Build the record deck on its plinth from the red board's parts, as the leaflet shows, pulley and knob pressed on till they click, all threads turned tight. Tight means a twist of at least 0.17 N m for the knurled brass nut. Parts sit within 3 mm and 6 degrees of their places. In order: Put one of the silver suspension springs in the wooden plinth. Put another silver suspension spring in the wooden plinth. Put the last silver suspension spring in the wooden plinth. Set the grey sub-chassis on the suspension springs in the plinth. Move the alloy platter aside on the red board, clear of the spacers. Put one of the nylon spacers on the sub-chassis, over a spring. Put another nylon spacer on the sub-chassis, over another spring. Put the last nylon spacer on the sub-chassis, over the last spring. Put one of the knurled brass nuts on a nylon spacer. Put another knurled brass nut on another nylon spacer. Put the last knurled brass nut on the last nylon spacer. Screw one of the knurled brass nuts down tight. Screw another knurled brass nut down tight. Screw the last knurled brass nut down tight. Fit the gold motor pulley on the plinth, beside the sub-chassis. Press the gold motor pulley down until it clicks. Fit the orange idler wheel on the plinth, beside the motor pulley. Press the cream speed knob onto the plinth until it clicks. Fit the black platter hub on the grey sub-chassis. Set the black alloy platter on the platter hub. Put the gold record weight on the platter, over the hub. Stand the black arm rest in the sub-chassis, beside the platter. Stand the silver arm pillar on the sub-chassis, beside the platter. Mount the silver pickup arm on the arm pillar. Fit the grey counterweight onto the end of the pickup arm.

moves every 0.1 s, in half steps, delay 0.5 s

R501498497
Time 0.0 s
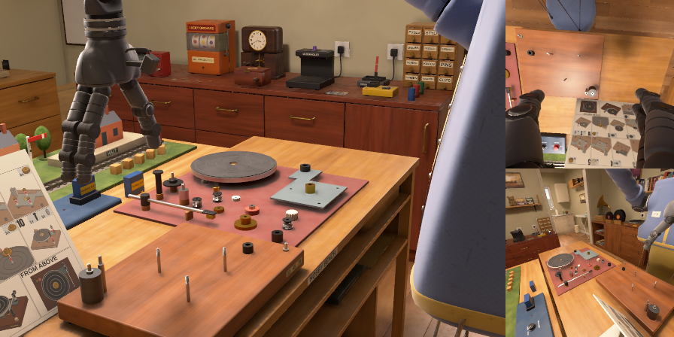C519 R445571474501600500452500412152t500408677i515590678m485590678e511464559

hold
R501500497e496502500
Re492498501
Re490494502
Re488492503
Re486492504
Re486490504
R501500497e486488504
Re485488505
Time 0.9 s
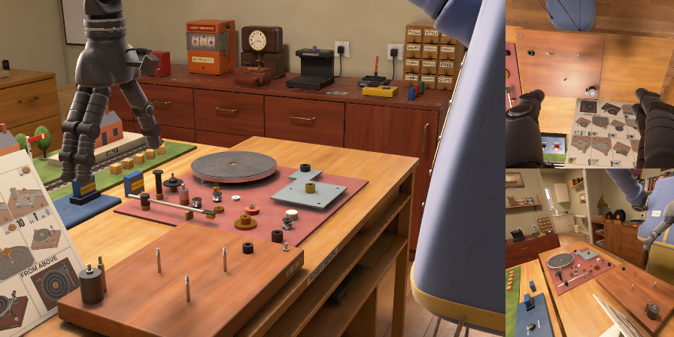C519 R445571474501600500452500412152t500408677i515590678m485590678e510464559

Re485486505
Re484486503
Re486486502
Re486486502
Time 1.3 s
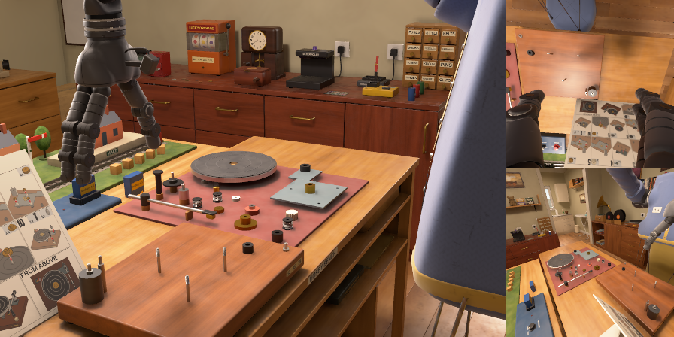C519 R445571474501600500452500412152t500408677i515590678m485590678e508461560

Re488488503
R501496497e490490502
Re492494501
Re493494503
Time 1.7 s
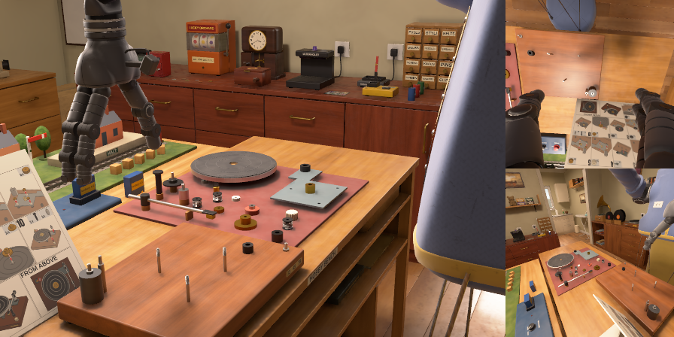C519 R445571474501600500452500412152t500408677i515590678m485590678e505457560

hold
hold
hold
hold
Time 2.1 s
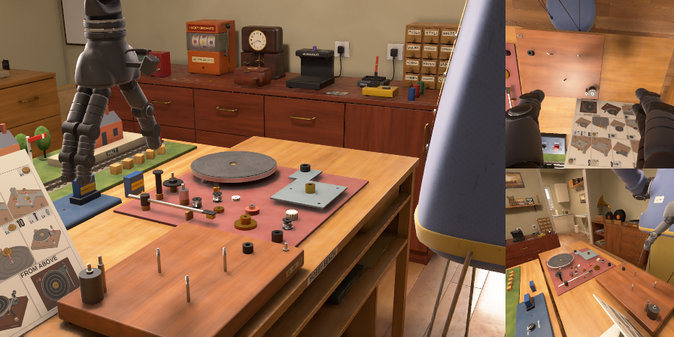C519 R445571474501600500452500412152t500408677i515590678m485590678e503454560

hold
hold
B494497500
B482492500
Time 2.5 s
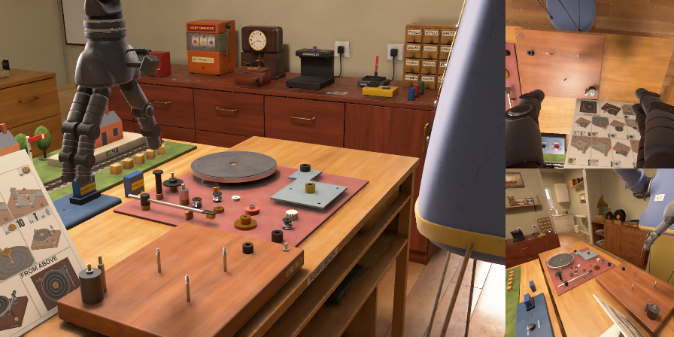C519 R445571474501600500452500412152t500408677i515590678m485590678e502453561

B468486500
B458481500
B455480500
B459482499
B469486499
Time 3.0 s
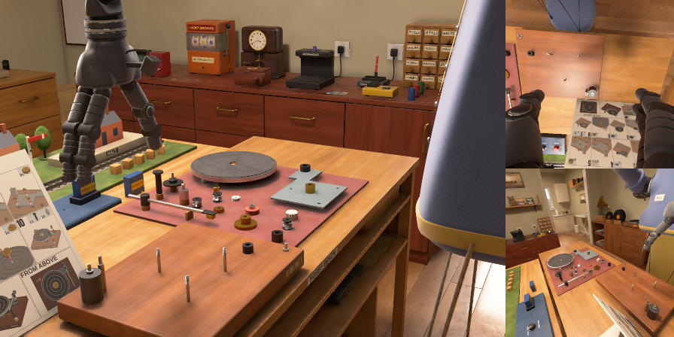C519 R448572474501600500452500412152t500408677i515590678m485590678e506453560

B484492500
hold
hold
hold
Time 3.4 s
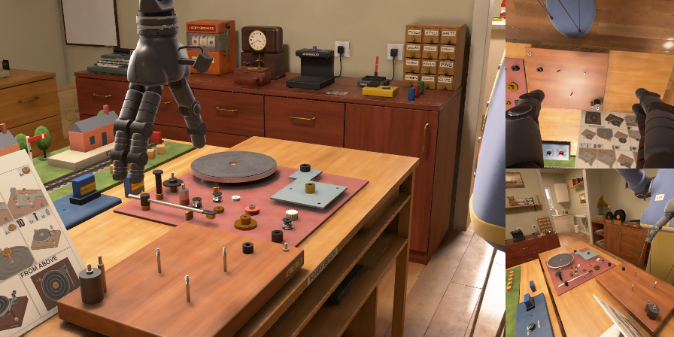C519 R467570472500600500452500412152t500408677i515590678m485590678e521452559

hold
R512496503t500502500i500498500m500498500
R511506510500502500500t500511500i500489500m500489500
R510514522500504500500t500512500i500488500m500488500
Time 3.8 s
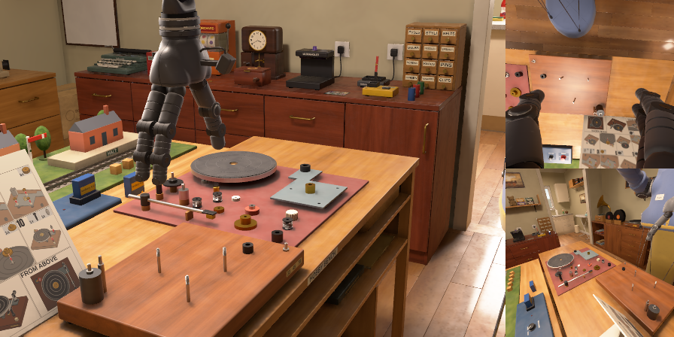C519 R472572472501600500452500412152t500408677i515590678m485590678e529453558

R513520529500504500500t500510499i500489499m500489499
R519524537500504500500t500508499i500490499m500490499
R523526547500506500500t500507500i500489500m500489500
R527528551498506501500t500506500i500488500m500488500e520516555
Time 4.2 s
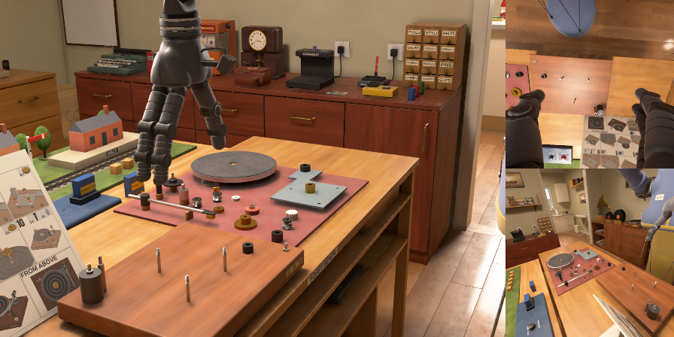C519 R473572473501600500452500413152t500410677i515589678m485589678e530453559

R528530553498508501500t500506500i500488500m500488500e521518556
R529530555500508500500t500507500i500488500m500488500
R529532555500506500500t500508500i500488500m500488500
R526532554500506500500t500509500i500488500m500488500
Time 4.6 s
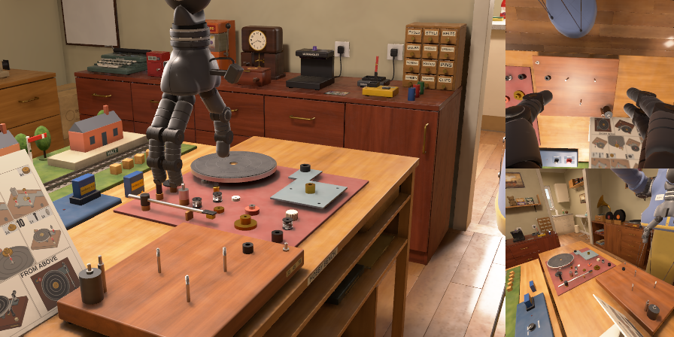C519 R476577480501600500449500414126t500424676i515573678m485573678e531456566

R526530554500508500500t500509500i500488500m500488500
R528532553500508500500t500509500i500488500m500488500e527522551
R529532555500506500500t500509500i500488500m500488500e529520550
R527530556501506502500t500509500i500488500m500488500e529522550
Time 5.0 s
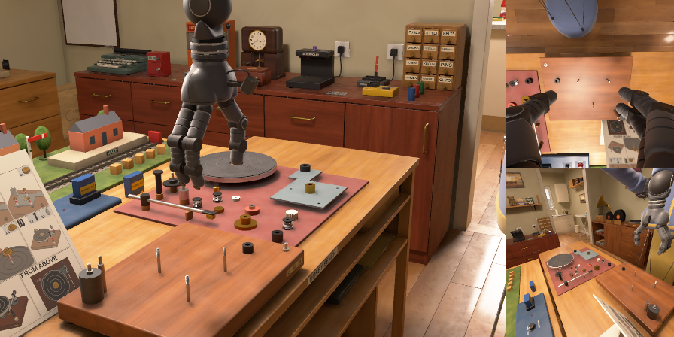C519 R482584492500600499444499417103t500432677i515558678m485558678e536460578

R527530556501508502500t500511500i500488500m500488500e532522551
R528532553500508500500t500512500i500495500m500495500
R528532553500506500500t500512500i500495500m500495500
R526532554500506500500t500512500i500496500m500496500
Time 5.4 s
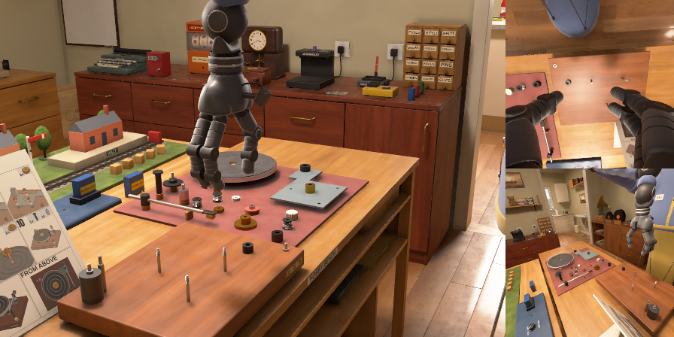C519 R488591504500600498440498420078t500443677i515544678m485544678e542465589

R527532556500508500500t500512500
R527530556500508500500t500503499i500496499m500496499e538522546
R529530555500506500500t500503500i500499500m500499500e539520544
R529532555501506502500t500503500i500498500m500498500e543524546
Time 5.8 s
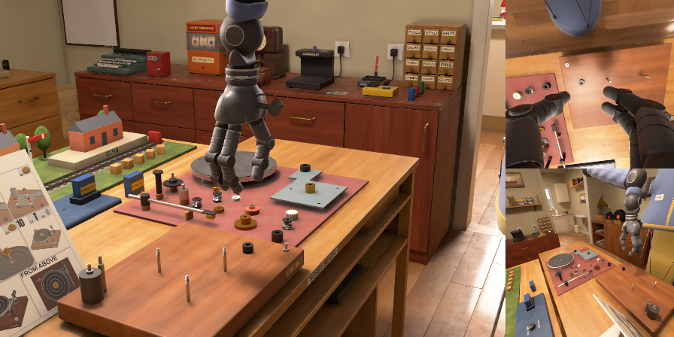C519 R494598517499600498436497423054t500456677i515532678m485532678e548469600

R528532553501508502500t500509498i500495499m500495499e542528545
R526532554500508500500t500501500i500499500m500499500e540526541
R527530556500508500500t500499500i500502500m500502500
R527530556501506502500t500498501
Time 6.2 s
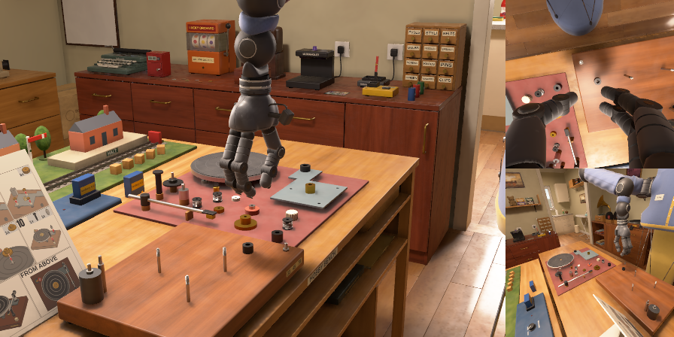C519 R500606531499600497432497427039t500466676i515528678m485528678e558475612

R529532555501506502500
R528532553500508500500e548524538
R526532554500508500500e550522537
R526532552501506502500e548524533
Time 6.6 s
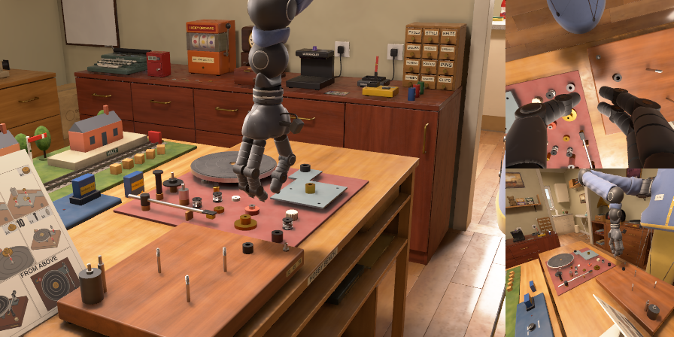C519 R505612541498600497428496430031t500471676i515526677m485526677e565479619

R524530548501506502500
R523528540500506500500
R517524534500504500500
R514522527501504502500
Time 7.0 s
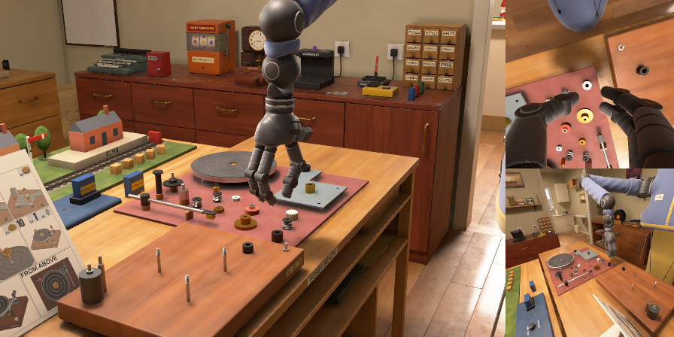C519 R512621555497600497424495435035t500470676i515528678m485528678e577485629

R513520525
R514522520500502500500
R510526517e512516508
R507526510502502499500
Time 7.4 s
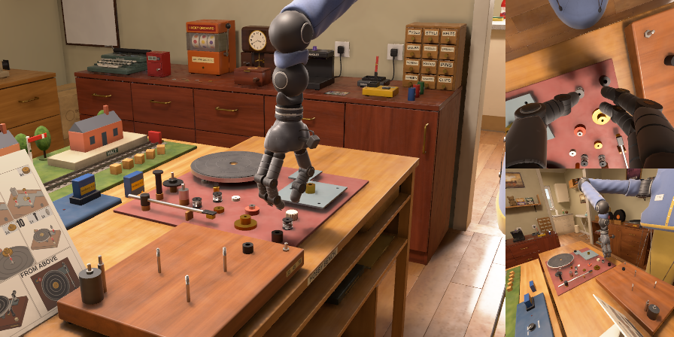C519 R516627563497600496422495438035t500470676i515528678m485528678e584489634

R501520502
R501510497
hold
hold
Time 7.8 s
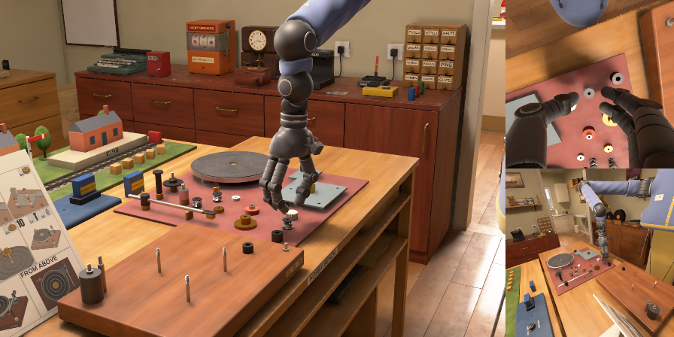C519 R519632569496600496421495439035t500470676i515528678m485528678e589493637

hold
hold
hold
R500496496
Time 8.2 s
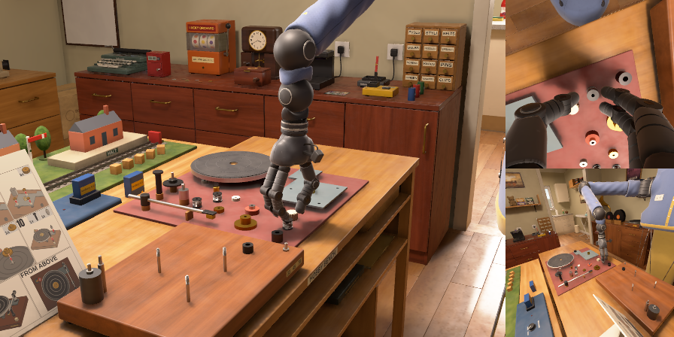C519 R519636570496600497420495440036t500470676i515528678m485528678e589495637

R501494493
hold
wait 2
R497514499
R493528499
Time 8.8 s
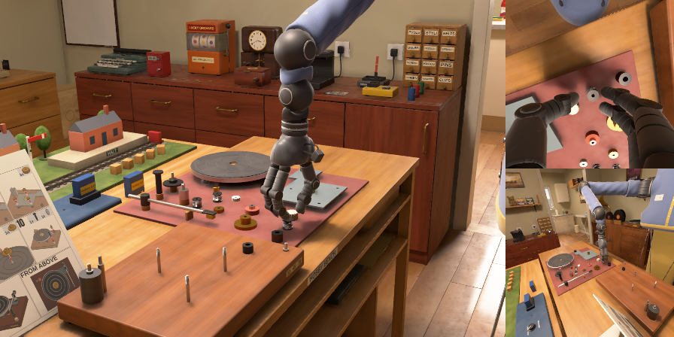C519 R519636570496600497420495440036t500470676i515528678m485528678e589495637

R495530498
R499522498
R503510497
hold
hold
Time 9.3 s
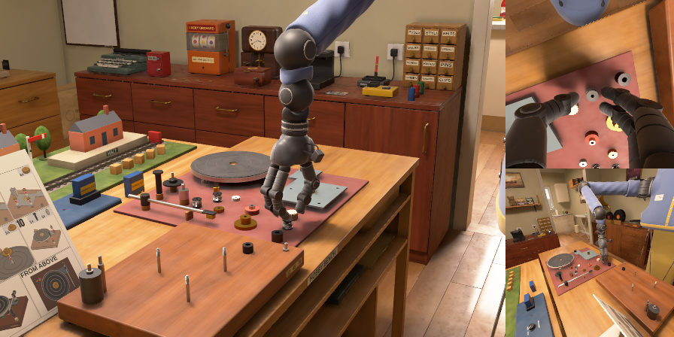C519 R519637569496600497420495440036t500470676i515528678m485528678e588496637

hold
R499498498t500504500i500497500m500497500
R499498498500502500500t500505500i500496500m500496500
Rt500505500
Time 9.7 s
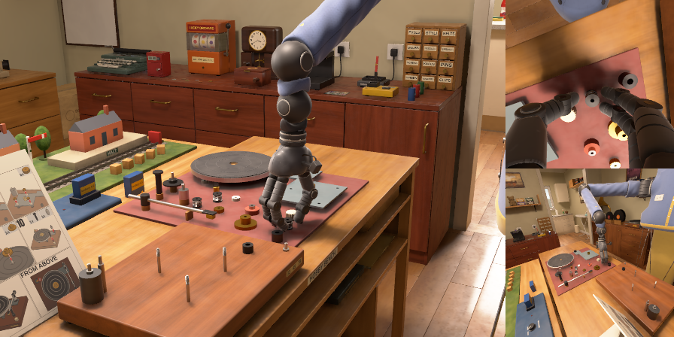C519 R518642569496600497420495440036t500470676i515528678m485528678e587499637

R501498497500500500500t500505500i500496500m500496500
Rt500505500i500496500m500496500
Rt500505500i500496500m500496500
R501496497t500505500i500496500m500496500
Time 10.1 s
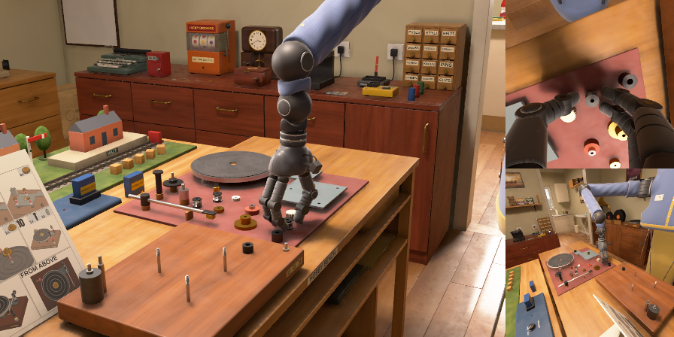C519 R518642569496600497420495440031t500473676i515526678m485526678e587499637

Rt500505500i500496500m500496500
Rt500505500i500496500m500496500
Rt500500501i500496500m500499500
Rt500499500i500499500m500501500
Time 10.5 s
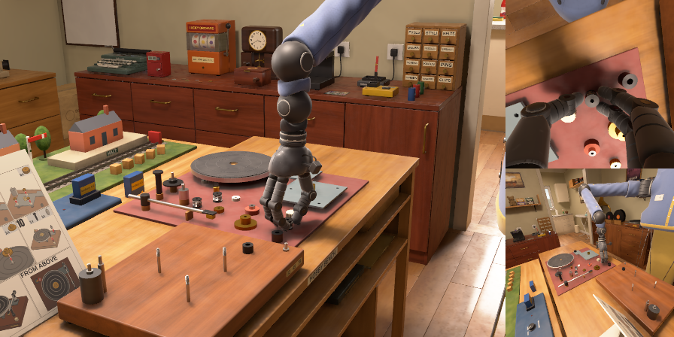C519 R518642569496600497420495440021t500479676i515522678m485522678e587500637

Rt500506498i500497499m500496499
Rt500512495i500494498m500492498
Rm500492497
R501492497t500510496i500493497m500492497
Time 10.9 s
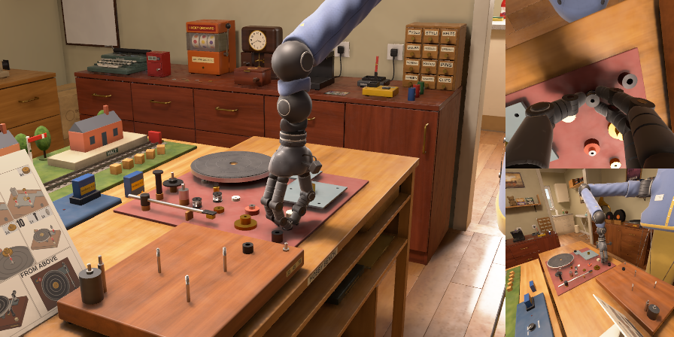C519 R518642569496600497420495440013t500483677i515519678m485519678e587500637

R499470494i500492497e505480502
R496444486e504464498
R480428456i500493498e477458482
R464428424t500510496m500491497e448462467
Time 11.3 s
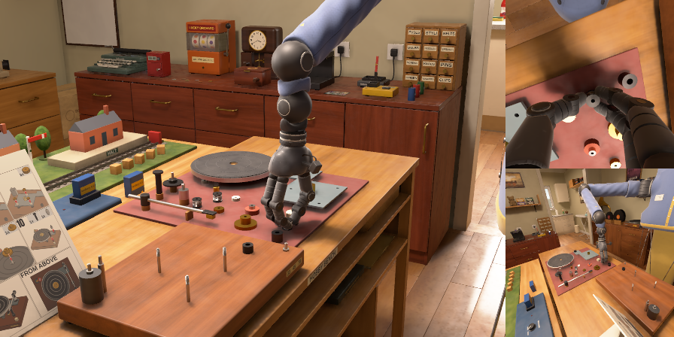C519 R518642569496600497420495440011t500485676i515518678m485519678e587500637

R450440400t500512495i500491497m500490497e421470450
R446458386e407480439
R445472382e400492429
R445478382500502500500e403498425
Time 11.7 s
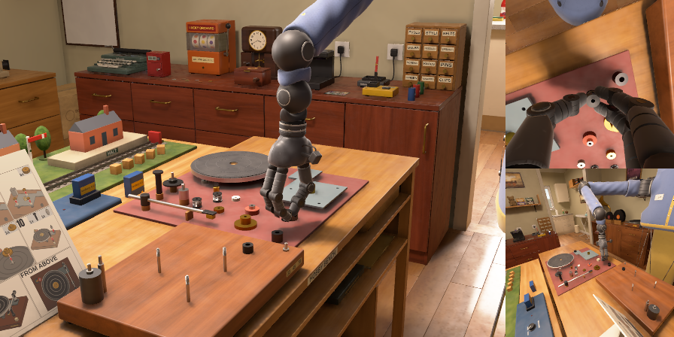C519 R518635568496600497420495440011t500485676i515517678m485518678e587495636

R445480382e408498423
R444480380e413498419
R445480382500502500500t500513494i500490496m500489496e415502413
R445478382e421500413
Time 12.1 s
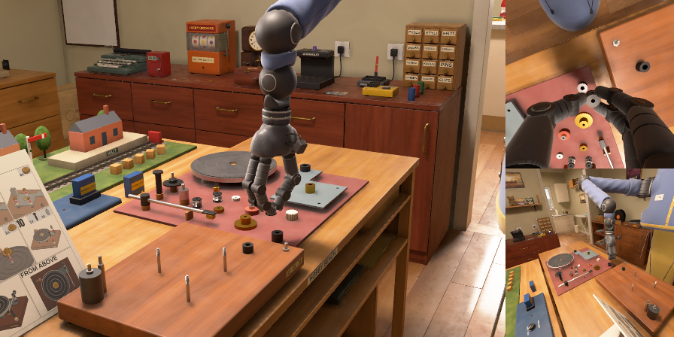C519 R507624547496600497420495440010t500485676i515517678m485518678e571488626

R445480382e426500408
R445482382t500513495e431500406
R445482382
R446484386500502500500t500510496i500492497m500491497
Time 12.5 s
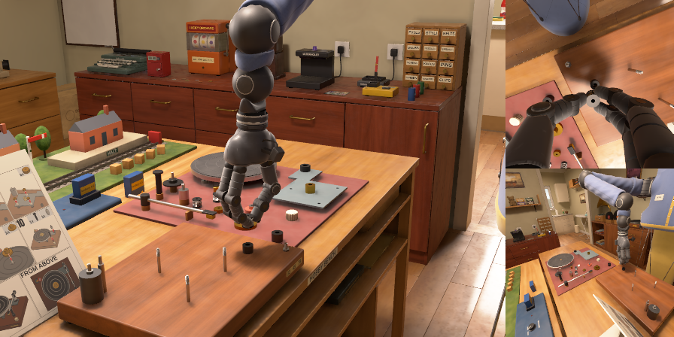C519 R493619519497600498419496441010t500485676i515517678m485518678e546486604

R455490404e452512418
R463498422t500509497i500493498m500492498e463506429
R475510445t500510496m500492497
R483520462t500509496
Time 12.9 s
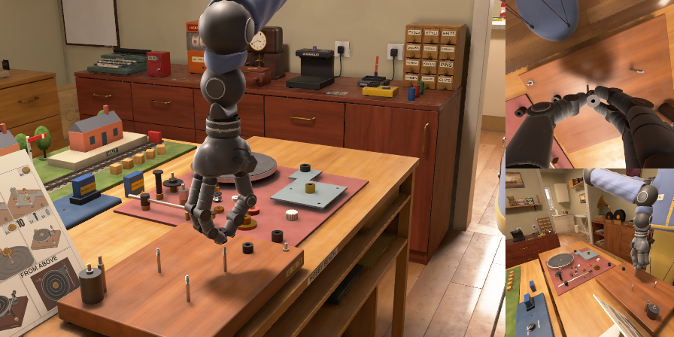C519 R482616498497600498419496442010t500485676i515517677m485518678e534486588

R492514482t500510496i500492497
R499506492
hold
hold
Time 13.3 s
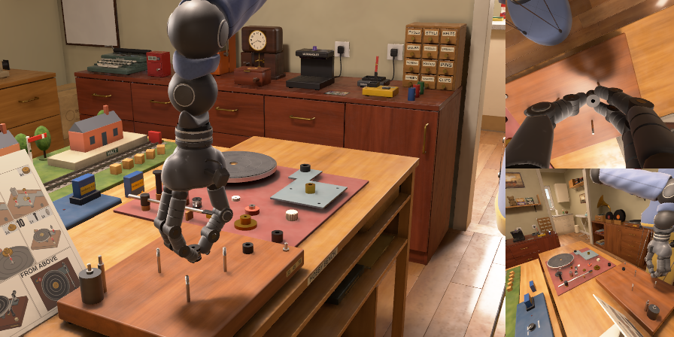C519 R473615479498600498418497442011t500485676i515517678m485518678e523487569

hold
hold
R502498499
hold
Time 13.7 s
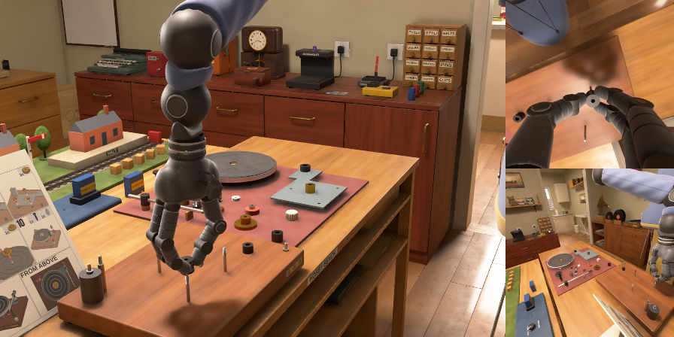C519 R471618476497600498418497442010t500485676i515517678m485518678e520489564

hold
hold
R501508497
R499518498
R500518500
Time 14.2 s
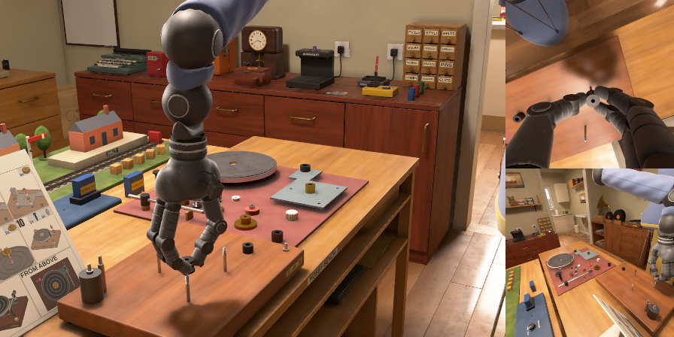C519 R471618476497600498418497442010t500485676i515517678m485518678e520489565

R500512500
hold
R501502497
R501498497
hold
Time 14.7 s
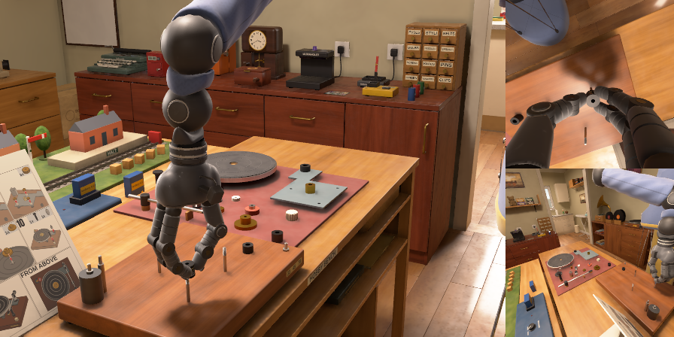C519 R471621476497600498418497442010t500485676i515517677m485518678e520491565

R501500497
R501512497
R501522497
R501516497
hold
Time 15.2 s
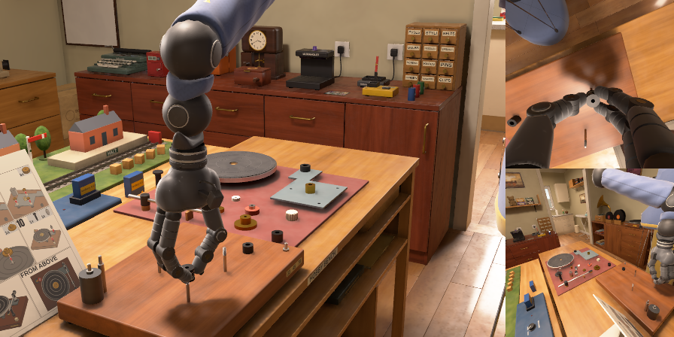C519 R471622476497600498418497442010t500485676i515517677m485518678e520492565

R501498497
hold
R501500497
R501518497
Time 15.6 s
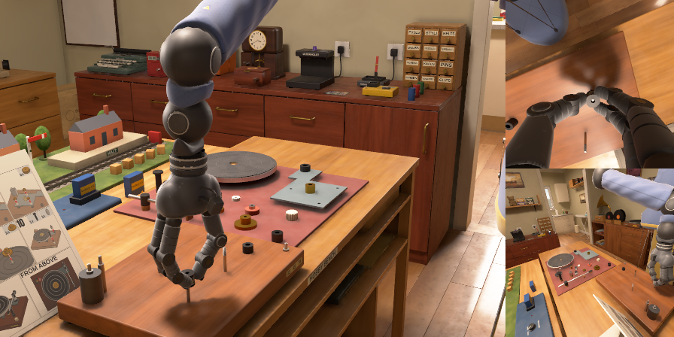C519 R471625476497600498418497442010t500485676i515517677m485518678e519494565

R501534497e494522492
R501538497
R501528497t500511496i500492497m500491497
R504514498t500509497i500493498m500492498
R502502499
Rt500511496i500492497m500491497
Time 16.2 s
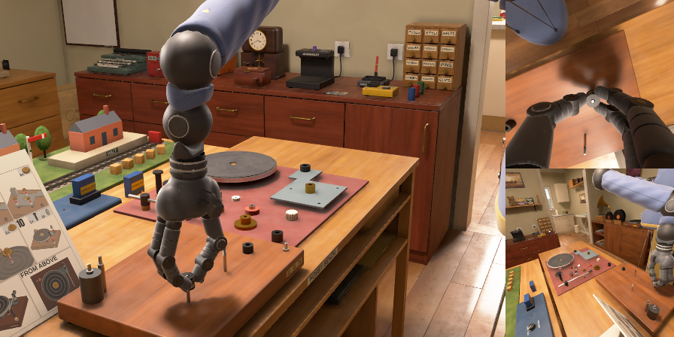C519 R471627476497600498418497442010t500485676i515517677m485518678e519496564

Rt500512495i500491497m500490497
R501502497t500510496i500492497m500492497
Rt500503499i500497499m500497499
R501502497500502500500t500499500i500501500m500501500
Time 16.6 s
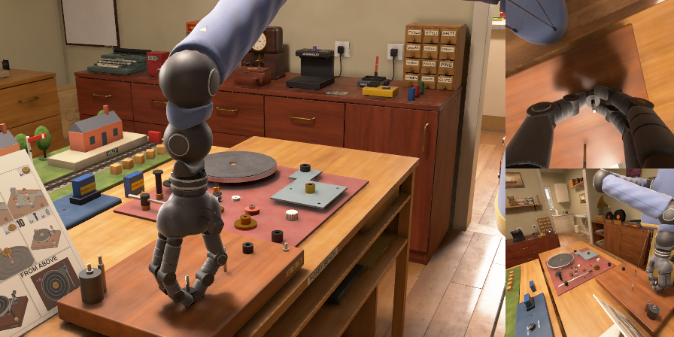C519 R471633476497600498418496442010t500485676i515517677m485518678e518499563

Rt500498500i500503500m500502500
R502498499t500497500i500504500m500504500
R502476499502498499500t500496500i500504500m500504500
R501458497t500493500i500505500m500505500
R501464497500500500500t500495500i500502500m500502500
R503486497m500499500
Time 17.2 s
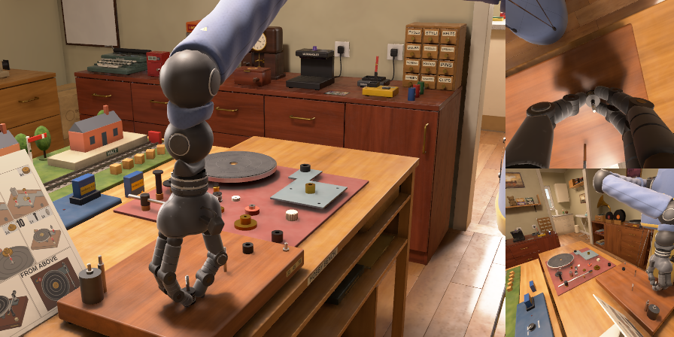C519 R471633476497600498418496443013t500483677i515518677m485519678e518500564

hold
Ri500499501m500499500
hold
hold
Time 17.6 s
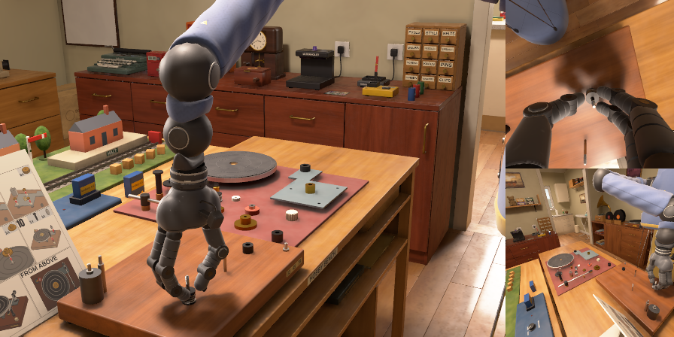C519 R471629476497600498418497442021t500479677i515522677m485523678e519497564

R500470504500498500500t500494500i500506500m500506500
R499442518500496500500e514460520
R498430554500492500500e528444542
R496438588500486500500e540448565
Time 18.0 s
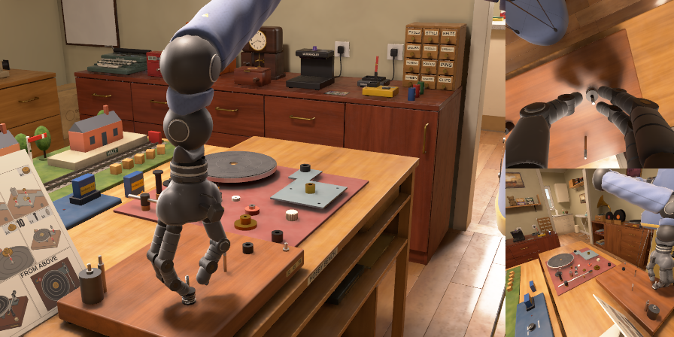C519 R471628476497600498418497443024t500476677i515523678m485523678e519496564

R493456615500482500500e550462581
R491476627500480500500e554472585
R493492630500478500500
R492496629502478499500
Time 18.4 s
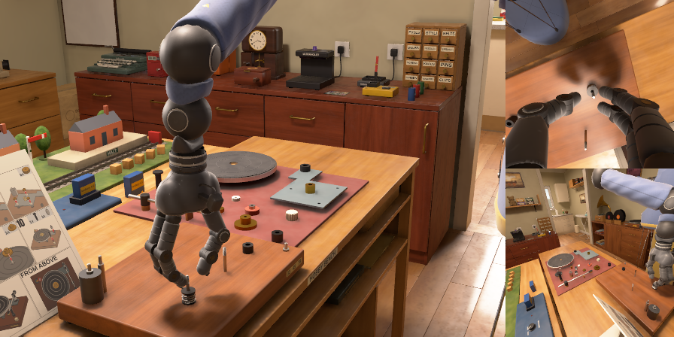C519 R471620479497600498420496441034t500471677i515527678m485527678e522489569

R490496629502480499500e550490567
R491496627500480500500e549490561
R492498629500480500500e550490558
R492498629503480501500e548494553
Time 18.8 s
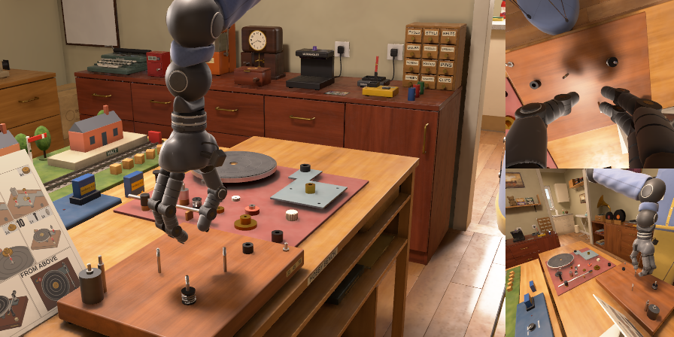C519 R469613500497600497427496432036t500470677i515529678m485529678e531482582

R490496629503478501500e546494547
R490496629500478500500e543494542
R493498626500480500500e539498537
R494498628503480501500e534500533
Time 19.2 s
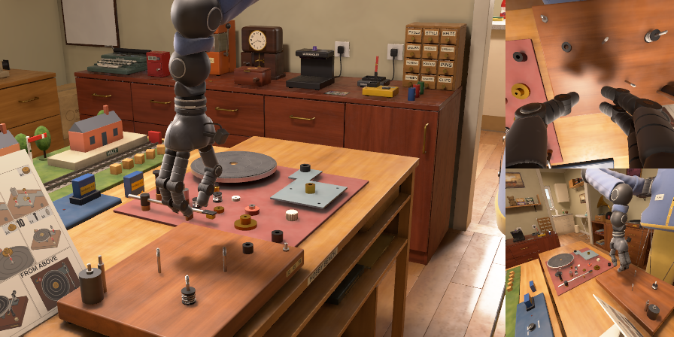C519 R468612528498600496439495421036t500470677i515529678m485529678e542480597

R492500629503480501500e529500526
R491504627501480502500e527520530
R493518615500482500500e521544532
R495532596502484499500
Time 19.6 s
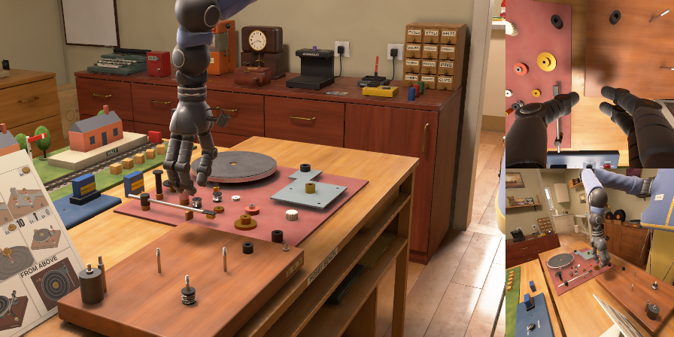C519 R466613556498600495452495412036t500470677i515529678m485529678e553477608

R494542570503488501500e499548512
R495546548503492501500e499562513
R501554530503496501500e496564511
R500558520503496501500
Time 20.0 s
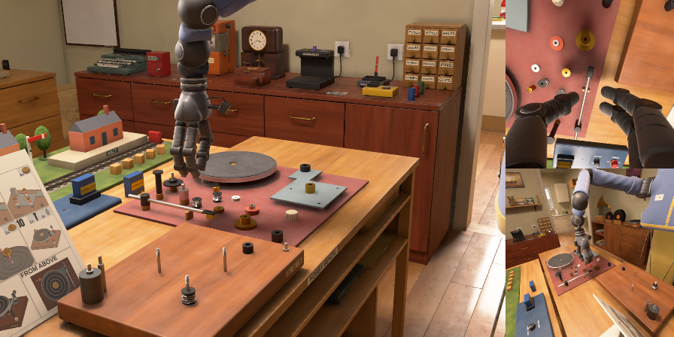C519 R464613584498600495466494406036t500470677i515529678m485529678e560478615

R500556509
R501548502
R501526497
R503508497
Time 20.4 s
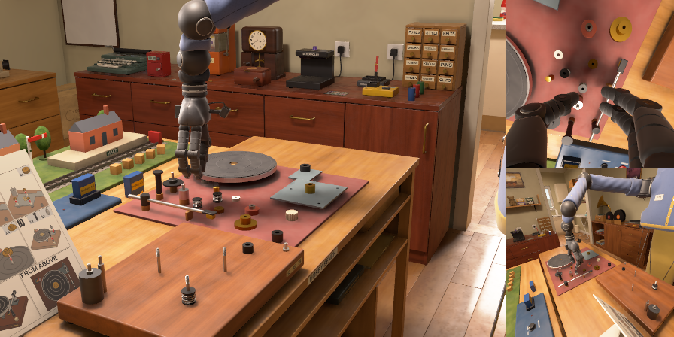C519 R463622601499600494475494403036t500470677i515529678m485529678e562488619

R501496497
hold
hold
hold
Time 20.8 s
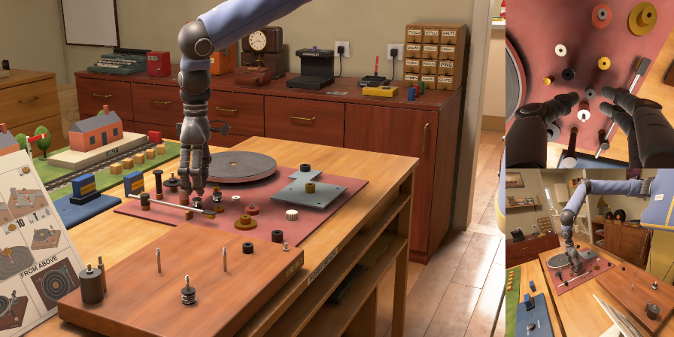C519 R463634604499600495477495403036t500470677i515529678m485529678e560497620

hold
R500496496
hold
hold
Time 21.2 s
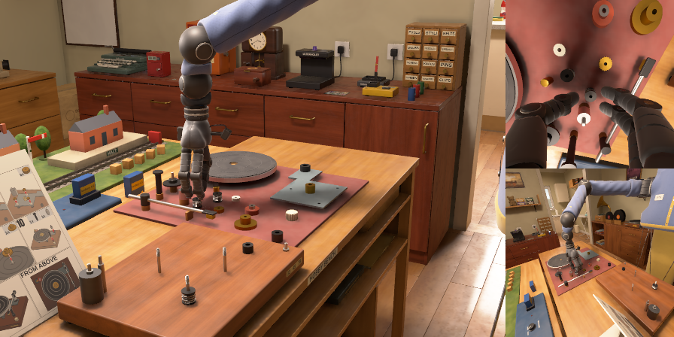C519 R463636604499600495477495403036t500470677i515529678m485529678e561497620

hold
R497514499
R496528502
R498532501
R500522500
R501510497
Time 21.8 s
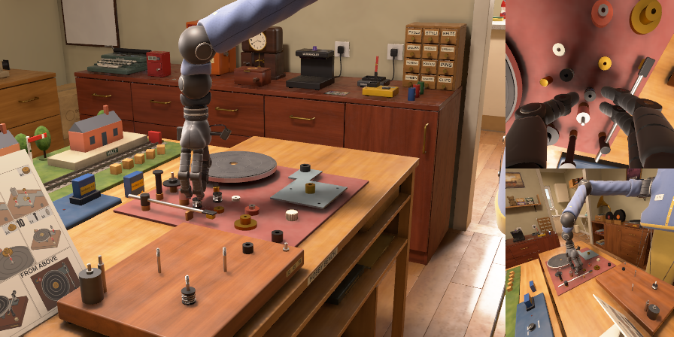C519 R463636604499600495477495403036t500470677i515529678m485529678e560497620

hold
hold
hold
R501498497500502500500t500505500i500495500m500496500
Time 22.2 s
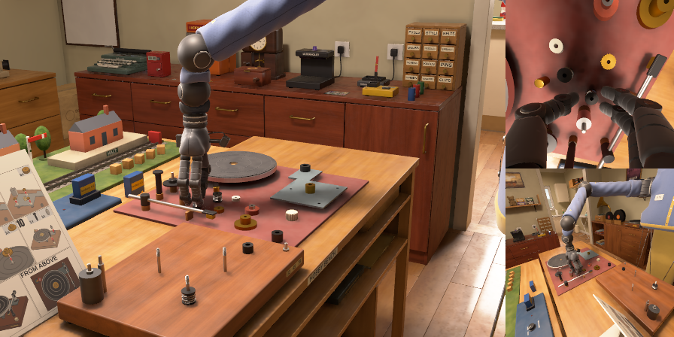C519 R462642605499600495477495403036t500470677i515529678m485529678e559502619

Rm500495500
Rt500505500i500494500
R501496497500498500500t500505500i500494500m500495500
Rt500505500i500494500m500495500
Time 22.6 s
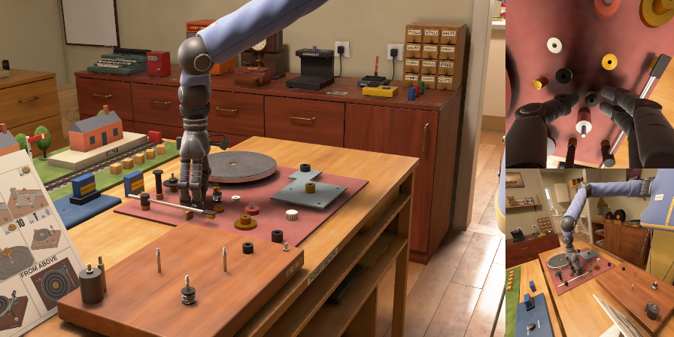C519 R462642605499600495477495403036t500470677i515529678m485529678e559502619

Rt500505500i500494500m500495500
Rt500505500i500494500m500495500
Rt500505500i500494500m500495500
Rt500501500i500498500m500495500
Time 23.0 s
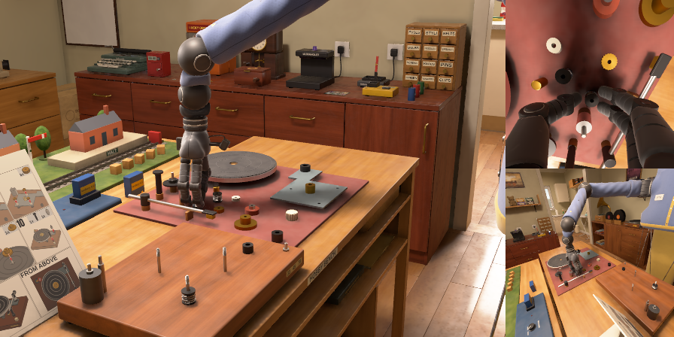C519 R462642605499600495476495403024t500476677i515522678m485523678e559502619

Rt500503498i500497498m500498499
Rt500509496i500493497m500495498
Rt500514494i500490496m500492496
Rt500513495
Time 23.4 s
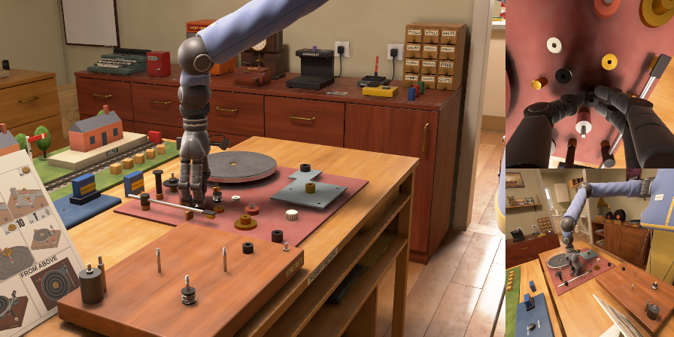C519 R462642605499600495477495403014t500481677i515517679m485519678e559502619

Rm500492497
R500492496i500489496m500492497
R503474488e499486498
R507454473e504470500
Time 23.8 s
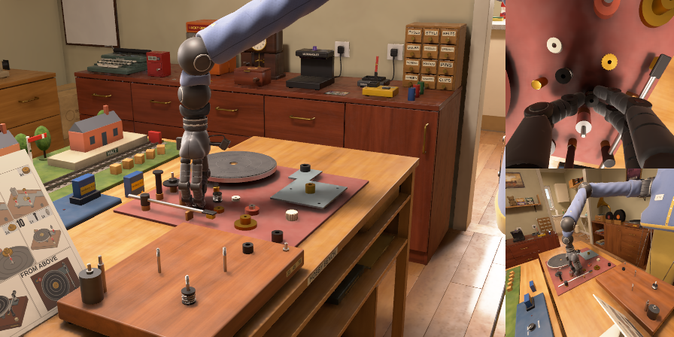C519 R462642605499600495477495403011t500483676i515516678m485517678e559502619

R516446438
R522454402
R526460383500498500500t500513495i500488496m500491497
R526468378e488486488
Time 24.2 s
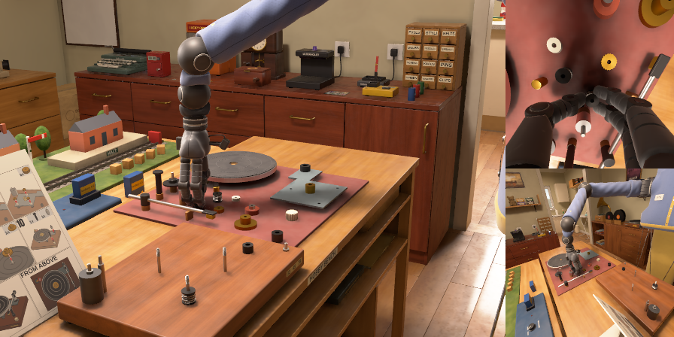C519 R462642604499600495476495403010t500483676i515515678m485516677e559502619

R528470378e484486485
R527472376497498499500i500488495e478490479
R528474378e473492475
R528472378e473494475
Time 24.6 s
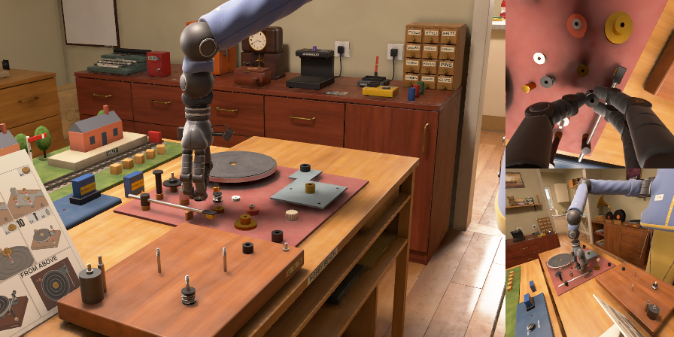C519 R466631586498600495477495403010t500483676i515515678m485516677e560494619

R527472376e469494470
R528472378e465494465
R528472378499498498500e463492462
R528472378497498499500e461494458
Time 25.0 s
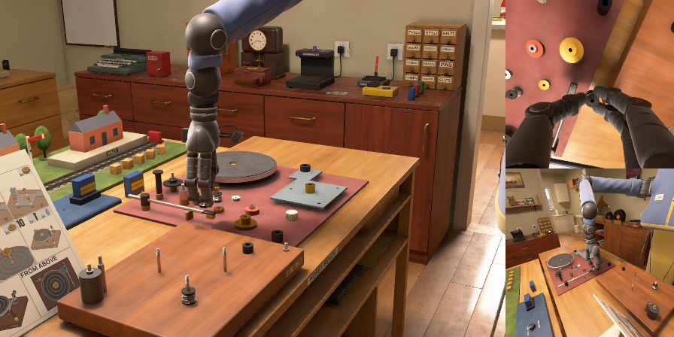C519 R471626564498600495478495403009t500484676i515515678m485516677e558491616

R527474376e456500452
R528478382499498498500e459496453
R524486397
R518494417
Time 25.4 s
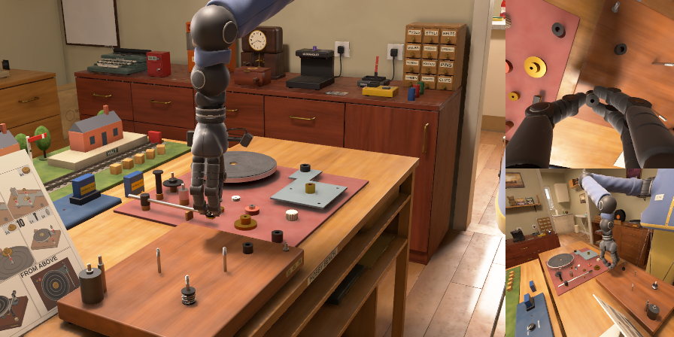C519 R477620535498600495478495402009t500484676i515515678m485515677e549488608

R515506441
R512518459
R506514480
R500504491498500501500
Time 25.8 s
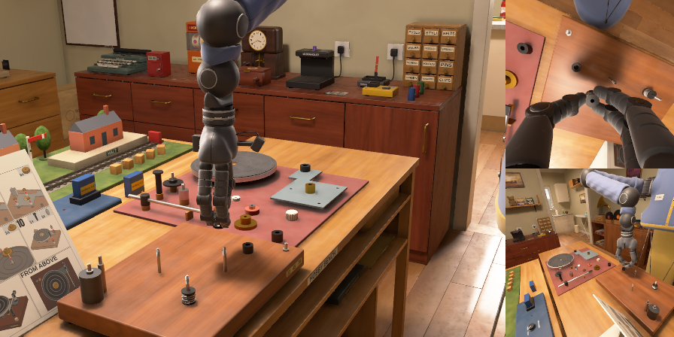C519 R482616514499600495480495402009t500484676i515515678m485515677e542486600

Ri500487495m500494498
hold
R501500497
R501508497
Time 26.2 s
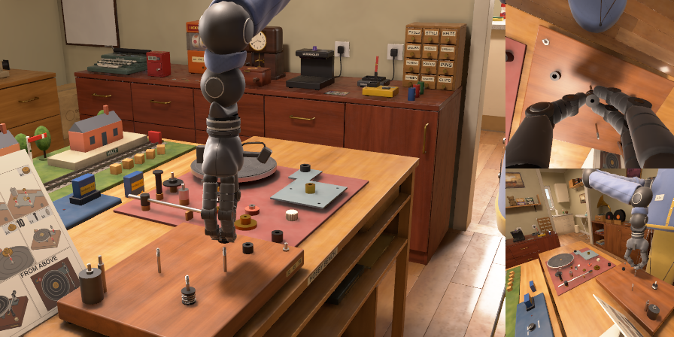C519 R485618503499600495480495402008t500484676i515516678m485514677e536488592

R502516499
R502516499
R499512498
R501506497
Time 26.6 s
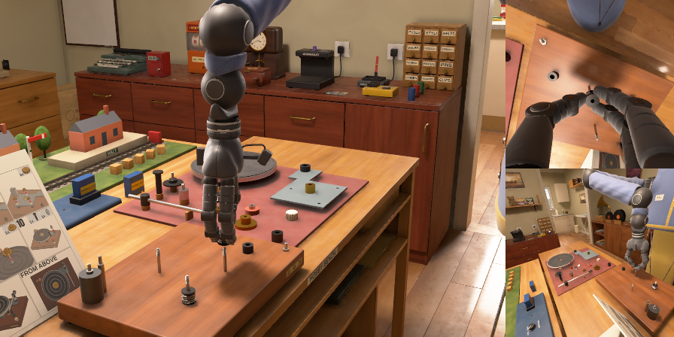C519 R485618502499600494480494402008t500484676i515516678m485514677e536489592

hold
hold
hold
R499510498e497506497
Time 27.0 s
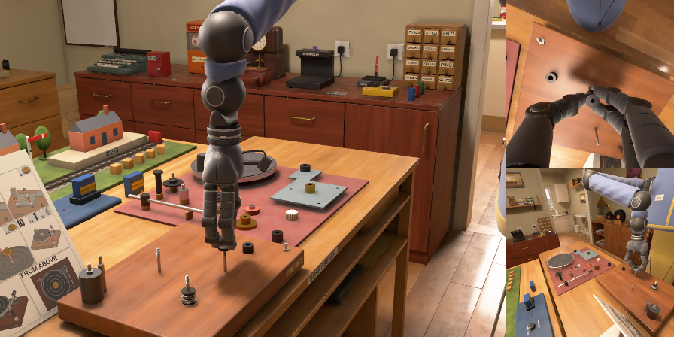C519 R485621503499600494480494402008t500484676i515516678m485514677e536491593

R499522498e493516494
R501518497e497512499
Re500508500
hold
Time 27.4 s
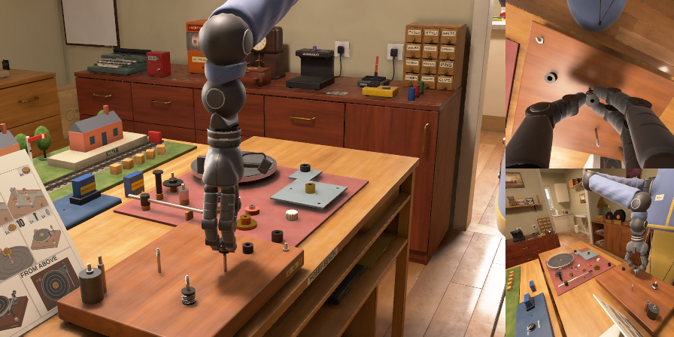C519 R485622502499600494480494402009t500484676i515515678m485515677e536492593

hold
hold
hold
R501500497
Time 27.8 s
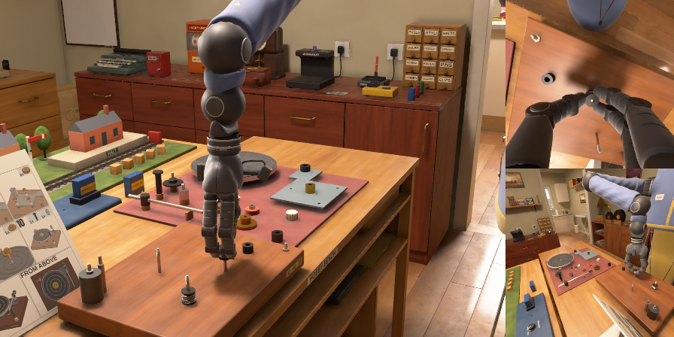C519 R485626503499600494480494402009t500484676i515515678m485516678e535494592

hold
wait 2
R501516497
R501534497
R501538497
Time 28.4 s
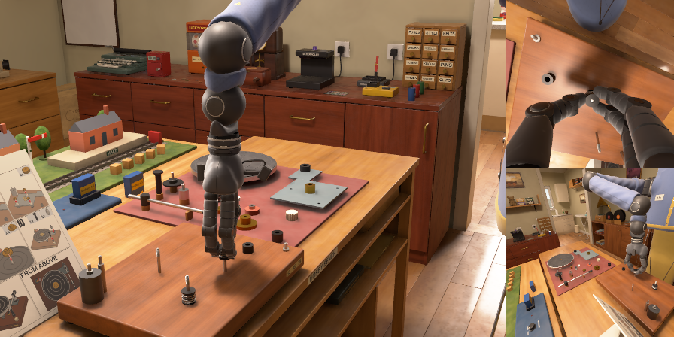C519 R485626503499600494480494402009t500484676i515515678m485516678e535494592

R501528497
R503514497
R501502497
hold
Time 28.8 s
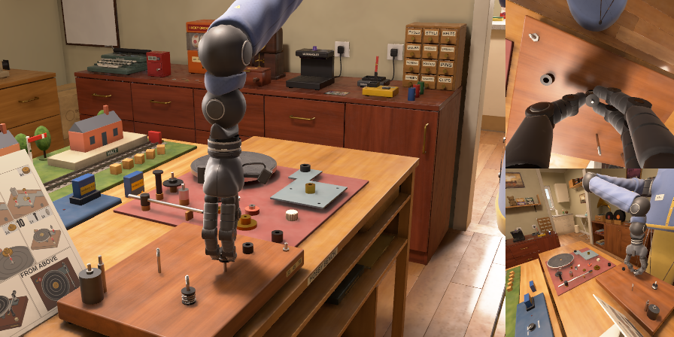C519 R485628503499600494480494402009t500484676i515515678m485516678e535495592

hold
Rt500506498i500494498m500496499
Rt500501500i500499500m500499500
Rt500499500i500501500m500502500
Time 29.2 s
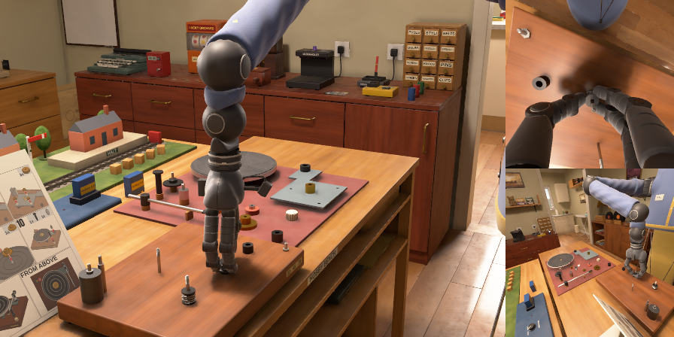C519 R485633502499600494480494402009t500484676i515515678m485516677e534499592

R501498497t500497500i500503500m500503500
R501478497t500496500i500504500m500504500
R501460497t500495500i500506500m500505500
R501464497e506472504
Rm500502500e499490498
Ri500501500
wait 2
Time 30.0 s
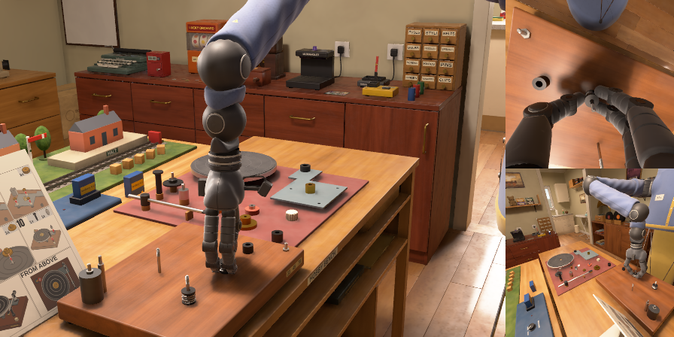C519 R485630502499600494480494402018t500479677i515519678m485520678e534497592

hold
R502496499
hold
hold
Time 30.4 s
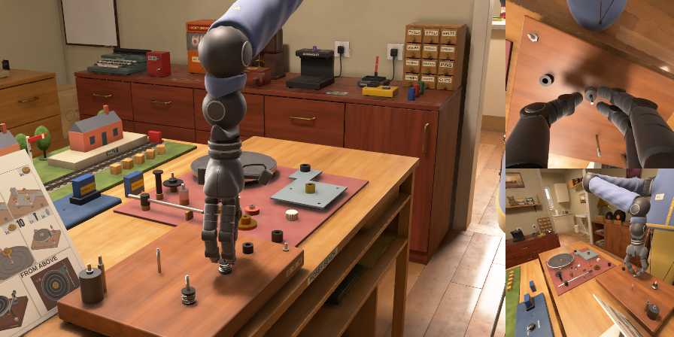C519 R485628502499600494480494402024t500476677i515523678m485523678e534495592

hold
R500472504t500494500i500506500m500506500
R498446516
R496430550500506500500
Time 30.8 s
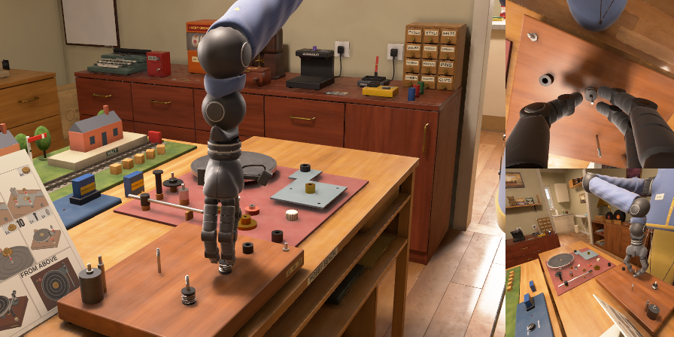C519 R485628503499600494480494402024t500476677i515523678m485523678e534495592

R495436586500510500500t500498500e555454554
R491456612500512500500
R489476621502514499500
R486488625501514497500
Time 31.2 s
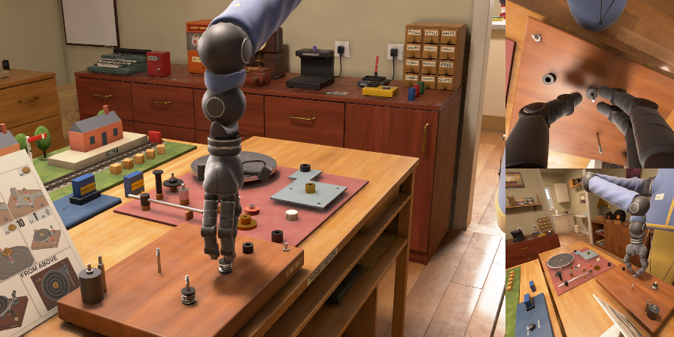C519 R485624504499600494480494402029t500474677i515525678m485525678e535494593

R486496625502514499500e559500559
R489498626502514499500e556498552
R490498625502514499500e554500546
R489496626502514499500e553504544
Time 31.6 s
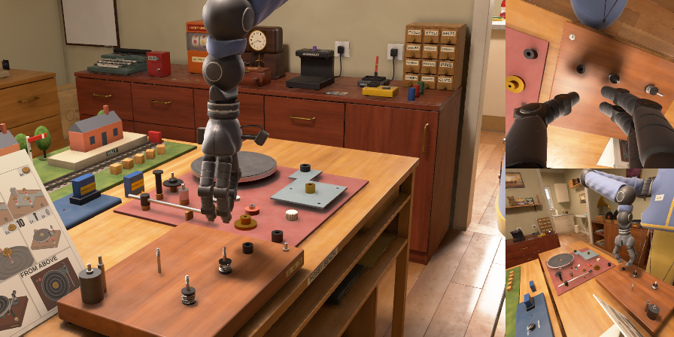C519 R483613523498600494473493404035t500470677i515528678m485528678e546485603

R490498625503514501500e548506538
R489496626503516501500e547506536
R488498624503516501500e540510530
R489502626502514499500e533510525
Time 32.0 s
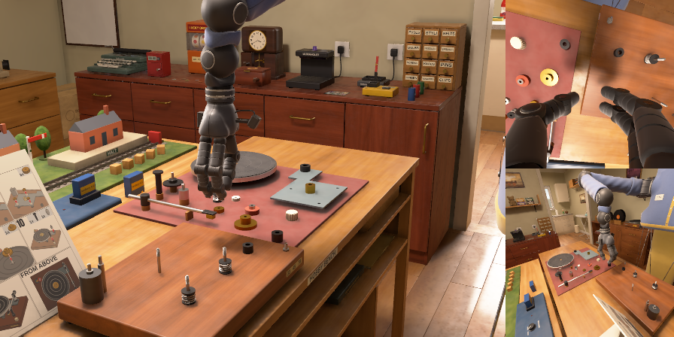C519 R480613550498600494463494407036t500470677i515529678m485528678e559484616

R491508620502514499500e526510519
R490518610503512501500
R493530591503510501500
R495542566503508501500
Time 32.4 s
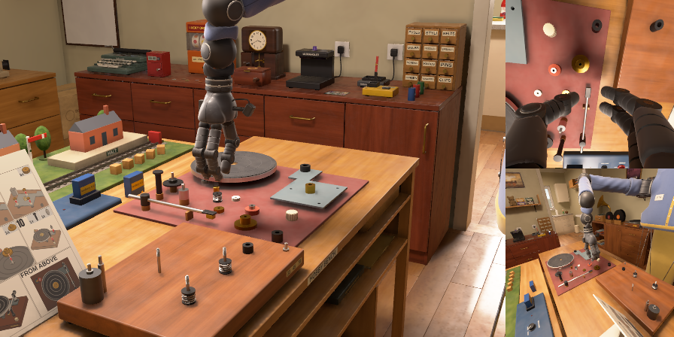C519 R478613577497600495453494412036t500470677i515529678m485528678e570485624

R496548546503506501500
R499554527
R499556518501502502500e488538499
R500554509e488534497
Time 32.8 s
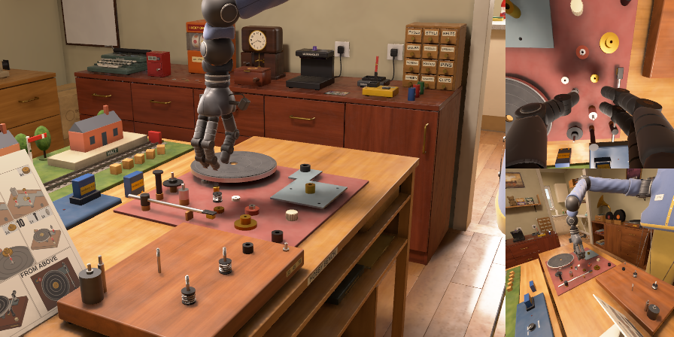C519 R476616603497600495445494417036t500470677i515529678m485528678e576487629

R499544503
R500526496
R503508497
hold
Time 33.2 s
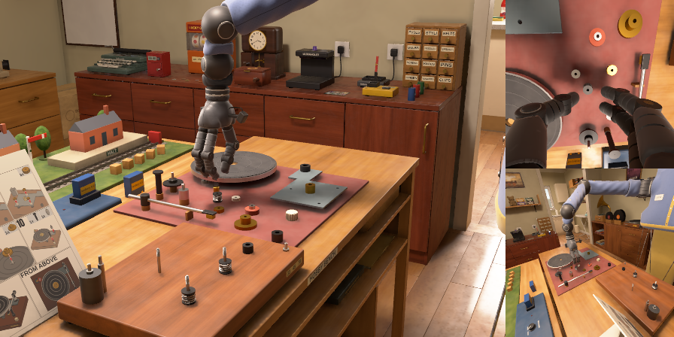C519 R475627612497600495442495419036t500470677i515529678m485528678e576494630

hold
R499512498
R499528498
R499532498
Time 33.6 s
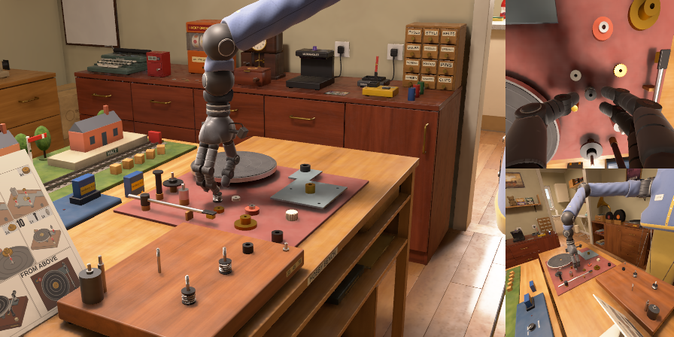C519 R475636613497600495441494419036t500470677i515529678m485528678e574499630

R501522497
R500508496
hold
hold
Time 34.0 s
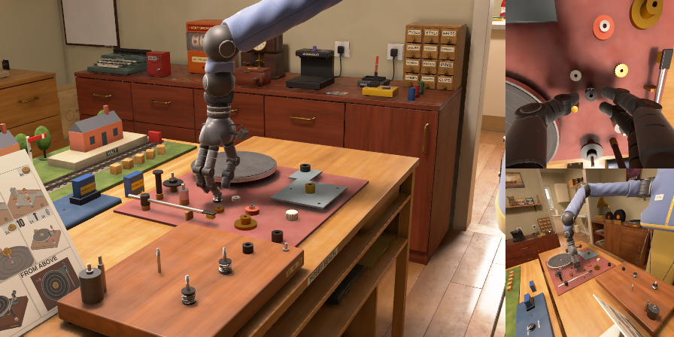C519 R475638613497600495442494419036t500470677i515529678m485528678e574500630

hold
R502498499502502499500t500504500i500495500m500496500
Rt500505500
Rt500505500i500495500m500496500
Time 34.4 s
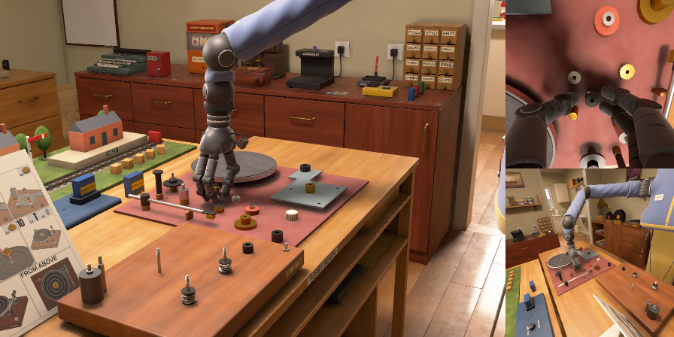C519 R475642614497600495442494419036t500470677i515529678m485528678e573504629

Rt500505500i500494500m500496500
Rt500505500i500495500m500496500
Rt500505500i500494500m500496500
Rt500505500i500494500m500496500
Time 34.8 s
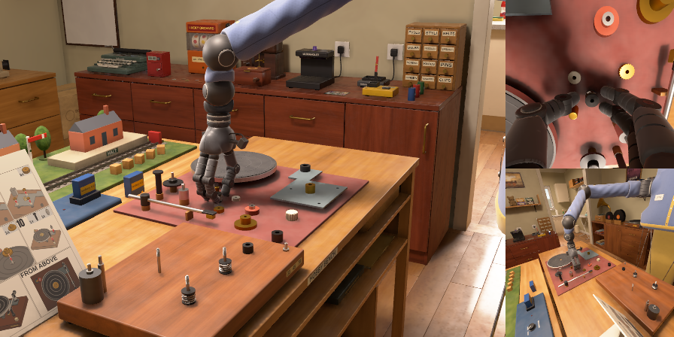C519 R475642614497600496441495420032t500472677i515526678m485527678e573504629

Rt500505500i500494500m500496500
Rt500502500i500494500m500496500
Rt500503499i500497499m500498500
Rt500508496i500494497m500495498
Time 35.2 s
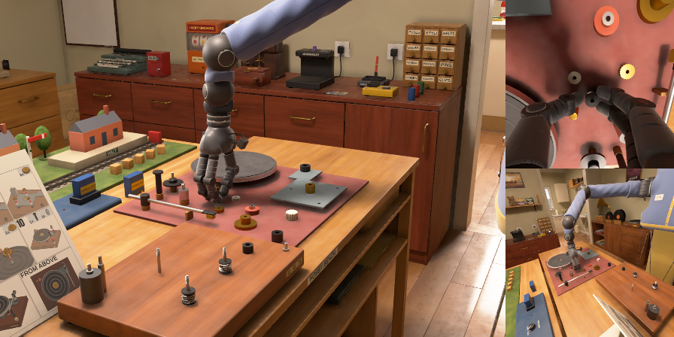C519 R475642614497600496441495420019t500479677i515519678m485521678e573504629

Rt500514494i500491495m500491496
Rt500514494i500490496m500490496
Ri500490496m500489496
R499492494t500511496i500493498m500491497
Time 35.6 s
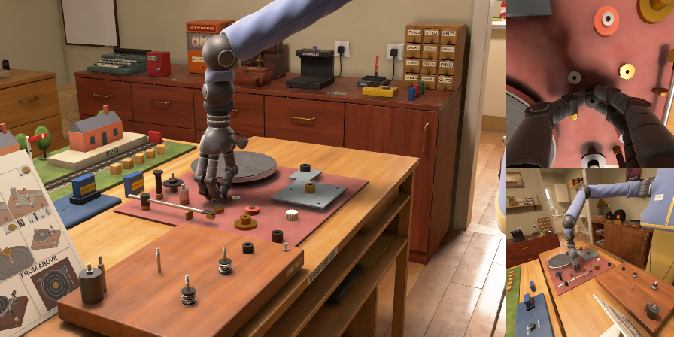C519 R475642614497600496441495420013t500481677i515515679m485519678e573504629

R500472485500498500500t500509497i500495498m500492497
R496452467
R488446431e480474485
R482452392i500494498e461476472
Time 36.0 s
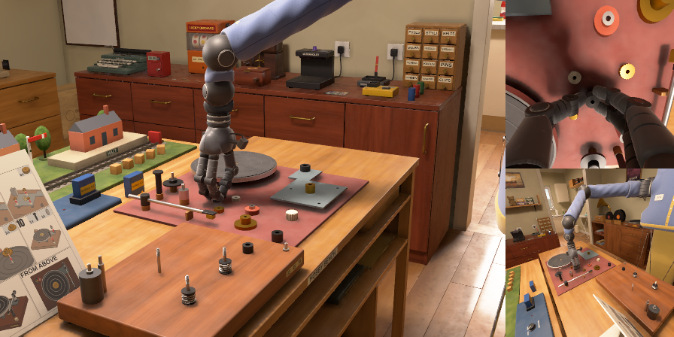C519 R475642614497600496441495420010t500484676i515514677m485519678e573504629

R478462374e451488465
R477468370499498498500e447492460
R478470369e446496458
R478472368e441496452
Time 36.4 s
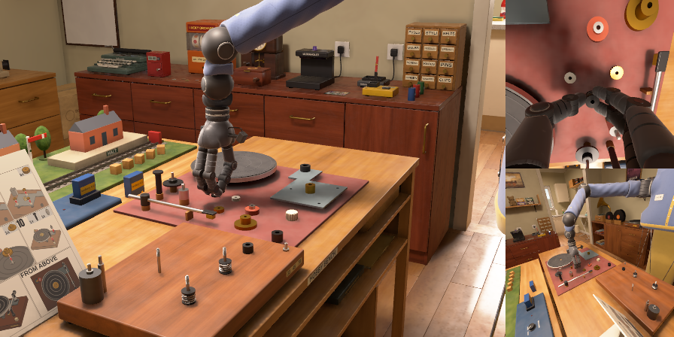C519 R474636609497600496441495419011t500483676i515514678m485519678e573501629

R478472368e439494446
R479472367499498498500
R480472369
R478472368e438496436
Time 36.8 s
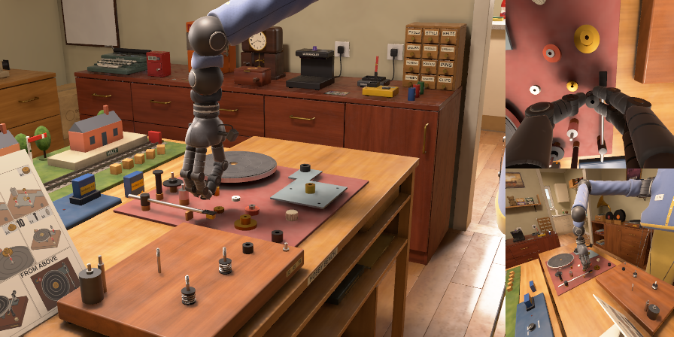C519 R469628580497600496442495419011t500483676i515514678m485519678e562496621

R478472369
R478472368499498498500
R478474369e438500421
R477476372e442498421
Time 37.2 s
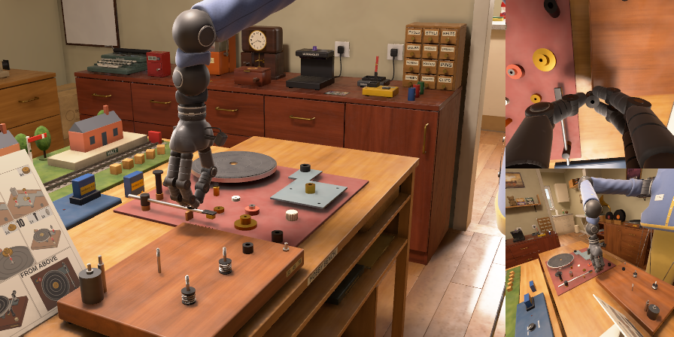C519 R464623552498600496443496418011t500483676i515514678m485519678e549494609

R482484387e454500431
R488492409500498500500
R490506434
R493516455
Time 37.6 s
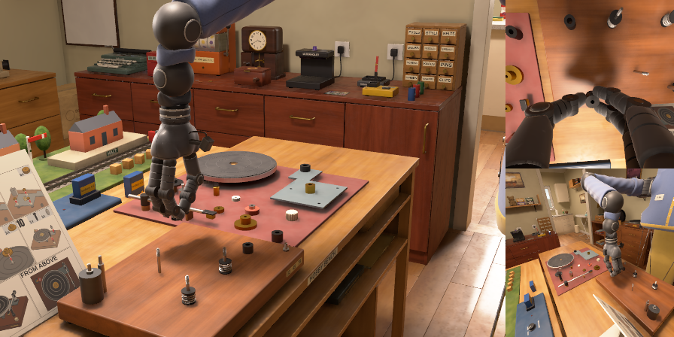C519 R459618528499600496443496418011t500483676i515514678m485519678e540493598

R497516475498500501500
hold
hold
hold
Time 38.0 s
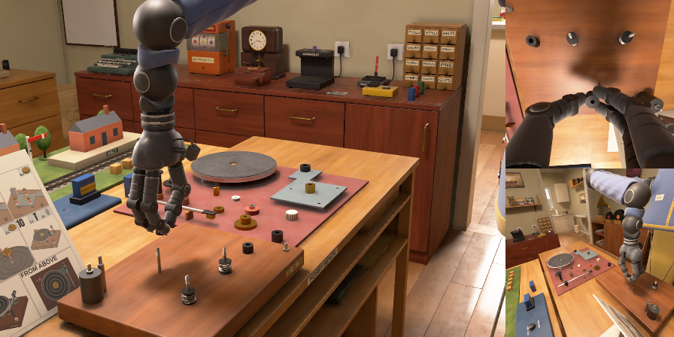C519 R455616505500600496444497417011t500483676i515514678m485519678e527492580

R501506497
R498516496
R498520496
R501514497
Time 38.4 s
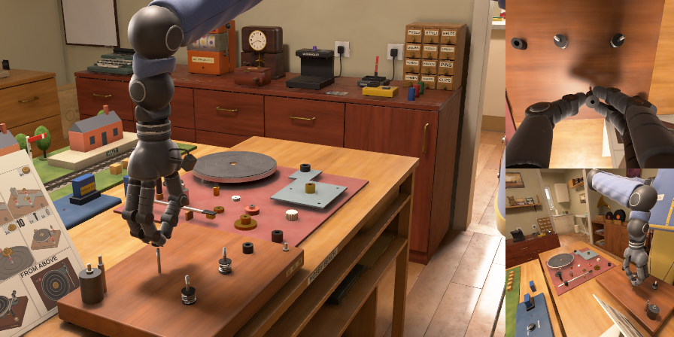C519 R455618502499600495444496417011t500483676i515514678m485519678e526495579

hold
hold
R501498497
hold
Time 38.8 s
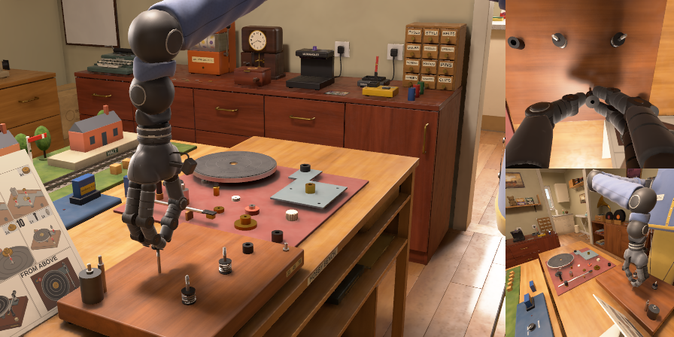C519 R454620502499600495444496417011t500483676i515514678m485519678e526496578

hold
hold
R501506497
R501514497
R502516499
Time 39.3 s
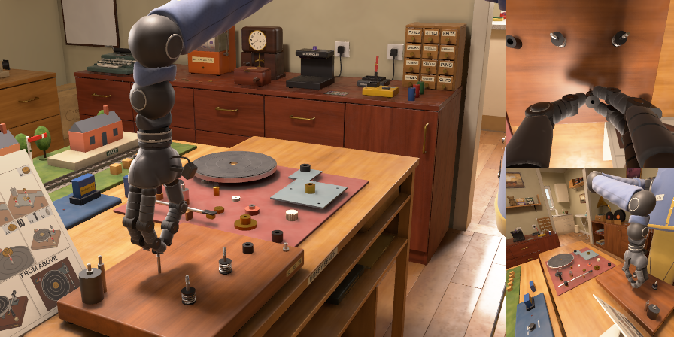C519 R454622502499600495444496417011t500483676i515514678m485519678e526497578

R499512498
hold
hold
hold
R501516497
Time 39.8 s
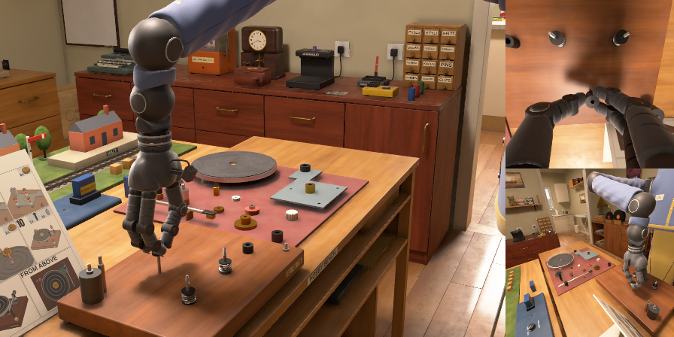C519 R454624502499600495444496417011t500483676i515514678m485519678e525499578

R501536497e494520492
R501540497e493522490
R501526497t500510496i500494498m500491497e496522495
R502512499t500509496i500495498m500492497
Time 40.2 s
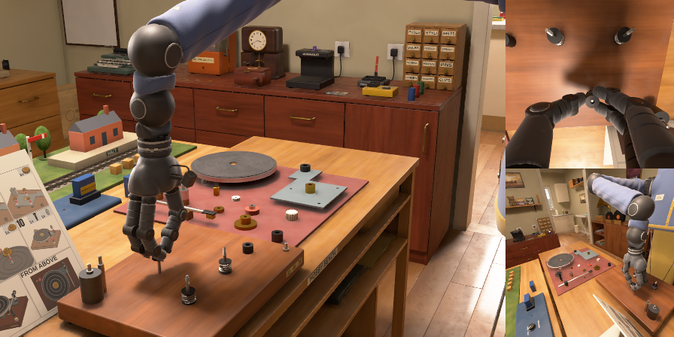C519 R454626502499600495444496417011t500483676i515514678m485519678e525500578

hold
Rt500510496i500494498m500491497
R501500497t500511496i500493498m500490497
Rt500509496i500494498m500492497
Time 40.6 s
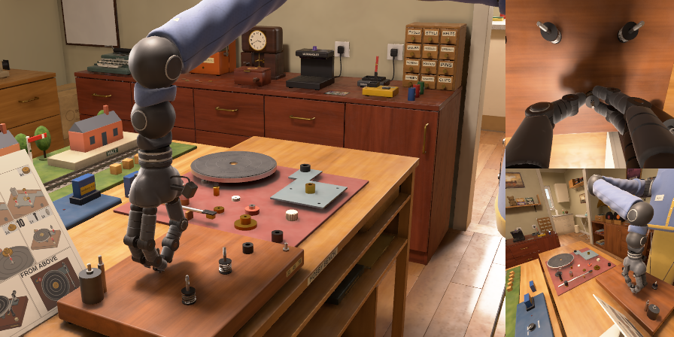C519 R454632502500600495444496417011t500483676i515514678m485519677e524504577

Rt500503499i500498499m500497499
R501500497502502499500t500499500i500501500m500501500
Rt500498500i500503500m500502500
R501496497500500500500t500497500i500504500m500503500
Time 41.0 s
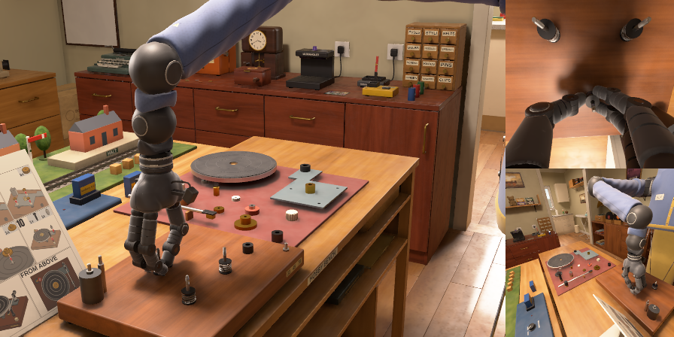C519 R454633502499600495444496417010t500483676i515514678m485519677e524504577

R502476499500498500500t500496500i500504500m500504500
R502458499i500503500
R501464497t500497500i500504500m500501500
Rm500499500
hold
Rt500499500
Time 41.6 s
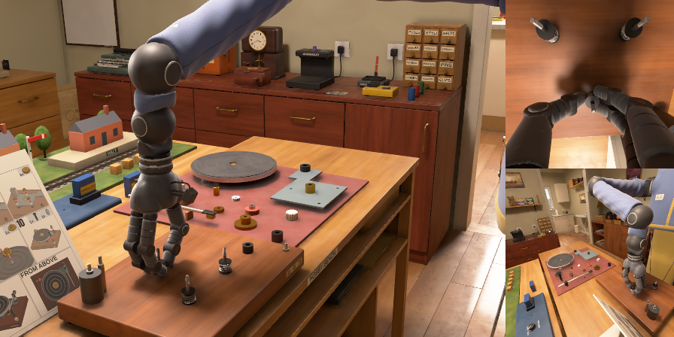C519 R454633502499600496444496418015t500481676i515517678m485521677e524504577

Ri500501500
hold
R504482500t500493500i500508500m500507500
R509458509i500507500
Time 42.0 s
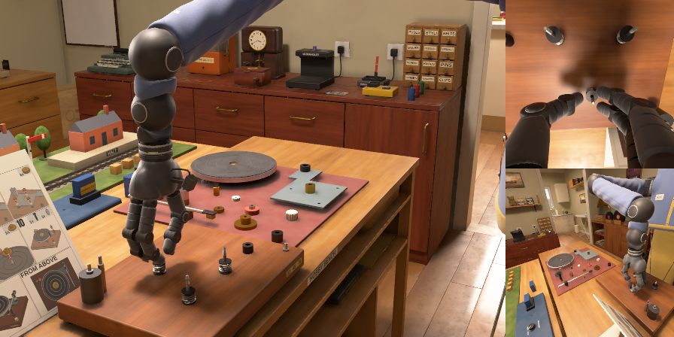C519 R454627502499600496444496417023t500477676i515521678m485523677e525501578

R526442532500498500500e525460535
R548442564e543458562
R565456591502496499500e560466585
R574474605502496499500e571478593
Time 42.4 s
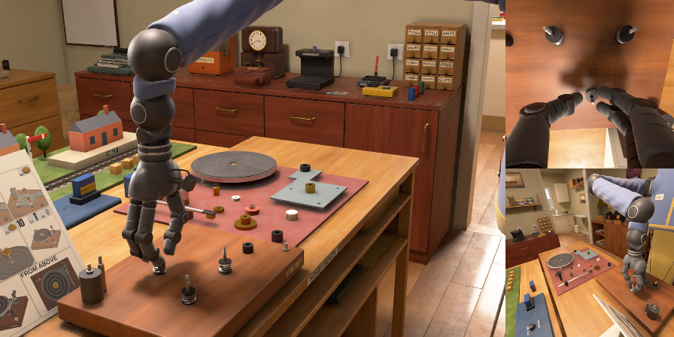C519 R454628502500600496444496417024t500476676i515522678m485522677e525501578

R577490608502496499500e573486590
R576496606501496497500e580488589
R575496604501496497500e582492584
R575498604501496497500e584494579
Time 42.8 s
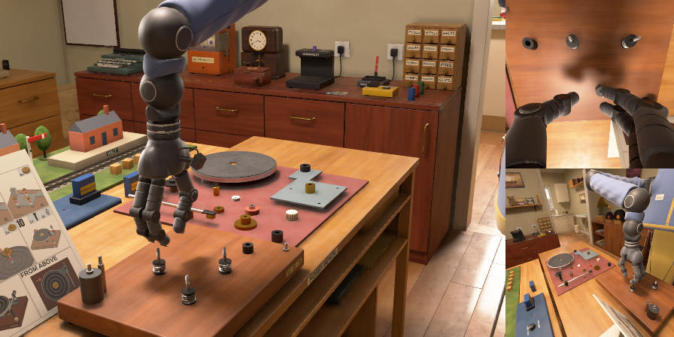C519 R460618509499600496445496417037t500470676i515529678m485529677e531493586

R576498606504496498500
R577498608504496498500
R577500608502496499500e597498568
R574498607502496499500e599498563
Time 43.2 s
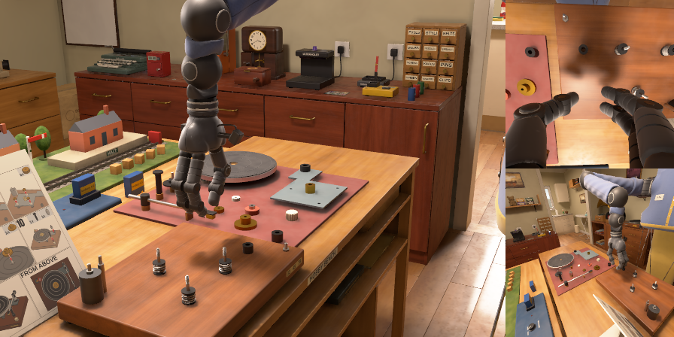C519 R478615535499600496448496415037t500469676i515529678m485529677e552488610

R575496604502496499500e601500558
R575496604501496497500e603498552
R576498606503496497500e603500548
R575498604504496498500e606506545
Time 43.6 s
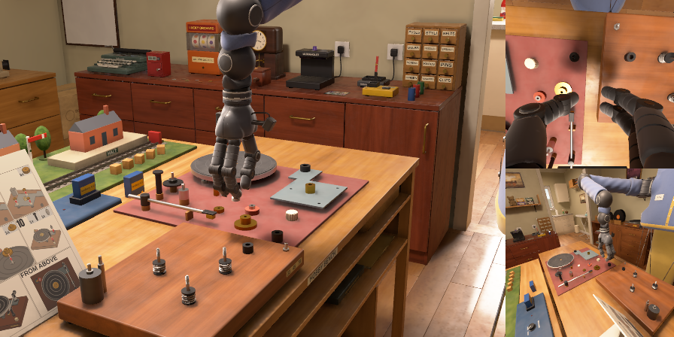C519 R492615555499600498450498413037t500469676i515529678m485529677e567487623

R577500603502496499500e610506540
R576508602502496499500e605512534
R566516593e591516527
R553524573502498499500
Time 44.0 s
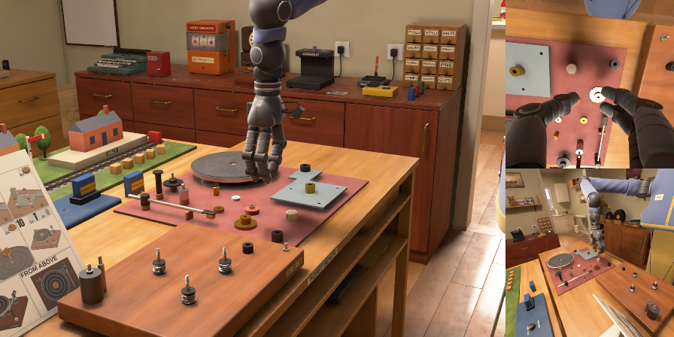C519 R508615578499600498453498412037t500469676i515529678m485529677e590486636

R539534553
R528546538504498498500
R520550524
R509550511
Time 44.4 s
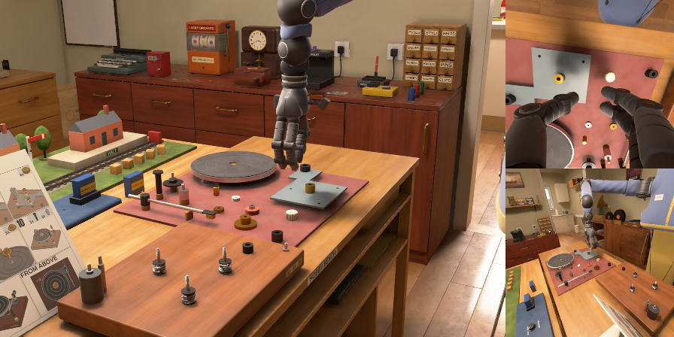C519 R524616601500600499456499410037t500469676i515529678m485529677e614487645

R505538502501500502500e504534505
R503516497e506524504
R501500497
hold
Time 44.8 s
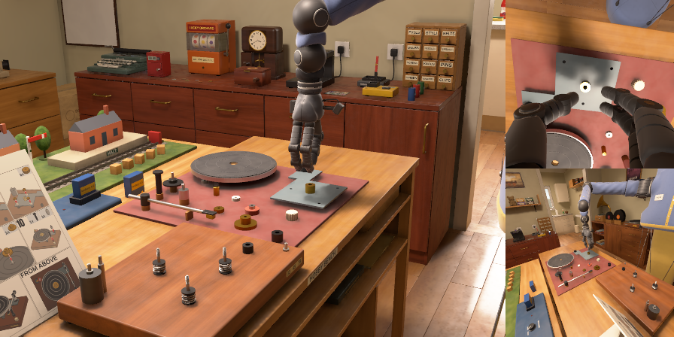C519 R533624614500600499457499410037t500469676i515529678m485529677e625492648

R501498497
R501506497
R501522497
R500530496
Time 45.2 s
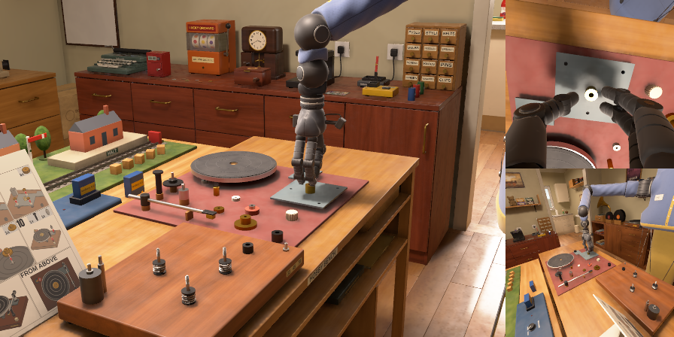C519 R535632616500600500457500410037t500469676i515529678m485529677e625497649

R500526496
R501516497
hold
hold
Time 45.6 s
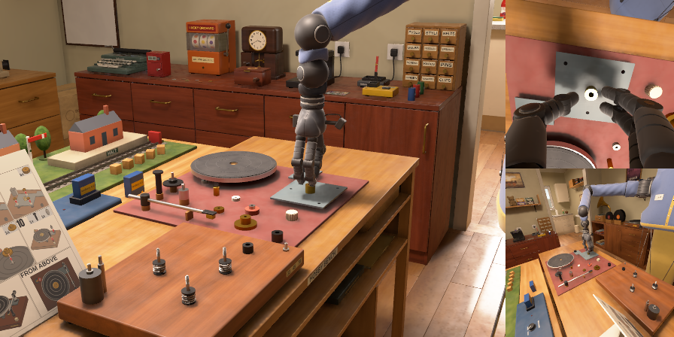C519 R535633616500600500457500410037t500469676i515529678m485529677e625499649

hold
hold
Rt500503500i500496500m500497500
Rt500504500
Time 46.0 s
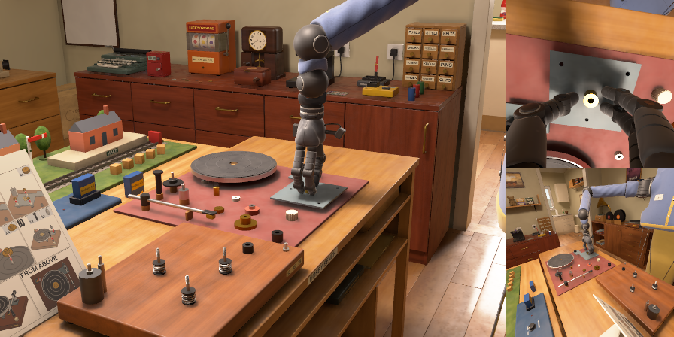C519 R535638615500600500457500410037t500469676i515529678m485529677e624501649

Rt500504500i500496500m500496500
Rt500504500i500496500m500496500
Rt500504500i500496500
Rt500504500i500496500m500496500
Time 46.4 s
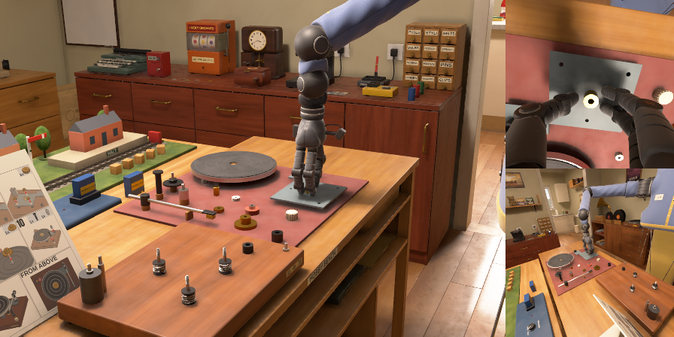C519 R535639615500600500457500410036t500470676i515529678m485529677e624501649

Rt500504500i500496500
Rt500504500i500496500m500497500
Rt500504500i500496500m500497500
Rt500499500i500496500m500497500
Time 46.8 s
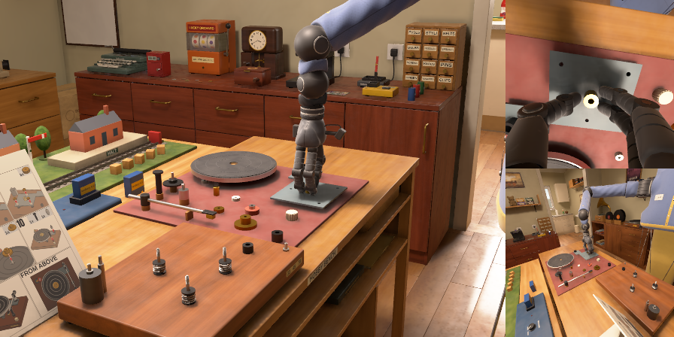C519 R535638615500600500457500410027t500475676i515524678m485525677e624501649

Ri500495500m500497501
Ri500501500m500496501
Rm500496500
Rt500505499i500496499m500497499
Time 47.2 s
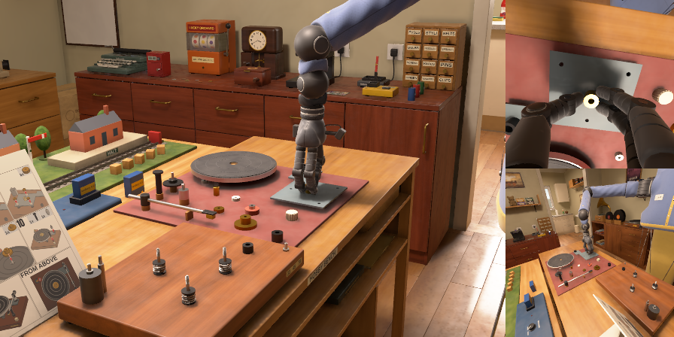C519 R535638615500600500457500410019t500479676i515519678m485521677e624501649

Rt500508497i500492497m500495497
Rt500504498i500497498m500499498
Rt500496500i500507500m500506500
Rt500490501i500513501m500510501
Rt500490501i500513501m500511501
Ri500508500m500507500
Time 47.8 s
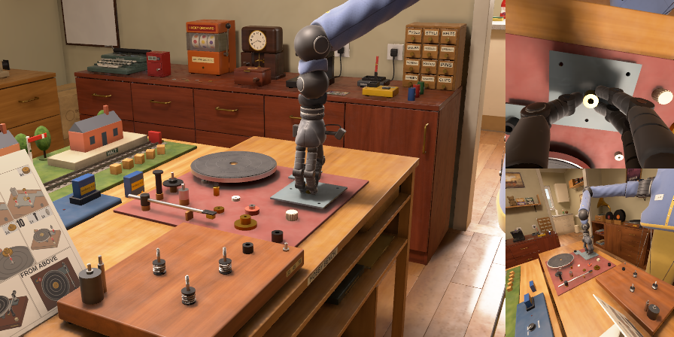C519 R535638615500600500457500410018t500478676i515518678m485518679e624501649

Ri500503500
hold
hold
hold
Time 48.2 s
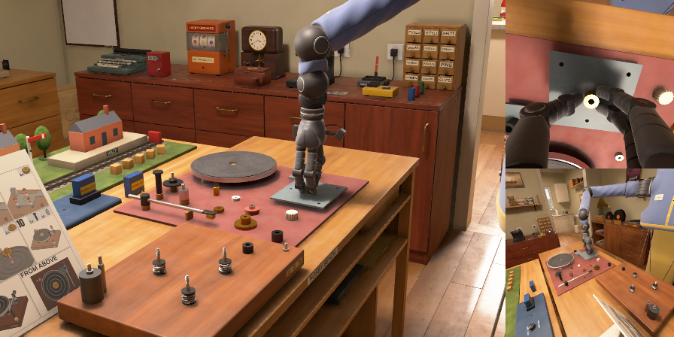C519 R535639615500600500457500410024t500475676i515522678m485523678e624501649

R500474496
R500456496
R501460497
R504480498
hold
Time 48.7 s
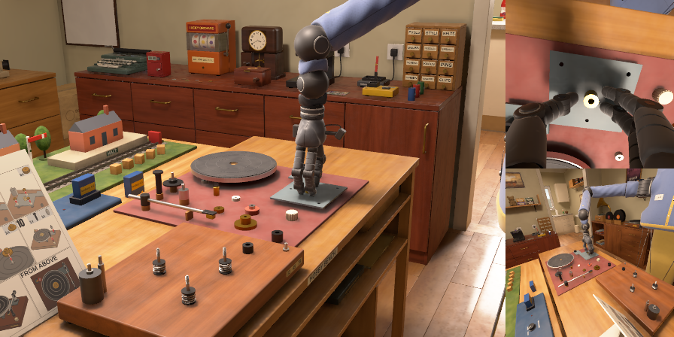C519 R535638615500600500457500410039t500469677i515530678m485530678e624501649

hold
hold
hold
R501512497e490504498
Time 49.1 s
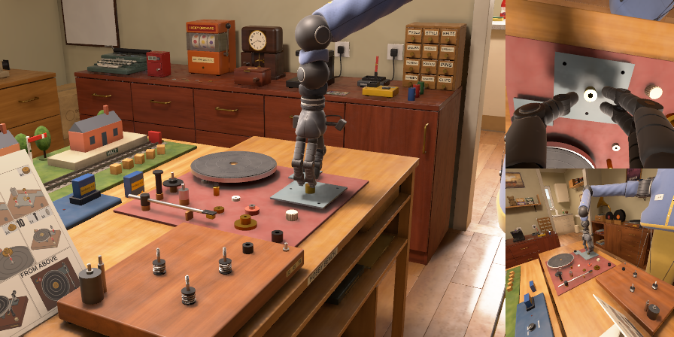C519 R535632615500600500457500410039t500469677i515530678m485530678e626499649

R499528498
R499530498
R499522498
R501510497
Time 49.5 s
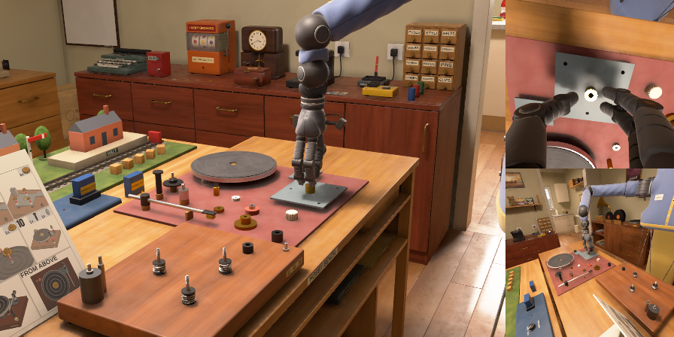C519 R535632615500600500457500410039t500469677i515530678m485530678e626498649

hold
hold
hold
Rt500504500i500496500m500496500
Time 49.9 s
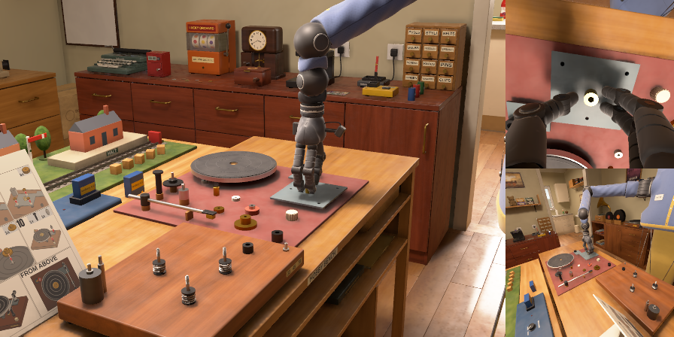C519 R535637615500600500457500410039t500469677i515530678m485530678e624500649

Rt500505500i500495500m500495500
Rt500505500i500495500m500495500
Rt500505500i500495500m500495500
Rt500505500i500495500m500495500
Rt500505500i500495500m500495500
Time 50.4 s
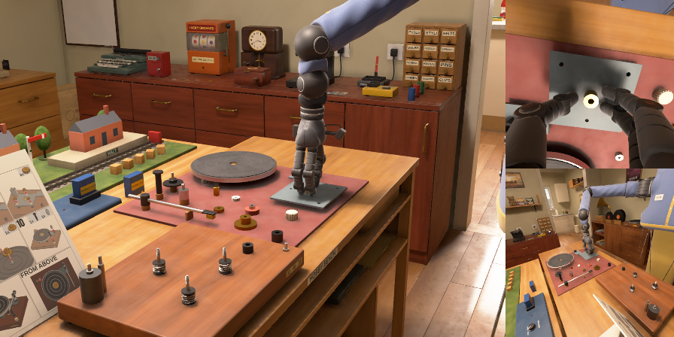C519 R535638615500600500457500410039t500469677i515530678m485530678e624501649

Rt500505500i500495500m500495500
Rt500505500i500495500m500495500
Rt500500499i500495500m500495500
Rt500501500i500499500m500499500
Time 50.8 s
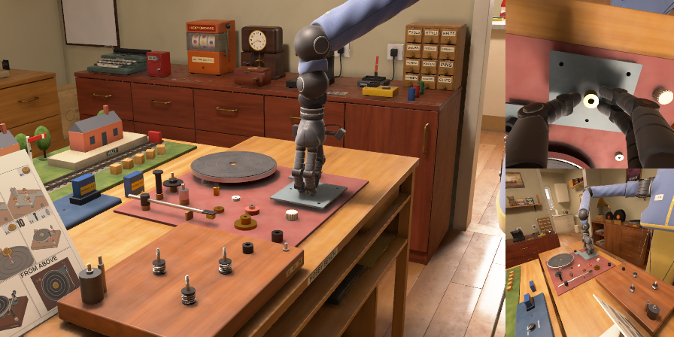C519 R535639615500600500457500410026t500475677i515524678m485524678e624501649

Rt500512496i500493497m500492497
Rt500522491i500486494m500485494
Rt500529486i500480491m500479491
Rm500478490
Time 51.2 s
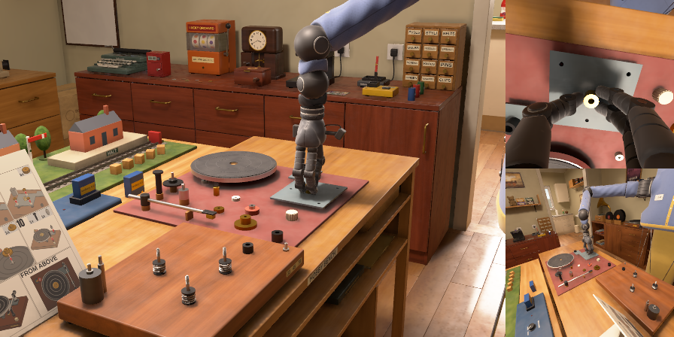C519 R535638615500600500457500410017t500479677i515519678m485519678e624501649

R500492496m500477490
R494472487
R485452472
R466448439e456476489
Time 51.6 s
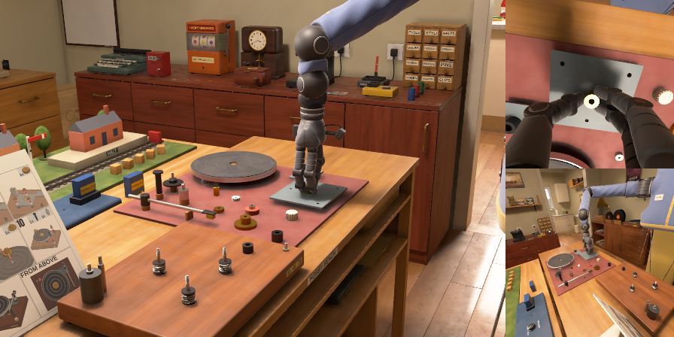C519 R535639615500600500457500410013t500482676i515516677m485518678e624501649

R449454407502498499500e420474479
R438464387e403484474
R437472384e401492470
R439476385e395490462
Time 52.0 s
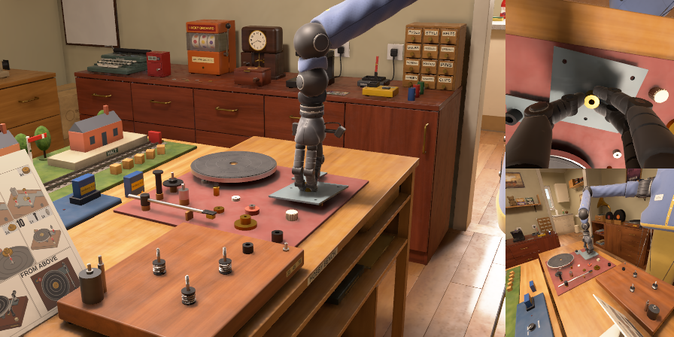C519 R533634613500600499457499410011t500482676i515515677m485518678e623499648

R439476385500498500500e398492458
R438474383e398496454
R438476383e401496450
R437476386e403492445
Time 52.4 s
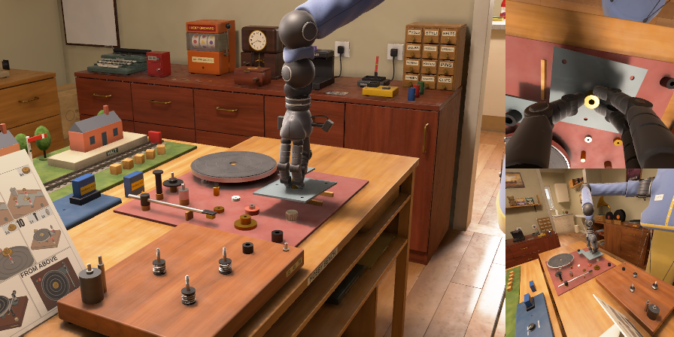C519 R523628595500600500458500409011t500482676i515515677m485518678e609495645

R437478384501498502500e401494437
R439478385e407492434
R439478385i500483494m500477490e410498431
R437476386e412498426
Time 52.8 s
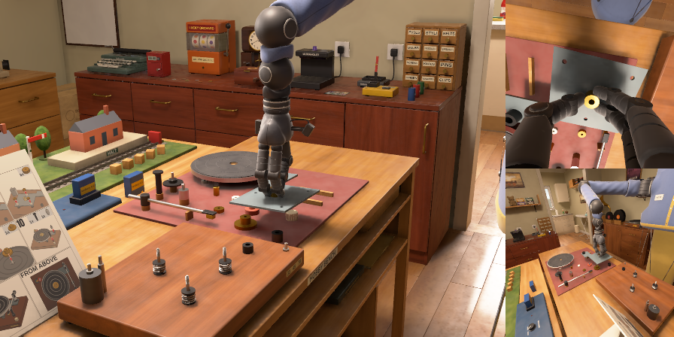C519 R510624571500600500459500409011t500482676i515515677m485518678e586493636

R439476385500498500500e413498419
R439476385e418496416
R439476385501498502500e424496414
R438478383e426498408
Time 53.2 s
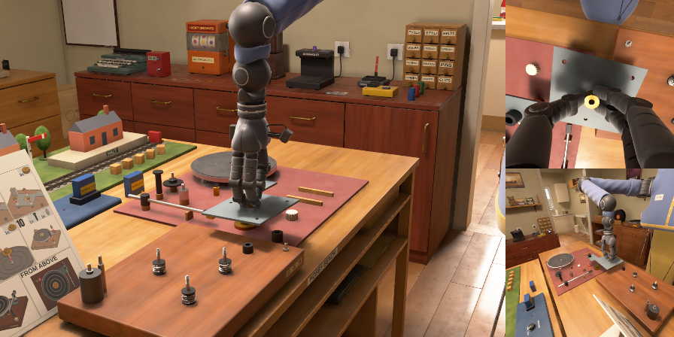C519 R496620547500600500460500409011t500482676i515515677m485518678e564491622

R442482390501498502500e431498406
R450488404e443474407
R458494422e458468420
R471506445e468494444
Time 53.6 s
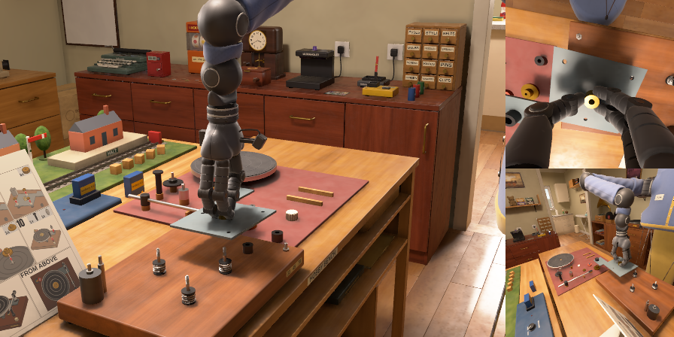C519 R482616523500600500460500408011t500482676i515514677m485518678e545490604

R482516464e478516466
R492514482e488514483
hold
hold
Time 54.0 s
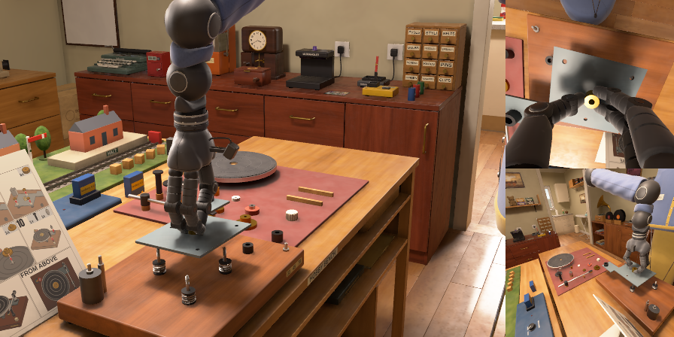C519 R470614502500600501461501408011t500482676i515514677m485518678e531488584

hold
hold
hold
R499506498506492504500
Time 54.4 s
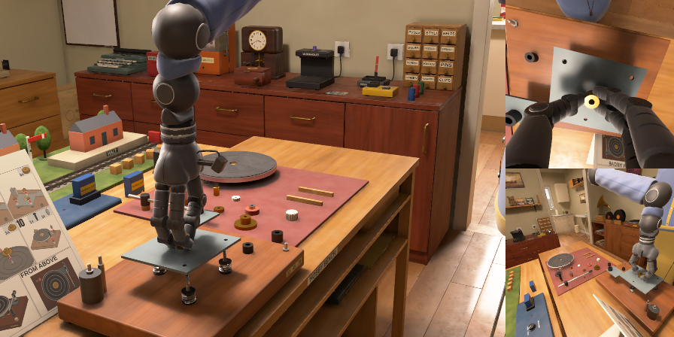C519 R467617495500600500461500408011t500482676i515514677m485518678e525488575

R499514498510486508500
R503516497
R502512495503496503500
R501506497
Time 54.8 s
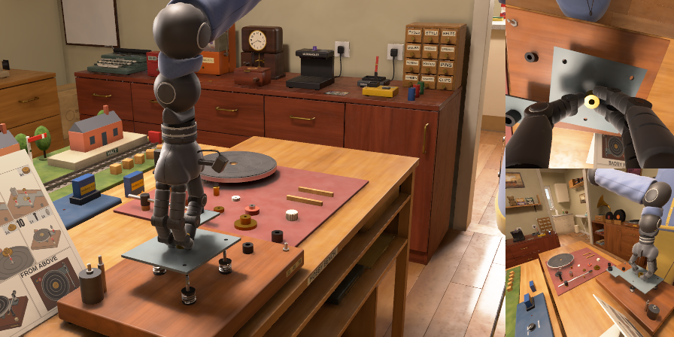C519 R467617495499600500461500408011t500482676i515514677m485518678e525488575

hold
hold
hold
R501508497
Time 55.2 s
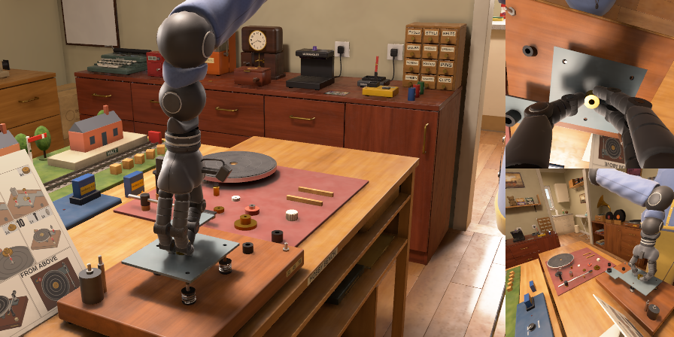C519 R467620495496600504467503406011t500482676i515514677m485518678e524488573

R499520498
R499516498i500484494m500476489
hold
hold
hold
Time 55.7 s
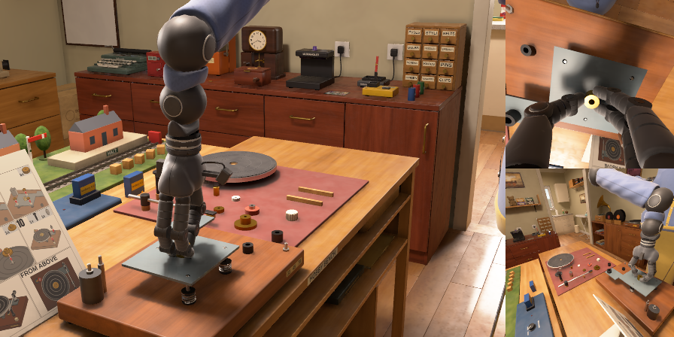C519 R467621495495600504468503405011t500482676i515514677m485518678e524489573

R501504497
R501514497
hold
R501500497
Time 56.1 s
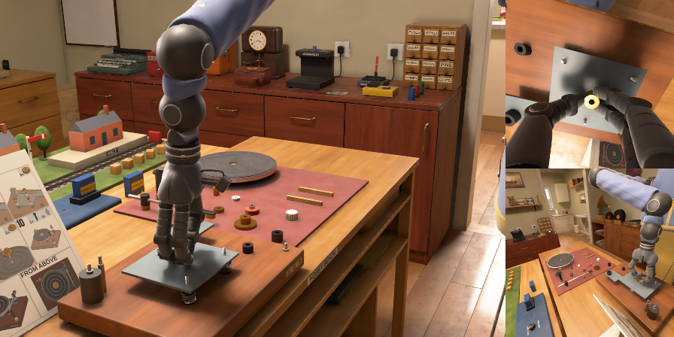C519 R466625496495600504468503405011t500482676i515515677m485518678e524491573

hold
hold
R501500497500500500500t500520491i500488496m500482492
Rt500507498i500496499m500494498
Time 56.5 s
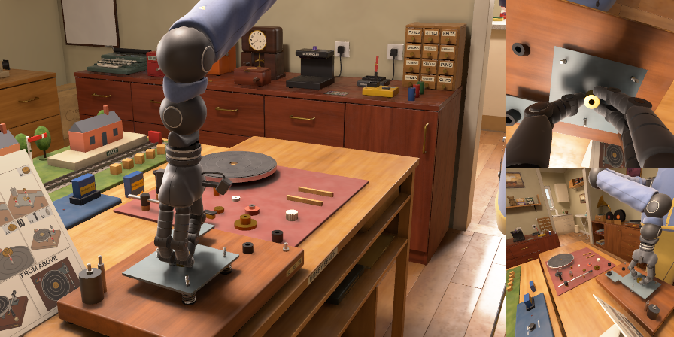C519 R466626496495600504468503405011t500482676i515515677m485518678e523492572

R501498497t500499500i500501500m500501500
R501496497t500498500i500502500m500502500
R501476497t500497500i500503500m500503500e501484497
R501458497t500497500i500504500m500504500e504472498
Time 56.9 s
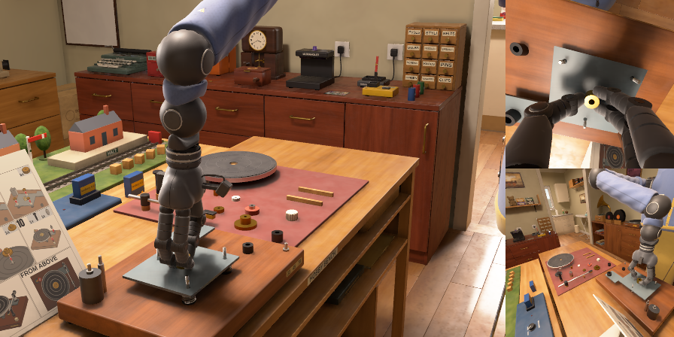C519 R466627496495600504468503405011t500482676i515514677m485518678e523493573

R501464497t500497499i500504500e504478500
Ri500504500
R501498497t500499500
Ri500503501
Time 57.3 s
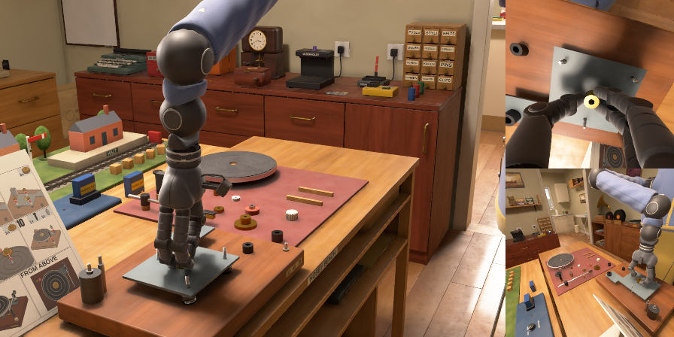C519 R466627495496600504468502405016t500480677i515516677m485520678e523493573

hold
Rt500499500
R503488507498502501500t500497500i500503500m500502500
R510468526496508502500
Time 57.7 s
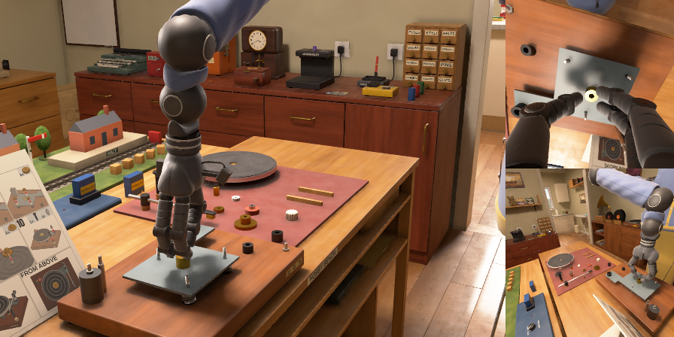C519 R467621495495600504468502405023t500476676i515520677m485523678e524488573

R518462555491518504500e546472573
R528470582485528505500e566482602
R533480602483532506500e586502628
R535490607482534508500e597522632
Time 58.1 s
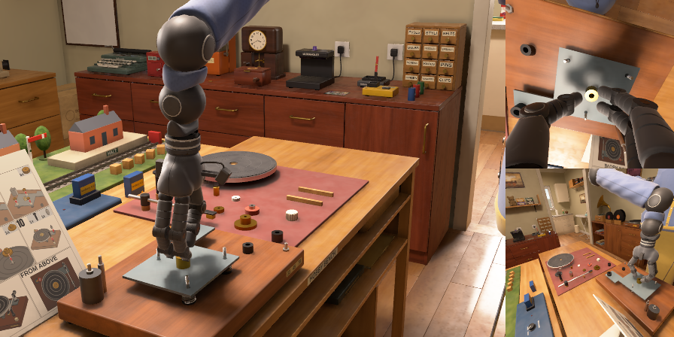C519 R466621495496600504468502405025t500476677i515523678m485524678e524488573

R535494607483534510500e607528630
R534496605483534512500e614528622
R535498603485534511500e619530613
R536498604486536513500e623534603
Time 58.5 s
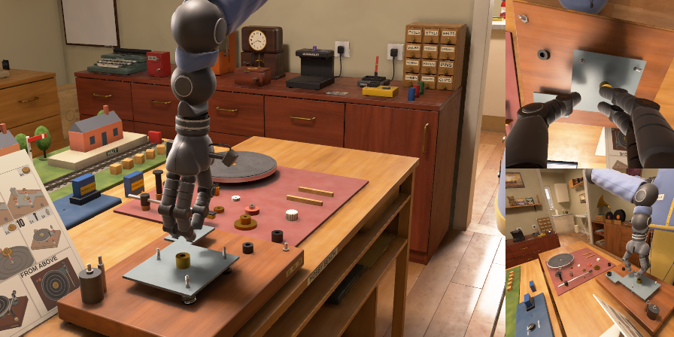C519 R470615506493600499456496410030t500473677i515525678m485525679e533484587

R537498606486536513500e632538598
R538498608485536516500e639536589
R538498613488536517500e646534581
R538498614489538518500e648540570
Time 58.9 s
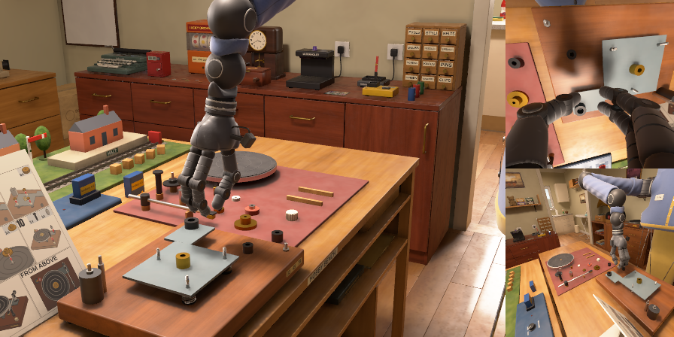C519 R478614532483598488434479428030t500473677i515526678m485525678e562489619

R540498614489540520500e652542561
R541500615492540521500e652540550
R543500619495540522500e651540539
R541498620495540524500e649538529
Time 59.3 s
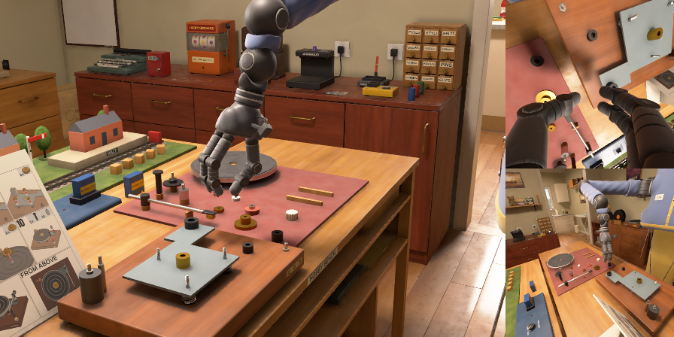C519 R484614552471594485422467447030t500473677i515526678m485525678e583494634

R544500623495542524500e650542520
R544500623498544525500e639542512
R543500621501544526500e625534505
R541500620503542525500e612530500
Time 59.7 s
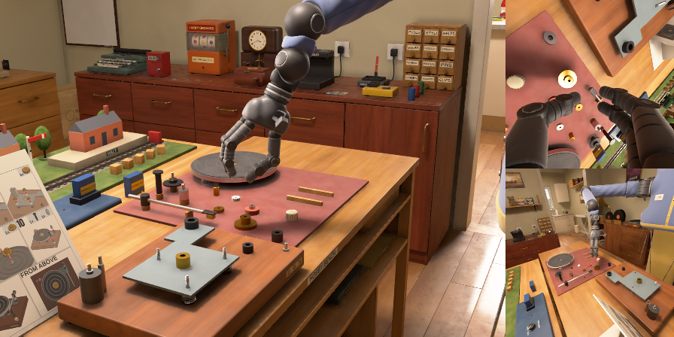C519 R493614580452587490416451477030t500473677i515526678m485525678e622503649

R541504620504542524500e599530497
R539510616506542524500e579532491
R534522601507536521500e558530493
R526530578507530516500
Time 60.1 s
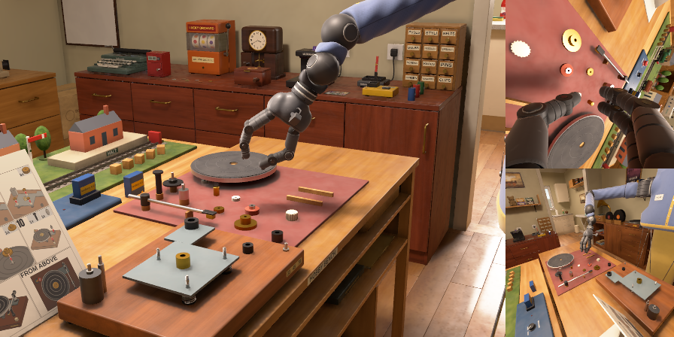C519 R501614604438579503421438501030t500473677i515526678m485525678e644509651

R518540554506522513500
R512550536504514509500
R507554521504508505500
R503552507503504503500
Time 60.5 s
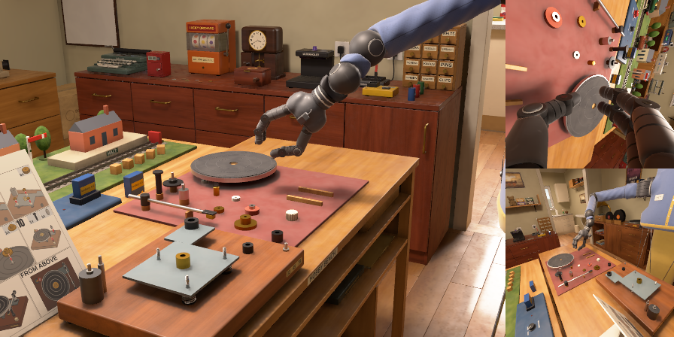C519 R509615630430567525436426522030t500473677i515526678m485525678e664515650

R499536498e478514501
hold
hold
hold
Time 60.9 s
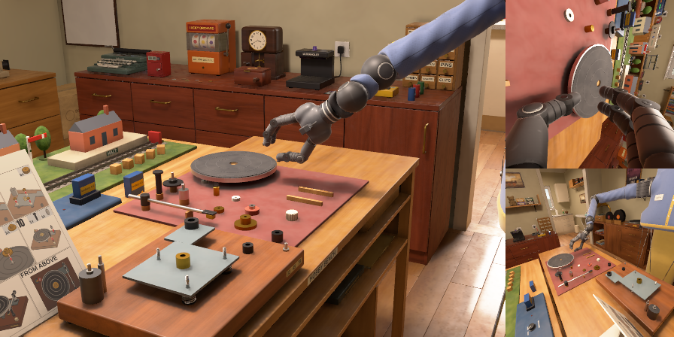C519 R514624644430560538448420530030t500473677i515526678m485525678e668520650

hold
hold
hold
R498496496
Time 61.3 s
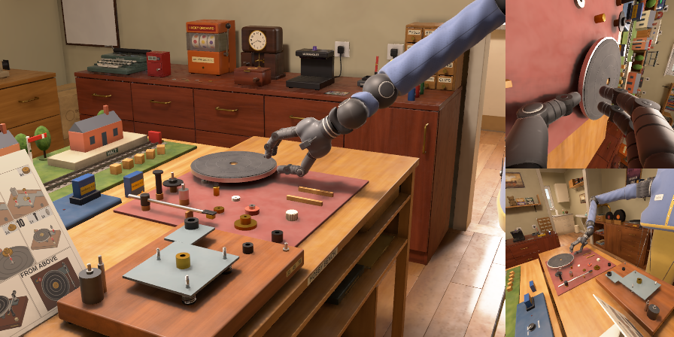C519 R514632646430559541449419529030t500473677i515526678m485525678e665523650

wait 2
R497514497
R490530498
R482532504
R477524508
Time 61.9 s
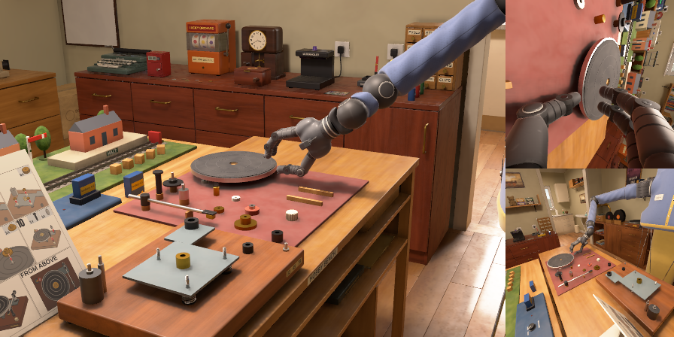C519 R514632646430559541449419529030t500473677i515526678m485525678e665523650

R474512511
R473502512
R473496512e472500502
R473496514e472498502
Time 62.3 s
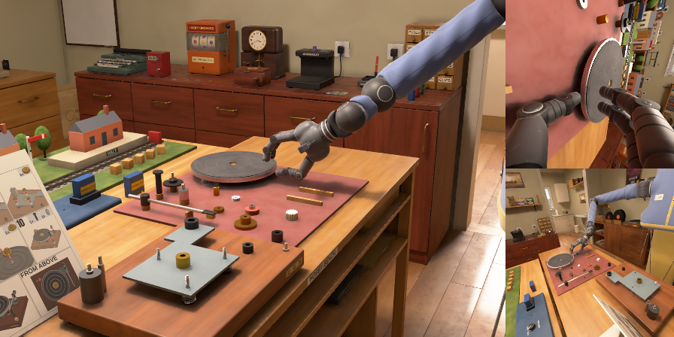C519 R513635646430559540449419529030t500473677i515526678m485525678e663525650

R480498509
hold
hold
hold
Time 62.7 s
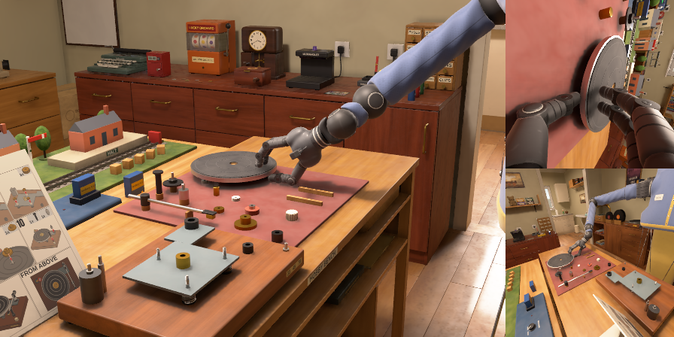C519 R507639649430559540449419529030t500473676i515526678m485525678e656527650

R499490498502500504500t500500501
R501482497504500509500
R503478497508500514500
R505476496511500519500
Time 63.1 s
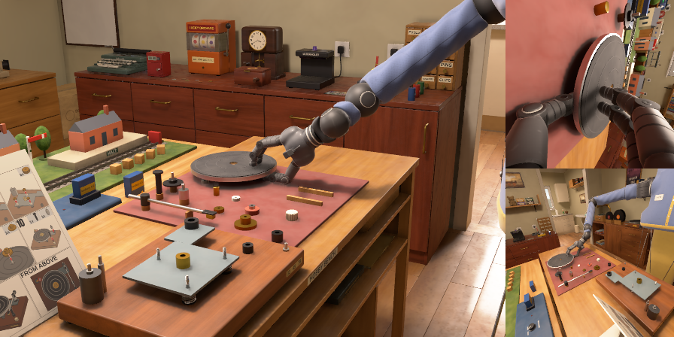C519 R504639651430559540449419529030t500473676i515526678m485525678e654526650

R505474496512500521500t500503499
R505474496513500523500t500504499
R503474497513500523500
R503476497514500520500t500505499e488524497
R503476497513500518500e486520498
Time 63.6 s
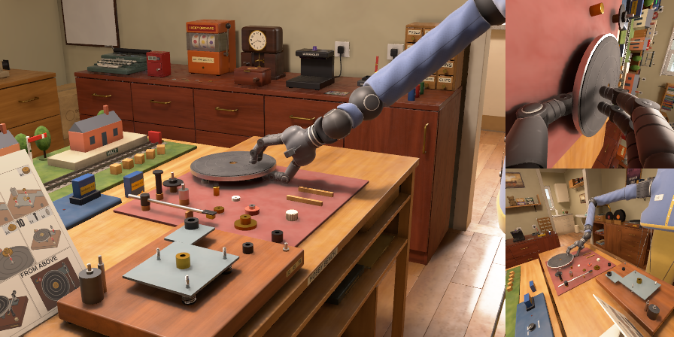C519 R504637650427554542453416527032t500470678i515526678m485525678e655527650

R500478496509500516500t500506498
R502486495
R503490497502502505500t500507498
Rt500507498
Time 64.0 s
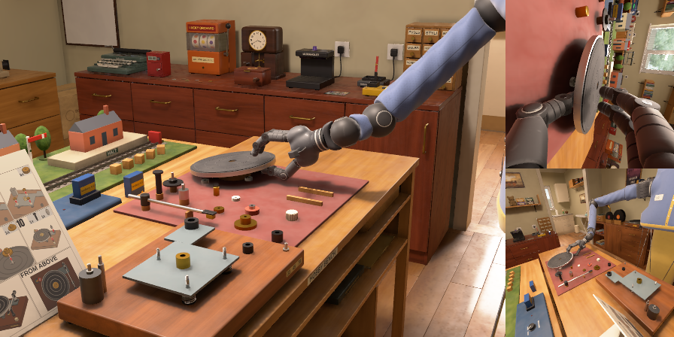C519 R504631650420537546468407519032t500470678i515526678m485525678e657533649

R501494497t500508497
hold
Rt500508497
Rt500508498
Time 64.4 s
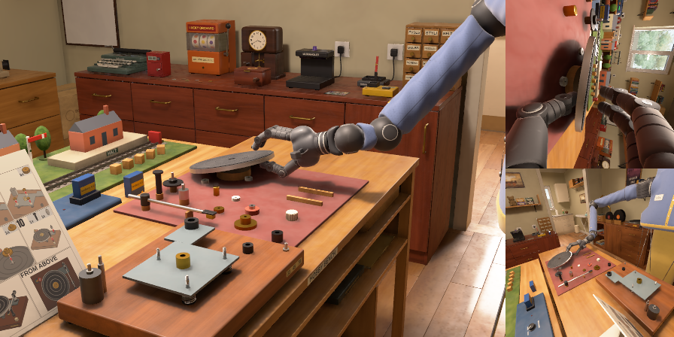C519 R504628650417529548475404514032t500470677i515526678m485525678e655535649

Rt500503499i500496500m500495500
R500490496499500498500t500501500i500495500m500494500
R501488497498500496500t500499500m500494500
R501486497498500496500i500495500m500494499
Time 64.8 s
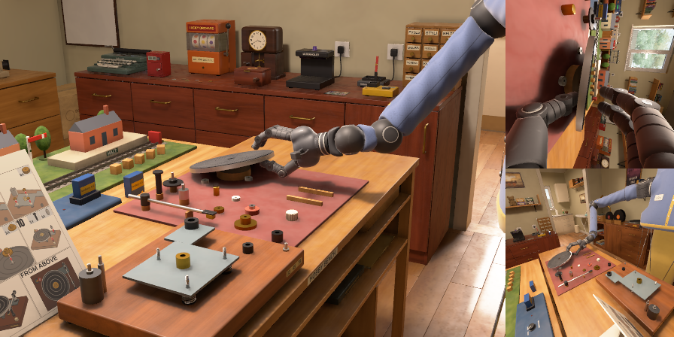C519 R505628650417528549476404514031t500472677i515526678m485525678e655535649

R499486498498498495500i500495500m500494499
R497486497498498495500t500503499i500495500m500494500
R497484499498500495500t500503499i500495500m500495500
R496482500498500495500i500495500m500495500
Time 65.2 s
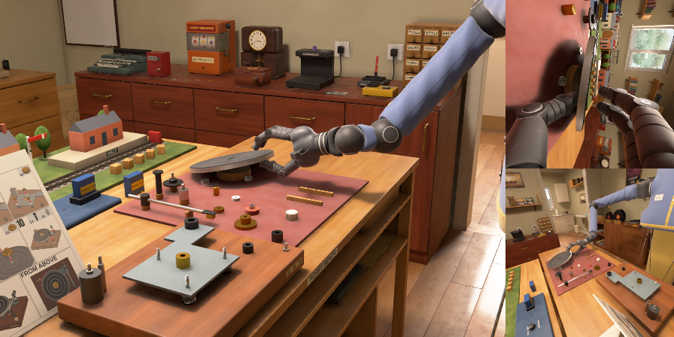C519 R504628650417528549476404514029t500471677i515523678m485522679e655535649

R494478501497500493500t500503499i500495500m500495500
R494476501494500492500t500503499i500495500m500495500
R495472502494500492500t500503499i500495500m500495500
R492472501493500490500t500503499i500495500m500497500
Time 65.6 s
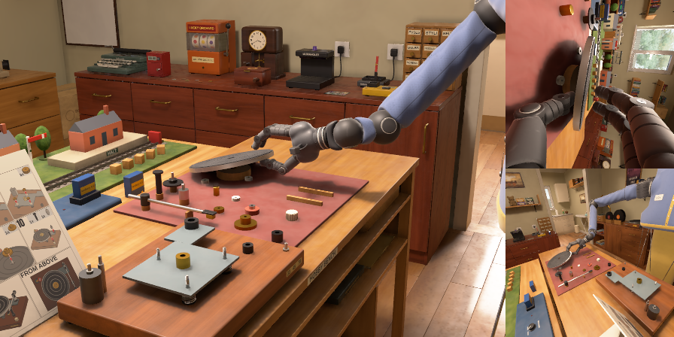C519 R504626651418531548473405516027t500466678i515517678m485515678e657533649

R488468503494500487500t500510497i500496498m500496498e503468503
R485462505493500484500t500521494i500491495m500490495e497462503
R484460507490500483500t500530489i500485491m500484491e497462503
R480456509489500481500t500529489i500485492m500485492e489460505
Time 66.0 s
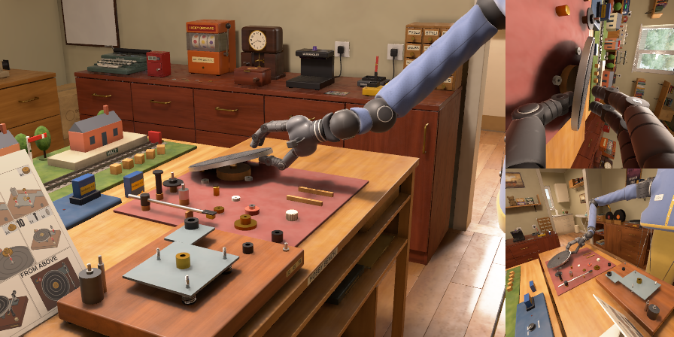C519 R503623651419536547469407518024t500464678i515512678m485510678e659529650

R477452513488500479500t500526490i500485493m500485493
R472448515487500475500
R465448516486500473500
R462450517486500473500
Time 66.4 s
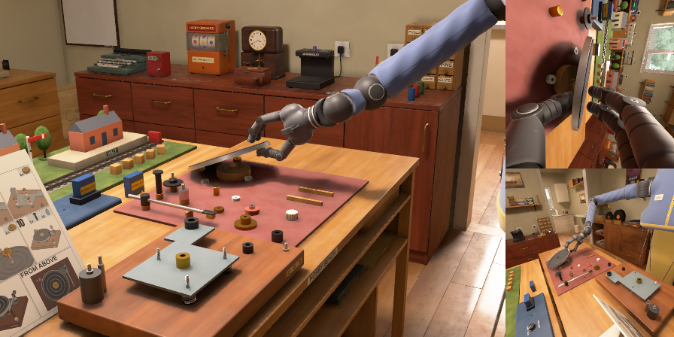C519 R500618653423545545461411522015t500467677i515505676m485504676e660523650

R460452518486500473500
R455452522483500472500e409452497
R450452525482502471500e393448491
R446456526483502468500
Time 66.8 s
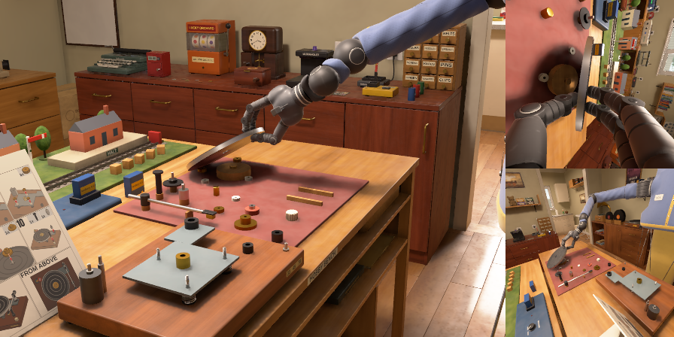C519 R495610656430559540449419530008t500472675i515503675m485501675e655515651

R443460525483500468500
R445466525485500472500
R448472526486500473500
R452478524489500474500e380472462
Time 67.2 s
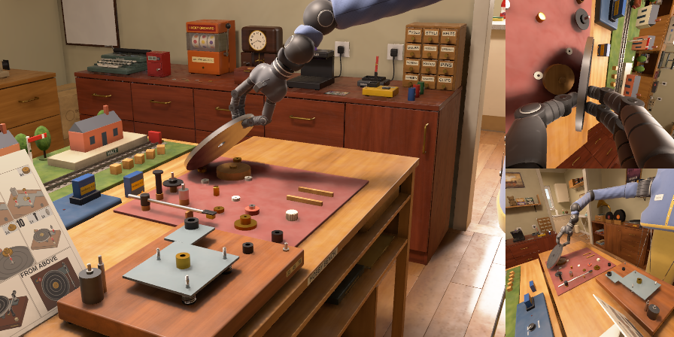C519 R488602660442575533435434537008t500471676i515503675m485501675e641506651

R454482521489500476500
R457486517491500480500
R464490516492500482500
R473494512493500485500
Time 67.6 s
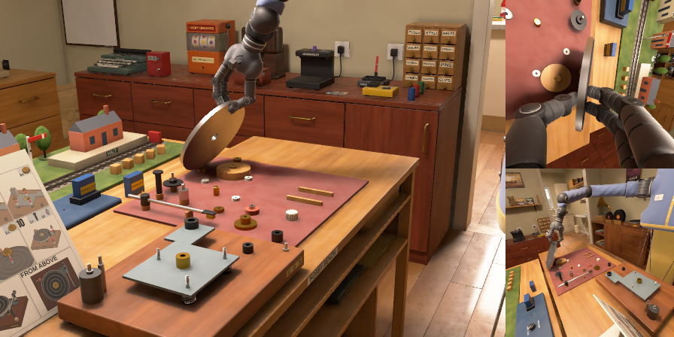C519 R477594667460589523424454545008t500471676i515503675m485501675e619497647

R479496507496498491500
R485492505
R488486503
R488476503
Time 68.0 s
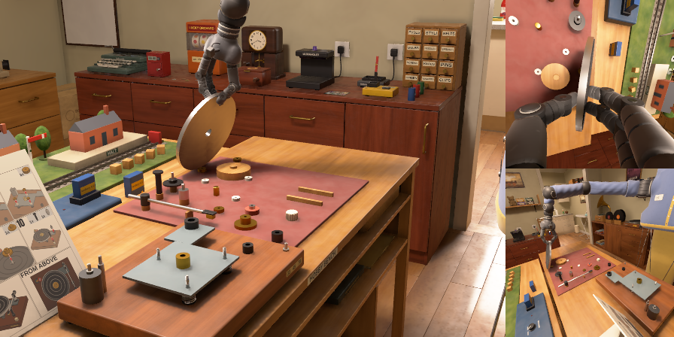C519 R468590672475596514417471549008t500472676i515503675m485501675e596492640

R488464503
R489452500m500484491
R493450499i500483491m500483490
R498458496
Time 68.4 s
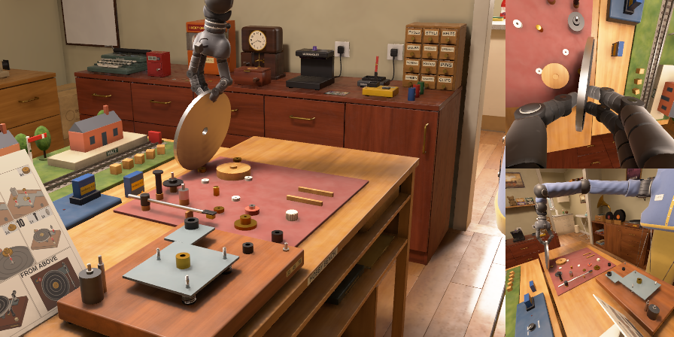C519 R464589674482598510415479549008t500472676i515503675m485501675e583491634

R501476497
hold
hold
hold
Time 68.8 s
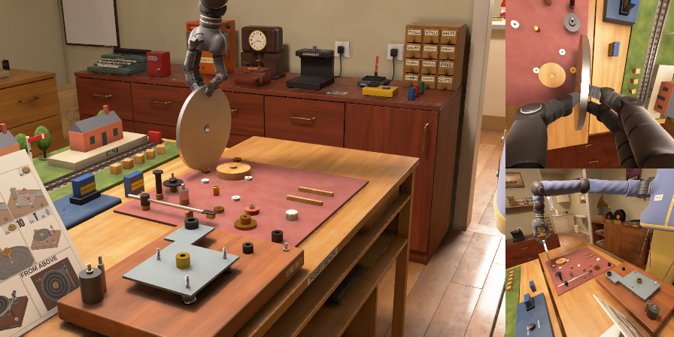C519 R461585676482598510415479549008t500473675i515505677m485503677e580489632

Rt500523491i500482490m500481489
R504488494
R506488493
hold
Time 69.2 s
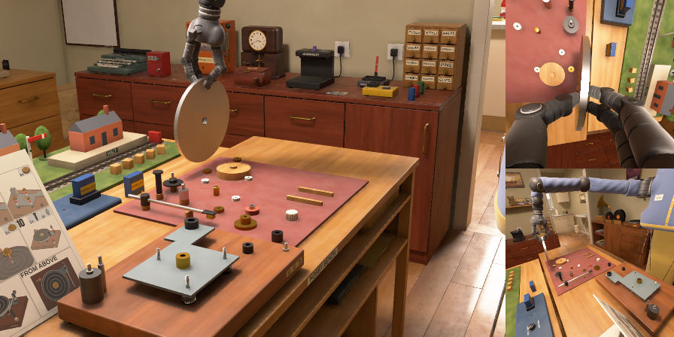C519 R460581676482598510415479549008t500473675i515505677m485503677e579487631

hold
R503490497499500498500
hold
R508482494
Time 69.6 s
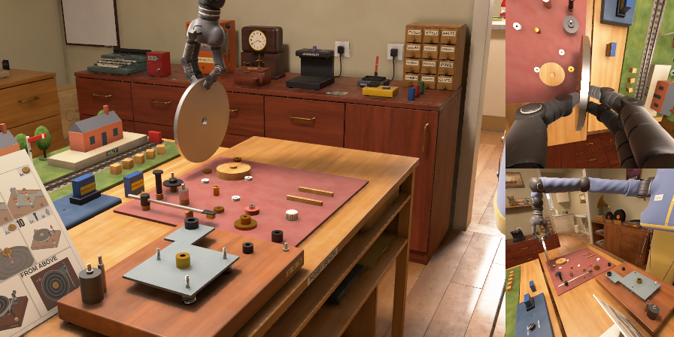C519 R460581676481598510415479549008t500473675i515504677m485503677e580487631

R520468491e509484500
R543460487e534466511
R571466481e564470526
R595480477e592484538
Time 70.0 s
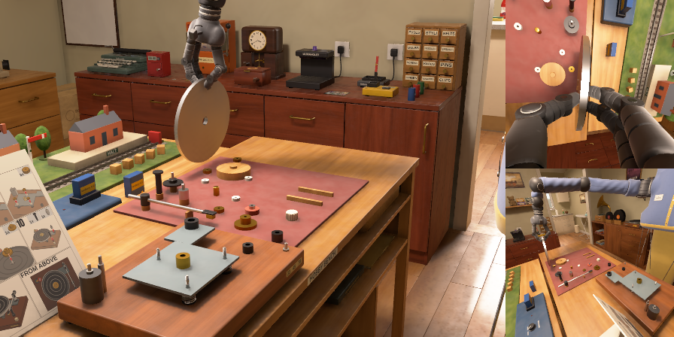C519 R461581676482598510415479549008t500473675i515504677m485503677e579487631

R613490473e605498543
R623492471e616506542
R627494469e618510537
R628496468e617512531
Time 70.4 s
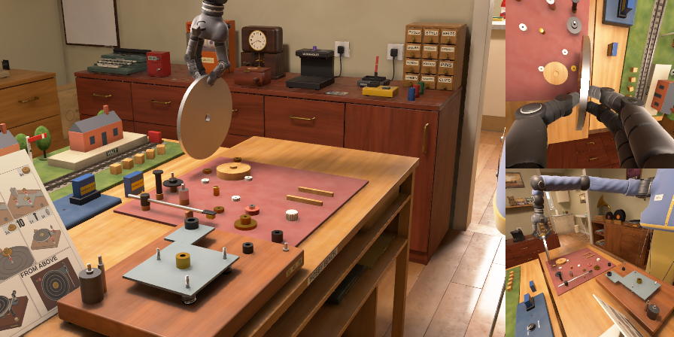C519 R464577675482598510415479549008t500473675i515504676m485503677e585483633

R630496468e619516525
R630496468e621520520
R628496468e616522514
R618498471t500522492i500482490m500480488e608512506
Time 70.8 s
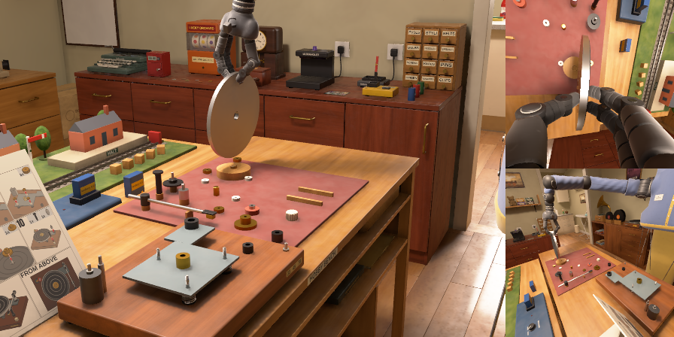C519 R490576669481598511415478549008t500473675i515504676m485503677e617481644

R607500474e597506500
R589504478e578508498
R574508480e567518498
R553514485499500498500e546522499
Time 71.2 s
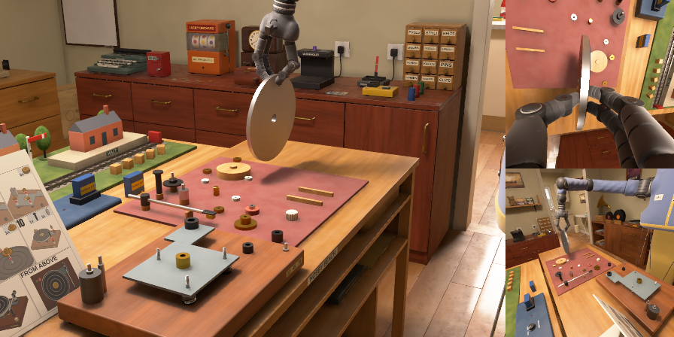C519 R517577663481598511415478549008t500473675i515504676m485503677e644484649

R533522490e529518500
R515518495
hold
hold
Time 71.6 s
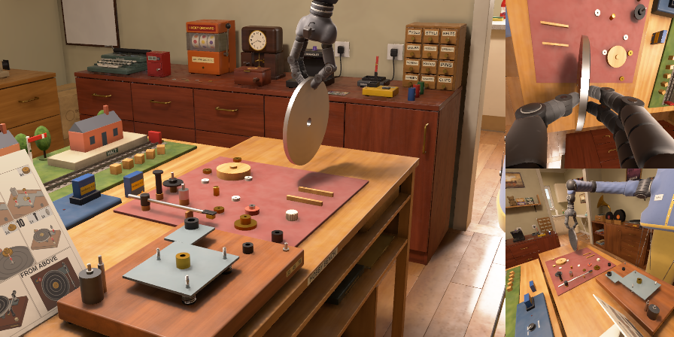C519 R537579659481598511415479549008t500473676i515504676m485502677e660486648

hold
hold
R503498497
R503504497
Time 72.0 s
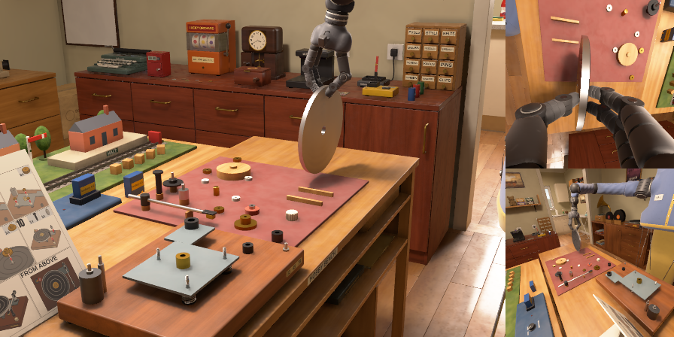C519 R545585657482598510415479549008t500473676i515504676m485502677e667489648

R501508497
R500504496
R504498494501500502500
R511498491502500505500i500481489
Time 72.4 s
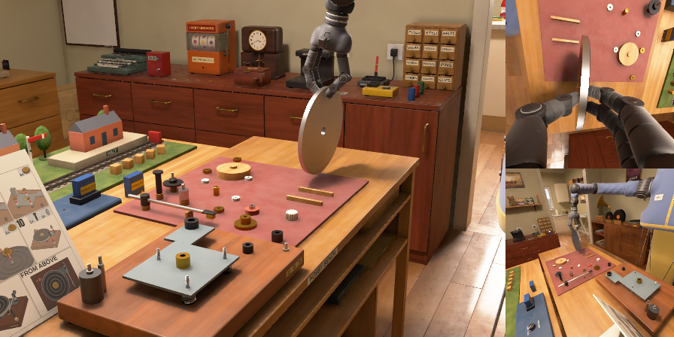C519 R545585657482598510415479549008t500473676i515504676m485502677e667489648

R526500484508500512500
R542502477510500517500
R552504470512500521500
R553508467513500525500
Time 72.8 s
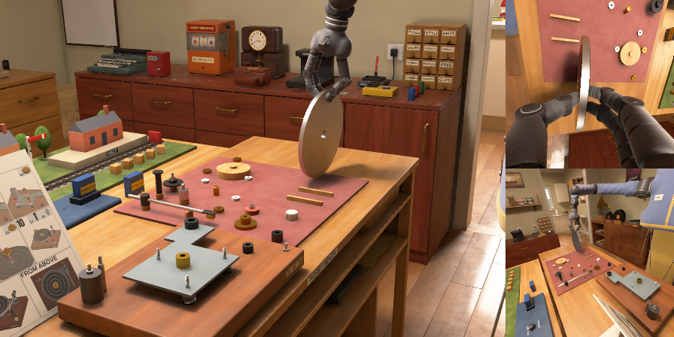C519 R545587657482598510415479549008t500473676i515504676m485502676e667490648

R554514465515500528500
R558520463516500530500
R559524465517500528500
R555528466517500528500e638586431
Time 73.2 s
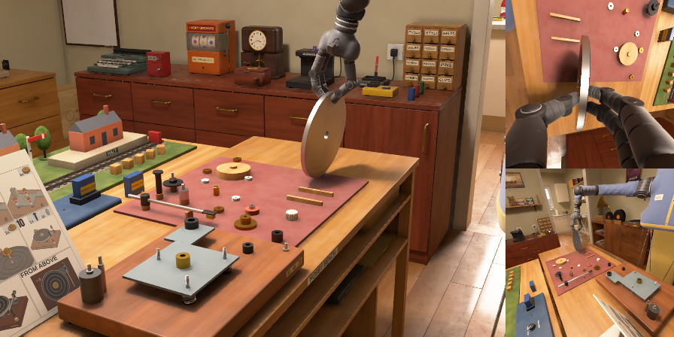C519 R549588654475596514417471548008t500473675i515504676m485502676e677495647

R551532468515500528500e638588418
R550536469515500528500e635580406
R549540472515498528500e630560395
R547542472516498530500e627556383
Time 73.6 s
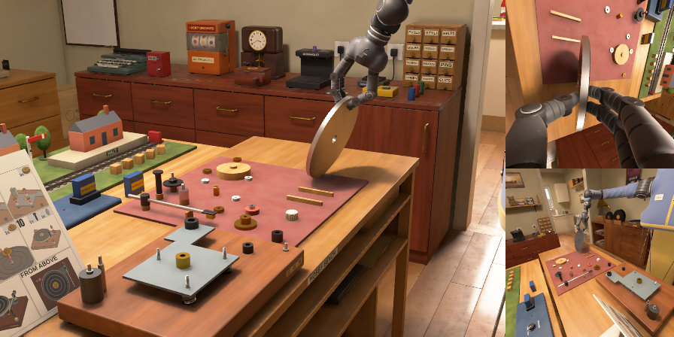C519 R561590648458587524424451544008t500473675i515504676m485502676e703509640

R546548475516500530500e621570375
R545552478517500532500e608588366
R534542483516500526500
R520524491509500516500
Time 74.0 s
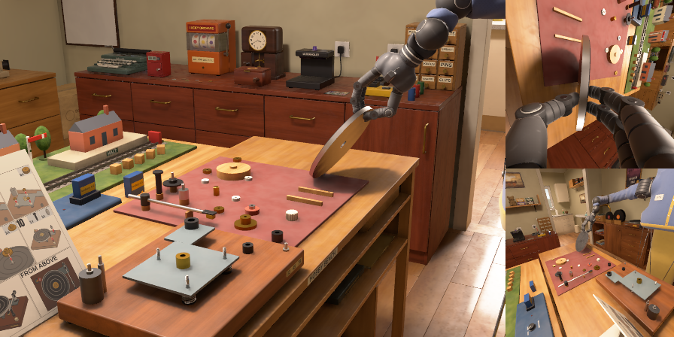C519 R572596641443574534436433537008t500473675i515504676m485502676e729525625

R505510496504498509500
R501508497503498507500
R503508497504500505500
R503508497504500505500t500522493m500480488
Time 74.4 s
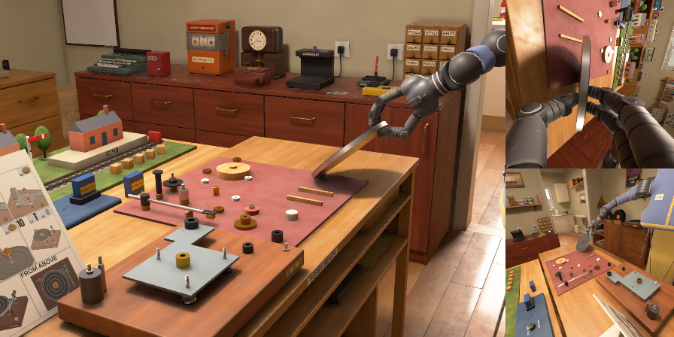C519 R581605635429557541451418529008t500472675i515503676m485502676e752538602

R501506497504500505500
R503508497502500505500
R504506498502500505500e505506487
R504506500504500505500e496458521
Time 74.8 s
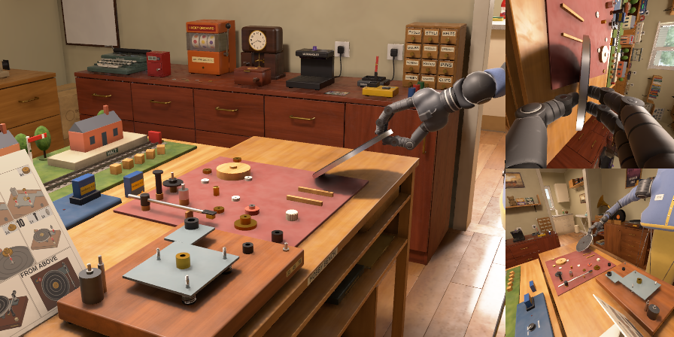C519 R584609634425550543457413525008t500472676i515503676m485502676e758545592

R503504501504500505500e481418555
R501506497504498505500e469406569
R499510492504498505500e460412573
R502514490503500507500e453432567
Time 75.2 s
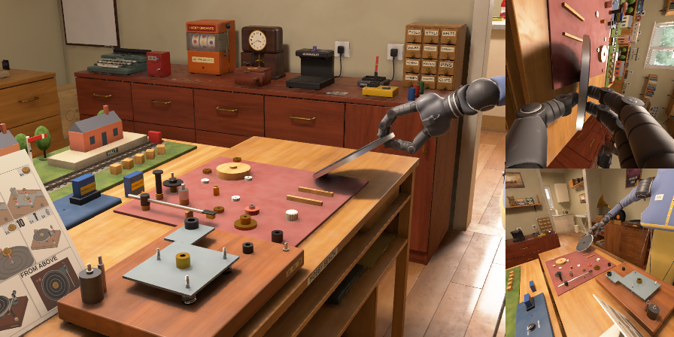C519 R586611633424547545460412524008t500472676i515503675m485501676e760548588

R503516492503500507500e449446562
R506520493505500506500e442452566
R506520493505500506500e426456575
R506520493506500508500e426472569
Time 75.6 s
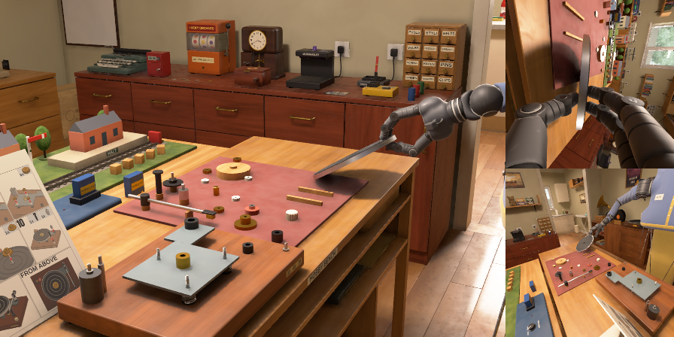C519 R587612633422544545462410522008t500472676i515503675m485501676e757534597

R506522493505502506500e422486566
R508532490505502506500e409494572
R512544488e404506570
R510546489t500524491i500484491m500482489e411514560
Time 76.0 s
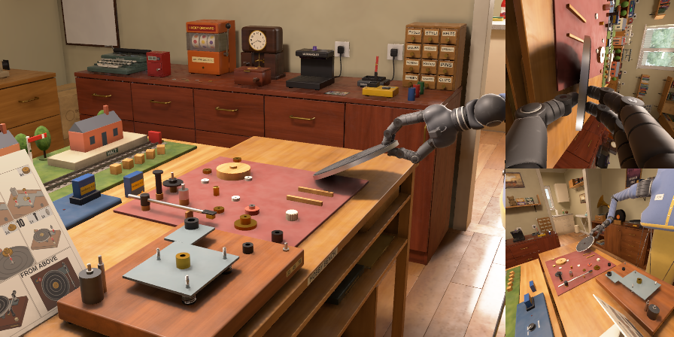C519 R589616632421541545465409521008t500471676i515503675m485501676e748521610

R507542490
R505538491500500500500
R502530495t500526491i500487493m500484490
R500516496
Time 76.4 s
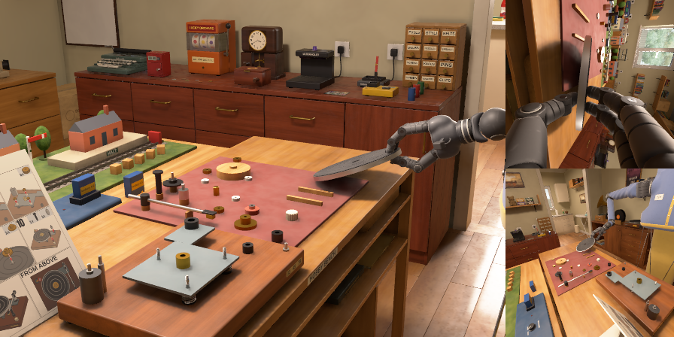C519 R591621630419536547469407518008t500471676i515502675m485500675e733516623

hold
hold
R498502496t500525491i500490495m500487493
R497514497499500498500t500511497i500495498m500494497
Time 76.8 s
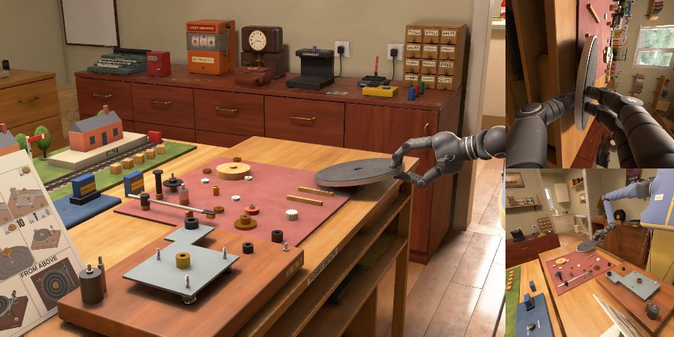C519 R593631629419535547469407518008t500470677i515500674m485499674e719519632

R497514499t500499500i500501500m500501500
R497510499498500496500t500499500i500502500m500502500
R498514496498500496500t500499499i500504500m500504500
R498520496497500497500t500500499i500505501m500505501
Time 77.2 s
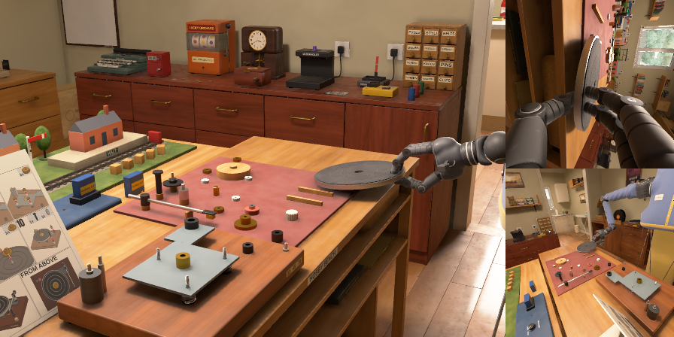C519 R594634629419535547469406518008t500469677i515500673m485499674e715520634

R498522496496500495500t500500499i500515503m500514503
R498520496498500495500i500520504m500521504e499502498
R500516496498500495500t500503498i500518503m500519503e501504497
R503516497t500502499i500511502m500513502e499504498
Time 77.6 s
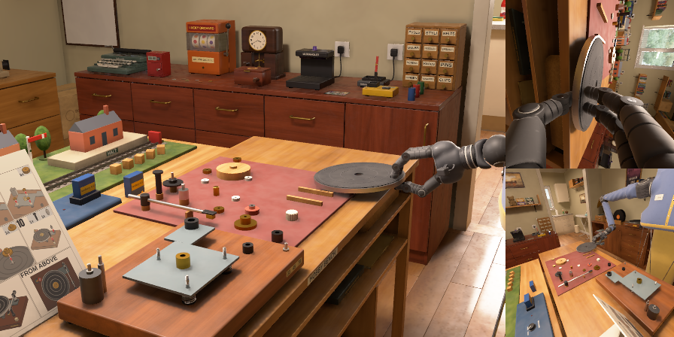C519 R594637629420537547468407518013t500464678i515500673m485499674e713521635

R503512497498500496500t500503500i500506501e501502497
R506508495t500504500e502502499
R517500488t500506500e505500496
R525496482t500507500m500501500e510498493
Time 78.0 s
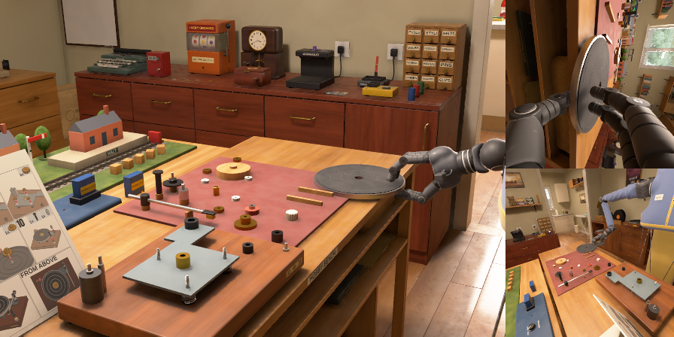C519 R593642629421540546466408520029t500461677i515513676m485512676e710523636

R534498478t500506500e512498492
R536496477t500504500e511496495
R530488480e512492492
R521482484e516488493
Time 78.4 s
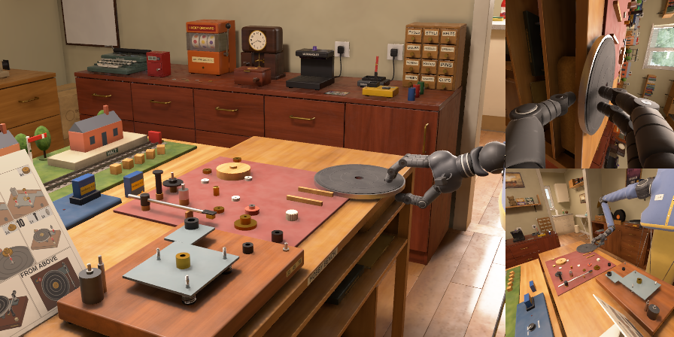C519 R594645629422543545463410522037t500465676i515525678m485524678e710524636

R513486490
hold
hold
hold
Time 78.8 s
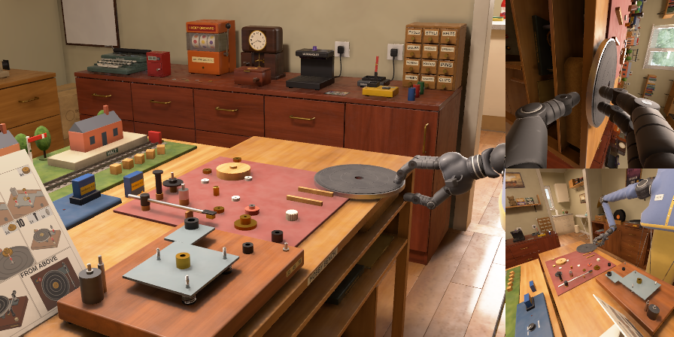C519 R600645625422543545463410522031t500472676i515525678m485525678e712523635

hold
R501498497
R500498500
hold
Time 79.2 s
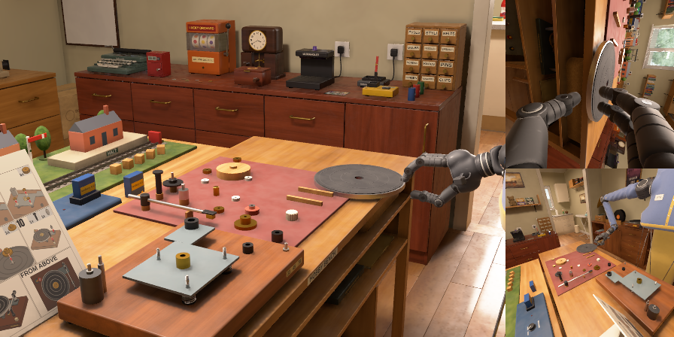C519 R603643623422543545463410522030t500473676i515525678m485525678e714521634

R500498500
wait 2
R500478496
R500462496
R503456497
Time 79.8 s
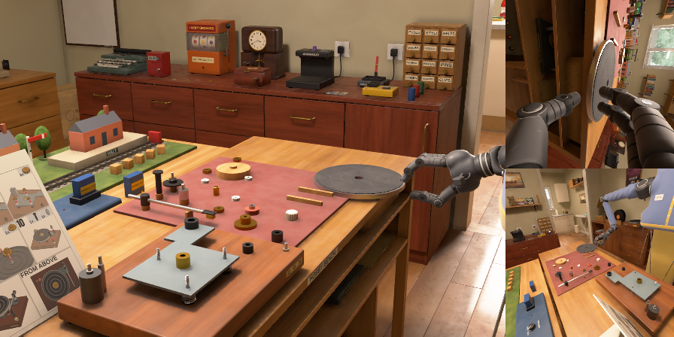C519 R603643623422543545463410522030t500473676i515525678m485525678e714522634

R501460497e524468489
R499474498e511478495
R501490497
hold
hold
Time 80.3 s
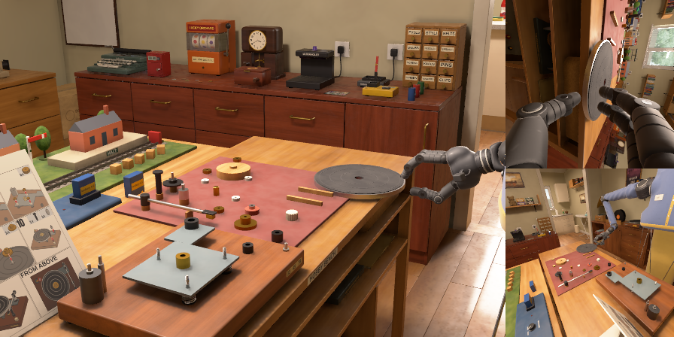C519 R603639623422543546463410522030t500473676i515525678m485525678e717519633

Ri500501500m500501500
Rt500491504i500510503m500509503
Rt500472507i500527505m500530506
Rt500454504i500548503m500545503
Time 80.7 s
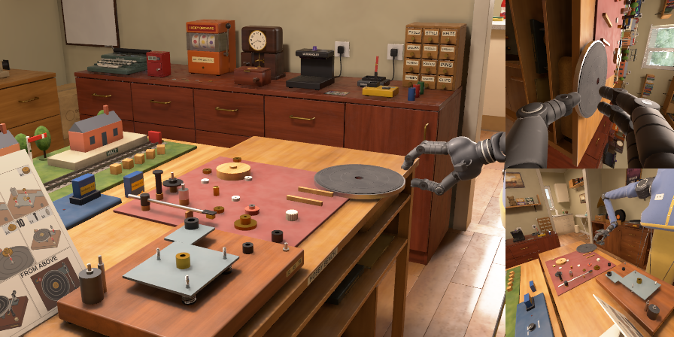C519 R603634623422543545463410522030t500473676i515525678m485525678e720514632

Rt500450498i500549499m500553497
Rt500463494i500535496m500538494
Rt500480495i500521495
Rt500490497
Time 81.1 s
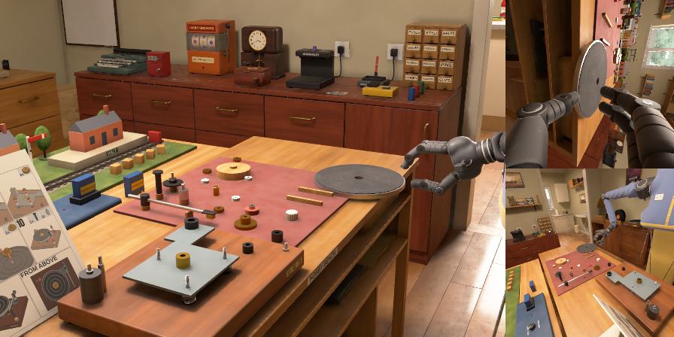C519 R603634623422543545463410522040t500468679i515531680m485531680e720514631

Rm500503499
R501494497t500503499i500497499m500496499
R499482498t500512500i500489500m500488500
R495466498i500488500m500488500
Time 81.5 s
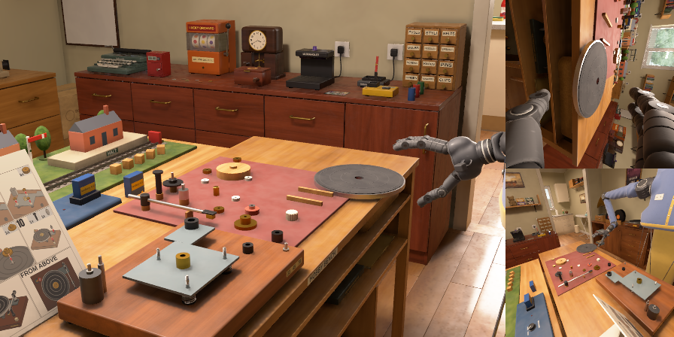C519 R603634623422543545463410522148t500414679i515583680m485586680e720514631

R485448500498500496500t500510500i500489500m500489500
R468438501497500493500t500508500i500489500m500489500
R446440507493500490500t500507500i500489500m500489500
R430452510492498486500t500506500i500489500m500489500
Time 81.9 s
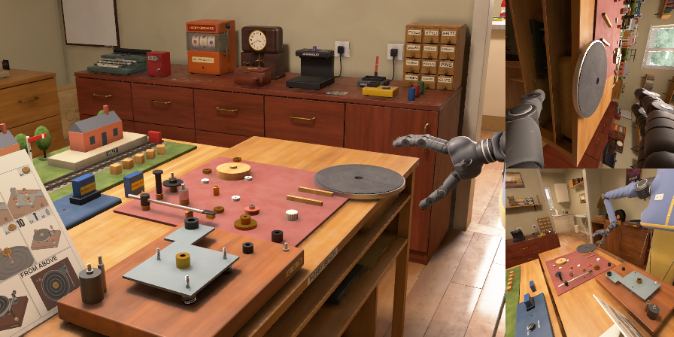C519 R603633623422543545463410522148t500413677i515584678m485584678e721513631

R418464513491498484500t500506500i500489500m500489500
R414476514490498483500t500507500i500489500m500489500
R414484513490498483500t500508499i500489500m500489500
R418488513490500483500t500509499i500489500m500488500
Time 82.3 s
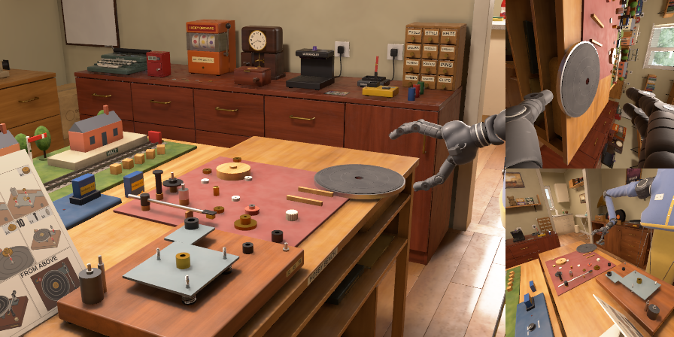C519 R598624624424546545460411523124t500424677i515571678m485571678e726507628

R419492510490500483500t500509499i500489497m500488496
R419492510490498483500t500509500i500488492m500488491
R417494511489498481500t500510500i500488486m500488484
R414496513488500479500t500509500i500488485m500488486
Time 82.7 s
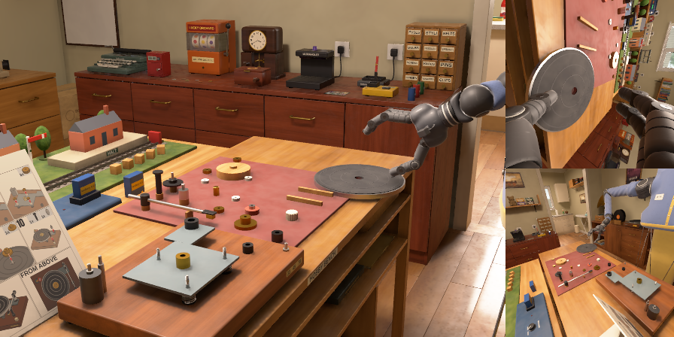C519 R580618627429557541451418528103t500432677i515558678m485558678e727504627

R411494512488500479500t500512494i500489490m500489491
R411494512488500479500t500512488i500490495m500490496
R413494511489500481500t500512485m500497499
R410496510491500480500t500512488m500496500
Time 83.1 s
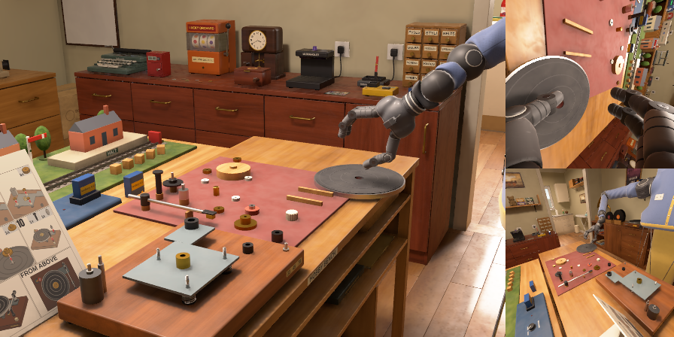C519 R563617630436568536441426534076t500443676i515542673m485542672e717510633

R410496510491500480500t500509493i500498500
R410498510490500478500t500507497
R408496511490500478500t500505499
R408496511491500480500t500494503i500498499m500498499
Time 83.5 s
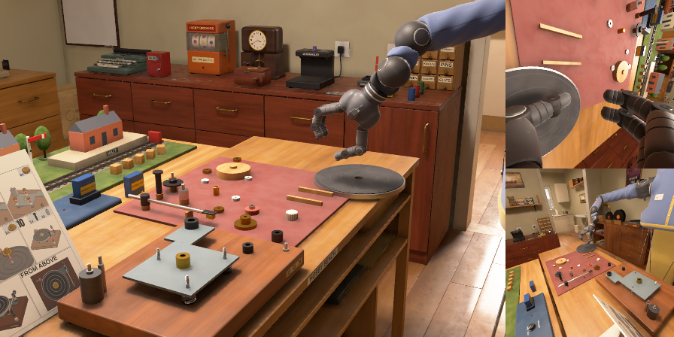C519 R545617634446578530432438539047t500459668i515529660m485528660e696521643

R410498510491500480500t500502500i500499500m500500499
R412498509491500480500m500501500
R410494510492500482500m500501500
R411496512492500482500
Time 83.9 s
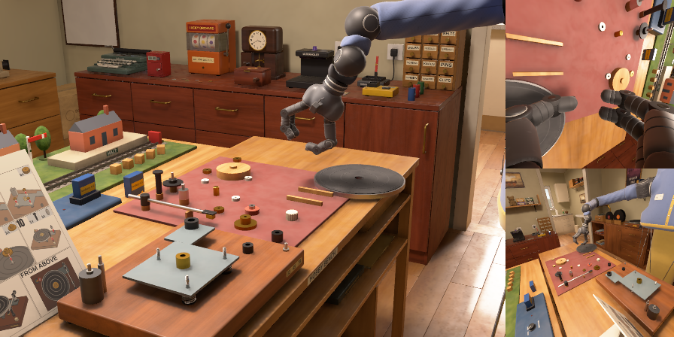C519 R526617637457587524424451543033t500470658i515526660m485526660e669528649

R411496512492500482500t500501500e366480481
R413498511492500482500e367446479
R413498511493500484500e364428471
R413504511493500484500e361430459
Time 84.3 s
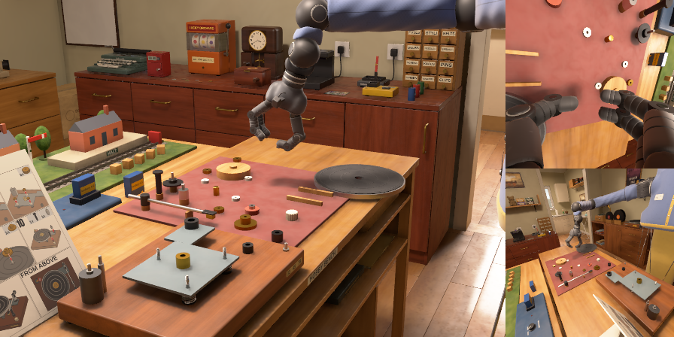C519 R507617640470594516418465546031t500471659i515525660m485525660e641532650

R420512512493500484500e361442451
R431520512493500485500e376456444
R445526509495500489500e393470447
R459526505499500494500
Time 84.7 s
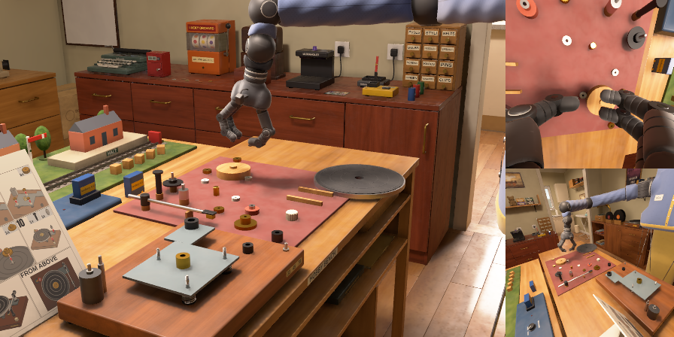C519 R488618643482598509415480548030t500473659i515525660m485526660e613527646

R470532502500500496500e432494461
R477534502498500496500e438494460
R478534501498498496500e441506461
R487542499e455528468
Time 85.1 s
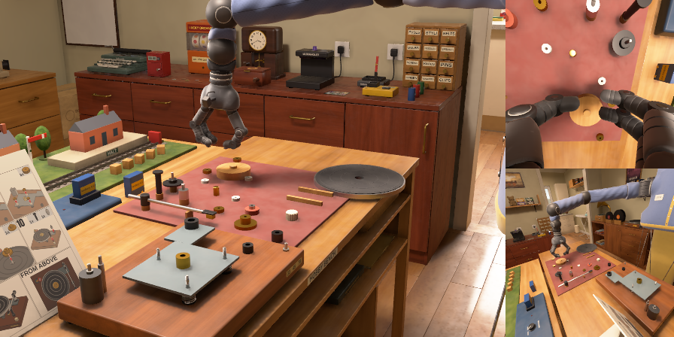C519 R472622646494600502413494549030t500473659i515525660m485526660e585514636

R488540499500500500500e468534477
R496544500
R498542496502500499500
R499528498
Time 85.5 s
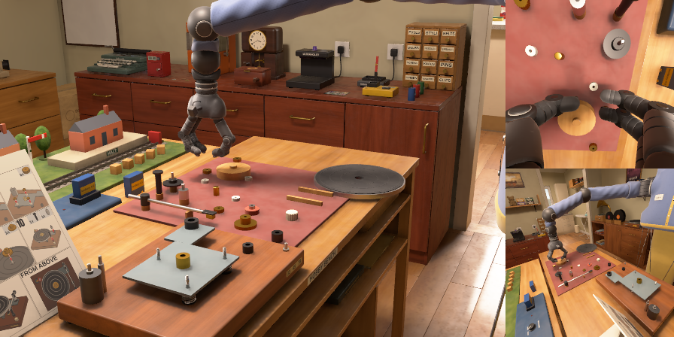C519 R466629648499600500413499549030t500473659i515525660m485526660e570510628

R502522495
hold
hold
hold
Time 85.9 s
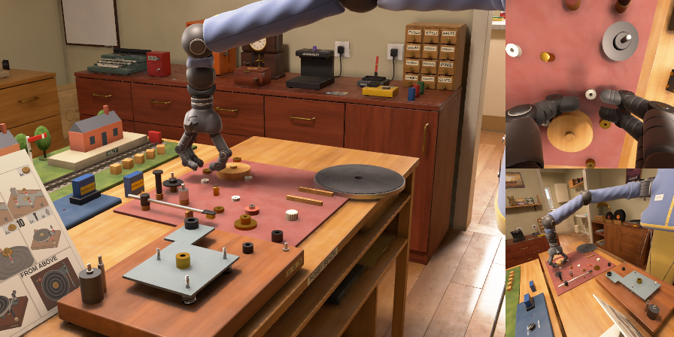C519 R463639648500600499413500549030t500473659i515525660m485526660e564515623

hold
R502512499
R504526500
R505528498
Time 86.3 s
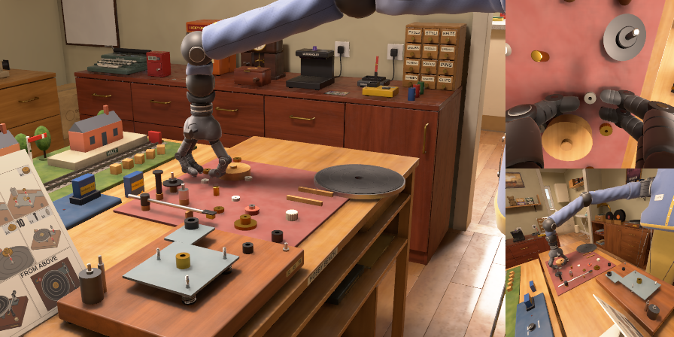C519 R463643648500600500413500548030t500473659i515525660m485526660e563518622

R503516497
R500506496
Ri500501500
hold
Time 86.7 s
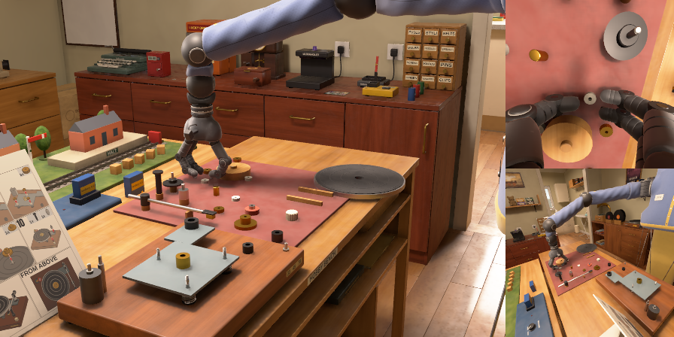C519 R463645648500600500413500548030t500473659i515525660m485526660e563519622

R501500497
Rt500504501i500497501m500496501
R501500497500502500500i500496501
Rt500505500m500495500
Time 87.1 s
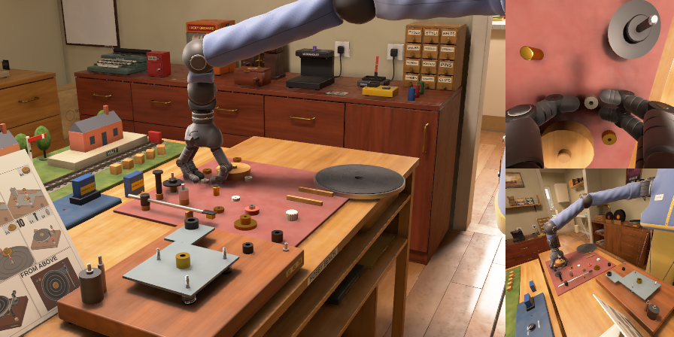C519 R464648648500600500413500549030t500473658i515525660m485526660e562522622

Rt500504500i500495500m500495500
R501500497500498500500i500495500m500495500
Rt500503500i500495500m500495500
Rt500503500i500495500m500495500
Rt500504500i500495500m500495500
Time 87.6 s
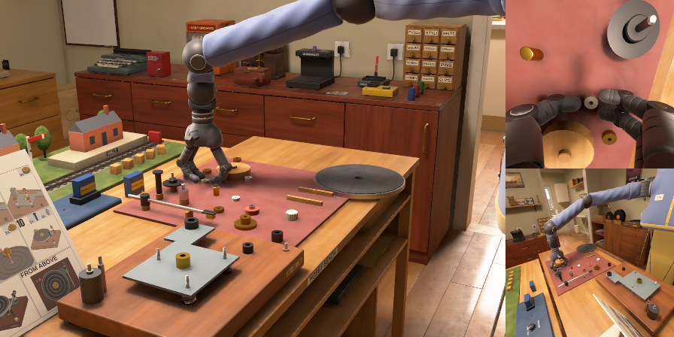C519 R464648648500600500413500549025t500475659i515523660m485523660e562522622

Rt500504500i500495500m500495500
Rt500504500i500495500m500495500
Rt500499500i500498500m500495500
Rt500500499m500500499
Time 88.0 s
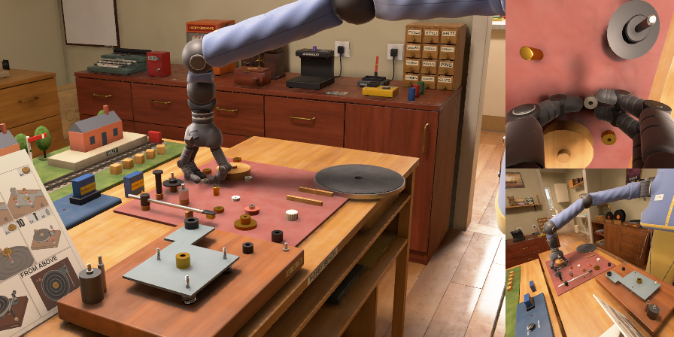C519 R464648648500600500413500549017t500478659i515519660m485518660e562522621

Rt500502498i500498498m500499498
Ri500499499
Rt500503499i500498499
R502494495m500498500
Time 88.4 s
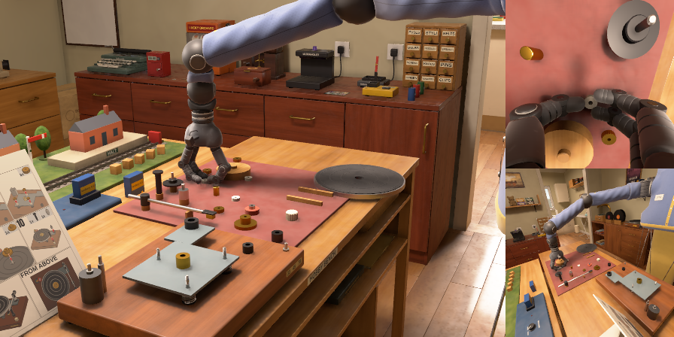C519 R463648648500600500413500549010t500480659i515514660m485512661e562522621

R503472492
R502446484500498500500e502470505
R503428453500494500500e509456509
R508428415500488500500e513458509
R505440388500484500500e508468507
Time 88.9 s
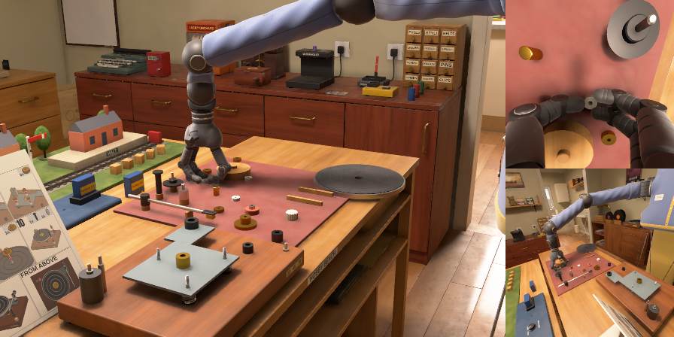C519 R464648648500600500413500549010t500481658i515514660m485513659e562522621

R505464375499482498500
R507484370499482498500
R504486369499482498500e485492491
R504486369499482498500e478490486
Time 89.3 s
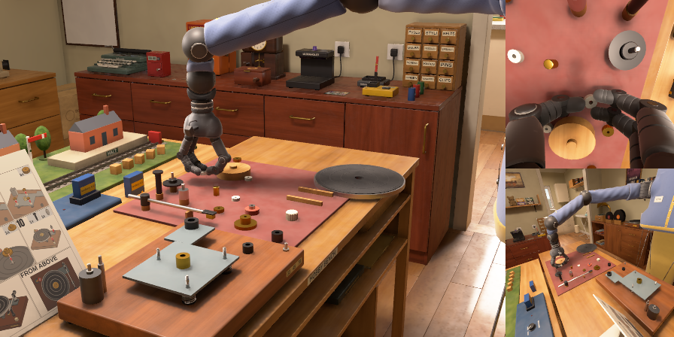C519 R464638642500600500411500546009t500482658i515514660m485512660e565515624

R505484366499480498500e470474476
R506484368497480499500e465466472
R506486368497482499500e462478469
R504486369497482499500e461488467
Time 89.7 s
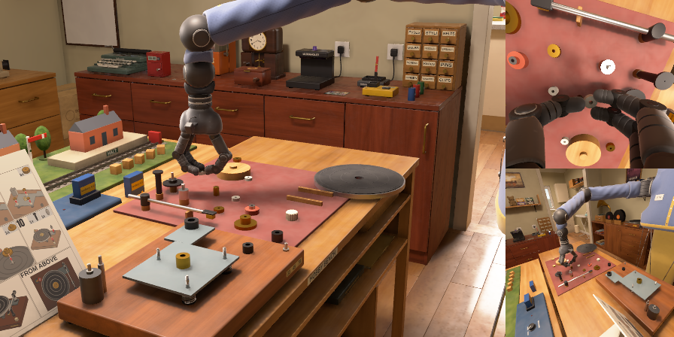C519 R465631613500600501405499532009t500482658i515514660m485512660e567508625

R507488370499482498500
R507486370499482498500
R504484369500480500500
R506488368498480501500e449500451
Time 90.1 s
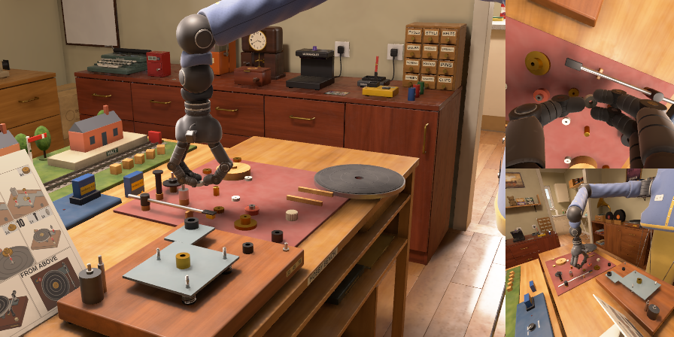C519 R466628589500600501402500520009t500482658i515514660m485512660e562503622

R507488370497482499500e451494450
R505486370499482498500
R506488368500482500500
R505486370500482500500e446472428
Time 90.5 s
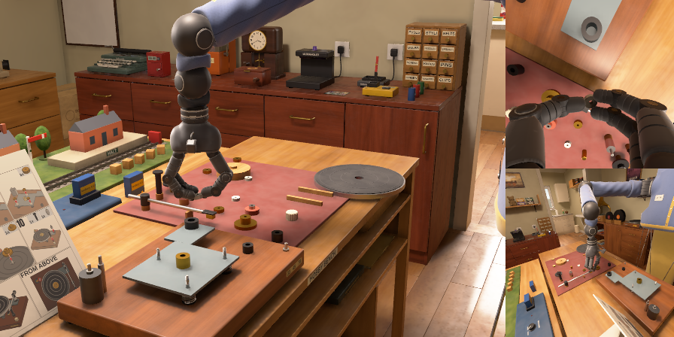C519 R467626561500600500400500507009t500482658i515514660m485512660e554501614

R507486370500482500500e443460416
R507484370500480500500e448470418
R509488369497480499500e451494421
R506490372497482499500e453504420
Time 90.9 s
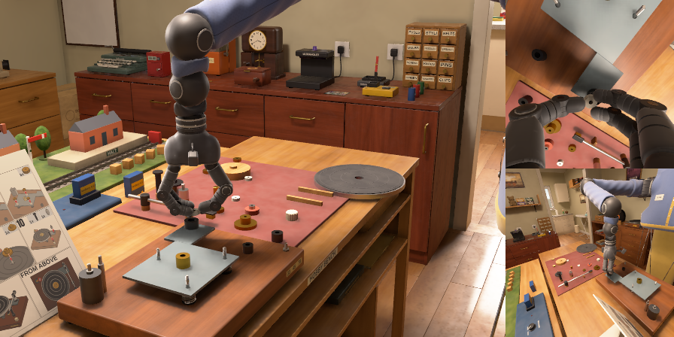C519 R468624534500600500400500493009t500482658i515514660m485512660e543499603

R504492378500484500500e455506419
R504498393500486500500e462506425
R505504414498488501500
R506514440498490501500
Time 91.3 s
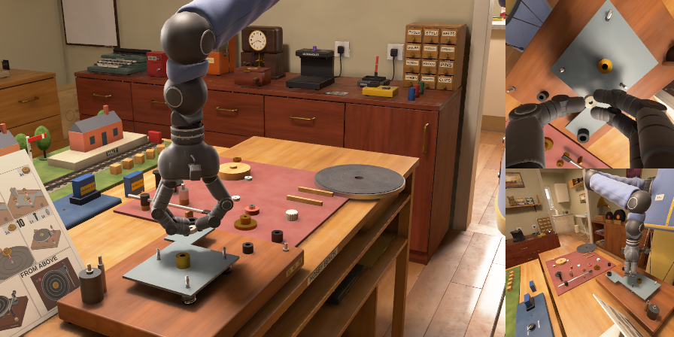C519 R469621506500600501402500479009t500482658i515514660m485512660e531493586

R503520459500494500500
R501516478
hold
hold
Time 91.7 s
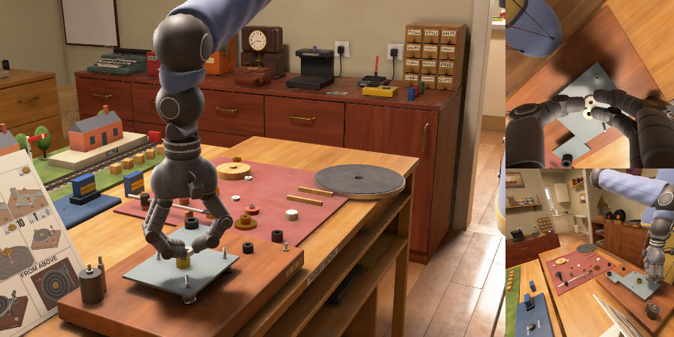C519 R469620483500600500405500468009t500482658i515514660m485512660e522493569

hold
Rt500501501i500497499m500498499
hold
R502506499
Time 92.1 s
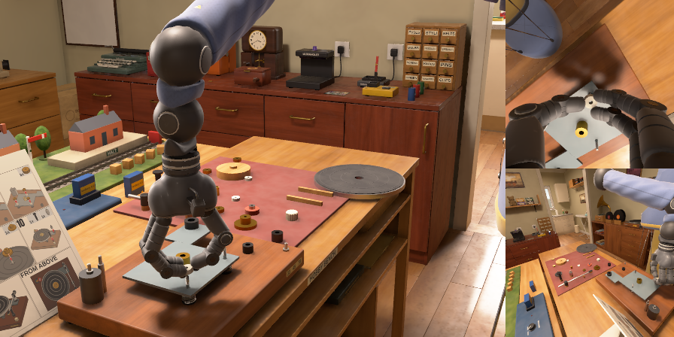C519 R470624475500600500406500465009t500482658i515514660m485512660e518496562

R501514502
R501516502
R502512499
Rt500502499
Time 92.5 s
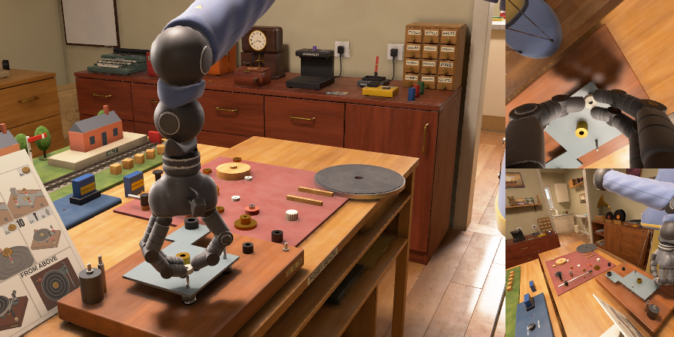C519 R470624475500600500406500465009t500482659i515514660m485512660e518496562

R502500499
hold
hold
R502510499
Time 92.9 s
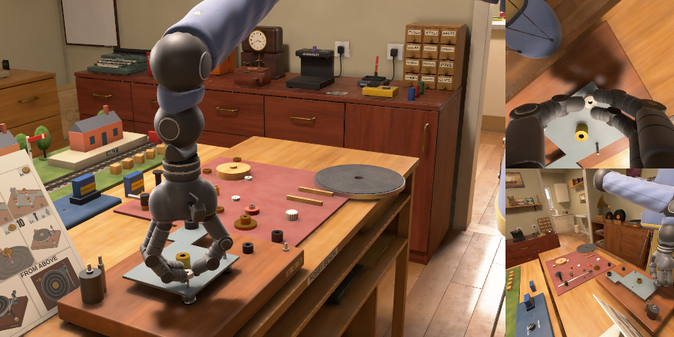C519 R470627476500600500406500465009t500481659i515514660m485512660e518498562

R502522499
R501522497
R501514497
R501508497
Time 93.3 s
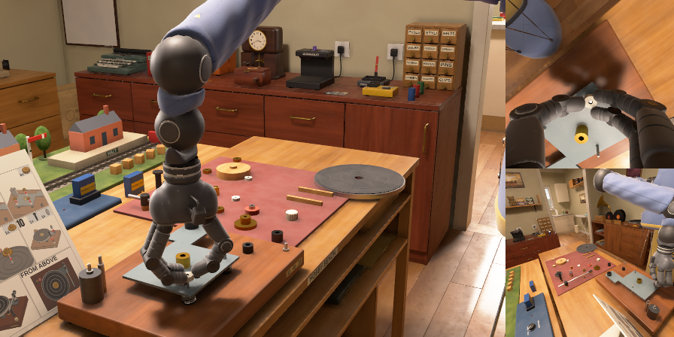C519 R470627476500600500406500465009t500481659i515514660m485512660e518499562

hold
hold
Ri500498499
Rt500501500i500499500m500499500
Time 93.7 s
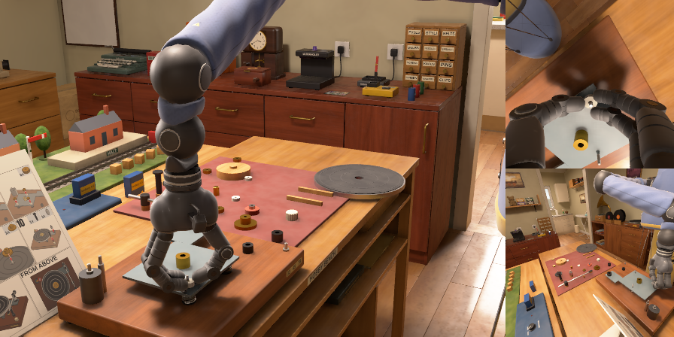C519 R470632476500600500406500465009t500481659i515514660m485512660e518502562

Rt500499500i500501500m500501500
Rt500497500i500502500m500502500
R502490499t500496500i500504500m500504500
R502482499t500495500i500505500m500505500e502488504
R501482497t500495500i500508500m500510500e501488502
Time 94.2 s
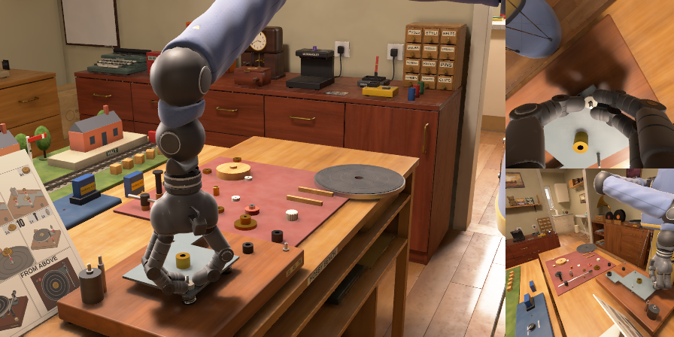C519 R470632476500600500406500465009t500481659i515514660m485512660e517502562

Rt500498500i500506500m500508500e500498500
hold
Ri500501500
R500492500t500498500i500503500m500503500
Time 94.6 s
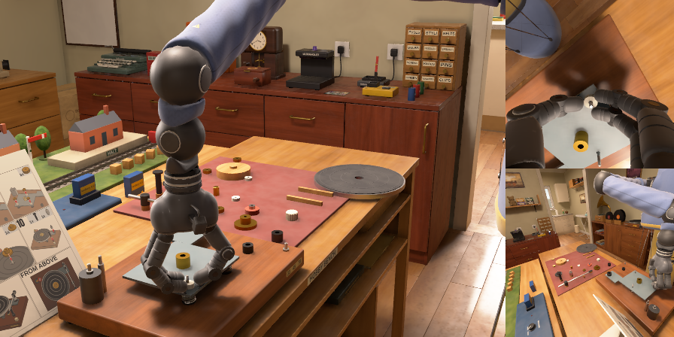C519 R470631476500600500406500465014t500478659i515517660m485514660e518502562

R501472508
R504450523i500502500
R509442559t500499500e528456553
R513450597e542460580
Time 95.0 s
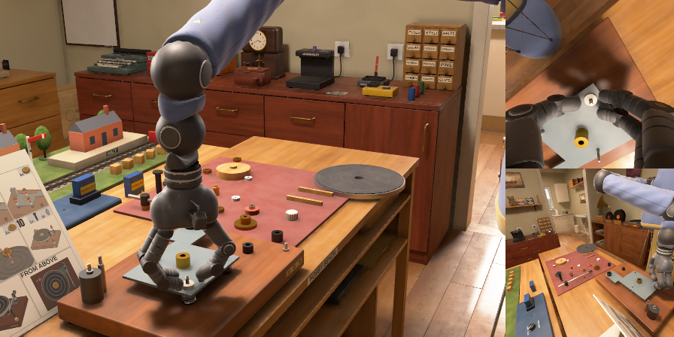C519 R470629476500600500406500465025t500475659i515523660m485523660e518500562

R514466619e553468594
R515484627e555486594
R514492629e560492594
R515496627e563490590
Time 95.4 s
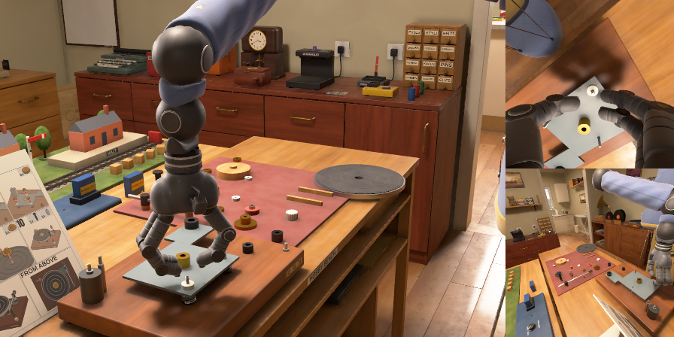C519 R470623480500600500406500465029t500474659i515525660m485525660e519497565

R515498627e560496580
R515498627502502499500e564496579
R515498627e567496575
R515498627e566496569
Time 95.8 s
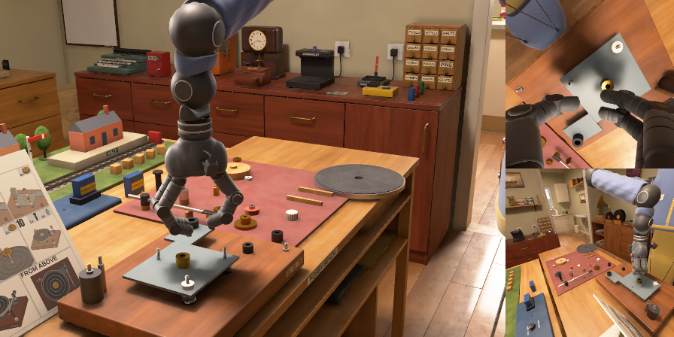C519 R473617505500600500406500465029t500473658i515525660m485525660e530489583

R515496627e566496564
R515496627e567498560
R515498627502502499500e564500555
R515498627e562500549
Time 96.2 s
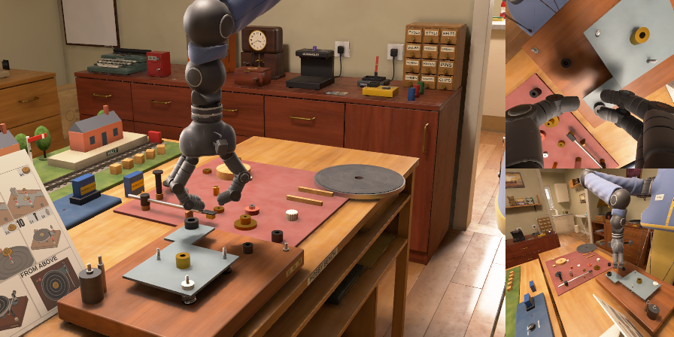C519 R477617533500600499406500465029t500473658i515525660m485525660e544487602

R515496627e559498544
R515498625e557500540
R515506627e551510536
R515516621e545516532
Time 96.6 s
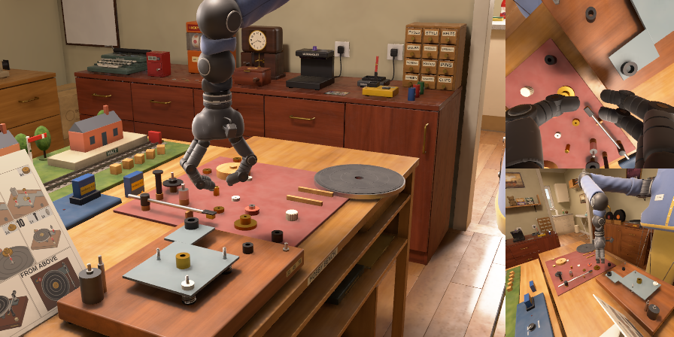C519 R480617561500600499406500465029t500473658i515525660m485525660e559486616

R515530601e530524524
R510540575503502501500e516530515
R506548552e507534510
R504550538e498538505
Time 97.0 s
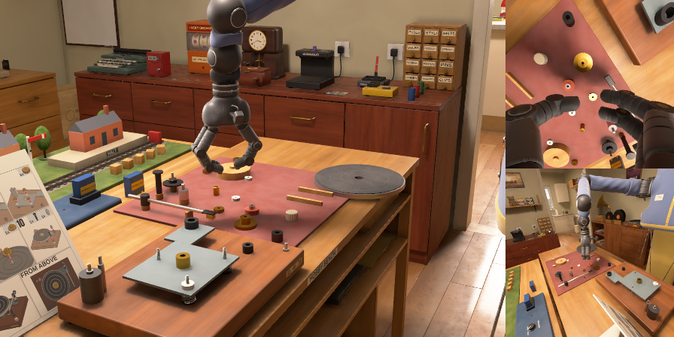C519 R483617588500600499406500466029t500473658i515525660m485525660e572485626

R504556524e492540501
R504560514e492542501
R502556505e488540499
R503548501e488536497
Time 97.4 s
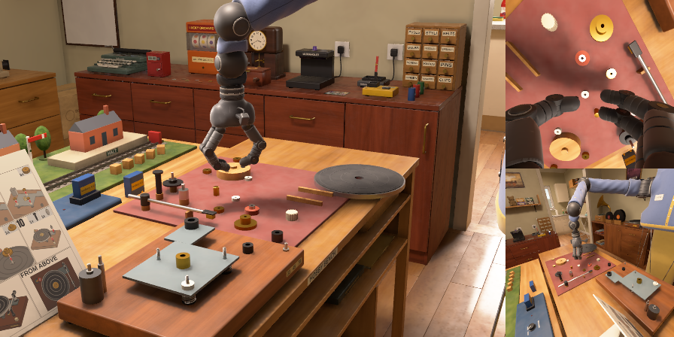C519 R486625608500600499406500467029t500473658i515525660m485525660e580489632

R501526497
R501506497
hold
R501496497500500500500
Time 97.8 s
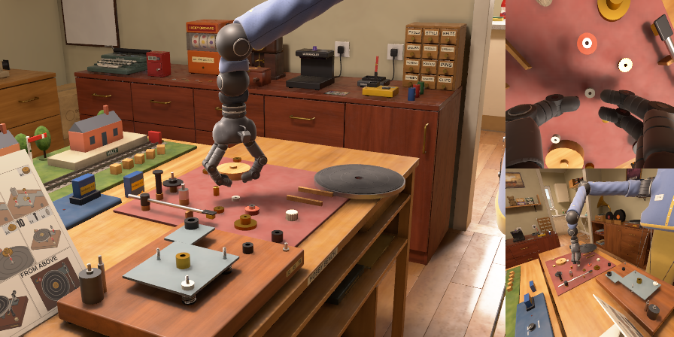C519 R487638614500600500406500467029t500473658i515525660m485525660e579496632

hold
R500500496
R501512497
R499522498
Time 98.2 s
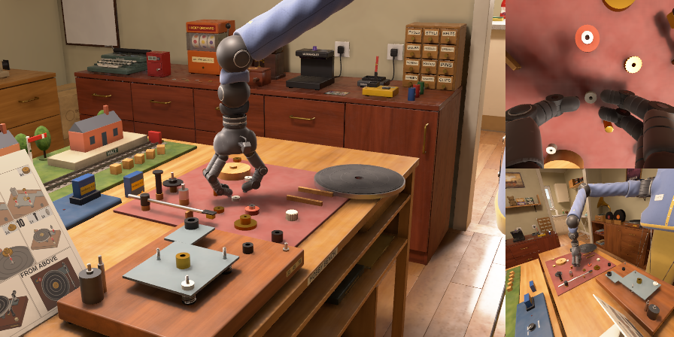C519 R487643614500600500406500467029t500473658i515525660m485525660e578500632

R500524500
R501518497
hold
hold
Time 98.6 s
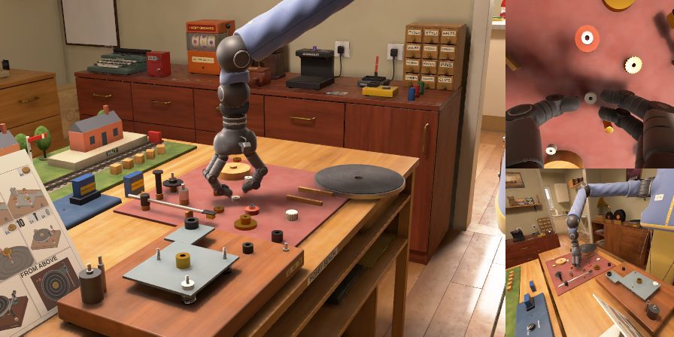C519 R487643614500600500406500467029t500473658i515525660m485525660e578500632

R501500497t500504500i500496500m500496500
R501500497500502500500t500505500i500495500
Rm500495500
R501500497500500500500t500503500i500495500m500495500
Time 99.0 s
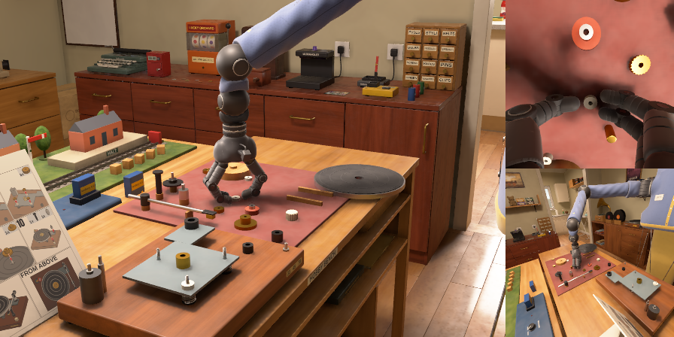C519 R486648614500600500406500467029t500473658i515525660m485525660e577504632

Rt500503500i500496500
Ri500496500m500496500
Rt500503500i500496500m500496500
Rt500504500i500496500m500496500
Ri500496500m500496500
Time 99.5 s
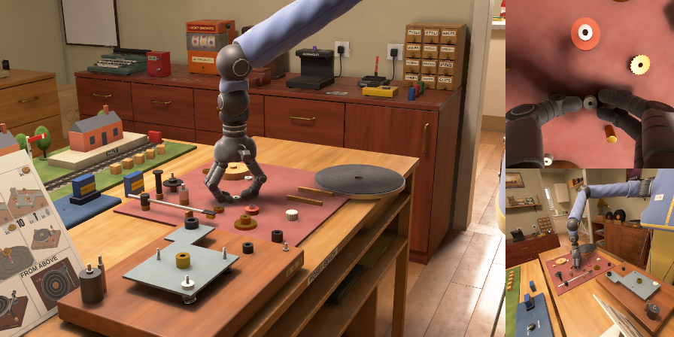C519 R486648614500600500405500468021t500477658i515521660m485521660e577504632

Rt500504500i500496500m500496500
Rt500499500i500496500m500495500
Rt500500499i500499500m500501500
R504500498t500502499i500499499m500499499
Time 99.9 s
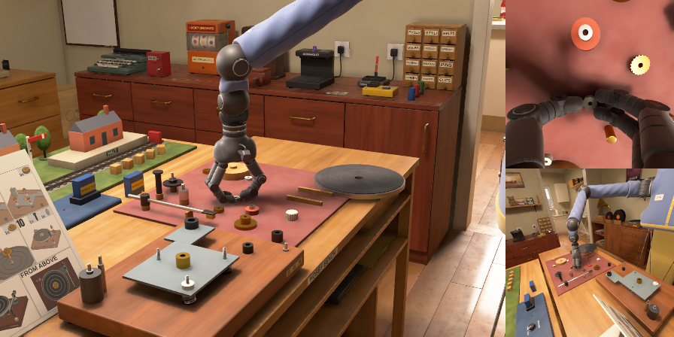C519 R486648614500600500405500467015t500479658i515517660m485516660e577504632

Rm500500499
R503496497t500503500m500499500
R502476486500496500500i500498500
R500452467500494500500e496474495
R499444430502488499500i500497499m500498499e486466489
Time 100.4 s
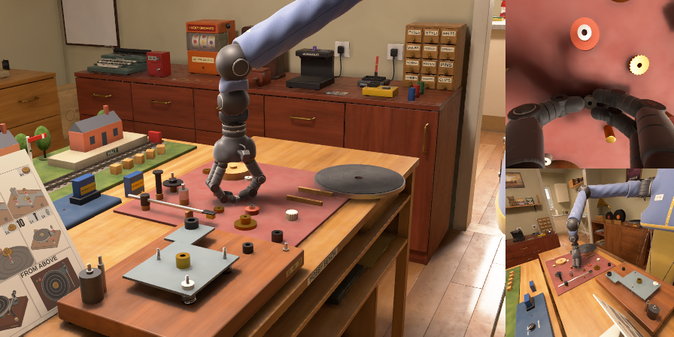C519 R486648614500600500405500467011t500480658i515514660m485513660e577504632

R499452391502482499500t500502499m500498499e471474480
R499462371500478500500e462480473
R500468368500478500500e458482471
R499470367499478498500e451486465
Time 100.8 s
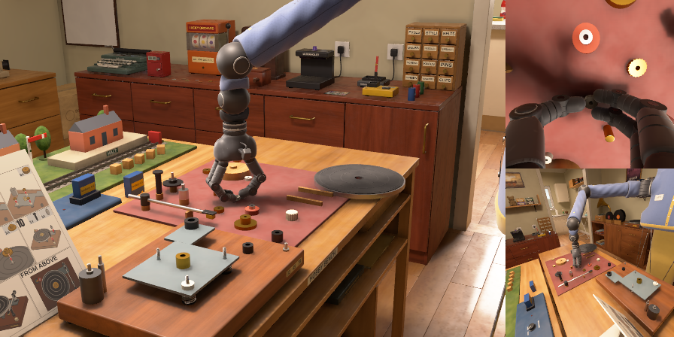C519 R486646612500600499406500466009t500482658i515514660m485514660e577503632

R499470367499478498500e447488460
R499472367499478498500e445486457
R499472367500478500500e443486451
R499472367500478500500e441486447
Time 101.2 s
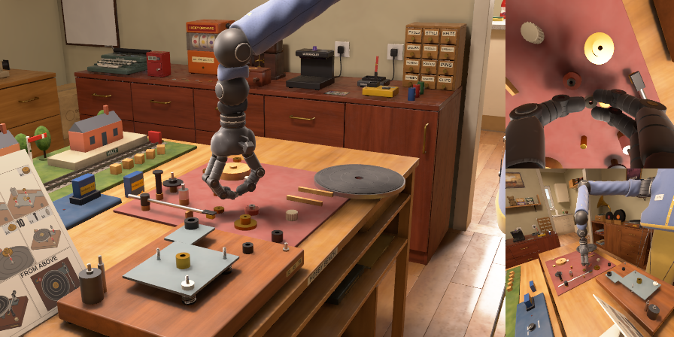C519 R486636587499600500412500452009t500482658i515514660m485513660e571495627

R499472367499478498500e440490444
R498470365497476499500e440488439
R499472367497476499500e439488433
R501474366500478500500e440488430
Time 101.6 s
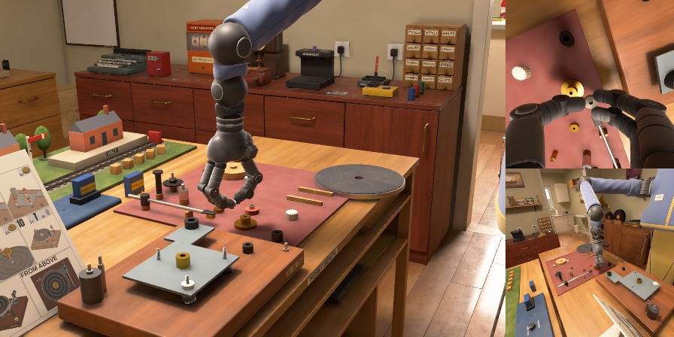C519 R485631562500600500420500440009t500482658i515514660m485513660e562492620

R499476371500480500500e440496424
R500484388499482498500e447502432
R500492408499484498500e459502444
R501508434498488501500
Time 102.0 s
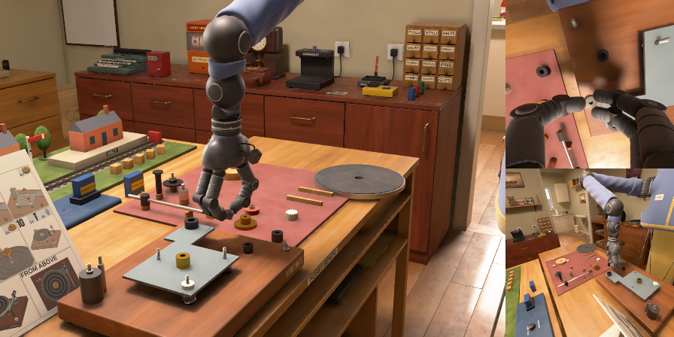C519 R485625534500600500431500427009t500482658i515514660m485513660e549488608

R501518453498492501500
R500514476
hold
hold
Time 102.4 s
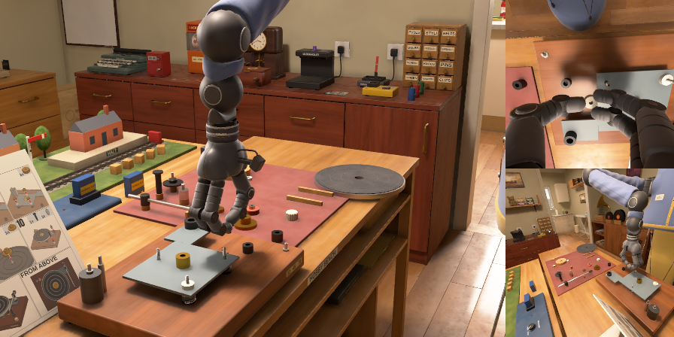C519 R485621509500600501443501418009t500482658i515514660m485513660e536485592

hold
R502506499
R501514502
R501516502
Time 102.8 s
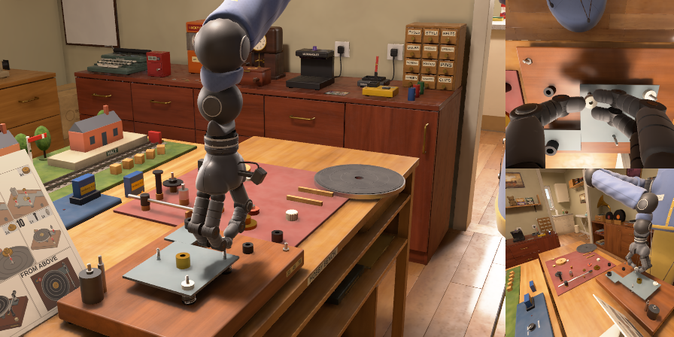C519 R484624501500600500447500415009t500482658i515514660m485513660e531488585

R502512499
R501506497t500501500i500497498
hold
hold
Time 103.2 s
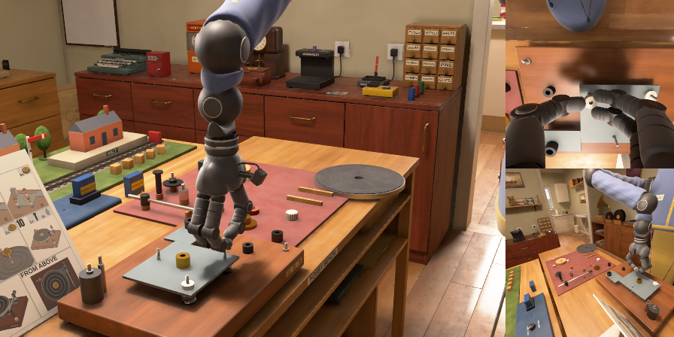C519 R484625502500600500447500415009t500482658i515514660m485513660e531488585

R501510497
R501522497
R501522497
R501514497
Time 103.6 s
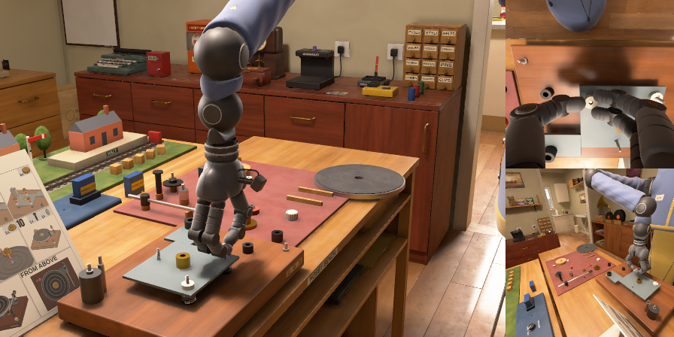C519 R484627502500600500447500415009t500482658i515514660m485513660e531491585

R501510497e496508495
Re498500495
Rm500499500
Rt500502499
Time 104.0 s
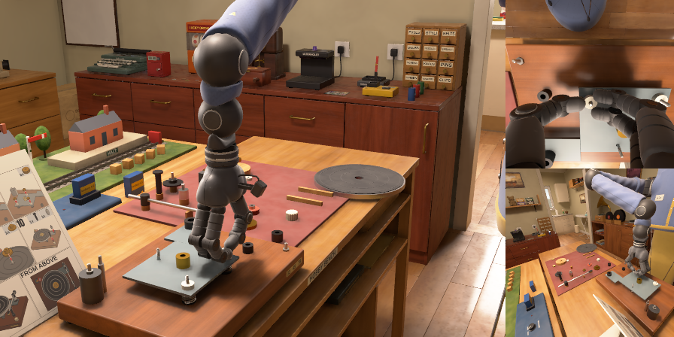C519 R484631502500600500447500415009t500481659i515514659m485513660e530493585

hold
R501500497i500498500
Rt500501500i500499500
Rt500499500i500501500m500501500
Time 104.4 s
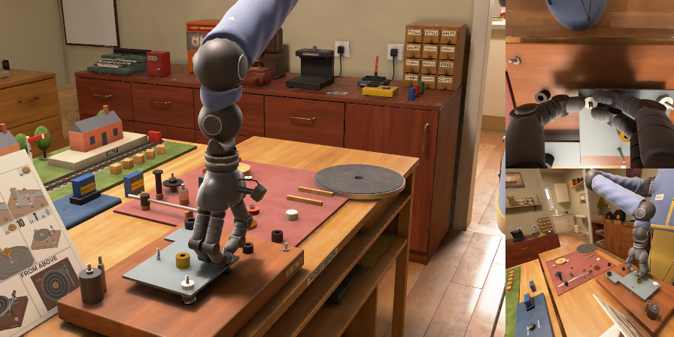C519 R484632502500600500447500415009t500481658i515513659m485513660e530493584

Rt500497500i500502500m500502500
R501498497t500496500i500504500m500504500
R501488497t500495500i500505500m500505500
R501480497t500494500i500508500m500509500
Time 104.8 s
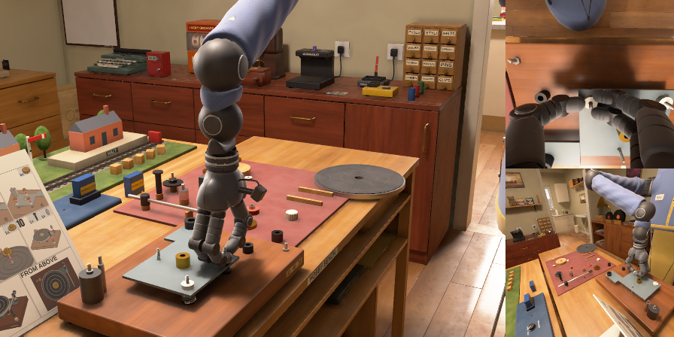C519 R484632502500600500447500415009t500482658i515514660m485513660e530493584

R501482497t500497500i500506500m500507500
Rm500504500
Rt500501500
R501498497
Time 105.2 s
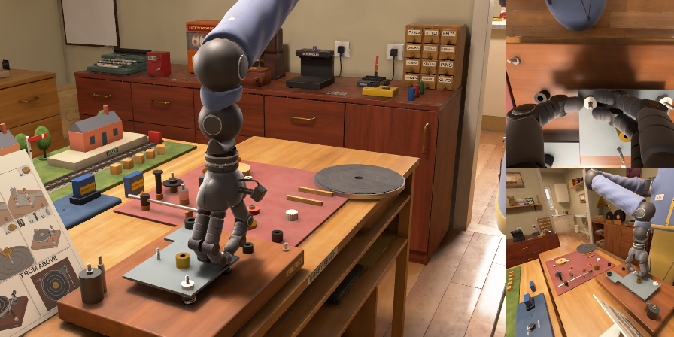C519 R484632502500600500447500415015t500479658i515516660m485516660e530493584

R502494499t500498500i500503500m500503500
R501472506
R503450521
R504442557e539456544
R508450595502498499500e555460563
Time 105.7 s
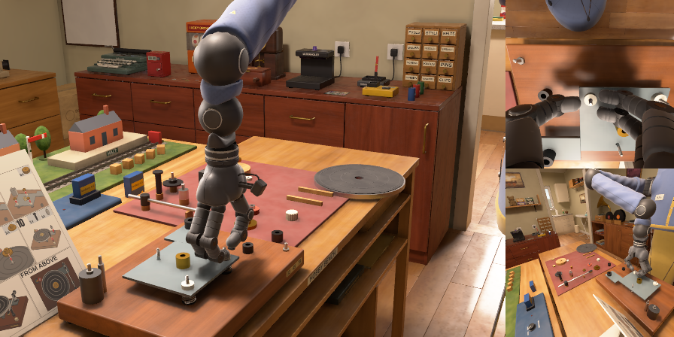C519 R484629502500600500447500415025t500475658i515523660m485523660e530492585

R509464617e566474578
R508482626e568484577
R509494627e571488575
R508496626e568496568
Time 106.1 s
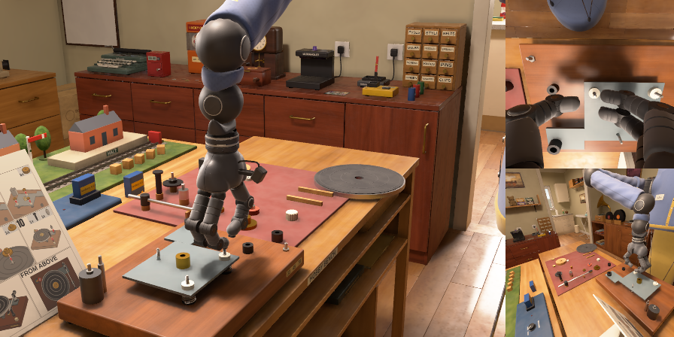C519 R485623505500600500447499415030t500473658i515525660m485525660e533488587

R508496624502498499500e569498565
R508496626e569496561
R511498627e567500556
R509498627e564500550
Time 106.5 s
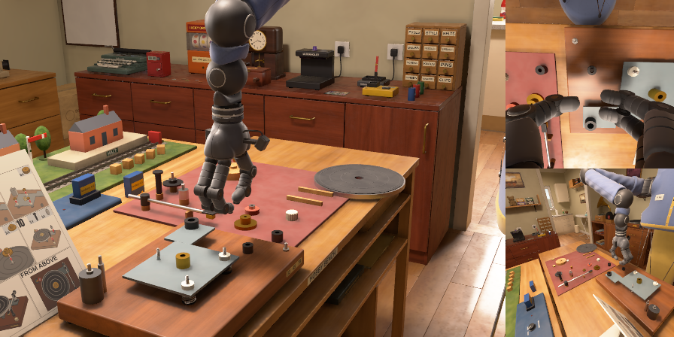C519 R486617531500600500448500415030t500473658i515526660m485526660e546481602

R508498626e562502545
R508496626e560502541
R510496625503498501500e556502536
R510496625e549502531
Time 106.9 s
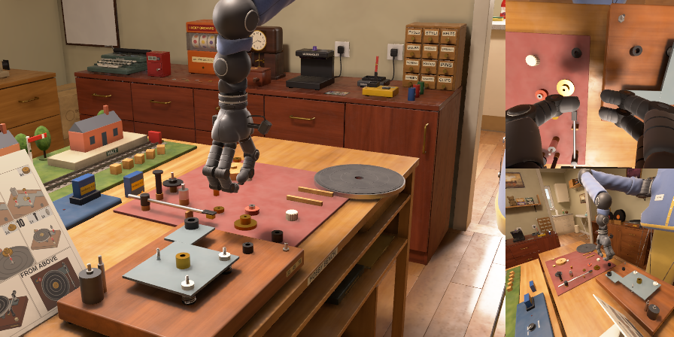C519 R488617558500600500448500414030t500473658i515526660m485526660e561479616

R508498626e551528536
R509496627e549538535
R511498627502500499500
R508496626e535532524
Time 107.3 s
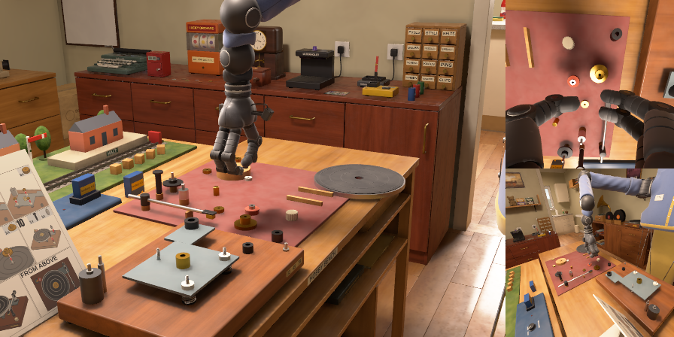C519 R491617589500600499449500414030t500473658i515526660m485526660e578479628

R509506621502498499500e530542522
R510518619
R507530598
R506540572503500501500
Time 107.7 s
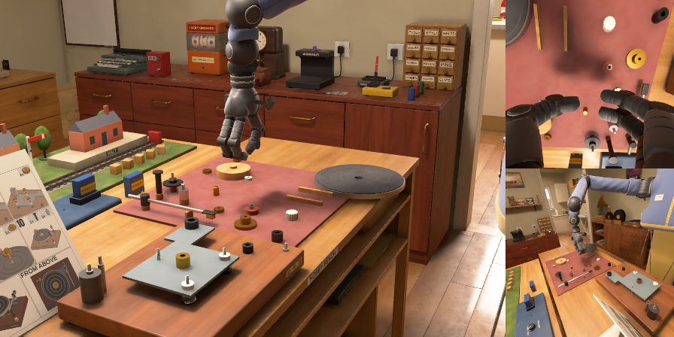C519 R492617613500600499449499414030t500473658i515526660m485526660e587483634

R504548549
R503552536
R501558522e490556502
R501560513e493564503
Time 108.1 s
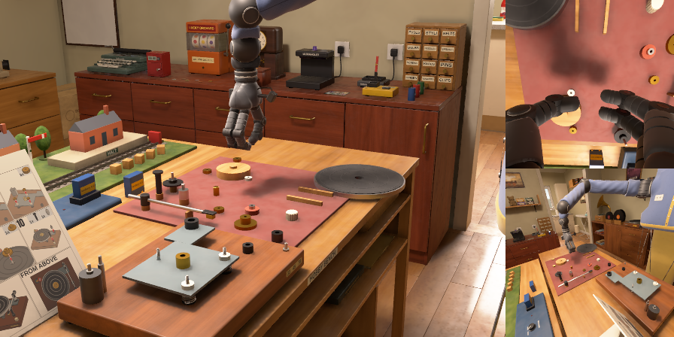C519 R494621642501600499450499413030t500473658i515526660m485526660e594490639

R502556505e488552499
R501546502
R501526497
hold
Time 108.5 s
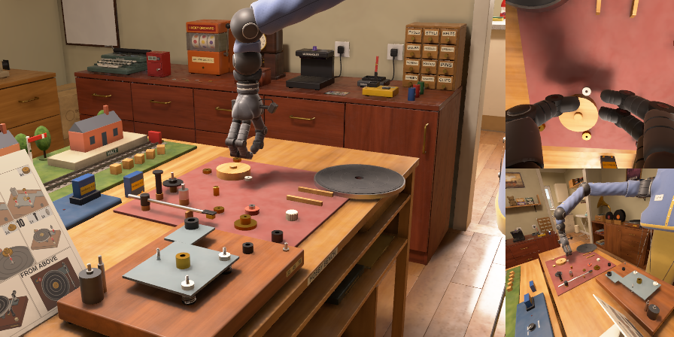C519 R495631650501600499450500413030t500473658i515526660m485526660e593496639

hold
hold
R500510496500496500500
R500524496500492500500
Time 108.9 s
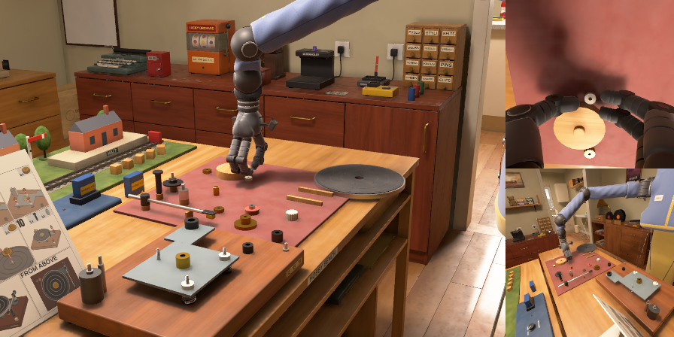C519 R495643652501600500450500413030t500473658i515526660m485526660e591505639

R500526496
R501518497
R501506497
hold
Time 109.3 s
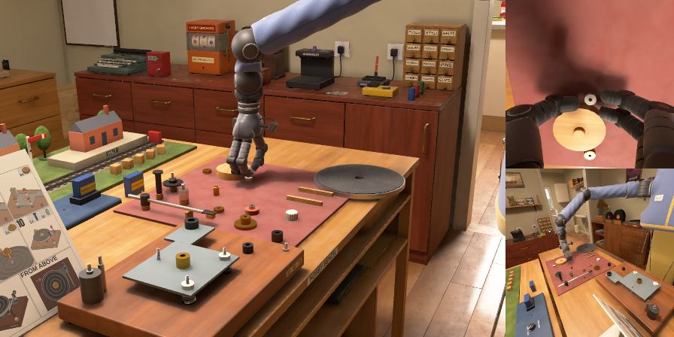C519 R495643652500600500450500413030t500473658i515526660m485526660e592506639

Ri500500501
Rm500500501
Rt500505501i500497501m500497501
Ri500496501m500496501
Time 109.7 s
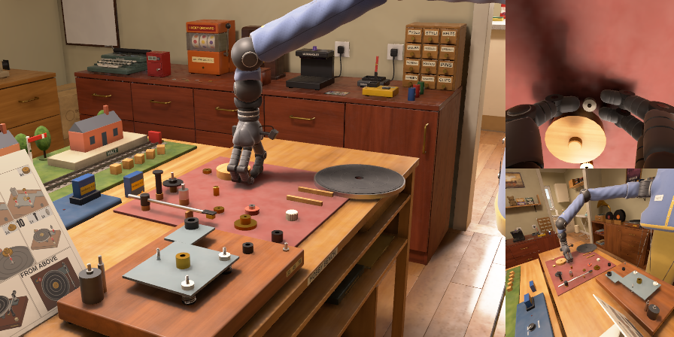C519 R495648652500600500453500412030t500473658i515525659m485525659e590509639

Ri500495500m500495500
Rt500503500i500495500m500495500
Rt500503500i500495500m500495500
Ri500495500m500495500
Rt500503500i500495500m500495500
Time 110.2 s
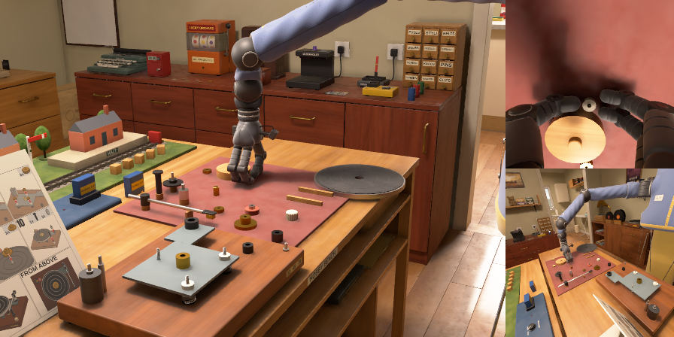C519 R495648652500600500453500412027t500475659i515525660m485524660e590509639

Rt500504500i500495500m500495500
Rt500499500i500495500m500499500
Ri500495500
Ri500495500m500501499
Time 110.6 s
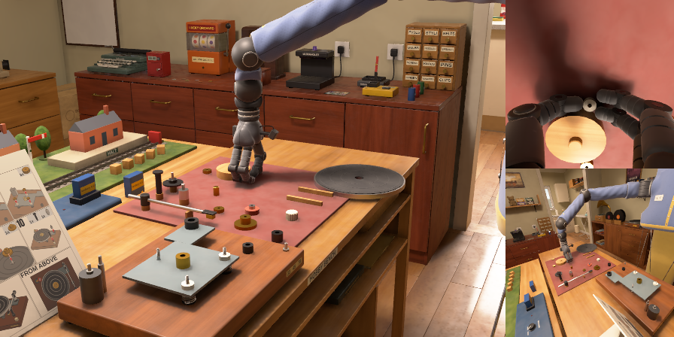C519 R495648652500600500453500412018t500479659i515519660m485519660e590509639

Ri500495500m500501500
Ri500495500
Rt500503500i500500499m500498500
Rt500504499i500501499m500498499
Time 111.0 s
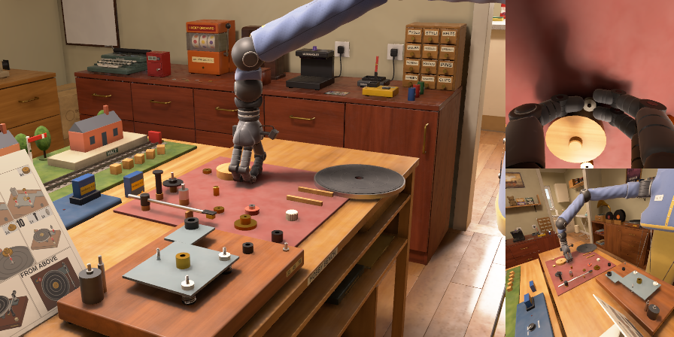C519 R495648652500600500453500412012t500479659i515513660m485516660e590509639

R501498497
R501490497i500499500m500497499
R501480497i500499500
R501466497m500496499
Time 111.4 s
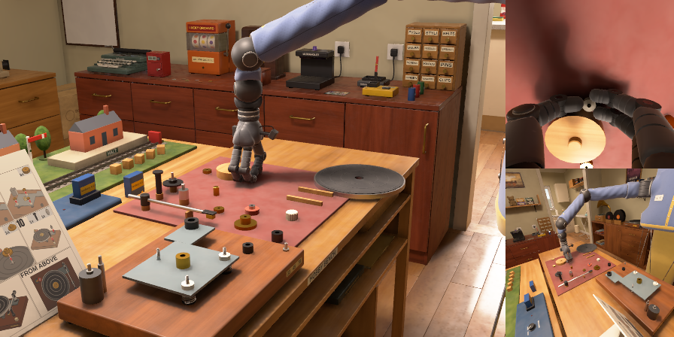C519 R495648652500600500453500412011t500479658i515508660m485517660e590509639

R501460497
R501472497
hold
hold
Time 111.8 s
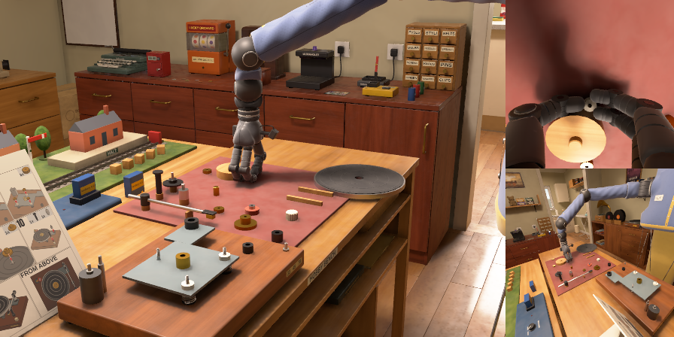C519 R495647652500600500453500412009t500481658i515509659m485517660e590509639

hold
R496480476
R490466448e489484494
R478460413e477480488
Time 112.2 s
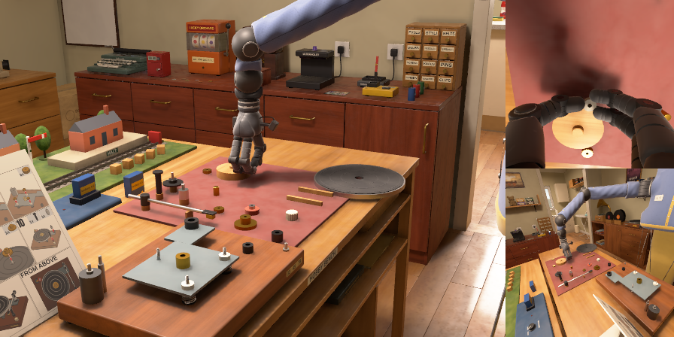C519 R495642652500600500453500412009t500481658i515509659m485516660e592506639

R471468388e469488485
R467476374e458498479
R467480372e452500476
R466482371500502500500e448500473
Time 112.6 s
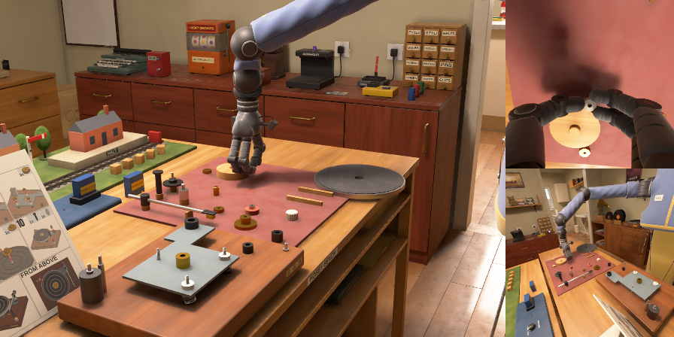C519 R494640649500600500453500412009t500481658i515509659m485516660e592505639

R468482372e447498471
R468480372e444504468
R468480370497500499500e440504464
R468482372e438502460
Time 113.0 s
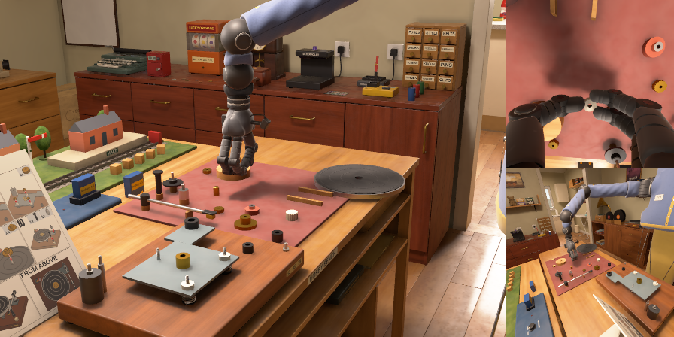C519 R488634626500600500453500412009t500481658i515509659m485516660e587501637

R468484370498502501500e436500454
R468482372
R468480372
R468480370
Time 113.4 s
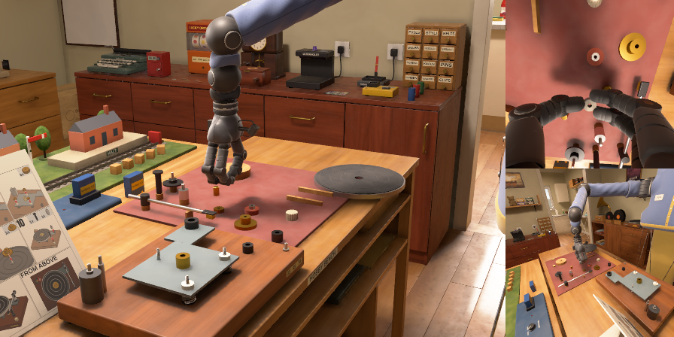C519 R480630596500600501452501412009t500481658i515509659m485516660e573500629

R468484370e427506434
R468482370e430500433
R468482372500502500500e430502426
R468482370e429478416
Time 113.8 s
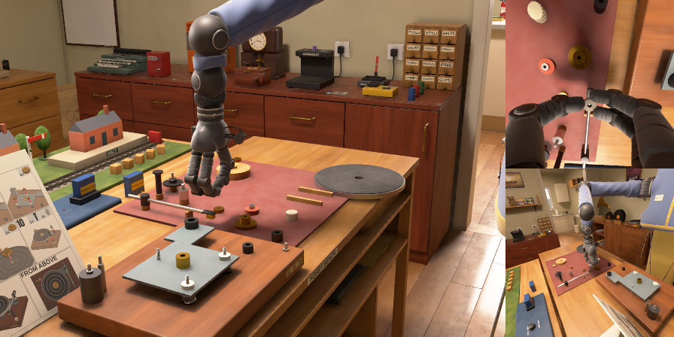C519 R473627572500600500451500413009t500481658i515509659m485516660e563499621

R467480372e429468407
R469482373498500501500e439482413
R472486379e446500419
R476492397
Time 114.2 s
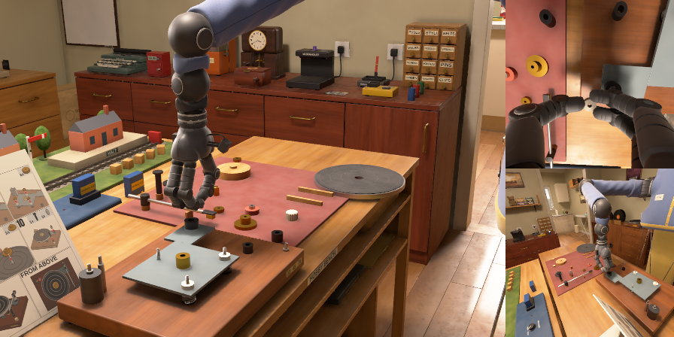C519 R466624545500600500451500413009t500481658i515509659m485516660e548499608

R479500415
R485512439
R490520458
R496516477
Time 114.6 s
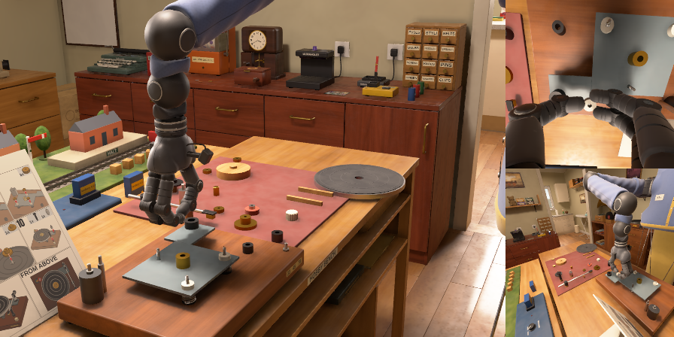C519 R459621519500600500450500413009t500481658i515509659m485516660e533494590

hold
R501498497500502500500
hold
hold
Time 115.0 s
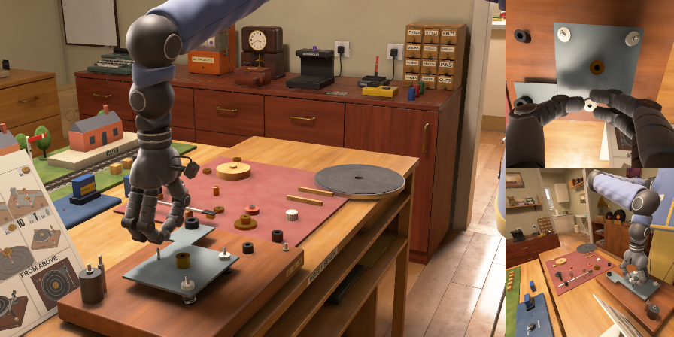C519 R455623502500600500450500413009t500481658i515509659m485516660e524498575

R499506498
R499514498
R501516497
R501512497
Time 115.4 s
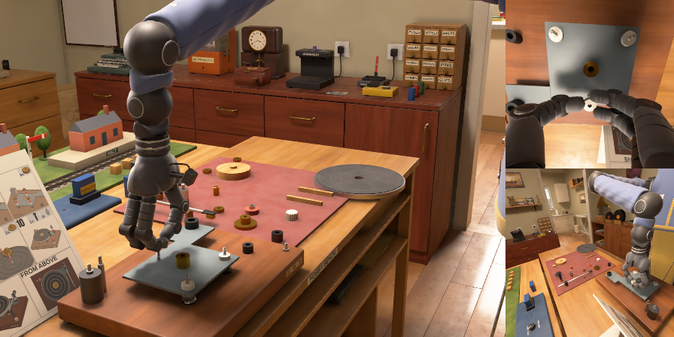C519 R454624501500600500450500414009t500481658i515509659m485516660e523499574

R501506497
hold
hold
R501510497t500502500m500495498
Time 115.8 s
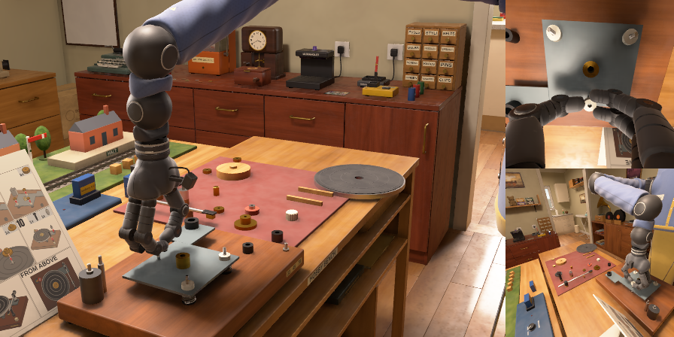C519 R454627501500600500450500414009t500481658i515509659m485516660e523500574

R501520497
R501522497
R501514497e498506495
R501506497e497500493
Re498502496
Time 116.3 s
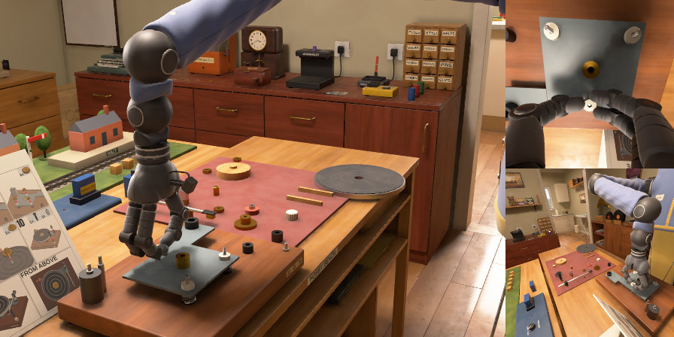C519 R454628501500600500450500414009t500481658i515509659m485516660e523501574

hold
hold
Rm500497498
Rt500501500m500499500
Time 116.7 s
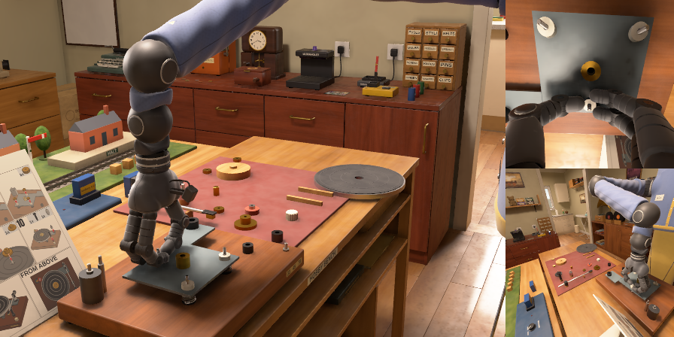C519 R454632501500600500450500414009t500481659i515509659m485516660e523504573

Rt500499500i500501500m500501500
R501498497t500497500i500503500m500502500
R501490497t500496500i500504500m500504500
R501480497t500495500i500505500m500505500
R502482499t500496500i500511501m500505500
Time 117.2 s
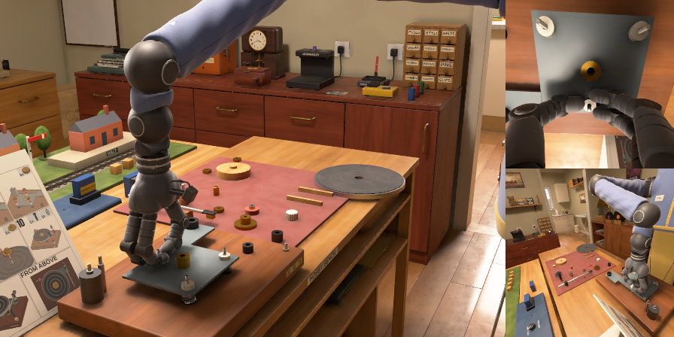C519 R454632501500600500450500414009t500481659i515509659m485516660e522503573

Rt500498500i500510501
hold
Rt500501500
R502494499500498500500t500499500i500504500m500503500
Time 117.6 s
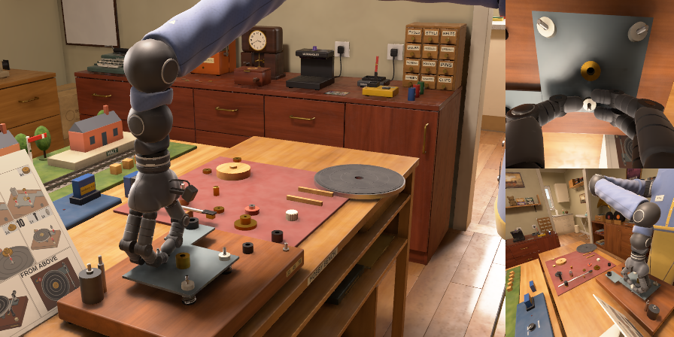C519 R454630501500600500450500414016t500477659i515512659m485520660e523502573

R505474511500494500500t500497500i500505500m500504500
R508454533500488500500
R518450573500474500500
R526462607502462499500e547456571
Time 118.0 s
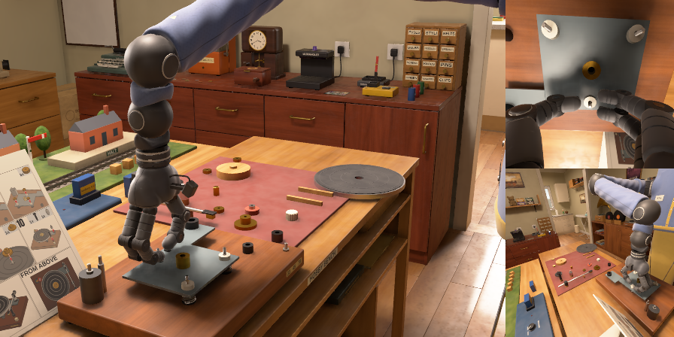C519 R454629501500600500450500414025t500475659i515522660m485523660e523502574

R529478627502456499500t500499500e558456579
R532490630500454500500e559470577
R533496632500454500500e563474577
R531496631502454499500
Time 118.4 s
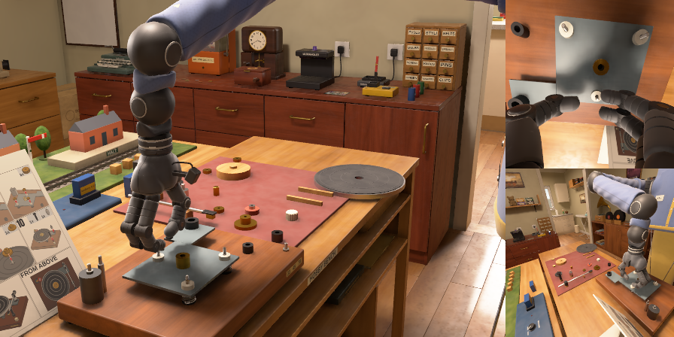C519 R456622509500600500459500409031t500472659i515526660m485527661e527496580

R530496629502454499500
R532498628502454499500e559482559
R532498630502452499500e560480554
R532502628502454499500e557484549
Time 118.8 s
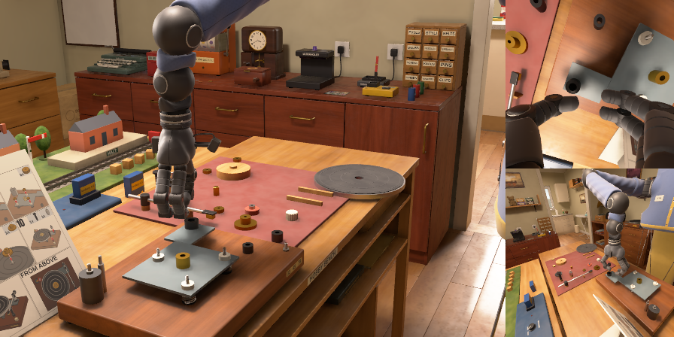C519 R463620537500600500491500400033t500472659i515527660m485527661e541487597

R528516621502458499500e553514551
R526530607502462499500e546540549
R520542579502470499500
R512546556502480499500
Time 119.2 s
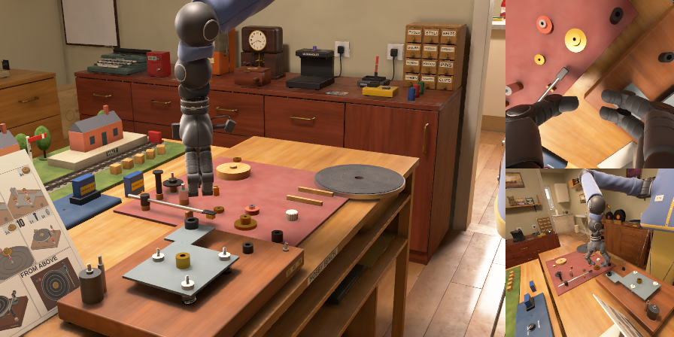C519 R469620565500600500526500403033t500471659i515527660m485527661e554482611

R508554533503488501500
R507560521501492502500
R504556509
R503550503500498500500
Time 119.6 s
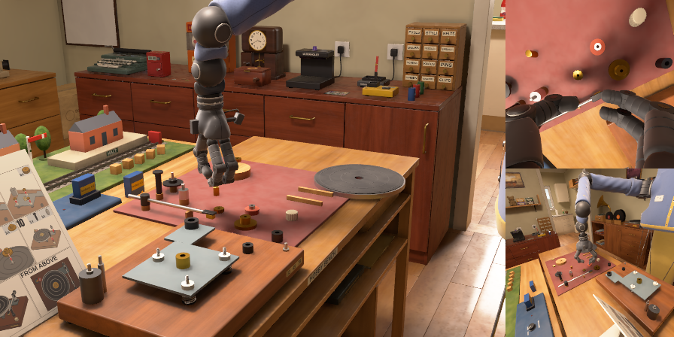C519 R475625586500600499550499413033t500471659i515527660m485527661e563485619

R501528497
R501508497
R501496497
hold
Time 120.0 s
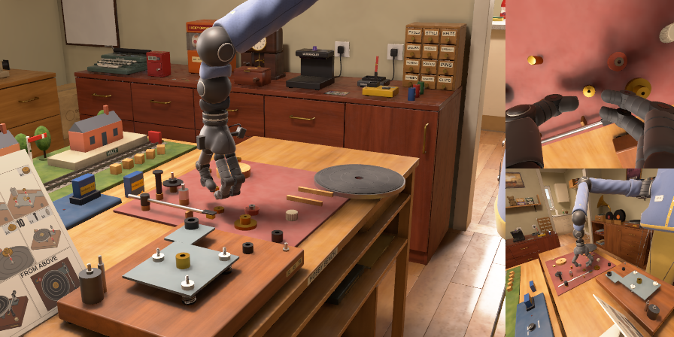C519 R476637594500600499557499418033t500471659i515527660m485527661e565492622

R501500497
R499512498e496524500
R497524499e497544503
R499524498e500542504
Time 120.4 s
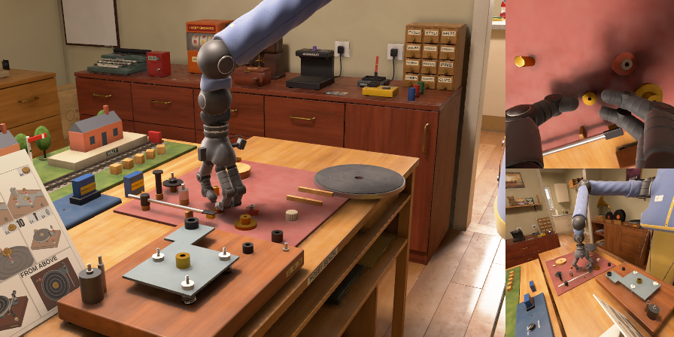C519 R476643594500600499558499418033t500471659i515527660m485527661e564497622

R499518498e499530503
hold
R501500497
hold
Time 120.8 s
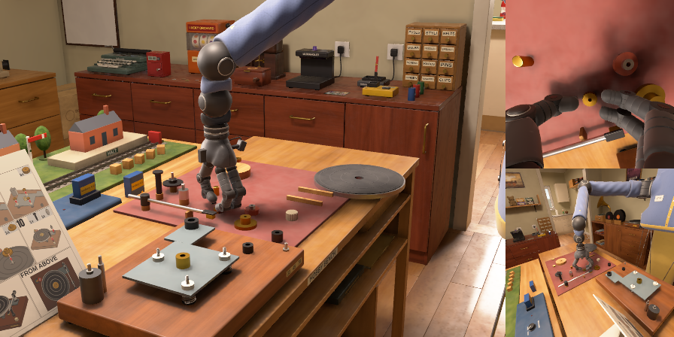C519 R476645594500600499558499418033t500471659i515527660m485527661e564498622

Rm500501500
Rt500505500i500496500m500496500
Rm500495500
R503500497503502501500t500505500i500495500
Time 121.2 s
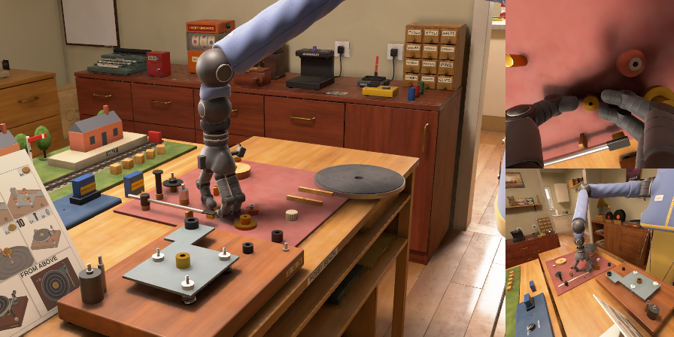C519 R476648594500600499558499418032t500471659i515527660m485526660e564503623

Rt500503500i500496500m500495500
R502498499500500500500t500503500i500496500m500496500
Ri500496501m500496501
Rt500503500i500496500m500495500
Rt500503500i500496500
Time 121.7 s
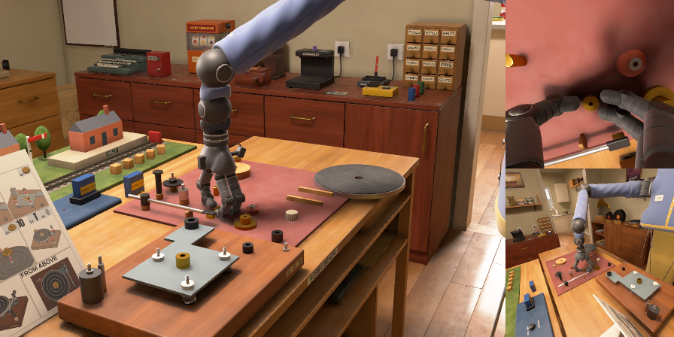C519 R476648594500600499558499418027t500474659i515524660m485524660e564504623

R501500497t500499500i500495500m500495500
Rt500500499i500499500m500499500
Rt500502498i500499499m500499499
Rt500504498i500499499m500499499
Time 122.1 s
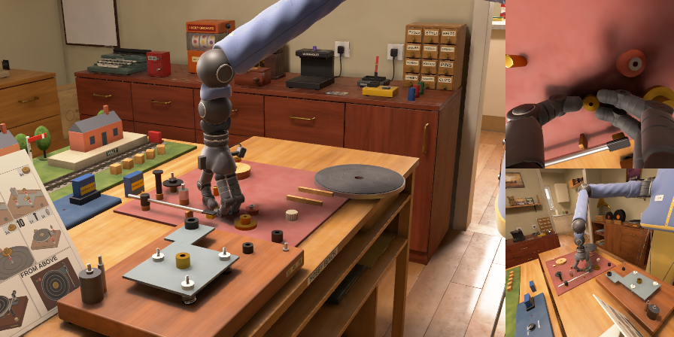C519 R476648594500600500557500418019t500478658i515520660m485519660e564504623

hold
Rt500504499i500498499m500497499
hold
R501494497i500497499
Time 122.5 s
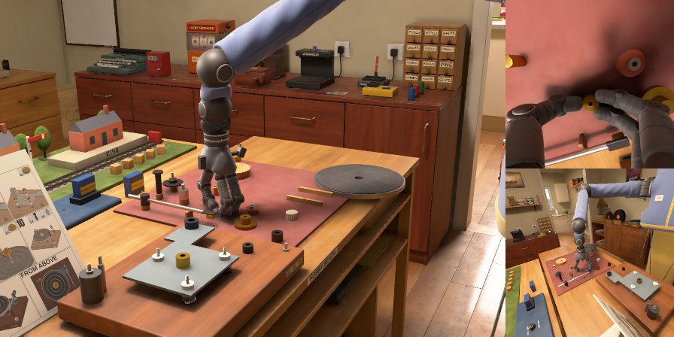C519 R476648594500600500557500418017t500478659i515517660m485516660e564504623

R502470495
R501442488
R499420459
R499416424e485454482
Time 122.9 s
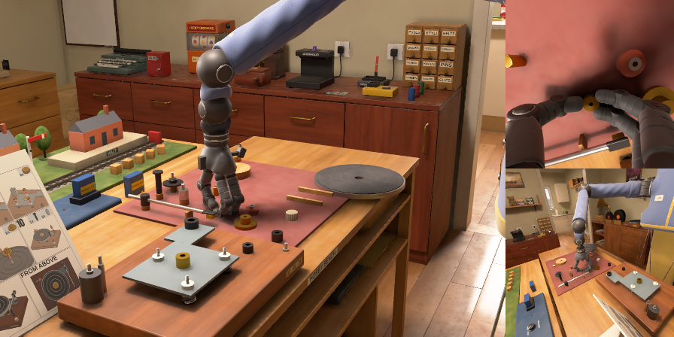C519 R476648594500600500557500418015t500479658i515518659m485517660e564504623

R494430393e469464470
R492452376e456478461
R494472369e450494457
R495480366e445498450
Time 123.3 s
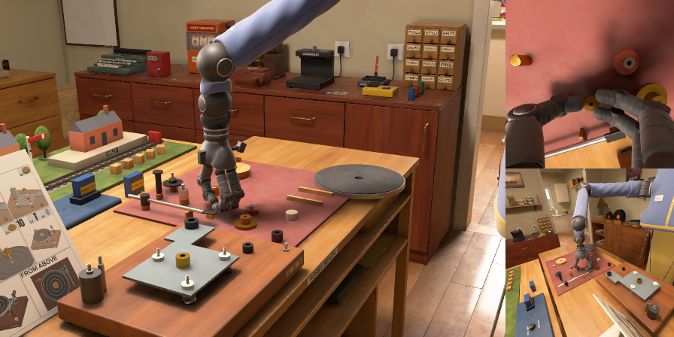C519 R476643593500600500557500418015t500480658i515518659m485517660e565500623

R495484368e443502447
R495484368e441504443
R495484366e443506442
R494484365e443504436
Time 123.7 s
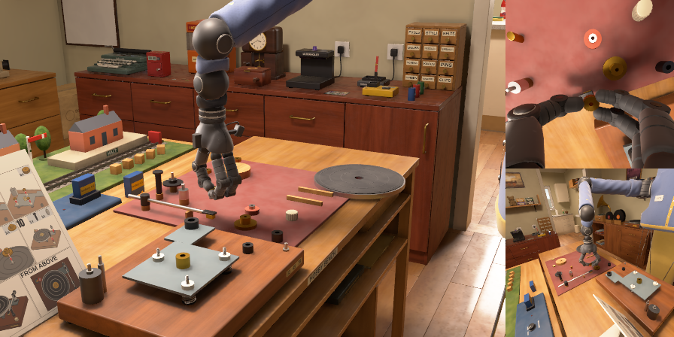C519 R475629573499600500557501418015t500480658i515518659m485516660e560492618

R496486364e443504431
R495486368e443506427
R495484366e443508423
R494484369e447506421
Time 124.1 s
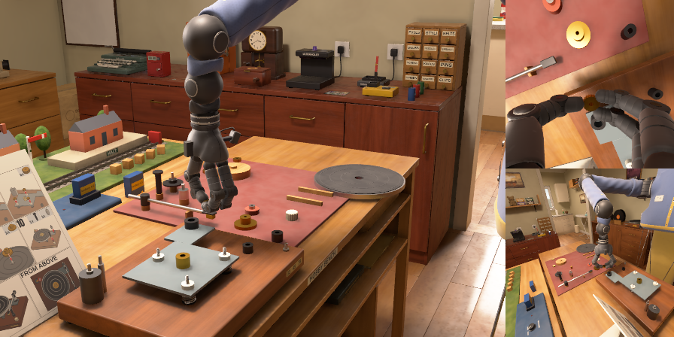C519 R473625546500600501557501418015t500480658i515518659m485516660e548491607

R495488368e449506416
R495490373
R496494390498500501500
R496500412
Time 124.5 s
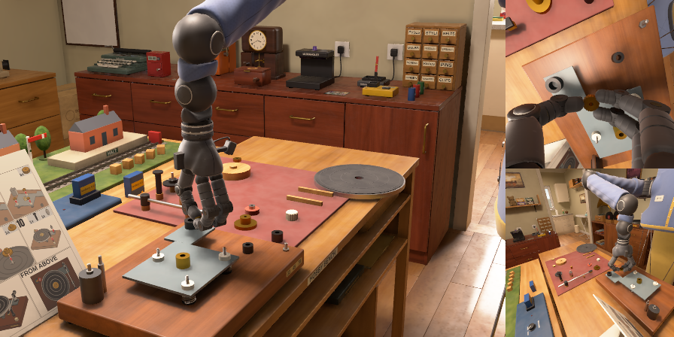C519 R472623518500600501557500418015t500480658i515518659m485516660e535491592

R498514437
R500522456
R501516478
hold
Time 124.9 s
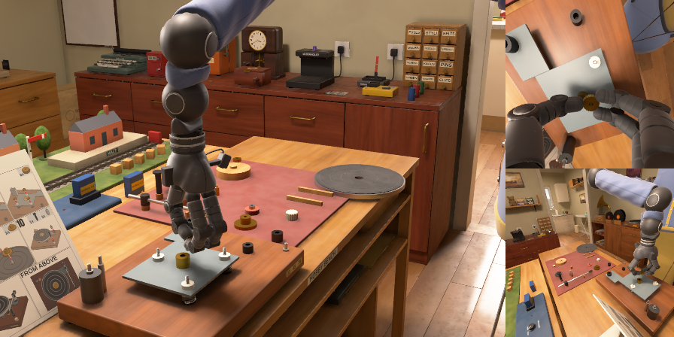C519 R470620490500600501557500418015t500480658i515518659m485516660e524492573

hold
hold
hold
R500506500
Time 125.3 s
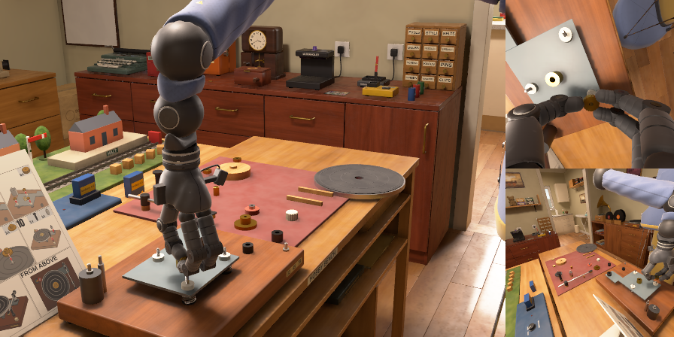C519 R469624475500600500557500418015t500480658i515518659m485516660e518496562

R498514501
R498518501
R502512499
R504506498
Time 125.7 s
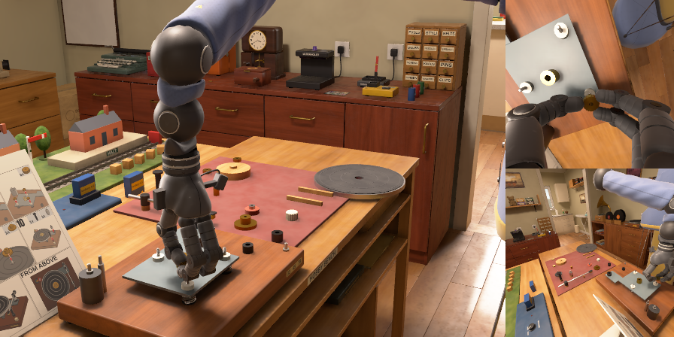C519 R470624475500600500557500418015t500480658i515518659m485516660e518496562

hold
hold
R501498497
hold
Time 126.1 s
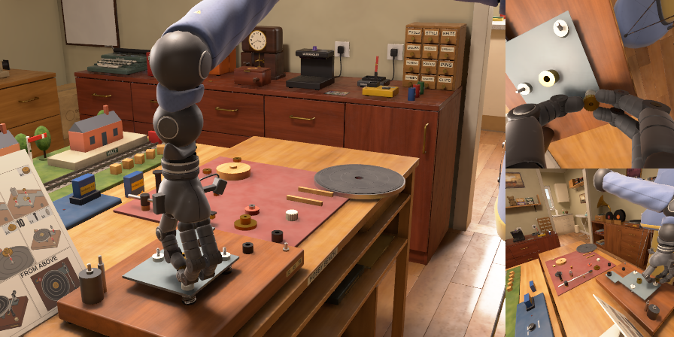C519 R469626476500600500557500418015t500480658i515518659m485516660e518498562

hold
hold
hold
hold
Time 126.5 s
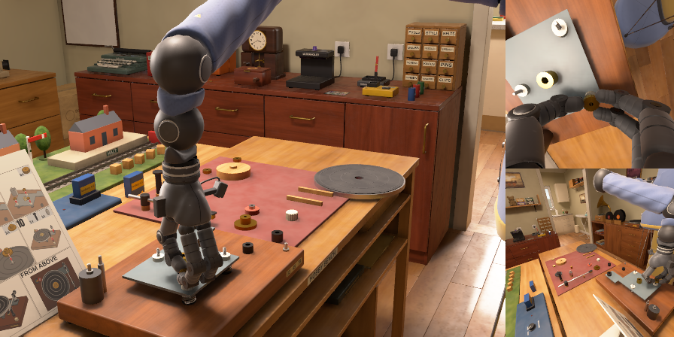C519 R469627476500600500557500418015t500480658i515518659m485516660e518499563

R501506497e497502493
R501514497
hold
R502502499
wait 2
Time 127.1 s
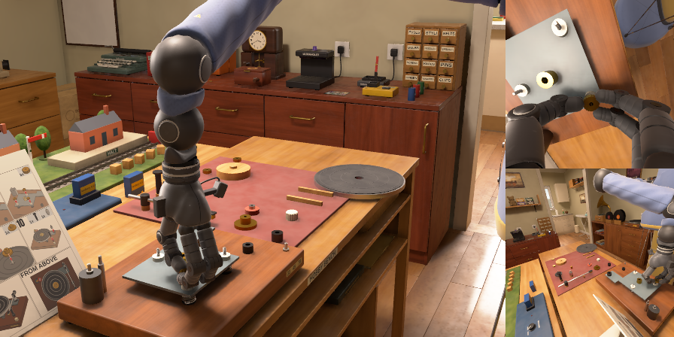C519 R469627476500600500557500418015t500480658i515518659m485516660e518499562

R502500499502502499500t500501500i500499500m500499500
Rt500501500i500499500m500499500
Rt500498500i500502500m500502500
R502496499t500497500i500503500m500503500
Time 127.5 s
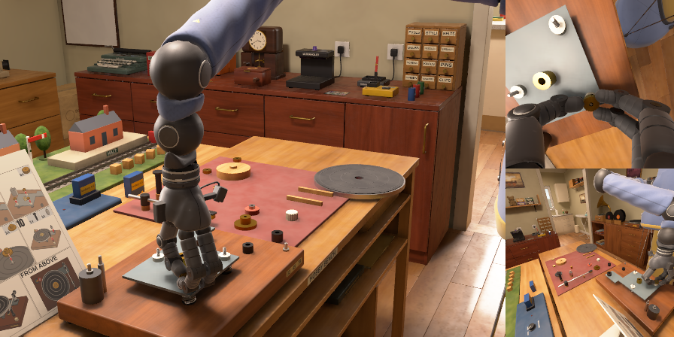C519 R469629476500600500557500418015t500480658i515517659m485516659e518499562

R502484499t500496500i500504500m500504500
R501474497t500496500i500504500m500504500
R501478497t500498500m500503500
Ri500502500m500503500
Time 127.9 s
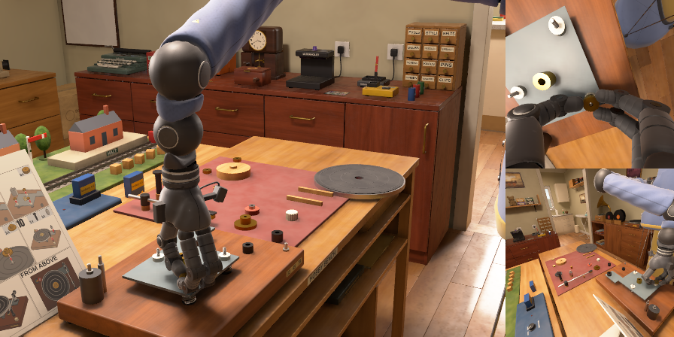C519 R469629476500600500557500418015t500479658i515518659m485516660e518499561

hold
R501498497m500502500
R502494499t500497500i500504500m500504500
R502474514
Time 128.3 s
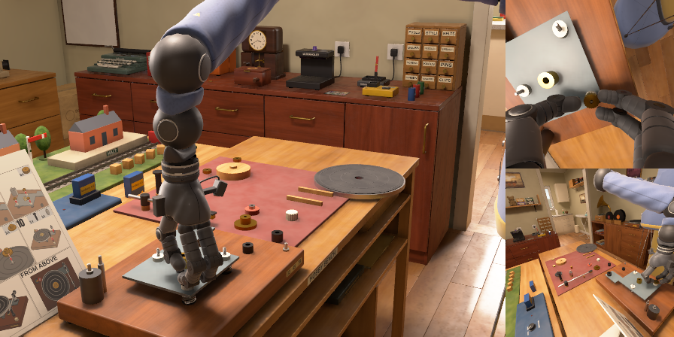C519 R469626476500600500556500417025t500475658i515522659m485521660e518497562

R503456536500498500500
R506454576
R508466610e547472589
R510482629e554478596
R510490634e558484595
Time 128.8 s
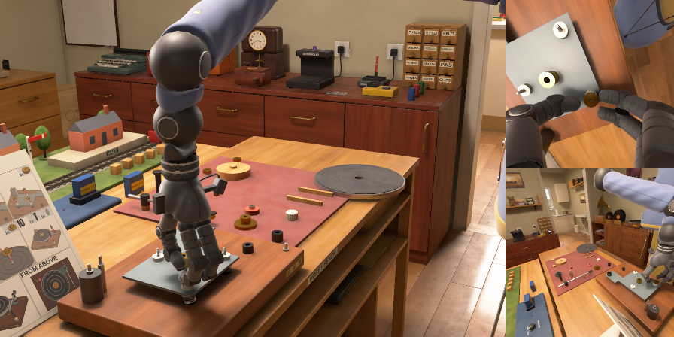C519 R469626476500600500556500417027t500474658i515524660m485524660e518497562

R511496631e557494588
R508496630e560494585
R509498632502498499500e563492581
R511498631e561494573
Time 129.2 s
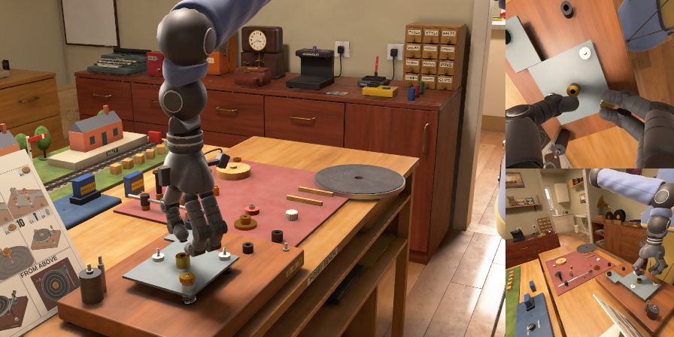C519 R470618491500600500557500418032t500472658i515527660m485527660e525491575

R512498633e562498569
R509498632e562498564
R509496632e562498560
R509496632e563498557
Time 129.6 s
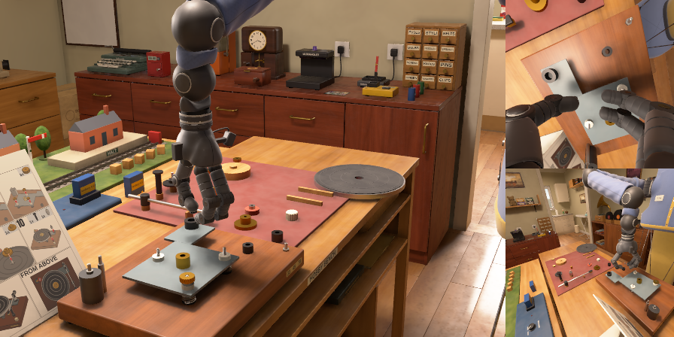C519 R472617520500600500557500418032t500472658i515527660m485527660e538488594

R509496632e557500549
R510496629502498499500e555502545
R509496632e550502539
R509498632e549500535
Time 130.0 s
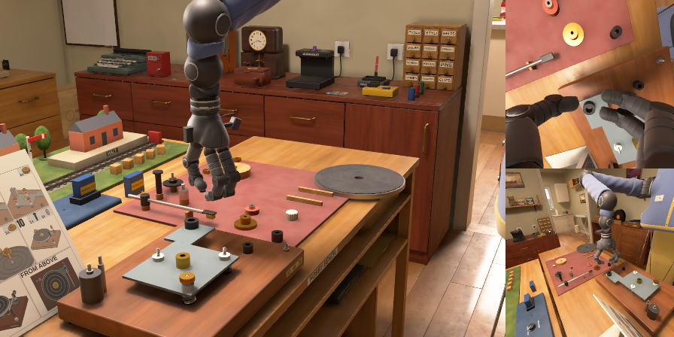C519 R475617552500600500558499419032t500472658i515527660m485527660e555486613

R511498631e544500530
R511496631
R509496632
R509496632503498501500
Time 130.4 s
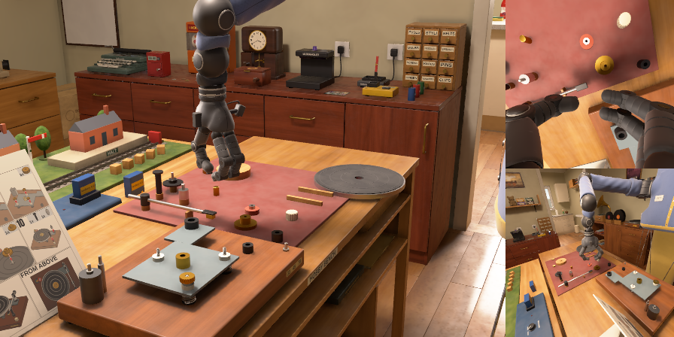C519 R477617580500600499559499419032t500472658i515527660m485527660e568485623

R510496629
R511496631e522530519
R510496629e513532514
R511498631
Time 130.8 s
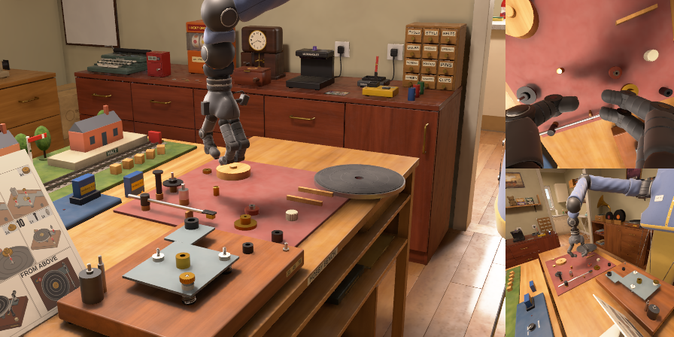C519 R479617605501600499559499419032t500472658i515527660m485527660e575485628

R509496632
R509496627
R509502627503498501500e473546493
R510512625e461562487
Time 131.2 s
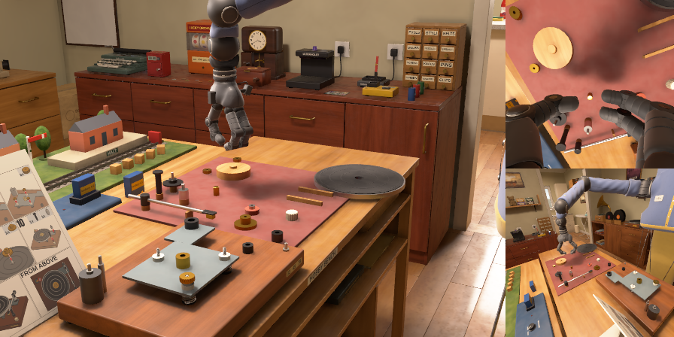C519 R481617634500600499560499420032t500472658i515527660m485527660e582488632

R510528605e451562478
R506540581
R503548556
R502552539
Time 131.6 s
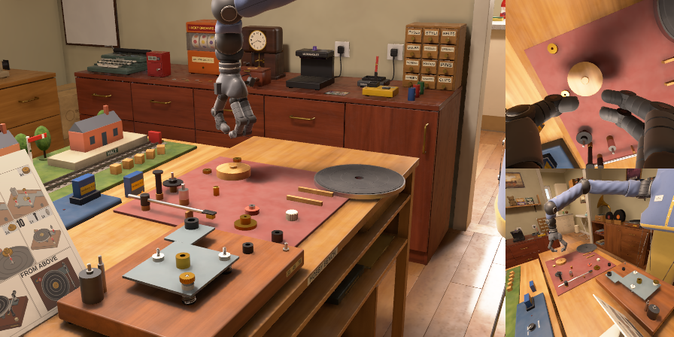C519 R483617663500600499560499420032t500472658i515527660m485527660e582492633

R503558521e462582473
R503562512e463586475
R504562505e464574474
R502550499
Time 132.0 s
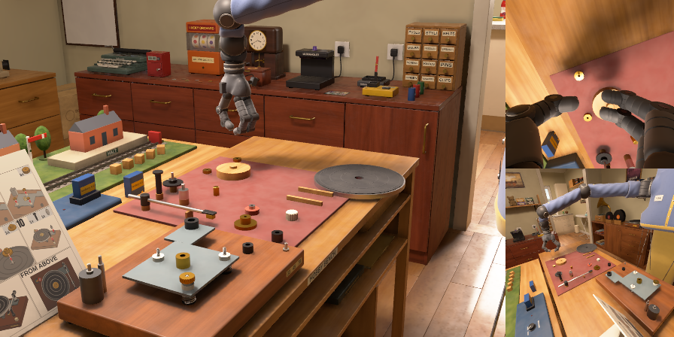C519 R485623686500600498560499420032t500472658i515527660m485527660e574502630

R502526495
hold
hold
hold
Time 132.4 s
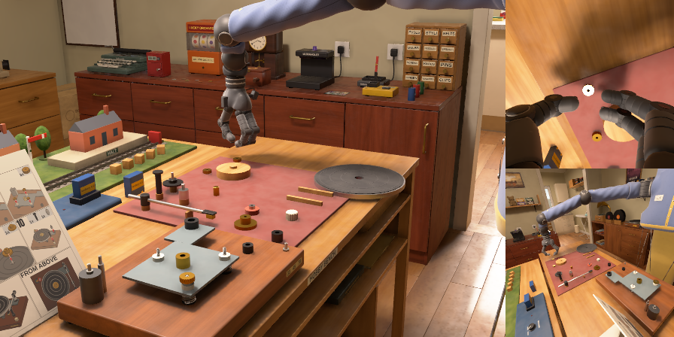C519 R485636693500600499560499420032t500472658i515527660m485527660e568516626

hold
hold
hold
R506496493
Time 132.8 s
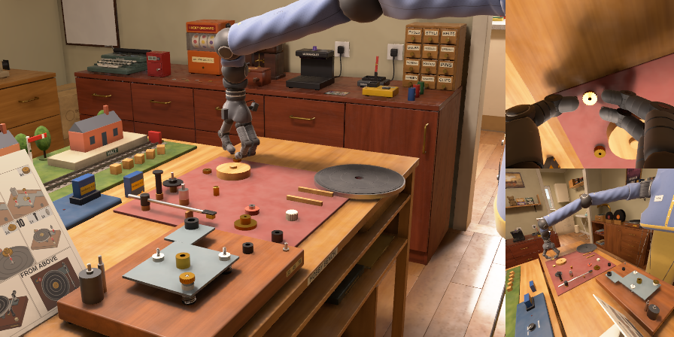C519 R485643694500600500560500420032t500472658i515527660m485527660e567521625

hold
hold
hold
R501510497
R502524499
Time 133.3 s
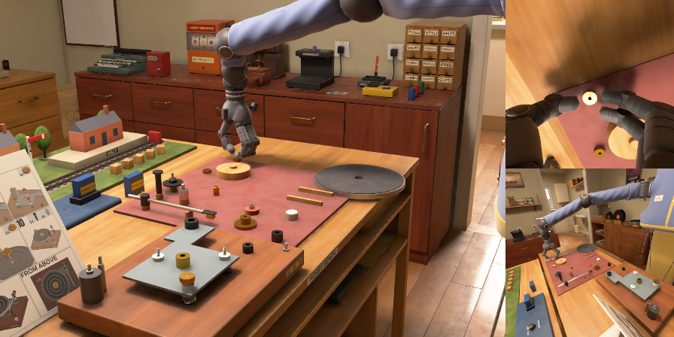C519 R485643694500600500560500420032t500472658i515527660m485527660e567521625

R501526497
R503516497
R505506496
hold
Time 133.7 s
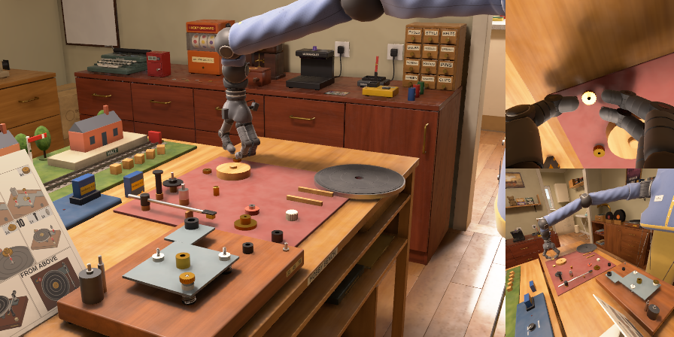C519 R485643693500600500560500420032t500472658i515527660m485527660e567521625

Ri500500501
hold
Rt500506501i500497501m500497501
Ri500495500m500496500
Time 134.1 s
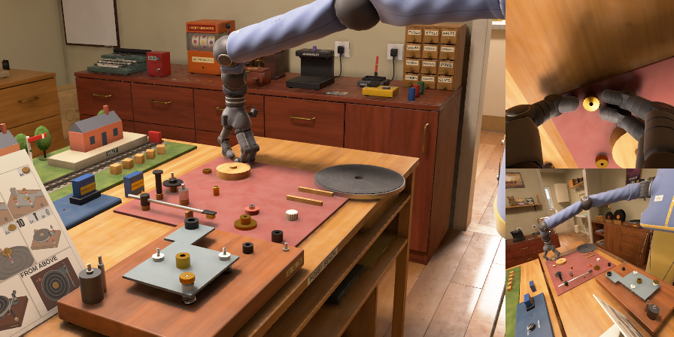C519 R484648694500600500560500420032t500472658i515527660m485527660e564526623

Rm500495500
Rt500503500i500495500m500495500
Ri500495500m500495500
Rm500495500
Rt500503500i500495500m500495500
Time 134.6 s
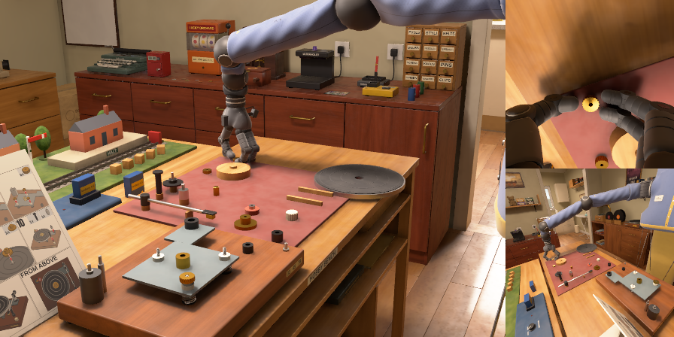C519 R485648694500600500560500420031t500473658i515526660m485526660e564526623

Rt500504499i500495500m500495500
Rt500499499i500495500m500501500
Rt500500499i500500499m500499500
Rt500502499i500499499m500498499
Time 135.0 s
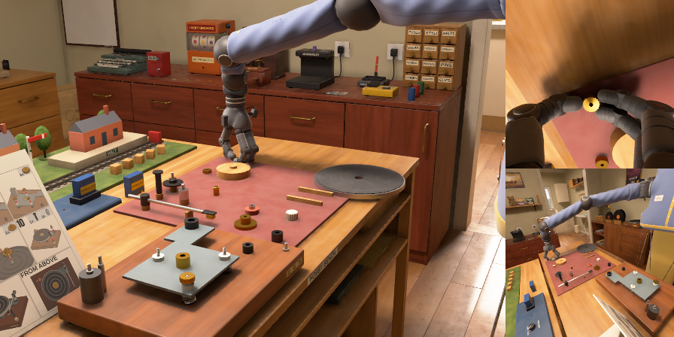C519 R484648694500600500560500420020t500478659i515521660m485521660e564526623

Rt500504498m500497499
hold
R504494494t500504499i500498499m500496499
R504472485
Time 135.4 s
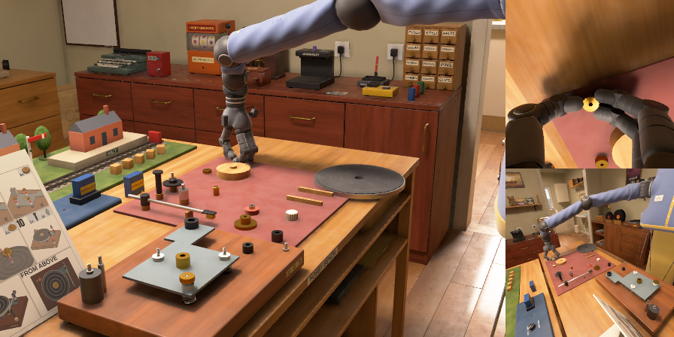C519 R484648694500600500560500420015t500479659i515516660m485517660e564526623

R505452472i500497499
R507448442
R505458410
R503466389
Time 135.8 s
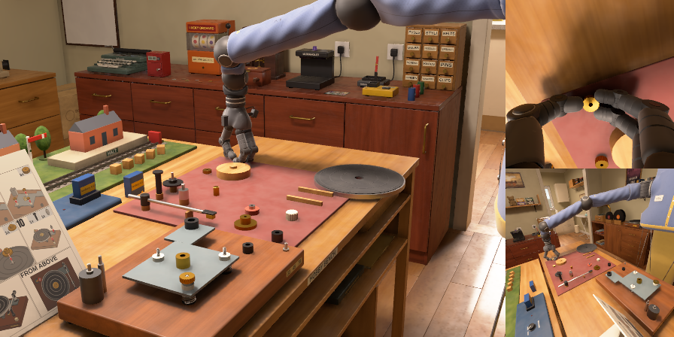C519 R485648694500600500560500420015t500479658i515516660m485517660e564526623

R501474377
R501480370
R499482367
R501484366
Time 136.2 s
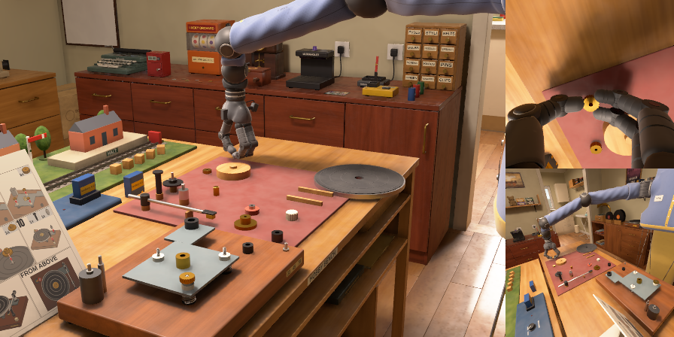C519 R485641686500600501560501420014t500480658i515516660m485516660e576514632

R500484364
R502484368497502499500
R502484368e489498494
R501484366e480496489
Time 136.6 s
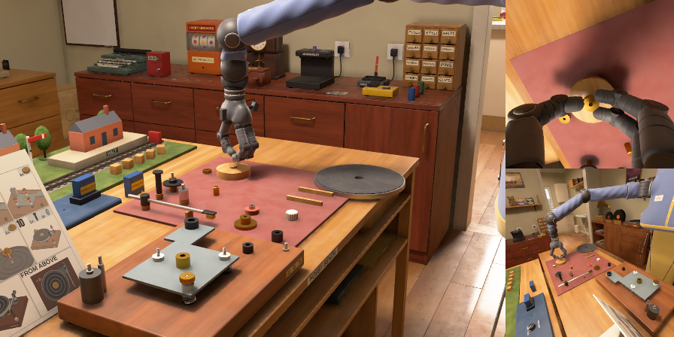C519 R485635660499600501560501420014t500480658i515516660m485516660e585509637

R499482367e475498487
R499482367e468502484
R501486366e462490480
R501486366e455486474
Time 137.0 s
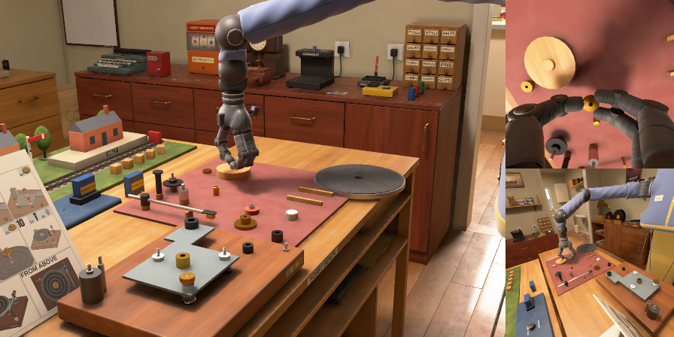C519 R485633636499600501560501420014t500480658i515516660m485516660e587508637

R499482367e452488471
R502484368e444478464
R502482368e439468457
R502482368e442482458
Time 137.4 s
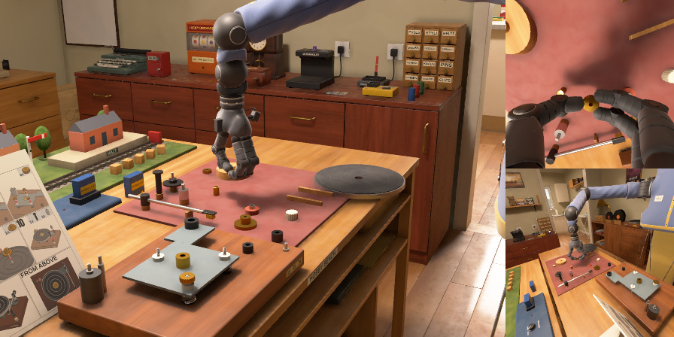C519 R485630605499600501560501420014t500480658i515516660m485516660e581505634

R502484368497502499500e444500459
R500484368e443502456
R500484368e437500447
R501484366e431474435
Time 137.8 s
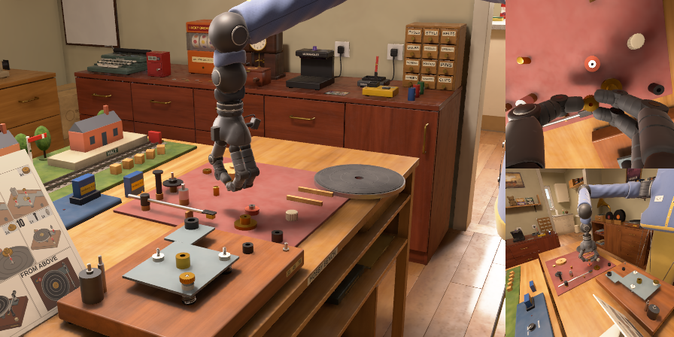C519 R485627581500600501560501420014t500480658i515516660m485516660e573502629

R501482366e430462426
R503484369e435480428
R503488371e437502428
R502492387e448506438
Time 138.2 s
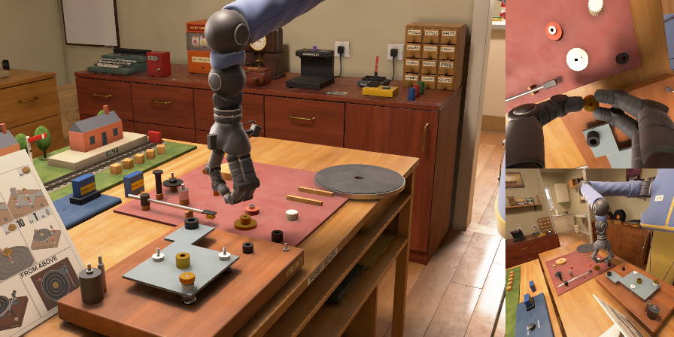C519 R485624553500600500559501419014t500480658i515516660m485516660e560498619

R501496405
R500506428
R501520449
R501520469
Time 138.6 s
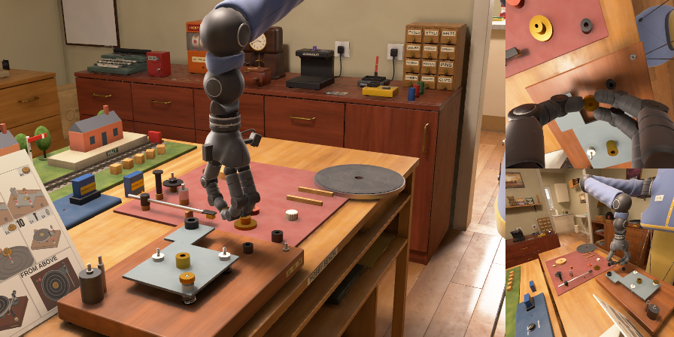C519 R485621525500600501559500419014t500480658i515516660m485516660e544493603

R501510487
hold
hold
hold
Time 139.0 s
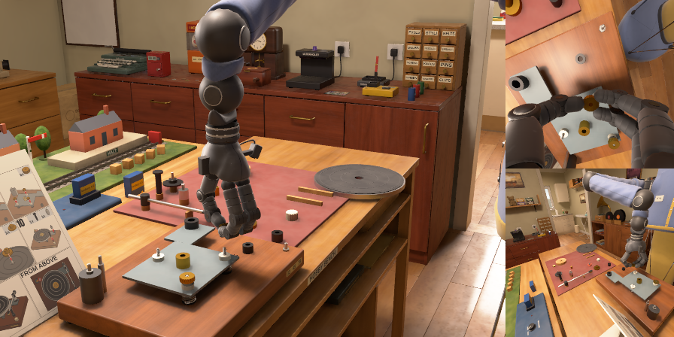C519 R485621505500600501559500419014t500480658i515516660m485516660e534494591

hold
hold
R499498498
hold
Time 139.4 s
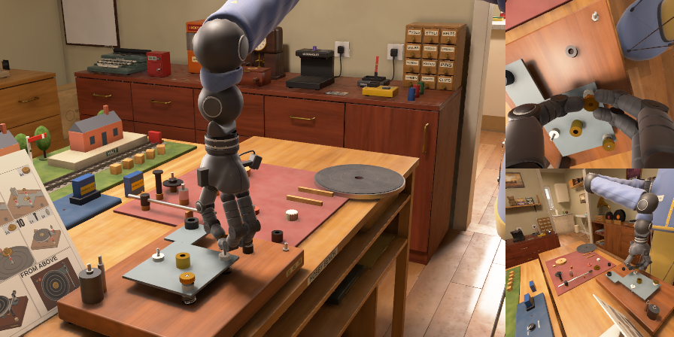C519 R485624501500600500559500419014t500480658i515516660m485516660e532497588

R500498500
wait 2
R499506498
R497512499
R497514499
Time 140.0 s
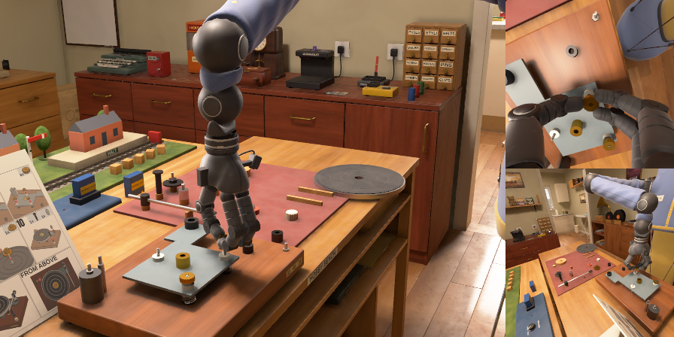C519 R485624501500600500559500419014t500480658i515516660m485516660e532497588

R499512498
hold
hold
hold
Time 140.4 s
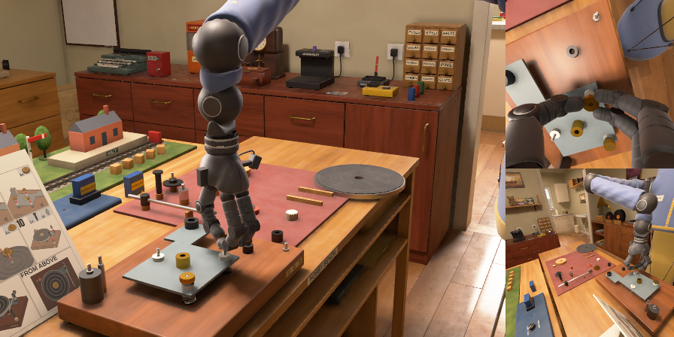C519 R484624502500600500559500419014t500480658i515516660m485516660e532497588

R501506497
R501514497
hold
hold
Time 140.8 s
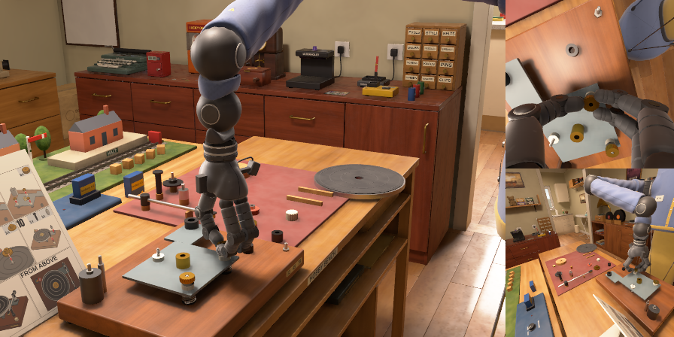C519 R484627502500600500559500419014t500480658i515516660m485516660e532499588

hold
hold
R501500497500502500500t500501499i500498499m500498499
Rt500500499i500499500m500499500
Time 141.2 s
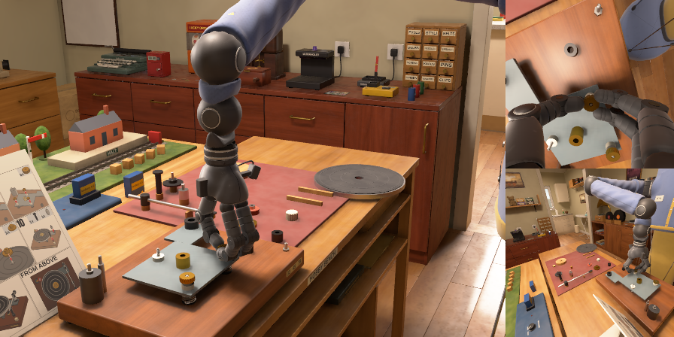C519 R484629502500600500559500419013t500480658i515516659m485516660e531501588

Rt500498500i500502500m500502500
R499496498t500497500i500503500m500503500
R499484498t500496500i500505500m500505500
R501474497t500496500i500507500m500507500
R501478497
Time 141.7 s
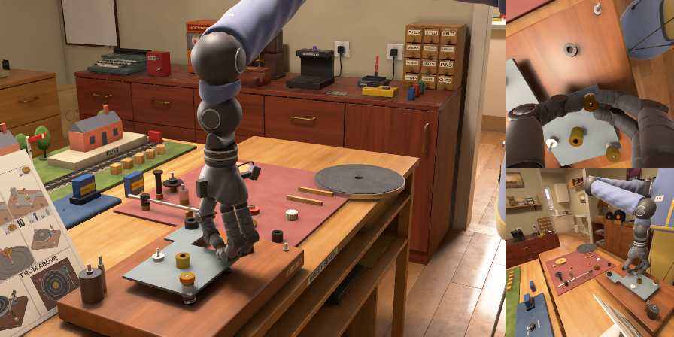C519 R484629502500600500558500419014t500480658i515516659m485516660e531501588

R503490497500498500500e500494500
Rm500501500e500496500
hold
hold
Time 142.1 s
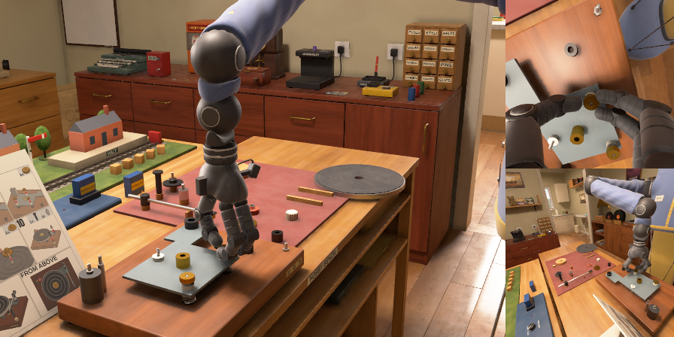C519 R484628502500600500558500419021t500476658i515520660m485520660e532500588

R498474514500502500500t500498500i500503500m500503500
R496456535500506500500
R493454571500510500500
R487466602500514500500
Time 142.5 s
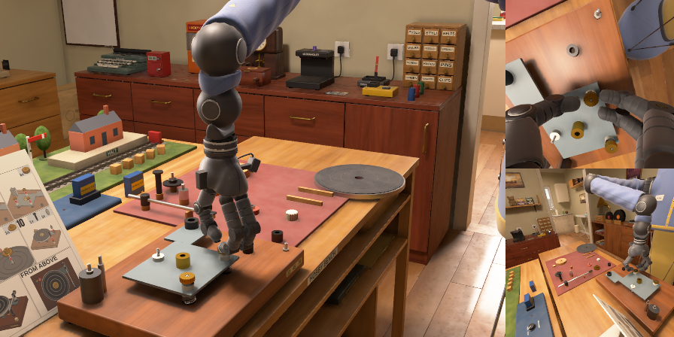C519 R484626502500600500559500419028t500474658i515524660m485524660e532498588

R483480622500516500500e560484570
R482490626500518500500
R484494626502518499500
R484496626502516499500
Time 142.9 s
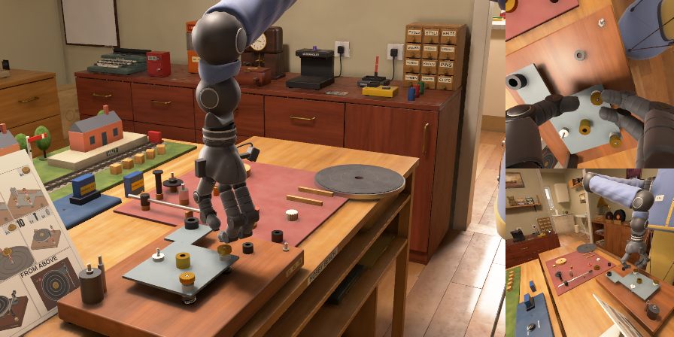C519 R483620507500600500557500418032t500472658i515527660m485527660e534495591

R484498626502516499500e551502549
R485498627503518501500e548500544
R484496626503518501500e547500540
R484496626501518502500e546506539
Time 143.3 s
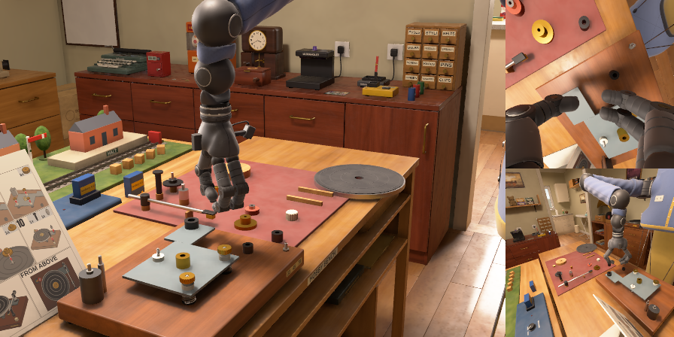C519 R480617533500600499546499411032t500472658i515527660m485527660e547491605

R484496626501516502500e538508531
R483498628503518501500e531510525
R484496626502518499500e527508521
R484496626502518499500e520508515
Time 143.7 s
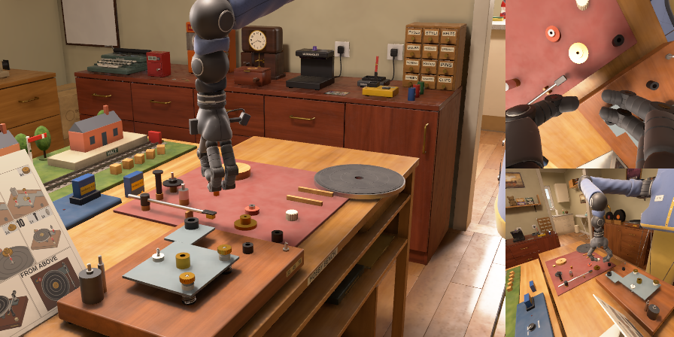C519 R477617561500600500535500406032t500472658i515527660m485527660e558491616

R484496626503516501500e514510511
R484496626503516501500e510510508
R484496626503518501500
R483498624503518501500
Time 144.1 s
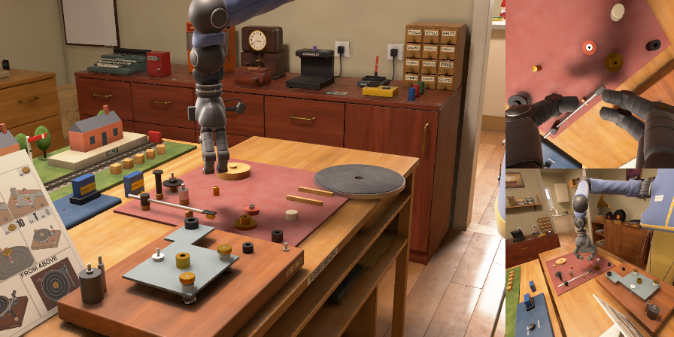C519 R473617588500600499522499402032t500472658i515527660m485527660e567492624

R483496624503518501500
R484498626503516501500
R483506624503516501500
R485516618503516501500e455538472
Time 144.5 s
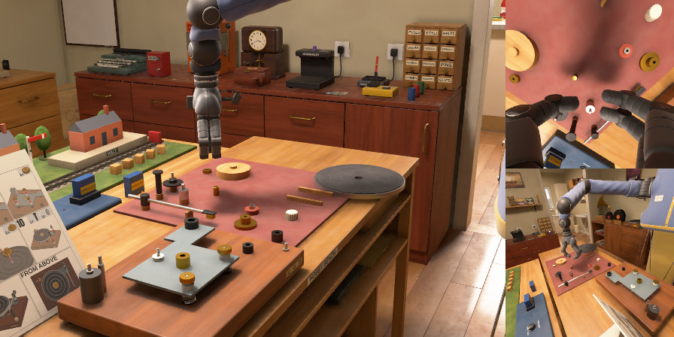C519 R470617616501600499510499401032t500472658i515527660m485527660e571493627

R489528597503514501500e450542468
R491536572504510500500e450552468
R494548549504508500500e453562469
R495554533
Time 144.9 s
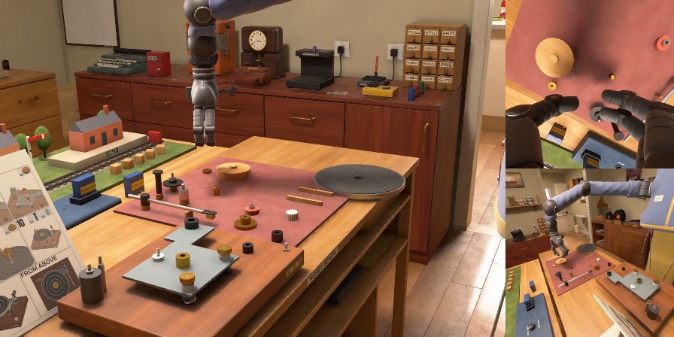C519 R466617643500600499497499400032t500472658i515527660m485527660e570497626

R496558520503504501500
R499560512
R500556504
R502548499
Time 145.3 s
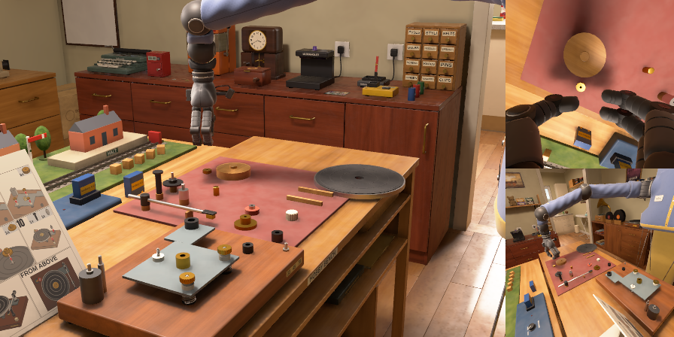C519 R464625663501600499488499401032t500472658i515527660m485527660e561504621

R503526497
hold
hold
hold
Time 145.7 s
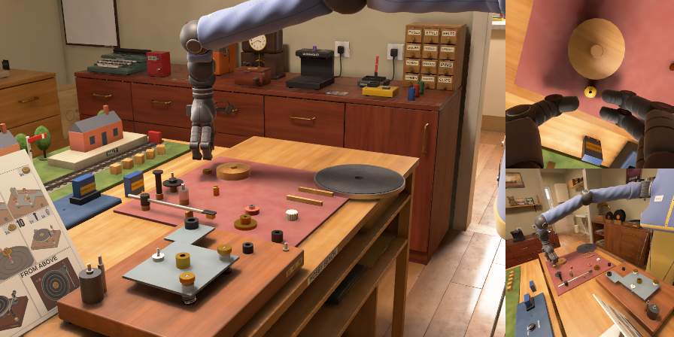C519 R463638668501600499485499401032t500472658i515527660m485527660e555515616

R504510494
R506524493
R508528494
R506518495
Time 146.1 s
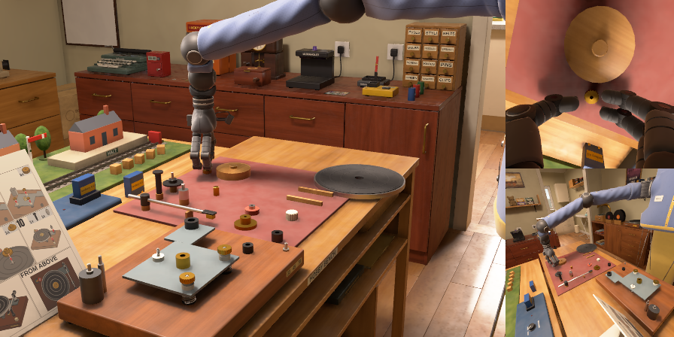C519 R463643669500600500485500401032t500472658i515527660m485527660e554520615

R505506496
hold
R503498497i500500501
hold
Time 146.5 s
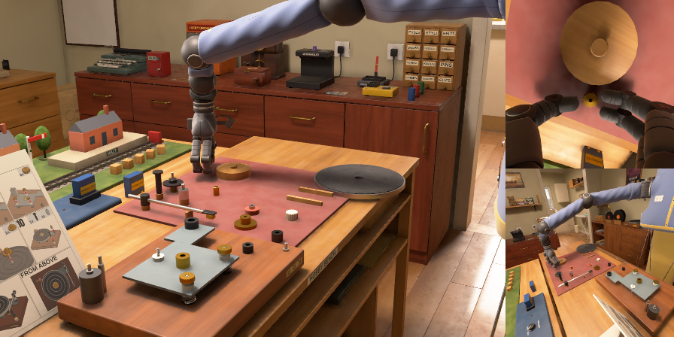C519 R463646668500600500486500401032t500472658i515527660m485527660e554522614

Rt500505501i500497501m500496501
Ri500496500
R503498497501502502500i500495500m500495500
Rt500503500i500495500m500495500
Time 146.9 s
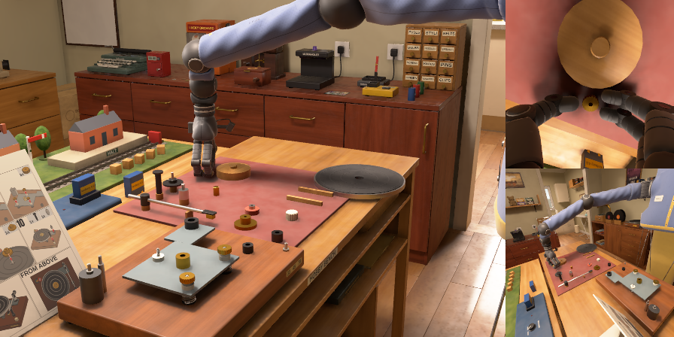C519 R463648668500600500486500401032t500472658i515527659m485527660e553524614

R505498498500500500500i500495500m500495500
Rt500502500i500495500m500495500
Rt500503500i500495500m500495500
Rt500504500i500495500m500495500
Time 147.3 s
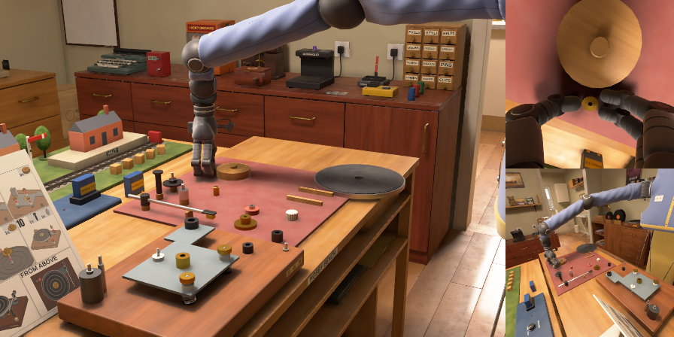C519 R463648668500600500485500401025t500476659i515523660m485524660e554524614

Rt500499500i500501500m500499500
Rt500501498i500499499m500499499
Rt500503497i500498498m500498498
Rt500503498
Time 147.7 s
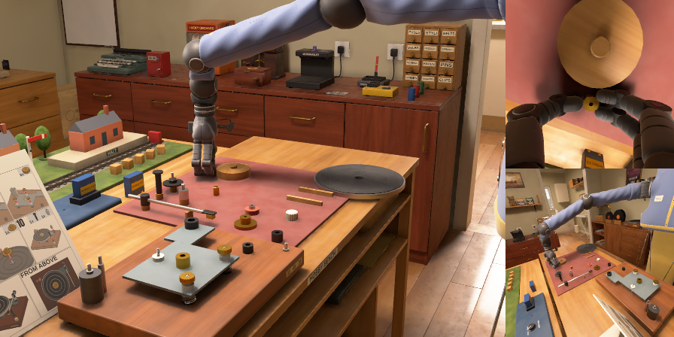C519 R463648668500600500485500401018t500478659i515519660m485519660e554524615

Rt500503499i500497499m500497499
hold
hold
R505496496t500503499
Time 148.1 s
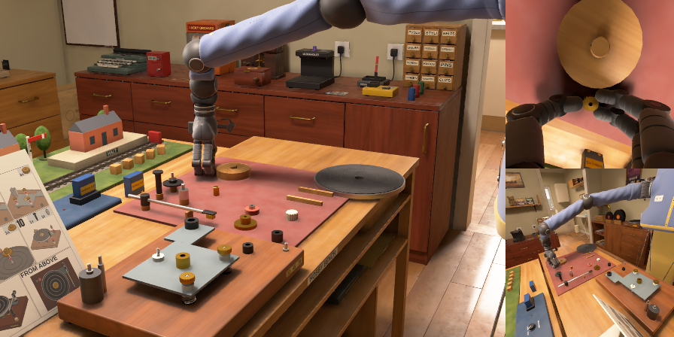C519 R463648668500600500485500401016t500478658i515518660m485517660e554524615

R506496495
hold
hold
hold
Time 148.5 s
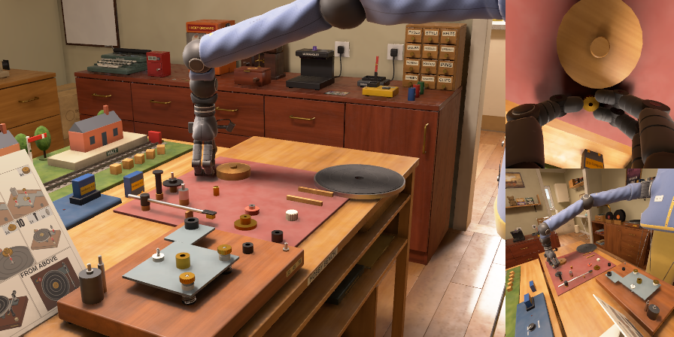C519 R463648668500600500485500401015t500479658i515517659m485517660e554524615

R502468490
R503442477
R502432440
R499442400e521448521
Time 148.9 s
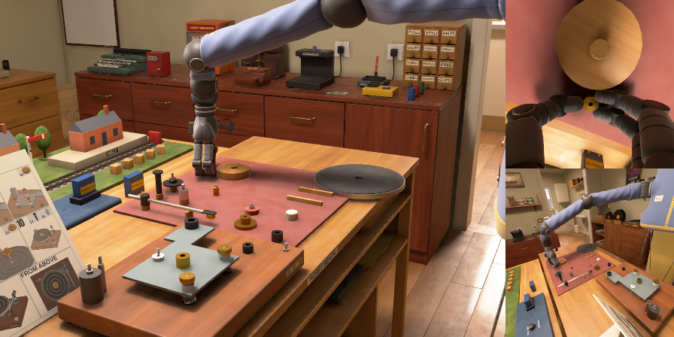C519 R464648668500600500485500401015t500479658i515517659m485516660e555523615

R494456375500498500500e517460512
R493470367499498498500e503480503
R493480363e497490497
R494486365e490494492
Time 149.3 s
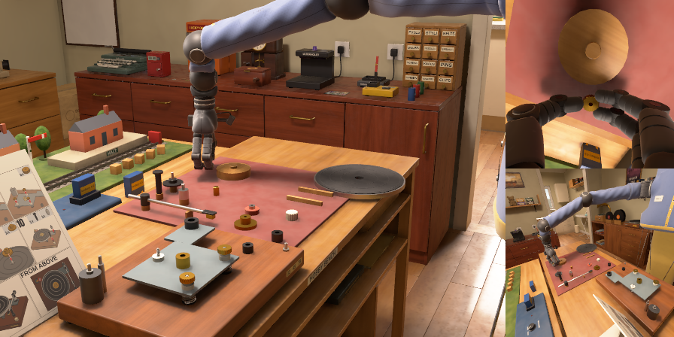C519 R464641665500600500485500401015t500479658i515517659m485516660e557519618

R492482365e487494491
R494482365497498499500e480496485
R494484365e473500479
R494484365e470504476
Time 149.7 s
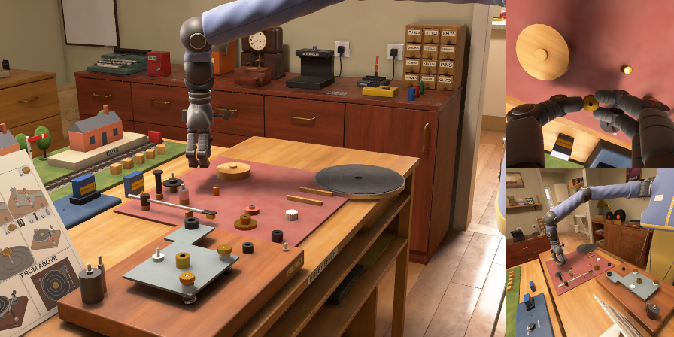C519 R462633639500600501486501401015t500479658i515517659m485516660e564508623

R493484363e465502472
R494486365e461504467
R492484365e456500461
R493482367498498501500e453474453
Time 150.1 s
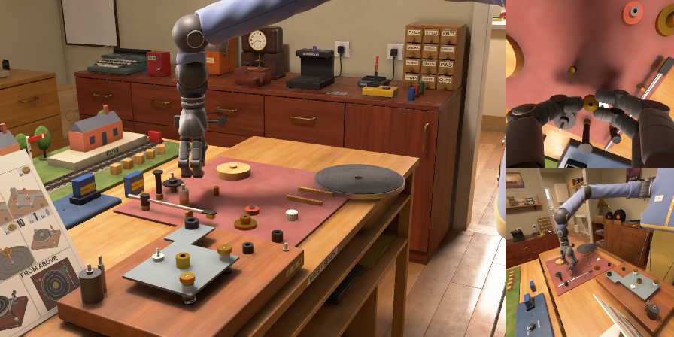C519 R461630612500600501487501401015t500479658i515517659m485516660e563505622

R494482365e450468448
R494480365e449484446
R495484366e449502444
R494484365499498498500
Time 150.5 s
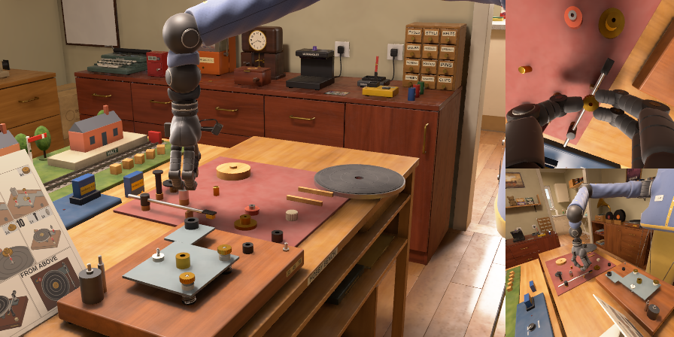C519 R459627580500600501487501401015t500479658i515517659m485516660e554504615

R494484365e445492431
R494484365e445472422
R495484366e446478419
R495488373e450498424
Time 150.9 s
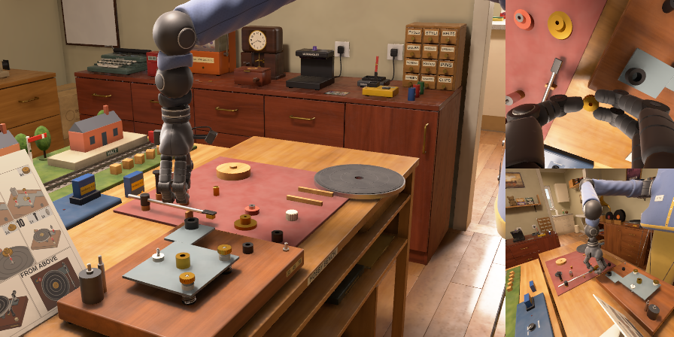C519 R457624555499600501488501401015t500479658i515517659m485516660e546499607

R496494390e460508437
R496502412498498501500e466516445
R496512438e476520461
R499520454e483520472
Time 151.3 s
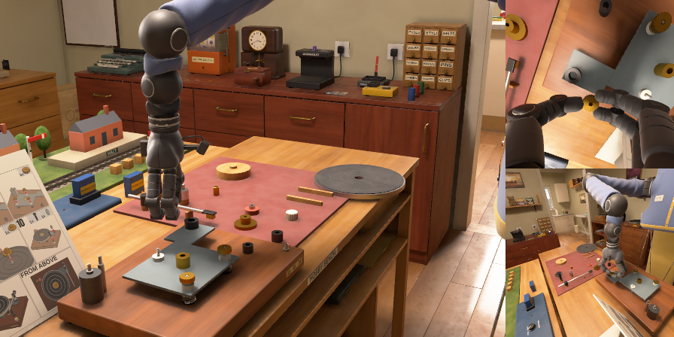C519 R455621527500600501489501401015t500479658i515517659m485516660e535495592

R500516476e492516486
R500504491e495512494
hold
hold
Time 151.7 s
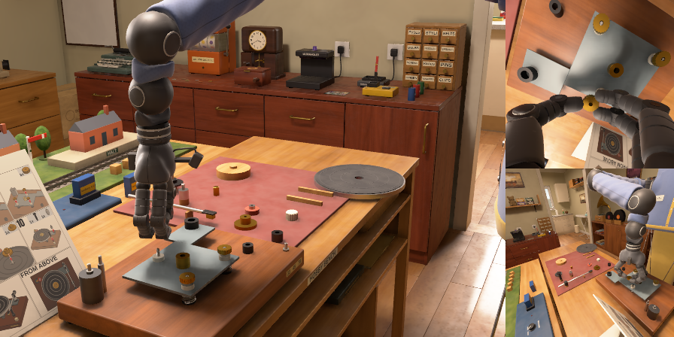C519 R454621506500600501489501401015t500479658i515517659m485516660e526495578

hold
hold
R499498498
hold
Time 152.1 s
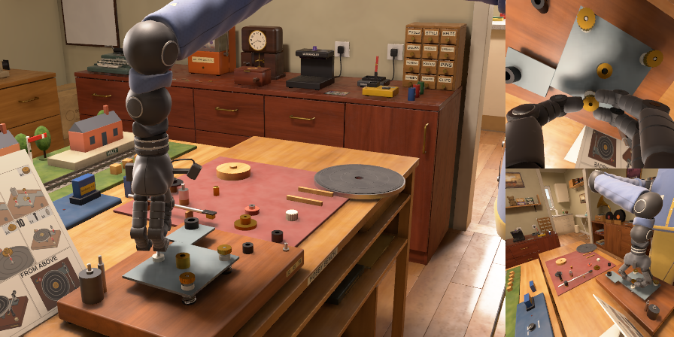C519 R454624502500600500489500401015t500479658i515517659m485516660e523497574

R499498498
hold
hold
hold
R501506497
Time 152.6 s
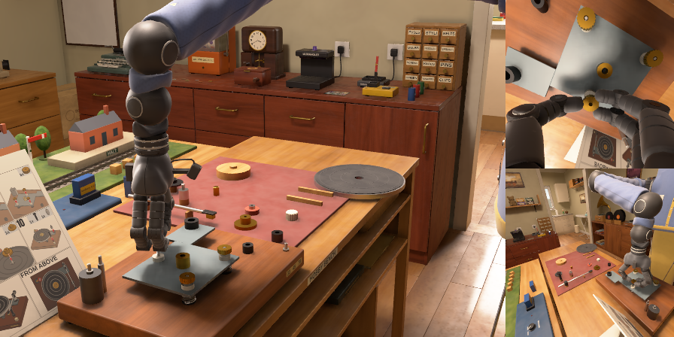C519 R454624502500600500489500401015t500479658i515517659m485516660e523498574

R501514497
R499518498
R499512498
R501506497
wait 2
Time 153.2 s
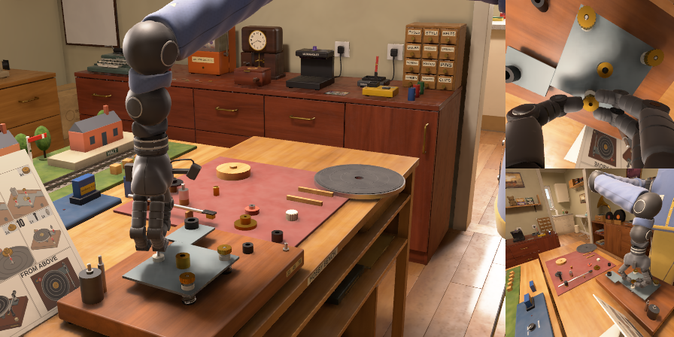C519 R453624502500600500489500401015t500479658i515517659m485516660e523498574

R501496497
R501498497
R501504497t500503500i500496499m500496498
R501510497
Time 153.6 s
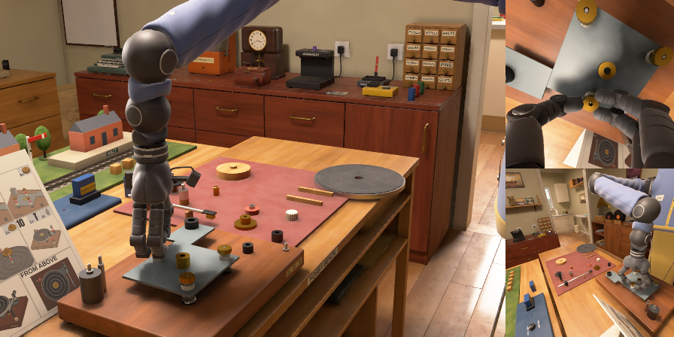C519 R453628502500600500489500401015t500479658i515517659m485516660e523500574

R501508497
hold
hold
Rt500502499i500499499m500499499
R501500497500502500500t500501500i500499500m500499500
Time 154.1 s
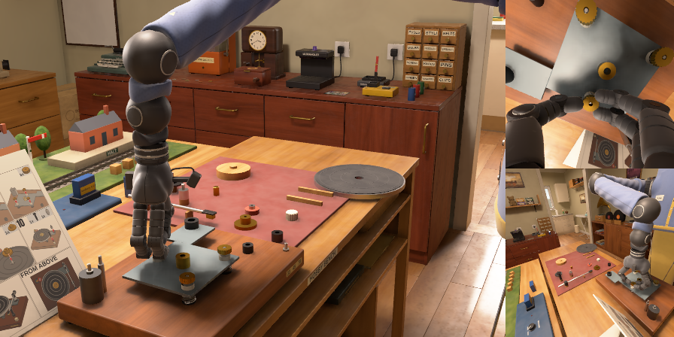C519 R453629502500600500489500401015t500479659i515517660m485516660e523501574

Rt500498500i500502500m500502500
R501496497500500500500t500497500i500503500m500503500
R501484497500498500500t500496500i500504500m500504500
R501474497t500496500i500506500m500506500
R501478497t500498500
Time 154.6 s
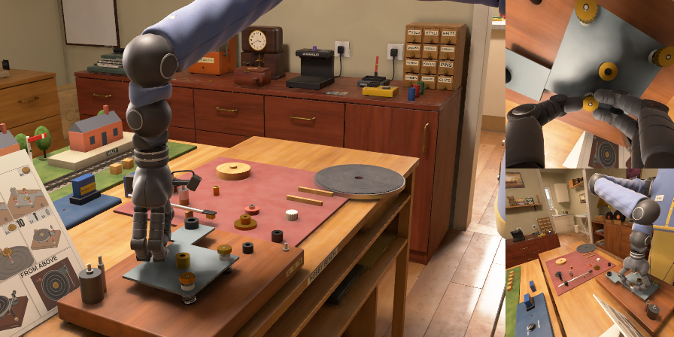C519 R453629502500600500489500401015t500479659i515516660m485516659e523501573

hold
hold
Rm500501500
R501494497
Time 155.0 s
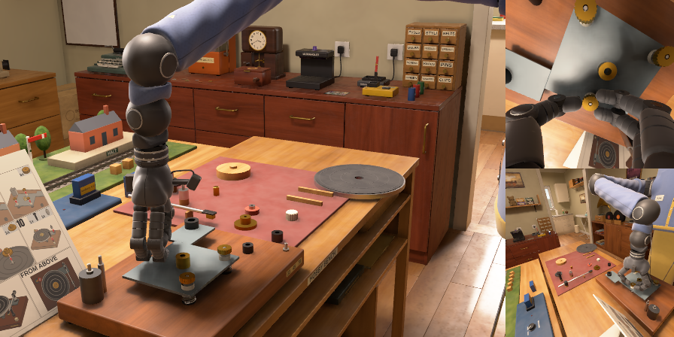C519 R453628502500600500489500401020t500476659i515519660m485519660e523501574

R501478497
R501462497
R501470497
hold
hold
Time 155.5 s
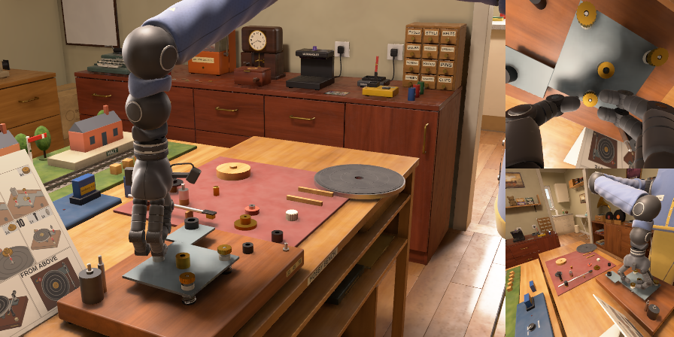C519 R453626502500600500489500401027t500474659i515524660m485523660e523499574

hold
R501498497i500501501m500501501
Rt500493507i500508507m500508507
Rt500475517i500528518m500528518
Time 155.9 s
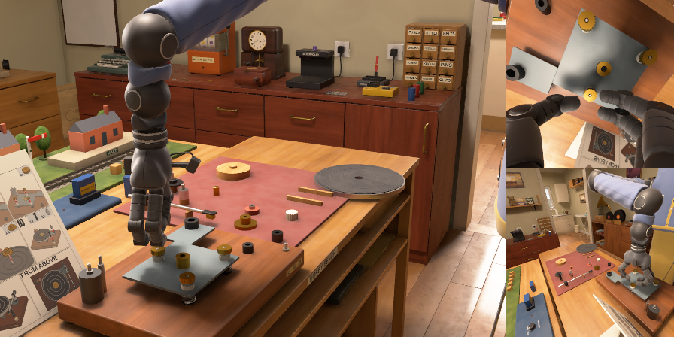C519 R453621502500600500489500401027t500474659i515524660m485524660e524497575

Rt500450519i500551519m500551519
Rt500445510i500556510m500556510
hold
Rt500481497i500518497m500518497
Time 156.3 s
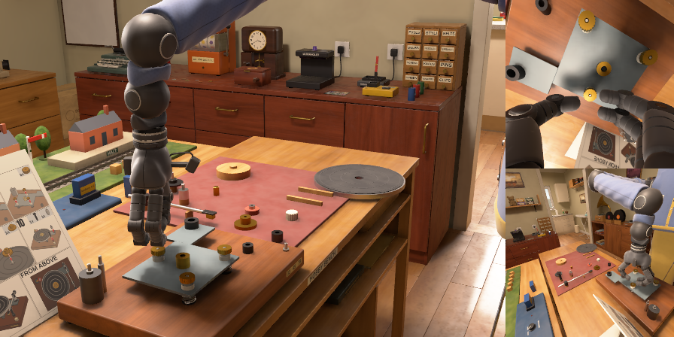C519 R453621502500600500489500401028t500473659i515524660m485524660e524497574

hold
hold
R501498497500492500500t500504499i500497499m500497499e496496491
R501498497500484500500t500512500i500489500m500489500
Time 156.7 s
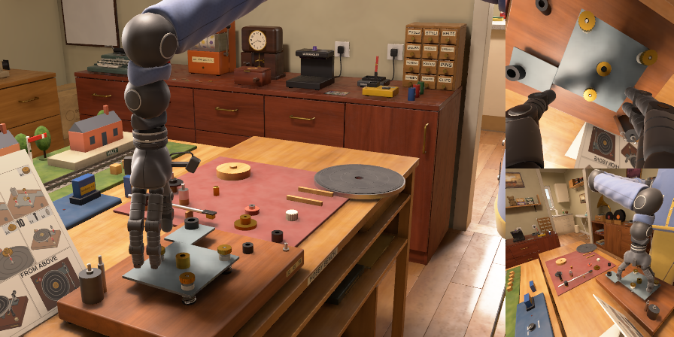C519 R453621502500600500489500401138t500420679i515580681m485580681e524497574

R501496497500474500500i500489500m500489500
R503496497502464499500t500510500i500489500m500489500
R503498497502452499500t500507499i500490499m500489499
R500498496500442500500t500506499i500490499m500489499
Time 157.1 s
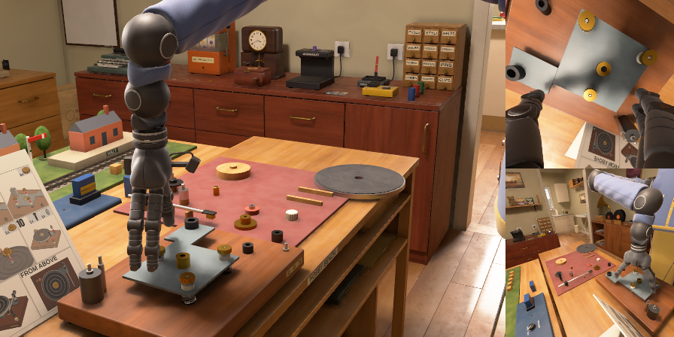C519 R453621502500600500490500401152t500409677i515590679m485590678e524497574

R501498497500438500500t500506500i500489500m500489500e499476487
R502496499500436500500t500506500i500488500m500488500
R501496497500436500500t500508500i500488500m500487500
R501496497501436502500t500508500i500488500m500488500
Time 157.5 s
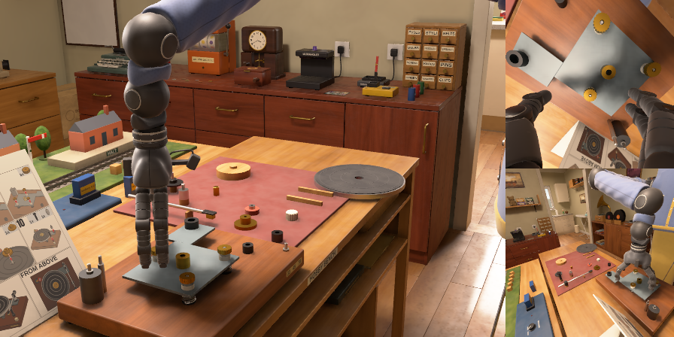C519 R453621502500600500518500402127t500424677i515574679m485574678e523493573

R503498497501436502500t500509500i500488500m500488500e496476482
R501498497500436500500t500509500i500488500m500488500
R498496496500436500500t500509500i500488500m500488500
R501498497502436499500t500509500i500488500m500488500
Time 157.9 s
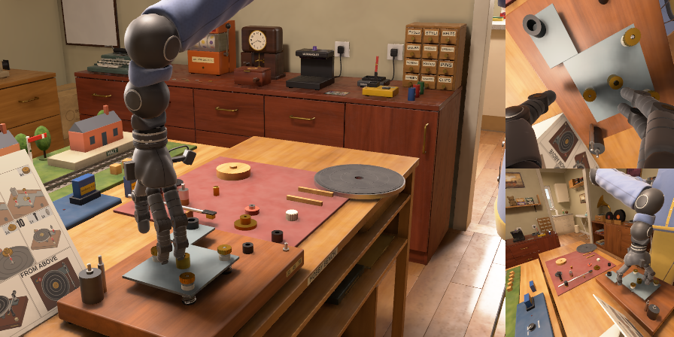C519 R453621502500600500560500420105t500431677i515560678m485559678e523487570

R501498497500436500500t500509500i500488500m500488500e497476479
R502496499500436500500t500511500i500488500m500488500
R503496497500436500500t500512500i500488500m500488500
R502498495501436502500t500512500i500489500m500494500
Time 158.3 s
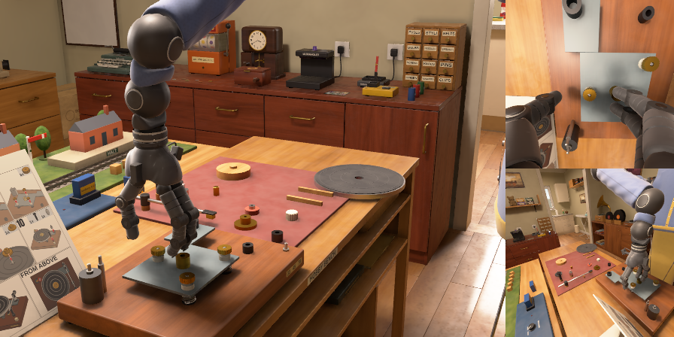C519 R453621502500600500588500452083t500441677i515547678m485546678e523482568

R501498497501436502500t500512500i500495500m500495500
R501498497500436500500t500512500i500496500m500496500e497478475
R501496497500436500500t500512500e498490486
R501496497500436500500t500502499i500496499m500497499e499502498
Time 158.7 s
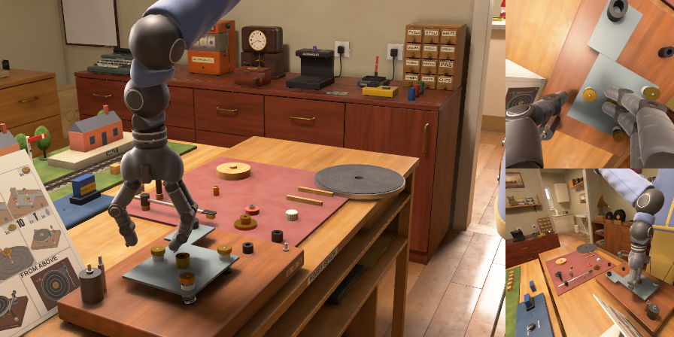C519 R454621501500600500600500504053t500455677i515531678m485530678e523475563

R502498499502436499500t500503500i500499500m500499500
R502498499502436499500t500503500i500498500m500498500e498502495
R501496497500436500500t500508498i500496499m500495499e498510505
R501498497500438500500t500501500i500501500m500499500e499506503
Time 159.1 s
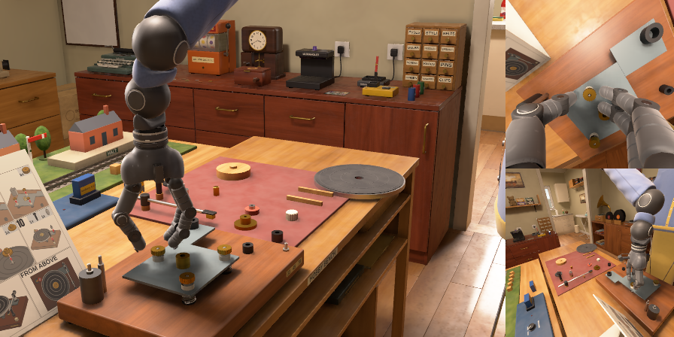C519 R453621501500600500590500544035t500468677i515525678m485525678e523471559

R501498497501438502500t500500501m500502500e497510503
R503498497500436500500t500499501m500503501
R501496497500436500500e498508501
R501498497502434499500e497514503
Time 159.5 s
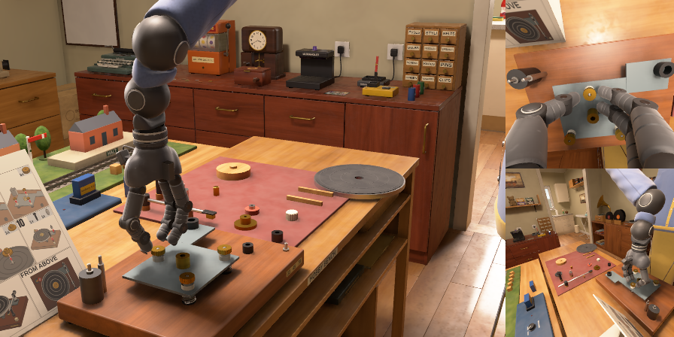C519 R454621501500600500559500581027t500473677i515523678m485523678e523469558

R501498497502434499500
R501498497500438500500e497500493
R503498497500448500500e498512505
R501498497500458500500
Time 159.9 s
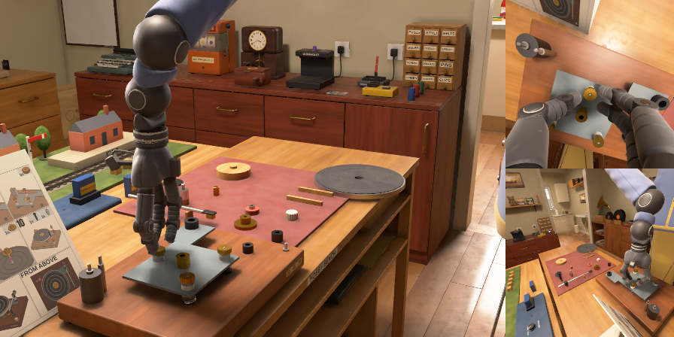C519 R454621501500600500516500599027t500474677i515524678m485523678e523469558

R500498500501468502500
R501498497501472502500
R502496495500472500500
R500498496500474500500
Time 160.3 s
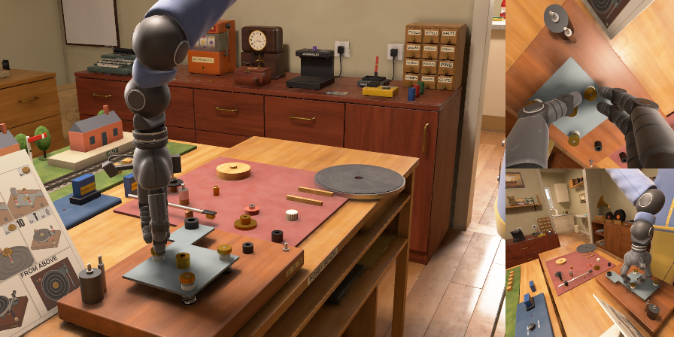C519 R454621501500600500466500594027t500474677i515524678m485524678e523470559

R501506497500482500500
R501516497500490500500
R501522497
R501522497
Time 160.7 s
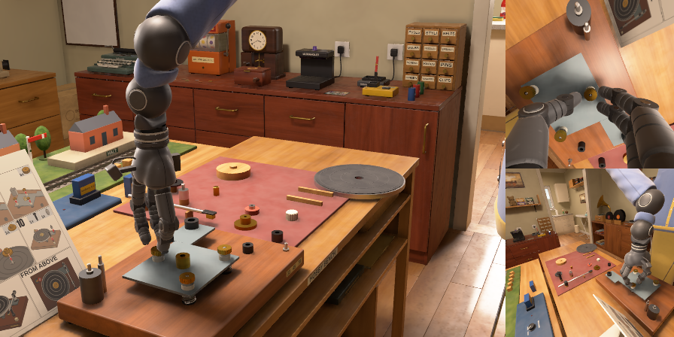C519 R454621501500600500448500585027t500474677i515524678m485524678e523468557

R501512497
hold
hold
R504498498t500504500i500496500m500495500
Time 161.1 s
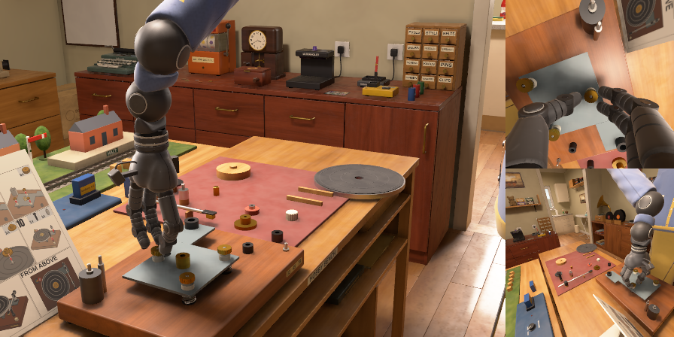C519 R454623501500600500438500578027t500474677i515524678m485524678e523468556

R504498498500502500500t500505500
R502498499500506500500t500505500i500495500m500495500
R502498499502512499500t500505500i500495500m500494500
R501498497500528500500t500505500i500495500m500495500
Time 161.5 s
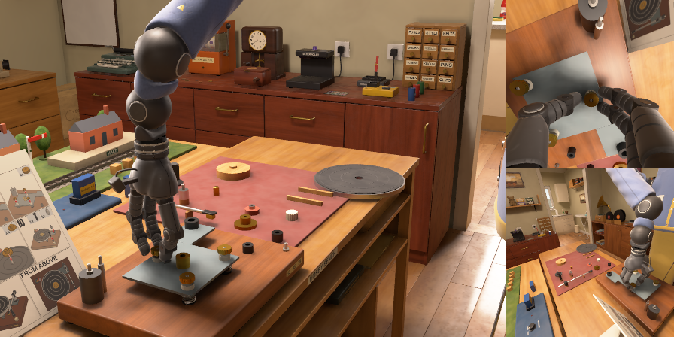C519 R454626501500600500438500579027t500474677i515524678m485524678e522470556

R500498496500548500500t500499500i500501500m500494500
R499500498500574500500t500501500i500499500m500499500
R499500498500594500500t500506498i500496499m500496499
R499498498500604500500t500511496i500492497m500493496
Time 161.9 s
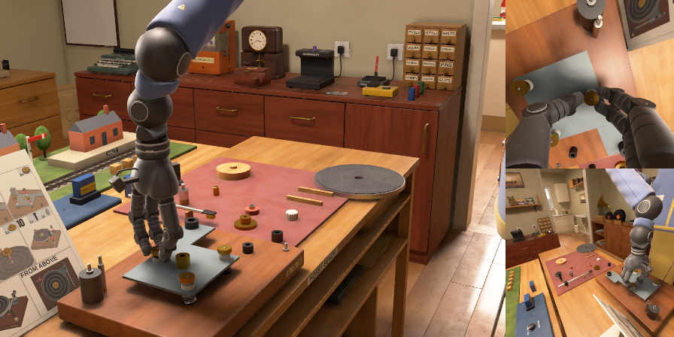C519 R454625501500600500442500581017t500479677i515519678m485518678e522471556

R499498498500606500500t500513495i500490497m500491496
R499498498500606500500
R499498498500606500500t500513495m500492497
R500498500500606500500e500546520
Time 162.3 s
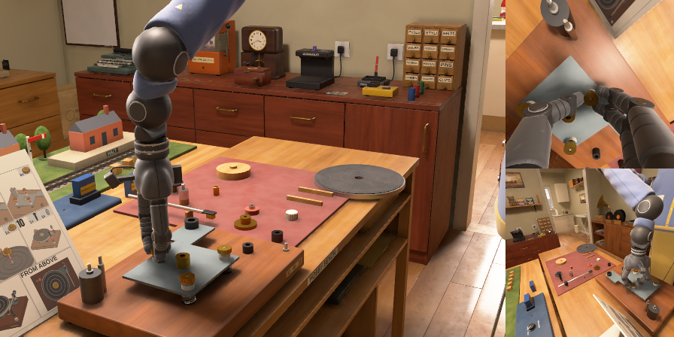C519 R454626501500600500480500598015t500480677i515519678m485516679e522475560

R501498502500608500500
R501498502500606500500i500492497
R501498502500604500500
R501498502500602500500
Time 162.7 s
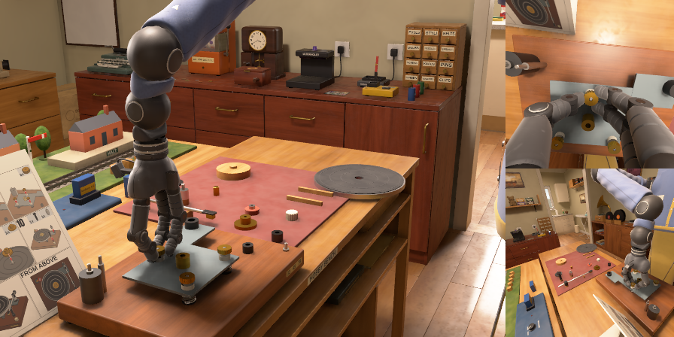C519 R453626501500600500554500584012t500481677i515517678m485514678e522486567

R503498503500602500500e500542511
R505498502500602500500
R505498502500602500500
R505498502500602500500e503538507
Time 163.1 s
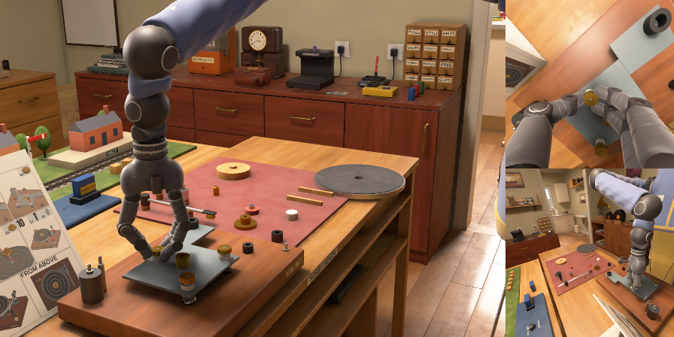C519 R453626501500600499598500521011t500481677i515516678m485514678e523495572

R507498501499602498500
R507496501499602498500
R506498499499602498500
R508498499502600499500e502532499
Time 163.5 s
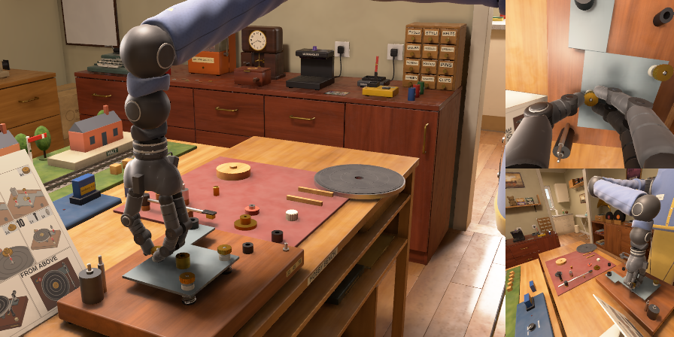C519 R453626502499600499581500441011t500481677i515516678m485514678e524506577

R507498497502600499500e500528500
R507498497500598500500e500528500
R507498497500596500500e503534503
R506498495500594500500e502526499
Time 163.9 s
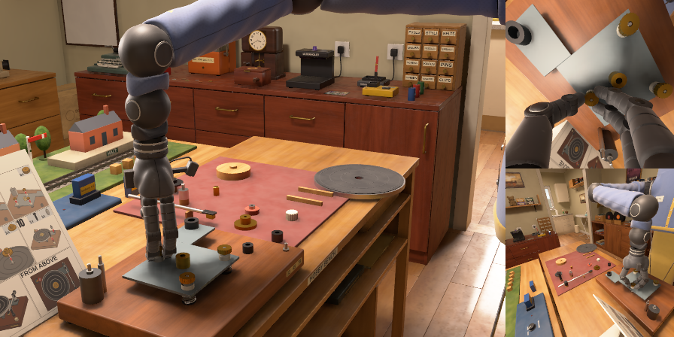C519 R453626502500600499527499404011t500482676i515516678m485515678e525512578

R506498495499590498500e498516495
R504498494499588498500e498492495
R504498494500590500500t500510496i500490496m500489496
R504498494500592500500
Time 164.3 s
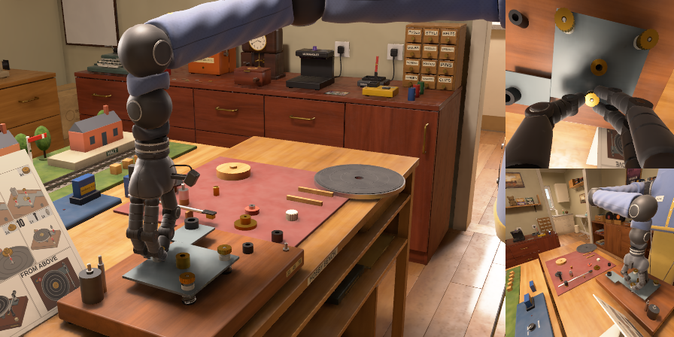C519 R454626503500600500455500411011t500483676i515517678m485516678e525518579

R502498495500594500500e498518495
R502498495500588500500
R502498495500556500500e498508496
R501498497500522500500
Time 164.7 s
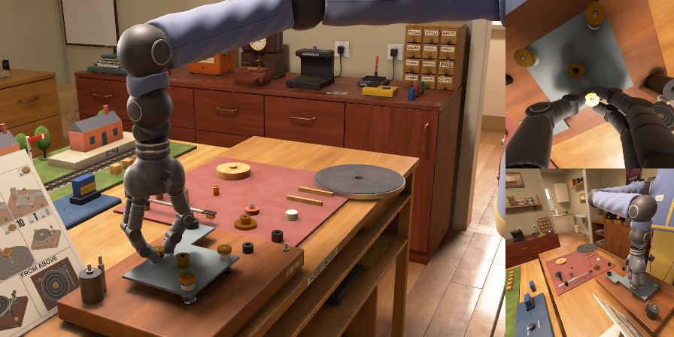C519 R454626502500600500409500458011t500483676i515517678m485516678e526521579

hold
hold
R501498497500498500500t500508497i500493498m500492498e500490500
R501498497500494500500t500503499i500498499m500497499e497476497
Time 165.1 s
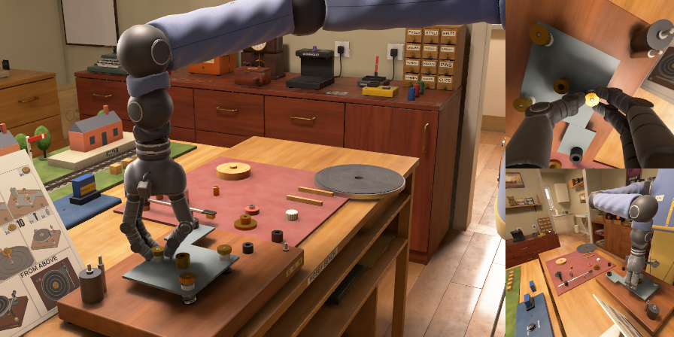C519 R454626502500600500402500520011t500483676i515517678m485516678e526524579

R501496497500480500500t500499500i500501500m500501500e497476497
R502496499500460500500t500498500i500502500m500502500
R502496499500434500500t500497500i500503500m500504500
R501496497502412499500t500496500i500503500m500505500
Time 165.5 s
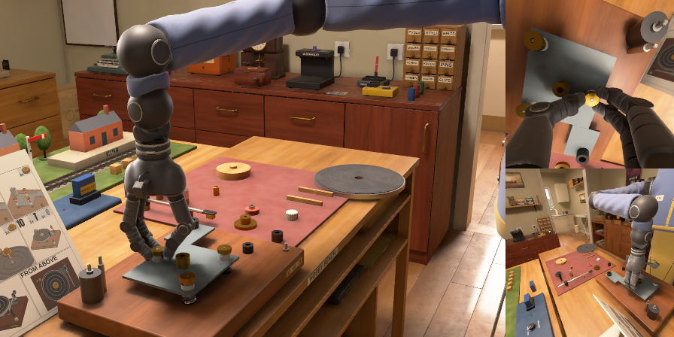C519 R454626502500600500403500524011t500483676i515517678m485515678e526523579

R501496497502402499500t500496500i500503500m500506500
R499496498500398500500i500503500m500505500
R499496498500398500500i500501500e497468497
R500496500502400499500i500499500m500500499
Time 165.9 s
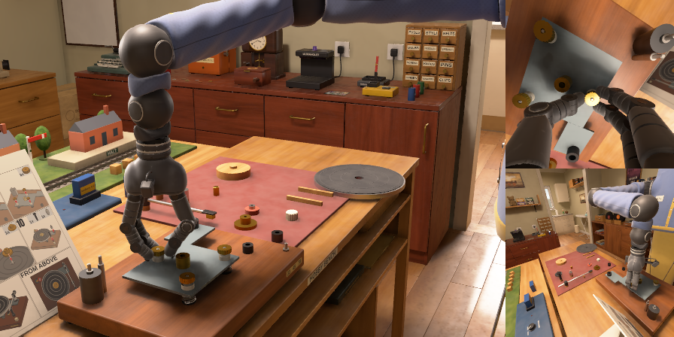C519 R454626502500600500400500503015t500481677i515520678m485517678e525519579

R499496498502400499500m500499500
R499500498500398500500m500499500e497470493
R499496498500400500500
R499496498500400500500
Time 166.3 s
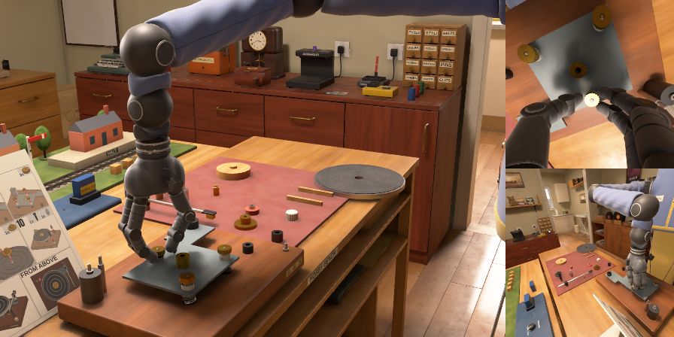C519 R454626502500600500423500436024t500477677i515524678m485523678e525514578

R500500496500400500500e497466484
R497496497501398502500
R498496496503400501500
R498494496502398499500
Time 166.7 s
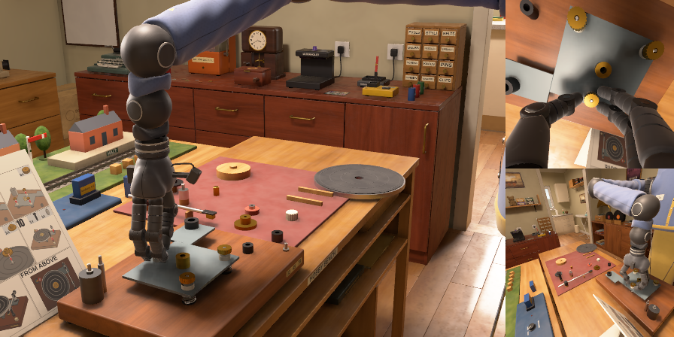C519 R454625502500600500486500401024t500476677i515522678m485523678e524506577

R502498495500398500500e494460476
R501498497500396500500
R500496496500396500500
R502498495500394500500
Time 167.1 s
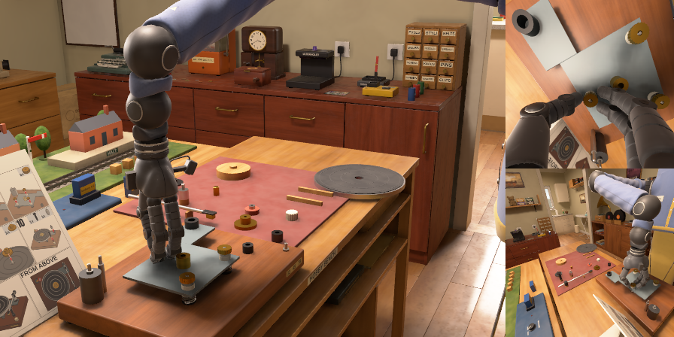C519 R453625502500600500557500418023t500476677i515522678m485523678e523498574

R501496497500394500500e497458469
R501498497501394502500
R502498495501394502500
R503496497502392499500
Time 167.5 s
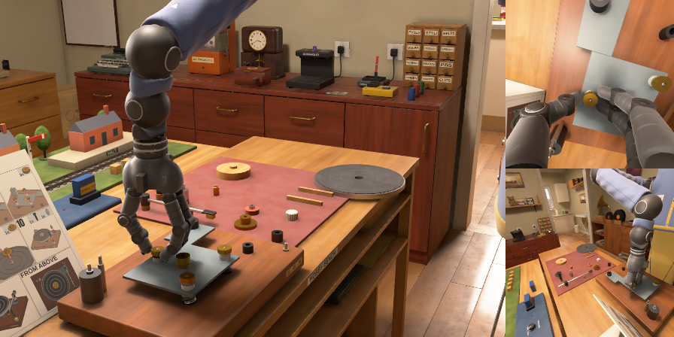C519 R453625502500600500598500480023t500476677i515522678m485523678e523488569

R503496497502390499500e497456453
R503498497500390500500
R503498497500390500500
R504498498500390500500e499460450
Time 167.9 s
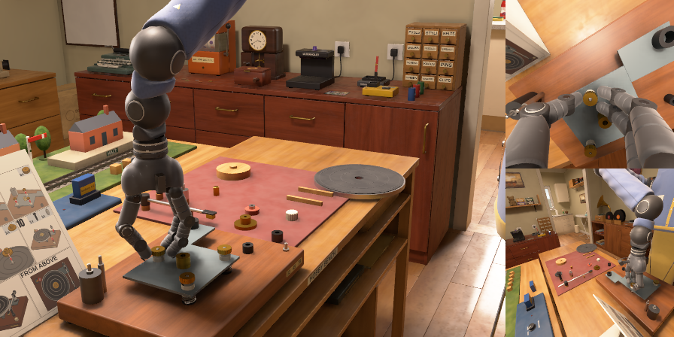C519 R453625501500600500584500555023t500476677i515522678m485523678e522479562

R504500498500390500500
R502498499500390500500
R502498499500404500500
R504498498500446500500
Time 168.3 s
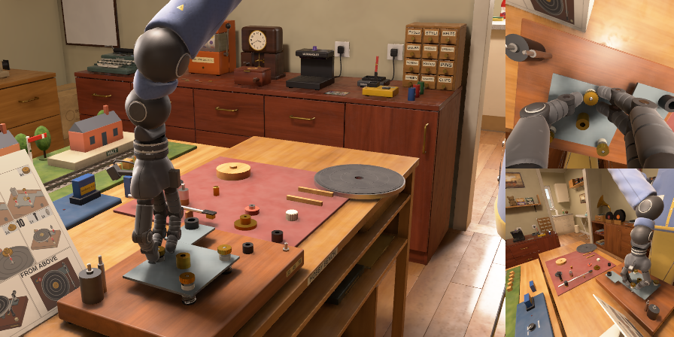C519 R454625501500600500518500598023t500476677i515522678m485523678e522469553

R502498499501482502500
hold
hold
R501498497t500505500i500495500m500495500
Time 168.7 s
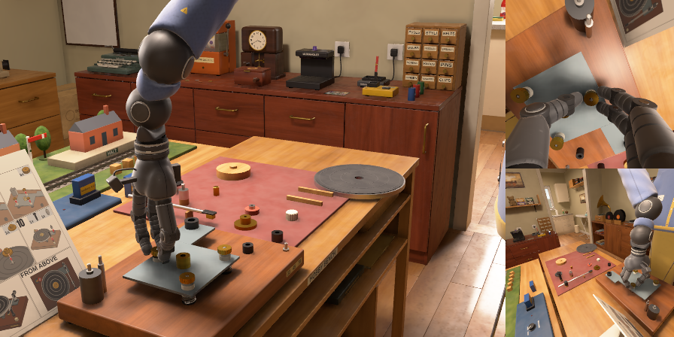C519 R454626501500600500435500576023t500476677i515522678m485523678e522458540

R501498497500502500500e496518515
R501498497500506500500t500505500i500495500m500495500
R502498499500514500500t500505500i500494500m500494500
R501498497500530500500t500500499i500499500
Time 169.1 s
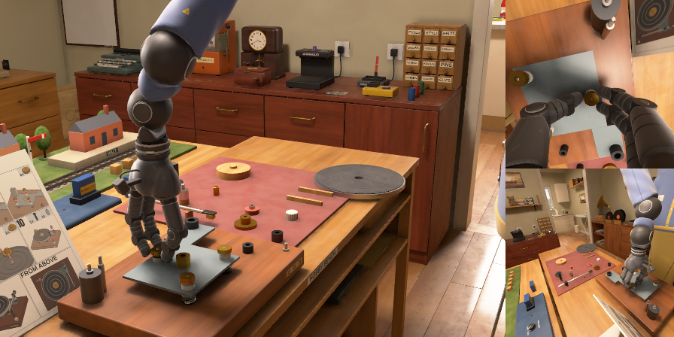C519 R454626501500600500429500571023t500476677i515522678m485523678e522457539

R501498497500548500500m500498500
R501498497500574500500t500506498i500495498m500496498
R501498497500598500500t500511497i500492497m500494497
R499498498498610501500t500513496i500489496m500490496
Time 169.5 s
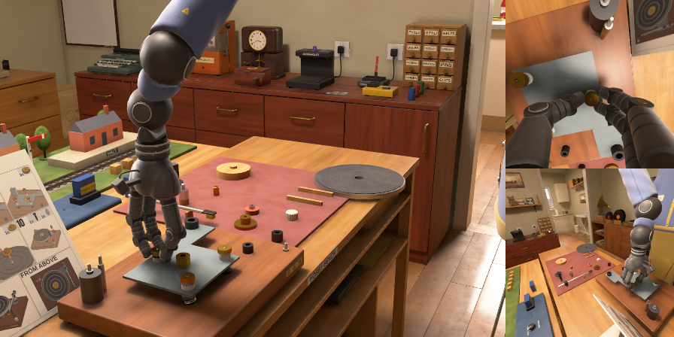C519 R454626501500600500432500573015t500481677i515518678m485518678e522459541

R499498498498610501500
R500498500500608500500e496550539
R500498500499608498500m500492497
R500498500500606500500
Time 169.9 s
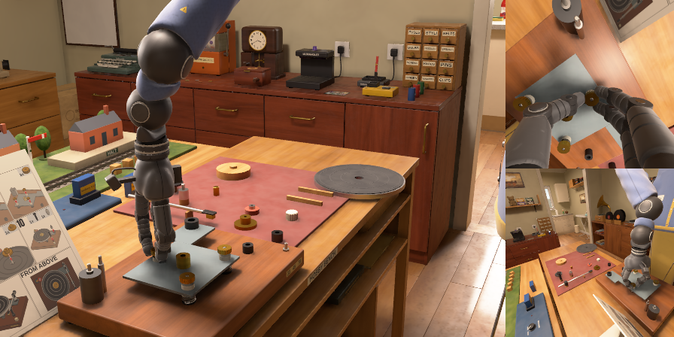C519 R454626501500600500479500598012t500482677i515517678m485516678e522465549

R501498502500606500500e500550533
R503498501500608500500
R503498501500606500500
R503498501500606500500e500550524
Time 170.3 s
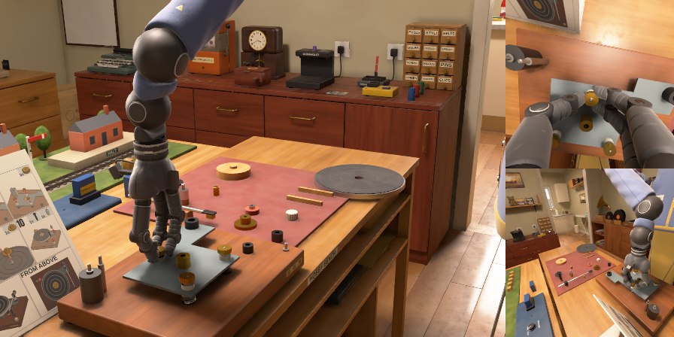C519 R453626501500600500547500588011t500482677i515516678m485515678e522472557

R503498501500606500500
R504498500499606498500
R504498500499602498500e502546519
R504498500500600500500
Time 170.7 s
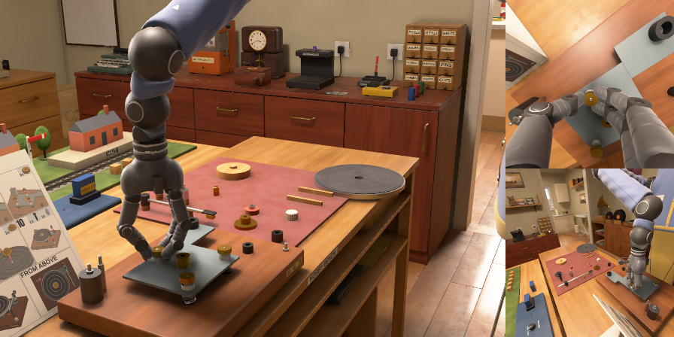C519 R453626501500600500596500528011t500481677i515515678m485515678e522482565

R504498500500602500500
R506498499500602500500
R506500499499602498500e500542511
R506498499499600498500
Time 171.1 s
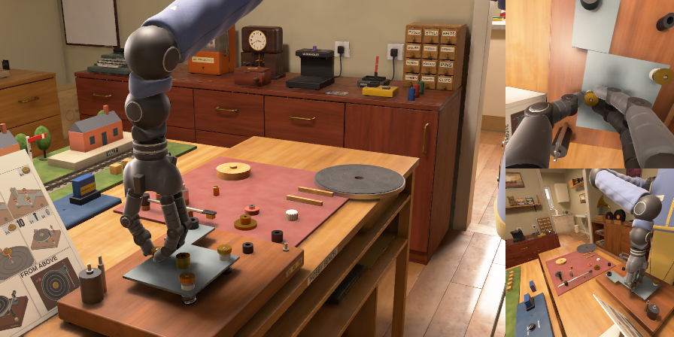C519 R453626502500600499588500453011t500481677i515515678m485515678e523492571

R505498498500600500500
R507500497500602500500e503540507
R507498497500602500500e502538505
R506498495500600500500e499536503
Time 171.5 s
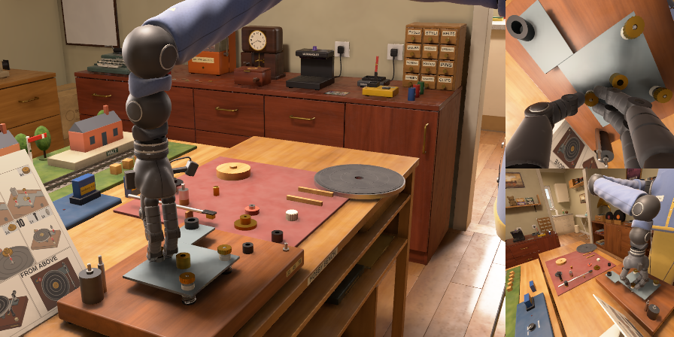C519 R453626502500600500524500403011t500482677i515515678m485515678e524503576

R504498494500600500500e497534499
R504498494500600500500
R504498494499600498500
R502498495499600498500e501534497
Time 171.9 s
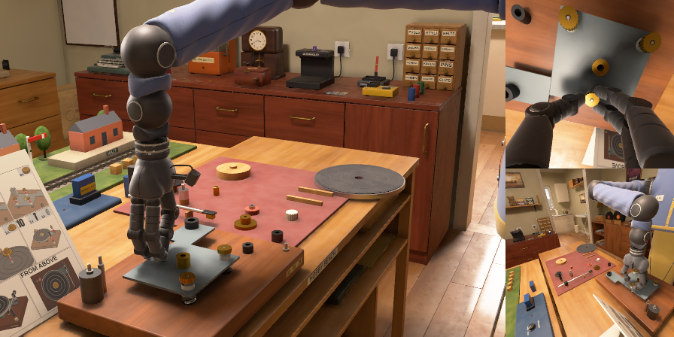C519 R454626502500600500459499409011t500483676i515516678m485516678e525509578

R502500495500590500500m500490496
R503498497501552502500
R501498497500518500500
hold
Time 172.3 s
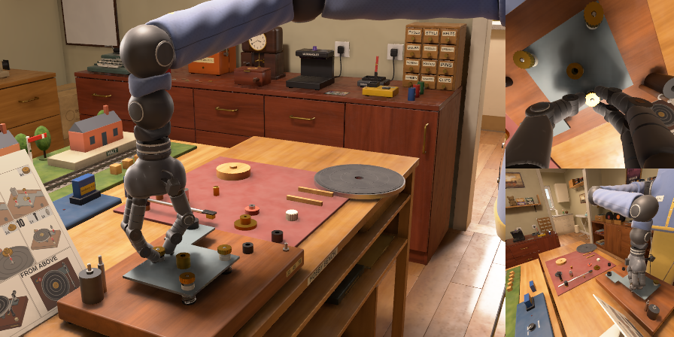C519 R454626502500600500408500460011t500483676i515517678m485517678e525516579

hold
R501498497501496502500t500507498i500493498m500494498e497486497
R501498497501492502500t500502499i500498499m500498499e497472497
R501498497502478499500t500499500i500501500m500501500e497470493
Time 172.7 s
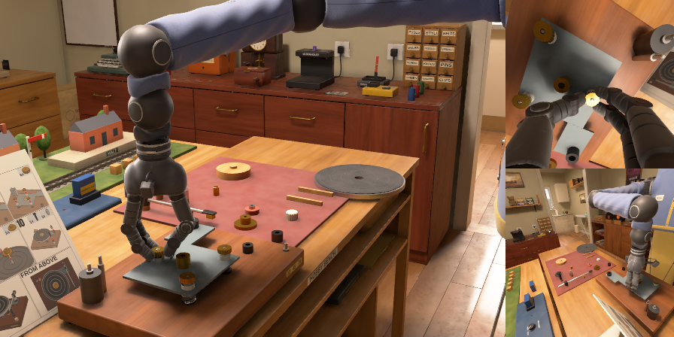C519 R454626502500600500401500510011t500483676i515517678m485516678e526522579

R501498497502460499500t500498500i500502500m500502500
R502498499500434500500t500497500i500503500m500504500
R500496500500414500500t500495500i500504500m500505500
R499494498500404500500i500503499m500505500
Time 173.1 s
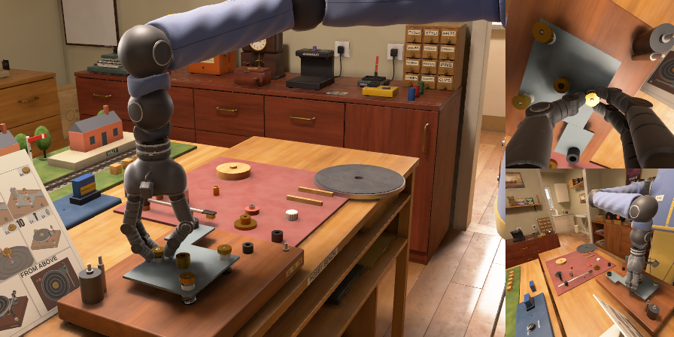C519 R454626502500600500400500510011t500483677i515517678m485516678e526521579

R501494497502402499500
R498496496502400499500i500500499m500501500
R499496498500398500500e497466488
R499498498500398500500
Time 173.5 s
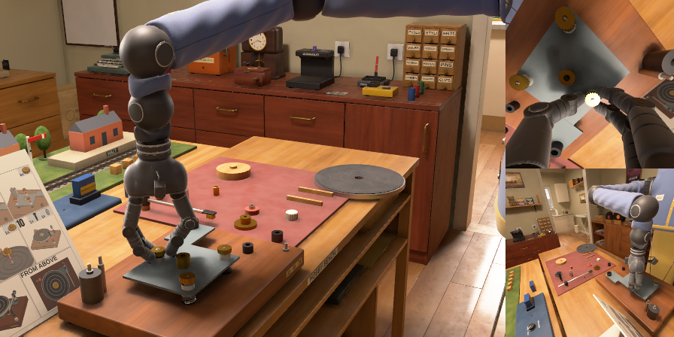C519 R454626502500600500404500474018t500480677i515522679m485519678e525516579

R500496500500398500500
R497494499500398500500e493460485
R499498498502398499500
R498498496501398502500
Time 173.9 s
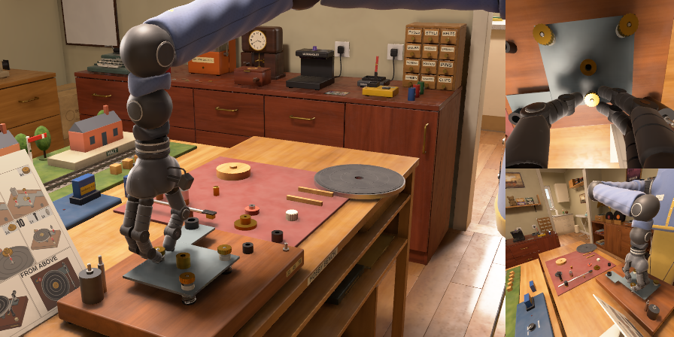C519 R454626502500600500446500416024t500477677i515523678m485523678e524510577

R499500494500398500500
R498496496500398500500e496458477
R500496496501396502500i500500501
R501496497501396502500
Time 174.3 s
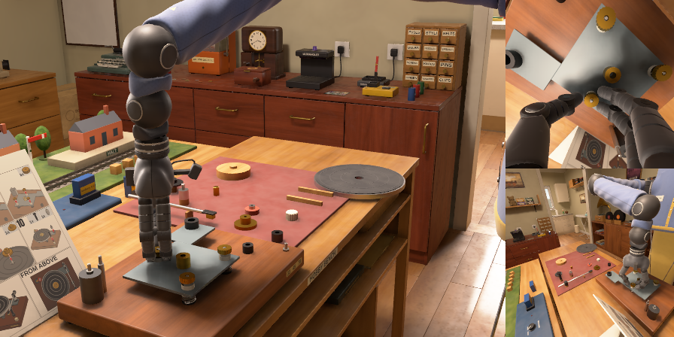C519 R454625502500600500518500402024t500476677i515523678m485523678e524501575

R500496496502396499500
R500498496502394499500e493460466
R502498495500394500500
R502496495500394500500
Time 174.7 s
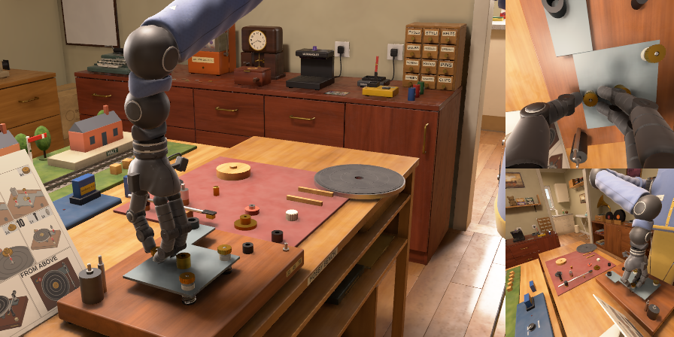C519 R453626502500600500581500441024t500476677i515522678m485523678e523493571

R502498495500394500500e496460462
R502498495500394500500
R503496497500392500500
R504496498500392500500e498462457
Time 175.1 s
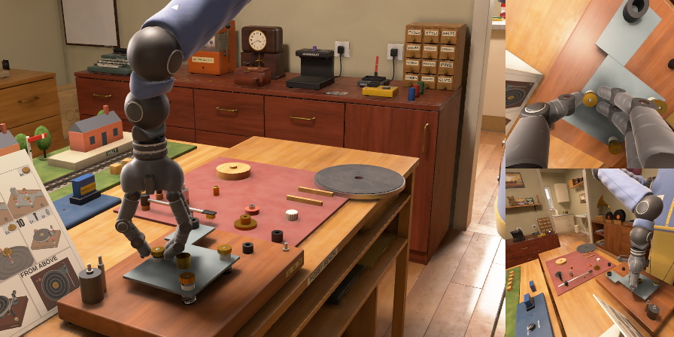C519 R453626502500600500599500515024t500476677i515522678m485523678e522483565

R503498497500392500500
R501498497501392502500
R503498497501388502500e500462445
R504498498500388500500
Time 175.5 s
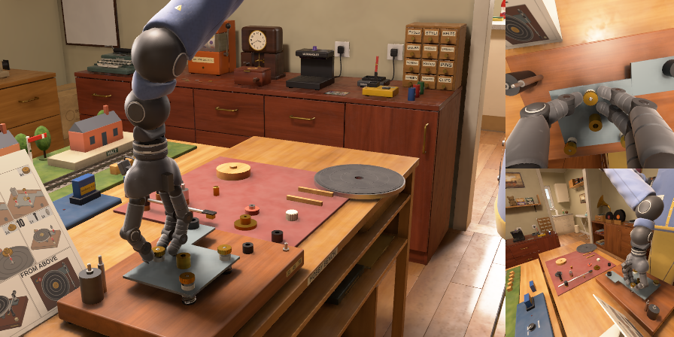C519 R454626501500600500559500581024t500476677i515522678m485523678e522473557

R504498498500396500500
R502500499500434500500
R502498499500476500500
hold
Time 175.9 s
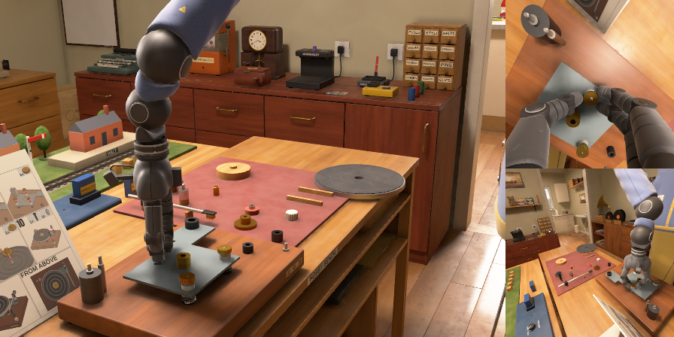C519 R454626501500600500483500598024t500476677i515522678m485523678e522464548

hold
Rt500505500i500495500m500495500
R501498497500502500500i500494500e495516513
R501498497500506500500t500505500i500494500m500495500e497516517
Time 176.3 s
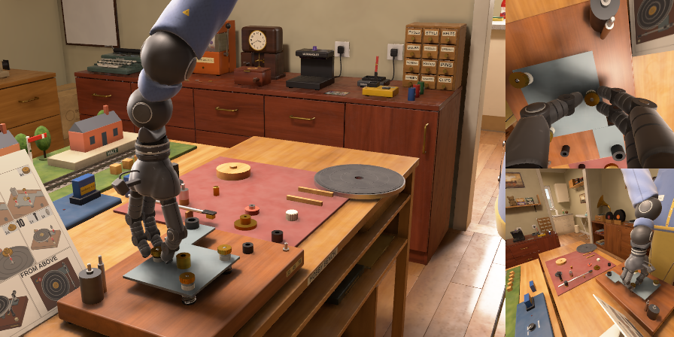C519 R454626501500600500429500571024t500476677i515522678m485523678e522457537

R501498497500514500500t500505500i500499500m500494500e497514512
R501500497500528500500t500501500m500494500
R501498497500548500500t500502499i500497499m500499499
R499498498500576500500t500506498i500493498m500496498
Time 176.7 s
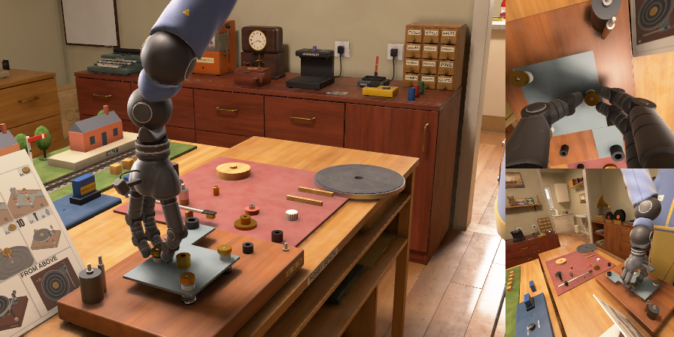C519 R454626501500600500429500571019t500479677i515520679m485521678e522457537

R499500498500598500500t500510496i500490497m500493497
R499500498500610500500t500513494i500489496m500491496
R500498500500612500500t500512495
R500498500500612500500t500512495e498550545
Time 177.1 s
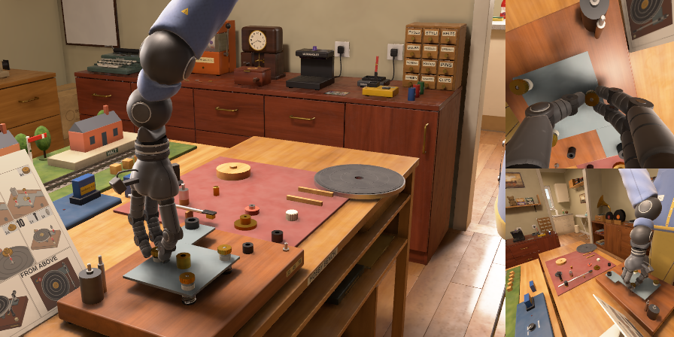C519 R454626501500600500446500584014t500481677i515518679m485517679e522460542

R500498500500610500500
R502498499500608500500m500493498
R503498501500606500500
R503498501500608500500e499550531
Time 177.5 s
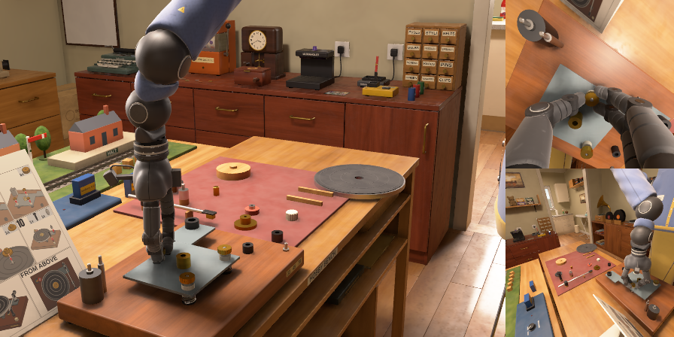C519 R454626501500600500510500600011t500482676i515516678m485516678e522466550

R503498501500606500500
R503498501500606500500
R503498501500606500500e501552526
R504498500500606500500
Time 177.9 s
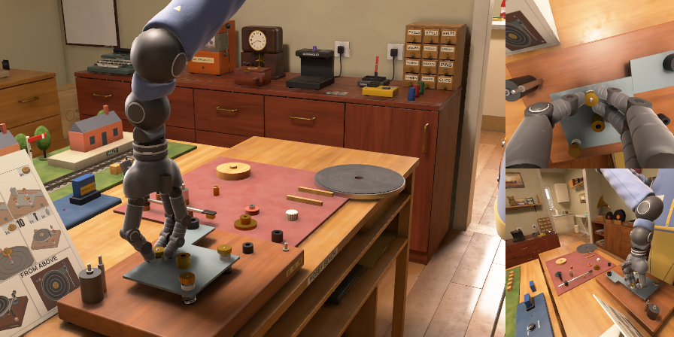C519 R453626501500600500578500562011t500482677i515516678m485515677e522476560

R504498500500606500500e504544523
R504498500499604498500
R504498500499602498500
R506498499500602500500
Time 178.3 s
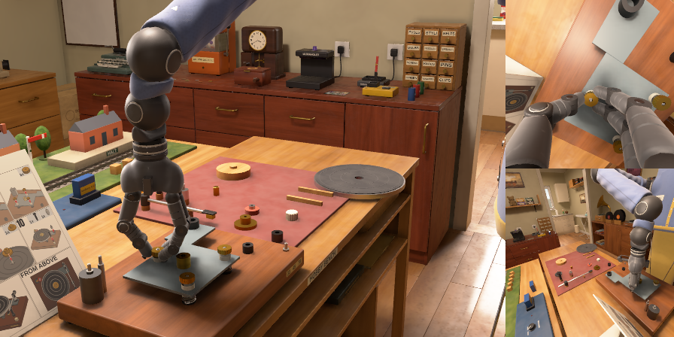C519 R453626502500600500598500479011t500481677i515515678m485515678e522489569

R506498499500602500500e503538512
R506498499500600500500
R507498497500600500500
R505498498500602500500
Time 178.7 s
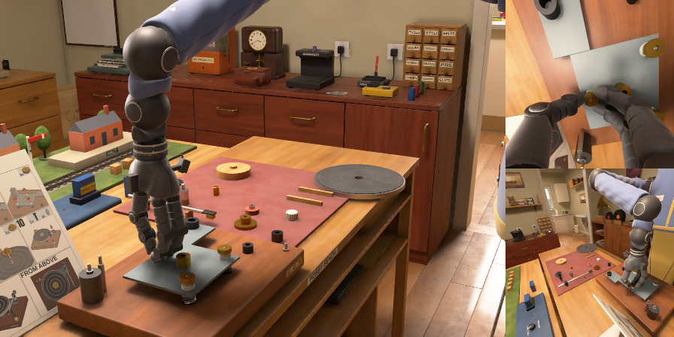C519 R453626502500600500563500422011t500481677i515515678m485515678e523496573

R505498496500600500500i500491497m500491496e500538504
R506498495500600500500
R504498494500602500500
R504498494499602498500e499532498
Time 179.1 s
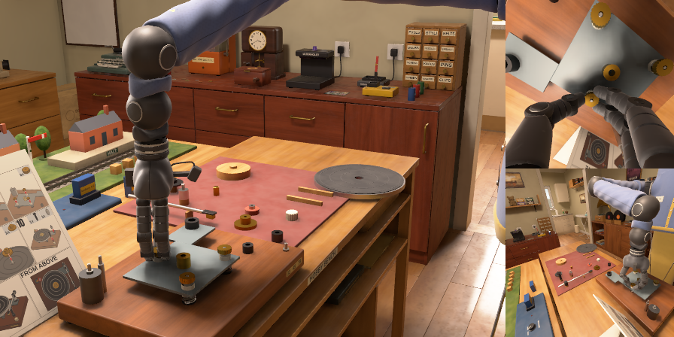C519 R453626502500600500493500400011t500482676i515516678m485516678e524504576

R504498494500600500500
R502498495500600500500
R502498495500582500500
R501498497500544500500
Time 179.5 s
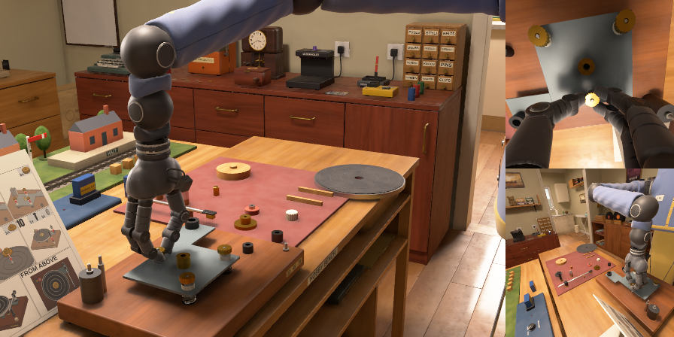C519 R454626502500600500427500432011t500483676i515517678m485517678e525512578

hold
hold
R501498497500496500500t500509496i500492497m500492497e496486495
R501498497500492500500t500503499i500497499m500497499e496474495
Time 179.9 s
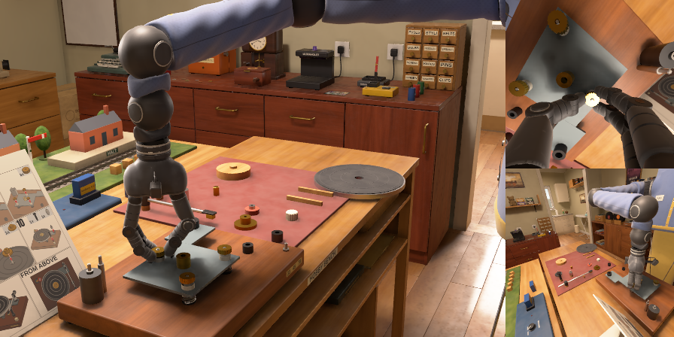C519 R454626502500600500400500503011t500483676i515517678m485517678e525521579

R501496497502478499500t500499500i500501500m500501500e496474491
R502496499502460499500t500498500i500502500m500502500
R502498499500436500500t500497500i500503500m500503500
R501498497500414500500t500496500i500503500m500504500
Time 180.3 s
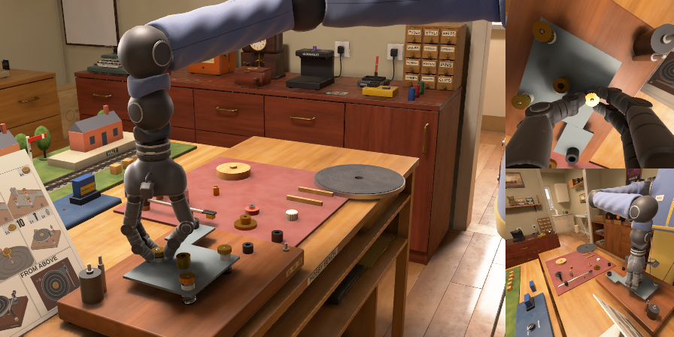C519 R454626502500600500400500509011t500483676i515517678m485516678e526521579

R499494498500402500500t500496500i500503499m500505500
R499494498500398500500t500497500m500505500e497466493
R498496496501398502500t500498500i500501499m500503500
R499496498503398501500m500500501
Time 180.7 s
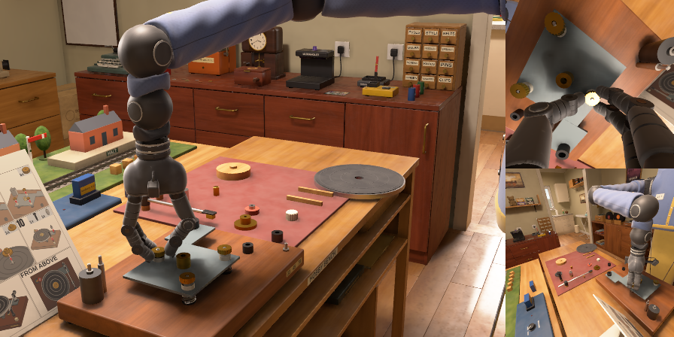C519 R454626502500600500401500488015t500481676i515520679m485518678e525516578

R499494498502398499500i500499500m500499500e494464487
R499498498502396499500
R497498499500396500500e494462483
R499500498500398500500
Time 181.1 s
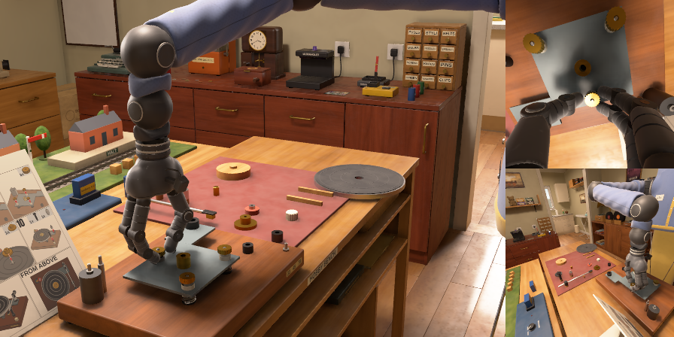C519 R454626502500600500433500426024t500477676i515523678m485523678e525510578

R498496496500398500500
R500496496500398500500e494462476
R500496496502398499500
R500498496501396502500
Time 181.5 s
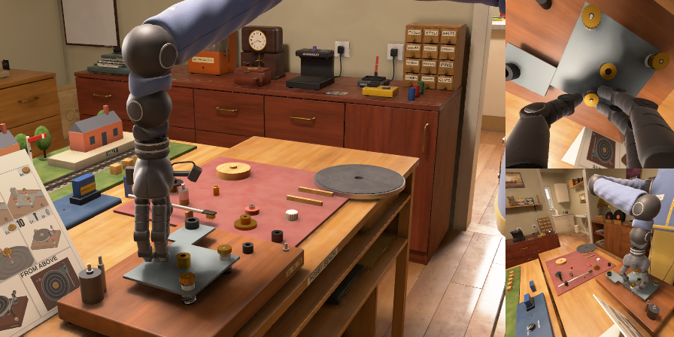C519 R454626502500600500503500400024t500476677i515523678m485523678e524502575

R500496496500394500500e497456473
R501498497500394500500
R500496496500394500500
R502498495500392500500
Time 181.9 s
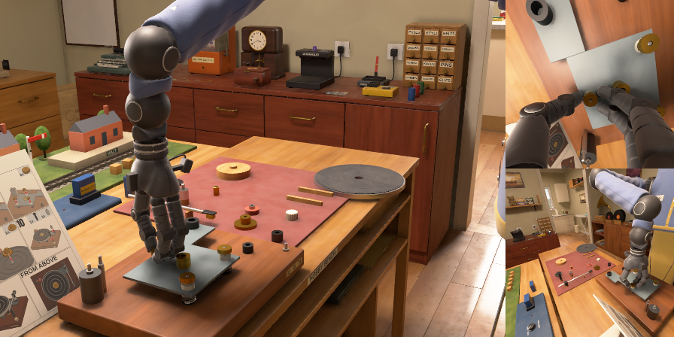C519 R453626502500600500577500436024t500476677i515522678m485523678e523491570

R502498495501394502500e495458460
R501496497501394502500
R503496497501392502500
R503498497502392499500
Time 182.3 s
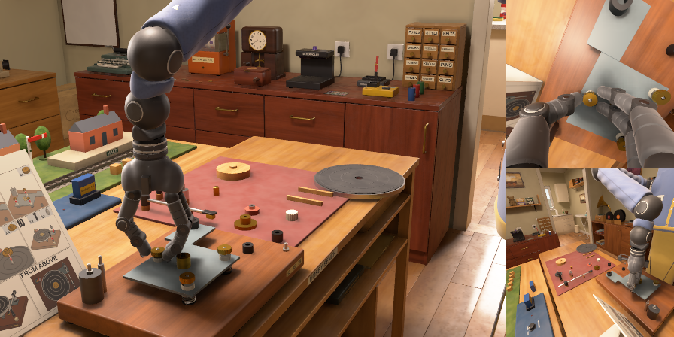C519 R453626502500600500600500499024t500476677i515522678m485522678e522484566

R503498497502390499500e497460449
R503498497500388500500
R504498498500388500500
R504498498500386500500
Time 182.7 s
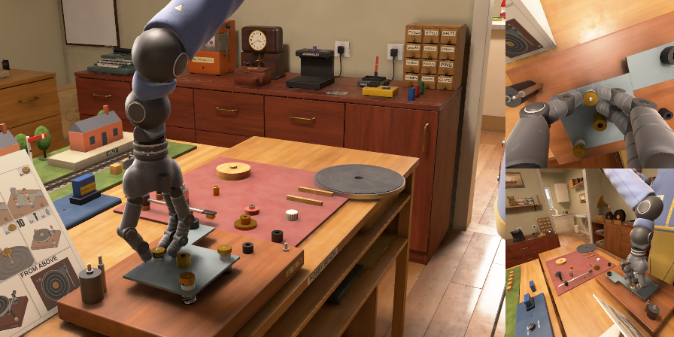C519 R453626501500600500571500571024t500476677i515522678m485523678e522474558

R502498499500386500500e500466436
R504500498500404500500
R502498499500448500500
hold
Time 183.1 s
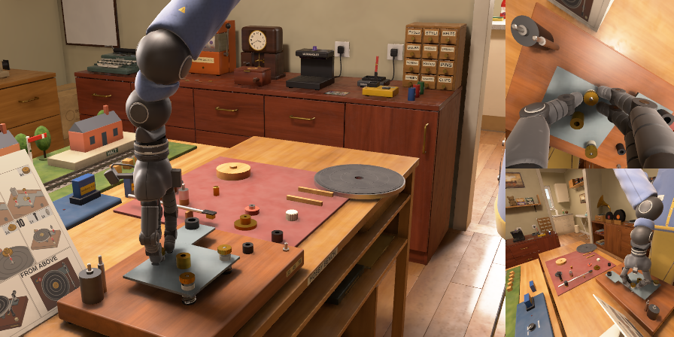C519 R454626501500600500497500600024t500476677i515522678m485523678e522464548

hold
hold
Rt500505500i500495500m500495500e496512511
R503498497501502502500e496518520
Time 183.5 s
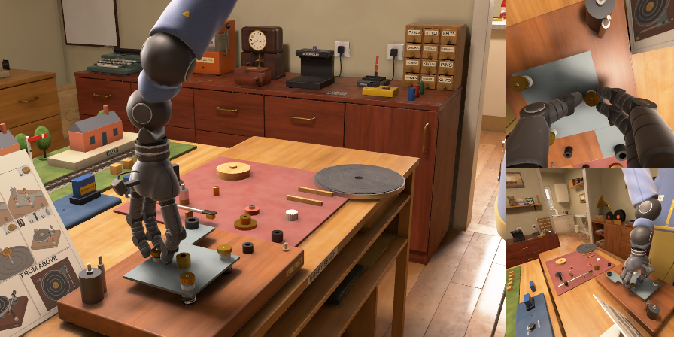C519 R454626501500600500431500572024t500476677i515522678m485523678e522456535

R501498497501506502500t500505500i500495500e496520526
R502498499500514500500t500505500i500499500m500495500e496520521
R501498497500528500500t500501500m500495500e497516512
R501498497500548500500i500501500m500499500
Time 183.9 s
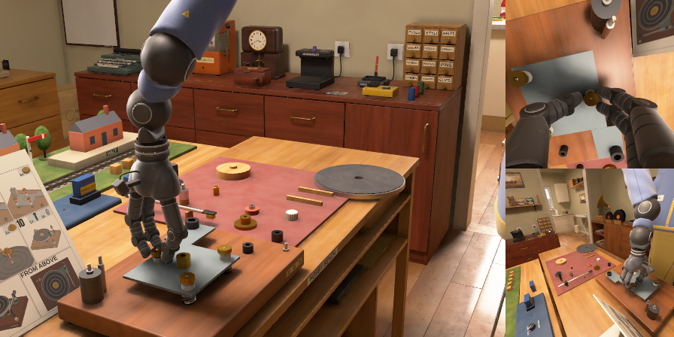C519 R454626501500600500429501571023t500476677i515522678m485523678e522456535

R501498497500574500500t500506497i500494498m500497498
R499498498500596500500t500512495i500490497m500493497
R499498498500606500500t500517493i500486495m500488495e495544546
R499498498500610500500
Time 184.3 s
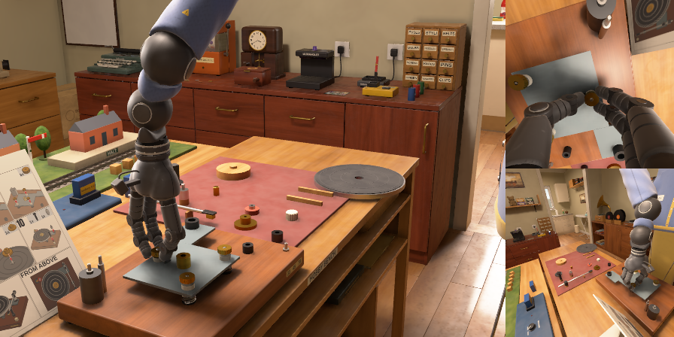C519 R454626501500600500435500576014t500481677i515518678m485517678e522458539

R499498498500610500500
R500498500498610501500e499550547
R501496502498608501500
R501498502500610500500
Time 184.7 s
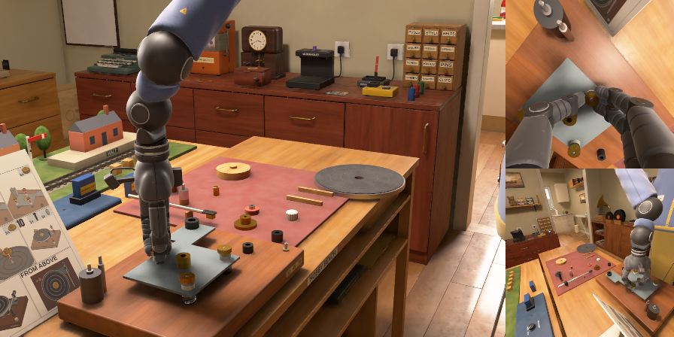C519 R454626501500600500487500599012t500482676i515517678m485516678e522463546

R501498502500608500500
R503496501500608500500e501548530
R503498501500606500500
R503498501499604498500
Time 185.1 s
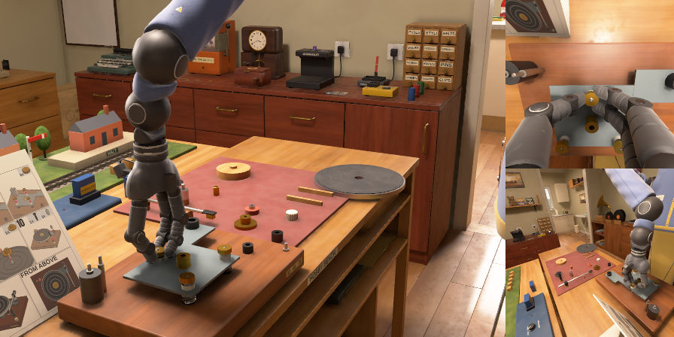C519 R453626501500600499563501578011t500482676i515516678m485515677e522472556

R505496502499604498500
R505498502500604500500e501548522
R507498501500606500500
R506496499500604500500
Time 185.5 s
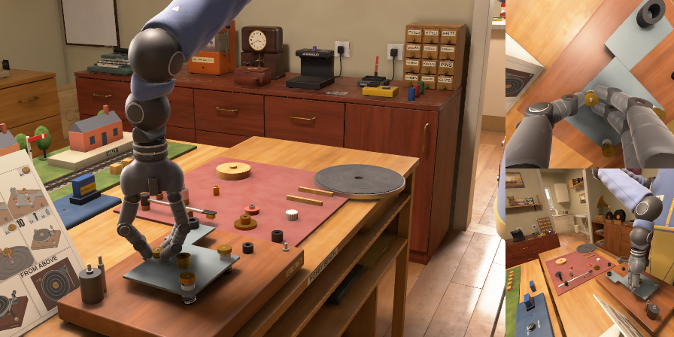C519 R453626501500600500600500500011t500482676i515516678m485515677e522485566

R506498499500602500500e503542516
R506498499500600500500
R508498499499600498500
R507498497499600498500e501540506
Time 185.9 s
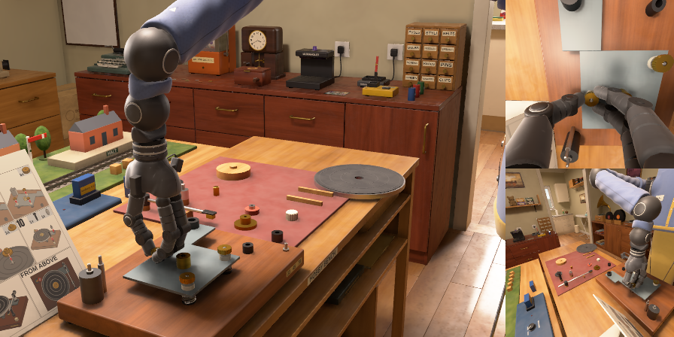C519 R453626502500600500578500437011t500482676i515516678m485515677e523492571

R507498497500600500500
R506496495500600500500
R506498495500600500500
R505498496500602500500e499538503
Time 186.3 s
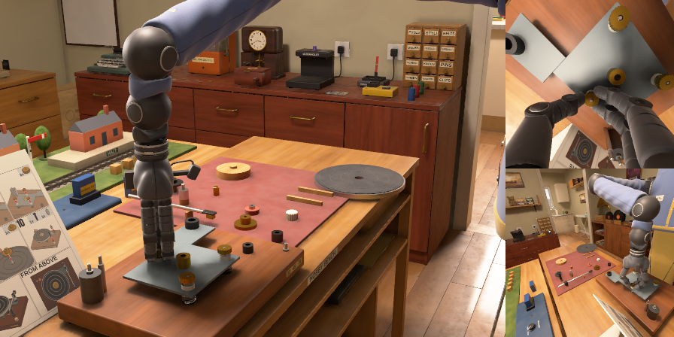C519 R453626502500600500505500400011t500482676i515516678m485516677e524504576

R504498494500602500500
R500498496500600500500i500491496m500484494
R499498498500600500500i500493497m500481493e503532501
R498498501500586500500
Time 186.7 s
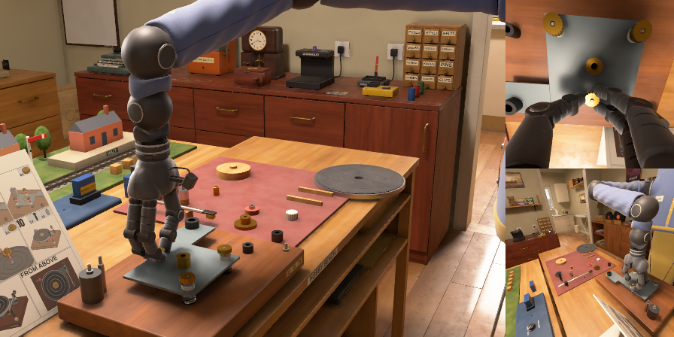C519 R454626502500600500444500417011t500483676i515516678m485517678e525509578

R499498503500550500500
Ri500496499
hold
hold
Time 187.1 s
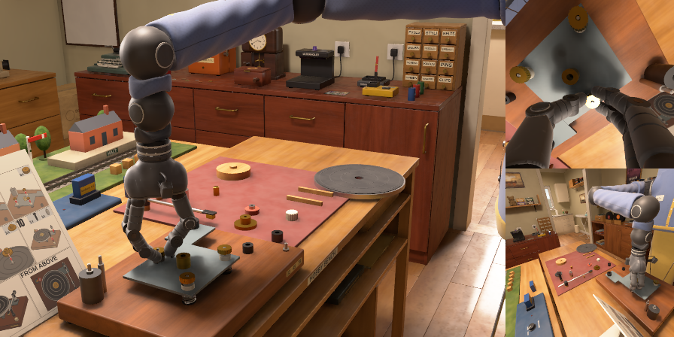C519 R455626501500600500403500476009t500484676i515512677m485520679e525517578

Rt500509497i500499500m500487496e500490500
R500498504500502500500t500501500i500500499m500498500e497480497
Rt500499500i500501500m500501500e496472495
R501494506t500498500i500503500m500502500e497472497
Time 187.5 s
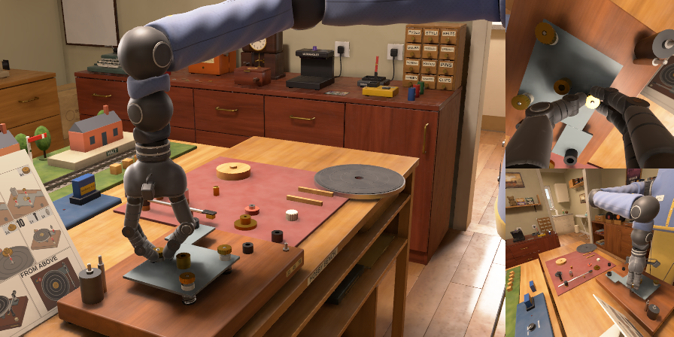C519 R454626501500600500400500507009t500484676i515510676m485521679e525520579

R500478504t500497499i500504500m500503499
R500464504503498501500t500494499i500510500m500505499e498442495
R500468504t500494500i500511500m500504499e498446496
R502482499500498500500i500511501m500499500e499476498
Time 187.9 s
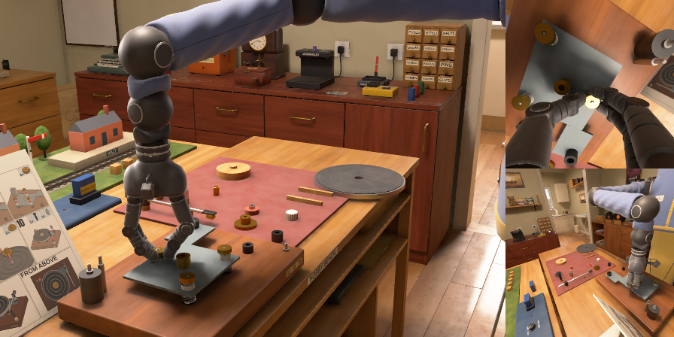C519 R454626501500600499400500508010t500483676i515510676m485522679e525518578

R502496495i500505502e498496495
Re497498493
hold
hold
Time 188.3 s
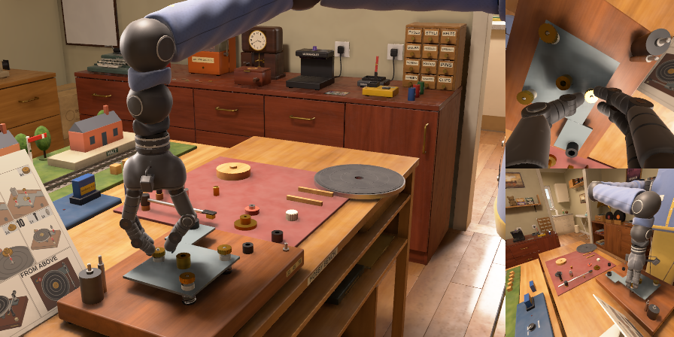C519 R454622502500600500400500507021t500478676i515517676m485526678e525510578

hold
R505490498500478500500e501474497
R510482498500454500500e500462496
R514478498500428500500e501462497
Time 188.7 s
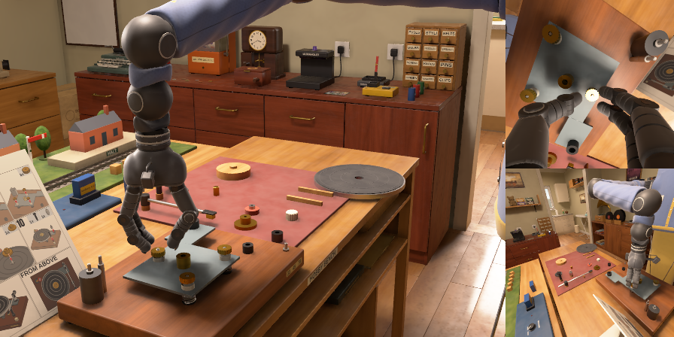C519 R454622502500600500400500507026t500475676i515524678m485524678e525506577

R518484496500410500500e504460500
R519492498502402499500
R521492497502398499500
R519490498500398500500e505460496
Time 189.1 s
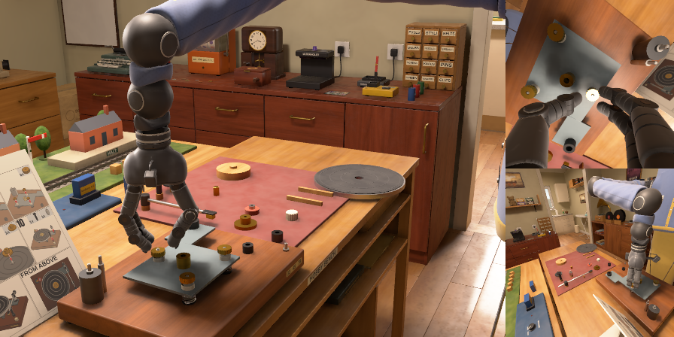C519 R455620502500600500400500491026t500475676i515524678m485524678e525501577

R521494497500398500500e505460496
R521494497500398500500e502462490
R520494495502400499500e504460489
R519496498502400499500e503462488
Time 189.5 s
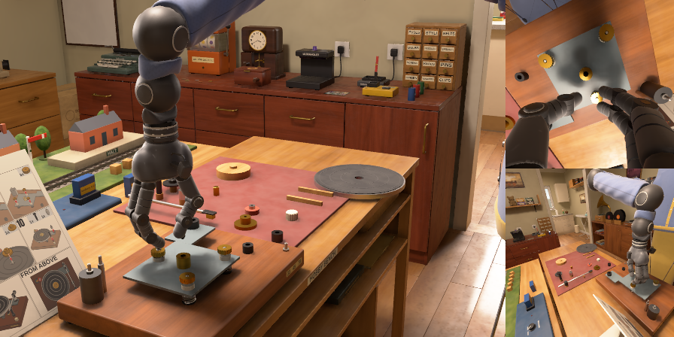C519 R459618502500600500423500436026t500475676i515524678m485524678e525495577

R521496497500398500500e504464489
R519496498500398500500e506460489
R521496497500400500500e503462483
R521496497502398499500e503462481
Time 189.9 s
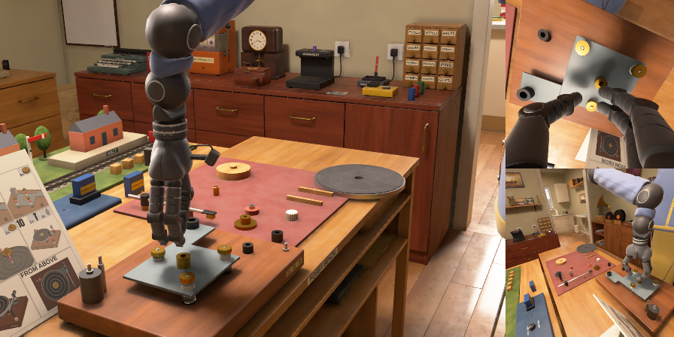C519 R463617502500600500488500401026t500475676i515524678m485524678e527485576

R520496495502398499500e504460479
R518496496500398500500e505458478
R519496498500400500500
R522496499500400500500
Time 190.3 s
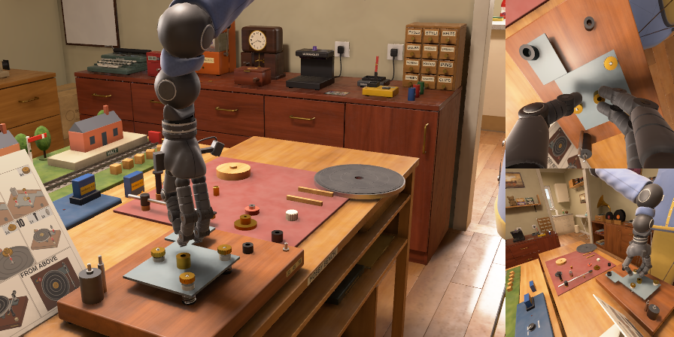C519 R467617502500600500559500419026t500475676i515524678m485524678e528476573

R521498497502398499500e503464472
R521498497502398499500e502462466
R519498498502398499500e503462468
R521500497500400500500e504466470
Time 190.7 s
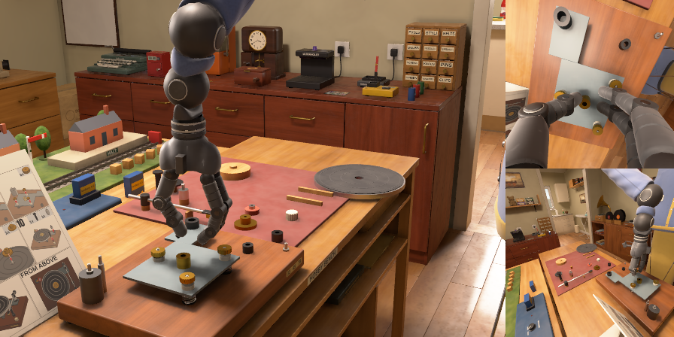C519 R471616501500600500598500481026t500475676i515524678m485524678e529466568

R521500497500400500500e505464467
R521500497500398500500
R521500497500398500500
R519500498500400500500
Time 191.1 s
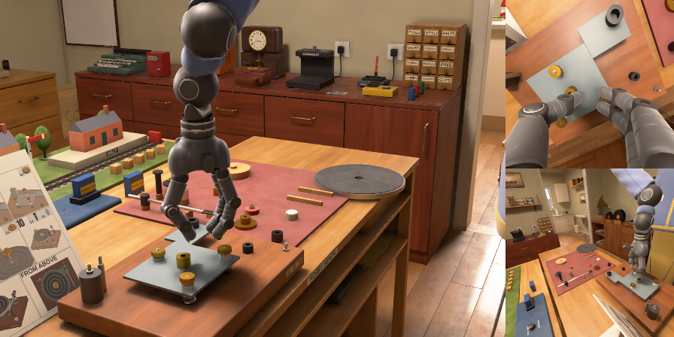C519 R475616501500600500584500553026t500475676i515524678m485524678e530457562

R521502497502400499500e502472455
R521504497502400499500e499472450
R518506496500404500500e498482461
R514512498500420500500e495508498
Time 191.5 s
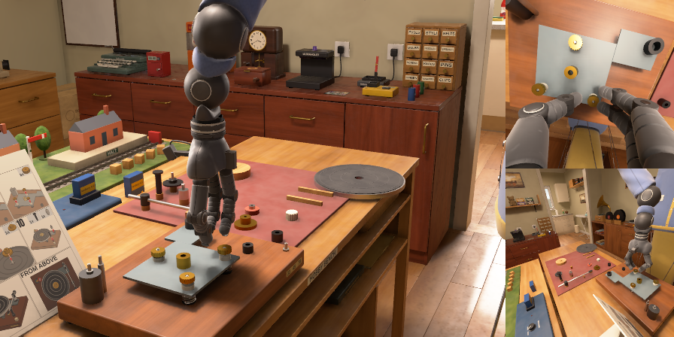C519 R479617501500600500525500597026t500475676i515524678m485524678e531449555

R513522499500442500500e489538534
R506530499500470500500e484558551
R502532499e482562548
R501522497e487544530
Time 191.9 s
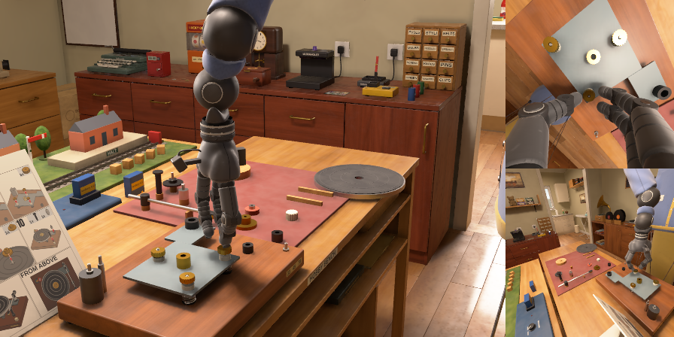C519 R483618501500600500454500589026t500475676i515524678m485524678e532442545

hold
R502498495
hold
hold
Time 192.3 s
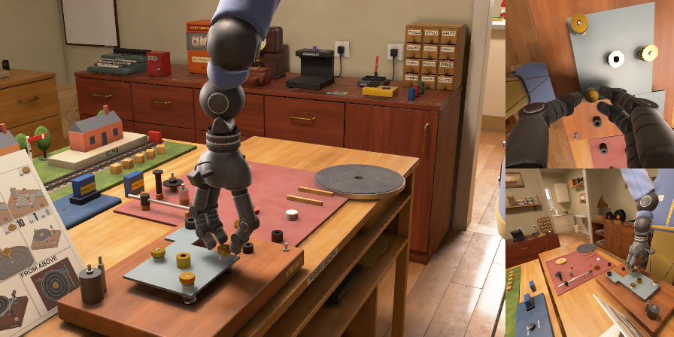C519 R485624501500600500425500566026t500475676i515524678m485524678e529450552

hold
hold
hold
R501498497
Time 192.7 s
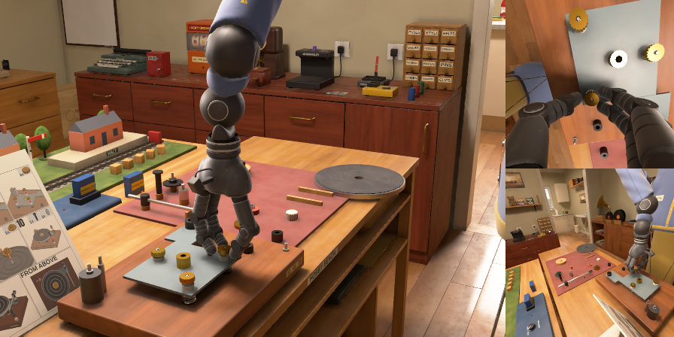C519 R485625501500600500425500567026t500475676i515524678m485524678e529452553

hold
hold
Rt500504501i500494500m500494500e497514512
R499498498500502500500e497520523
R499498498500506500500t500505500i500494499m500494499e498526529
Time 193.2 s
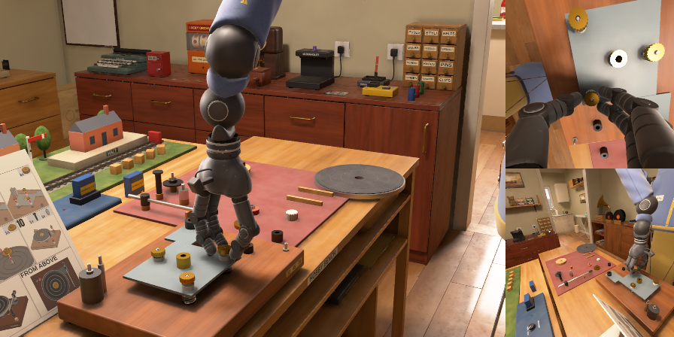C519 R485626501500600500426500567026t500475676i515524678m485524678e529452553

R500498500500512500500t500506500i500494500m500494500e499526527
R501498497500528500500t500501500i500499500m500494500e498516514
R501498497500546500500e498510505
R500498496500570500500t500505498i500497499m500498499
R500500496500590500500t500510496i500493497m500497497
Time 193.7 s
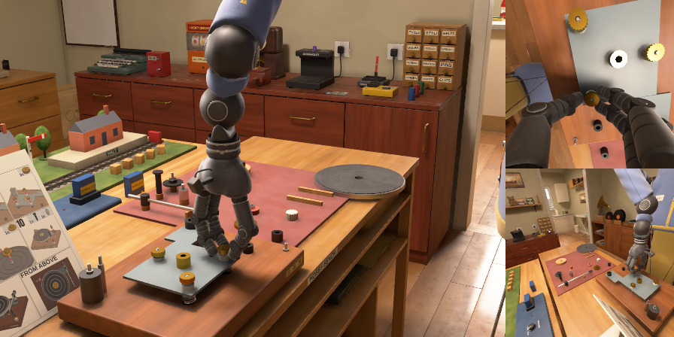C519 R485626501500600500427500568018t500479677i515519678m485519678e529455557

R499498498500600500500t500513495i500490496m500493496
R499498498500602500500i500490496m500491496e499538536
R497498499500602500500i500491497m500493497
R499498498500602500500
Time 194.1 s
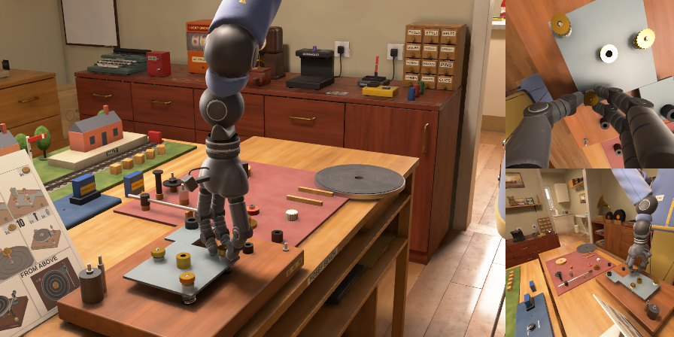C519 R485626501500600500446500584015t500479677i515519679m485515679e529456559

R500496500500602500500e501540532
R500498500500600500500
R500498500500600500500
R501496502500602500500e503536527
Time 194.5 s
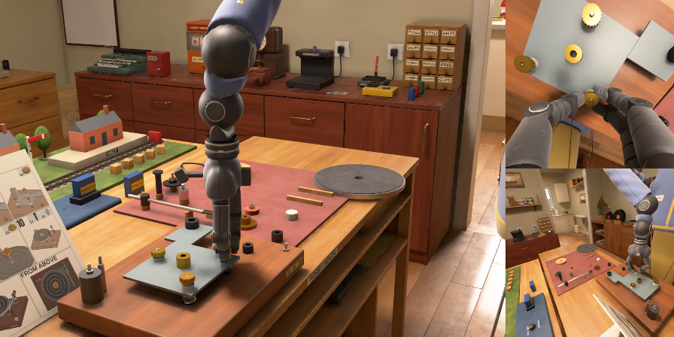C519 R485626501500600500516500599011t500482676i515516678m485514677e529464567

R501498502500602500500
R503498501500602500500
R503496503500600500500e503542525
R503498503499602498500
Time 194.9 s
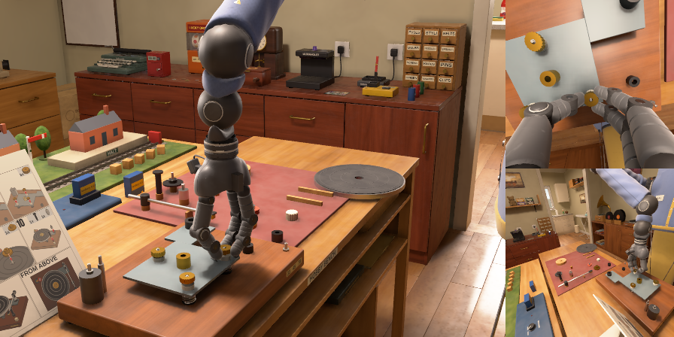C519 R484626501500600500579500562011t500481677i515516678m485514677e529472574

R503498501499602498500e502538519
R505496502500600500500
R504498500502600499500
R504498500500600500500e502538514
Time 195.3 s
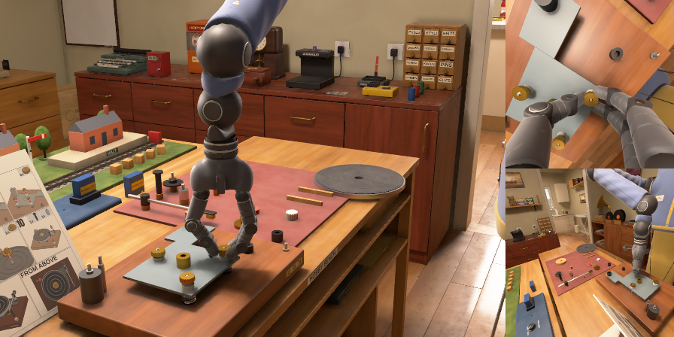C519 R484626501499600499600500491011t500481677i515516678m485514677e530480580

R506498499500602500500
R506496499500602500500e505534515
R506498499499600498500
R507498497499600498500e503534512
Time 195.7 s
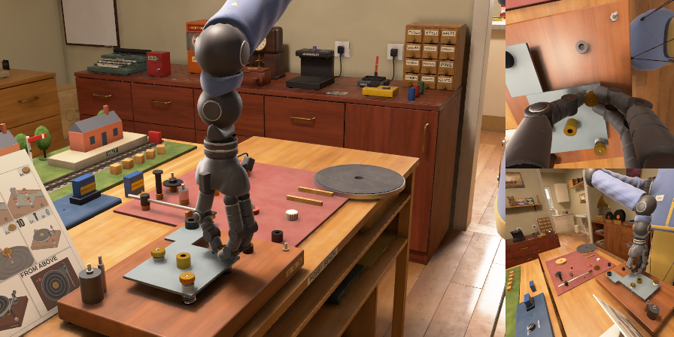C519 R484626502499600499567500426011t500482677i515516678m485515677e531488585

R506496495500600500500e502530510
R506498495500598500500e502532510
R505498496500596500500e504532509
R505498496500596500500
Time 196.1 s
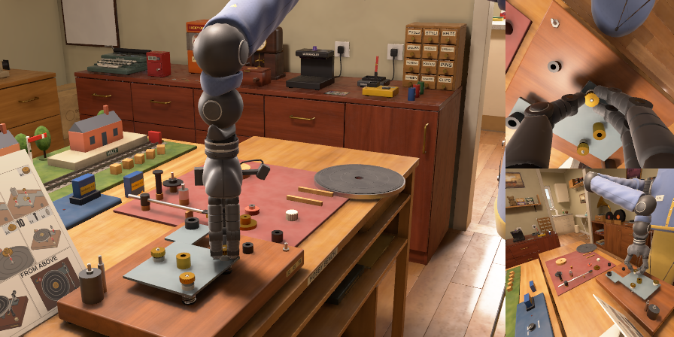C519 R484626502500600500490500401011t500483676i515517678m485516677e532497589

R504496494500596500500
R502496495500596500500e501526506
R502498495500588500500
R502498495500554500500
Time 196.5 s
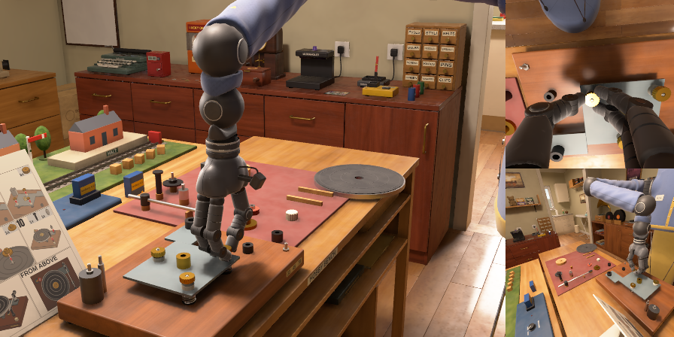C519 R485626502500600500426500432011t500483676i515517678m485516677e533503591

hold
hold
hold
R501496497500498500500t500507497i500493497m500494498e500490500
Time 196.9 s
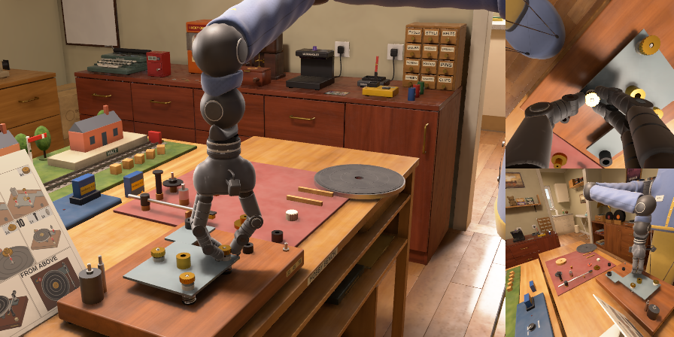C519 R485626502500600500401500488011t500483676i515517678m485516677e533508592

R501496497500494500500t500502499i500498499m500498499e498474495
R501496497500480500500t500499500i500501500m500501500e496460491
R501496497500462500500t500498500i500502500m500503500
R501496497500436500500t500497500i500503500m500504500e498470495
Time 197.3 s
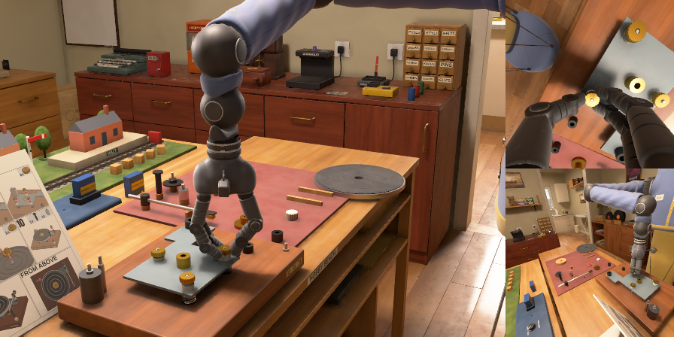C519 R485626502500600500400500503011t500483676i515517678m485516677e534510592

R500496500502414499500t500496500i500503500m500504500
R500496500502404499500t500497500i500503500m500503500
R501498497500402500500e499476492
R499496498500402500500
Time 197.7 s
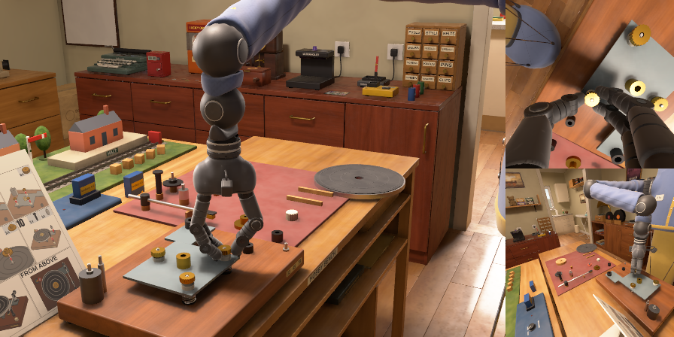C519 R485626502500600500401500488015t500481676i515519678m485517678e533503591

R497494499500400500500e499466487
R499496498502400499500t500499500m500501500
R499496498500404500500i500499500
R499496498500412500500e500492500
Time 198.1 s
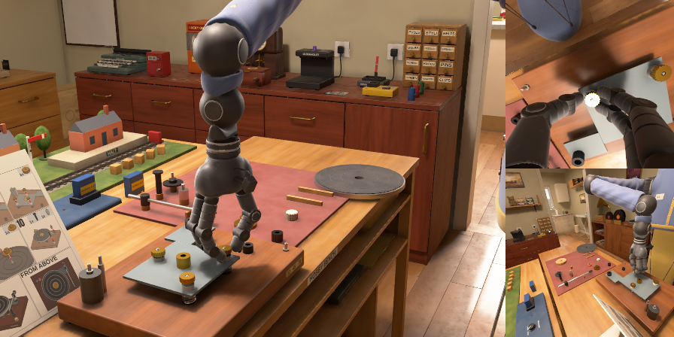C519 R485626502500600500423500436022t500477676i515522678m485521678e532499589

R499498498500412500500
R499500498501406502500
R498500496503402501500e496468482
R499498494502400499500
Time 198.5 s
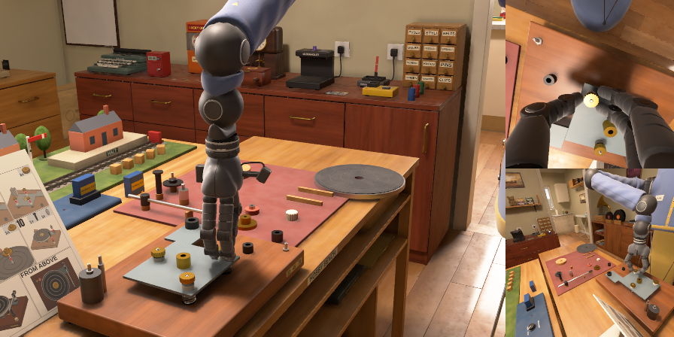C519 R485625502500600500486500401023t500477676i515523678m485522678e531491586

R500496496502398499500
R498496496500398500500e498462481
R500498496500400500500
R500496496500398500500
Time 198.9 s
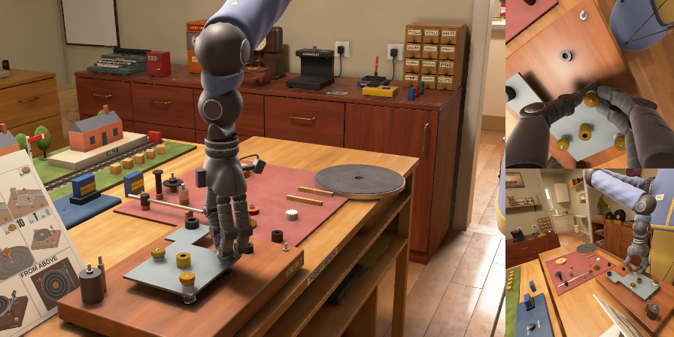C519 R484626502500600500551500414023t500476676i515522678m485522678e531488585

R500496496500398500500e496468477
R501498497501398502500
R502498495501398502500e496462467
R503498497500400500500
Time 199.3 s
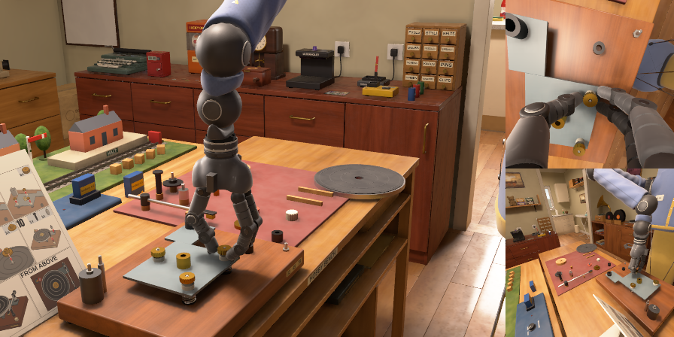C519 R484626502500600500596500472023t500476676i515522678m485522678e530480580

R503496497502400499500
R503498497500400500500
R503498497500398500500e497466464
R504498498500398500500
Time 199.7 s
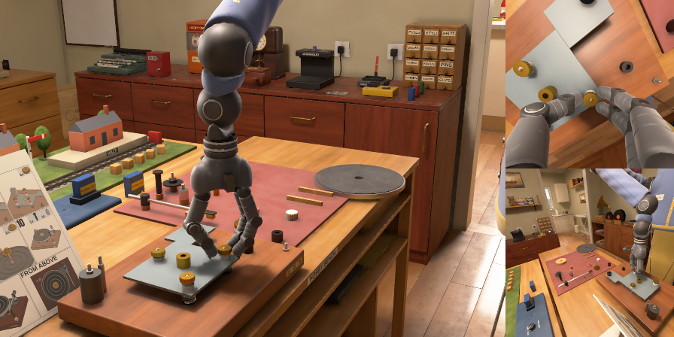C519 R484626502500600500589500546023t500476676i515522678m485522678e529472574

R503496497500398500500
R503498497500400500500
R502498499503400501500e497470455
R502500499503398501500
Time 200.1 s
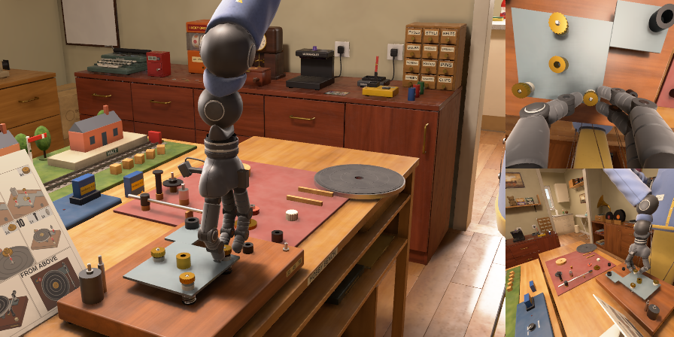C519 R485626501500600500535500594023t500476676i515522678m485522678e529464567

R502500499500396500500e498470452
R502498499500422500500
R502498499500462500500
hold
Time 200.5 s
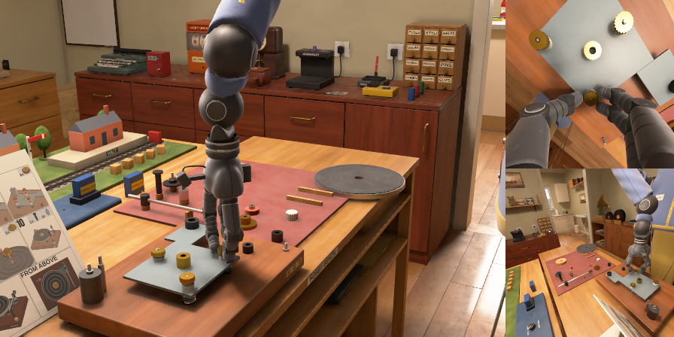C519 R485626501500600500461500592023t500476676i515522678m485522678e528456559

hold
Ri500499500
R501498497500502500500t500505500i500495500m500496501e498512514
R501498497500504500500e498520525
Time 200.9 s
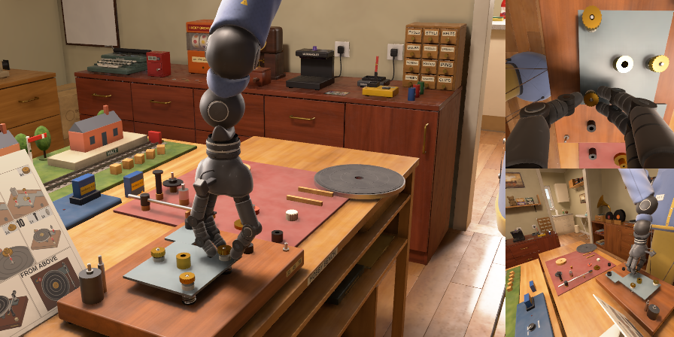C519 R485626501500600500414500552023t500476676i515522678m485522678e528449549

R501498497500506500500t500505500i500494500m500496500e498524529
R501498497500512500500t500499500i500499500m500494500e498524529
R501498497500528500500t500499500m500494500
R500498496500548500500
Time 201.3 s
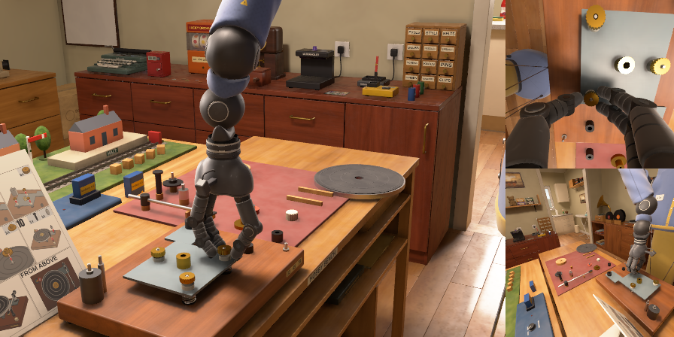C519 R485626502500600500414500551023t500476676i515522678m485522678e528449548

R500498496500572500500t500501499i500498499m500499499
R500498496500592500500t500506498i500494498m500496498
R500498496500602500500t500510496i500491497m500492496
R498498496500606500500t500512496i500490497m500490496e499542538
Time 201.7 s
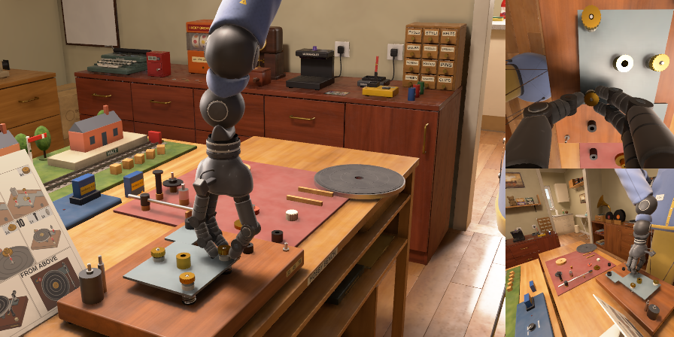C519 R485626501500600499420500560015t500479677i515518679m485516679e528453555

R499498498500606500500
R499498498500604500500
R499498498500604500500e500542535
R499498498500604500500
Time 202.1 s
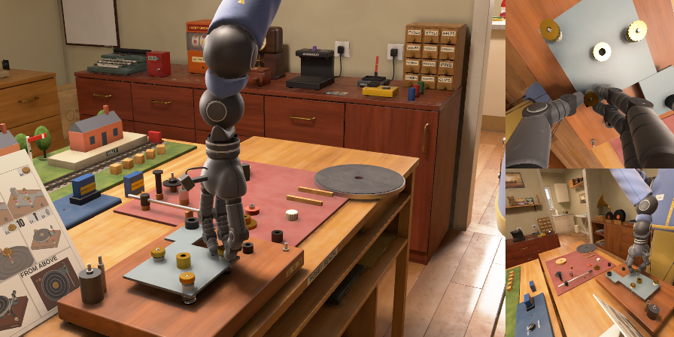C519 R485626501500600500461500592013t500480676i515517678m485516678e528458561

R500498500500604500500e501542532
R500498500500602500500
R500498500500602500500e503538527
R500498500500600500500
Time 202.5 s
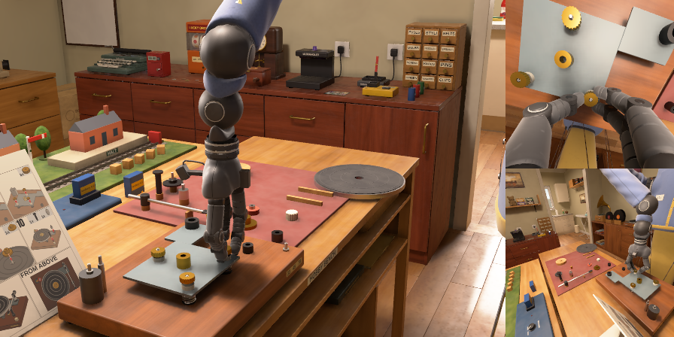C519 R484626501500600500537500593012t500481676i515516678m485514678e529467569

R501498502500600500500
R501498502500600500500e503540525
R503498501500600500500
R503498501500600500500e505534520
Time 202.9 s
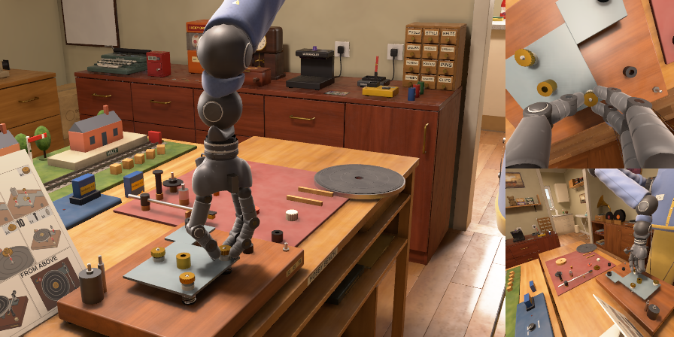C519 R484626501500600500591500542011t500480676i515515678m485514678e529475576

R503498501500600500500
R505498502500600500500
R504498500500594500500e502520510
R504498500500588500500e500510504
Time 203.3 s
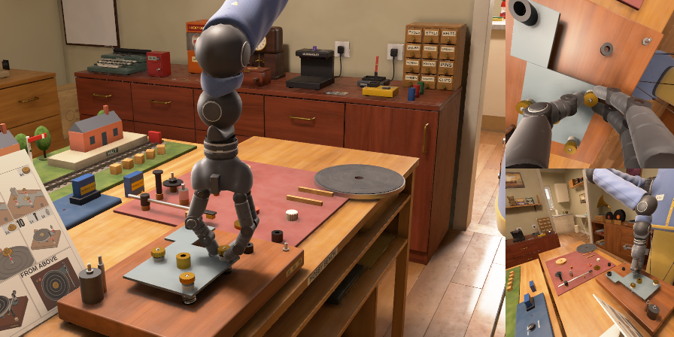C519 R484626502500600500595500469011t500481676i515515678m485514678e530483582

R504498500500588500500
R506498499499592498500e504530514
R506498499499598498500
R505498498500600500500e503534512
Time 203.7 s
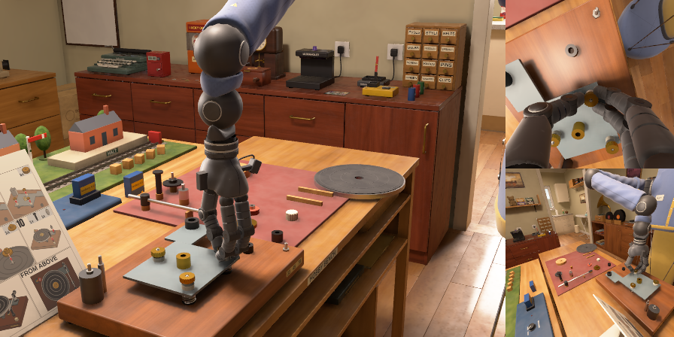C519 R484626502500600500550500413011t500481676i515515678m485515678e531491586

R505498498500600500500
R505498496500600500500e504530509
R505498496500600500500
R505498496500600500500
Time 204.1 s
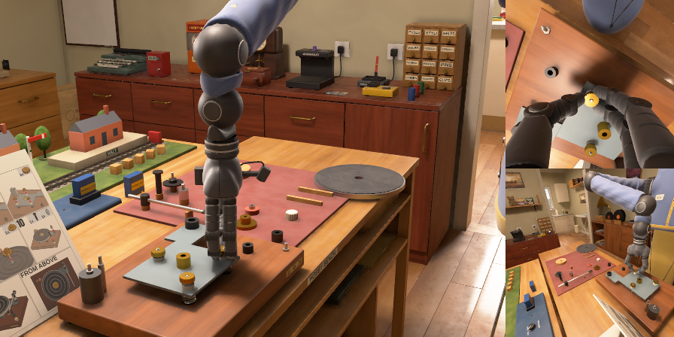C519 R484626502500600500485500401011t500482676i515516678m485515678e532495588

R502498495499598498500e501530508
R502498495500590500500
R503498497500556500500
hold
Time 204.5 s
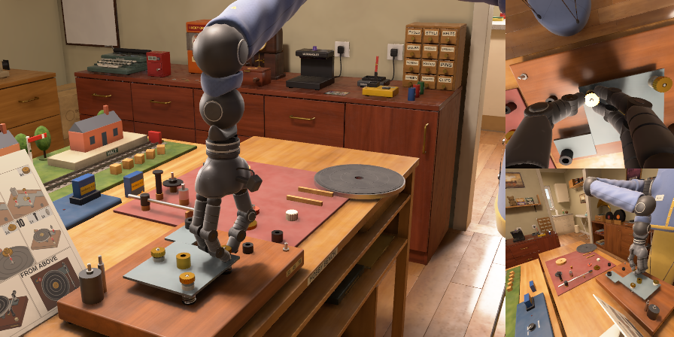C519 R485626502500600500422500437011t500482676i515516678m485516678e533501590

hold
hold
R503498497502496499500t500507497i500493497m500494498e497486497
R503498497502492499500t500502499i500498499m500498499e495470494
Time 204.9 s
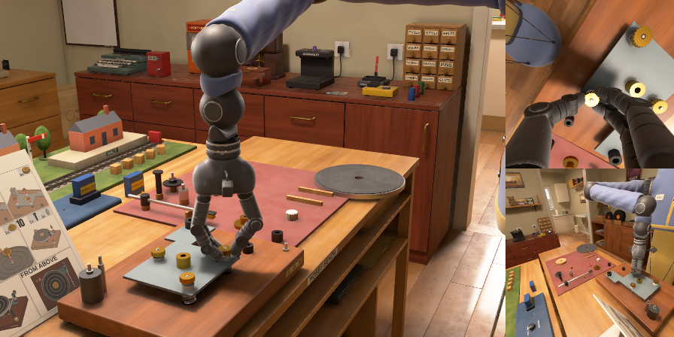C519 R485626502500600500400500500011t500482676i515516678m485515678e533507591

R501498497500478500500t500499500i500501500m500501500e496458491
R502496499500460500500t500498500i500502500m500502500
R502496499500436500500t500497500i500503500m500504500e499468492
R501496497502414499500t500495500i500504500m500505500
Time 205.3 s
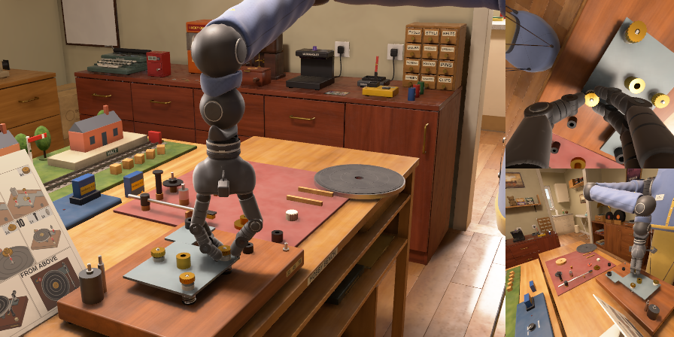C519 R485626502500600500400500503011t500482676i515516678m485515678e533509592

R501496497502402499500t500496500i500503499m500506499
R499494498500400500500t500498500m500505499e499470492
R499496498500402500500m500503500
R497496499500406500500m500500501
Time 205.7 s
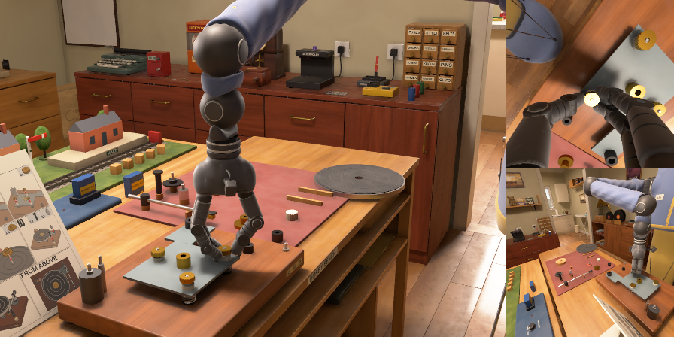C519 R485626502500600500402500482015t500480676i515520679m485517678e533501590

R499500498500412500500e498494496
R497498499501410502500i500499500
R499498498501404502500
R498496496502400499500e496466482
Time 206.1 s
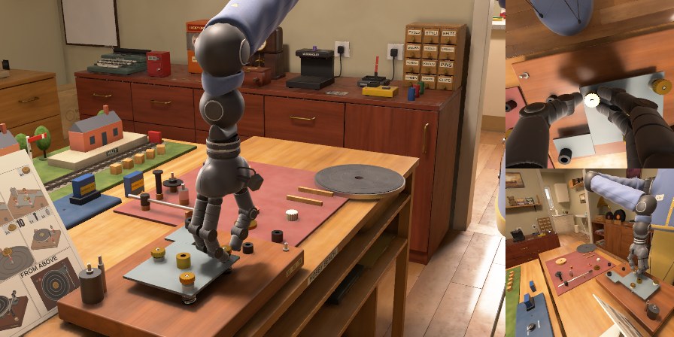C519 R485625502500600500445500417024t500476676i515523678m485524678e532493587

R500496496502398499500
R500496496502400499500
R499498498500400500500e495468480
R499498498500398500500
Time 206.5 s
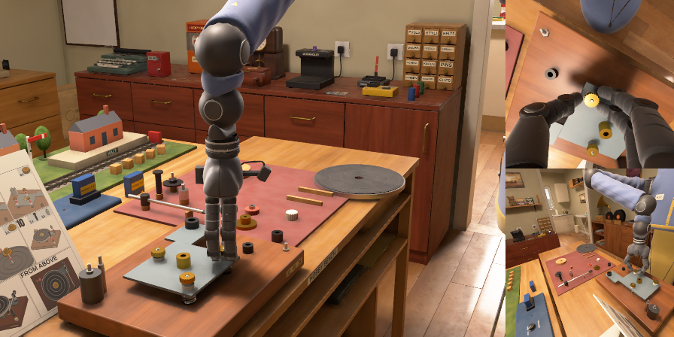C519 R484626502500600500509500400024t500476676i515523678m485523678e531489586

R500498496500398500500e496466476
R500498496501398502500
R499496494501400502500e497464473
R502496495500400500500
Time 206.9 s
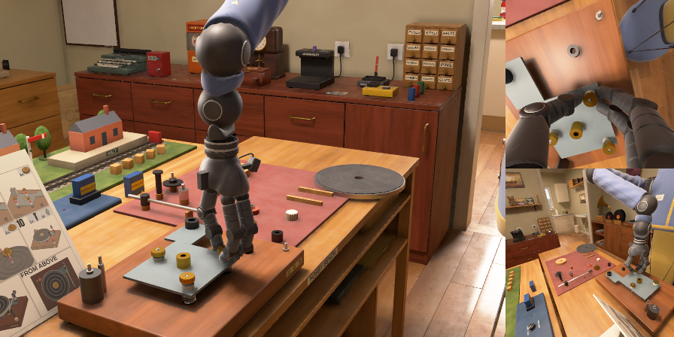C519 R484626502500600500568500427024t500476676i515522678m485523678e530483582

R503498497502398499500
R501498497502398499500e496464467
R502498495500398500500
R503496497500400500500e500462465
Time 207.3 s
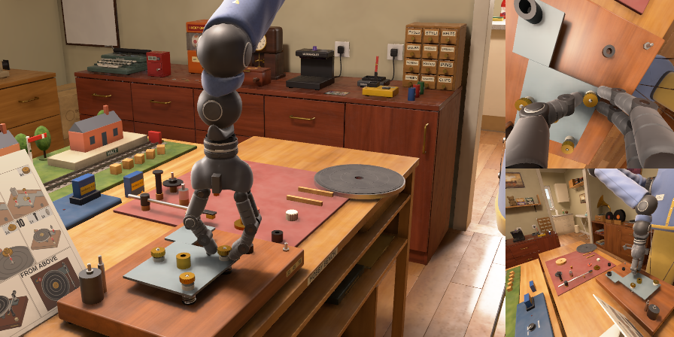C519 R484626502500600500600500493024t500476676i515522678m485523678e530475577

R503498497500398500500
R503496497500398500500
R503498497500396500500
R501498497500394500500e497468455
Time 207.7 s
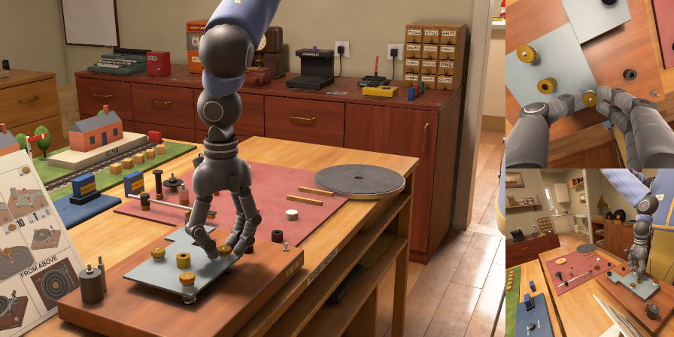C519 R484626501500600500578500563024t500476676i515522678m485523678e529467569

R503500497500394500500
R503498497501394502500
R502500499501394502500e498472452
R503498501502400499500
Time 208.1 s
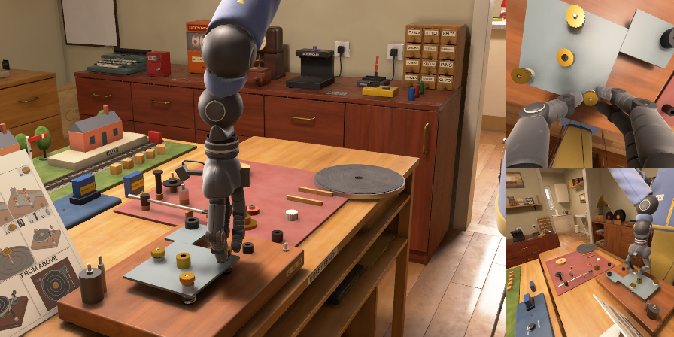C519 R485626501500600500514500599024t500476676i515522678m485523678e528459562

R502498499502432499500
R501498497500474500500
hold
hold
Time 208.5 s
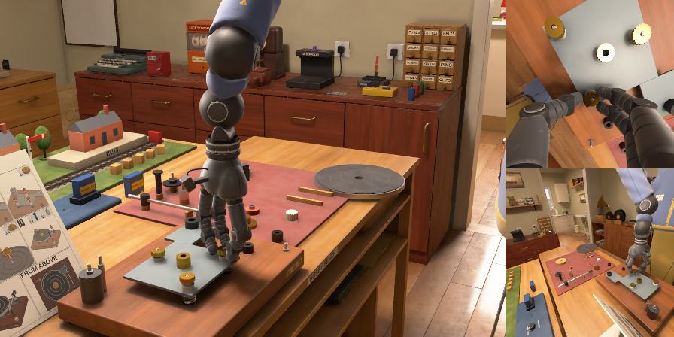C519 R485626501500600500440500580024t500476676i515522678m485523678e528452552

R502498499500502500500t500502500i500497500m500496499e498512514
R501498497500504500500t500504500i500496500m500494499e498516525
R501498497500506500500i500496500e497524532
R501498497500512500500t500504500i500496500m500495500e498528538
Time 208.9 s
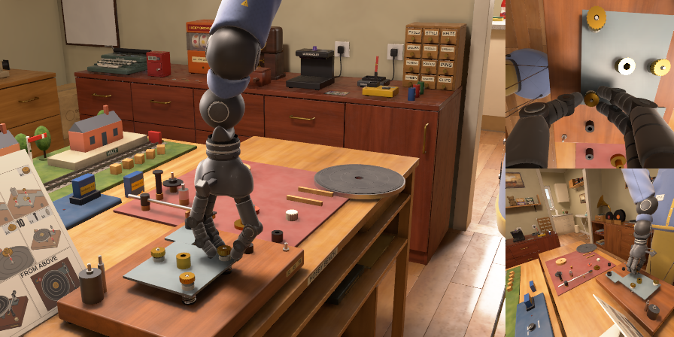C519 R485626501500600500413500550024t500476676i515522678m485523678e528447544

R501498497500528500500t500504500i500496500m500496500e499540555
R500498496500548500500t500499500i500501500m500496500e498548560
R501498497500572500500t500501499i500498499m500499499
R501498497500592500500t500506498i500495498m500496498
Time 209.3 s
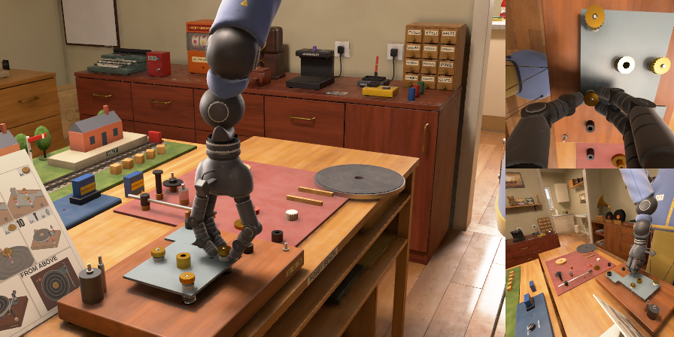C519 R485626501500600500414500552018t500479676i515520678m485519678e528448547

R500498496500602500500t500511496i500492497m500493497
R498498496500604500500t500512496i500491497m500493497
R498498496500606500500e499540531
R497498499500606500500m500493498
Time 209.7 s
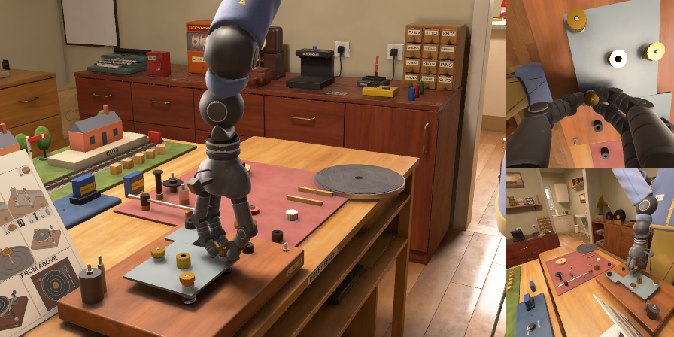C519 R485626501500600500431500572015t500480677i515518678m485516678e528455557

R497498499500604500500
R498498501500604500500
R500498500500604500500e502540530
R500498500500602500500
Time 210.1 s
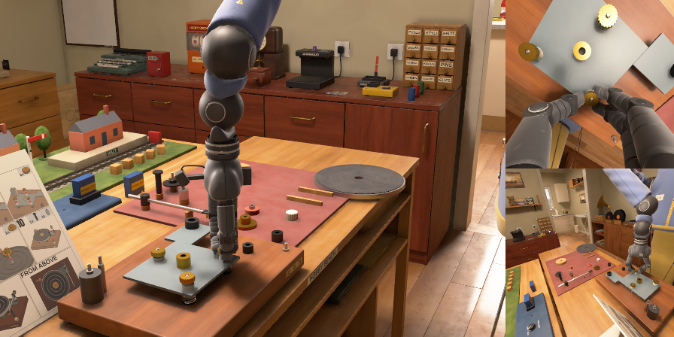C519 R485626501500600500498500600012t500481676i515517678m485515677e529464567

R501498502500600500500
R501498502500600500500e503540525
R501498502500600500500
R503498501500600500500
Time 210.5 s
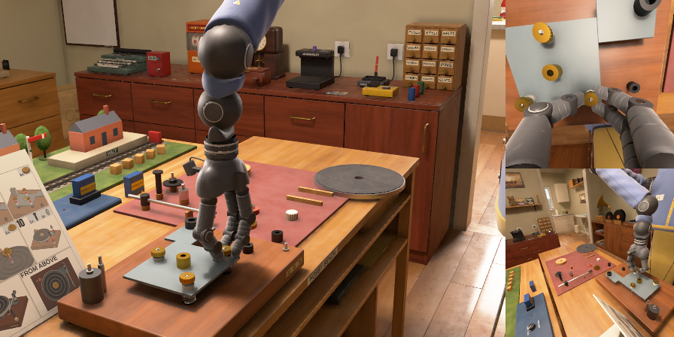C519 R484626501500600500569500573012t500481676i515516677m485514677e529473574

R503498503500600500500e504536518
R503498503500600500500
R505498502500600500500
R505498502499600498500e503528512
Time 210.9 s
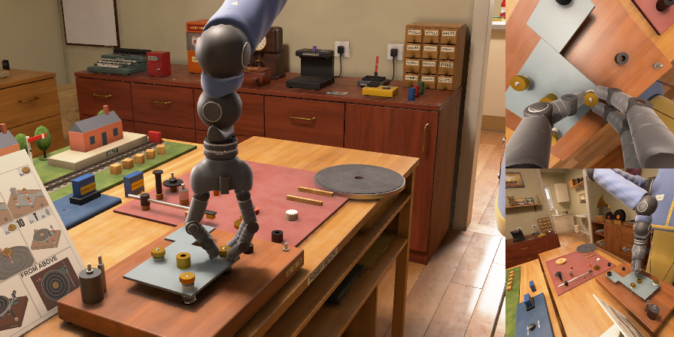C519 R484626501500600499600500507012t500481676i515516677m485514678e530481580

R504500500501594497500e499512503
R506498499502590499500
R506498499500590500500e503526512
R506500499500594500500
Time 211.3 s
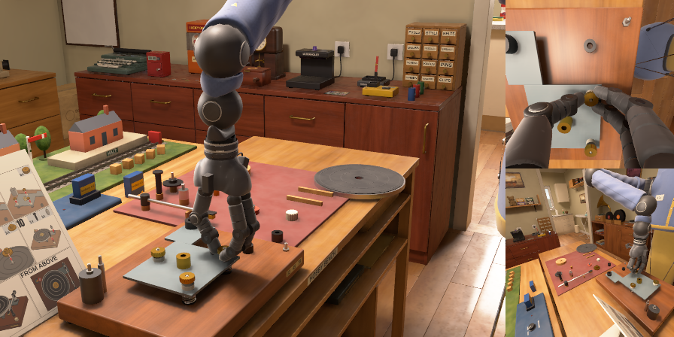C519 R484626502499600499578500438011t500481676i515516677m485515678e531488585

R505498498500598500500
R507498497500600500500e503538512
R506500495500600500500e502532510
R505498496499598498500e503530507
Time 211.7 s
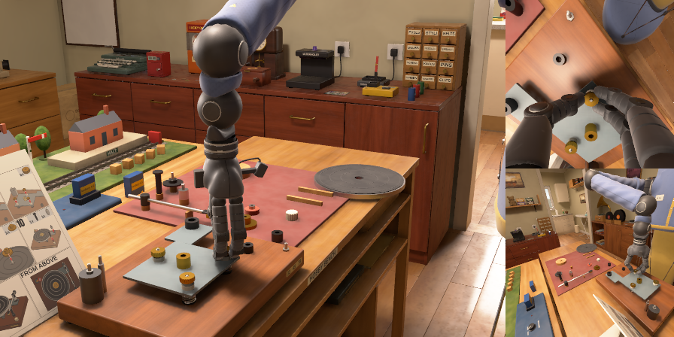C519 R484626502500600500512500401011t500482676i515516677m485515678e532494588

R505498496499598498500m500491496
R504498494500600500500
R504498494500600500500e500530509
R502498495500586500500
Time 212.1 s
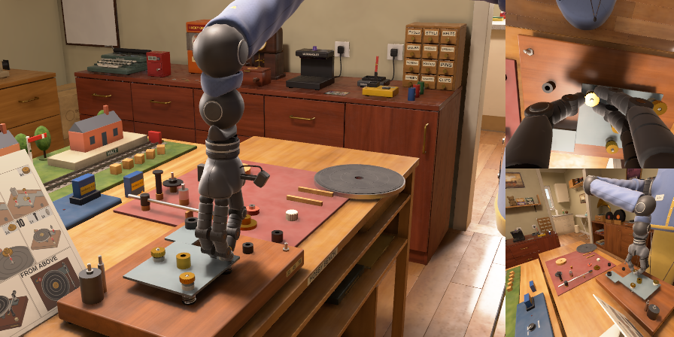C519 R485626502499600500450500413011t500483676i515517678m485516678e532500590

R502498495500550500500
R503498497500518500500
R501498497
hold
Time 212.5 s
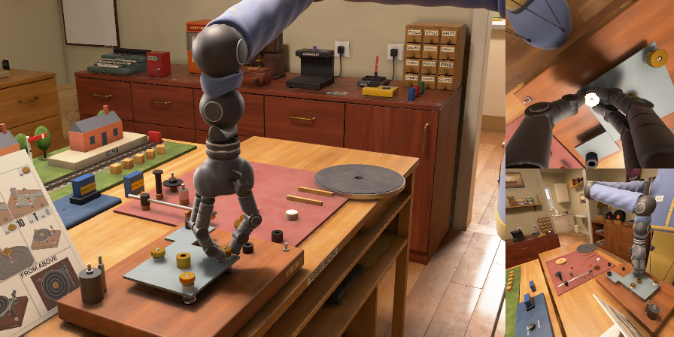C519 R485626502500600500405500469011t500483676i515517678m485515678e533507591

Rt500506497i500494498m500495498
R501498497500496500500t500501500i500499500m500499500e498484496
R501498497500490500500t500499500i500501500m500501500e495468489
R503498497500476500500t500498500i500503500m500503500e496458491
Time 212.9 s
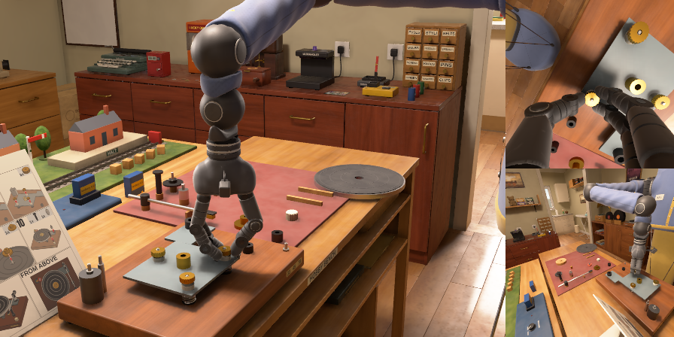C519 R485626502500600500400500501011t500483676i515517678m485515677e533510592

R501498497500458500500t500497500i500504500m500504500
R499496498500430500500t500497500m500504500
R500496500502410499500e497474493
R500494500503402501500m500502500
R501496497500400500500t500499500e498466490
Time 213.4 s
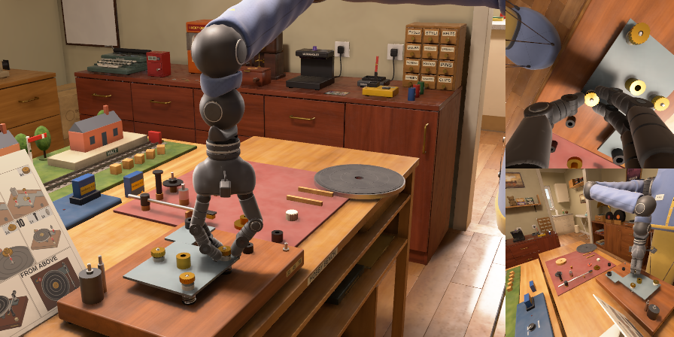C519 R485626502500600500400500497013t500481676i515518678m485516678e533506591

R501498497500400500500t500499500m500501500
R497496499500400500500t500499500m500501500e499464487
R497496499500402500500t500499500e499482492
R499498498502408499500
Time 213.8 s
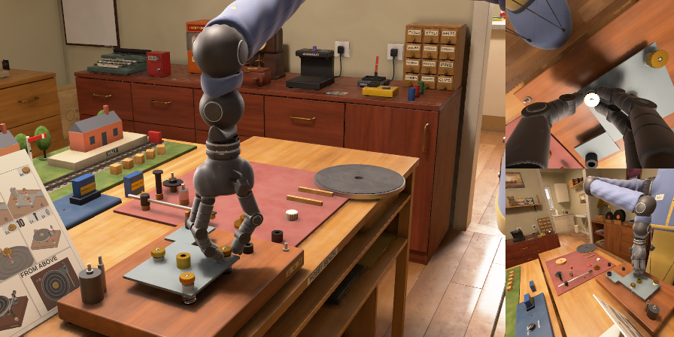C519 R485626502500600500412500452020t500478676i515522678m485520678e532499589

R499498498500410500500t500499500
R498498496501408502500
R501498497501404502500
R500496496502402499500e495466480
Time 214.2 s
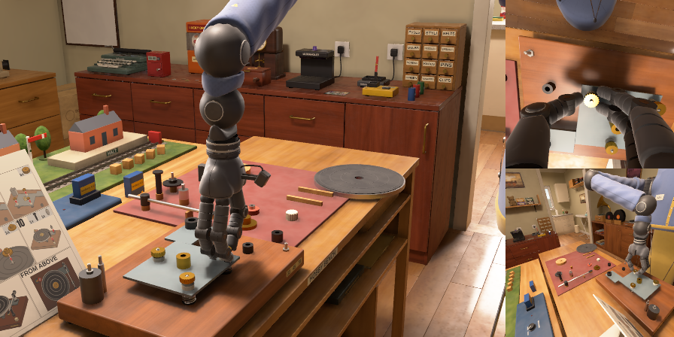C519 R485626502500600500467500406022t500477676i515522678m485522678e531492586

R498496496502402499500
R498498495500400500500e496464477
R500498496500400500500
R501496497501400502500
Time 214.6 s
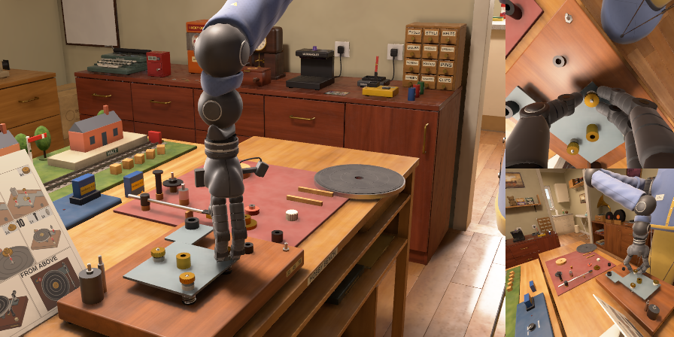C519 R484626502500600500534500406023t500476676i515522678m485522678e531488585

R500496496501400502500e496468476
R501498497502398499500
R502498495502396499500e495466469
R502498495500396500500e498466470
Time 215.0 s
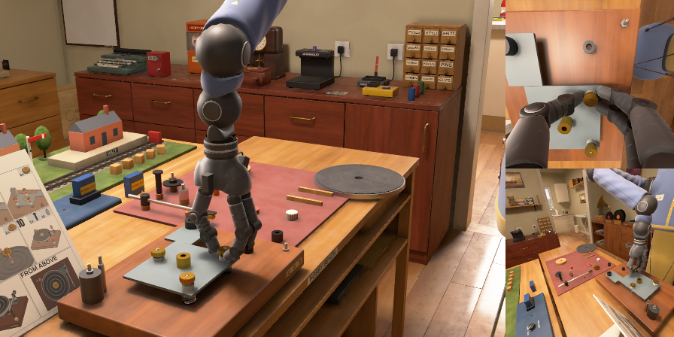C519 R484626502500600500588500453023t500476676i515522678m485522678e530480580

R503496497500396500500
R503496497500396500500e498464466
R503498497500396500500
R503498497500396500500
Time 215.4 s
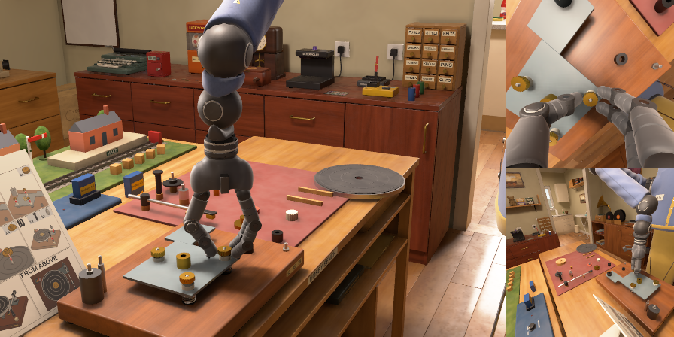C519 R484626502500600500597500525023t500476676i515522678m485522678e529472574

R504498498500396500500e497468460
R502498499501396502500
R502498499501396502500
R504500498502396499500
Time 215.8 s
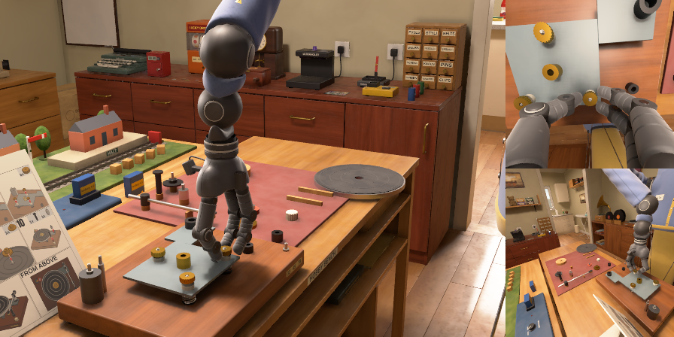C519 R484626501500600500552500585023t500476676i515522678m485522678e528464566

R504500498502396499500e497472449
R501500497500424500500
R501498497500464500500
hold
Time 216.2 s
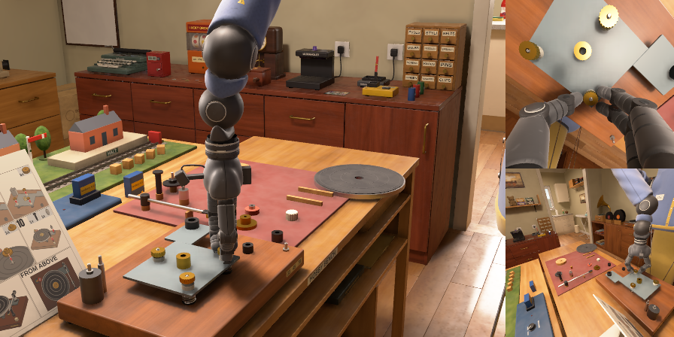C519 R485626501500600500469500595023t500476676i515522678m485522678e528454556

hold
Ri500499500
Rt500505500i500495500m500496500e499510512
R501498497500502500500e499518522
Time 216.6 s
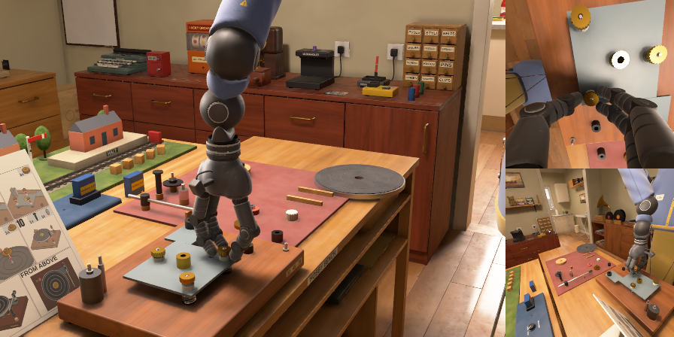C519 R485626501500600500420500561023t500476676i515522678m485522678e528449548

R501498497500506500500t500505500i500495500m500496500e498522529
R501498497500514500500t500505500i500499500m500496500e499528536
R501498497500528500500t500499500m500496500e499546557
R499498498500546500500t500499500m500496501e499552562
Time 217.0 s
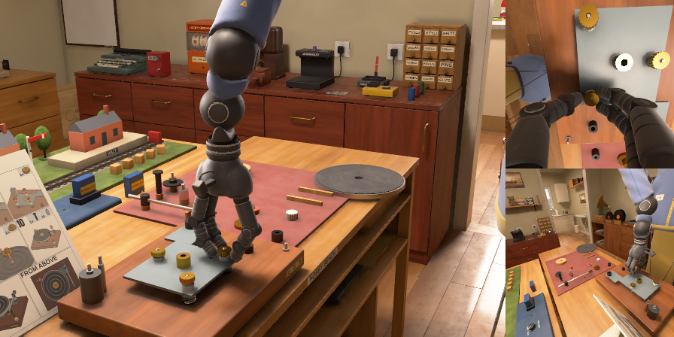C519 R485626501500600500418500557023t500476676i515522678m485522678e528450549

R499500498500572500500t500504499i500497499m500498500
R500500496500592500500t500512496i500492497m500495497
R500498496500602500500t500518493i500488495m500491495
R498498496500604500500t500518492i500487495m500490495e500542535
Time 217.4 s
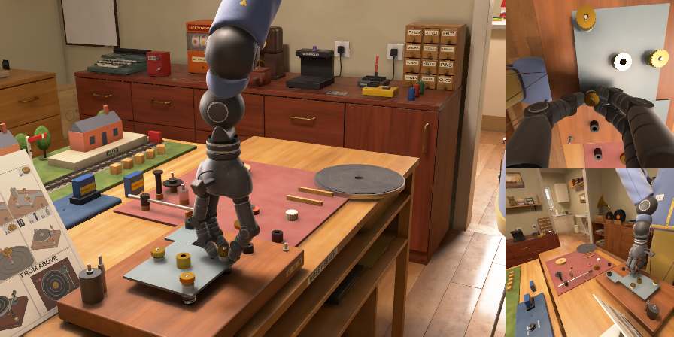C519 R485626501500600500421500561015t500481677i515519679m485518678e528453553

R497498499500604500500m500490496
R497498499500602500500t500517493
R498498501500602500500e501542532
R499498503500604500500
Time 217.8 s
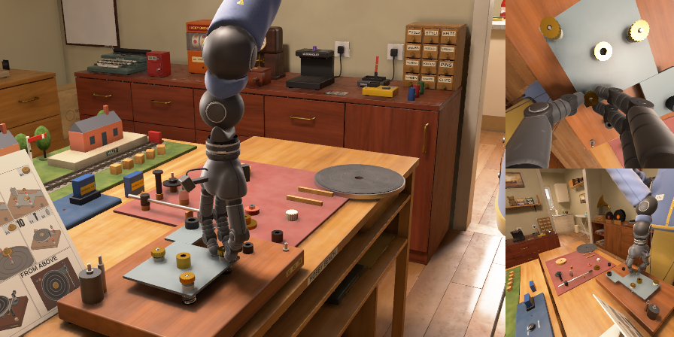C519 R485626501500600499459501591013t500481677i515518678m485516678e528462565

R499496503500604500500e503538525
R501498502500604500500
R501498502500602500500
R502496504500604500500e504538523
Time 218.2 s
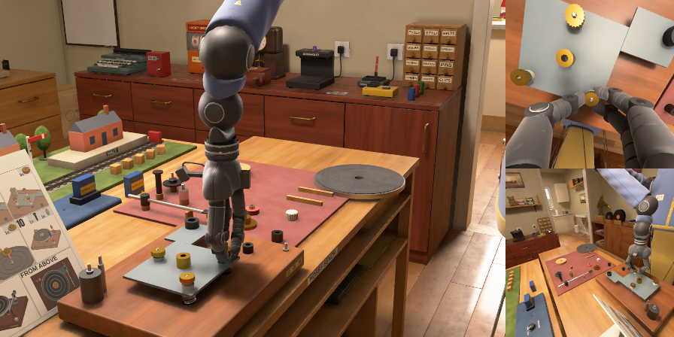C519 R484626501500600499534501594011t500482676i515517678m485515677e529471573

R503498503502602499500
R503498503502600499500
R503498503500600500500e505538522
R505498502500598500500
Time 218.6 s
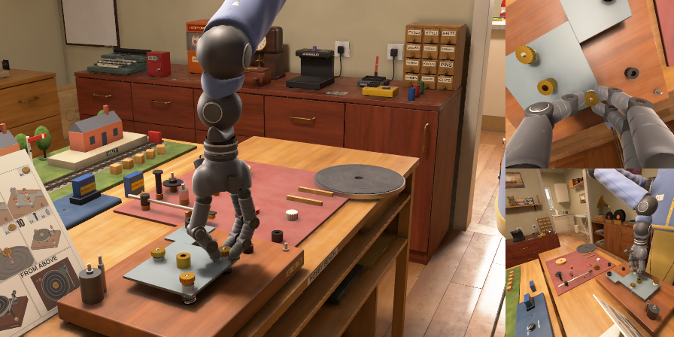C519 R484627501500600499589501545011t500482677i515517677m485514677e530479579

R505498502499592498500e503520512
R507498501499588498500e501514508
R506496499500590500500
R508498499500596500500e504532514
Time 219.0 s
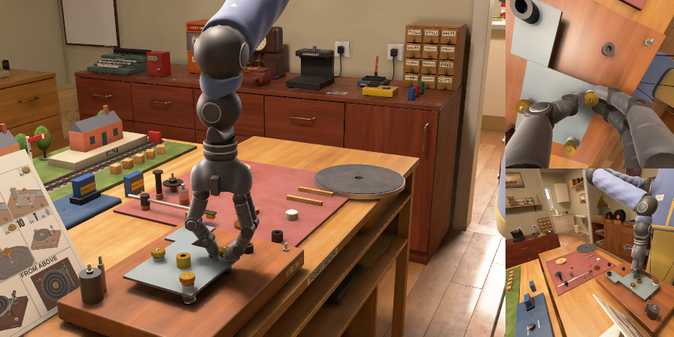C519 R484626501500600500596500471011t500482677i515516677m485515677e530487583

R508498499500598500500e504534514
R507496497500598500500e503532512
R507498497500598500500e502534510
R506498495499598498500i500488496m500488495e504534509
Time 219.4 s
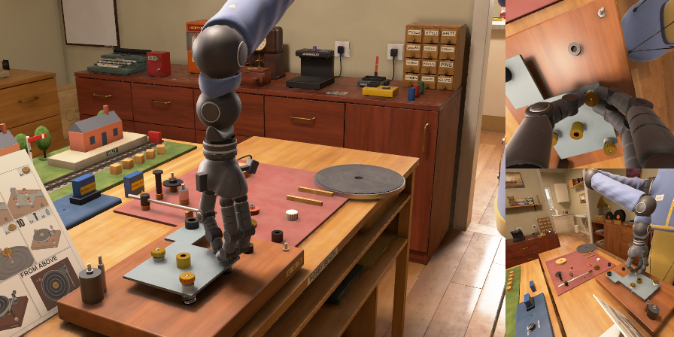C519 R484627502500600499555500417011t500483676i515516677m485515677e531492586

R506498495499598498500e504536509
R504496494500600500500e502534505
R504498494500600500500
R500498496500600500500i500490496m500484494
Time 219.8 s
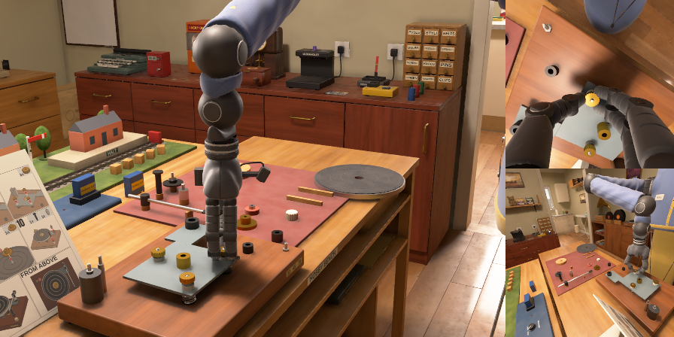C519 R484627503499600500478500402011t500483676i515517678m485516678e532500590

R499498498500600500500i500493497m500482493e502526505
R498498501500582500500
R498498501500544500500
Ri500496499
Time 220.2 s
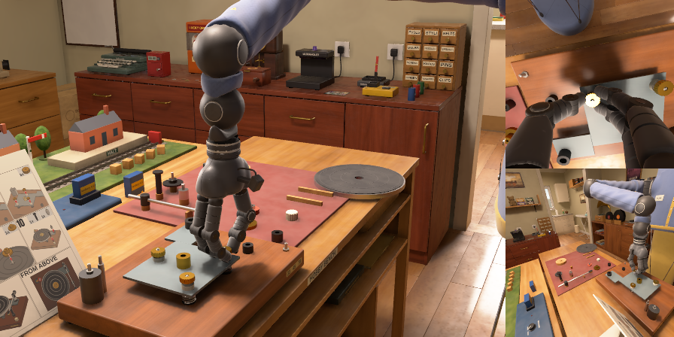C519 R485626502500600500425500434011t500483676i515516678m485519678e533505591

hold
hold
Rt500509496i500499499m500489496e500488500
R500498504501502502500t500501500i500500499m500499500e500478496
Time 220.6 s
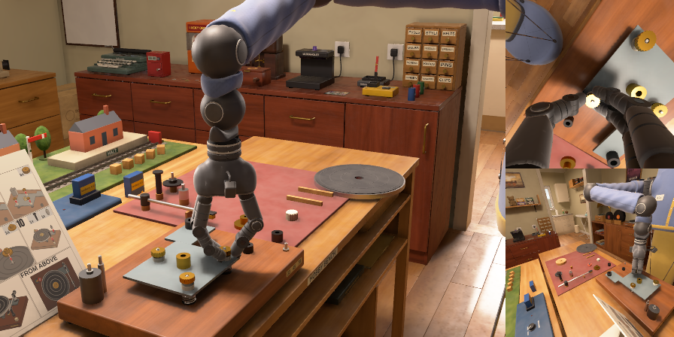C519 R485627501500600500400500495010t500484676i515512677m485520678e533510592

Rt500499500i500501500m500501500e498474496
R500494504502500499500t500498500i500503500m500503500e497470493
R498478505t500496500i500504501m500503500e496446491
R502466504t500494499i500509500m500505499e500432491
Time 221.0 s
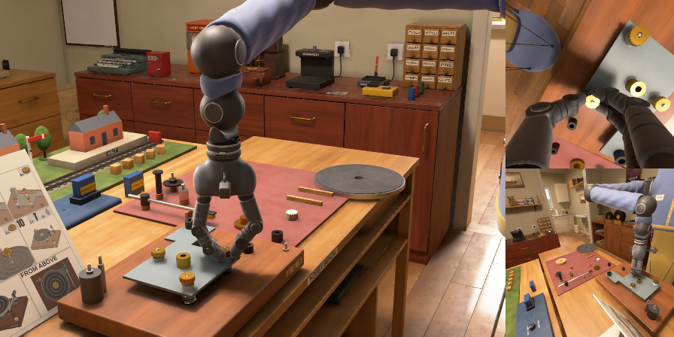C519 R485627501500600499400500501010t500484676i515511677m485520678e533511592

R499466503t500494500i500511501m500503500e503448497
Rm500500499e502484499
R500494496i500504501m500498500
hold
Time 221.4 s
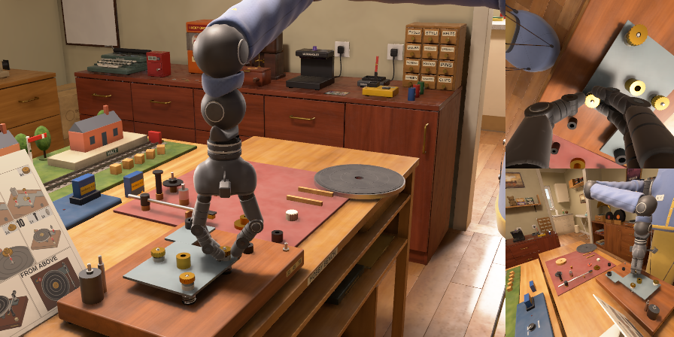C519 R485626501500600500400500502014t500481677i515513676m485523679e532503590

hold
hold
R500496496
R502496495
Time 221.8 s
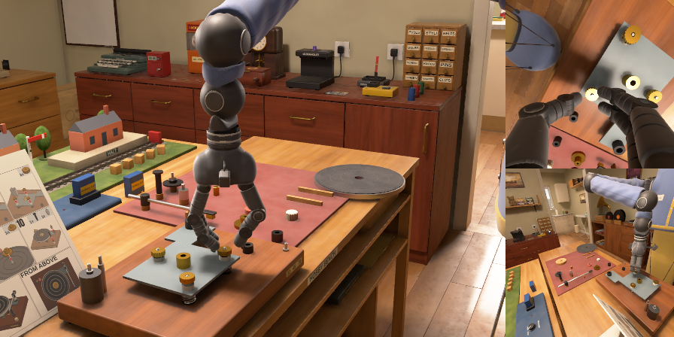C519 R485622502500600500400500502027t500475676i515523678m485526678e533496589

hold
hold
hold
R499490494500478500500
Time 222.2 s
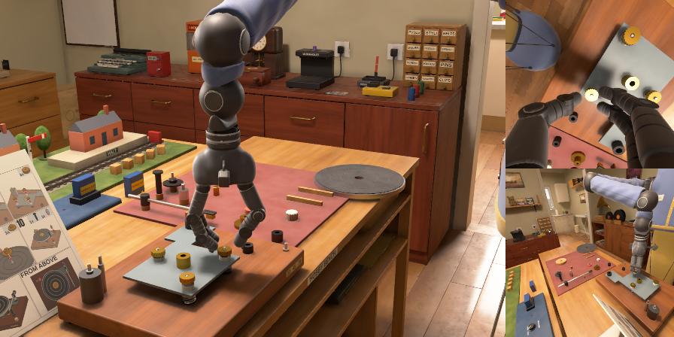C519 R485622502500600500400500502027t500475676i515524678m485524678e533495589

R495482489500454500500
R493480485500428500500e494468483
R492486482500410500500e492462477
R492490482502402499500
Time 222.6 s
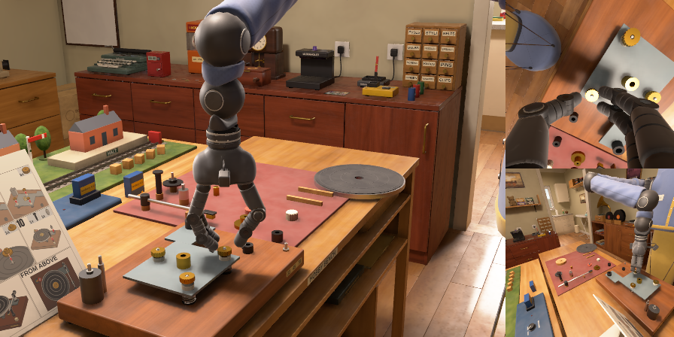C519 R485621501500600500400500502027t500475676i515524678m485524678e532495589

R492490482502400499500
R492492482500398500500e490472474
R492494482500398500500e492466473
R494496481501398502500e491468471
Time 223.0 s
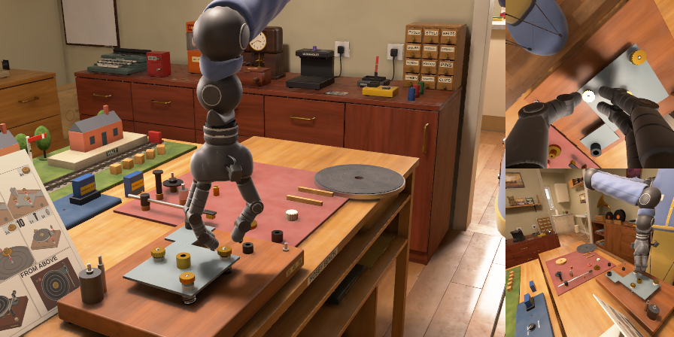C519 R484619499500600500407500463027t500475677i515524678m485524678e532491587

R493494479501400502500e492466468
R491494480500400500500e492466467
R492496482502400499500e491470465
R492496482500398500500e493468464
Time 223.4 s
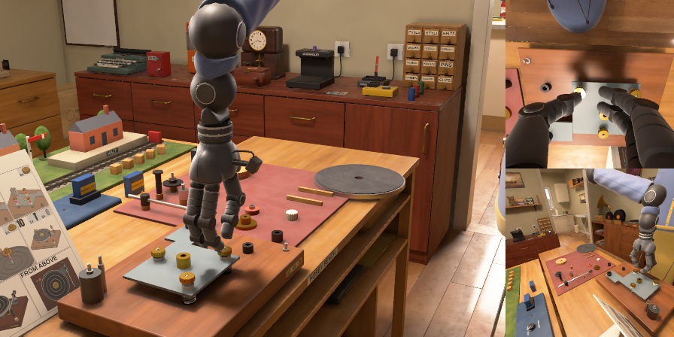C519 R482617496501600500457500410027t500475677i515524678m485524678e530484581

R491496480500398500500e494466461
R492496482501398502500e494468463
R493496479501398502500e495466459
R492498482500400500500e495464454
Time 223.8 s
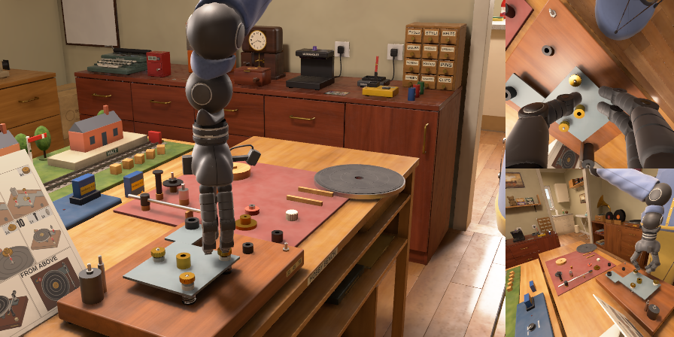C519 R480617492500600500530500404027t500475677i515524678m485524678e528476573

R492496482502400499500
R492496482500398500500
R492498482500398500500
R492498482500398500500e497470449
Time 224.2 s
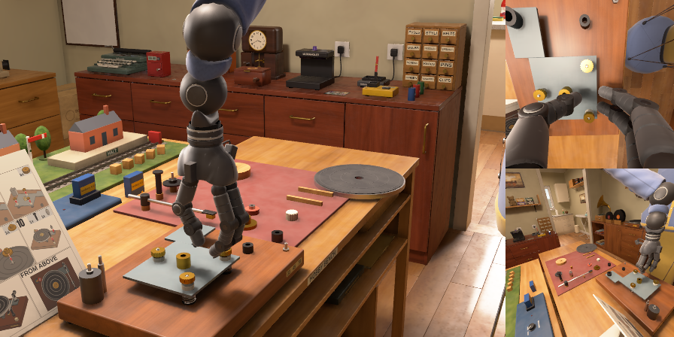C519 R478616489500600500587500451027t500475677i515524678m485524678e526468565

R491498480501398502500e498466442
R494498481501400502500e499470444
R492500482500400500500e499474444
R492500482500398500500
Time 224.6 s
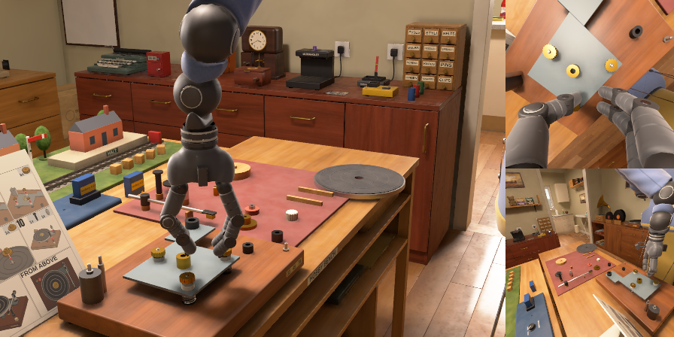C519 R476616485500600500597500524027t500475677i515524678m485524678e525460555

R492500482500398500500
R492500482500400500500
R494502481500400500500e502480436
R493504484501406502500e501484438
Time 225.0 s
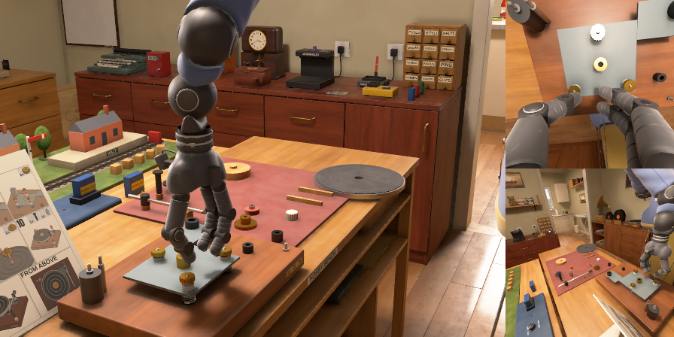C519 R475617482500600500555500583027t500475677i515524678m485524678e525452542

R493506485501414502500e495504474
R494510487500426500500e488524508
R496518491500440500500e482540528
R498524495500460500500e479550536
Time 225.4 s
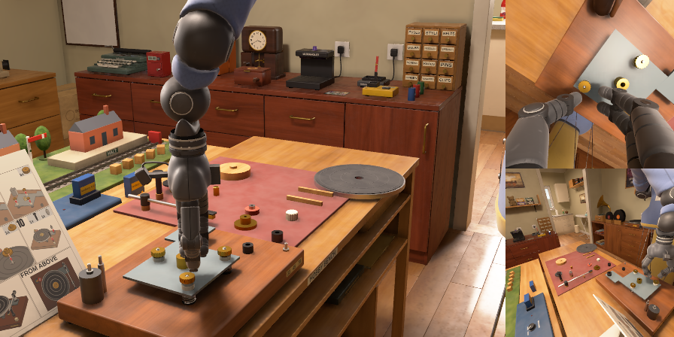C519 R472617478501600500484500599027t500475677i515524678m485524678e525447530

R502534495e477558541
R503528497e481550531
hold
hold
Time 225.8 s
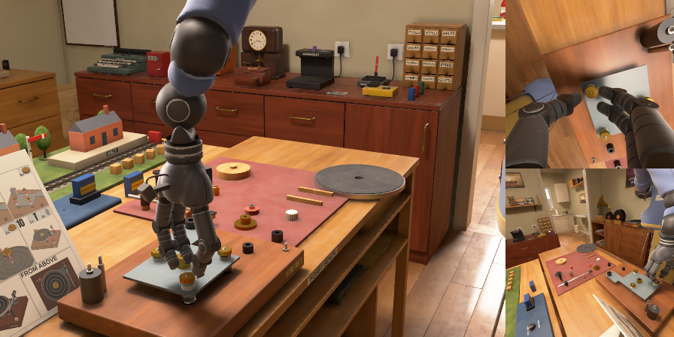C519 R471619475500600500431500572027t500475677i515524678m485524678e524446522

hold
R502498499
hold
hold
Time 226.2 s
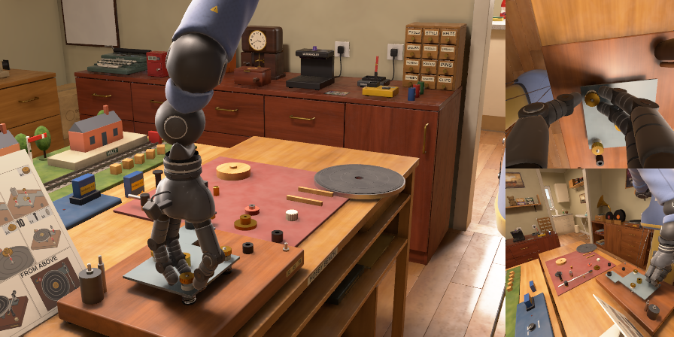C519 R470626475500600500422500563027t500475677i515524678m485524678e521456529

R501498502
R502498504
hold
hold
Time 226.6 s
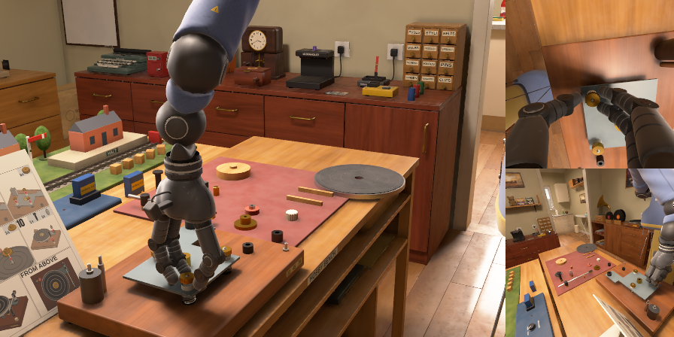C519 R470625475500600500422500563027t500475677i515524678m485524678e520456530

hold
Rt500505500i500495500m500495500e496512511
R501498497500502500500e496518520
R500498500500506500500t500505500i500495500m500495500e495518518
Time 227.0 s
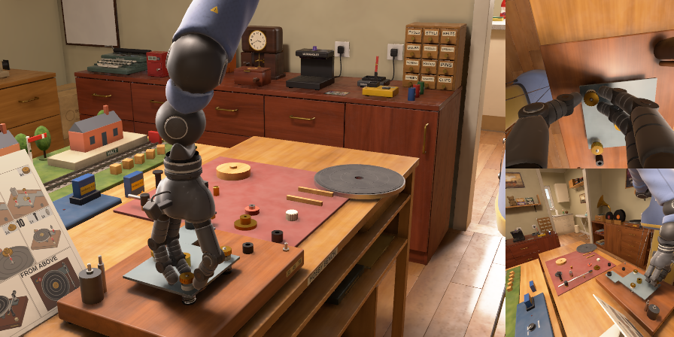C519 R470626475500600500423500563027t500475677i515524678m485524678e520456530

R501498497500512500500t500505500i500495500m500494500
R501498497500528500500t500501500i500495500m500495500
R501498497500546500500t500499500i500499500m500494500
R499498498500574500500t500503499i500498499m500498499
R499500498500596500500t500509497i500495498m500496498
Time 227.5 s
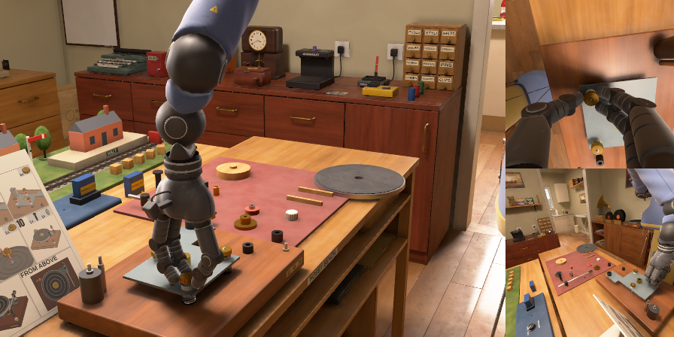C519 R470626475500600500423500564019t500479677i515520678m485520678e520458532

R499500498500606500500t500513496i500492497m500493497
R499498498500606500500t500514495i500491497m500492497e495548542
R500498500500606500500
R500498500500604500500
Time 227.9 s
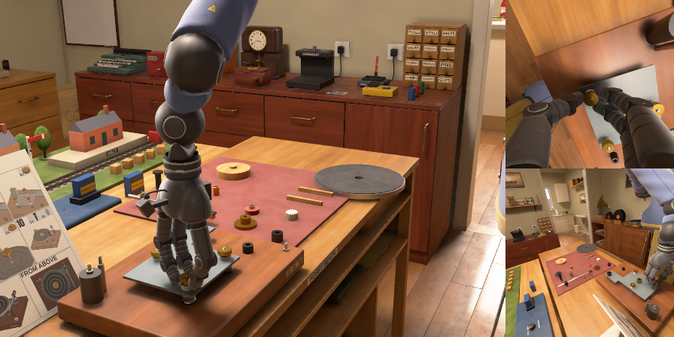C519 R470625475500600500443500582016t500479677i515518679m485516679e520461536

R498498501500604500500e497544532
R499498503500604500500
R501498502500604500500
R501498502500604500500
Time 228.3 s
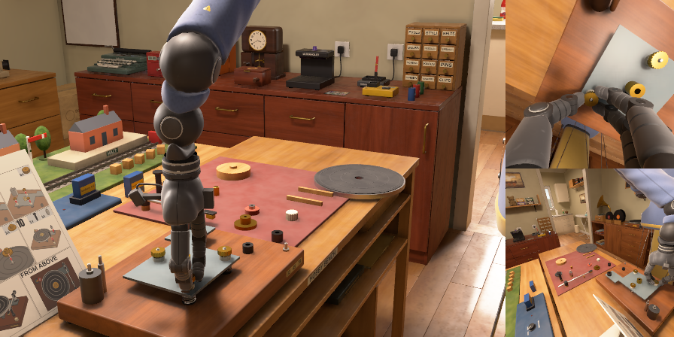C519 R470626475500600500516500599012t500481677i515517678m485515678e518470545

R502498504500604500500
R502498504502604499500e499546522
R503498503502604499500
R503498503500604500500e501544522
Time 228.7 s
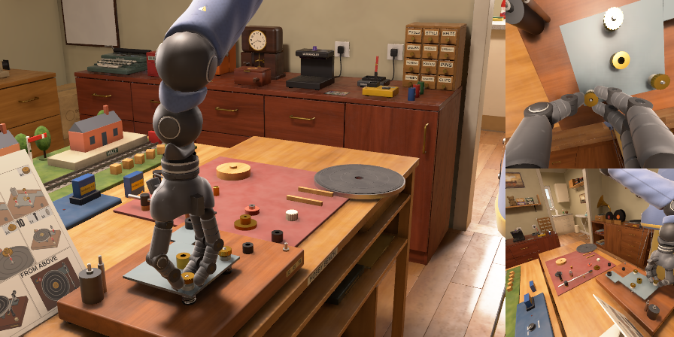C519 R469626475500600499580500560012t500481677i515516678m485515678e518479553

R503498503500602500500
R505498502500600500500
R505498502500600500500m500491496e503542516
R505498502500600500500
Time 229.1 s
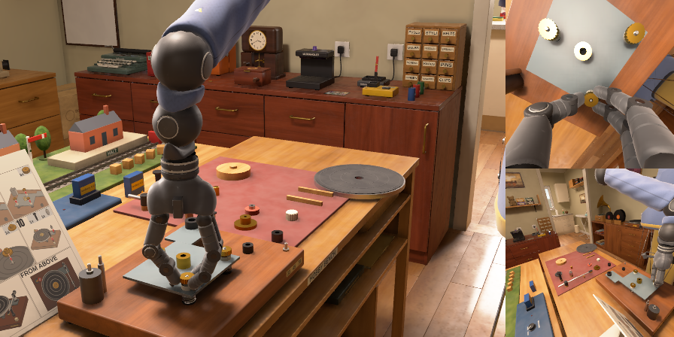C519 R469626475500600500599500488012t500481677i515516678m485515678e518490559

R506498499500600500500
R506498499500598500500e501536506
R506498499500600500500
R505498498500600500500
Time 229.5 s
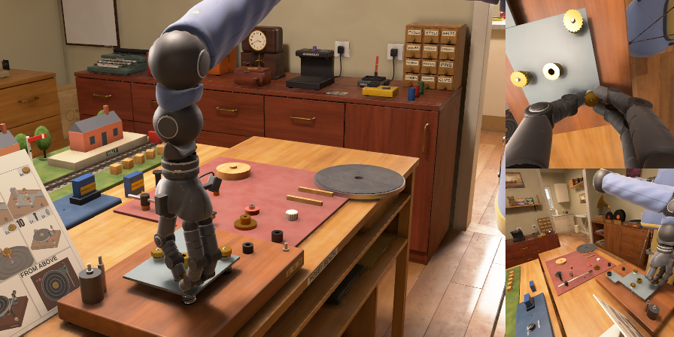C519 R469626476500600499564500423012t500482677i515516678m485516678e518499563

R505498498499600498500e500536504
R505498498499600498500
R503498497500600500500
R503498497500598500500
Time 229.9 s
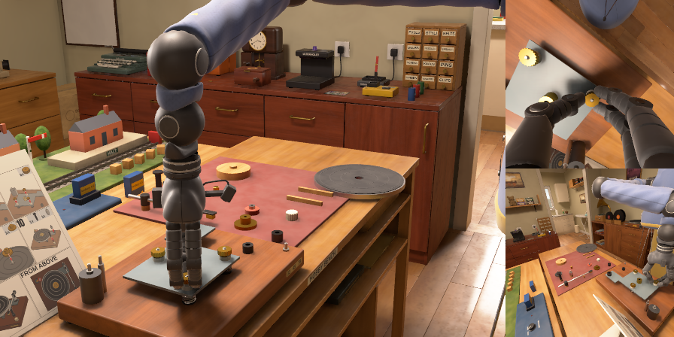C519 R470626476500600500496500400012t500483676i515517678m485517678e519507566

R503498497500594500500e499524498
R503498497500590500500e499506498
R501496497500566500500
R501498497500530500500
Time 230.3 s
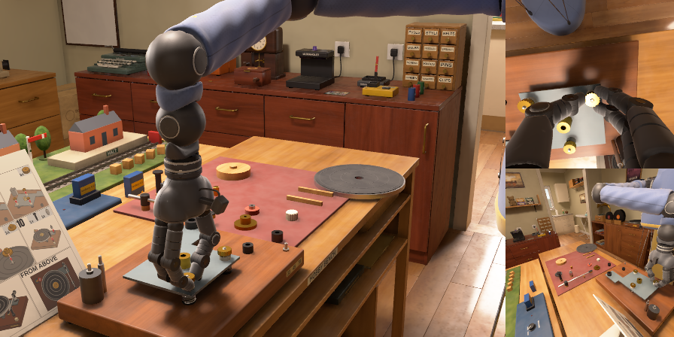C519 R470626476500600499430500429011t500483676i515517678m485517678e520514568

hold
R500496500502500499500
hold
Rt500509496
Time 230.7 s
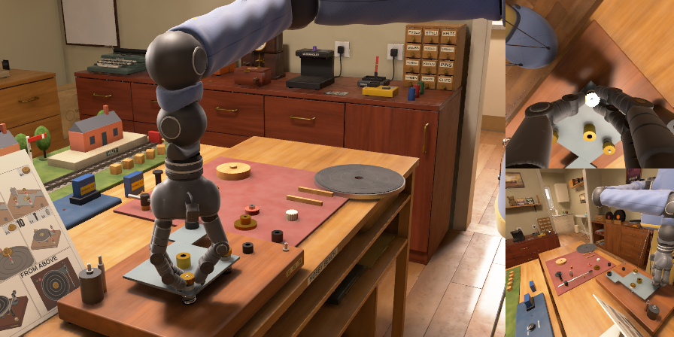C519 R471626476500600500401500488011t500483676i515517678m485517678e520519568

R502498499500498500500t500505499i500496499m500495499e501486502
R502498499500496500500t500499500i500501500m500501500e500474500
R500496500500484500500t500499500i500502500m500502500e496466495
R500498500500468500500t500497500i500503500m500503500
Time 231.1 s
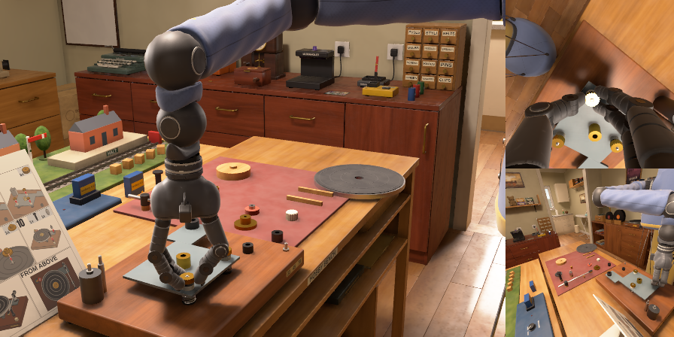C519 R470626476500600500400500496011t500483676i515517678m485516678e520520568

R500496500500444500500t500497500i500504500m500504500
R500496500500420500500t500497500
R501496497501404502500i500503500
R501496497503400501500t500498500i500501500
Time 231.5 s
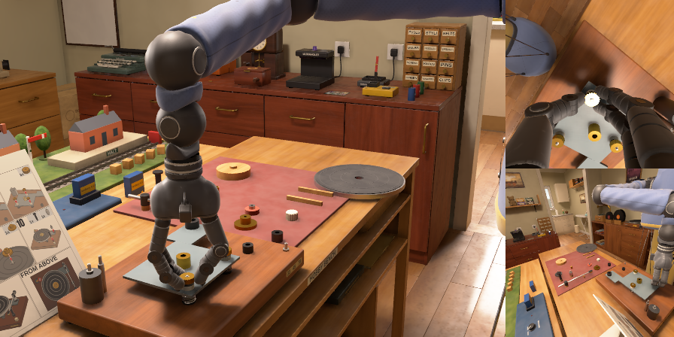C519 R471626476500600500400500494014t500482677i515518678m485517678e520517568

R499496498502400499500m500501500
R499496498500400500500e498466490
R499496498500400500500t500499500
R499498498500400500500
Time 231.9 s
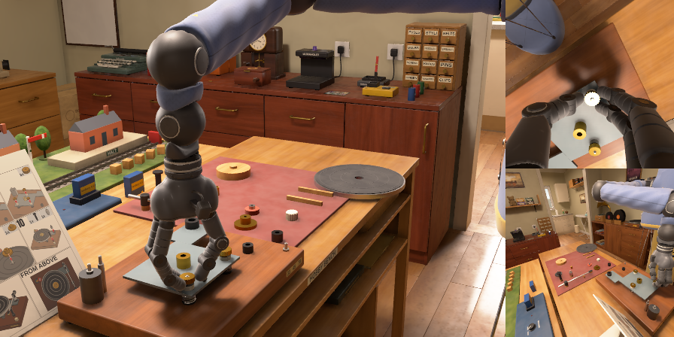C519 R470626476500600500414500449021t500478677i515522678m485521678e519512567

R499498498500400500500e498464486
R499498498502400499500
R498496496501400502500
R500498496500400500500e498462481
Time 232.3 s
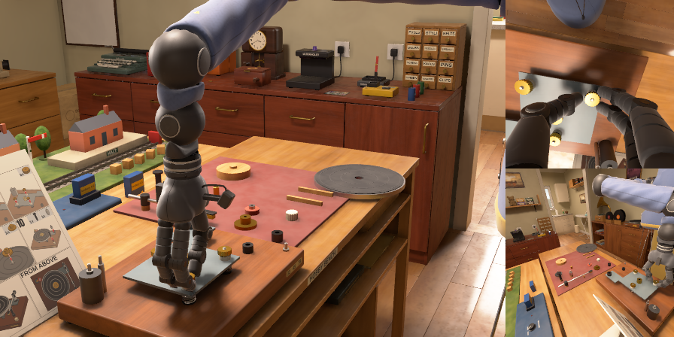C519 R470625476500600500479500402023t500476677i515523678m485522678e519502565

R501498497500398500500
R500498496500396500500
R498496496501396502500e499458474
R499496498501398502500
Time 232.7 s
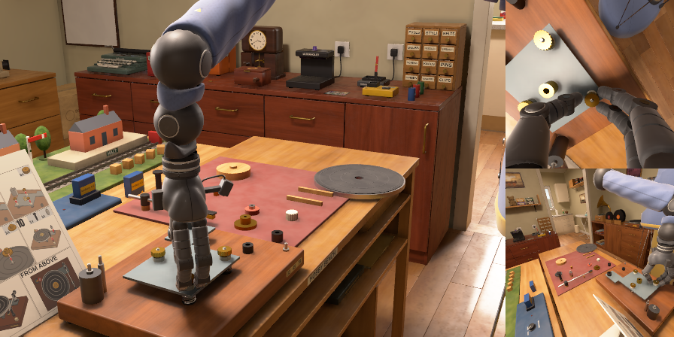C519 R470625476500600500543500410024t500476677i515523678m485522678e518496562

R503496497502396499500
R503498497502396499500e500456465
R502498495500396500500
R500498496500396500500
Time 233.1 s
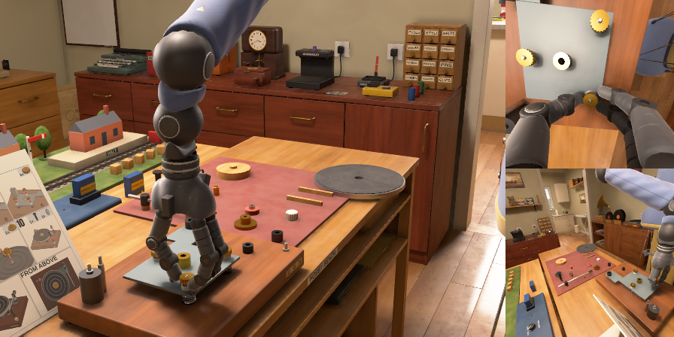C519 R469626476500600500593500464024t500476677i515523678m485522678e518487558

R503498497500396500500e503458463
R504498498500396500500
R504496498500394500500
R503496497500394500500
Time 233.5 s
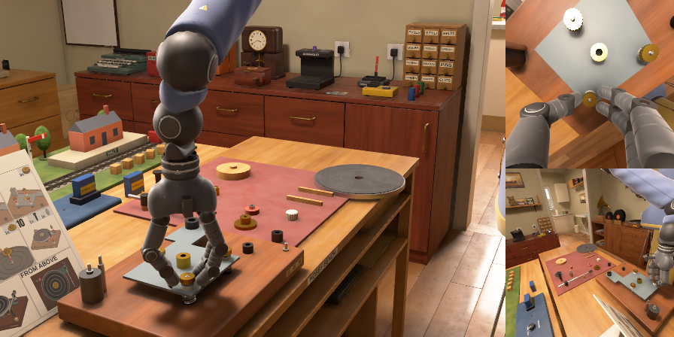C519 R469625476500600500592500539024t500476677i515523678m485522678e518477551

R502498499500392500500e506460451
R504500498500390500500
R504498498501392502500
R504498500500392500500
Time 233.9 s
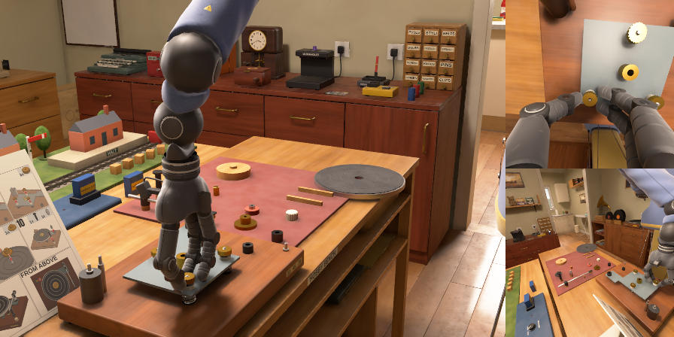C519 R470625475500600500530500596024t500476677i515523678m485522678e519465540

R503500501500394500500
R501500502500426500500e504480456
R502498499500470500500
hold
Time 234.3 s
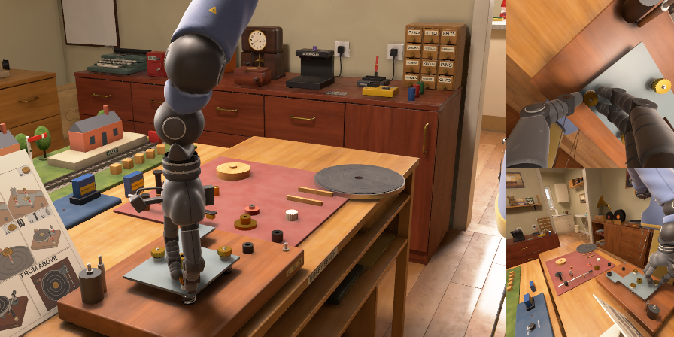C519 R470626475500600500461500592024t500476677i515523678m485522678e520458532

hold
hold
hold
hold
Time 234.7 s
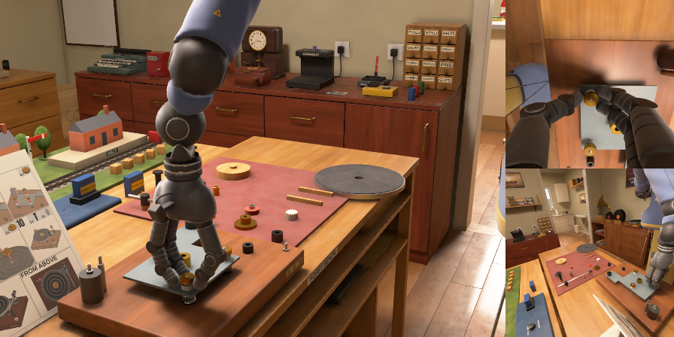C519 R470626476500600500414500551024t500476677i515523678m485522678e522451521

R503496497
hold
hold
hold
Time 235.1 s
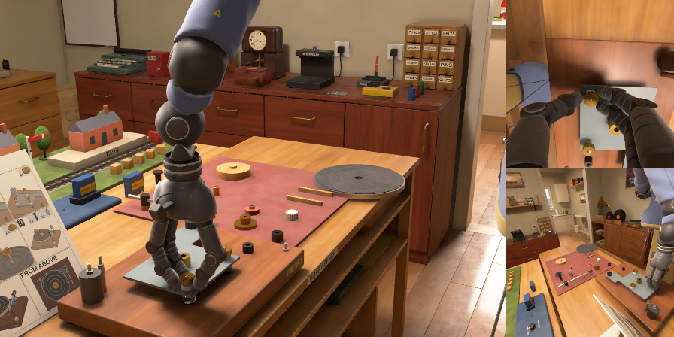C519 R470626475500600500414500551024t500476677i515523678m485522678e522451520

Rt500505500i500494500m500495500e495512513
R502498499500502500500e494518525
R502498499500506500500t500505500i500494500m500495500e493520529
R502498499500514500500t500505500i500494500m500494500e493524534
R501498497500528500500t500501500i500499500m500494500e490540555
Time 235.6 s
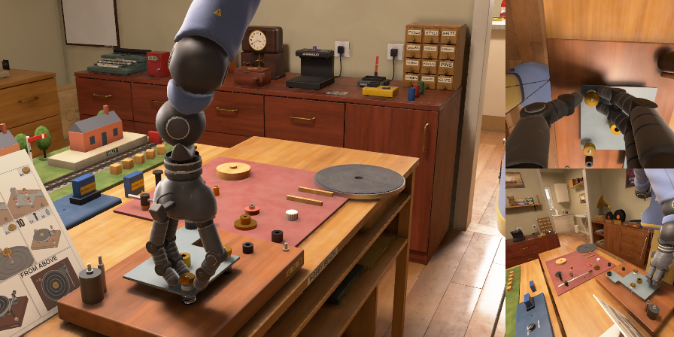C519 R470626475500600500414500551024t500476677i515523678m485522678e522451520

R501498497500546500500t500503499i500497499m500498499e485564584
R502498499500568500500t500507497i500494497m500495497e486574585
R502500499500586500500t500512495i500491496m500492496
R501498497500596500500t500513494i500491496m500491496
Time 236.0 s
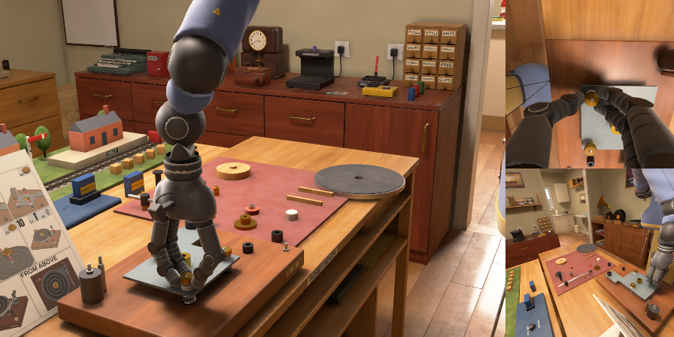C519 R470626475500600500416500554015t500481677i515518679m485518678e521453524

R501496497500602500500t500512495m500492497
R501498497500606500500
R500498500500608500500i500491497
R500496500500606500500e495548528
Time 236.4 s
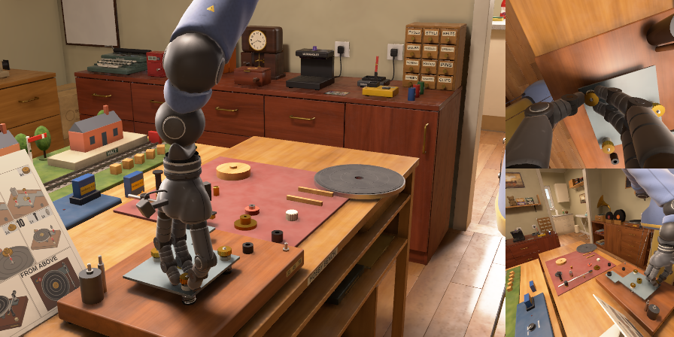C519 R470626475500600499443501582012t500481677i515516678m485516678e519463539

R503496501500604500500
R503498501500602500500
R503498501500602500500
R503496501500602500500e499546522
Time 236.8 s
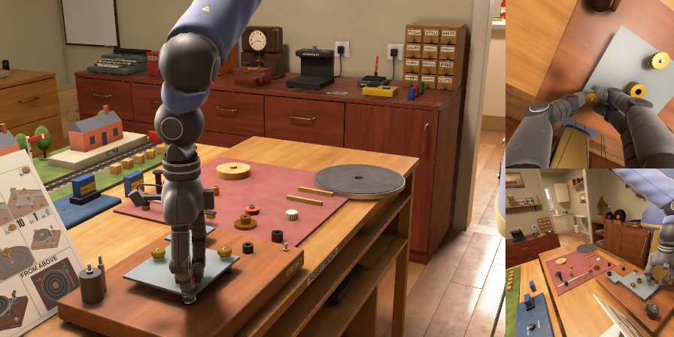C519 R470626475500600499515501599011t500482676i515516678m485516678e518474549

R503498501500596500500e499532512
R503498501500590500500e500522509
R503496501499590498500
R504498500499596498500e501536517
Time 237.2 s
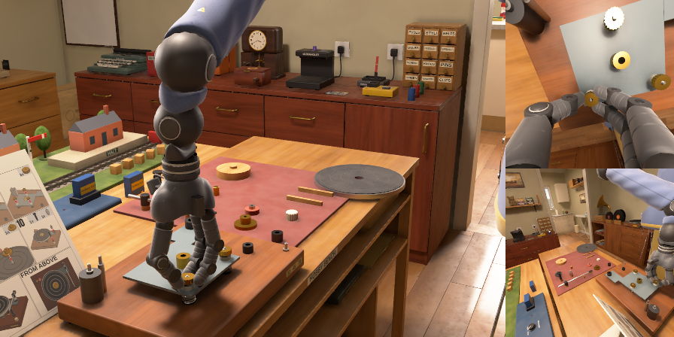C519 R469626475500600499580501561011t500481677i515515678m485515677e518484556

R505498502500600500500
R505496502500600500500
R504498500500602500500
R506498499500602500500e502542514
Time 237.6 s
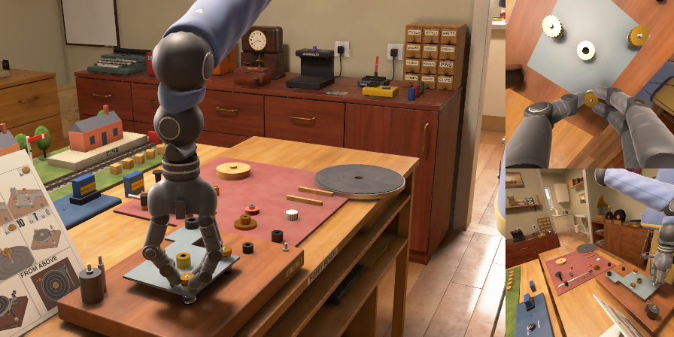C519 R469626475499600500600500495011t500481677i515515678m485515677e518491559

R506498499500602500500
R506498499499600498500e502534510
R506498499499598498500
R505496498500596500500
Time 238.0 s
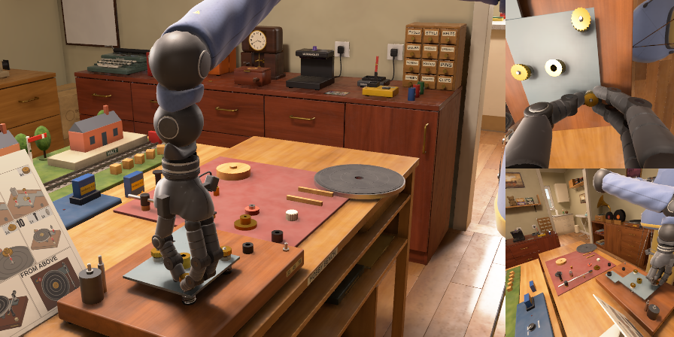C519 R469626476500600500564500423011t500482676i515515678m485515678e518502564

R507498497500596500500
R505498498500598500500e502530504
R505498496500598500500
R505496496500598500500
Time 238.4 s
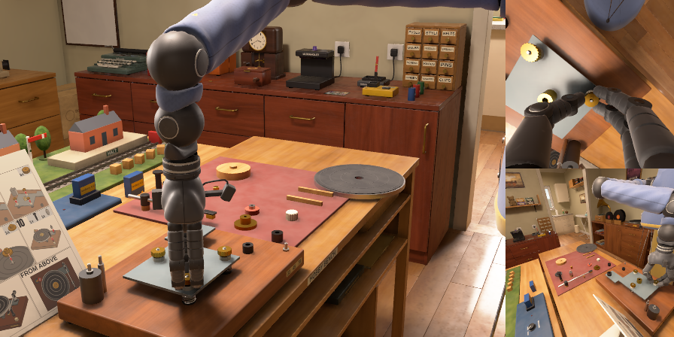C519 R470626476500600499504499400011t500482676i515516678m485516678e519507566

R505496496500594500500e499522498
R503498497500592500500e498488496
R503498497500574500500
R503496497500538500500
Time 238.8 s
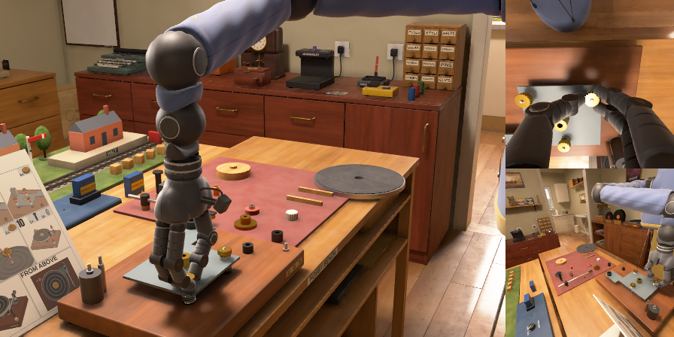C519 R470626476500600500437500422011t500483676i515516678m485516678e520514568

hold
hold
hold
Rt500506498i500495498m500495498e496484495
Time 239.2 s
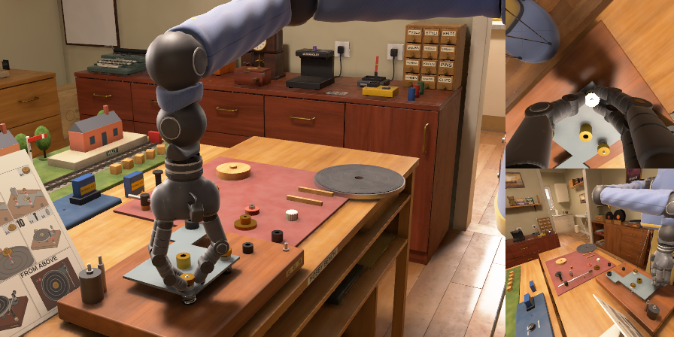C519 R470626476500600500402500480011t500483676i515517678m485516678e520517568

R501498497500492500500t500501500i500499500m500499500e495468494
R502496499500478500500t500499500i500501500m500501500e497470497
R502496499500462500500t500497500i500502500m500503500
R502498499500436500500t500496499i500503499m500504499
R500496500502412499500t500496500i500503500m500504500
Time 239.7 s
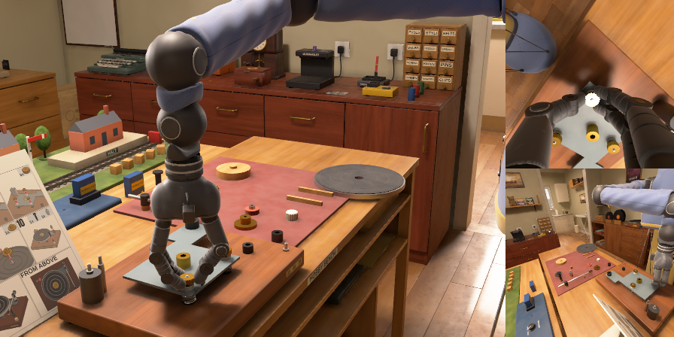C519 R471626476500600500401500489011t500483676i515517678m485517678e520517568

R499496498502402499500i500503500m500504500
R500496496500400500500
R499496498500402500500t500499500m500501500e499466492
R499496498500402500500t500499500i500500499
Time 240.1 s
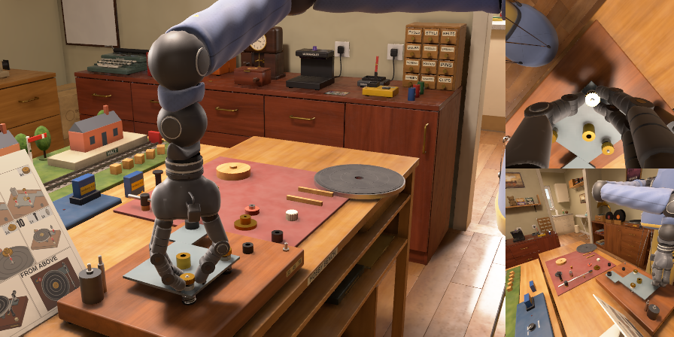C519 R471626476500600500403500475015t500481676i515519679m485518678e519511567

R499498498502400499500t500499500e497458484
R499498498502400499500t500499500
R497496497501398502500
R499498498500396500500e499460483
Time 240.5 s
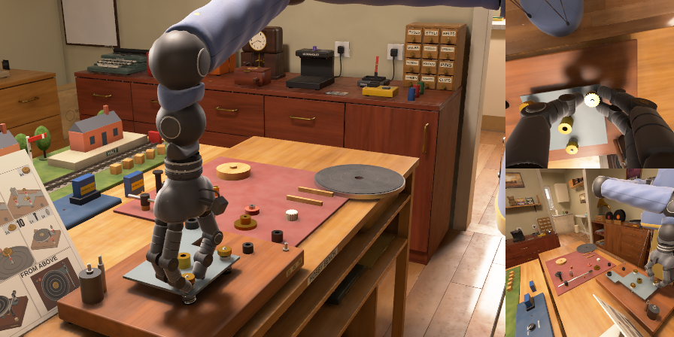C519 R470626476500600500441500419022t500478676i515523679m485523678e519506566

R499496498500396500500
R500496496500398500500
R500498496500398500500e499458474
R499498498500396500500
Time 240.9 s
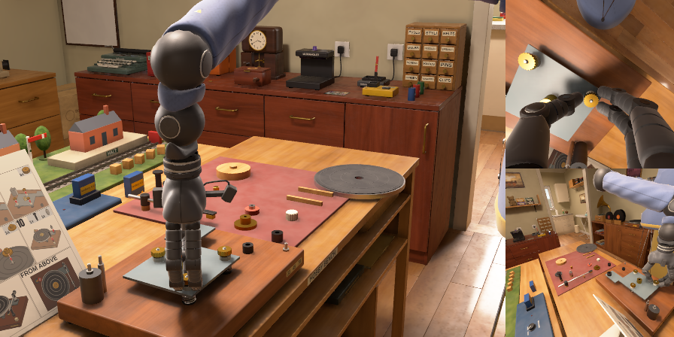C519 R470626476500600500510500401024t500477676i515523678m485523678e518496562

R500496496501396502500
R501496497501396502500
R503498497502396499500e500458465
R502498495502396499500
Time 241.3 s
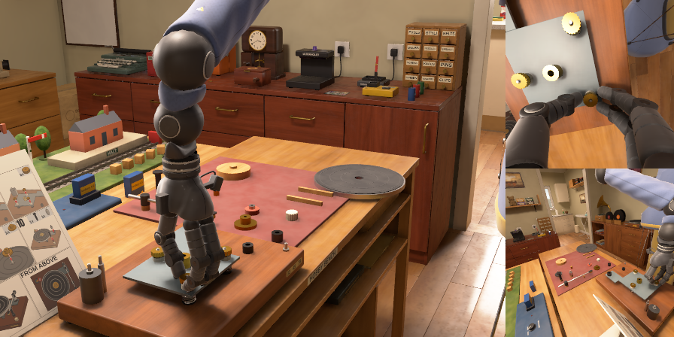C519 R470625476500600500576500435024t500476676i515523678m485523678e518488558

R502498495500396500500e502456462
R503498497500392500500
R502496499500392500500
R503496497500392500500
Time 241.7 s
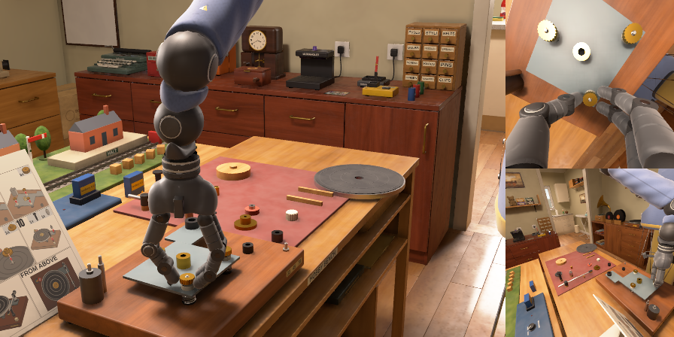C519 R469625476500600500600500506024t500476676i515523678m485523678e518478552

R504498498500392500500e505460454
R504498498500392500500
R504498498500392500500
R504500498500392500500e508466444
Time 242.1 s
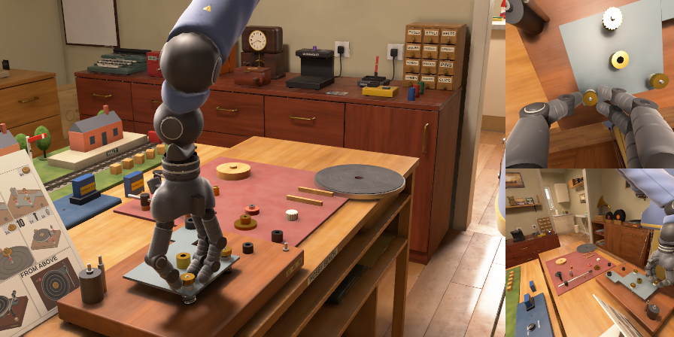C519 R470626475500600500567500574024t500476676i515523678m485523678e519468543

R503498501500398500500
R502498499500408500500e505482463
R502498499500420500500e501492478
R503500501500450500500
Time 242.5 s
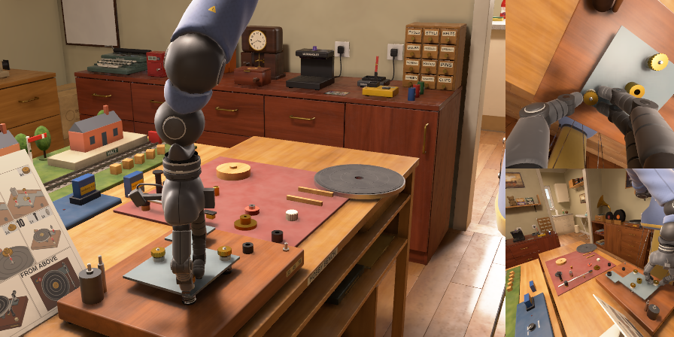C519 R470626475500600500493500600024t500476676i515523678m485523678e520459532

hold
hold
hold
Rt500504500i500496500m500495500e497512512
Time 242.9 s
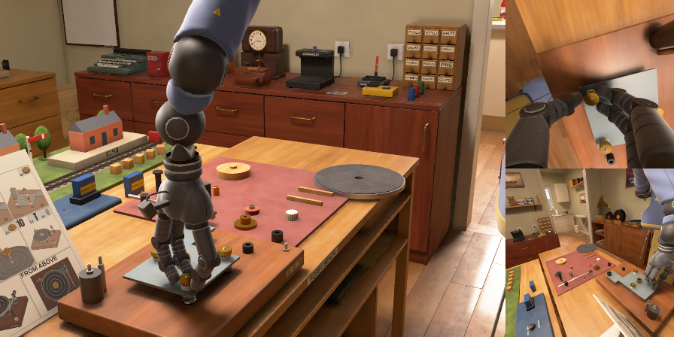C519 R470626475500600500427500569024t500476676i515523678m485523678e522452521

R502498499500502500500e495516524
R502498499500506500500t500504500i500496500m500495500e493520529
R500496500500514500500t500504500i500496500m500495500e491524535
R501498497500528500500t500504500i500499500m500495500e489540558
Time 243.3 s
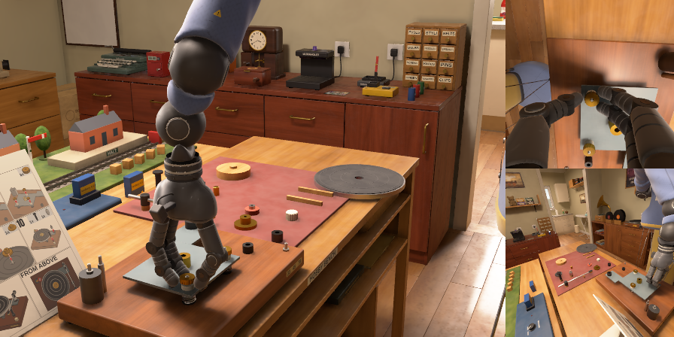C519 R471626475500600500414500551024t500476676i515523678m485523678e522451520

R501498497500546500500t500499500i500501500m500495500e486564585
R501498497500568500500t500502499i500498499m500497499e486574585
R500498500500586500500t500506497i500494498m500494497
R501498497500596500500t500512495i500491497m500492496
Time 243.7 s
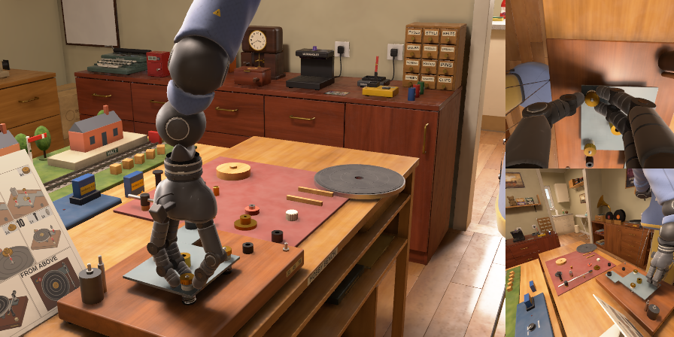C519 R471626475500600500415500553017t500480676i515520678m485519678e521453523

R500498496501602502500
R498498496500606500500t500512496
R499498498500606500500
R500498500500606500500e495548528
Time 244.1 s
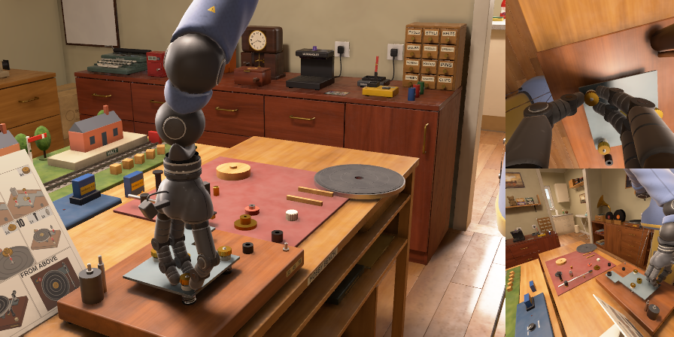C519 R470626475500600499436501577015t500480677i515519678m485516679e519463539

R500498500500606500500
R501498502500608500500
R501498502500606500500
R501498502500602500500e500546524
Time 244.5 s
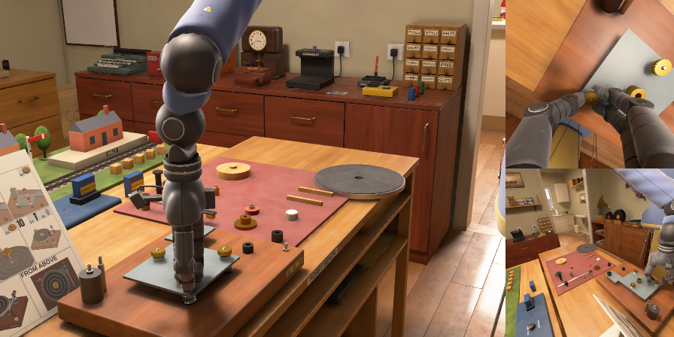C519 R470626475500600499515501599012t500482676i515517677m485515677e518477550

R503498503500594500500
R503498503500588500500e500522509
R503498503499590498500e500520509
R503498503499596498500
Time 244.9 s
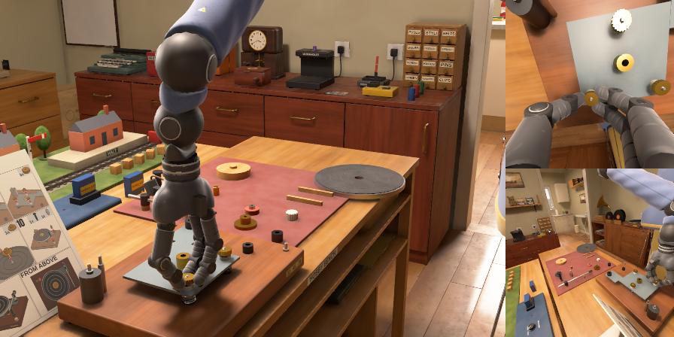C519 R469626475500600499574500567012t500482676i515517677m485515677e518484555

R505498502500600500500
R505498502500602500500e501540513
R507498501500602500500
R507498501500602500500
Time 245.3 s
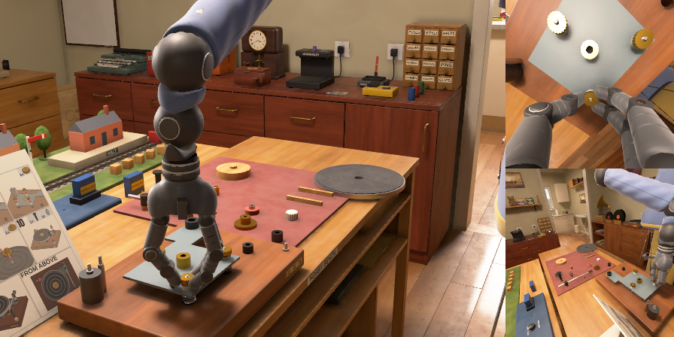C519 R469626475500600499600501502012t500481677i515517677m485515677e518492560

R507498501499602498500
R508498499499600498500e502540510
R508498499500598500500
R507498497500596500500
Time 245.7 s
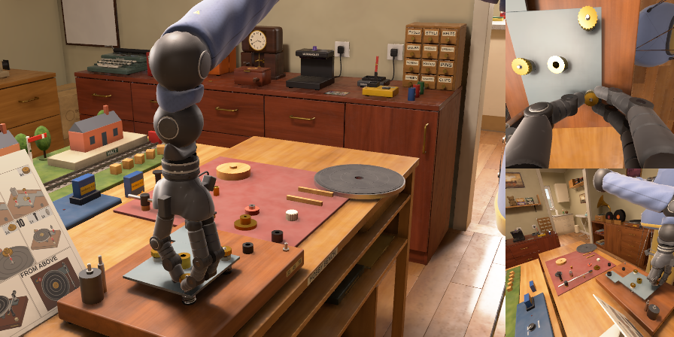C519 R469626476500600499576500435011t500482677i515517677m485515677e518499563

R507498497499598498500e500532504
R506498495499598498500
R506498495500596500500
R506498493500596500500
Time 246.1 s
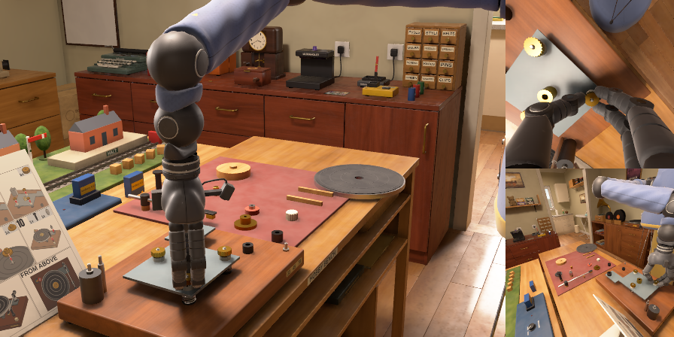C519 R469626476500600500511500401011t500483676i515517677m485516678e519508566

R504498494500594500500e503528501
R504498494500592500500e498494496
R502498495500570500500e495480494
R502498495500534500500
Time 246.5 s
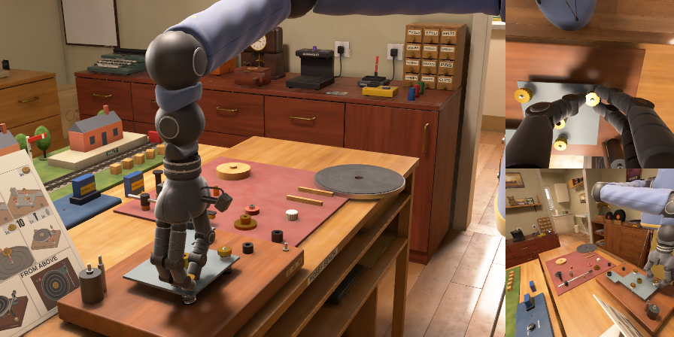C519 R470626476500600500443500418011t500483676i515518678m485516678e519514568

hold
R501498497
Rt500508497i500493498
R501498497500500500500t500506497i500494498m500494498
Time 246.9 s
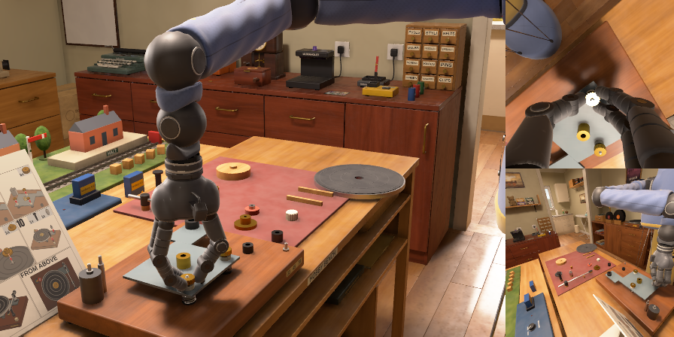C519 R471626476500600500403500474011t500483676i515518678m485516678e520518568

Rt500504498i500495499m500495499
R501498497500498500500t500502500i500498500m500498500e497492497
R501498497500494500500t500499500i500501500m500501500e497474497
R501498497500480500500t500498500i500502500m500502500e498470495
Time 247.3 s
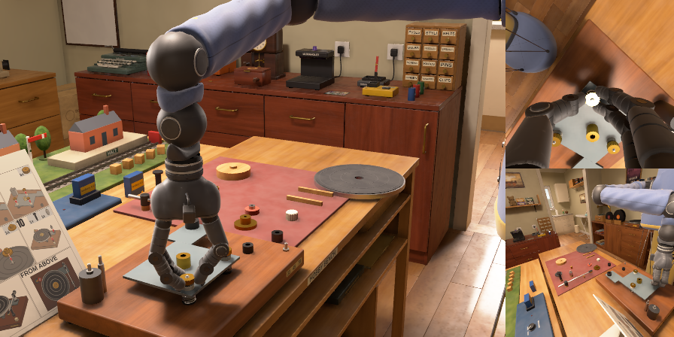C519 R471626476500600500401500489011t500483676i515518678m485516678e520517568

R501498497502462499500t500497500i500504500m500504500
R501498497502436499500t500497500i500504500m500504500
R502498499500412500500i500502500
R500494500500402500500i500500499m500503500
R500494500500402500500i500499500
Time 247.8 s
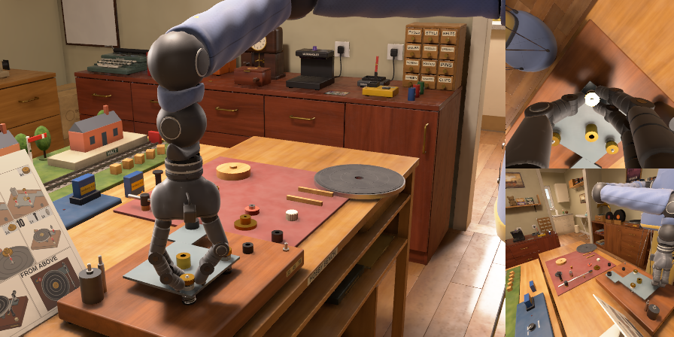C519 R471626476500600500401500486014t500482677i515519678m485517678e519514567

R499496498500402500500t500498500m500501500
R499498498500402500500e498466486
R499498498503400501500i500501500
R499498498503398501500
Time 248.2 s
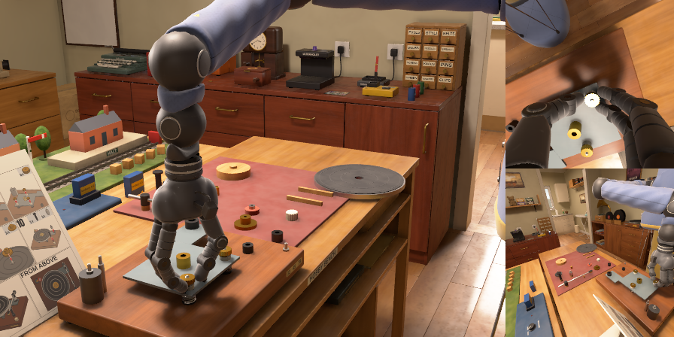C519 R470626476500600500427500431021t500478677i515522678m485522678e519507566

R498496496500398500500e498464486
R499498498500398500500
R499498498500398500500e498456477
R500498496502398499500
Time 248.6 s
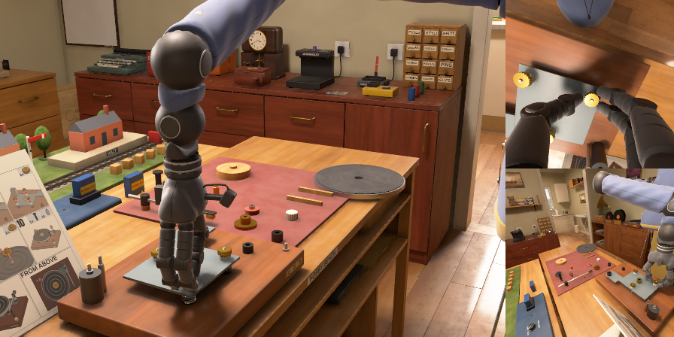C519 R470626476500600500483500402023t500477677i515522678m485523678e519501564

R498496496500396500500
R500496496500396500500
R501498497500396500500e500458471
R501498497500396500500
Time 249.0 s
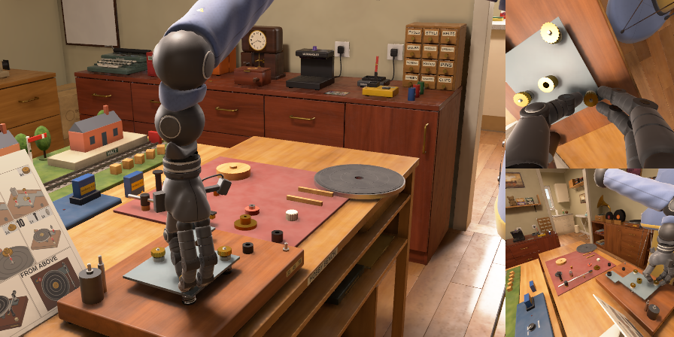C519 R470626476500600500555500416024t500476677i515523678m485523678e518493561

R501498497501396502500
R502498495501396502500e501458464
R502496495500394500500
R503496497502394499500
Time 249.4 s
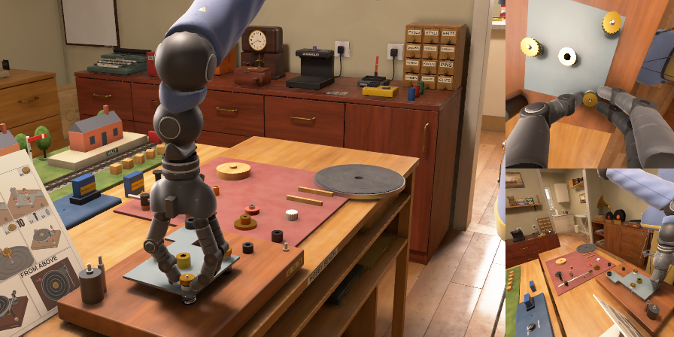C519 R469626476500600500598500478024t500476677i515523678m485523678e518484555

R504498498500394500500e503462459
R502498499500392500500
R504498498500392500500
R504498498500392500500e506462449
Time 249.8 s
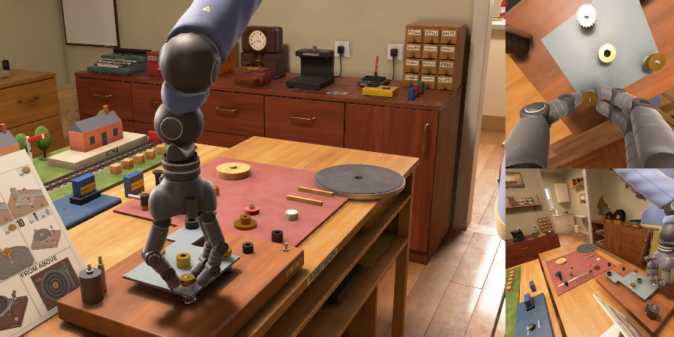C519 R470626475500600500585500552024t500476677i515523678m485523678e518473548

R504498498500392500500
R504498498500392500500
R504498498500398500500
R502498499500408500500
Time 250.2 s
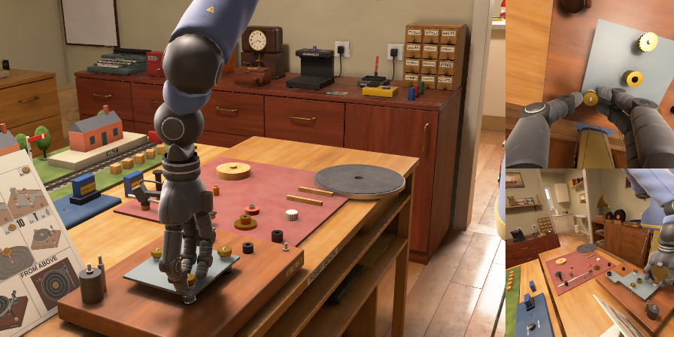C519 R470626475500600500523500597024t500476677i515523678m485523678e519464538

R503498501500420500500e503488472
R503498501500452500500
R502498499500482500500
hold
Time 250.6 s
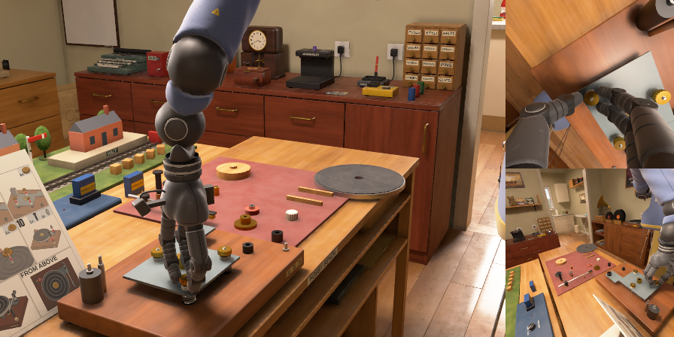C519 R470626475500600500439500579024t500476677i515523678m485523678e522454524

hold
R502498499501502502500t500504500i500496500m500496500e497512517
R502498499501504502500t500505500m500495500e494518527
R502498499500508500500t500505500i500495500m500495500e494520531
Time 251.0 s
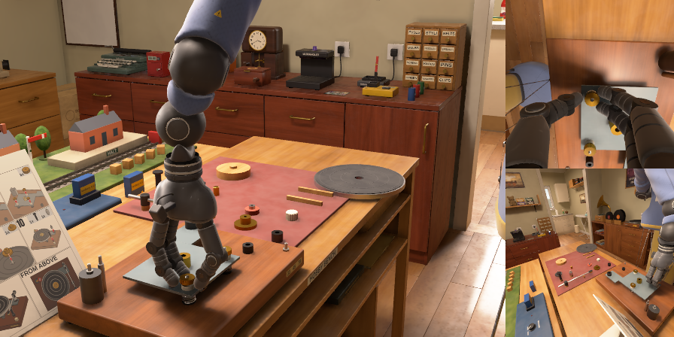C519 R471626475500600500414500551024t500476677i515523678m485523678e522451520

R500498500500512500500t500505500i500495500m500495500e491524535
R501498497500528500500t500501500i500500501m500495500e488540556
R501498497500546500500t500501500i500499500m500499500e485562584
R501500497500568500500t500507497i500495498m500495498e486572585
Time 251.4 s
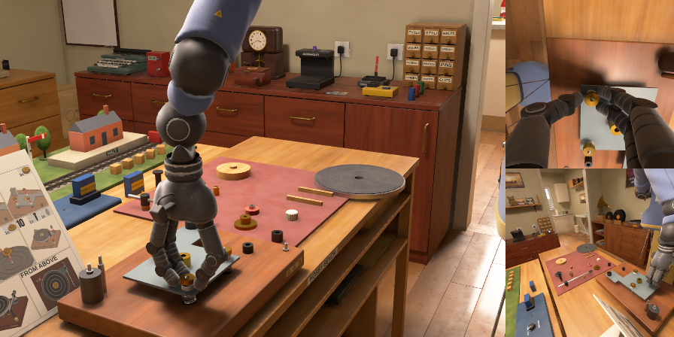C519 R471626475500600500414500551020t500478677i515521678m485521678e522452521

R500500500500584500500t500513494i500490496m500491496
R501498497500596500500t500517492i500488495m500487494
R499498498500602500500m500489495
R499498498500608500500t500517493m500489496
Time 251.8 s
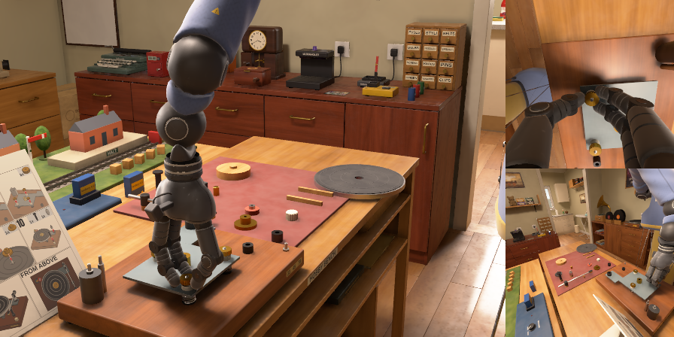C519 R470626475500600500423500564014t500481677i515519679m485517679e521456529

R500496500500608500500i500489496
R500496500500606500500e497546532
R501498502500604500500
R501498502500602500500
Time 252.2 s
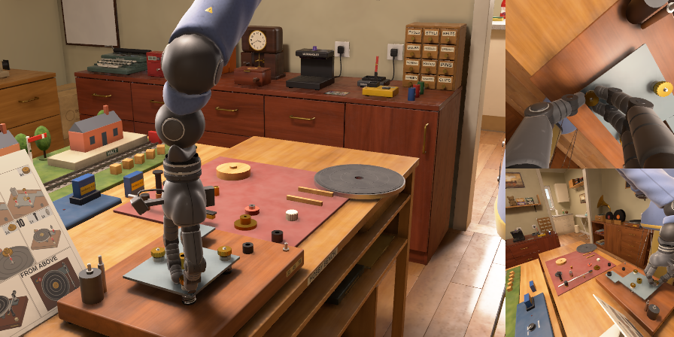C519 R470626475500600500475500597011t500483676i515517678m485515677e519469544

R503496501500602500500
R503498503500602500500e500544524
R503498503500596500500e499530513
R503496503500590500500e500520509
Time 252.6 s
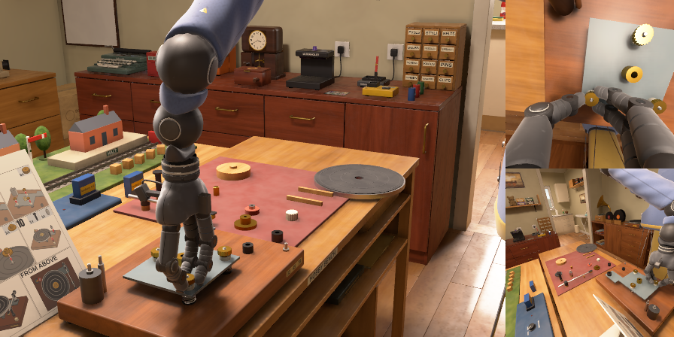C519 R469626475500600500551500586011t500482676i515516677m485515678e518479552

R504498500500590500500
R505498502500596500500
R505496502500598500500e501542517
R505498502500600500500
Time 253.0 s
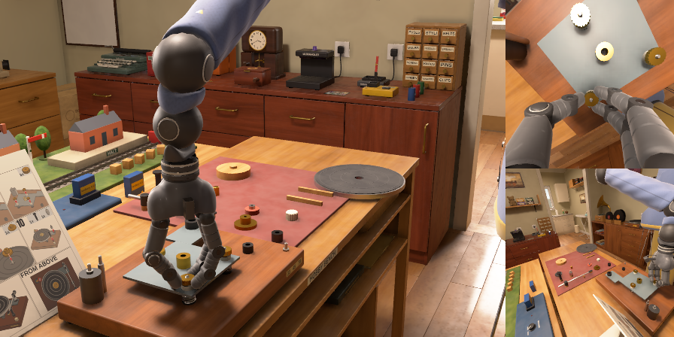C519 R469626475500600499596500528011t500482676i515516677m485515678e518489558

R507498501499602498500e501538513
R507498501499602498500
R506498499500604500500
R508498499500602500500
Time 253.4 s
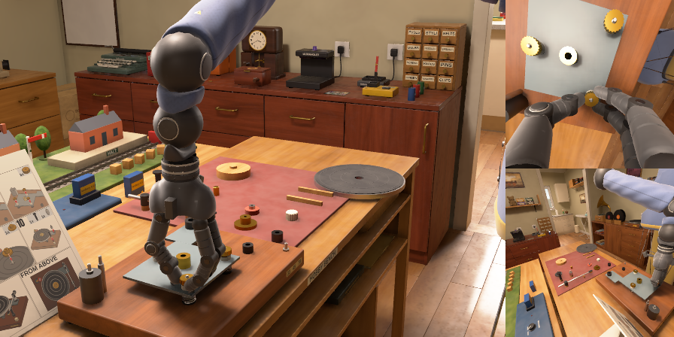C519 R469626476500600500592500460011t500482676i515516677m485515678e518495561

R508498499500600500500
R507498497500598500500i500491497m500486495e501530506
R505498496500598500500e499528503
R503498497500598500500i500494497m500482493
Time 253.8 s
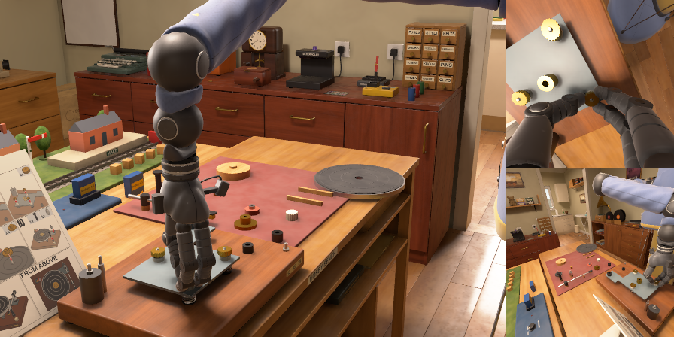C519 R469626476500600500540500409011t500482676i515516677m485516678e519503565

R498498496499598498500
R498498496499598498500t500514494i500496498m500480492e500532500
R497496497500598500500e499512498
R497496499501594502500e498488496
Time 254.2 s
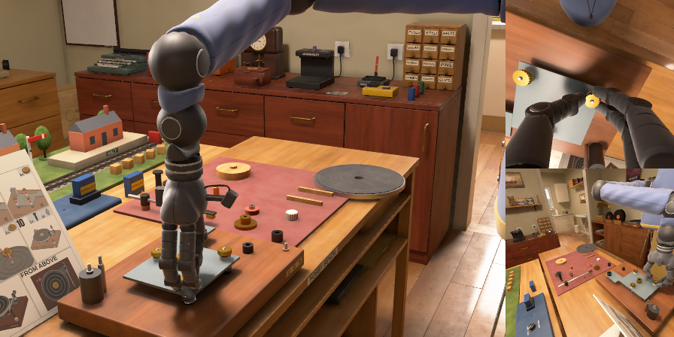C519 R471626476500600500469500405010t500484676i515513677m485520679e519511567

R498496501500576500500i500501501m500478492e499484498
R499496503500540500500t500515494m500477491
hold
hold
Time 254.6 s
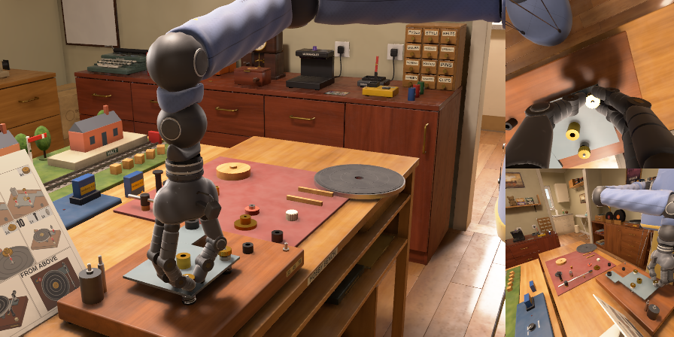C519 R471626475500600500410500456009t500484676i515510675m485521679e520519568

hold
Rt500508497i500502501m500487496e501488502
R498496505500502500500t500501500i500501500m500499500e497480499
Rt500499500m500501500e497474499
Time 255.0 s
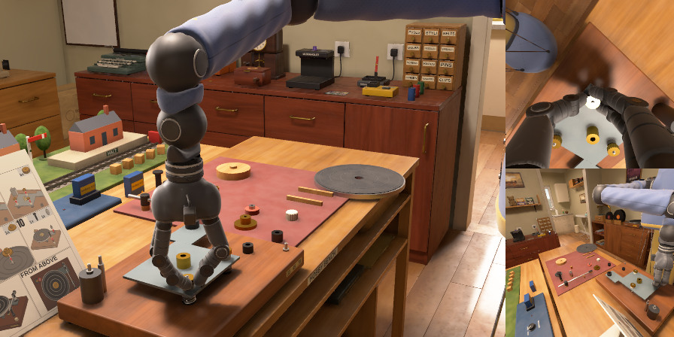C519 R471626475500600500401500489007t500485676i515508675m485521679e519517567

R498494505t500498500i500503500m500502500
R498478505t500496499i500505500m500503499e499448498
R498462505t500493500i500512501m500505499e500428496
R498464505t500493500i500516502e501446497
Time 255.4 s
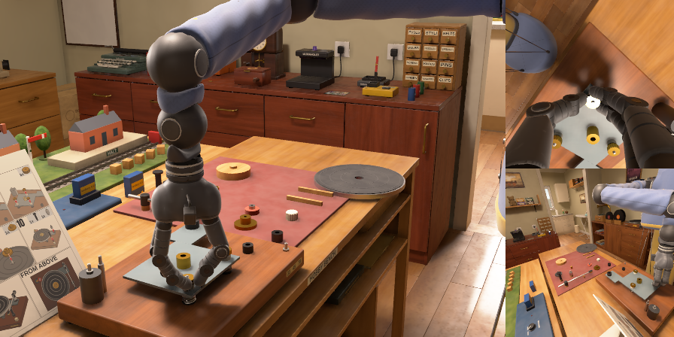C519 R471626475500600500401500489007t500484676i515508675m485521680e519516567

Ri500515502m500500499e501480497
Ri500507501m500497499
Ri500502501
Ri500499501
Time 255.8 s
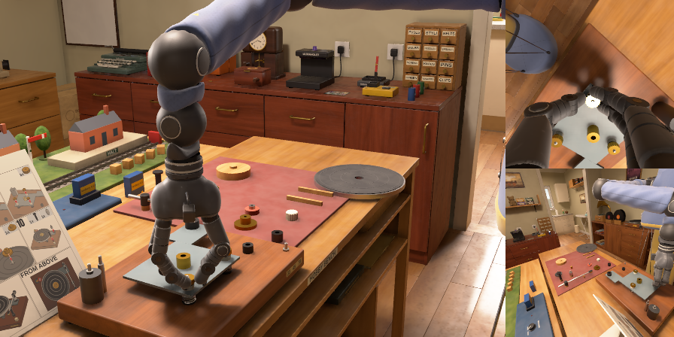C519 R471623475500600500401500490016t500480676i515512675m485525679e519505566

hold
R502498495
hold
R500498496
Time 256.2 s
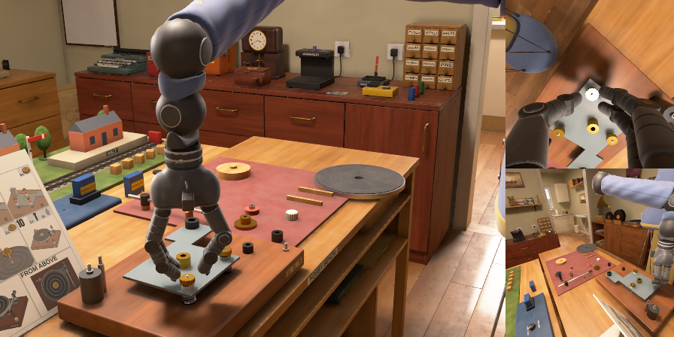C519 R471621476500600500401500490027t500475676i515525677m485525678e519502566

hold
hold
hold
R501482517501496502500t500499500i500501500e507460506
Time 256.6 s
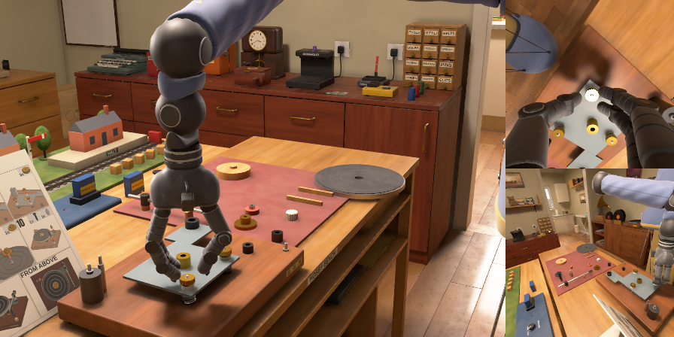C519 R471621475500600500401500490026t500475676i515524678m485524678e519502565

R502468543501490502500e518436525
R502464582501484502500e533448560
R504476610500480500500e547468584
R502490626498478501500e552482591
R501494629499476503500e556486591
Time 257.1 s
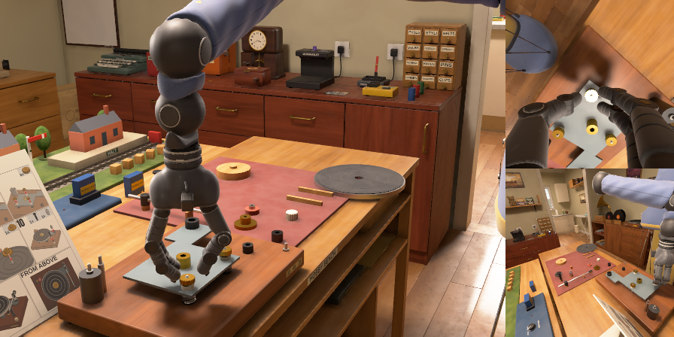C519 R471621475500600500401500490026t500475676i515524678m485524678e519502565

R501494629501476502500e559486587
R504498625501476502500e561488582
R502496626501476502500e560488576
R500496627501478502500e560490570
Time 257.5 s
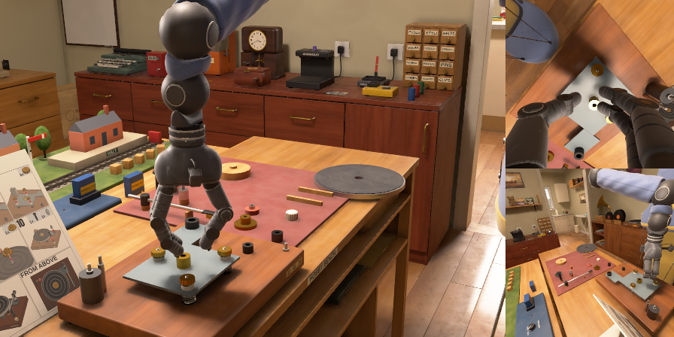C519 R471616491499600500402499479028t500474676i515525678m485524678e525491576

R500498627501478502500e563508572
R503498628501476502500
R505498627500476500500
R502496626500476500500
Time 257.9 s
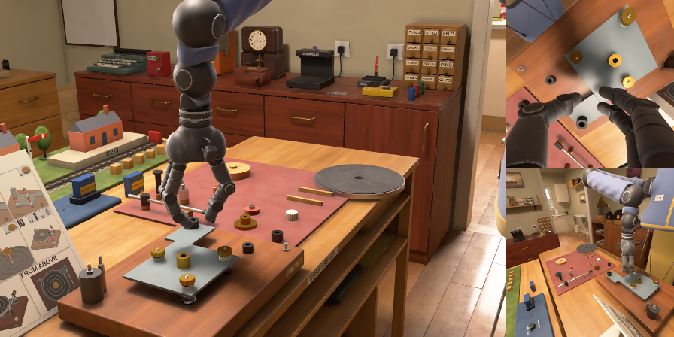C519 R471615519497600499408497462028t500474676i515525678m485524678e538487595

R501498624499476503500e556496547
R499496625499478503500e554492542
R503496628501478502500e549492535
R503496628501476502500
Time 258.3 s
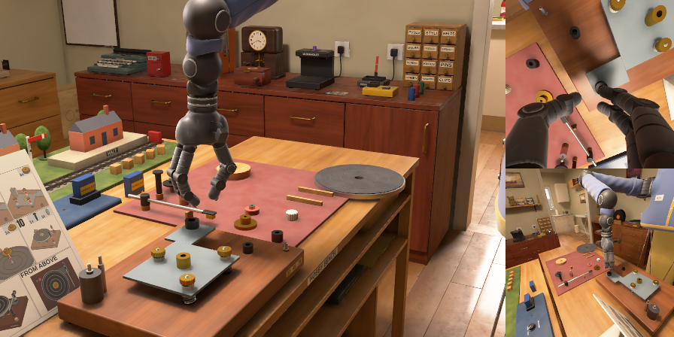C519 R472615550496600497417495444028t500474676i515525678m485524678e556486613

R503498628501476502500
R502502626501478502500e529502520
R501510618501478502500
R500520607501480502500e513526514
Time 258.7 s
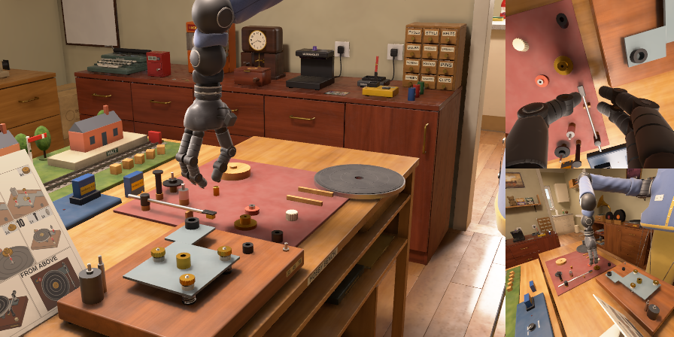C519 R472615577496600495428494431028t500474676i515525678m485524678e567484622

R502532582500484500500e505538511
R502538558501488502500
R501546537501492502500
R501552526e491556504
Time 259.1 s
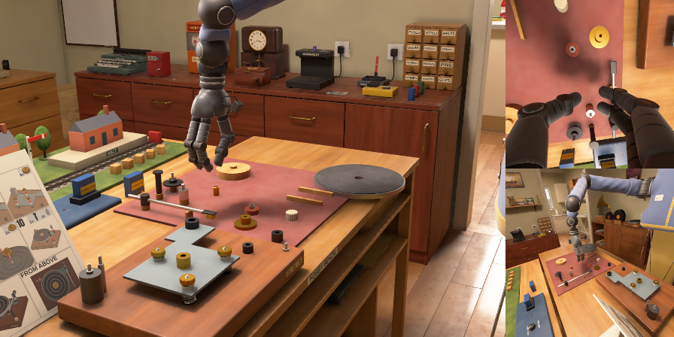C519 R472616601496600494439492421028t500474676i515525678m485524678e574484627

R501554513503498501500e491566504
R502548504e492554501
R502528499e493532499
hold
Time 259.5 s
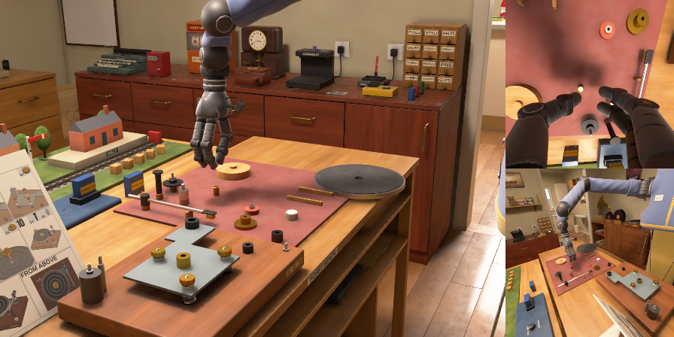C519 R473624621496600492451491414028t500474676i515525678m485524678e576491629

hold
R500496496500500500500
R501496497
R501500497
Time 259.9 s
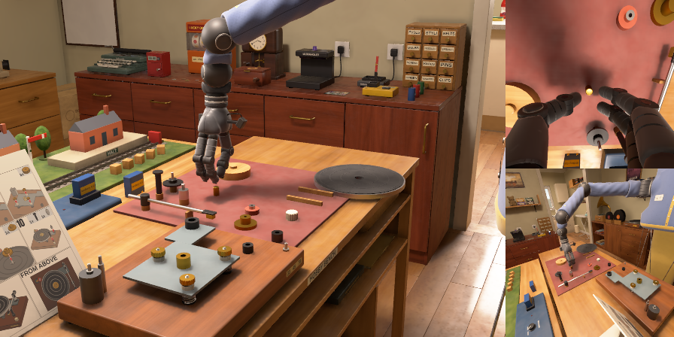C519 R473634624496600492452491413028t500474676i515525678m485524678e575499630

R506514499
R509528500
R506530499
R504522498
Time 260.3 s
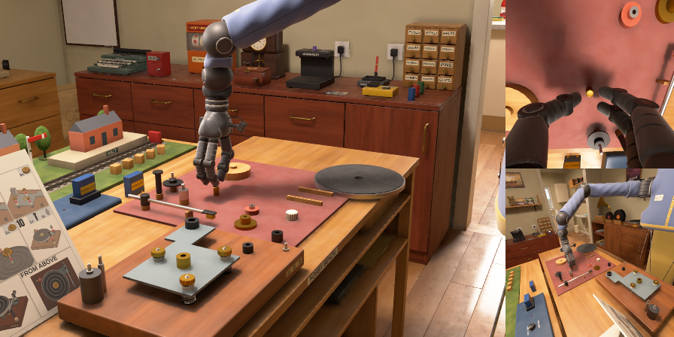C519 R473635624496600492452491413028t500474676i515525678m485524678e575500630

R501510497
hold
hold
hold
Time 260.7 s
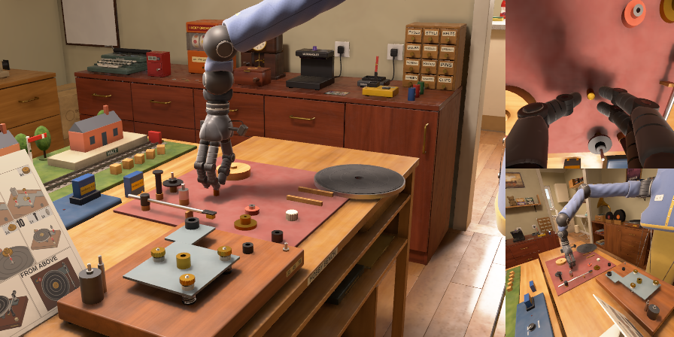C519 R473639625496600492452491413028t500474676i515525678m485524678e575502630

hold
hold
R502496499
hold
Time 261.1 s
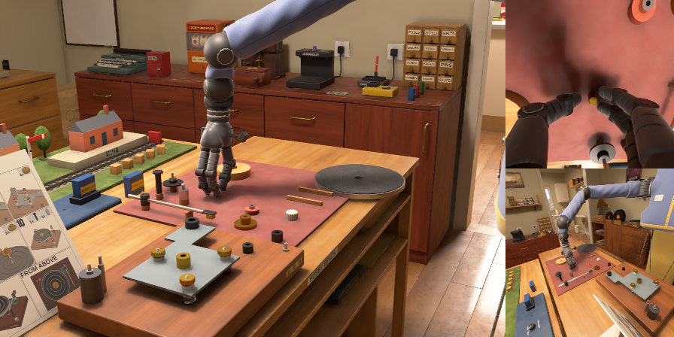C519 R474642625496600492452491413028t500474676i515525678m485524678e575505630

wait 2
Rt500504500i500495500m500495500
R499496498500502500500
Rt500504500i500495500m500495500
R501496497500500500500t500504500i500495500m500495500
Rt500504500i500495500m500495500
Rt500504500i500495500m500495500
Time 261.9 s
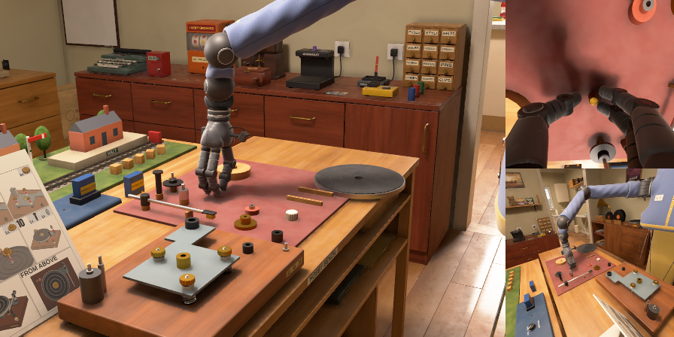C519 R474642625496600492452491413028t500474676i515525678m485524678e575505630

Rt500504500i500495500m500495500
Rt500504500i500495500m500495500
Rt500504501i500495500m500495500
Rt500504501i500495500m500495500
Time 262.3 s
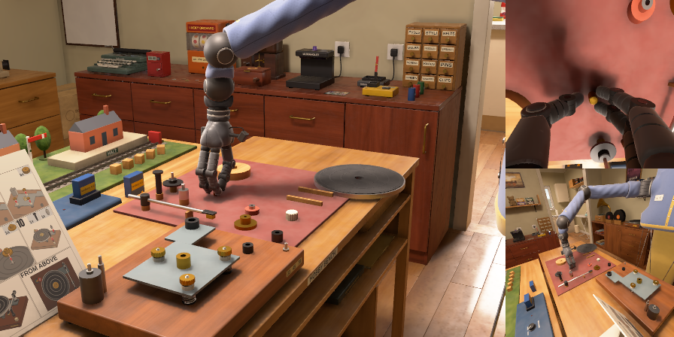C519 R474642625496600492451491413017t500479676i515519678m485519678e575505630

Rt500501499i500498499m500499499
Rt500503498i500497498m500497498
Rt500506496i500495497m500495497
Rt500506497m500496498
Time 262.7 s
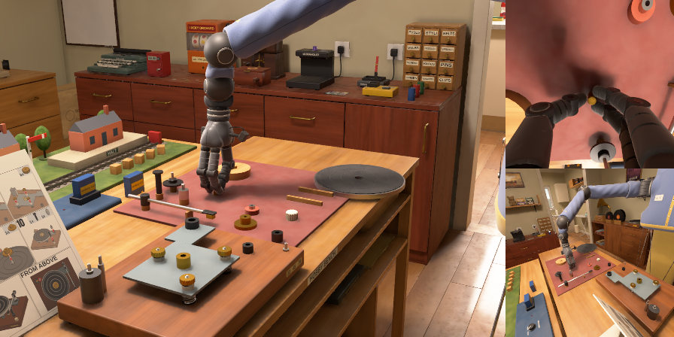C519 R474642625496600492451491413007t500484676i515513678m485513678e575505630

Rt500506498i500495498m500496499
hold
R500492496
R498474486500498500500m500496498
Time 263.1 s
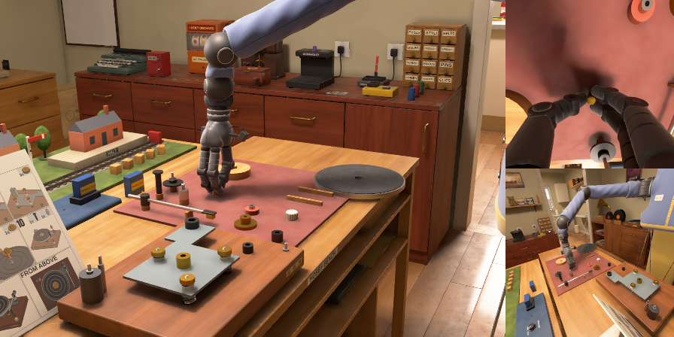C519 R474642625496600492451491413003t500485676i515511678m485511678e575505630

R493454470500494500500
R481446434502488499500e474472481
R469452398502484499500e455472468
R462464377500480500500e442480458
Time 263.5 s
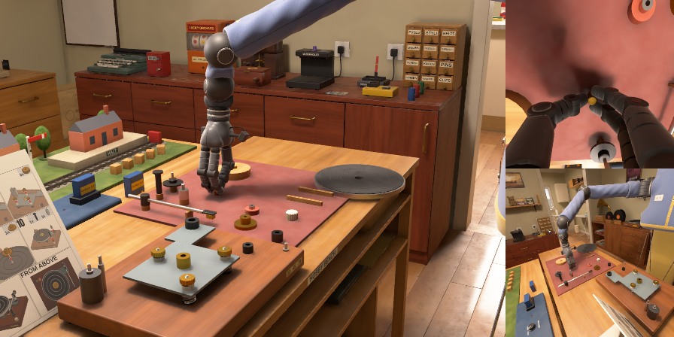C519 R474642625496600492451491413002t500486676i515511678m485510678e575505630

R461470375500478500500e441488456
R463472374499478498500e439490453
R462472372499480498500e437488447
R463474374500480500500e439492446
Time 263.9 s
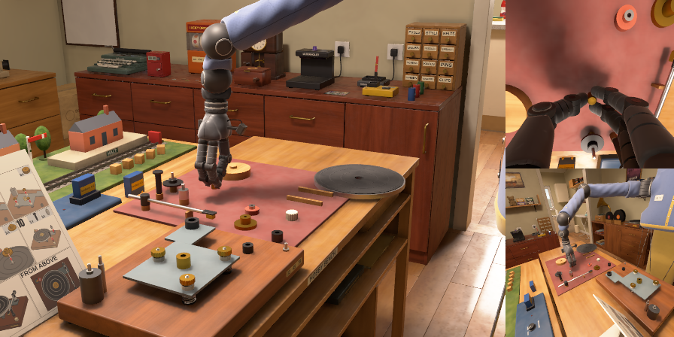C519 R471634616496600492457491410002t500486676i515511678m485510677e571498627

R463474374500478500500e436494441
R463472374498478501500e437492438
R462472372498478501500e437488432
R463474374500480500500
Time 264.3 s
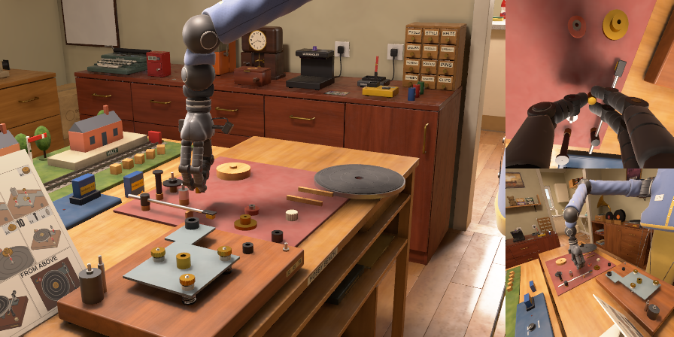C519 R463628593497600492470492405002t500486676i515511678m485510677e562495621

R462476372499480498500
R463474374499480498500
R463474374500478500500e438492412
R464474376501478502500e440490406
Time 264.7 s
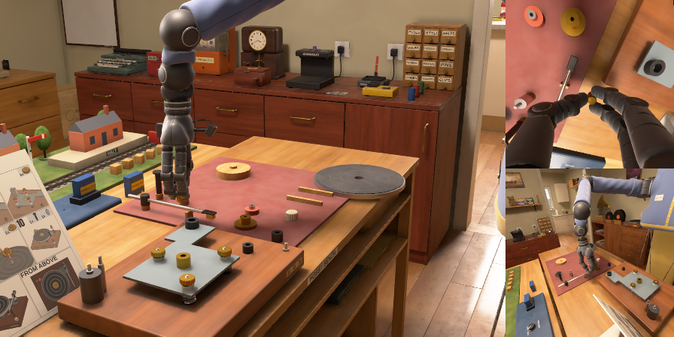C519 R455623567499600492485492402002t500486676i515511678m485510677e549492609

R462474372500478500500e443494403
R463474374500480500500e446498399
R463474374500480500500e451494397
R463476374501480502500e453498390
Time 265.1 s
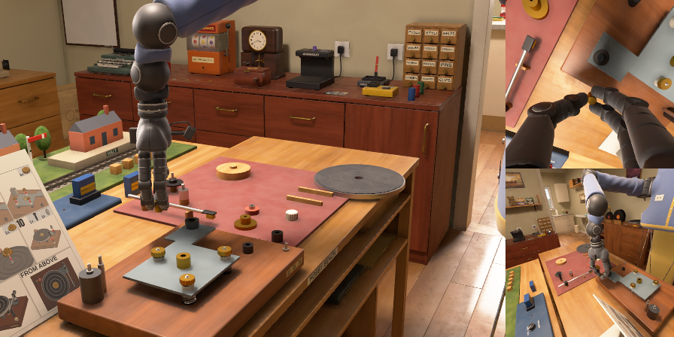C519 R447618540501600491500491400002t500486676i515511678m485510677e536490593

R465478378501480502500e460498391
R470486395499482503500
R476494417498486501500
R484508439500490500500
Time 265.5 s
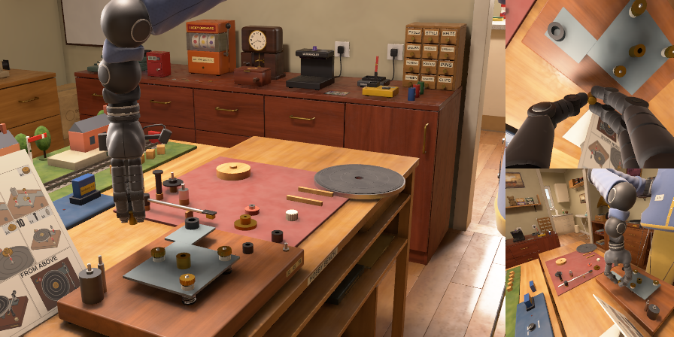C519 R438613514503600492515491402002t500486676i515511678m485510677e524487573

R489518457500492500500
R495514478
hold
hold
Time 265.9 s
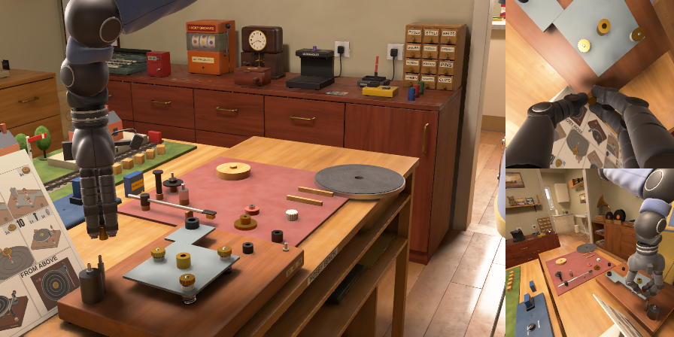C519 R431610490503600492529492405002t500486676i515511678m485510677e516485551

R504496498
hold
hold
R502498499
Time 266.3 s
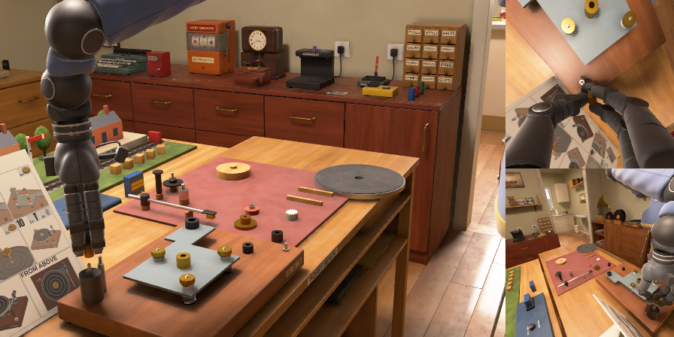C519 R427613480504600492535491407002t500486676i515511678m485510677e513489541

R503498501
hold
hold
hold
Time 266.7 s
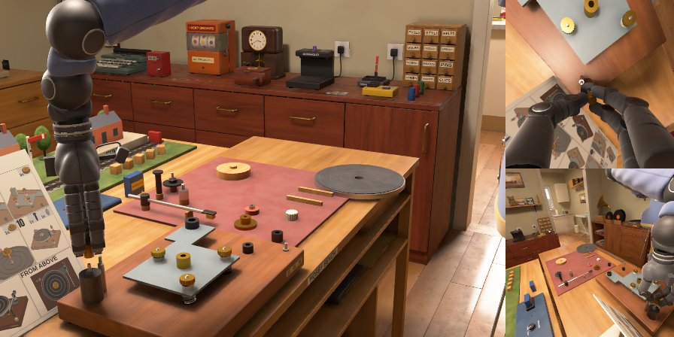C519 R428612480504600492535491407002t500486676i515511678m485510677e513488541

R499506498
R499516498
R500518500
R500512500
R502504499
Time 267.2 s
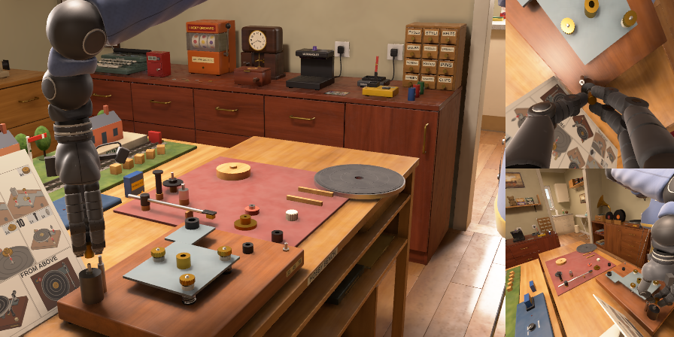C519 R428612480504600492535491407002t500486676i515511678m485510677e513488541

R504500498
hold
hold
R502508499
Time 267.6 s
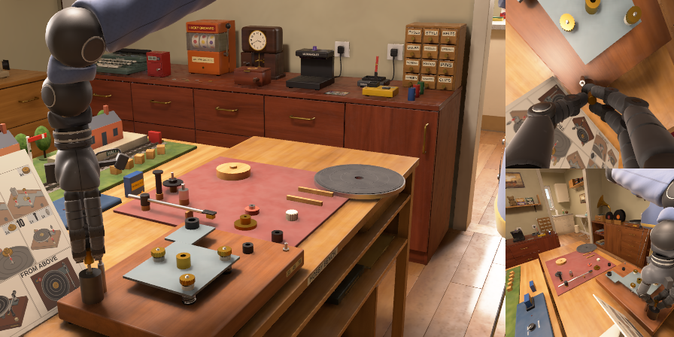C519 R427616480504600492535491407002t500486676i515511678m485510677e513491541

R502516499
R504514498
hold
hold
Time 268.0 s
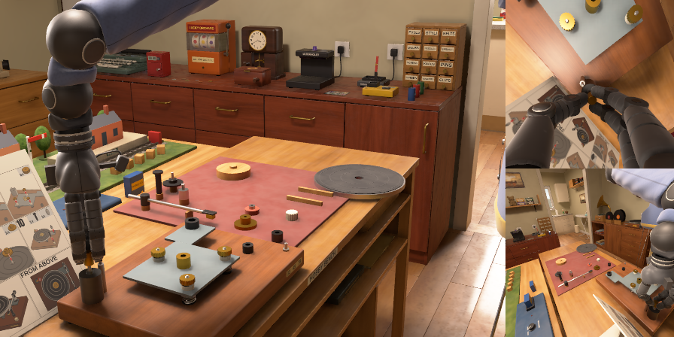C519 R427616480504600492535491407001t500486676i515511678m485510677e512491541

Rt500505498
R502498499500502500500t500502499i500498499m500500499
Rt500497500i500504500m500506501
R502494499500498500500t500493501i500508500m500509501
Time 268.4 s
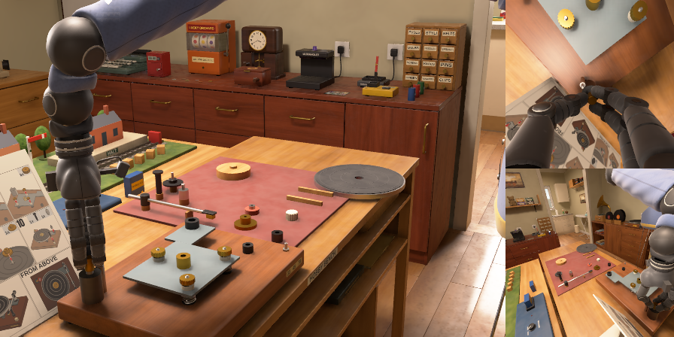C519 R427619480504600492535491407001t500486676i515511678m485510677e512493541

R501474497t500493501i500508500m500509501
R501456497m500507500
R502466499m500503500
hold
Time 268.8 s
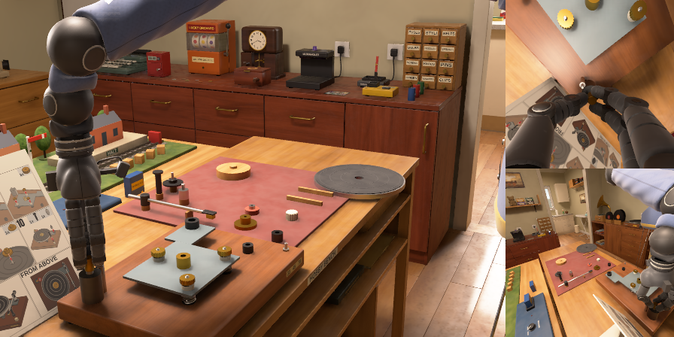C519 R427619480504600492534491406002t500486676i515512678m485510677e512493541

R502498499
hold
R503496497503500501500
R511496480506500504500m500499500e496490477
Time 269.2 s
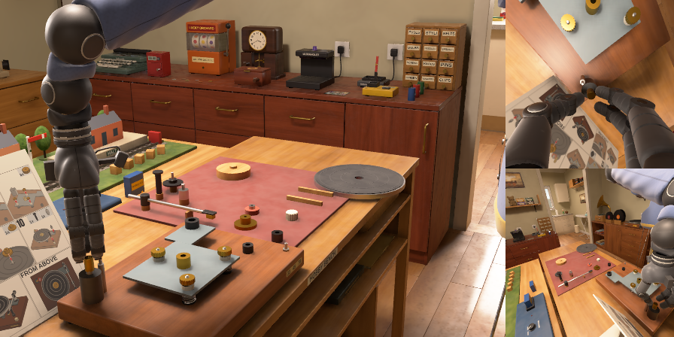C519 R427613480504600492535491407018t500479677i515519678m485520678e513490541

R517498464511500506500e495488465
R516502467511500506500
R511508480508500503500
R505512491i500499500
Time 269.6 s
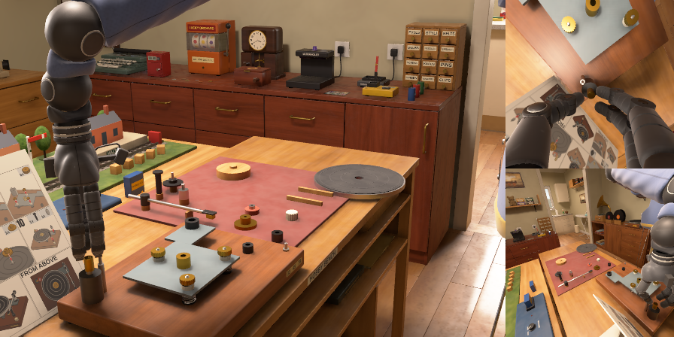C519 R427613480504600492535491407019t500479677i515520678m485520678e513489541

R503512497
R503516497500500500500
R503520497
hold
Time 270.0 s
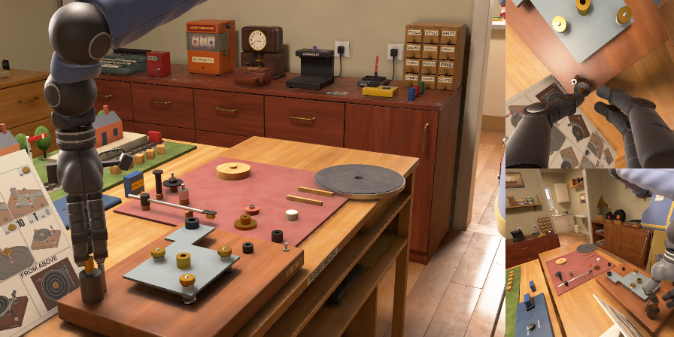C519 R429613475500600499535499406018t500479677i515520678m485519678e512487536

R504518494
hold
hold
R508494503t500488502i500510500m500510500
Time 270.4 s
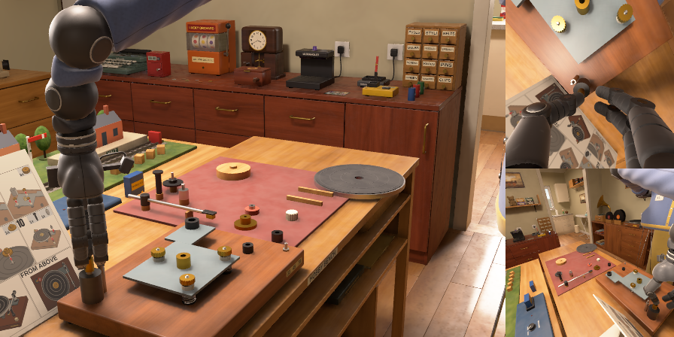C519 R429614475499600501535501406017t500479676i515519678m485519678e512487534

R517474519495496498500t500481501i500514500m500514500
R535474559497494499500
R556484595497490499500t500494499i500507500e532470604
R567500615497488499500t500501500
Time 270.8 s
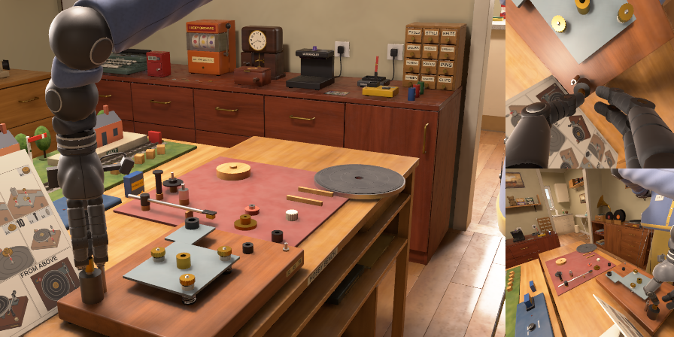C519 R429614475499600502535502406017t500480676i515519678m485519678e512487534

R569508618499486498500
R565516615499486498500t500502500
R562516613499488498500e548492601
R564516612500488500500e549492594
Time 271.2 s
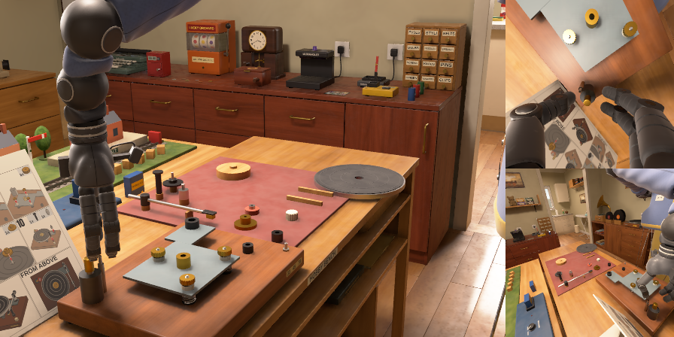C519 R434612483500600501538501408047t500462677i515532678m485532678e514484542

R564516614502488499500e555490594
R566516613501488497500e555496587
R566518613501488497500e557500584
R564518612500486500500e560500580
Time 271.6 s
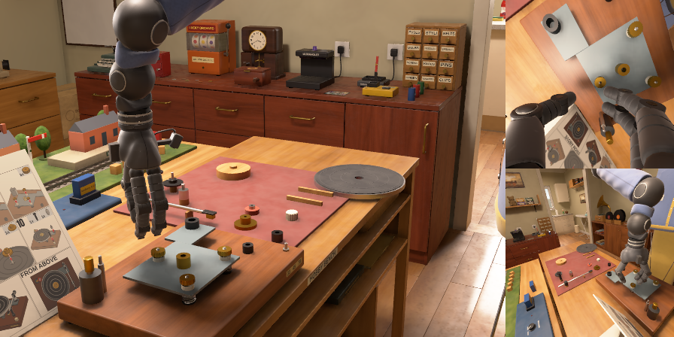C519 R448614507499600500547500412046t500465677i515533678m485533678e523480567

R564518612500486500500e563500577
R564516614502488499500e567498575
R564516614502488499500e567502571
R564516612499488498500e571504569
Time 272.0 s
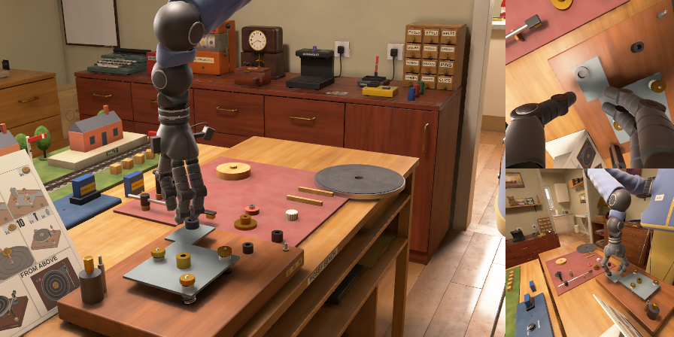C519 R462618532500600500555500416046t500465677i515533678m485533678e536477587

R564518612499488498500e571504565
R561520606502488499500e568506557
R555522598502490499500
R547524580502492499500e560540554
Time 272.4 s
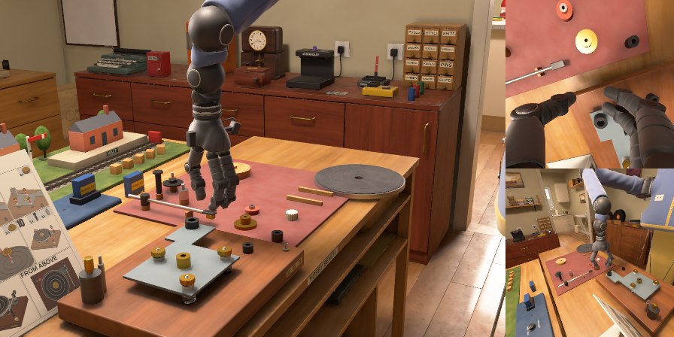C519 R476622556499600500563500422046t500465677i515533678m485533678e550475605

R536526561502492499500e556562556
R524536538e540576545
R514540520e522570530
R505526506e506546513
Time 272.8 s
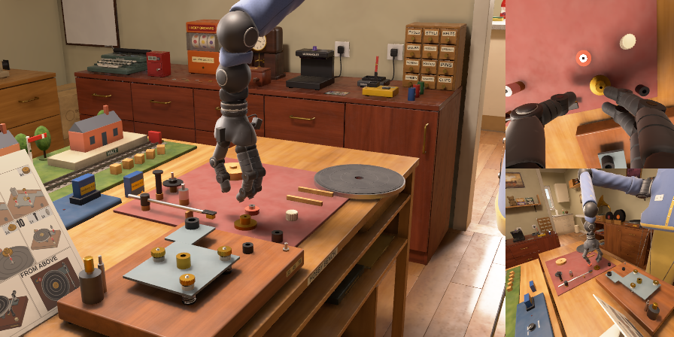C519 R489627580500600500570500428046t500465677i515533678m485533678e566475619

R502506499
hold
hold
hold
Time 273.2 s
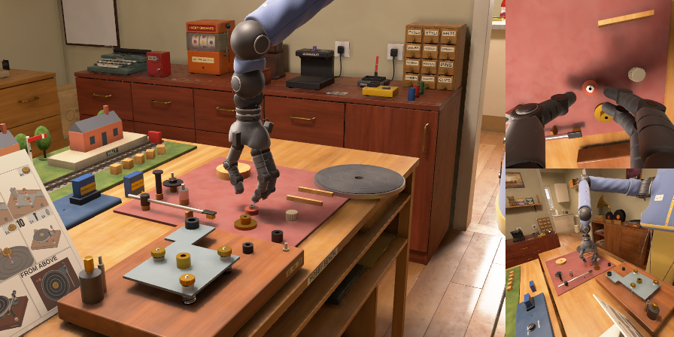C519 R496634592500600499573500431046t500465677i515533678m485533678e578486629

hold
R499498498
R498496496
hold
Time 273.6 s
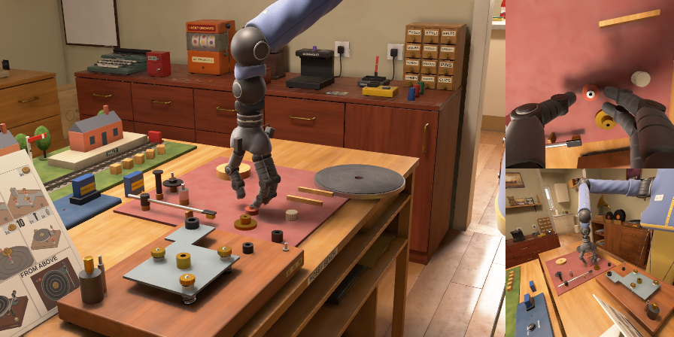C519 R496636592500600500573500431046t500465677i515533678m485533678e579491631

hold
hold
R502516499
R500532500e501544508
R502532499e501552508
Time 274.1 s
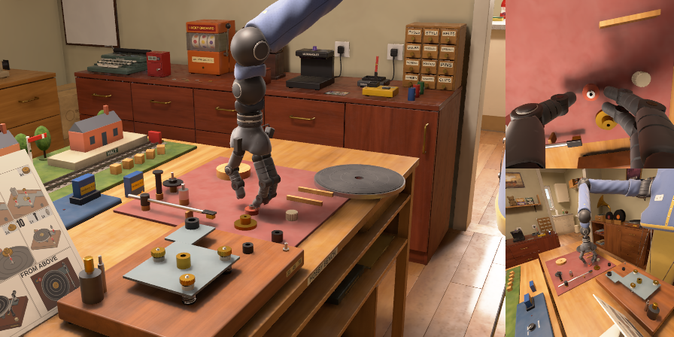C519 R496636593500600500573500431046t500465677i515533678m485533678e579491631

R500522500e503540507
Re502524504
R503502497
R503498497
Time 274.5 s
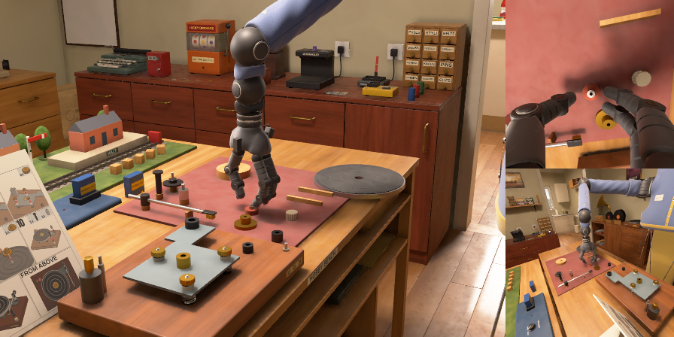C519 R496637593500600500573500431046t500465677i515533678m485533678e578492631

hold
Rt500504500i500497500m500497500
Rt500505500i500496500m500496500
Rt500505500
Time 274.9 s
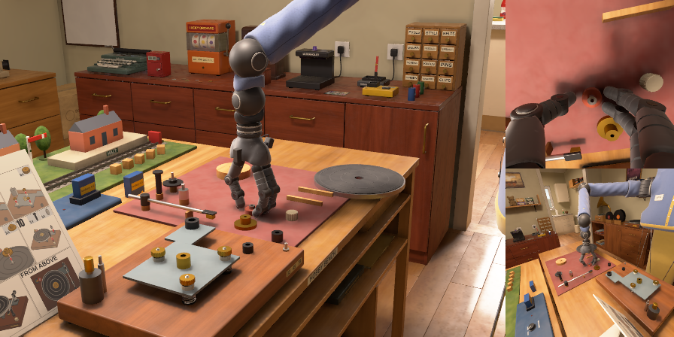C519 R496643593500600500573500431046t500465677i515533678m485533678e579499632

Rt500505500i500496500m500496500
Rt500505500i500496500m500496500
Rt500505500i500496500m500496500
Rt500505500i500495500m500496500
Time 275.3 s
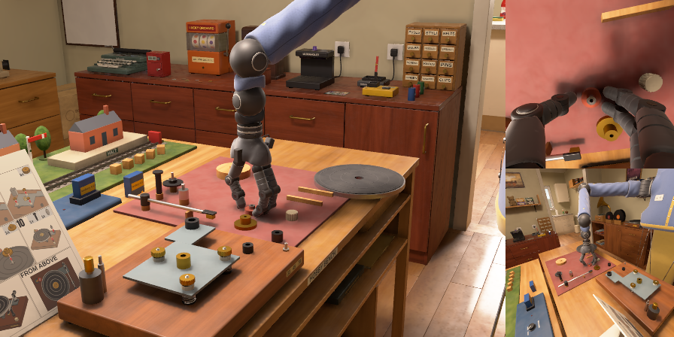C519 R496643593500600500573500431043t500467677i515532678m485532678e579500632

Rt500505500i500495500m500496500
Rt500499500m500501500
Rt500499500i500495500
Rt500502500i500499500m500499500
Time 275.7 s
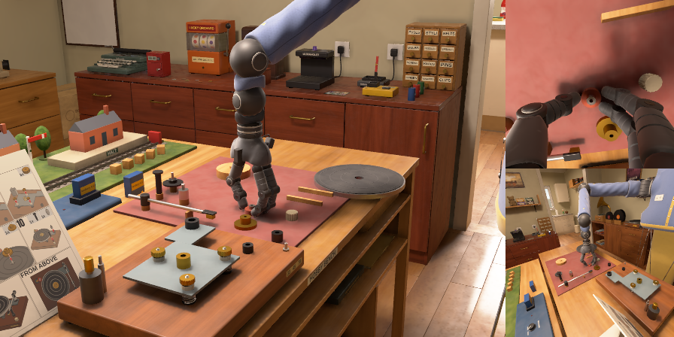C519 R496643593500600500573500431032t500473676i515529678m485527678e579499632

Rt500506498i500498499m500496499
Rt500509498i500496499m500494499
R501494497t500509497i500495498m500494498
R499468494
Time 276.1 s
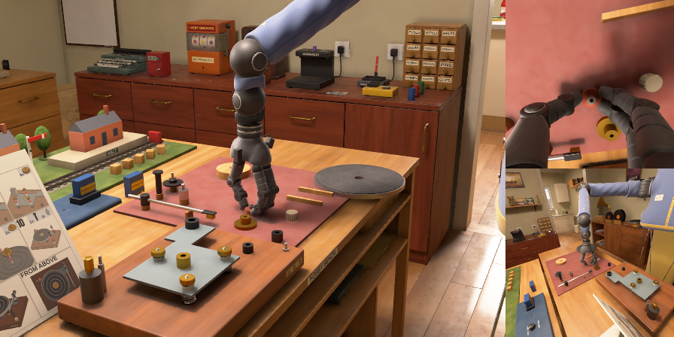C519 R496643593500600500573500431028t500475677i515525678m485526678e579499632

R493440484500498500500i500494498m500494498
R475422454m500494499
R454422422500496500500e451462465
R441438397e426470448
R433454385500496500500e415482437
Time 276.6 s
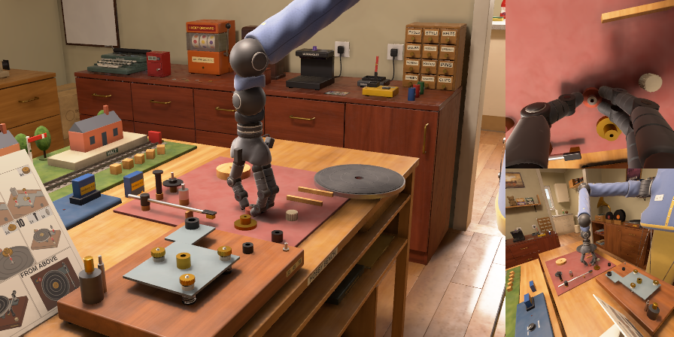C519 R496642593500600500573500431025t500477676i515524678m485525678e579499632

R431466382500496500500e412490432
R431470382500494500500e412494426
R434474383500494500500e415500424
R433474381e418502421
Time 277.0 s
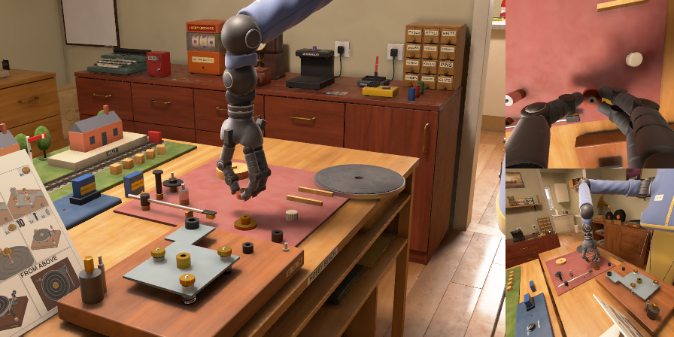C519 R489627582500600500574500433024t500478676i515524678m485525678e575492629

R432474384498496501500e424498418
R431472382498494501500
R433472381501494502500
R433474381501496502500
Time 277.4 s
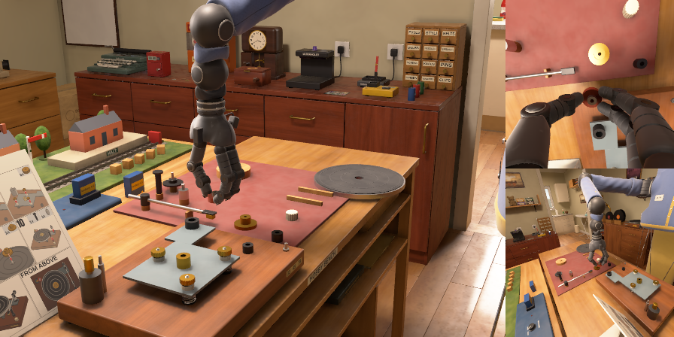C519 R474621557500600500576500435024t500477676i515524678m485525678e557488615

R433474381501496502500e433500396
R432474384501496502500e437498390
R433474381499494503500e443500388
R435478385
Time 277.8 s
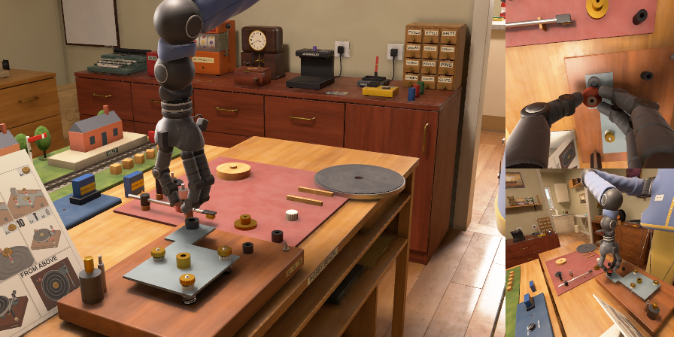C519 R458615530500600500579500439024t500477676i515524678m485525678e536487592

R443484398500496500500
R454492418500496500500
R467508440
R477518460
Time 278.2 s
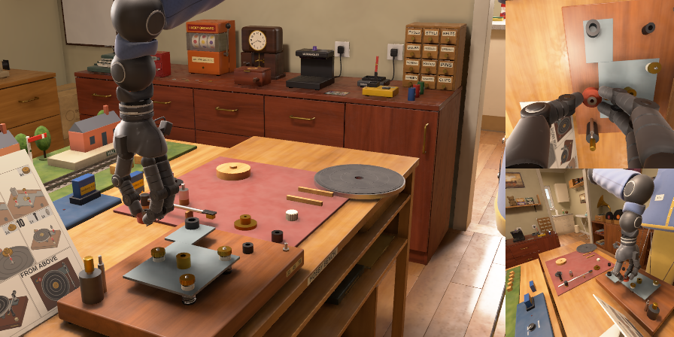C519 R445610508500600500580500441024t500477676i515524678m485525678e526486575

R491514480
hold
hold
hold
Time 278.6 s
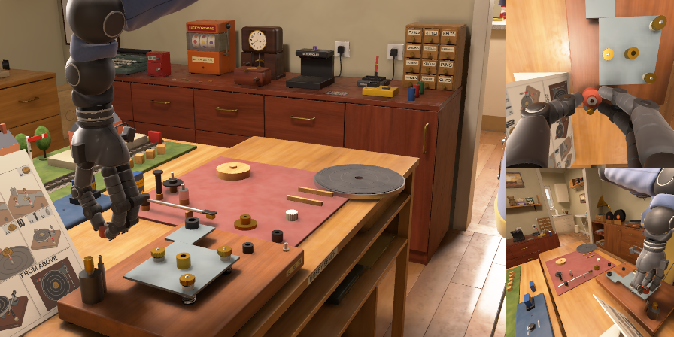C519 R433608489501600500582499443024t500477676i515524678m485525678e516487553

R502498499
hold
R503498501
hold
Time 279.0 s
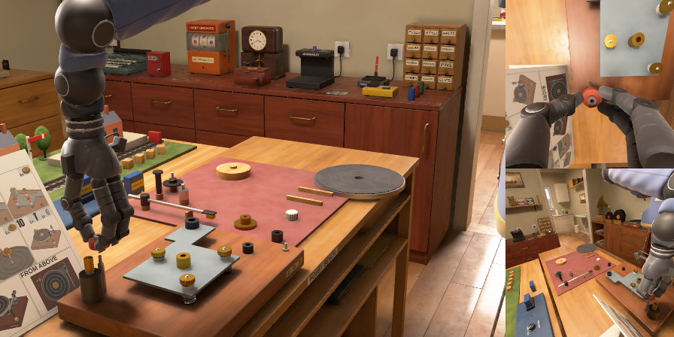C519 R431611485500600500582500443024t500477676i515524678m485525678e514490547

hold
hold
R499508498
R497518499
R497522499
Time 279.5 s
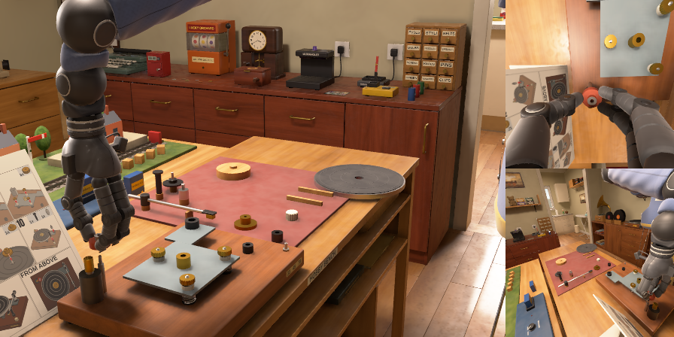C519 R431611485500600499582500443024t500477676i515524678m485525678e514490547

R500518500
R502514499
R502510499
hold
R502502499
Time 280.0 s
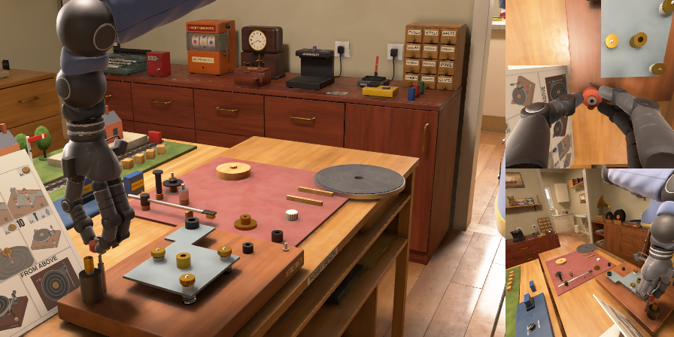C519 R430613485500600499582500443024t500478676i515524678m485525678e514492547

hold
Ri500495499m500493498
hold
R502508499
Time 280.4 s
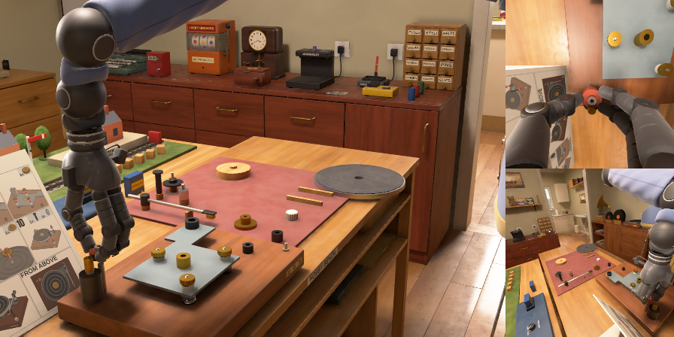C519 R430617485500600499582500443024t500478676i515524678m485525678e513494547

R502518499
R501516497
hold
hold
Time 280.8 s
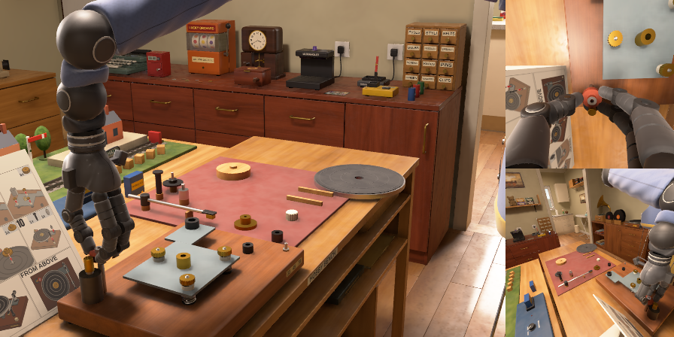C519 R430617485500600499582500443024t500478676i515524678m485525678e513494547

hold
Rt500503499i500497499m500497499
Rt500501500i500500501m500499500
Rt500499500i500502500m500502500
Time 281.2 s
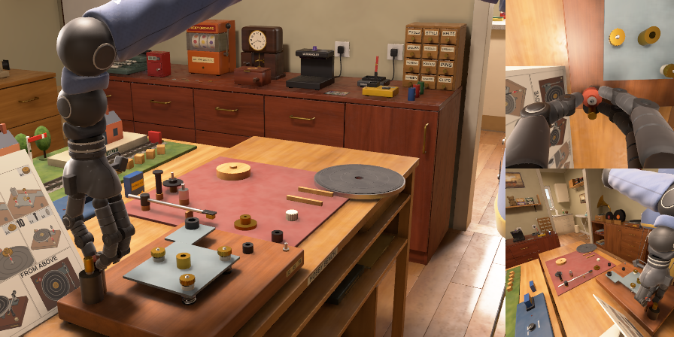C519 R430620485500600499582500443024t500478676i515524678m485525678e513496546

R502496499t500497500i500503500m500503500
R502476499t500496500i500504500m500504500
R504458498t500496500i500504500m500504500e503472497
R504464498t500496500i500502500m500502500e502476495
Rt500497500e500494496
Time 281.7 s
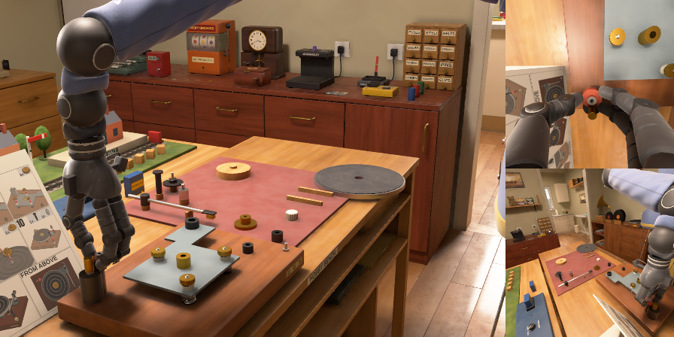C519 R430620485500600499582500443025t500477677i515524678m485525678e513496546

Rm500499500
hold
R503498501t500499500
R516498515
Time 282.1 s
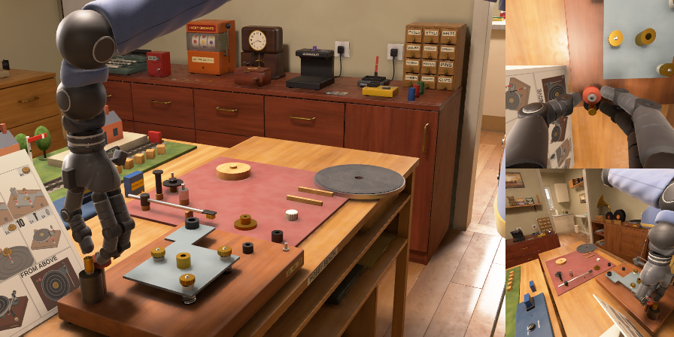C519 R430615485500600499582500443034t500472677i515529678m485530678e514491547

R534498533
R558500560
R576502582
R587504597499500498500
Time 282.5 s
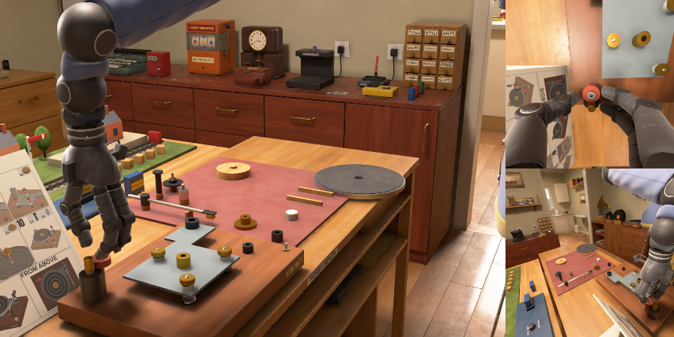C519 R430615486500600499582500443037t500470677i515529678m485529678e514491546

R593504599498500496500
R593502599e561490611
R592502597498498496500e564490603
R592502597e570492602
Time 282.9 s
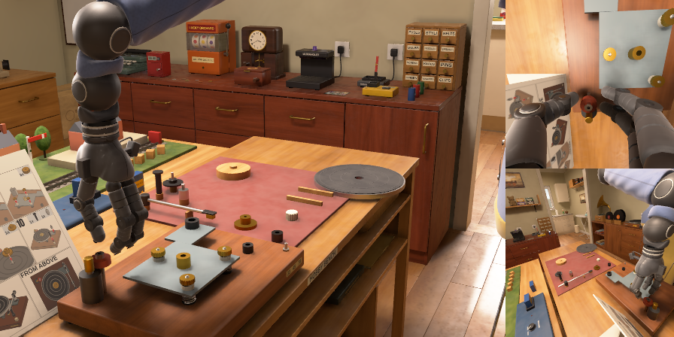C519 R437615492500600500582500443037t500469677i515529678m485529678e517490557

R592504597500500496500e572498597
R593504599e577498593
R592504597500500496500e582498590
R592504597e587498586
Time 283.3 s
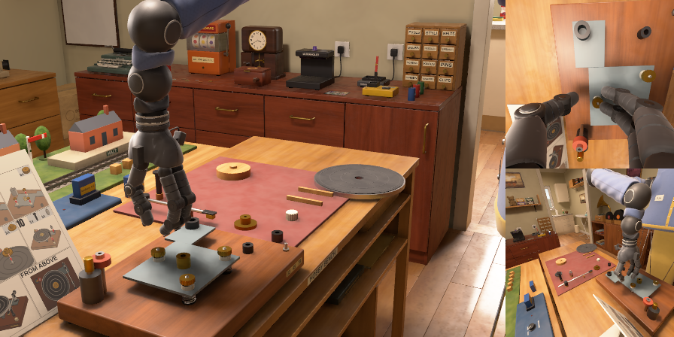C519 R456616513500600499582499443037t500469677i515529678m485529678e529488582

R592502597e592498583
R593502599498500496500e596500577
R591504599e602502575
R590510598e600508567
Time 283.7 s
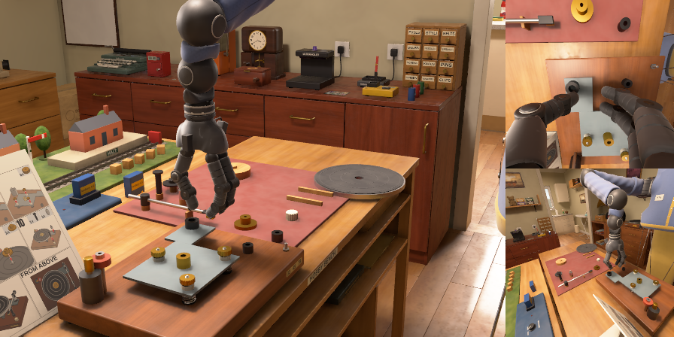C519 R478617537501600498583498444037t500469677i515529678m485529678e551486608

R588516592501500497500e597510559
R574524576
R558532560501500497500
R539542544
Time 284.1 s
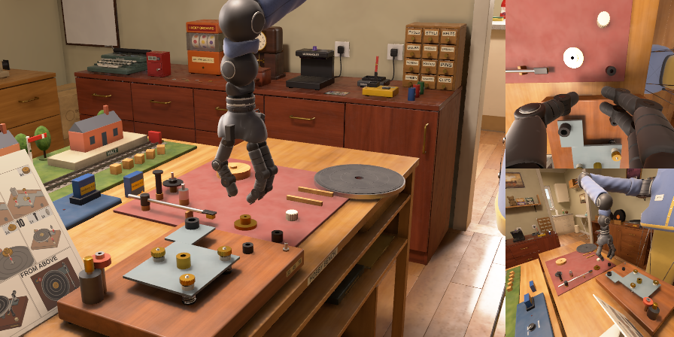C519 R498618558502600497583496444037t500469677i515529678m485529678e572485626

R528550529
R517554514
R510548507e494530501
R504530500
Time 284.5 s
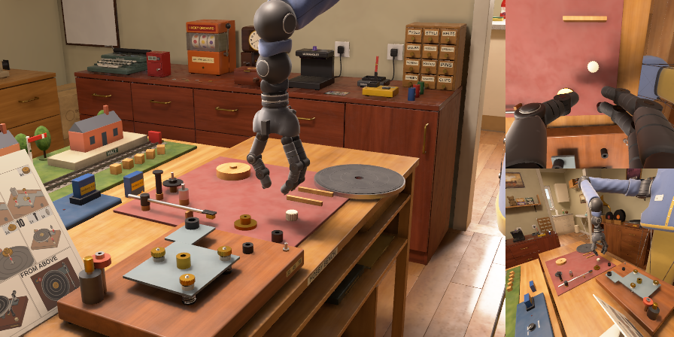C519 R513622575503600497583496444037t500469677i515529678m485529678e587486635

R501508497500500500500
hold
hold
hold
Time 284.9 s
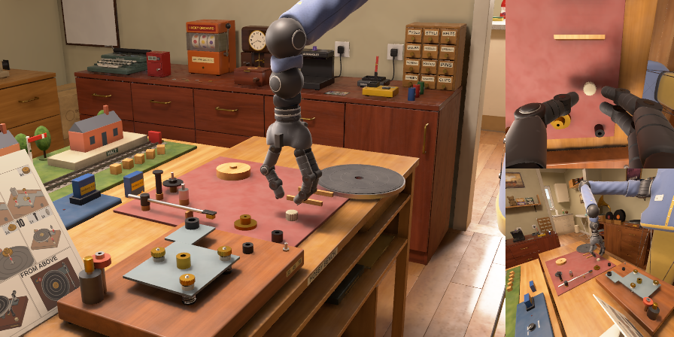C519 R520634582504600497583495444037t500469677i515529678m485529678e592494639

hold
R498496496
hold
hold
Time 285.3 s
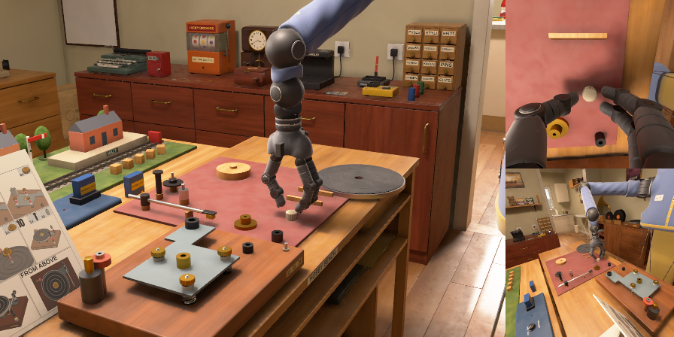C519 R520637582505600497583494444037t500469677i515529678m485529678e592495638

hold
R499512498
R499526498
R501528497
R501518497
R501508497
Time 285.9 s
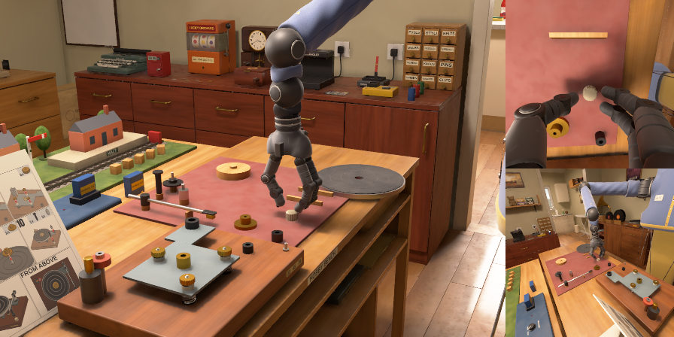C519 R520637582505600497583495444037t500469677i515529678m485529678e592495638

hold
hold
hold
Rt500504500i500496500m500496500
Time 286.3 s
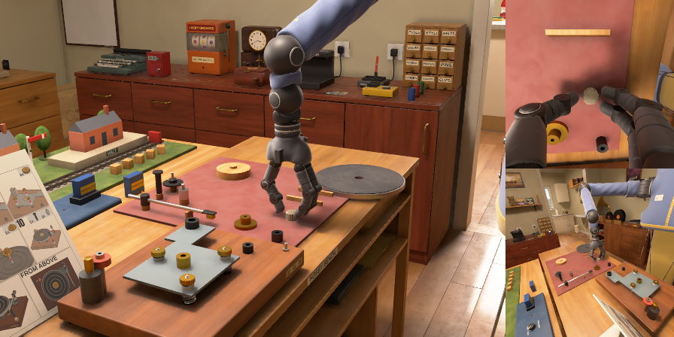C519 R520641582505600497582494444037t500469677i515529678m485529678e591498638

R499496498500502500500t500505500i500495500m500495500
Rt500505500i500495500m500495500
R501496497500500500500t500505500i500495500m500495500
R501498497500498500500t500505500i500495500m500495500
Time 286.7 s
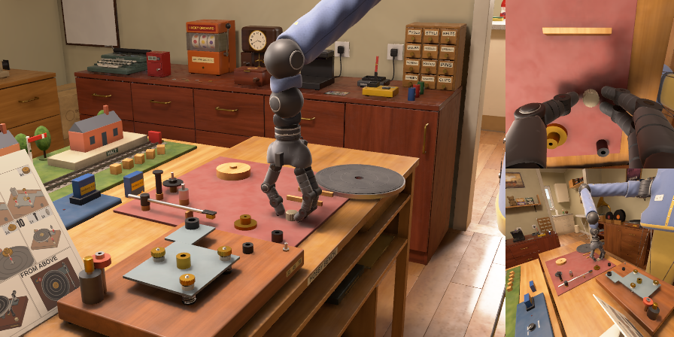C519 R520642582505600497583495444037t500469677i515529678m485529678e590499638

Rt500505500i500495500m500495500
Rt500505500i500495500m500495500
Rt500500499i500498500m500501500
Rt500505498i500496499m500496499
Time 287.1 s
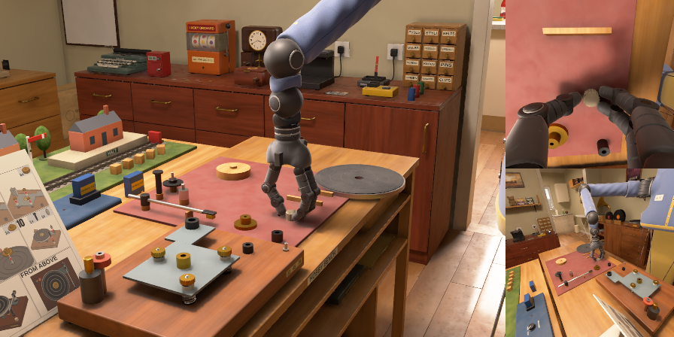C519 R520642583505600497582494443027t500474677i515524678m485524678e591499638

Rt500511496i500492497m500492497
Rt500515494i500489495m500488495
Rm500489496
R500494496t500514495i500489496m500489496
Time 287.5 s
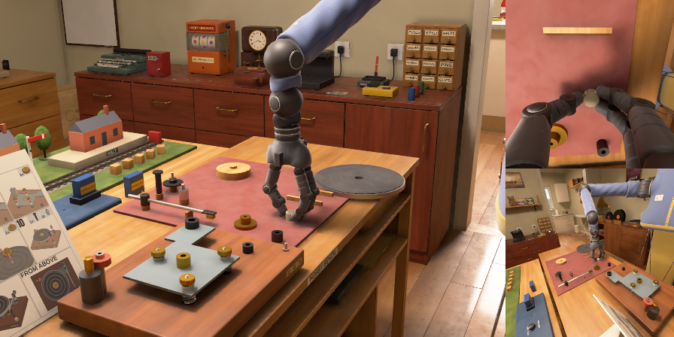C519 R520642583505600497583494444019t500479677i515520679m485520678e591499638

R501474488
R500456476
R496448443e476472485
R492452409502502499500e450474472
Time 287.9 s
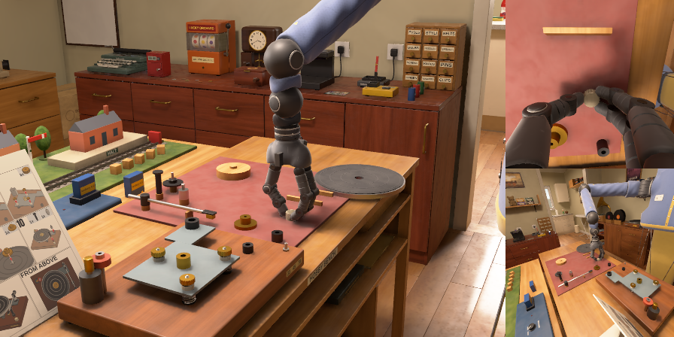C519 R520642583505600497583494444016t500480676i515519678m485519678e591499638

R488458387e433482462
R487466383e428490458
R489470382e427490454
R490472381499502498500e424494449
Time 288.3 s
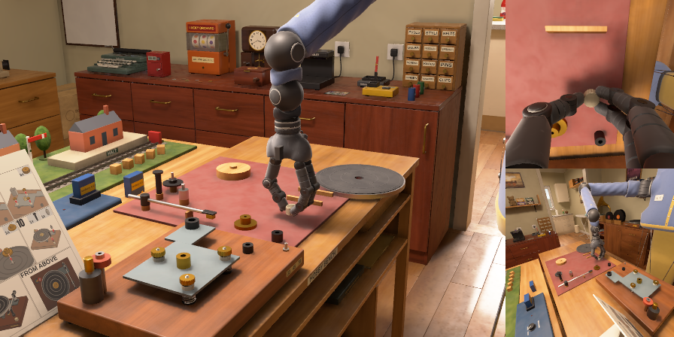C519 R520637579504600497582495444016t500480676i515519678m485519678e591497638

R491474383e425494446
R488478387
R491484403500500500500
R493492422
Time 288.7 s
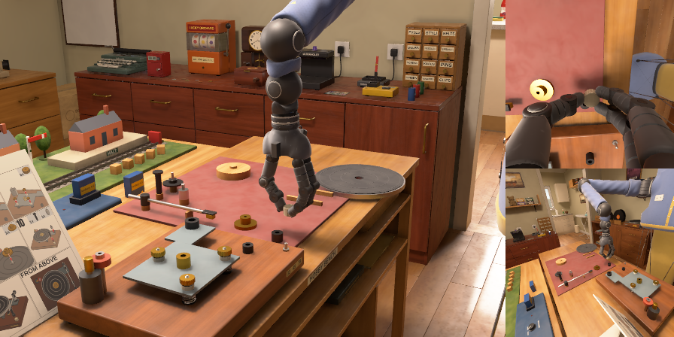C519 R517629556504600498582495443016t500480676i515519678m485519678e577492630

R497506444
R498516461
R499514478
hold
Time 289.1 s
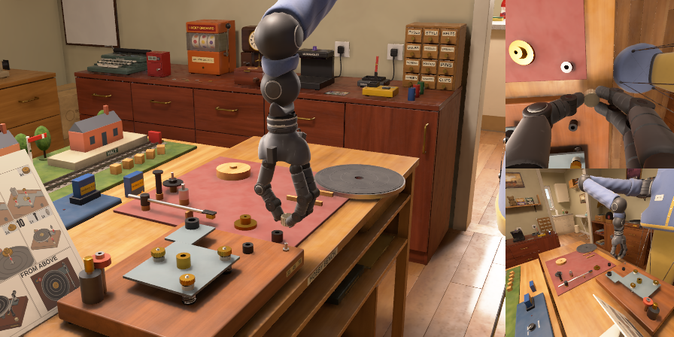C519 R515624533505600498581495442016t500480676i515519678m485519678e561490618

hold
hold
hold
R500508500
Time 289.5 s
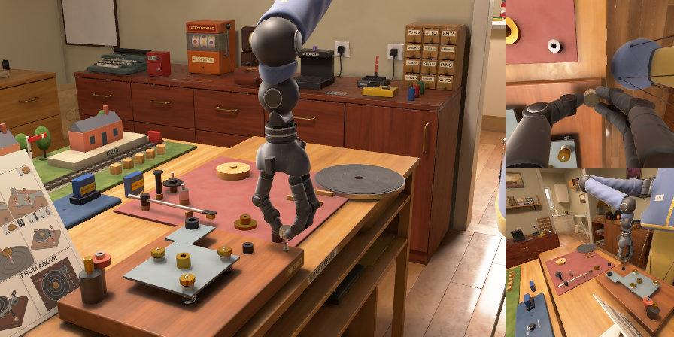C519 R514626522505600498581495442016t500480676i515519678m485519678e551492611

R499516503e502510504
R501518502
R500512500
hold
hold
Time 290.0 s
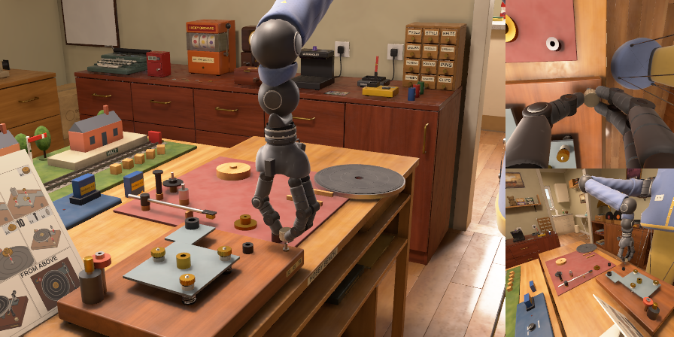C519 R514626522505600498581495442016t500480676i515519678m485519678e551493610

hold
R501506497
R501512497
R501510497
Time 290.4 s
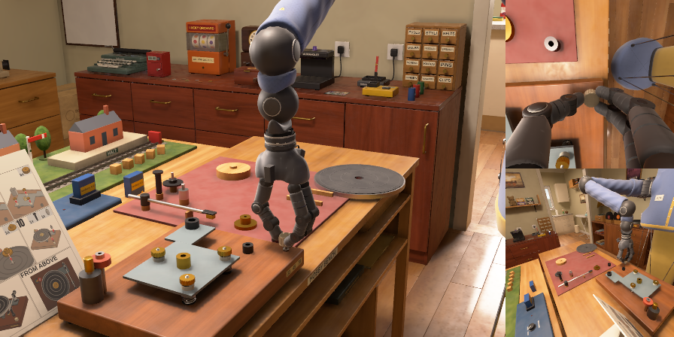C519 R513630523505600498582495442016t500480676i515519678m485519678e550495610

hold
hold
R501504497t500521491i500484494m500483494
R501508497t500526488i500480492m500480492
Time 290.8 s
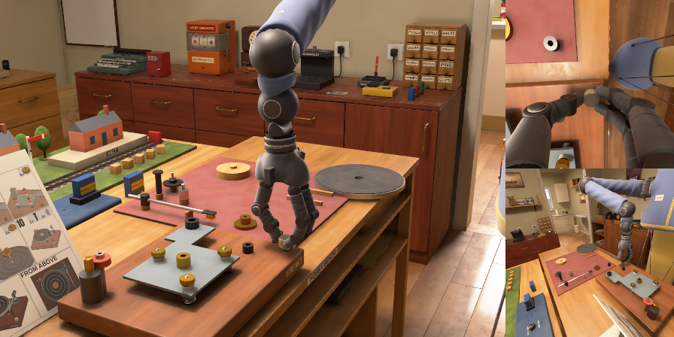C519 R513631523505600498581495442016t500480676i515519678m485519678e550495610

R501512497i500479492m500479492
R501516497
Rt500525488m500479492
hold
hold
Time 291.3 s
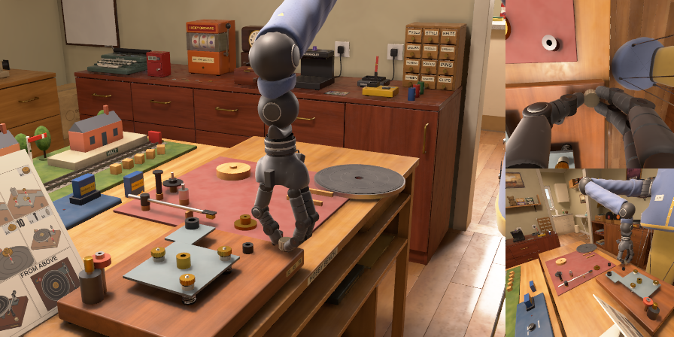C519 R513632523505600498581495442016t500481676i515519678m485519677e550497610

R503498497
R503490497
R503490497
R503490497
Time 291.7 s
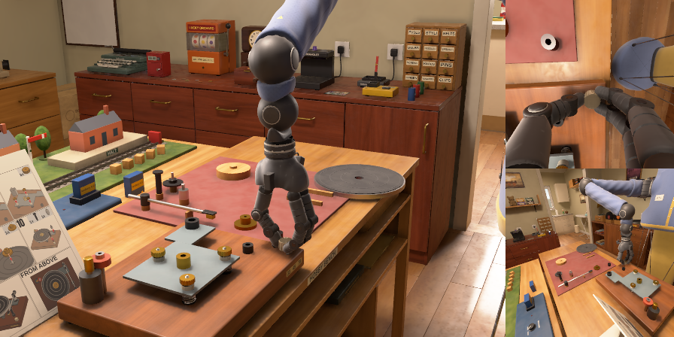C519 R513633523505600498581495442013t500482675i515518677m485518677e550498610

hold
hold
R503490497502502499500t500513494i500490496m500489496
Rt500501500i500500501m500500501
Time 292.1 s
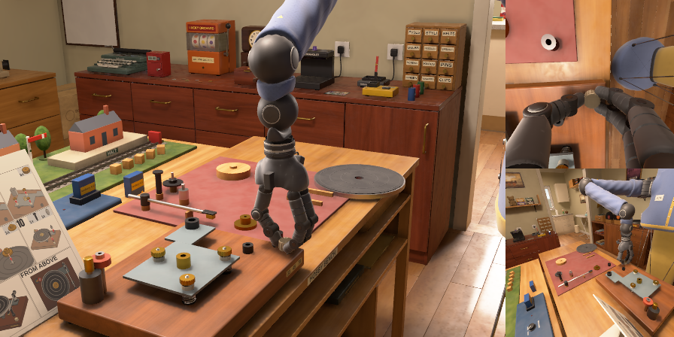C519 R513633523505600498581495442014t500482675i515518678m485519677e550497610

R501492497t500499500i500502500m500502500
R501490497t500498500i500503500m500503500
R501476497t500498499i500503499m500503499
R501462497t500497499i500505499m500504499e509472505
R501470497t500496500i500504500m500503500
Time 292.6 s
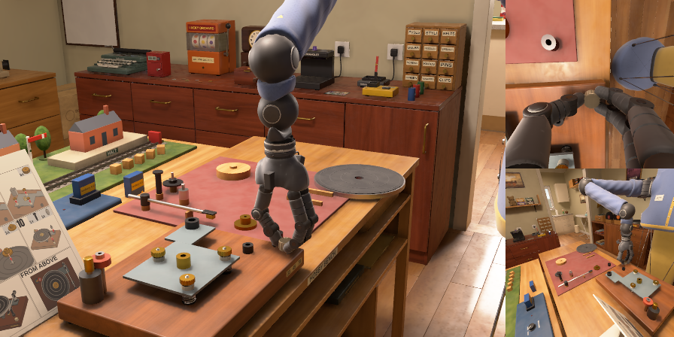C519 R513633523505600498581495442015t500481676i515518678m485519678e550497610

hold
hold
Rm500501500
R498494501t500495500i500505500m500505500
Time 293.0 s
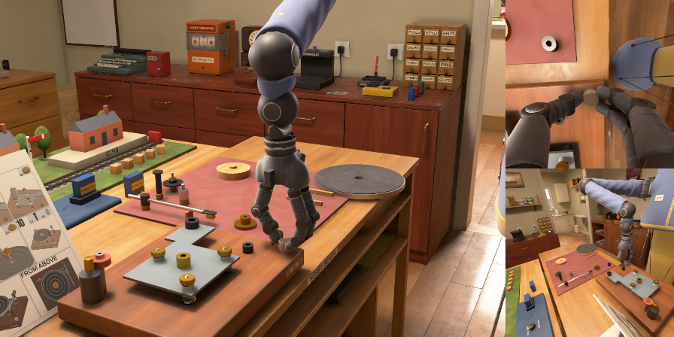C519 R513629523505600499581495442022t500477676i515521678m485522678e550494610

R490480516t500487500i500514500m500513500
R478464534t500483500i500517500m500517500
R458464563
R442476590e542482534
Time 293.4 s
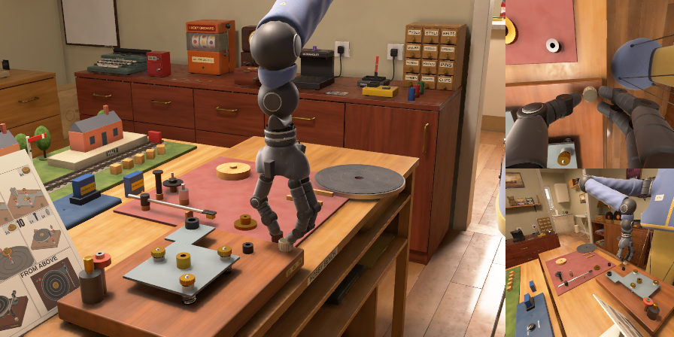C519 R513627523505600499581495442028t500474676i515525678m485525678e550493610

R431486606501500502500e542486534
R428492607e535492528
R429496606501500502500e524500520
R429498606e517502514
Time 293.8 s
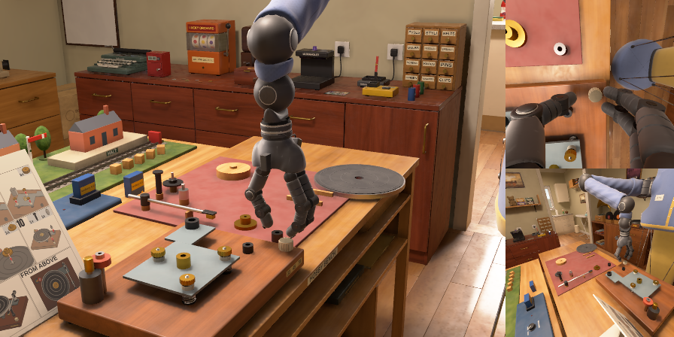C519 R511624527505600499581495442050t500462676i515536678m485535678e553490612

R429496606502500504500e510502508
R429496606e504504505
R430496608e498508501
R429498606e491510495
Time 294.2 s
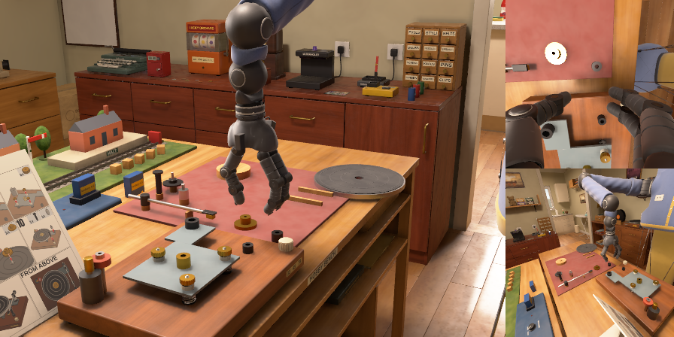C519 R497620548505600498581495442064t500456676i515542678m485542678e561486618

R430498608503502503500e484510490
R429496606e477512484
R429496605503500503500e470516478
R429498606e461524472
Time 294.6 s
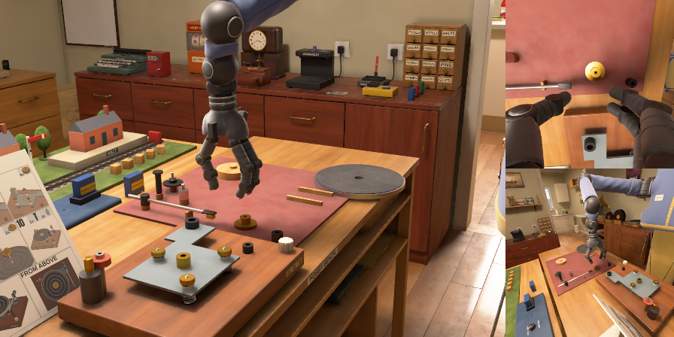C519 R482620571504600497581495442064t500456676i515542678m485543678e564486620

R429500606503500503500e453528464
R431504601e449538459
R437510590e450562461
R450522575503500503500
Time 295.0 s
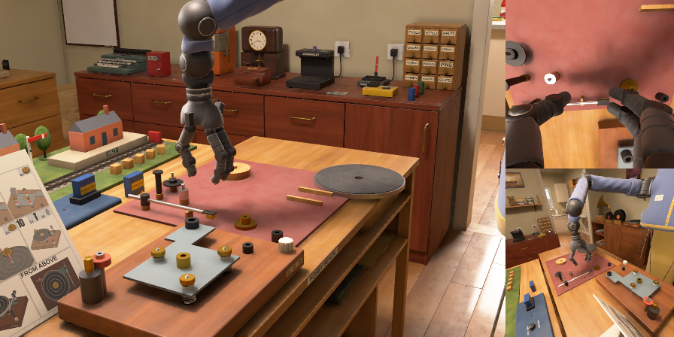C519 R467620595504600497581495441064t500456676i515542678m485543678e561488618

R464534556
R472538539
R485546520
R494546505
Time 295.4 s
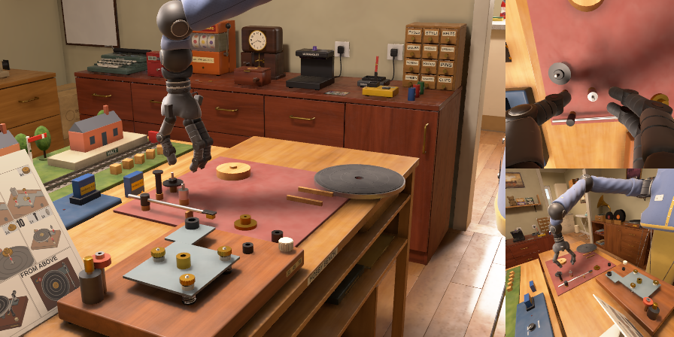C519 R452621618503600498581496441064t500456676i515542678m485543678e552492611

R499530498
hold
R502498495
hold
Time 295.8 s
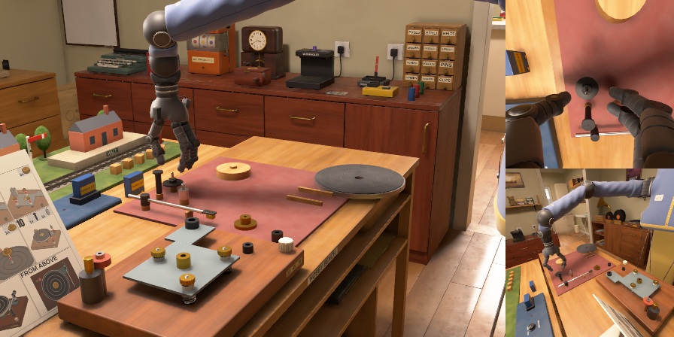C519 R443628632502600498581497441064t500456676i515542678m485543678e543504603

hold
hold
hold
R505498496
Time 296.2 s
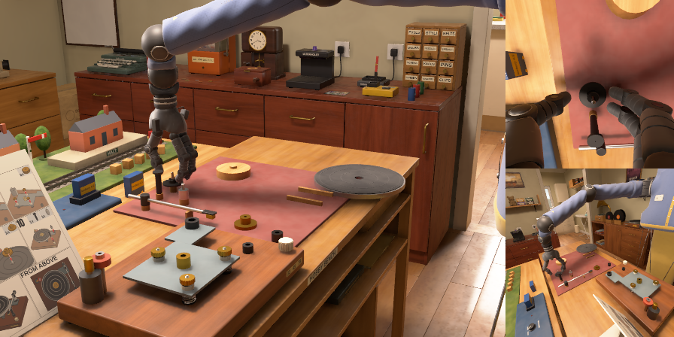C519 R442634633502600499581498441064t500456676i515542678m485543678e540510601

hold
hold
hold
R504512494
R502526490
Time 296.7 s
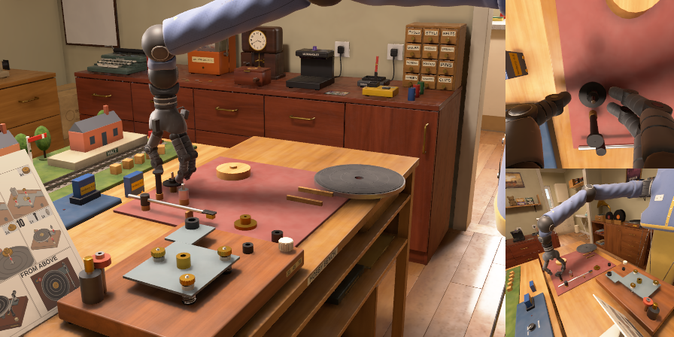C519 R442635633502600499581498441064t500456676i515542678m485543678e541510601

R503528492e489548485
R502516495e492544488
R505508496e494530487
hold
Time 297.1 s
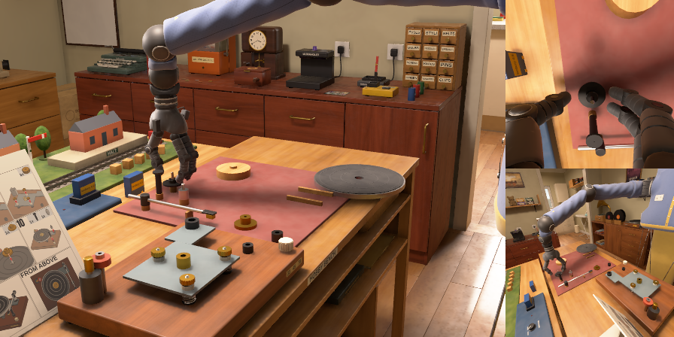C519 R442635633502600499581498441064t500456676i515542678m485543678e541510602

hold
R503498497
Rt500504500i500496500m500496500
R502498499500502500500t500505500i500495500m500495500
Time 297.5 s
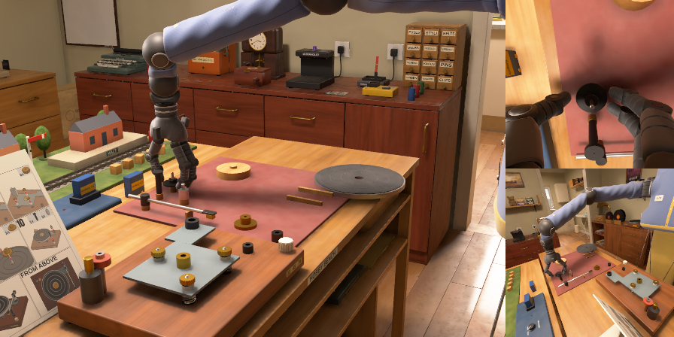C519 R442640632502600499581498441064t500456676i515542678m485543678e541515602

hold
R503496497t500504500i500495500m500495500
Rt500504500i500495500m500495500
Rt500504500i500495500m500495500
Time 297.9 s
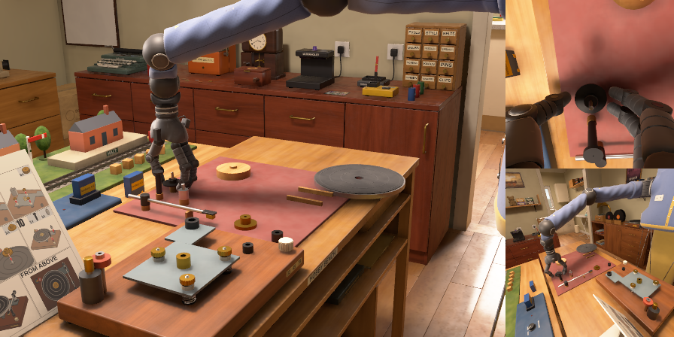C519 R442641632502600499581498441064t500456676i515542678m485542678e541516601

Rt500504500i500500501m500495500
Rt500502500i500498500m500498500
Rt500506499i500494499m500495499
Rt500510498i500490498m500492498
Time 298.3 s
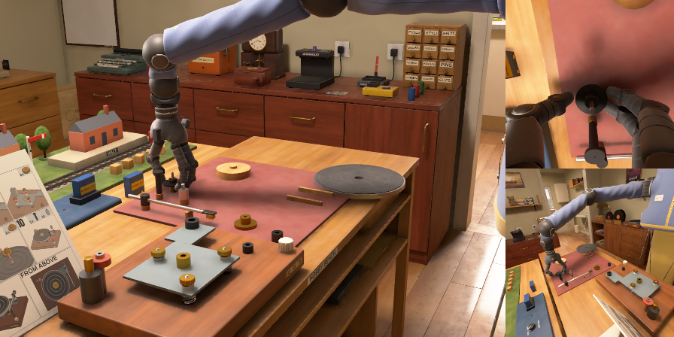C519 R442641632502600499580498441054t500461676i515538678m485538678e541516601

Rt500511497i500490497m500491497
Rt500512497i500489497m500489498
hold
Rm500490498
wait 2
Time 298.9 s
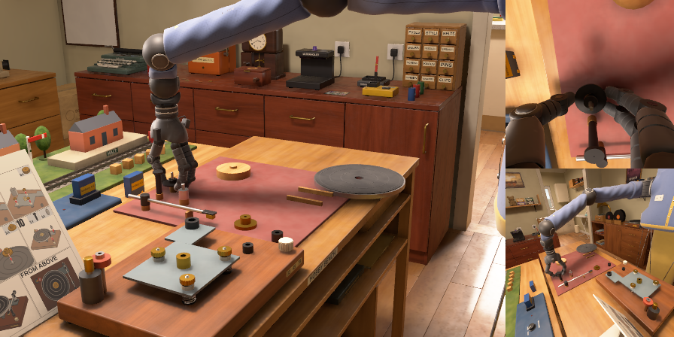C519 R442641632502600499580498441048t500464676i515535678m485535678e541516601

R503494497
hold
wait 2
R503470497
R503440492
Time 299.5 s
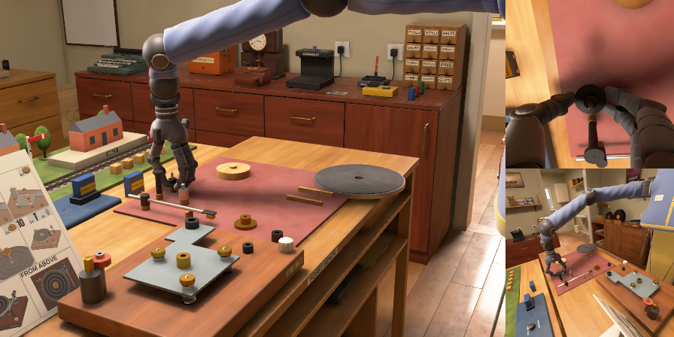C519 R442641632502600499580498441047t500465676i515534678m485534678e541516601

R507412473500502500500
R515408445500504500500
R518422413500508500500
R522448389500512500500
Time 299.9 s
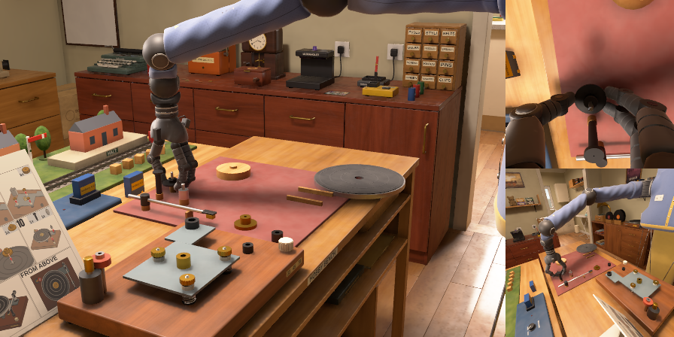C519 R442640632502600499580498441047t500464676i515534678m485534678e541515602

R522470374499512498500
R523482371497512499500e503492503
R522488369497512499500e496494495
R524490373497512499500
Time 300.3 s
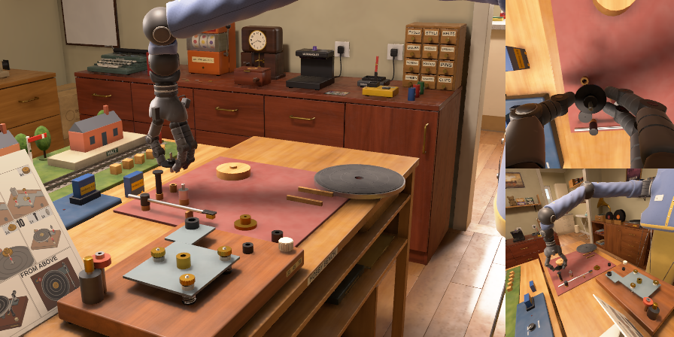C519 R444623625501600500579499439047t500464676i515534678m485534678e546504607

R523490371497512499500e487494486
R523490371497512499500e477478473
R524490368497512499500e473482470
R524492368499512498500
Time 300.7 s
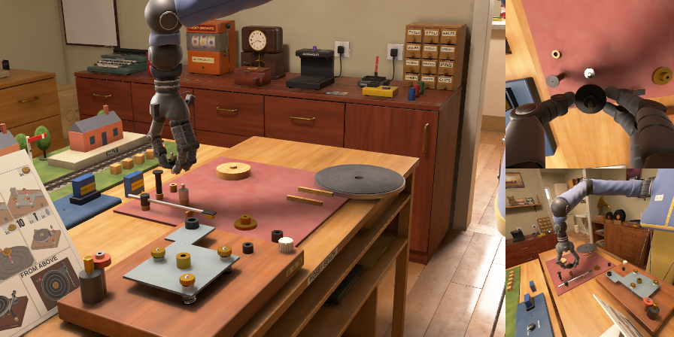C519 R448617599500600500573500432047t500464676i515534678m485534678e551497611

R522490369500514500500e469496466
R523490371498512501500e469478459
R525488370497512499500e468480458
R525488370497512499500e462500454
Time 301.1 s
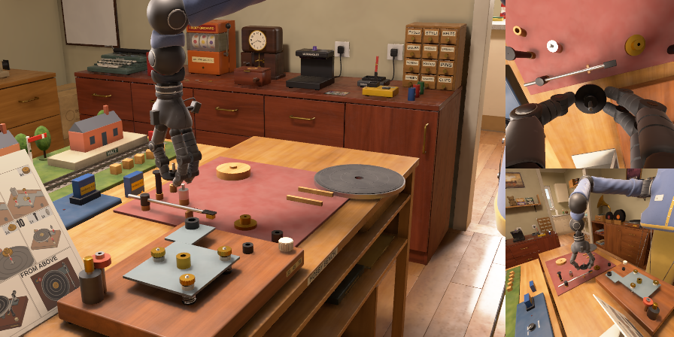C519 R453615573500600499567499426047t500464676i515534678m485534678e549493609

R524492373499512498500e462510454
R524492373500512500500e459512448
R522494374500512500500e458500440
R521494376497512499500e461474432
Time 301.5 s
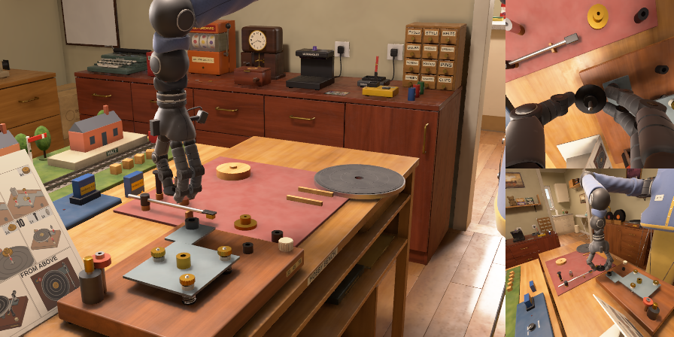C519 R457614545499600500560500420047t500464676i515534678m485534678e544490602

R519498395497510499500e466482439
R518504417500508500500
R511516442
R508522459498502501500
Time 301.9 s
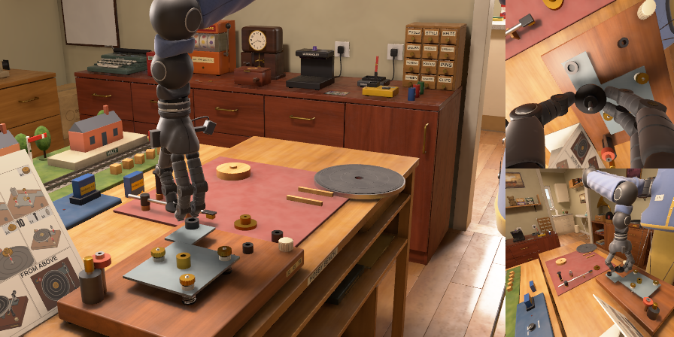C519 R462612519500600500552500414047t500464676i515534678m485534678e536489592

R504516479497502499500
hold
R501498497500500500500
hold
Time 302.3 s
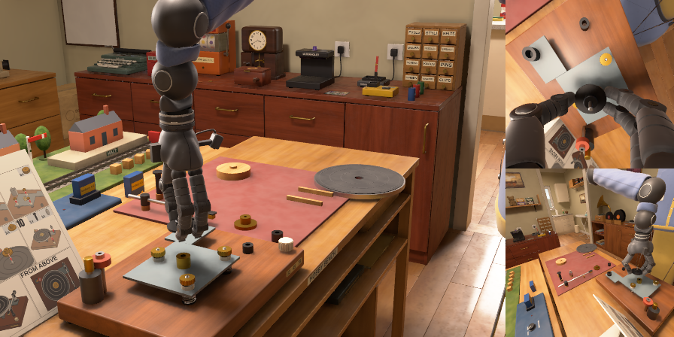C519 R466613499500600500546500411047t500464676i515534678m485534678e528486579

hold
R499506498
R497516499
R499518498
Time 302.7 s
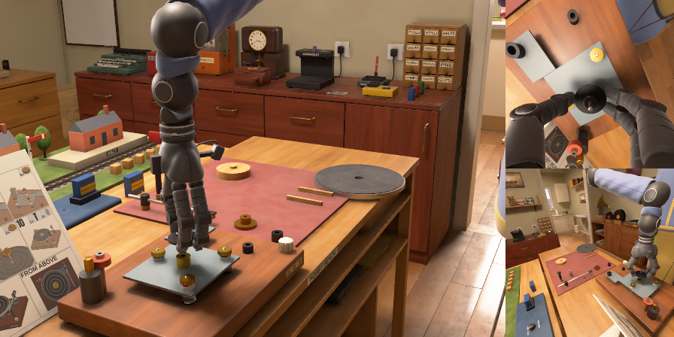C519 R466616495500600499545499411047t500464676i515534678m485534678e526489576

R499512498
hold
hold
hold
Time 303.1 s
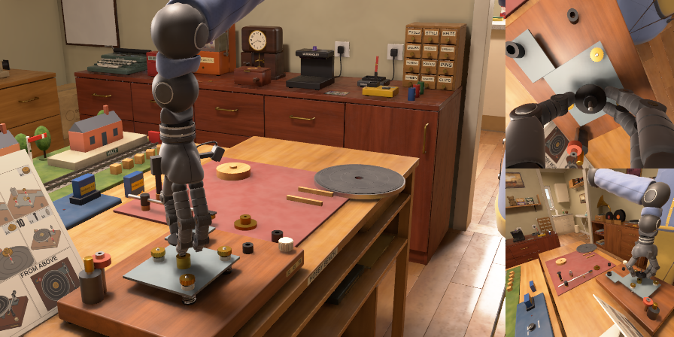C519 R466618495500600499545499411047t500464676i515534678m485534678e526490576

R501512497
R501524497
R501518497
hold
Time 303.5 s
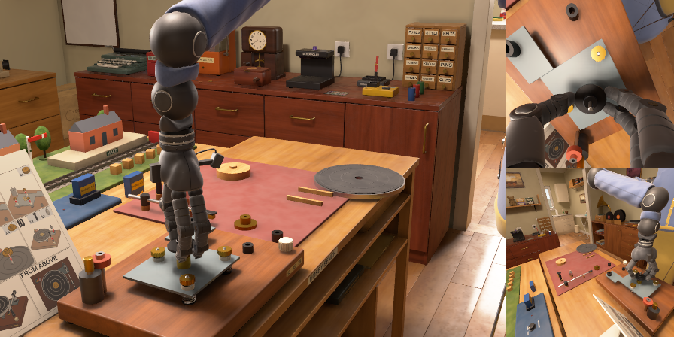C519 R466620495500600499545499411047t500464676i515534678m485534678e525492576

hold
hold
R501498497t500506499i500495499m500495499
R501500497500502500500t500501500i500500501m500499500
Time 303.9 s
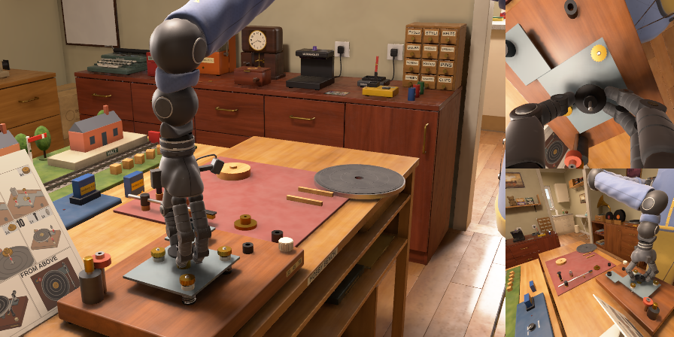C519 R466624495500600499545499411047t500464676i515534678m485534678e525494576

Rt500499500i500502500m500502500
R501494497t500498500i500503500m500503500
R501478497501498502500t500496500i500504500m500504500
R501464497t500495500i500504500m500504500e504472498
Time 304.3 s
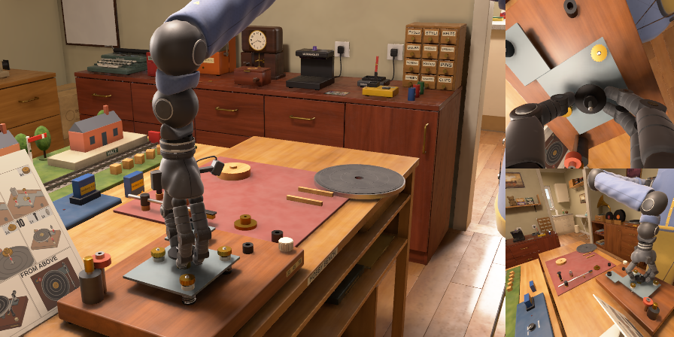C519 R466624495500600499545499411047t500464676i515534678m485534678e525494576

R501472497e501482497
R501488497t500498500m500502500e499498498
hold
hold
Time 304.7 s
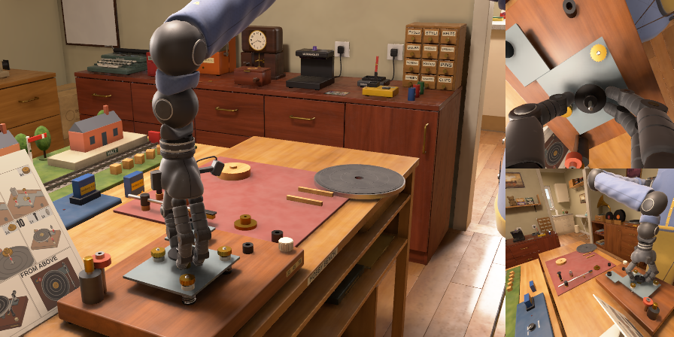C519 R466623495500600499544499410052t500462677i515537678m485536678e525495576

hold
hold
R504470500499502498500t500509500i500491500m500491500
R512448508497506499500t500512500i500488500m500488500e516466517
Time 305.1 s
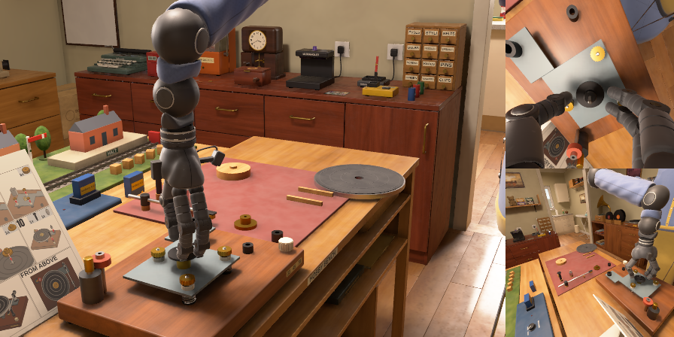C519 R466619495499600499545500411059t500458677i515540678m485540678e525491576

R538454536492520497500t500512500i500487500m500488500e538470555
R569478561486536493500t500502499i500498499m500498499e565500605
R582494579481544493500t500502500i500498500m500498500e587526634
R582504579480542494500t500502500i500498500m500498500e595544633
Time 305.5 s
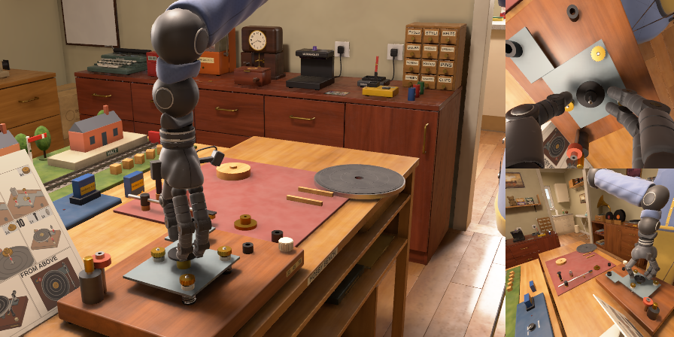C519 R466619495500600499545499411059t500458677i515540678m485540678e525491576

R580508576480542496500t500508499i500493499m500494499e603546627
R577510568481540497500t500502500i500498500m500498500e611546621
R574512567482540499500t500502500i500498500m500498500e618546611
R574510567482538499500t500499501i500501501m500500501e626548604
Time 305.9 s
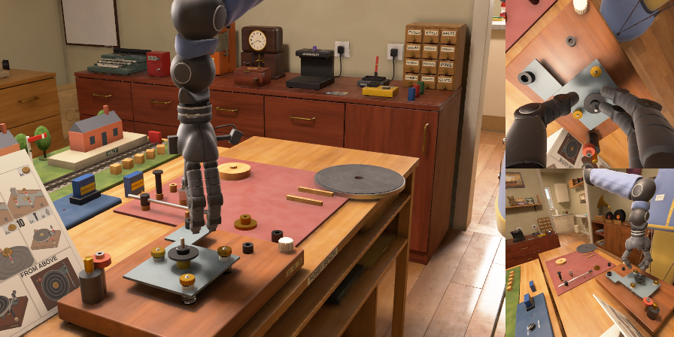C519 R476611504501600492527492404038t500469676i515529678m485529678e534486588

R574510567483538501500e637546600
R572510566481538502500e647546592
R570510563482536504500e646540577
R570508563485536505500
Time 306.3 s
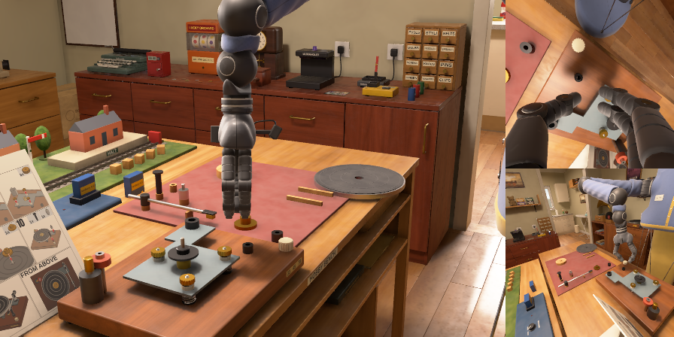C519 R494613522497597477494477403030t500473676i515525678m485526678e562496620

R569508561485536507500
R569510561485534507500
R567508560486534508500
R567508560487534510500e667528526
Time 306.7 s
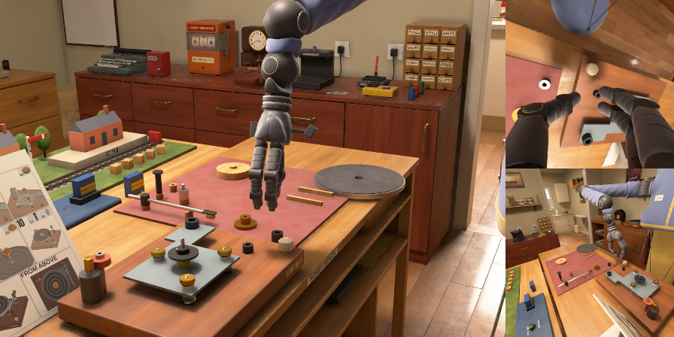C519 R507615534489594468471466411030t500473677i515526679m485526678e584503635

R568510559489536509500
R568508559489536509500
R570508558488534512500
R570510558491534513500
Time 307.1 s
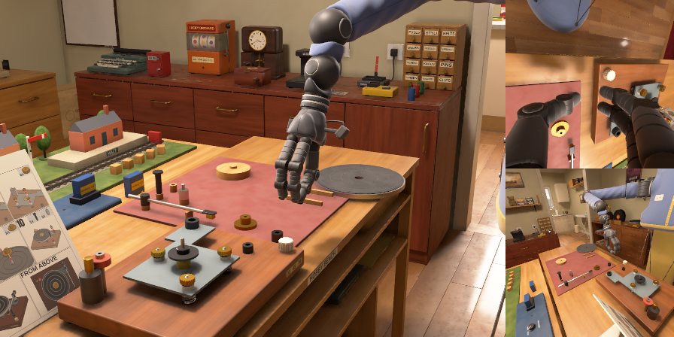C519 R522617547475589463451455425030t500473677i515526679m485525678e616511648

R570510558491536513500e669508472
R568510557491536513500e662498464
R569510561491536515500
R574512561494538516500
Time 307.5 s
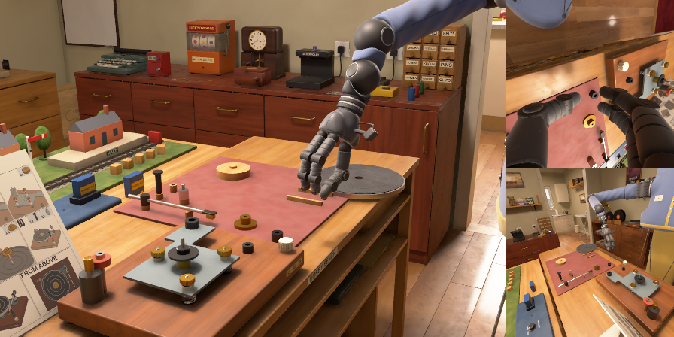C519 R536619561459584464437446444030t500473677i515526679m485525678e651516651

R580512565495540518500
R583512568496542520500
R588512574496546521500
R594514578499548522500e613472429
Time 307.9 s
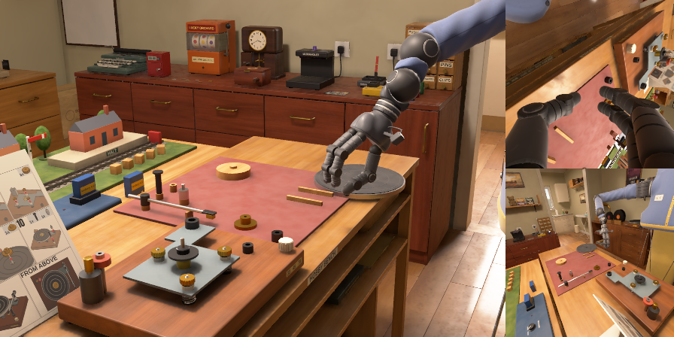C519 R552622575441576472431435468030t500473677i515526679m485525678e694518644

R595516580500550524500e590478437
R595516580503552525500e565486453
R593516579504552524500e534496474
R588520574507550521500e506510495
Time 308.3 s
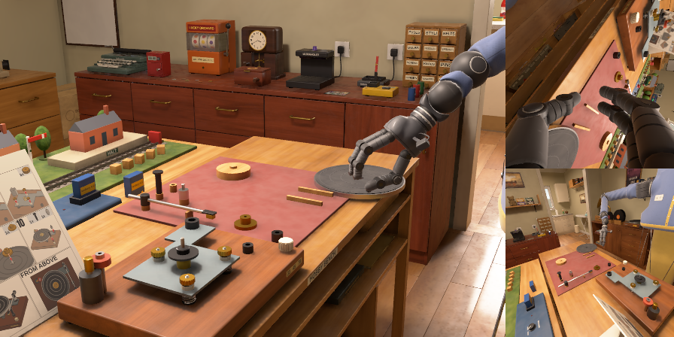C519 R569625591426567491434425492030t500473677i515526679m485525678e723514630

R575522565508542518500e470514520
R558522551508534514500e440518547
R540530535507524510500e418526561
R521538517505516506500e410538563
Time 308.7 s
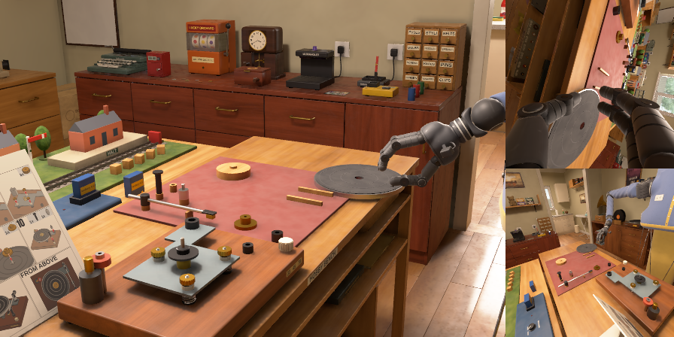C519 R588628609418554520448416514030t500473677i515526679m485525678e738511619

R507532506e427536546
R497514499502504504500e459524525
hold
hold
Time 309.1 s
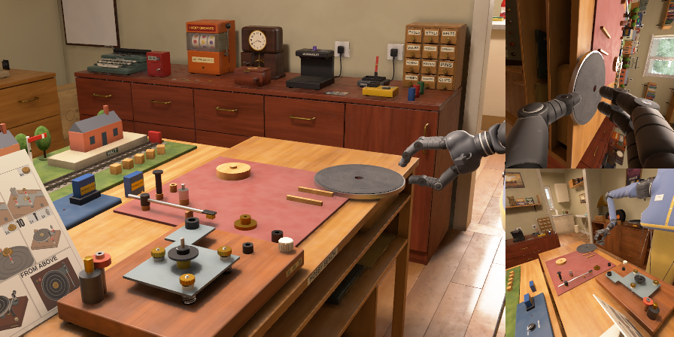C519 R602632621421545541460411521030t500473677i515526679m485525678e734512622

hold
hold
R498500496
R497502497
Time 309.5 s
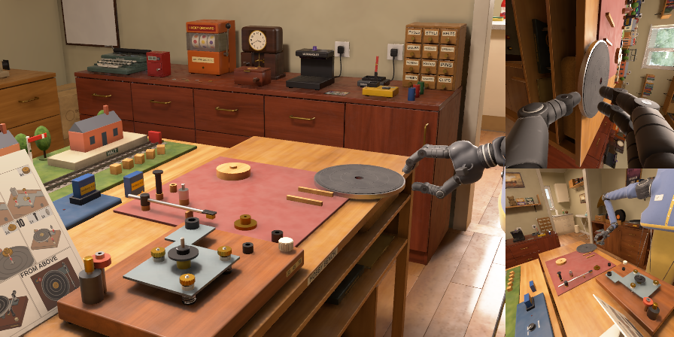C519 R604637623422542545464409522030t500473677i515526679m485525678e722517630

hold
hold
hold
R495514502
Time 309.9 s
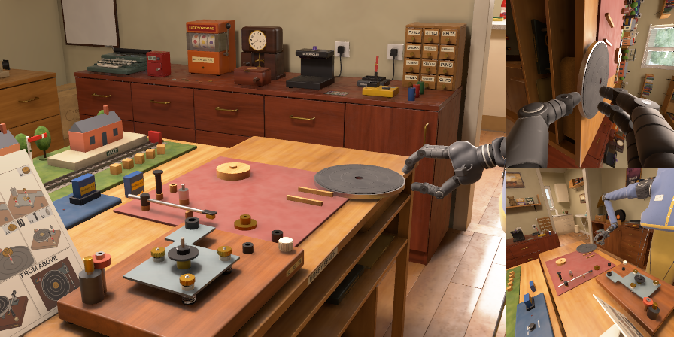C519 R603637623422542546464409522030t500473677i515526679m485525678e721518631

R488530508
R481532511
R477524513
R473512514
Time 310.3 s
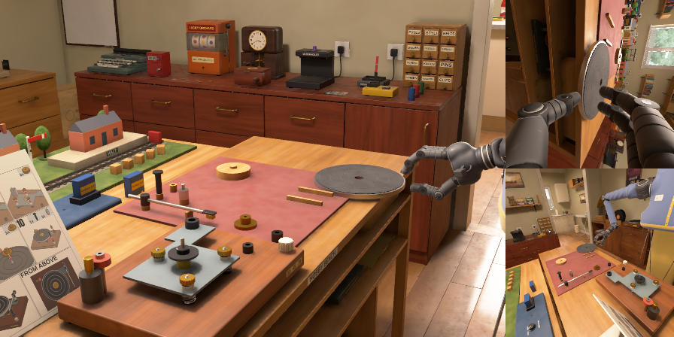C519 R603637623422542546464409522030t500473677i515526679m485525678e720518632

R473502512
R471498513
R473496514e499502498
R484496507e505500496
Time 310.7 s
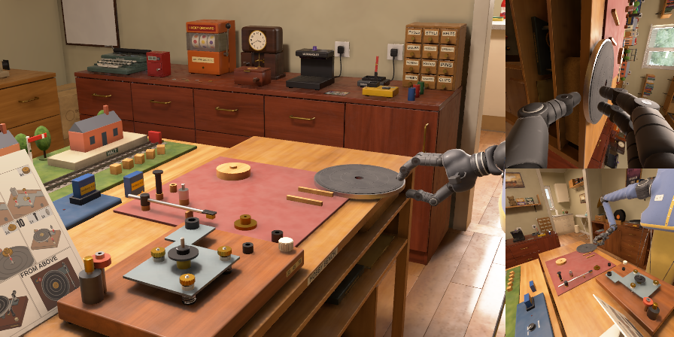C519 R600643625421542546464409522030t500473677i515526679m485525678e714522635

Re506498495
hold
hold
hold
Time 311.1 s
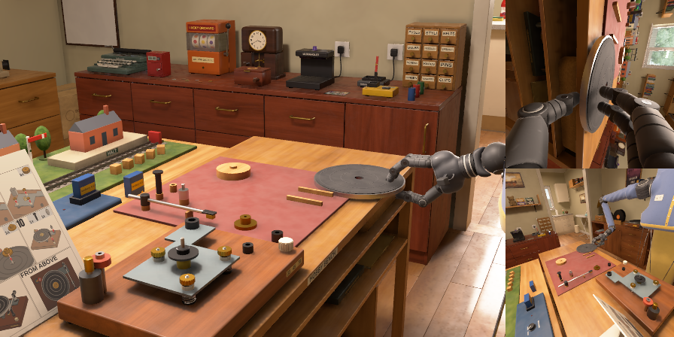C519 R594645629422542546464409522030t500473677i515526679m485525678e710524636

hold
hold
hold
R504496498
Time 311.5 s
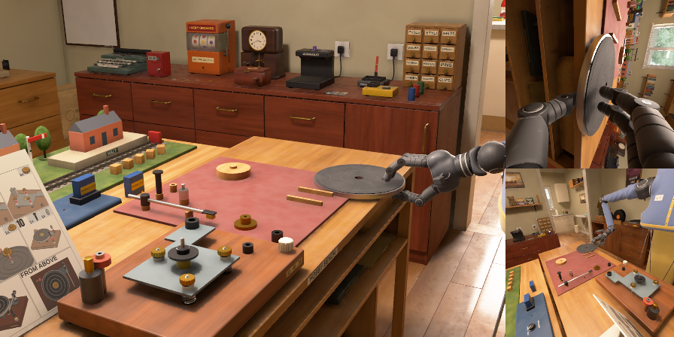C519 R593645629422542546464409522030t500473677i515526679m485525678e711524636

hold
R501496497
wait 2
R501492497
R501488497503500503500
R501484497506500508500
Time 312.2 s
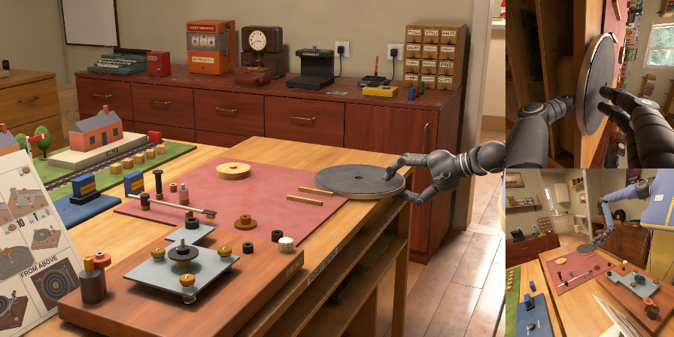C519 R593644629422542546464409522030t500473677i515526679m485525678e711524636

R503480497508500512500
R505474496508500514500t500503499
R506470493509502516500t500506498e494520501
R504468494509502516500t500507498
R504466494509502516500t500508498
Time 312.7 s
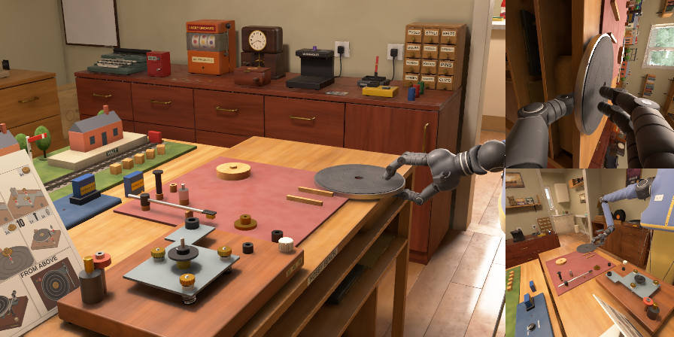C519 R593643629421541546465409520032t500471677i515526679m485525678e711525636

R504468494508500514500t500509498
R503474497507500510500t500510497
Rt500510497
R501492497t500510497
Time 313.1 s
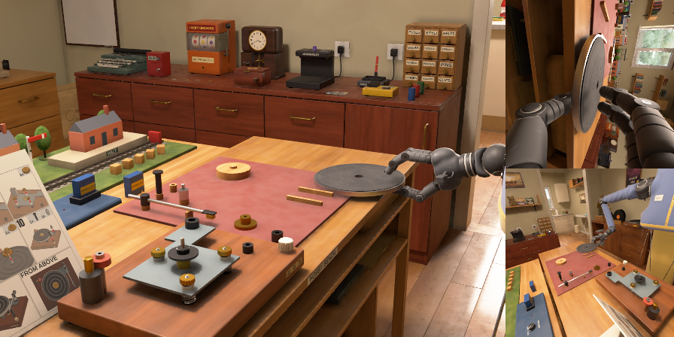C519 R593639629418531548473405516035t500468678i515526679m485525678e709528637

R501494497501500502500t500510497
hold
Rt500509497
R503494497t500505499i500495500m500495500
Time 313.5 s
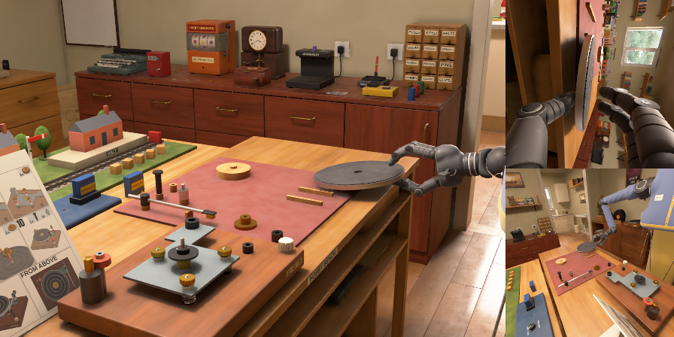C519 R594634629416522549481402511033t500469678i515526679m485525678e708530637

R501488497t500501500i500494500m500494500
R499480498i500494500m500494500
R497476499498500496500t500502499i500494499m500494499
R496474500497500493500t500503499i500494500m500494500
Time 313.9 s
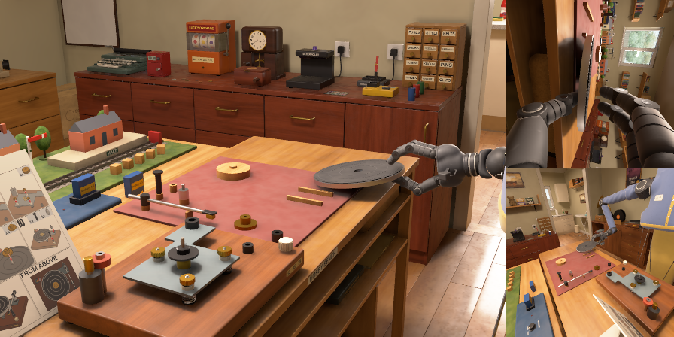C519 R593633629416521549482402511031t500472677i515526679m485525678e708531637

R496474500495500494500t500503499i500494500m500495500
R496476500494500492500i500495500m500495500
R494476501496500491500t500504499i500494500m500495500
R494474501496500491500t500503499i500494500m500495500
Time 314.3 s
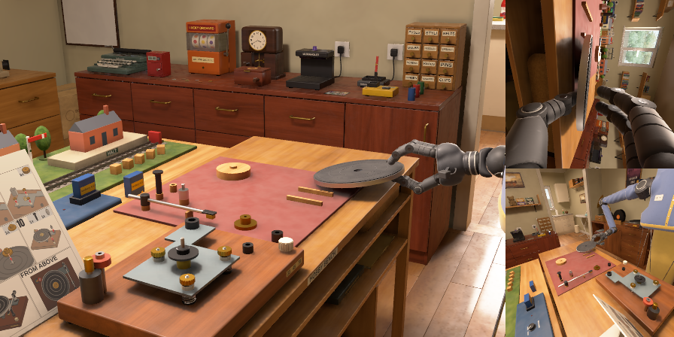C519 R593632629416521550482402511029t500469678i515521679m485520678e708530637

R494476501495498494500i500494500m500495500
R495476502494498492500t500506498i500498499m500498499
R491472504495498489500t500516495i500493496m500493496
R489466505494500487500t500526491i500487493m500487493
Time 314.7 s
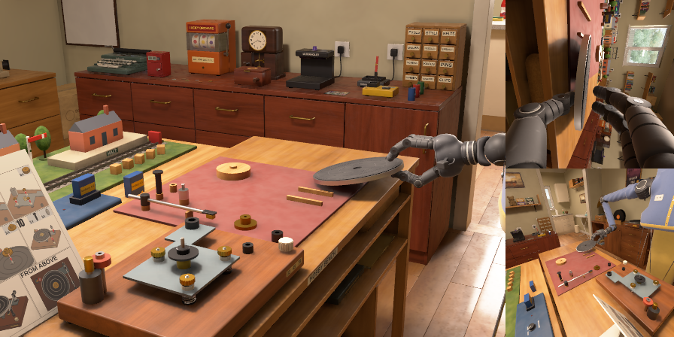C519 R592628630417527549477404514025t500466678i515514678m485514678e713522635

R486464504492500486500t500532488i500483491m500483491
R485460505491498484500i500485492m500487494
R482454508490498483500i500484492m500487494
R478452510487500482500e539436469
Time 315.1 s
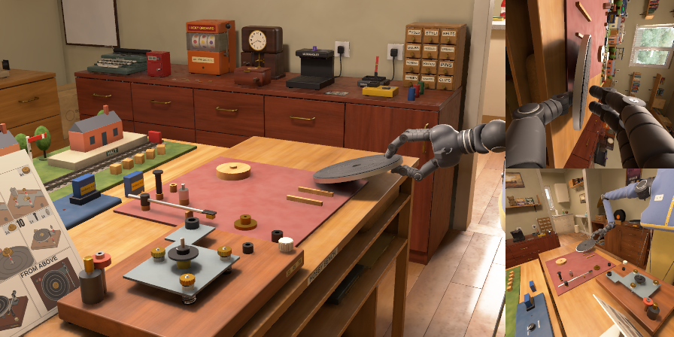C519 R591624630419534548471406517022t500464678i515508678m485509678e719515632

R474452511486500480500e524440476
R473454514487498477500
R472454517488498479500
R470456516486500480500
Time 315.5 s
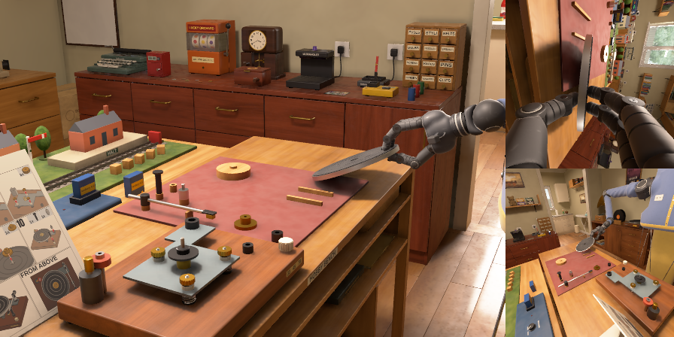C519 R588618632423544546462410522008t500473676i515504675m485503674e726505627

R470458516486500480500
R468458517487498477500
R464458518487498477500
R461458520487500477500
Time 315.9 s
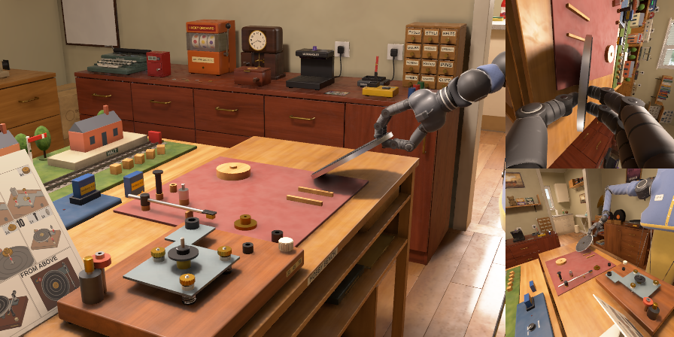C519 R583610635430558541450419530008t500473676i515504676m485503675e731494623

R454458521484500474500
R449458523483500472500
R446460526485502472500
R447462524485502472500
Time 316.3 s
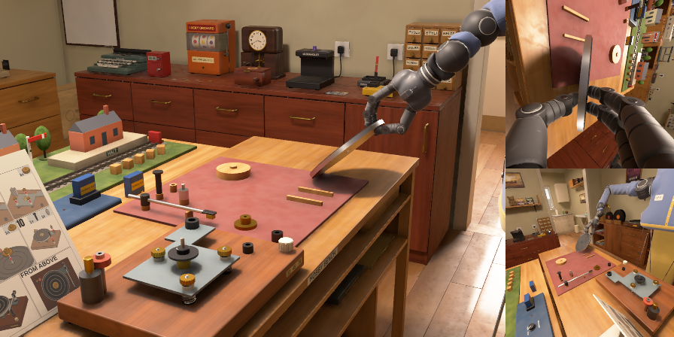C519 R577602639439571535438430536008t500473676i515504676m485503675e729495625

R458472514487500477500
R475482507493500485500
R487488501497500493500
R488488499498500495500
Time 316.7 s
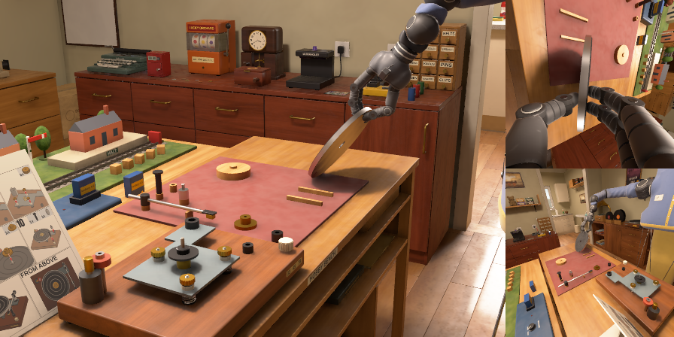C519 R569595644453584527428446542008t500473676i515504676m485503675e715507634

R487490499498500495500
R485490500497500493500e472500510
R487490501497500493500e475488509
R488490503498500495500e477478508
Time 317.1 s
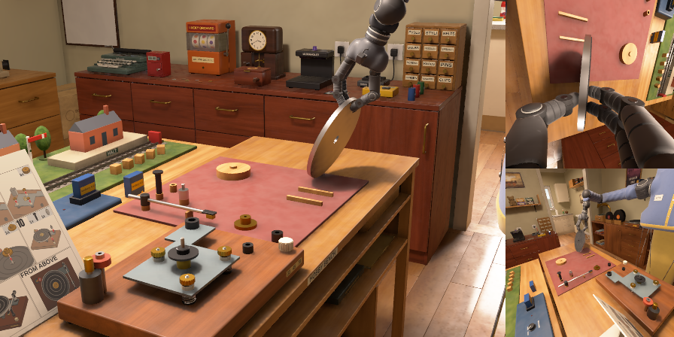C519 R561591649467592519421461547008t500473676i515504676m485503675e694520643

R489488505498500495500e479476507
R489488505497500493500e477476508
R486490504497500493500e475472509
R488490503497500493500
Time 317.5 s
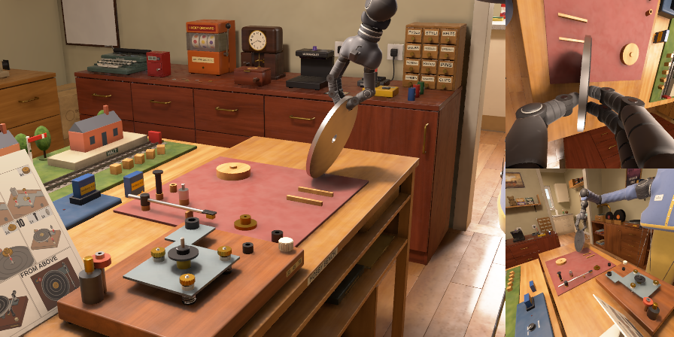C519 R558590650470594518419465548008t500473676i515504676m485503675e689521645

R488488503495500494500
R487488506495500494500
R485488507497500493500i500482490
R485488505497500493500e469452503
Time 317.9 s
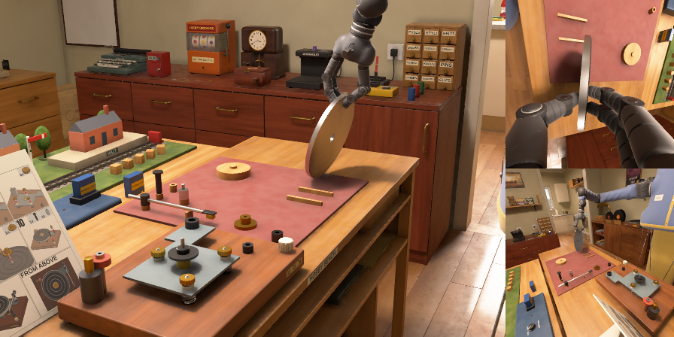C519 R556589651474595515418470548008t500473676i515504676m485503675e683517647

R486484504498500495500e477462504
R488478503e486476502
R491470504e489480500
R489458505t500524490m500484491e489476500
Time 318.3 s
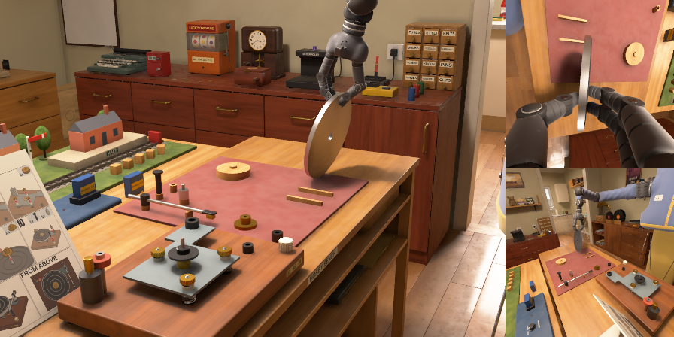C519 R553589653479597512416476549008t500473676i515504676m485503675e675511649

R490452502e491470500
R492452501e495464498
R496464500
hold
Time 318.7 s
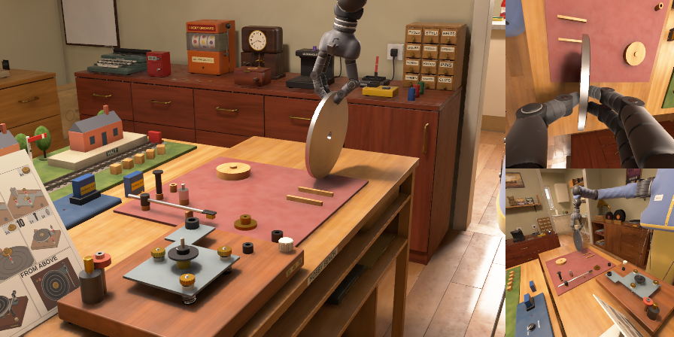C519 R550588655482598510416480550008t500474675i515504676m485504676e671506649

hold
hold
R496474486e497484499
R489458470500496500500e490468498
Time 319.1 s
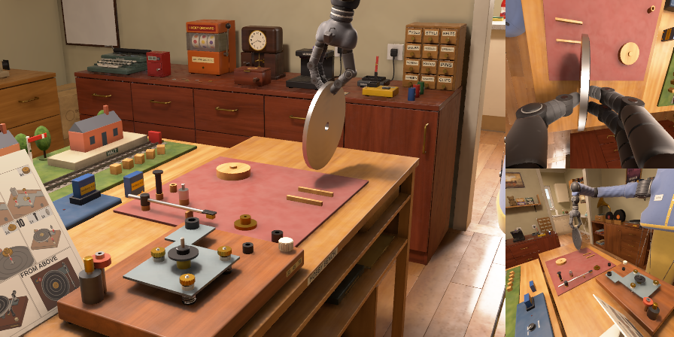C519 R548581656482598510416479550008t500474675i515505676m485504676e670499649

R475452445500490500500e479450496
R466460423500486500500e467442495
R453466405500484500500e450448496
R446470390500482500500e437462497
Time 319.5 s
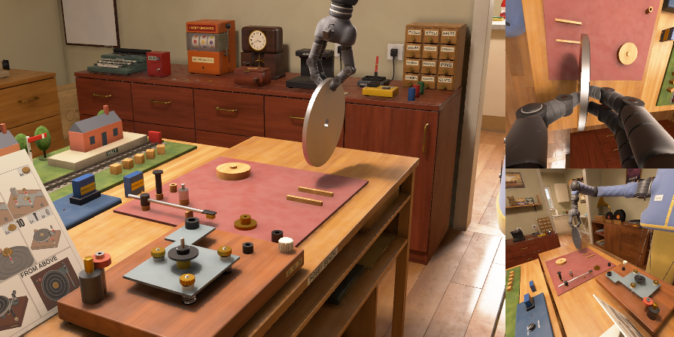C519 R547580657482598510416479550008t500474675i515505676m485504676e669498649

R443474383500480500500e429470497
R443474383498478501500e427450489
R444474380498478501500e427420478
R443470379498478501500t500523491i500481489e422418474
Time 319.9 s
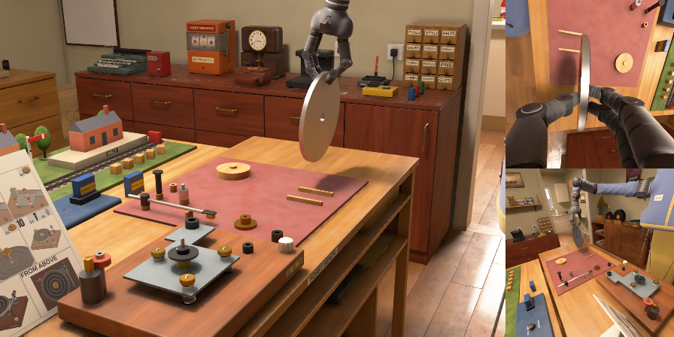C519 R542573647481598509413479545008t500474675i515505676m485504676e664488648

R443472379498478501500e416442474
R441474379498478501500e412462476
R441476379498478501500e410470475
R442474381498478501500e407470469
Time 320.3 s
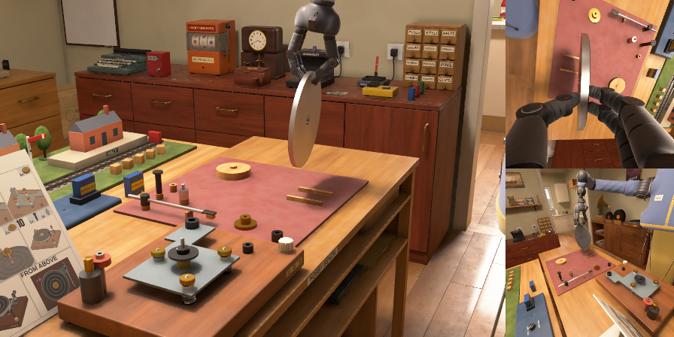C519 R530569624481598507407479531008t500474675i515505676m485504676e649478647

R442474381498478501500e407470465
R441474379498478501500e406474461
R439472378498478501500e403476456
R441474379498480501500e406478452
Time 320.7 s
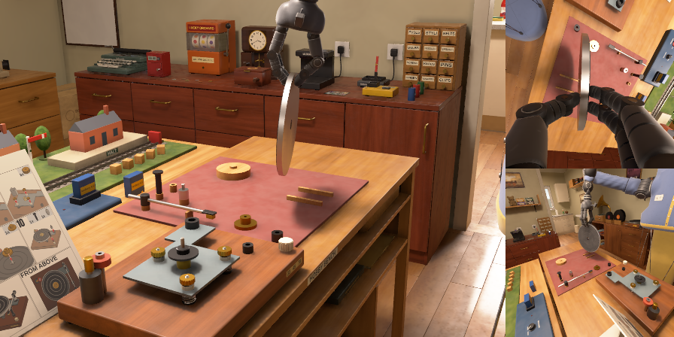C519 R518565599480598504404479517008t500474675i515505676m485504676e630463641

R442474381498480501500e409480449
R442474381498478501500e412480445
R442474381498478501500e415482442
R444474380499478503500e414486436
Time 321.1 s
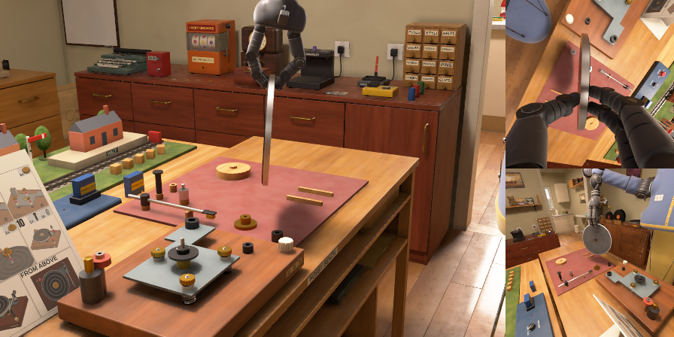C519 R505562574480598501402480501008t500474675i515505676m485504676e609456633

R442474381499478503500e417486432
R443474383498480501500e419486427
R442476381498480501500t500523492m500483490e420490424
R446478384501480502500e427492425
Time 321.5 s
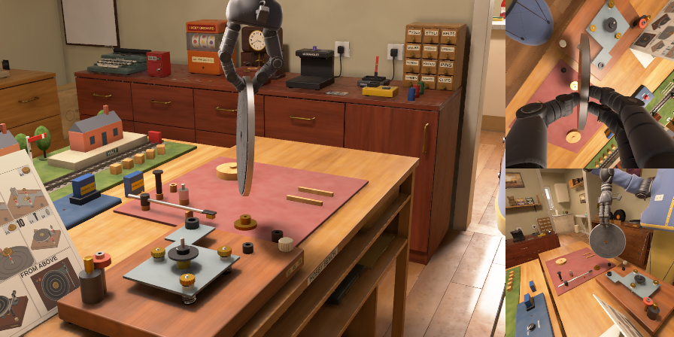C519 R492558549480598497403480486008t500474675i515505676m485504676e587450621

R451480397501480502500e432510436
R456484408498484501500e438518445
R464492424498486501500e450516452
R472498438499488503500e461510456
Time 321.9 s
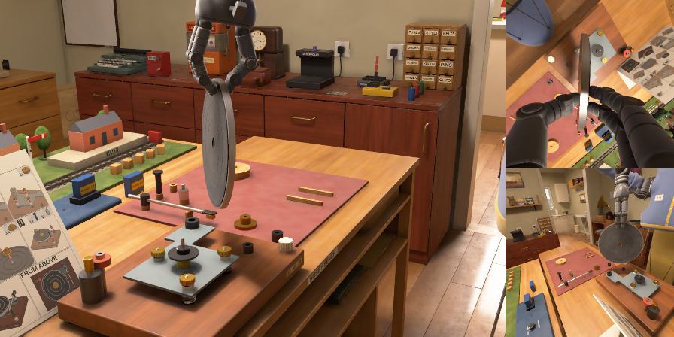C519 R479555525481598494406480471008t500474675i515505676m485504676e568445605

R483510457e470514472
R491518475500496500500e479518488
R498512490500498500500e489514496
R501500497e498506501
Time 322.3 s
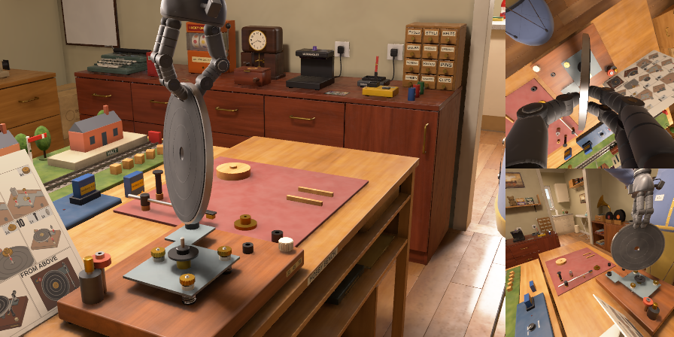C519 R468553503482598491411480459008t500474676i515505676m485504676e553446590

Re501500502
hold
hold
hold
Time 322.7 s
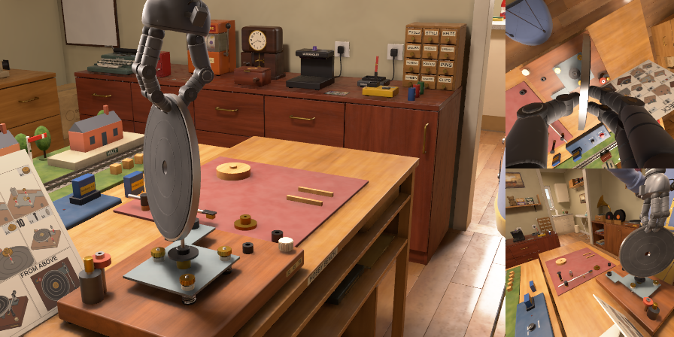C519 R463556493482598490414480453008t500474676i515505676m485504676e546448583

hold
hold
R503492497
hold
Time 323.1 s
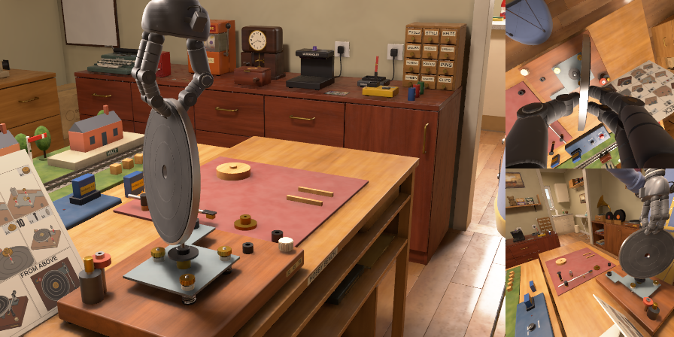C519 R463557493482598490414480453008t500474676i515505676m485504676e546449583

hold
hold
R503502497
R505514496
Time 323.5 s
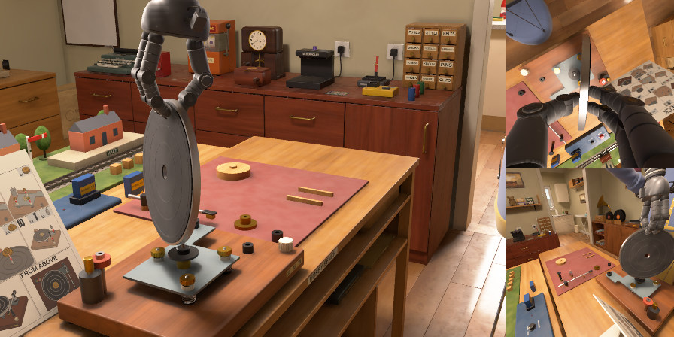C519 R463557493482598490414480453008t500474676i515505676m485504676e546449583

R505522496
R505520498
R514510502499500503500
R526498510496500506500e521504532
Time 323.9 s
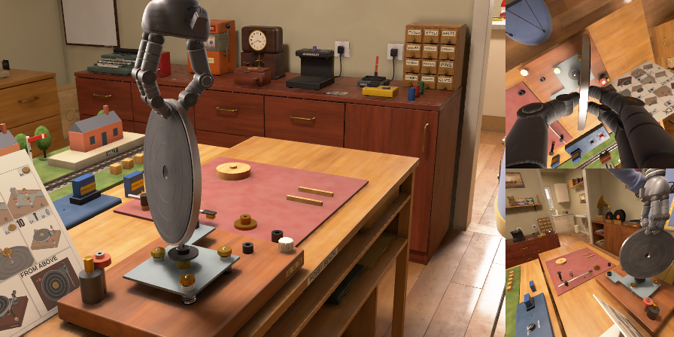C519 R463557493482598490414480453008t500474676i515505676m485504676e546449583

R539492518493500514500
R544494520489500520500i500480488
R547500523485500524500
R548504524484500527500
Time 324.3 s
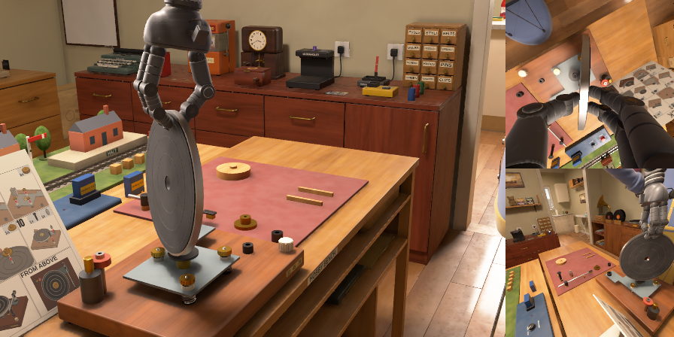C519 R463563493482598490414480453008t500474676i515505676m485504676e544452584

R552510527485500529500e576554600
R554512526483500530500e583564601
R555518526481500531500e587582601
R555522526482498532500e593596599
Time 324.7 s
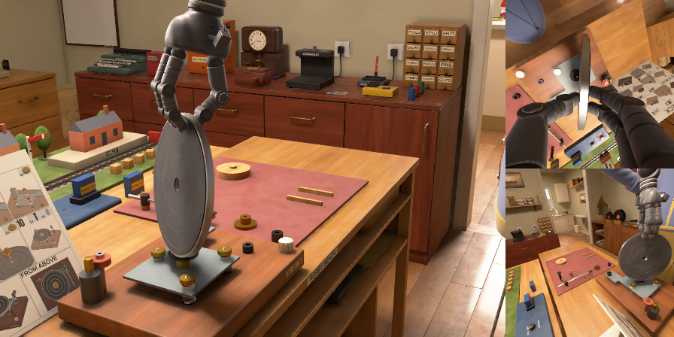C519 R471564497471594485417467455008t500474676i515505676m485504676e555456600

R553528525482498532500e597614594
R547532523482500532500e602634590
R539538520481500531500e607644581
R533542514483498530500e610638569
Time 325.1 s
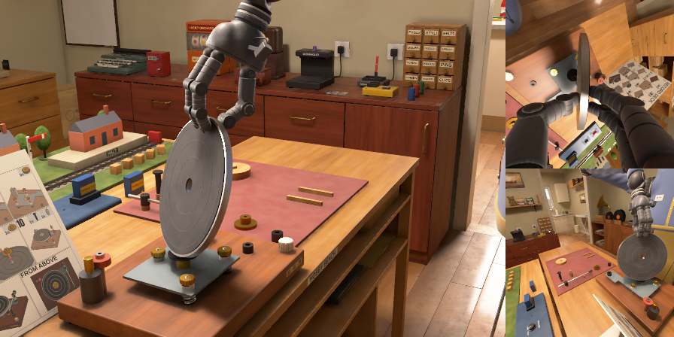C519 R480567502454586476425448459008t500474676i515505676m485504676e566465615

R524544509485498529500t500522491m500482489e598622552
R513546505484500527500
R504542500487500524500e568610524
R501538497490500518500
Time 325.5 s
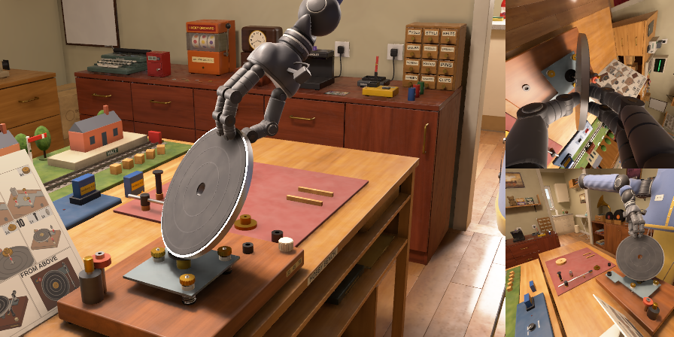C519 R491574507435567465441426468008t500474676i515505676m485504676e590493637

R498526495493498514500
R498522495494498511500
R500510496495500509500
hold
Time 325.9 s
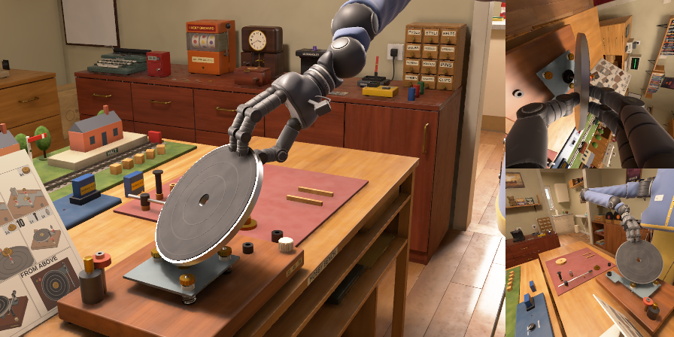C519 R494584509424550459456414477008t500473676i515504676m485504676e604516644

R502498495
hold
hold
hold
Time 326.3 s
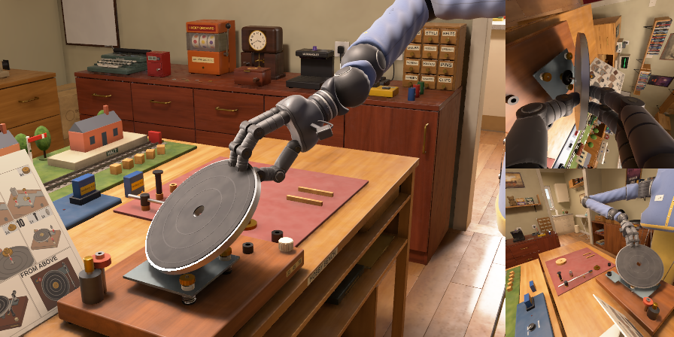C519 R493589509421543457462410480008t500473676i515504676m485504676e607525645

hold
R500504500499500503500
R496514502498500505500
R492520497
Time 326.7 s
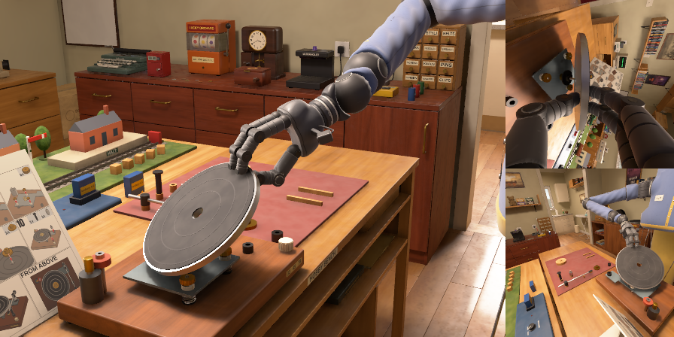C519 R493590509420541457464409481008t500473676i515504676m485504676e608528645

R488522492498500505500
R486522489496500506500
R489520490496500506500e502532495
R491516491498500505500
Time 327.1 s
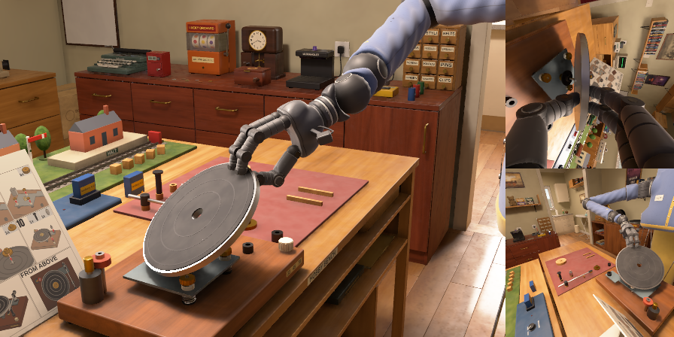C519 R493591509420541457464409481008t500474676i515504676m485504676e608529645

R491514491498500505500
R489516490
R489518490
R492520493
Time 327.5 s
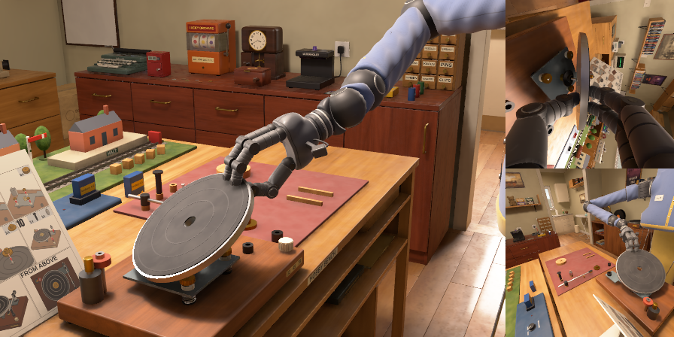C519 R490596508419538456467407482008t500473676i515504676m485504676e608537643

R498522496
R504524498
R506524499e508514499
R507520501t500524492i500483490
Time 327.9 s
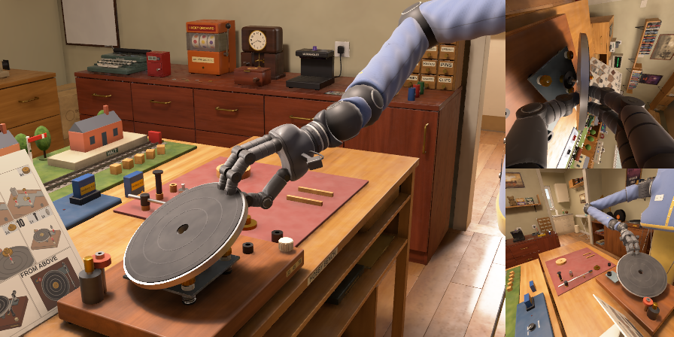C519 R488600507418535455469406484008t500473676i515504676m485504675e606542642

R507512501
R512506501
R514500502
R515500504
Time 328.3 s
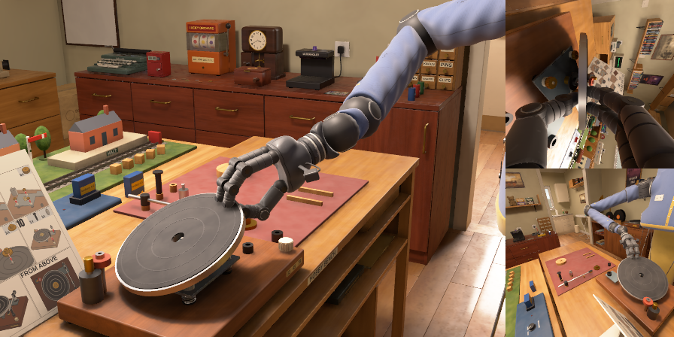C519 R487606506418534455470406484008t500472676i515502675m485503675e606547640

R515500504
R515502504
R513508505
R512514503
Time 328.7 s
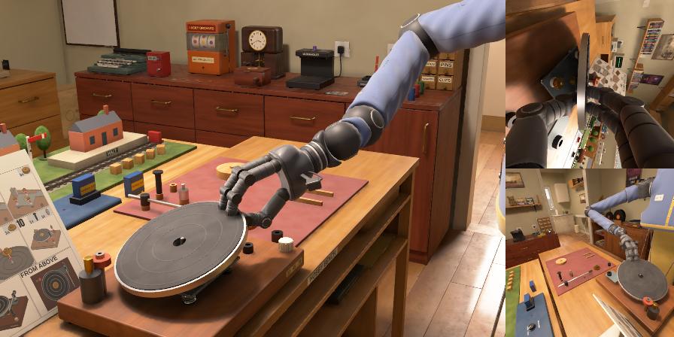C519 R488609507417534455470406484008t500472677i515502675m485502674e607548640

R512518503t500525490i500484491m500484491
R512512501
hold
hold
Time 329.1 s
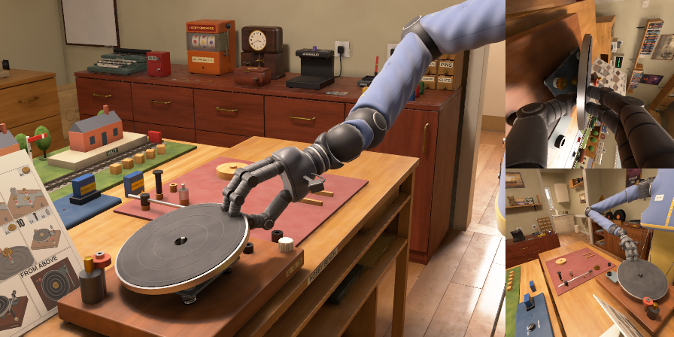C519 R489610507417534455470406484008t500472677i515502675m485502674e609550640

hold
R509506500t500513496i500492496m500492496
R508510499t500501500i500499500m500499500
R506512499t500499500i500502500m500502500e501496502
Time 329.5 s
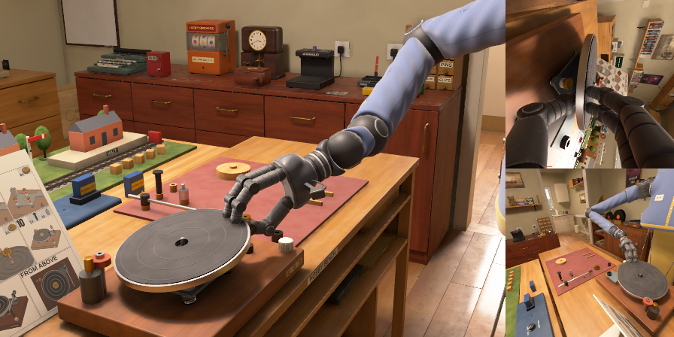C519 R489613508417533455471406484008t500472677i515502675m485502674e610552640

R504514498t500498499i500503500m500503500e498496501
R501518497t500498499i500504500m500504500
R500518496t500495499i500513502m500514502
R498516495501500497500t500496499i500519503m500519503
R498514495503500497500t500497499i500517502m500517503
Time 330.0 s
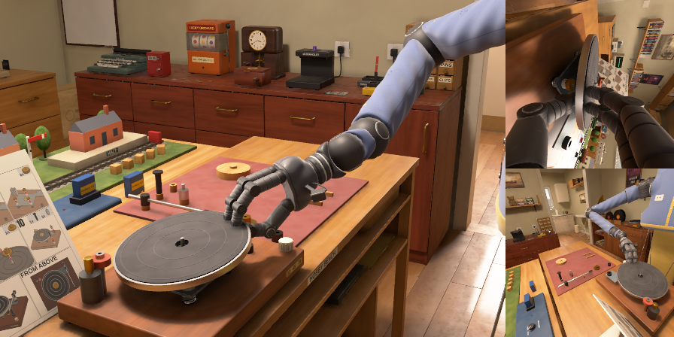C519 R490615508417533455471406484009t500470678i515502675m485502674e610553640

R501510497504500494500t500500499i500512501m500511502
R507506501505500491500t500504500i500506501
R511500504507500486500t500506500m500503501
R516498506511500482500t500507500
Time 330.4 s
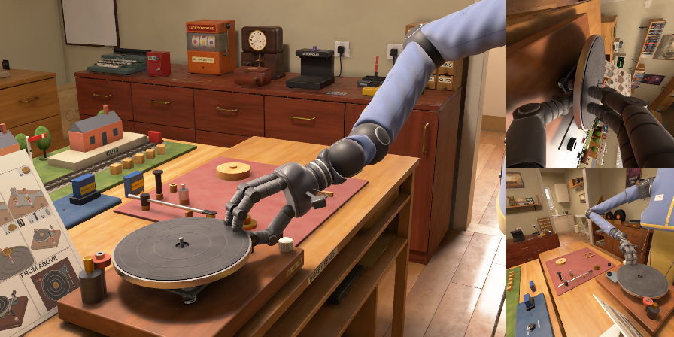C519 R490619508417534455470406484020t500465677i515508675m485508675e610555639

R519494507512500479500t500506500e477430513
R521494508512500477500
R520492506512500477500
R518488505512500479500
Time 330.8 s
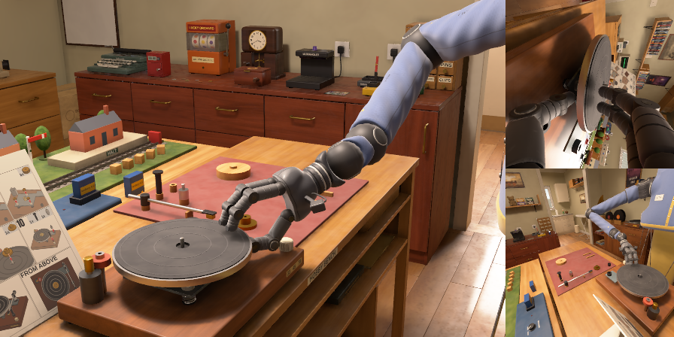C519 R491622508419539456465408482038t500465676i515525678m485525678e608552639

R511490504509500485500
hold
hold
hold
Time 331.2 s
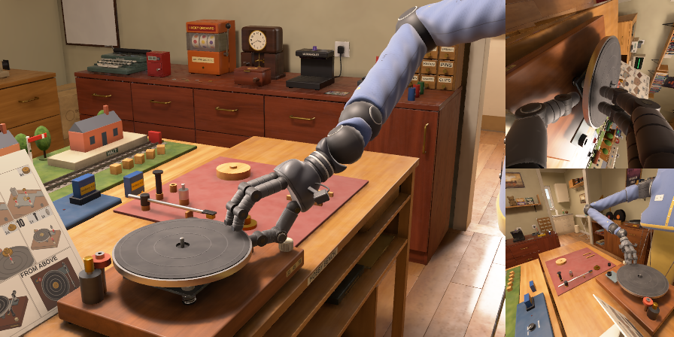C519 R494621510425552459454415476032t500471676i515526678m485526678e604542641

R500468496t500498500i500502500m500502500
R499442503502498499500
R496450535508500488500i500502500m500502500e509436509
R494476570514500474500e515446509
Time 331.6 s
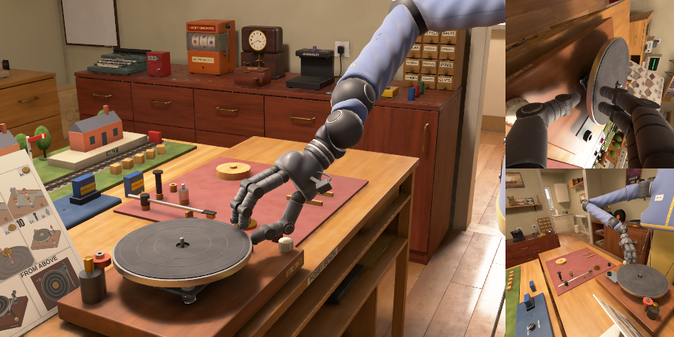C519 R497620511430561462446421471031t500472676i515526678m485526678e600533641

R490498599520500462500e502440505
R489520617524502456500e479428498
R487532622525502454500e459424488
R486538625527502453500e446430478
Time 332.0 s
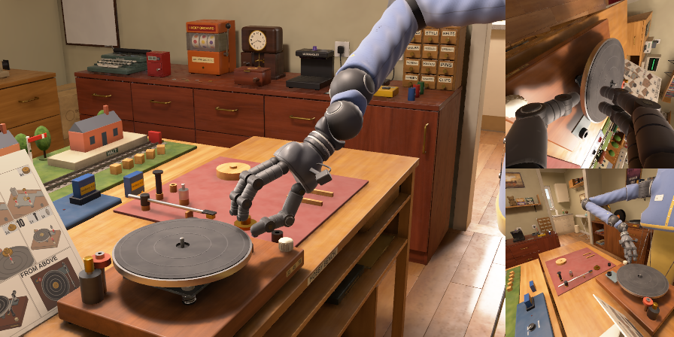C519 R497615512431562462446421471034t500471676i515527678m485527678e599528642

R489542621527502453500e439444472
R489544617525502454500e430458466
R491544603523502459500e429474464
R492534580518502468500e437484467
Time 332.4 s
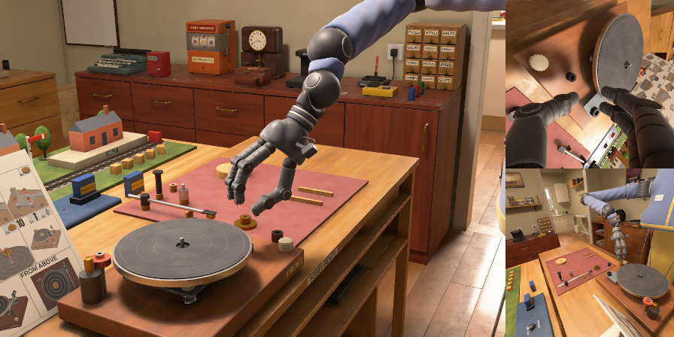C519 R495616535450582473428443461036t500470676i515528678m485528678e598512642

R496540554514502478500e451502474
R498542534511502486500e462514480
R501534517507500492500e474516486
R500514504503500497500
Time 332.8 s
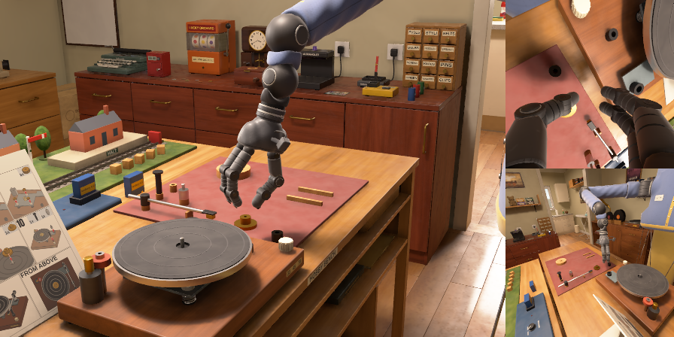C519 R494625561479597488414476455036t500470676i515528678m485528678e586502636

hold
hold
R501500497
R503512503
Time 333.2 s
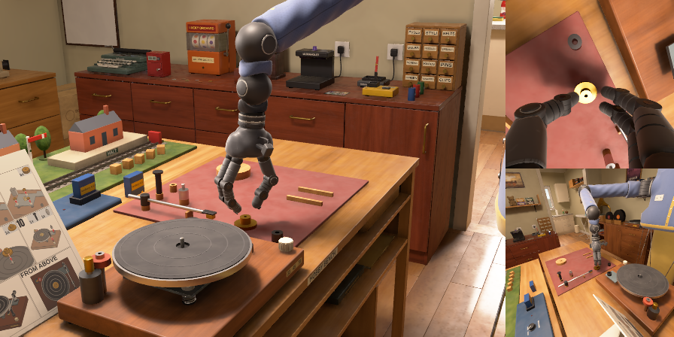C519 R493633571492600495411491455036t500470676i515528678m485528678e579503633

R507524506
R506526504
R502518499
R501508497
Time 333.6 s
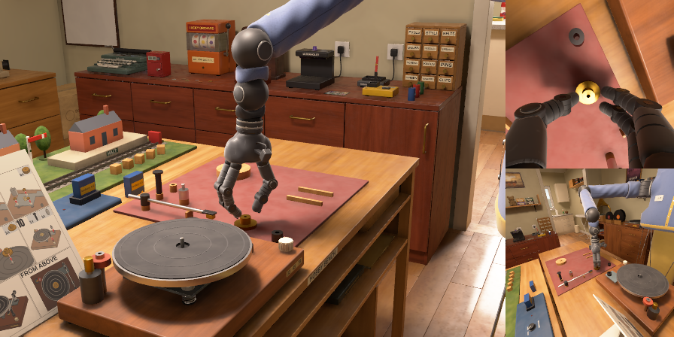C519 R493635572494600496411493454036t500470676i515528678m485528678e578504632

hold
hold
hold
hold
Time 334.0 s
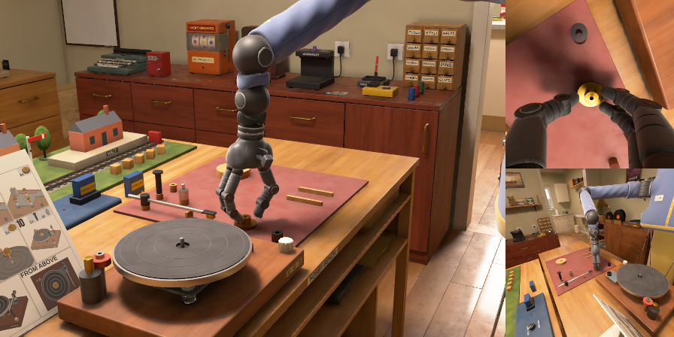C519 R494640573494600496411493454036t500470676i515528678m485528678e578507633

hold
hold
R499496498
hold
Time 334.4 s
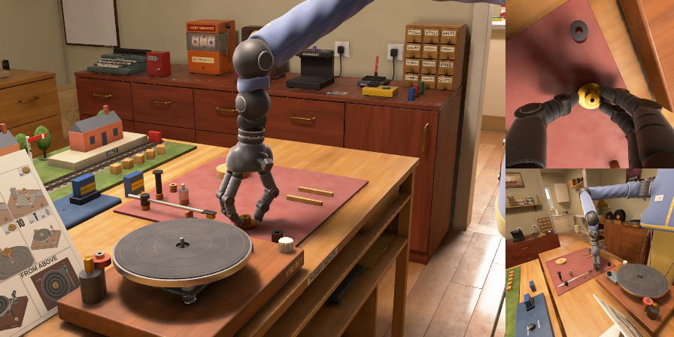C519 R494641573494600497411493454036t500470676i515528678m485528678e578508632

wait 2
Rt500505500i500495500m500494500
R501496497500502500500
Ri500495500m500494500
R501498497500498500500t500505500i500495500m500494500
Ri500495500m500494500
Rt500505500i500495500m500494500
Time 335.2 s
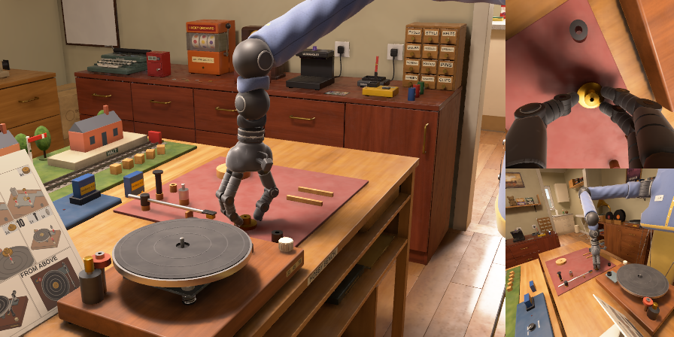C519 R494641574494600497411493454034t500471676i515528678m485527678e578507632

Rt500505500i500495500m500499500
Rt500499500i500494500m500500499
Rt500503499i500497499m500495499
Rt500508497i500494497m500491497
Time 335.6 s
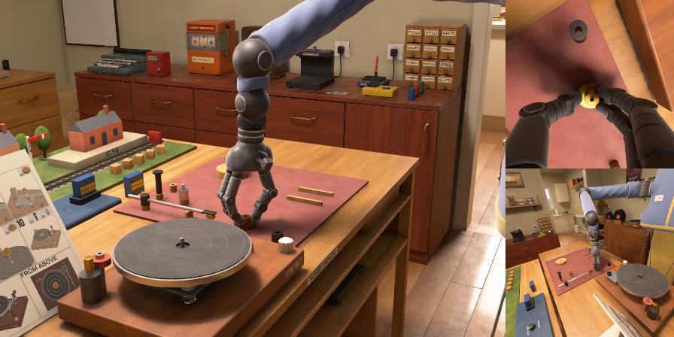C519 R494641574494600496411493454022t500477676i515522678m485521678e578508633

Rt500511496i500493497m500490497
Ri500493497m500492497
R501492497t500512496
R501470497
R499442492e504464500
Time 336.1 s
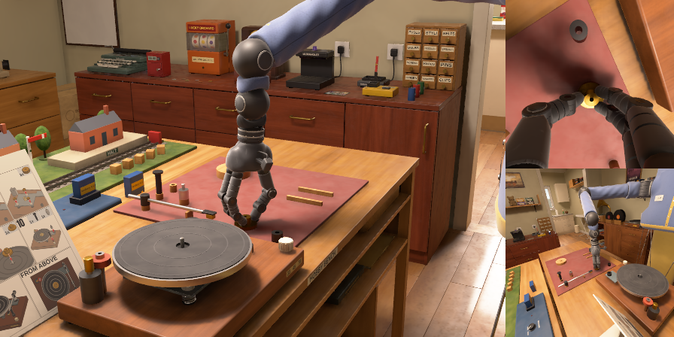C519 R494641574494600496411493454017t500478677i515518679m485518678e578508632

R491414471t500511495i500492497m500492497
R484400446t500510496i500493498m500492498
R476410418t500511495i500492497m500491497
R466428399502500499500t500512495i500491497m500490497e432466452
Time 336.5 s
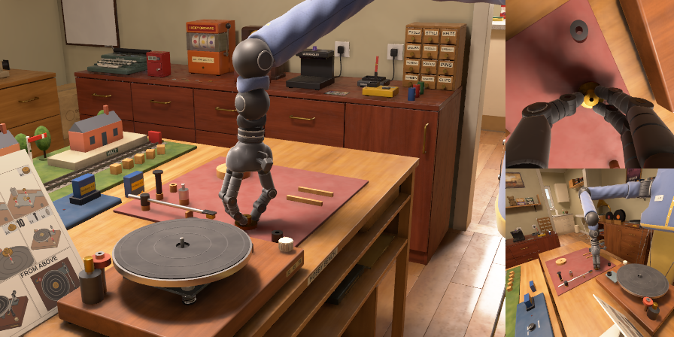C519 R494641574494600496411493454015t500479677i515517678m485516678e578507633

R462450386t500513494i500490496m500489496e417472438
R459462380t500513495e414478431
R463470379499498498500e418490430
R464468380499498498500e421492428
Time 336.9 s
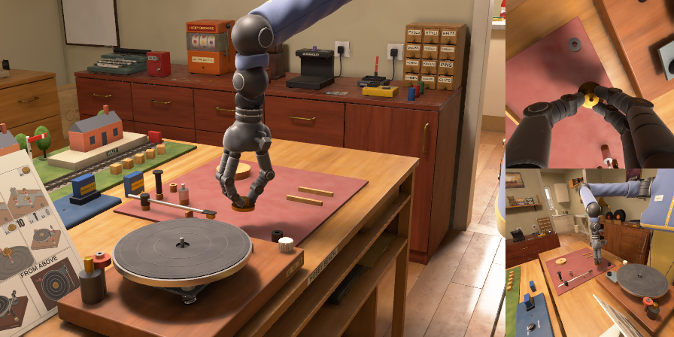C519 R492625568493600496411493454013t500481676i515517678m485516678e577498631

R464470380e424492424
R460470378e423496416
R463474379e429464405
R463476383500498500500e433456401
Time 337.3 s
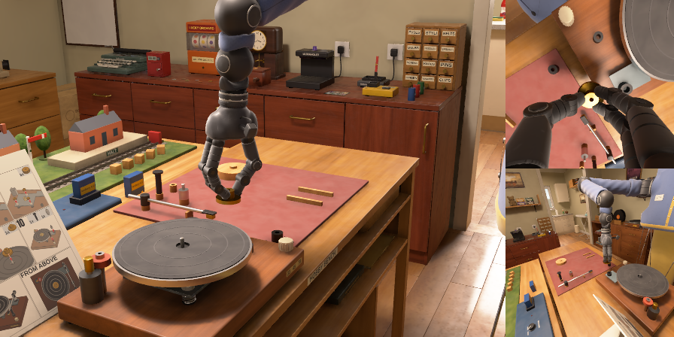C519 R484614546494600498411494454012t500481676i515517678m485516678e561491619

R469482398e446472415
R475490419
R483506444
R487516462
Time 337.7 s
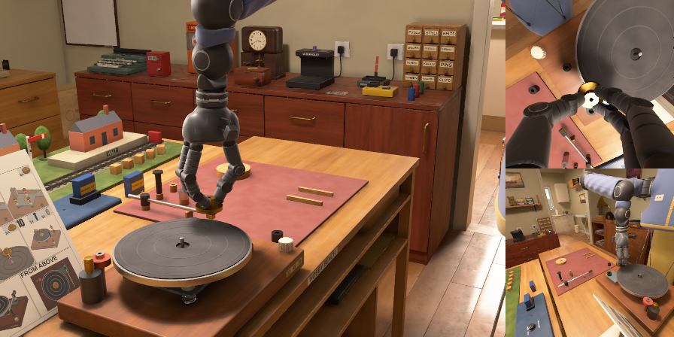C519 R476608521495600498412495454012t500481676i515517677m485516678e544489602

R495514478
hold
hold
hold
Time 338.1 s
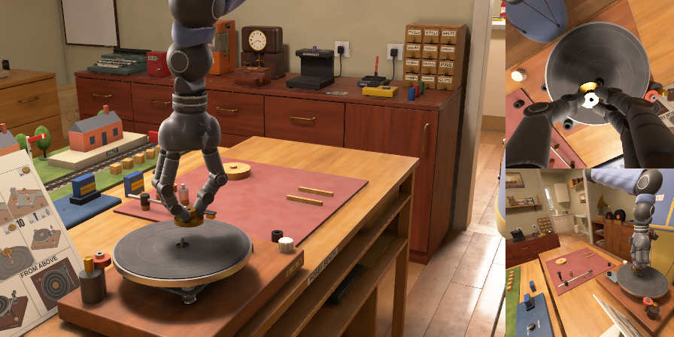C519 R469606500496600498412495453012t500481676i515517677m485516678e532482584

R501504502
R502514504
R501516502
R499510498
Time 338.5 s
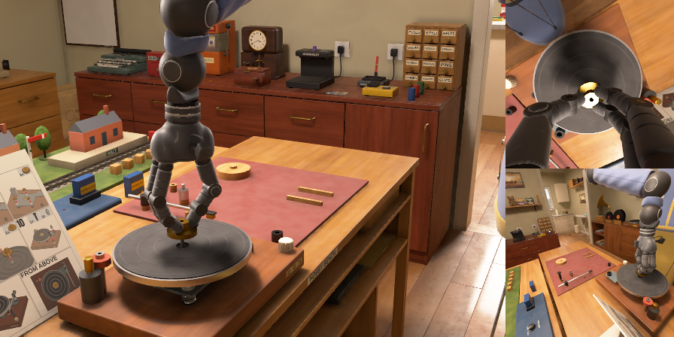C519 R467608495496600498412495453012t500481676i515517677m485516678e529485580

hold
R503500497
hold
hold
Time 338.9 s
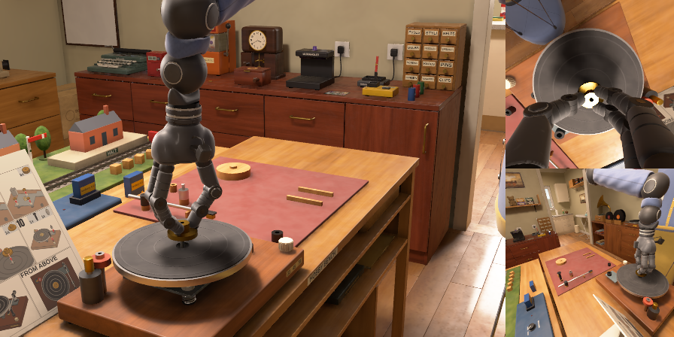C519 R467610495495600497412495453012t500481676i515517677m485516678e529486580

R501508497
R501518497
R501514497
hold
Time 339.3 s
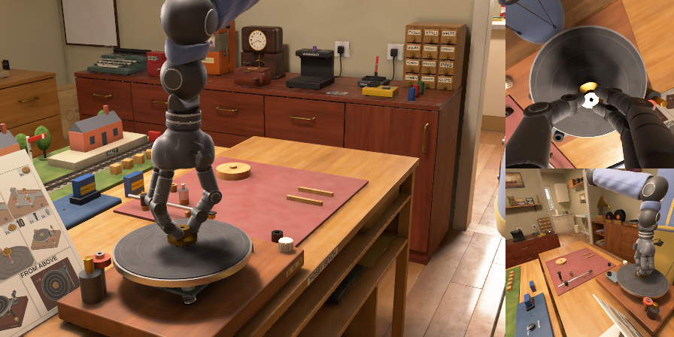C519 R467612495495600497412495453012t500481676i515517677m485516678e528487580

hold
hold
R501502497500502500500t500510496i500493497m500492497
Rt500503499i500497499m500497499
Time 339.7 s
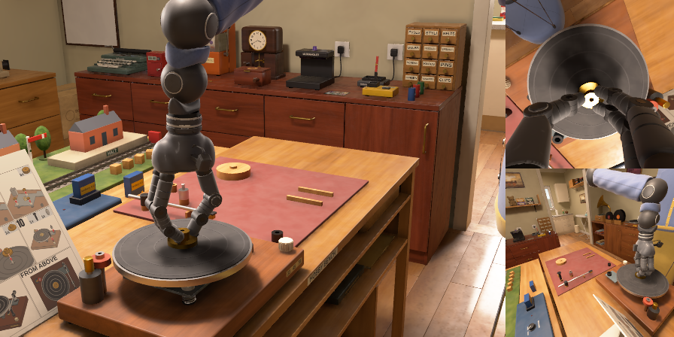C519 R467614495495600497412495453012t500481676i515517677m485516678e528489580

Rt500499500i500501500m500501500
R501498497t500497500i500502500m500502500
R501482497500498500500t500496501i500503500m500503500e502486499
R503466497t500495501i500504500m500504500
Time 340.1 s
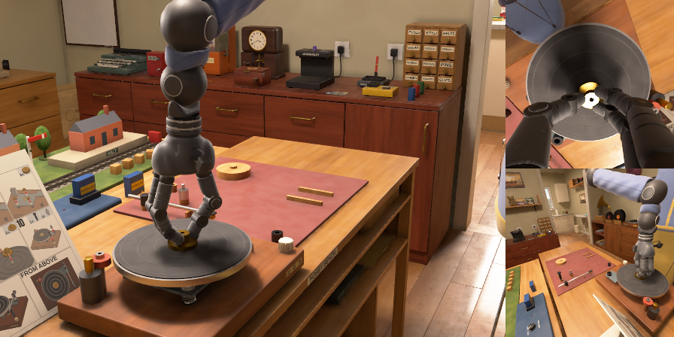C519 R467614495495600498412495453012t500482676i515517677m485516678e528489580

R503468497t500495501i500505500m500507500
Rm500505500
hold
hold
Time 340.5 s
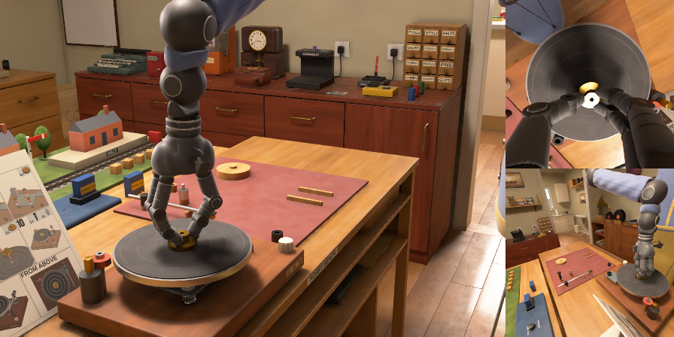C519 R467614495496600498412495453016t500480676i515519678m485518678e528490580

hold
R501498497
R498490510501498502500t500495500i500504500m500504500
R492480532501492502500
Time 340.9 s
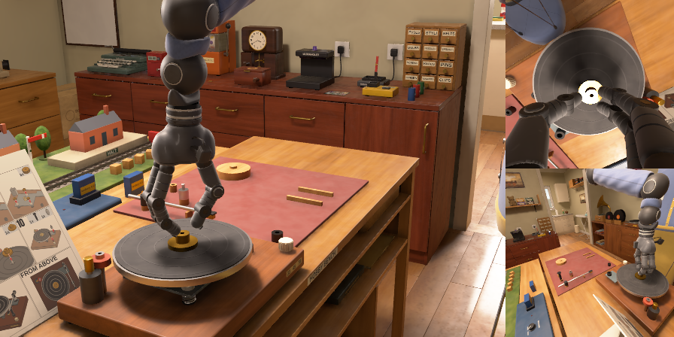C519 R467610495496600497412495453027t500475677i515524678m485524678e529486580

R484476562500486500500
R477482594500478500500i500502500
R473490615502472499500e538484551
R470496623502470499500e539482548
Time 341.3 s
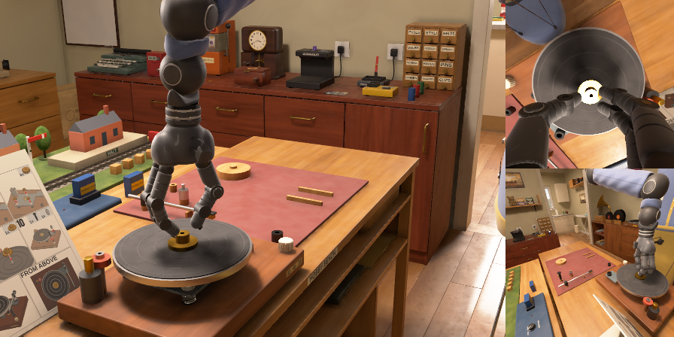C519 R467610496496600497412495453028t500474677i515525678m485525678e529486580

R469498621500472500500e535490543
R470500619500472500500e534494542
R471498621502470499500
R469498621503470501500
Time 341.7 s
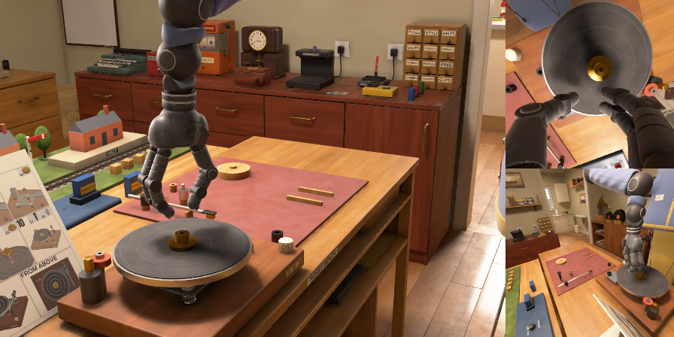C519 R463606511495600497419494442036t500470677i515529678m485528678e534483587

R470498623503472501500
R470500623503472501500e516498517
R469500621501470502500e509498509
R470500619500470500500e502504504
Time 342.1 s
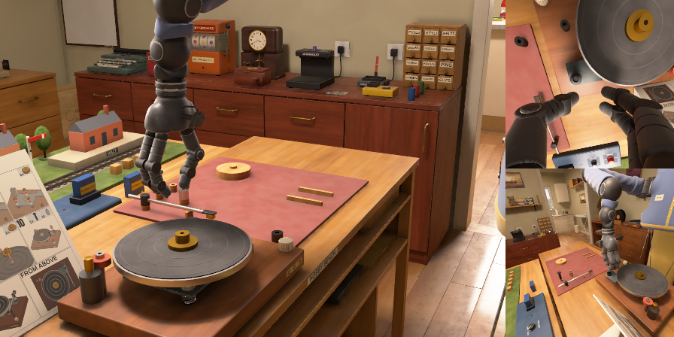C519 R456606538497600495433494426036t500470677i515529678m485528678e542479597

R471498621502472499500e497506499
R469498621503472501500e495526502
R469500621503470501500e489538500
R473508620503470501500e480554496
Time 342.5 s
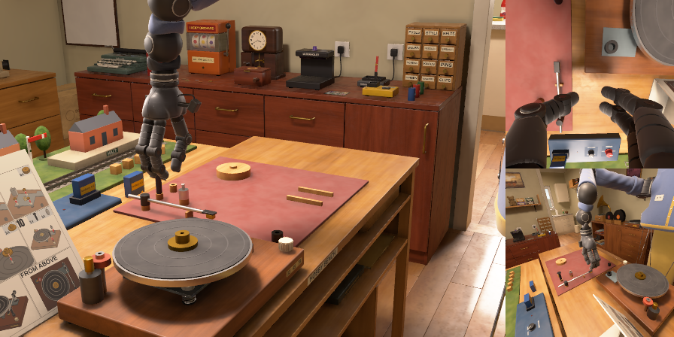C519 R450607565498600495451495413036t500470677i515529678m485528678e547478602

R473512611503474501500e475554487
R478520593503478501500e470560483
R483526569503482501500e469562479
R487538550503488501500
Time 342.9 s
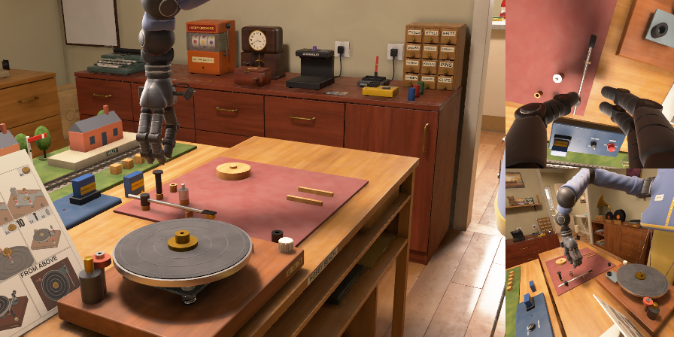C519 R443608594499600494474494404037t500470677i515529678m485528678e547481604

R492544532503492501500
R496546515
R501536502503498501500
R502516499
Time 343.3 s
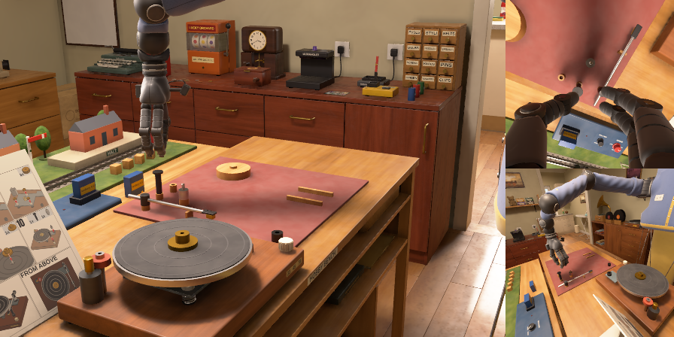C519 R438611614500600493490493401037t500470677i515529678m485528678e544489602

hold
hold
R502498495
hold
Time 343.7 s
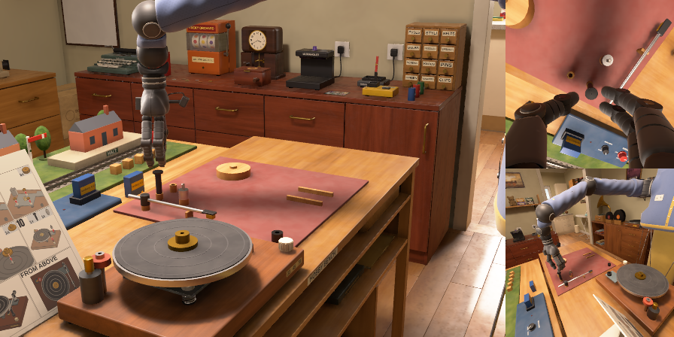C519 R436621621500600494495494400037t500470677i515529678m485528678e540498600

hold
R502498495
hold
hold
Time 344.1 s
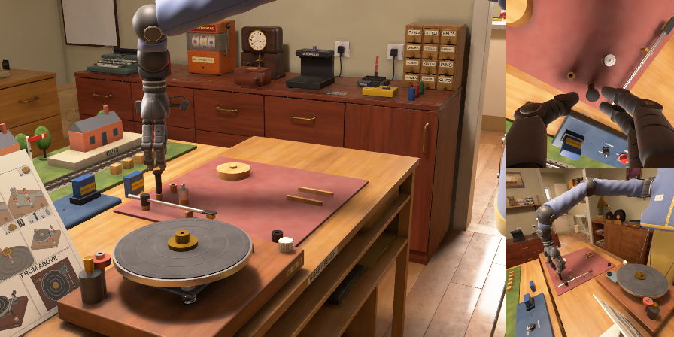C519 R436622621500600494495494400037t500470677i515529678m485528678e540500600

hold
R500518496
R499540494
R501554493
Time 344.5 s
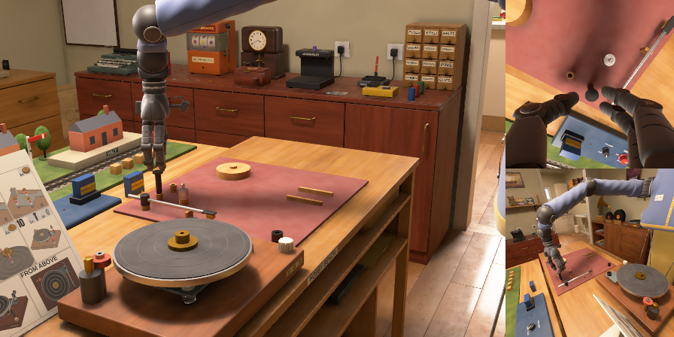C519 R436622620500600495495495400037t500470677i515529678m485528678e540500600

R501548497
R503540497
R501528497
R501512497
R503502497
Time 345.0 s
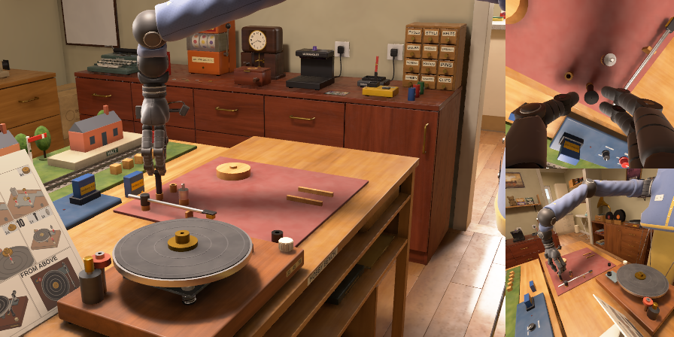C519 R436627620500600494495494400037t500470677i515529678m485528678e539503599

hold
hold
hold
hold
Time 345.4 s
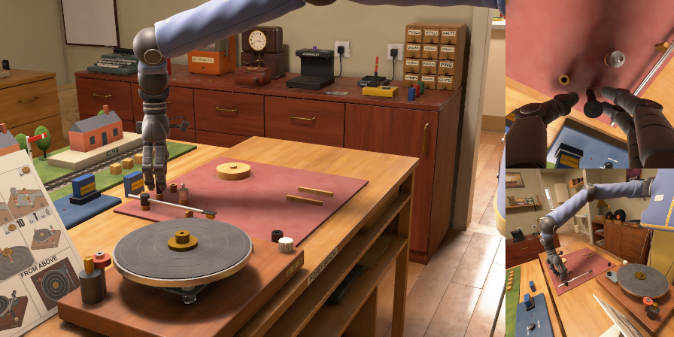C519 R436636620500600494495494400037t500470677i515529678m485528678e538510598

hold
R502496499
hold
R504496498
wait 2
Rt500505500i500495500m500494500
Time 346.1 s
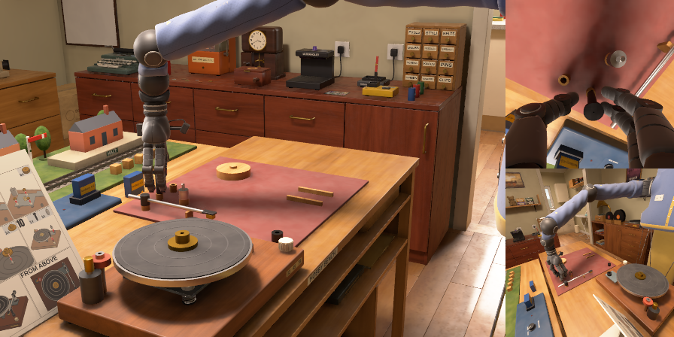C519 R436637620500600495495495400037t500470677i515529678m485528678e538510598

R503496497500502500500
Rt500505500i500495500m500494500
R503496497500500500500t500505500i500495500m500494500
Rt500505500i500495500m500494500
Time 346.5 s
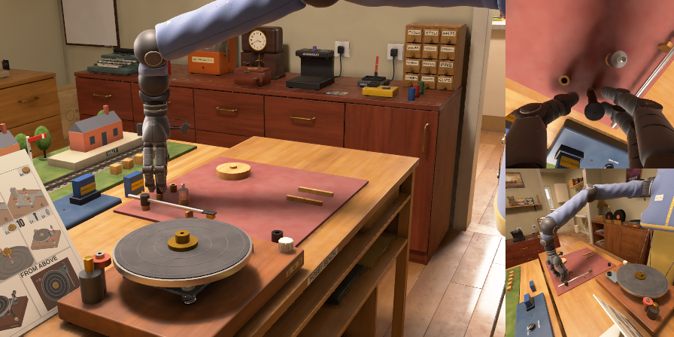C519 R436637620500600495495495400037t500470677i515529678m485528678e538510598

Rt500505500i500495500m500494500
Rt500505500i500495500m500494500
Rt500505500i500495500m500494500
Rt500505500i500495500m500494500
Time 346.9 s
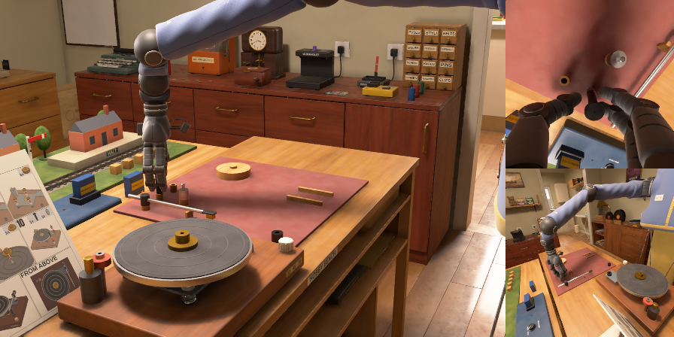C519 R436636620500600494494494400026t500475677i515524678m485523678e538510598

Rt500505500i500495500m500494499
Rt500505500i500495500m500493499
Rt500500499i500495500m500499499
Rt500499499i500495500
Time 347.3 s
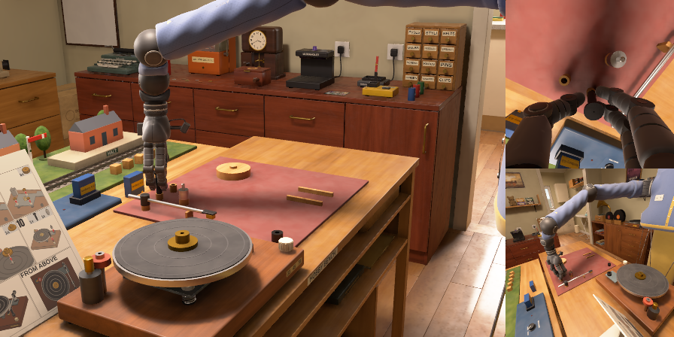C519 R436636620500600494495494400013t500481677i515518678m485516679e538510598

Ri500494500
Rt500506499i500499499m500495499
Rt500509498m500494499
Rt500508498i500500499
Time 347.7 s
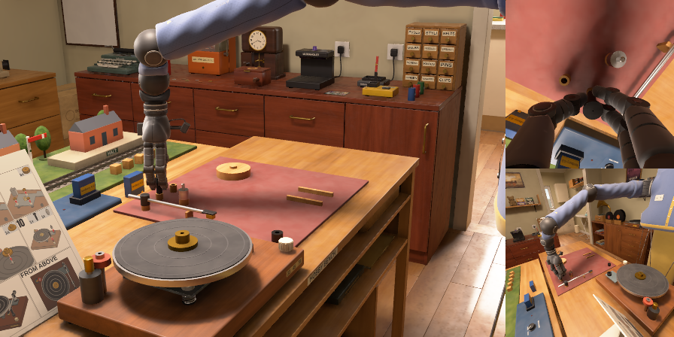C519 R436636620500600494495494400004t500485677i515513678m485512679e538510598

Ri500498499m500494498
R501492497i500496498m500493497
R501468497
R506438493502498499500
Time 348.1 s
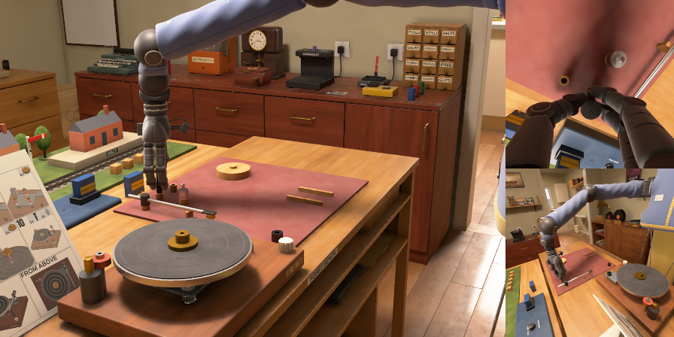C519 R436636620500600494495494400003t500485677i515510678m485511679e538510598

R515410476502494499500i500497499m500493497
R530400454500490500500
R548416426500484500500
R561444402499480498500t500506498m500492497
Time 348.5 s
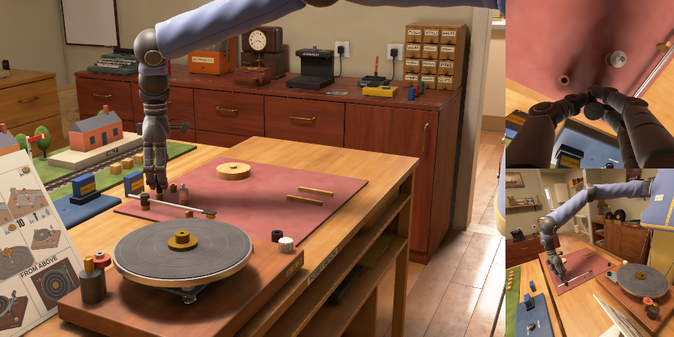C519 R436636620500600494495494400002t500486677i515511678m485512679e538510598

R569472386499476498500t500507497
R570488383499474498500i500496499e530472522
R569496381499474498500e519480513
R570498383498474496500e515482509
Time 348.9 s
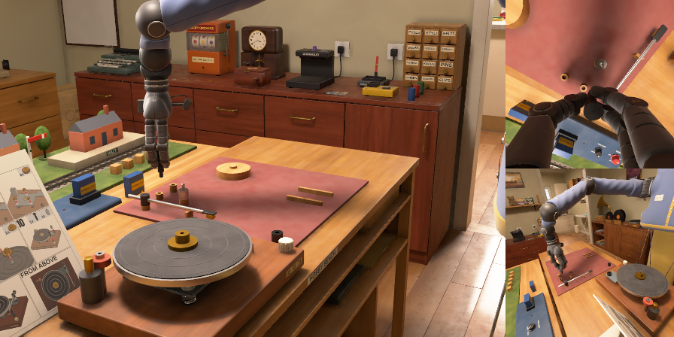C519 R440618614499600496500496400002t500486677i515510678m485511679e543497603

R571498380497474499500e509488505
R573500379499474498500
R572500382499474498500
R569500381499474498500
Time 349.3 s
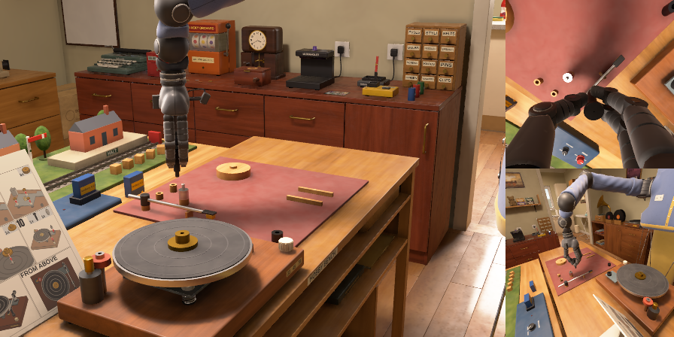C519 R455612588500600497520497402001t500487677i515510678m485511679e555484612

R570500383497476499500e487494486
R571500380497476499500
R570502383499474498500
R566508389499476498500
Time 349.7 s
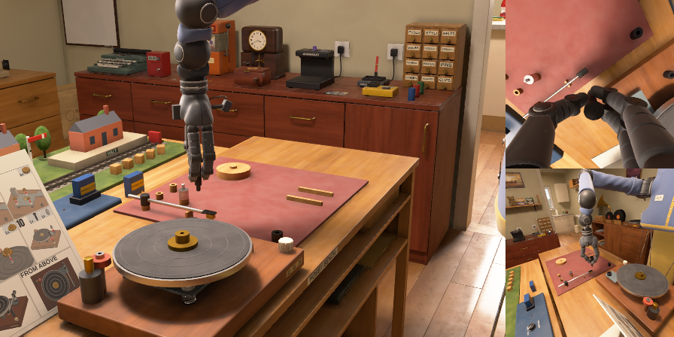C519 R469612566500600497536497407001t500487677i515510678m485511679e557481613

R556514409499480498500t500505498i500498499e471510474
R542520428499484498500t500506498i500497499e475508478
R527528453499490498500t500505498
R517536470499494498500t500504498i500498499m500493497
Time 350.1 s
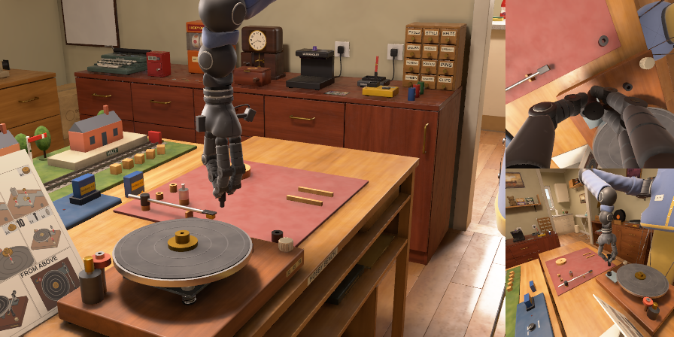C519 R485612539500600497555498416001t500487677i515510678m485511679e554479609

R509524485
Rt500505498
R501498497498500501500m500494498
hold
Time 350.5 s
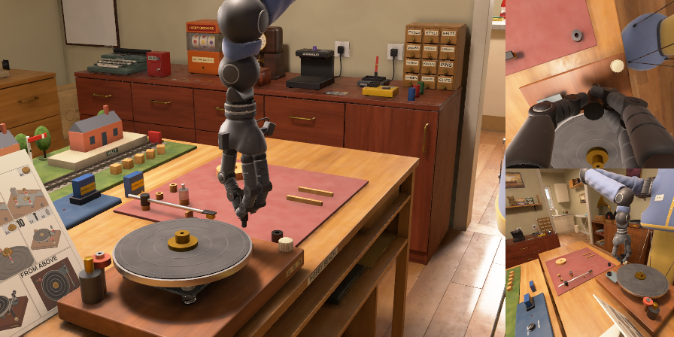C519 R494617524501600498564497423002t500486677i515510678m485511679e548481604

hold
R499506498
R498514496
R499516498
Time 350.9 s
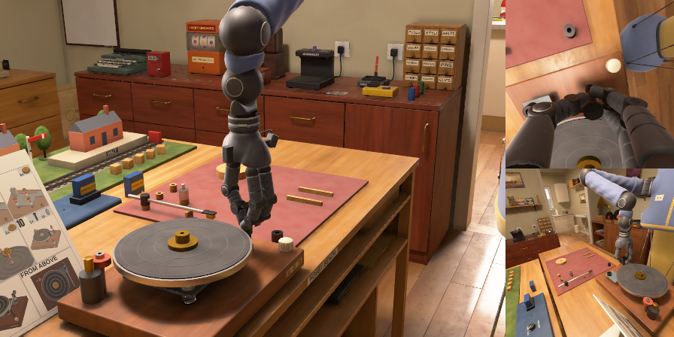C519 R495620522502600497565497424002t500486677i515510678m485511679e546483603

R499512498
R501506497
hold
hold
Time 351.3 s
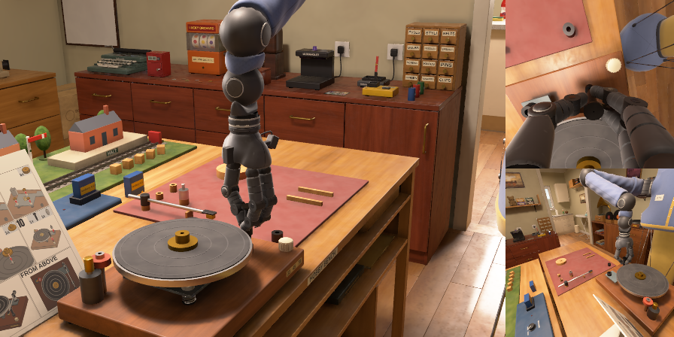C519 R495622522502600497565496424002t500486677i515510678m485511679e547484604

R501508497
R501516497
R501512497
R501502497
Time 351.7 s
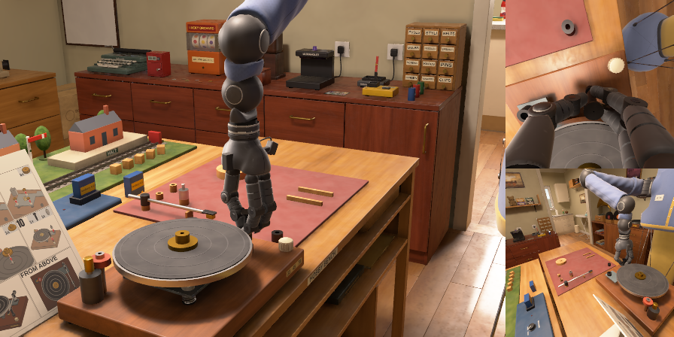C519 R495624522502600497565496424002t500486677i515510678m485511679e546486604

hold
hold
Rt500504499i500499499m500495498
Rt500501500i500499500m500498500
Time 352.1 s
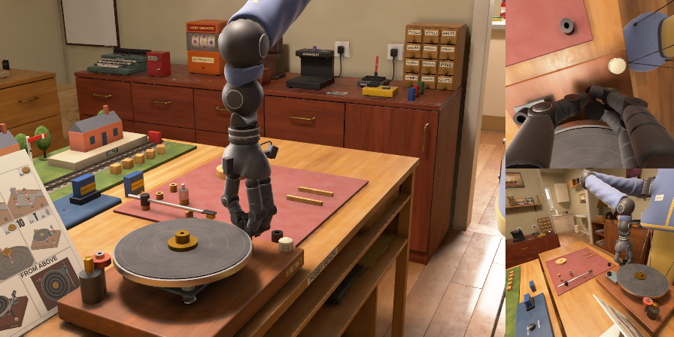C519 R495627522502600497565496424002t500486677i515510678m485511679e545488604

Rt500499500i500501500m500501500
Rt500498500i500502500m500502500
Rt500497500i500504500m500504500
Rt500496500i500505500m500505500
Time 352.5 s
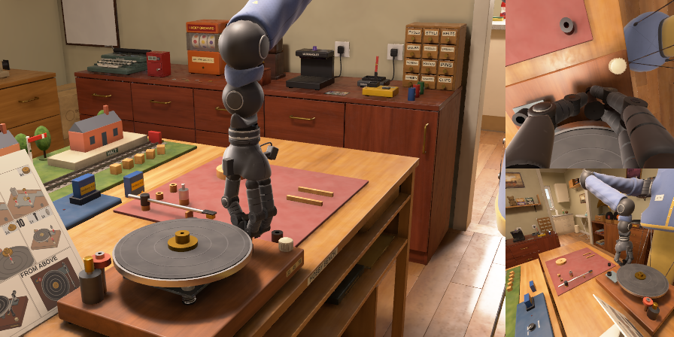C519 R495627522502600497565496424002t500486677i515510678m485511679e545488604

Rt500489500i500515500m500514499
R501494497t500487500i500518500m500517499
R501476497i500513500m500512499
R501454497m500505500e508468499
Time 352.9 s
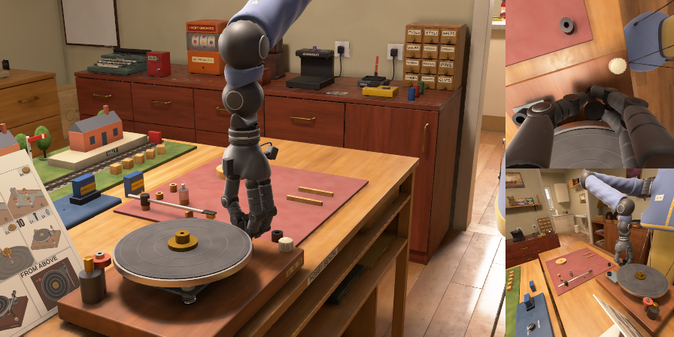C519 R495627522502600497565496424005t500484677i515511678m485513679e545488604

R501438497i500501500
R501436497
R501458497
R501484497
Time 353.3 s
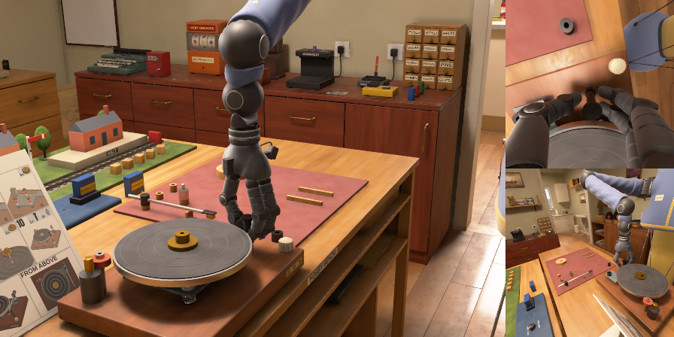C519 R495625522502600496565496424034t500471677i515528678m485529678e546487604

hold
hold
hold
hold
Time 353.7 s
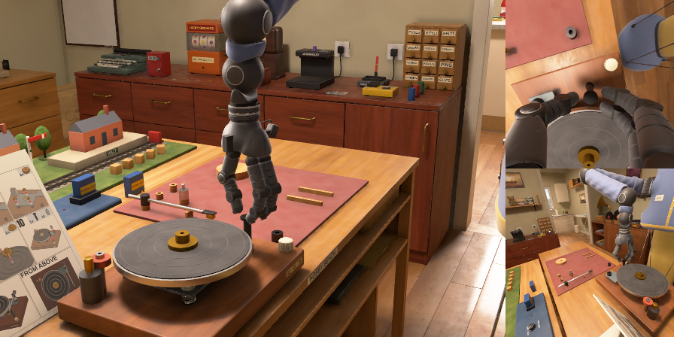C519 R495614522501600497565497424037t500470677i515529678m485529678e548480604

R491480515502498499500
R480464538
R464464571500494500500e534476526
R452476598500492500500e535484530
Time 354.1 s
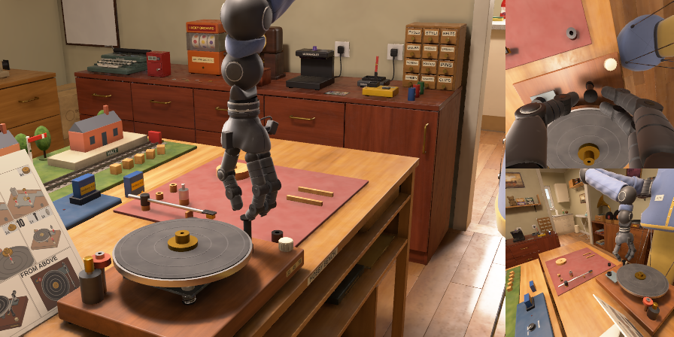C519 R495614522502600497565496424037t500470677i515529678m485529678e548479604

R444484615500492500500e533494529
R442494616500492500500e526500523
R442496616500492500500e519502518
R442496616502492499500e509504511
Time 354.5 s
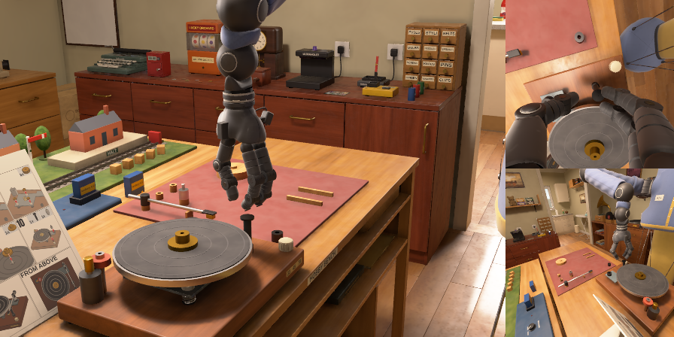C519 R492609528502600497566496425037t500470677i515529678m485529678e551477605

R442496616503492501500e502506505
R442498616503492501500e498508501
R444498615503490501500e491510495
R444500613503490501500e482514489
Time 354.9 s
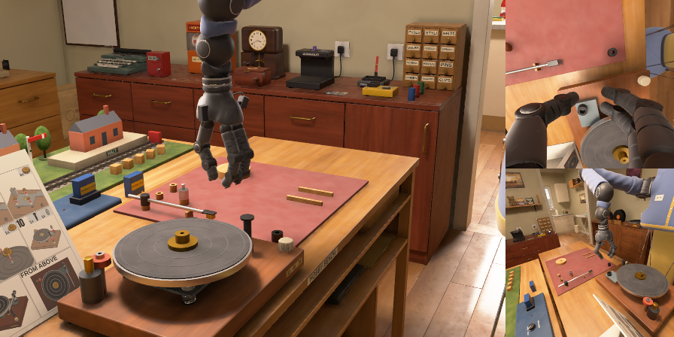C519 R478607556503600496571495430037t500470677i515529678m485529678e559474612

R444508609503492501500e478542495
R449520602503494501500e473558494
R464534580503494501500
R471540557503496501500
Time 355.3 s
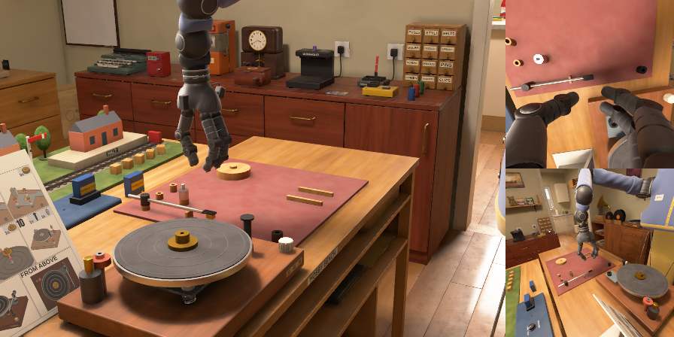C519 R468607578504600496575494434037t500470677i515529678m485529678e559474613

R481546535503498501500
R488554521503498501500e479570496
R493556510e488570503
R499552503
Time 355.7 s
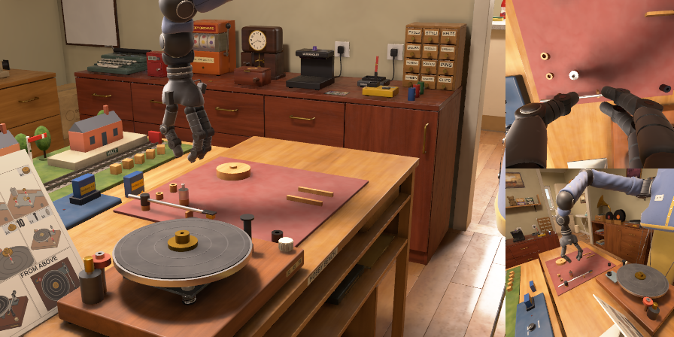C519 R456612603505600496579494439037t500470677i515529678m485529678e554483611

R499528498
R500506496
hold
hold
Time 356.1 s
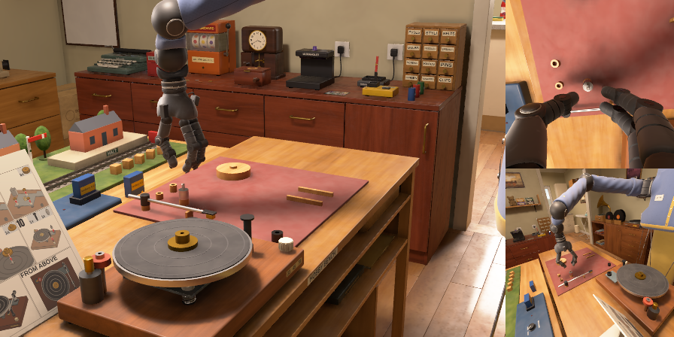C519 R453621609505600496580494440037t500470677i515529678m485529678e551490610

R502514499
R501532497
R501540497
R499534498
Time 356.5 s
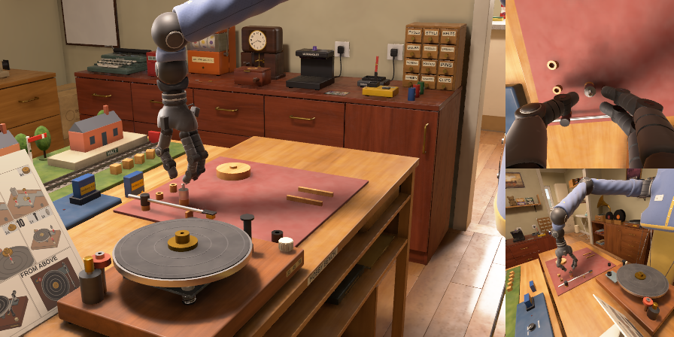C519 R452627609505600497580494440037t500470677i515529678m485529678e550496610

R501528497
R503518497
R501506497
R501500497
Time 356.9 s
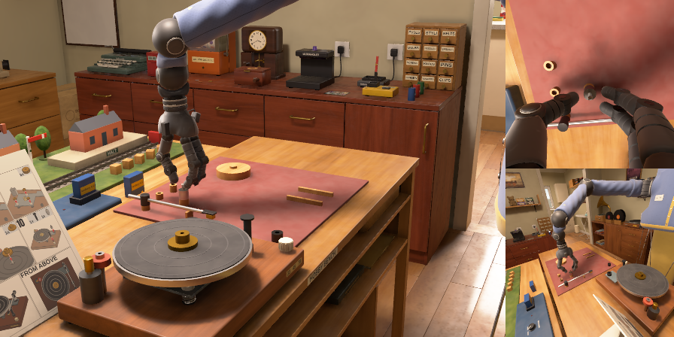C519 R452633609505600497580494440037t500470677i515529678m485529678e549500610

hold
hold
Rt500506500i500495500m500495500
hold
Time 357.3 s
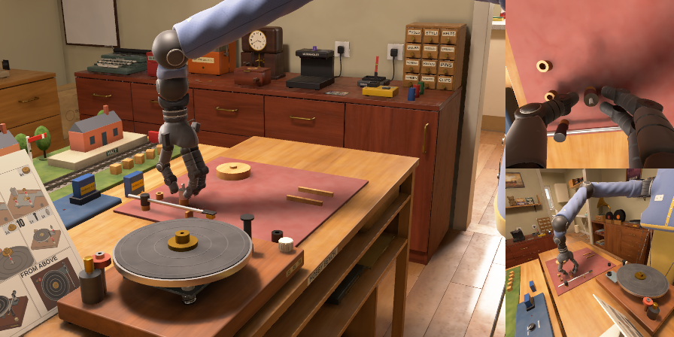C519 R452638609505600497580494440037t500470677i515529678m485529678e548503609

Rt500506500m500495500
Rt500506500i500495500m500495500
Rt500506500m500495500
Rt500506500i500496500m500495500
Rt500506500i500495500m500495500
Rt500501499m500495500
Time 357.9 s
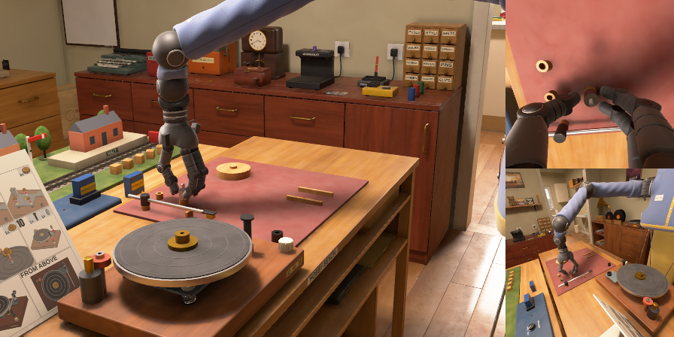C519 R452638609504600497580495440030t500474677i515526678m485526678e548504609

Rt500504498i500499499m500498499
Rt500510496i500495498m500494497
Rt500516494i500492497m500491496
Rt500516494i500490497m500488496
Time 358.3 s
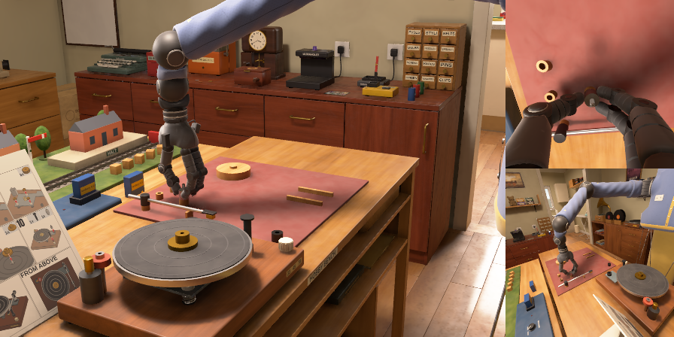C519 R452638609504600497580495440018t500480677i515521678m485521678e548504609

R503492497i500489496
R503470497m500488496
R504448489
R511436456500498500500
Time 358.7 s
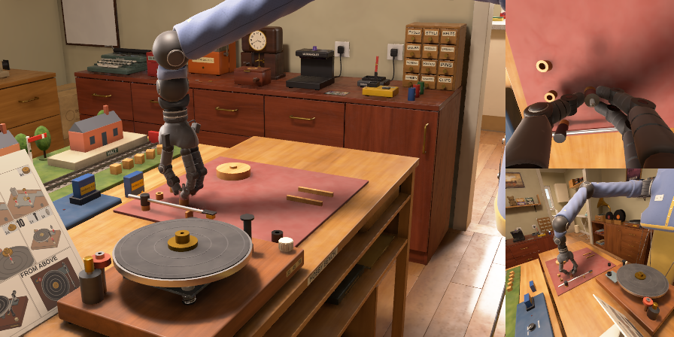C519 R452638609504600497580495440016t500481677i515520678m485519678e548504609

R517440416500496500500
R520448392499494498500e496468491
R520458384499494498500e488470483
R521466381499494498500
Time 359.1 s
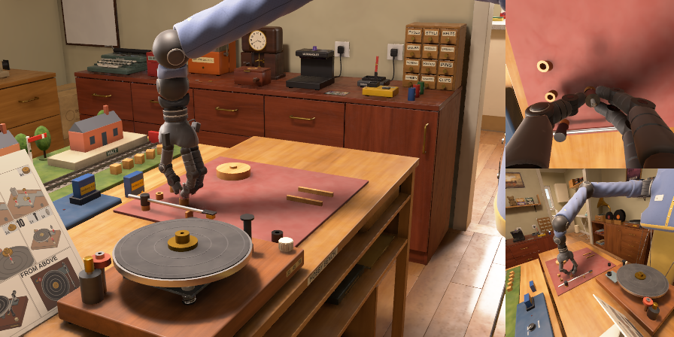C519 R452636609504600497580495440014t500483677i515519678m485519678e549502610

R523470380499494498500
R523470380499494498500
R522468378498494496500
R524470382498494496500
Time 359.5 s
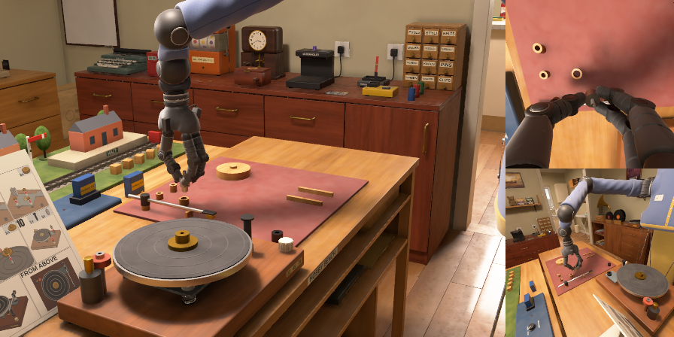C519 R455624595504600497582495442014t500483676i515519678m485519678e551493611

R521474385499494498500e471488465
R518482400499494498500e474488468
R517492420499496498500
R511506442
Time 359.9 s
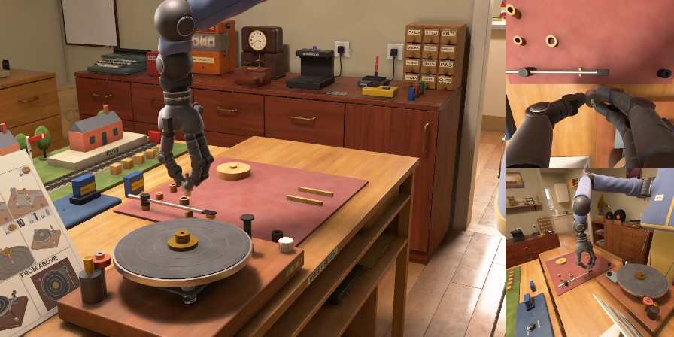C519 R459618570504600498584495446014t500483676i515519678m485519678e549488608

R509516461499498498500
R504512480
R502504490
R501498497498500501500
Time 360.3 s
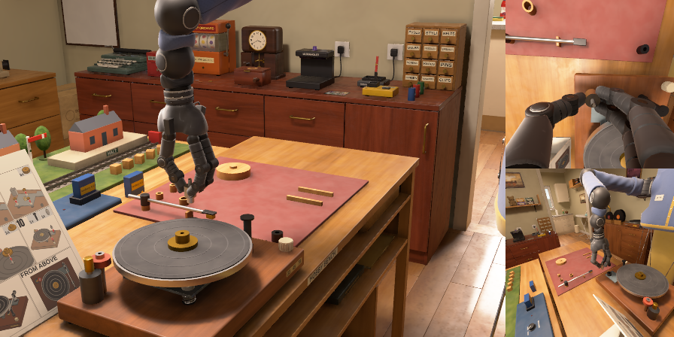C519 R464613547505600498586494450014t500483676i515519678m485519678e544485601

hold
R501496497
hold
hold
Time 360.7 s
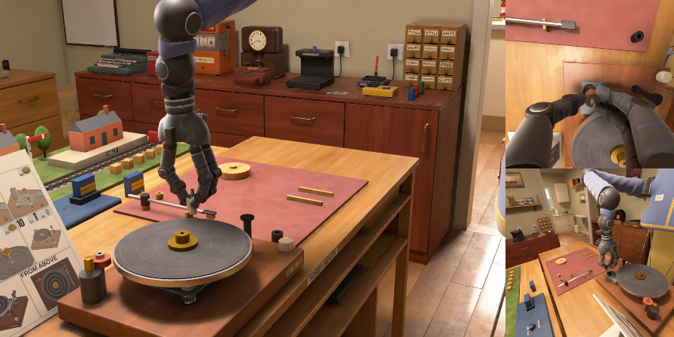C519 R465615539506600498587494451014t500483676i515519678m485519678e541486598

hold
R499498498
hold
hold
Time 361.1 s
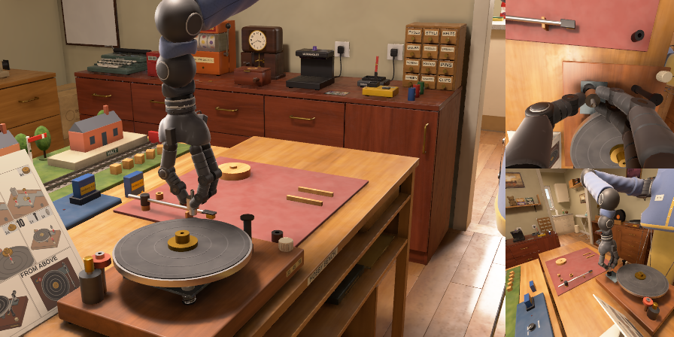C519 R465615539506600497587493451014t500483676i515519678m485519678e542487599

hold
R500506496
R498516495
R498518496
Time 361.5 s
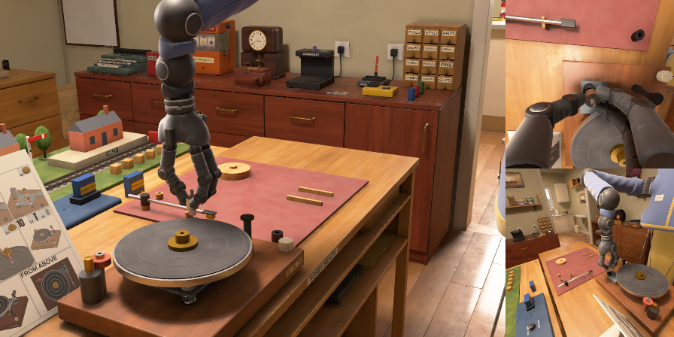C519 R465615539506600497587493451014t500483676i515519678m485519678e541487599

R499512498
hold
R503500497
hold
R501498497
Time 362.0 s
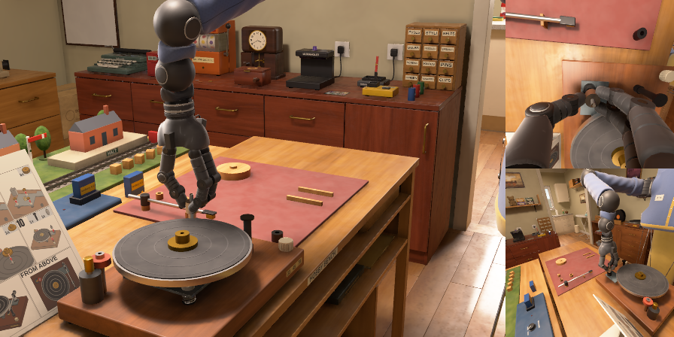C519 R465618538506600497587493451014t500483676i515519678m485519678e541488598

R501500497
R501508497
R501516497
R501512497
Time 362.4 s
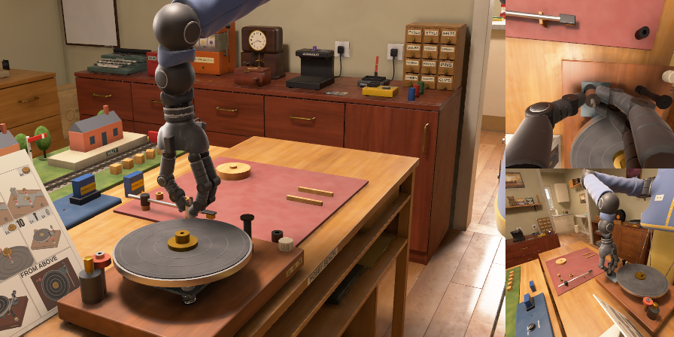C519 R465619538506600497587493451014t500483676i515519678m485519678e540489598

hold
hold
Rt500510496i500492497m500491496
R501498497502502499500t500503499i500497499m500497499
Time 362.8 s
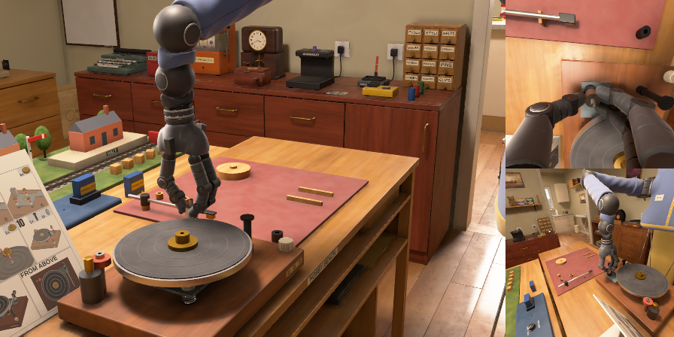C519 R465621538506600497587493451014t500483676i515519678m485519678e540490598

Rt500499500i500501500m500501500
R501496497500500500500t500498500i500502500m500502500
R501482497t500497500i500504500m500504500
R501466497t500496500i500504500m500504500
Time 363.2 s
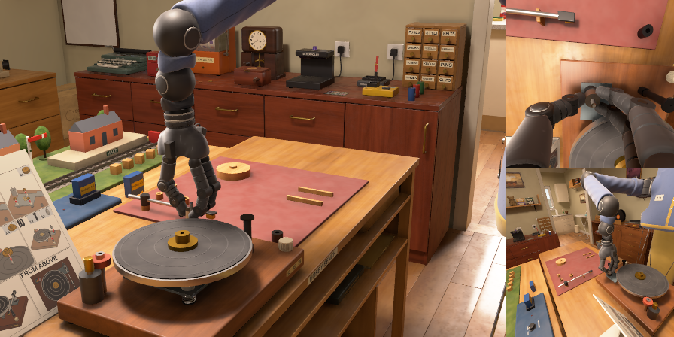C519 R465622538506600497587493451014t500483677i515519677m485519678e540491598

R501452497
R502452495t500497500i500501500m500501500
R500466496t500498500i500499500
Ri500499500
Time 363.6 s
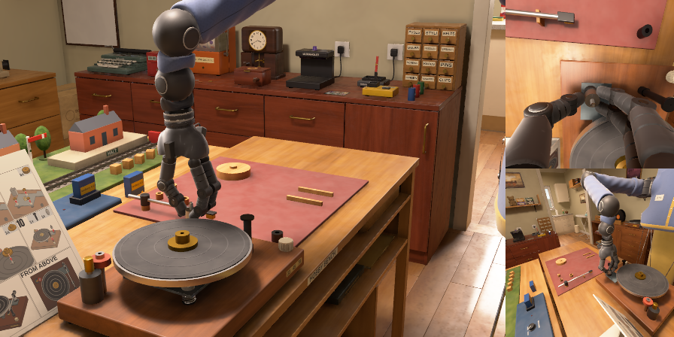C519 R465622538506600498587493451018t500480677i515521678m485521678e540491598

hold
hold
hold
hold
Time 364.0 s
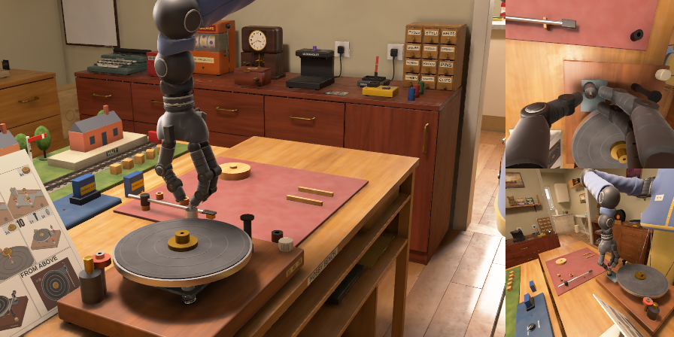C519 R465613538506600498587494451025t500476677i515524678m485524678e541486599

R489484520500516500500t500497500i500503501m500502500e504496505
R475474546500534500500
R457478579500558500500i500503500m500502500
R443490602500576500500
R436498616500584500500
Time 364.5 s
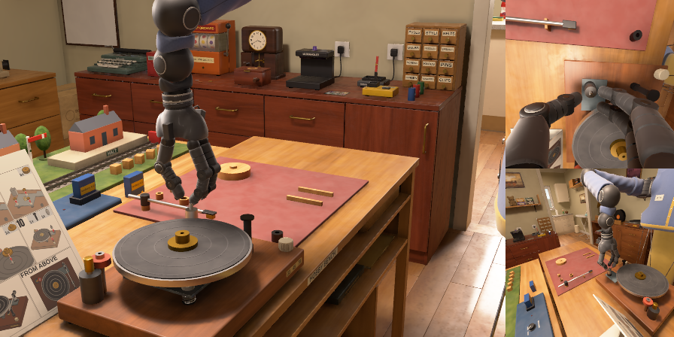C519 R465612538506600498587493451026t500475677i515523678m485524678e541486598

R436502616501584502500e504522509
R435504615501586502500e497514499
R435502613502586504500e491524495
R440512610502584504500e482544490
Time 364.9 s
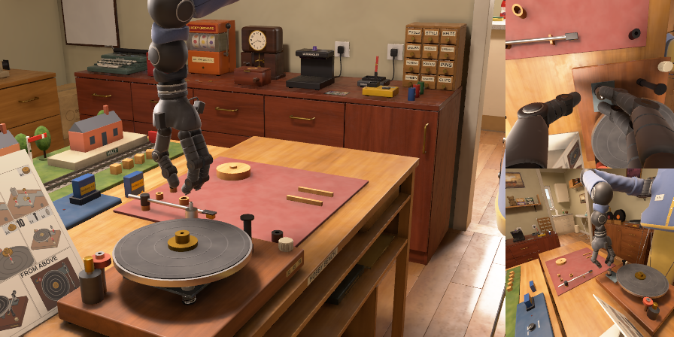C519 R458609550506600496567493426031t500473677i515526678m485526678e544488602

R443524602502576504500
R454536582503562503500
R466542557503544503500
R479550536503530501500
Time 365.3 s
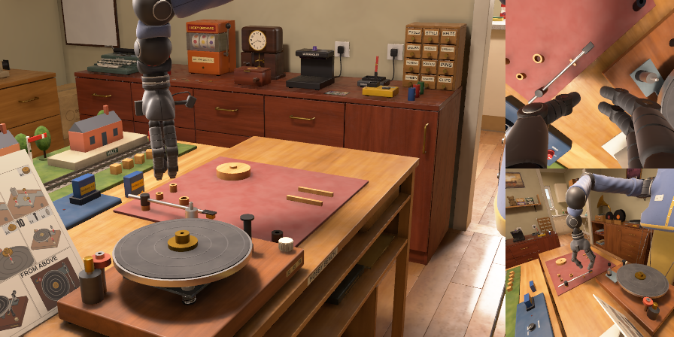C519 R446610573503600493519492402031t500472677i515527678m485526678e545491604

R487554524503520501500
R492556510503512503500
R497550503
R499528498
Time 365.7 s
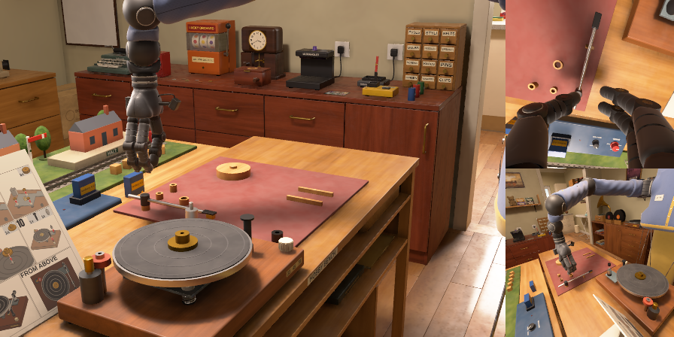C519 R434615595498600492464492407032t500472677i515527678m485526678e541500601

R501508497
hold
hold
hold
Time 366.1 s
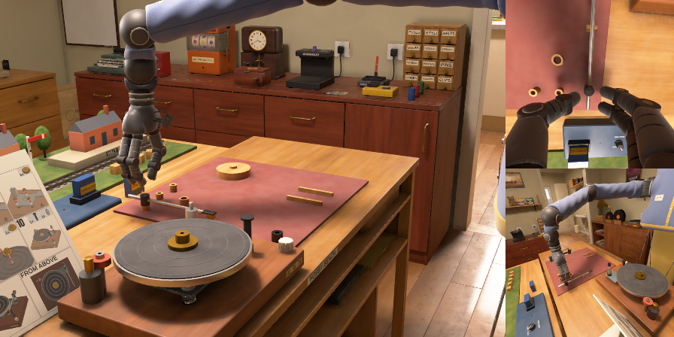C519 R430627601497600493449493414032t500472677i515527678m485526678e538510598

R503516497500498500500
R503532497500496500500
R503534497
R501522497
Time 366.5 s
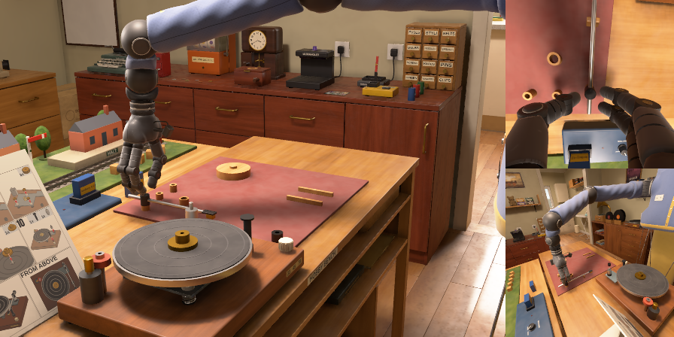C519 R430631602497600494449493414032t500472677i515527678m485526678e538513598

R503512497
hold
hold
hold
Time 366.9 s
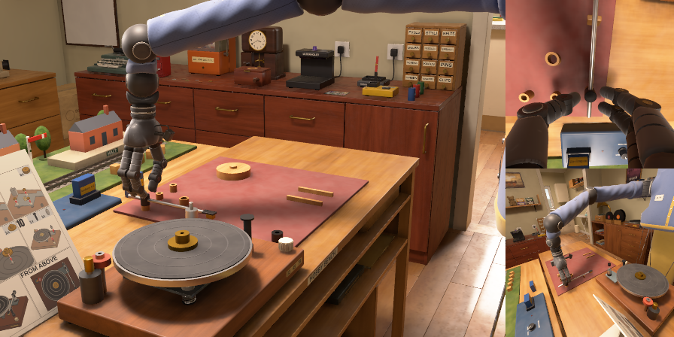C519 R430636601497600494450493414032t500472677i515527678m485526678e537516597

R501496497500502500500t500505500i500496500m500495500
Rt500506500i500495500
Rt500506500m500495500
R503498497500498500500t500506500i500495500m500495500
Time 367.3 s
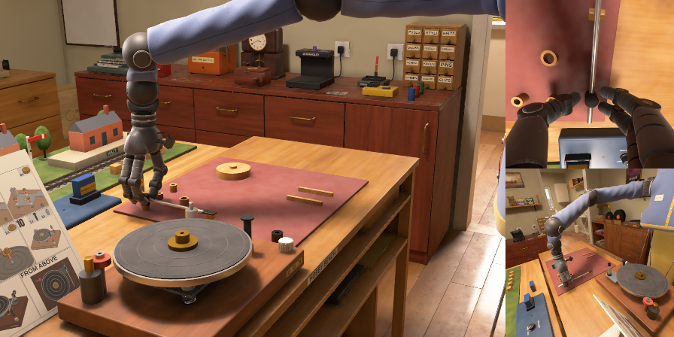C519 R430638602497600494450493414032t500472677i515527678m485526678e537517597

Rt500506500i500495500m500495500
Rt500506500i500495500m500495500
R501496497t500501499i500495500m500499499
Rt500500499i500495500m500500499
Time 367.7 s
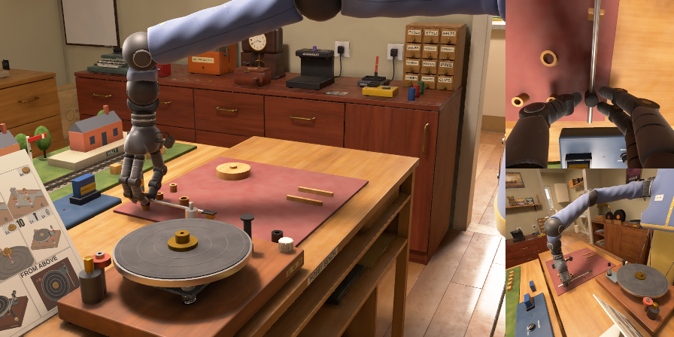C519 R430638602497600494449493414025t500476677i515524678m485523678e537517597

Rt500508497i500497499m500494498
Rt500517493i500492496m500488496
Rt500521492i500489495m500485495
Rt500518492i500488495
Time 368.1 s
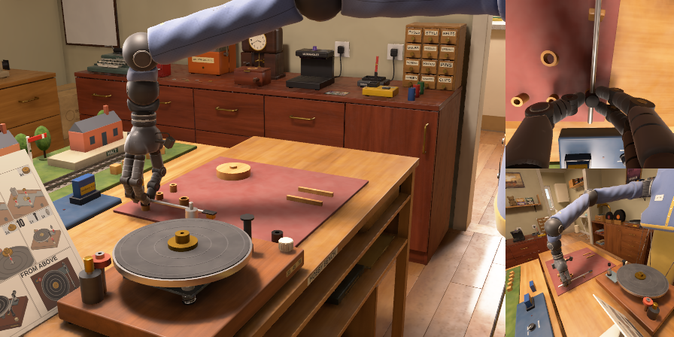C519 R430638602497600494450493414015t500482678i515519678m485519679e537517597

R501492497t500518493i500487495m500484495
R502470495t500518492m500484494
R506446489e500466500
R524432461t500520491i500485494m500482493e516452521
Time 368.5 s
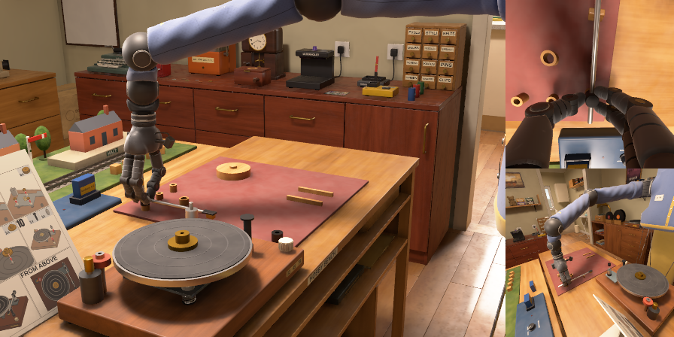C519 R430638602497600494450493414012t500483677i515517678m485519678e537517597

R544434427e531458539
R557442407t500522490i500483493m500480493
R560448399t500523489m500479492
R559456397e519476518
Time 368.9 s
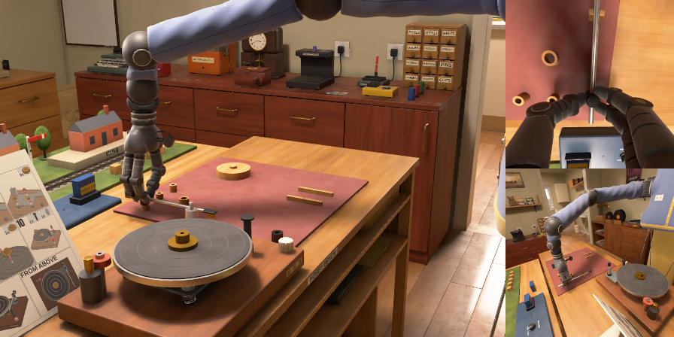C519 R430636601497600494450493414011t500484676i515517678m485518678e537516597

R558460395e512458508
R560460394e507454501
R561458391e504464498
R562462393498498496500e501480497
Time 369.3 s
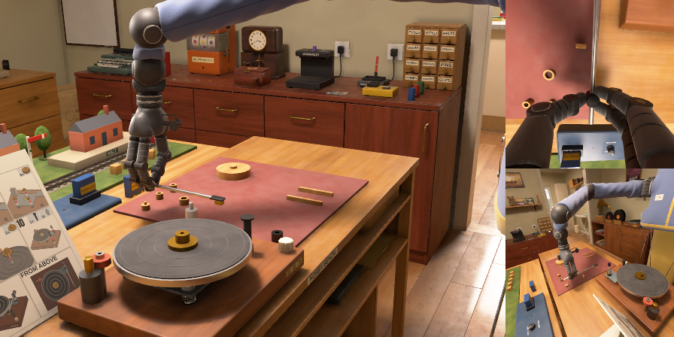C519 R437623589496600495450493414010t500484676i515516678m485518678e545505606

R559464397e496456486
R550474412e492456482
R541482426499500498500
R530500445
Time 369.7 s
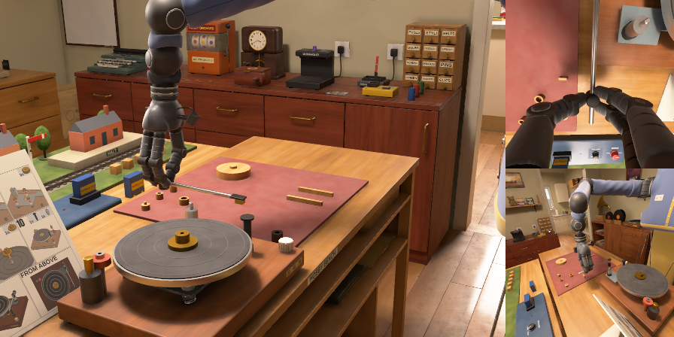C519 R449614567496600495450493414010t500485676i515516678m485518678e550496610

R520512462
R512512479
hold
hold
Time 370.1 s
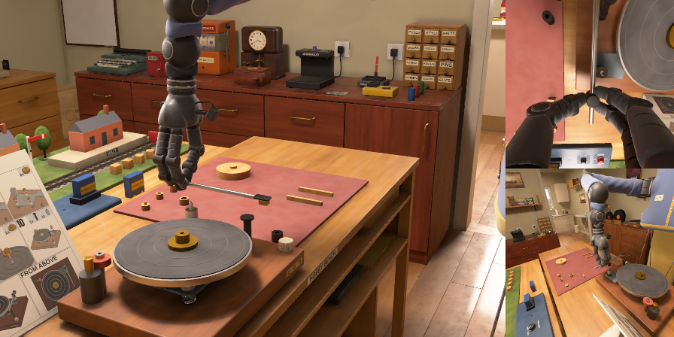C519 R462607547496600495451494413010t500485676i515516678m485518678e550487608

hold
R502506499499502498500i500482492
R500516500498504496500
R500518500
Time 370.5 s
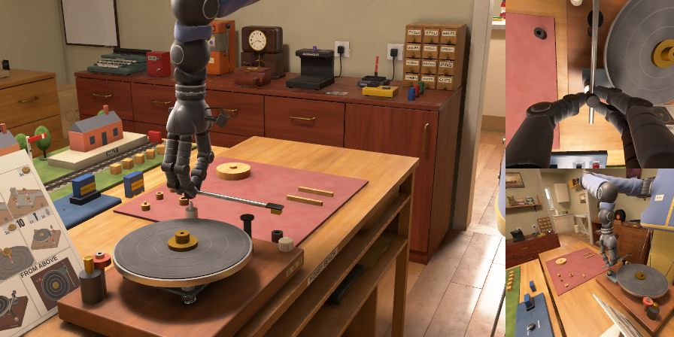C519 R466609539497600495451494413010t500485676i515516678m485518678e549488607

R501514497
hold
hold
R501496497
hold
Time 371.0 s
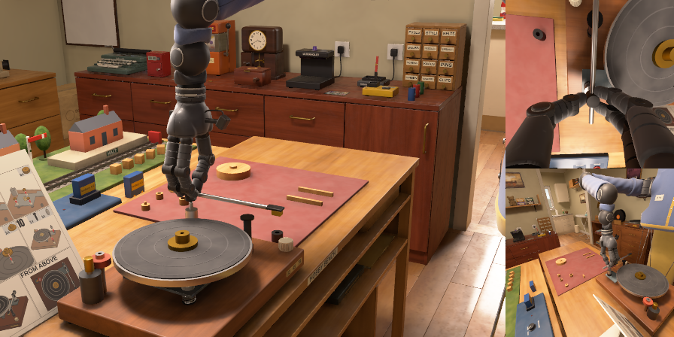C519 R466611539498600494449494414010t500485676i515516678m485518678e548490607

hold
hold
hold
R501508497
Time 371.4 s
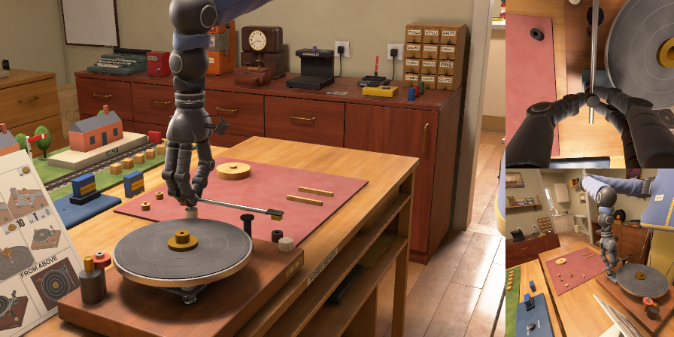C519 R466613539498600494449494414010t500484676i515516678m485518678e548491607

R501516497
R501514497
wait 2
R501498497500502500500
R501498497500504500500
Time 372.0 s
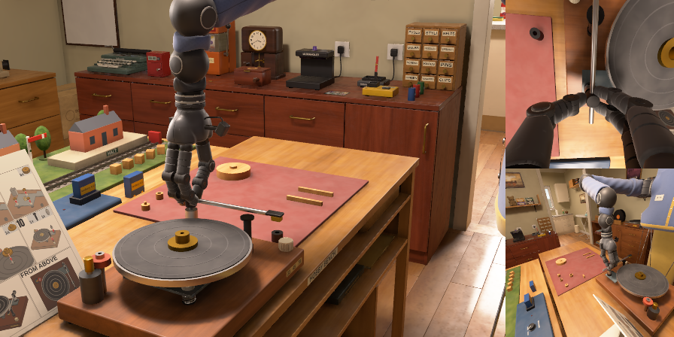C519 R466614539498600494449494414010t500485676i515516678m485518678e548492607

hold
hold
hold
hold
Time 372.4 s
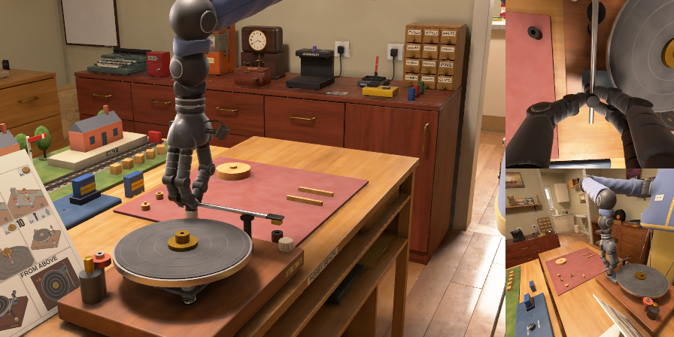C519 R466616539498600494449494414010t500484676i515516677m485518678e548493607

Rt500511495i500491496m500489496
R501498497500502500500t500501500i500499500m500499500
Rt500499500i500501500m500501500
R501494497500500500500t500498500i500503500m500503500
R501476497t500497499i500504500m500504500e501482497
R501456497t500494500i500506500m500505500e503472497
R500462496t500494500
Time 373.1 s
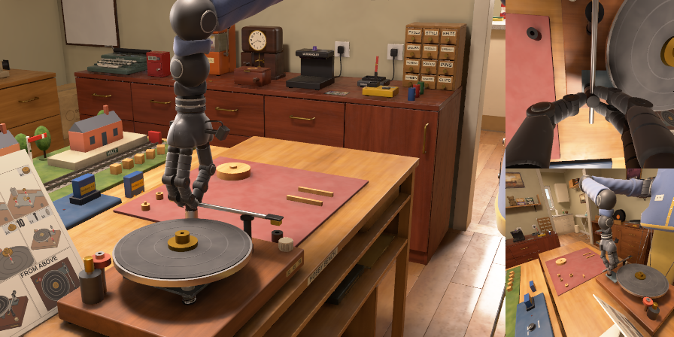C519 R466616539498600494448494415010t500484676i515516678m485518678e548493607

Rt500496500i500502500m500501499
R501498497t500499500
Rm500499500
hold
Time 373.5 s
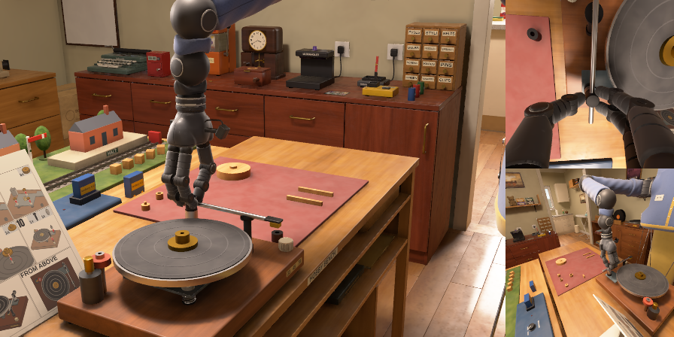C519 R466614539498600494447493415017t500481677i515519678m485521679e548492607

hold
R522484501503480512500t500494500i500506500m500505500
R544474509504462524500e557476549
R560476517501450532500e589466572
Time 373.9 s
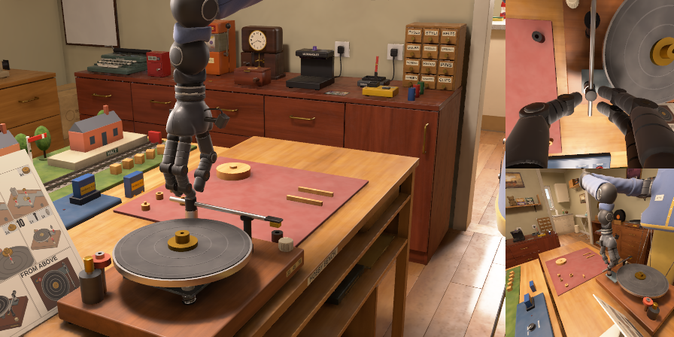C519 R466610539498600494447493415025t500475677i515523678m485524678e549489607

R566488516499444536500i500502500
R567494518495442537500
R563500518491444535500
R557502520488448532500e641550590
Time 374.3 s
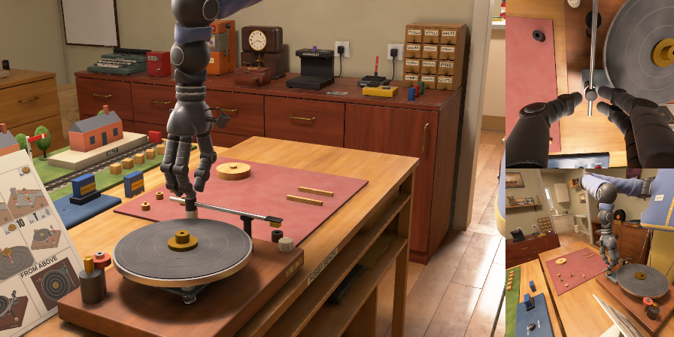C519 R469608539493600494456492411030t500473677i515525678m485526678e555486612

R555504519485450531500e643556578
R557508518483448530500e651566572
R560516521478446530500e650576560
R557520525475446527500e638574548
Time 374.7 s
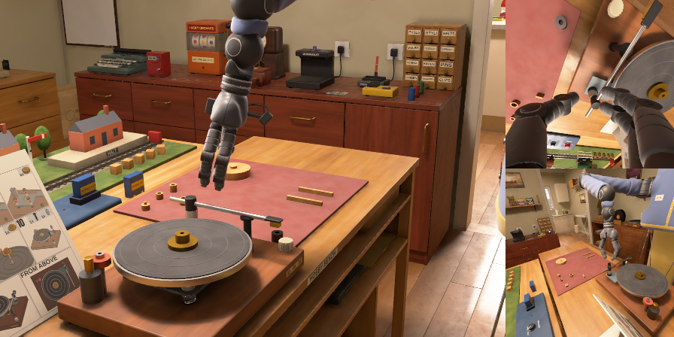C519 R480606543474596488492486401036t500470677i515529678m485528678e572485626

R555530526474446525500e611568531
R554548522472446521500e576562523
R548560520472452517500e542556510
R535564515477464513500e511550506
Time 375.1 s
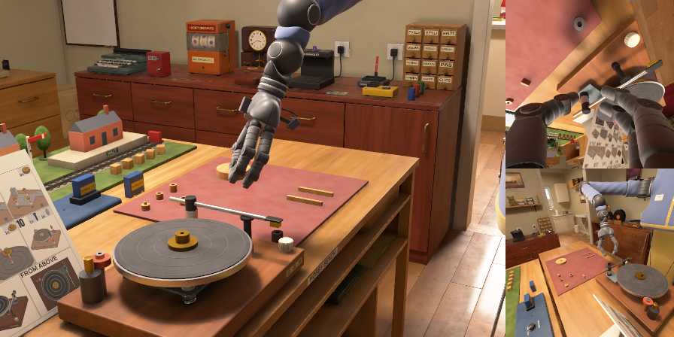C519 R494607547461585464538479410036t500470677i515529678m485529678e609499645

R525568511484476507500e495544498
R516568506489484505500
R510566502495490502500
R506562499
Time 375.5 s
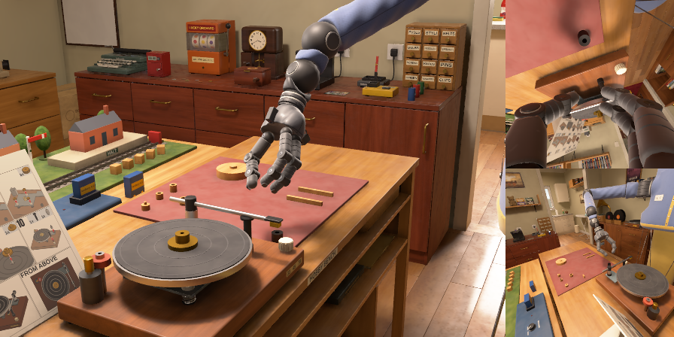C519 R506615551468569435573474436036t500470677i515529678m485529678e625510649

R502544499500498500500
R501520497500500500500
R501502497
hold
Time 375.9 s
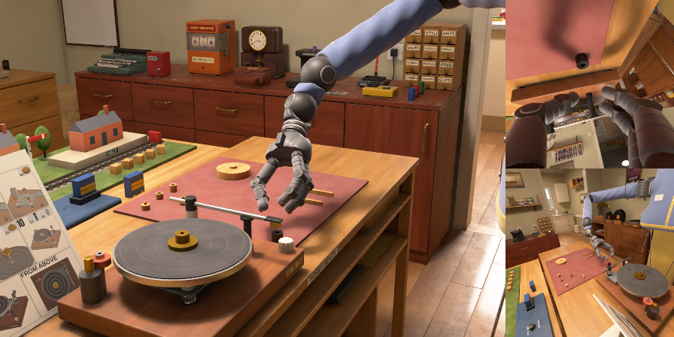C519 R510627553476560424583472452036t500470677i515529678m485529678e623517649

hold
R497508499
R494518501
R496522500
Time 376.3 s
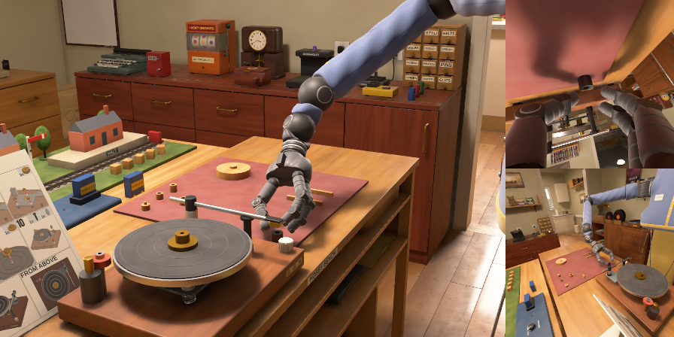C519 R511637553477558422584472454036t500470677i515529678m485529678e620523648

R499518498
R501510497
hold
hold
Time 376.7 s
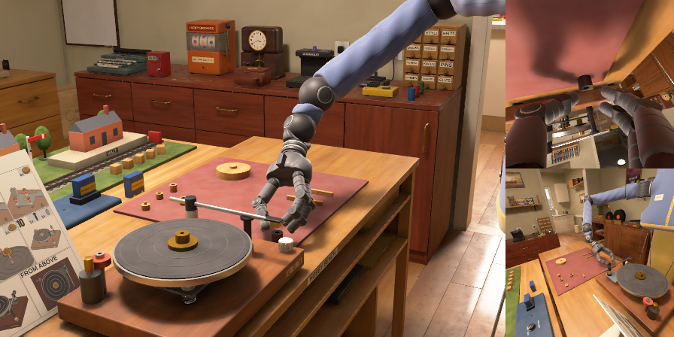C519 R511637553477559422584472454036t500470677i515529678m485529678e620523648

Rt500505500i500495500m500495500
R503500497499502498500
R503500497499500498500i500495500m500495500e493498499
Rt500505500i500495500m500495500
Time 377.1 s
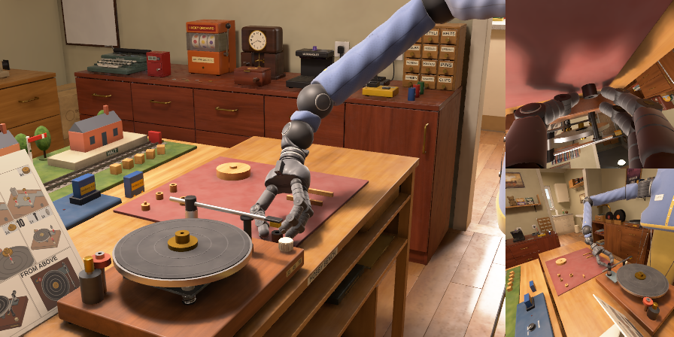C519 R510641554477559422584472454036t500470676i515529678m485529678e618525647

Rt500505500i500495500m500495500
Rt500505500i500495500m500495500
Rt500505500i500495500m500495500
Rt500499500i500501500m500495500
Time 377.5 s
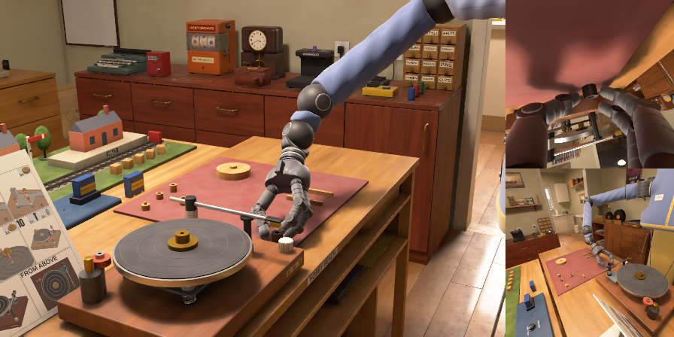C519 R510642554477559422584472454030t500473677i515526678m485525678e619525648

Rt500499500i500501500m500495500
Rm500494500
Rm500494500
Rm500494500
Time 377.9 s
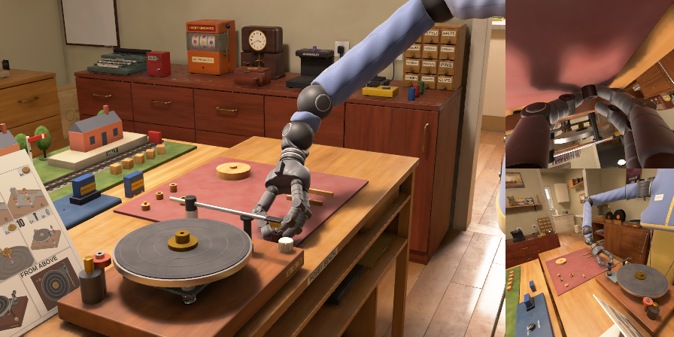C519 R510642553477558422584471454019t500478677i515521678m485519678e618524647

Rt500501500i500499500m500498500
Rt500505499i500496499m500498499
Rt500507498i500495498m500498498
hold
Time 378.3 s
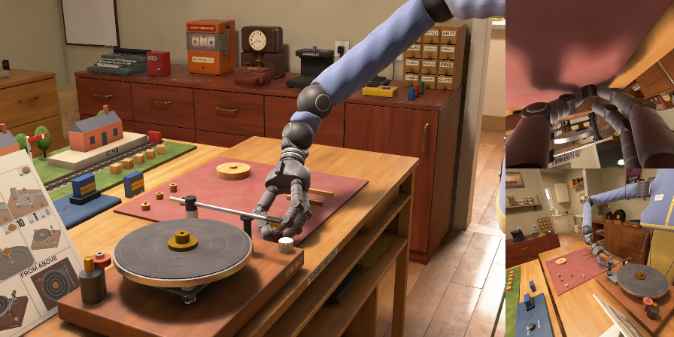C519 R510642553477558422584471454018t500477677i515521679m485514678e618524647

R500496496504500500500t500506498i500494498m500498499
R499488494517500494500i500493498
R499478492533500490500m500498500
R497478488551500481500t500506498
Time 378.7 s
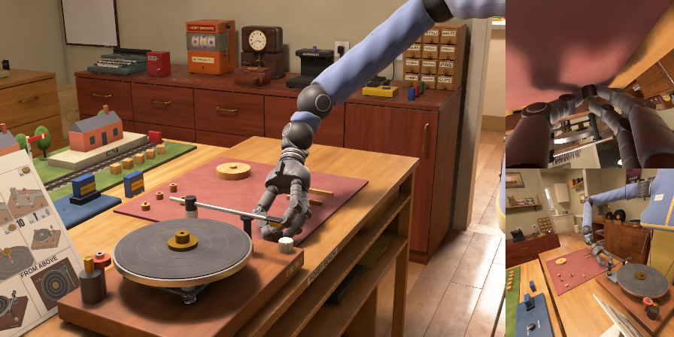C519 R510642553477558422584471454014t500478677i515521678m485509678e618524647

R495486485564500478500t500507497i500492498m500498499
R493490485564500478500t500508497i500491498m500497499
R496492486561500479500t500509497i500490497
R498494490555500480500t500510496i500488496m500497498
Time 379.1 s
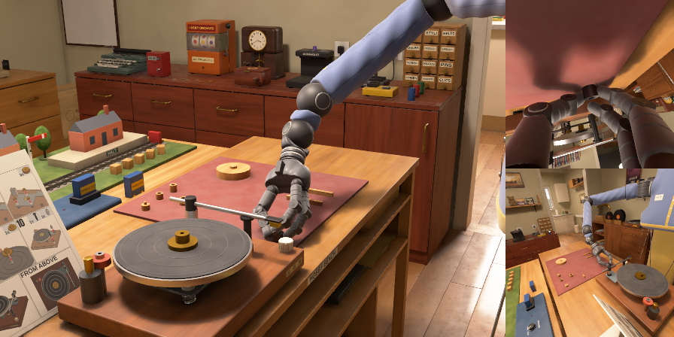C519 R510641553478562425584472453011t500480677i515521678m485507676e616522647

R498496490551498481500
R498498490549498482500i500487496m500498499
R499498487547500483500
R497500488547500483500
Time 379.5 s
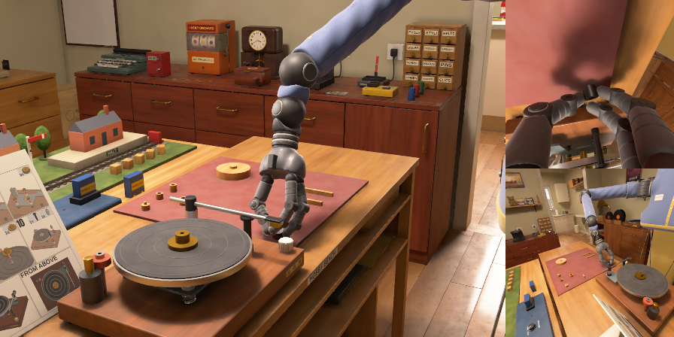C519 R510640552489589455580482443009t500481676i515521678m485505676e598507642

R498500490547500483500e371474380
R497500488545500484500e375484370
R500504489544500487500e387498371
R499506492541500488500
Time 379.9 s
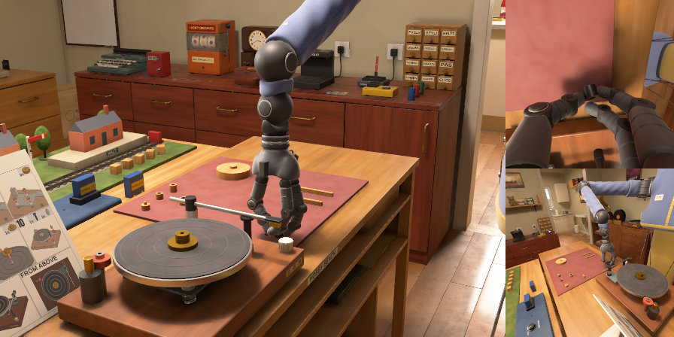C519 R510640551502600493579494439007t500482676i515521678m485502674e564494622

R499506494529500491500
R500502496515500495500
R504498498505500498500
hold
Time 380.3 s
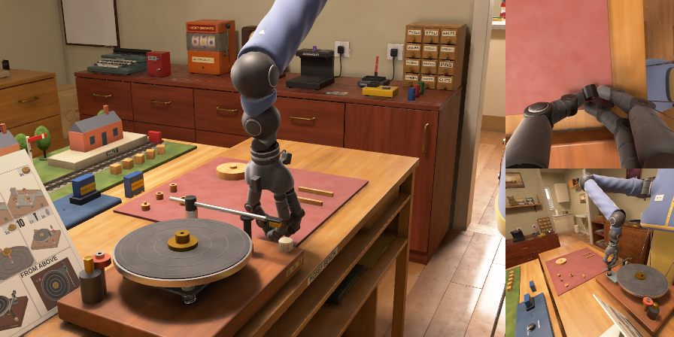C519 R509641551512597520579503438007t500482676i515521679m485501674e545490604

hold
R498500496e496498491
R498506496e493492485
R500506496e492496488
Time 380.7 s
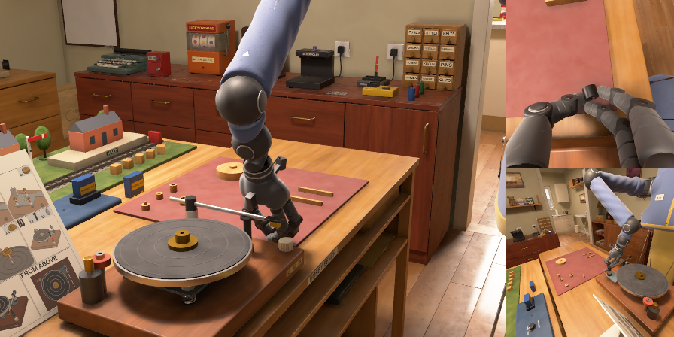C519 R509642550518590539579510440006t500482676i515521679m485501674e532492587

Rt500509497i500486495
R499502498
hold
Rm500502502
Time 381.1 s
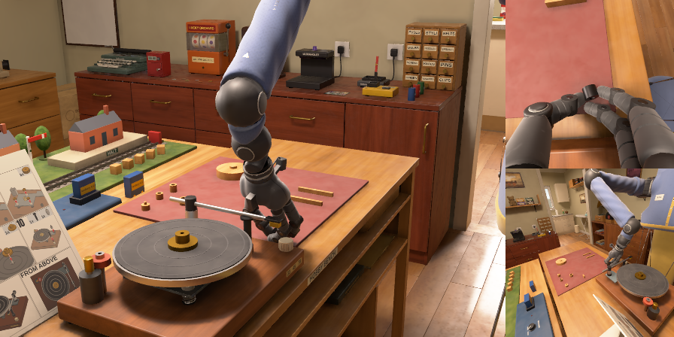C519 R509642550519590540579510440006t500482676i515521679m485501674e531492585

Rt500504498i500494498m500501501
Rt500499500i500501500m500499500
Rt500498500i500502500m500502500
Rt500497500i500503500m500503500
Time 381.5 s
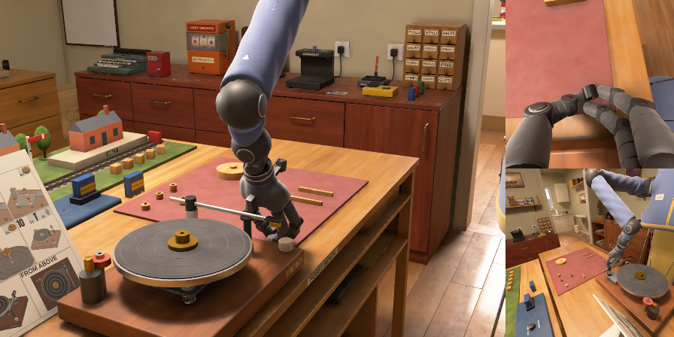C519 R509643550519590540579510440006t500482676i515521678m485500673e530490584

Rt500496500i500503500m500505501
Rt500492500i500508500m500519503
Rt500493500i500506500m500525505
Ri500502500m500531506
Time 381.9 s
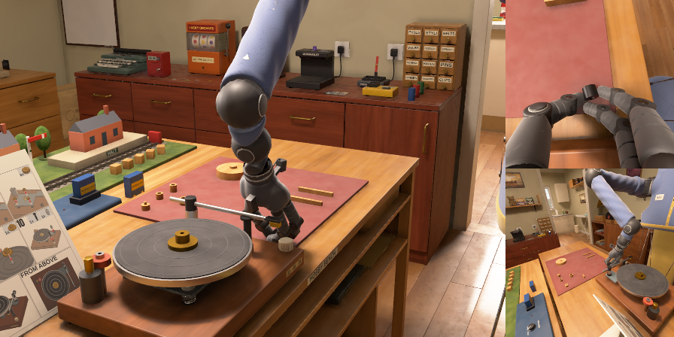C519 R509643550519590540579510440008t500480676i515522679m485500673e530490584

Rm500533506
Rm500533506
Rm500533506
Rm500531507
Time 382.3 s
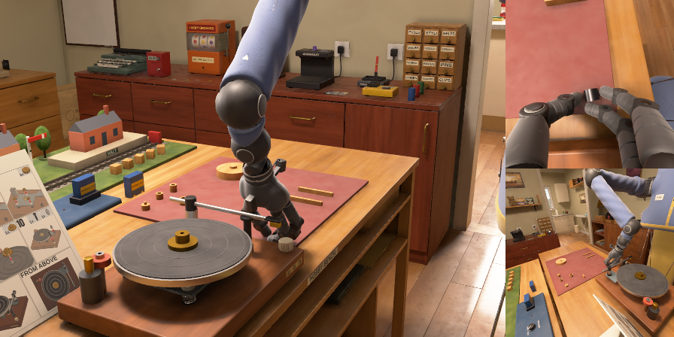C519 R509643550519590540579510440019t500474676i515528679m485505672e530490584

Rm500531507
R507506497492500501500m500531507
R508506499481500506500m500533508
R509504500469502509500m500532508e566488589
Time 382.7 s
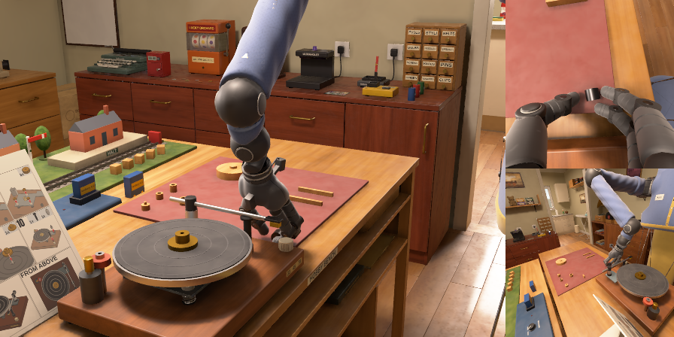C519 R509642551518590540579511440030t500471676i515528679m485521673e530490584

R509502500462502513500m500533507e583492601
R509502500458502514500m500531506e599508613
R509502500456502515500m500527504e613522620
R507502501457502517500m500517502
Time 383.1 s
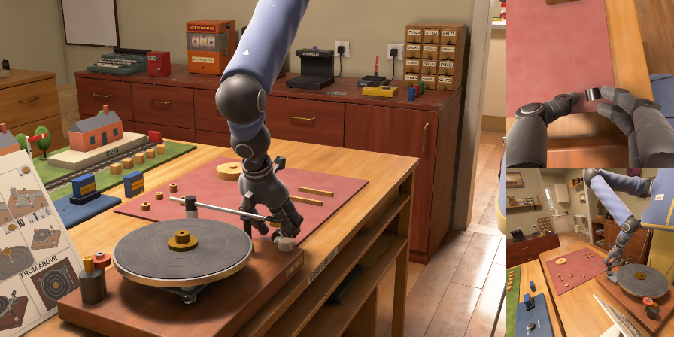C519 R508642551517592536579509439032t500471676i515528679m485524674e532489586

R505498502457504517500m500501500
R504496505455504518500m500479497
R504496505452504520500m500475496
R505498506450502520500m500480496e644562586
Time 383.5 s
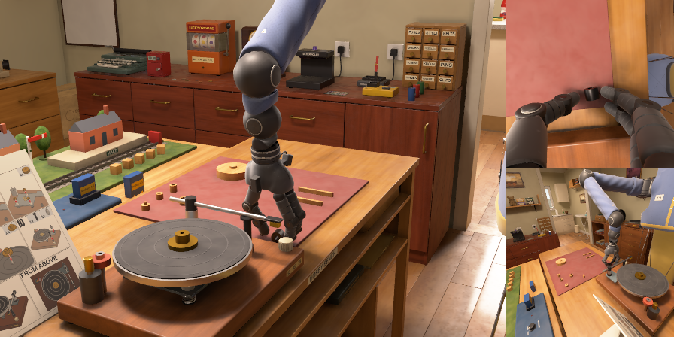C519 R509642550507600505577498436045t500471676i515528679m485549682e554488612

R505498506449502523500m500490498
R503502507443502525500
R504504509449502523500m500498500
R506506508458502519500t500499501
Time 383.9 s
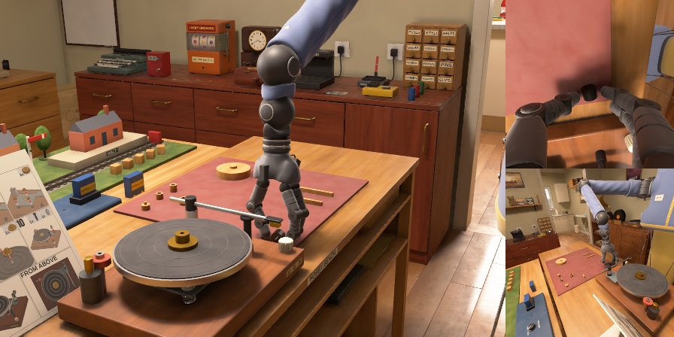C519 R510642550495597474576487436039t500471676i515528679m485538680e581497633

R503504503474502511500
R502502499486500504500
R501502497496500500500t500498501
hold
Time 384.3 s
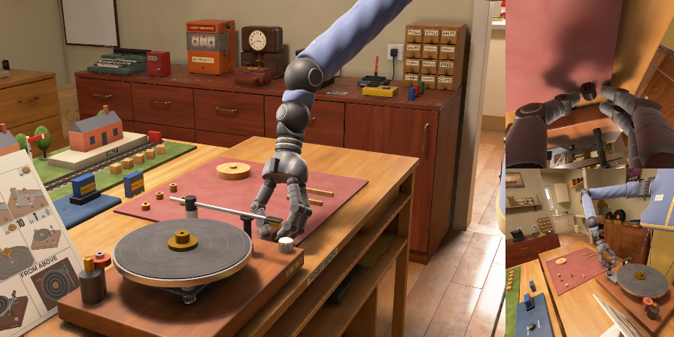C519 R510641551482582445578478441034t500472676i515528679m485529678e602508643

Rt500499501i500498500m500499500
Rt500504500i500494499m500495500
Rt500505500
Rt500505500i500494500m500495500
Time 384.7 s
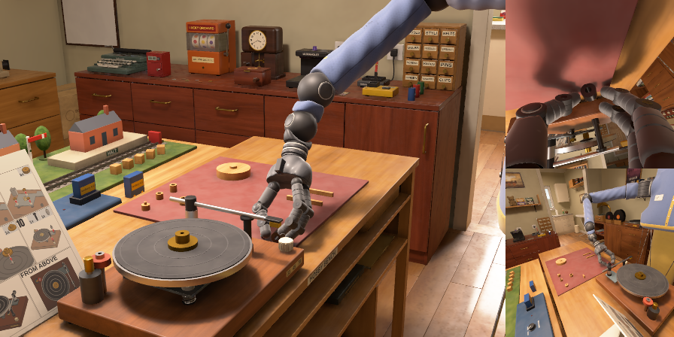C519 R510641552476571433579475445033t500472676i515528679m485528678e614517647

Rt500505500i500495500m500495500
Rt500505500i500495500m500495500
Rt500505500i500495500m500495500
Rt500501500i500500499m500495500
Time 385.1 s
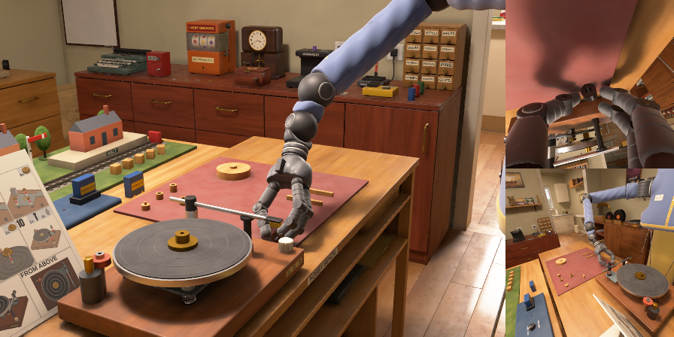C519 R510641552476571434579475444029t500473677i515525678m485525678e615517647

Ri500501500m500495500
Rm500495500
Rm500495500
Rm500495500
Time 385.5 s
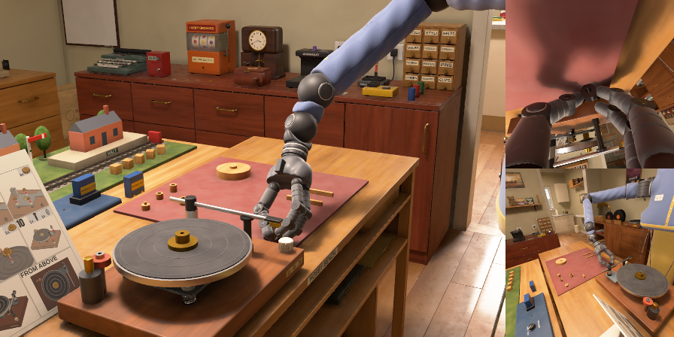C519 R510642552476571433579475444019t500478677i515520678m485520678e614517647

Rm500495500
Rm500495500
Rt500505498i500496498m500498498
Rt500509496i500492497m500496497
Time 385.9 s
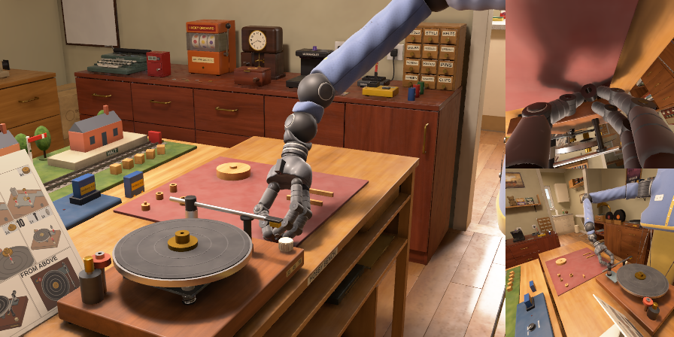C519 R510642552476571433579475444016t500478677i515521678m485514678e614517647

R501482497t500512496i500490497m500495497
R499454498t500507498i500493498m500498499e509476505
R489420496500510500500t500504499i500493498m500501500e523460507
R474392496500522500500t500502499i500494498m500503501
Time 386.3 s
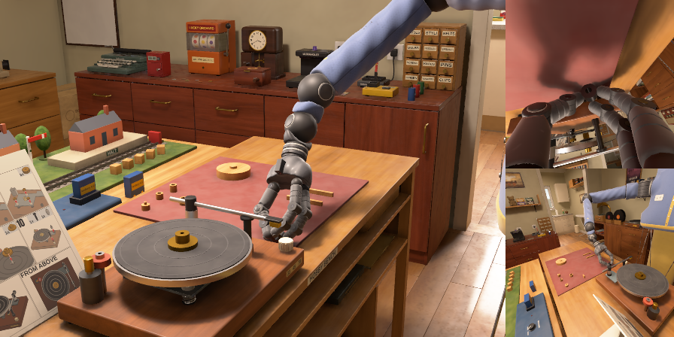C519 R510642552476571433579475444013t500479677i515521678m485508678e614517647

R451388494500542500500t500503499i500493498m500502501
R424404488500564500500t500505498i500492497m500499500e522486505
R404428486500580500500t500507498i500491497
R395452486500586500500t500508497m500497499e444504488
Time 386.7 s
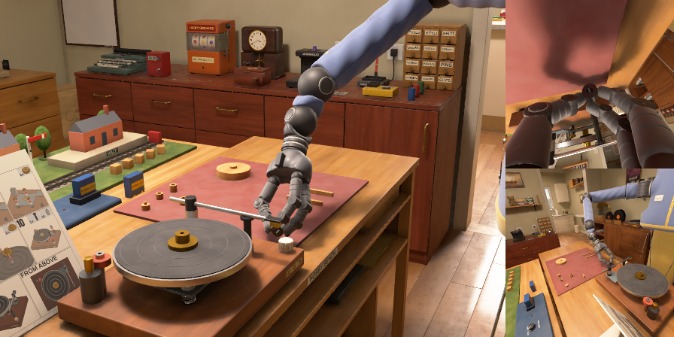C519 R510636552475571434579474444008t500482676i515521678m485504675e615515647

R399470484501586502500t500509497i500489497m500497499e411504479
R409480484501578502500e397512472
R421486485501570502500t500509497i500488496m500498499
R426488487501564502500i500487496
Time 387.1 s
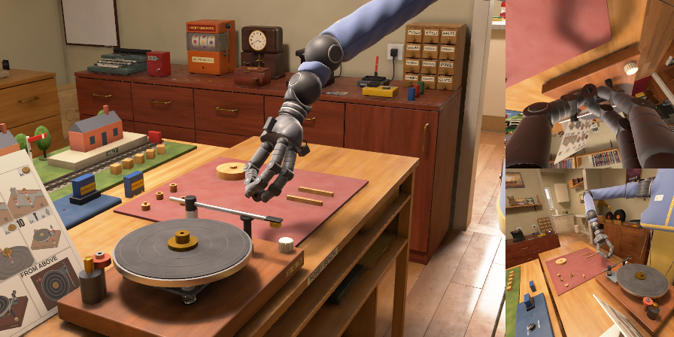C519 R497615551454571447553474419010t500481676i515520678m485506676e622509649

R432490485501558502500
R434492486503554501500e361480425
R437494487503552501500e356476414
R438500489502552499500
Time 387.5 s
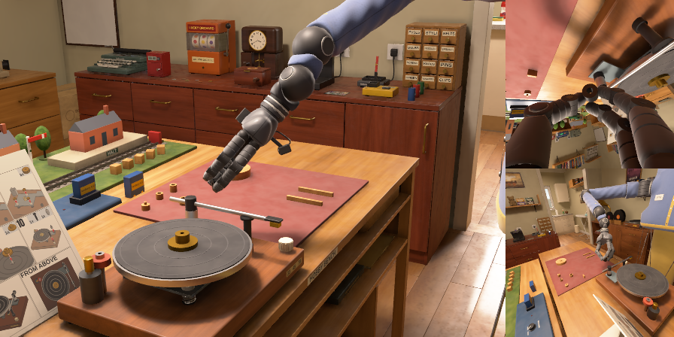C519 R476609550433572481500474403007t500482676i515521679m485503675e605509644

R438504489502552499500
R451520489504542498500
R474536492
R495538498504508498500e474524477
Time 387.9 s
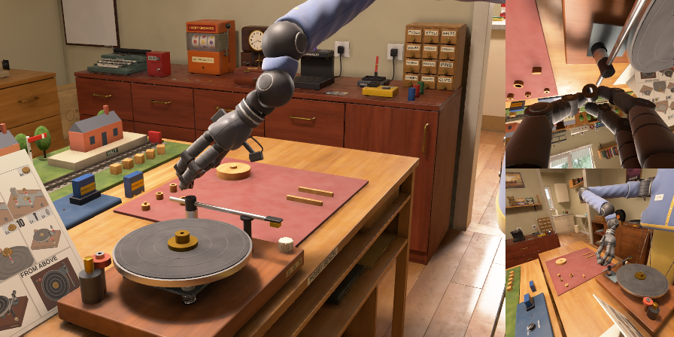C519 R461608549430571509462474412006t500483676i515521679m485502675e578507633

R503520501
hold
Rt500505498i500489496m500502501
Rt500502500i500491497m500504502
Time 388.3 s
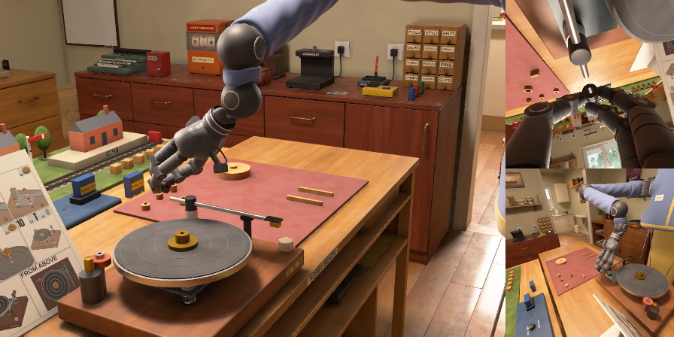C519 R450611548437571530436474427006t500483676i515521679m485502675e553506614

R504500494
R511502491499498498500
R515502489499496498500t500504498i500493497
R513498490
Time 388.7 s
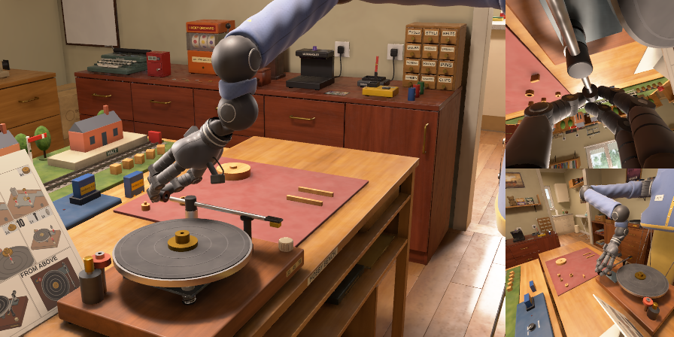C519 R450615548437571531435475428006t500483676i515521679m485502675e549509610

R511498491t500505498i500493498
R511498491t500507498i500492498m500499500
Rt500508497i500491497m500498499
R505496496t500508497i500490497m500497499
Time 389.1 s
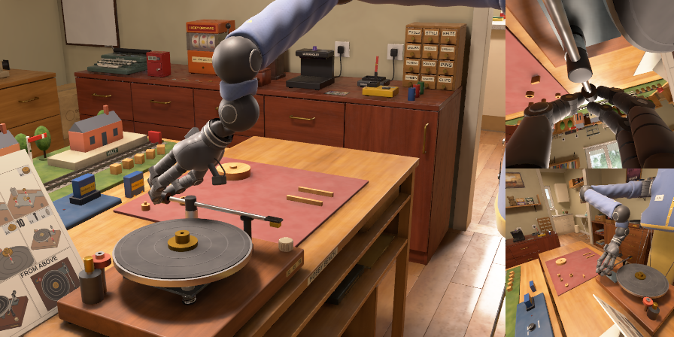C519 R451616547438572531435475428010t500480677i515520678m485506676e549509610

Rt500509497i500488496m500497499
Rt500510497m500497499
hold
R506498493t500510496i500487495m500498499
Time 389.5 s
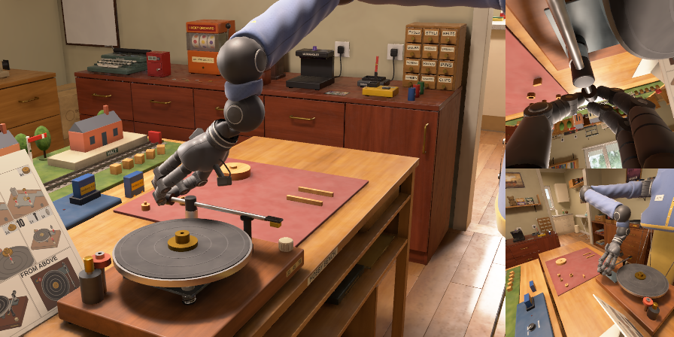C519 R453616546438572530436475427009t500481676i515520678m485505676e549510611

R515498489i500486495
R521498484500498500500
R525498482e503498501
R520498486
R509496491t500507498i500487496m500501501
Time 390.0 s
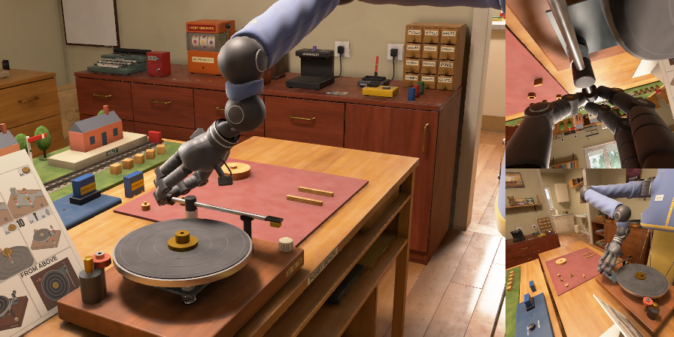C519 R453616546438572530436475427007t500482677i515521678m485502675e549510611

Rt500504499i500490497m500504502
Rt500503499i500491497
R501498497
hold
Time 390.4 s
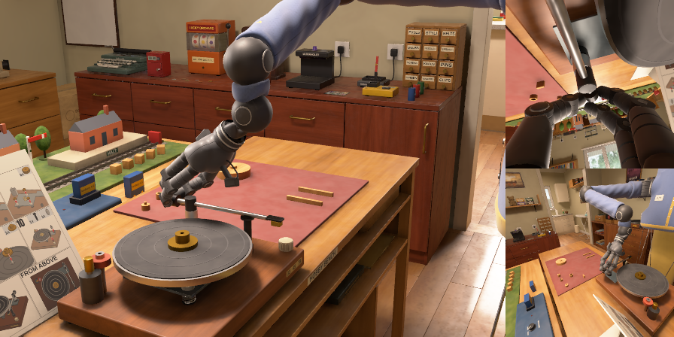C519 R458616543437572529437475427006t500482676i515521678m485501674e549509610

R499498498500502500500
hold
hold
hold
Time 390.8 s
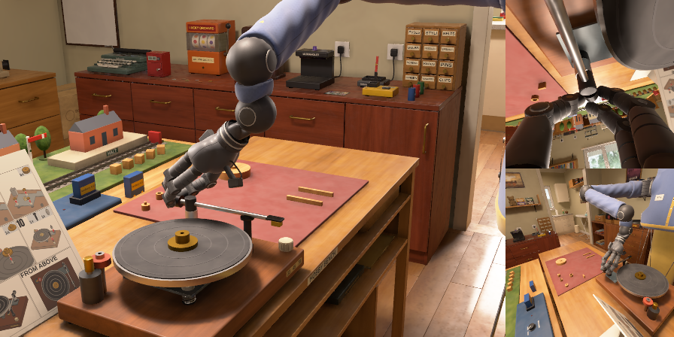C519 R458616543437572530437475427008t500481677i515521679m485504676e549509610

R501500497t500502499i500496499
R501500497498502501500t500501500i500499500
R501498497500502500500t500499500i500502500m500502500
Rt500497500i500503500m500503500
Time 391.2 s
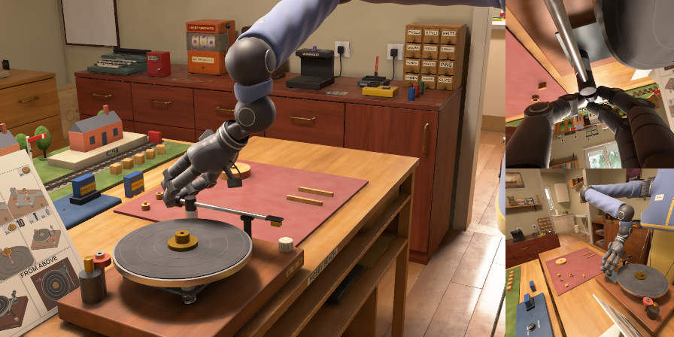C519 R458616543438572530436475427009t500481677i515520678m485505676e548509610

R501498497502498499500t500496500i500504500m500505500
R501498497t500492500i500507500m500513501
Rt500493499i500507499m500519501
Ri500503499m500516501
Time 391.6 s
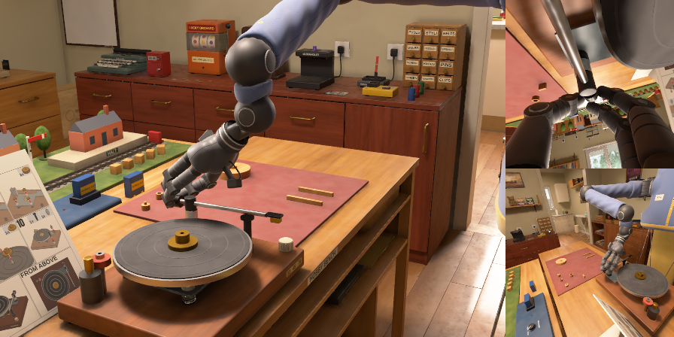C519 R458616543438572530435474428010t500480677i515521679m485505676e549509610

Rt500498500m500510501
Ri500499500m500505501
hold
hold
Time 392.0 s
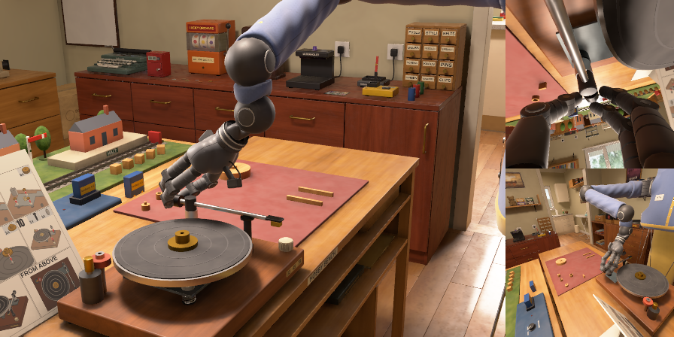C519 R458616543438572530436475427023t500474677i515527679m485513677e548509610

hold
hold
R501472497t500496500i500504500m500504500
R505444496497500499500t500492500i500507500m500508500
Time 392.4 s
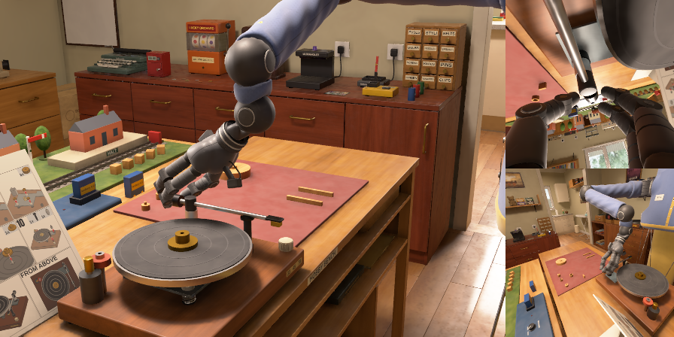C519 R458616543438572530436475427034t500471677i515528678m485527678e548509610

R518424487490500493500i500507500e521450517
R535420480480500485500e535446528
R549416473470500476500
R558416467464500473500
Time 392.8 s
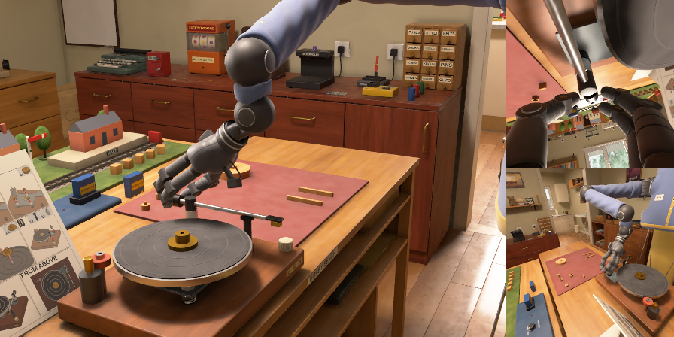C519 R458616543438572530436475427034t500471677i515528678m485527678e548509610

R553432472467500475500e553452535
R537452479477500482500e540442521
R519474485486500489500e525464513
hold
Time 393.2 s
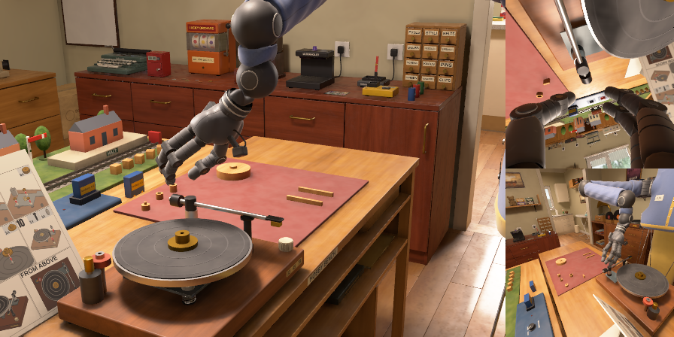C519 R463601540443579523434472430049t500463677i515535678m485535678e553500613

hold
hold
hold
hold
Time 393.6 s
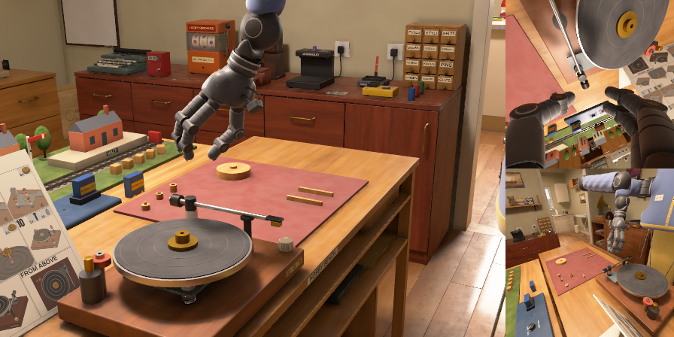C519 R473588535455589506430469436050t500463677i515535678m485535678e563488620

hold
hold
hold
hold
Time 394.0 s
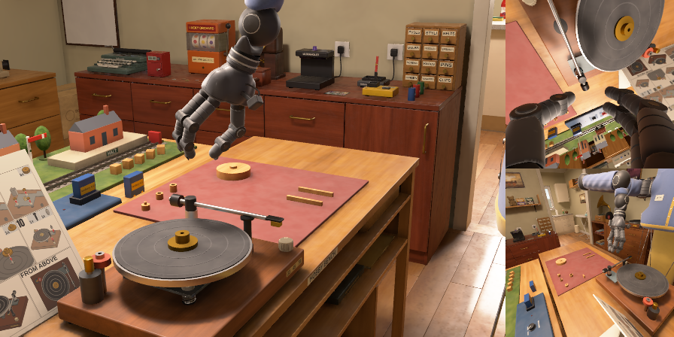C519 R473588535456590504429469437050t500463677i515535678m485535678e564487620

R503498497
hold
hold
hold
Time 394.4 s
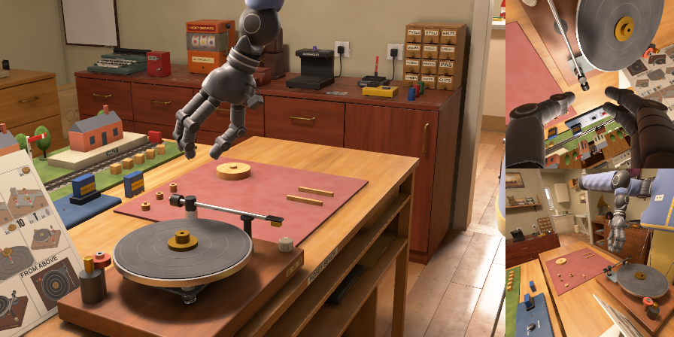C519 R473588535456590504429469437050t500463677i515535678m485535678e564487620

hold
hold
hold
hold
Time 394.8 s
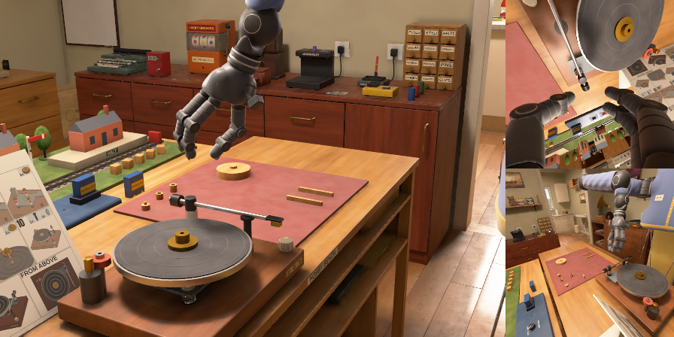C519 R473588535456590504429469437050t500463677i515535678m485535678e564487620

hold
hold
hold
hold
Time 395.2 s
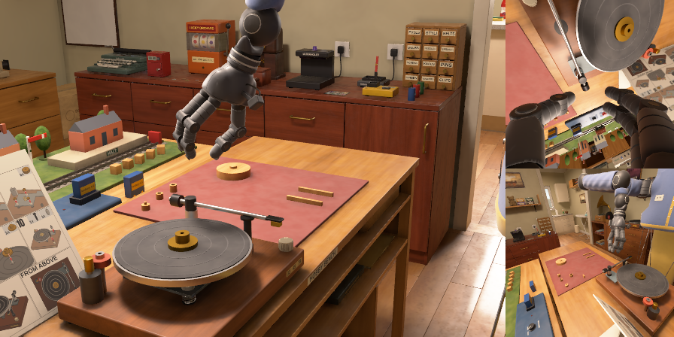C519 R473588535456590504429469437050t500463677i515535678m485535678e564487620

hold
hold
hold
hold
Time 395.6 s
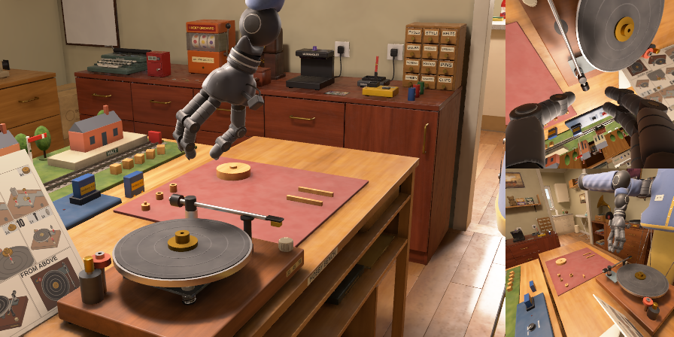C519 R473588535456590504429469437050t500463677i515535678m485535678e564487620

done
